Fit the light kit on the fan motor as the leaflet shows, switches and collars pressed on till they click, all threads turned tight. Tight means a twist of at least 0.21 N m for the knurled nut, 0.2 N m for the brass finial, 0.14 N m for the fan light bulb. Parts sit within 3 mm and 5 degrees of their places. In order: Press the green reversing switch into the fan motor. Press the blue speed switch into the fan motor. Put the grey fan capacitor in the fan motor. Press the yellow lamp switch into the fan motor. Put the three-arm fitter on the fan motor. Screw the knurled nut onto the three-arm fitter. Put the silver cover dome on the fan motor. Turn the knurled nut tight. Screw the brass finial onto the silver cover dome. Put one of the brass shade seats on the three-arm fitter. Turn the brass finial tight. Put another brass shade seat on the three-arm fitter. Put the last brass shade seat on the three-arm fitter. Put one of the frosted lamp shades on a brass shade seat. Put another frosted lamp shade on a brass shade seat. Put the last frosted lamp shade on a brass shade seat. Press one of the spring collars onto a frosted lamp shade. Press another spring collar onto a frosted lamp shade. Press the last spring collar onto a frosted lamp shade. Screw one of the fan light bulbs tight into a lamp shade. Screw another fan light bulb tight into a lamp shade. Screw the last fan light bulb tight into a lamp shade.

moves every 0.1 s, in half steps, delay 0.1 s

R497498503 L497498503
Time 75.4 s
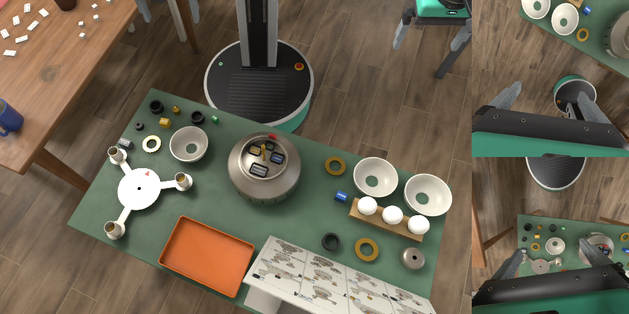C565 R451650413499600500599501488110e370610455 L594656384500600499401500512110e645617461

B502503498
B509510494
R500500500 B518519489
B527529484
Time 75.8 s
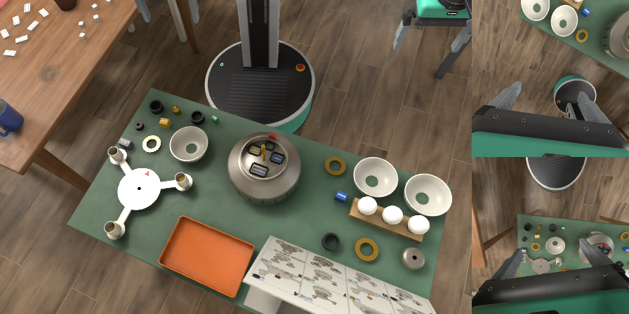C565 R452650412500600500599500487110e371610454 L594655382500600499401500514110e646617458

B534537479
B540543475
L503498503 B543546473
B544547472
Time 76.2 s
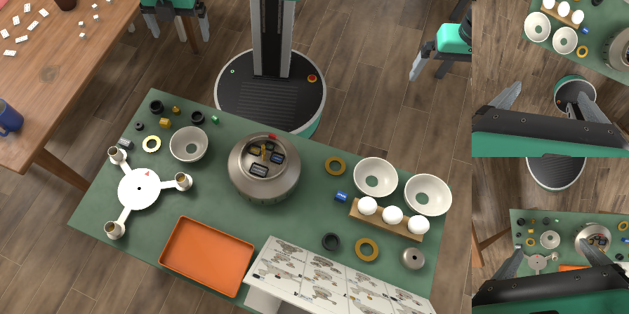C565 R459650398499600501598501481110e380610447 L599656358500600500402500520110e655617435

R499498504 B543546473
B541544475
B536539477
B530532481
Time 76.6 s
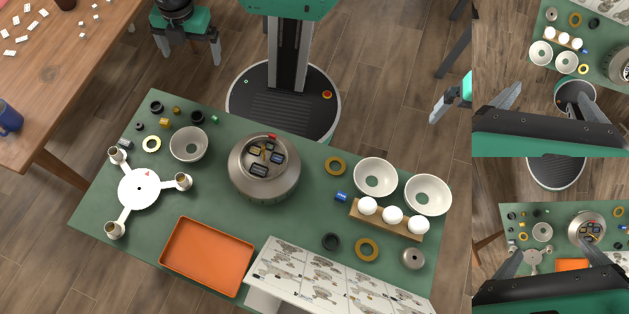C565 R466650381499600501596501473110e391610436 L602656331500600500404500527110e664617403

B521523487
B512513493
hold
hold
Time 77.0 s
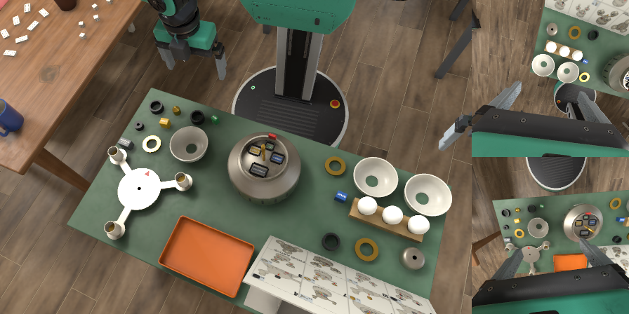C565 R468650374499600501595501470110e396610431 L603656319500600500405500530110e667617386

hold
hold
hold
R499508507500502500500 L487504503500506500500
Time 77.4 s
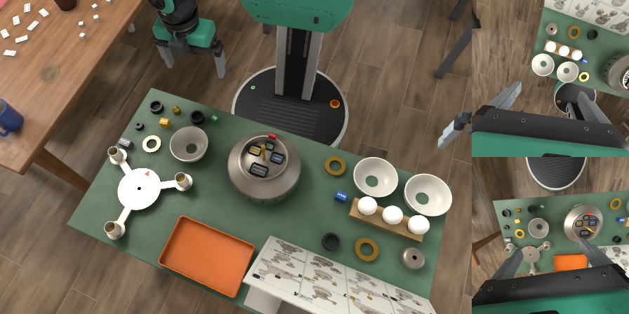C565 R468650375499600501595501470110e396610430 L602655320500600499405500531110e667617385

R497518519 L474506507500512500500
R494538526500506500500 L464518509500518500500
R494556526500508500500 L460532508500522500500
R496574530498510499500e480528512 L456544505500528500500
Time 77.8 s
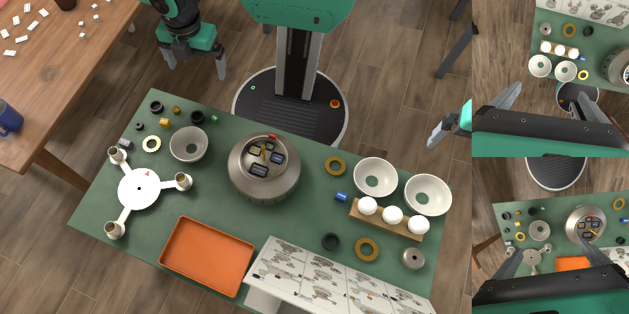C565 R468655377499600501595501468110e394611431 L598658320500600500407500538110e666616384

R497588534498512499460e478532513 L452548504500534500500
R496598539500516500460e478538510 L451550506499538502500
R495602537500518500460e479544506 L452550507499538502460
R496600533500518500460e482544503 L455546507500538500460
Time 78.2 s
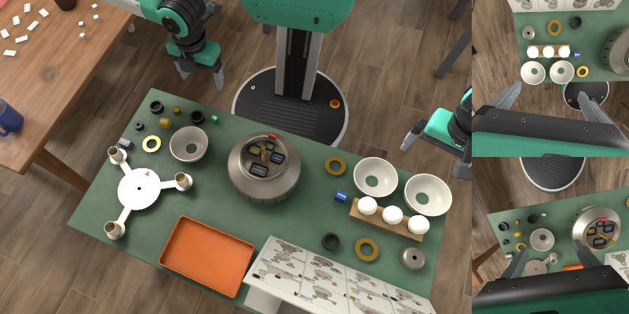C565 R467673383500600501591501460087e390618434 L589668321500600500419500558110e662617379

R497602531500518500467e484544500 L458546507500538500460
R497606529500518500500e488548495 L459544505499538502460
R498606524498518499500e490550494 L462544505499538502469
R497606519498518499500e492554491 L464544506500540500500
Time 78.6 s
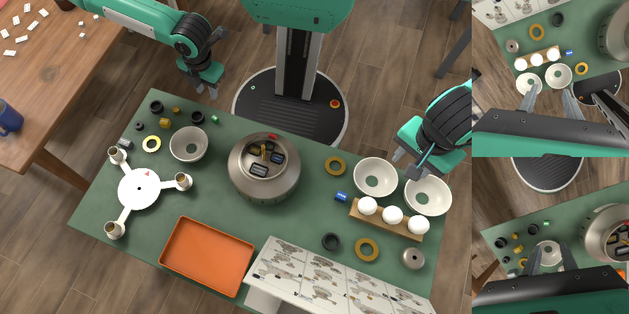C565 R466698390499600501584501446036e387627434 L579679322499600500441500580038e658618374

R497604516500518500500e496552486 L464544506500540500500
R498598514500514500500e500550484 L465544505500538500500
R499586510500512500500e503544484 L465546505499538502500
R501570506498508499500 L468546504499538502500
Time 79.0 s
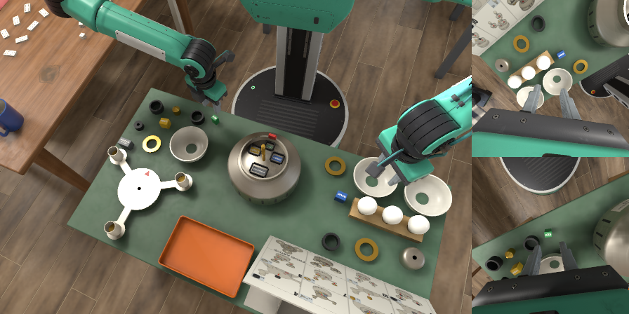C565 R466719393500600501578501437036e386638431 L571689323500600500466500594037e653620368

R502554504498506499500 L469548506500538500500
R500536503 L469550506500538500500e468510473
R500522503500502500500 L472552505500538500500
R499508502 L473552504500538500500
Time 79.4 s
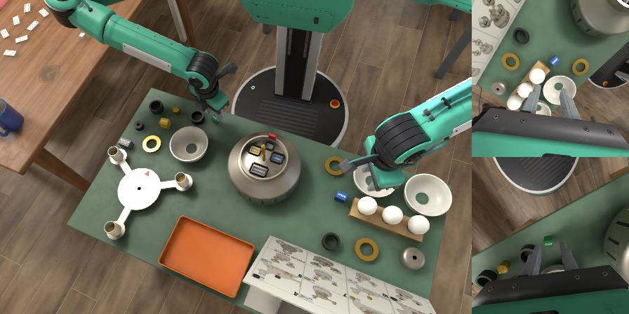C565 R466729393500600501575500434036e386645429 L565699323500600500490500599037e647623363

R500502503 L475558505500538500500
L476562504499540502500
L479564503499538502500
L482562503499534502500e475524480
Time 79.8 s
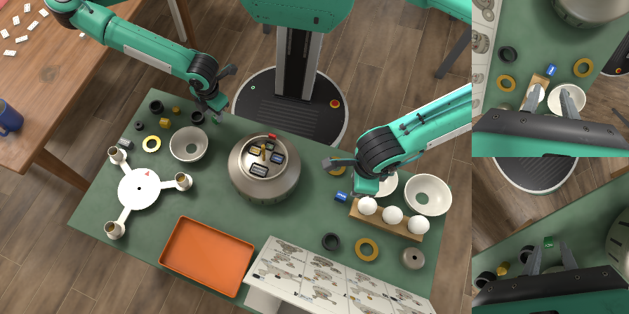C565 R466730393500600501575500434036e386646429 L559713324500600500522500598037e642627358

L486562504500532500500e473522480
L492554504500526500500
L495546503500520500500
L499532502499512502500
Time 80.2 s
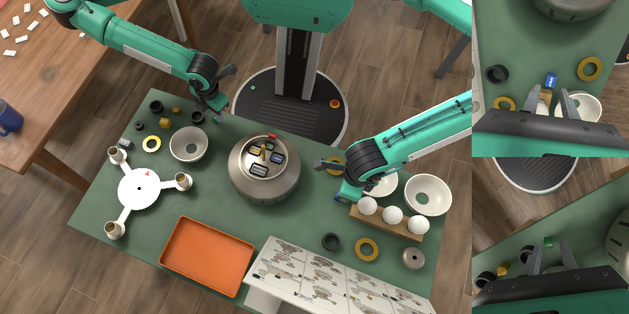C565 R466730393500600501575500434036e386646429 L557725324500600500542500591037e637633354

L500520503500508500500
L502508501
hold
hold
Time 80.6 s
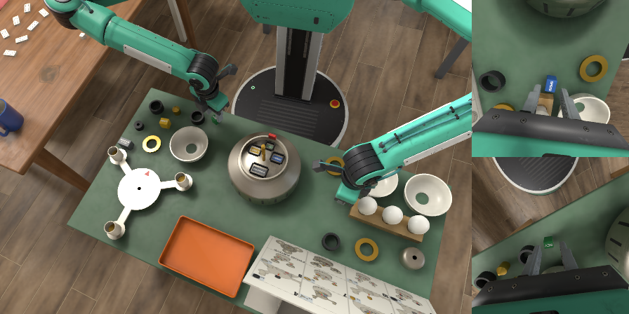C565 R466730393500600500575500434036e386646429 L557730324500600501546499589037e636635353

L500498503
hold
hold
R500498503
L500496503
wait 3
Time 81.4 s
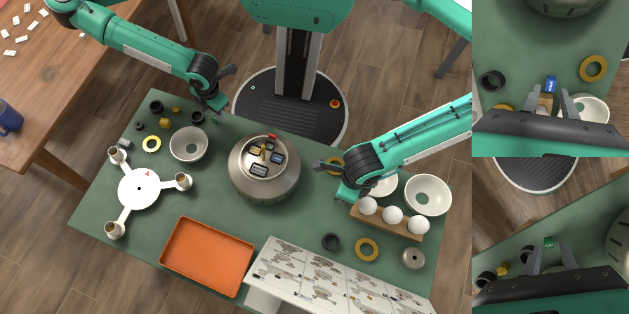C565 R466730394500600501575500434036e386646429 L557729324500600501546500589037e636635353

R497508503499502502500
R495520506
R495530506
R497532503
R500526503
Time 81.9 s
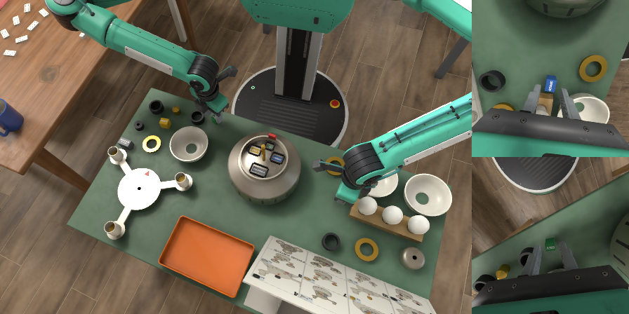C565 R465734394500600500574500433036e386648429 L557729324500600501546499589037e636635353

R502516501
L500498503
hold
R500498503500502500465
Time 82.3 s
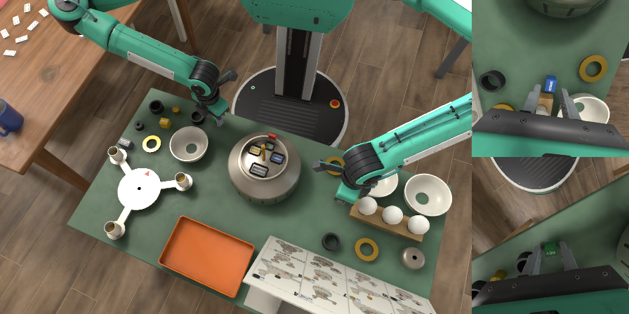C565 R465738394500600500574500433036e386650429 L557729324500600501546499589037e636635353

hold
hold
hold
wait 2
R500484503 L497510503497502500500
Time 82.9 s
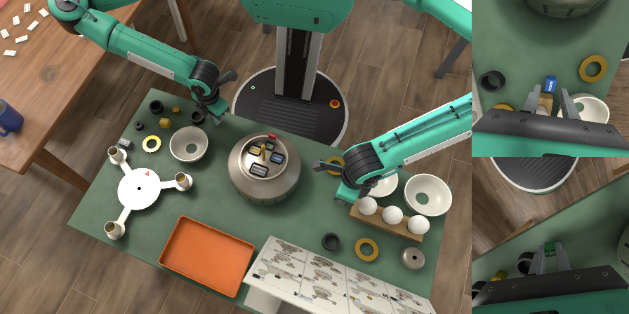C565 R465738394500600500574500433019e386650429 L557729324500600501546499589037e636635353

R502468501 L496522505
R509452492498498499500e504468495 L497532503
R521444484500496500500 L500532500
R541438466500492500500 L502526501
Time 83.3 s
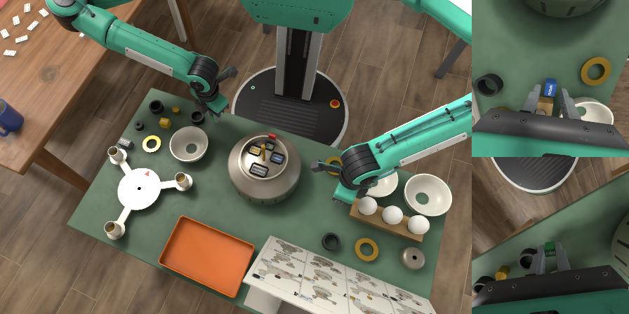C565 R465734394500600500574500433019e386647429 L556732325500600499547501588037e635637353

R560438453500488500500 L500516503500502500462
R570436444500486500500 L500506503
R573438444500484500500
R574440442498484499500 L502500501
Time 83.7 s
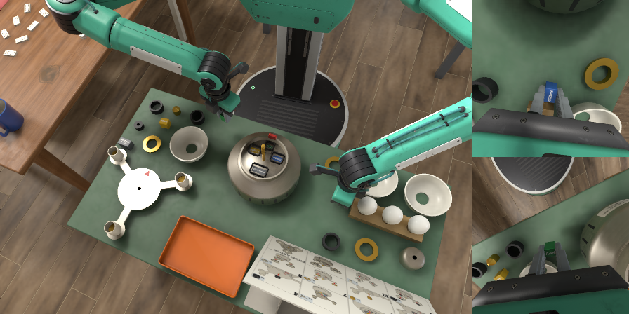C565 R476720384499600500579500439019e394640418 L556737324500600500548500588021e634639352

R576442441500482497500e566470440
R575444438501482498500
R575448438500484500500
R571458442500486500500
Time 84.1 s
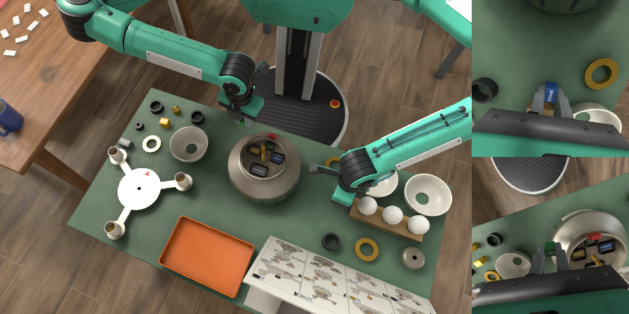C565 R492708371500600501586500449019e408633405 L556737324500600500548500588021e634639352

R564470449498488499500
R552490460498492499500
R537506471498494499500
R521516484
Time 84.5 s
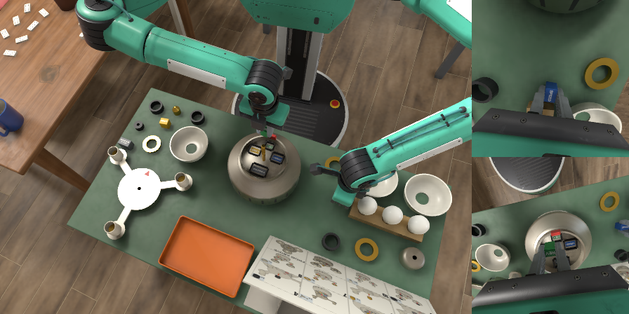C565 R505702360500600501590500457019e421632395 L556737324500600500548500588021e634639352

R508516494
hold
R499502502
hold
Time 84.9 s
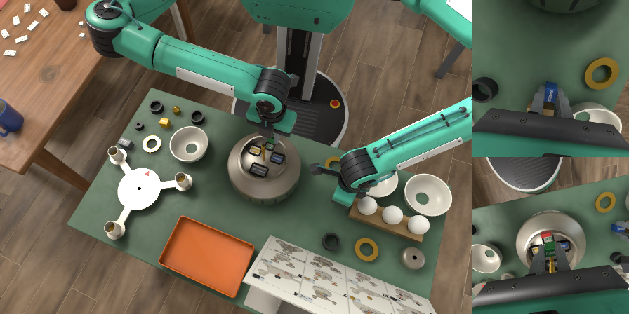C565 R508705357500600500591500458019e425634393 L556737324500600500548500588021e634639352

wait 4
R497496503
hold
hold
hold
R497508503500498500500
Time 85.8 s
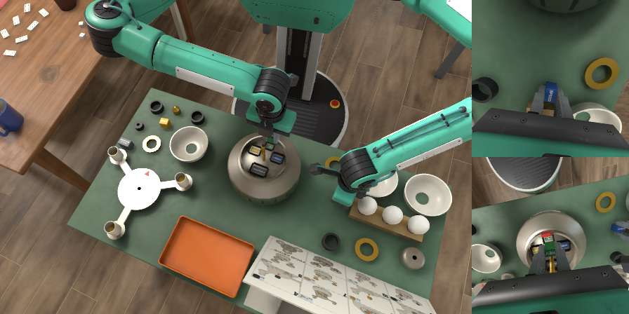C565 R508705357500600500591500458019e424634393 L556737324500600500548500588021e634639352

R495518503
R492524504
R492524504
R495522503
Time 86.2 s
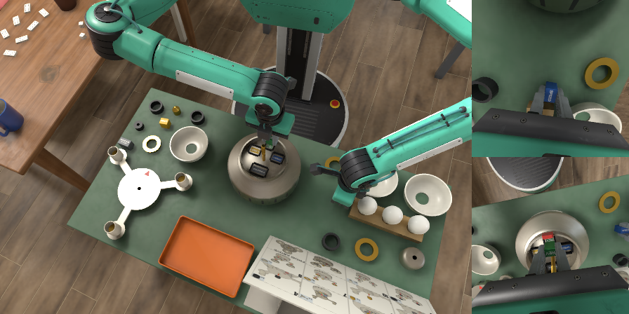C565 R507708358500600500591500459019e424636393 L556737324500600500548500588021e634639352

R497518503
R500514503
R500512503e505504497
R497512503e505504497
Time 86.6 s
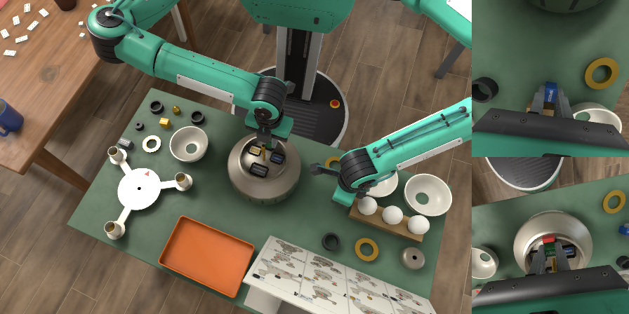C565 R507712358500600500591500459019e424638393 L556737324500600500548500588021e634639352

R499516504e501506498
R499520504e503512497 Le494496498
R499522504
hold
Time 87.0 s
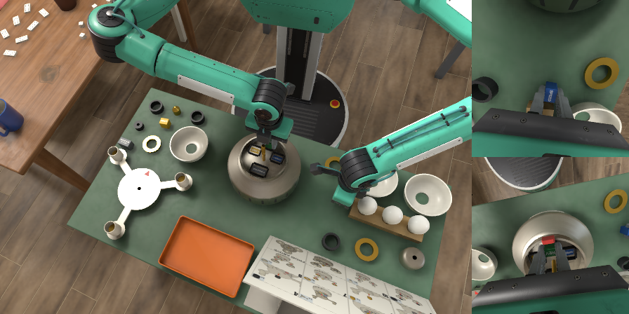C565 R507714358500600500591500459019e424638393 L556737324500600500548500588021e634639352

hold
R499506504
R497502503
R499500504
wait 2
R499500504500498500510
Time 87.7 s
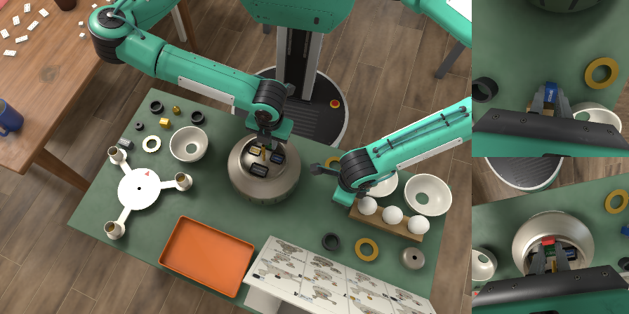C565 R507714358500600500591500459019e424638393 L556737324500600500548500588021e634639352

R499500504500498500509
hold
hold
R499490502 L499492502
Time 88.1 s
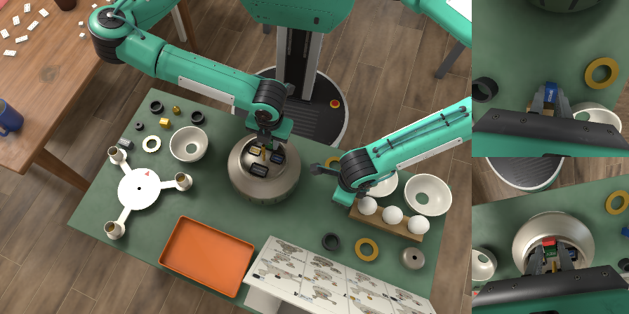C565 R507715358500600500591500460028e424639393 L556737324500600500548500588021e634639352

R499476502 L499480502
R496460502 L493462505
R489448504 L487446510
R465456507 L472438518500498500500
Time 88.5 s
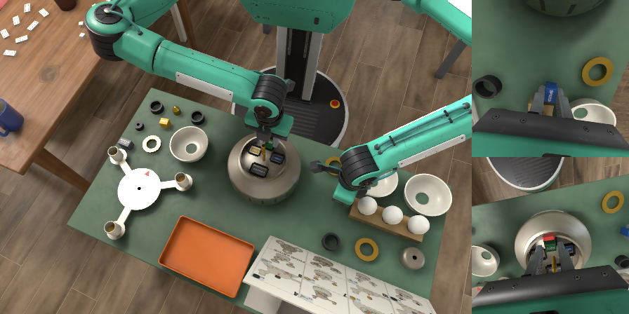C565 R506709358500600500591500460028e423636393 L556732325500600500548500588021e635637352

R430480512 L453436526500496500500e474468494
R403502516 L433436533e458464488
R392514517 L425436537500496500500e446462486
R392518517502502501528 L424438541
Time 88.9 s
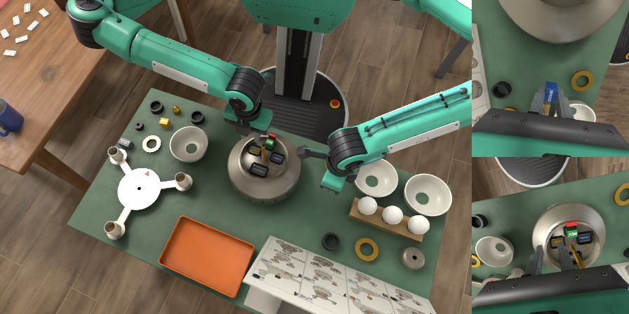C565 R492706360500600500591500460028e413634401 L545720330500600499546501589021e630630352

R394520518 L426438542500496500500
R394520518e434512567 L424442541500496500500
R392520517499500502500e441508568 L423444540500496500500
R392520517 L424450541502496501500
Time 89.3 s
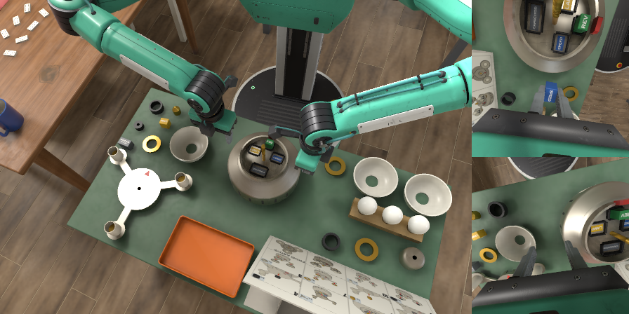C565 R470710363500600501591500459056e398637414 L530707339500600499543501590021e619623350

R394522518 L430460538
R397522518 L441480534500498500500e440486494
R395522517 L454500527500498500500e447494495
R395522517 L470512517
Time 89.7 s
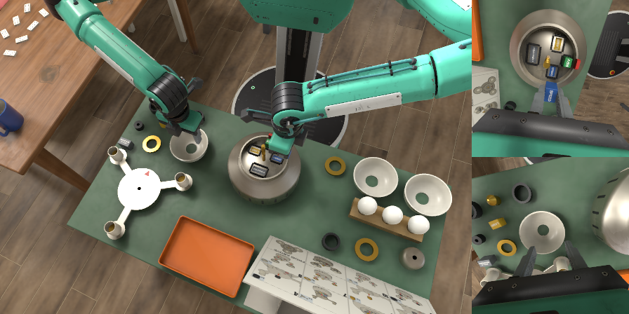C565 R450714367501600500591499459056e386640430 L517701345500600500542500591021e606618348

R397522518 L488516508
R397520518500500503500e474510562 L497512503
R397520518e480508556
R398520516e482510553
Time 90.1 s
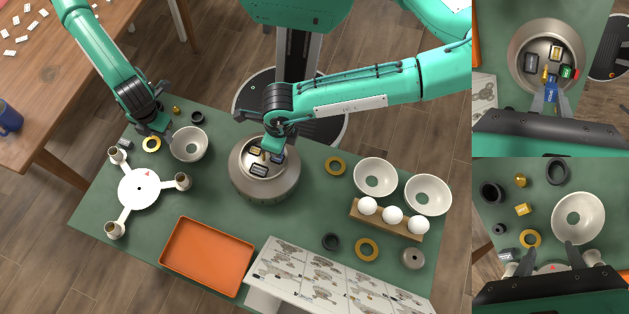C565 R428719370501600500591499459056e379643446 L513704347500600500541500591021e601619348

R397524518
R402524517502502501500
R412522515
R427520512
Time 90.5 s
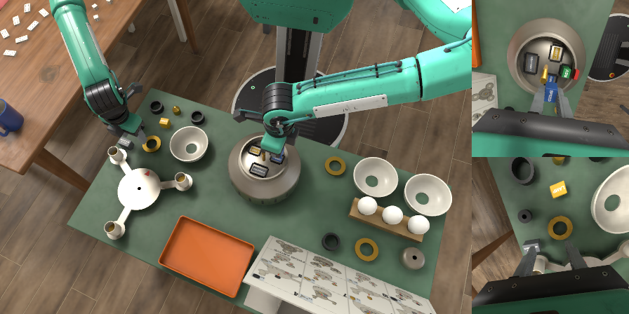C565 R407724373501600500591499459056e375646457 L512704347500600500541500591021e601619347

R444518511
R460514508
R476512506
R489508504
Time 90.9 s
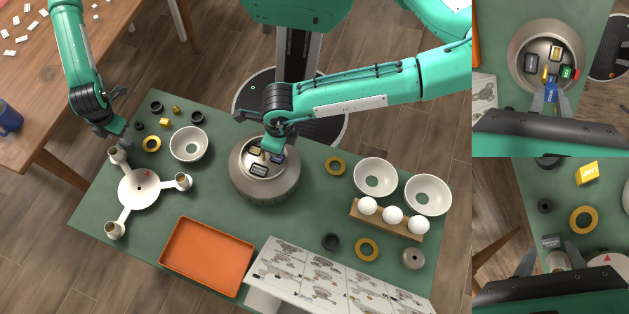C565 R393729375501600500591500458056e374648462 L512704347500600500541500591021e601619347

hold
hold
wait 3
R506496499 L504500501
hold
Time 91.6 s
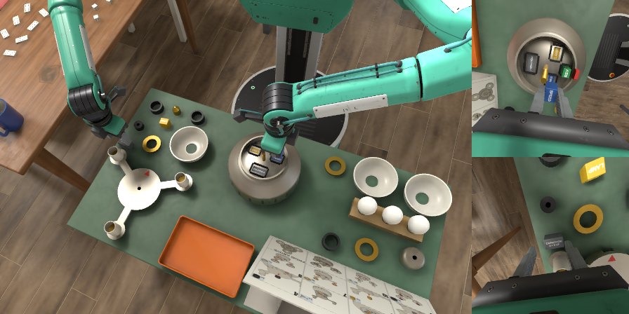C565 R392730376500600500591500458056e374649463 L512704347500600500541500591021e601619347

hold
hold
L502506501
L502514501
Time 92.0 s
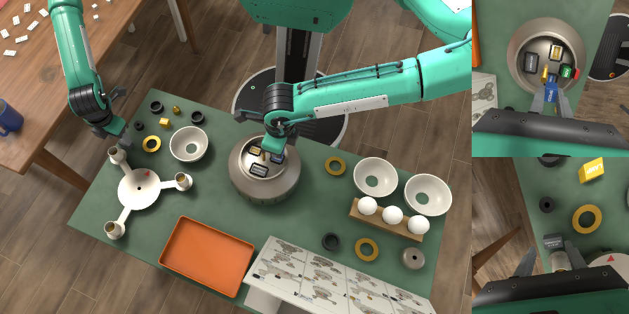C565 R393730375500600500591500458056e374649462 L513704347500600500541500591021e601619347

L500524503
L500526503
L500522503
L503516503
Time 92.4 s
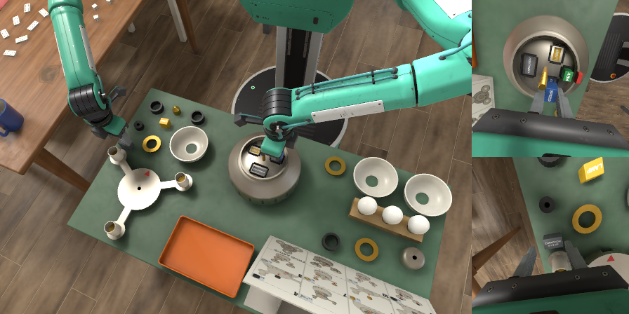C565 R393730375500600500591500458056e374649462 L512709348500600500541500591021e600622347

L503514503
L503514503
L502512501
L503514500e491506498
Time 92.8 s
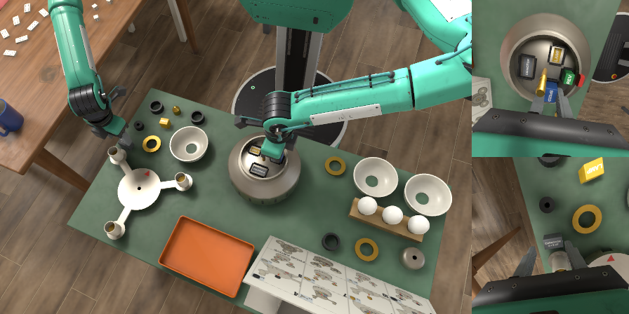C565 R393730375500600500591500458056e374649462 L512712348500600500541500591021e600624346

L503518500e491506498
L503522500
hold
hold
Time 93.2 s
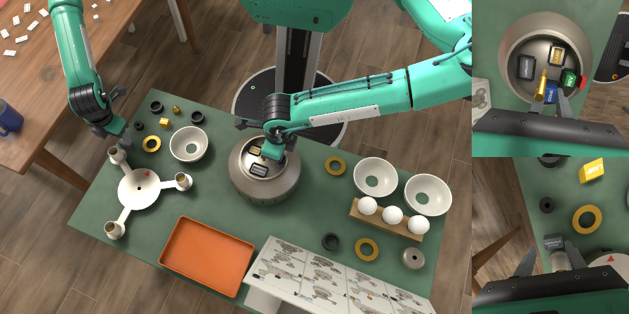C565 R393730376500600500591500458056e374649462 L512714348500600500541500591021e599624346

L503506500
L503500500
L503498500
hold
hold
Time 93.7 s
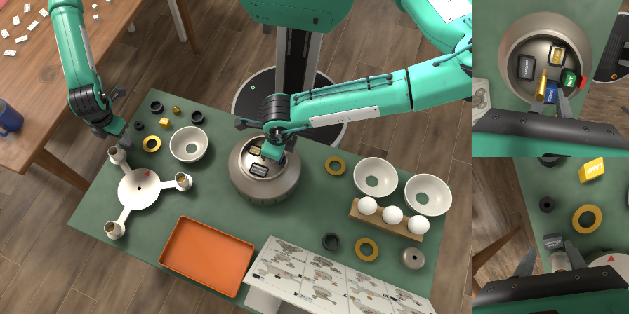C565 R393730375500600500591500458056e374649462 L512714348500600500541500591021e599624346

L503498500500500500510
L503498500500500500509
hold
hold
hold
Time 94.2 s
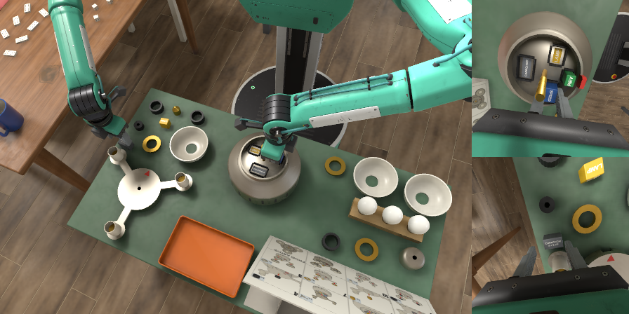C565 R393730375500600500591500458056e374649462 L512714348500600501541500591021e599624346

hold
R506502502 L503490503
R510512501e503496487 L502476504
R513522500 L506462499
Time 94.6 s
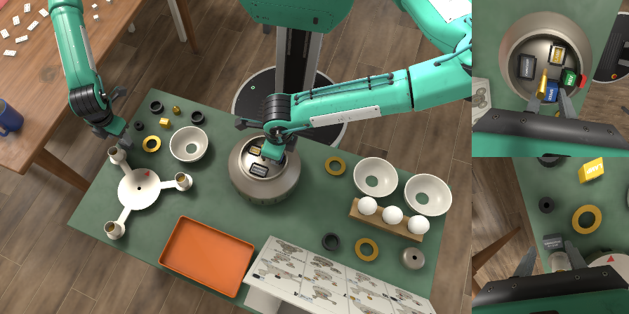C565 R393731375500600500591500458056e374649462 L512713348500600500541500591030e599624346

R508528499499500502500 L512450492500496500500
R504528501 L532456477500488500500e534478510
R504520501 L560478456500480500500e555490509
R504510501500500500460 L581500440500472500500e570504509
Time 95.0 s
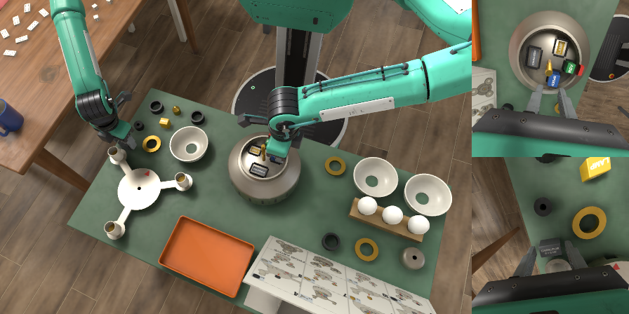C565 R394736375500600500591500458056e375649460 L515705345500600500538500593030e604620348

R503502500500500500460 L591510435500466500500e573514512
R502498501500500500460 L588512435500464500540e569514514
L582512439500462500540e559516513
L578512440498462499530e552514512
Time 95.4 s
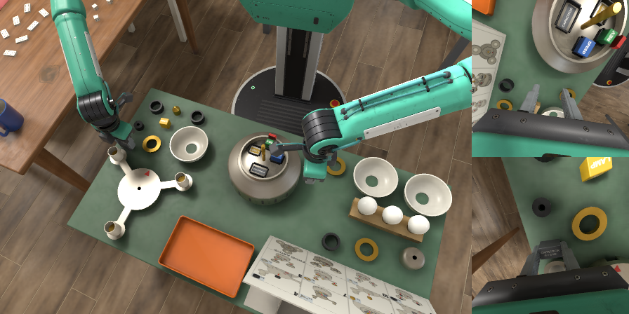C565 R395737375500600500591500458039e375650460 L534706330500600500513500599053e619621350

L577514445498462499500e547516513
L575514445500462500500e539514512
L573514446500462500500
L572512445498462499500
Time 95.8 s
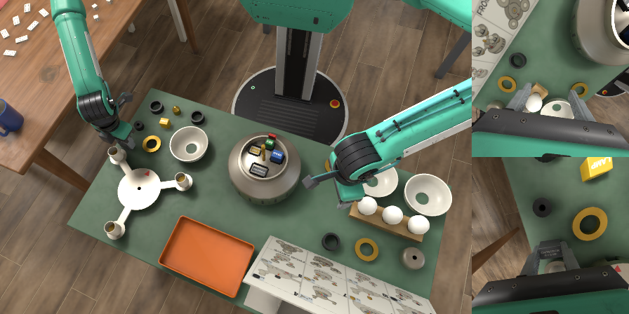C565 R394737375500600500591500458039e375650460 L548709320500600500488499599072e630624353

L573514446498462499500
L572514448500462500500e526514509
L573514446500460500500e529526509
L573514446498462499500e526534506
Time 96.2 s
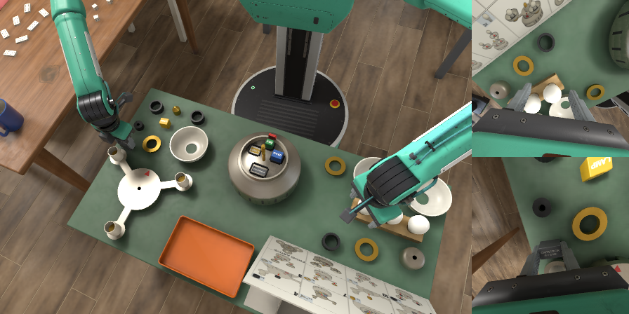C565 R395737375500600500591500458039e375649460 L564712306500600501458499591072e638627356

L577520445498462499500
L577522442500462500500
L581526440500462500500
L577528442498466499500
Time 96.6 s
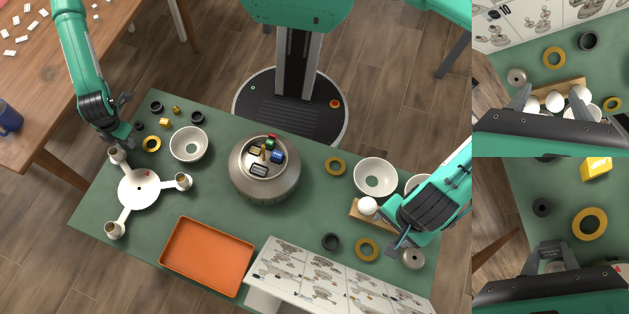C565 R395737375500600500591500458039e375650460 L580717294500600501434499575072e643634357

L570532447498470499500e495522493
L556534458498476499500e489518491
L541536469498482499500e489522491
L526532485498488499500e489518491
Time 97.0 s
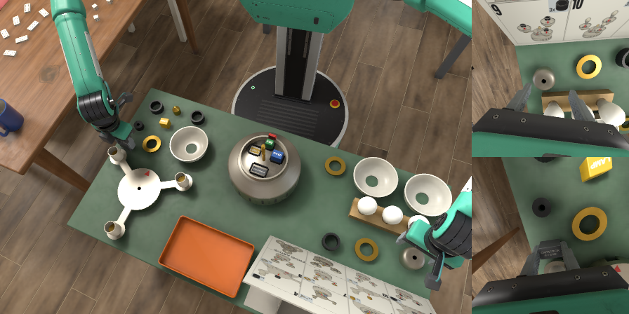C565 R395737375500600500591500458039e375650460 L593723284500600501421500562072e643638357

L512524492499492502500
L504514498
hold
L502498501498500499500
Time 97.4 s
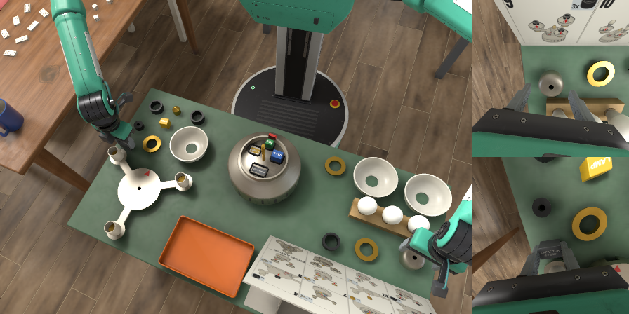C565 R395737375500600500591500458039e375650460 L596729281499600500417499556072e643641356

hold
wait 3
R499500502 L497498503
hold
hold
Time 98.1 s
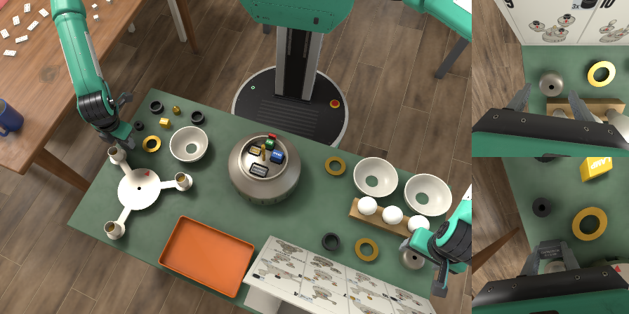C565 R395737375500600500591500458039e375650460 L596729281500600500417500556072e643641356

hold
R500484503
R502468501
R507446498
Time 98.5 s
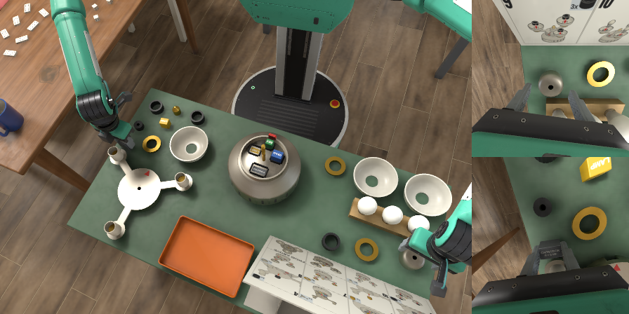C565 R394736375500600500591500458039e375649460 L596729281500600500417500556072e642641356

R519434495
R546432486
R572436476
R592448470
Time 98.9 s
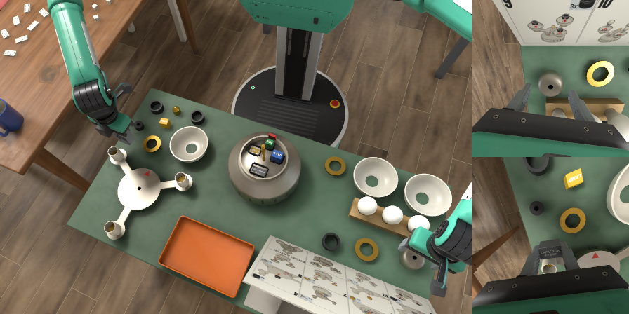C565 R401723373500600500591500458039e375646460 L596729282500600500417500556072e643641356

R601456467e519480433
R606466466e523476428
R609470466498500499500
R610476464
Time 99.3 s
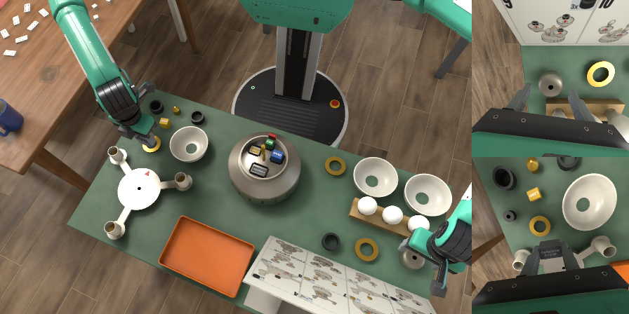C565 R421715366499600500591501458039e378642448 L596729281500600500417500556072e642641356

R610480464
R609482466e545486415
R609480466500500497500e551482417
R609480466
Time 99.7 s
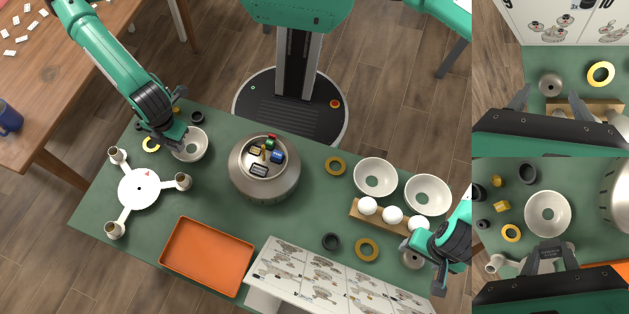C565 R444711358499600500591501458039e386639431 L596729281500600500417500556072e643641356

R609480466
R609480466
R611482467
R609484469
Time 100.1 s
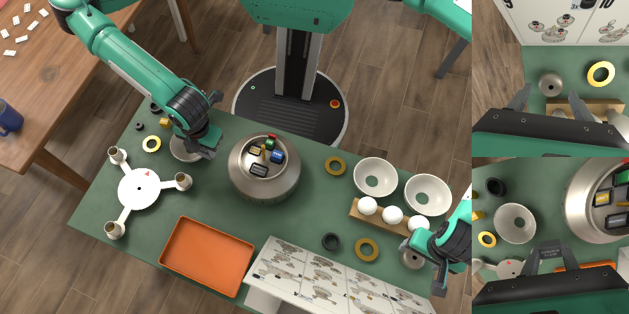C565 R467707350499600501591501458039e398636414 L596729281500600500417500556072e643641356

R608484467e578492432
R598486470500500497500e577492439
R587488474
R569494480
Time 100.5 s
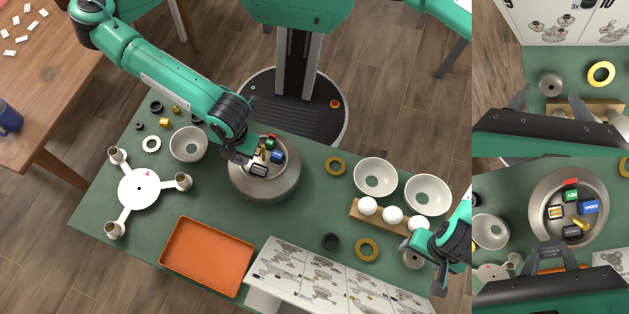C565 R488704343500600501591501458039e414634400 L596729281500600500417500556072e643641356

R554498485
R536500491
R519502495
R507502498
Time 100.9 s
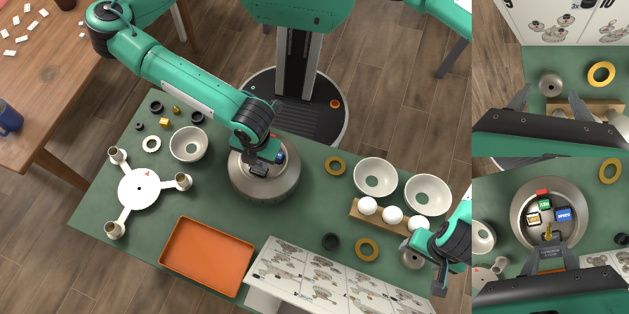C565 R498704340500600501591500458039e424635393 L596729281500600500417500556072e643641356

R502500501
hold
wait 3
R496498502
hold
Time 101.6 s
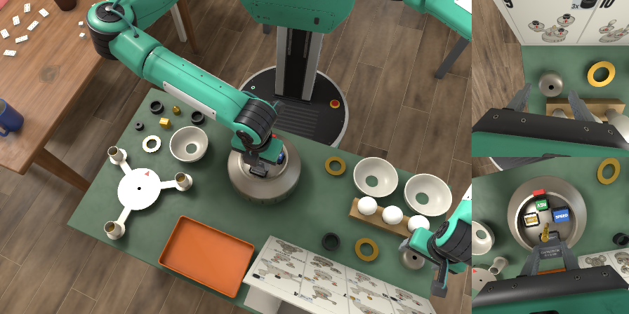C565 R499705339500600500591500458039e425635393 L596729281500600500417500556072e643641356

R497498503
hold
hold
R499506504
R499514504500498500500
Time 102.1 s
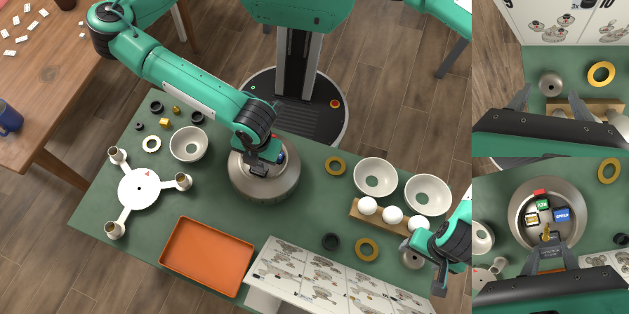C565 R499705339500600500591500458039e425635393 L596729281500600500417500556072e643641356

R499522504
R499524504
R499520504
R500514503
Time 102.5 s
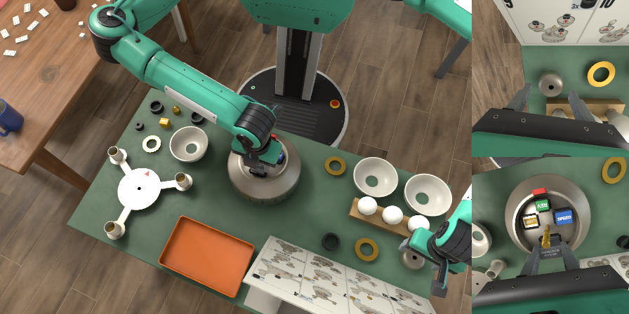C565 R499709340500600501591500459039e425638392 L596729281500600500417500556072e643641356

R500512503
R499512502
R497512503
R497512503
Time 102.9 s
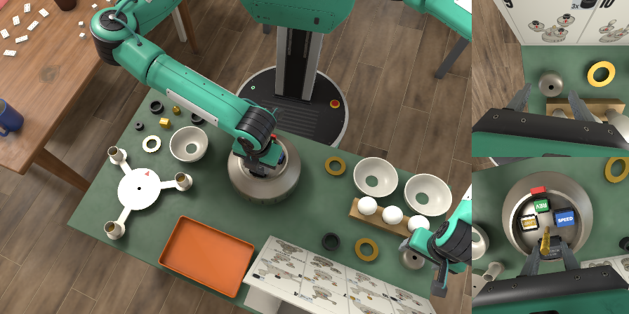C565 R499712340500600501591500459039e425639392 L596729281500600500417500556072e643641356

hold
hold
hold
R499502502500498500510
R499502502500498500509
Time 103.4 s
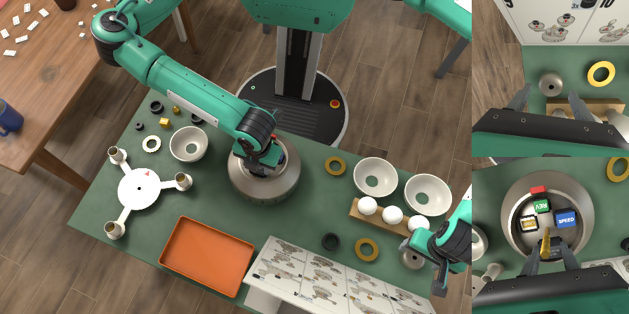C565 R499714340500600500591500459039e425640392 L596729281500600500417500556072e643641356

hold
hold
R500488503
R500474503
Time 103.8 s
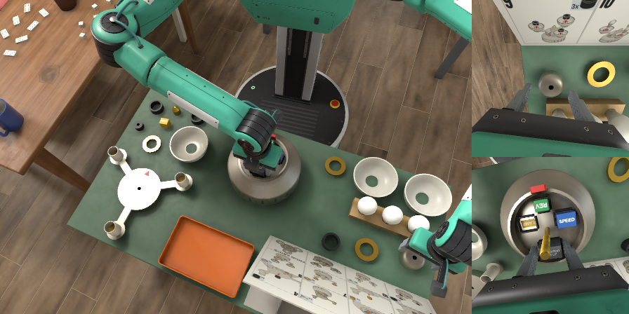C565 R499714340500600501592500460048e425640392 L596729281500600500417500556072e643641356

R497458503498502499500
R496442505500504500500
R479440516500512500500
R451452534500522500500e457466532
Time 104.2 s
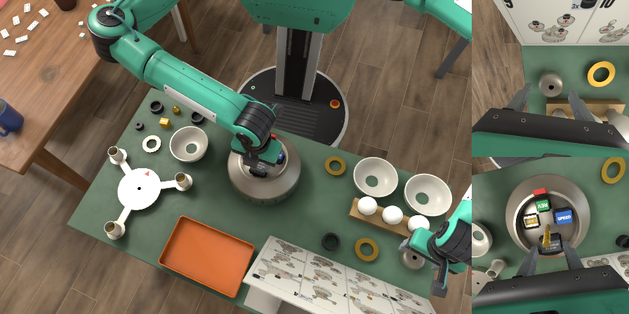C565 R499706340500600500591500458048e424637393 L596729281500600500417500556072e643641356

R425476549500530500500
R417496556500534500500
R420512556500538500490
R425520552500538500500
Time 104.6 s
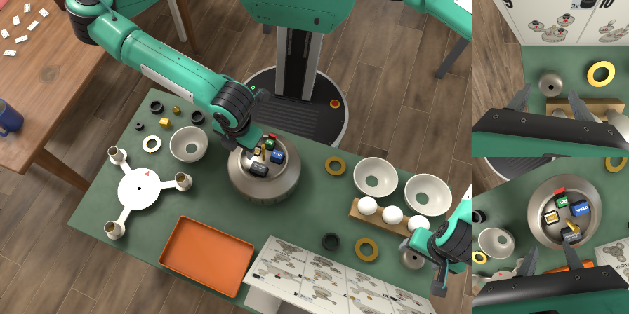C565 R486701349500600500581500442048e412631402 L596729282500600500417500556072e643641356

R432522547502538501500
R435522547502536501500e452506548
R436524546500536500500e451506553
R436524546500538500500e452510554
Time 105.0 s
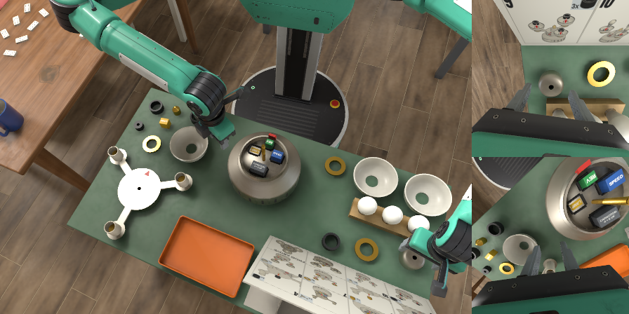C565 R473705358500600500564500424038e399633414 L596729281500600500417500556072e643641356

R437524544500538500500e459510552
R437526544502538501500
R437526544502536501500
R437526544500536500500
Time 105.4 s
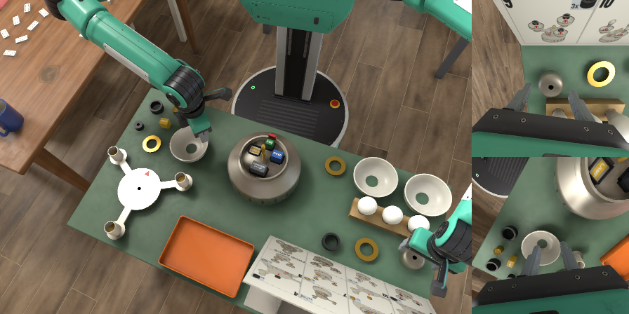C565 R459711368500600500538500408038e390634426 L596729281500600500417500556072e643641356

R436526546500538500500
R433528546500538500500
R432530547500538500500e469514568
R429532550500536500500
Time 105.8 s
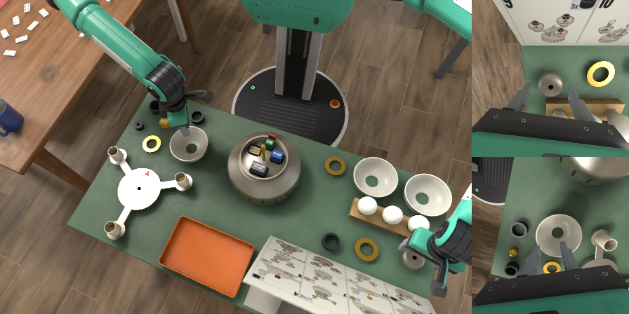C565 R446717377500600500512500401038e382639440 L596729281500600500417500556072e643641356

R429532548500534500500
R432532547502532501500
R440530544500528503500
R452526536500520503500
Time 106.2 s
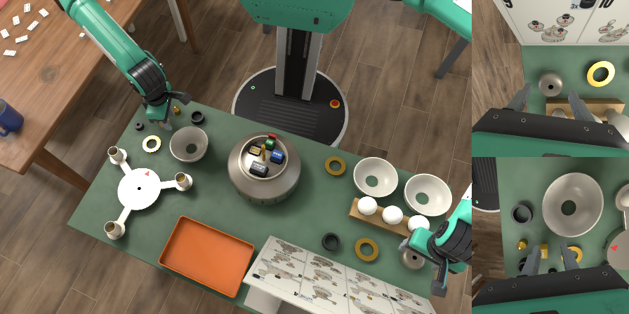C565 R432724387501600500487500401038e376643456 L596729282500600500417500556072e643641356

R467522524500512500500
R480518515500508500500
R490510509
R496502505500502500500
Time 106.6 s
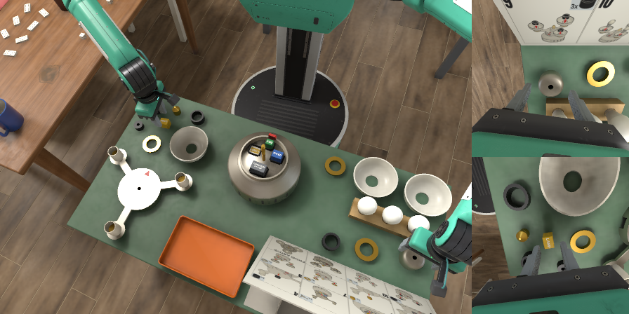C565 R424729392500600500476500403038e374646465 L596729282500600500417500556072e643641356

hold
hold
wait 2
R503498500
hold
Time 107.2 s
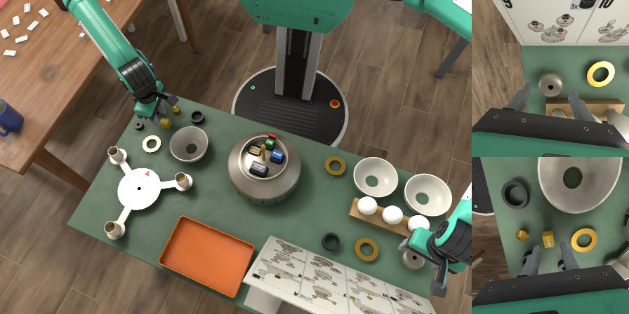C565 R423729393500600500475500403038e374646466 L596729281500600500417500556072e642641356

hold
hold
R505510504
R509522505499500502500
R509532505e503504481
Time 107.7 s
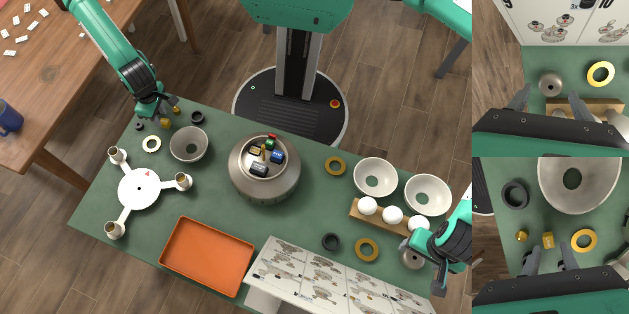C565 R424730392500600500475500403038e374646465 L596729282500600500417500556072e643641356

R505536504
R503528503
R500518503
hold
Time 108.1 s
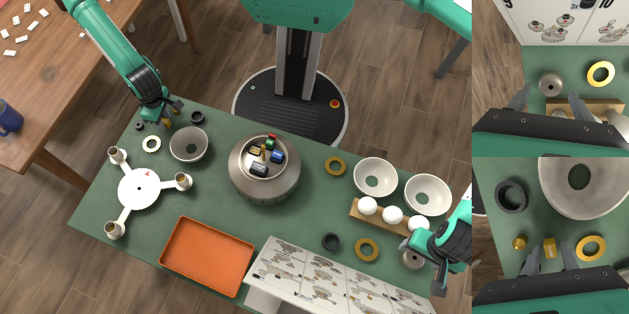C565 R425736393500600500475500403038e374648462 L596729281500600500417500556072e642641356

hold
R500498503500500500462
hold
hold
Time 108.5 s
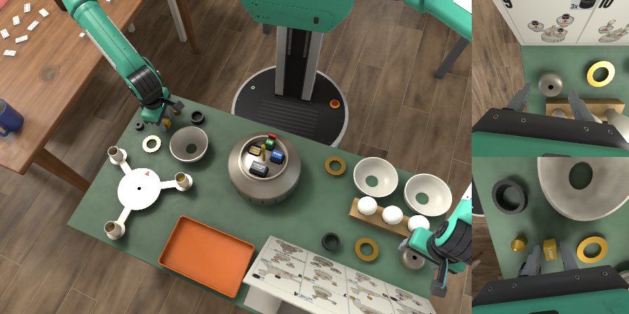C565 R425738393500600500475500403026e374648462 L596729282500600500417500556072e642641356

hold
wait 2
R502484501
R503468500
R511450496500502500500
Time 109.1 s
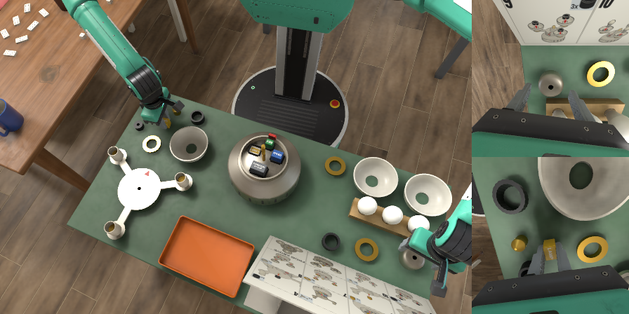C565 R425737393500600500475500403021e374648462 L596729281500600500417500556072e642641356

R520440491
R542434478500504500500
R562434469500504500500e517468436
R580442460500504500500e525464414
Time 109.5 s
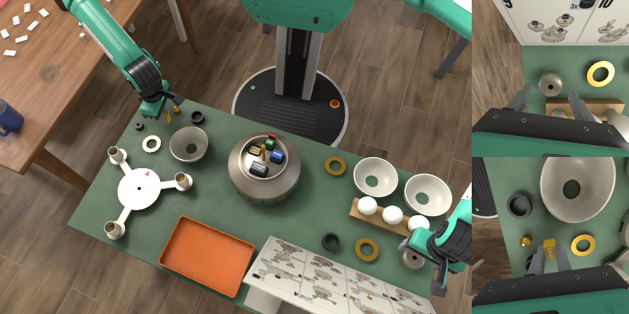C565 R430726391500600500473500404021e375644460 L596729282500600500417500556072e642641356

R587450455498506499500e532468409
R591458453500506497500e538474404
R592464455500506497500e548478402
R597466453498506499500e551480402
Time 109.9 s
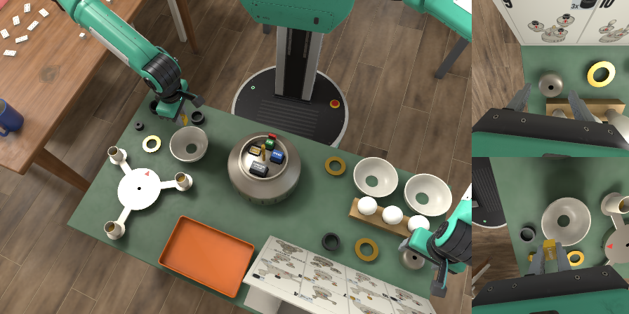C565 R446715381500600500469500405021e381638442 L596729281500600500417500556072e642641356

R597472453498506499500e561482402
R597474453500506497500
R597476453501506498500
R597476453500506500500
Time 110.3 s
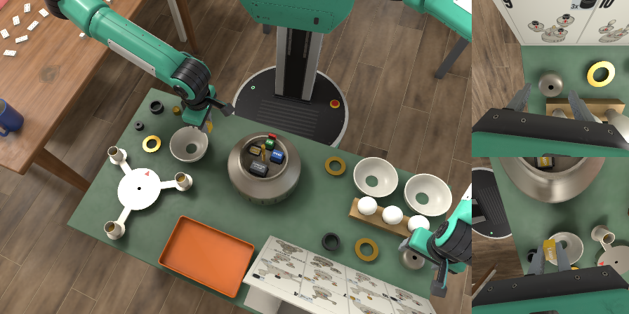C565 R464710372500600500466500406021e392633422 L596729281500600500417500556072e643641356

R594478453498506499500
R587480458498506499500e571490434
R576484462498504499500e563490446
R561490470498502499500
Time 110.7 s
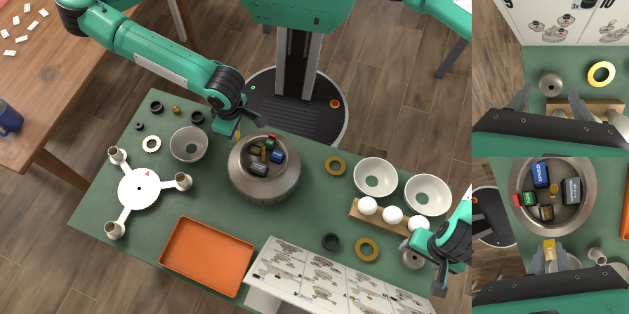C565 R485705361500600501461501408021e408631406 L596729281500600500417500556072e643641356

R548496477
R531500487498502499500
R519502493
hold
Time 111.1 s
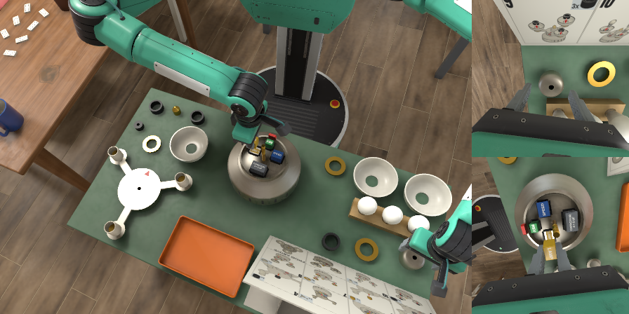C565 R496704355500600500460500409021e417630399 L596729281500600500417500556072e643641356

hold
hold
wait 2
R496498502
hold
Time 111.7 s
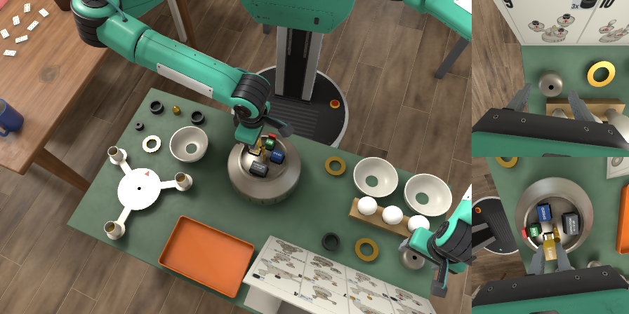C565 R497704354500600500459500409021e418631398 L596729281500600500417500556072e643641356

hold
hold
R499508504
R501518506500502500500
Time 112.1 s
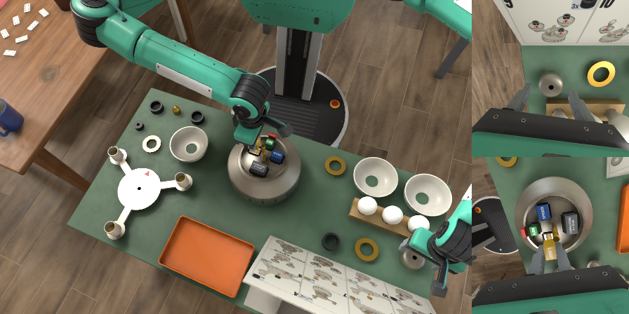C565 R497704354500600500459500409021e418631398 L596729281500600500417500556072e643641356

R499526507
R499528507500502500500
R499524504500502500500
R500518503
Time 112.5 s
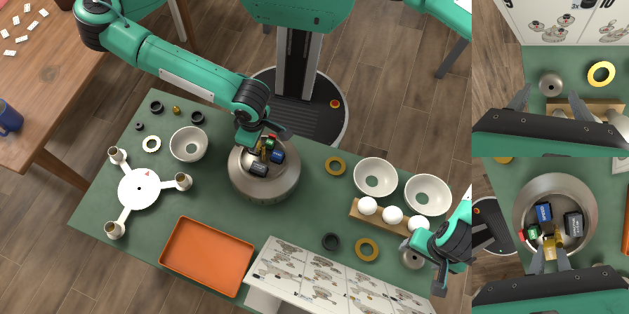C565 R497710355500600500458500409021e418633398 L596729281500600500417500556072e643641356

R500514503
R499512504
R499514504
R500516503
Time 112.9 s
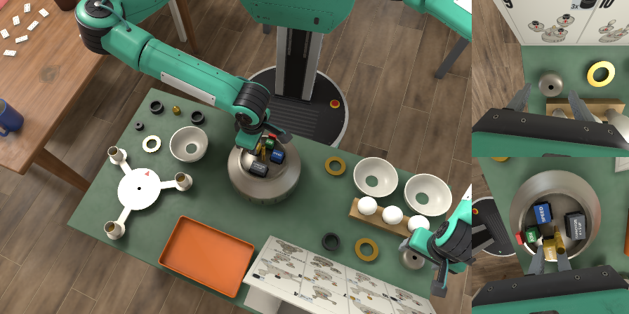C565 R497713355500600500458500409021e418635397 L596729281500600500417500556072e643641356

R500520503
R499522504
R499520504
R499514504
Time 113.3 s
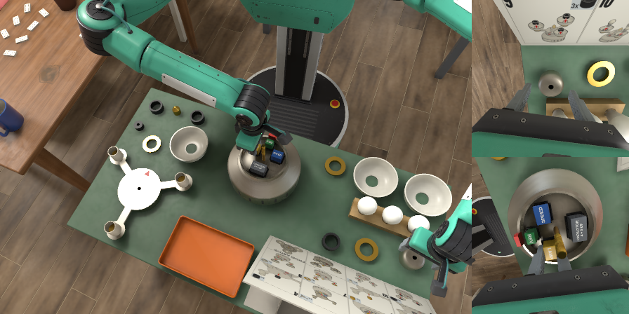C565 R497714355499600500458500409021e418636397 L596729282500600500417500556072e642641356

R499508504
R499502504
L499496502
R499500504
hold
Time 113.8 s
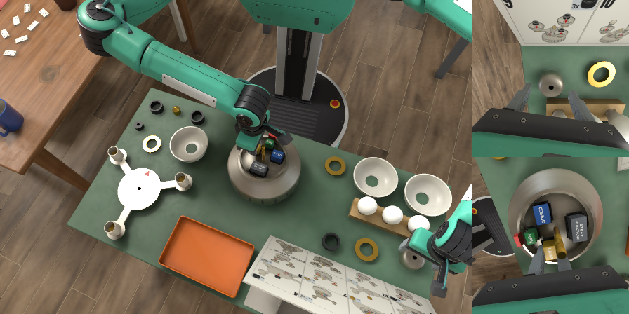C565 R497714355499600500458500409021e418636397 L596729281500600500417500556072e642641356

hold
R500500503501500498510
R500500503501500498509
hold
hold
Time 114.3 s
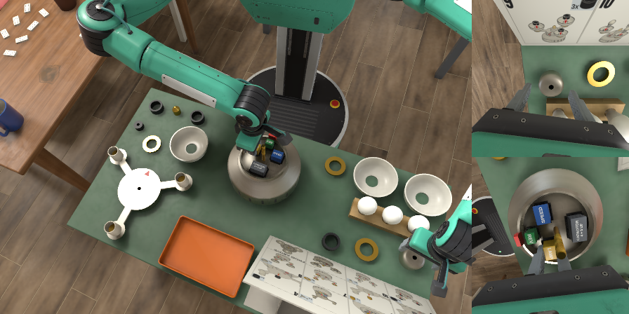C565 R497714355499600501458500409021e418636397 L596729281500600500417500556072e643641356

R499500504498500499500
hold
R499496502
R499484502
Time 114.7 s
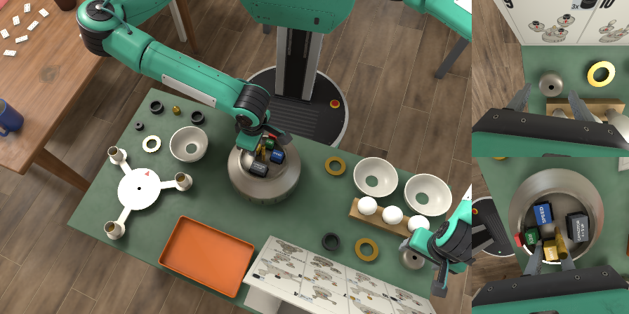C565 R497715355500600500458500409030e418636397 L596729281500600500417500556072e643641356

R499468502e499478504
R492452501500502500500
R483446499500508500500
R456468490500518500500
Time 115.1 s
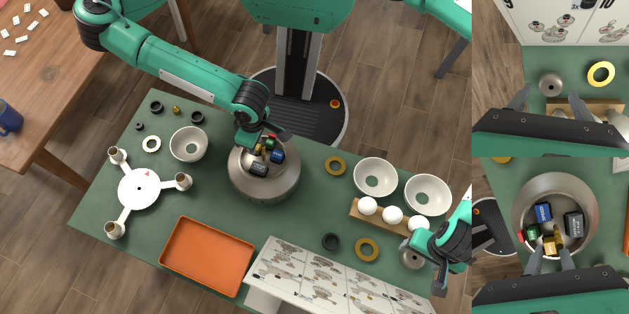C565 R496709355500600500457500410030e417632398 L596729281500600500417500556072e643641356

R432494482500528500520
R420512480500536500500
R424514481500538500500
R433516483502538501500
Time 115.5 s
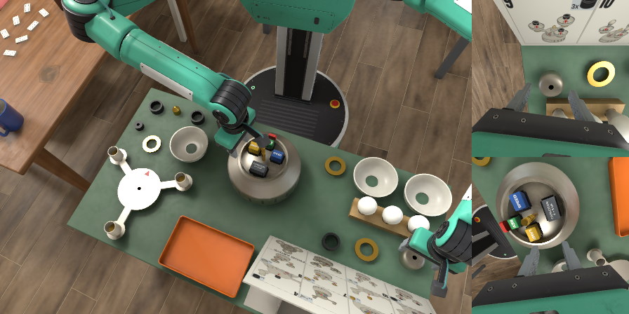C565 R487705352500600500445500417045e410631403 L596729281500600500417500556072e643641356

R438516484502538501500
R438516484500538500500
R438516484499536502500e479504519
R439518486499536502500
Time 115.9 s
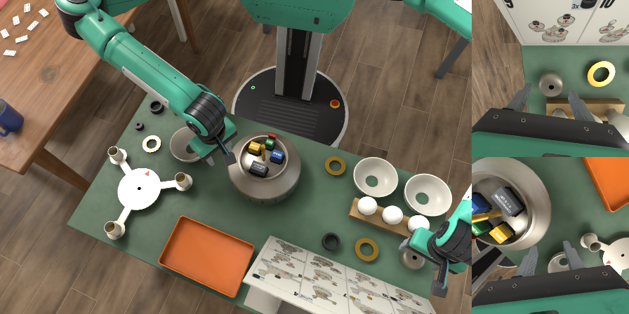C565 R471709348500600501421501438050e404634408 L596729281500600500417500556072e643641356

R439518486500538500500
R436518486500538500500
R435520485500536500500
R438522484499534502500
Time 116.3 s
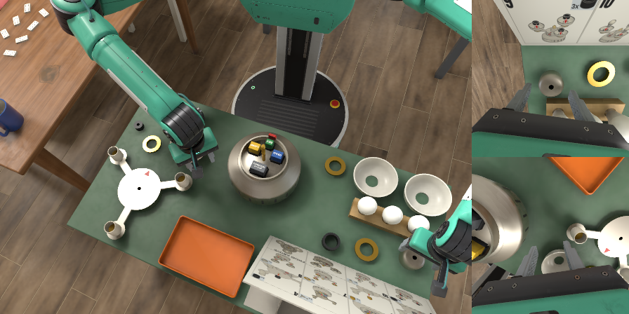C565 R459713344500600501408501461050e400635412 L596729281500600500417500556072e643641356

R442522485499530502500
R448520488500524500500
R456518490500520500500
R471516494500514500500
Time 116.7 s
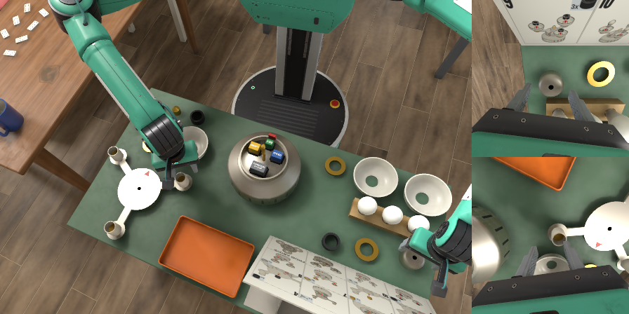C565 R447718341500600501402500482050e397638415 L596729281500600500417500556072e643641356

R483514499
R493508502499502502500
hold
hold
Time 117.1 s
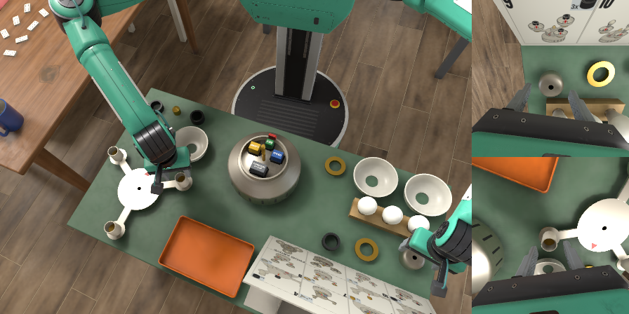C565 R442721340500600500401500489050e396640416 L596729281500600500417500556072e643641356

hold
hold
R502508501
R503520503
R503536503
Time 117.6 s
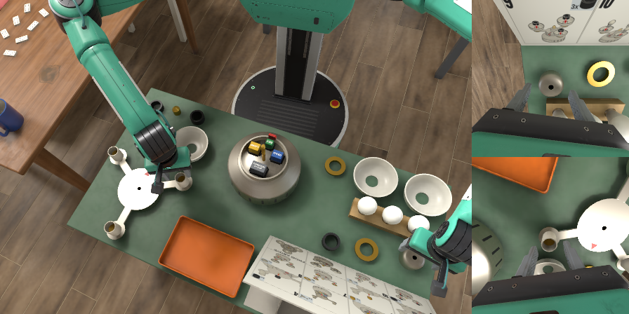C565 R442721340500600500401500489050e396640416 L596729281500600500417500556072e643641356

R502544501498500499500e507522488
R500544503e507522488
R500534503e506516492
R500524503
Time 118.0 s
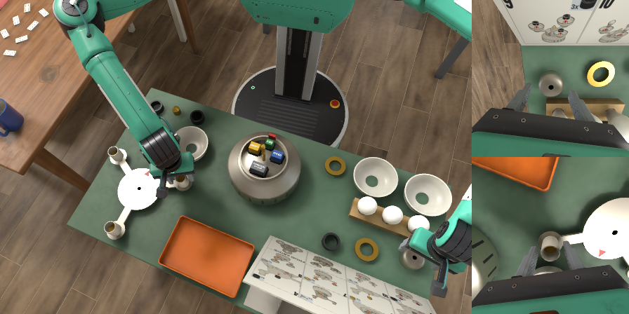C565 R443730340500600500401500489050e397644414 L596729281500600500417500556072e643641356

R500514503
hold
hold
R499500502
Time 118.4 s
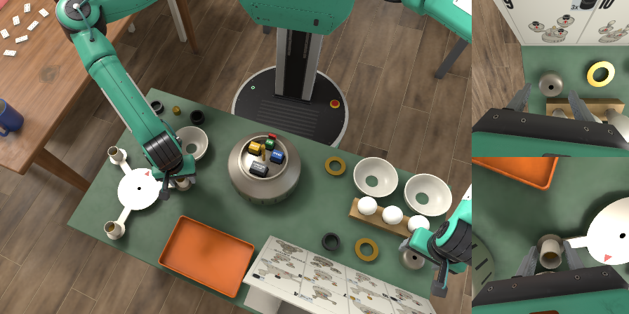C565 R443734340500600500401500489050e397646414 L596729281500600500417500556072e643642356

R499500502500500500460
R499498502500500500460
R500498503500500500460
R500498503500500500468
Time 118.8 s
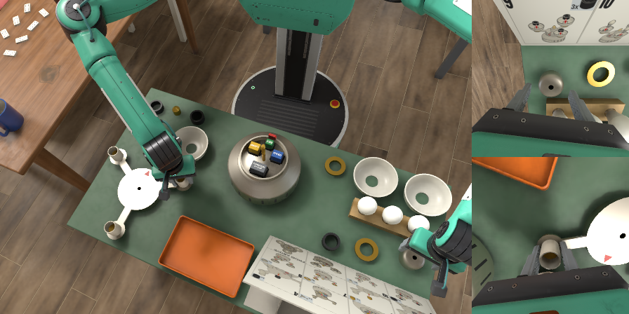C565 R443734340500600500401500489033e397646414 L596729281500600500417500556072e643642356

hold
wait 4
R499490502
R499480502
R499466502
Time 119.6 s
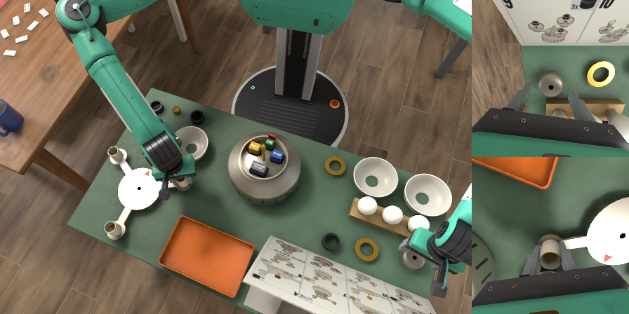C565 R443733340501600500401501489033e397646414 L596729281500600500417500556072e643642356

R499456502
R502442501
R504434501
R510426503
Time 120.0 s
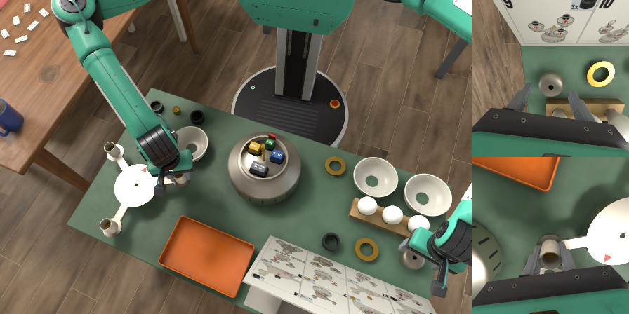C565 R443724340502600500401502489033e396643415 L596729281500600500417500556072e643642356

R516420503
R525414505
R535414505499500504500e519454490
R546418507e524454486
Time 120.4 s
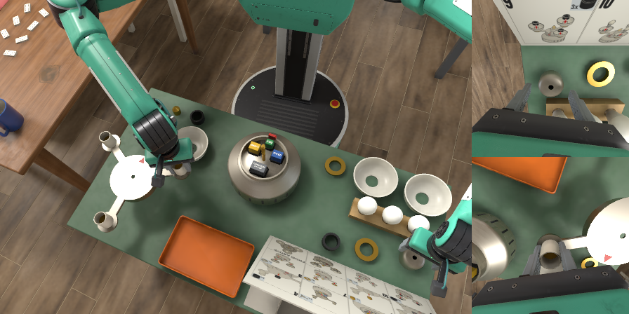C565 R448708340502600500401502490033e397636416 L596729281500600500417500556072e643642356

R553426508e528460482
R563434508e532466477
R570442509e535470474
R576452512e541470469
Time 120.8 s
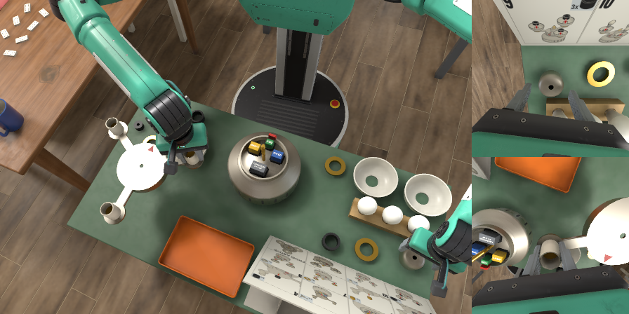C565 R460694342501600500401501490033e401627414 L596729281500600500417500556072e643642356

R581460513e544472469
R583466512e549476466
R586472512499500504500e552482463
R588478513e555482462
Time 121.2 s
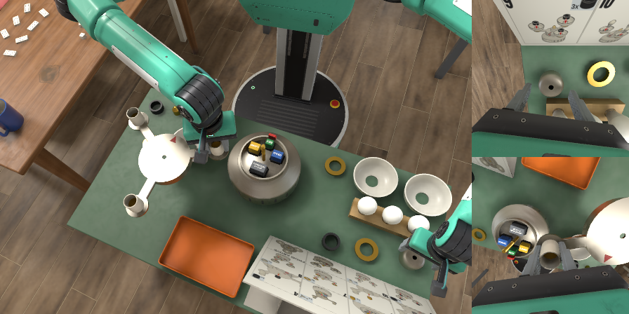C565 R477687344501600500400501490033e409622408 L596729281500600500417500556072e643642356

R588484513e556482464
R587486515e561484465
R588486513500500503500e562486466
R588486513e567486467
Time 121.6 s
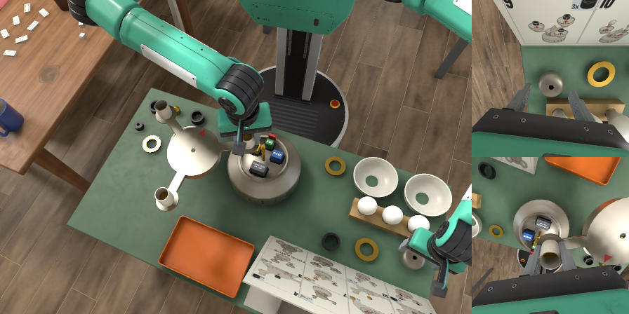C565 R496685346501600500400501491033e420618401 L596729281500600500417500556072e643642356

R588488513e568488468
R587490515e570490470
R587494515e571492471
R582498514e569496474
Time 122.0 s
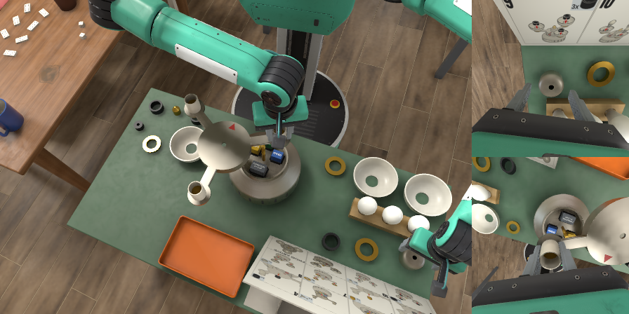C565 R514683348501600501400501491033e433616395 L596729281500600500417500556072e643642356

R578502513e570500475
R568506512e561502480
R556508511e552504484
R540514508e543506486
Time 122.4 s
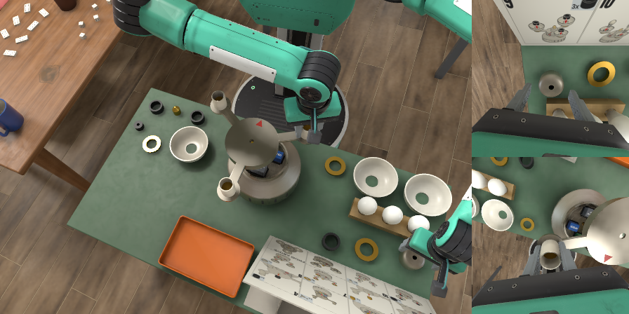C565 R530685350501600501400501491033e446616390 L596729281500600500417500556072e643642356

R529518506e532508490
R516518506e525508492
R506512505e515508494
R500504503e511504496
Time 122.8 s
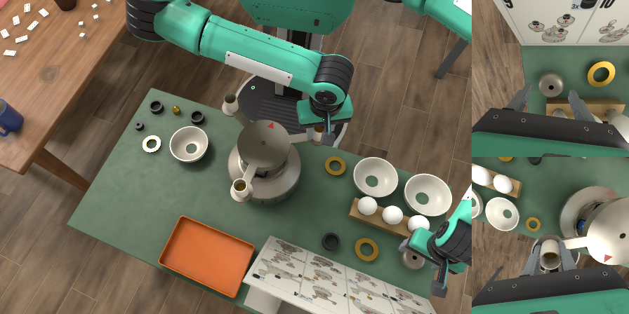C565 R536690350501600500400501491033e452618387 L596729281500600500417500556072e643642356

Re508500499
R497496503
hold
R497496503
R495500503499502507500
R493504505
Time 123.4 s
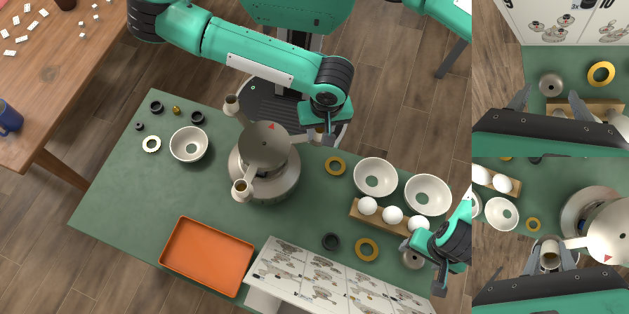C565 R536690350501600500400501491033e453619387 L596729281500600500417500556072e643642356

R493504505
R493504505
R493506505
R495506503
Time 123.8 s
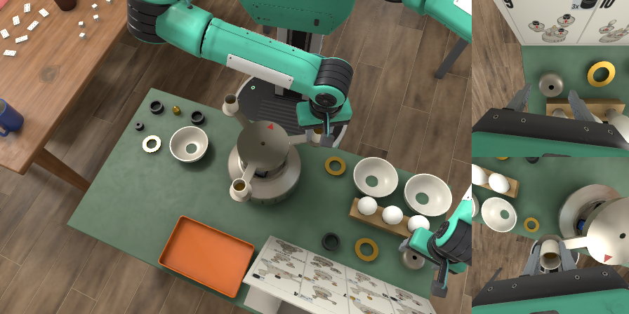C565 R535692351500600500400500492033e452619387 L596729281500600500417500556072e643642356

R497506503
R497506503
R497508503
R497510503
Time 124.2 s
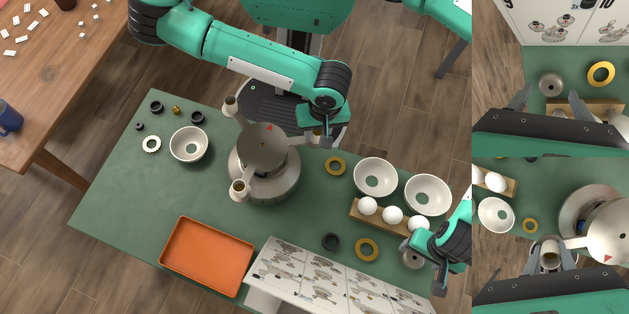C565 R535694351498600500400498492033e453620387 L596729281500600500417500556072e643642356

R497512503
R499496502499500504500
R499492502
hold
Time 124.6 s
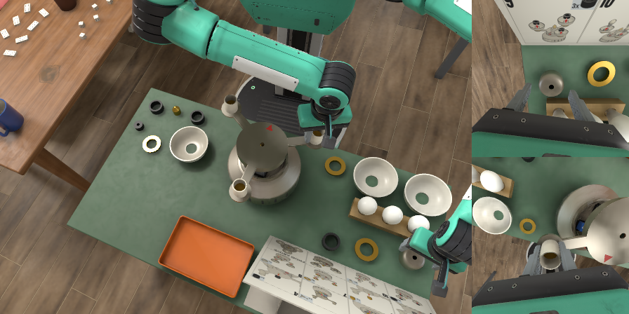C565 R535695351495600500401495491033e455619386 L596729281500600500417500556072e643642356

hold
hold
hold
hold
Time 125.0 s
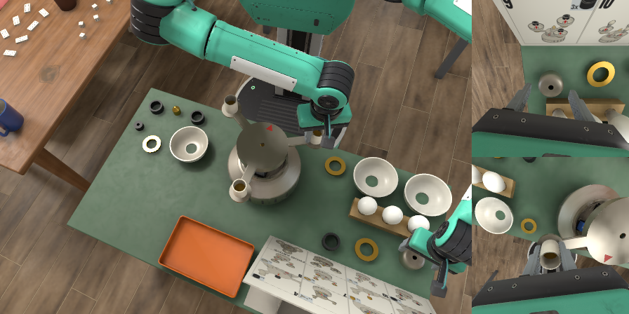C565 R535695351496600500400496491033e454619387 L596729281500600500417500556072e643642356

R496498502
R497500503
R497502503
R497502503
hold
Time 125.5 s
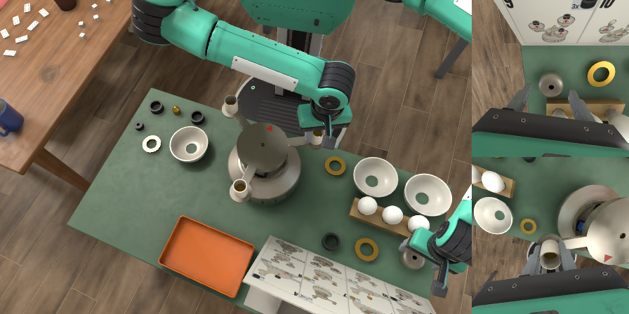C565 R535695351495600499401495491033e455619386 L596729281500600500417500556072e643642356

hold
R496500502
hold
R496502505
R499500504
R499500502
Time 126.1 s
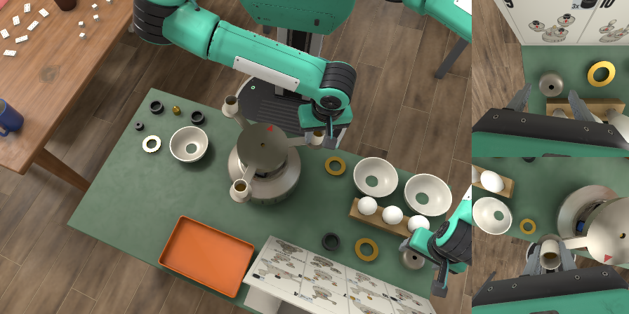C565 R535696351494600499401494491033e455619386 L596729281500600500417500556072e643642356

R497500500501500498500
R496502502500496500500
R497500500
R497498500
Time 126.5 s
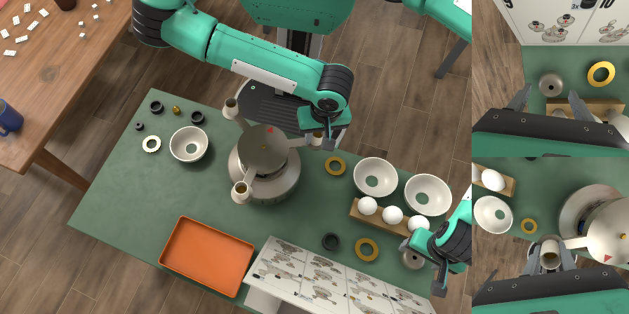C565 R535697351497600500401497490033e454621386 L596729281500600500417500556072e643642356

R499498502
R499500502499498504500
R499500502501500506500
R497500503501502506500
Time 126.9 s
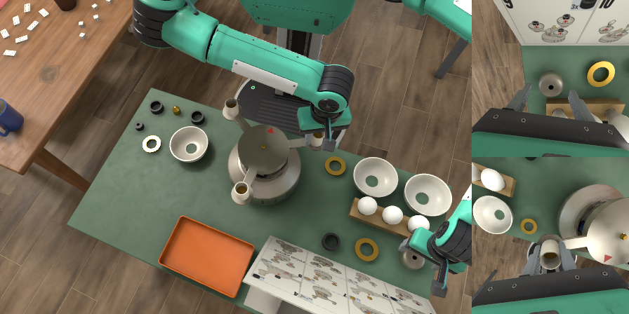C565 R536697351496600500401496490033e455621386 L596729281500600500417500556072e643642356

R497502503
R497502503499502504500
R497502503
R497502503
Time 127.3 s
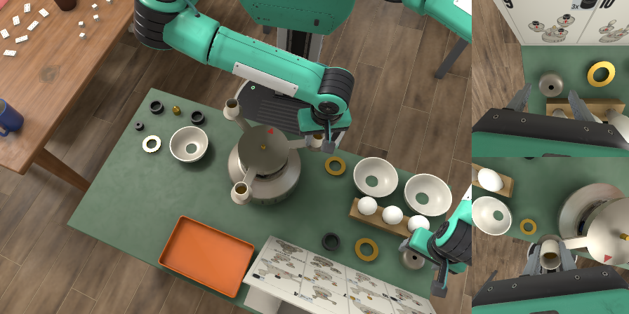C565 R536699350496600501400496491033e455622386 L596729281500600500417500556072e643642356

R497502503
R497502503
R497502503
R497504503
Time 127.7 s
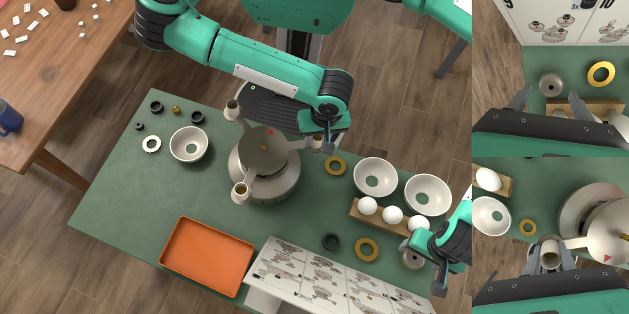C565 R536700350496600501400496491033e455622385 L596729281500600500417500556072e643642356

R497504503
R497502503
R497500503
R497502503
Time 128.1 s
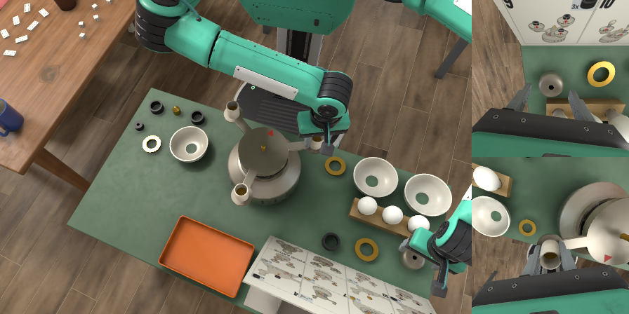C565 R536702350496600501400496491033e455623385 L596729281500600500417500556072e643642356

R496502505
R497502503
R497502503499500504500
R497502503
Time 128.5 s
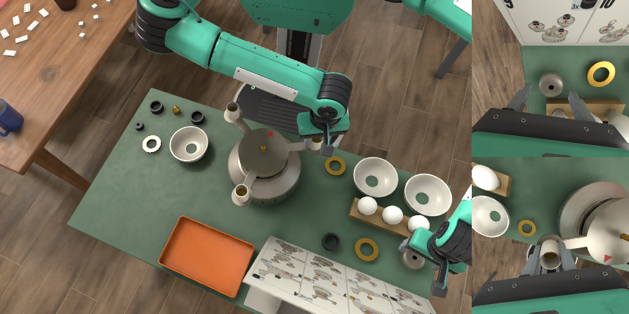C565 R536703351496600501400496491033e455624385 L596729281500600500417500556072e643642356

R496502502499498504500
R496502502
R497502503
R497502503
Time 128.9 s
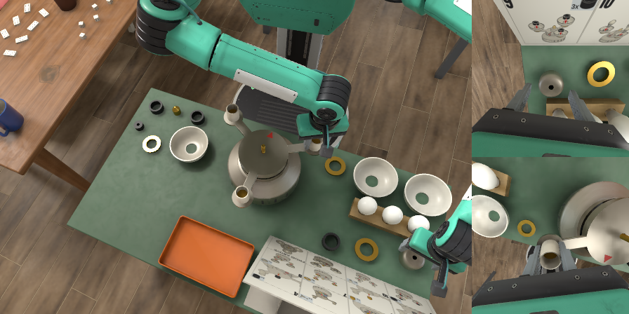C565 R535704351496600500401496490033e455625385 L596729281500600500417500556072e643642356

R497502503
R497502503
R497502503
R497502503
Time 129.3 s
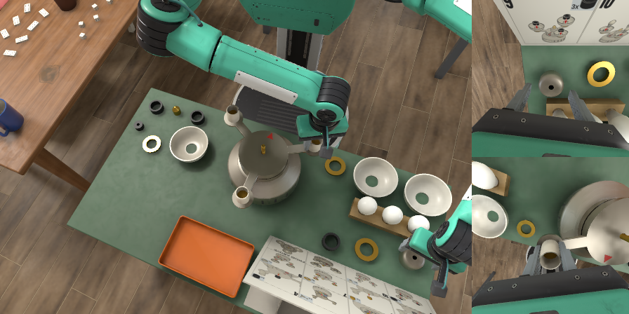C565 R535706351496600500401496490033e455625384 L596729281500600500417500556072e643642356

R497502503
R497504503
hold
R496504502500500503500
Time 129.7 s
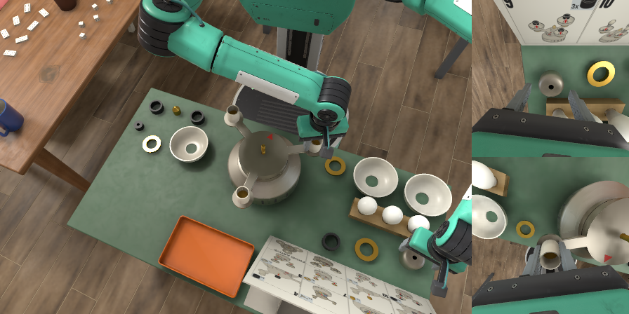C565 R535707351494600500401494490033e456625384 L596729281500600500417500556072e643642356

R496504502499500504500
R496502502499500504500
R496500502499500507500
R493500502499500507500
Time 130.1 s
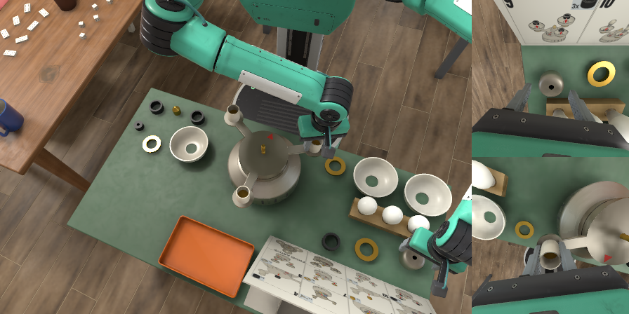C565 R535707351492600499401492490033e457625384 L596729281500600500417500556072e643642356

R495500503498500509500
R495500503
R495500503499500507500
R495500503
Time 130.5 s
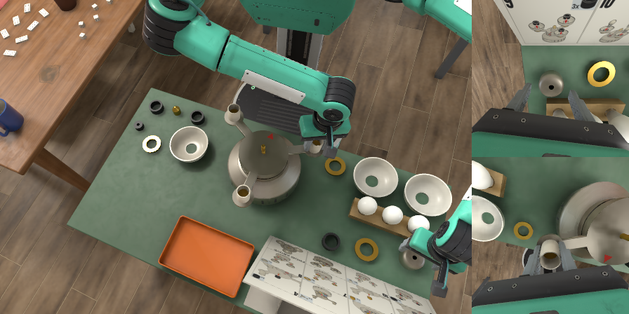C565 R535708350490599498401490491033e459625384 L596729281500600500417500556072e643642356

R496500502
R496502502499500504500
hold
R496502502499500504500
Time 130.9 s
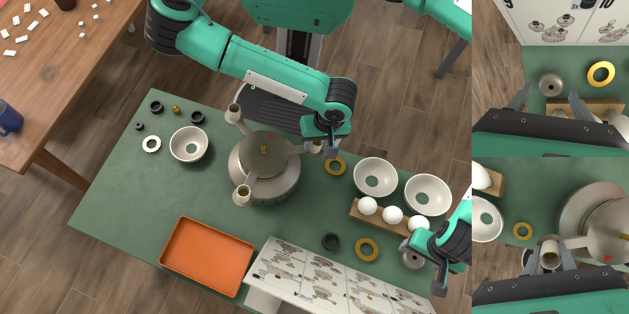C565 R535708350488599498401488491033e460625384 L596729281500600500417500556072e643642356

R499496502
hold
hold
hold
hold
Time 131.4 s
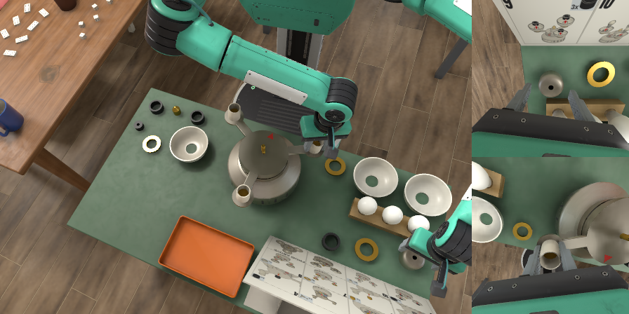C565 R535708350488599499401488491033e460625384 L596729281500600500417500556072e643642356

hold
R497498503
R499502504
R499506504
R500508503
R499496502499500504500
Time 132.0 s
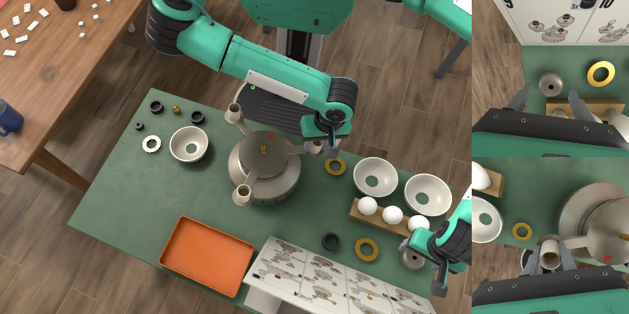C565 R535708350487599498401487491033e461624384 L596729281500600500417500556072e643642356

R499496502500500503500
hold
R499496504
hold
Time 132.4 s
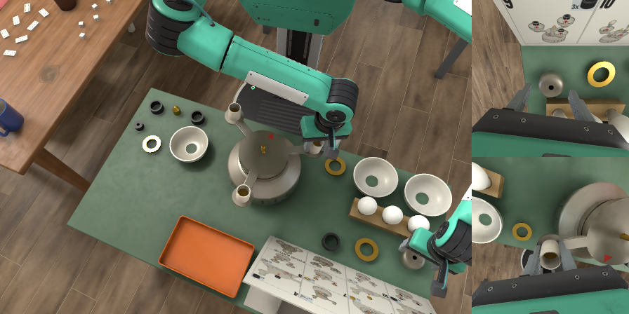C565 R535708350487599499401487491033e461625384 L596729281500600500417500556072e643642356

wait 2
R497498503
R497502503499500502500
R497506503
R497510503
hold
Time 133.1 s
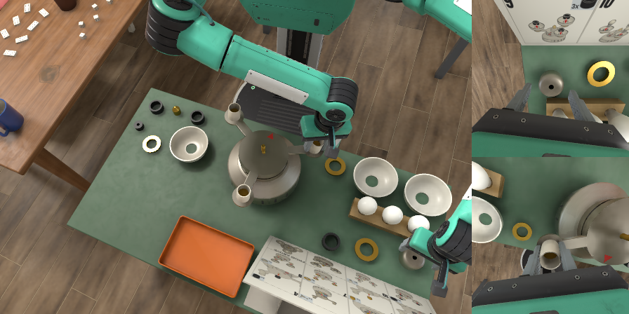C565 R535708350487599498401487491033e461625384 L596729281500600500417500556072e643642356

R499496502499500504500
R499496502500500503500
hold
hold
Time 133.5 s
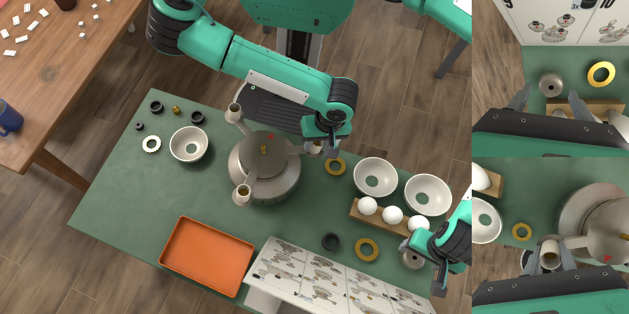C565 R535708350487599498401487492033e461625384 L596729281500600500417500556072e643642356

hold
hold
R497496503
R497494503500500500500
R497492503501500496500
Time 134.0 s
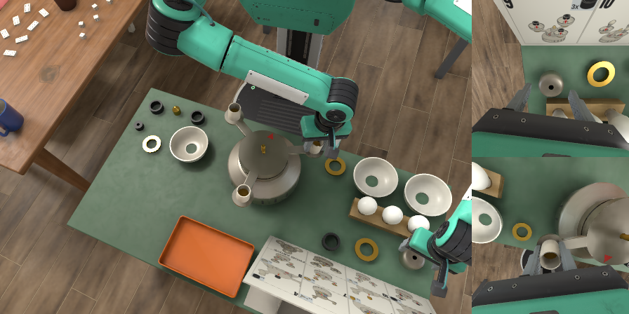C565 R535708350487599498401487491033e461625384 L596729281500600500417500556072e643642356

R497490503502500494500
R497490503499500494500
R499490502499500494500
R499490502502500494500
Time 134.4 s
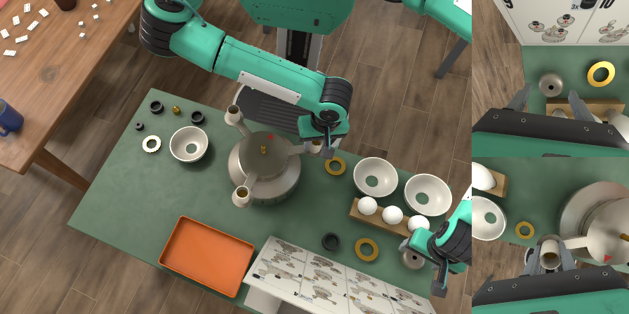C565 R535707350494600499401494491033e457625384 L596729281500600500417500556072e643642356

R496490502501500496500
R496492502500500497500
R497496503
R497500503
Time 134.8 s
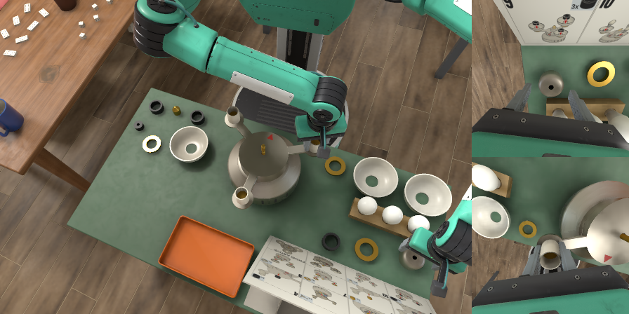C565 R535706350499600500400499491033e454626384 L596729281500600500417500556072e643642356

hold
R499500502
hold
hold
R499496502499500504500
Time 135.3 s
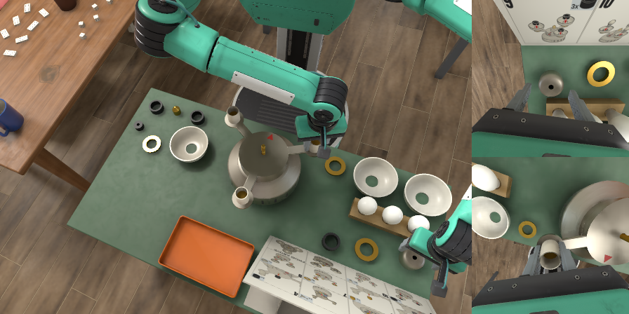C565 R535706350498600500400498491033e454626384 L596729281500600500417500556072e643642356

hold
hold
hold
R497498503500500500515
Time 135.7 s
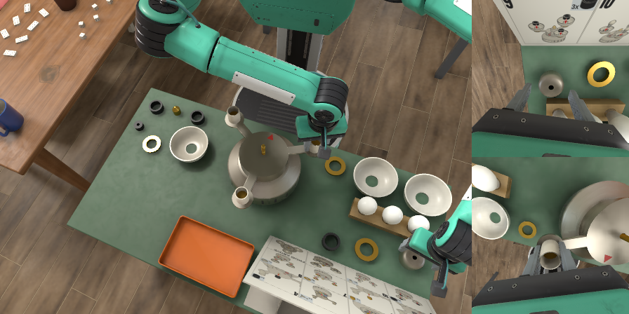C565 R536706350498600499400498492033e454626384 L596729281500600500417500556072e643642356

hold
hold
hold
hold
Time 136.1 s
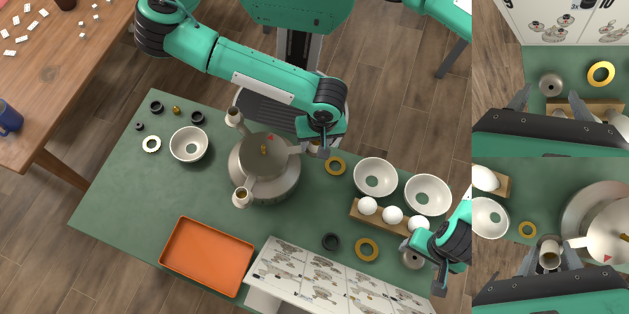C565 R535706350498600500400498492048e454626384 L596729281500600500417500556072e643642356

R497488503500498497500
R497476503501498496500
R497456503
R497440503501498498500
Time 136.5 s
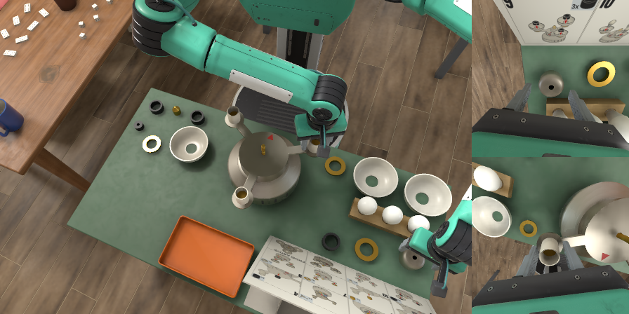C565 R535703350500600500400500491048e453626385 L596729281500600500417500556072e643642356

R478430508500492500500
R449430515500486500500
R418446523498478499500
R400466529498474499500
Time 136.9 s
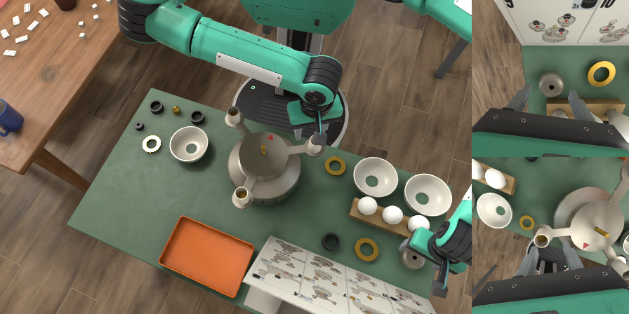C565 R531691351500600500401500485048e447619388 L596729281500600500417500556072e643642356

R391486534500472500500
R391496534499470502500
R392502533499468502500
R391506534500466500500e410512555
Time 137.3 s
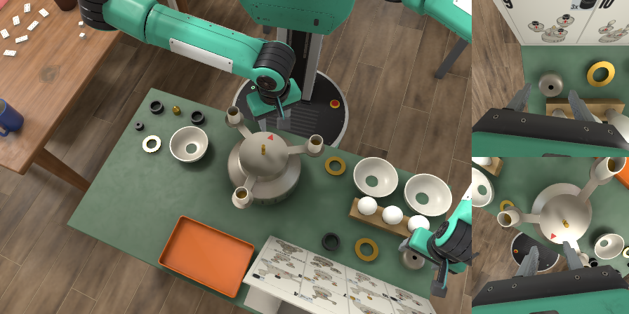C565 R507687359501600499407500463048e426619397 L596729281500600500417500556072e643642356

R391508534502464501500
R389510533499464502500
R389510533499464502500
R391510534500462500500
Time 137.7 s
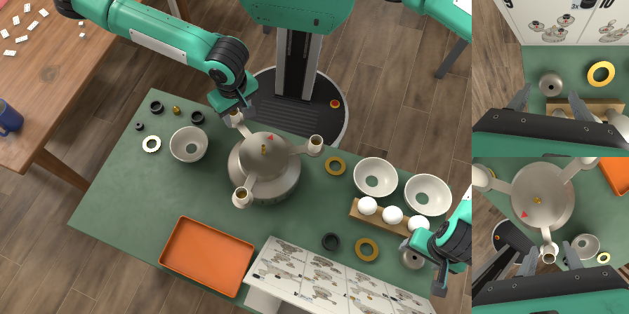C565 R484689366501600499420500440048e407622410 L596729281500600500417500556072e643642356

R394510534502462501500
R394510534500462503500e438522578
R395510532499462502500
R395508532499462502500
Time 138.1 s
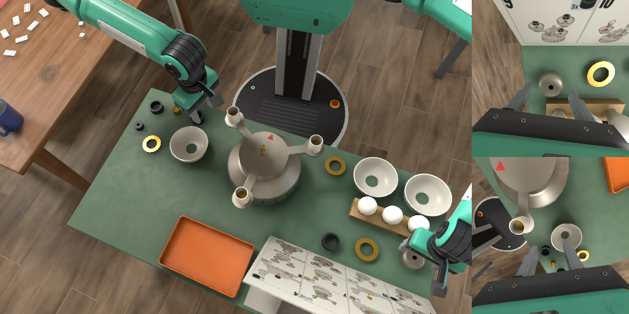C565 R463691372501600500440500420048e391628427 L596729281500600500417500556072e643642356

R394510534502462501500
R394510534502462501500
R394514534500462500500e465528586
R394518534499462502500e471526585
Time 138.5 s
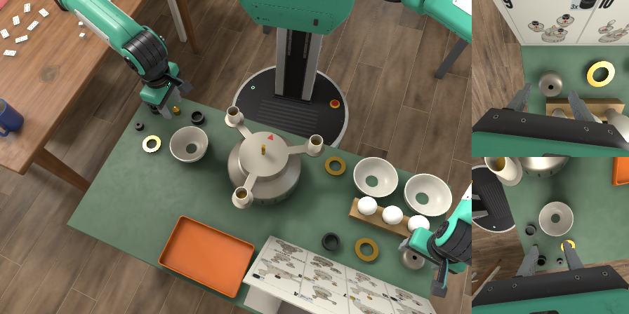C565 R441694379502600500464501407048e380634446 L596729281500600500417500556072e643642356

R395526535500462503500e475528583
R398536535500464503500e483530574
R405548530502464501500
R412562528500466500500
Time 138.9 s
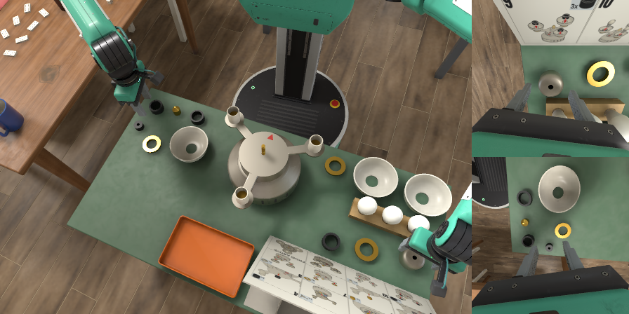C565 R422699385502600500487500401048e374640465 L596729282500600500417500556072e643642356

R424576525500468500500
R437588523499470502500
R456590518500472503500
R471586513500476503500
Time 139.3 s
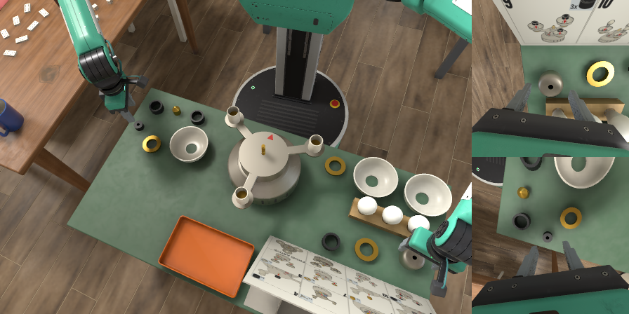C565 R405717390502600500513500401048e373647476 L596729282500600500417500556072e643642356

R485574506499482502500
R495560503500488500500e502508486
R499542502500492500500e500502484
R502526501499494502500
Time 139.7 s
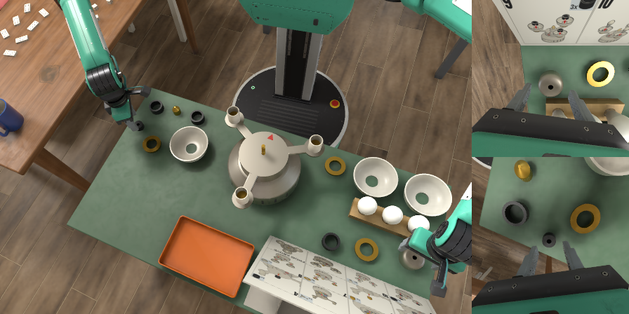C565 R402732391502600501525500403048e373651476 L596729281500600500417500556072e643642356

R500512503
R500504503
hold
hold
hold
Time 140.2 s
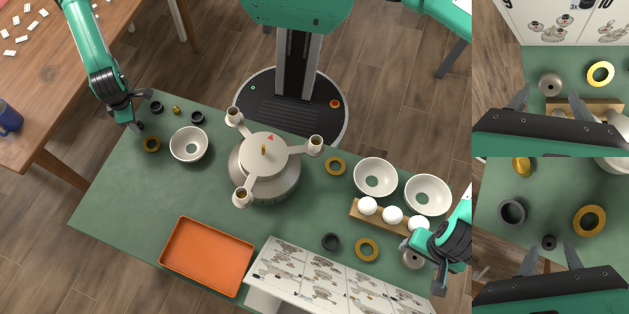C565 R402735391501600500527500404048e373651475 L596729281500600500417500556072e643642356

hold
R502496501
R504496501
hold
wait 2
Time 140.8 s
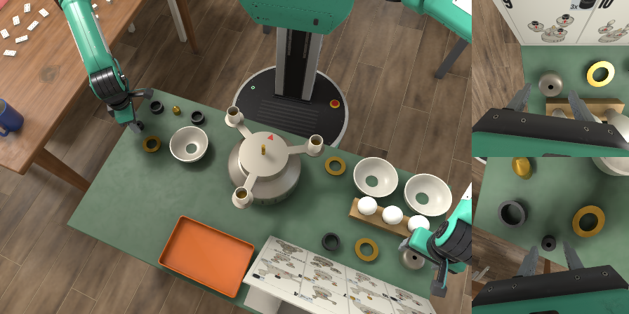C565 R402735391501600500526500404048e373651475 L596729281500600500417500556072e643642356

R503506503
R506514505
R506522505
R502524504
R500520503
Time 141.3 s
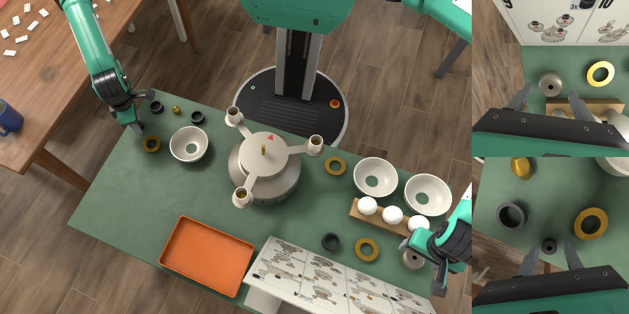C565 R403737392501600500526500404048e373652474 L596729281500600500417500556072e643642356

R502512501499500502500
hold
hold
hold
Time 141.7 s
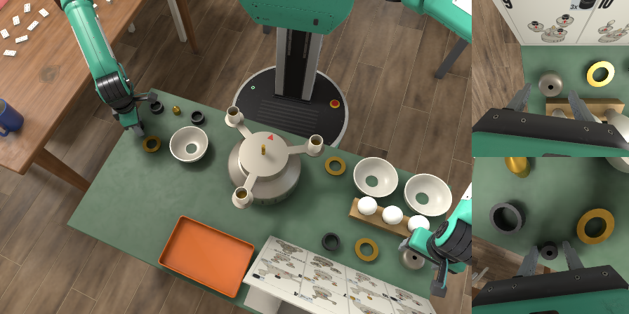C565 R403740392500600500526500404048e373653473 L596729281500600500417500556072e643642356

R500498503500500500460
R500498503500500500460
R500498500500500500465
R500498500
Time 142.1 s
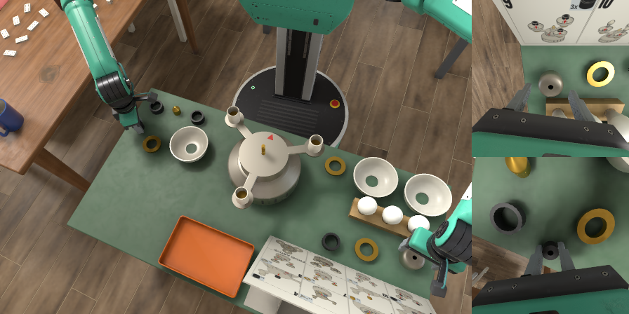C565 R403740392500600500526500404029e373653474 L596729281500600500417500556072e643642356

hold
hold
R503484503 L500512503
R508470499500498500500 L499528502
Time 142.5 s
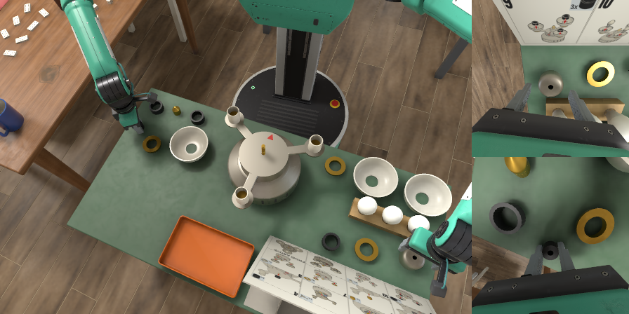C565 R403740392500600500526500404029e373653473 L596729281500600500417500556072e643642356

R525460489500492500500 L500542500
R544456479500484500500 L500544500
R564452473500476500500e507482448 L502536501
R577450467500470500500 L500522503500500500460
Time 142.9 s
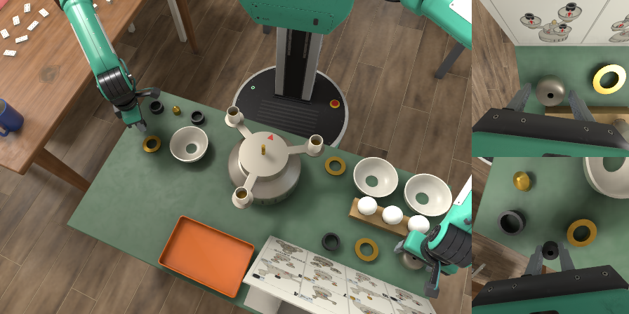C565 R409732389500600500534500406029e373651471 L596738281500600500417500556072e641646355

R583448465500466500500 L500508503500500500460
R585450464501464498500 L502500501500500500460
R582452464500464500500 L502498501500500500490
R579456467498464499500e522476427 L500498503500500500490
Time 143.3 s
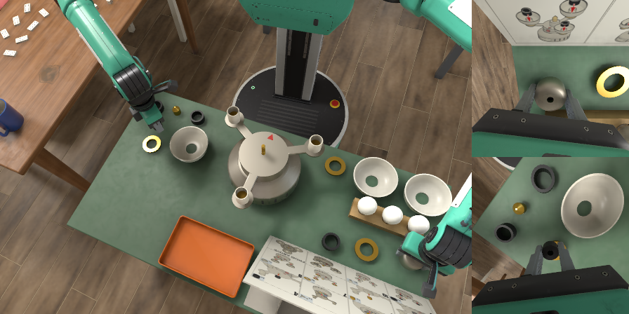C565 R426722381500600501556500417029e375647458 L596740281500600500417500556053e641647355

R578458469498462499500 L500498503500500500490
R575460469500462497500
R572460469501462498500
R570460470500464500500
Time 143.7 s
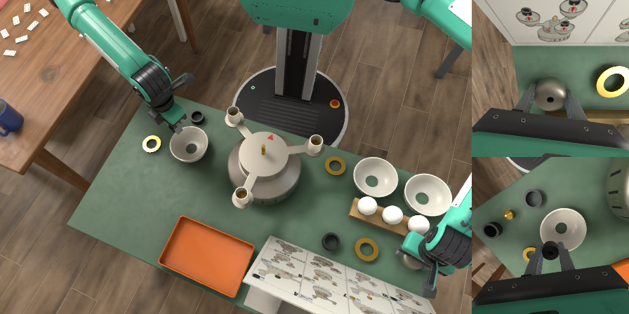C565 R440715375500600500574500433029e380642444 L596740281500600500417500556053e641647355

R571460471498464499500
R571462471498462499500e538478435
R571462471500462500500e541478435
R571460471500462500500e545478436
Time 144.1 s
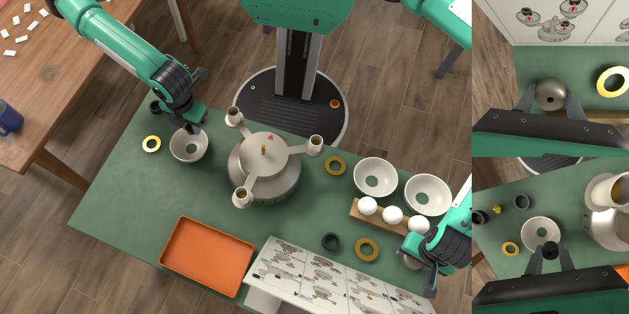C565 R456706368500600500591500459029e386638430 L596740281500600500417500556053e641647355

R572460469498464499500e544484441
R574462471498464499500e550482440
R575462469500464500500
R579460467500462500500
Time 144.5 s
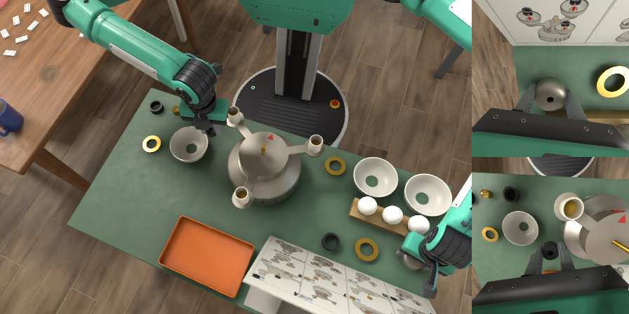C565 R471698361500600500599500484029e396634418 L596740281500600500417500556053e641647355

R585460464498462499500
R586462465498464499500
R585470467498468499500
R577478470498474499500
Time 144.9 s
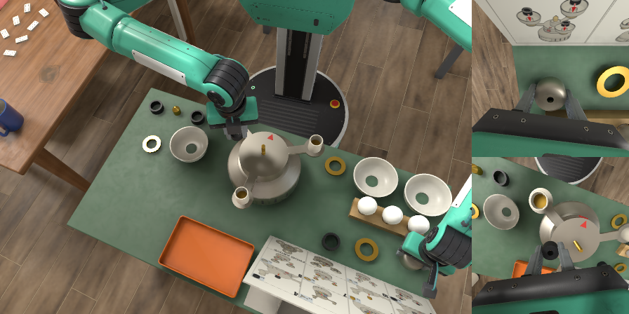C565 R486691354500600500600500508029e409631405 L596740281500600500417500556053e641647355

R562494476500480500500e556498461
R547506482500484500500e547502469
R526512491498490499500
R510514498
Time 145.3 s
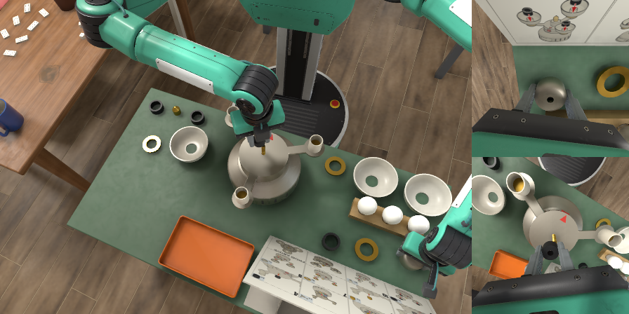C565 R500689348500600501597500524029e421630396 L596740281500600500417500556053e641647355

R500508500498498499500
hold
hold
hold
hold
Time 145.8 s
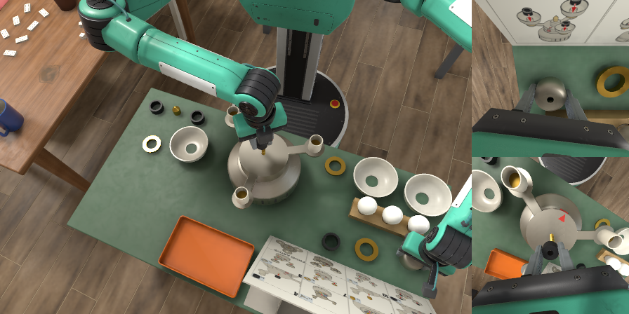C565 R502691347501600500596500526029e422631395 L596740281500600500417500556053e641647355

hold
R497500503
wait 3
R499500504
R502504507
R505508507
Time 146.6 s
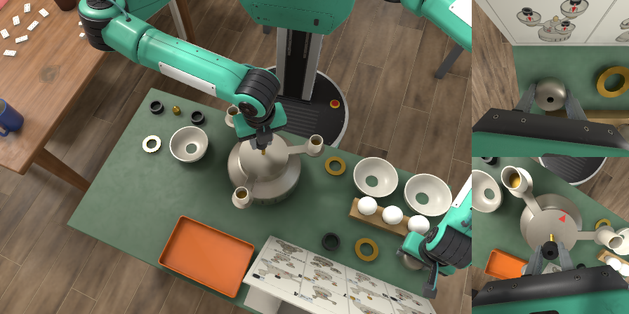C565 R501691347501600500596500526029e422631395 L596740281500600500417500556053e641647355

R505508507
R503508505
R500508503
R500510503
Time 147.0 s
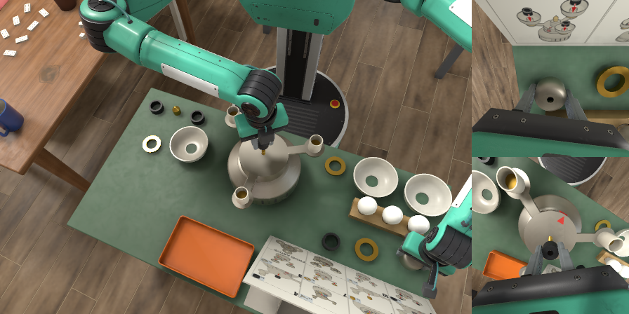C565 R502694348500600500596500526029e423632395 L596740281500600500417500556053e641647355

R497510503
R499510504
R499510502
R499510502
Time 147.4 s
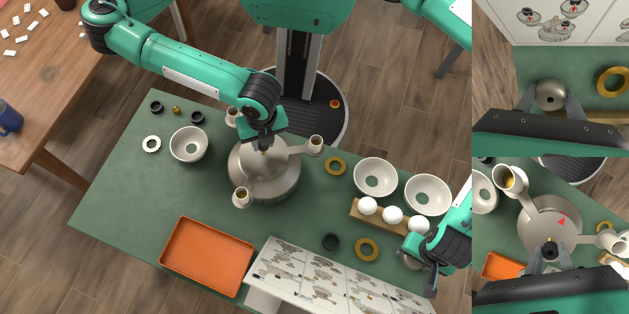C565 R502696348501600500596499526029e422633395 L596740281500600500417500556053e641647355

R499510502
R499510504
R499510504
R499510502
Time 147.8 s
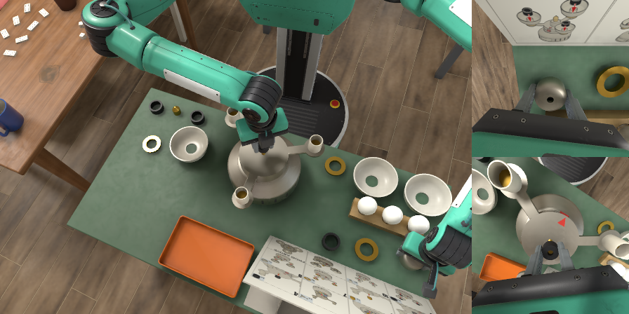C565 R502698348500600500596500526029e422635394 L596740281500600500417500556053e641647355

R499510502
R499510502
R499510504
R499510504
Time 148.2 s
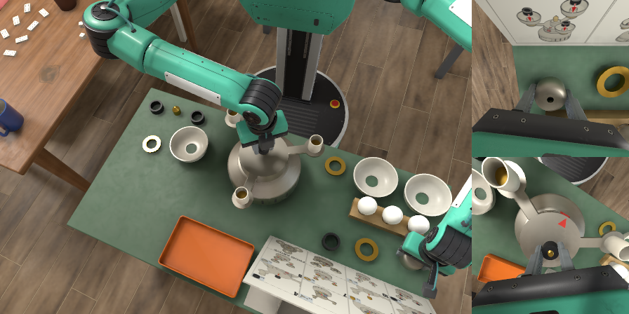C565 R502701348501600500596500526029e423636394 L596740281500600500417500556053e641647355

R499510502
R499510502
R499510502
R499510504500500500500
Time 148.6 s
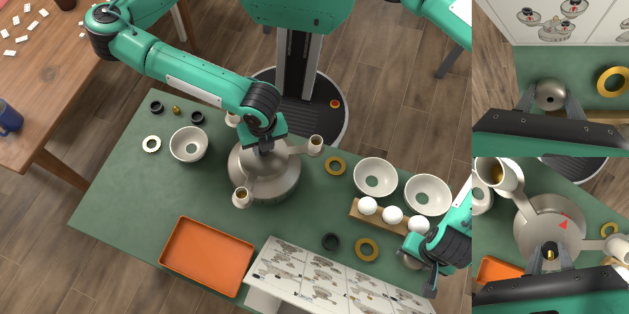C565 R502703348500600500596500526029e423637394 L596740281500600500417500556053e641647355

R499510504
R500506503
R499506504
hold
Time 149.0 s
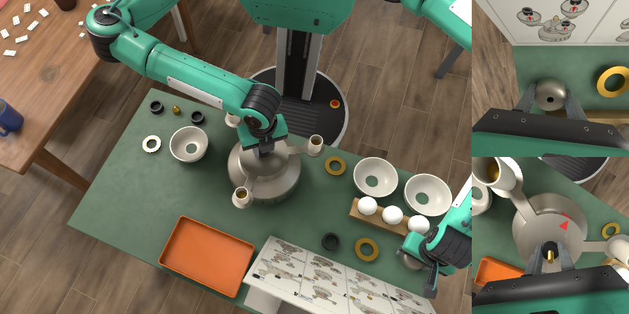C565 R503705348500600500596500526029e423638394 L596740281500600500417500556053e641647355

hold
R499506504501546498500e504496498
R500506503503590500500
R500506503503612500500
R500506503501614498500
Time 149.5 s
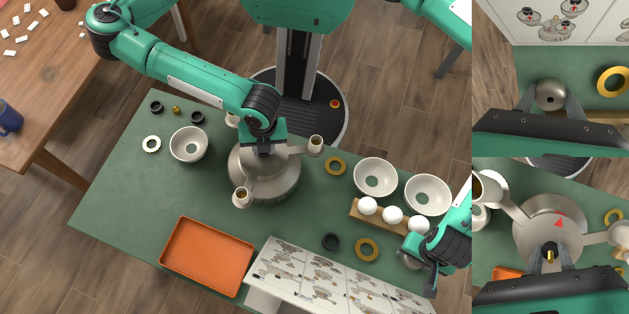C565 R503705348500600500600500496029e423637394 L596740281500600500417500556053e641647355

R500506503501614498500e506488499
R500504503501614498500
R500504503503614497500
R500504503503614497500
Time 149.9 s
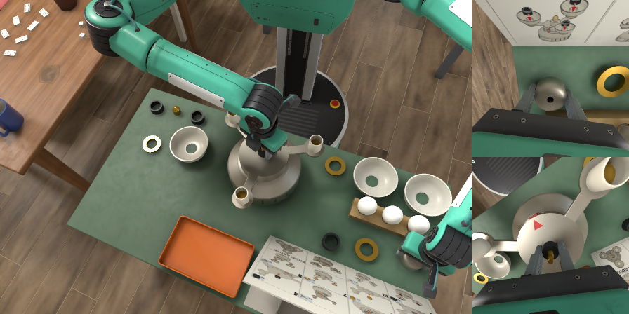C565 R503705348499600500565500424029e424633394 L596740281500600500417500556053e641647355

R500504503501614498500e506488499
R500504503501614498500
R500504503501614498500
R500504503501614498500e508484499
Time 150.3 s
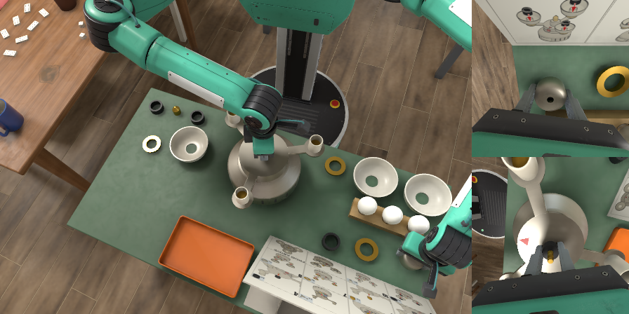C565 R503705348500600500490500401029e425630394 L596740281500600500417500556053e641647355

R500504503501614498500
R500504503501614498500
R500504503501614498500e511484499
R500504503503614497500
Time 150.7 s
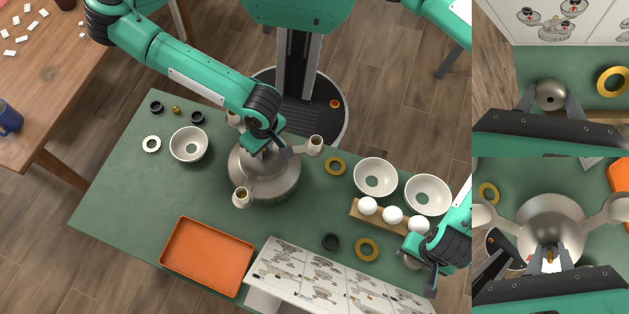C565 R502705347500600499420499440029e427626394 L596740281500600500417500556053e641647355

R500504503503614497500
R500504503503610497500e513482500
R500504503503584497500
R500504503501556498500
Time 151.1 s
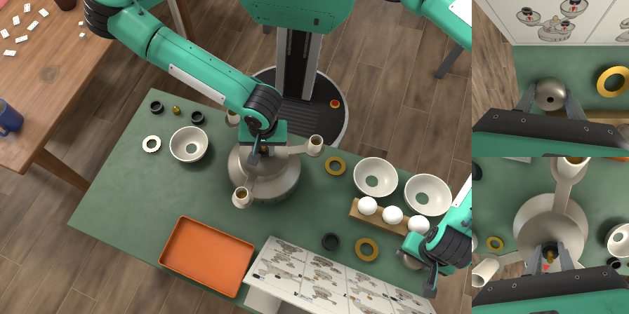C565 R502705347500600500401500516029e429621395 L596740281500600500417500556053e641647355

R500504503501542498500
R500504503501540498500
R502504504501538498500
R502504504501542498500
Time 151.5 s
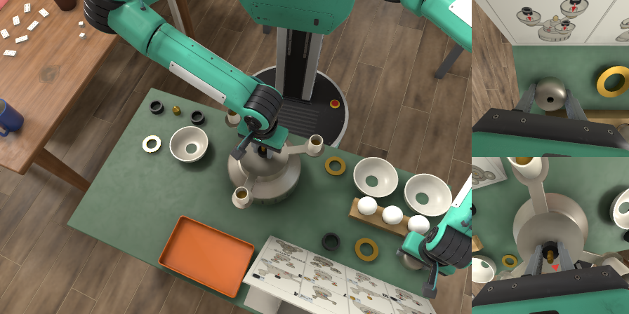C565 R502705347499600500413500549029e430618395 L596740281500600500417500556053e641647355

R502504504501568498500
R502504504503596497500e514480502
R502504504501610496500
R502504504501606498500
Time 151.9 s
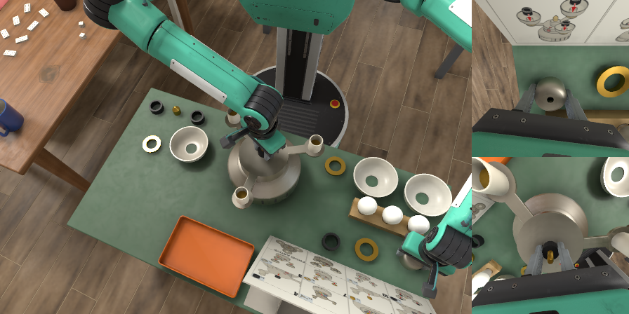C565 R502705347499600500445500584029e432615396 L596740281500600500417500556053e641647355

R502504504501568498500
R502504504500528497500
hold
hold
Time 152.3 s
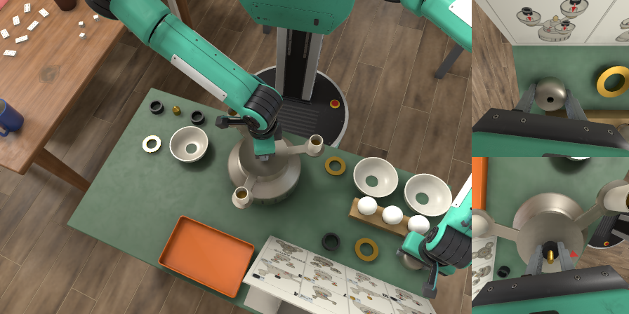C565 R502705348500600500493500600029e434611397 L596740281500600500417500556053e641647355

R499498502500500500500
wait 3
R499498502500500500510
hold
hold
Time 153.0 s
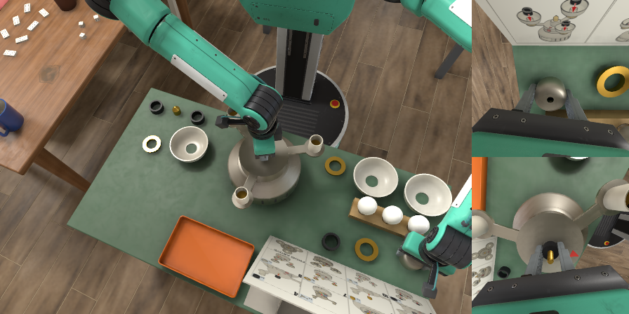C565 R502705348500600500493500600029e434611397 L596740281500600500417500556053e641647355

hold
R500500503498498499500
R502502504498464499500
R501502506498422499500
R499502504500398500500
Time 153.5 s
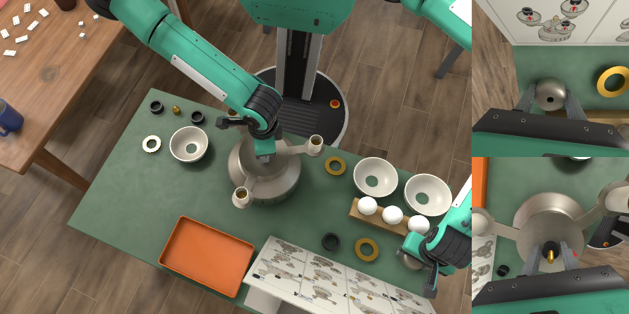C565 R502705348500600500484500599039e434612396 L596740281500600500417500556053e641647355

R497500503500392500500
R499500502498392499500
R499500502497392500500
R499500502497390500500
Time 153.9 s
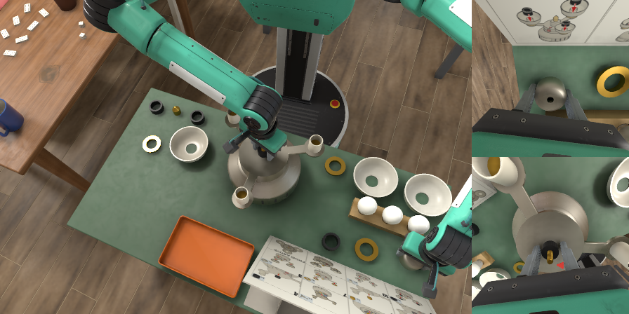C565 R502706348501600501420500560039e430619395 L596740281500600500417500556053e641647355

R500498503497390500500
R499498502498392499500e493522496
R499498502500392500500
R497498503499390502500
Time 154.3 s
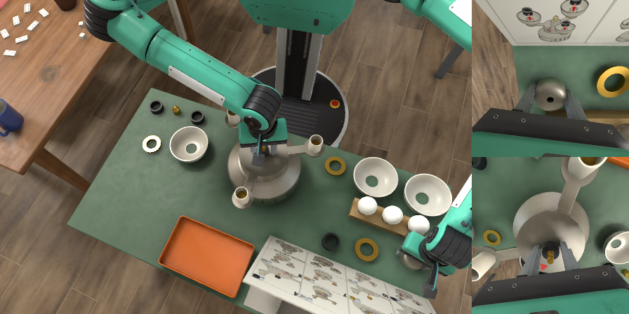C565 R502706348500600500400500495039e427624395 L596740281500600500417500556053e641647355

R497498503497390500500
R499500502498392499500
R499500502498392499500
R500498503498390499500
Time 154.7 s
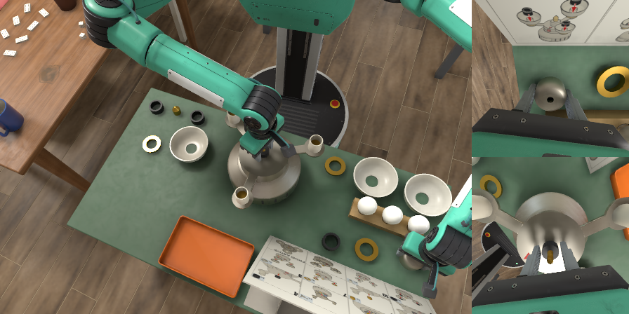C565 R502706348500600500441500420039e425629394 L596740281500600500417500556053e641647355

R499498504497390500500e501516496
R499498502499392502500
R499498502499392502500
R499500502500390500500
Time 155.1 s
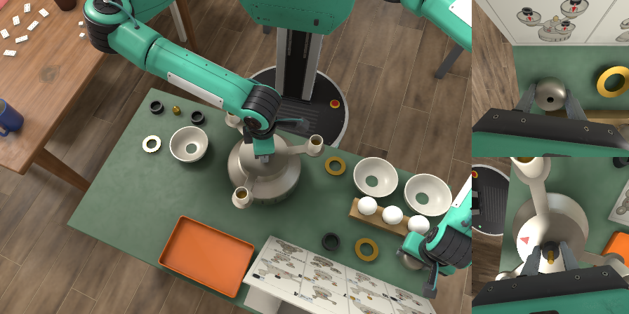C565 R502706348500600500515500401039e424632394 L596740281500600500417500556053e641647355

R497500503498390499500
R497498503498392499500
R499498502497392500500e498512499
R499498502497390500500
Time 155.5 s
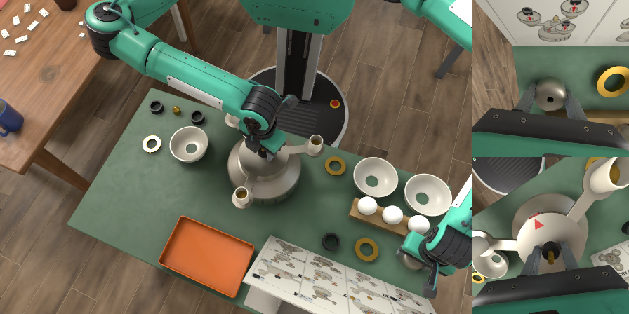C565 R502706348501600500581500442039e423636394 L596740281500600500417500556053e641647355

R500498503499390502500
R499498502500392500500
R499500502500394500500
R497500503498426499500
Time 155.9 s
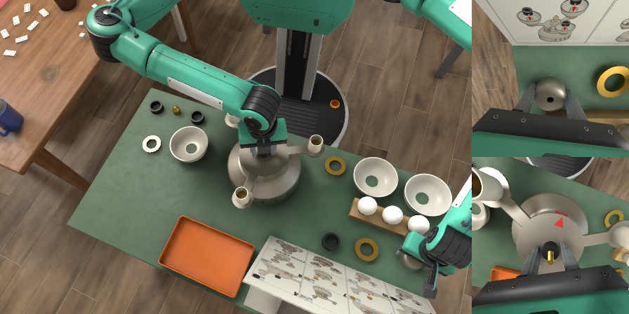C565 R503706348500600500599500517039e423639394 L596740281500600500417500556053e641647355

R499498504497468500500
hold
R500498503500500500462
hold
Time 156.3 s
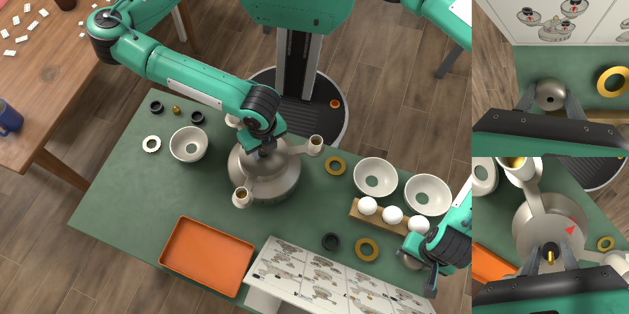C565 R502706348500600500588500548039e422640394 L596740281500600500417500556053e641647355

hold
hold
R499498502500504500500
R499498502500536500500e508492496
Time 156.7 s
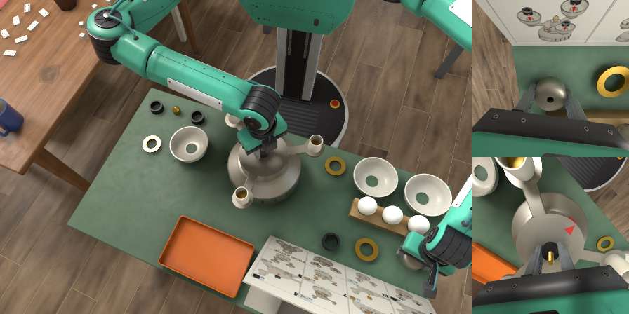C565 R503706348501600500588500548029e422640394 L596740281500600500417500556053e641647355

R499498502502580501500
R499498502503606500500
R499498502501612498500
R499498502501612498500e506486499
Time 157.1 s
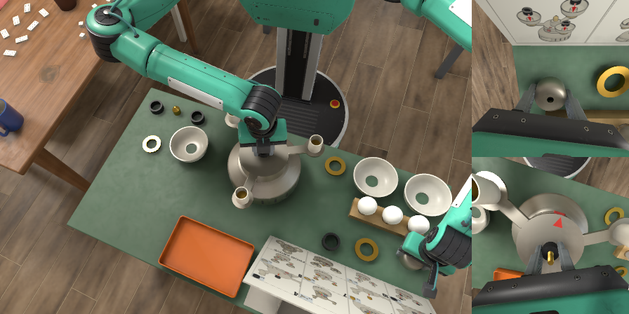C565 R503706348500600500600500493029e423638394 L596740281500600500417500556053e641647355

R499498502501612498500
R499498502501612498500
R499498502501612498500
R499498502501612498500e506486499
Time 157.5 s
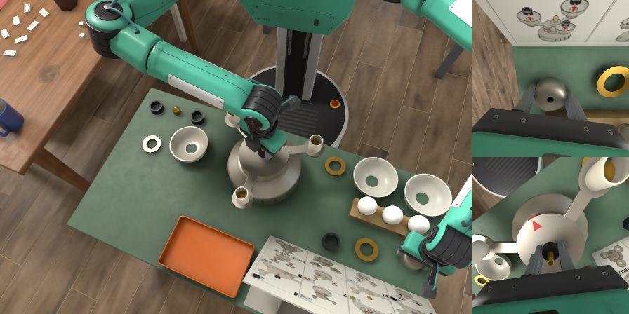C565 R503706348500600500564500423029e424635394 L596740281500600500417500556053e641647355

R499498502501610498500
R497498503501612498500
R497498503501612498500e508484499
R497498503501612498500
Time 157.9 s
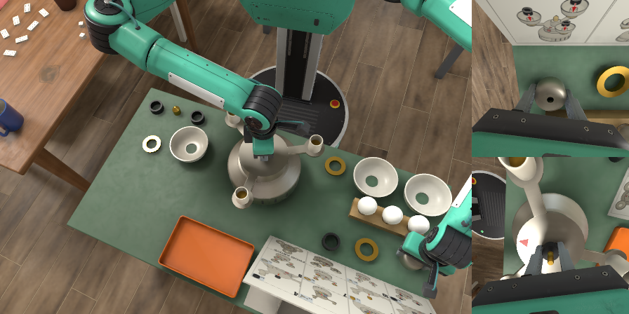C565 R503706348500600499488499401029e425632394 L596740281500600500417500556053e641647355

R497498503501610498500
R499498504501588498500
R499498504501558498500e506490499
R499498504503540497500
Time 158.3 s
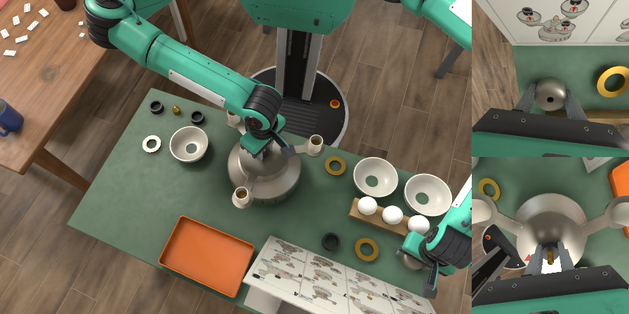C565 R502706347500600499427499431029e426628394 L596740281500600500417500556053e641647355

R499498504503538497500
R499498504501538498500
R499498504501538498500
R499498504501560498500
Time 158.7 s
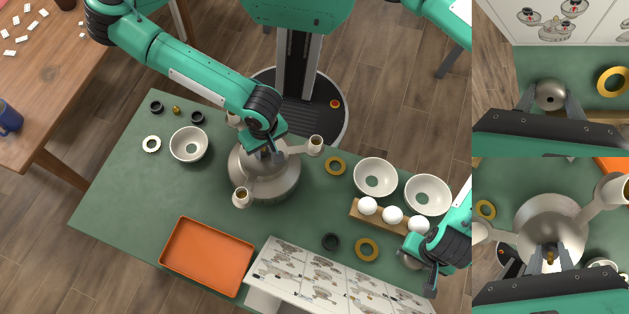C565 R502706347500600499411499454029e427626394 L596740281500600500417500556053e641647355

R501498506501588498500e510484501
R501498506503606497500
R501498506503610497500
R501498506503612497500e513478500
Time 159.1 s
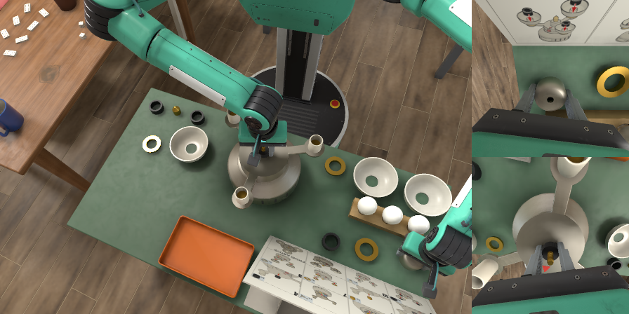C565 R502706347499600499400499506029e428623395 L596740281500600500417500556053e641647355

R502498504503610497500
R503498505501586498500
R503498505501558498500
R503498505501542498500
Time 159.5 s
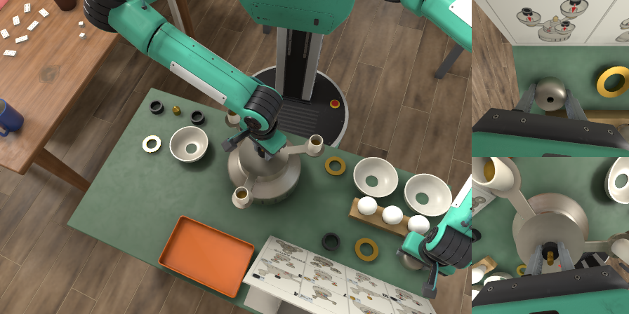C565 R502706347499600500434500576029e431617395 L596740281500600500417500556053e641647355

R503498505501538498500
R503498505501536498500
R503498505501538498500
R503498505501560498500e516486500
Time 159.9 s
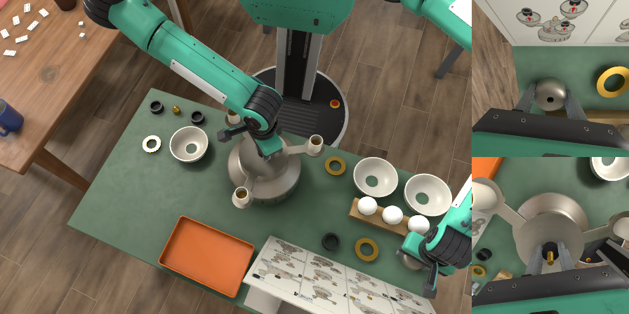C565 R502706347499600500455500589029e432615396 L596740281500600500417500556053e641647355

R503498505501584498500
R505498504501570498500
R505498504501532498500
hold
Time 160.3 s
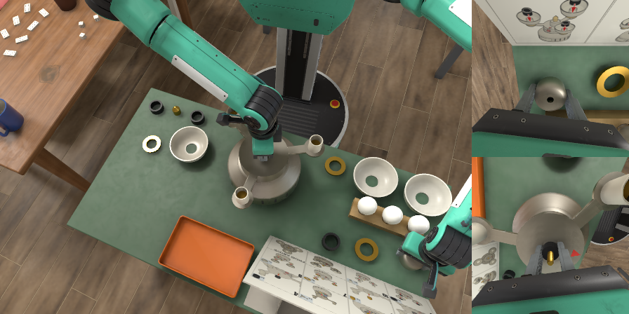C565 R502706348499600500504500600029e435611396 L596740281500600500417500556053e641647355

hold
R500498503500500500500
hold
hold
hold
R499498502500500500500
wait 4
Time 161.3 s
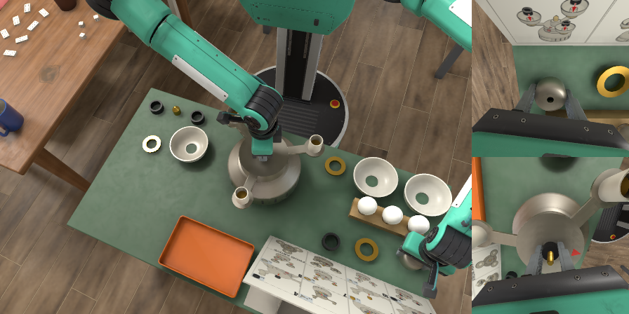C565 R502706348499600500506500600029e435611396 L596740281500600500417500556053e641647355

R499498502500500500510
hold
hold
hold
R502498504500478497500
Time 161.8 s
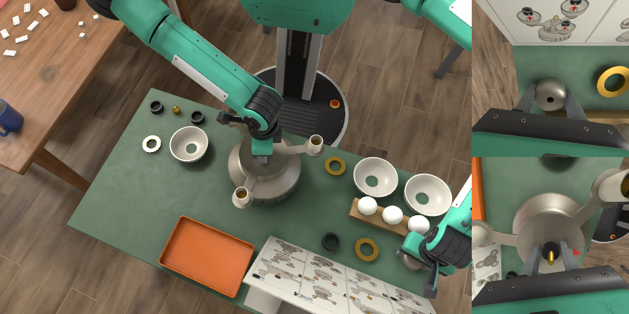C565 R502706347499600500506500600039e435611396 L596740281500600500417500556053e641647355

R502498504500434497500
R502498504500402500500
R500500503500390500500
R500498503498388499500
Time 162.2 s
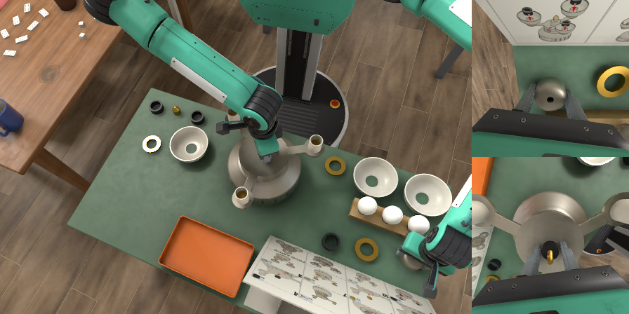C565 R502706348500600500466500594039e432615396 L596740281500600500417500556053e641647355

R497498503498388499500
R497498503497388500500
R499500502497388500500
R499500502497388500500
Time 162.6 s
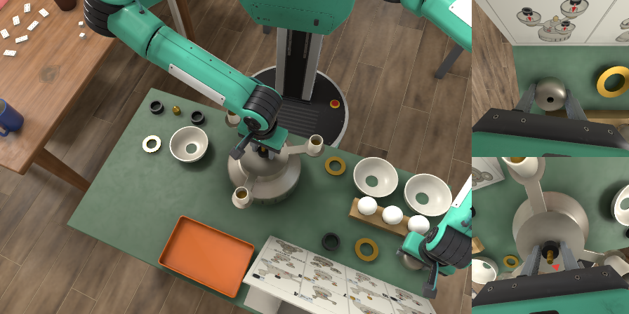C565 R502706348500600500408500540039e428621395 L596740281500600500417500556053e641647355

R499498502498388499500e493522496
R497498503500388500500
R499498502497390500500
R499500502497390500500
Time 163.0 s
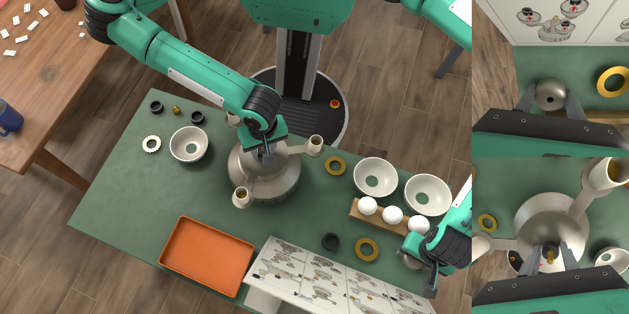C565 R502706348500600500408500461039e427626394 L596740281500600500417500556053e641647355

R497498503497388500500
R499498502500388500500
R499498502500388500500
R499498502498388499500e496516499
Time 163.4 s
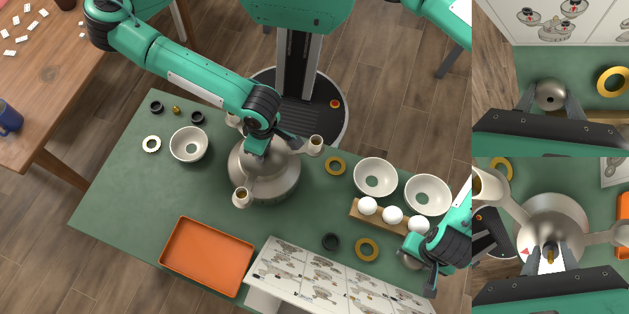C565 R502706348500600500464500407039e425631394 L596740281500600500417500556053e641647355

R499500504497388500500
R497498503497388500500
R499498502499388502500
R499498502500388500500
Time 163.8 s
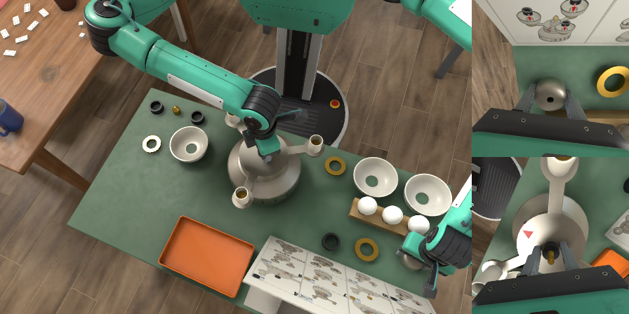C565 R502706348500600500544500410039e424634394 L596740281500600500417500556053e641647355

R500498503500390500500
R497498503497390500500
R497498503497388500500e498512499
R497500503500388500500
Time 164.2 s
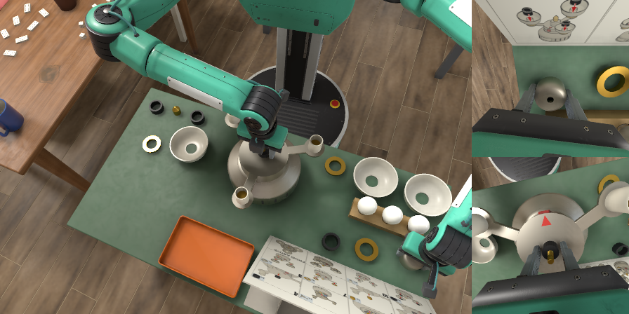C565 R502706348500600500595500469039e423638394 L596740281500600500417500556053e641647355

R499500502500388500500
R499500502497408500500
R499498502497450500500
hold
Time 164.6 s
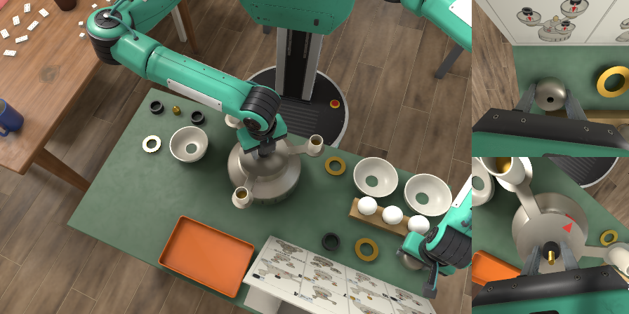C565 R502706348500600500590500543039e422640394 L596740281500600500417500556053e641647355

hold
R500498503500500500462
hold
hold
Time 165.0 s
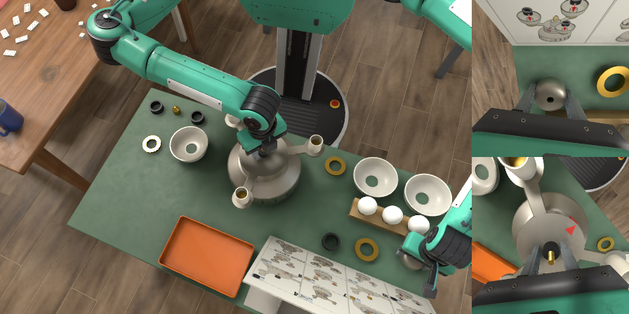C565 R503706348500600500587500549029e422640394 L596740281500600500417500556053e641647355

hold
R496498502500520500500
R497498503500562500500e503490500
R497498503503598500500
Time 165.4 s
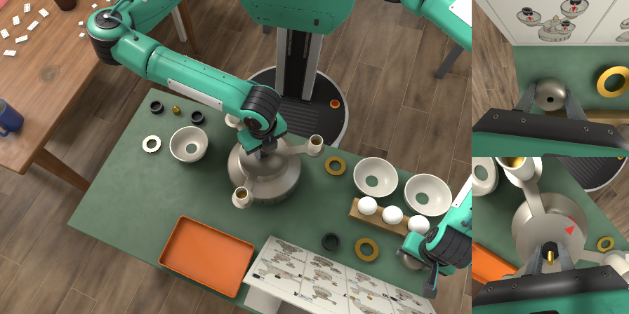C565 R503706348500600500589500545028e422640394 L596740281500600500417500556053e641647355

R499498502503612500500
R499498502503612500500e507490498
R497498503501612498500
R497498503501612498500
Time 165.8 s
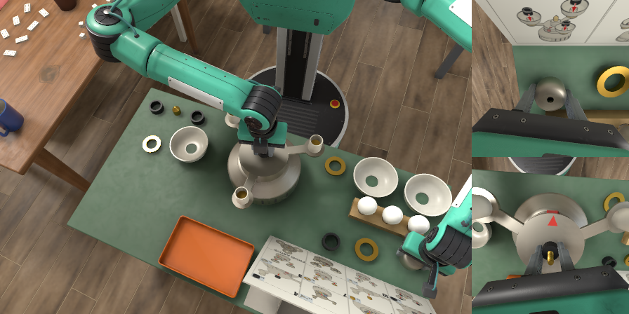C565 R503706348500600500596500473028e423638394 L596740281500600500417500556053e641647355

R497498503501614498500e506486499
R497498503501614498500
R497498503503612497500
R497498503503612497500e504484501
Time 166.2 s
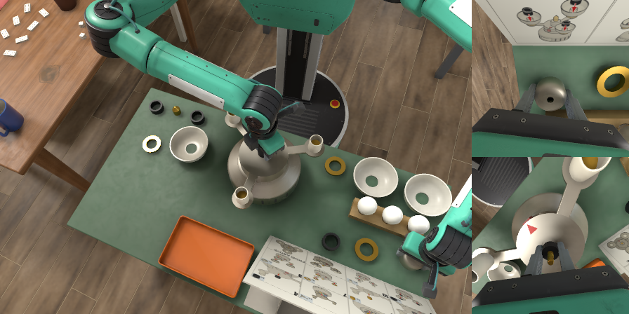C565 R503706348499600499547500412028e424634394 L596740281500600500417500556053e641647355

R497498503501612498500
R497498503501614498500
R497498503501614498500
R497498503503612500500
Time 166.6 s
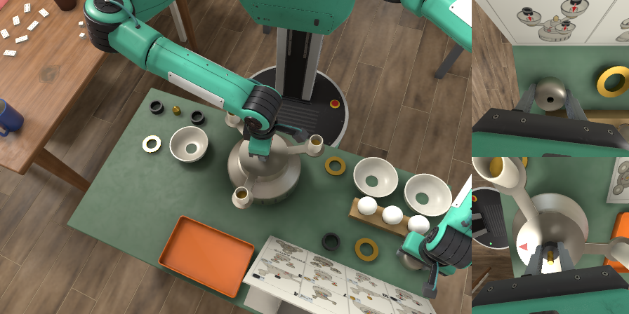C565 R503706348500600500468500405028e425631394 L596740281500600500417500556053e641647355

R497498503503612500500e511482499
R499498504504612498500
R499498504503612497500
R499498504503610497500e510480501
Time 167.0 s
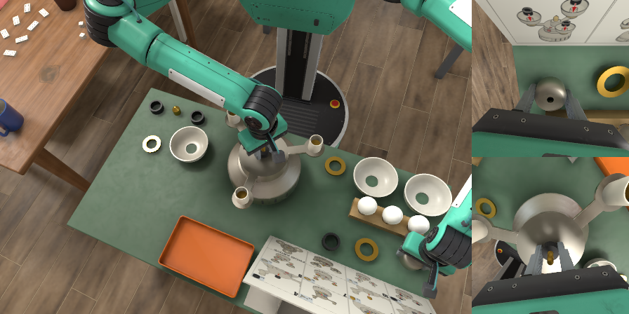C565 R502706348500600499409499458028e426627394 L596740281500600500417500556053e641647355

R499498504503612497500
R499498504503598497500
R499496504503570497500
R499496504503548497500
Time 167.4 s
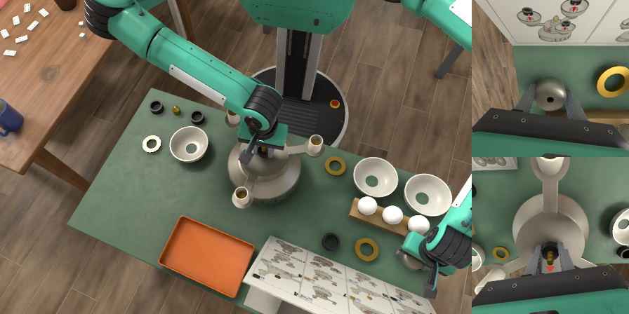C565 R502706348499600499406500533028e428622395 L596740281500600500417500556053e641647355

R501496506501538498500
R502496504501536498500
R502496504501536498500
R502496504501550498500e507488501
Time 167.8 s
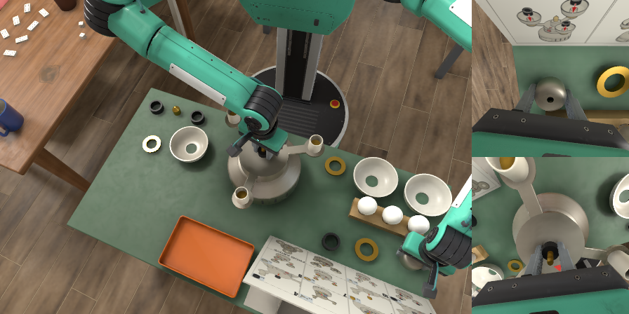C565 R502706348499600500419500558028e429620395 L596740281500600500417500556053e641647355

R502496504501578498500
R502498504503600497500
R502498504503610497500e517474504
R502498504501592498500
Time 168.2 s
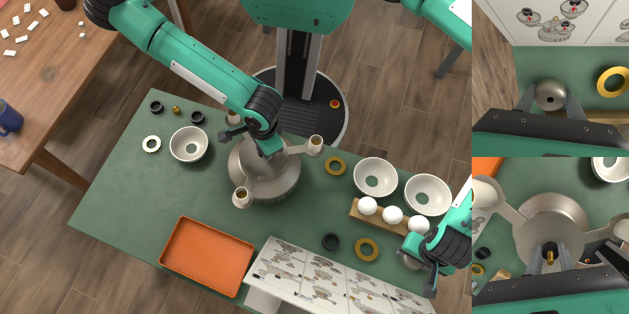C565 R502706348499600500462500592028e432616395 L596740281500600500417500556053e641647355

R502498504501548498500
R502496504501514498500
hold
hold
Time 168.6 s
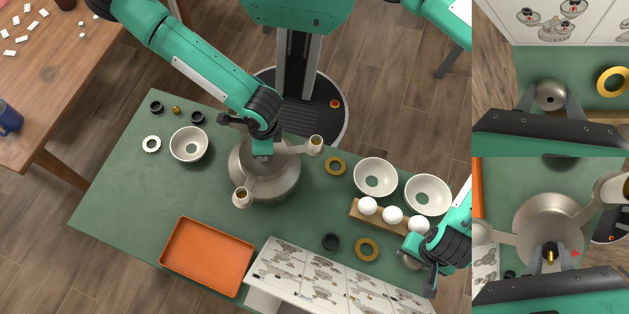C565 R502706348500600500503500600028e434612396 L596740281500600500417500556053e641647355

R502496504501498498510
hold
hold
hold
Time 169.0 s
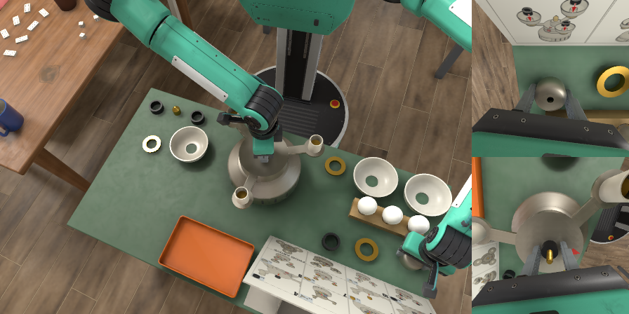C565 R502705348500600500503500600038e434612396 L596740281500600500417500556053e641647355

R499500502498480499500
R499500502498438499500
R497500503497404500500
R496498502499392502500
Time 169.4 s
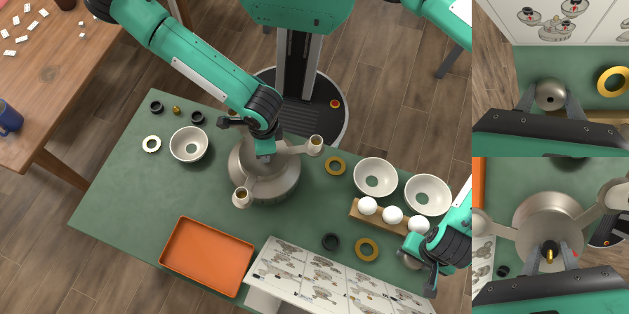C565 R503706348501600500483500599038e433614396 L596740281500600500417500556053e641647355

R499498502499390502500
R499498502498388499500
R497498503498388499500
R497498503497388500500
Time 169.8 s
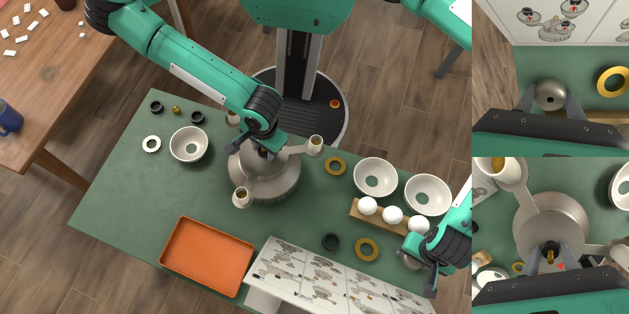C565 R502706348500600500418500557038e429620395 L596740281500600500417500556053e641647355

R499498502497388500500
R500498503500388500500e494524495
R499498502499390502500
R499498502497390500500
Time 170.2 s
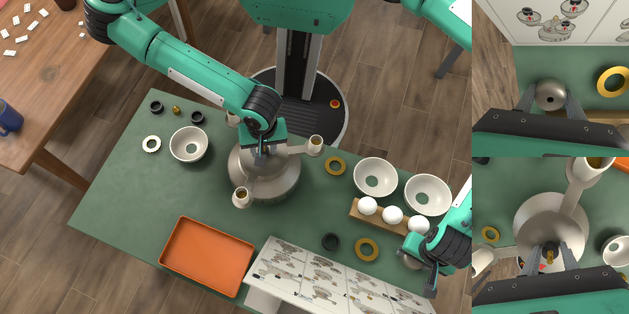C565 R502706348500600500402500479038e427626395 L596740281500600500417500556053e641647355

R497500503498388499500
R499498502498388499500
R497500503500388500500
R499498502497388500500e500514497
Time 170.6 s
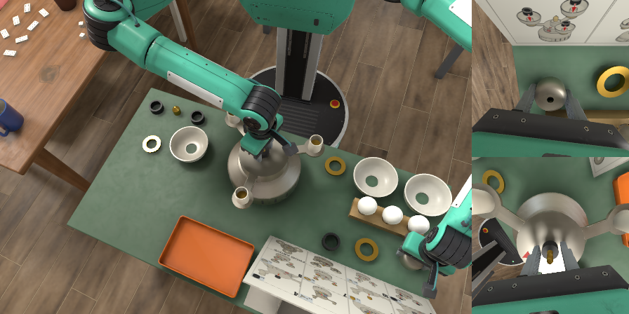C565 R502706348501600500447500415038e425630394 L596740281500600500417500556053e641647355

R499500502497388500500
R500498503497388500500
R497498503500390500500
R497498503500390500500
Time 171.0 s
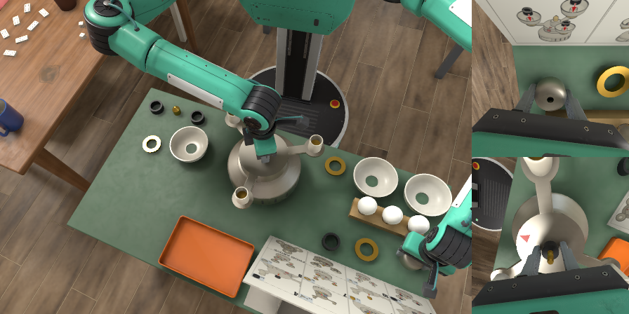C565 R502706348500600500525500403038e424634394 L596740281500600500417500556053e641647355

R499498502499388502500
R499498502497388500500
R499498502498388499500e498512499
R497500503500390500500
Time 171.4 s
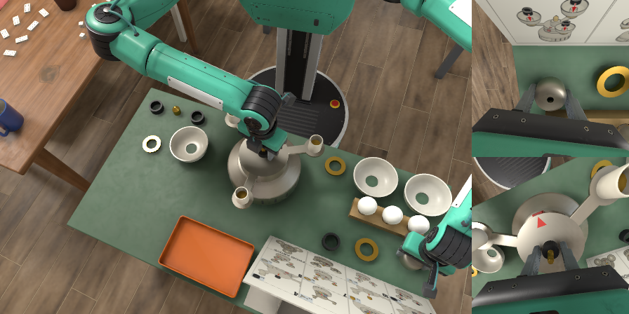C565 R502706348500600500582500443038e423637394 L596740281500600500417500556053e641647355

R497500503499388502500
R500498503497388500500
R500498503498408499500
R499498502500452500500
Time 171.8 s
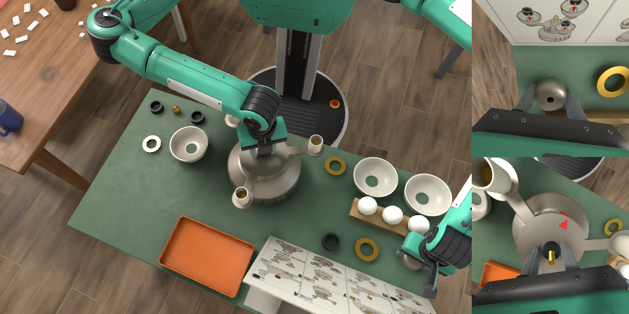C565 R502706348500600500596500529038e422640394 L596740281500600500417500556053e641647355

R499500502500486500500
hold
R497498503500500500462
R497498503
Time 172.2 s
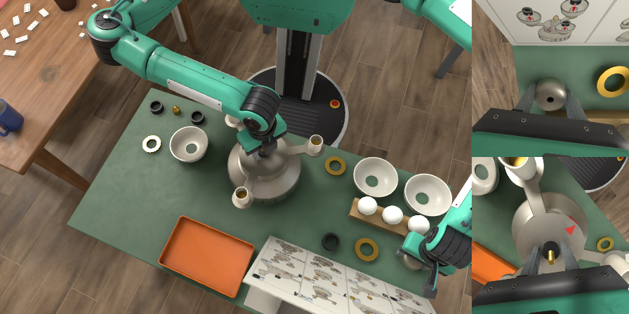C565 R502706348501600500587499549038e422641394 L596740281500600500417500556053e641647355

hold
hold
R497498500499522502500
R497498500500564500500e503490500
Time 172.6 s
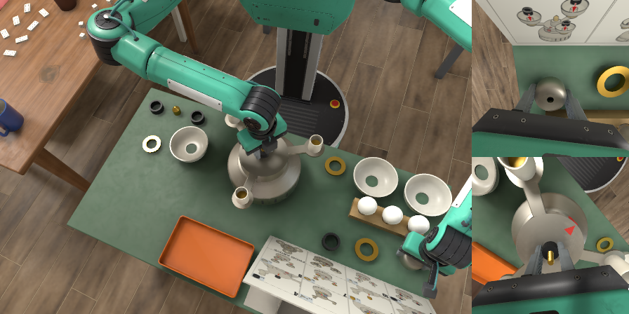C565 R503706348501600501587499549029e422641394 L596740281500600500417500556053e641647355

R497498500500596500500
R497498500500610500500
R497498500503614500500
R497498500503614500500e506486499
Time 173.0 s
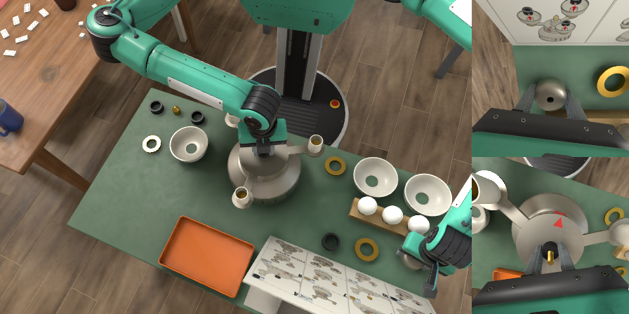C565 R503706348500600500600500493029e423639394 L596740281500600500417500556053e641647355

R497498500501614498500
R496498502501612498500
R496498502501614498500
R496498502501614498500e506484499
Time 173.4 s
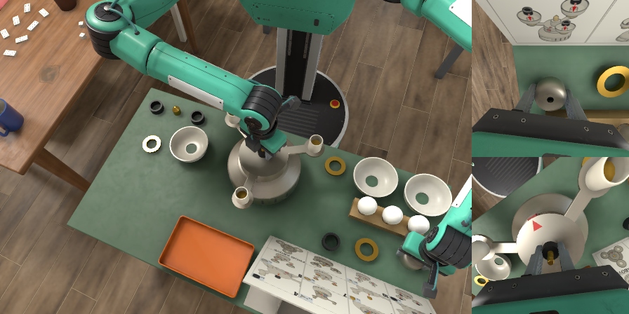C565 R503706348500600500564500423029e423636394 L596740281500600500417500556053e641647355

R496498502503614500500
R496498502503614500500
R496498502503614500500
R497498503503614500500e507482501
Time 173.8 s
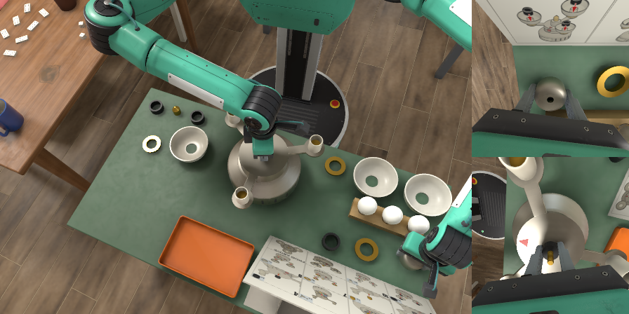C565 R503706348500600500488500401028e424632394 L596740281500600500417500556053e641647355

R497498503503612500500
R497498503503612500500
R497498503503612500500e511482499
R497498503504614498500
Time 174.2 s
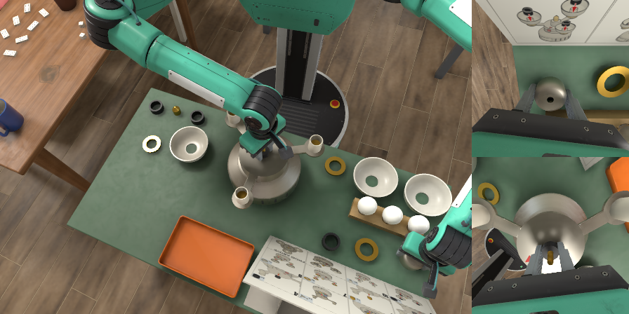C565 R502706348500600499420499440028e426628394 L596740281500600500417500556053e641647355

R499498504503614497500
R499498504503612497500e510480501
R499498504503612497500
R499498504503612497500
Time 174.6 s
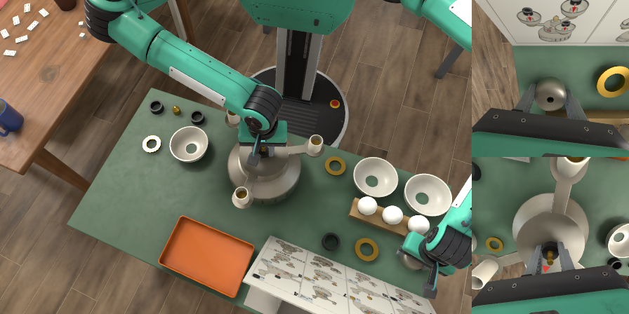C565 R502706347499600499401499517028e428623395 L596740281500600500417500556053e641647355

R501498506503610497500
R502498504503610497500e516474503
R502498504503612497500
R502498504501612498500
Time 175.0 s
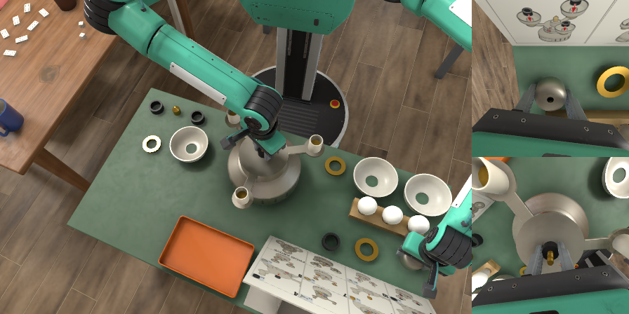C565 R502706347499600500444500583028e431618395 L596740281500600500417500556053e641647355

R502498504501590498500
R502498504501548498500
hold
R502498504500502497500
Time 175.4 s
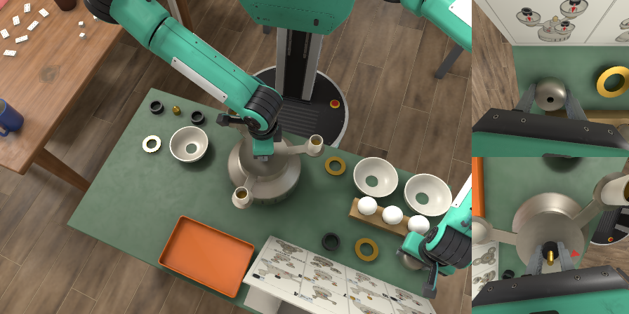C565 R502706348499600500502500600028e434613396 L596740281500600500417500556053e641647355

hold
hold
R500498503500500500500
hold
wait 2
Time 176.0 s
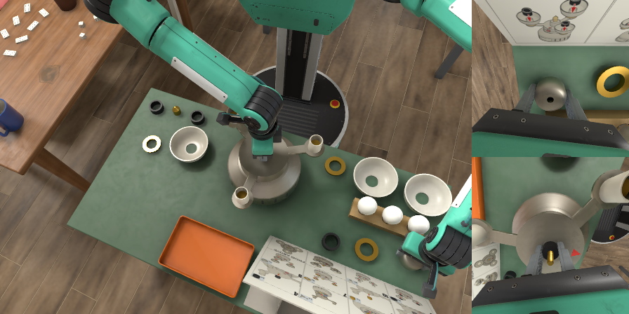C565 R502706348499600500504500600028e434613396 L596740281500600500417500556053e641647355

R500498503500498500510
hold
hold
hold
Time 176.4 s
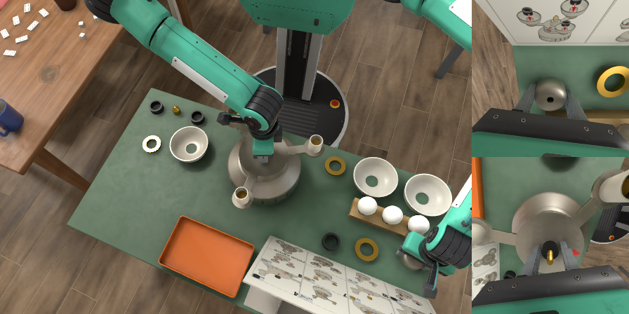C565 R502706348499600500504500600038e434613396 L596740281500600500417500556053e641647355

R499498502498486499500
R499498502500448497500
R500498503498410499500
R499498502500394500500
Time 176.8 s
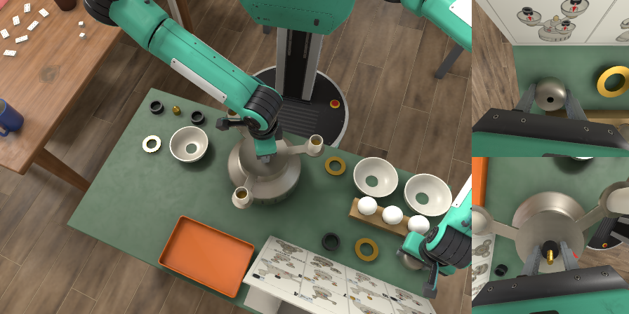C565 R502706348500600500479500598038e432614396 L596740281500600500417500556053e641647355

R500498503499392502500
R499498502497392500500
R497498503498392499500
R497498503500394500500
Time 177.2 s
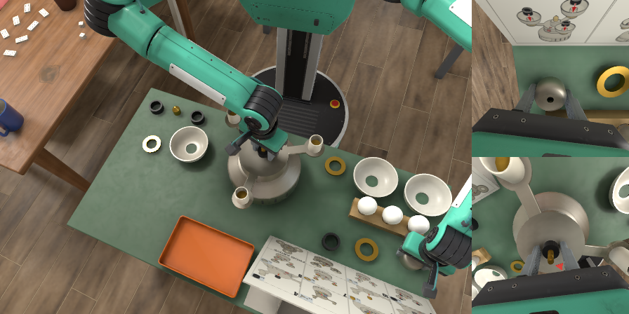C565 R502706348500600500416500554038e429620395 L596740281500600500417500556053e641647355

R499498502497394500500
R500498503498392499500e493522496
R497500503498392499500
R499498502497392500500
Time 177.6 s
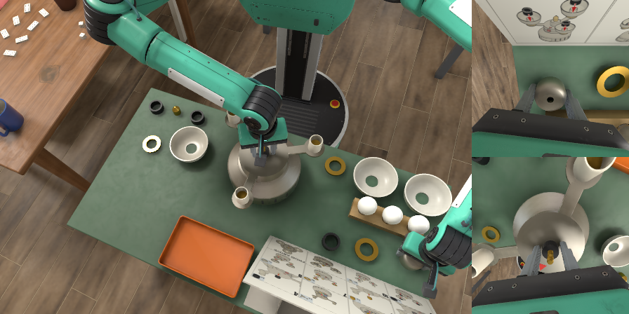C565 R502706348500600500402501480038e427626394 L596740281500600500417500556053e641647355

R497500503497392500500
R499498502499392502500
R499500502500394500500
R499498502498392499500
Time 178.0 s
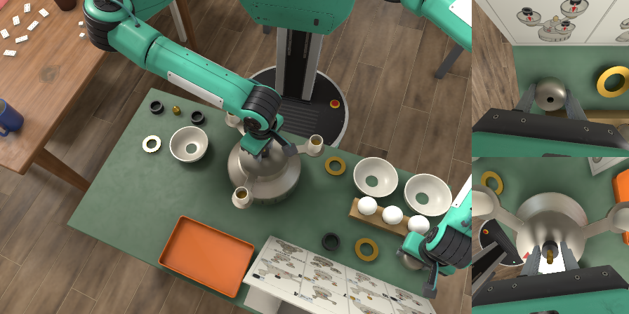C565 R502706348500600500445500417038e425630394 L596740281500600500417500556053e641647355

R497498503498392499500e496516499
R497498503497392500500
R499498502497392500500
R499498502499392502500
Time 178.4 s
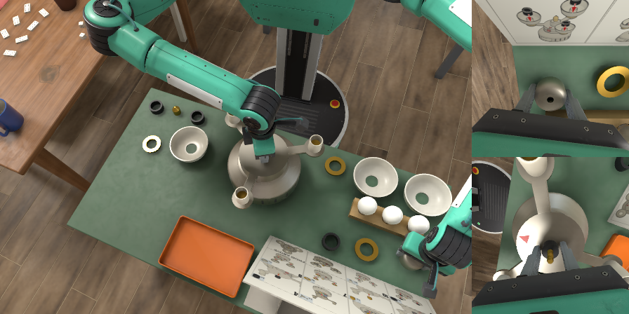C565 R502706348501600500520500402038e424633394 L596740281500600500417500556053e641647355

R499498502500394500500
R500498503500392500500
R497500503497392500500e498512499
R497500503497392500500
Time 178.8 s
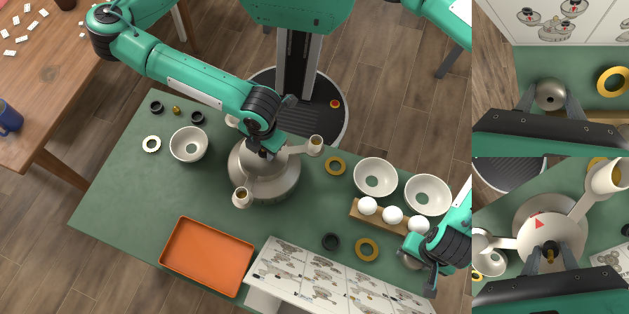C565 R502706348500600500583500444038e423637394 L596740281500600500417500556053e641647355

R499498502499392502500
R499498502500392500500
R500498503500406500500
R497498503498444499500
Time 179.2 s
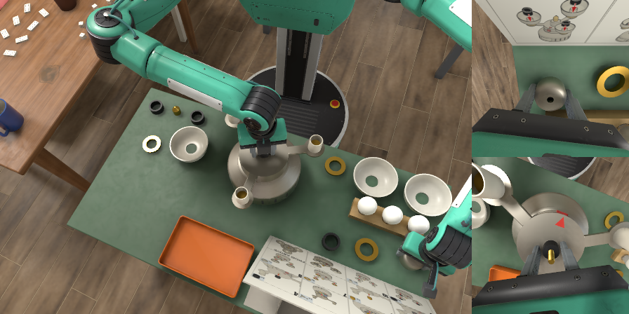C565 R502706348500600500600500509038e423639393 L596740281500600500417500556053e641647355

hold
hold
R500500503500500500462
hold
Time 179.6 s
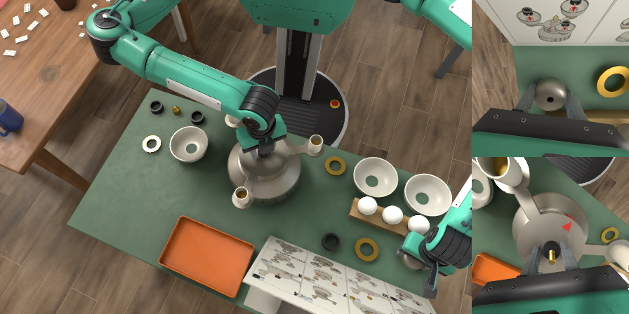C565 R502706348501600500594499534038e422640394 L596740281500600500417500556053e641647355

hold
hold
R497498500500514500500
R497498500500554500500e503490500
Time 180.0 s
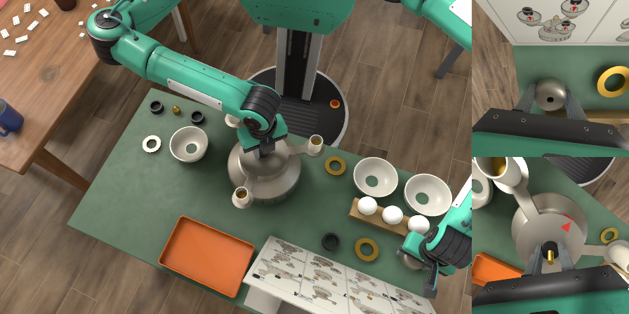C565 R503706348501600500594499533029e422641394 L596740281500600500417500556053e641647355

R497498500502592501500
R497498500502610501500
R497498500500614500500
R497498500500614500500e502488501
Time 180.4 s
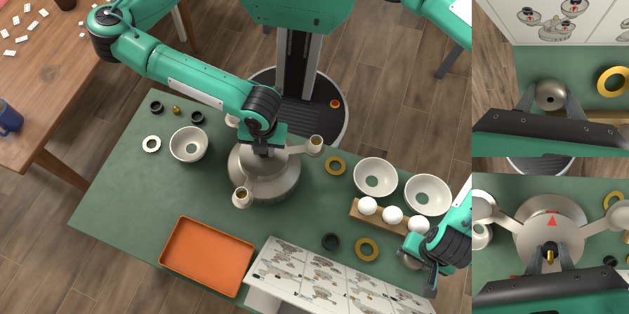C565 R503706348500600500596500471029e423638393 L596740281500600500417500556053e641647355

R497498500501614498500
R496498502501614498500e504482501
R496498502500614500500
R496498502502614501500
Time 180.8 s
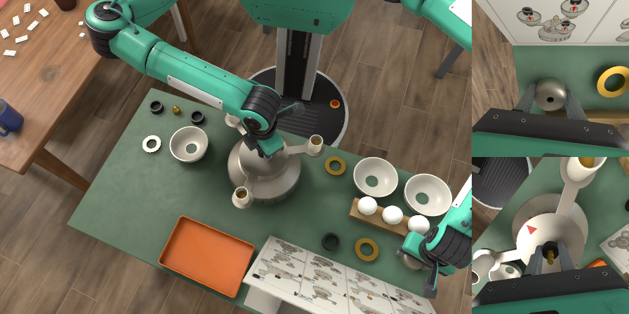C565 R503706348501600500545500410029e423635394 L596740281500600500417500556053e641647355

R496498502502614501500
R496498502503614500500
R496498502503614500500e508482499
R497498503503614500500
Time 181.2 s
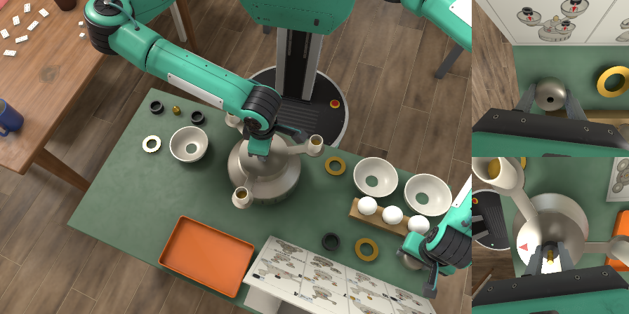C565 R503706348501600500466500406029e424633394 L596740281500600500417500556053e641647355

R497498503502612501500
R497498503503612500500
R497498503503614500500e510480501
R497498503501614498500
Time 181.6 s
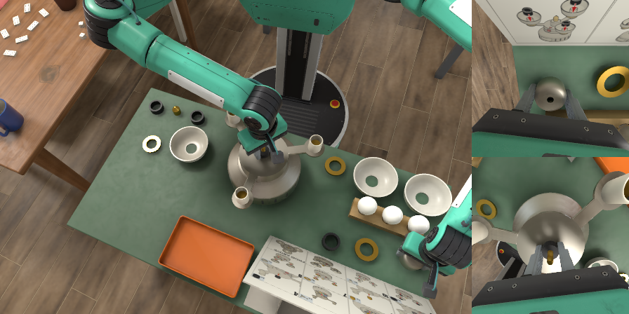C565 R502706348500600500409500460029e426628394 L596740281500600500417500556053e641647355

R499498502501614498500
R499498502501612498500e513478500
R500498503501612498500
R500498503501610498500
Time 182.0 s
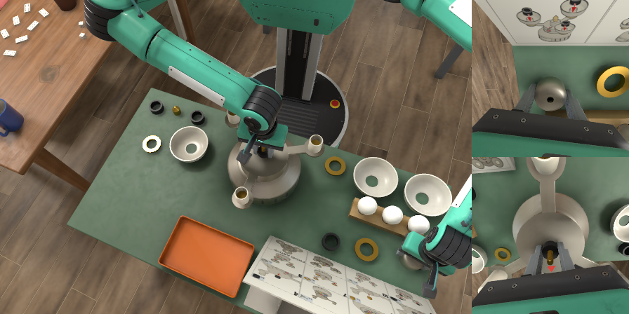C565 R502706348500600500408500539029e428623395 L596740281500600500417500556053e641647355

R500498503501598498500
R500498503500558500500
hold
hold
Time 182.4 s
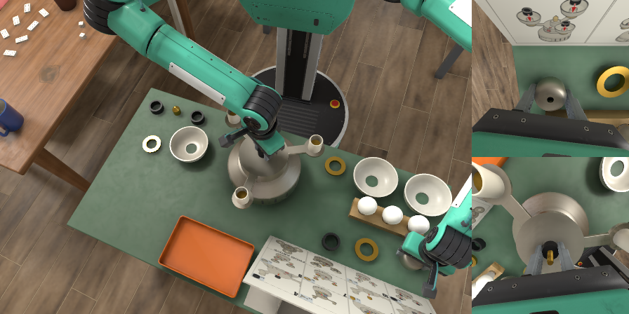C565 R502706348500600500442500582029e430619395 L596740281500600500417500556053e641647355

R500498503500516500500
R500498503501530498500
R500498503501536498500
R500498503501534498500
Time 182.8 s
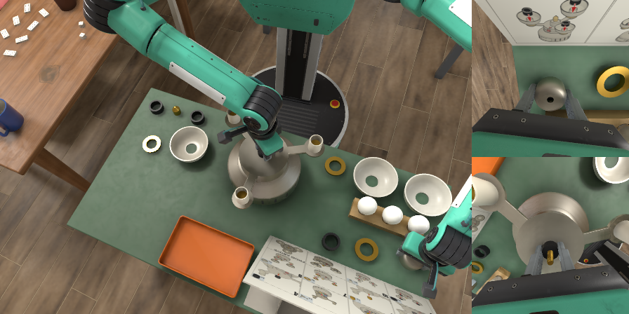C565 R502706348500600500451500587029e430618395 L596740281500600500417500556053e641647355

R500498503500524500500
hold
hold
hold
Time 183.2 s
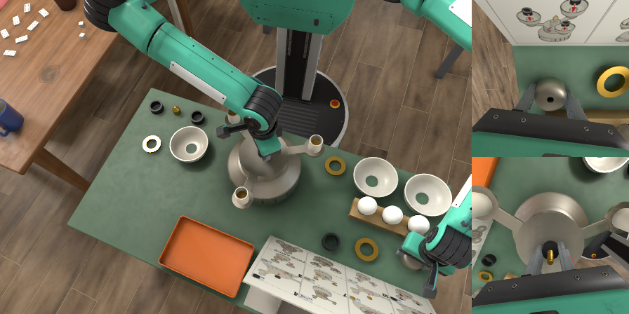C565 R502706348500600500465500594029e431617395 L596740281500600500417500556053e641647355

R500498503500502500510
R500498503501502498509
hold
R497498503498500499500
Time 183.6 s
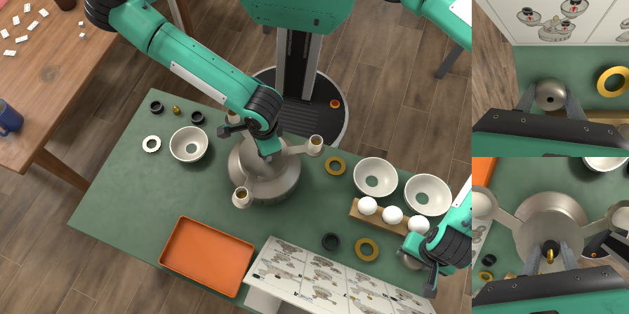C565 R502706348500600501466499594038e431617395 L596740281500600500417500556053e641647355

R499490502e503492503 L499490502
R499476502 L499476502
R499456502 L496456505
R497438503 L491440508
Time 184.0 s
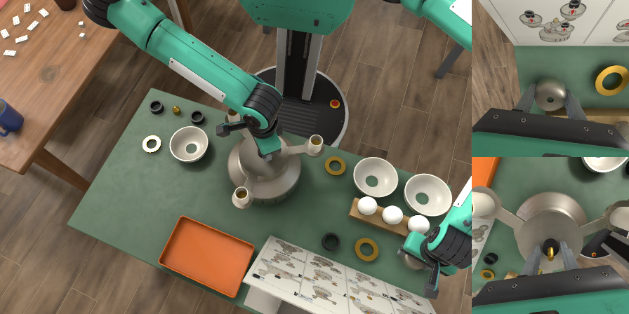C565 R502703348500600500466500594038e431616396 L596737281500600501417500556053e641647355

R482436516500494500500 L477430518
R455446535500484500500 L457426529e501462506
R431466555500474500500 L437428544e496458505
R418482564500466500500 L424432554500500500500e492464501
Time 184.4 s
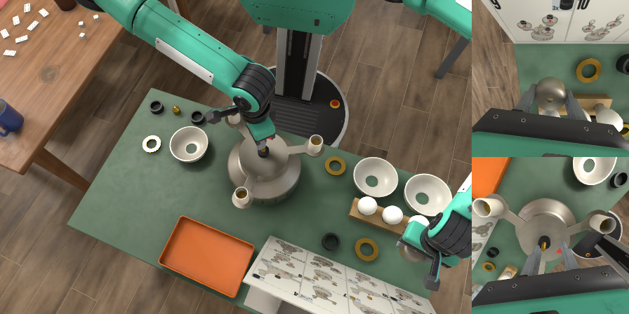C565 R497691352500600500459500591038e426610402 L590723286500600500417500556053e643640357

R415494567500462500500 L420442558e487472497
R419498566499462502500 L419448557e481472495
R425500562499460502504 L417452559e475472492
R429502558502460501500 L415454562e469472490
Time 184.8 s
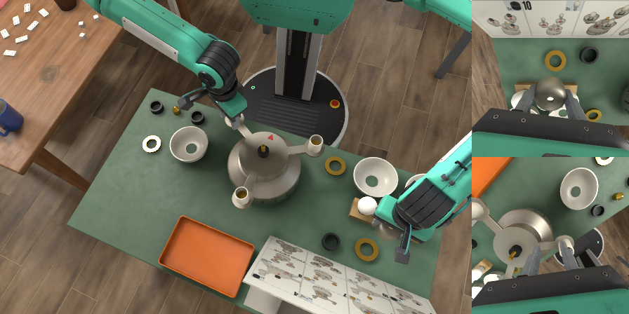C565 R482690364501600500439501579038e409610415 L576713296500600500417500556053e642633357

R430502556502462501500 L413456563e465470489
R433502556500462503500 L415460562
R434504554499460502500 L413460560
R434506554500460500500 L415460562
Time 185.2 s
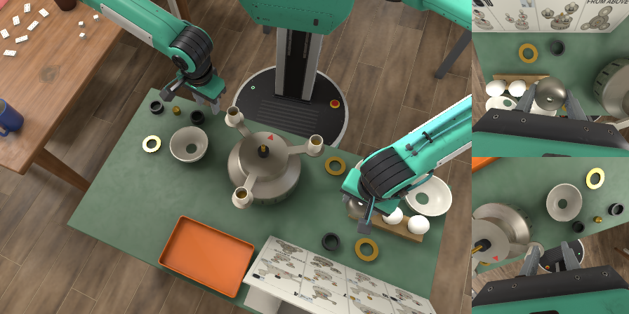C565 R466691377500600500417500555042e395614429 L556703310500600500417500556053e636626356

R434510554502462501500 L415460562e446470486
R435514553502462501500 L415460562e441468487
R436520551499462502500 L413460563e436468489
R439528551499462502500 L415462562e434472489
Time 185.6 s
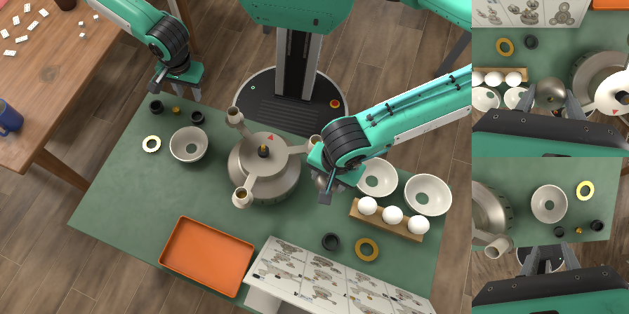C565 R455693387501600500405500533042e384620445 L540696321500600500417500556053e625620353

R442536551502460501500 L415464562e431474489
R445546548502460501500 L415466562e427476491
R449558543502462501500 L412472562e421476494
R454572540500462503500 L411478563
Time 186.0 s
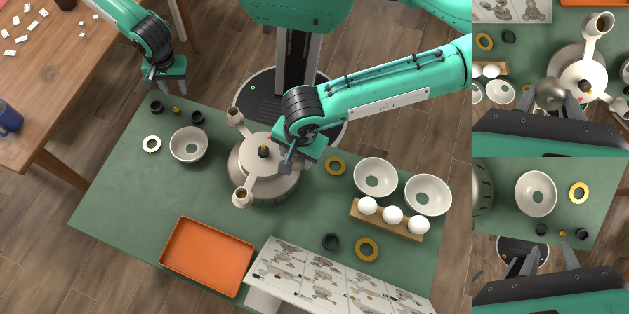C565 R441702398501600500400501501042e377629461 L520688336500600500417500556053e611614351

R463580532499464502500 L421496557
R475584524500466500500 L442522545
R486576517500472500500 L466544529
R495562509499480502500 L487550513499500502500e474520491
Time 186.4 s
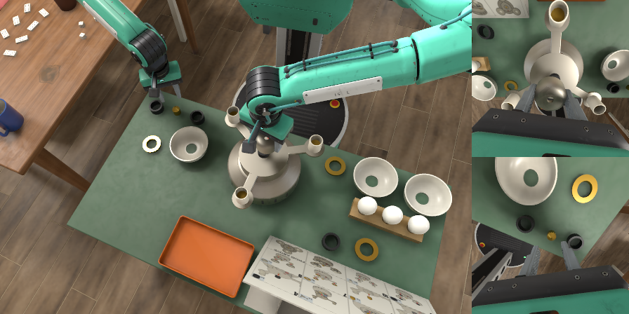C565 R434719404501600500403501475042e374639470 L504690347500600500417500556053e596612350

R499546504499486502500e499524492 L500544503e485516493
R500530503500490500500 L503528500
R502516501 L502514501
L503506503
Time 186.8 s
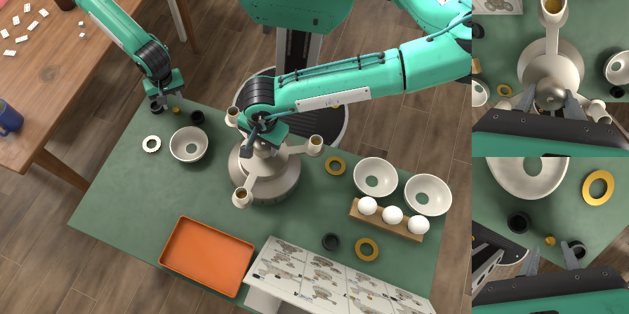C565 R433729405501600500406501466042e373644469 L503698347500600500417500556053e593615349

hold
R502498501
hold
hold
hold
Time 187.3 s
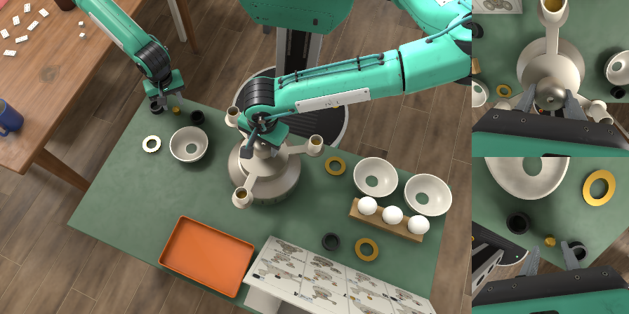C565 R433729405501600500406501466042e373645469 L503699347500600500417500556053e592615349

R504498501 L504498501
hold
hold
R503496500
hold
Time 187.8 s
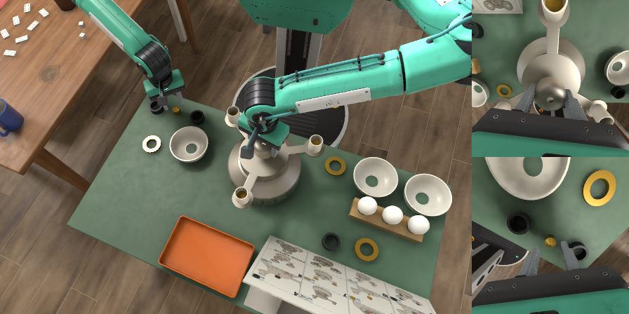C565 R434729405501600500406501466042e373645469 L504699347500600500417500556053e593615349

hold
L502502501
L499506502
L499510502
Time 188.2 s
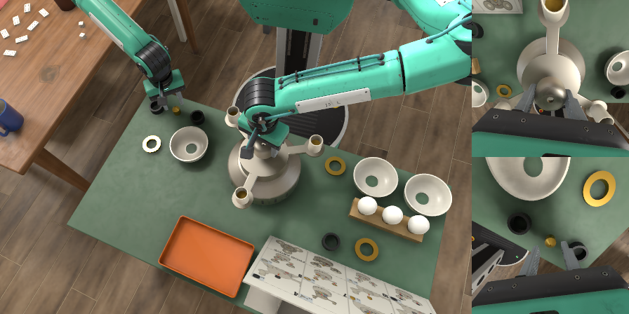C565 R434729405501600500406501466042e374644469 L503699347500600500417500556053e593616349

L502510501
L502510501
L503508503
L502508501
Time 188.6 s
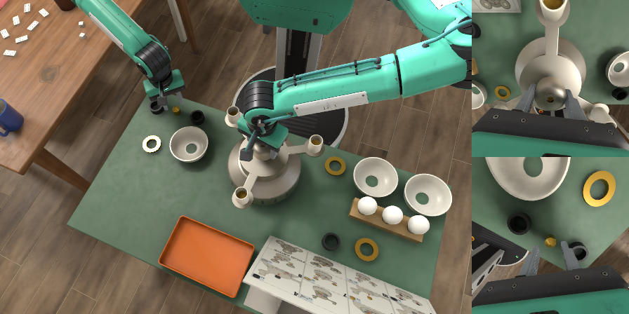C565 R434729405501600500406501466042e373644469 L503701347500600500417500556053e592617348

L502510501
L502510501
L503510503
L503508503
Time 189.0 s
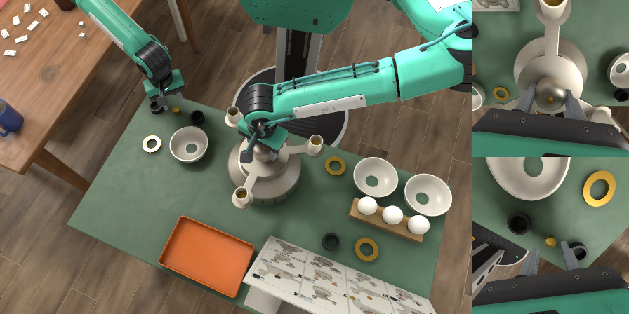C565 R434729405501600500406501466042e373644469 L503704347500600500417500556053e591618348

L502508501
hold
L503502500
R502500501
hold
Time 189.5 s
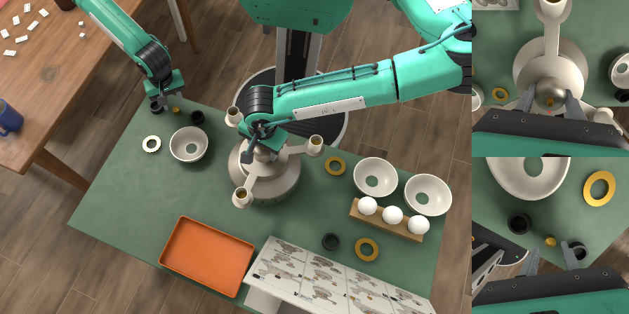C565 R434729405501600500406501466042e373644469 L503705347500600500417500556053e591619347

L502498501500500500500
hold
hold
hold
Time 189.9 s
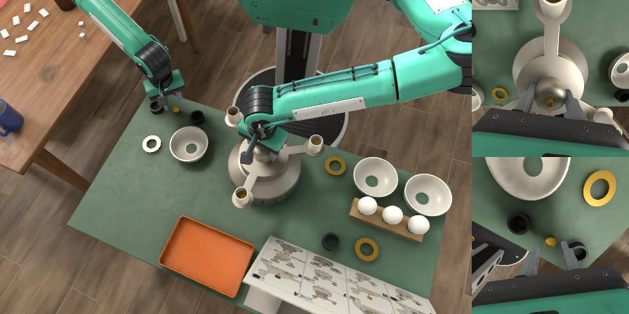C565 R434729405501600500406501466042e373645469 L503705347500600500417500556053e591619347

L504498501500500500513
hold
L502498501
R503506503500500503500 L502488501
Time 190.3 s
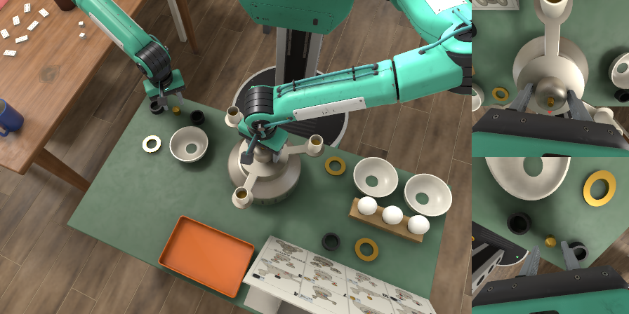C565 R434729405501600500406501466042e373645469 L503705347500600500417500556066e591619347

R502516504 L502476501
R503528505 L504456501499502502500
R502536504 L507442501499504502500
R503538503 L530436502497510500500e534470513
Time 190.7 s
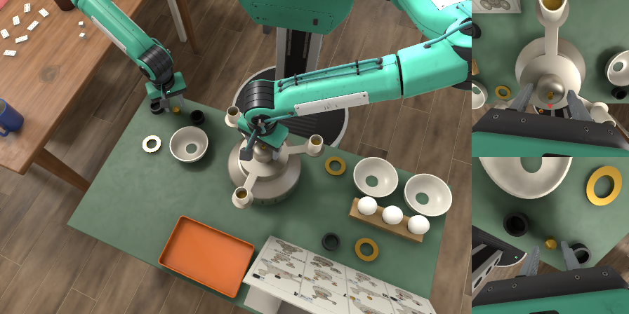C565 R434734405500600500406500466042e374646467 L503699347500600500418500557066e592617348

R502534501e499524492 L557438503497516500500e562470516
R503524503e500524497 L587454505497522503500e590482517
R502514501499500502460 L601474506497526503510
R503504500 L608492504497530503500
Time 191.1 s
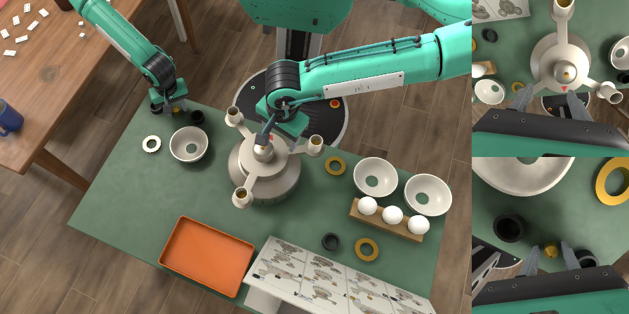C565 R434740405500600500406500466042e374650466 L516688348498600498426500567066e605612351

L608502504497532503500
L606512505496534505500e612528531
L603520505496534505500e610532537
L599534507496534505500e604544537
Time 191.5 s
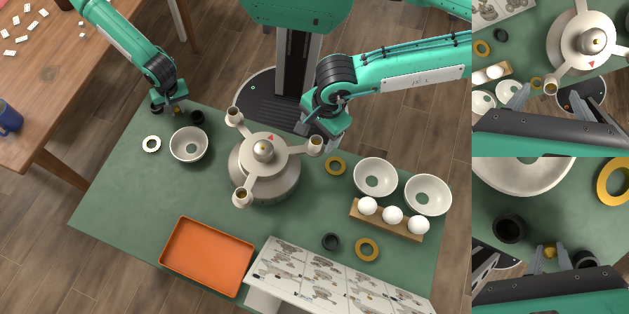C565 R434741405499600500406499466025e374650466 L538689348494600496444500583076e630616357

L591552506499534504500e594554537
L574572505499534504500e574556530
L557586503499532504500
L534596503497530503500
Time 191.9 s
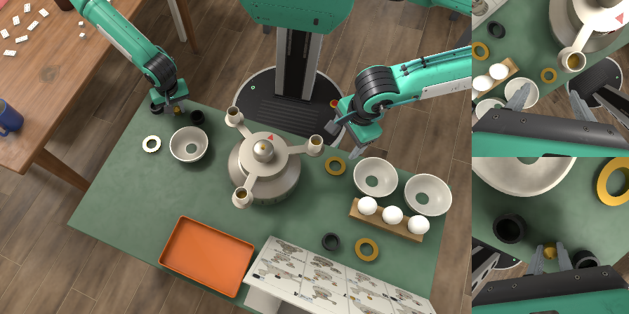C565 R434740405499600500406499466025e374650466 L555702349489599496466500594076e650626364

L520602504497528503500
L507596504499524504500e496540489
L500586500499520504500
L494570501499514504500
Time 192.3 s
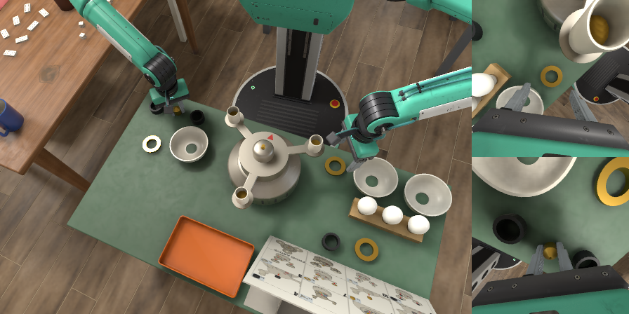C565 R434741405499600500406499466025e374650465 L559722349486599498484500599076e654637365

L493556502499508502500
L496538502
L496524502
L499510502
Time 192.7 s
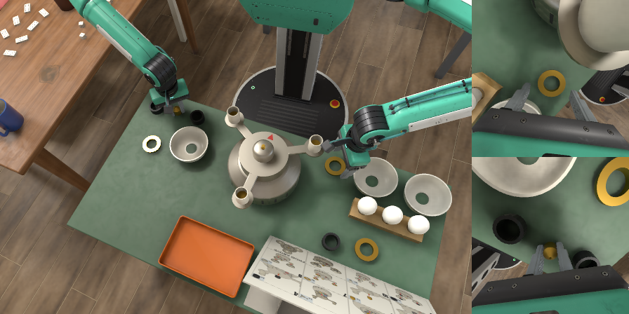C565 R434741405499600500406499466025e374650465 L558733349485599498490500599076e651642362

hold
hold
R502484501 L499506502
R502468501500498500500 L495516503
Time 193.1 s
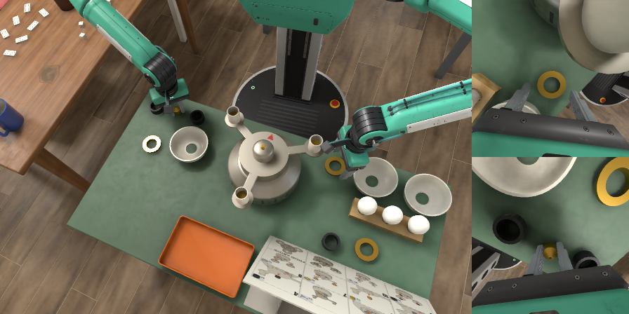C565 R434741405499600500406499466025e374650465 L557734349485599498490500599076e651643361

R503448500500492500500 L495522503502500501500
R507434495500488500500 L496522502e485506490
R517418488500482500500 L496518502
R528408479500478500500 L497510500499500502460
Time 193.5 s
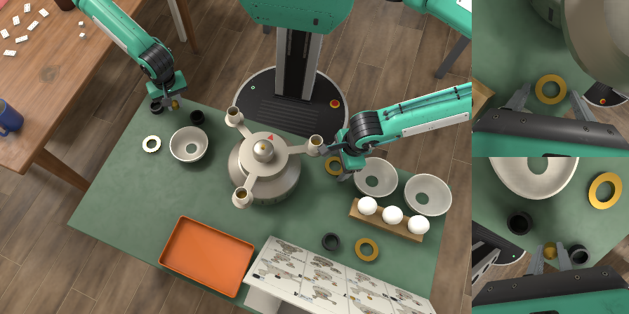C565 R435729404499600500408499460025e373648468 L556739349484599499490499599076e649645360

R540406471501474498500e510456456 L500504503499500502460
R550412461501470498500 L502502501500500500460
R561420452500468500500 L502500501500500500490
R569430445500466500500 L502500501500500500490
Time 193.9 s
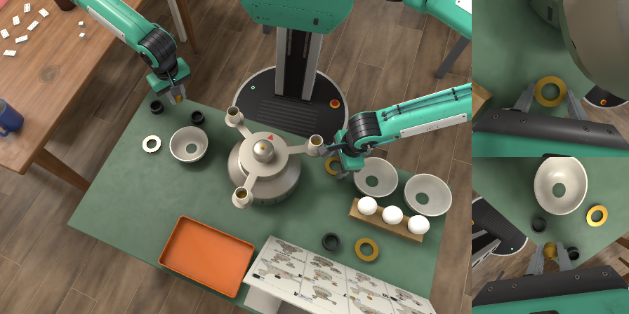C565 R443711398500600500418500443025e375639460 L556740349484599499490500599057e648645359

R574440442500464500500 L502500501500500500490
R578448440500464497500e547458403
R581454437500464497500
R582460436498464499500
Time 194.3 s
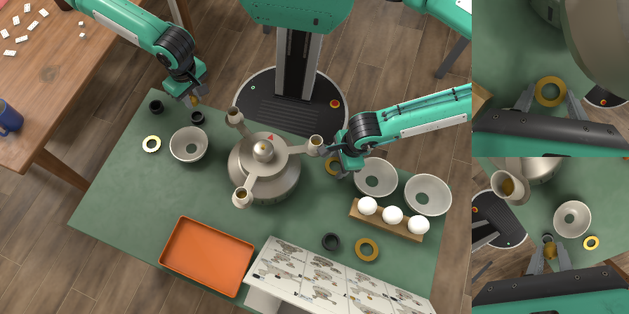C565 R458699385500600500435500424025e383631441 L556740349484599499490500599057e648645359

R582466436498464499500
R583470434498464499500
R583472434500464500500e570484416
R583472434500466500500e574486421
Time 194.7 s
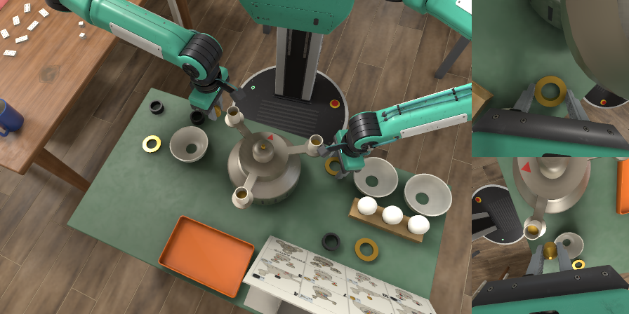C565 R475692371500600500457500410025e395626421 L556740349484599499490500599057e648645359

R583474434498468499500e577492426
R582480436498470499500e575500432
R576488441498474499500e575504438
R568496447498480499500e568508447
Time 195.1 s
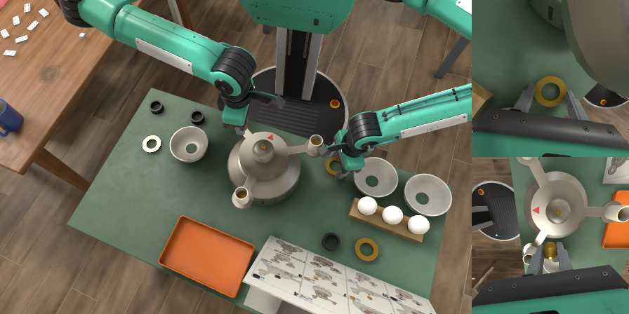C565 R492687356500600500479500402025e412623405 L556740349484599499490500599057e648645359

R552510460498486499500e552516460
R537518471498488499500e541516469
R518520484
R507516495500496500500
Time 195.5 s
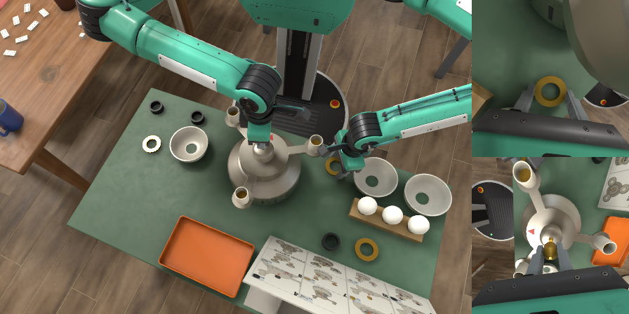C565 R502690348500600500490500401025e423625396 L556740349484599499490500599057e648645359

hold
hold
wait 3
R497498503
R496498505
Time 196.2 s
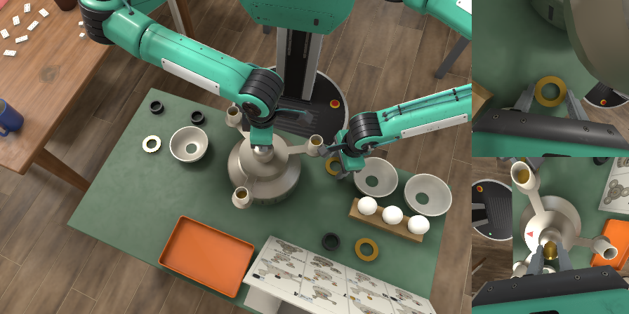C565 R503691347500600500491501400025e425626395 L556740349484599499490500599057e648645359

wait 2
R499498502
R499500502
R499504502
R497506503
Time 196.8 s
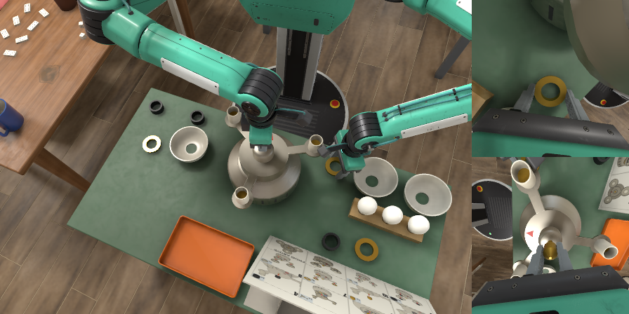C565 R502692347500600501491501400025e424626396 L556740349484599499490500599057e648645359

R497508503
R499510504
R500510503
R500508503
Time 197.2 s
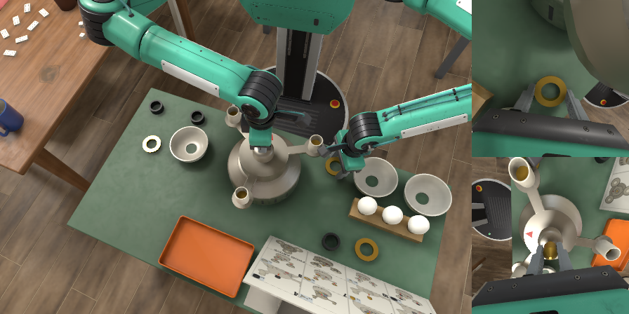C565 R502694348500600501491501400025e424628395 L556740349484599499490500599057e648645359

R499508502
R499510502
R499510502
R500508503
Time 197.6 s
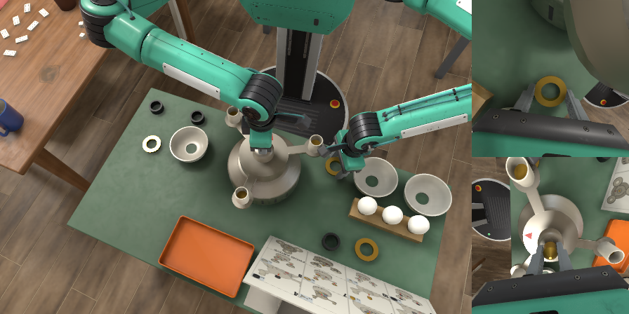C565 R502696348500600501491501400025e424629395 L556740349484599499490500599057e648645359

R499504502
hold
hold
R499504502500542500500
R499504502500584500500
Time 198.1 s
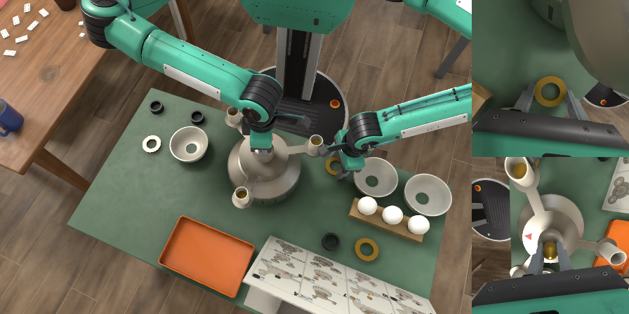C565 R502697348500600501491501400025e424629395 L556740349484599499490500599057e648645359

R499504502500602500500e503484503
R499504502500600500500
R499504502501578498500
R499504502501552498500
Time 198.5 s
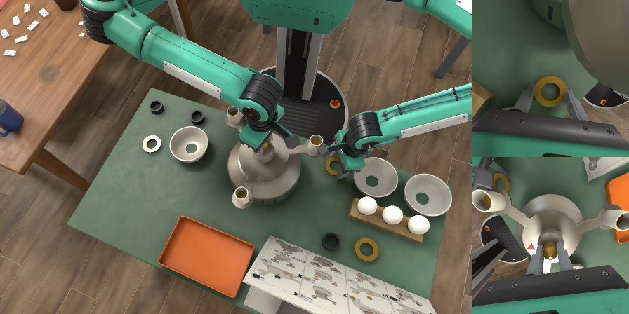C565 R502697348500600500433500426025e425626395 L556740349484599499490500599057e648645359

R499504502500538500500
R499504502500536500500
R499504502500536500500e504492501
R499502502501540498500
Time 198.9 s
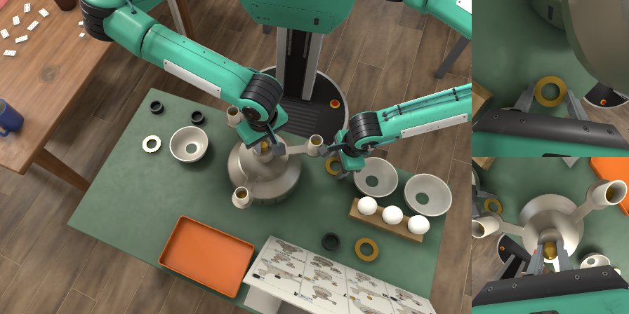C565 R502697348500600500413500451025e425625396 L556740349484599499490500599057e648645359

R499504502501562498500
R499502502501588498500
R497502503503602500500e512478502
R497502503503604500500
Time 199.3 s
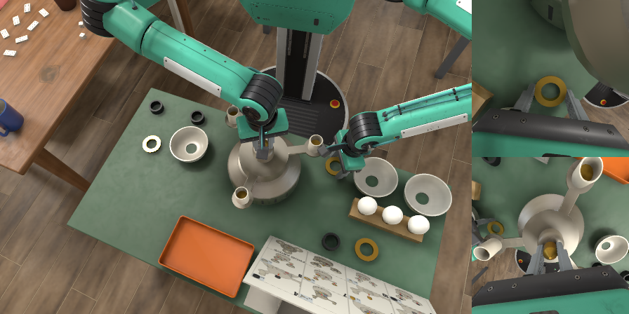C565 R502697348500600500400500493025e426622396 L556740349484599499490500599057e648645359

R500502503501606498500
R500502503500602500500
R499502504501578498500
R499502504501550498500
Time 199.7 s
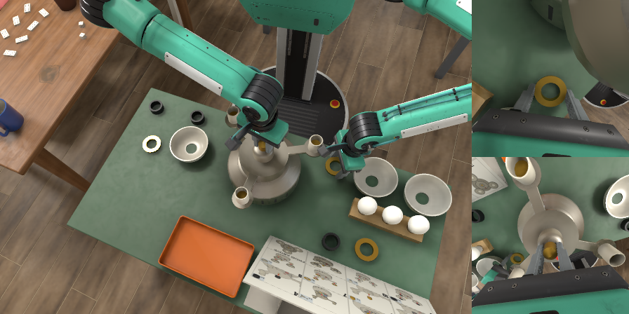C565 R502697348500600500422500563025e429616397 L556740349484599499490500599057e648645359

R499502504500536500500
R499502504500536500500e510488501
R499502504501536498500
R499502504500538500500
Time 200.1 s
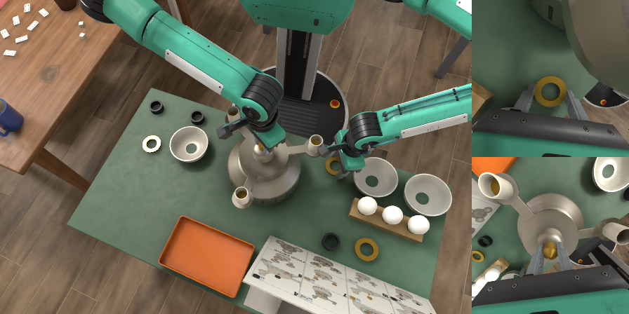C565 R502697348500600500446500584025e430613398 L556740349484599499490500599057e648645359

R499502504500562500500
R499502504503580500500
R501502506503560500500
hold
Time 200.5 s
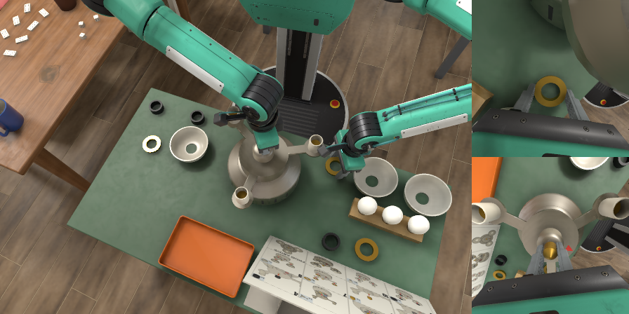C565 R502697348500600500485500599025e432610398 L556740349484599499490500599057e648645359

R501502506500504500500
hold
hold
R499498502
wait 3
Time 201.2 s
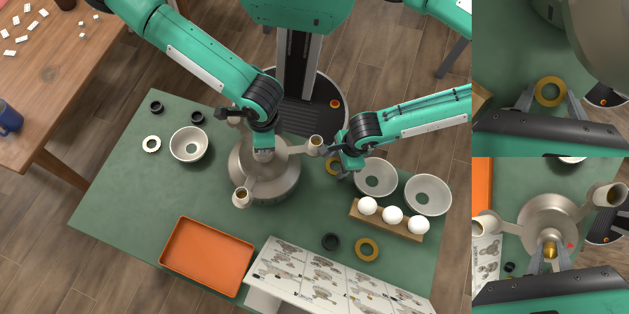C565 R502697348500600500496500600025e433609398 L556740349484599499490500599057e648645359

R499498502500500500510
R499498502500500500508
R499498504500498500500
R499500504500464500500
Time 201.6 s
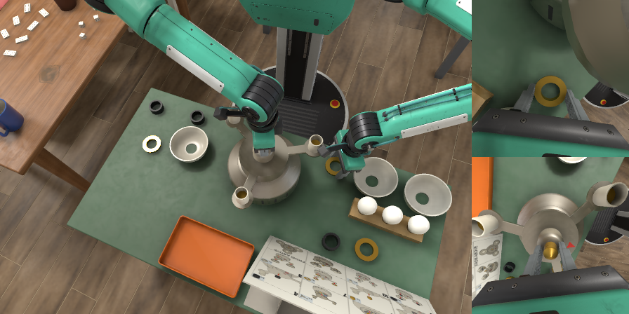C565 R502697347500600500496500600033e433609398 L556740349484599499490500599057e648645359

R499502504498420499500
R499504504498394499500
R499500502497388500500
R499498502499386502500
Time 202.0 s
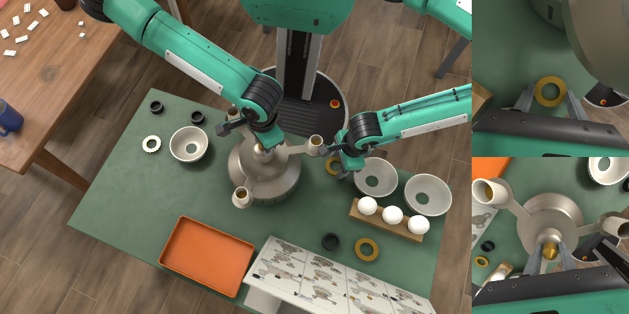C565 R502697348501600500442500582033e430614398 L556740349484599499490500599057e648645359

R499498502499386502500
R497500503498388499500
R497500503498388499500
R497500503498388499500e494524495
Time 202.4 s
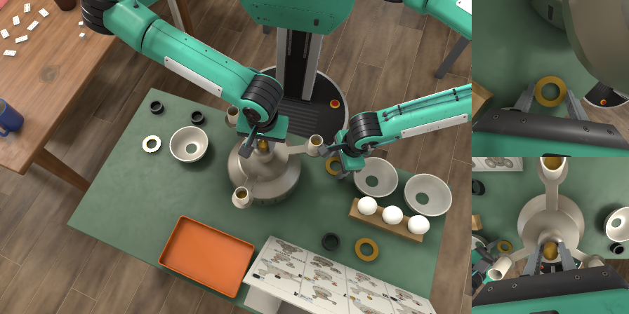C565 R503697348500600500403500524033e427620396 L556740349484599499490500599057e648645359

R499498502497386500500
R499498502497386500500
R499498502499388502500
R499498502500388500500
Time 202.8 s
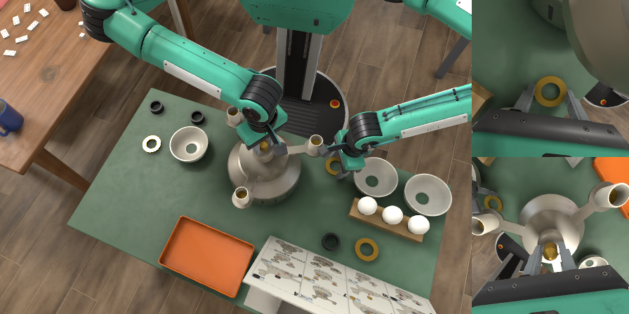C565 R502697348500600500423500437033e425625396 L556740349484599499490500599057e648645359

R499500502498386499500
R499500502498386499500
R497498503497388500500e497518497
R499498502497388500500
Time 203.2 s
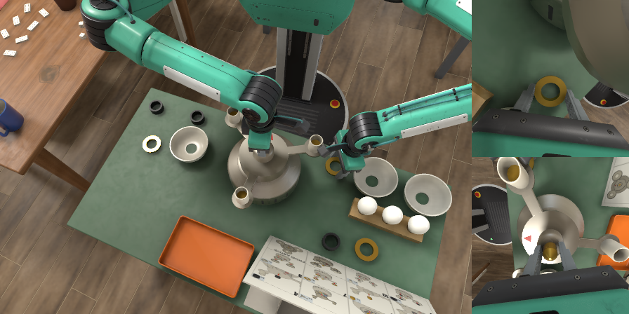C565 R502697348500600500493500400033e424631395 L556740349484599499490500599057e648645359

R499498502499388502500
R497500503500388500500
R499498502500386500500
R497500503498386499500e500514497
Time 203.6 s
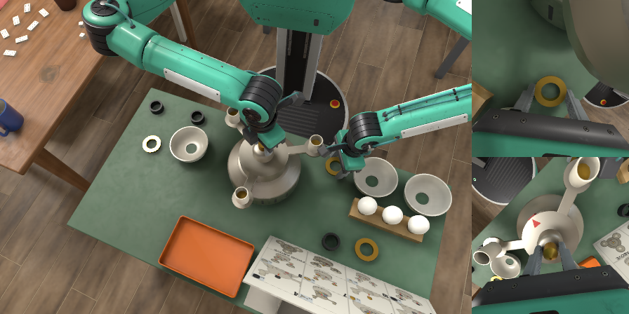C565 R503697348500600500560500420033e423634394 L556740349484599499490500599057e648645359

R500498503497390500500
R499498502497424500500
R499498502500466500500
hold
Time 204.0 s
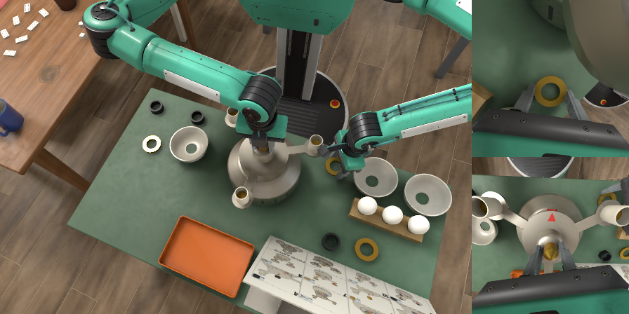C565 R502697348500600500598500483033e422636394 L556740349484599499490500599057e648645359

R500498503500500500468
hold
hold
hold
R497500503500504500500
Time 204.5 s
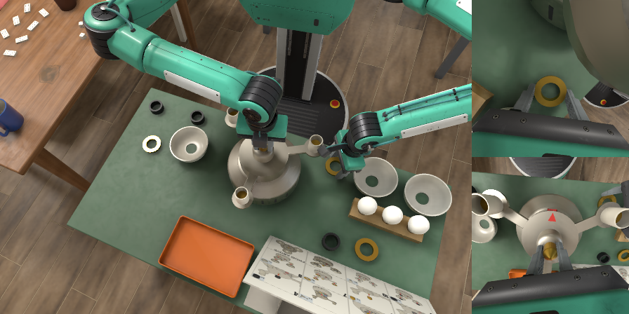C565 R503697348500600500599500484025e423637394 L556740349484599499490500599057e648645359

R497500503500536500500
R497500503500576500500
R497500503501600498500
R497498503503606500500e504482501
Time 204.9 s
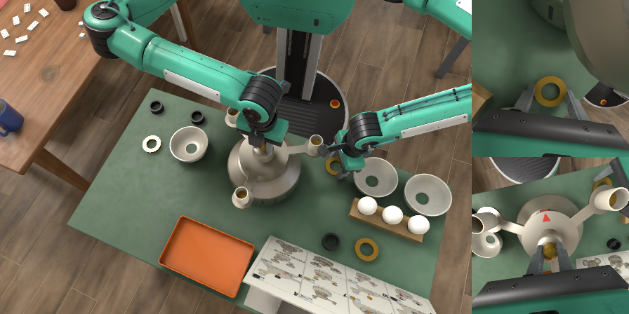C565 R503697348500600500587500450025e423636394 L556740349484599499490500599057e648645359

R497498503503604500500
R497498503500604500500
R497498503500582500500
R499498502500556500500
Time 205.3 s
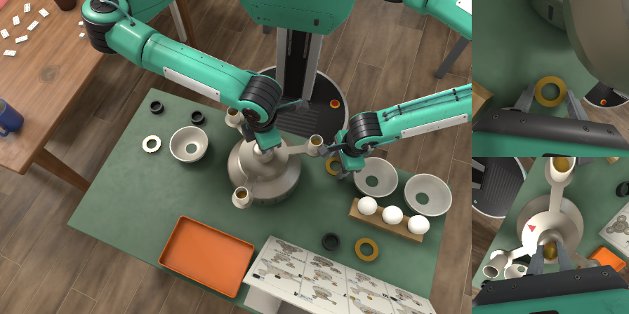C565 R502697348501600500530500405024e423633395 L556740349484599499490500599057e648645359

R499498502500540500500
R499498502500536500500
R499498502500534500500
R499498502500536500500
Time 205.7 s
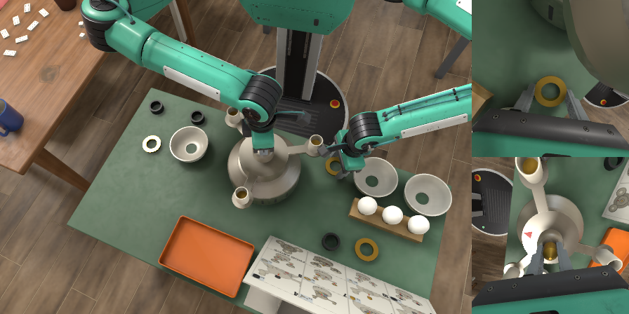C565 R502697348500600500500500400024e423631395 L556740349484599499490500599057e648645359

R499498502503558500500e506488499
R499498502503584500500
R499498502503600500500
R499498502500606500500
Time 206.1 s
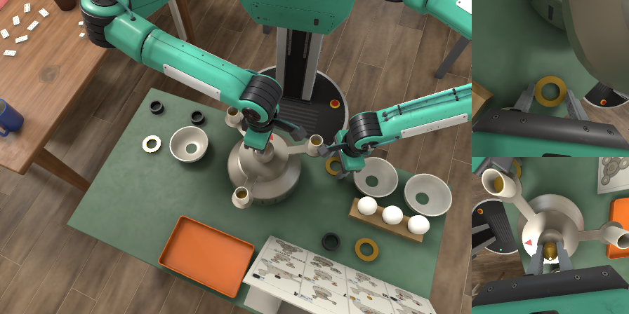C565 R502697348500600500463500407024e424629395 L556740349484599499490500599057e648645359

R499498502500606500500e509478502
R499498502501604498500
R499498502501606498500
R499498502503604500500e512478502
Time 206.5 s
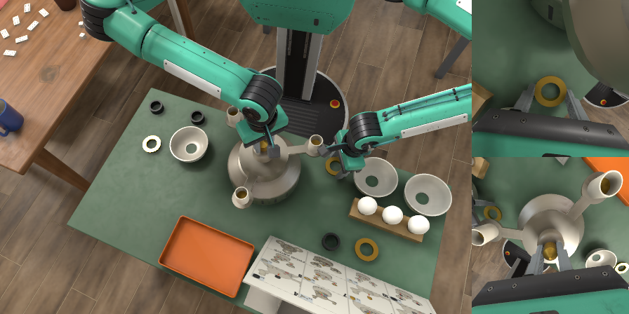C565 R502697348500600500405500468024e425625396 L556740349484599499490500599057e648645359

R499498502503582500500
R499498502501556498500
R499498502500540500500
R499498502500534500500
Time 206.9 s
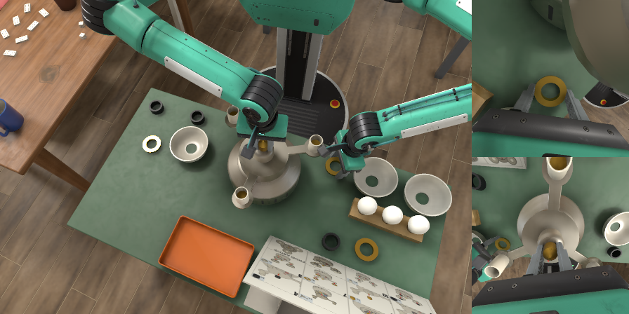C565 R502697348500600500402500521024e427621396 L556740349484599499490500599057e648645359

R499498502500534500500
R499498502500536500500
R499498502501558498500
R499498502501584498500
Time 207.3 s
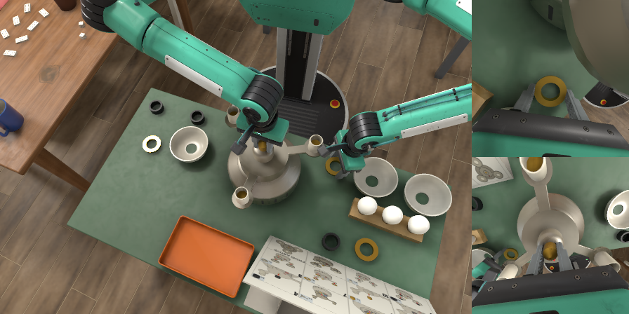C565 R502697348500600500411500546024e428619396 L556740349484599499490500599057e648645359

R499498502500600500500e516472503
R499498502500606500500
R499498502500606500500
R500498503500602500500
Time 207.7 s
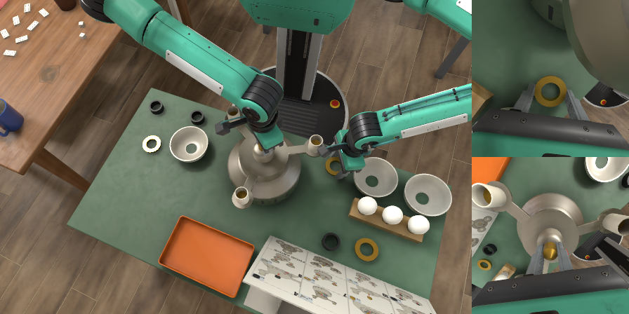C565 R502697348500600500464500593024e430614397 L556740349484599499490500599057e648645359

R500498503501570498500
R500498503501530498500
hold
R499498504500500500500
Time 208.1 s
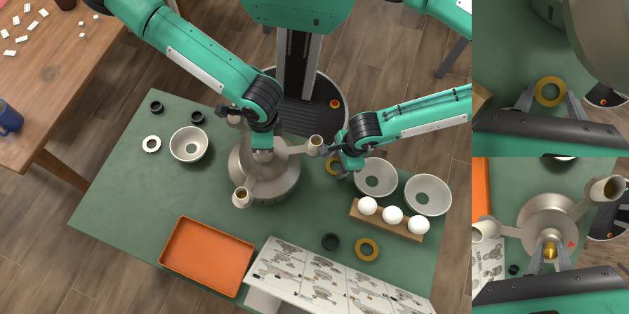C565 R502697348501600500505500600024e432610398 L556740349484599499490500599057e648645359

hold
R500498503500500500510
R500498503500500500509
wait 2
R497498503500498500500
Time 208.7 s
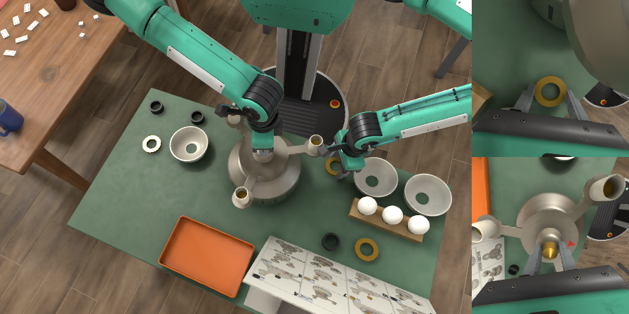C565 R503697348500600500505500600033e432610398 L556740349484599499490500599057e648645359

R497498503500466500500
R499498502500426500500
R497500500500400500500e488528493
R497500500497394500500
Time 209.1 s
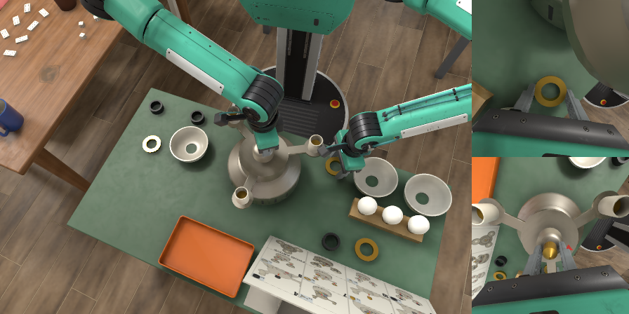C565 R503697348500600500471500596033e431612398 L556740349484599499490500599057e648645359

R497498503497394500500
R497498503497396500500
R497498503500394500500
R499500502500394500500
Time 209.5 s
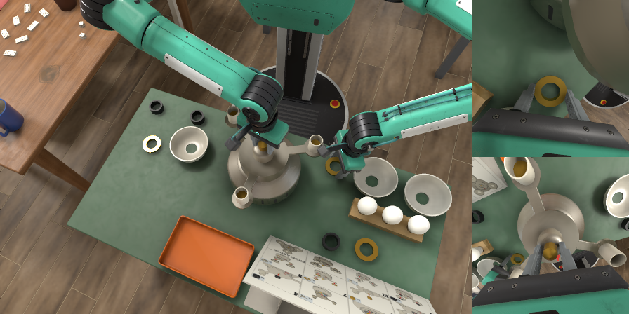C565 R502697348500600500412500548033e428618397 L556740349484599499490500599057e648645359

R499498502497394500500
R499498502497396500500
R499498502498394499500
R500500503500394500500
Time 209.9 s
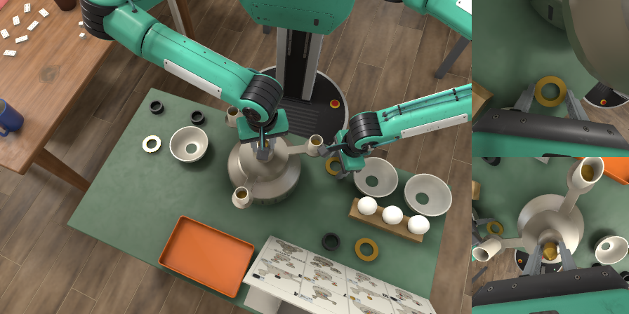C565 R502697348500600500403500474033e426623396 L556740349484599499490500599057e648645359

R497500503497396500500e494518498
R497498503497396500500
R497498503500394500500
R499498502500394500500
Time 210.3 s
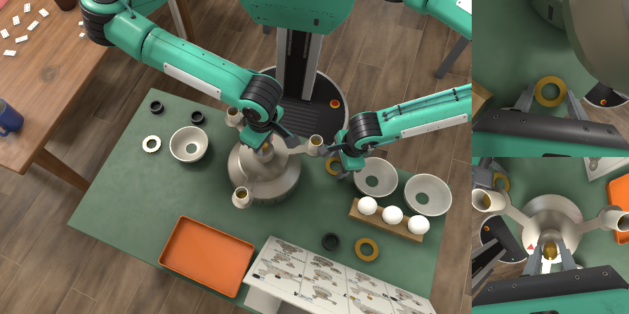C565 R502697348500600500448500414033e424628395 L556740349484599499490500599057e648645359

R499500502498394499500
R499498502498394499500
R499498502497396500500
R499498502497396500500e500514497
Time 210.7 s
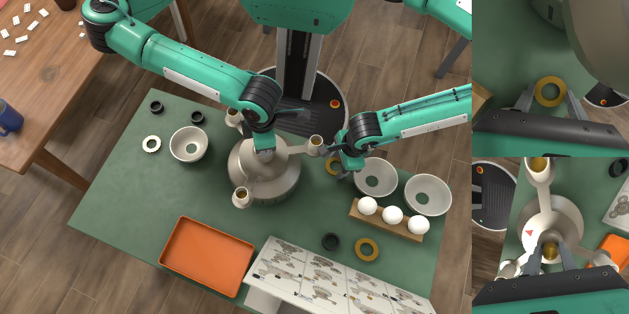C565 R502697348501600500513500401033e423632395 L556740349484599499490500599057e648645359

R497498503499394502500
R497500503500394500500
R500500503500394500500
R499498502498398499500
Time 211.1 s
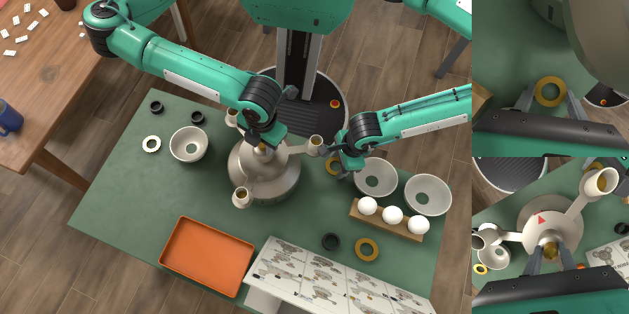C565 R502697348500600500584500445033e423635394 L556740349484599499490500599057e648645359

R500498503497428500500
hold
R500498503500494500500
R499498502500500500467
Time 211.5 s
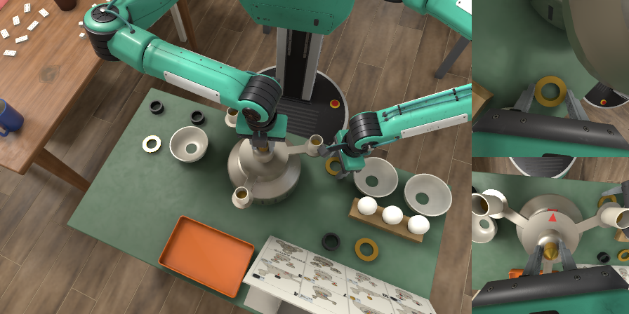C565 R503697348500600500599500484033e422638394 L556740349484599499490500599057e648645359

hold
hold
hold
R497498503500504500500
R497498503500534500500e503492500
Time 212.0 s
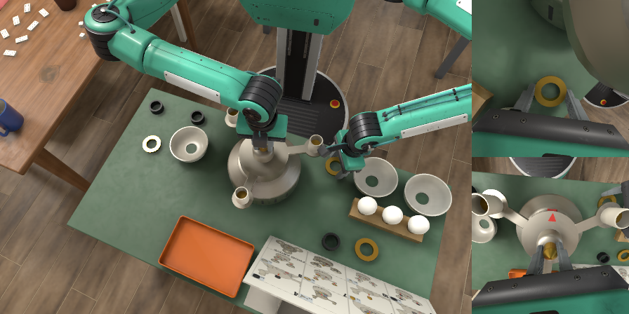C565 R503697348500600500599500484025e422638394 L556740349484599499490500599057e648645359

R497498503502574501500
R497498503503600500500
R497498503501606498500e500486503
R497498503500606500500
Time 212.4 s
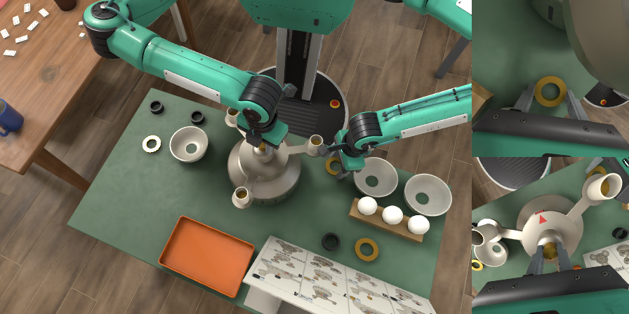C565 R503697348500600500576500435025e423636394 L556740349484599499490500599057e648645359

R497498503502606501500
R499498502501606498500e504484501
R499498502501606498500
R499498502503606500500
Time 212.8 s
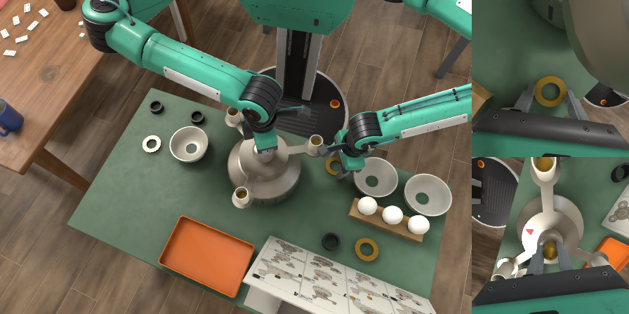C565 R503697348501600500510500401025e423632395 L556740349484599499490500599057e648645359

R499498502503606500500
R499498502502606501500e507480501
R499498502500606500500
R499498502501606498500
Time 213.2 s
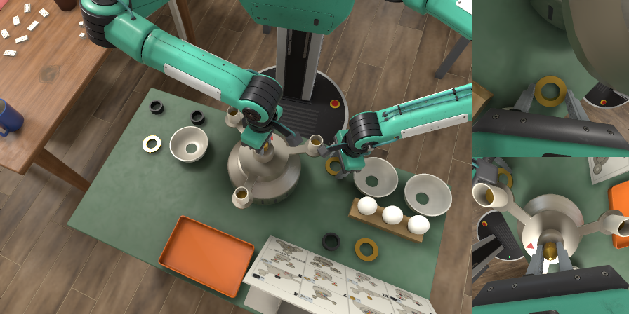C565 R502697348500600500438500421025e424628395 L556740349484599499490500599057e648645359

R499498502501604498500e509480502
R499498502503606500500
R499498502503606500500
R499498502501606498500
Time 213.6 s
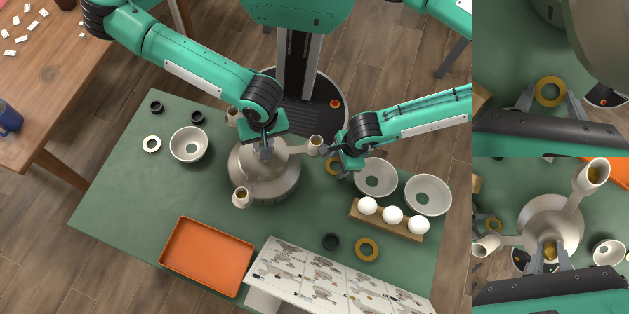C565 R502697348500600500401500486025e426624396 L556740349484599499490500599057e648645359

R499498502500604500500
R499498502501604498500e513474503
R499498502501606498500
R499498502500606500500
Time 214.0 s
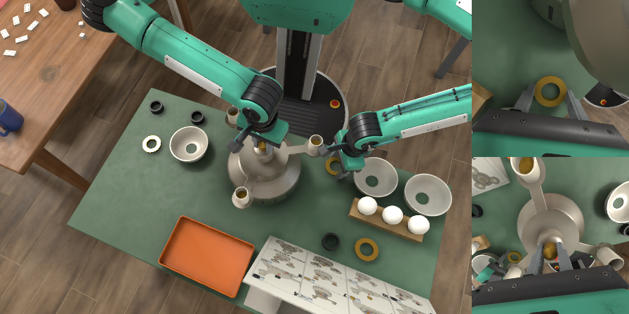C565 R502697348500600500419500558025e428619396 L556740349484599499490500599057e648645359

R499498502500606500500
R500498503503604500500
R500498503503602500500e520470504
R500498503500572500500
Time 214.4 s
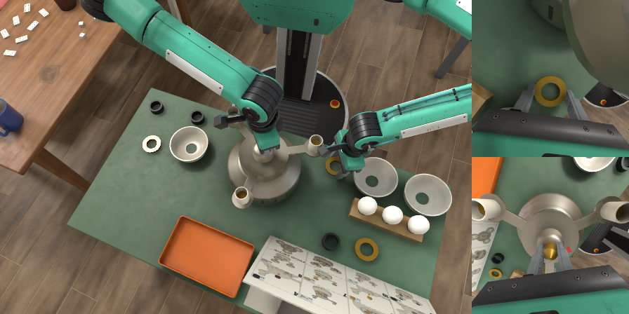C565 R502697348500600500473500596025e430613397 L556740349484599499490500599057e648645359

R500498503500532500500
hold
hold
hold
R500498503500498500510
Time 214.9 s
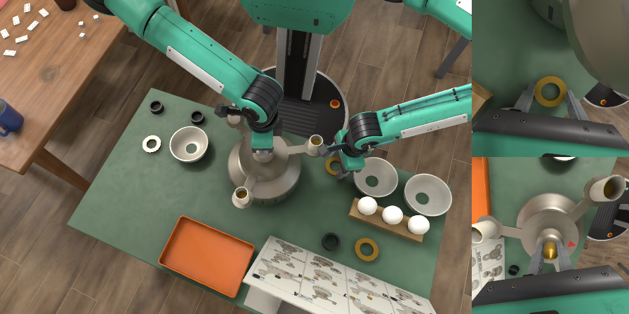C565 R502697348500600500505500600025e432610398 L556740349484599499490500599057e648645359

R500498503500500500508
R500498503500500500500
hold
R497498503500496500500
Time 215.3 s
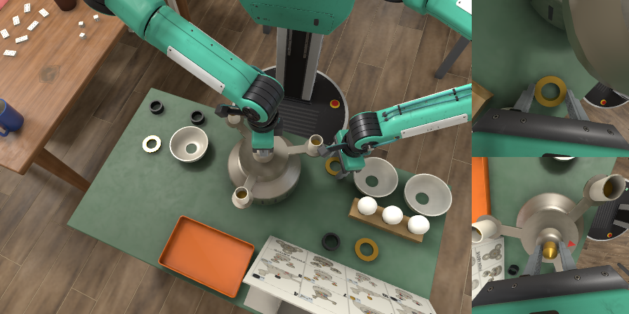C565 R503697348500600500505500600033e432610398 L556740349484599499490500599057e648645359

R497498503500466500500
R499498502500426500500
R497498500500402500500
R497498500497396500500
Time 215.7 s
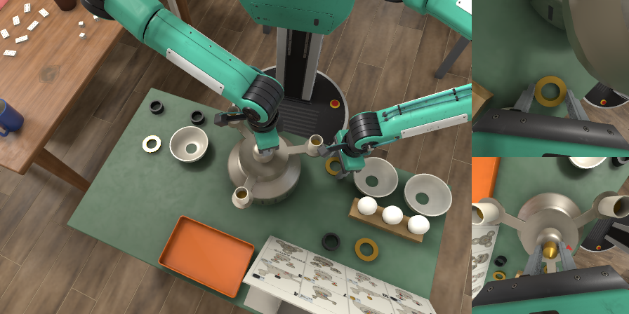C565 R503697348500600501470500595033e431612398 L556740349484599499490500599057e648645359

R496498502497394500500
R497500503498394499500
R499500502498394499500
R499498502497394500500
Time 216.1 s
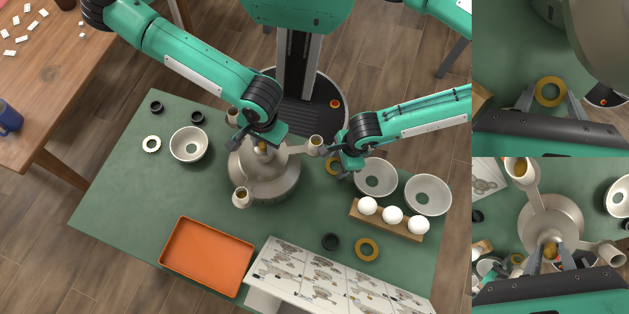C565 R502697348501600500412500548033e428619396 L556740349484599499490500599057e648645359

R499498502497396500500
R499498504499396502500
R499500504500394500500e495520496
R499498502498394499500
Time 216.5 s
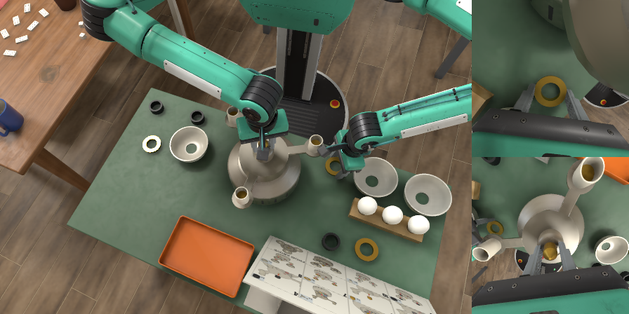C565 R502697348500600500404500474033e426624396 L556740349484599499490500599057e648645359

R499498502498396499500
R499500502497394500500
R497500503499394502500
R497498503498394499500
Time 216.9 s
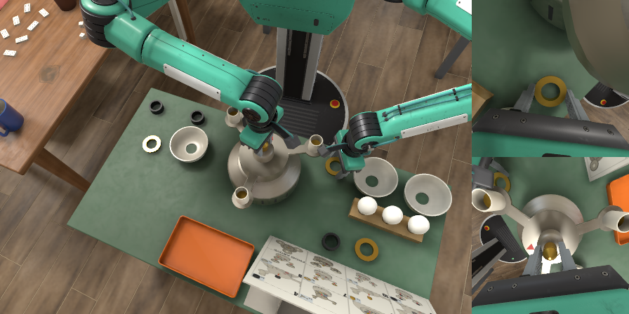C565 R502697348500600500441500419033e424628395 L556740349484599499490500599057e648645359

R497498503498396499500
R499498502497396500500
R499500502499394502500e500512497
R500498503500394500500
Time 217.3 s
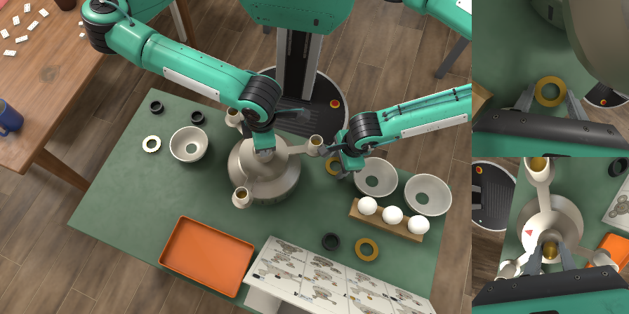C565 R502697348500600500522500403033e423633395 L556740349484599499490500599057e648645359

R499498502500394500500
R499498502497396500500
R497500503497396500500
R497498503498398499500
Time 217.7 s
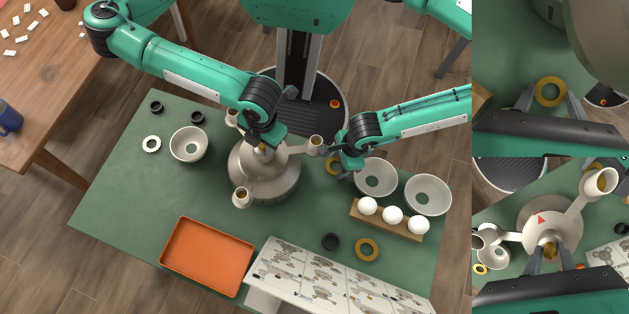C565 R502697348500600500584500445033e423636394 L556740349484599499490500599057e648645359

R499498502500428500500
R500498503500468500500
R500498503
R499498502500500500468
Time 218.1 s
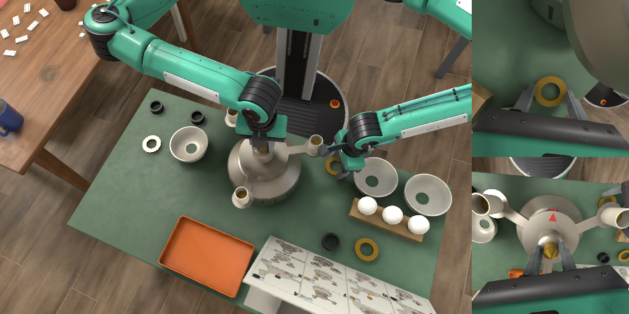C565 R503697348501600500599499484033e422638394 L556740349484599499490500599057e648645359

hold
hold
hold
R497498503500504500500
R497498503500536500500
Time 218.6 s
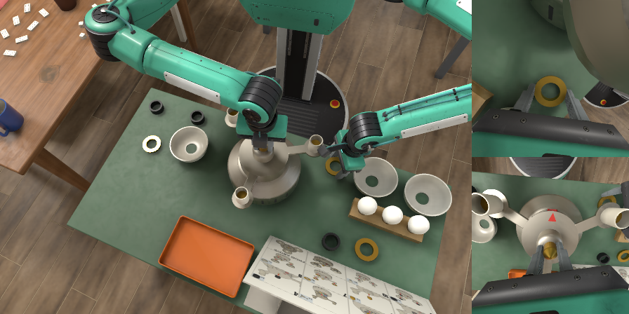C565 R503697348501600501599500484025e422638394 L556740349484599499490500599057e648645359

R497498503500576500500e502486501
R497498503500600500500
R497498503502606501500
R497498503503606500500
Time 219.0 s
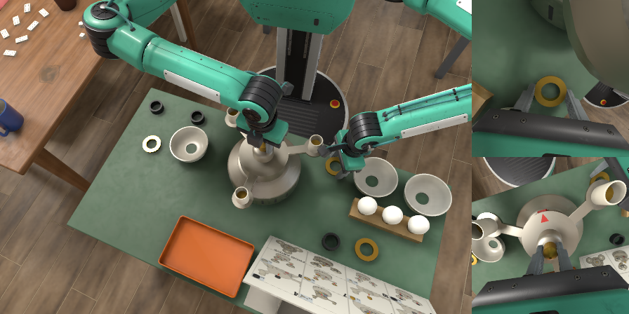C565 R503697348500600500582500443025e423636394 L556740349484599499490500599057e648645359

R497498503501606498500e504484501
R499498502500606500500
R499498502500606500500
R499498502502604501500
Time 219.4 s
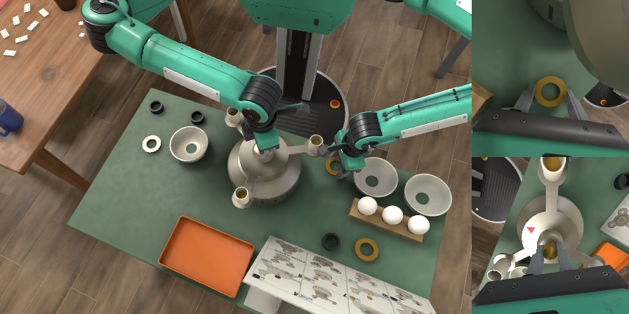C565 R502697348500600500519500402025e423632395 L556740349484599499490500599057e648645359

R499498502503602500500e507482501
R499498502501582498500
R499498502500556500500
R499498502500540500500
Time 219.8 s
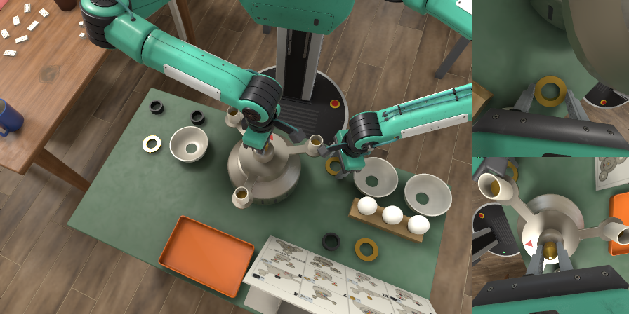C565 R502697348500600500452500412025e424629395 L556740349484599499490500599057e648645359

R499498502500536500500
R499498502501536498500
R499498502501536498500
R499498502501558498500
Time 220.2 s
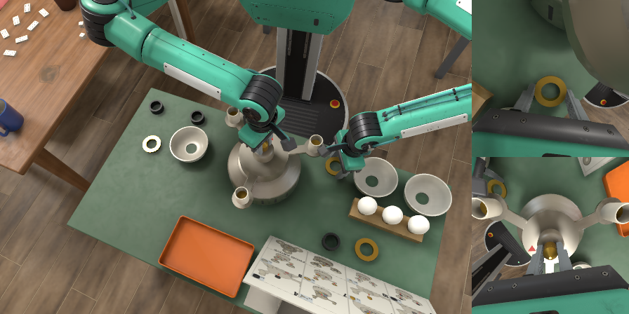C565 R502697348500600500429500429025e424628395 L556740349484599499490500599057e648645359

R499498502501584498500e506482502
R499498502501600498500
R499498502503604500500
R499498502503584500500
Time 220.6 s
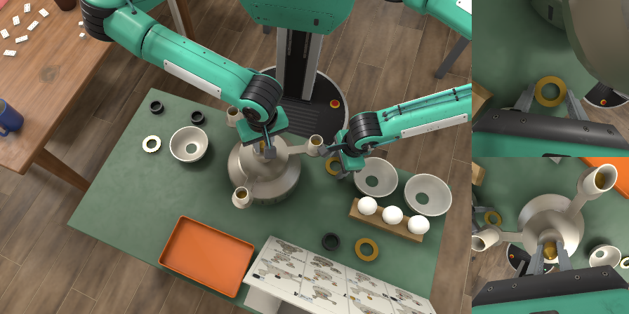C565 R502697348500600500403500476025e425624396 L556740349484599499490500599057e648645359

R499498502501556498500
R499498502500538500500
R499498502500534500500
R499498502500534500500e504490501
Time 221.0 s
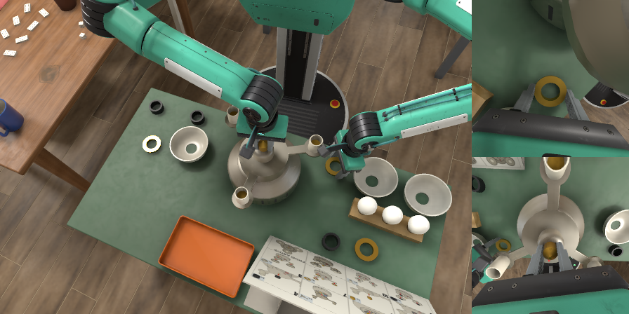C565 R502697348500600500403500523025e426622396 L556740349484599499490500599057e648645359

R499498502500538500500
R499498502500558500500
R499498502501584498500
R499498502501600498500e516474503
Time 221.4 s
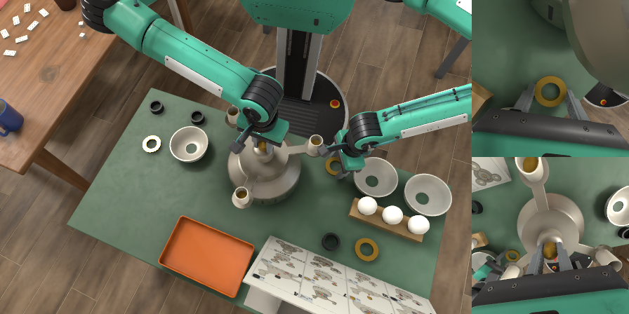C565 R502697348500600500415500552025e427619396 L556740349484599499490500599057e648645359

R499498502501604498500
R499498502500582500500
R499498502500554500500
R499498502500540500500
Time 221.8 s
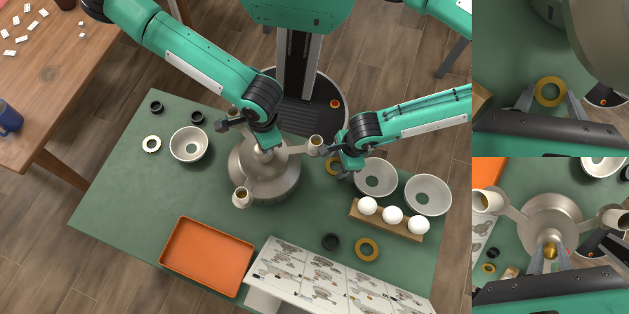C565 R502697348501600500467500594025e430614397 L556740349484599499490500599057e648645359

R499498502500536500500
R499498502502534501500
R499498502502534501500
R499498502500524500500
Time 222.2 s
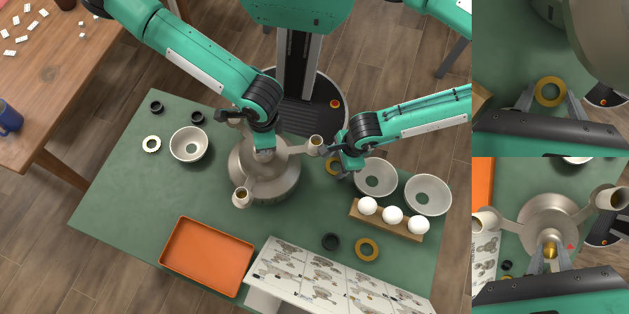C565 R502697348500600500491500600025e431612398 L556740349484599499490500599057e648645359

hold
hold
R499498502500500500510
R499498502500500500508
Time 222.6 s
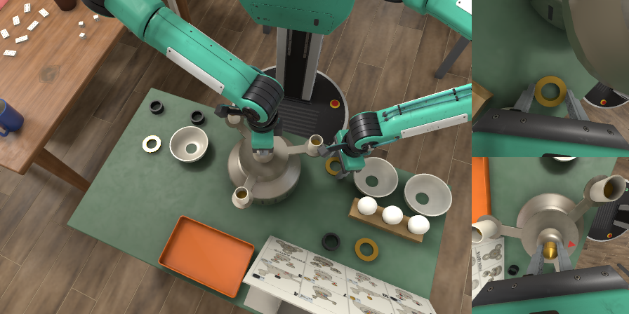C565 R502697348500600500504500600025e432611398 L556740349484599499490500599057e648645359

hold
R499498504
R499498504500496500500
R499498502500466500500
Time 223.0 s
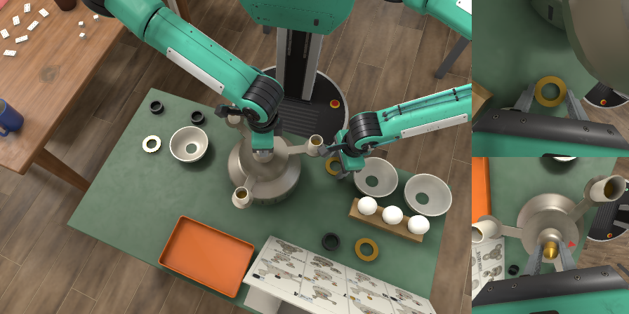C565 R502697348500600500504500600033e432611398 L556740349484599499490500599057e648645359

R499500502500426500500
R499500502498402499500
R497498503498394499500
R497498503498394499500
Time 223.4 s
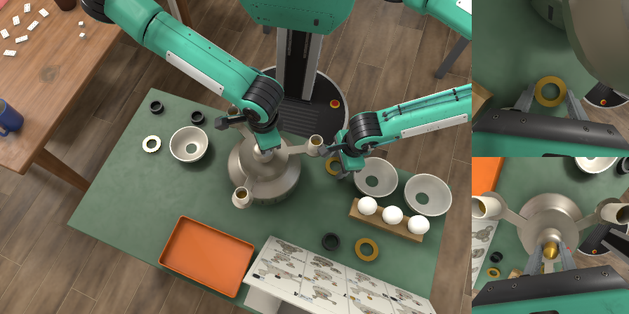C565 R502697348500600500461500592033e430615397 L556740349484599499490500599057e648645359

R497498503497394500500
R499500502497394500500
R499498502497394500500e494522495
R500498503500394500500
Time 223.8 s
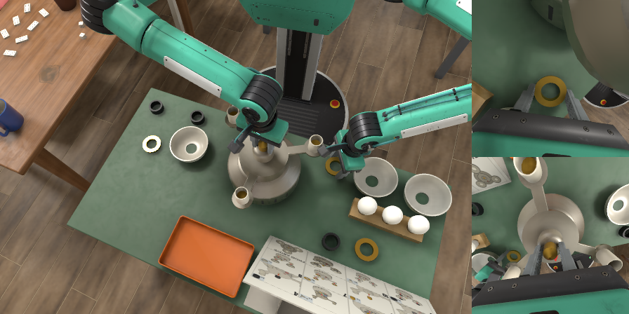C565 R502697348500600500412500548033e427621396 L556740349484599499490500599057e648645359

R499498502499396502500
R499500502498396499500
R497498503498394499500
R497498503498394499500
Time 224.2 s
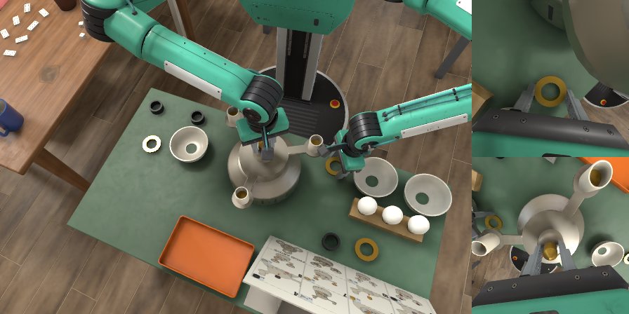C565 R502697348500600500407500464033e425625395 L556740349484599499490500599057e648645359

R497500503499396502500
R499498502497396500500e497516497
R499498502498394499500
R499498502498394499500
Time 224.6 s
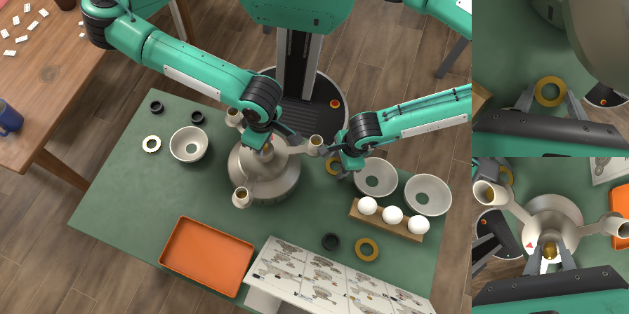C565 R502697348500600500449500414033e424630395 L556740349484599499490500599057e648645359

R499500502499394502500
R499500504499394502500
R499498504498394499500
R499498502498396499500
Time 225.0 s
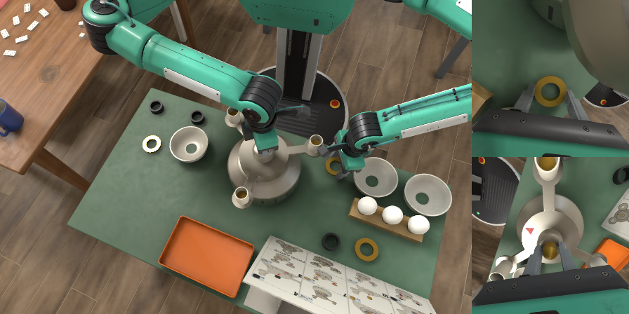C565 R502697348500600500532500405033e423634394 L556740349484599499490500599057e648645359

R499498502499396502500e498510499
R500498503499394502500
R500498503498396499500
R497500503498428499500
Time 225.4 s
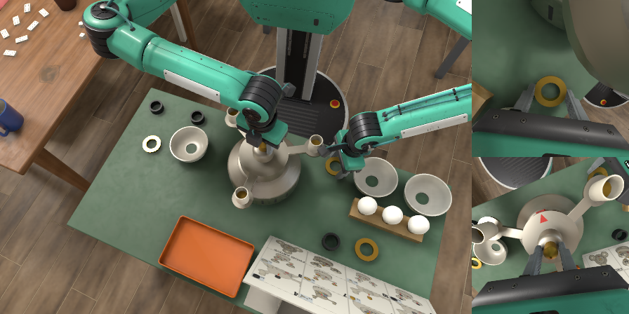C565 R502697348500600500589500454033e423636394 L556740349484599499490500599057e648645359

R497500503500470500500
R499498502
R499498502500500500468
R499498502
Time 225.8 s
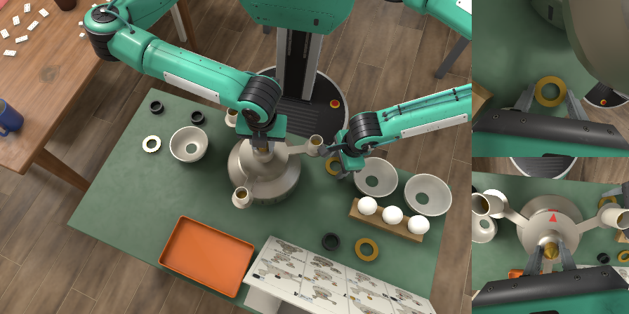C565 R502697348501600500599500484033e422638394 L556740349484599499490500599057e648645359

hold
hold
R497498503500504500500
R497498503500536500500
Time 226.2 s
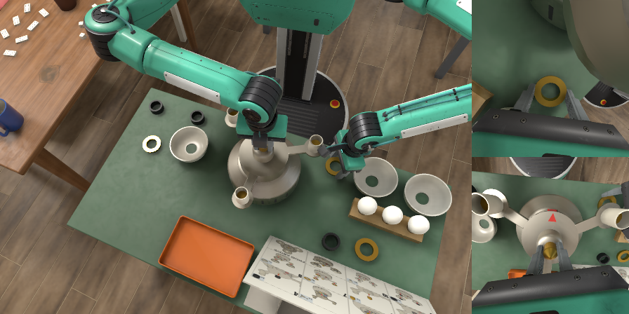C565 R503697348501600500599499484025e422638394 L556740349484599499490500599057e648645359

R497498503500576500500
R497498503500598500500e504482501
R497498503502606501500
R497498503503608500500
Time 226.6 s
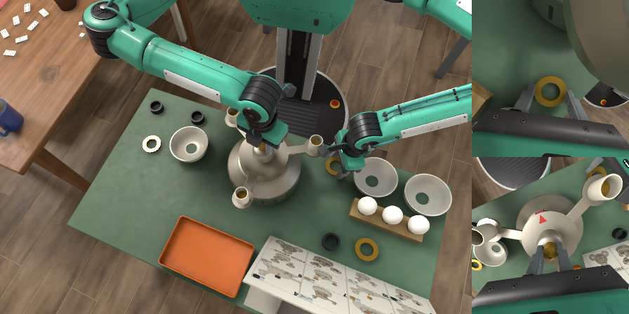C565 R503697348500600500577500436025e423636394 L556740349484599499490500599057e648645359

R497498503501606498500
R497498503500606500500
R497498503500606500500e504482501
R499498502501606498500
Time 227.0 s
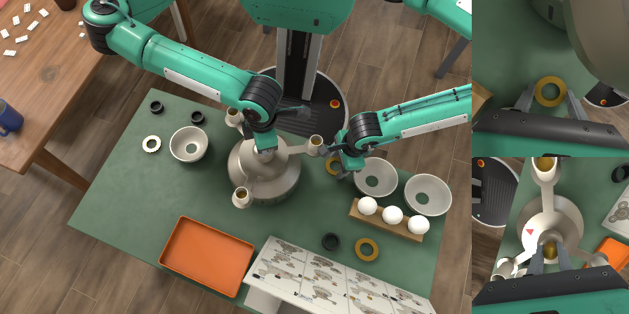C565 R503697348500600500520500402025e423633394 L556740349484599499490500599057e648645359

R499498502503606500500
R499498502503606500500e506480502
R499498502503606500500
R499498502503606500500
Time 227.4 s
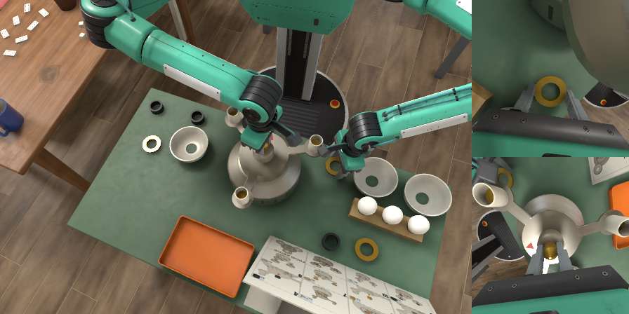C565 R502698348500600500439500421025e424629395 L556740349484599499490500599057e648645359

R499498502501604498500
R499496502501606498500
R499496502501606498500e512476502
R499496502501606498500
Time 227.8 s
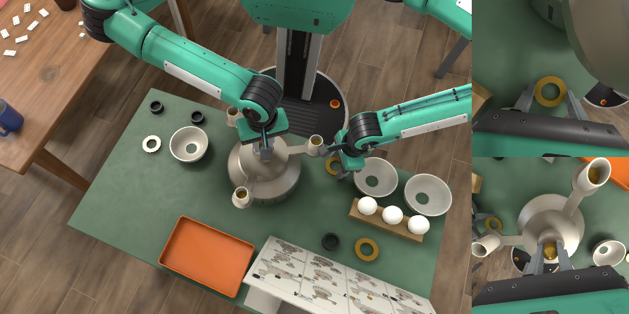C565 R502698348500600500403500476025e425625395 L556740349484599499490500599057e648645359

R499496502501604498500
R499496502501606498500
R499496502501606498500e513474503
R499496502501606498500
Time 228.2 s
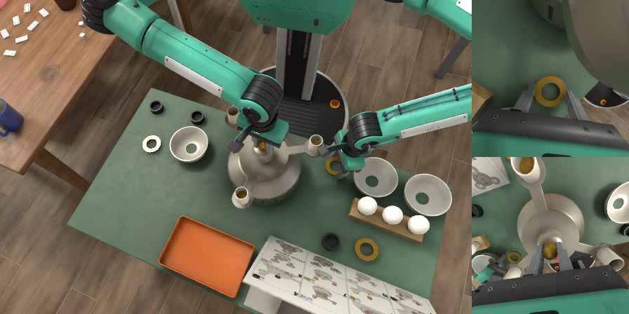C565 R502698348500600500419500558025e427620396 L556740349484599499490500599057e648645359

R499496502501604498500
R500496503503606500500
R500496503503604500500
R500496503500572500500
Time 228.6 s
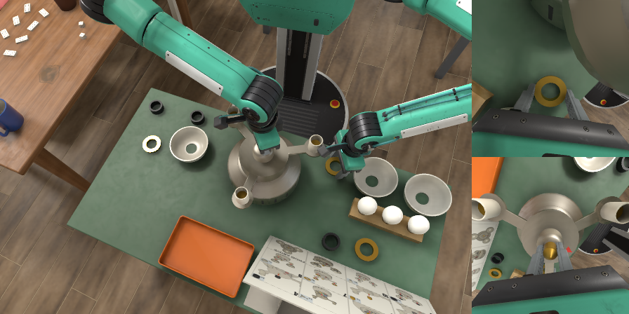C565 R502698348500600500482500598025e430614397 L556740349484599499490500599057e648645359

R500496503500530500500
hold
hold
R500496503500500500510
R500496503500500500508
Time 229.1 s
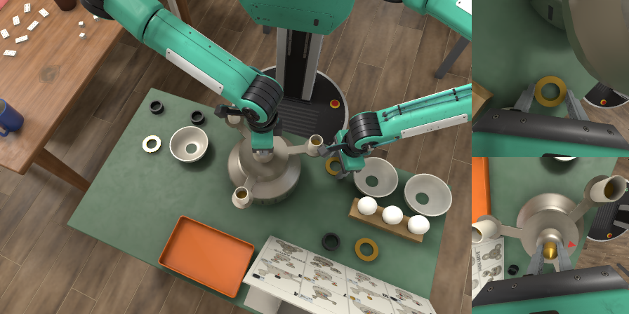C565 R502698348500600500504500600025e431612398 L556740349484599499490500599057e648645359

hold
hold
R497500503500482500500
R497500503500442500500
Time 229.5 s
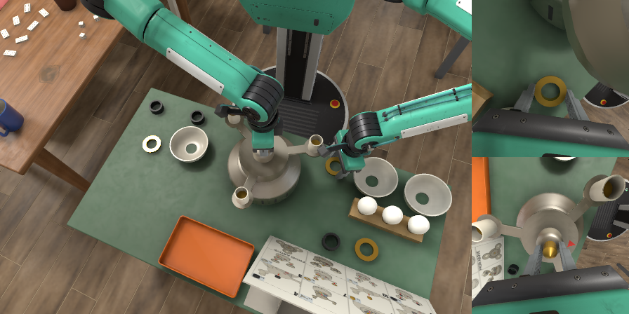C565 R503697348500600500504500600033e431612398 L556740349484599499490500599057e648645359

R497500503500408500500
R496498502497392500500e487528494
R499498502497388500500
R499498502497388500500
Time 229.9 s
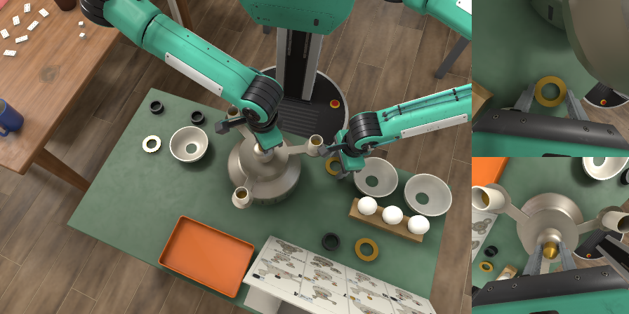C565 R502697348500600500450500586033e429616397 L556740349484599499490500599057e648645359

R499500502500390500500
R496498502500390500500
R497498503498390499500
R499498502497390500500
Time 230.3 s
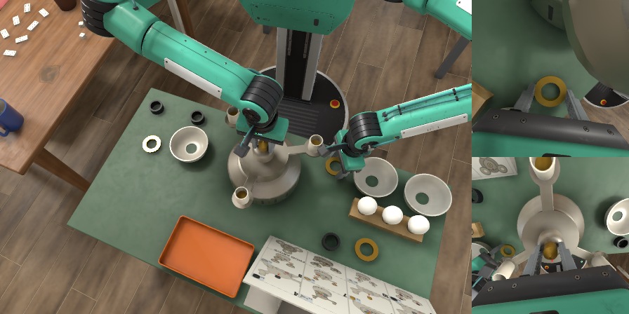C565 R502697348500600501403500523033e426622396 L556740349484599499490500599057e648645359

R500500503497388500500e495520496
R500500503498388499500
R499498502498390499500
R496498502497390500500
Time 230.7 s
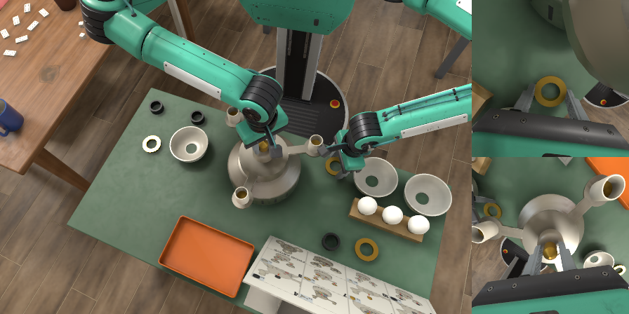C565 R503697348500600500416500446033e425627395 L556740349484599499490500599057e648645359

R499498502497390500500
R499500504500390500500
R499498502500390500500
R497498500497388500500e500514497
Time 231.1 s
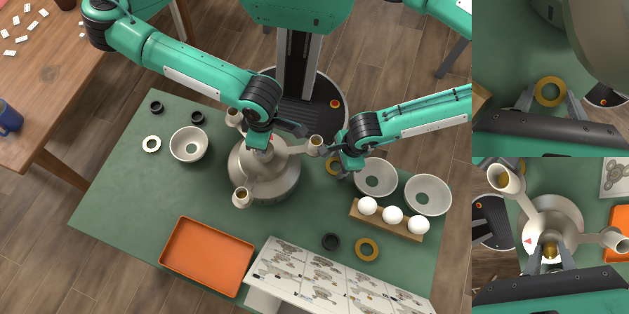C565 R502697348500600500480500402033e423632395 L556740349484599499490500599057e648645359

R499498502497388500500
R499498504497390500500
R497500503500390500500
R499500502500388500500
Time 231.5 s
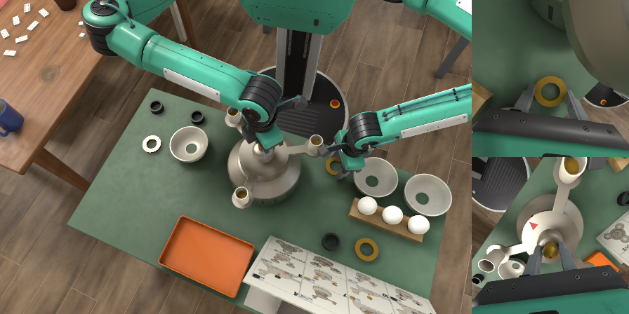C565 R502697348500600500556500417033e423635394 L556740349484599499490500599057e648645359

R499498502500404500500
R500498503500448500500
R499498502500484500500
hold
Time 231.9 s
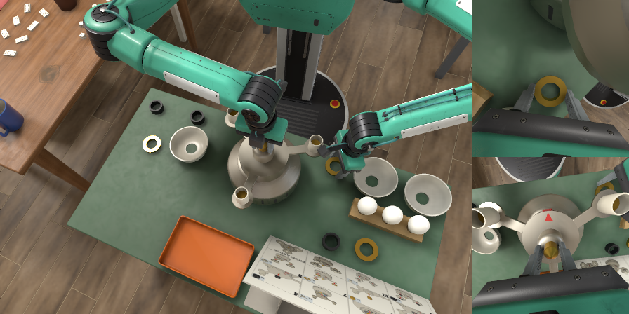C565 R502697348500600501594500467033e422638394 L556740349484599499490500599057e648645359

R497498503498500499468
hold
hold
R497498503
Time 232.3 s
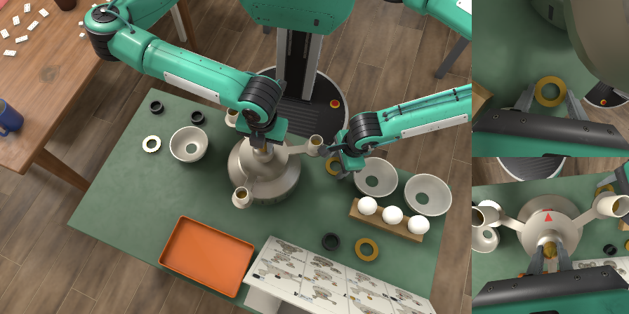C565 R503697347501600500595499468025e422638394 L556740349484599499490500599057e648645359

R497498503500516500500
R497498503500554500500e502486501
R497498503502588501500
R497498503502602501500
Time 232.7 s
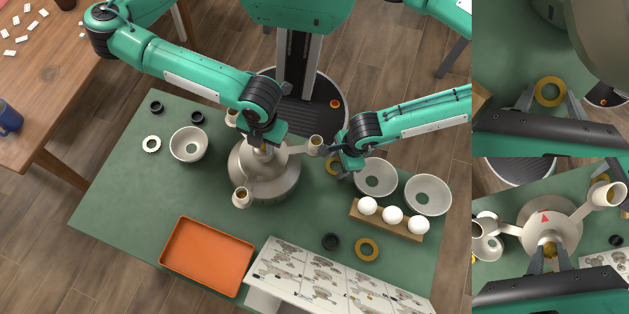C565 R503697348501600500584499446025e422637394 L556740349484599499490500599057e648645359

R497498503502604501500
R497498503500604500500
R497498503501604498500e504484501
R499498502501604498500
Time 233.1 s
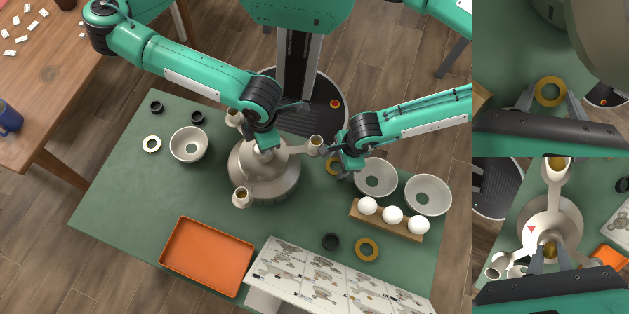C565 R502697348500600500524500403025e423634394 L556740349484599499490500599057e648645359

R499498502501604498500
R499498502502604501500
R499498502503602500500
R499498502501602498500e506480502
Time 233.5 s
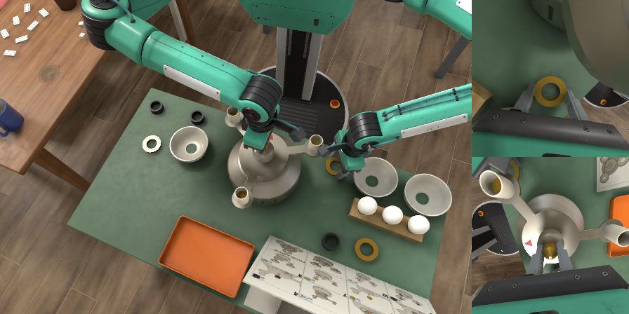C565 R502697348500600500451500413025e424630395 L556740349484599499490500599057e648645359

R499498502501604498500
R499498502501604498500
R499498502503604500500
R500498500503604500500
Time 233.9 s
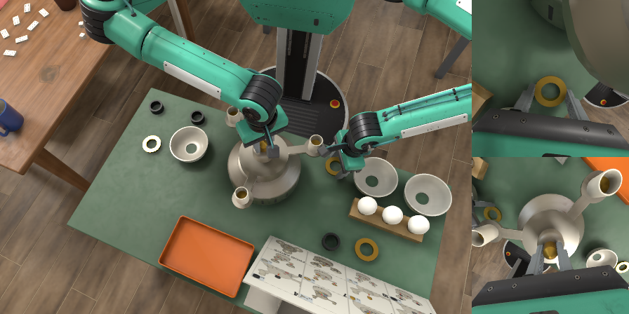C565 R502698348500600500405500469025e425626395 L556740349484599499490500599057e648645359

R500498500501604498500e512476502
R500498500500604500500
R499498502500604500500
R499498502500604500500
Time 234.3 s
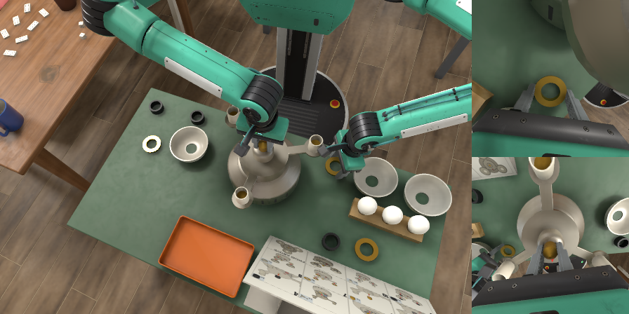C565 R502698348500600500409500542025e427621396 L556740349484599499490500599057e648645359

R499498502501588498500
R497498500501548498500
R497496500500516500500
hold
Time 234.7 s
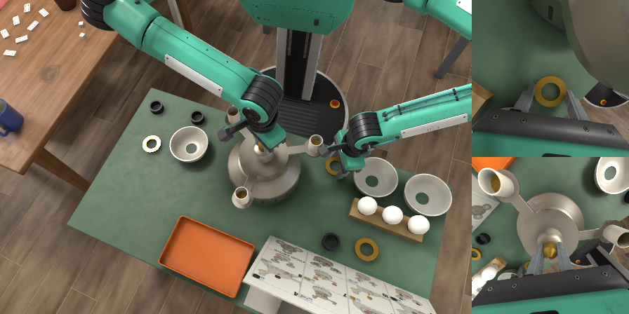C565 R503698348500600500440500580025e428618397 L556740349484599499490500599057e648645359

hold
R499496502500514500500
R499496502500528500500
R499496502500536500500e509484502
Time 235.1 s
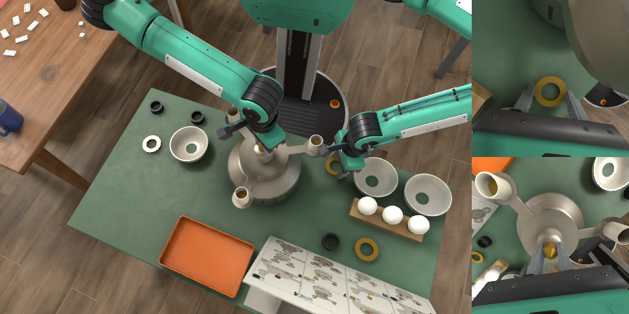C565 R503698348500600500446500584025e428618397 L556740349484599499490500599057e648645359

R499496502500534500500
R499496502500522500500
hold
hold
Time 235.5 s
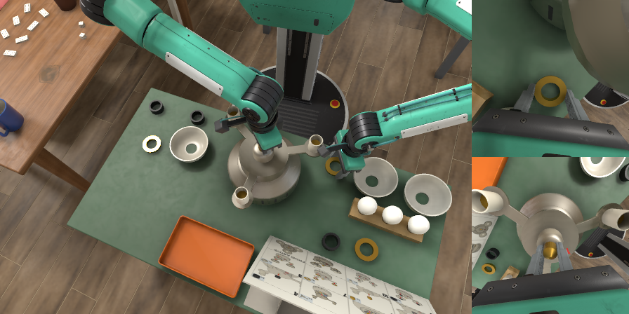C565 R502698348500600501463500593025e429615397 L556740349484599499490500599057e648645359

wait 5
R499494502500518500500
R499494502500534500500
R500494503500542500500
R500496503500540500500
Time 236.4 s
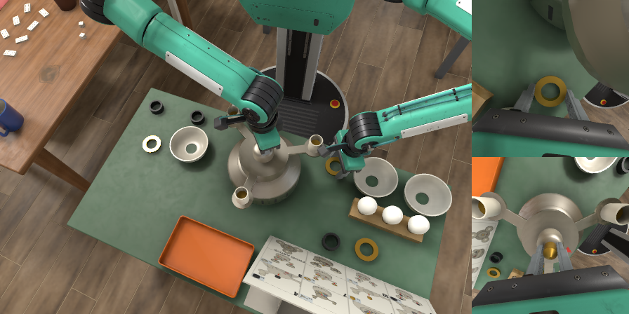C565 R502697348500600501474500596025e430614397 L556740349484599499490500599057e648645359

R499496502500540500500
R499496502500540500500
R499496502500542500500
R499496502500538500500
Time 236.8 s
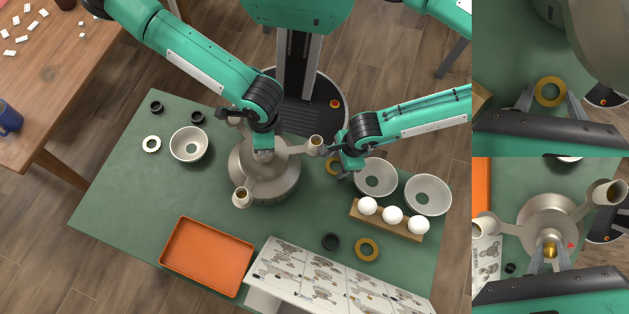C565 R502697348500600500498500600025e431612398 L556740349484599499490500599057e648645359

R499496502500526500500
hold
hold
R499496502500500500510
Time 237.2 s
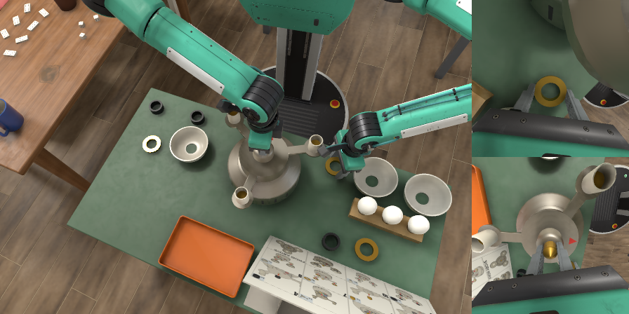C565 R502697348500600500520500598025e432610398 L556740349484599499490500599057e648645359

R499496502500500500508
hold
hold
R499496504 L499498502
R499484504 L502484501
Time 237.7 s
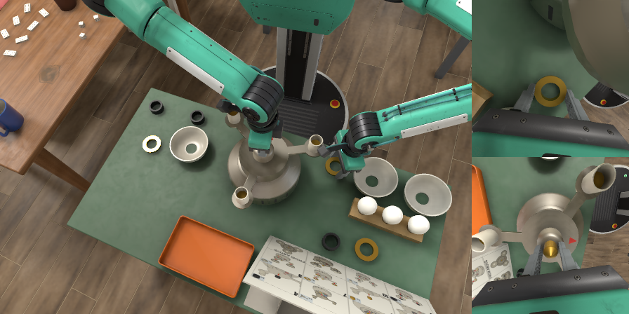C565 R502697347500600500520500598033e432610398 L556740349484599499490500599057e648645359

R497470503 L504468501
R488458505 L507446504
R474458509500498500500 L509430505
R446484518500494500500 L512412505e528464526
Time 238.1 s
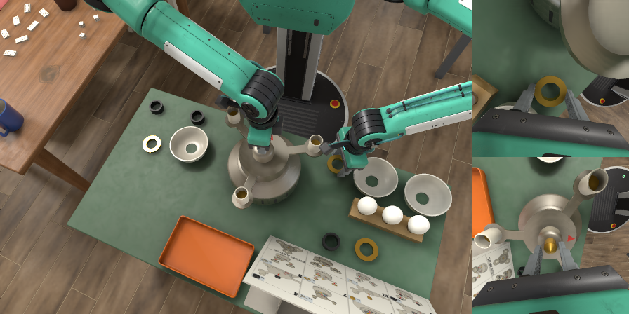C565 R502692348500600500520500598033e431608400 L557734349484599499490500599057e651643361

R419518526500490500500 L513398503e524460528
R402540530500486500500 L513388500e527462530
R398544532500484500540 L508386499500498500500e521464528
R401546532499484502540 L491388492500494500500e501460511
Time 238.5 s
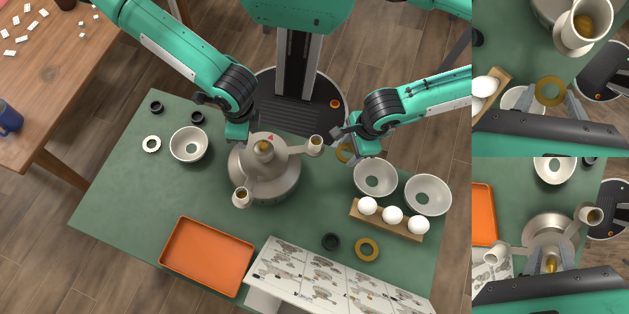C565 R487694352500600500513499599033e419609407 L560714349484599498490500599057e657635368

R401548532499482502533 L470396483501490498500e476454491
R399550530500480500500 L440414468501488498500e440450466
R399552530500480500500 L418434461498488499500e419452453
R399550530499482502500 L404454456498488499500e406460447
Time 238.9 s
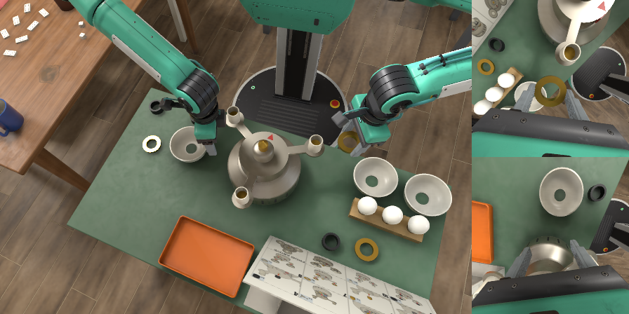C565 R470702358500600500502500600076e403616417 L557695346484599498485500599057e653626367

R401548532499482502500 L399470455500486500500e400470448
R402550533502480501500 L397484455499486502500e392474452
R403550531502480501500e446556559 L395492454499486502500
R402552530499482502500e447562563 L395498454499486502500
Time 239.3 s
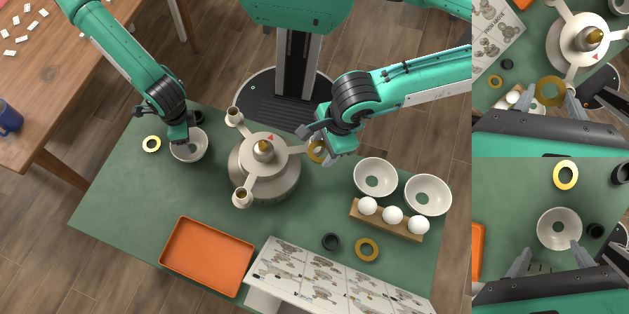C565 R446715365501600500486500599076e391623429 L534686336485599497474499597057e632618357

R403552531499484502500e452564564 L395500454499484502500
R413548529499486502500e460560560 L395502454497486500500
R424544525502490501500 L399506455497488500500
R441538521502492501500 L408508457499490502500
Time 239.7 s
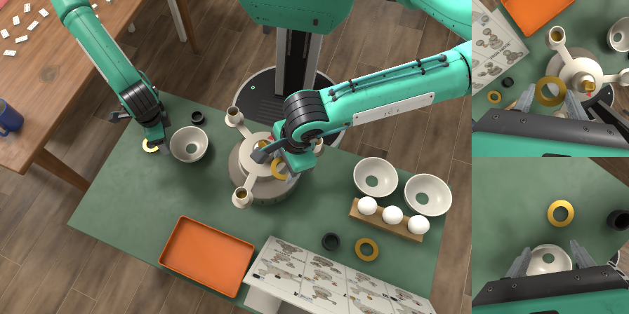C565 R427726371501600500474500596076e381636443 L512686326486599495464500593057e609617350

R456528515499494502500 L420512462499490502500
R474520509499496502500 L439516470499492502500
R486514507 L454518477
R496506505 L473518485499498502500
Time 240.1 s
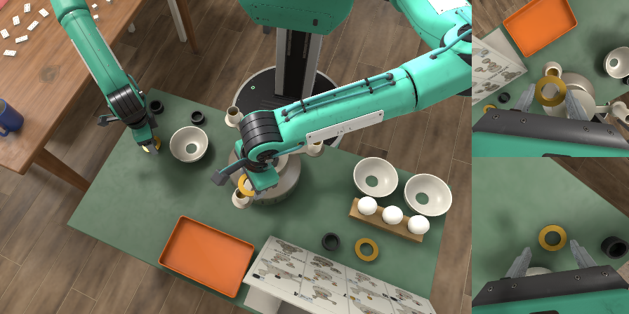C565 R417733374501600500469500595076e378641450 L494689319486599494458500591057e590620347

L490516494499498502500
L498508499
hold
hold
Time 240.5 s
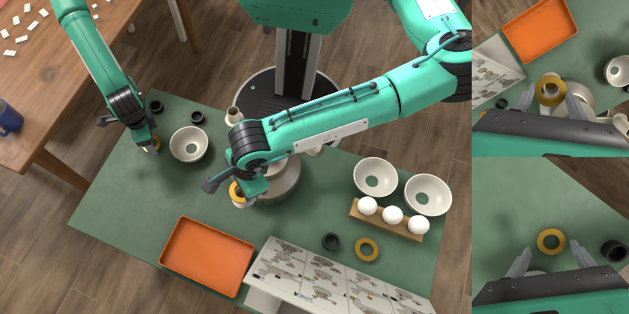C565 R416734375500600500469500595076e378641450 L490692316486599493457500590057e586623346

hold
hold
R503498500
R506500499
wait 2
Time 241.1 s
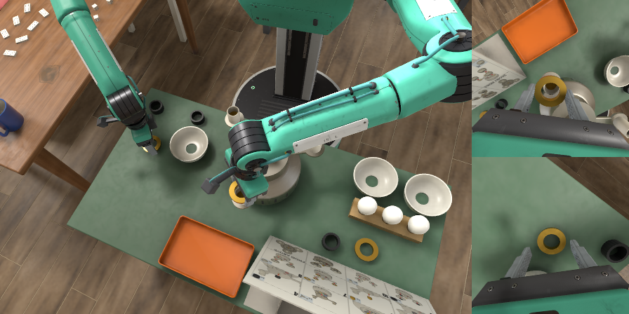C565 R416734374500600500469500595076e378641450 L489692316486599493457500590057e586623346

hold
L502500501
L500504503e489498501
L499508504e489498501
L500508503e491506498
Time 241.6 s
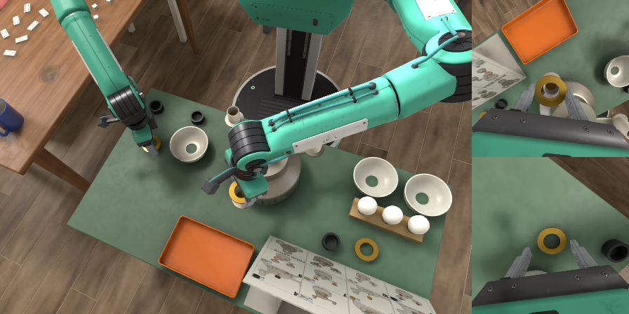C565 R416734374500600500469500595076e378641449 L489693316486599494457500590057e586623347

L502510501
L502510501
L502510501
L502508501
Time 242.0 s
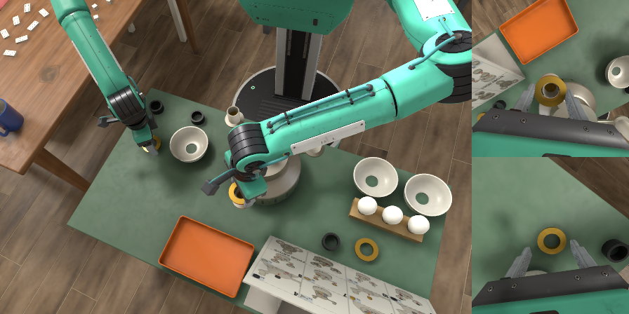C565 R416734374500600500469500595076e378641449 L489695316486599493457500590057e585624346

L503510503
L503510503
L503510503
L503508500
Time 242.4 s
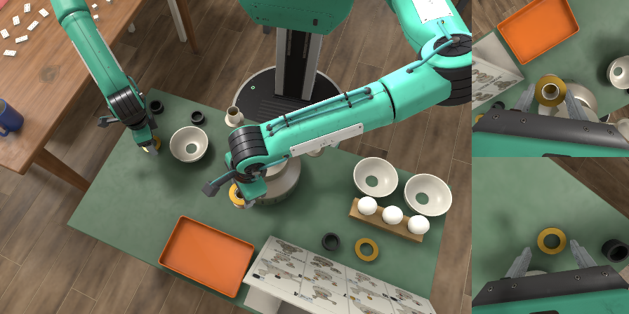C565 R416734374500600500469500595076e378641449 L489698317486599494457500590057e585625346

L503510500
L502510501
L503510503
L503510503
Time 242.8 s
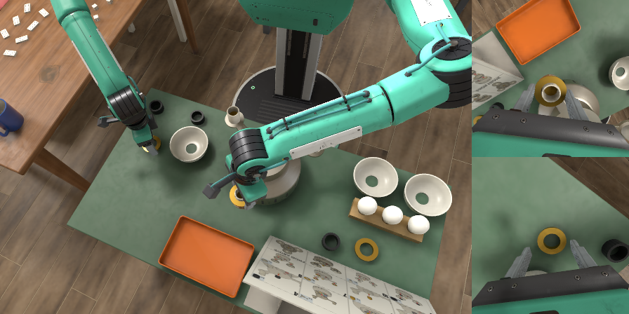C565 R416734374500600500469500595076e378641449 L489700316486599493457500590057e585626346

L502510501
L502510501
L502508501
L503508503
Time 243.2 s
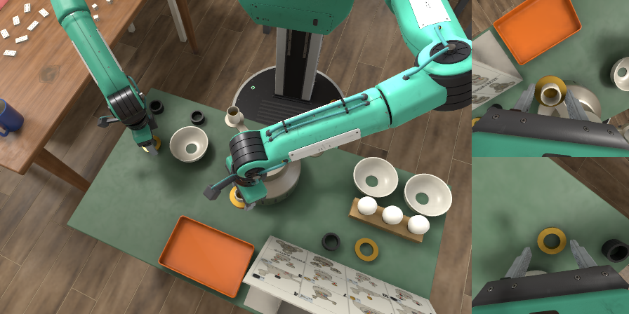C565 R416734374500600500469500595076e378641449 L489703317486599494457500590057e585628345

L504510501
L504510501
L503508500
hold
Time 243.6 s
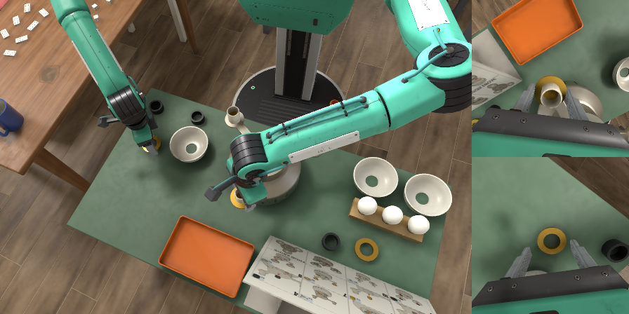C565 R416734374500600500469500595076e378641449 L489705317486599494457500590057e585629345

hold
hold
L502498501
hold
hold
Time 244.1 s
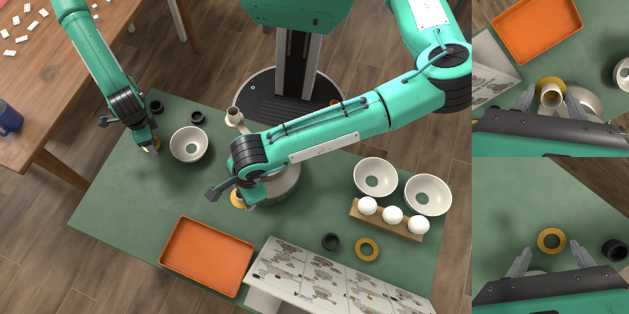C565 R416734374500600500469500595076e378641449 L489705317485599494457499590057e585629345

hold
L503498503500500500513
hold
hold
L503498500
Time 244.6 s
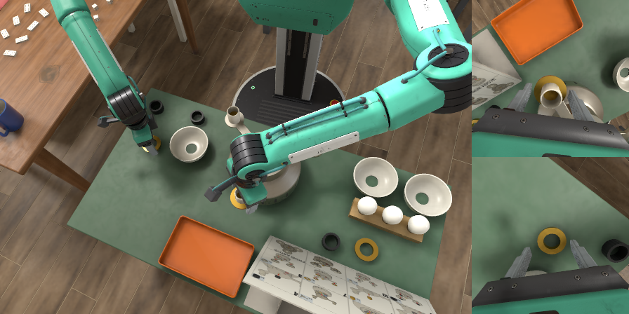C565 R416734374500600500469500595076e378641449 L489705317486599494457500590070e584629345

hold
R499504502 L503490503
R493512505 L506476505
R493520505 L512458505
R495524503 L522442502498498499500
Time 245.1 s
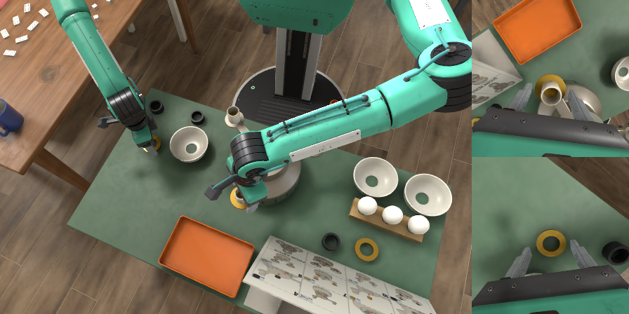C565 R415736375500600500469500595076e378642450 L489702317486599494457500590070e585628345

R499522502 L546446492e532472506
R500516503500498500460e501516493 L576464480503496497500e556482505
R504506501500498500460e500514497 L598486470503494497500e568496502
R504500501499500502460 L606506466503496497506e574510502
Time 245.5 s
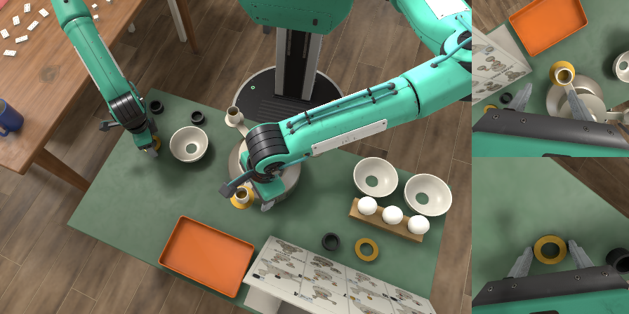C565 R415740375500600500469500595070e378644449 L498693315487599493455500589070e593623346

R502498501499500502490 L607518462504496495500e570514504
R502498501500500500490 L607524462502494494500e564518504
R502498501500500500490 L604528462502494494500e560520506
R502498501 L603532464502494494500e557524506
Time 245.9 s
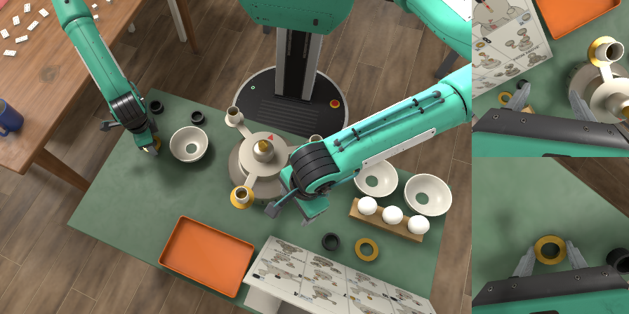C565 R415740375500600500468500595058e377645449 L520696307490599495452500588076e609625347

L603538464504492495500e552524507
L600540464504492495500e548522508
L599544465502494494500
L596548466502494494500
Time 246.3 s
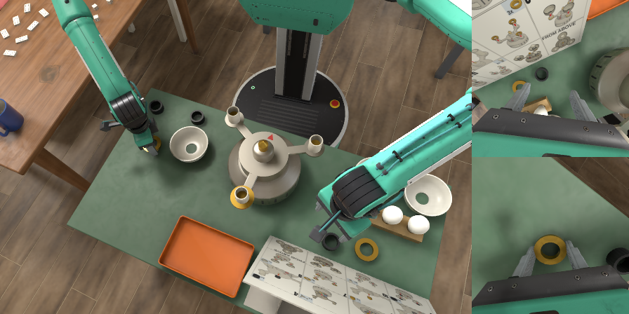C565 R415740375500600500468500595058e377645449 L543705297494600497447500585076e622629349

L592558467502494494500
L585566470502494494500e523532504
L573570475501496496500
L555568481501496498500
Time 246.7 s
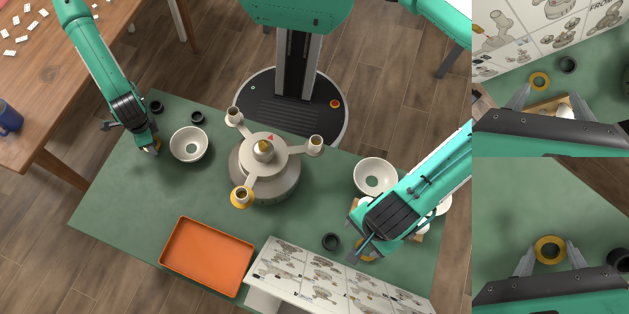C565 R415740375500600500468500595058e377645449 L562718290498600499444500583076e629636351

L537564490501496498500
L521554494
L511540499500498497500
L504526501
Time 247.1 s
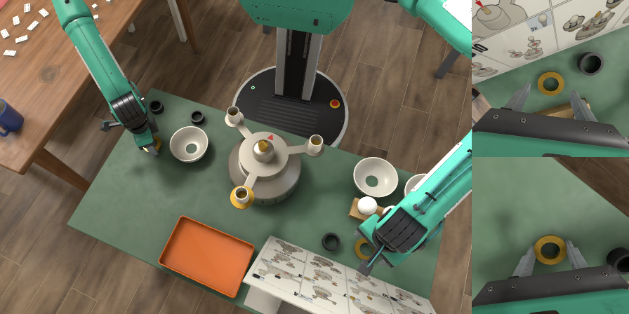C565 R415740375500600500468500595058e377645449 L568730288499600500442500582076e631643350

L502512501
L502504501
hold
hold
hold
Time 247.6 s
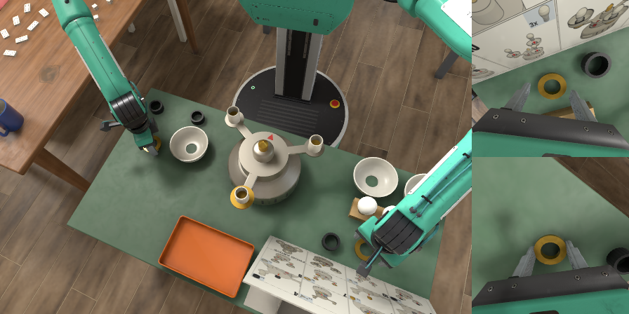C565 R415740375500600500468500595058e377645449 L569734288500600500442500581076e631645350

hold
hold
R499498502 L500498503
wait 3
R500484503 L497506503e487500494
R500466503 L496514505
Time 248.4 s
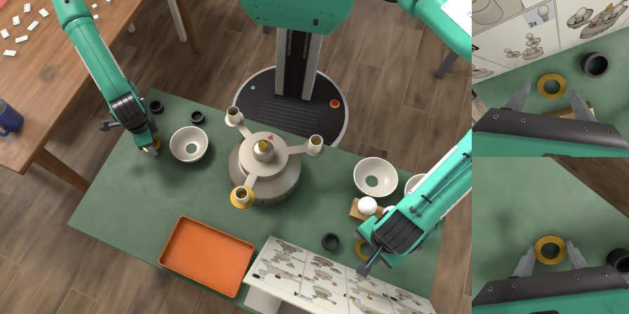C565 R415740375500600500468500595058e377645450 L569734288500600500442500581076e631645350

R502446501 L496522505
R504432501500498500500 L497524503
R520416501500488500500 L499520502
R538410501500476500500e505466497 L502510501500500500460
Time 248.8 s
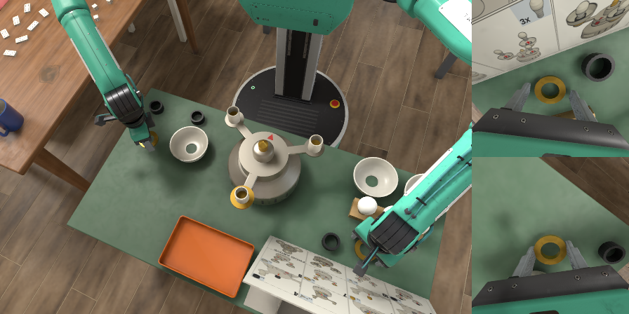C565 R415731375500600499468500595058e377642453 L568739288500600500442500581076e629646349

R558416502502468501500e511462481 L503504503502500501460
R574424502503464500500e514462470 L502500501502500501460
R580438501501462498500 L502500501500500500490
R578446500500462500500 L502500501498500499490
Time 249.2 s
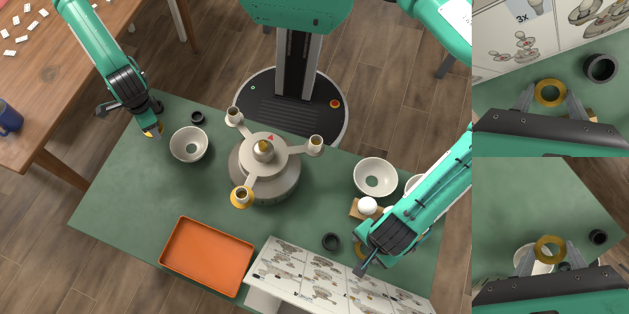C565 R426714375500600500449500586058e378635451 L568740288500600500442499581059e629647349

R577452502500462500500 L502500501500500500490
R577454502501462498500
R578456503501460498500
R580460501498460499500e527472455
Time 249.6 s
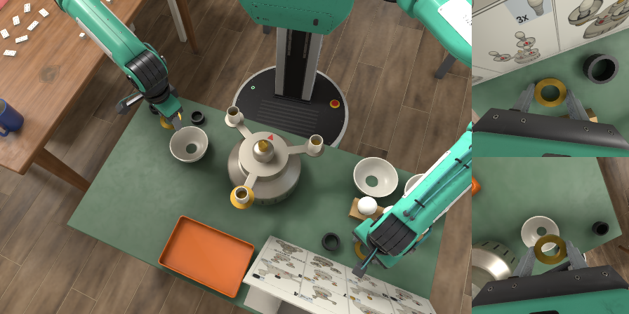C565 R442703375500600500427500568058e382629443 L568740288500600500442500581059e628647349

R580460501498462499500e531470453
R581460503501462498500e534474450
R586462504501462498500e539474447
R590464502498462499500
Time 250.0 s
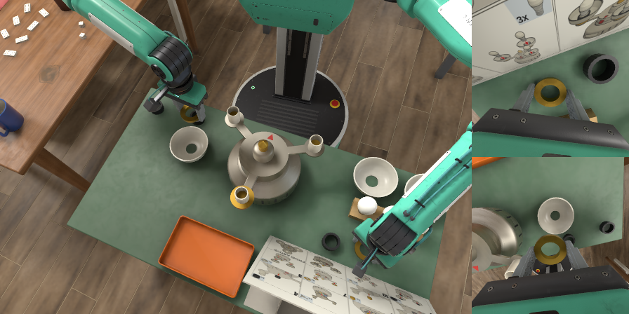C565 R458695375500600500411500545058e388623434 L568740288500600500442500581059e628647349

R590470502498466499500
R584478502500470500500
R568494502501476498500
R553508502501482498500
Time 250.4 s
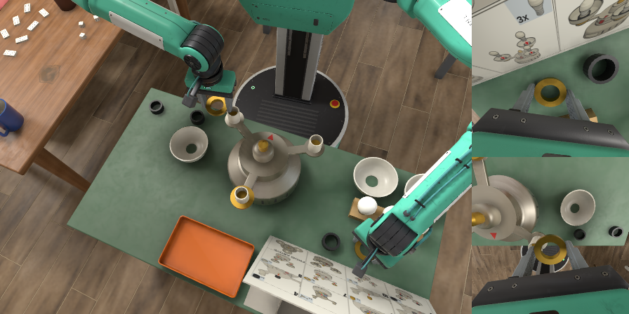C565 R476689375500600500402500521058e398618422 L568740288500600500442500581059e628647349

R531516503498490499500
R513516503498494499500
R503510503
hold
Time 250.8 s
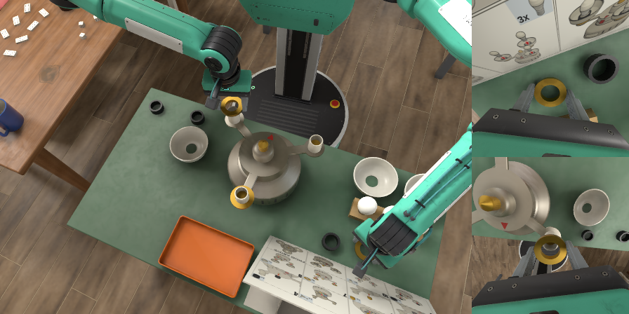C565 R483692375500600500401500512058e402619416 L568740288500600500442500581059e628647349

hold
hold
R499500502
R499504504
R499508504
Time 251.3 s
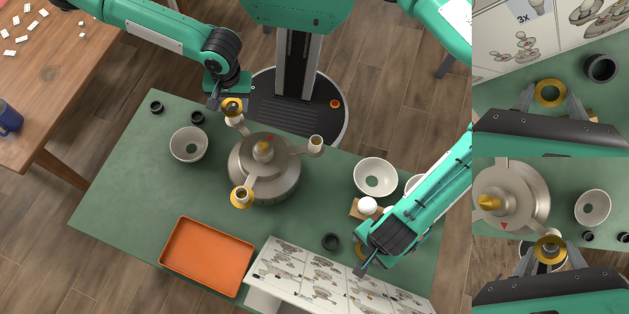C565 R483693375501600500401501512058e402620416 L568740288500600500442500581059e629647349

R499510504
R499510504
R499510504
R500510503
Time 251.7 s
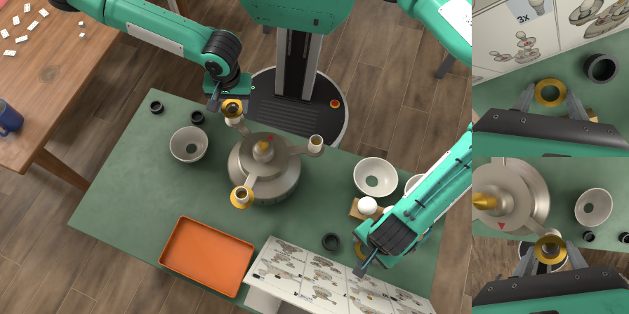C565 R483695376501600500401501512058e402621416 L568740288500600500442500581059e629647349

R499510502
R499510502
R500510503
R500510503
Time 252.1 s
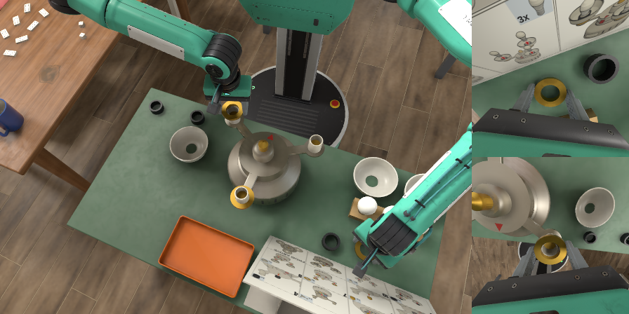C565 R483697376501600500401501512058e402622415 L568740288500600500442500581059e629647349

R500510503
R499510502
R499510502
R500510503
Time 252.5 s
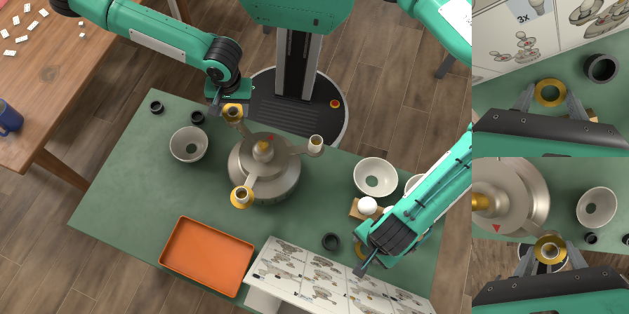C565 R483700376501600500401501512058e402623415 L568740288500600500442500581059e629647349

R500510503e508500494
R500510503
R500510503
R500510503
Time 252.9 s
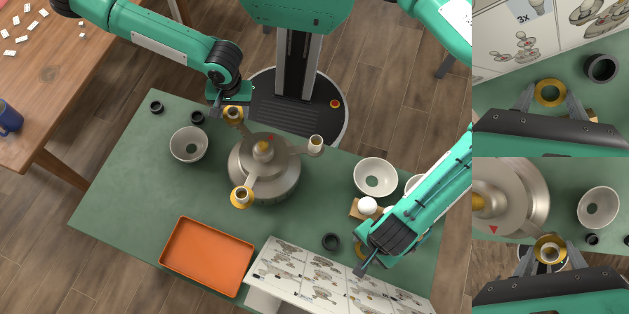C565 R483702376500600500401500512058e403623414 L568740288500600500442500581059e629647349

R499510502
R499510502
R500510503
R500510503
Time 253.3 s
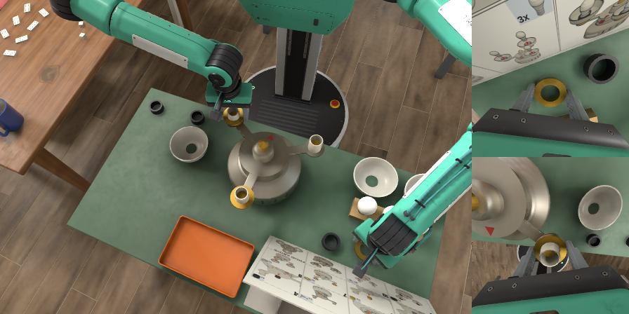C565 R483705376501600500401501512058e402625413 L568740288500600500442500581059e629647349

R500510503
hold
R500504503
R500504503500500500500
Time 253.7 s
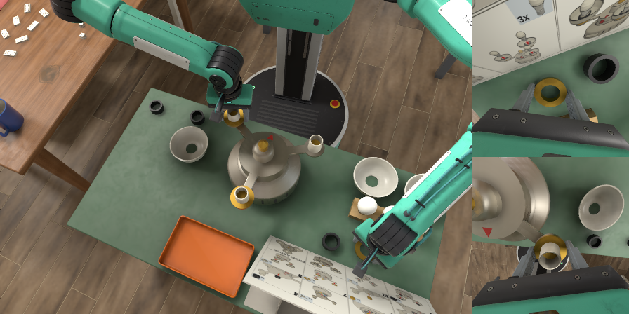C565 R483706376500600500401500512058e403626413 L568740288500600500442500581059e629647349

hold
hold
R499498502500500500500
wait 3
R500498503500500500513
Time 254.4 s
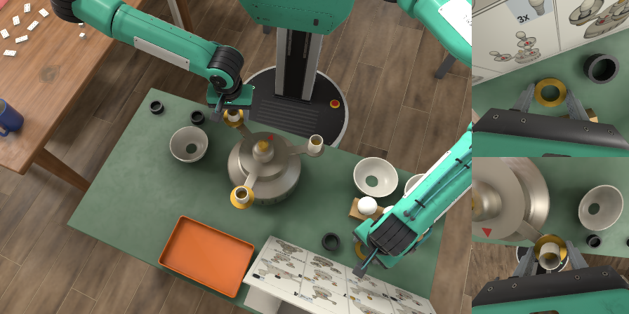C565 R483706376500600500401500512058e403626413 L568740288500600500442500581059e629647349

hold
hold
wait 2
R500490500 L500490503
R500478500 L500476503
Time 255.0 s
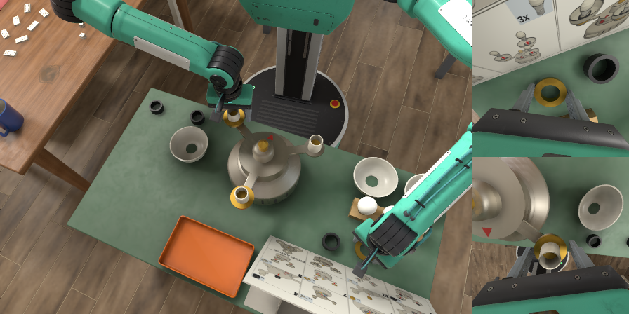C565 R483706376500600500401500512071e403626413 L568740288500600500442500581059e629647349

R500458503 L499452502
R499440504498500499500 L497434503
R482434506500506497500 L491418514e509464508
R457440508499514494460 L486412530e508452509
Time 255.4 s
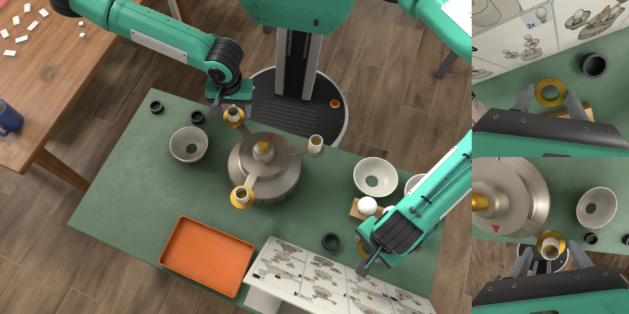C565 R483698376500600500401500512071e402622415 L568732288500600500442499581059e630644350

R431474510498524493460 L475412549
R415516515498530493460e437526572 L466418566
R409546515499534492478e437538575 L460428576
R413556514498536490500 L458436582
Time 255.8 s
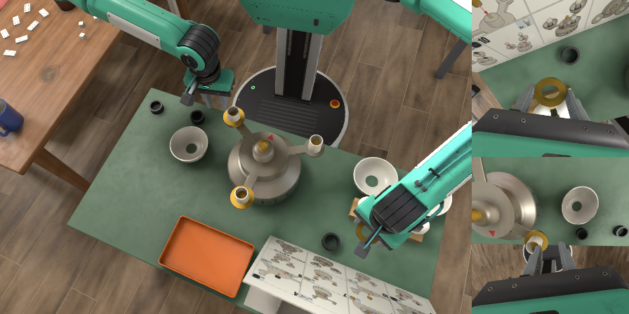C565 R471693377505600498404505527024e392622428 L564714297500600500442500581059e634634353

R420558512495536491500 L455440585
R423558511494536492500 L454442589
R422560513494536492500 L453446591
R420564512495536493500e468542572 L454450592e491466505
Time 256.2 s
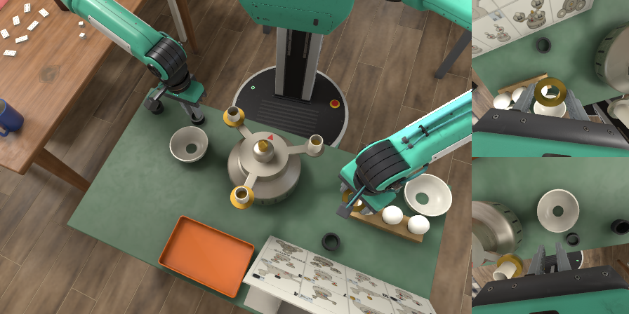C565 R454705380511599494415513550021e381632444 L555702314500600500442500581059e636627356

R424564510495532493500e475538565 L453454591500500500500e482464503
R433560509495526496500e481534554 L452456592e476466501
R450554507497518497500e489528535 L455464588e474470499
R472548503497512497500 L461474582
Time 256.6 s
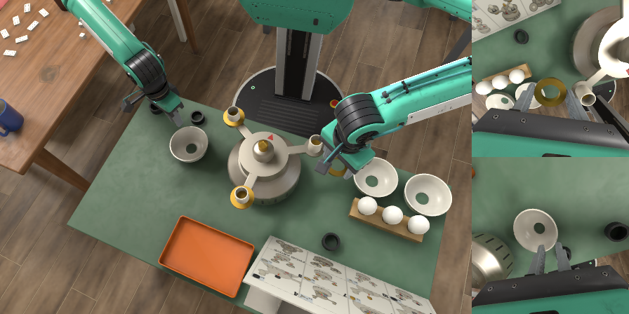C565 R439718382514598487429519568021e375641459 L545692333500600499442501581059e634619357

R490536499 L468490567
R500524497 L474506554
R504512498 L485516534
L494518516
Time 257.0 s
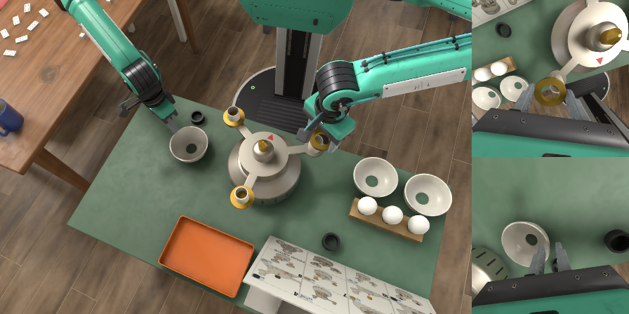C565 R435726382515598485433521571021e375644460 L539689346500600499442501581059e629615357

L501510506
hold
hold
L502500501
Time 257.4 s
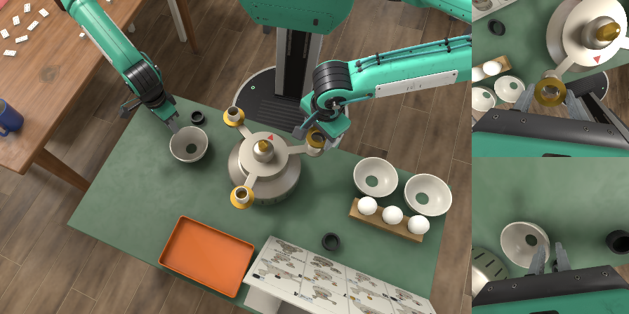C565 R435727381515598485433521571021e375645460 L537692350500600500442500581059e628616356

L500502503
L500506503
L499510502
L499510502
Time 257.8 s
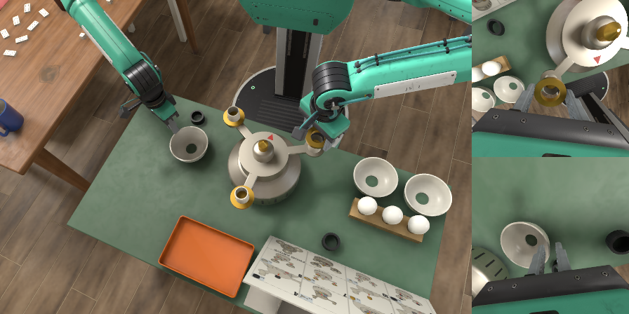C565 R435727381515598485433521571021e375645460 L537693350500600500442500581059e627616355

L500510503
L502510504
L502510501
L502510501
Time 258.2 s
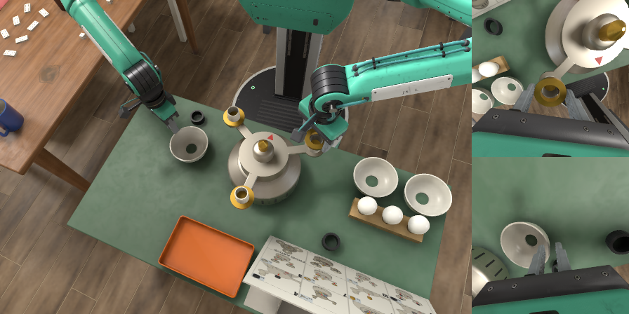C565 R435727381515598485433521571021e375645460 L537696350500600500442500581059e627618355

L502510501
L502510501e494500498
L502510501
L502510501
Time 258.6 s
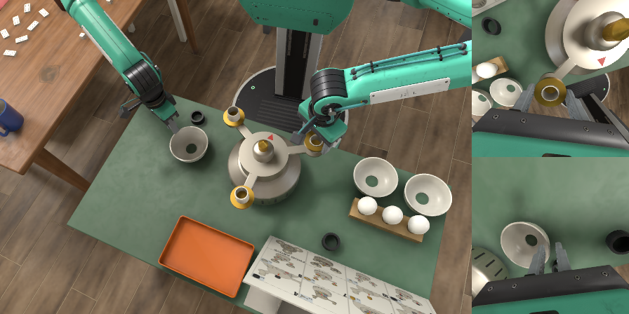C565 R435727381515598485433521571021e375645460 L537698350500600500442500581059e626618354

L503510503
L502510501
L502510501
L502510501
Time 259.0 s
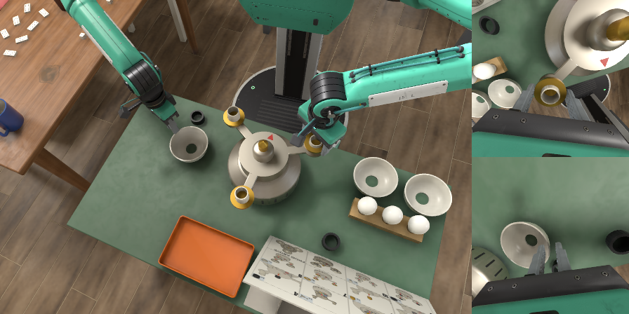C565 R435727381515598485433521571021e375645460 L537701350500600500442500581059e626619354

L502510501
L502510501
L502510501
L502510501
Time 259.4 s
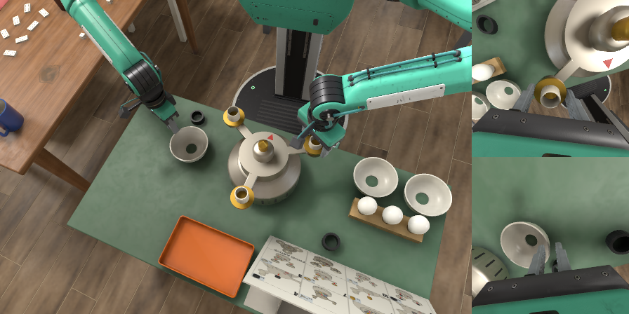C565 R435727381515598485433521571021e375645460 L537703350500600500442500581059e626620353

L502510501
L502510501
L503508503
hold
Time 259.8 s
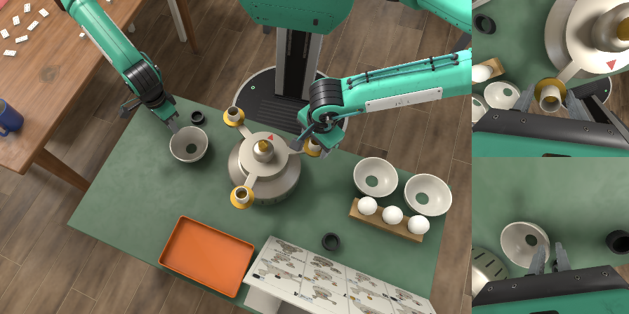C565 R435727381515598485433521571021e375645460 L537705350500600500442500581059e625622353

hold
L502498501
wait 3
L502500501500500500511
hold
hold
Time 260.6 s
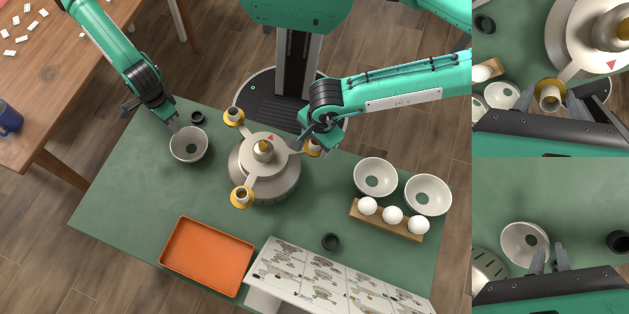C565 R435727381515598485433521571021e375645460 L537705350500600500442500581062e625622353

L502498501
R502500501 L502496501
R508508499 L503486503
R514518499499502502500 L503472503
R514528496 L503454503
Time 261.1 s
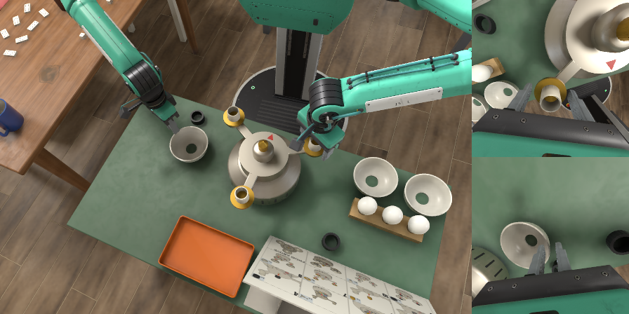C565 R435728381515598485433521571021e375645459 L537705350500600500442500581070e625621353

R511534496 L509442502498500499500
R507528498 L533442507495500496500
R504518501500500500480 L564454511494500495460e556478533
L587484515493500496460e573494540
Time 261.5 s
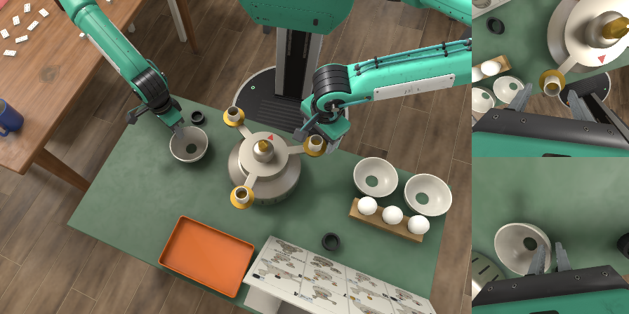C565 R438735380514598485434521572021e376647455 L539694350501600499442502581070e629617356

L597516515491500495460
L592548512491500492476
L581566505491500492500
L567580498491500492500
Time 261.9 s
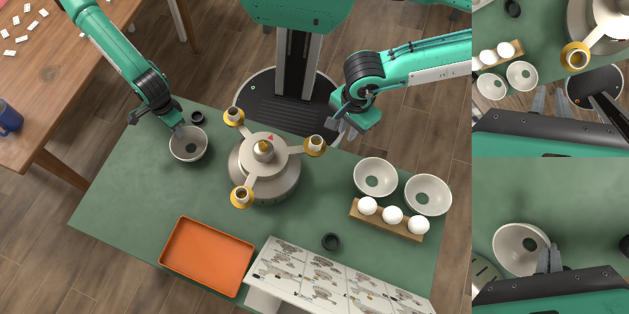C565 R438735380514598485434520572002e376648455 L558696352505600492442509581020e645619364

L554586495491500492500
L538584492492500494500e509550492
L526578491494500495500e505552488
L518566491495500496500
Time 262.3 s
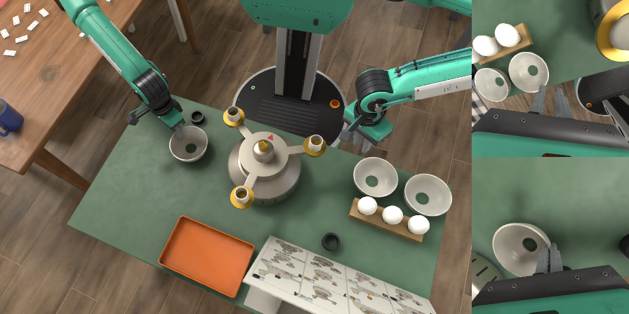C565 R438735380514598485434520572002e376647455 L569714351509599486442517580020e652629365

L512550495495500496500
R502500501 L507532495
L503520497e501522496
L503510500
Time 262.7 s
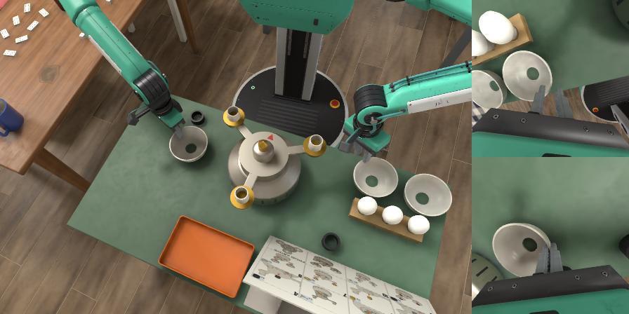C565 R438735380514598485434520572002e376647455 L572725349512598484443520579020e651636363

hold
hold
hold
R497486503 L498510499
R496470505 L498524496
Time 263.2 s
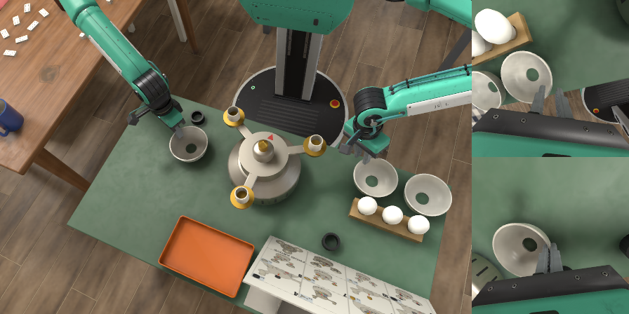C565 R438735380514598485434521572002e376648455 L572727349512598483443520579020e652638363

R495452506 L501534496
R494436510e498474522 L505534497
R494420513 L505526497
R496408515 L503516500499500502480e498522499
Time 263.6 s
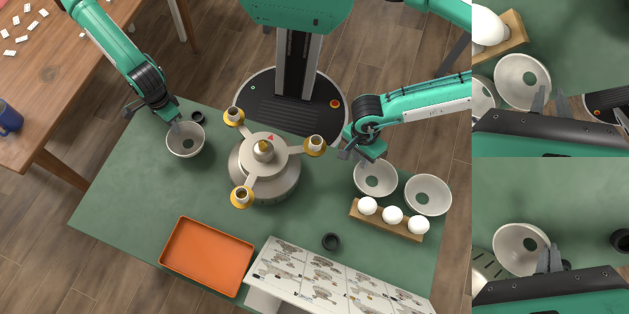C565 R437727381514598485433520572002e375645459 L572733348512598484443520579020e650641361

R500402516 L502508501
R506398515
R517400514e503466513 L502500501500500500500
R528402513
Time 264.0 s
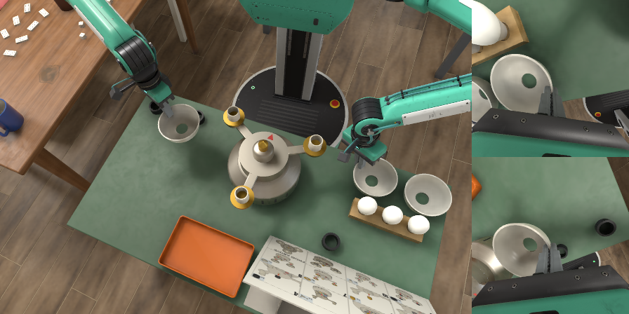C565 R437707384514598485433521572002e374639466 L572735347512598483443521579002e651644361

R549410510
R567426507
R586452504
R597474500500498497500e526458428
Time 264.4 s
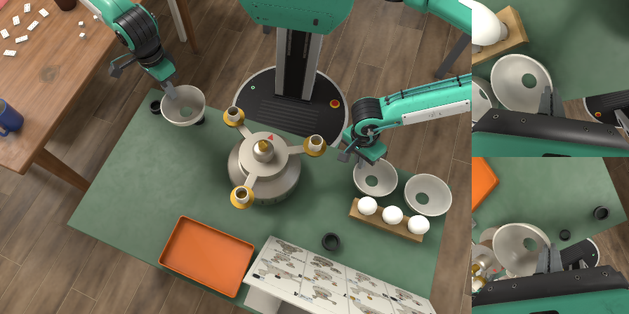C565 R446689386513598485433520572002e376632463 L572735347512598483443521579002e651644361

R595488498
R585494498
R569500498
R555504499
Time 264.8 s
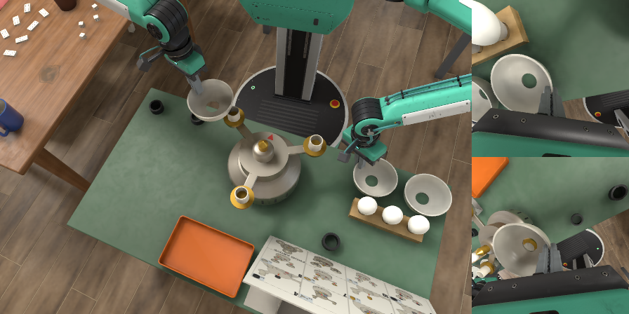C565 R464686386514598485433520571002e382624448 L572735347512598483443521579002e651644361

R536506501
R519508503
hold
R502500501
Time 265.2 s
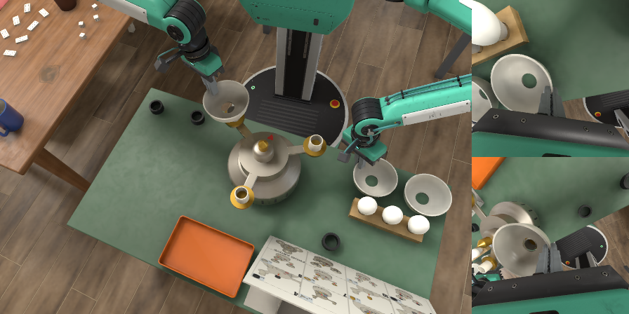C565 R472688386514598485433520572002e386622440 L572735347512598483443520579002e651644361

hold
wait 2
R504500501
R509502502
R512504502
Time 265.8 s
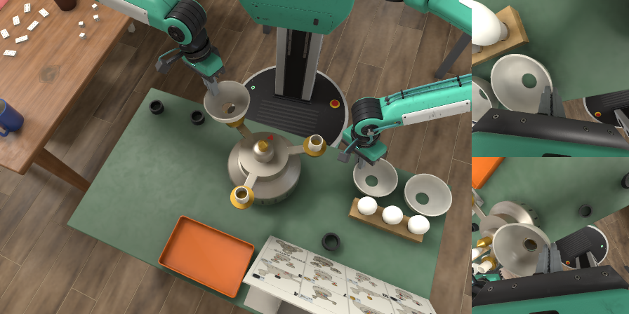C565 R472688386514598485433520571002e386622440 L572735347512598483443521579002e651644361

R509504502
R509504502e506494492
R509504502
R507506501
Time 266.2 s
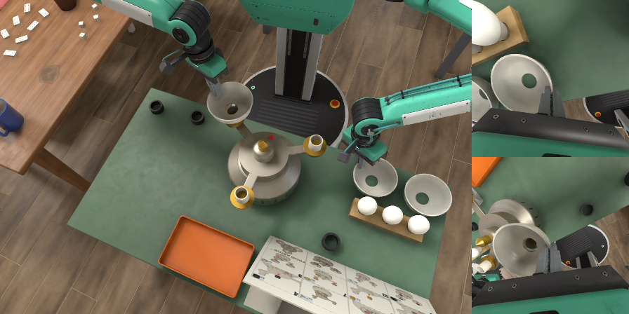C565 R474689385514598485433520571002e387621438 L572735347512598483443521579002e651644361

R504508501
R502510501
R500508503
R500508503
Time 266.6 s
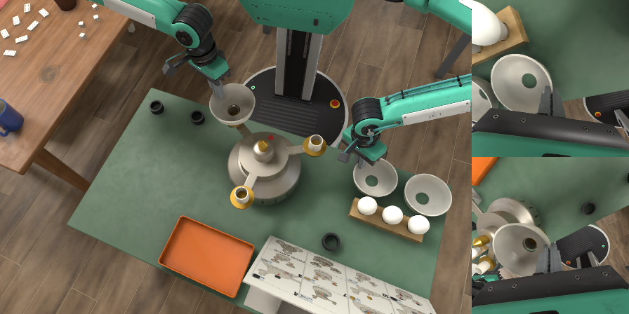C565 R475691385514598485433520571002e388622436 L572735347512598483443521579002e651644361

R502510501
R502510501
R502510501
R502508501
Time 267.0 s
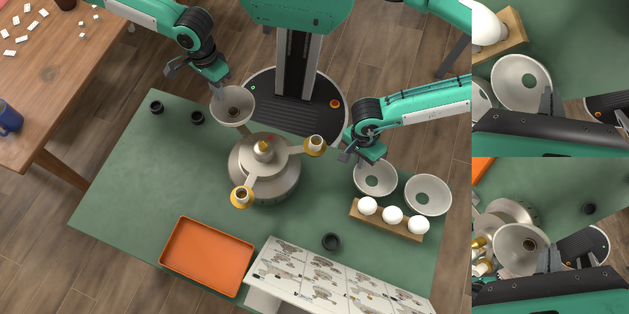C565 R475693385514598485433520572002e388623436 L572735347512598483443521579002e651644361

R502508501
R502508501
R502510501
R502510501
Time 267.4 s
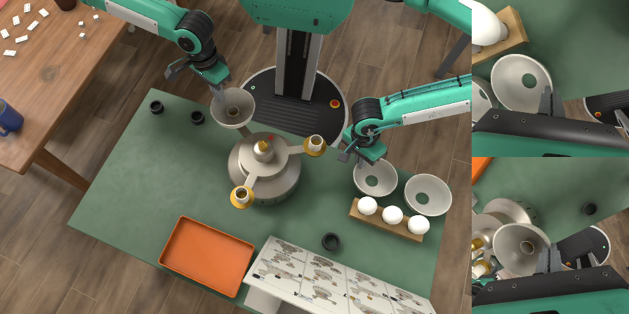C565 R475696385514598485433520572002e388624435 L572735347512598483443521579002e651644361

R502510501
R500508503
R500508503
hold
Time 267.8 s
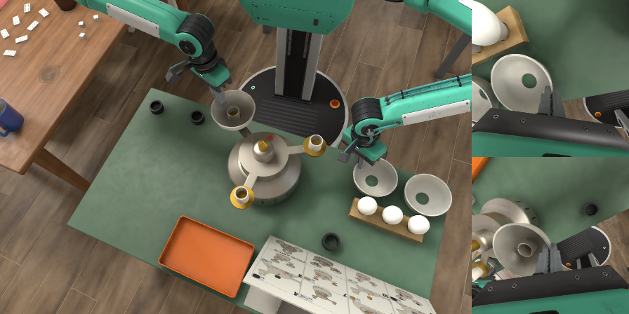C565 R475698385514598485433520571002e387625435 L572735347512598483443521579002e651644361

R502498501500500500500 L502498501
hold
hold
hold
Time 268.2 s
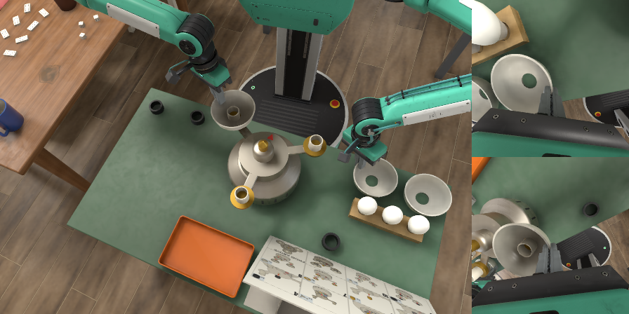C565 R475698385514598485433520572002e387625435 L573735347512598483443520579002e651644362

L499498502
hold
R502498501500500500514
hold
hold
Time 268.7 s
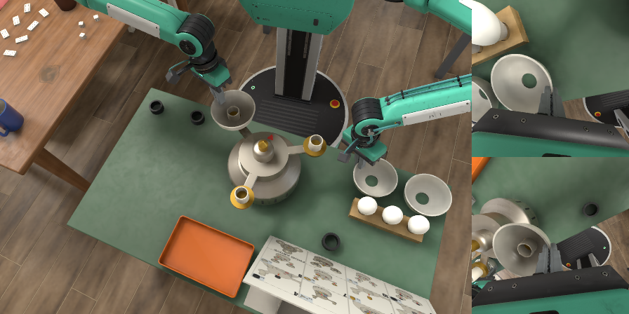C565 R475698385513598485433520572008e388625435 L572735347512598483443520579002e651644362

R500500503
R499498504
R498488506 L499486504
R495474506 L496470507
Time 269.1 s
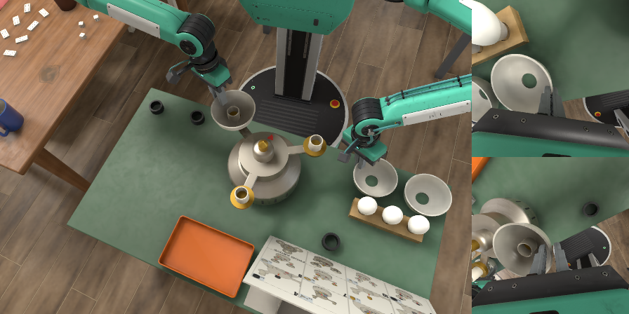C565 R475698386514598485433520572016e387625435 L572735347512598483443520579002e651644362

R488460511 L494450510
R479452516 L493434512
R451464527503500503500 L488416514500504500500
R428490536506500505540 L484404516500508500500e502456510
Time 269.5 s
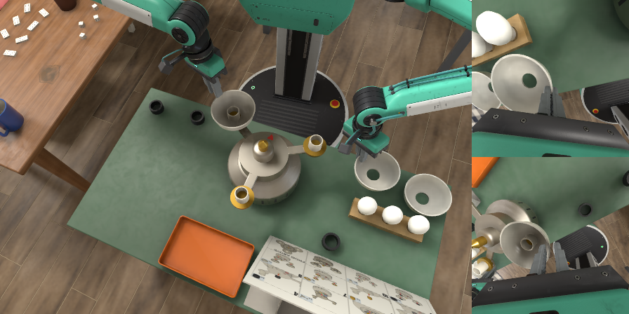C565 R472690388514598485433520572016e386623440 L571724349511598483443520580002e652640363

R421526538508500506540 L476396514498518499500e492448506
R429554535508500506540 L464396509498528499500e482446500
R447578526508500509500 L452404502500534500500
R465590517508500509500e494530498 L440414494500536500500
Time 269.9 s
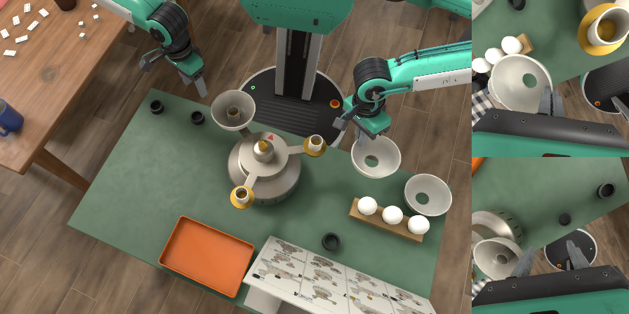C565 R457696395510599490432514572062e379629454 L565703352509598481456521587002e652630365

R478598513508500509500e504528477 L431432486500536500500
R487598510508500509500 L423446480500538500500
R492592509508500506500 L420458477500538500500
R496580507506500505500 L417468475500538500500e432478469
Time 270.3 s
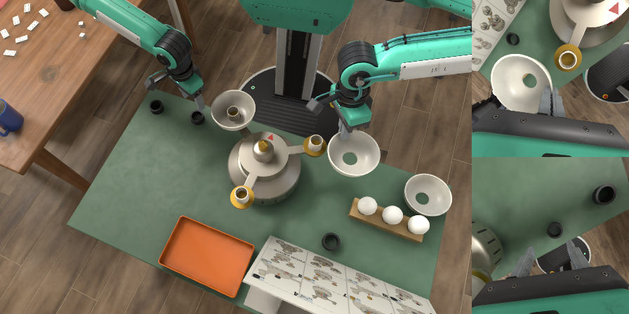C565 R453717397504600497432505573062e378636451 L550690348504598480481520596002e642622361

R499566504503500505500 L417478472499536502500e429486470
R500552503502500504500 L416486469499536502500e431492471
R500534503 L416490469499538502500e429498472
R500520503502500501500 L412494468499538502500e428502474
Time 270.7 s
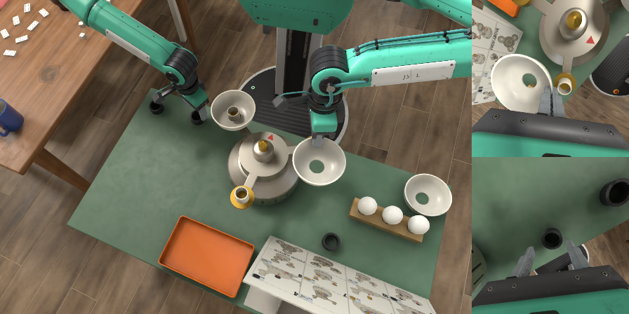C565 R452730398501600500432500573062e379641445 L532686342499598480507520598002e627619355

R502508501 L409496466497538500500
R502502501 L407496464497536500500
L410498467499532502500
L418500468499528502500
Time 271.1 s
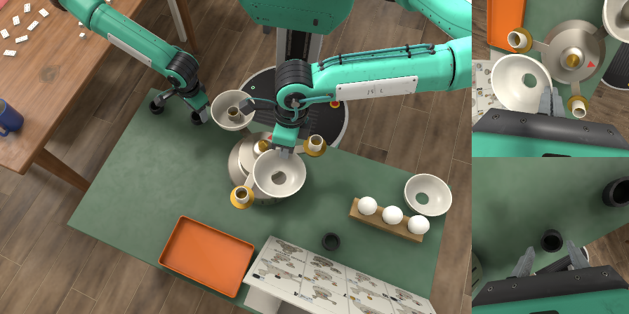C565 R452732398500600501432500573062e380643443 L513685335494598481533520592002e611620349

L432502472499522502500e439512488
L450504479499516502500e451508493
L469506487499510502500
L482506493
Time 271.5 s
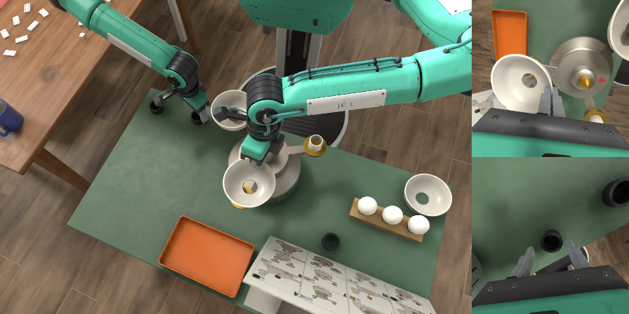C565 R452732398500600500432500573062e380643443 L500686330491598482546520587002e598622347

L493502496499502502500
hold
hold
hold
hold
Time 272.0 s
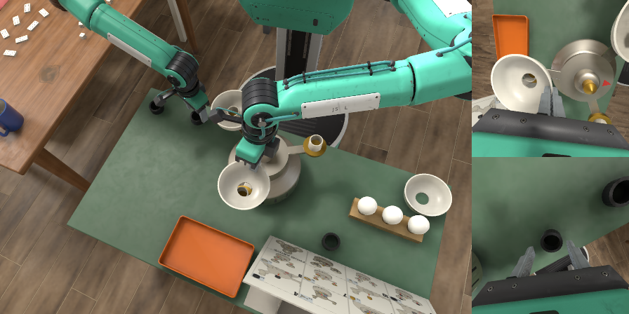C565 R452732398500600500432500573062e380643443 L497687329490598482548520585002e596623346

hold
L504500501
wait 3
L500498503
L497500500
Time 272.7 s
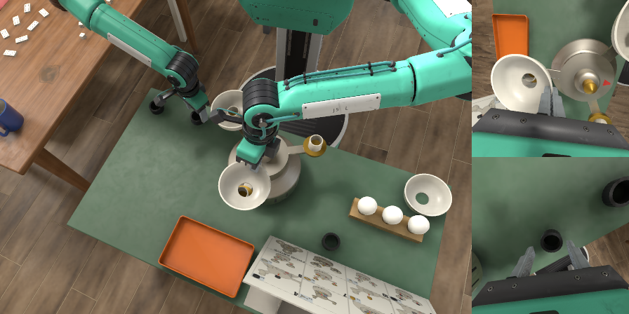C565 R452732398500600500432500573062e380643443 L498687329490598482548520585002e596623346

L493500499
L491502498
L493502499
L496506499
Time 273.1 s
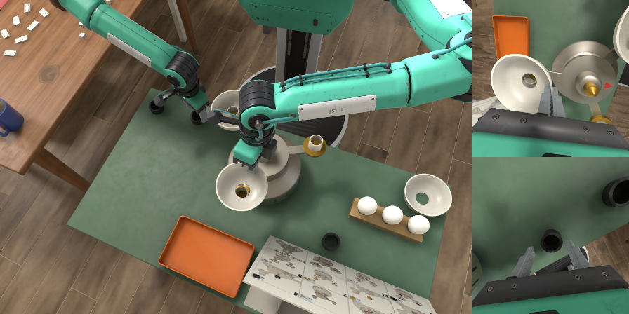C565 R452732398500600500432500573062e380643443 L496688329490598482548520585002e594623346

L497506500
L500508500
L502508501
L503510503
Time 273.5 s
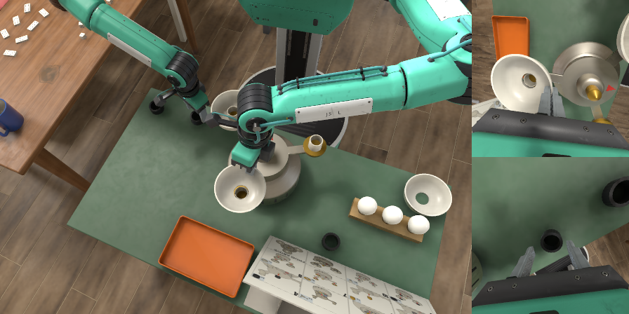C565 R452732398500600500432500573062e380643443 L495690328490598482548520585002e593625346

L503508503
L502508501
L502508501
L502510501
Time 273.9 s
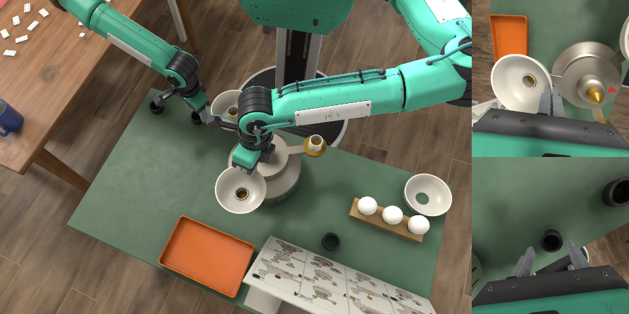C565 R452732398500600500432500573062e380643443 L495692328490598482548520585002e593626345

L502510501
L502510501
L503508503
L503508503
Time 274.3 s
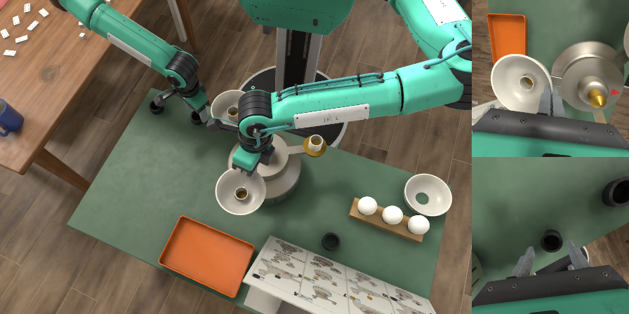C565 R452732398500600500432500573062e380643443 L495695328490598482548520585002e593627345

L502508501
L502508501
L502506501
hold
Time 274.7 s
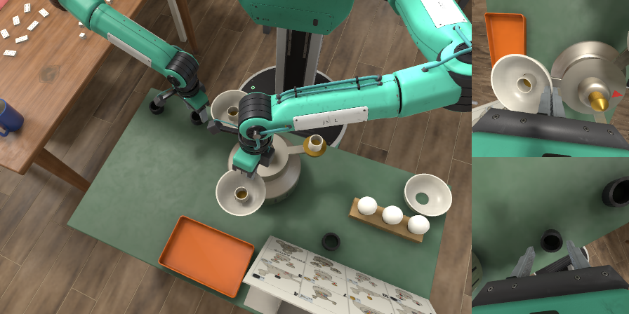C565 R452732398500600500432500573062e380643443 L495697328490598482548520585002e592628345

L504500501
hold
hold
L502500501
L502500501500500500514
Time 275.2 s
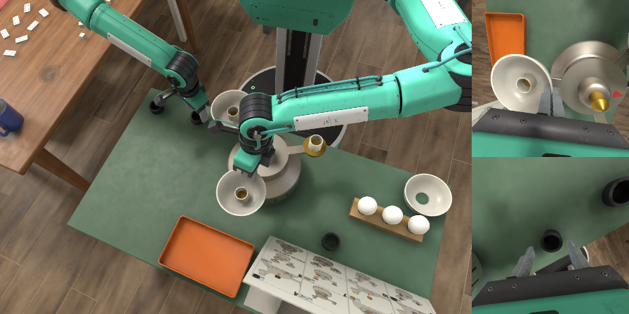C565 R452732398500600500432500573062e380643443 L495697328490598482548521585002e593629345

hold
hold
hold
L503492503e496492502
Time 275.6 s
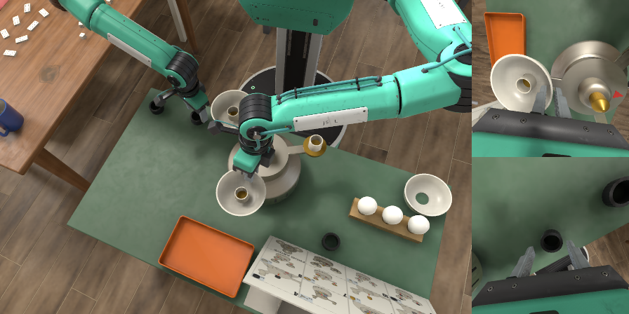C565 R452732398500600500432500573062e380643443 L495698328490598482548521585016e593629345

L503478505
L505460509
L508444512
L525448513500498500500
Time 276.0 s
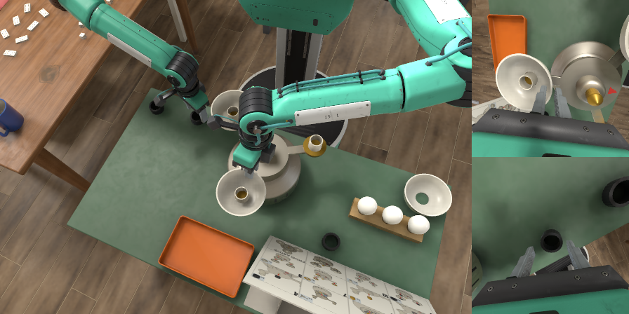C565 R452732398500600500432500573062e380643443 L495692329490598482548521585016e593626345

L555468512
L586494512500496500500e576494509
L602512509500494500500e589502512
L604524509500492500500e592510514
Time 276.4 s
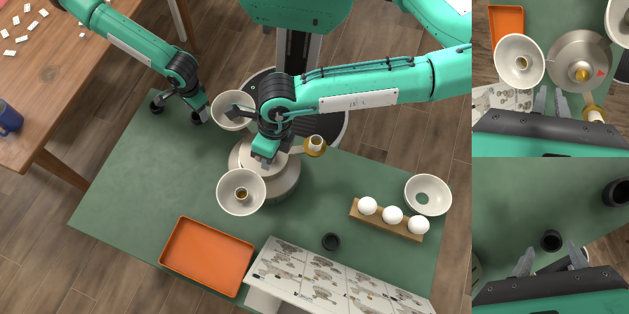C565 R452732398500600500432500573062e380643443 L505687331490598482546521586016e604623347

L604530509500492500500e592520517
L604532509501492498504e594522521
L604532509501490498500e590522526
L604532509500490500500
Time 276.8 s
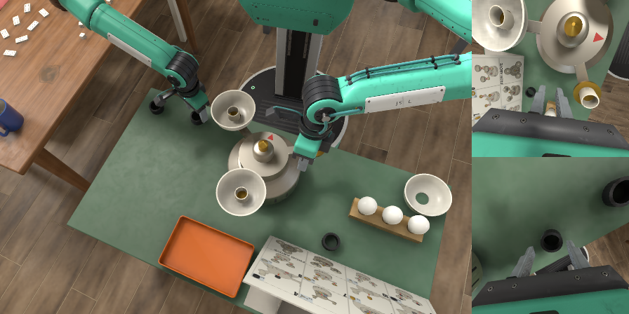C565 R452732398500600500432500573062e380643444 L527693333491598481542521588020e624625351

L603532508500490500500
L603534508501490498500
L603534508501490498500e584528546
L602534509500490500500e583528554
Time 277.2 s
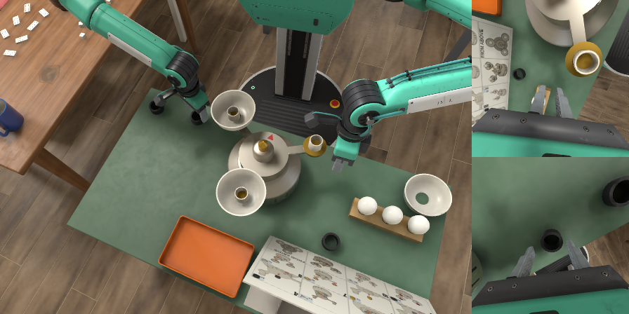C565 R452732398500600500432500573062e380643443 L551701334492598481534521592020e644631359

L602532509500490500500e579530558
L602532509500490500500e580536564
L603532508500490500500e573536569
L603536511501490498500e568534572
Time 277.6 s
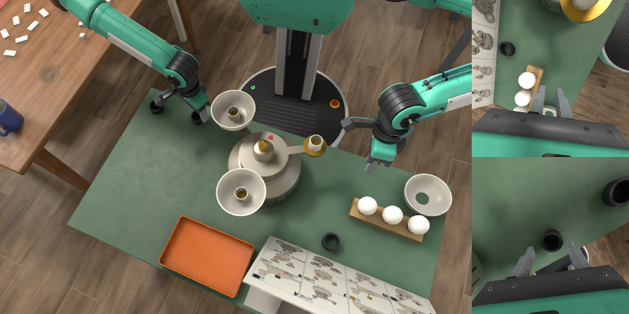C565 R452732398500600500432500573062e380643443 L572708335493598480527521594020e662638372

L602534509500490497500
L600534508498492499500
L600536508500492500500
L597536508500492500500
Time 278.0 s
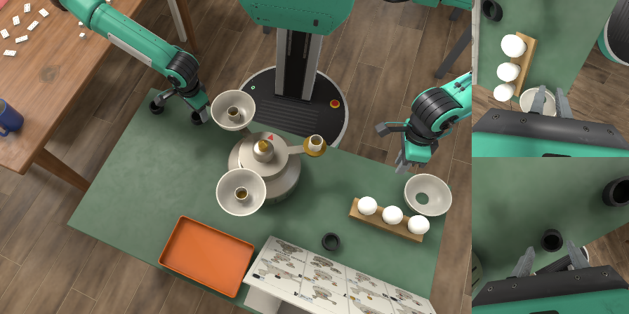C565 R452732398500600500432500573062e380643444 L594716336495598479521521595020e676646388

L589532506501492498500
L574530505
L557526503500496500500
L540520502
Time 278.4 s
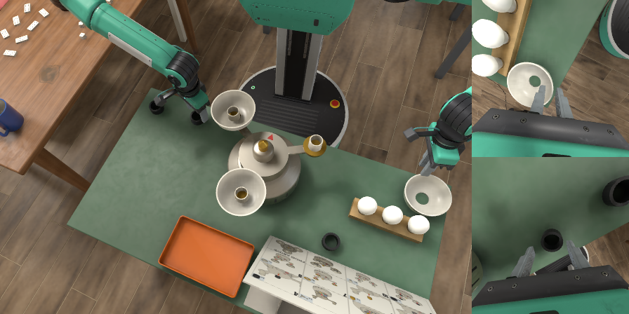C565 R452732398500600500432500573062e380643444 L611723337496598480517520596020e685653404

L524514502498498499500
L512510502
hold
hold
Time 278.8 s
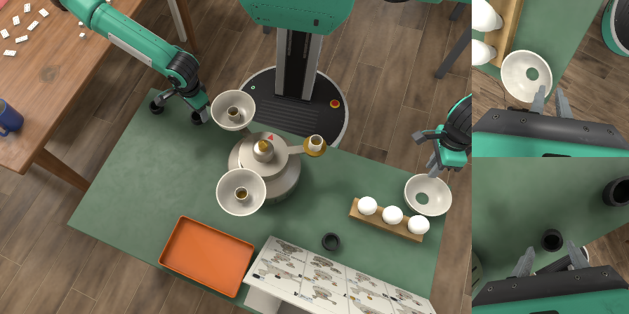C565 R452732398500600500432500573062e380643443 L616726337496598480516521597020e687654409

hold
hold
hold
L496496502
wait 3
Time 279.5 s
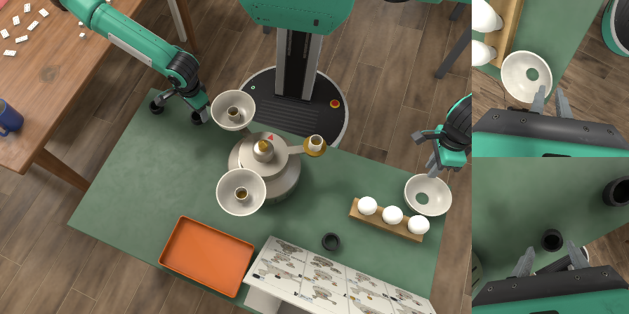C565 R452732398500600500432500573062e380643443 L615726337496598480516521597020e686654408

L496510502
L494524501
L495534496
L498536493500498500500
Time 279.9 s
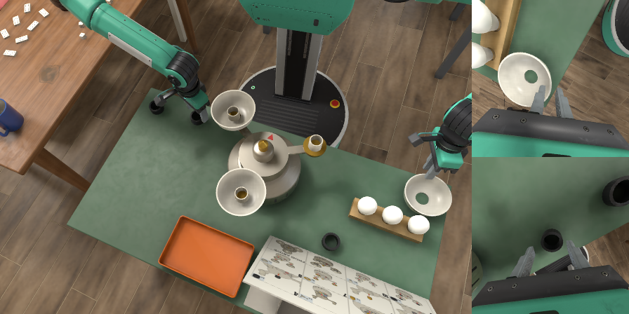C565 R452732398500600500432500573062e380643443 L615730337496598480516521597020e686654407

L498528496
L498514499
L499504502
hold
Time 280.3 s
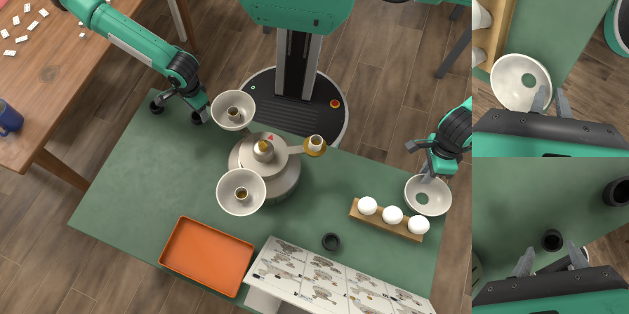C565 R452732398500600500432500573062e380643443 L614735336497598480515521597020e685654404

hold
L502498501500500500480
hold
hold
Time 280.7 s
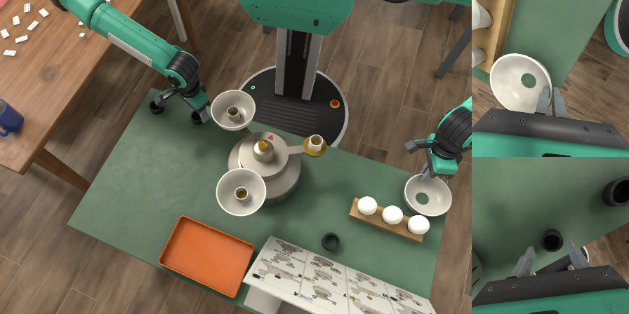C565 R452732398500600500432500573062e380643443 L615735335496598480515521597005e685654404

hold
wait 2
R495508503 L499486504
R490516502497500500500 L498470509
R490524502 L495450512500504500500
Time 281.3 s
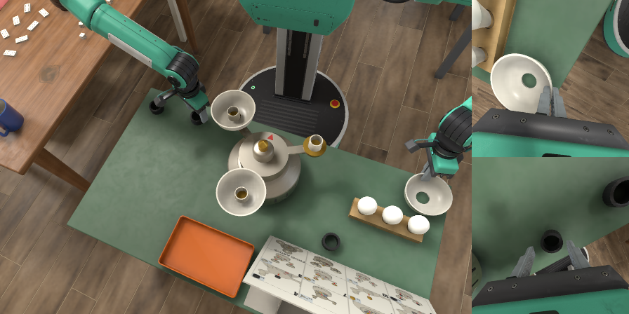C565 R452733398500600500432500573062e380643444 L615734336496598480515520597005e685654404

R495528503 L490436515500506500500
R497522503e502504491 L473424519500512500500
R499514502500500500460 L454420524500518500500
R500504500500500500460 L437422526498522499500
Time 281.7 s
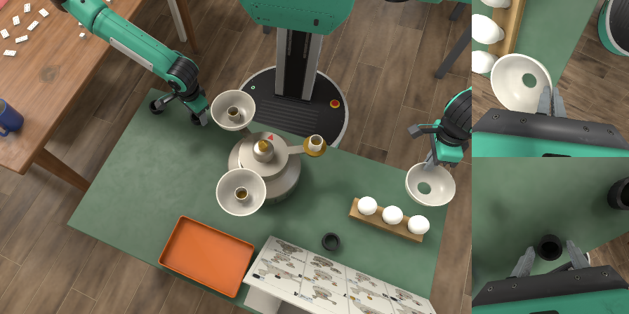C565 R451738398500600499432500573062e379646444 L611720339495598480521520596005e686654408

R499502502500500500460 L426428527500524500500
R499498502500500500460 L419430526500526500500e475470448
R499498502500500500490 L414434528500528500500e470462439
R499498502500500500490 L413436526499530502500e466458438
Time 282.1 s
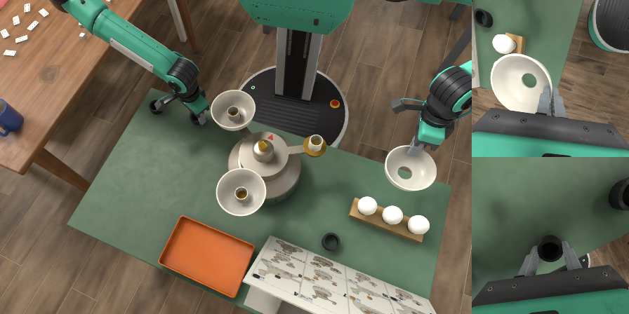C565 R451739398500600500432500573044e380646443 L596706345492598481538520590005e683650400

R500500503500500500490 L410442527499530502500e457454433
R500500503 L410444527499530502500
L409446525500528500500
L407446527502526501500
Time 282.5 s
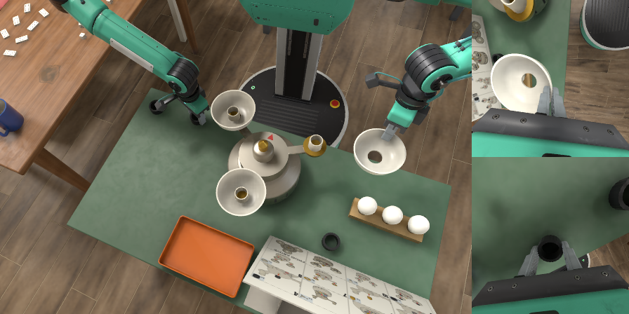C565 R451739398500600500432500573044e380646443 L577694350488598483557521580005e674640386

L407452527500526503500
L413460526499522502500e434450442
L421472523499518502500e431456448
L435488519500514500500e441470456
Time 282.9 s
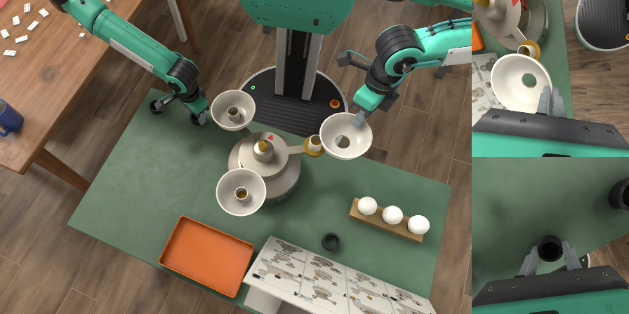C565 R451739398500600500432500573044e380646443 L558685355486598485570520569005e661630373

L452504514502510501500e454486467
L474514509499506502500
L489514507499504502500
L499508504
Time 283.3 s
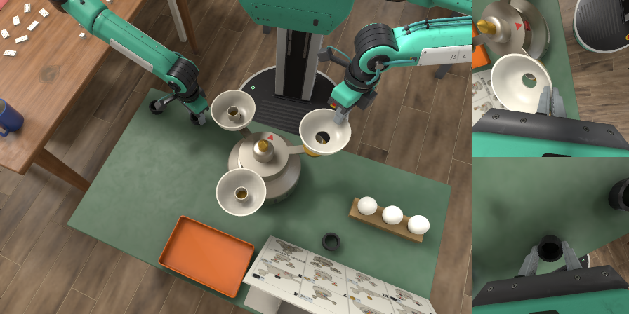C565 R451739398500600500432500573044e380646443 L550686358485598486574521564005e651625366

hold
L502498501
hold
hold
hold
L502498501
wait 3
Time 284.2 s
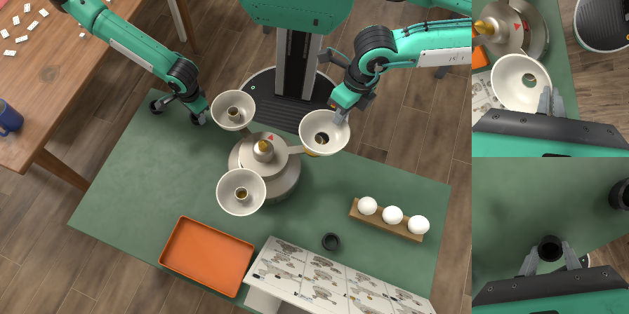C565 R451739398500600500432500573044e380646443 L550687358485598487574521564005e651626365

L500500503
L495502503
L491502505
L489502504
L492504504
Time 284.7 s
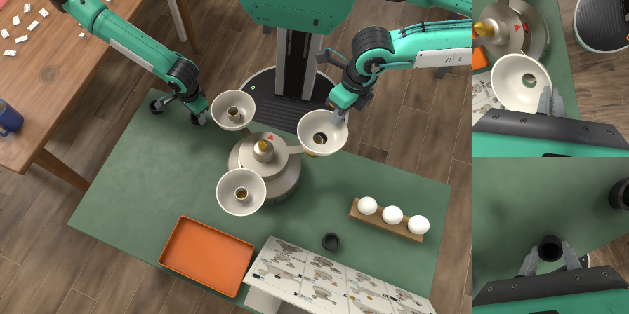C565 R451739398500600500432500573044e380646443 L549688358485598487574520564005e650626365

L492506504
L495506503
L497508503
L500510503
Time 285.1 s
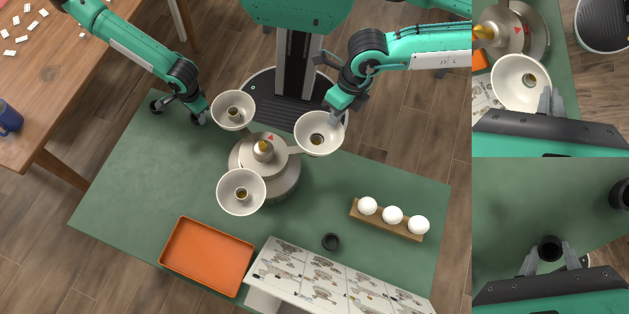C565 R451739398500600500432500573044e380646443 L547689358485598487574521564005e648626363

L502510501
L502510501
L502510501
L500510503
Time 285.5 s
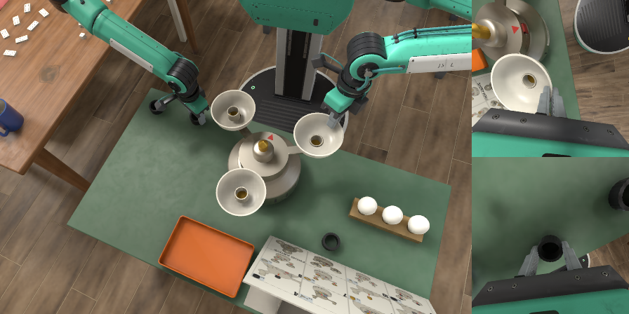C565 R451739398500600500432500573044e380646443 L547692358484598487574521564005e648627363

L500510503
L500510503
L502508501
L502508501
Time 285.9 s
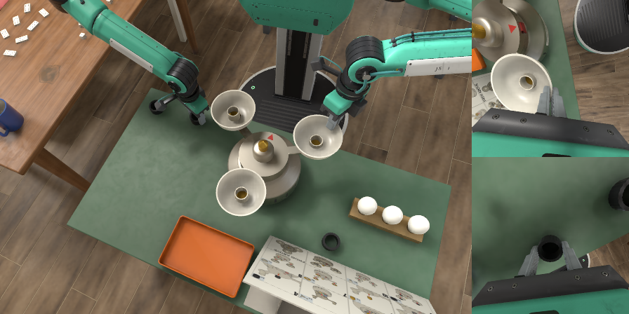C565 R451739398500600500432500573044e380646443 L547695359485598487574520564005e648628362

L500508503
L500510503
L499510502
L500508500
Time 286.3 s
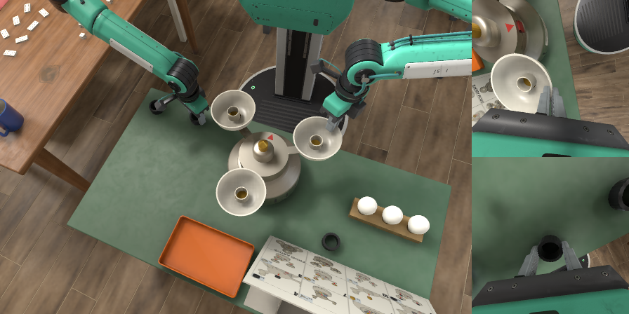C565 R451739398500600500432500573044e380646443 L547697359484598487574520564005e647630362

L502502501
hold
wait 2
L500500503500500500511
hold
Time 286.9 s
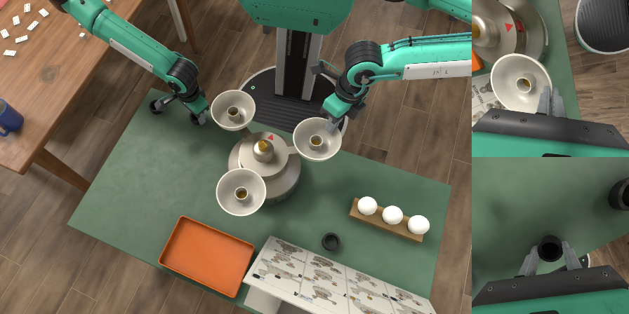C565 R451739398500600500432500573044e380646443 L547697358484598486574521564005e648630362

hold
L502500501
R502490501 L503492503
R502476501 L505478504e501486506
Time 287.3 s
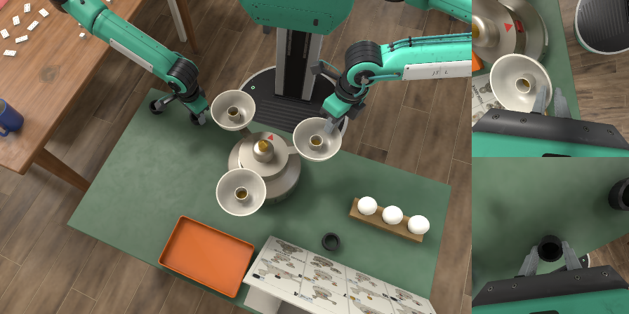C565 R451739398500600500432500573044e380646443 L547698359484598486574521564016e648630362

R502458501 L506460505e507478511
R500442500 L508446506500502500500e510478513
R501424498 L509444489501504498500e508484512
R504408495 L509454455503508497500e505490507
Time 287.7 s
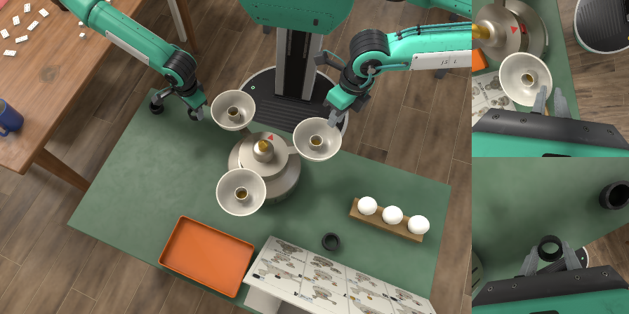C565 R451729398500600500432500573044e379642445 L548689359484598486575521563016e649627364

R507400488 L506476424504512495500e495502496
R511396478 L503500406504514495500e482510485
R516398469 L498520402504516495540e477514478
R522402458 L497530404502518494540
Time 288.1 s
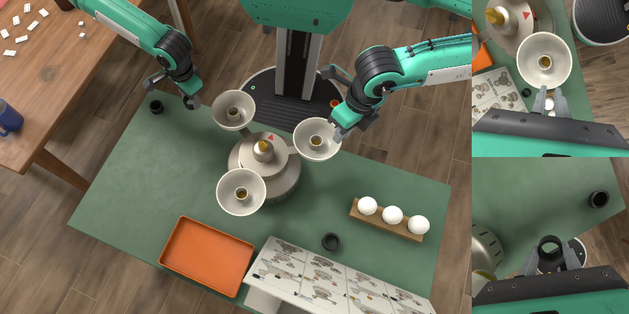C565 R452711395500600500432500573044e380633448 L549685345486599490580517558016e649626364

R529412446 L497534407502518494540
R534422434 L497538407502520494521
R540434424 L496544408502520494500e452518467
R544450417 L496550411501520493500
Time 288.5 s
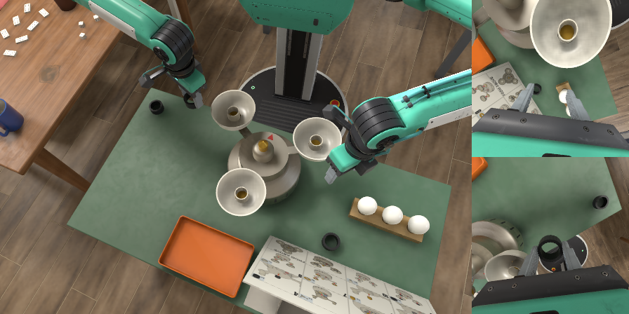C565 R458691382500600500431500573044e385623440 L548693323489599495588512545062e642631358

R546462411498500499500e556474424 L495556415501520493500
R547476409500500497500e558482424 L497562419501520493500
R548484405 L498570428501518493500
R548492405 L497580438501518493500
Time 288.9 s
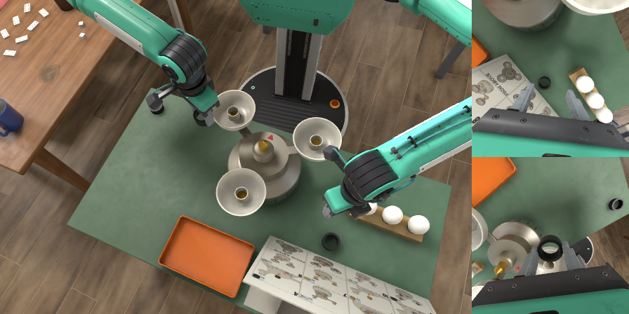C565 R467684363500600501432500573044e397618425 L547705305494600499594506532062e632635352

R548496405 L498584452499516494500e454542477
R547500406 L500580466499514494500e460540482
R547502406 L499570479498510496500e469536487
R547506406 L499560489500508497500e476534491
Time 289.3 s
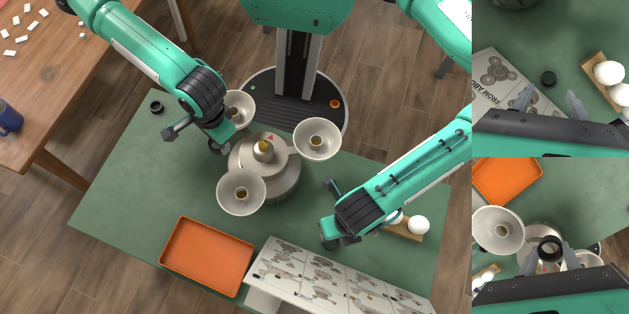C565 R477683342500600501432500573044e411618409 L546722295498600500598502522062e623643347

R544512409 L501542496e484522494
R538518420 L500528500498502499500
R530524436500500500500 L497514503
R521526453
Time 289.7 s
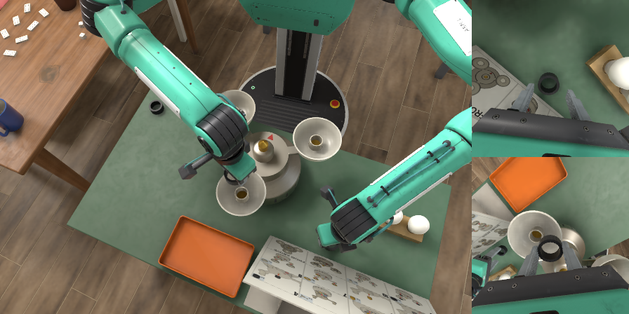C565 R486686323500600501431500573044e426622396 L547731293500600500598500519062e620648346

R513530472
R505524488
R500514497
hold
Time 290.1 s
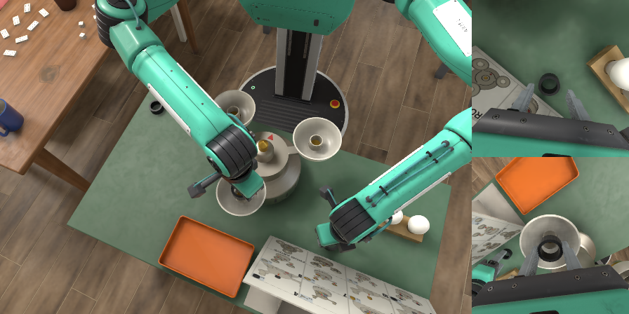C565 R489691317500600501431500573044e433626391 L546731293500600500598500519062e619648346

L500498503
hold
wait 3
R496498505 L497496503
hold
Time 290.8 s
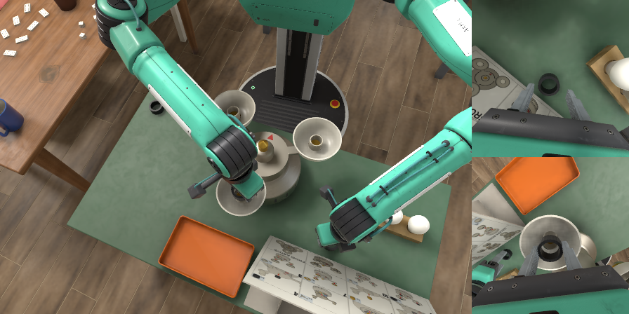C565 R489691317500600500431500573044e433627391 L547731294500600500598500519062e620648346

hold
hold
L499498502
R499502504
R501508506
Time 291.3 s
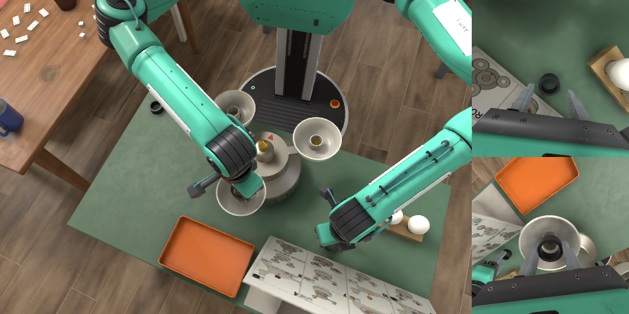C565 R488691317500600500431500573044e433627391 L546731293500600500598500519062e619648346

R501510506
R500510503
R500508503
R499512502
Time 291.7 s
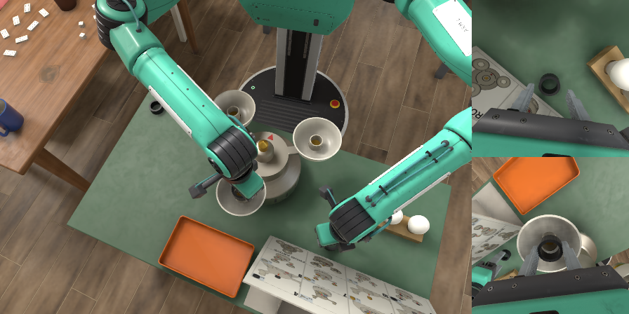C565 R489693318500600500431500573044e433628391 L546731294500600500598501519062e619648346

R499516502
R499520502
R497526503501500498500
R497530503
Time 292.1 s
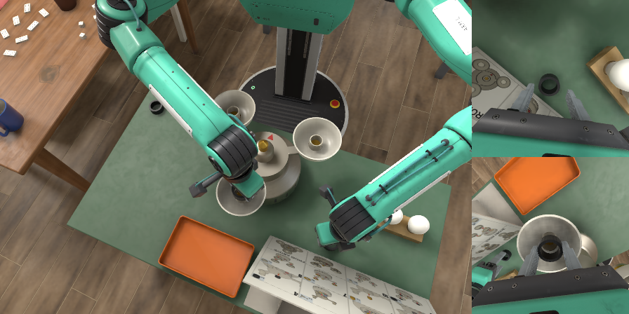C565 R489693318500600499431501573044e433628391 L546731294500600500598501519062e619649346

R499534502
R499536502
R497538500
R494532501
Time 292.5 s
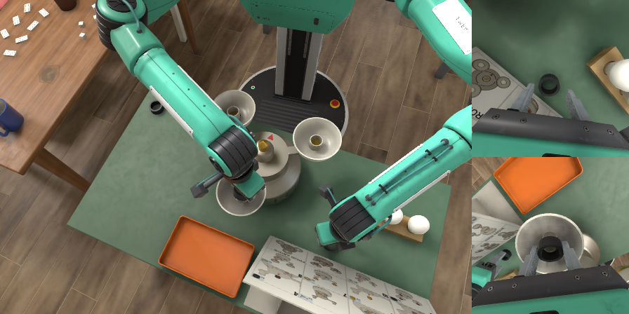C565 R489696318501600498431502572045e432629391 L546731294500600500598501519062e619649346

R497498503500500500500 L499498502
R497498503502500501500
hold
hold
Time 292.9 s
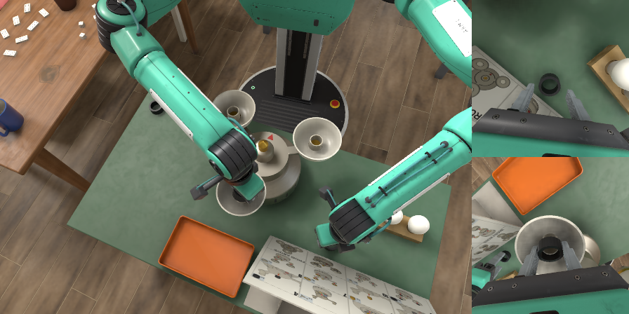C565 R489697317501600499431501573044e432629391 L546732293500600500598500519062e619649346

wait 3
R496502505502500501500
R496506505
R496510505
R496516505
R496520505
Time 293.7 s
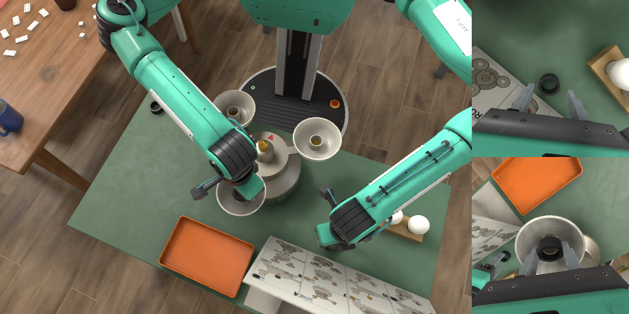C565 R489697317501600499431501573044e432630391 L546731294499600500598501519062e619649346

R496526505
R496530505
R496534505
R496536505
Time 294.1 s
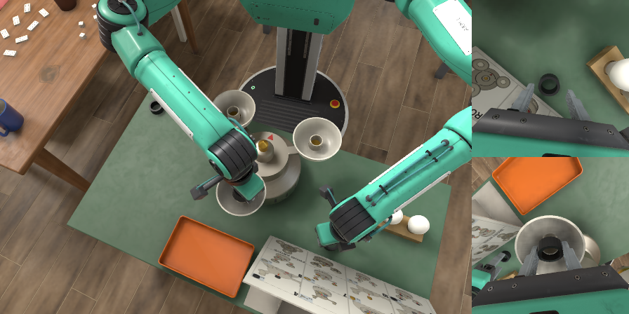C565 R489697317501600499431501573044e432630390 L546731294499600500598501519062e619649346

R497500500500500500500
hold
hold
hold
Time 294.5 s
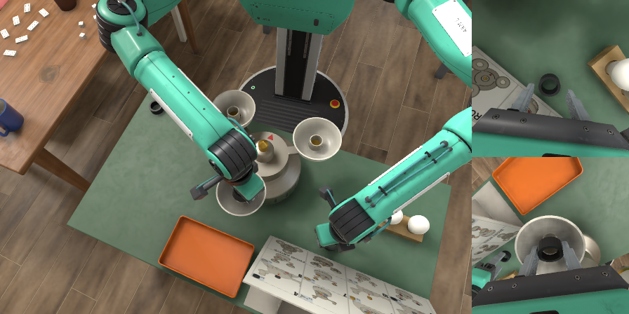C565 R489697317501600499431501573044e432630391 L546732293500600500598500519062e619649346

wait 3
R499502502
R499504502
R499508502
R499510502
hold
hold
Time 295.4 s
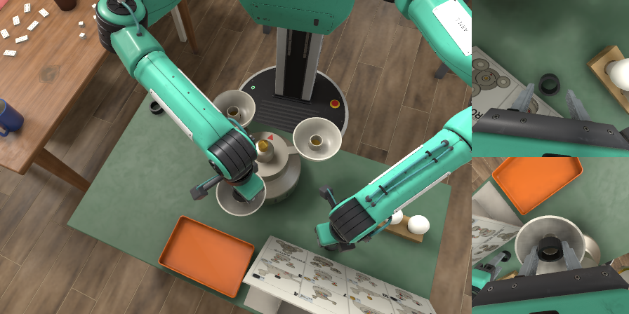C565 R489697317501600499431501573044e432630391 L546731294500600500598501519062e619649346

R499504502
R499500502
R499494502
R499492502
hold
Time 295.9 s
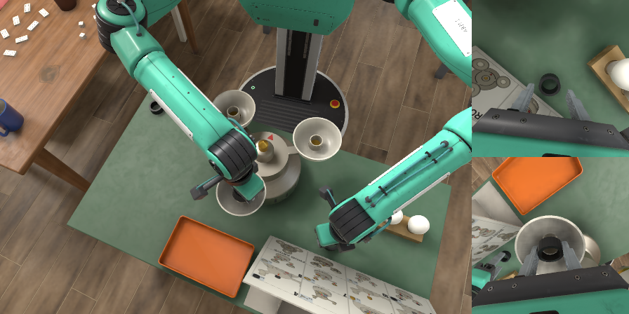C565 R489697317501600499432501573044e432630391 L546731293500600500598500519062e619649346

hold
hold
hold
R499494502503500497500
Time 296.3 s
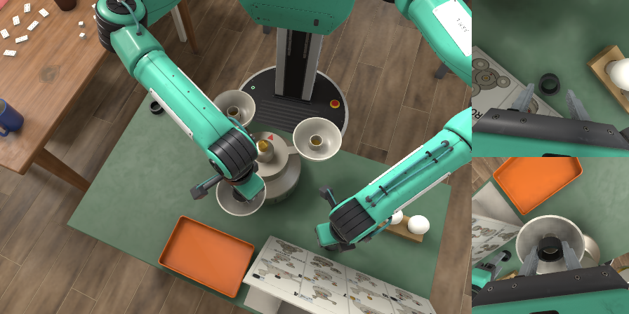C565 R489696317501600499431501573044e432629391 L546731293500600500598501519062e619649346

R496490502506500492500
R496488502514500486500
R496488502519500480500
R497488500522500477500
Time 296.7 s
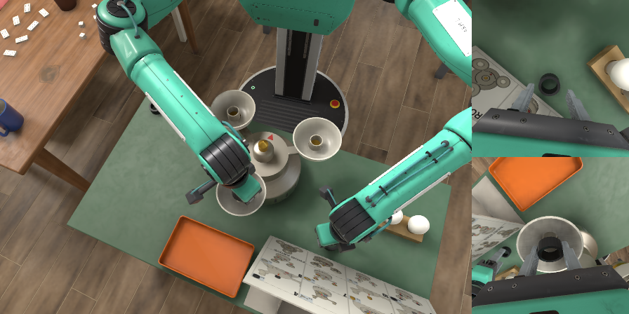C565 R489694317506600505431501573044e432631390 L546731293500600500598501519062e619649346

R497490503522500477500
R497494503518500481500
R499496504514500486500
R500498503509500492500
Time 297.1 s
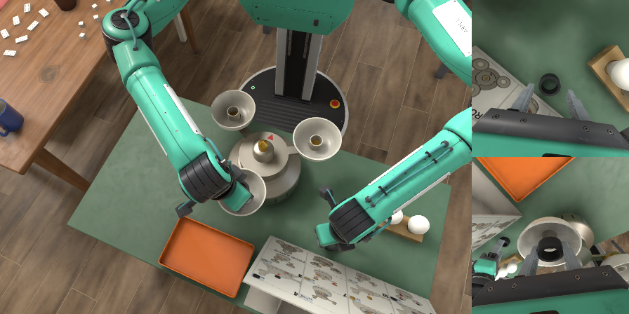C565 R489693317523595520432501573044e433637389 L546731293500600500598500519062e619649346

R500498503
hold
hold
R499500504
R502502504
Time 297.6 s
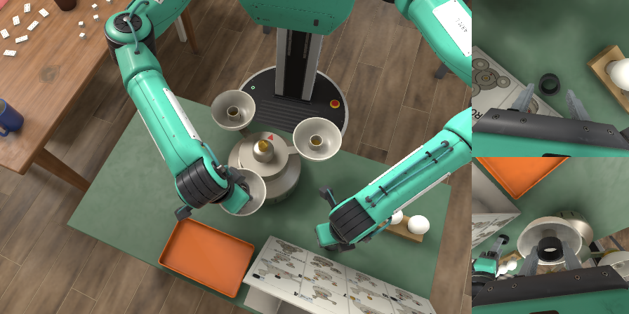C565 R489692317525594523432500573044e434638388 L546731293500600500598501519062e619649346

R502504504
R502506504
R499508504
R497508503
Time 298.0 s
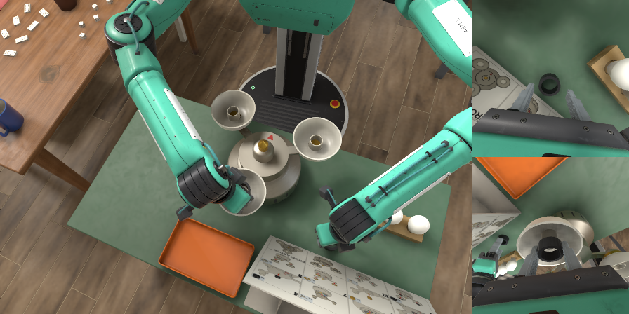C565 R489694317525594523432500573044e434639388 L546731293500600500598501519062e619649346

R499510502
R500510503
R500510503
R497510503
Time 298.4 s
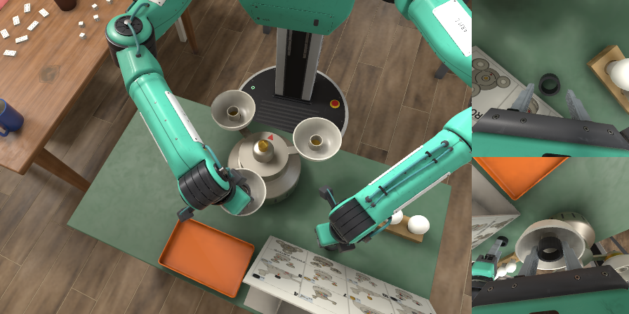C565 R489696317525594523432500573044e434640388 L546731293500600500598500519062e619649346

R497510503
R499506504
R500502503
hold
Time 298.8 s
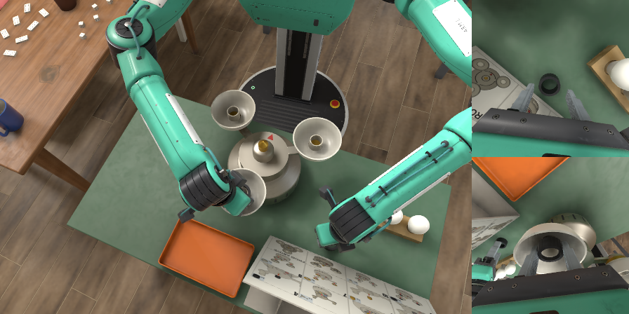C565 R489698317525594523432500573044e434641388 L546731293500600500598500519062e619649346

hold
R499498504500500500510
hold
hold
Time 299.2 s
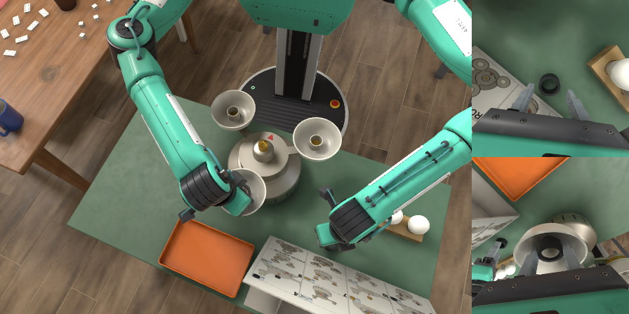C565 R489698317525594523432500573052e434641388 L546731293500600500598500519062e619649346

R499498502493500505500
R497498500486500514500
R497498500479500522500
R497500500475500526500
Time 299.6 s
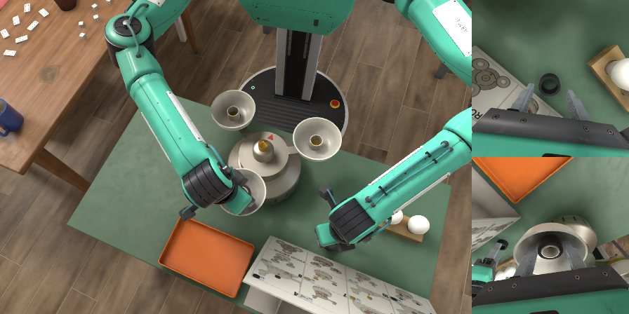C565 R489698317523595520432501573054e433639388 L546731293500600500598500519062e619649346

R497498500477500525500
R496498499478500523500
R497498500484500516500
hold
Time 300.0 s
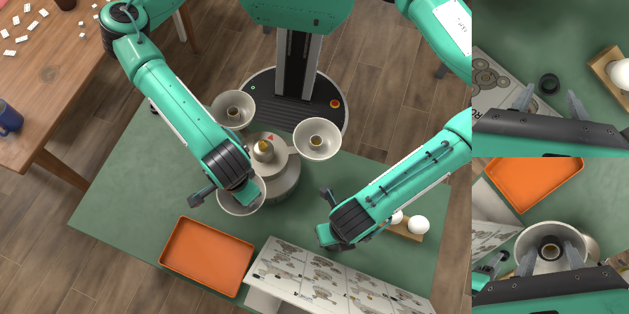C565 R488699317505600505432500573054e433632390 L546731293500600500598501519062e619649346

hold
R497498503500500500460
R497498503500500500460
R499498504500500500460
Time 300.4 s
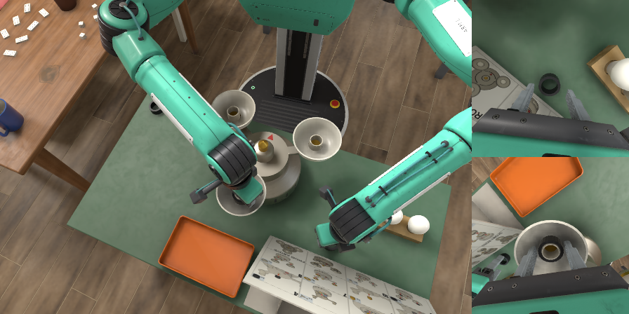C565 R488699316500600500432500573046e433631390 L546731293500600500598500519062e619649346

R500498503500500500490
R500498503500500500490
R499498502500500500490
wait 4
R500500503
R500504503
R499508504
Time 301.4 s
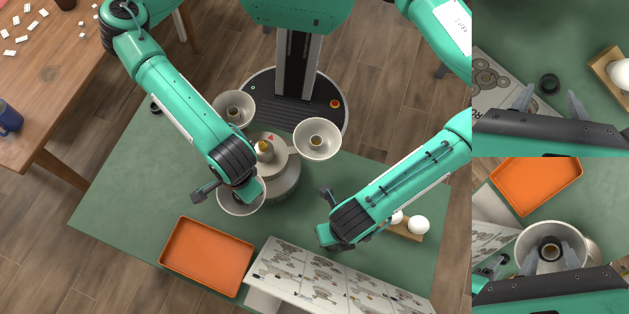C565 R488699316500600500432500573044e433631390 L546731293500600500598500519062e619649346

R499512504
R499516504
R500520503
R500524503
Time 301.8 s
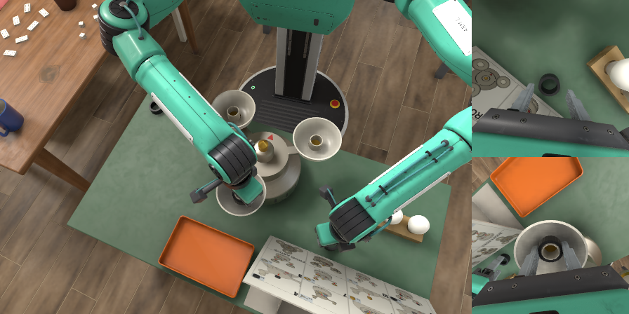C565 R488699316500600499432500573044e433631390 L546731294500600500598501519062e619649346

hold
R500522503
R500516503
R500512503
R500506503
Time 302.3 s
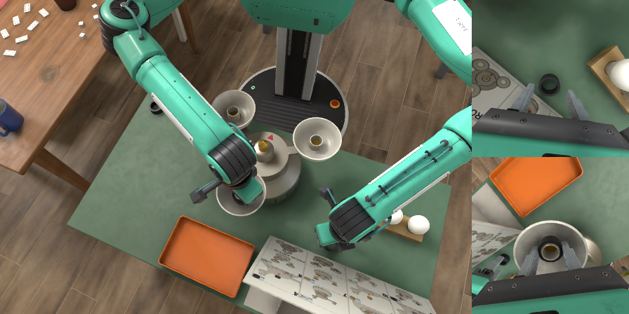C565 R488699316500600500432500573044e433632390 L546731294500600500598500519062e619649346

hold
hold
R500498503
hold
hold
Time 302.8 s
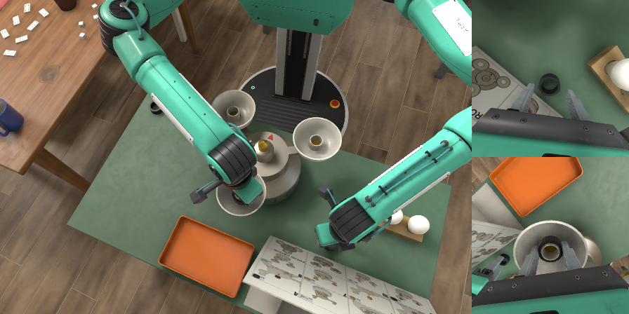C565 R488699316500600500432500573044e433631390 L546731293500600500598500519062e619649346

hold
R500498503500500500510
hold
hold
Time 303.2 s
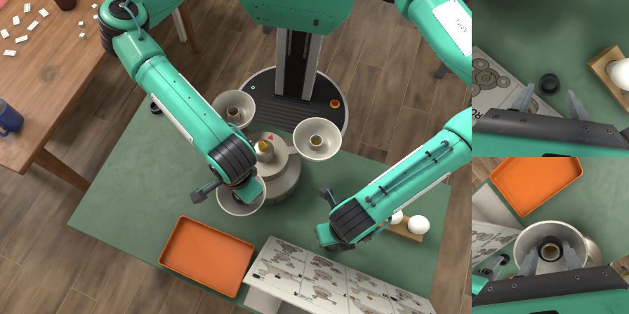C565 R488699316500600500432500573054e433631390 L546731293500600500598500519062e619649346

hold
R497496503 L499500502
R497488503 L497508503
R497474503 L496518502
R496454505 L496524502
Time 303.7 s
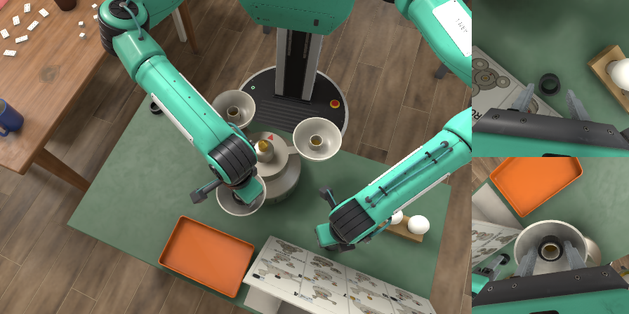C565 R488698316500600500432500573054e433631390 L546732293500600500598500519062e619649346

R491440511 L497526503
R473444535 L500522503
R452460561 L500514503498500499460
R435484578 L497502503498500499460
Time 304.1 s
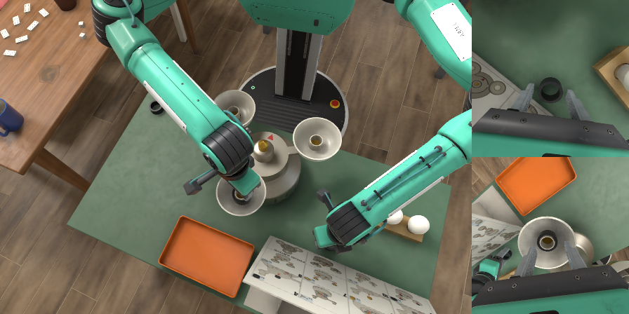C565 R486688319500600500432500573054e430625393 L546738293500600500598500519062e618652345

R428504586 L497498503500500500460
R430520587 L499498502500500500490
R433526587500498500509 L502498501500500500490
R434528586e427508566 L500498503500500500490
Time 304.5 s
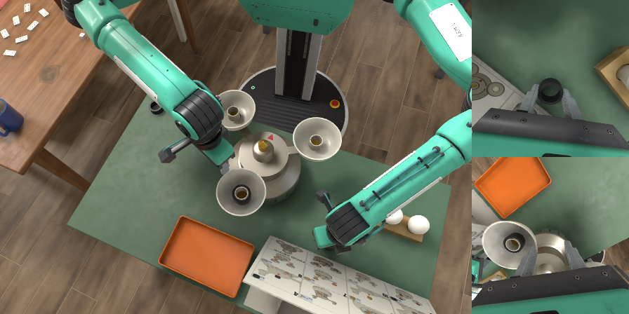C565 R472688336500600500432500573054e412623406 L546738293500600500598500519044e618653345

R432530584e431512567
R431532586e433516571
R432534584e440516572
R434534586e443518578
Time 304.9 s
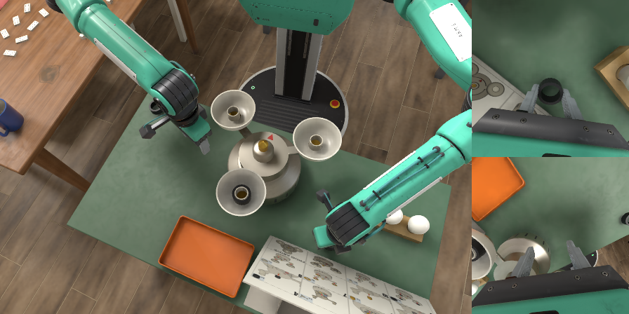C565 R460694352500600499431501573063e396625421 L546738294500600500598500519044e618653345

R434532586e445524582
R432532584
R432534584
R435534584502500501500
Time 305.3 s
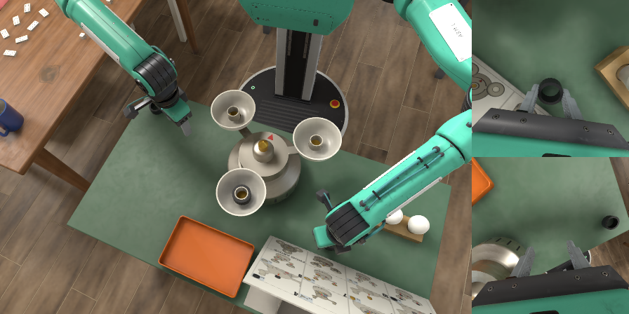C565 R445702372501600500431501573063e384630439 L546738294500600500598500519044e618653345

R435534584
R434538583500502503500
R434540583
R436544582502500501500e482536602
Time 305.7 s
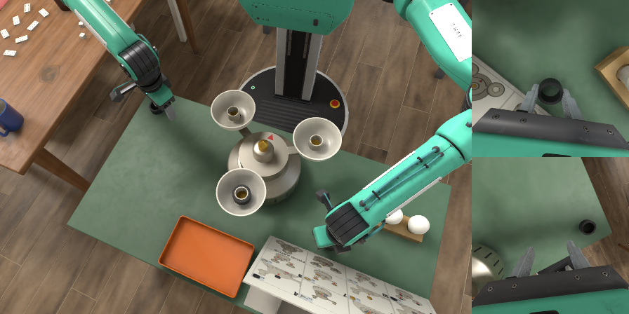C565 R432710389501600500432501573063e375637461 L546738294500600500598500519044e618653345

R440548578e490534596
R449552567
R460554555
R473552535
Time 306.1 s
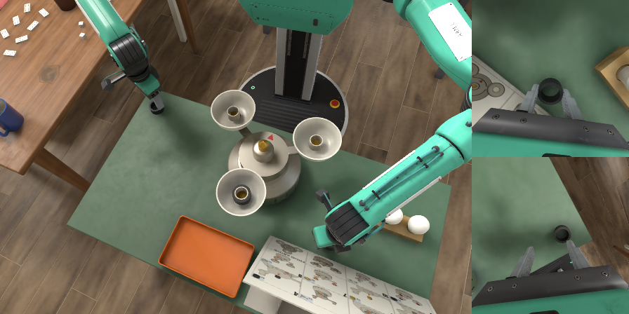C565 R419720404501600500431501573063e373646483 L545738294500600500598500519044e618653345

R487546518
R496536507
R500522503
R502508501
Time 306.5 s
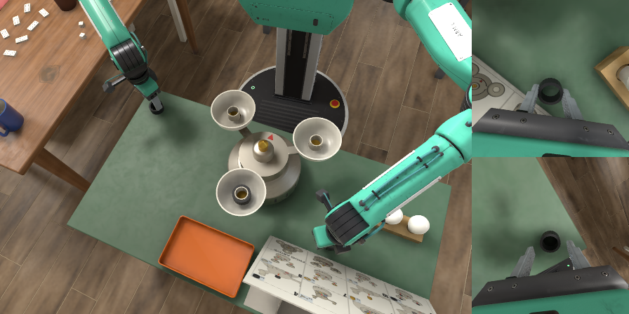C565 R416731409501600500431501573063e373649488 L545738294500600500598500519044e617653345

hold
hold
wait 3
R503498500
R506498499 L503498500
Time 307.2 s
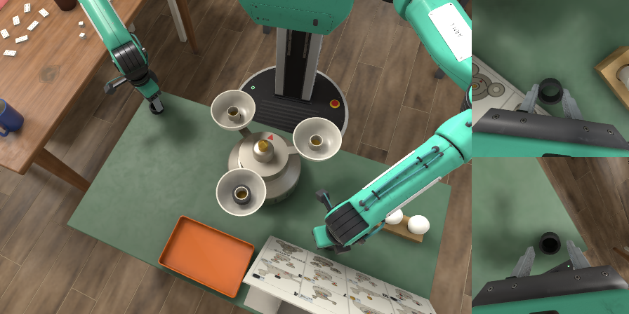C565 R416732409501600500432501573063e373650487 L545738294500600500598500519044e617653345

R506498499
hold
hold
L503498503
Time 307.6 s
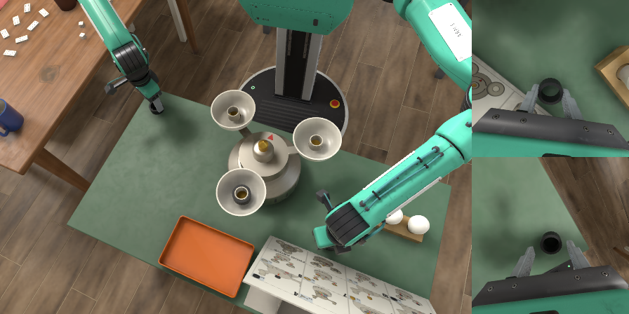C565 R416732409501600500432501573063e373649487 L546738293500600500598500519044e618653345

R502502501 L503492503
R502512504500500503500 L502478501
R502520504 L502460501e500480500
R502526504 L500442503e502468501
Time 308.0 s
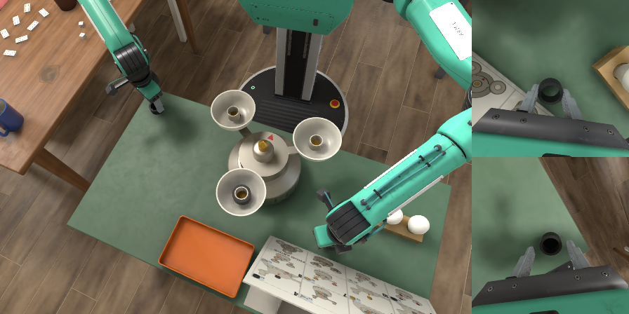C565 R416733409500600500432500573063e373650486 L546737293500600500598500519044e618652345

R502524501 L501424506e509462505
R502518504 L499408510e510458506
R502508501499500502460 L500398516e514454509
R502502501499500502460 L498394524e512452510
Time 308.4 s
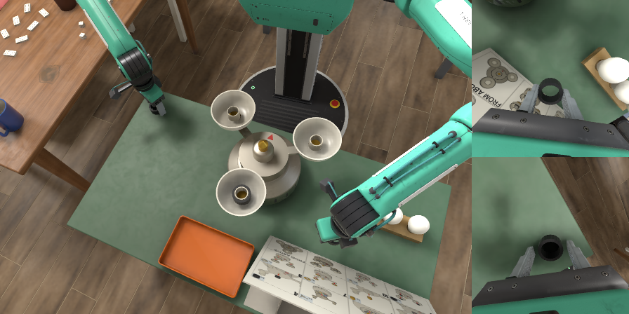C565 R416738409500600500432500573062e373650484 L545719295500600499598500519044e620644346

R502498501500500500460 L496392536e514452512
R502498501500500500490 L494396547e517454514
R500498500500500500490 L491406560e518458515
R502498501500500500490 L490420575e520462517
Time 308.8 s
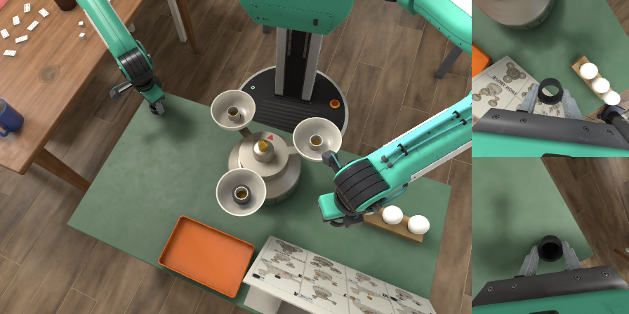C565 R416739409499600500432499573044e373650484 L544698303500600499598500519044e625634349

L488436589e518466515
L485454599e517472514
L484470607e514478512
L483482611e508482509
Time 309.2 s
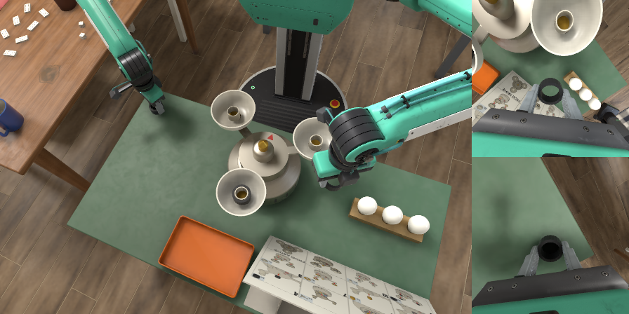C565 R416739409499600500432500573044e373650484 L542686321500600499598500519044e629626353

L483490608e505486507
L486502598e500492503
L489512582502500501500e496498499
L491524560e494506495
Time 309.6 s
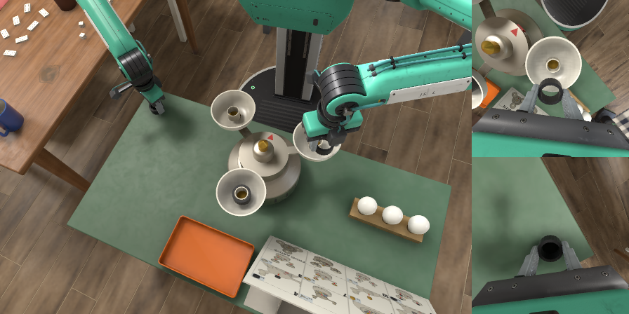C565 R416739409499600500432500573044e373650484 L538684343500600499598500519044e631623355

L494530539e492508494
L499526520
L501516508
R502498501
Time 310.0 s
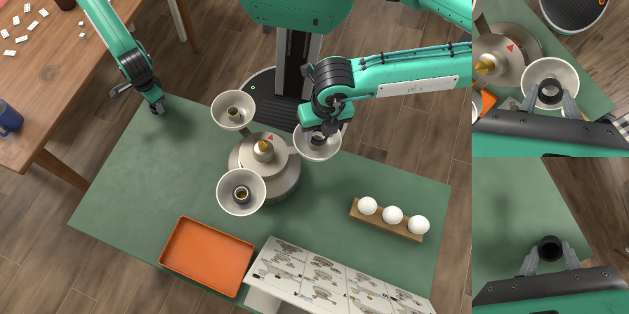C565 R416739409499600500432499573044e373650484 L537690349500600500598500519044e630623354

hold
hold
L502500501
L500506500
L500510500
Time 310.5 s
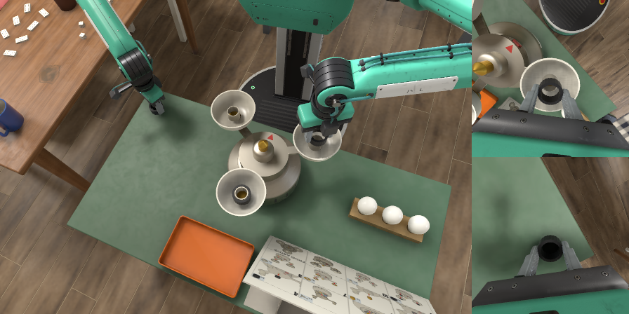C565 R416739409499600500432500573044e373650484 L537691350500600500598500519044e630624354

L502510501
L502510501
L502510501
L502510501
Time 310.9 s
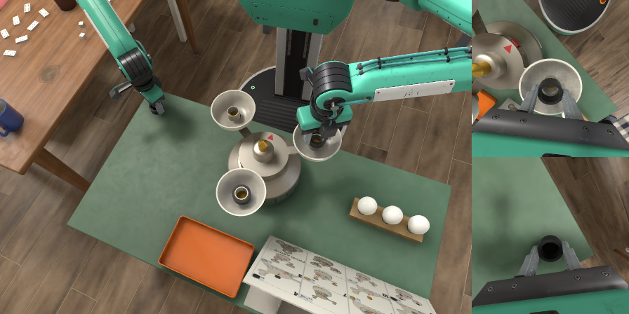C565 R416739409499600500432500573044e373650484 L537693349500600500598500519044e629625353

L502510501
L502510501
L502512501
L502512501
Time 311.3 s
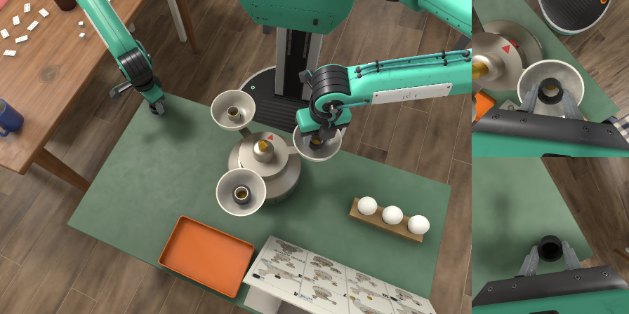C565 R416739409499600500432500573044e373650484 L537696349500600500598500519044e629626353

L502510501
L502510501
L502510501
L502510501
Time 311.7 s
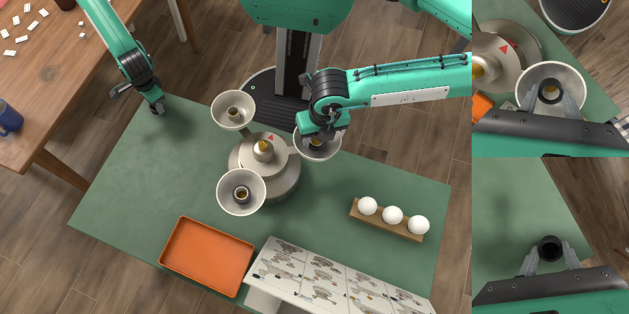C565 R416739409499600500432500573044e373650484 L537698350500600500598500519044e629628352

L502510501
L502510501
L502512501
L502516501
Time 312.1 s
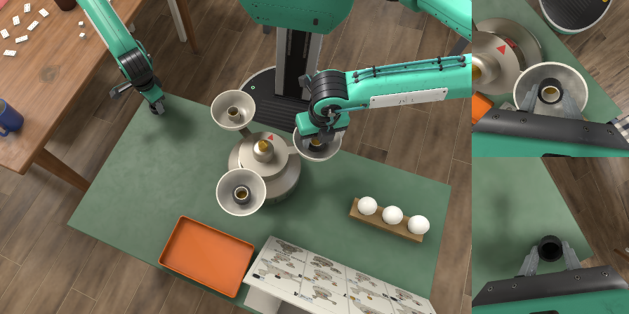C565 R416739409499600500432500573044e373650484 L537700350500600499598500519044e629629352

L502520501
L502522501
hold
L502518501
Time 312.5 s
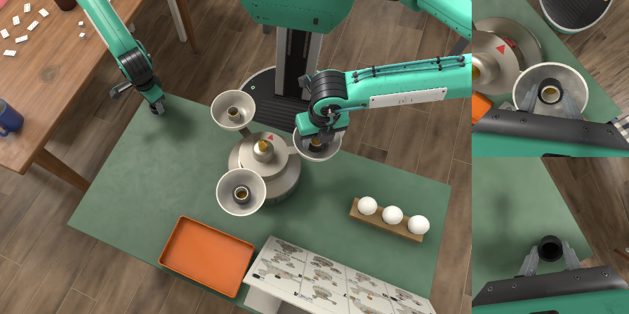C565 R416739410499600500432500573044e373650483 L537700350500600499598500519044e628629352

L502514501e498502499
L502510501
L502504501
hold
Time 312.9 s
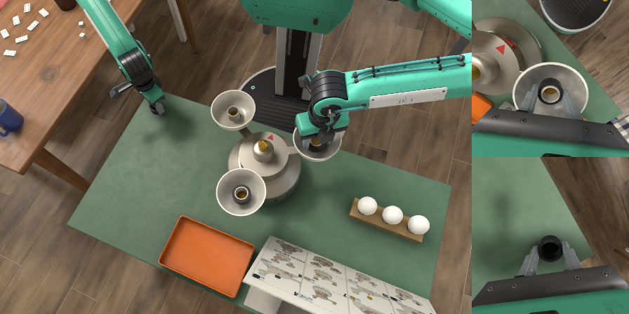C565 R416739409499600500432500573044e373650483 L537700350500600499598500519044e628628352

hold
L502498501500500500500
hold
hold
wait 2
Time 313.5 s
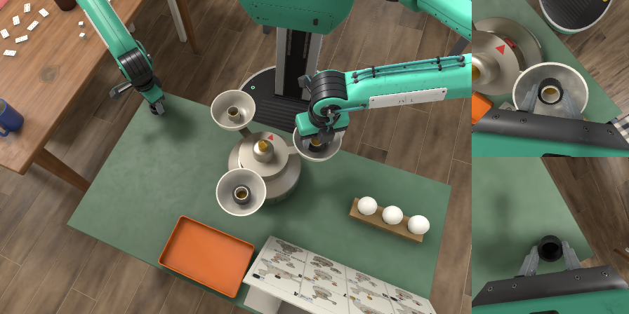C565 R416739409499600500432500573044e373650484 L537700350500600499598500519044e628628352

hold
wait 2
L502498501500500500510
hold
hold
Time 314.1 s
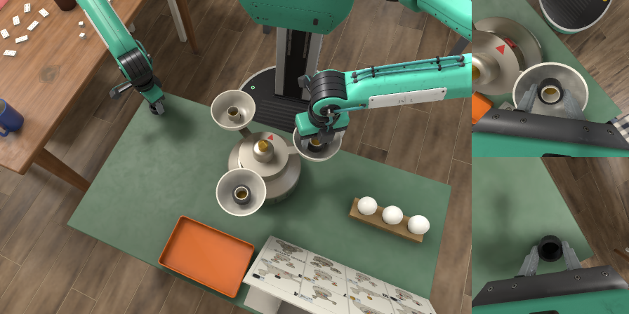C565 R416739409499600500432500573044e373650484 L537700350500600499598500519050e628628352

hold
R502496501 L503498503
R502482501 L502488501502500501500
R502466501e498504514 L503472500
R506446499e499504517 L508454494502494501500
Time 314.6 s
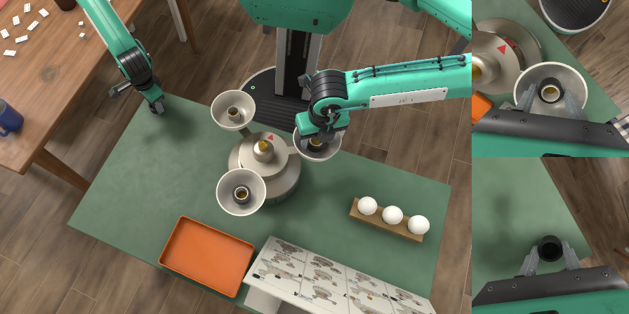C565 R416736409499600500432500573044e373650484 L537698349500600500598500519054e629628352

R508432499e501496511 L517444486500486500500
R518414494500500500500e501482498 L535452467500476500500
R527400486e500476484 L554470448500468500510
R544396479 L562490438500464500500
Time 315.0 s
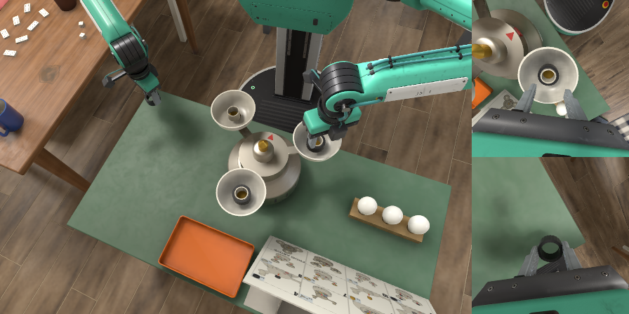C565 R418721408500600499432500573044e373649487 L541689344500600500595500532056e633624355

R556402474 L562504438500464500500
R567410467501500498500 L560516441500462500500
R578418463500500497500 L557520444500462500500e530514514
R586430460 L556524445498462499500e524512512
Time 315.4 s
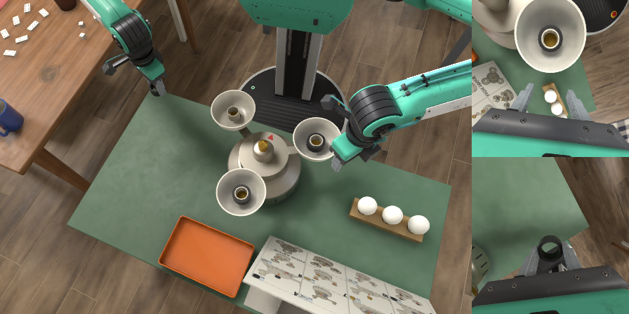C565 R428704403499600500432500573044e373642477 L552689333499600500585500553064e642627359

R591440456 L555528447498462499500e519516508
R597450453 L552540447498462499500e519522505
R601456451500500497500 L549552450500464500500e512522502
R602462452 L540562461500468500500
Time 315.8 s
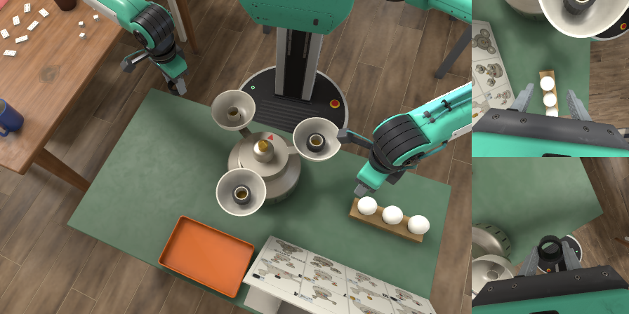C565 R448690393499600500432499573044e378631456 L565697319500600500565500576064e647631361

R602466452e557454394 L530566473498472499500
R602472452e565454398 L517562486497480500500
R602476452 L507552495499488502500
R594488456 L503534500500494500500
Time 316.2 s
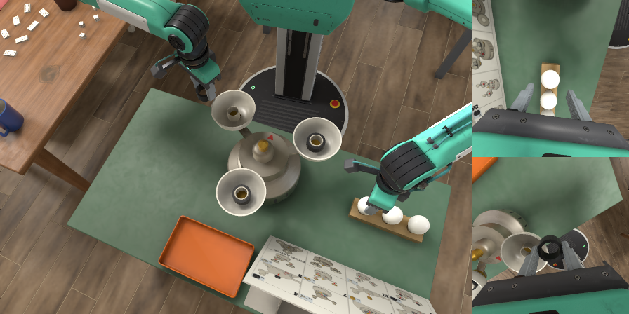C565 R469683382499600500432499573044e390621433 L570711314500600500550500587064e649636361

R580504463500500497500 L499522502
R552524475 L497508503
R526536488
R508534499
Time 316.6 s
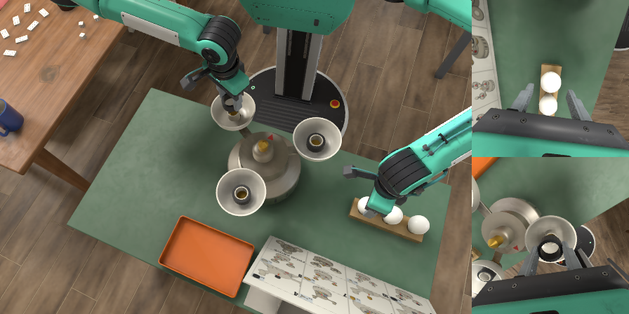C565 R484686375500600501432499573044e402619417 L570715314500600500549500587064e648638360

R500524503
hold
hold
R499498502
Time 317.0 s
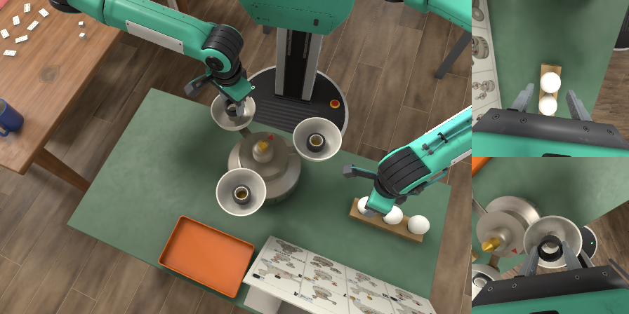C565 R484690375500600500432500573044e402622415 L570715314500600500549500587064e648638360

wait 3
R497500503 L497498503
R496500505
hold
hold
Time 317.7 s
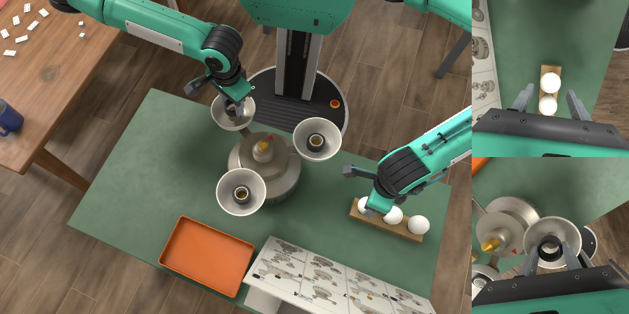C565 R484690375500600500432500573044e402622415 L570715314500600500549500587064e648638360

L499498502
hold
R500500503
R499504504
R496508507
R496508507
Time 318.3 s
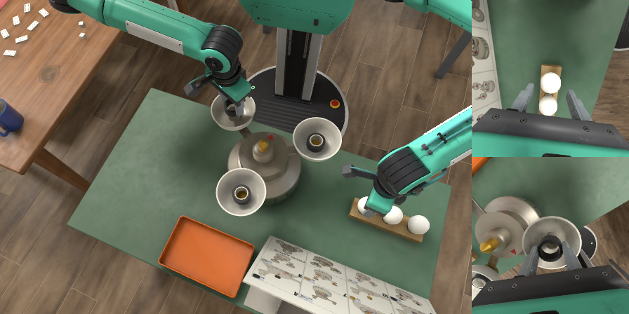C565 R484691375500600500432500573044e402622415 L570715314500600500549500587064e648638360

R498508506
R499510504
R499510504
R500510503
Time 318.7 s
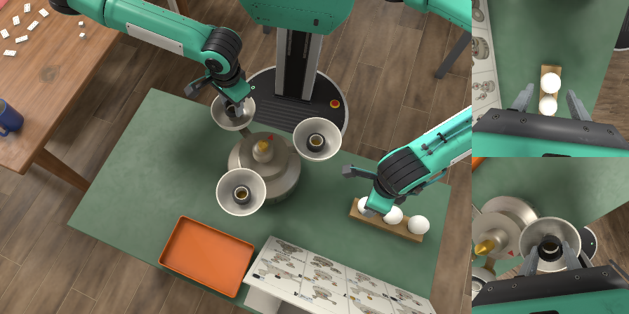C565 R484693376500600500432500573044e401623415 L570715314500600500549500587064e648638360

R499510502
R499510502
R499510502
R500510503
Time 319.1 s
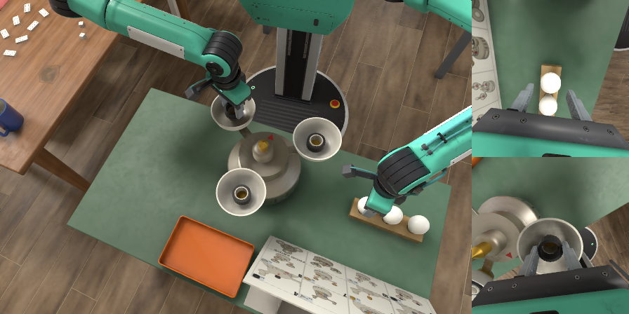C565 R483695376500600500432500573044e401624415 L570715314500600500549500587064e648638360

R500510503
R500510503
R500510503
R499510502
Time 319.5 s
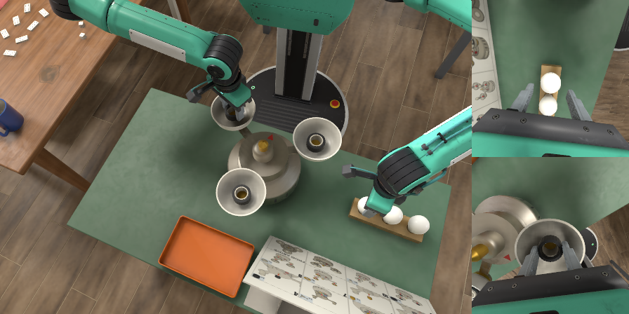C565 R484698376500600500432500573044e401626414 L570715314500600500549500587064e648638360

R499510502
R500510503e503500497
R500510503
R499512504
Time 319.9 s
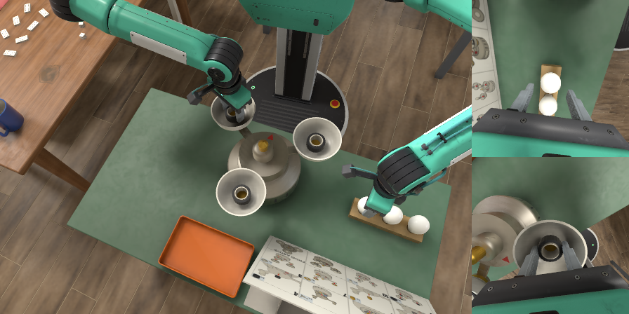C565 R484700376500600500432500573044e402626414 L570715314500600500549500587064e648638360

R499516504 L499498502
R499522504
R500522503500500500500
R500522503
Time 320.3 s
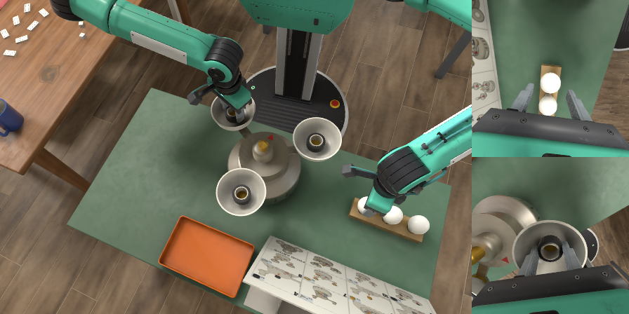C565 R483700376500600500432500573044e402626414 L570715314500600500549500587064e648638360

R500518503
R500514503
R500508503
R500504503
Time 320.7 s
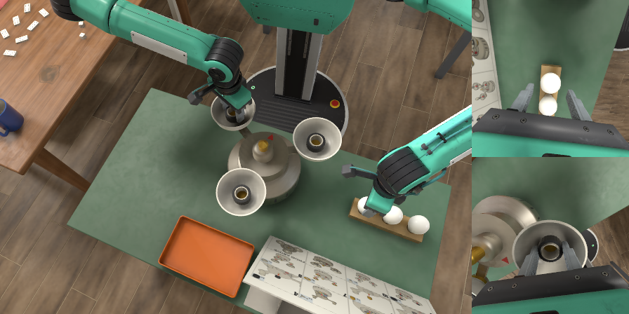C565 R483700376500600500432500573044e402626414 L570715314500600500549500587064e648638360

hold
hold
R500498503
hold
hold
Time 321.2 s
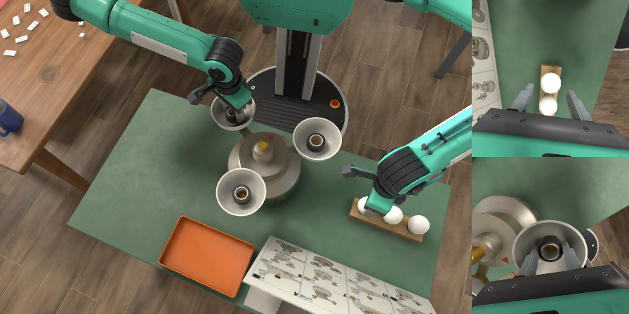C565 R483700376500600500432500573044e402626414 L570715314500600500549500587064e648638360

hold
R500498503500500500510
hold
hold
hold
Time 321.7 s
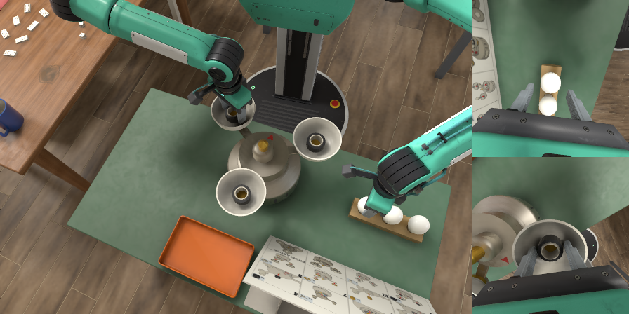C565 R484700376500600500432500573054e402626414 L570715314500600500549500587064e648638360

R499496502 L500502503
R499484502 L499512504498500499500
R496470502498500499500 L499526504
R492454504 L499540504
R476446501 L500544503
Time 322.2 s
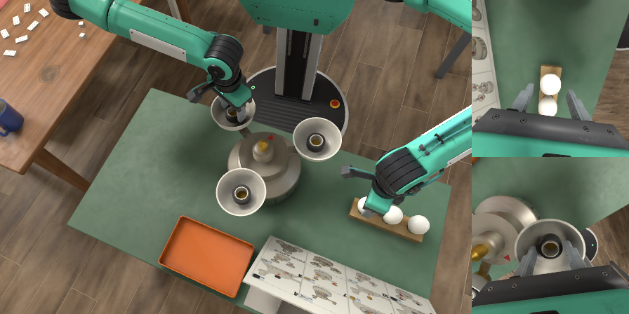C565 R483697376500600500432500573054e402625415 L570718314500600500549500587064e648639360

R446450496 L499542502
R416460495500500500540 L499534502
R402466496502500501540 L499522502
R397468495502500501540e455504567 L499510502499500502480
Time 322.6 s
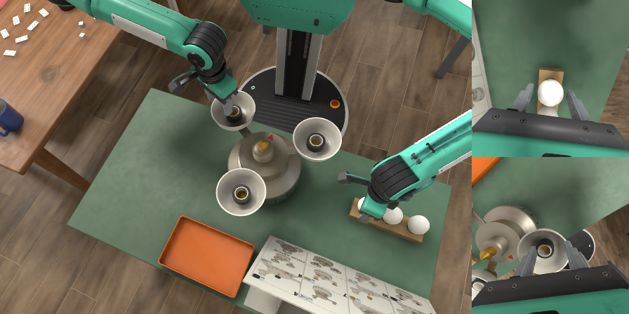C565 R474687375500600500432501573062e395622424 L570727314500600500549500587064e647643358

R399470494500500500526e461506566
R399474494e463510563 Le494496498
R399476494
R399476494500500503500
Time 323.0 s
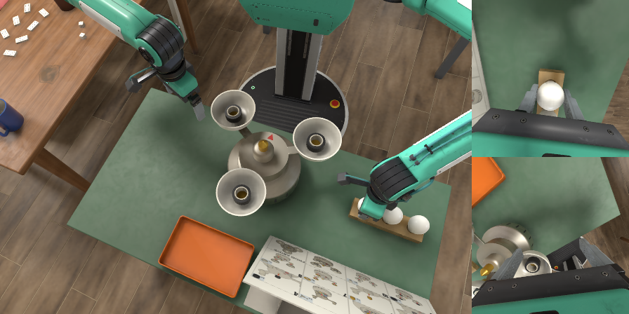C565 R455682374501600500431501573110e386624438 L570729314499600499549501587047e647644359

R403478495 L499500502498500499496
R413482495
R424488497 L502498501500500500500
R440494497
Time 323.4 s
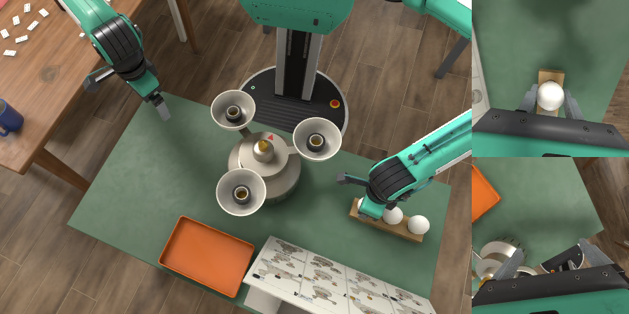C565 R433677372501600500431501573110e381627449 L569729314500600499549501587046e646643358

R457500498
R474502499
R489502501
hold
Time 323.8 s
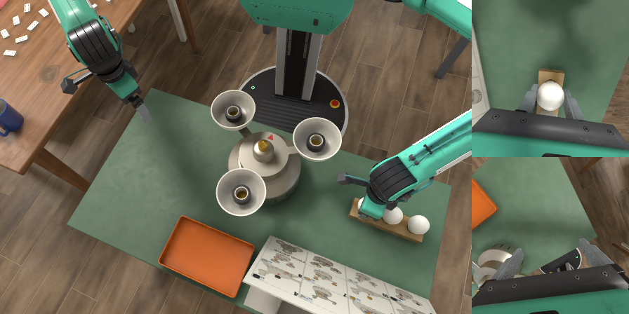C565 R423677371501600500431501573110e379629453 L570729314500600500549500587046e646643358

hold
hold
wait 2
R503498503
L502500501
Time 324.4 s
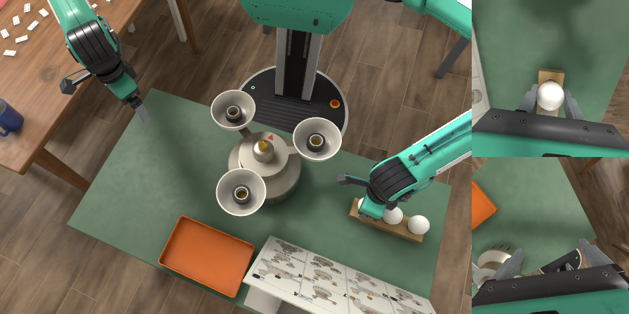C565 R423677371500600500431500573110e379629453 L570729314500600499549501587046e646643358

hold
R502498501
hold
L502498501
L502488501
L502472501
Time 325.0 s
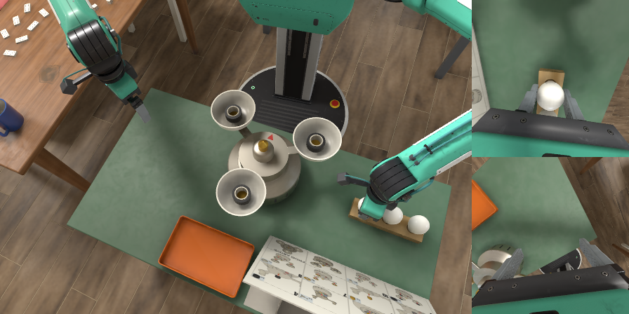C565 R423677371500600500431500573110e379629453 L570729314500600500549500587046e646643358

L500450503
L500434503
L497418503500494500500
L493404505500488500500e498460506
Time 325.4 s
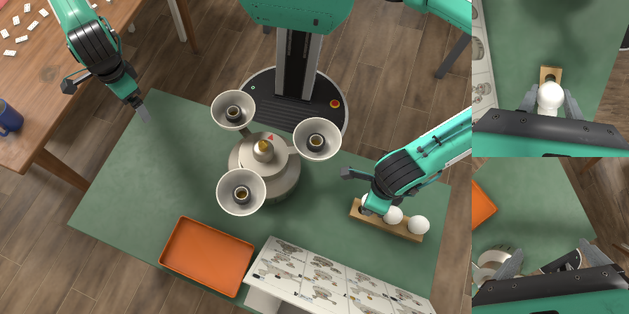C565 R423677371500600500431500573110e379629453 L570718314500600499548501588046e648640360

L485396511500482500500e493454505
L477394518500478500500e487454503
Re503492497 L465398526501474498500
L456404534501474498500
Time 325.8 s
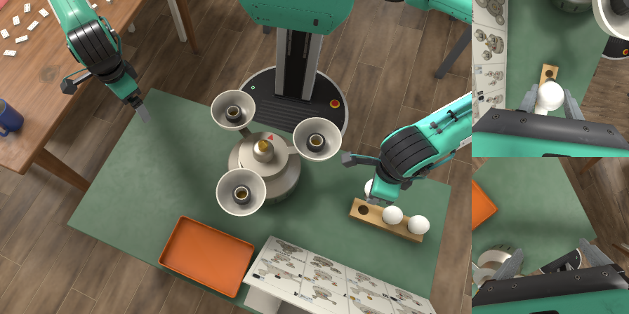C565 R423677371500600500431500573110e379629453 L567699316500600499538501593046e648632362

L441418542500472500500
L429432550502470501500
L421446557502470501500
L416460560500470500500e437460482
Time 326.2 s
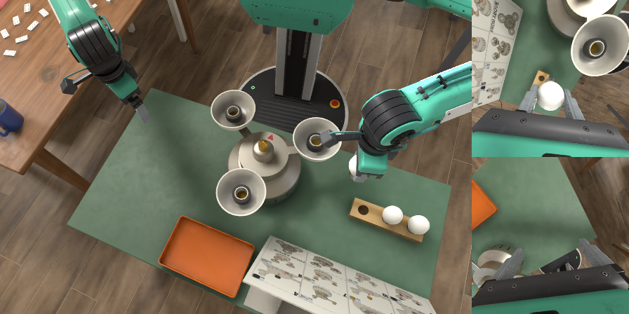C565 R423677371500600500431500573110e379628453 L553681326500600500515500599046e642623360

L413474563500468500500e432460482
L409486565500466500500e427464481
L409492565500466503500e424470481
L409496565500468503500e418472483
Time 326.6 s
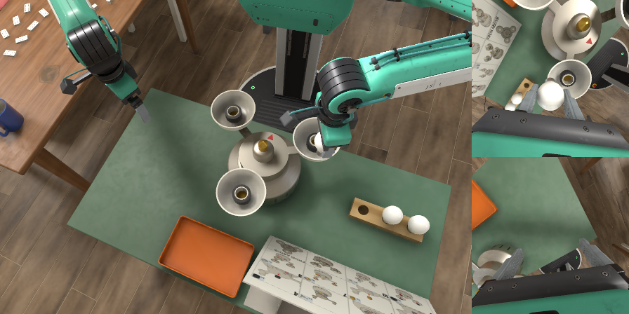C565 R423677371500600500431500573110e379628453 L535676339501600499491501600046e628615357

L411498566502468501500e415474486
L409498565500468500500e410474490
L411498563499470502500e407476493
L411500563499472502500e405476499
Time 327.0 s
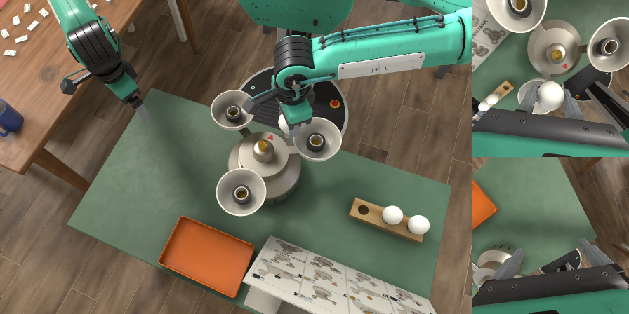C565 R423677371500600500431500573110e379628453 L516676352500600500469501595046e610608354

L412502565502472501500e404478503
L412504565502474501500e401484506
L419506560500478503500e407488508
L427510554499482502500
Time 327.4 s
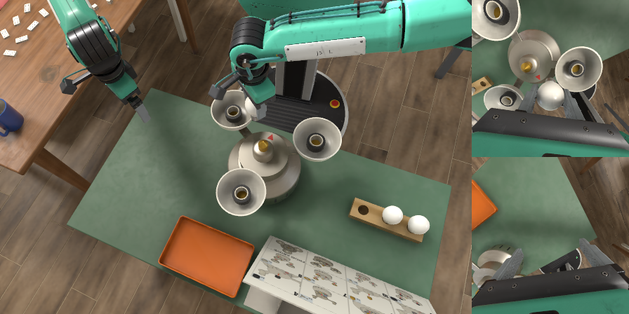C565 R423677371500600500431500573110e379628453 L497677366500600500451500587046e590603355

L443514544499486502500
L456516534500488503500
L475516521502492501500
L488514511500496500500
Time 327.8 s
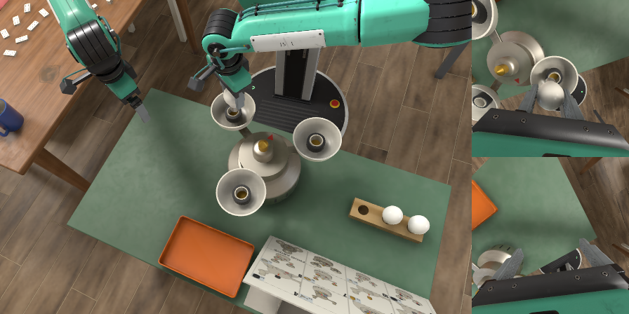C565 R423677371500600500431500573110e379628453 L485680374500600500442500582046e575602357

L496510505
hold
hold
hold
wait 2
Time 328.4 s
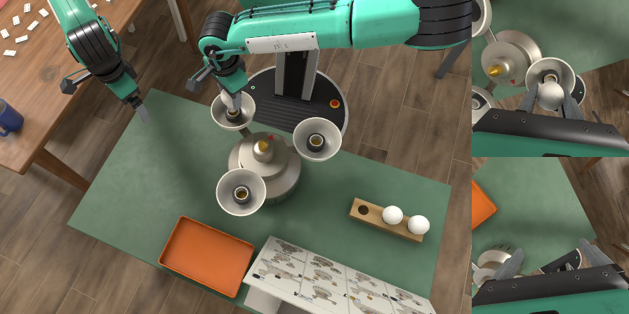C565 R423677371500600500431500573110e379628453 L484682375500600500441500581046e572603357

L504498501
hold
L504498501
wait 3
L503500503
L502504504
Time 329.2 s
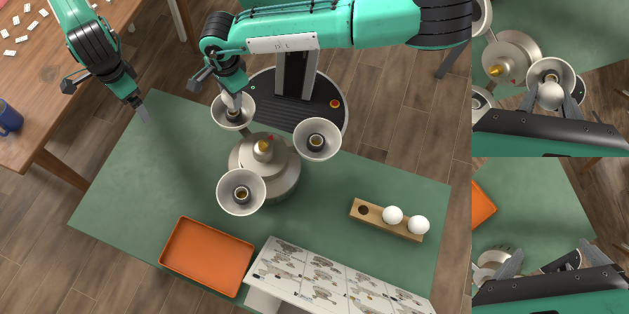C565 R423677371500600500431500573110e379628453 L484682374500600500441500581046e573603357

L500508503
L500510503
L502510501
L503508503e497502500
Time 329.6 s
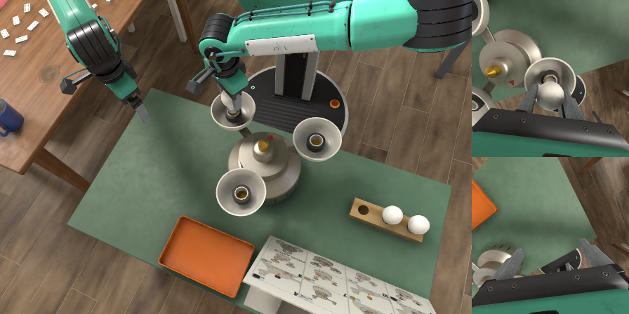C565 R423677371500600500431500573110e379628453 L484684375500600500442500581046e572604357

L503508503e497502500
L503508503e496504499
L502508501
L502508501
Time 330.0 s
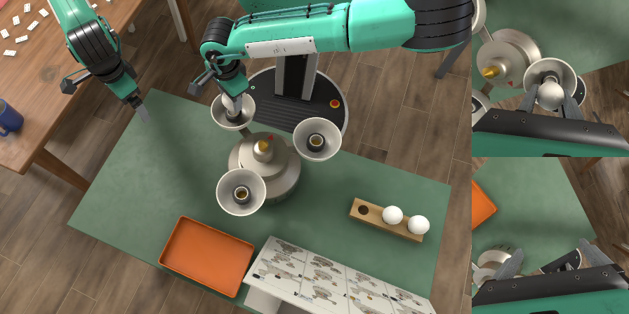C565 R423677371500600500431500573110e379628453 L484686375500600500441500581046e572604357

L502510501
L503510503
hold
L502498501
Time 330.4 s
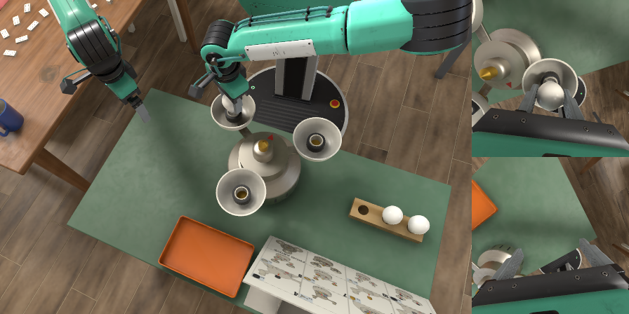C565 R423677371500600500431500573110e379628453 L484688375500600500441500581046e571605357

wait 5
L502498501500542500500
L502498501500586500500e505534481
L502498501500608500500
L503498503500608500500e505538481
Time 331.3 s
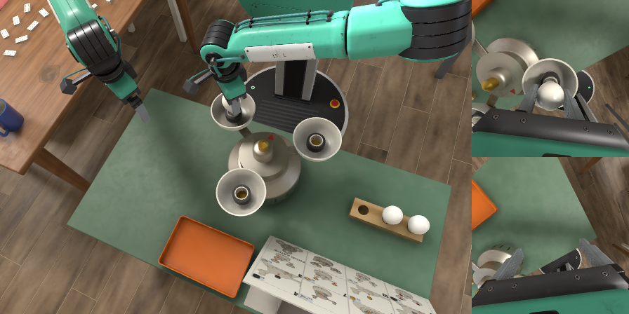C565 R423677371500600500431500573110e379628453 L484688375500600500467500594046e572608355

L503498503502608501500
L503500503502608501500e503534484
L503500503500608500500
L503500503500608500500e500532487
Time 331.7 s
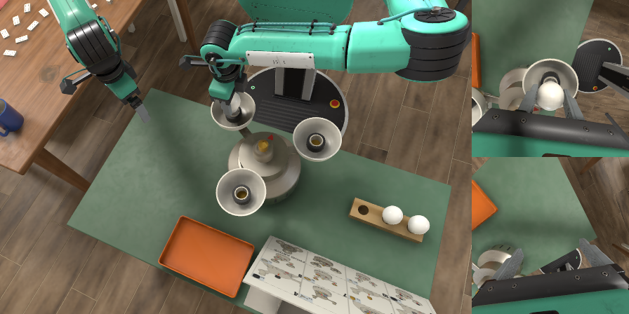C565 R423677371500600500431500573110e379628453 L484688375500600500544501590046e573615351

L503500503501608498500
L503500503500608500500e501530490
L503500503500608500500
L503500503501608498500
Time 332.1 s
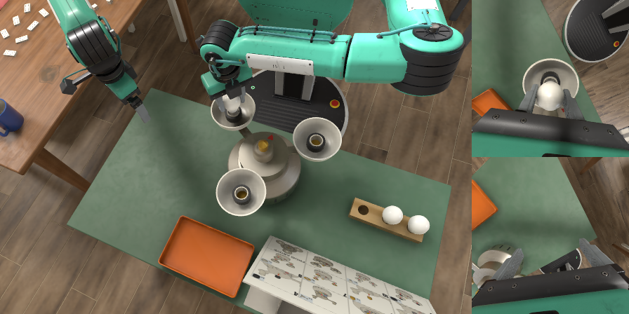C565 R423677371500600500431500573110e379628453 L484688375499600499594501533046e573621349

L503500503501608498500e499528492
L503500503500608500500
L504500501500608500500e499522494
L504500501500608500500
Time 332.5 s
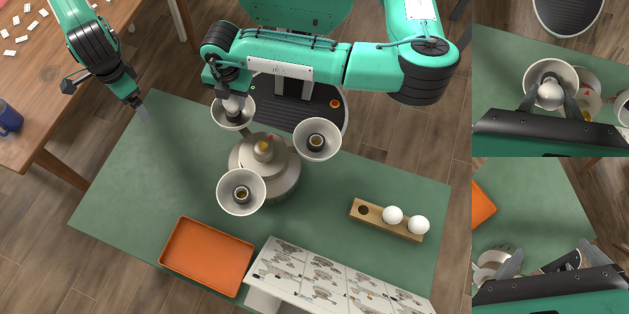C565 R423677371500600500431500573110e379628453 L484688375499600499590500457046e573627347

L504500501500608500500
L503500503500600500500e495522496
L503500503500564500500
L503500503500524500500
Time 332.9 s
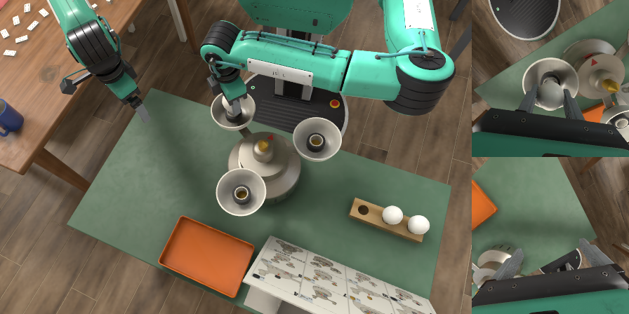C565 R423677371500600500431500573110e379628453 L484688375499600500535500407046e573632346

hold
hold
L504500501500500500510
L504500501500500500509
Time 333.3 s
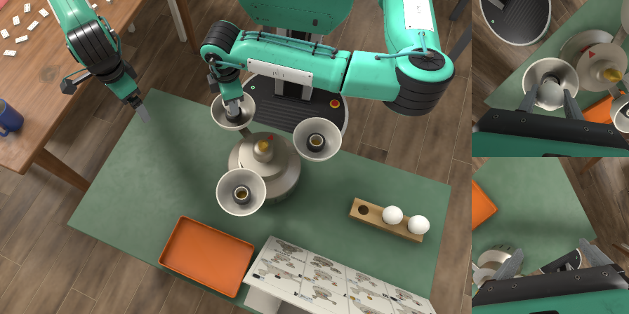C565 R423677371500600500431500573110e379628453 L484688375499600500525500403046e573632346

hold
L502498501500500500500
L502498501500476500500
L502498501500432500500
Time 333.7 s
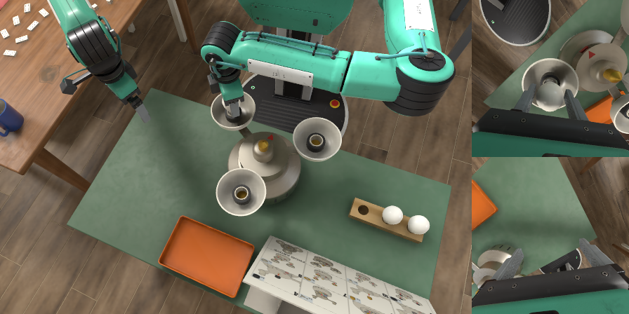C565 R423677371500600500431500573110e379628453 L484688375500600500526500404055e573632346

L502498501500398500500e499480504
L502496501500386500500
L503496503500386500500e499474507
L503498503500386500500
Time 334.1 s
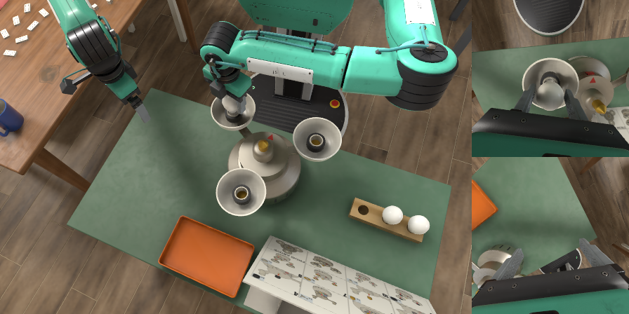C565 R423677371500600500431500573110e379628453 L484688375500600500583500445055e573629347

L502498501500386500500e499476507
L502498501500384500500
L503498500500386500500e498474509
L504498501500386500500
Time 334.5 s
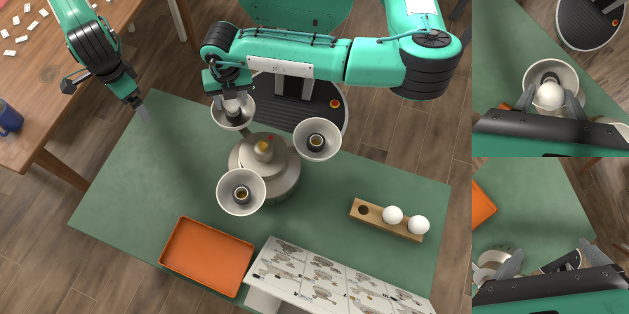C565 R423677371500600500431500573110e379628453 L484688375500600500597500524055e573623348

L503498503500386500500e497470510
L502498501500384500500
L502498501500384500500
L502498501500386500500e496468515
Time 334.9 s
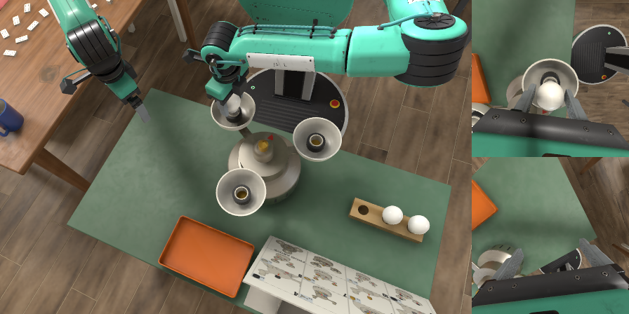C565 R423677371500600500431500573110e379628453 L484688375500600500548500588055e573617350

L503498503500386500500
L502496501500386500500e493464518
L503498503500386500500
L503498500500384500500e491464521
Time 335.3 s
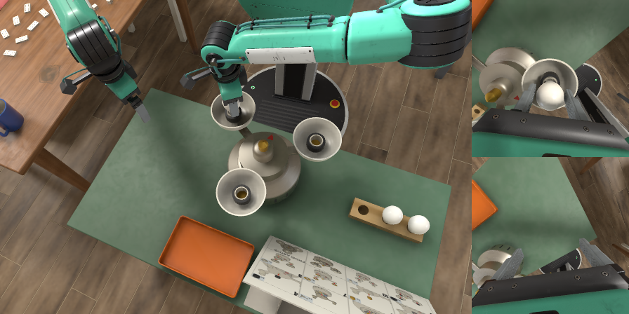C565 R423677371500600500431500573110e379628453 L484688375500600500468500595055e572610354

L503498500500386500500
L502496501500386500500e489462525
L503498503500386500500
L503498503500386500500e487458531
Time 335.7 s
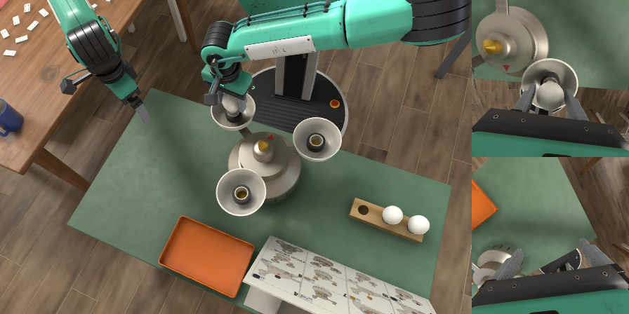C565 R423677371500600500431500573110e379628453 L484688375500600500408500540055e570602359

L503498503499386502500
L502496501499384502500e482458537
L503498500500410500500
L503498500500454500500
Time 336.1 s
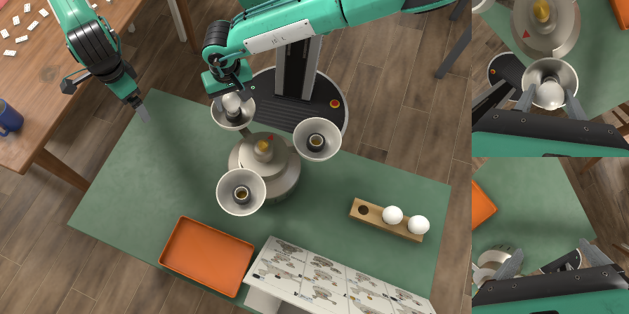C565 R423677371500600500431500573110e379628453 L484688375500600500408500460055e568592366

hold
hold
L503498503500502500488
hold
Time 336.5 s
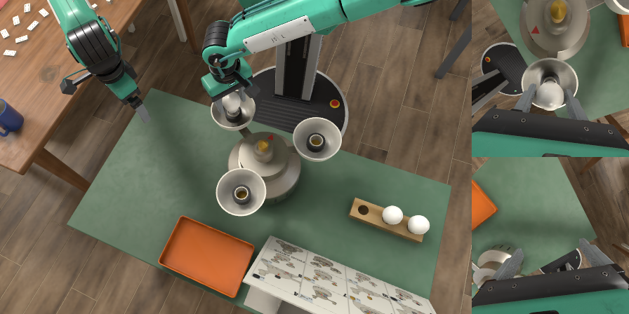C565 R423677371500600500431500573110e379628453 L484688375500600500413500450055e567590368

L502498501
hold
L502498501500524500496
L502498501500564500500e508526475
L502500501502596501500
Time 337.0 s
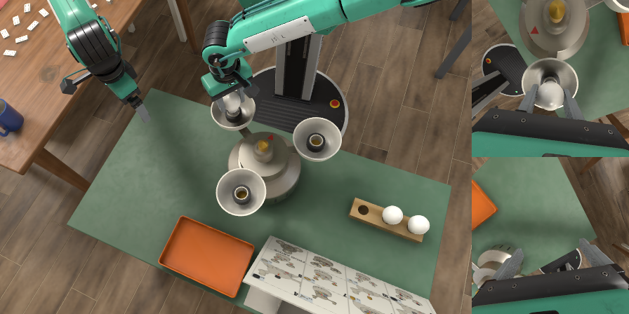C565 R423677371500600500431500573110e379628453 L484688375500600499410500456046e567591367

L502500501502606501500e512544463
L503500503500608500500
L503500503500608500500e509544471
L503500503500608500500
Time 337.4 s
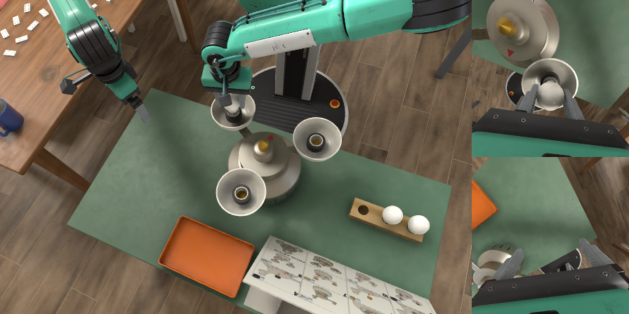C565 R423677371500600500431500573110e379628453 L484688375500600499404500527046e570599360

L503500503500608500500e506544474
L503500503500608500500
L503500503500608500500e502540478
L503500503500608500500
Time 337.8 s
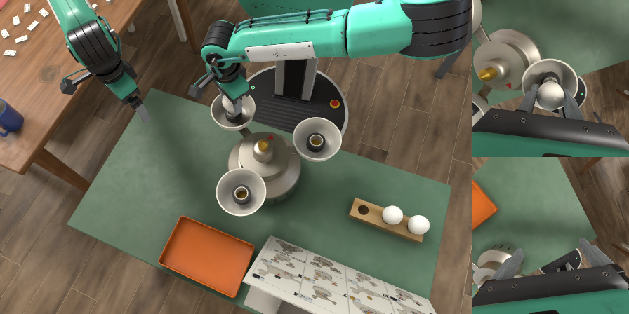C565 R423677371500600500431500573110e379628453 L484688375500600499450500587046e572607355

L503500503500608500500e501538483
L504500501501608498500
L504500501500608500500e500534487
L504500501500608500500
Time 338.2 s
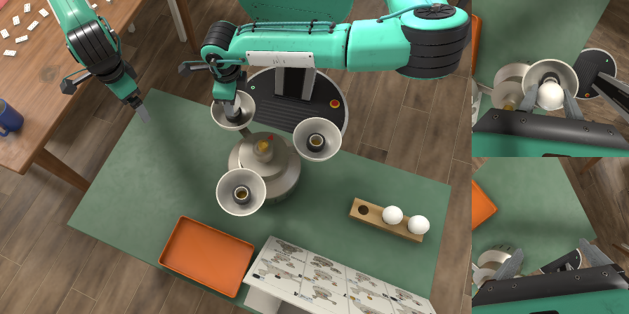C565 R423677371500600500431500573110e379628453 L484688375500600500526500597046e572615351

L504500501500608500500e499532489
L503500500500608500500
L503500500500608500500e498530490
L503500500500608500500
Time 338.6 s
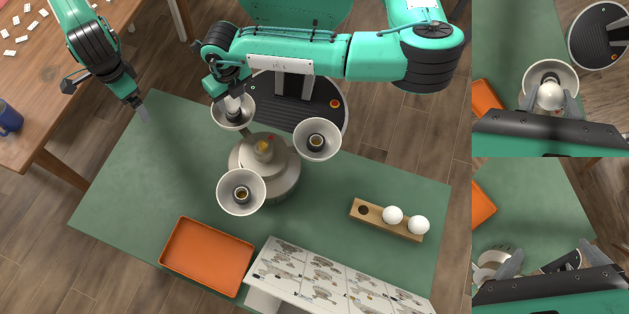C565 R423677371500600500431500573110e379628453 L484689375500600499587501550046e573621349

L503500500500608500500e499528492
L503500500500608500500
L503500500500608500500e498526493
L503500500500608500500
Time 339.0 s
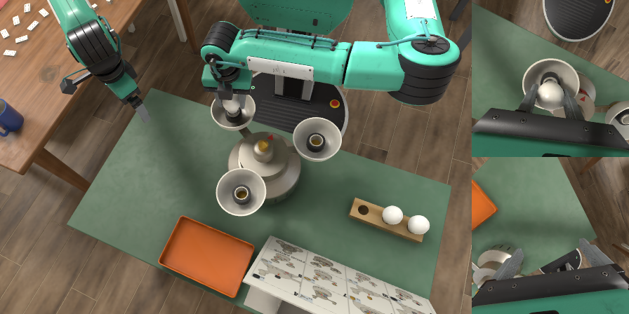C565 R423677371500600500431500573110e379628453 L484689375499600500597501474046e573627347

L502500501500608500500e495520496
L502500501500608500500
L502500501500608500500
L502500501500586500500
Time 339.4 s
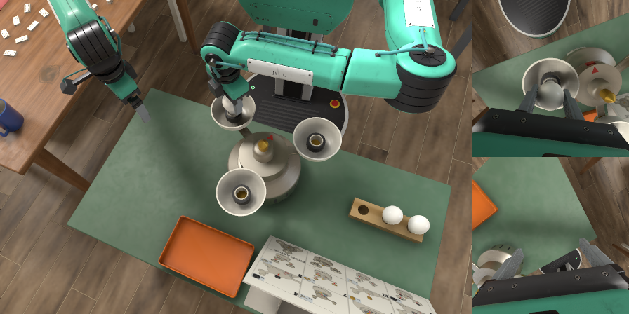C565 R423677371500600500431500573110e379628453 L484689375499600500550500414046e573631346

L502500501500544500500e498506499
hold
hold
hold
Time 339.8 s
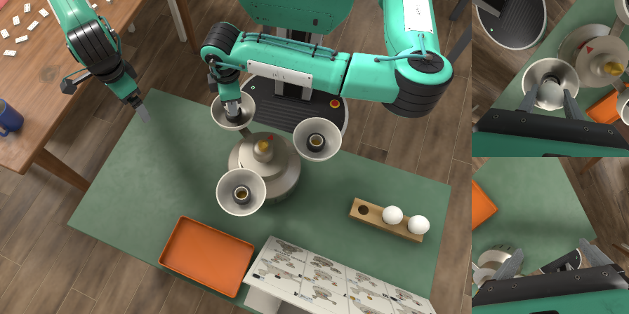C565 R423677371500600500431500573110e379628453 L484689375500600500514500401046e573633346

L502500501500500500510
L502500501500500500509
hold
hold
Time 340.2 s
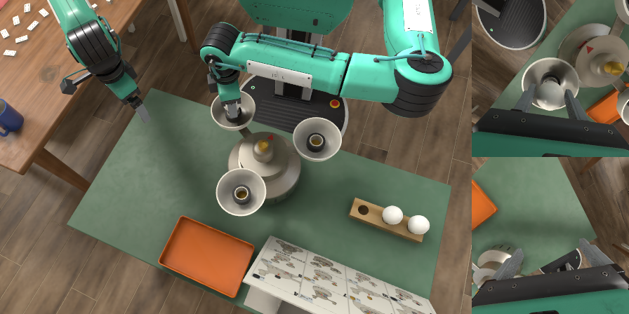C565 R423677371500600500431500573110e379628453 L484689375500600500514500401055e573633346

L504498501500476500500
L504498501500434500500
L503498503500404500500e499484504
L503498503500394500500
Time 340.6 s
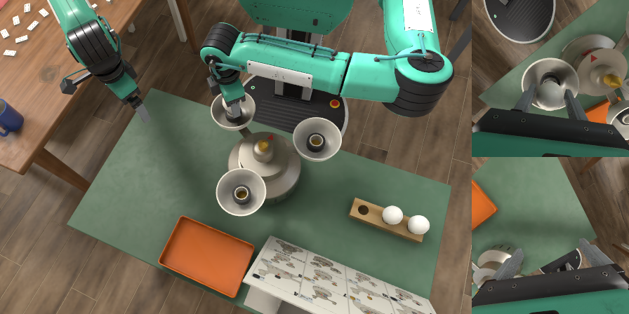C565 R423677371500600500431500573110e379628453 L484689375500600500543500410055e573633346

L502498501497392500500e498476506
L502498501498392499500
L502498501500392500500e498478506
L504498501500392500500
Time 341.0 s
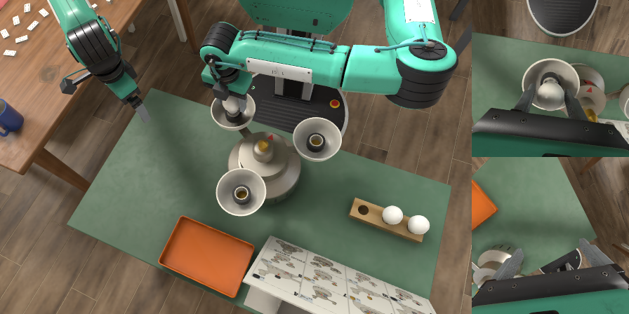C565 R423677371500600500431500573110e379628453 L484689375500600500594500465055e573628347

L504498501499392502500e502476507
L503498503499392502500
L502498501500390500500e498474509
L502496501500392500500
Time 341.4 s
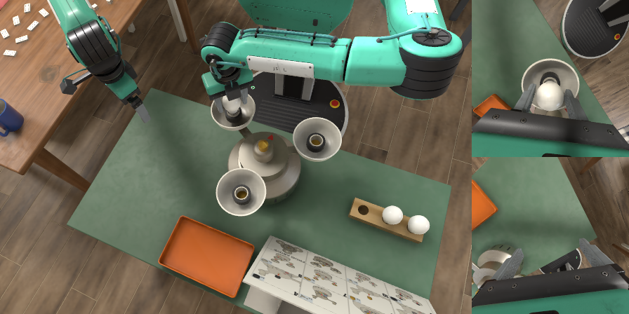C565 R423677371500600500431500573110e379628453 L484689375500600500591501542055e573623348

L502498501500392500500
L502498501500392500500e497474510
L503498500500392500500
L503496503500392500500e497468513
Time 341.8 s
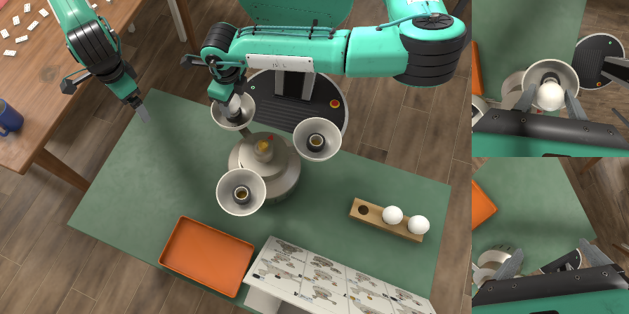C565 R423677371500600500431500573110e379628453 L484689375500600500535500594055e572617350

L503498503500392500500
L502498501499392502500e494466516
L502498501499392502500
L504498501500392500500e495466519
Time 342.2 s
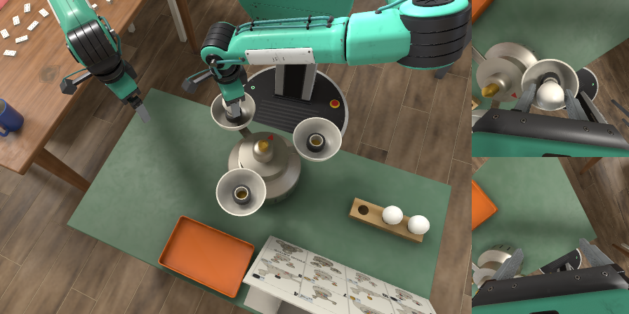C565 R423677371500600500431500573110e379628453 L484689375500600499458500591055e572610354

L504498501502392501500
L502498501502392501500e491464524
L502498501500392500500
L502498501500392500500
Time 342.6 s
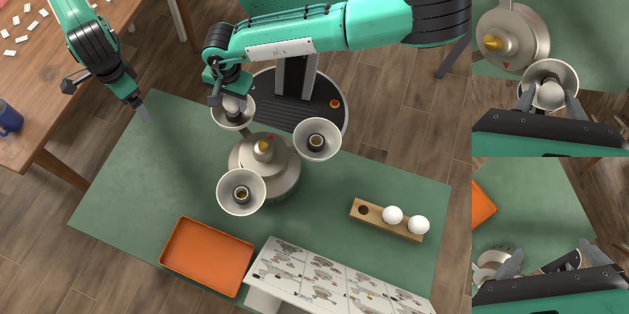C565 R423677371500600500431500573110e379628453 L484689375500600500410500544055e570602358

L503498503499392502500e486462530
L503498503500392500500
L503496503500414500500
L502498501500456500500
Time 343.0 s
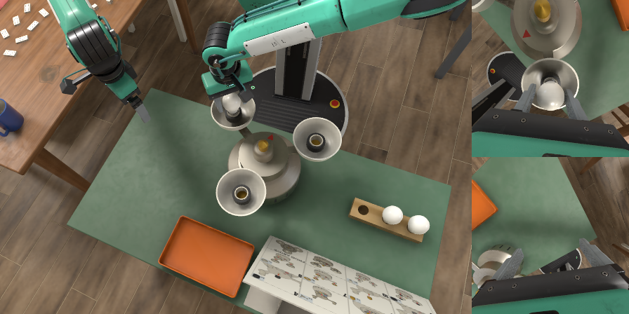C565 R423677371500600500431500573110e379628453 L484689375500600500409500459055e568594365

L503498500
hold
L502498501499502502488
hold
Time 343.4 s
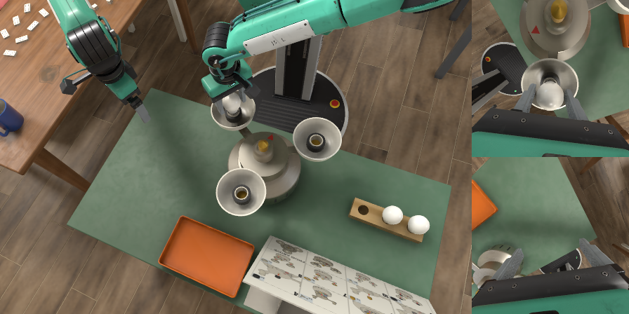C565 R423677371500600500431500573110e379628453 L484689375500600500414500450051e567592366

hold
hold
L503498503500524500496e501508493
L503500503500564500500
L503500503500596500500e511540468
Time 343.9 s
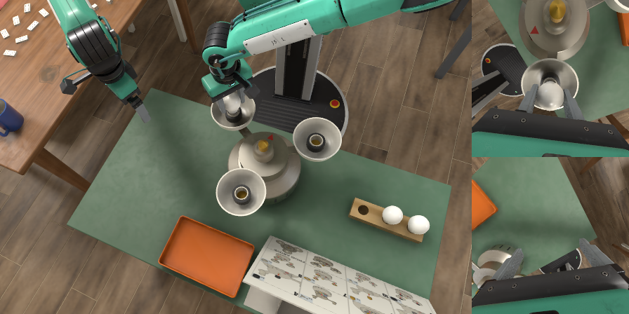C565 R423677371500600500431500573110e379628453 L484689375500600499411500455046e567592366

L503500503502608501500
L503500503503608500500e510546466
L503500503500608500500
L503500503500608500500
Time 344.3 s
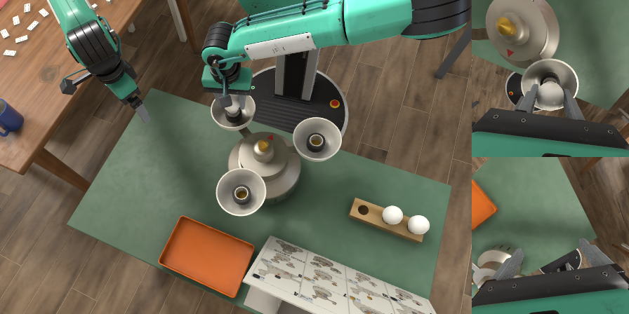C565 R423677371500600500431500573110e379628453 L484689375500600500403500526046e570600359

L503500503500608500500e505544475
L503500503500608500500
L503500503500608500500e504540480
L504500501500608500500
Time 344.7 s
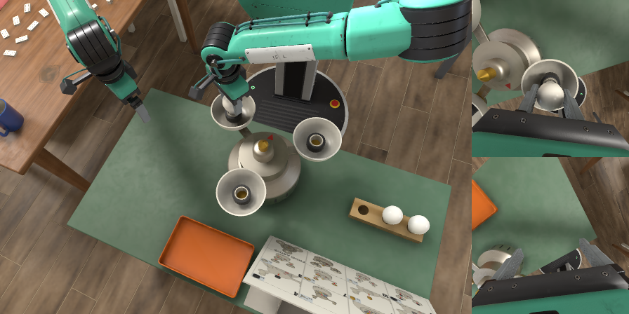C565 R423677371500600500431500573110e379628453 L484689375500600500450500587046e572609354

L504500501500608500500e503536484
L504500501500608500500
L504500501500610500500e500532487
L504500501500610500500
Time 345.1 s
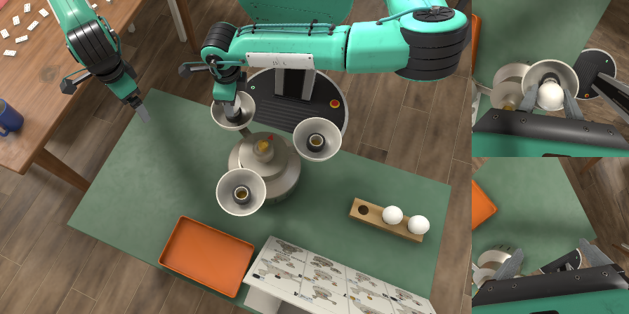C565 R423677371500600500431500573110e379628453 L484689375499600500525500597046e573616351

L504500501500608500500
L504500501500608500500e499534489
L504500501500608500500
L504500501500592500500e498524493
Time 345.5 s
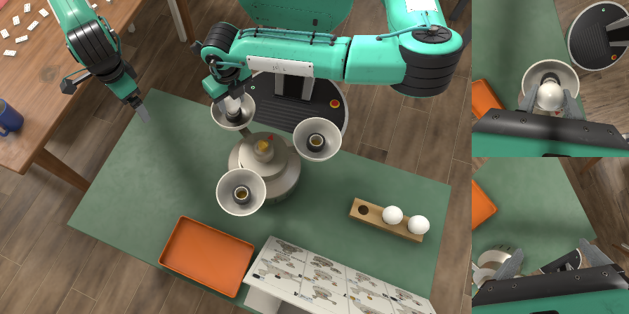C565 R423677371500600500431500573110e379628453 L484689375499600500587501550046e573622349

L503500500500564500500
L503500500500544500500
L503500500500536500500
L503500500500536500500
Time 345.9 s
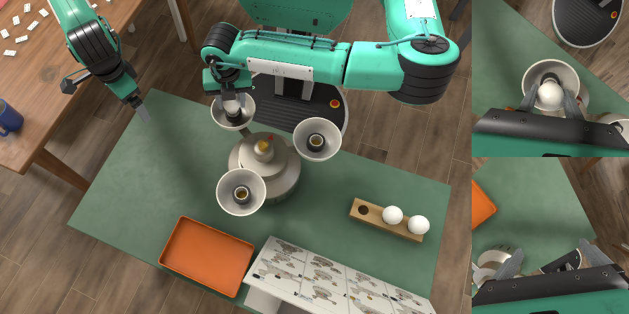C565 R423677371500600500431500573110e379628453 L484689375499600500600501500046e573626347

L503500500500536500500e497502500
L503500500500552500500
L503500500498578499500
L503500500500598500500
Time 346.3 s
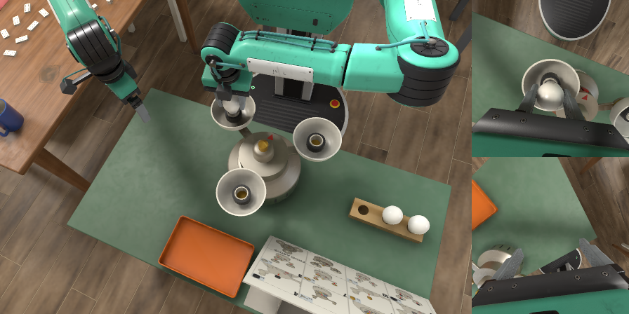C565 R423677371500600500431500573110e379628453 L484689375499600500597501476046e573627347

L503500500500606500500e499524494
L503500500500608500500
L502500501499608502500e497516497
L502500501499586502500
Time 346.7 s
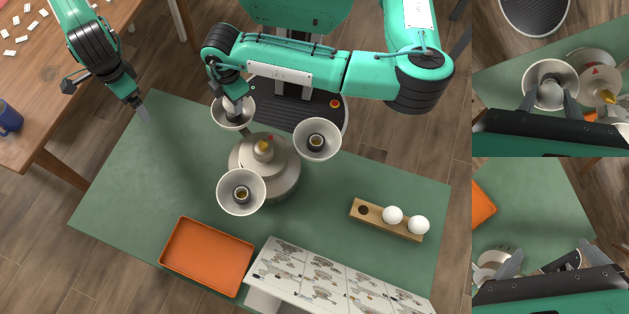C565 R423677371500600500431500573110e379628453 L484689375500600500551500414046e573632346

L502500501500544500500
hold
hold
L502500501500500500510
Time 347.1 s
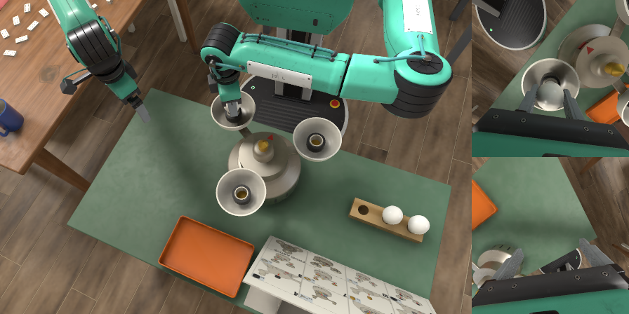C565 R423677371500600500431500573110e379628453 L484689375500600500514500401046e573634346

L502500501500500500509
hold
hold
L503498503499492502500
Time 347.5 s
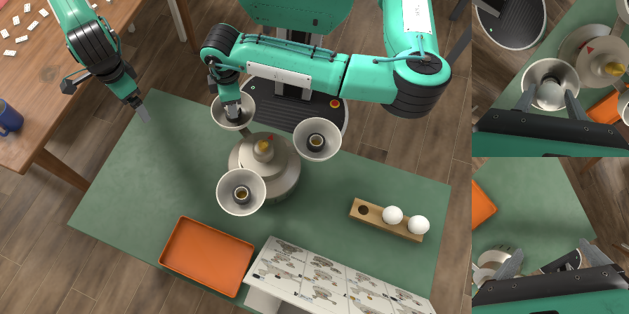C565 R423677371500600500431500573110e379628453 L484690375500600500514500401055e572634346

L504498501499454502500
L503498500500412500500e500486503
L502498501500392500500
L500498503500386500500e499480504
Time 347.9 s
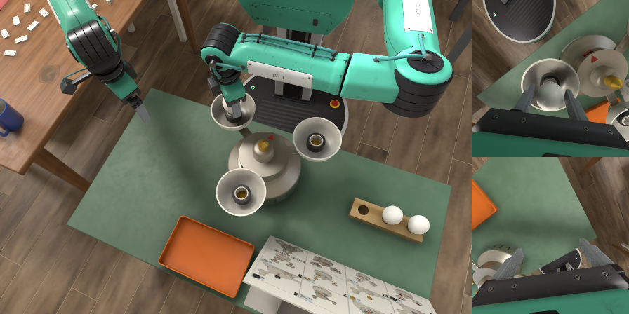C565 R423677371500600500431500573110e379628453 L484690375500600500544500410055e573632346

L503498503500386500500
L504498501499386502500e501478506
L504498501499386502500
L502498501500386500500e499474507
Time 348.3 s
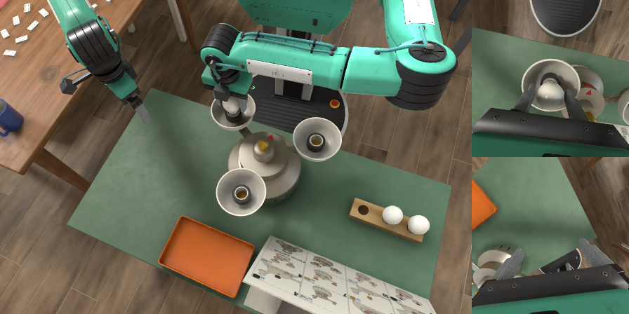C565 R423677371500600500431500573110e379628453 L484690375500600500596500471055e573628347

L502498501500386500500
L502498501500386500500e498474509
L503498503500386500500
L503496500500386500500e498474509
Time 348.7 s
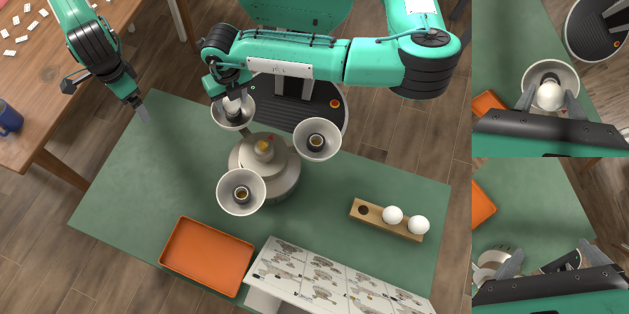C565 R423677371500600500431500573110e379628453 L484690375500600500586500551055e573622349

L502498501500386500500
L502498501500386500500e497468513
L503498503500386500500
L503496500499386502500e496466515
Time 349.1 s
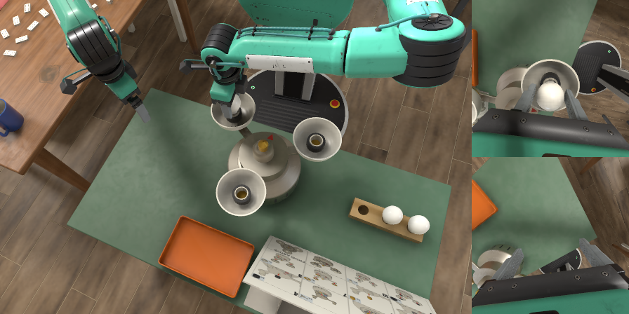C565 R423677371500600500431500573110e379628453 L484690375500600500521500598055e572616351

L503498503499386502500
L503498503500388500500e493466518
L503498503502388501500
L503498500500386500500e492462522
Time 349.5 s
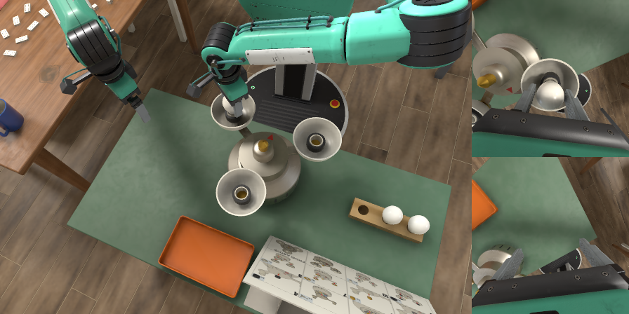C565 R423677371500600500431500573110e379628453 L484690375500600499451500587055e571609354

L502498501500386500500
L502498501500386500500e488460527
L503498503499386502500
L504498501499386502500e487460531
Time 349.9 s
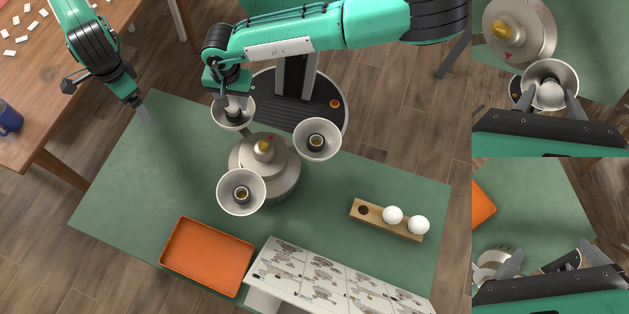C565 R423677371500600500431500573110e379628453 L484690375500600500403500524055e569600360

L502498501500386500500
L502496501502394501500e482462534
L502498501500432500500
L503498503499474502500
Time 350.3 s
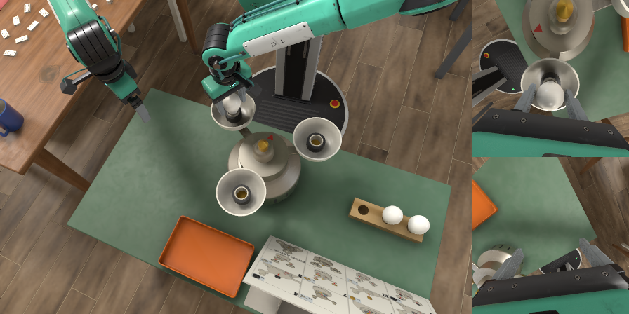C565 R423677371500600500431500573110e379628453 L484690375500600500417500445055e566592367

hold
L503498500500500500488
L503498500
hold
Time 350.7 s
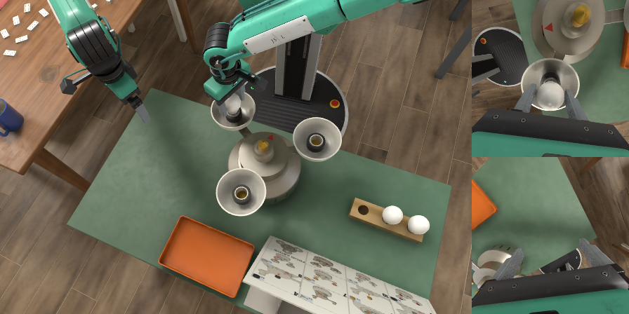C565 R423677371500600500431500573110e379628453 L484690375500600500430500429047e566590368

hold
L502498501500508500496
L503498503500544500500
L503498503500584500500e514538467
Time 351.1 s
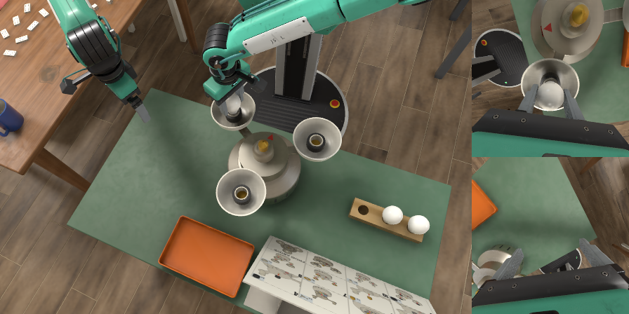C565 R423677371500600500431500573110e379628453 L484690375500600500429500430046e566590368

L503498503502604501500
L503498503502608501500e512546463
L503500503500608500500
L503500503500610500500e509542471
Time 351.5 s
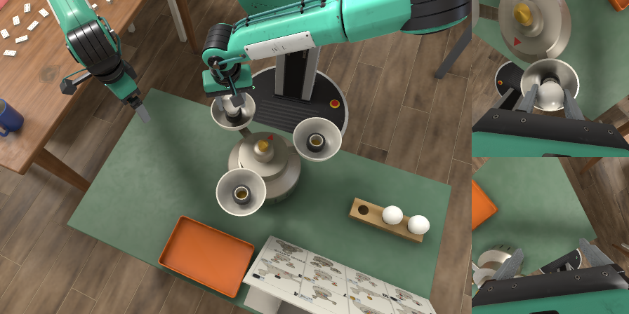C565 R423677371500600500431500573110e379628453 L484690375500600500401500490046e569598361

L503500503500610500500
L503500503500608500500
L503500503500608500500e506540477
L503500503500608500500
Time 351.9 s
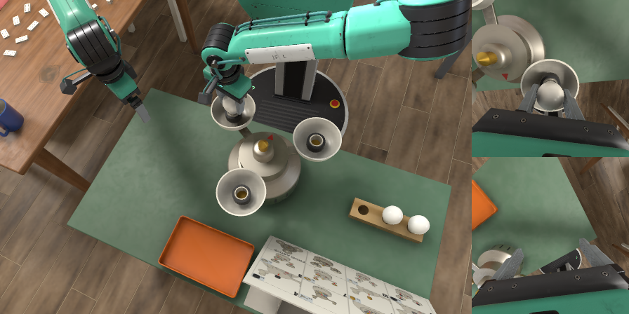C565 R423677371500600500431500573110e379628453 L484690375500600499429500571046e571607355

L503500503500608500500e503538481
L504500501501608498500
L504500501500608500500e502534486
L504500501500608500500
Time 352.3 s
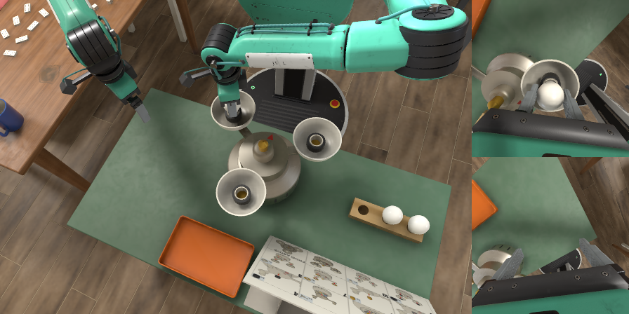C565 R423677371500600500431500573110e379628453 L484690375500600500500500600046e572614352

L504500501500608500500e499532489
L504500501500608500500
L504500501500608500500e499534489
L504500501500608500500
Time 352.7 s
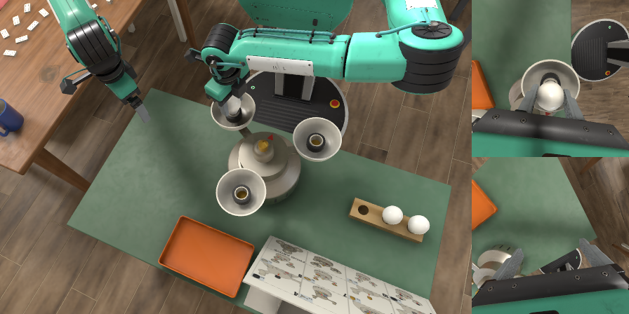C565 R423677371500600500431500573110e379628453 L484690375499600500571501571046e573620349

L504500501500608500500e498526493
L504500501500608500500
L504500501500608500500e497522495
L504500501500608500500
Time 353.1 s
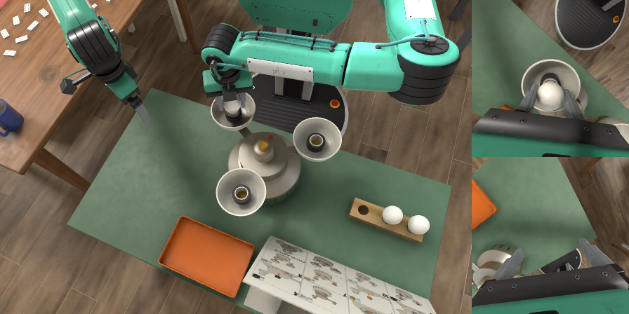C565 R423677371500600500431500573110e379628453 L484690375499600500600501500046e573626347

L504500501498608499500
L504500501500610500500e495522496
L504500501500608500500
L503500500500602500500
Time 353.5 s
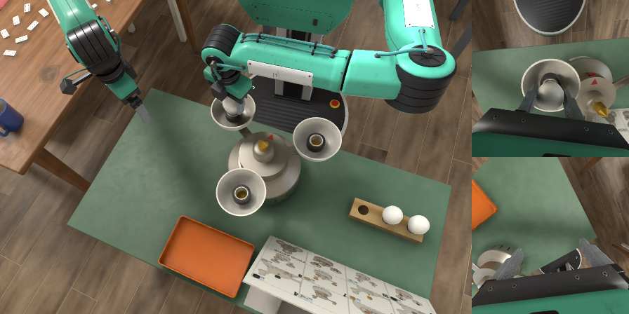C565 R423677371500600500431500573110e379628453 L484690375499600500577501437046e573631346

L503500500500566500500
hold
hold
hold
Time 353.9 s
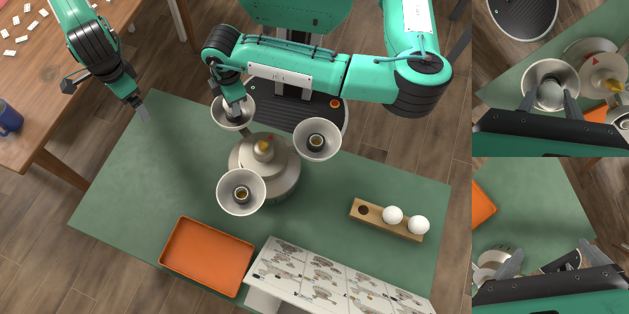C565 R423677371500600500431500573110e379628453 L484690375499600500539500408046e573634346

L503500503500502500510
L503500503500502500509
hold
L502498501
L502490501
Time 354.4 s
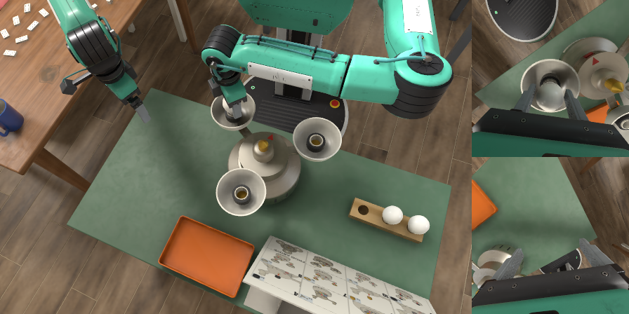C565 R423677371500600500431500573110e379628453 L484691375500600500539500408055e573634346

L502476501
L502458501
L503442503500498500500e502468507
L518434491500492500500e515460507
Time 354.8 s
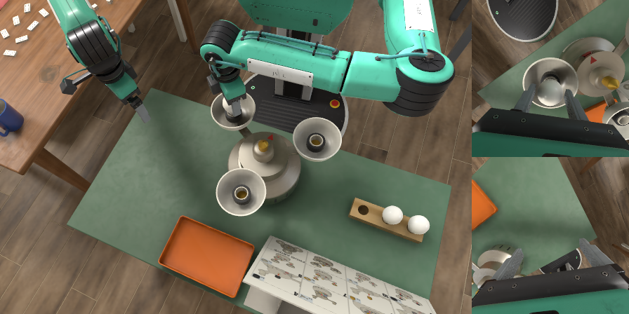C565 R423677371500600500431500573110e379628453 L484686375499600500539500408055e573632346

L542434475500484500500
L569450458500474500500
L586476447500468500500
L593496442500466500500e595504496
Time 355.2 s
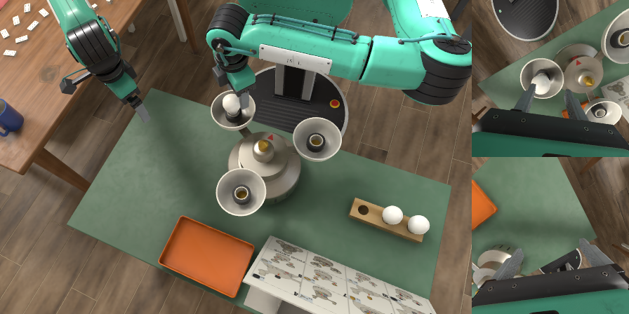C565 R423677371501600500431501573110e379628453 L491674370499600500549500413055e582625346

L590508442500464500500e597506500
L587512445500464500508e591512503
L585516448500462497500e584516505
L581518450500462497500e579516508
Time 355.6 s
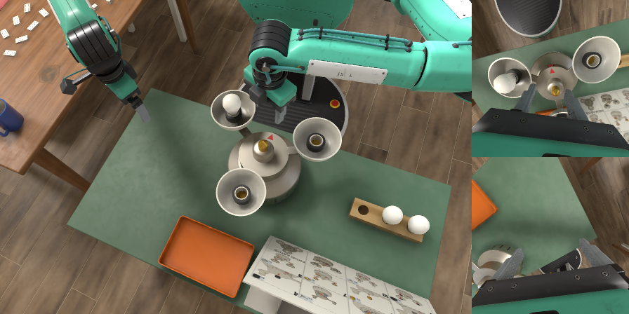C565 R423677371500600500431500573110e379628453 L510675358499600500569501428059e602626346

L578518450500462500500e578514513
L577520452500462500500
L575518453500462500500
L574518455498464499500
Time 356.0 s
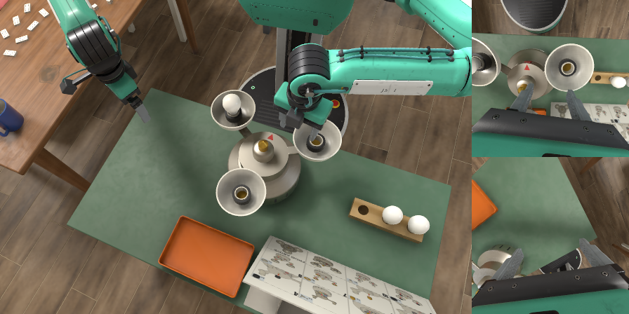C565 R423677371500600500431500573110e379628453 L526679347499600500587501450063e619629348

L574518455498464499500
L572518454500462500500e557514522
L571518455500462500500e556512523
L572518454500462500500e553514524
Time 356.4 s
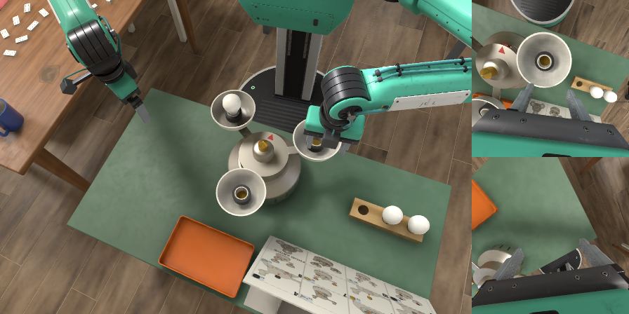C565 R423677371500600500431500573110e379628453 L541683337499600500597501475063e633633353

L572520454498464499500
L575522453498464499500
L575524453500462500500
L577528452500462500500
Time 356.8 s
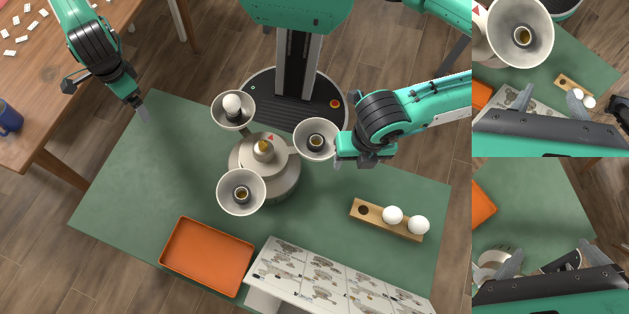C565 R423677371500600500431500573110e379628453 L556688326500600500600500502063e644637358

L577534452500462500500e538518524
L577542452498464499500e532516521
L577550452498464499500e529520519
L568558455500466500500e520522514
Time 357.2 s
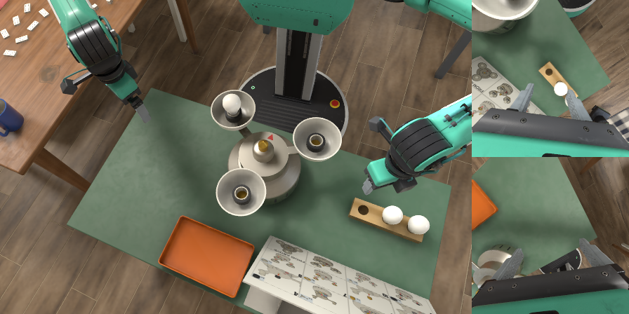C565 R423677371500600500431500573110e379628453 L572695316499600500596501529063e653641363

L558564465500470500500
L538562477498478499500
L522554487498484499500
L512542495498488499500
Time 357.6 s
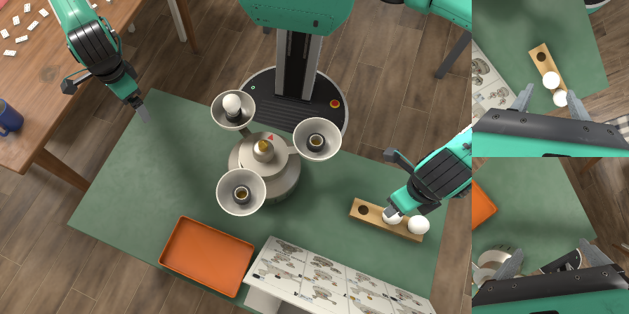C565 R423677371500600500431500573110e379629453 L583707308499600500588501548063e657646366

L506528499500492500500
L502514501500496500500
hold
hold
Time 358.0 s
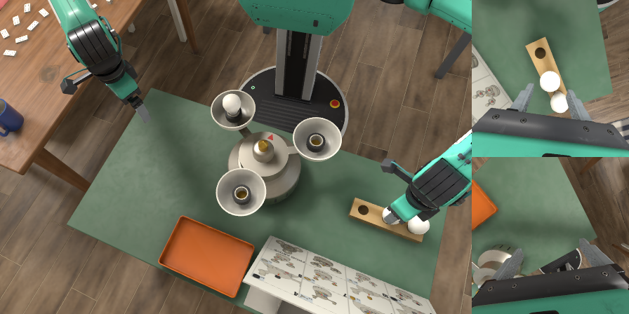C565 R423677371500600500431500573110e379629453 L585715307500600500584500554063e657648366

L500498503
hold
hold
hold
L497498503
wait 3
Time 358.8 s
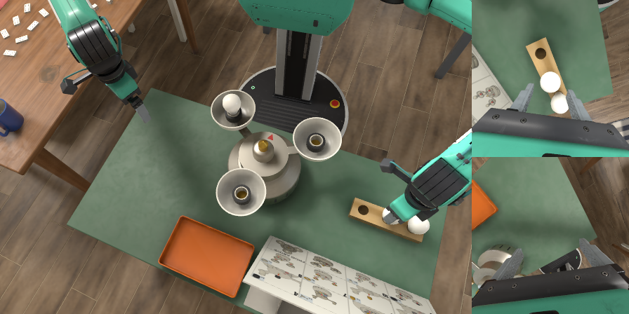C565 R423677371500600500431500573110e379629453 L585715307500600500584500554063e657648366

L499510504
L496522505
L497536503
L500546503
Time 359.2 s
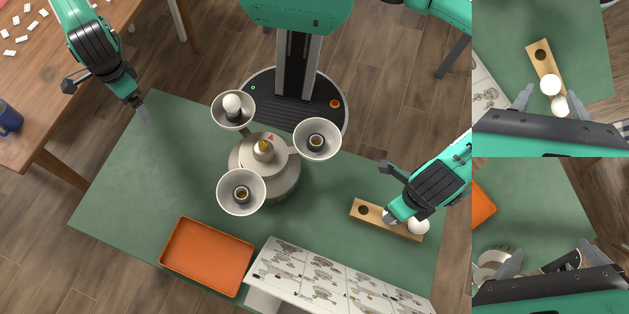C565 R423677371500600500431500573110e379629453 L584717307500600500584500554063e657649365

L500546503
L500538503e491508492
L500524500
L502514501
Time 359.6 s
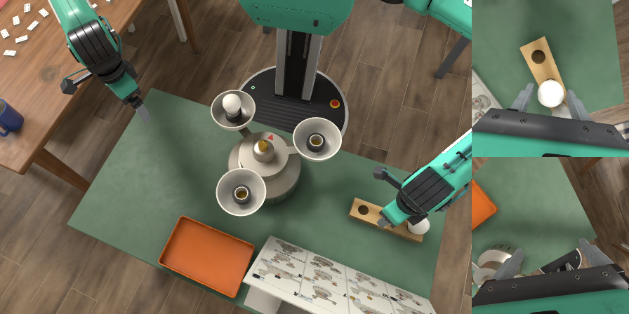C565 R423677371500600500431500573110e379629453 L584727307500600500584500554063e656652365

L500506503
L500500503
L500498503498500499480
hold
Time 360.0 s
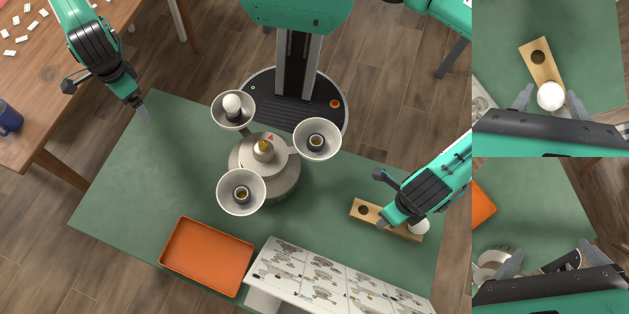C565 R423677371500600500431500573110e379628453 L584729307500600500584500554060e655652364

hold
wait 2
L500498500500500500496
hold
hold
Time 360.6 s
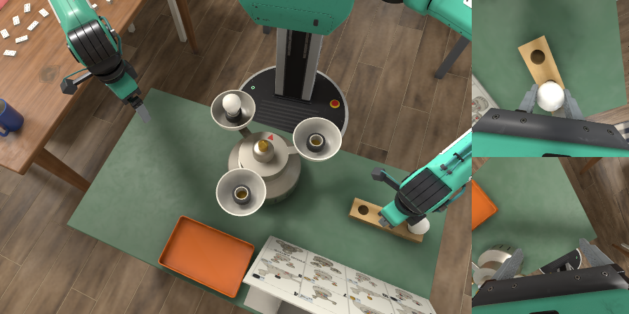C565 R423677371500600500431500573110e379628453 L584729307500600500584500554046e655652364

hold
L500482503
L500466503
L500448503
L497438503500498500500
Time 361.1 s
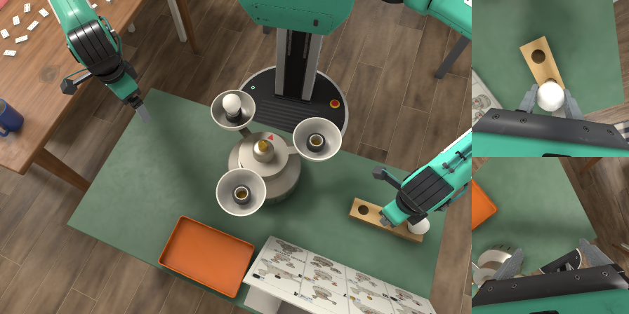C565 R423677371500600500431500573110e379628453 L584726307500600500584500554046e656652365

L482424503500492500500
L462418505500484500500e476466482
L438420506500478500500
L423428508500474500500
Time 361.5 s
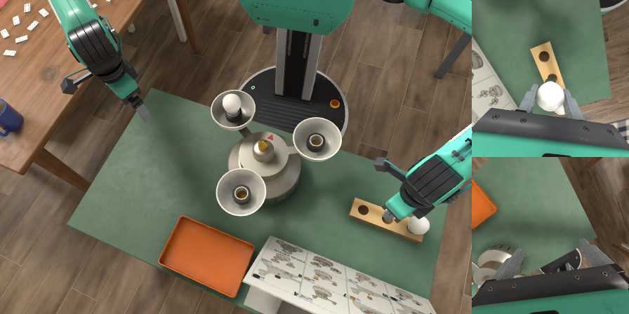C565 R423677371500600500431500573110e379628453 L581711307500600499581500559046e655647364

L411440509500470500500
L409446510500468500500
L406450510502468501500e428472461
L404452509500466500500
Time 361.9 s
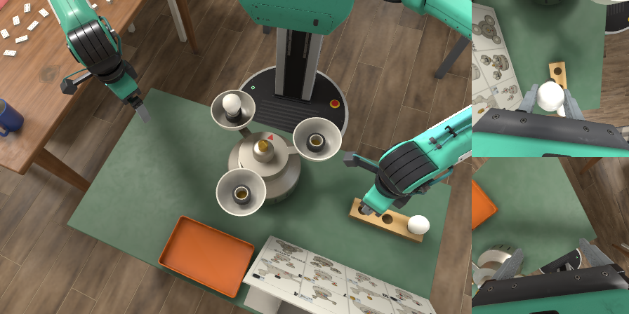C565 R423677371500600500431500573110e379628453 L563698309500600500566500575046e644641357

L404456512500464500500
L404460512499464502500
L406462510499464502500e418474473
L404462509500464500500e413472477
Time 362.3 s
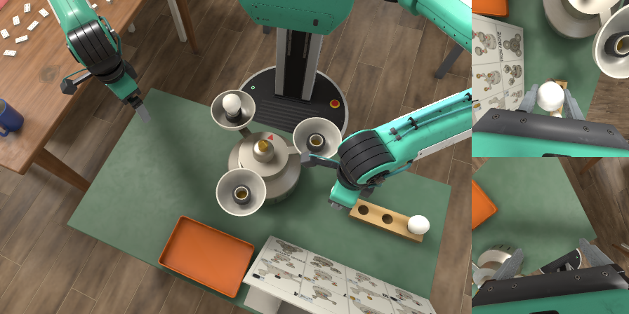C565 R423677371500600500431500573110e379628453 L543689311500600500545500589046e628636350

L403460510500464500500e412474481
L402460512499464502500e409478484
L403464510499466502500e405476489
L401466509499468502500
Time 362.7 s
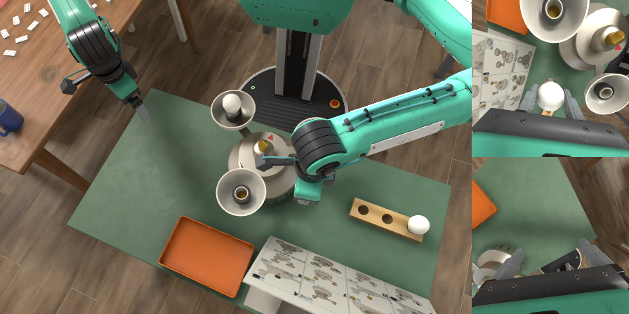C565 R423677371500600500431500573110e379628453 L522681313500600500520500598046e610630346

L400470510499468502500
L400474510500470500500
L409488510500476500500
L421502510499482502500e417500506
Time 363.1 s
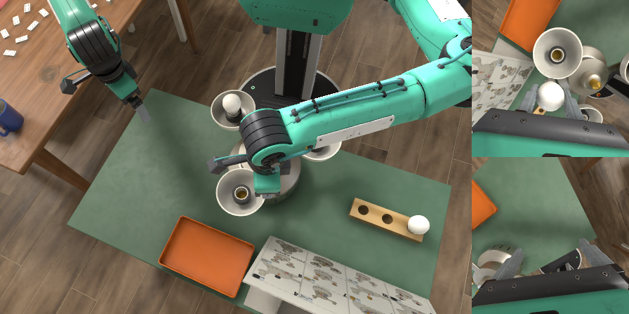C565 R423677371500600500431500573110e379628453 L501675315500600500497500600046e589626346

L450520507499488502500
L476530504499492502500
L494532501
L502522501
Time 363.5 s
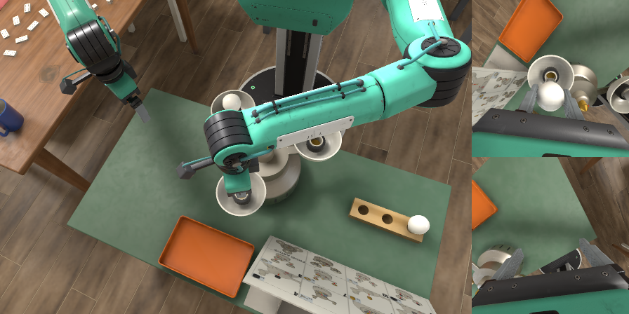C565 R423677371500600500431500573110e379628453 L489679316500600500487500599046e578627346

hold
hold
hold
hold
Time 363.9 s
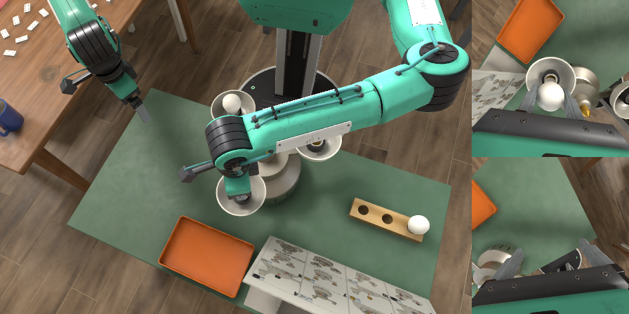C565 R423677371500600500431500573110e379628453 L489682316500600500487500599046e578629346

hold
hold
L504498501
L506498499
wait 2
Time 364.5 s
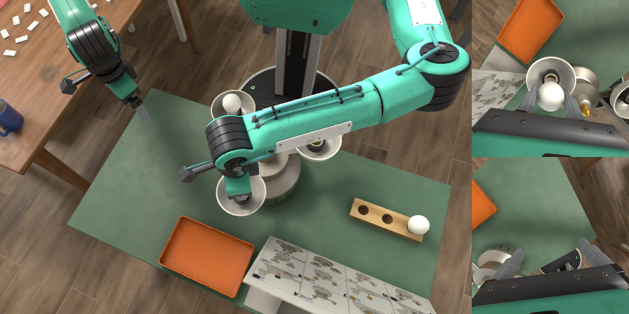C565 R423677371500600500431500573110e379628453 L489682316500600500487500599046e578629346

hold
L502500504
L502504504
L502508504
L500510503
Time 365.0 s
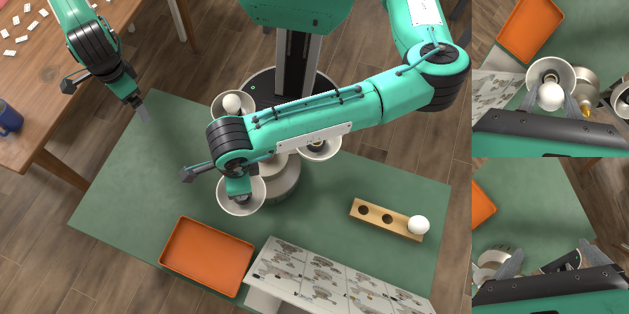C565 R423677371500600500431500573110e379628453 L489683316500600500487500599046e578629346

L500510503
L503508503
L503508503
L503508503
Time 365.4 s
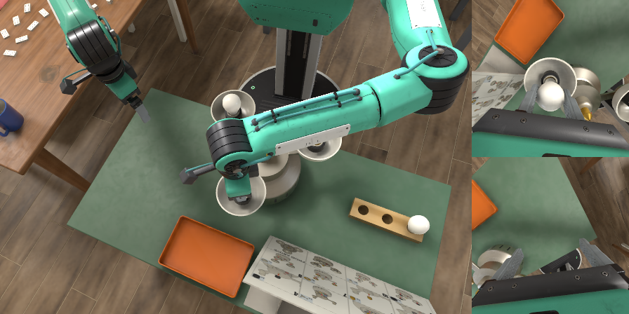C565 R423677371500600500431500573110e379628453 L489685316500600500487500599046e578630345

L502510501
L503510500
L504510501
L503508503
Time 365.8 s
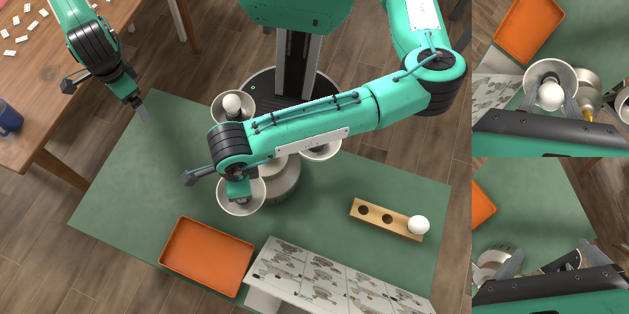C565 R423677371500600500431500573110e379628453 L489688316500600500487500599047e578632345

L503498503
L502498501
hold
hold
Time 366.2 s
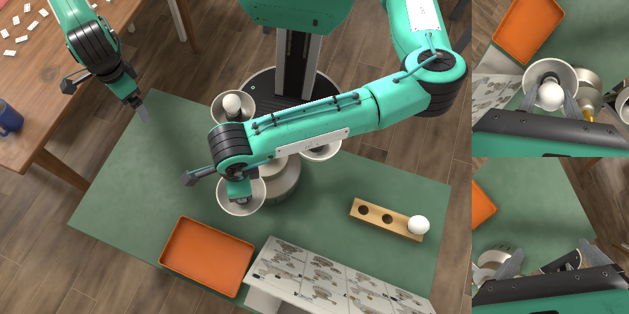C565 R423677371500600500431500573110e379628453 L489688317500600500487500599046e578632345

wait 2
L502498501500506500500
L502498501500538500500
L502498501500574500500
L502498501500594500500e496510499
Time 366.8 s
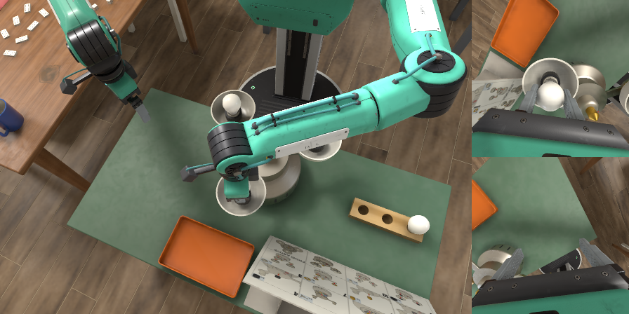C565 R423677371500600500431500573110e379628453 L489688317500600500505500600046e578633345

L502498501500596500500
L502498501500574500500
L502498501502548501500
L502498501502536501500
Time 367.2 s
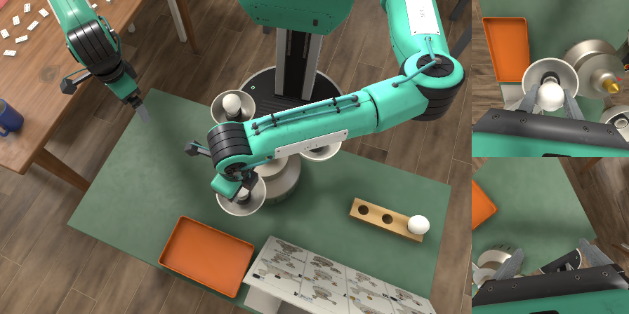C565 R423677371500600500431500573110e379628453 L489688316500600500559500581046e578635345

L502498501500534500500
L502498501500532500500e496498502
L502498501500536500500
L502498501500558500500
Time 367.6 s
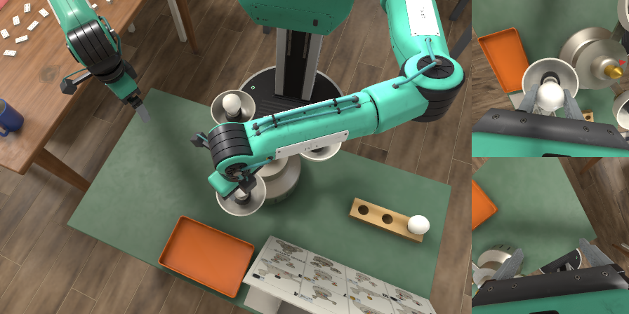C565 R423677371500600500431500573110e379628453 L489688316500600500575500566046e578635344

L503498503500584500500
L503498503500596500500e496508499
L503498503500598500500
L503498503500598500500
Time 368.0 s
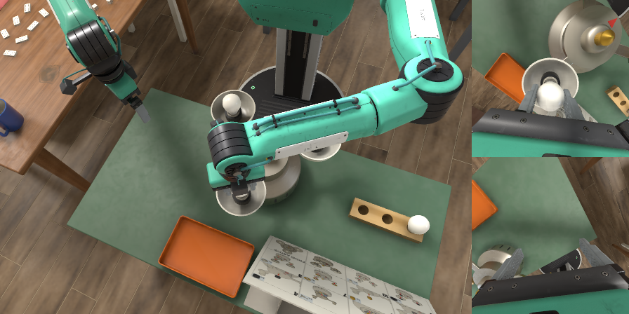C565 R423677371500600500431500573110e379628453 L489688316500600500600500510046e578636344

L503498503500600500500e496510499
L503498503500598500500
L503498503500592500500
L503498503500560500500
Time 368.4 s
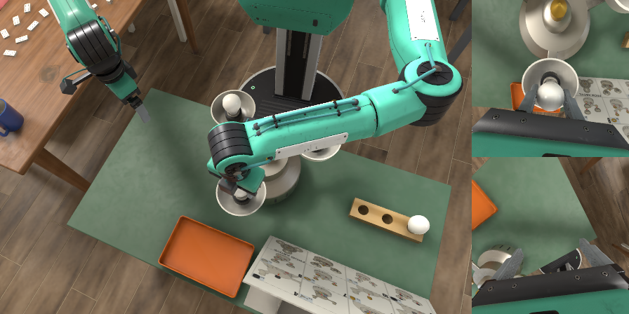C565 R423677371500600500431500573110e379628453 L489688316500600499582500443046e578638344

hold
hold
hold
L503498503500500500510
L503498503500500500509
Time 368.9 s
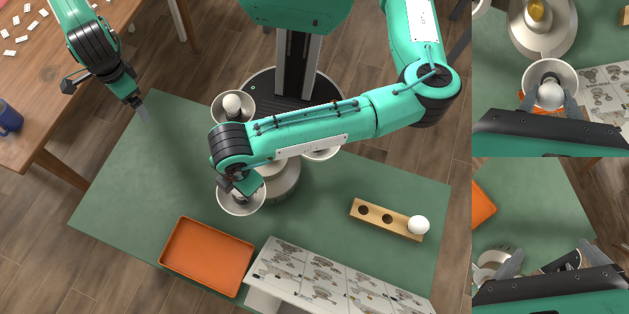C565 R423677371500600500431500573110e379628453 L489688316500600499570500429046e578639344

hold
hold
L502498501500476500500e493492502
L502498501500436500500
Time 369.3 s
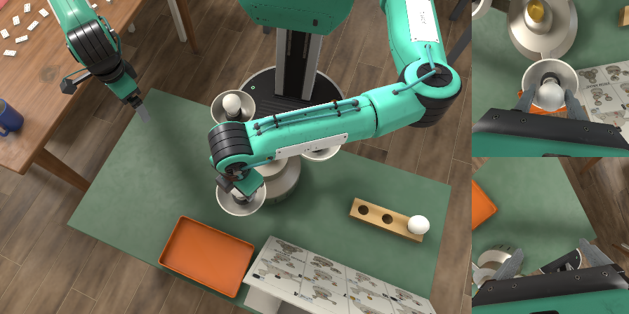C565 R423677371500600500431500573110e379628453 L489688317500600499570500429055e578639344

L502498501500406500500
L504498501500396500500e494498501
L504498501500394500500
L504496501499392502500e494490501
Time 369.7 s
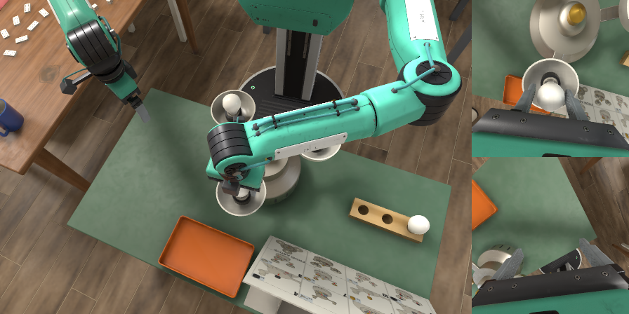C565 R423677371500600500431500573110e379628453 L489688317500600500595500470055e578638344

L502498501499392502500
L502498501500394500500e497492503
L503500503500394500500
L502498501500394500500e493492502
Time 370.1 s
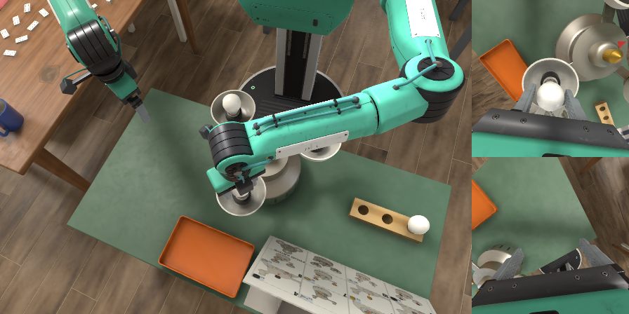C565 R423677371500600500431500573110e379628453 L489688317500600500585501553055e578636344

L502498501500394500500
L502496501500392500500e495490503
L503498503500394500500
L504498501500394500500
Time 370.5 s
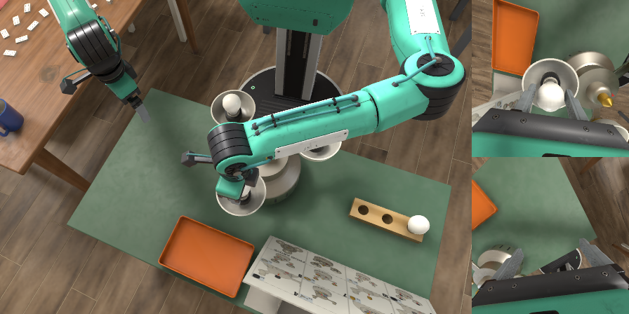C565 R423677371500600500431500573110e379628453 L489688317500600500533500594055e578634345

L504498501500394500500e495490503
L503498500500392500500
L502496501500394500500
L503498503500394500500e495490503
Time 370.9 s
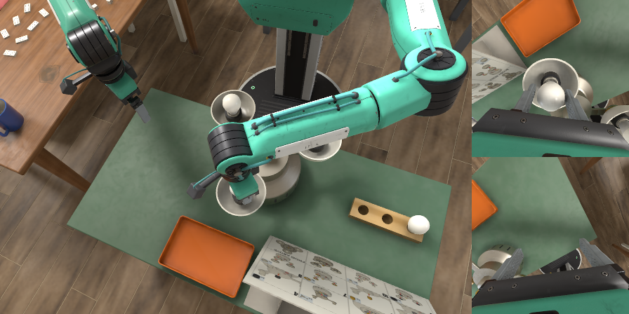C565 R423677371500600500431500573110e379629453 L489688316500600500449500586055e578631345

L503498503499394502500
L503498503499392502500e495486503
L502498501500392500500
L502498501500394500500
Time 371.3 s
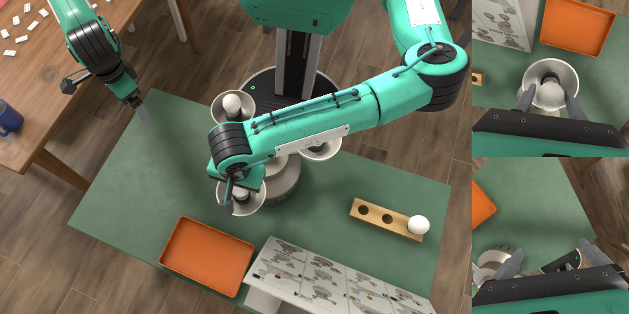C565 R423677371500600500431500573110e379628453 L489688316500600499403500526055e578628346

L502498501500394500500e491488505
L503498503500394500500
L503496503499394502500
L503498503499394502500e493486505
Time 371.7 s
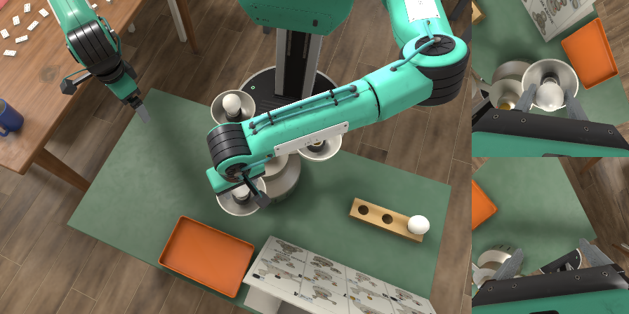C565 R423677371500600500431500573110e379629453 L489688316500600500413500451055e577625347

L503498500500394500500
L502496501500394500500e489484507
L503498503500416500500
L503498503499456502500
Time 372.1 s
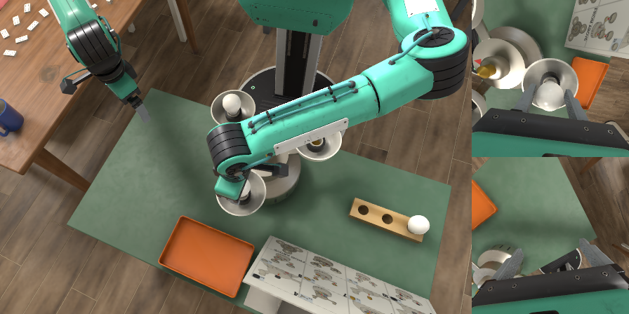C565 R423677371500600500431500573110e379628453 L489688316500600500471500404055e576622348

hold
L503498500
L503496500500502500488
hold
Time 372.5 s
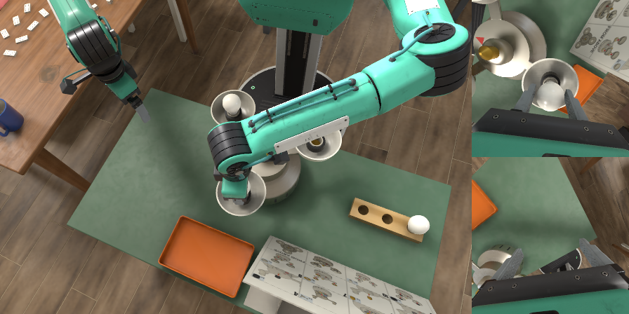C565 R423677371500600500431500573110e379628453 L489688316500600499491499400055e576621348

hold
hold
L502498501500522500500
L502498501500564500496e497512497
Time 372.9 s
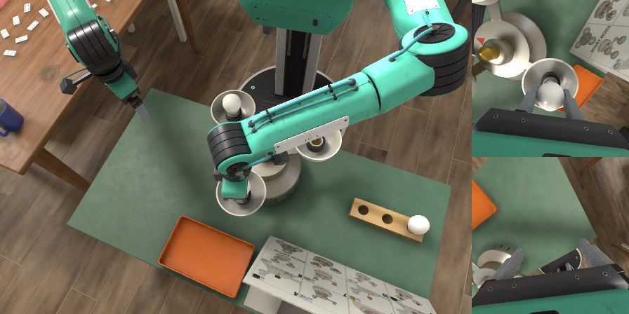C565 R423677371500600500431500573110e379628453 L489688317500600500490500400046e576621348

L502500501500596500500
L502500501500606500500
L502500501502608501500e501524493
L502500501502608501500
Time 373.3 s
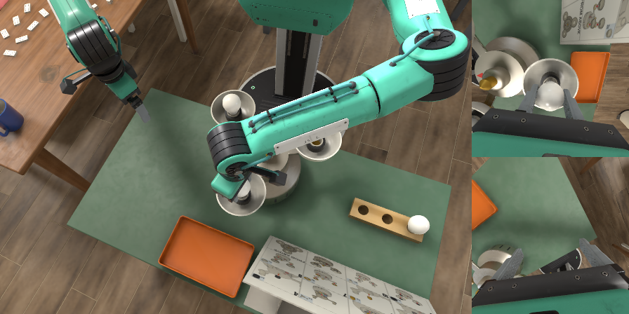C565 R423677371500600500431500573110e379628453 L489688317500600499437500422046e577624347

L502500501500608500500e498518496
L502500501500608500500
L502500501500606500500e498518496
L502500501500606500500
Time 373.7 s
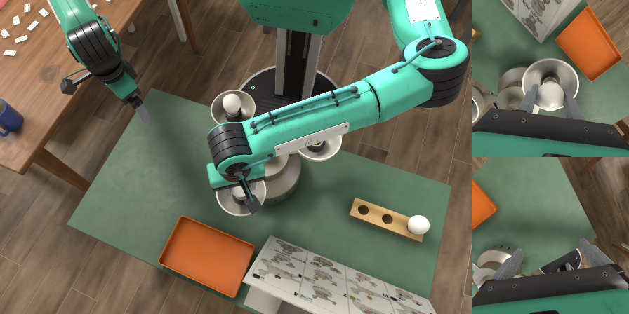C565 R423677371500600500431500573110e379629453 L489688317500600500401500489046e578627346

L502500501500608500500e497516497
L502500501500608500500
L502500501500608500500
L502500501500608500500e497514497
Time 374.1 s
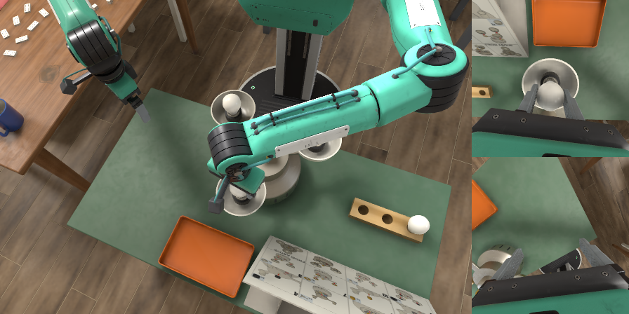C565 R423677371500600500431500573110e379629453 L489688317500600500421500562046e578630346

L502500501500606500500
L502500501500606500500
L502500501500608500500e494514498
L502500501500608500500
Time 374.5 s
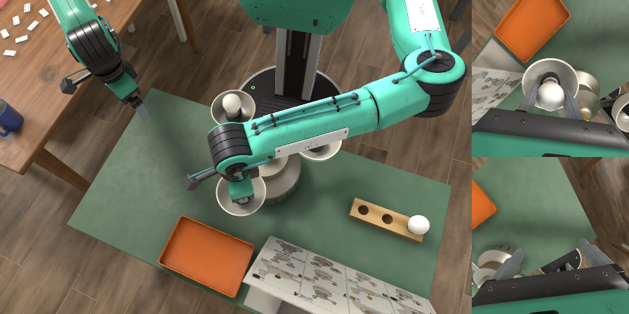C565 R423677371500600500431500573110e379628453 L489689316500600500487500599046e578633345

L502500501500606500500
L502500501500606500500e494514498
L502500501502608501500
L502500501502608501500e496508499
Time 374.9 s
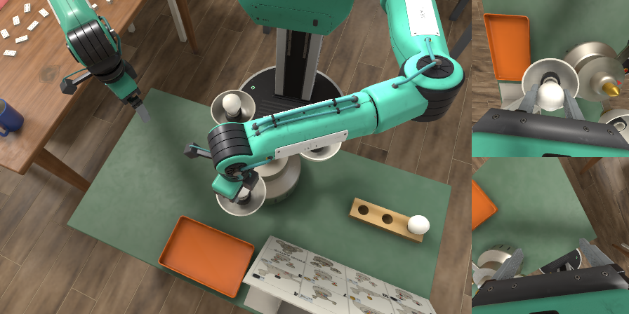C565 R423677371500600500431500573110e379628453 L489689316500600499560501580046e578635344

L502500501500608500500
L502500501500608500500
L502500501500608500500e496512499
L502500501500606500500
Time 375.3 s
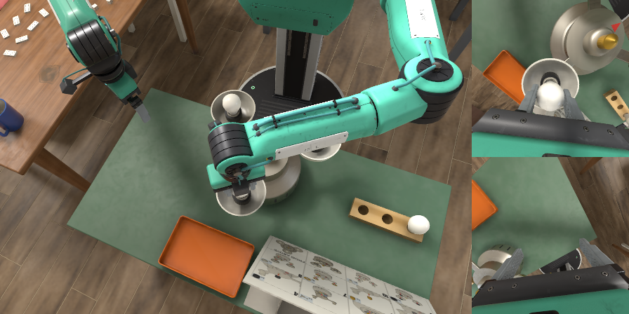C565 R423677371500600500431500573110e379628453 L489689317500600500599500514046e578637344

L502500501500606500500
L502500501500608500500e493510499
L502500501500584500500
L502500501500542500500
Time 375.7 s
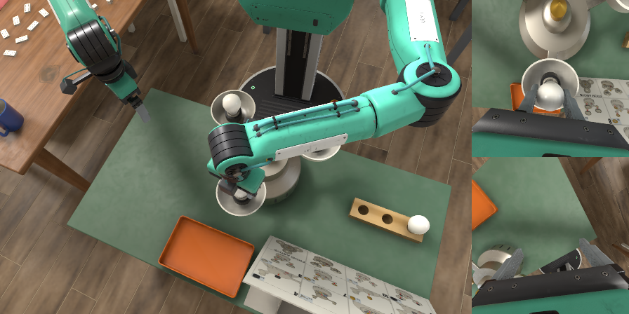C565 R423677371500600500431500573110e379628453 L489689317500600500581500441046e578639344

L502500501500512500500
hold
hold
L502500501500500500510
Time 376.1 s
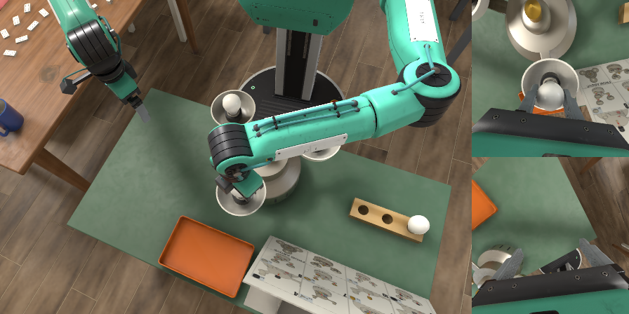C565 R423677371500600500431500573110e379628453 L489689317500600500568500427046e578639344

L502500501500500500509
hold
hold
L503496503500476500500
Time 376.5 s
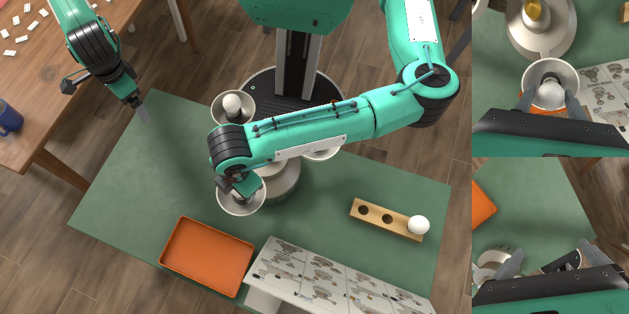C565 R423677371500600500431500573110e379628453 L488689316500600500568500427055e578639344

L504496501499434502500e497494500
L504498501499404502500
L503498503500394500500
L502498501500394500500e493494502
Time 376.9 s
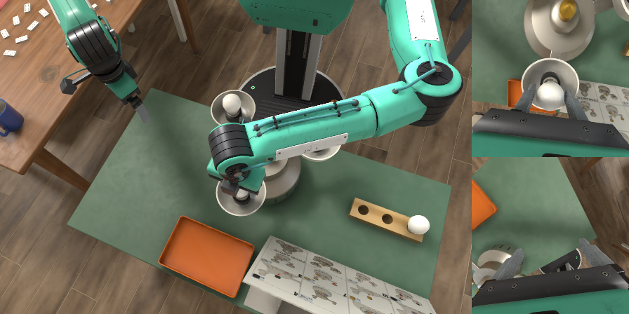C565 R423677371500600500431500573110e379628453 L489689316499600500591500459055e579638344

L502498501500392500500
L503498503500392500500e496492502
L503498503500392500500
L504498501500394500500e496492502
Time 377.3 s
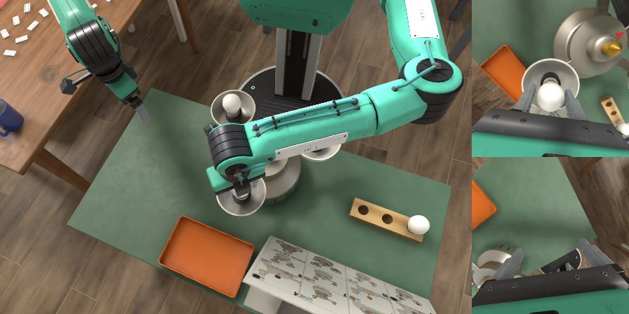C565 R423677371500600500431500573110e379628453 L489689317500600500590500544055e578637344

L503498503500394500500
L502498501500392500500
L502498501500392500500e495490503
L503498500500394500500
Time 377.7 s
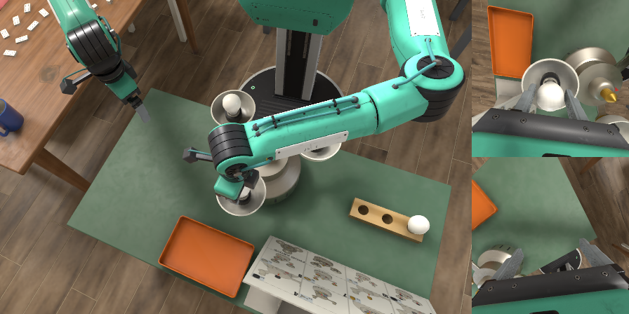C565 R423677371500600500431500573110e379628453 L489689317500600500543500590055e578635344

L503496503500394500500
L503498503500392500500e497492503
L504498501500392500500
L502498501500392500500e496488505
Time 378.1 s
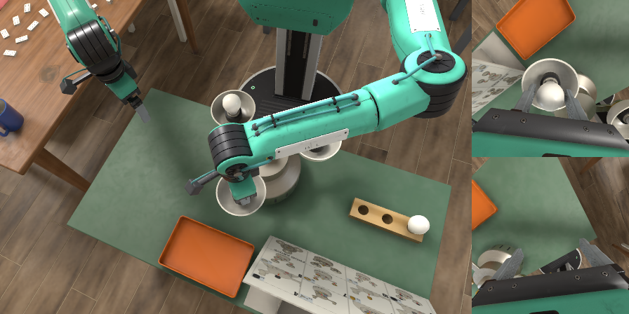C565 R423677371500600500431500573110e379628453 L489689317500600500467500594055e578633345

L502498501500392500500
L503498503500394500500
L503498503500394500500e495490503
L504498501500392500500
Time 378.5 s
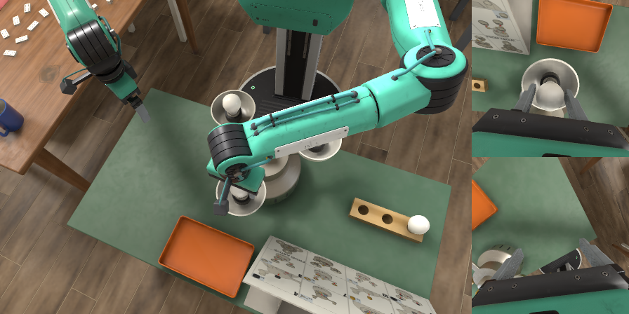C565 R423677371500600500431500573110e379628453 L489689317500600500407500535055e578630345

L502496501500392500500e493488505
L503500503500394500500
L502498501499394502500e493486505
L502498501499392502500
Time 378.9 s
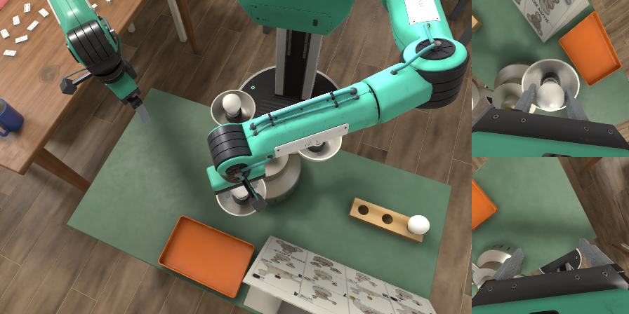C565 R423677371500600500431500573110e379628453 L489689317500600500408500460055e577627346

L503496503500392500500e491484505
L503498503500392500500
L502496501500394500500e489484507
L504500501500416500500
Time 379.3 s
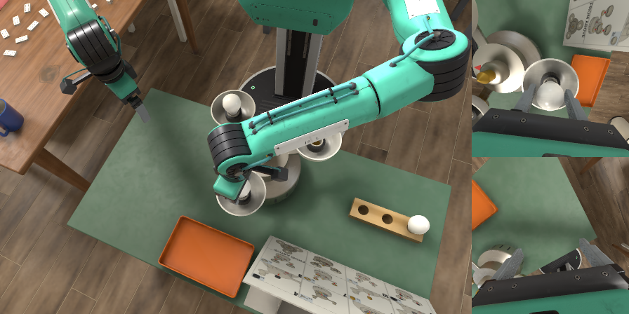C565 R423677371500600500431500573110e379628453 L489689317500600500464500407055e577623347

L503498500500458500500
hold
hold
L503498503499500502488
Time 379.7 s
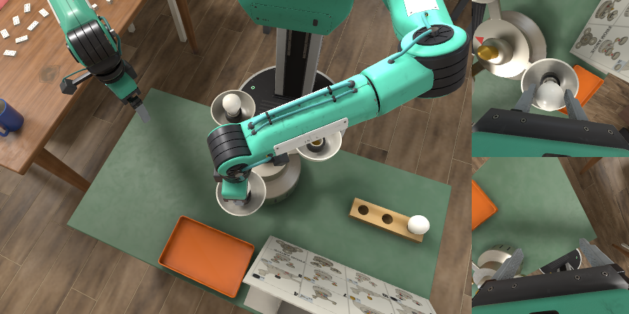C565 R423677371500600500431500573110e379628453 L489689316500600500491500400055e576622348

hold
hold
hold
L503498500500524500496
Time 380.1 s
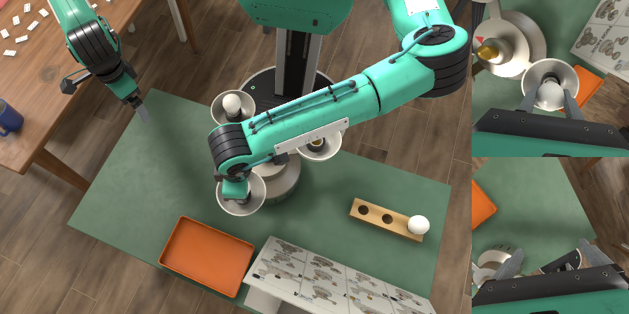C565 R423677371500600500431500573110e379628453 L489689317499600500491500400046e576621348

L503498500500564500500
L504498501500594500500e497518495
L504498501500606500500
L503498503500608500500
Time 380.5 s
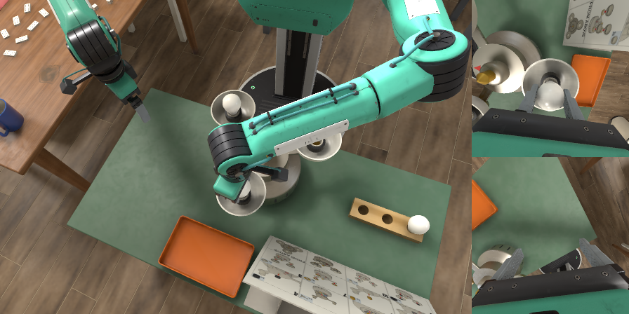C565 R423677371500600500431500573110e379628453 L489689317500600500446500416046e577624347

L502498501500608500500e497520495
L502498501500608500500
L502498501500608500500e497514497
L503498500500606500500
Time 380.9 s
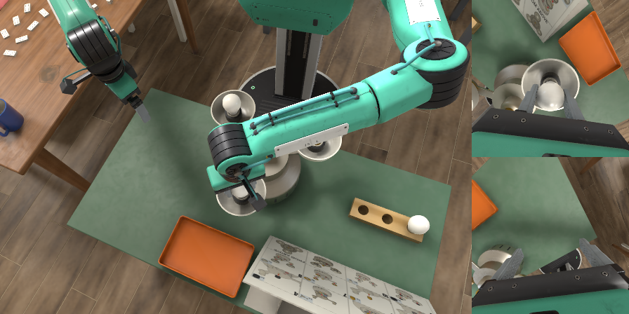C565 R423677371500600500431500573110e379628453 L489689317500600500402500479046e577627346

L503498500500606500500
L504498501500608500500e498518496
L502498501500608500500
L502498501500608500500e494514498
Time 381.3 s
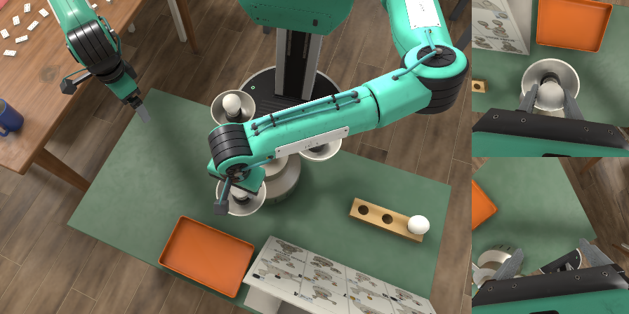C565 R423677371500600500431500573110e379628453 L489689317500600499415500553046e578630345

L502498501500608500500
L502498501500606500500
L502498501500606500500e498512499
L502498501500608500500
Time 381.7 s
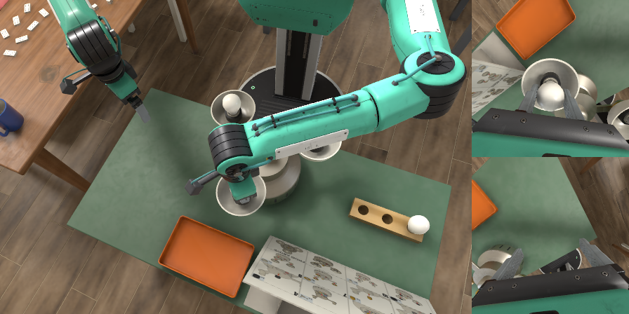C565 R423677371500600500431500573110e379628453 L489689316500600500477500597046e578633345

L502498501500608500500
L503498503500608500500e494512498
L503498503502606501500
L503498503502606501500e494512498
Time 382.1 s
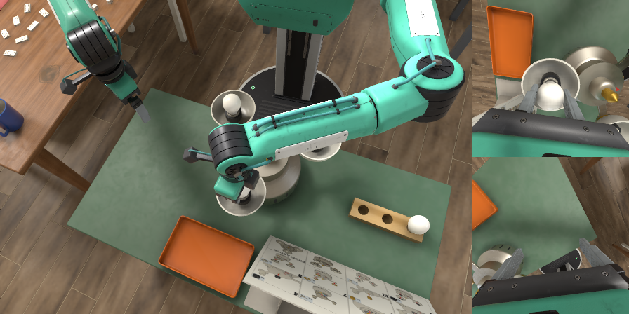C565 R423677371500600500431500573110e379628453 L489690316500600499552501585046e578635344

L503498503500608500500
L503498503500608500500e491512498
L503498503500608500500
L503498503500606500500e493508499
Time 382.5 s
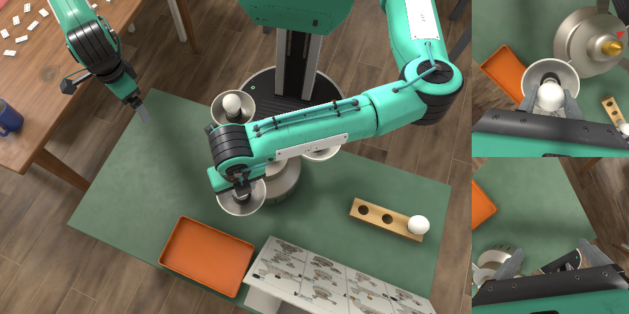C565 R423677371500600500431500573110e379628453 L489690316499600500597501525046e579637344

L503498503500608500500
L503498503500608500500e493506499
L503498503500608500500
L503498503500584500500
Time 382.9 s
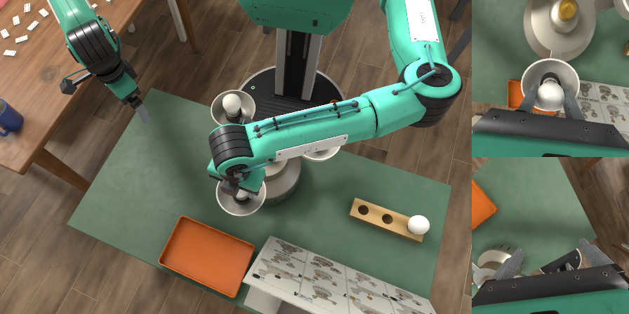C565 R423677371500600500431500573110e379628453 L489690316499600500586500450046e579639344

L503498503500542500500
L503498503500512500500
hold
hold
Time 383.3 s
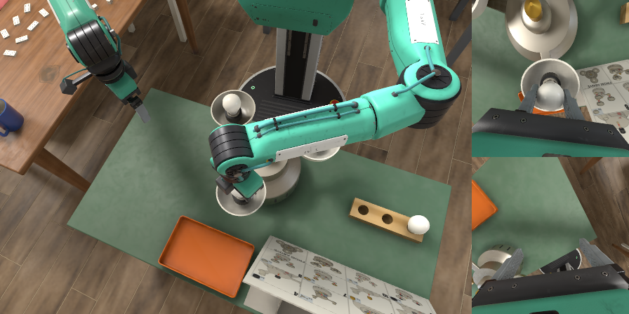C565 R423677371500600500431500573110e379628453 L489690316499600500568500427046e579640344

L503498503500500500510
L503498503500500500509
hold
hold
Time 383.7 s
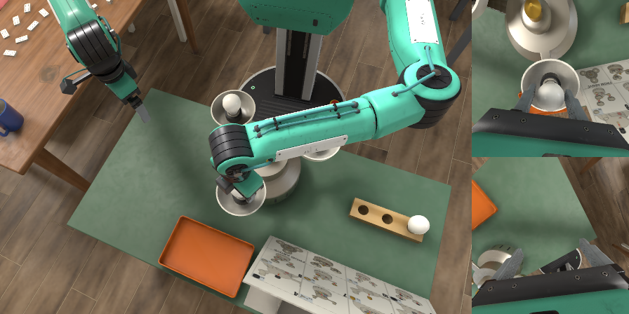C565 R423677371500600500431500573110e379628453 L489690317499600500568500427055e579640344

L503498500500476500500
L503498500500434500500e492496501
L502498501500404500500
L503498503500394500500e496490502
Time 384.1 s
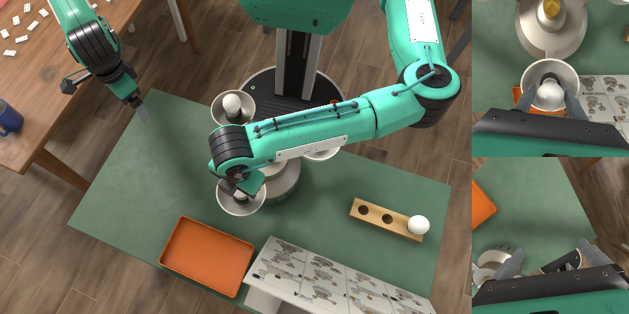C565 R423677371500600500431500573110e379628453 L489690316500600500587500451055e578640344

L503498503500392500500
L503498500500392500500
L502498501500394500500e493494502
L502498501500394500500
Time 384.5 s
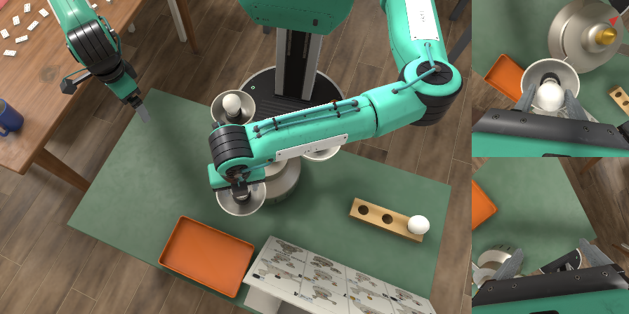C565 R423677371500600500431500573110e379628453 L489690316500600500599500517055e578638344

L503496503498394499500
L503498503500392500500e496492502
L503498503500392500500
L503498500500392500500
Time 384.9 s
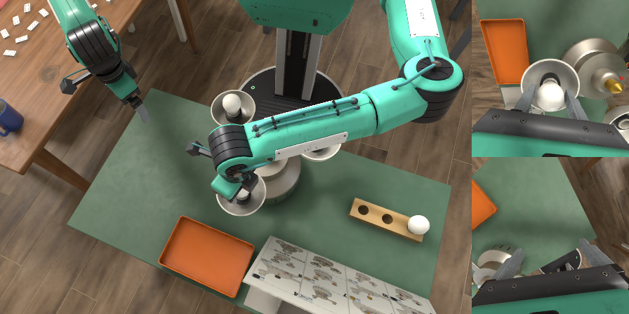C565 R423677371500600500431500573110e379628453 L489690317500600500550500586055e578636344

L502498501500394500500e490492502
L502498501500394500500
L503496503500392500500
L504498501500392500500e497490503
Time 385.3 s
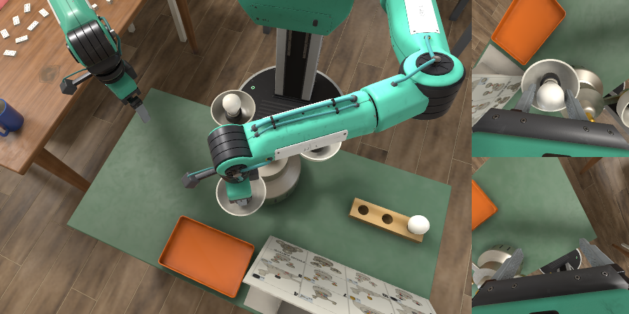C565 R423677371500600500431500573110e379629453 L488690316500600500476500597055e578634345

L504498501500392500500
L502498501500392500500
L503500503500394500500e495490503
L502498501500394500500
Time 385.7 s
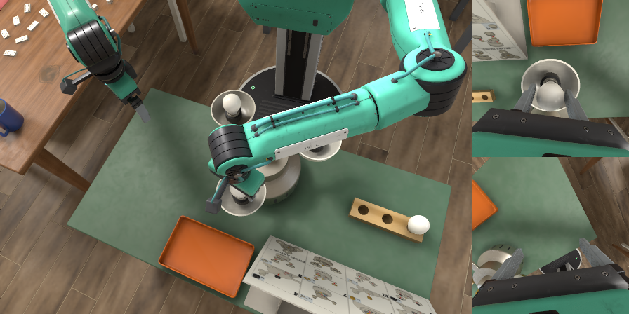C565 R423677371500600500431500573110e379628453 L489690316500600500420500560055e578632345

L503496503500394500500
L502496501499392502500e495488503
L503498503499392502500
L503498503500392500500e491486505
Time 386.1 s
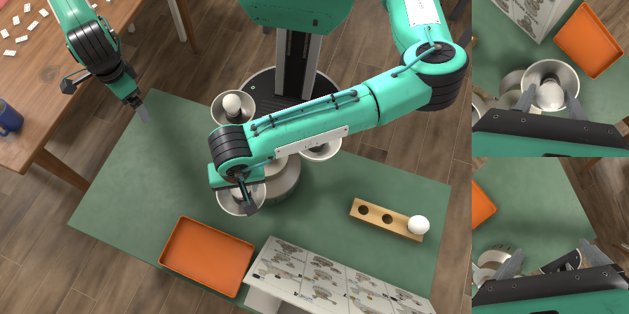C565 R423677371500600500431500573110e379628453 L489690316500600500403499477055e578629346

L502498501500392500500
L502496501500394500500
L503498503500394500500e491486505
L504500501500392500500
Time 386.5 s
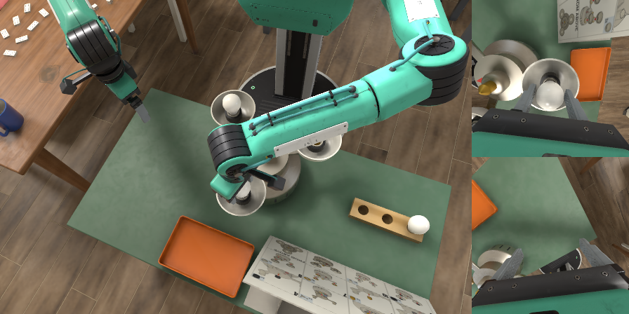C565 R423677371500600500431500573110e379629453 L489690317500600500447500415055e577626347

L503498500499416502500
L503498503500458500500
L503498503500488500500
L502498501
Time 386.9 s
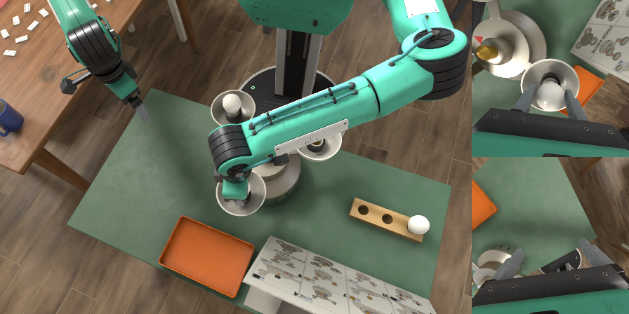C565 R423677371500600500431500573110e379629453 L489690317500600500492500400055e576623348

L503498500500500500488
hold
hold
hold
L503498500499524502496e496502499
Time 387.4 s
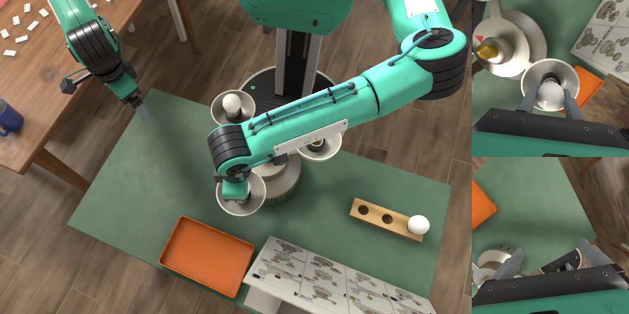C565 R423677371500600500431500573110e379629453 L489690317500600500492500400047e576623348

L503498500499566502500
L503498500500596500500
L503498500500606500500e499520494
L503500500500606500500
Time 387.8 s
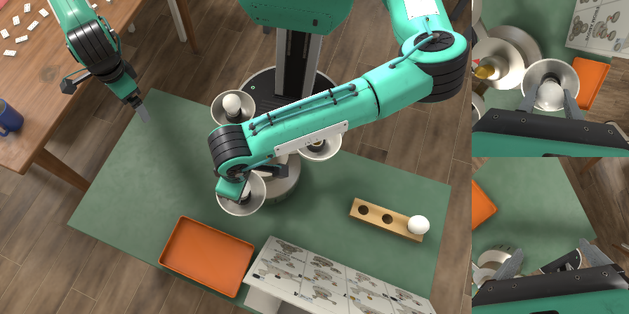C565 R423677371500600500431500573110e379628453 L489690317500600500463500407046e577625347

L503500500500608500500e498518496
L503500500500608500500
L503500500500608500500
L503500500500608500500e500516497
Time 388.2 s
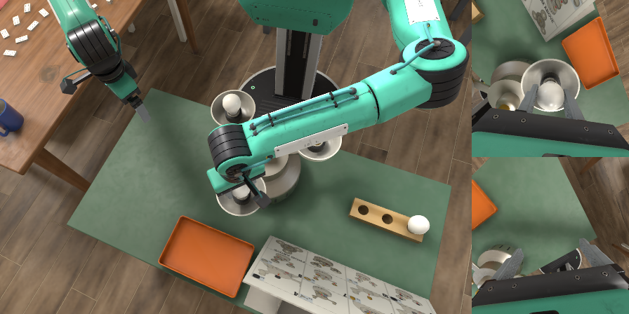C565 R423677371500600500431500573110e379628453 L489690317500600500405500468046e577628346

L503500500500606500500
L503500500500608500500
L503500500500608500500e497514497
L503500500500608500500
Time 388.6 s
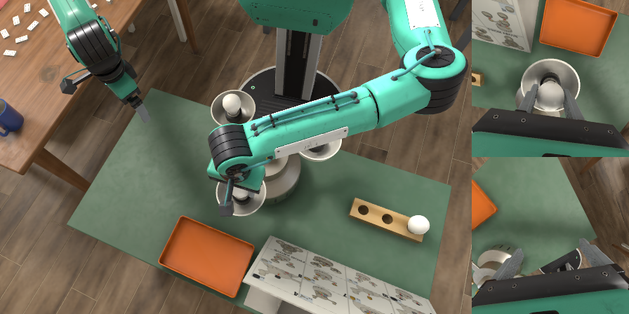C565 R423677371500600500431500573110e379628453 L489690317500600500410500544046e578631345

L502500501500608500500
L502500501500606500500e497516497
L502500501500606500500
L502500501500608500500e496510499
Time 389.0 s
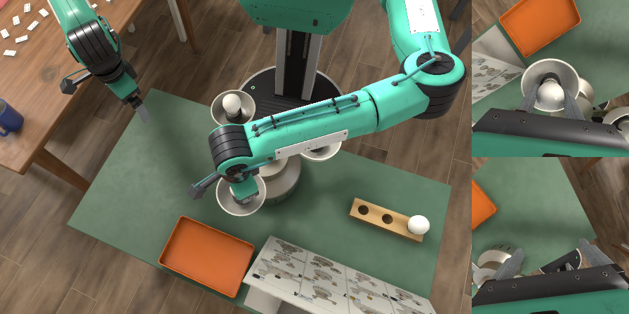C565 R423677371500600500431500573110e379628453 L489690317500600500467500594046e578634345

L502500501502608501500
L502500501500608500500
L502500501500608500500e496512499
L502500501500608500500
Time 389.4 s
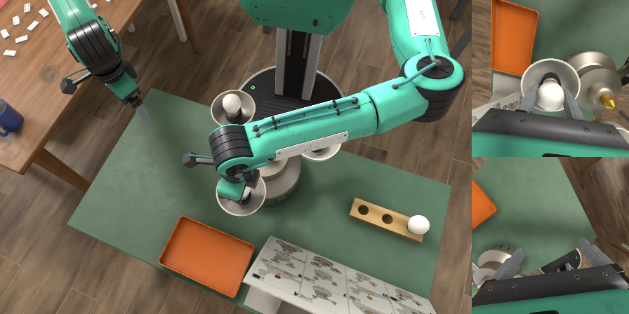C565 R423677371500600500431500573110e379628453 L489690316499600500533501594046e578636344

L502500501500606500500
L502500501500606500500e496510499
L503500503500608500500
L503500503500608500500
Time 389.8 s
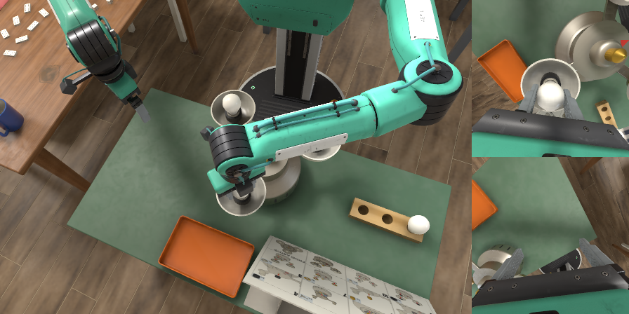C565 R423677371500600500431500573110e379629453 L489690316499600499594501535046e579638344

L503500503501608498500e493512499
L503500503501606498500
L503500503500606500500e493506499
L503500503500584500500
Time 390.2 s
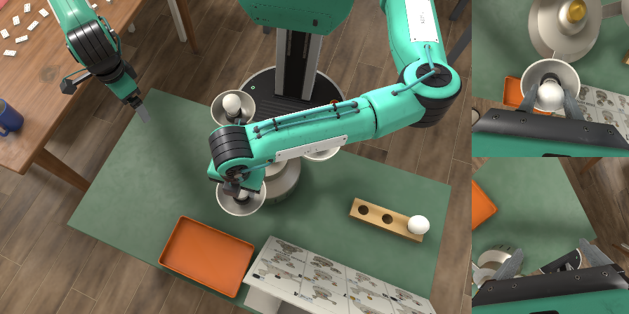C565 R423677371500600500431500573110e379628453 L489690316499600500591500459046e579640344

L503500503500544500500
L503500503500514500500
hold
hold
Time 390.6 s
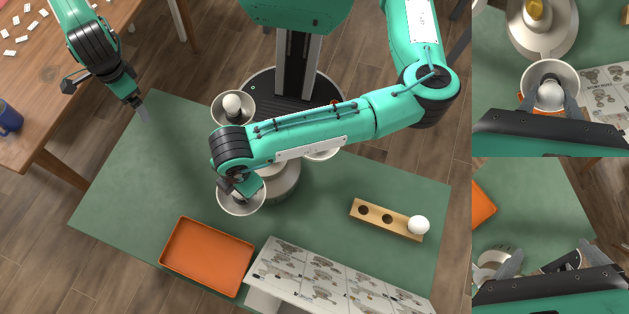C565 R423677371500600500431500573110e379628453 L489690316499600500570500428046e579640344

L503500503500502500510
L503500503500502500509
hold
L503496500
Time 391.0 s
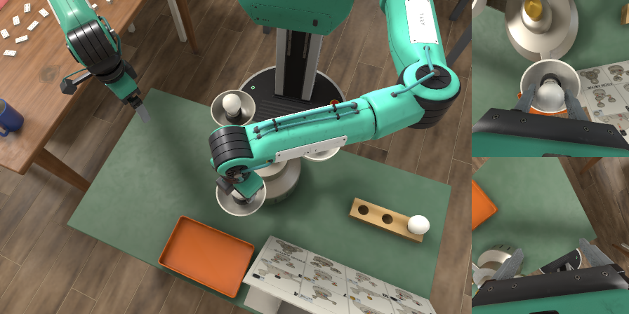C565 R423677371500600500431500573110e379628453 L489691317500600500569500428055e579640344

L503488500
L502474501
L503456503
L503438503500498500500
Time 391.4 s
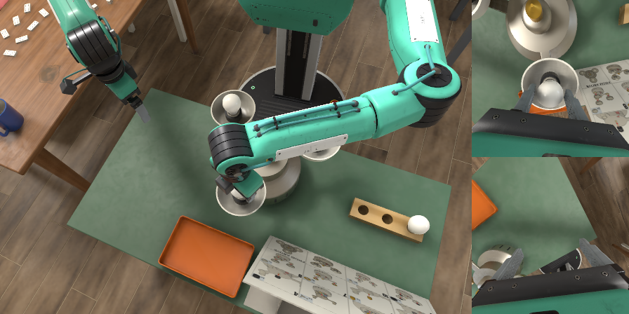C565 R423677371500600500431500573110e379628453 L489689316500600500569500428055e578639344

L523434498500492500500e509466505
L556442495500482500500e541468501
L590466489500472500500e578486497
L608496486500464500500e592502496
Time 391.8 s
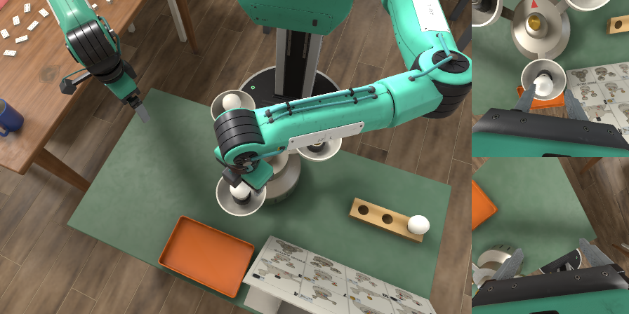C565 R422677371501600500431501573110e379628453 L493676316500600500573500432055e582633344

L611518486500462500500e597510500
L605526486500462500500
L598528488500462500508
L594530490500460500500
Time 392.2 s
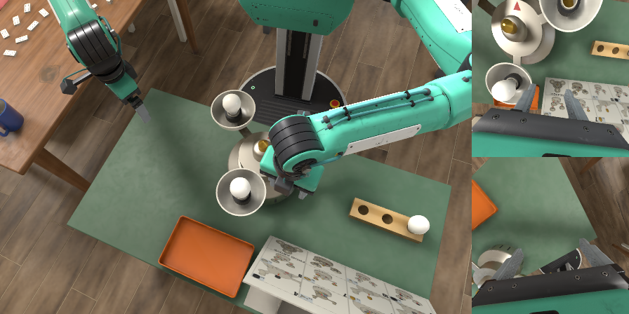C565 R423677371500600500431500573110e379628453 L515679312499600499589500454055e603634344

L591532490501460498500e577518514
L590534489501460498500e570514516
L587532489500460500500e568518518
L584532490500460500500e563520518
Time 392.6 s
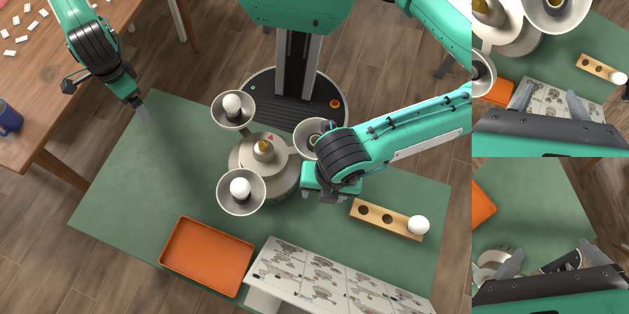C565 R423677371500600500431500573110e379629453 L537686309500600500599500485063e620637347

L584532490500462500500e559516520
L586532491501462498500
L586532491500460500500
L586532491500460500500
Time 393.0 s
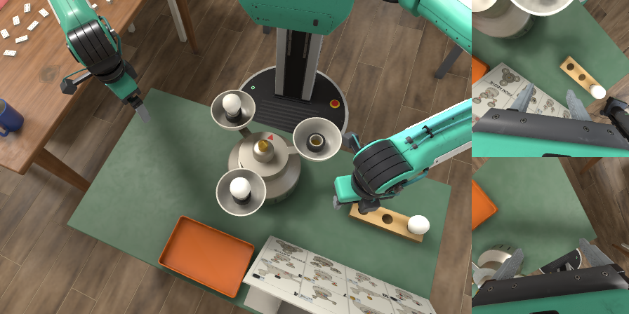C565 R423677371500600500431500573110e379628453 L554693307500600500599500514063e634641352

L590534489500460500500
L593536489500462500500e554514532
L594538490500462500500
L597538490500462500500
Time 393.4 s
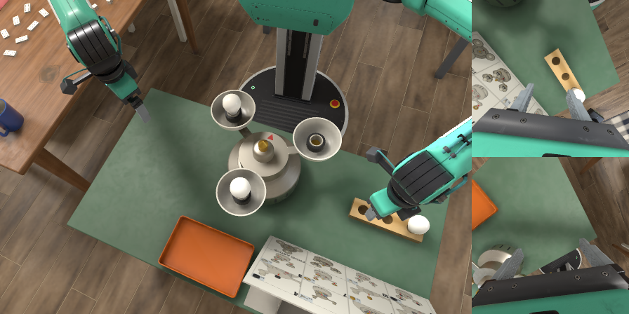C565 R423677371500600500431500573110e379628453 L573701304499600500591501541063e647645359

L597540490500464500500
L590538489500468500500
L577536492500474497500
L560530493500480497500
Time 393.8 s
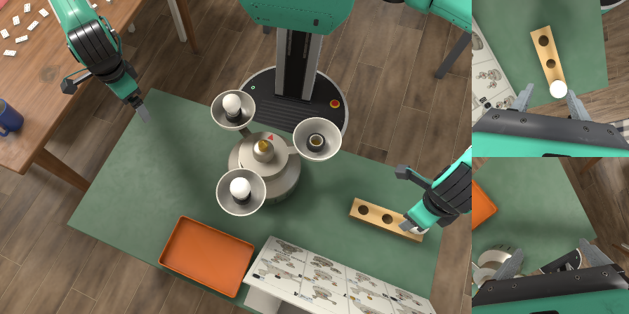C565 R423677371500600500431500573110e379628453 L592710301499600500578501563063e658649367

Re501502496 L542522496500488500500e512502510
L525516498500492500500
L513508500
hold
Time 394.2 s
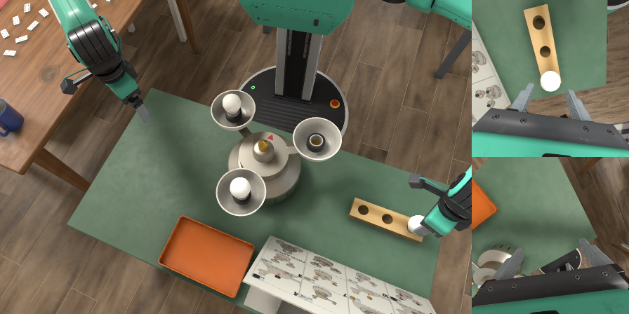C565 R423677371500600500431500573110e379629453 L600715300500600500572500569063e662650370

hold
L499498502
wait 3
L497498503
hold
hold
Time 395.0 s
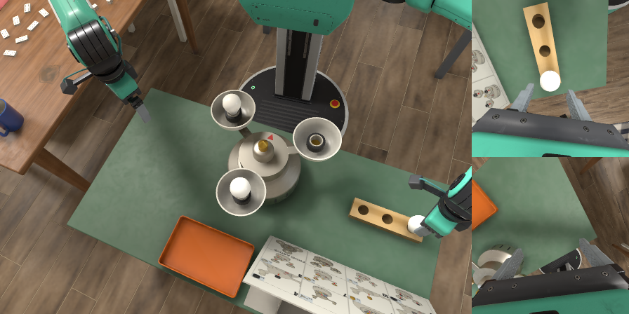C565 R423677371500600500431500573110e379629453 L600715300500600500572500569063e662650370

hold
L497508503
L493522505
L496538505
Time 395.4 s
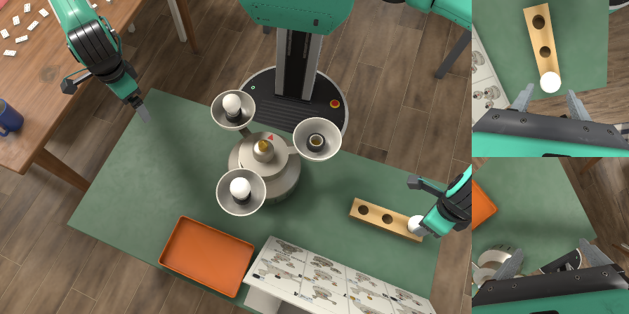C565 R423677371500600500431500573110e379629453 L600716300500600500572500569063e662651370

L497546503
L500546503
L500538503
L500524503
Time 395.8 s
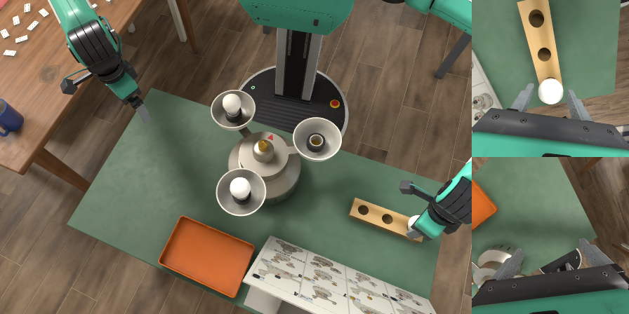C565 R423677371500600500431500573110e379629453 L599726300500600500572500569063e661654369

L499514502
hold
hold
hold
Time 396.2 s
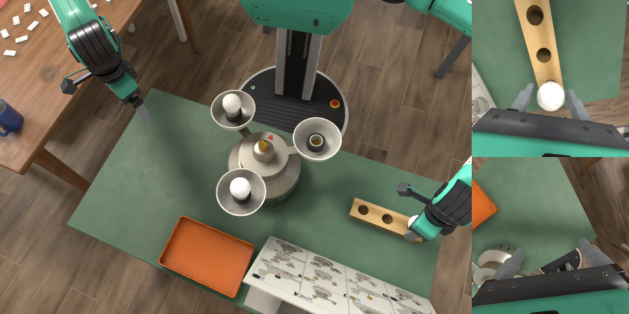C565 R423677371500600500431500573110e379629453 L599729300500600500572500569063e660655369

L500498503498500499480
hold
hold
hold
hold
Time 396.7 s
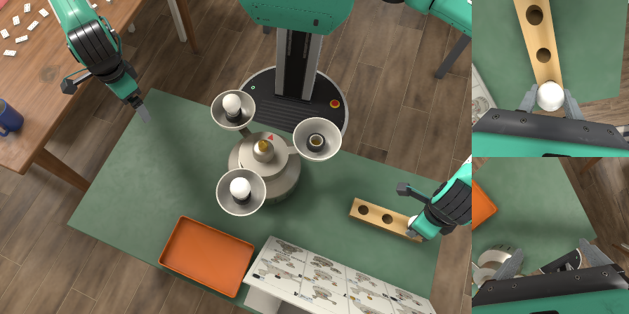C565 R423677371500600500431500573110e379629453 L599729300500600500572500569047e660655369

L500498500499500502496
hold
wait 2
L500482503
L500466503
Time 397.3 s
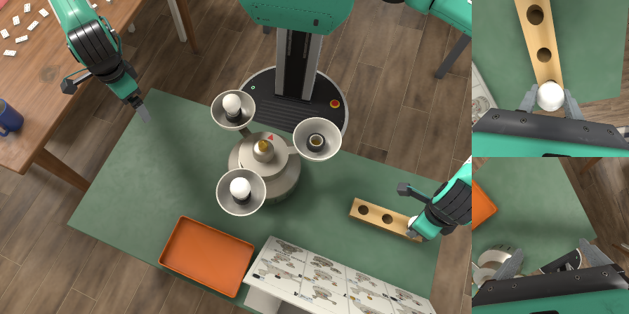C565 R423677371500600500431500573110e379629453 L599729300500600499572501569046e661655369

L500446503
Re502500494 L499432504501498498500e498476499
L491414508500492500500e498472499
L480406515502486501500e495472496
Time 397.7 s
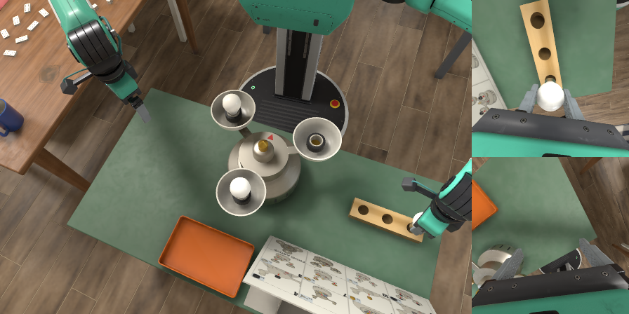C565 R423677371500600500431500573110e379629453 L599719301500600499572501569046e662652370

L463410532502478501500e492474494
L444420545501470498500e488474490
L432432553501464498500e483478486
L430440553500462500500e482480485
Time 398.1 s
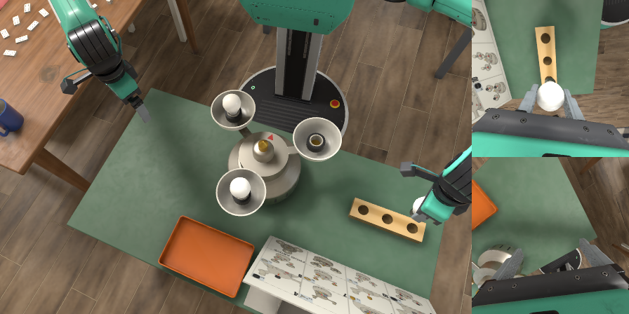C565 R423677371500600500431500573110e379628453 L592701306500600499560501580046e661646370

L431448555500462500500e478480482
L434454554500462500500e473476480
L434458554502462501500
L432460553502462501500
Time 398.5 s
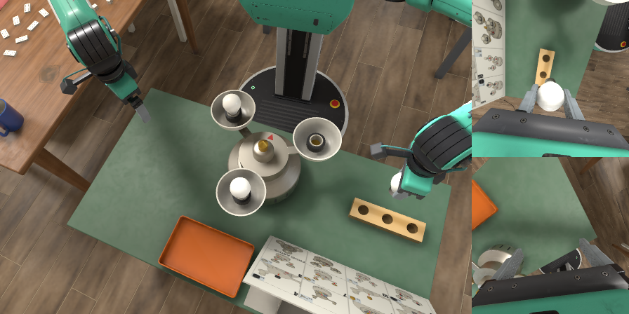C565 R423677371500600500431500573110e379628453 L578690317500600499536501593046e657642367

L432462553502462501500
L432464553500462500500
L430464556500462500500e456470474
L427464559500462500500e452468473
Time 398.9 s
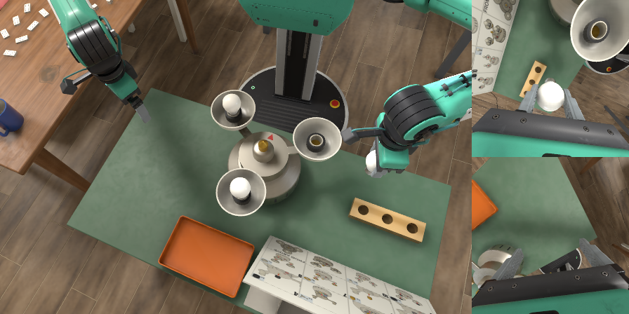C565 R423677371500600500431500573110e379629453 L564683328500600499509501600046e650637362

L423466561500462500500e445464472
L421472564502464501500
L423482561502468501500
L434498554502474501500
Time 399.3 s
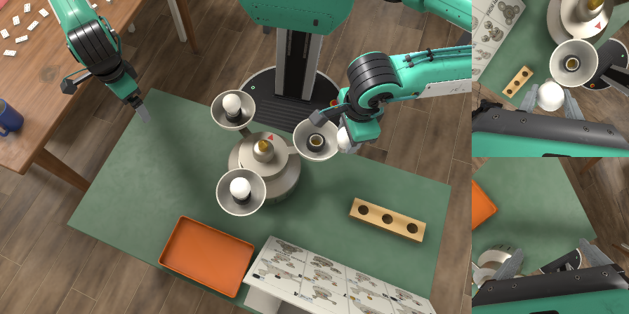C565 R423677371500600500431500573110e379628453 L548676341500600499482501598046e639630357

L456518537500482500500
L478532520500490500500
L494532508
L500522503500498503500
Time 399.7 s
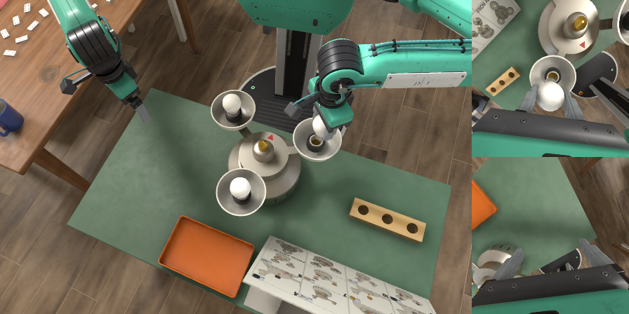C565 R423677371500600500431500573110e379629453 L537679349500600500468500595046e630629353

L502510501
L503502503500500500500
hold
L502498501
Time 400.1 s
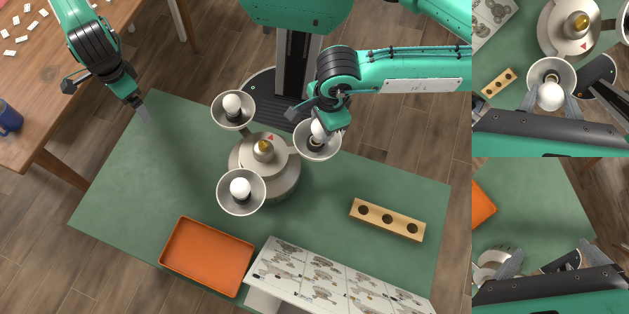C565 R423677371500600500431500573110e379628453 L537682349499600500468500595046e631631352

L502500501
L500502503
L499506504
L498508506e496496499
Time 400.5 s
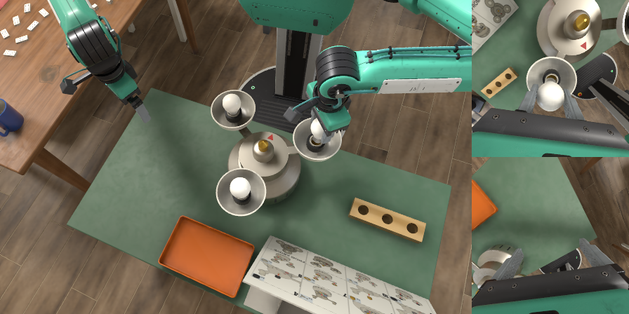C565 R423677371500600500431500573110e379629453 L537683349500600500468500595046e630631352

L501510506e496498499
L502508504
L500510503
L502510501
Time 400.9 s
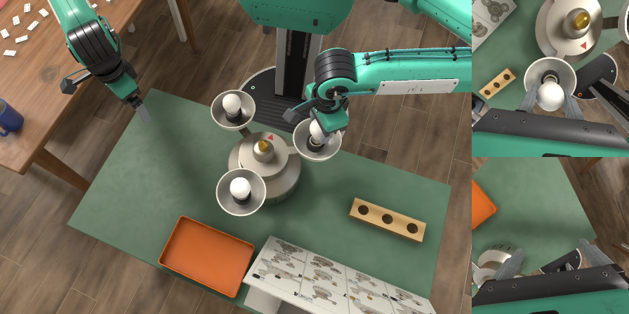C565 R423677371500600500431500573110e379628453 L537685350500600500468500595046e630631352

L502510501
L502508501
L502508501
L502510501
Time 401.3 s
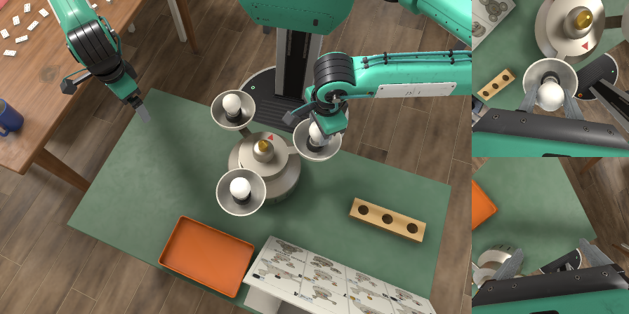C565 R423677371500600500431500573110e379628453 L537687350500600500468500595046e630632352

L502510501
L502498501
hold
hold
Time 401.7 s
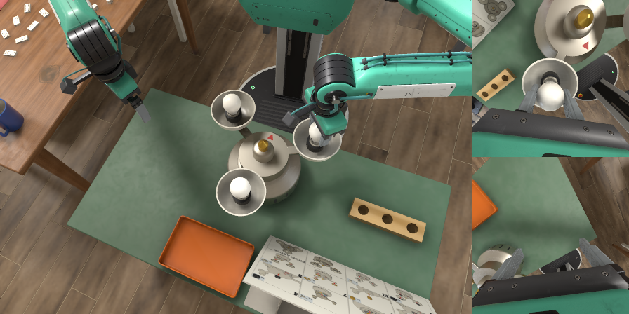C565 R423677371500600500431500573110e379628453 L537688350500600500468500595046e630632352

hold
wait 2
L500498500500540500500
L500498500499582502500
L500498500499602502500e500512497
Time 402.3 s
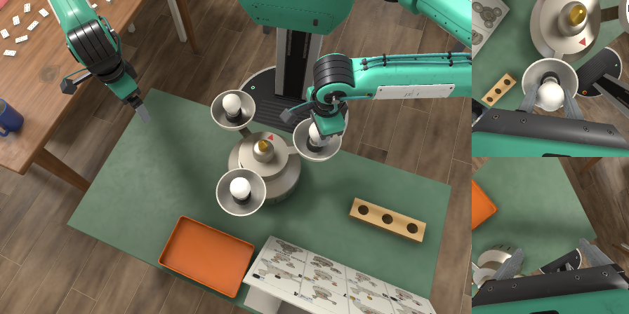C565 R423677371500600500431500573110e379628453 L537688350500600500486500599046e630633351

L500498500499604502500
L502498501500604500500
L502498501500604500500e495512496
L502498501500604500500
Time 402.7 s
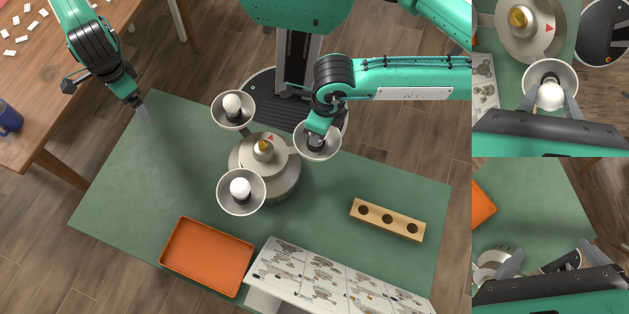C565 R423677371500600500431500573110e379629453 L537688350500600500557500582046e630636351

L502500501500604500500
L502500501500602500500e500512497
L502500501500602500500
L502500501500602500500
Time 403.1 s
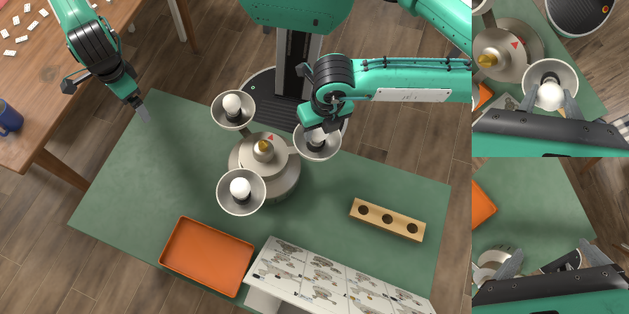C565 R423677371500600500431500573110e379628453 L537688350500600500598500521046e630638350

L502500501500604500500e497510497
L502500501500604500500
L502500501500602500500
L502500501502602501500e501512498
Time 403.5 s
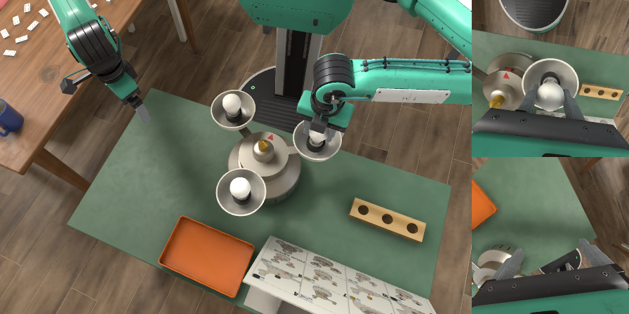C565 R423677371500600500431500573110e379628453 L537688350500600499586500449046e630640350

L502500501502596501500
L502498501500562500500
hold
L502498501500504500500
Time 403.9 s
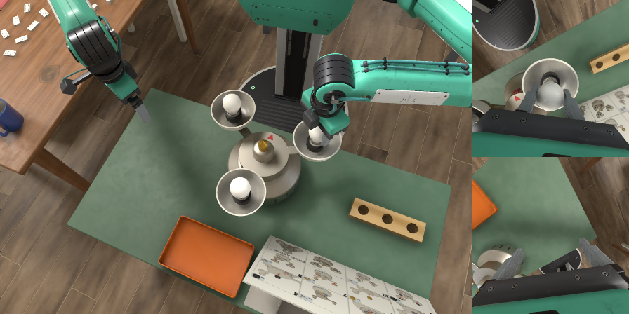C565 R423677371500600500431500573110e379628453 L537688350500600500547500412046e630642350

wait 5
L504498501
hold
hold
hold
L503498500500500500510
L503498500500500500509
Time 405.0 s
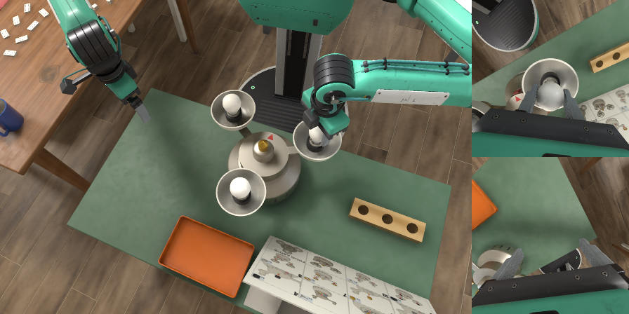C565 R423677371500600500431500573110e379628453 L537688350500600500546500411046e630642350

hold
hold
L502500504500492500500
L502500504500456500500
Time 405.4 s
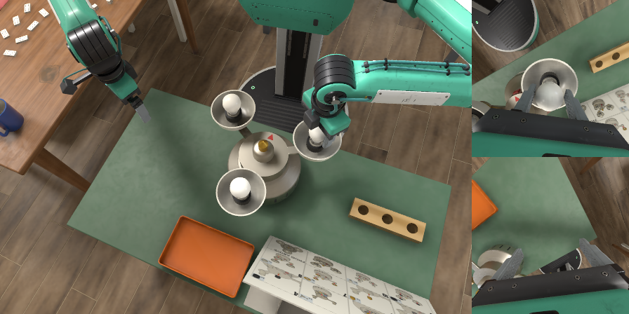C565 R423677371500600500431500573110e379628453 L537688350500600500547500411055e630642350

L502498501500416500500e504492501
L502498501500394500500
L502498501500388500500
L502498501500388500500e499488502
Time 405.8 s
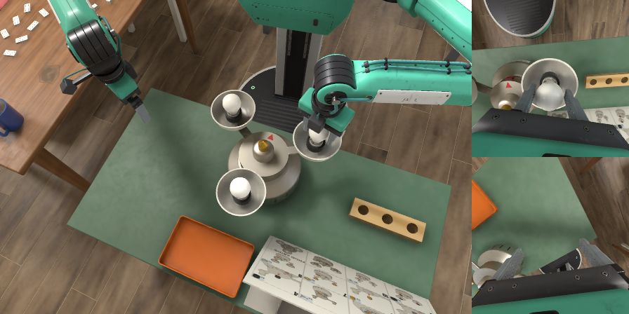C565 R423677371500600500431500573110e379628453 L537688350500600500578500437055e630641350

L502498501500388500500
L502498501498388499500
L502498501498388499500e497490500
L502498501500390500500
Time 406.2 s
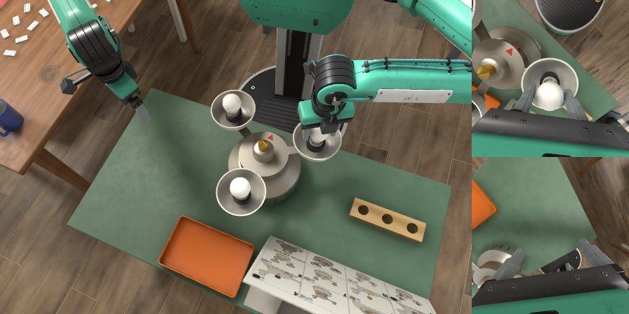C565 R423677371500600500431500573110e379628453 L537688350500600500597500523055e630639350

L500498503500390500500e499486502
L500500503500388500500
L500498503500388500500
L502498501500388500500e500484503
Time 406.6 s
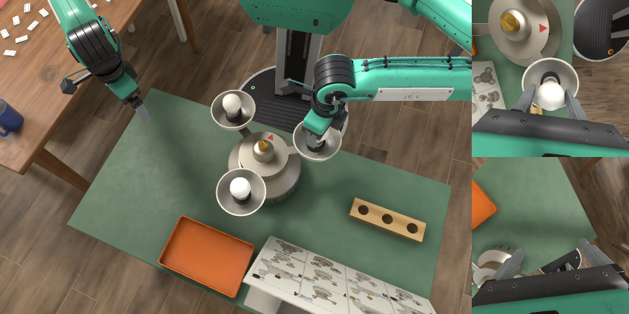C565 R423677371500600500431500573110e379628453 L537688350500600500560500580055e630636351

L502498501500388500500
L502498501500390500500
L502498501500390500500e499490502
L502498501500388500500
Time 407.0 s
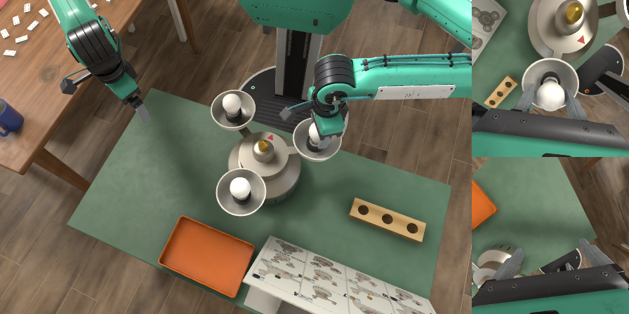C565 R423677371500600500431500573110e379628453 L537688350499600500473500596055e630634352

L502500501500388500500e497482503
L502498501500388500500
L500498503500388500500
L500498503500390500500
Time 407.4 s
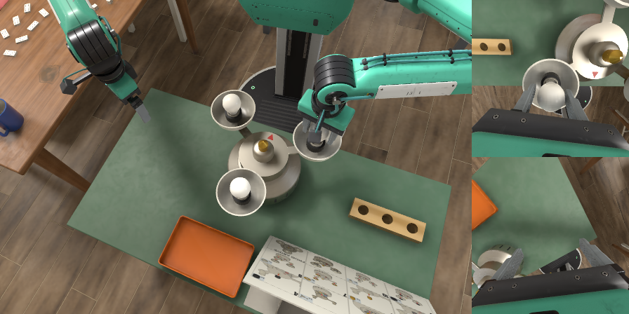C565 R423677371500600500431500573110e379628453 L537688350500600500412500547055e630630352

L502498501500390500500e497484503
L502498501500388500500
L502498501500388500500
L502500501500390500500e496480505
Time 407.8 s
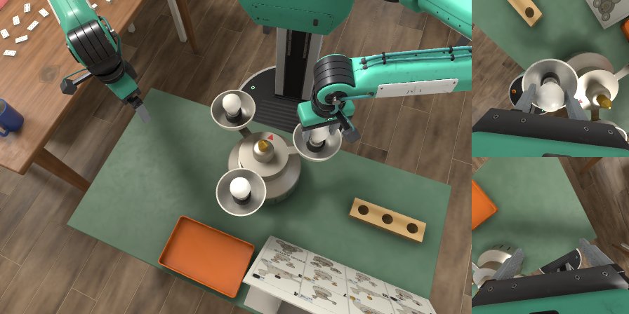C565 R423677371500600500431500573110e379628453 L537688350500600500405500469055e630627353

L502500501500396500500
L502498504500432500500
hold
L502498501
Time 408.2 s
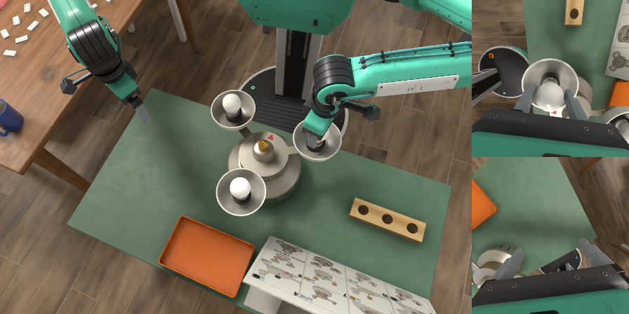C565 R423677371500600500431500573110e379628453 L537689350500600500446500416055e630624354

L503498500500500500488
L502498501
hold
hold
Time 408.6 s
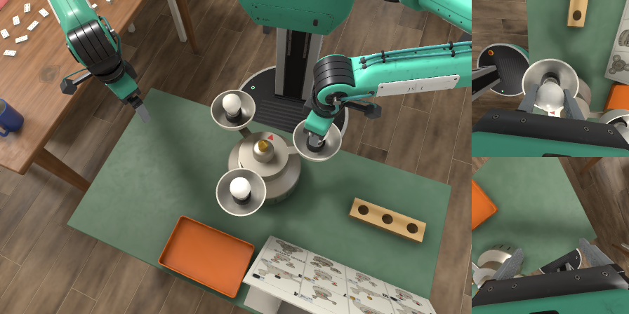C565 R423677371500600500431500573110e379628453 L537688350500600500448500415047e630624354

L502498501499508502500
L502498501499546502496
L502498501500586500500
L502500501500608500500e498518493
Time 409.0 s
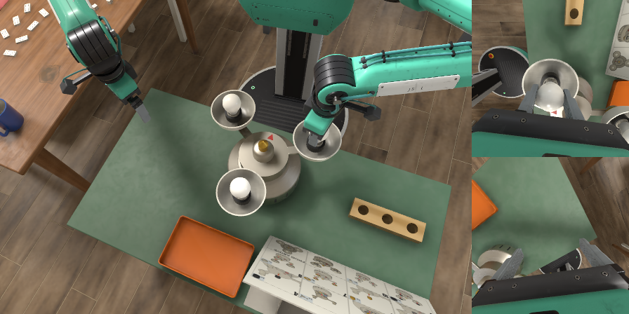C565 R423677371500600500431500573110e379628453 L537688350500600500437500422046e630624354

L502500501500612500500
L500500503500612500500
L502500501500612500500e501516496
L503500503502612501500
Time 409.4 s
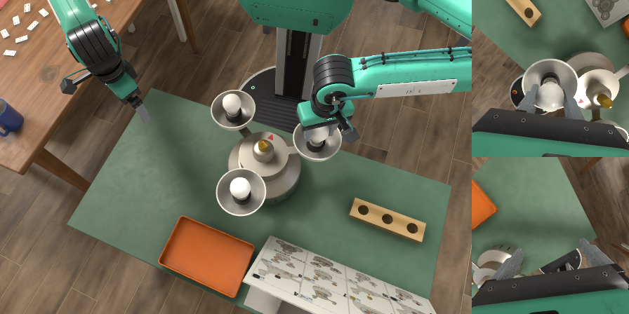C565 R423677371500600500431500573110e379628453 L537689350500600500400500490046e630628352

L503500503500612500500
L503500503500612500500e497518495
L503500503500606500500
L503500503500582500500
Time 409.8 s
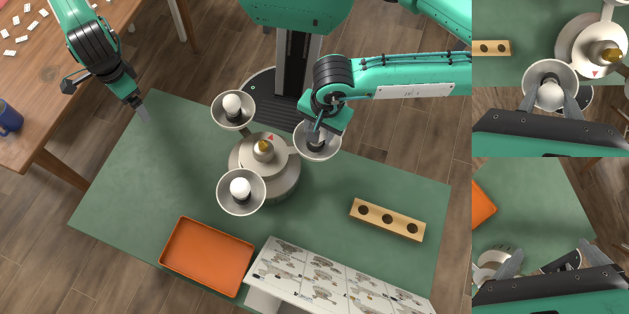C565 R423677371500600500431500573110e379628453 L537689350500600500425500566046e630632352

L504500501502554501500e500504500
L504498501500540500500
L504498501500538500500
L504498501500538500500
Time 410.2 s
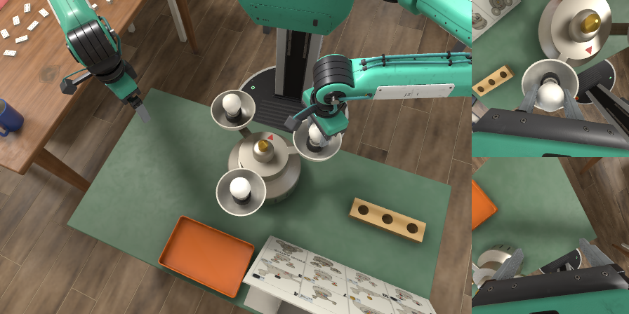C565 R423677371500600500431500573110e379629453 L537689350500600499462500593046e630633352

L504498501500542500500
L504498501500566500500
L504500501500588500500e500510497
L504500501500578500500
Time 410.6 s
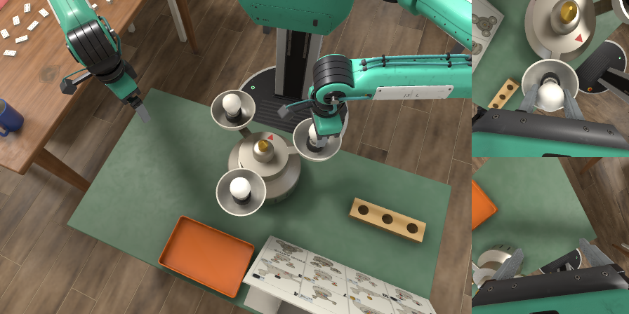C565 R423677371500600500431500573110e379629453 L536689350500600500489500599046e630635351

L504498501500554500500
L506498499500540500500
L506498499500536500500
L506498499500536500500
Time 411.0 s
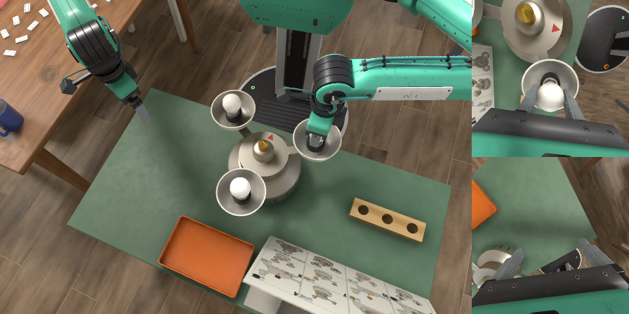C565 R423677371500600500431500573110e379628453 L536689350499600500542501591046e630636351

L506500499500542500500
L506500499500566500500e500502500
L504500498500592500500
L504500498500608500500
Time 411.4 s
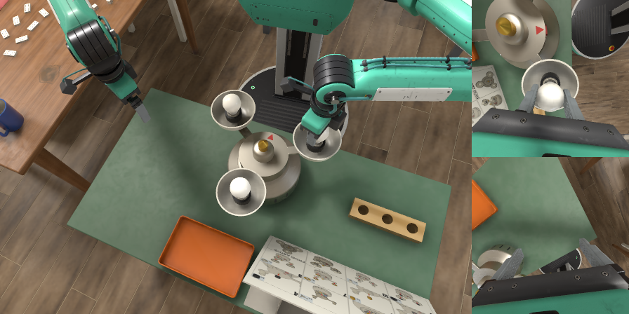C565 R423677371500600500431500573110e379628453 L537689350499600500570501571046e630637351

L504500498500612500500
L504500498500612500500e497510497
L504500498500612500500
L503500497500612500500
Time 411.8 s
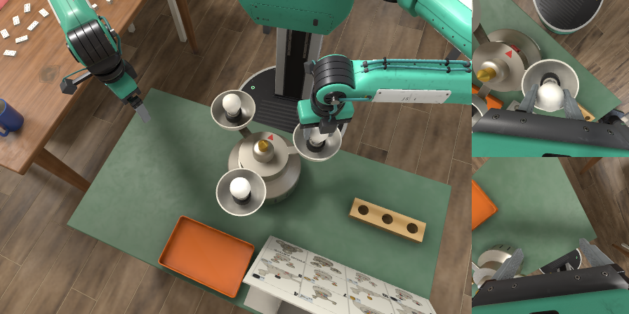C565 R423677371500600500431500573110e379628453 L537689350499600500600501499046e630640350

L501500498500612500500e497508497
L501500498499610502500
L501500498499604502500
L501500498499568502500
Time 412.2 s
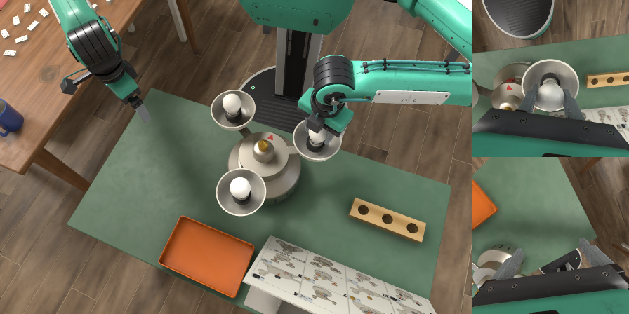C565 R423677371500600500431500573110e379628453 L537689350500600500569500427046e630642350

hold
L500498500500504500500
hold
hold
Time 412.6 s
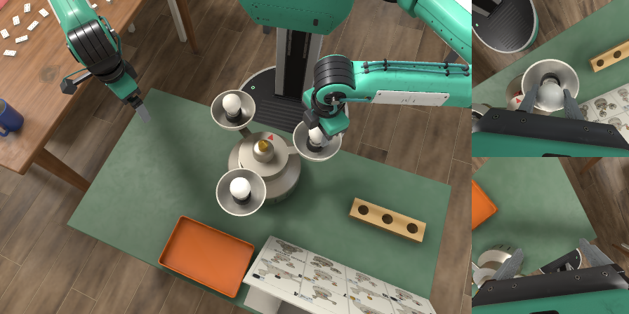C565 R423677371500600500431500573110e379628453 L537689350500600500544500410046e630643350

L500498500499498502510
L500498500499498502509
hold
hold
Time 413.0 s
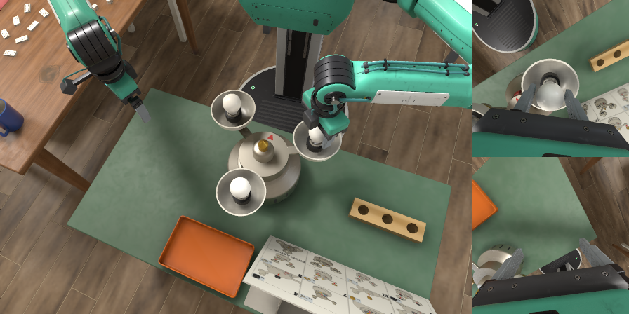C565 R423677371500600500431500573110e379628453 L537689350500600500544500410056e630643350

L502498501500492500500
L502500501500456500500
L502500501500414500500e497492500
L502498501500392500500
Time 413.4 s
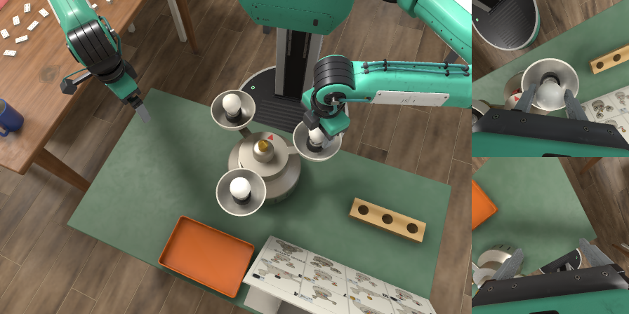C565 R423677371500600500431500573110e379628453 L537689350500600500555500416055e630643350

L503498503500388500500e499488502
L503498503500388500500
L502498501500388500500e499486502
L502498501500388500500
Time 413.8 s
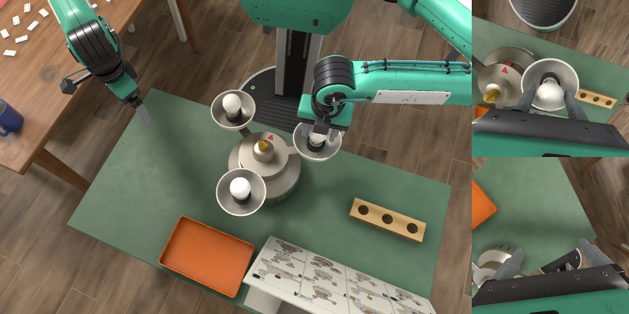C565 R423677371500600500431500573110e379628453 L537689350500600500598500480055e630640350

L502498501500388500500
L500498503500388500500e494488501
L500498503500388500500
L502498501500388500500
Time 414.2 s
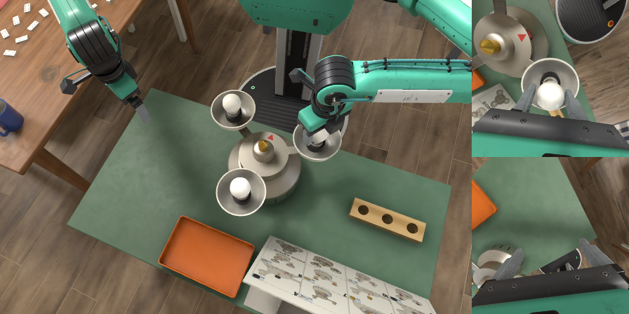C565 R423677371500600500431500573110e379628453 L537689350499600500582500558055e630638351

L503500503500388500500e496488502
L502500501500388500500
L502498501500388500500
L502498501500388500500e499488502
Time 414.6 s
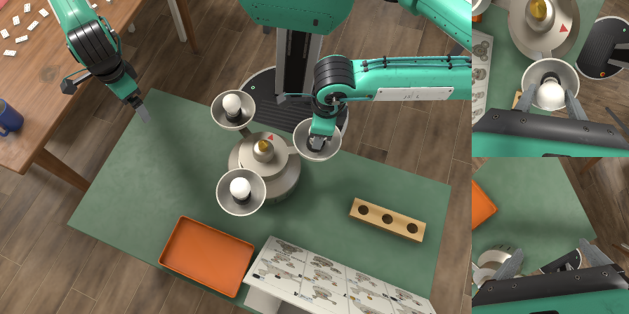C565 R423677371500600500431500573110e379628453 L537689350499600500514501599055e630635351

L502498501500388500500
L500498503500388500500e496484502
L503498503500388500500
L502498501500388500500
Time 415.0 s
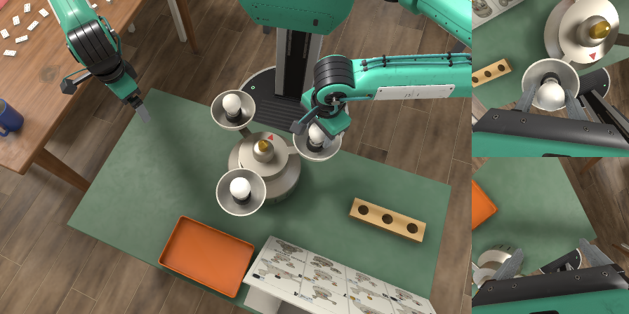C565 R423677371500600500431500573110e379628453 L537689350500600500438500578055e630632352

L502498501500388500500e496486502
L502500501500388500500
L502498501500388500500e497482503
L500498503500388500500
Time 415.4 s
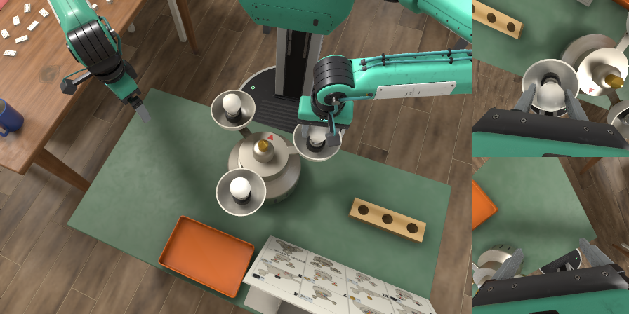C565 R423677371500600500431500573110e379628453 L537689350500600500400500509055e630629352

L500498503500388500500
L503498503500388500500e499486504
L502498501499396502500
L502498501499432502500
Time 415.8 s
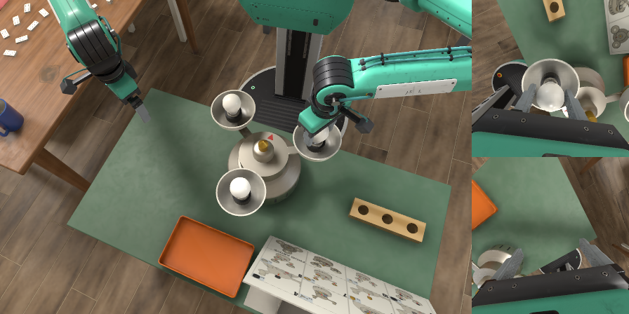C565 R423677371500600500431500573110e379628453 L537689350500600500425500434055e630626353

hold
L502498501500496500500
L502498501500500500488
hold
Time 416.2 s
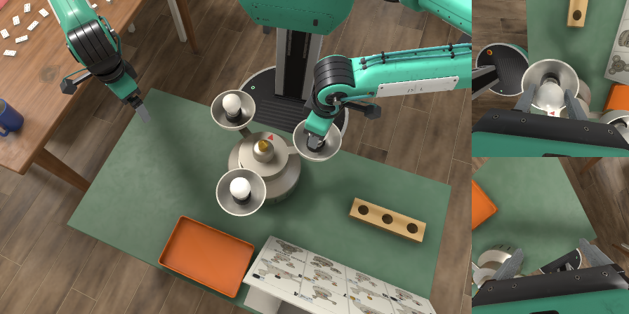C565 R423677371500600500431500573110e379628453 L537689350499600500448500415055e630625354

hold
hold
L502498501500508500500
L502498501500546500496
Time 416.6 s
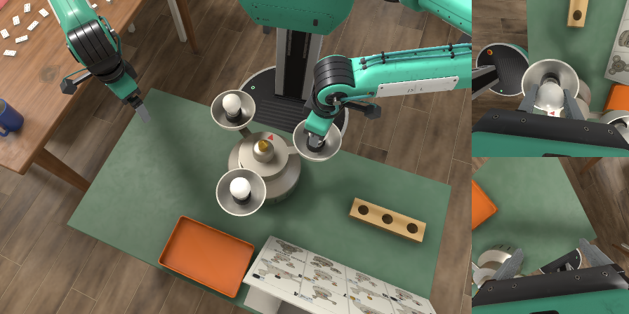C565 R423677371500600500431500573110e379628453 L537689350500600500448500414046e630625354

L500500503500586500500e498510496
L500500503500608500500
L500500503500612500500
L503500503500612500500e499518494
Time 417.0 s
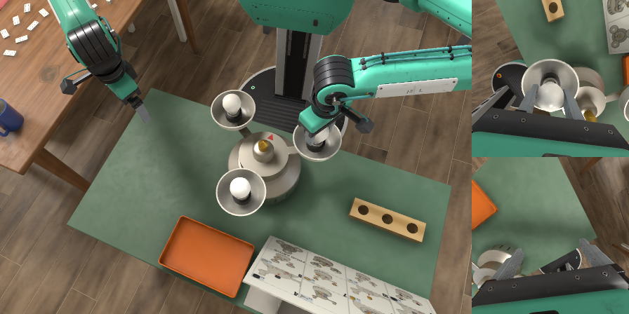C565 R423677371500600500431500573110e379629453 L537689350500600500413500451046e630627353

L503500503500612500500
L503500503500612500500
L503500503500612500500e498516496
L503500503500612500500
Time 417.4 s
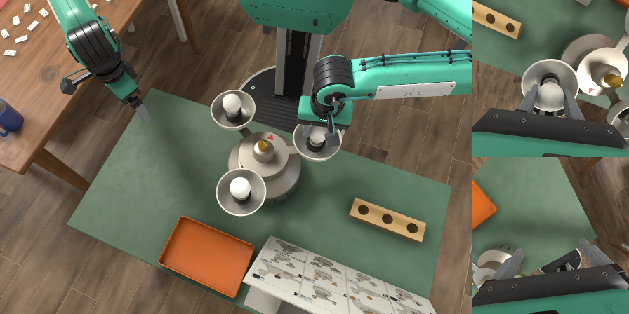C565 R423677371500600500431500573110e379628453 L537689350499600499405500530046e630631352

L503500503500612500500
L503500503500612500500e495514496
L506500502500612500500
L506500502500612500500
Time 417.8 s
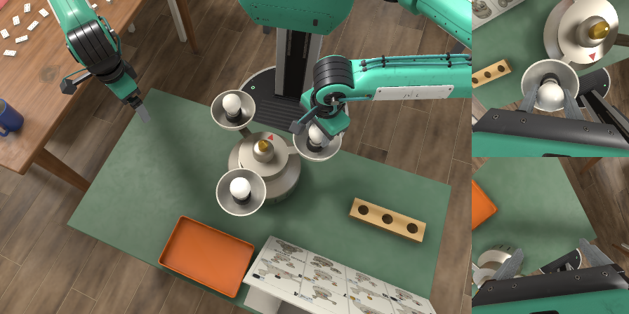C565 R423677371500600500431500573110e379628453 L536689350499600499456500590046e630633351

L506500502501612498500e498516496
L504500501501612498500
L504500501500612500500e497510497
L506500499500612500500
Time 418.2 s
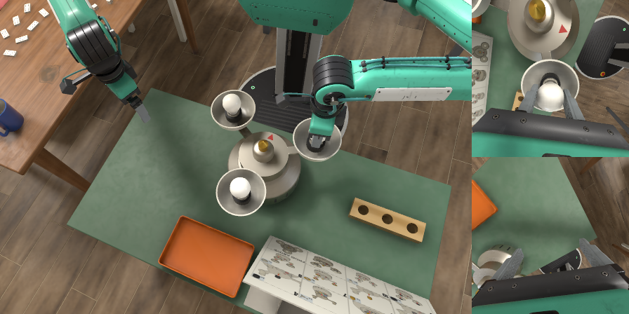C565 R423677371500600500431500573110e379628453 L536690350500600500535501594046e630636351

L506500499500612500500
L506500499500610500500e501512498
L504500498500610500500
L504500498500612500500
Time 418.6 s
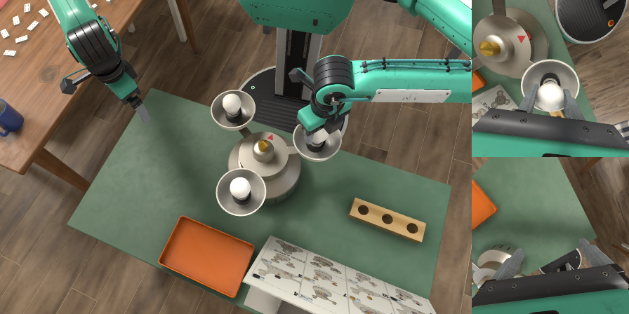C565 R423677371500600500431500573110e379628453 L537690350499600500592501540046e630639351

L504500498500612500500e497512497
L504500498500612500500
L503500500500612500500
L501500498499612502500e501510498
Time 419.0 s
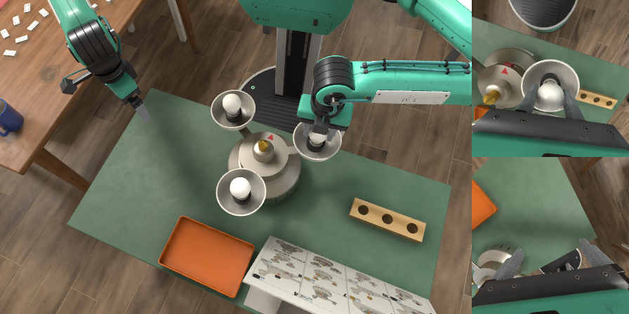C565 R423677371500600500431500573110e379629453 L537690350500600500592500461046e630641350

L501500498499604502500
L501500498500566500500
L501500498500526500500
hold
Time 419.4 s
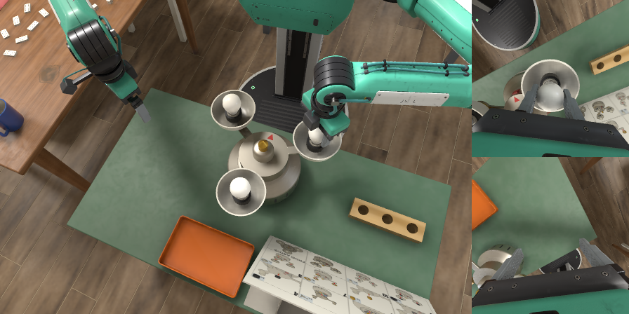C565 R423677371500600500431500573110e379628453 L537690350500600500546500411046e630643350

hold
L502498501500500500500
hold
hold
hold
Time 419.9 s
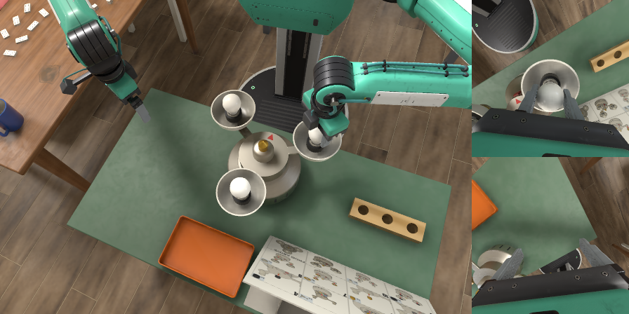C565 R423677371500600500431500573110e379628453 L537690350500600500544500410046e630643350

L502498501500500500510
L502498501500500500509
L502500501500496500500
L502500501499462502500
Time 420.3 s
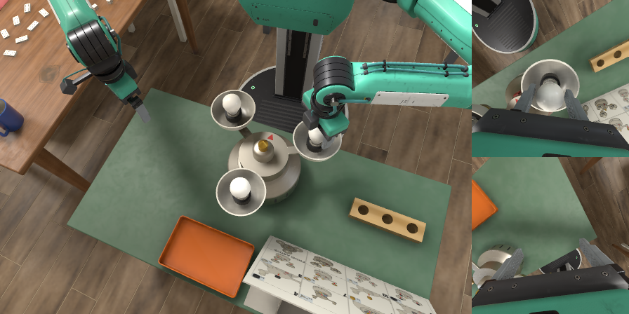C565 R423677371500600500431500573110e379628453 L537690350500600500544500410055e630643350

L502498501499422502500
L502498501500400500500e497492500
L502498501500392500500
L500498503500392500500
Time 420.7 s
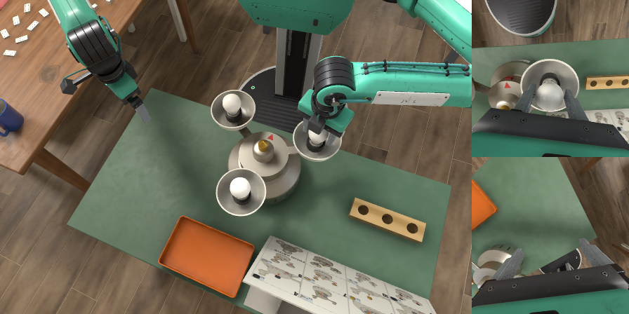C565 R423677371500600500431500573110e379628453 L537690350500600500585500447055e630642350

L500498503500392500500e497488500
L502500501500392500500
L502498501500392500500
L502498501500394500500e499488502
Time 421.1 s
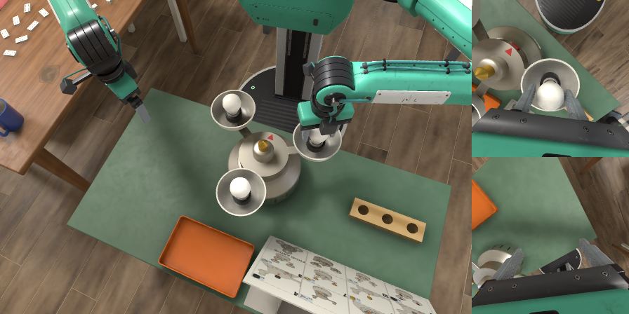C565 R423677371500600500431500573110e379628453 L537690350499600500598501522055e630640350

L502498501500394500500
L502498501500392500500
L502498501500392500500
L502500501500392500500e499486502
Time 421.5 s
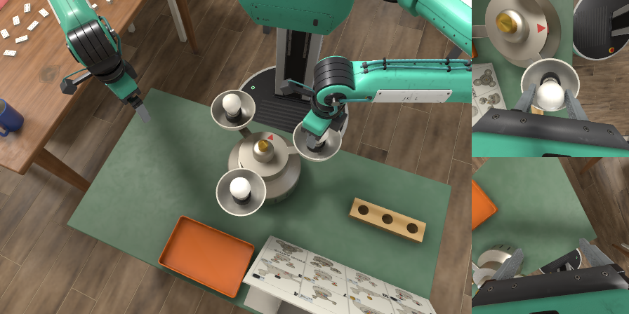C565 R423677371500600500431500573110e379628453 L537690350499600500554501584055e630638351

L503500503500394500500
L502498504500394500500
L500498503500392500500e497490500
L502498501500392500500
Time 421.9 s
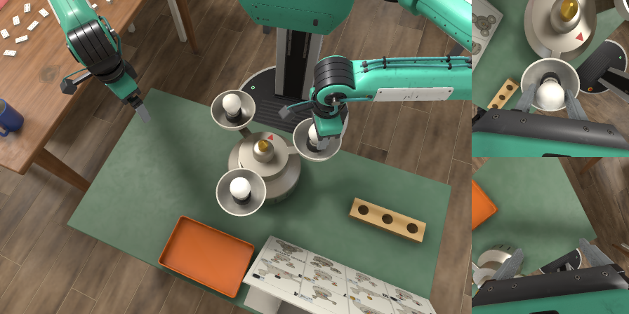C565 R423677371500600500431500573110e379628453 L537690350499600500490500599055e631636351

L502498501500394500500
L502498501500394500500e496486502
L502498501500392500500
L502498501500392500500
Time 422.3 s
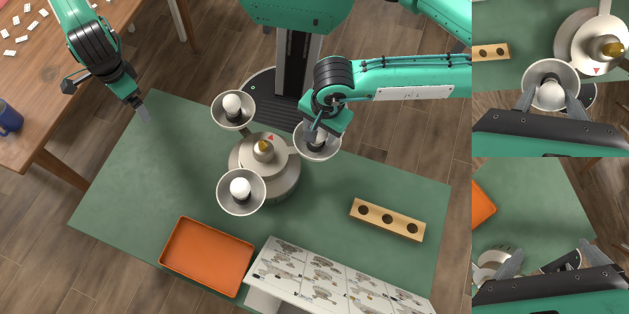C565 R423677371500600500431500573110e379628453 L537690350500600499417500556055e630633352

L502498501500392500500e496488502
L502498501500392500500
L500498503500392500500e497484503
L500500503500394500500
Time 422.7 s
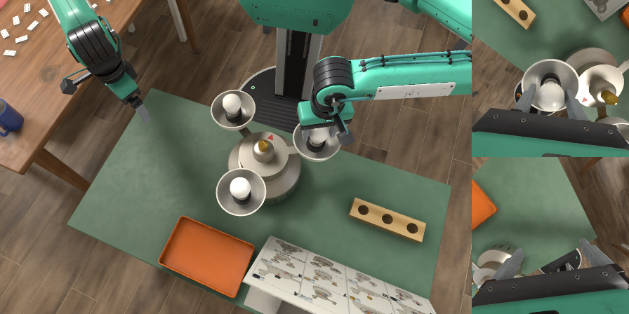C565 R423677371500600500431500573110e379628453 L537690350500600500402500481055e630630352

L502498501499394502500
L503498503499392502500e499484504
L503498503500394500500
L500498503500428500500
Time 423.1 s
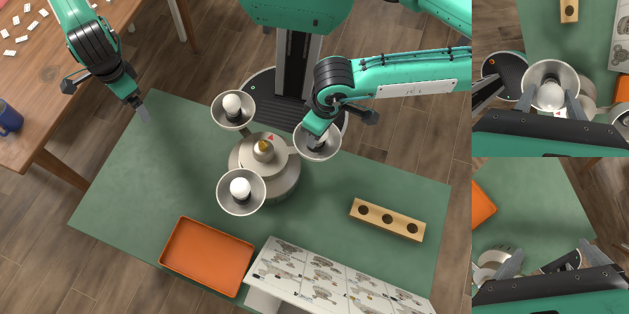C565 R423677371500600500431500573110e379629453 L537690350499600500443499418055e630627353

L502500501500470500500
L502498501500494500500
L502498501500500500488
hold
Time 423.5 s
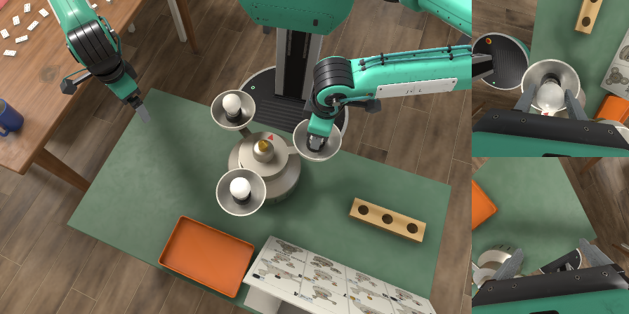C565 R423677371500600500431500573110e379628453 L537690350500600500464500407055e630626353

hold
hold
L502498501500504500496
L502498501500536500500
L502498501499578502500e500510497
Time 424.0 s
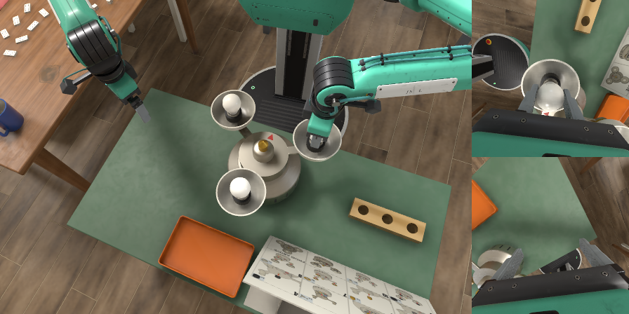C565 R423677371500600500431500573110e379628453 L537690350500600500461500408046e630626353

L502498501499606502500
L500498503500612500500
L500498503500612500500e499516494
L502498504500612500500
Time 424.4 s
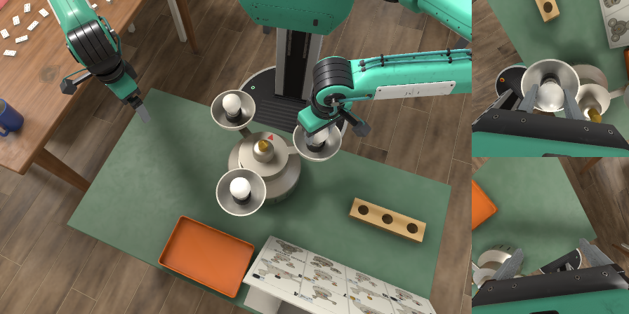C565 R423677371500600500431500573110e379628453 L537690350500600500413500450046e630629352

L502498504500612500500
L503498503502612501500e503518497
L503500503502612501500
L503500503500612500500e498516496
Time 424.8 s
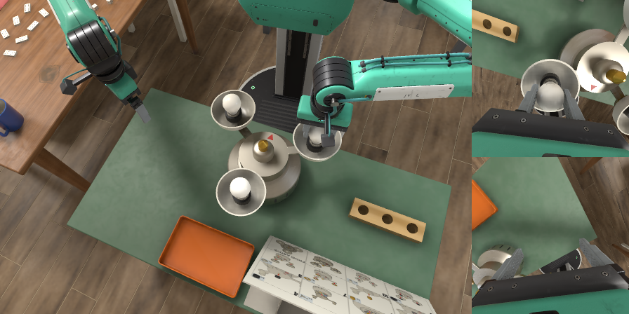C565 R423677371500600500431500573110e379628453 L537690350500600500407500538046e630632352

L503500503500612500500
L503500503502612501500e500512497
L503500503502612501500
L503500503500612500500
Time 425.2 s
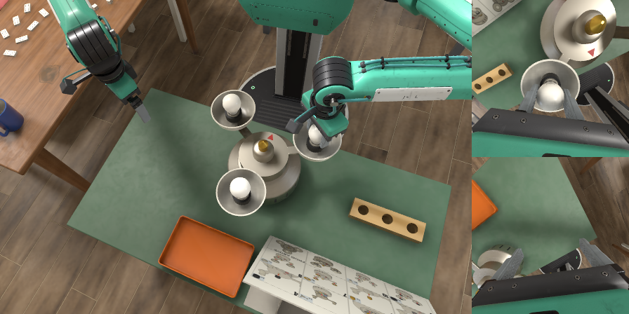C565 R423677371500600500431500573110e379628453 L537690350500600500455500589046e630634351

L503500503500610500500e500514497
L504500501500612500500
L504500501500612500500
L504500501500612500500e501512498
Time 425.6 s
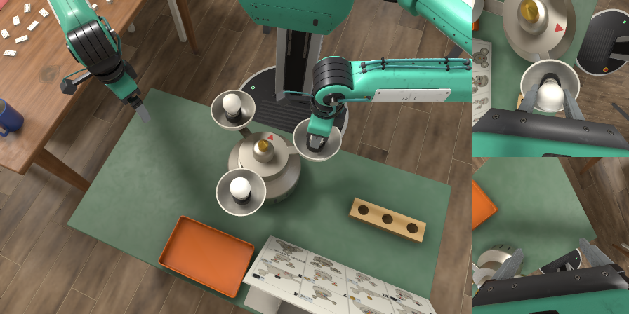C565 R423677371500600500431500573110e379628453 L537690350499600499543501590046e630637351

L504500501500612500500
L504500501501612498500
L504500501500610500500e494510498
L504500501500610500500
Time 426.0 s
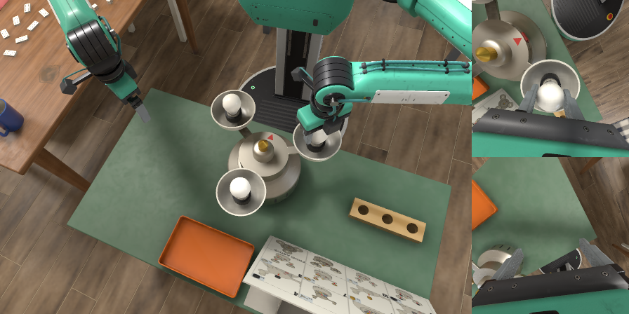C565 R423677371500600500431500573110e379629453 L537690350499600500595501532046e630640350

L503500500500612500500
L503500500500612500500e494510498
L503500500500612500500
L503500500500610500500
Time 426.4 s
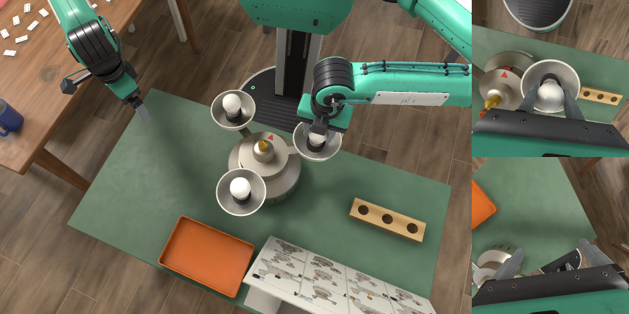C565 R423677371500600500431500573110e379628453 L537691350499600500588500453046e630642350

L503500500500576500500
L502498501500532500500
hold
L502498501500502500500
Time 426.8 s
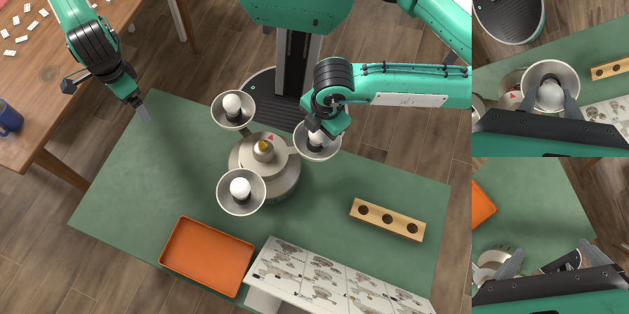C565 R423677371500600500431500573110e379628453 L537691350500600500561500420046e630644350

hold
L502498501500502500510
L502498501500502500509
hold
hold
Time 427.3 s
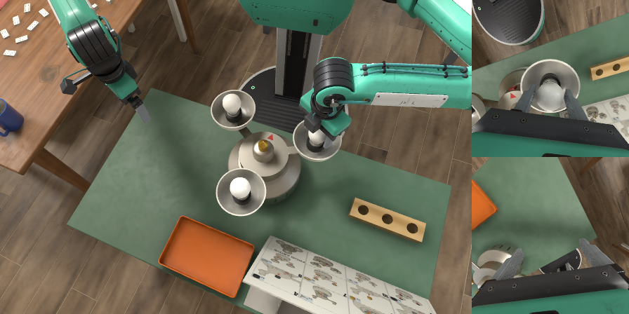C565 R423677371500600500431500573110e379628453 L537691350500600500560500420055e630644350

hold
L502488501
L502472501
L502454501e499476502
L503440503e497468503
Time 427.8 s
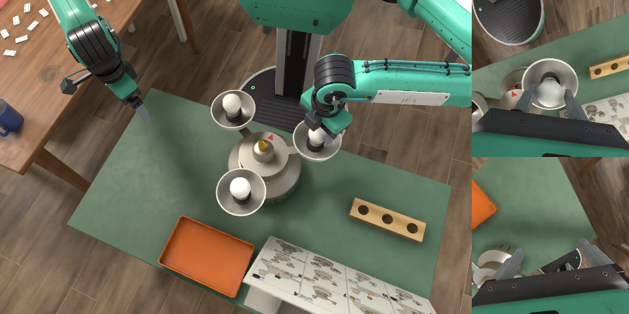C565 R423677371500600500431500573110e379628453 L537687350500600500560500420055e630643350

L528442510500498500500e523472514
L561452520500496500540
L590468526500496500540
L603480529500496500540
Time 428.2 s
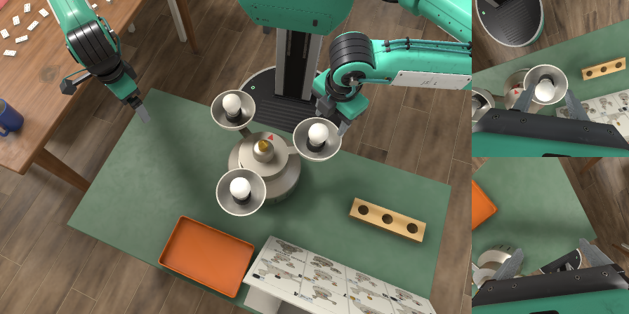C565 R423677371501600500431500573110e379629453 L545676352500600500561500421070e635637353

L603490529500494500529
L596494528500494500500e587510562
L583498525
L570500522501496498500
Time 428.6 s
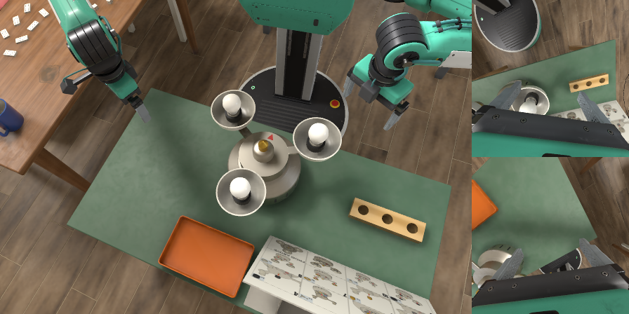C565 R423677371500600500431500573110e379628453 L566674358499600499564500423110e654639365

L551506517
L532510511
L518510507
hold
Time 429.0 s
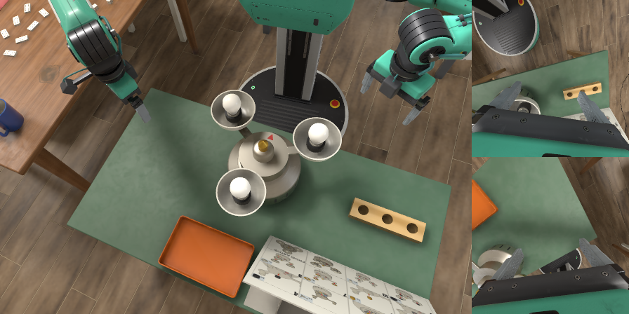C565 R423677371500600500431500573110e379628453 L575676360500600500565500424110e664642374

hold
hold
hold
hold
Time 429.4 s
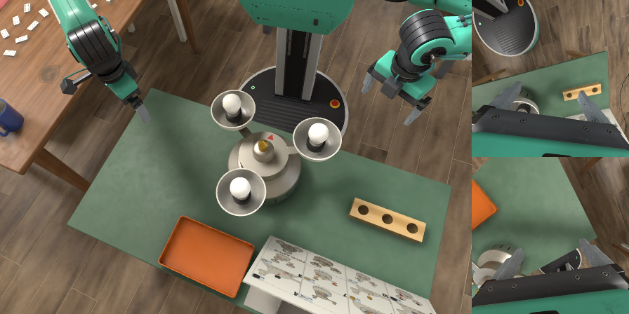C565 R423677371500600500431500573110e379628453 L575676360500600500565500424110e665642374

hold
hold
hold
hold
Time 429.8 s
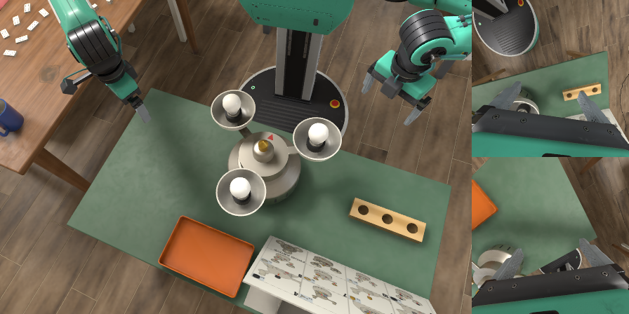C565 R423677371500600500431500573110e379628453 L575676360500600500565500424110e665642374

done
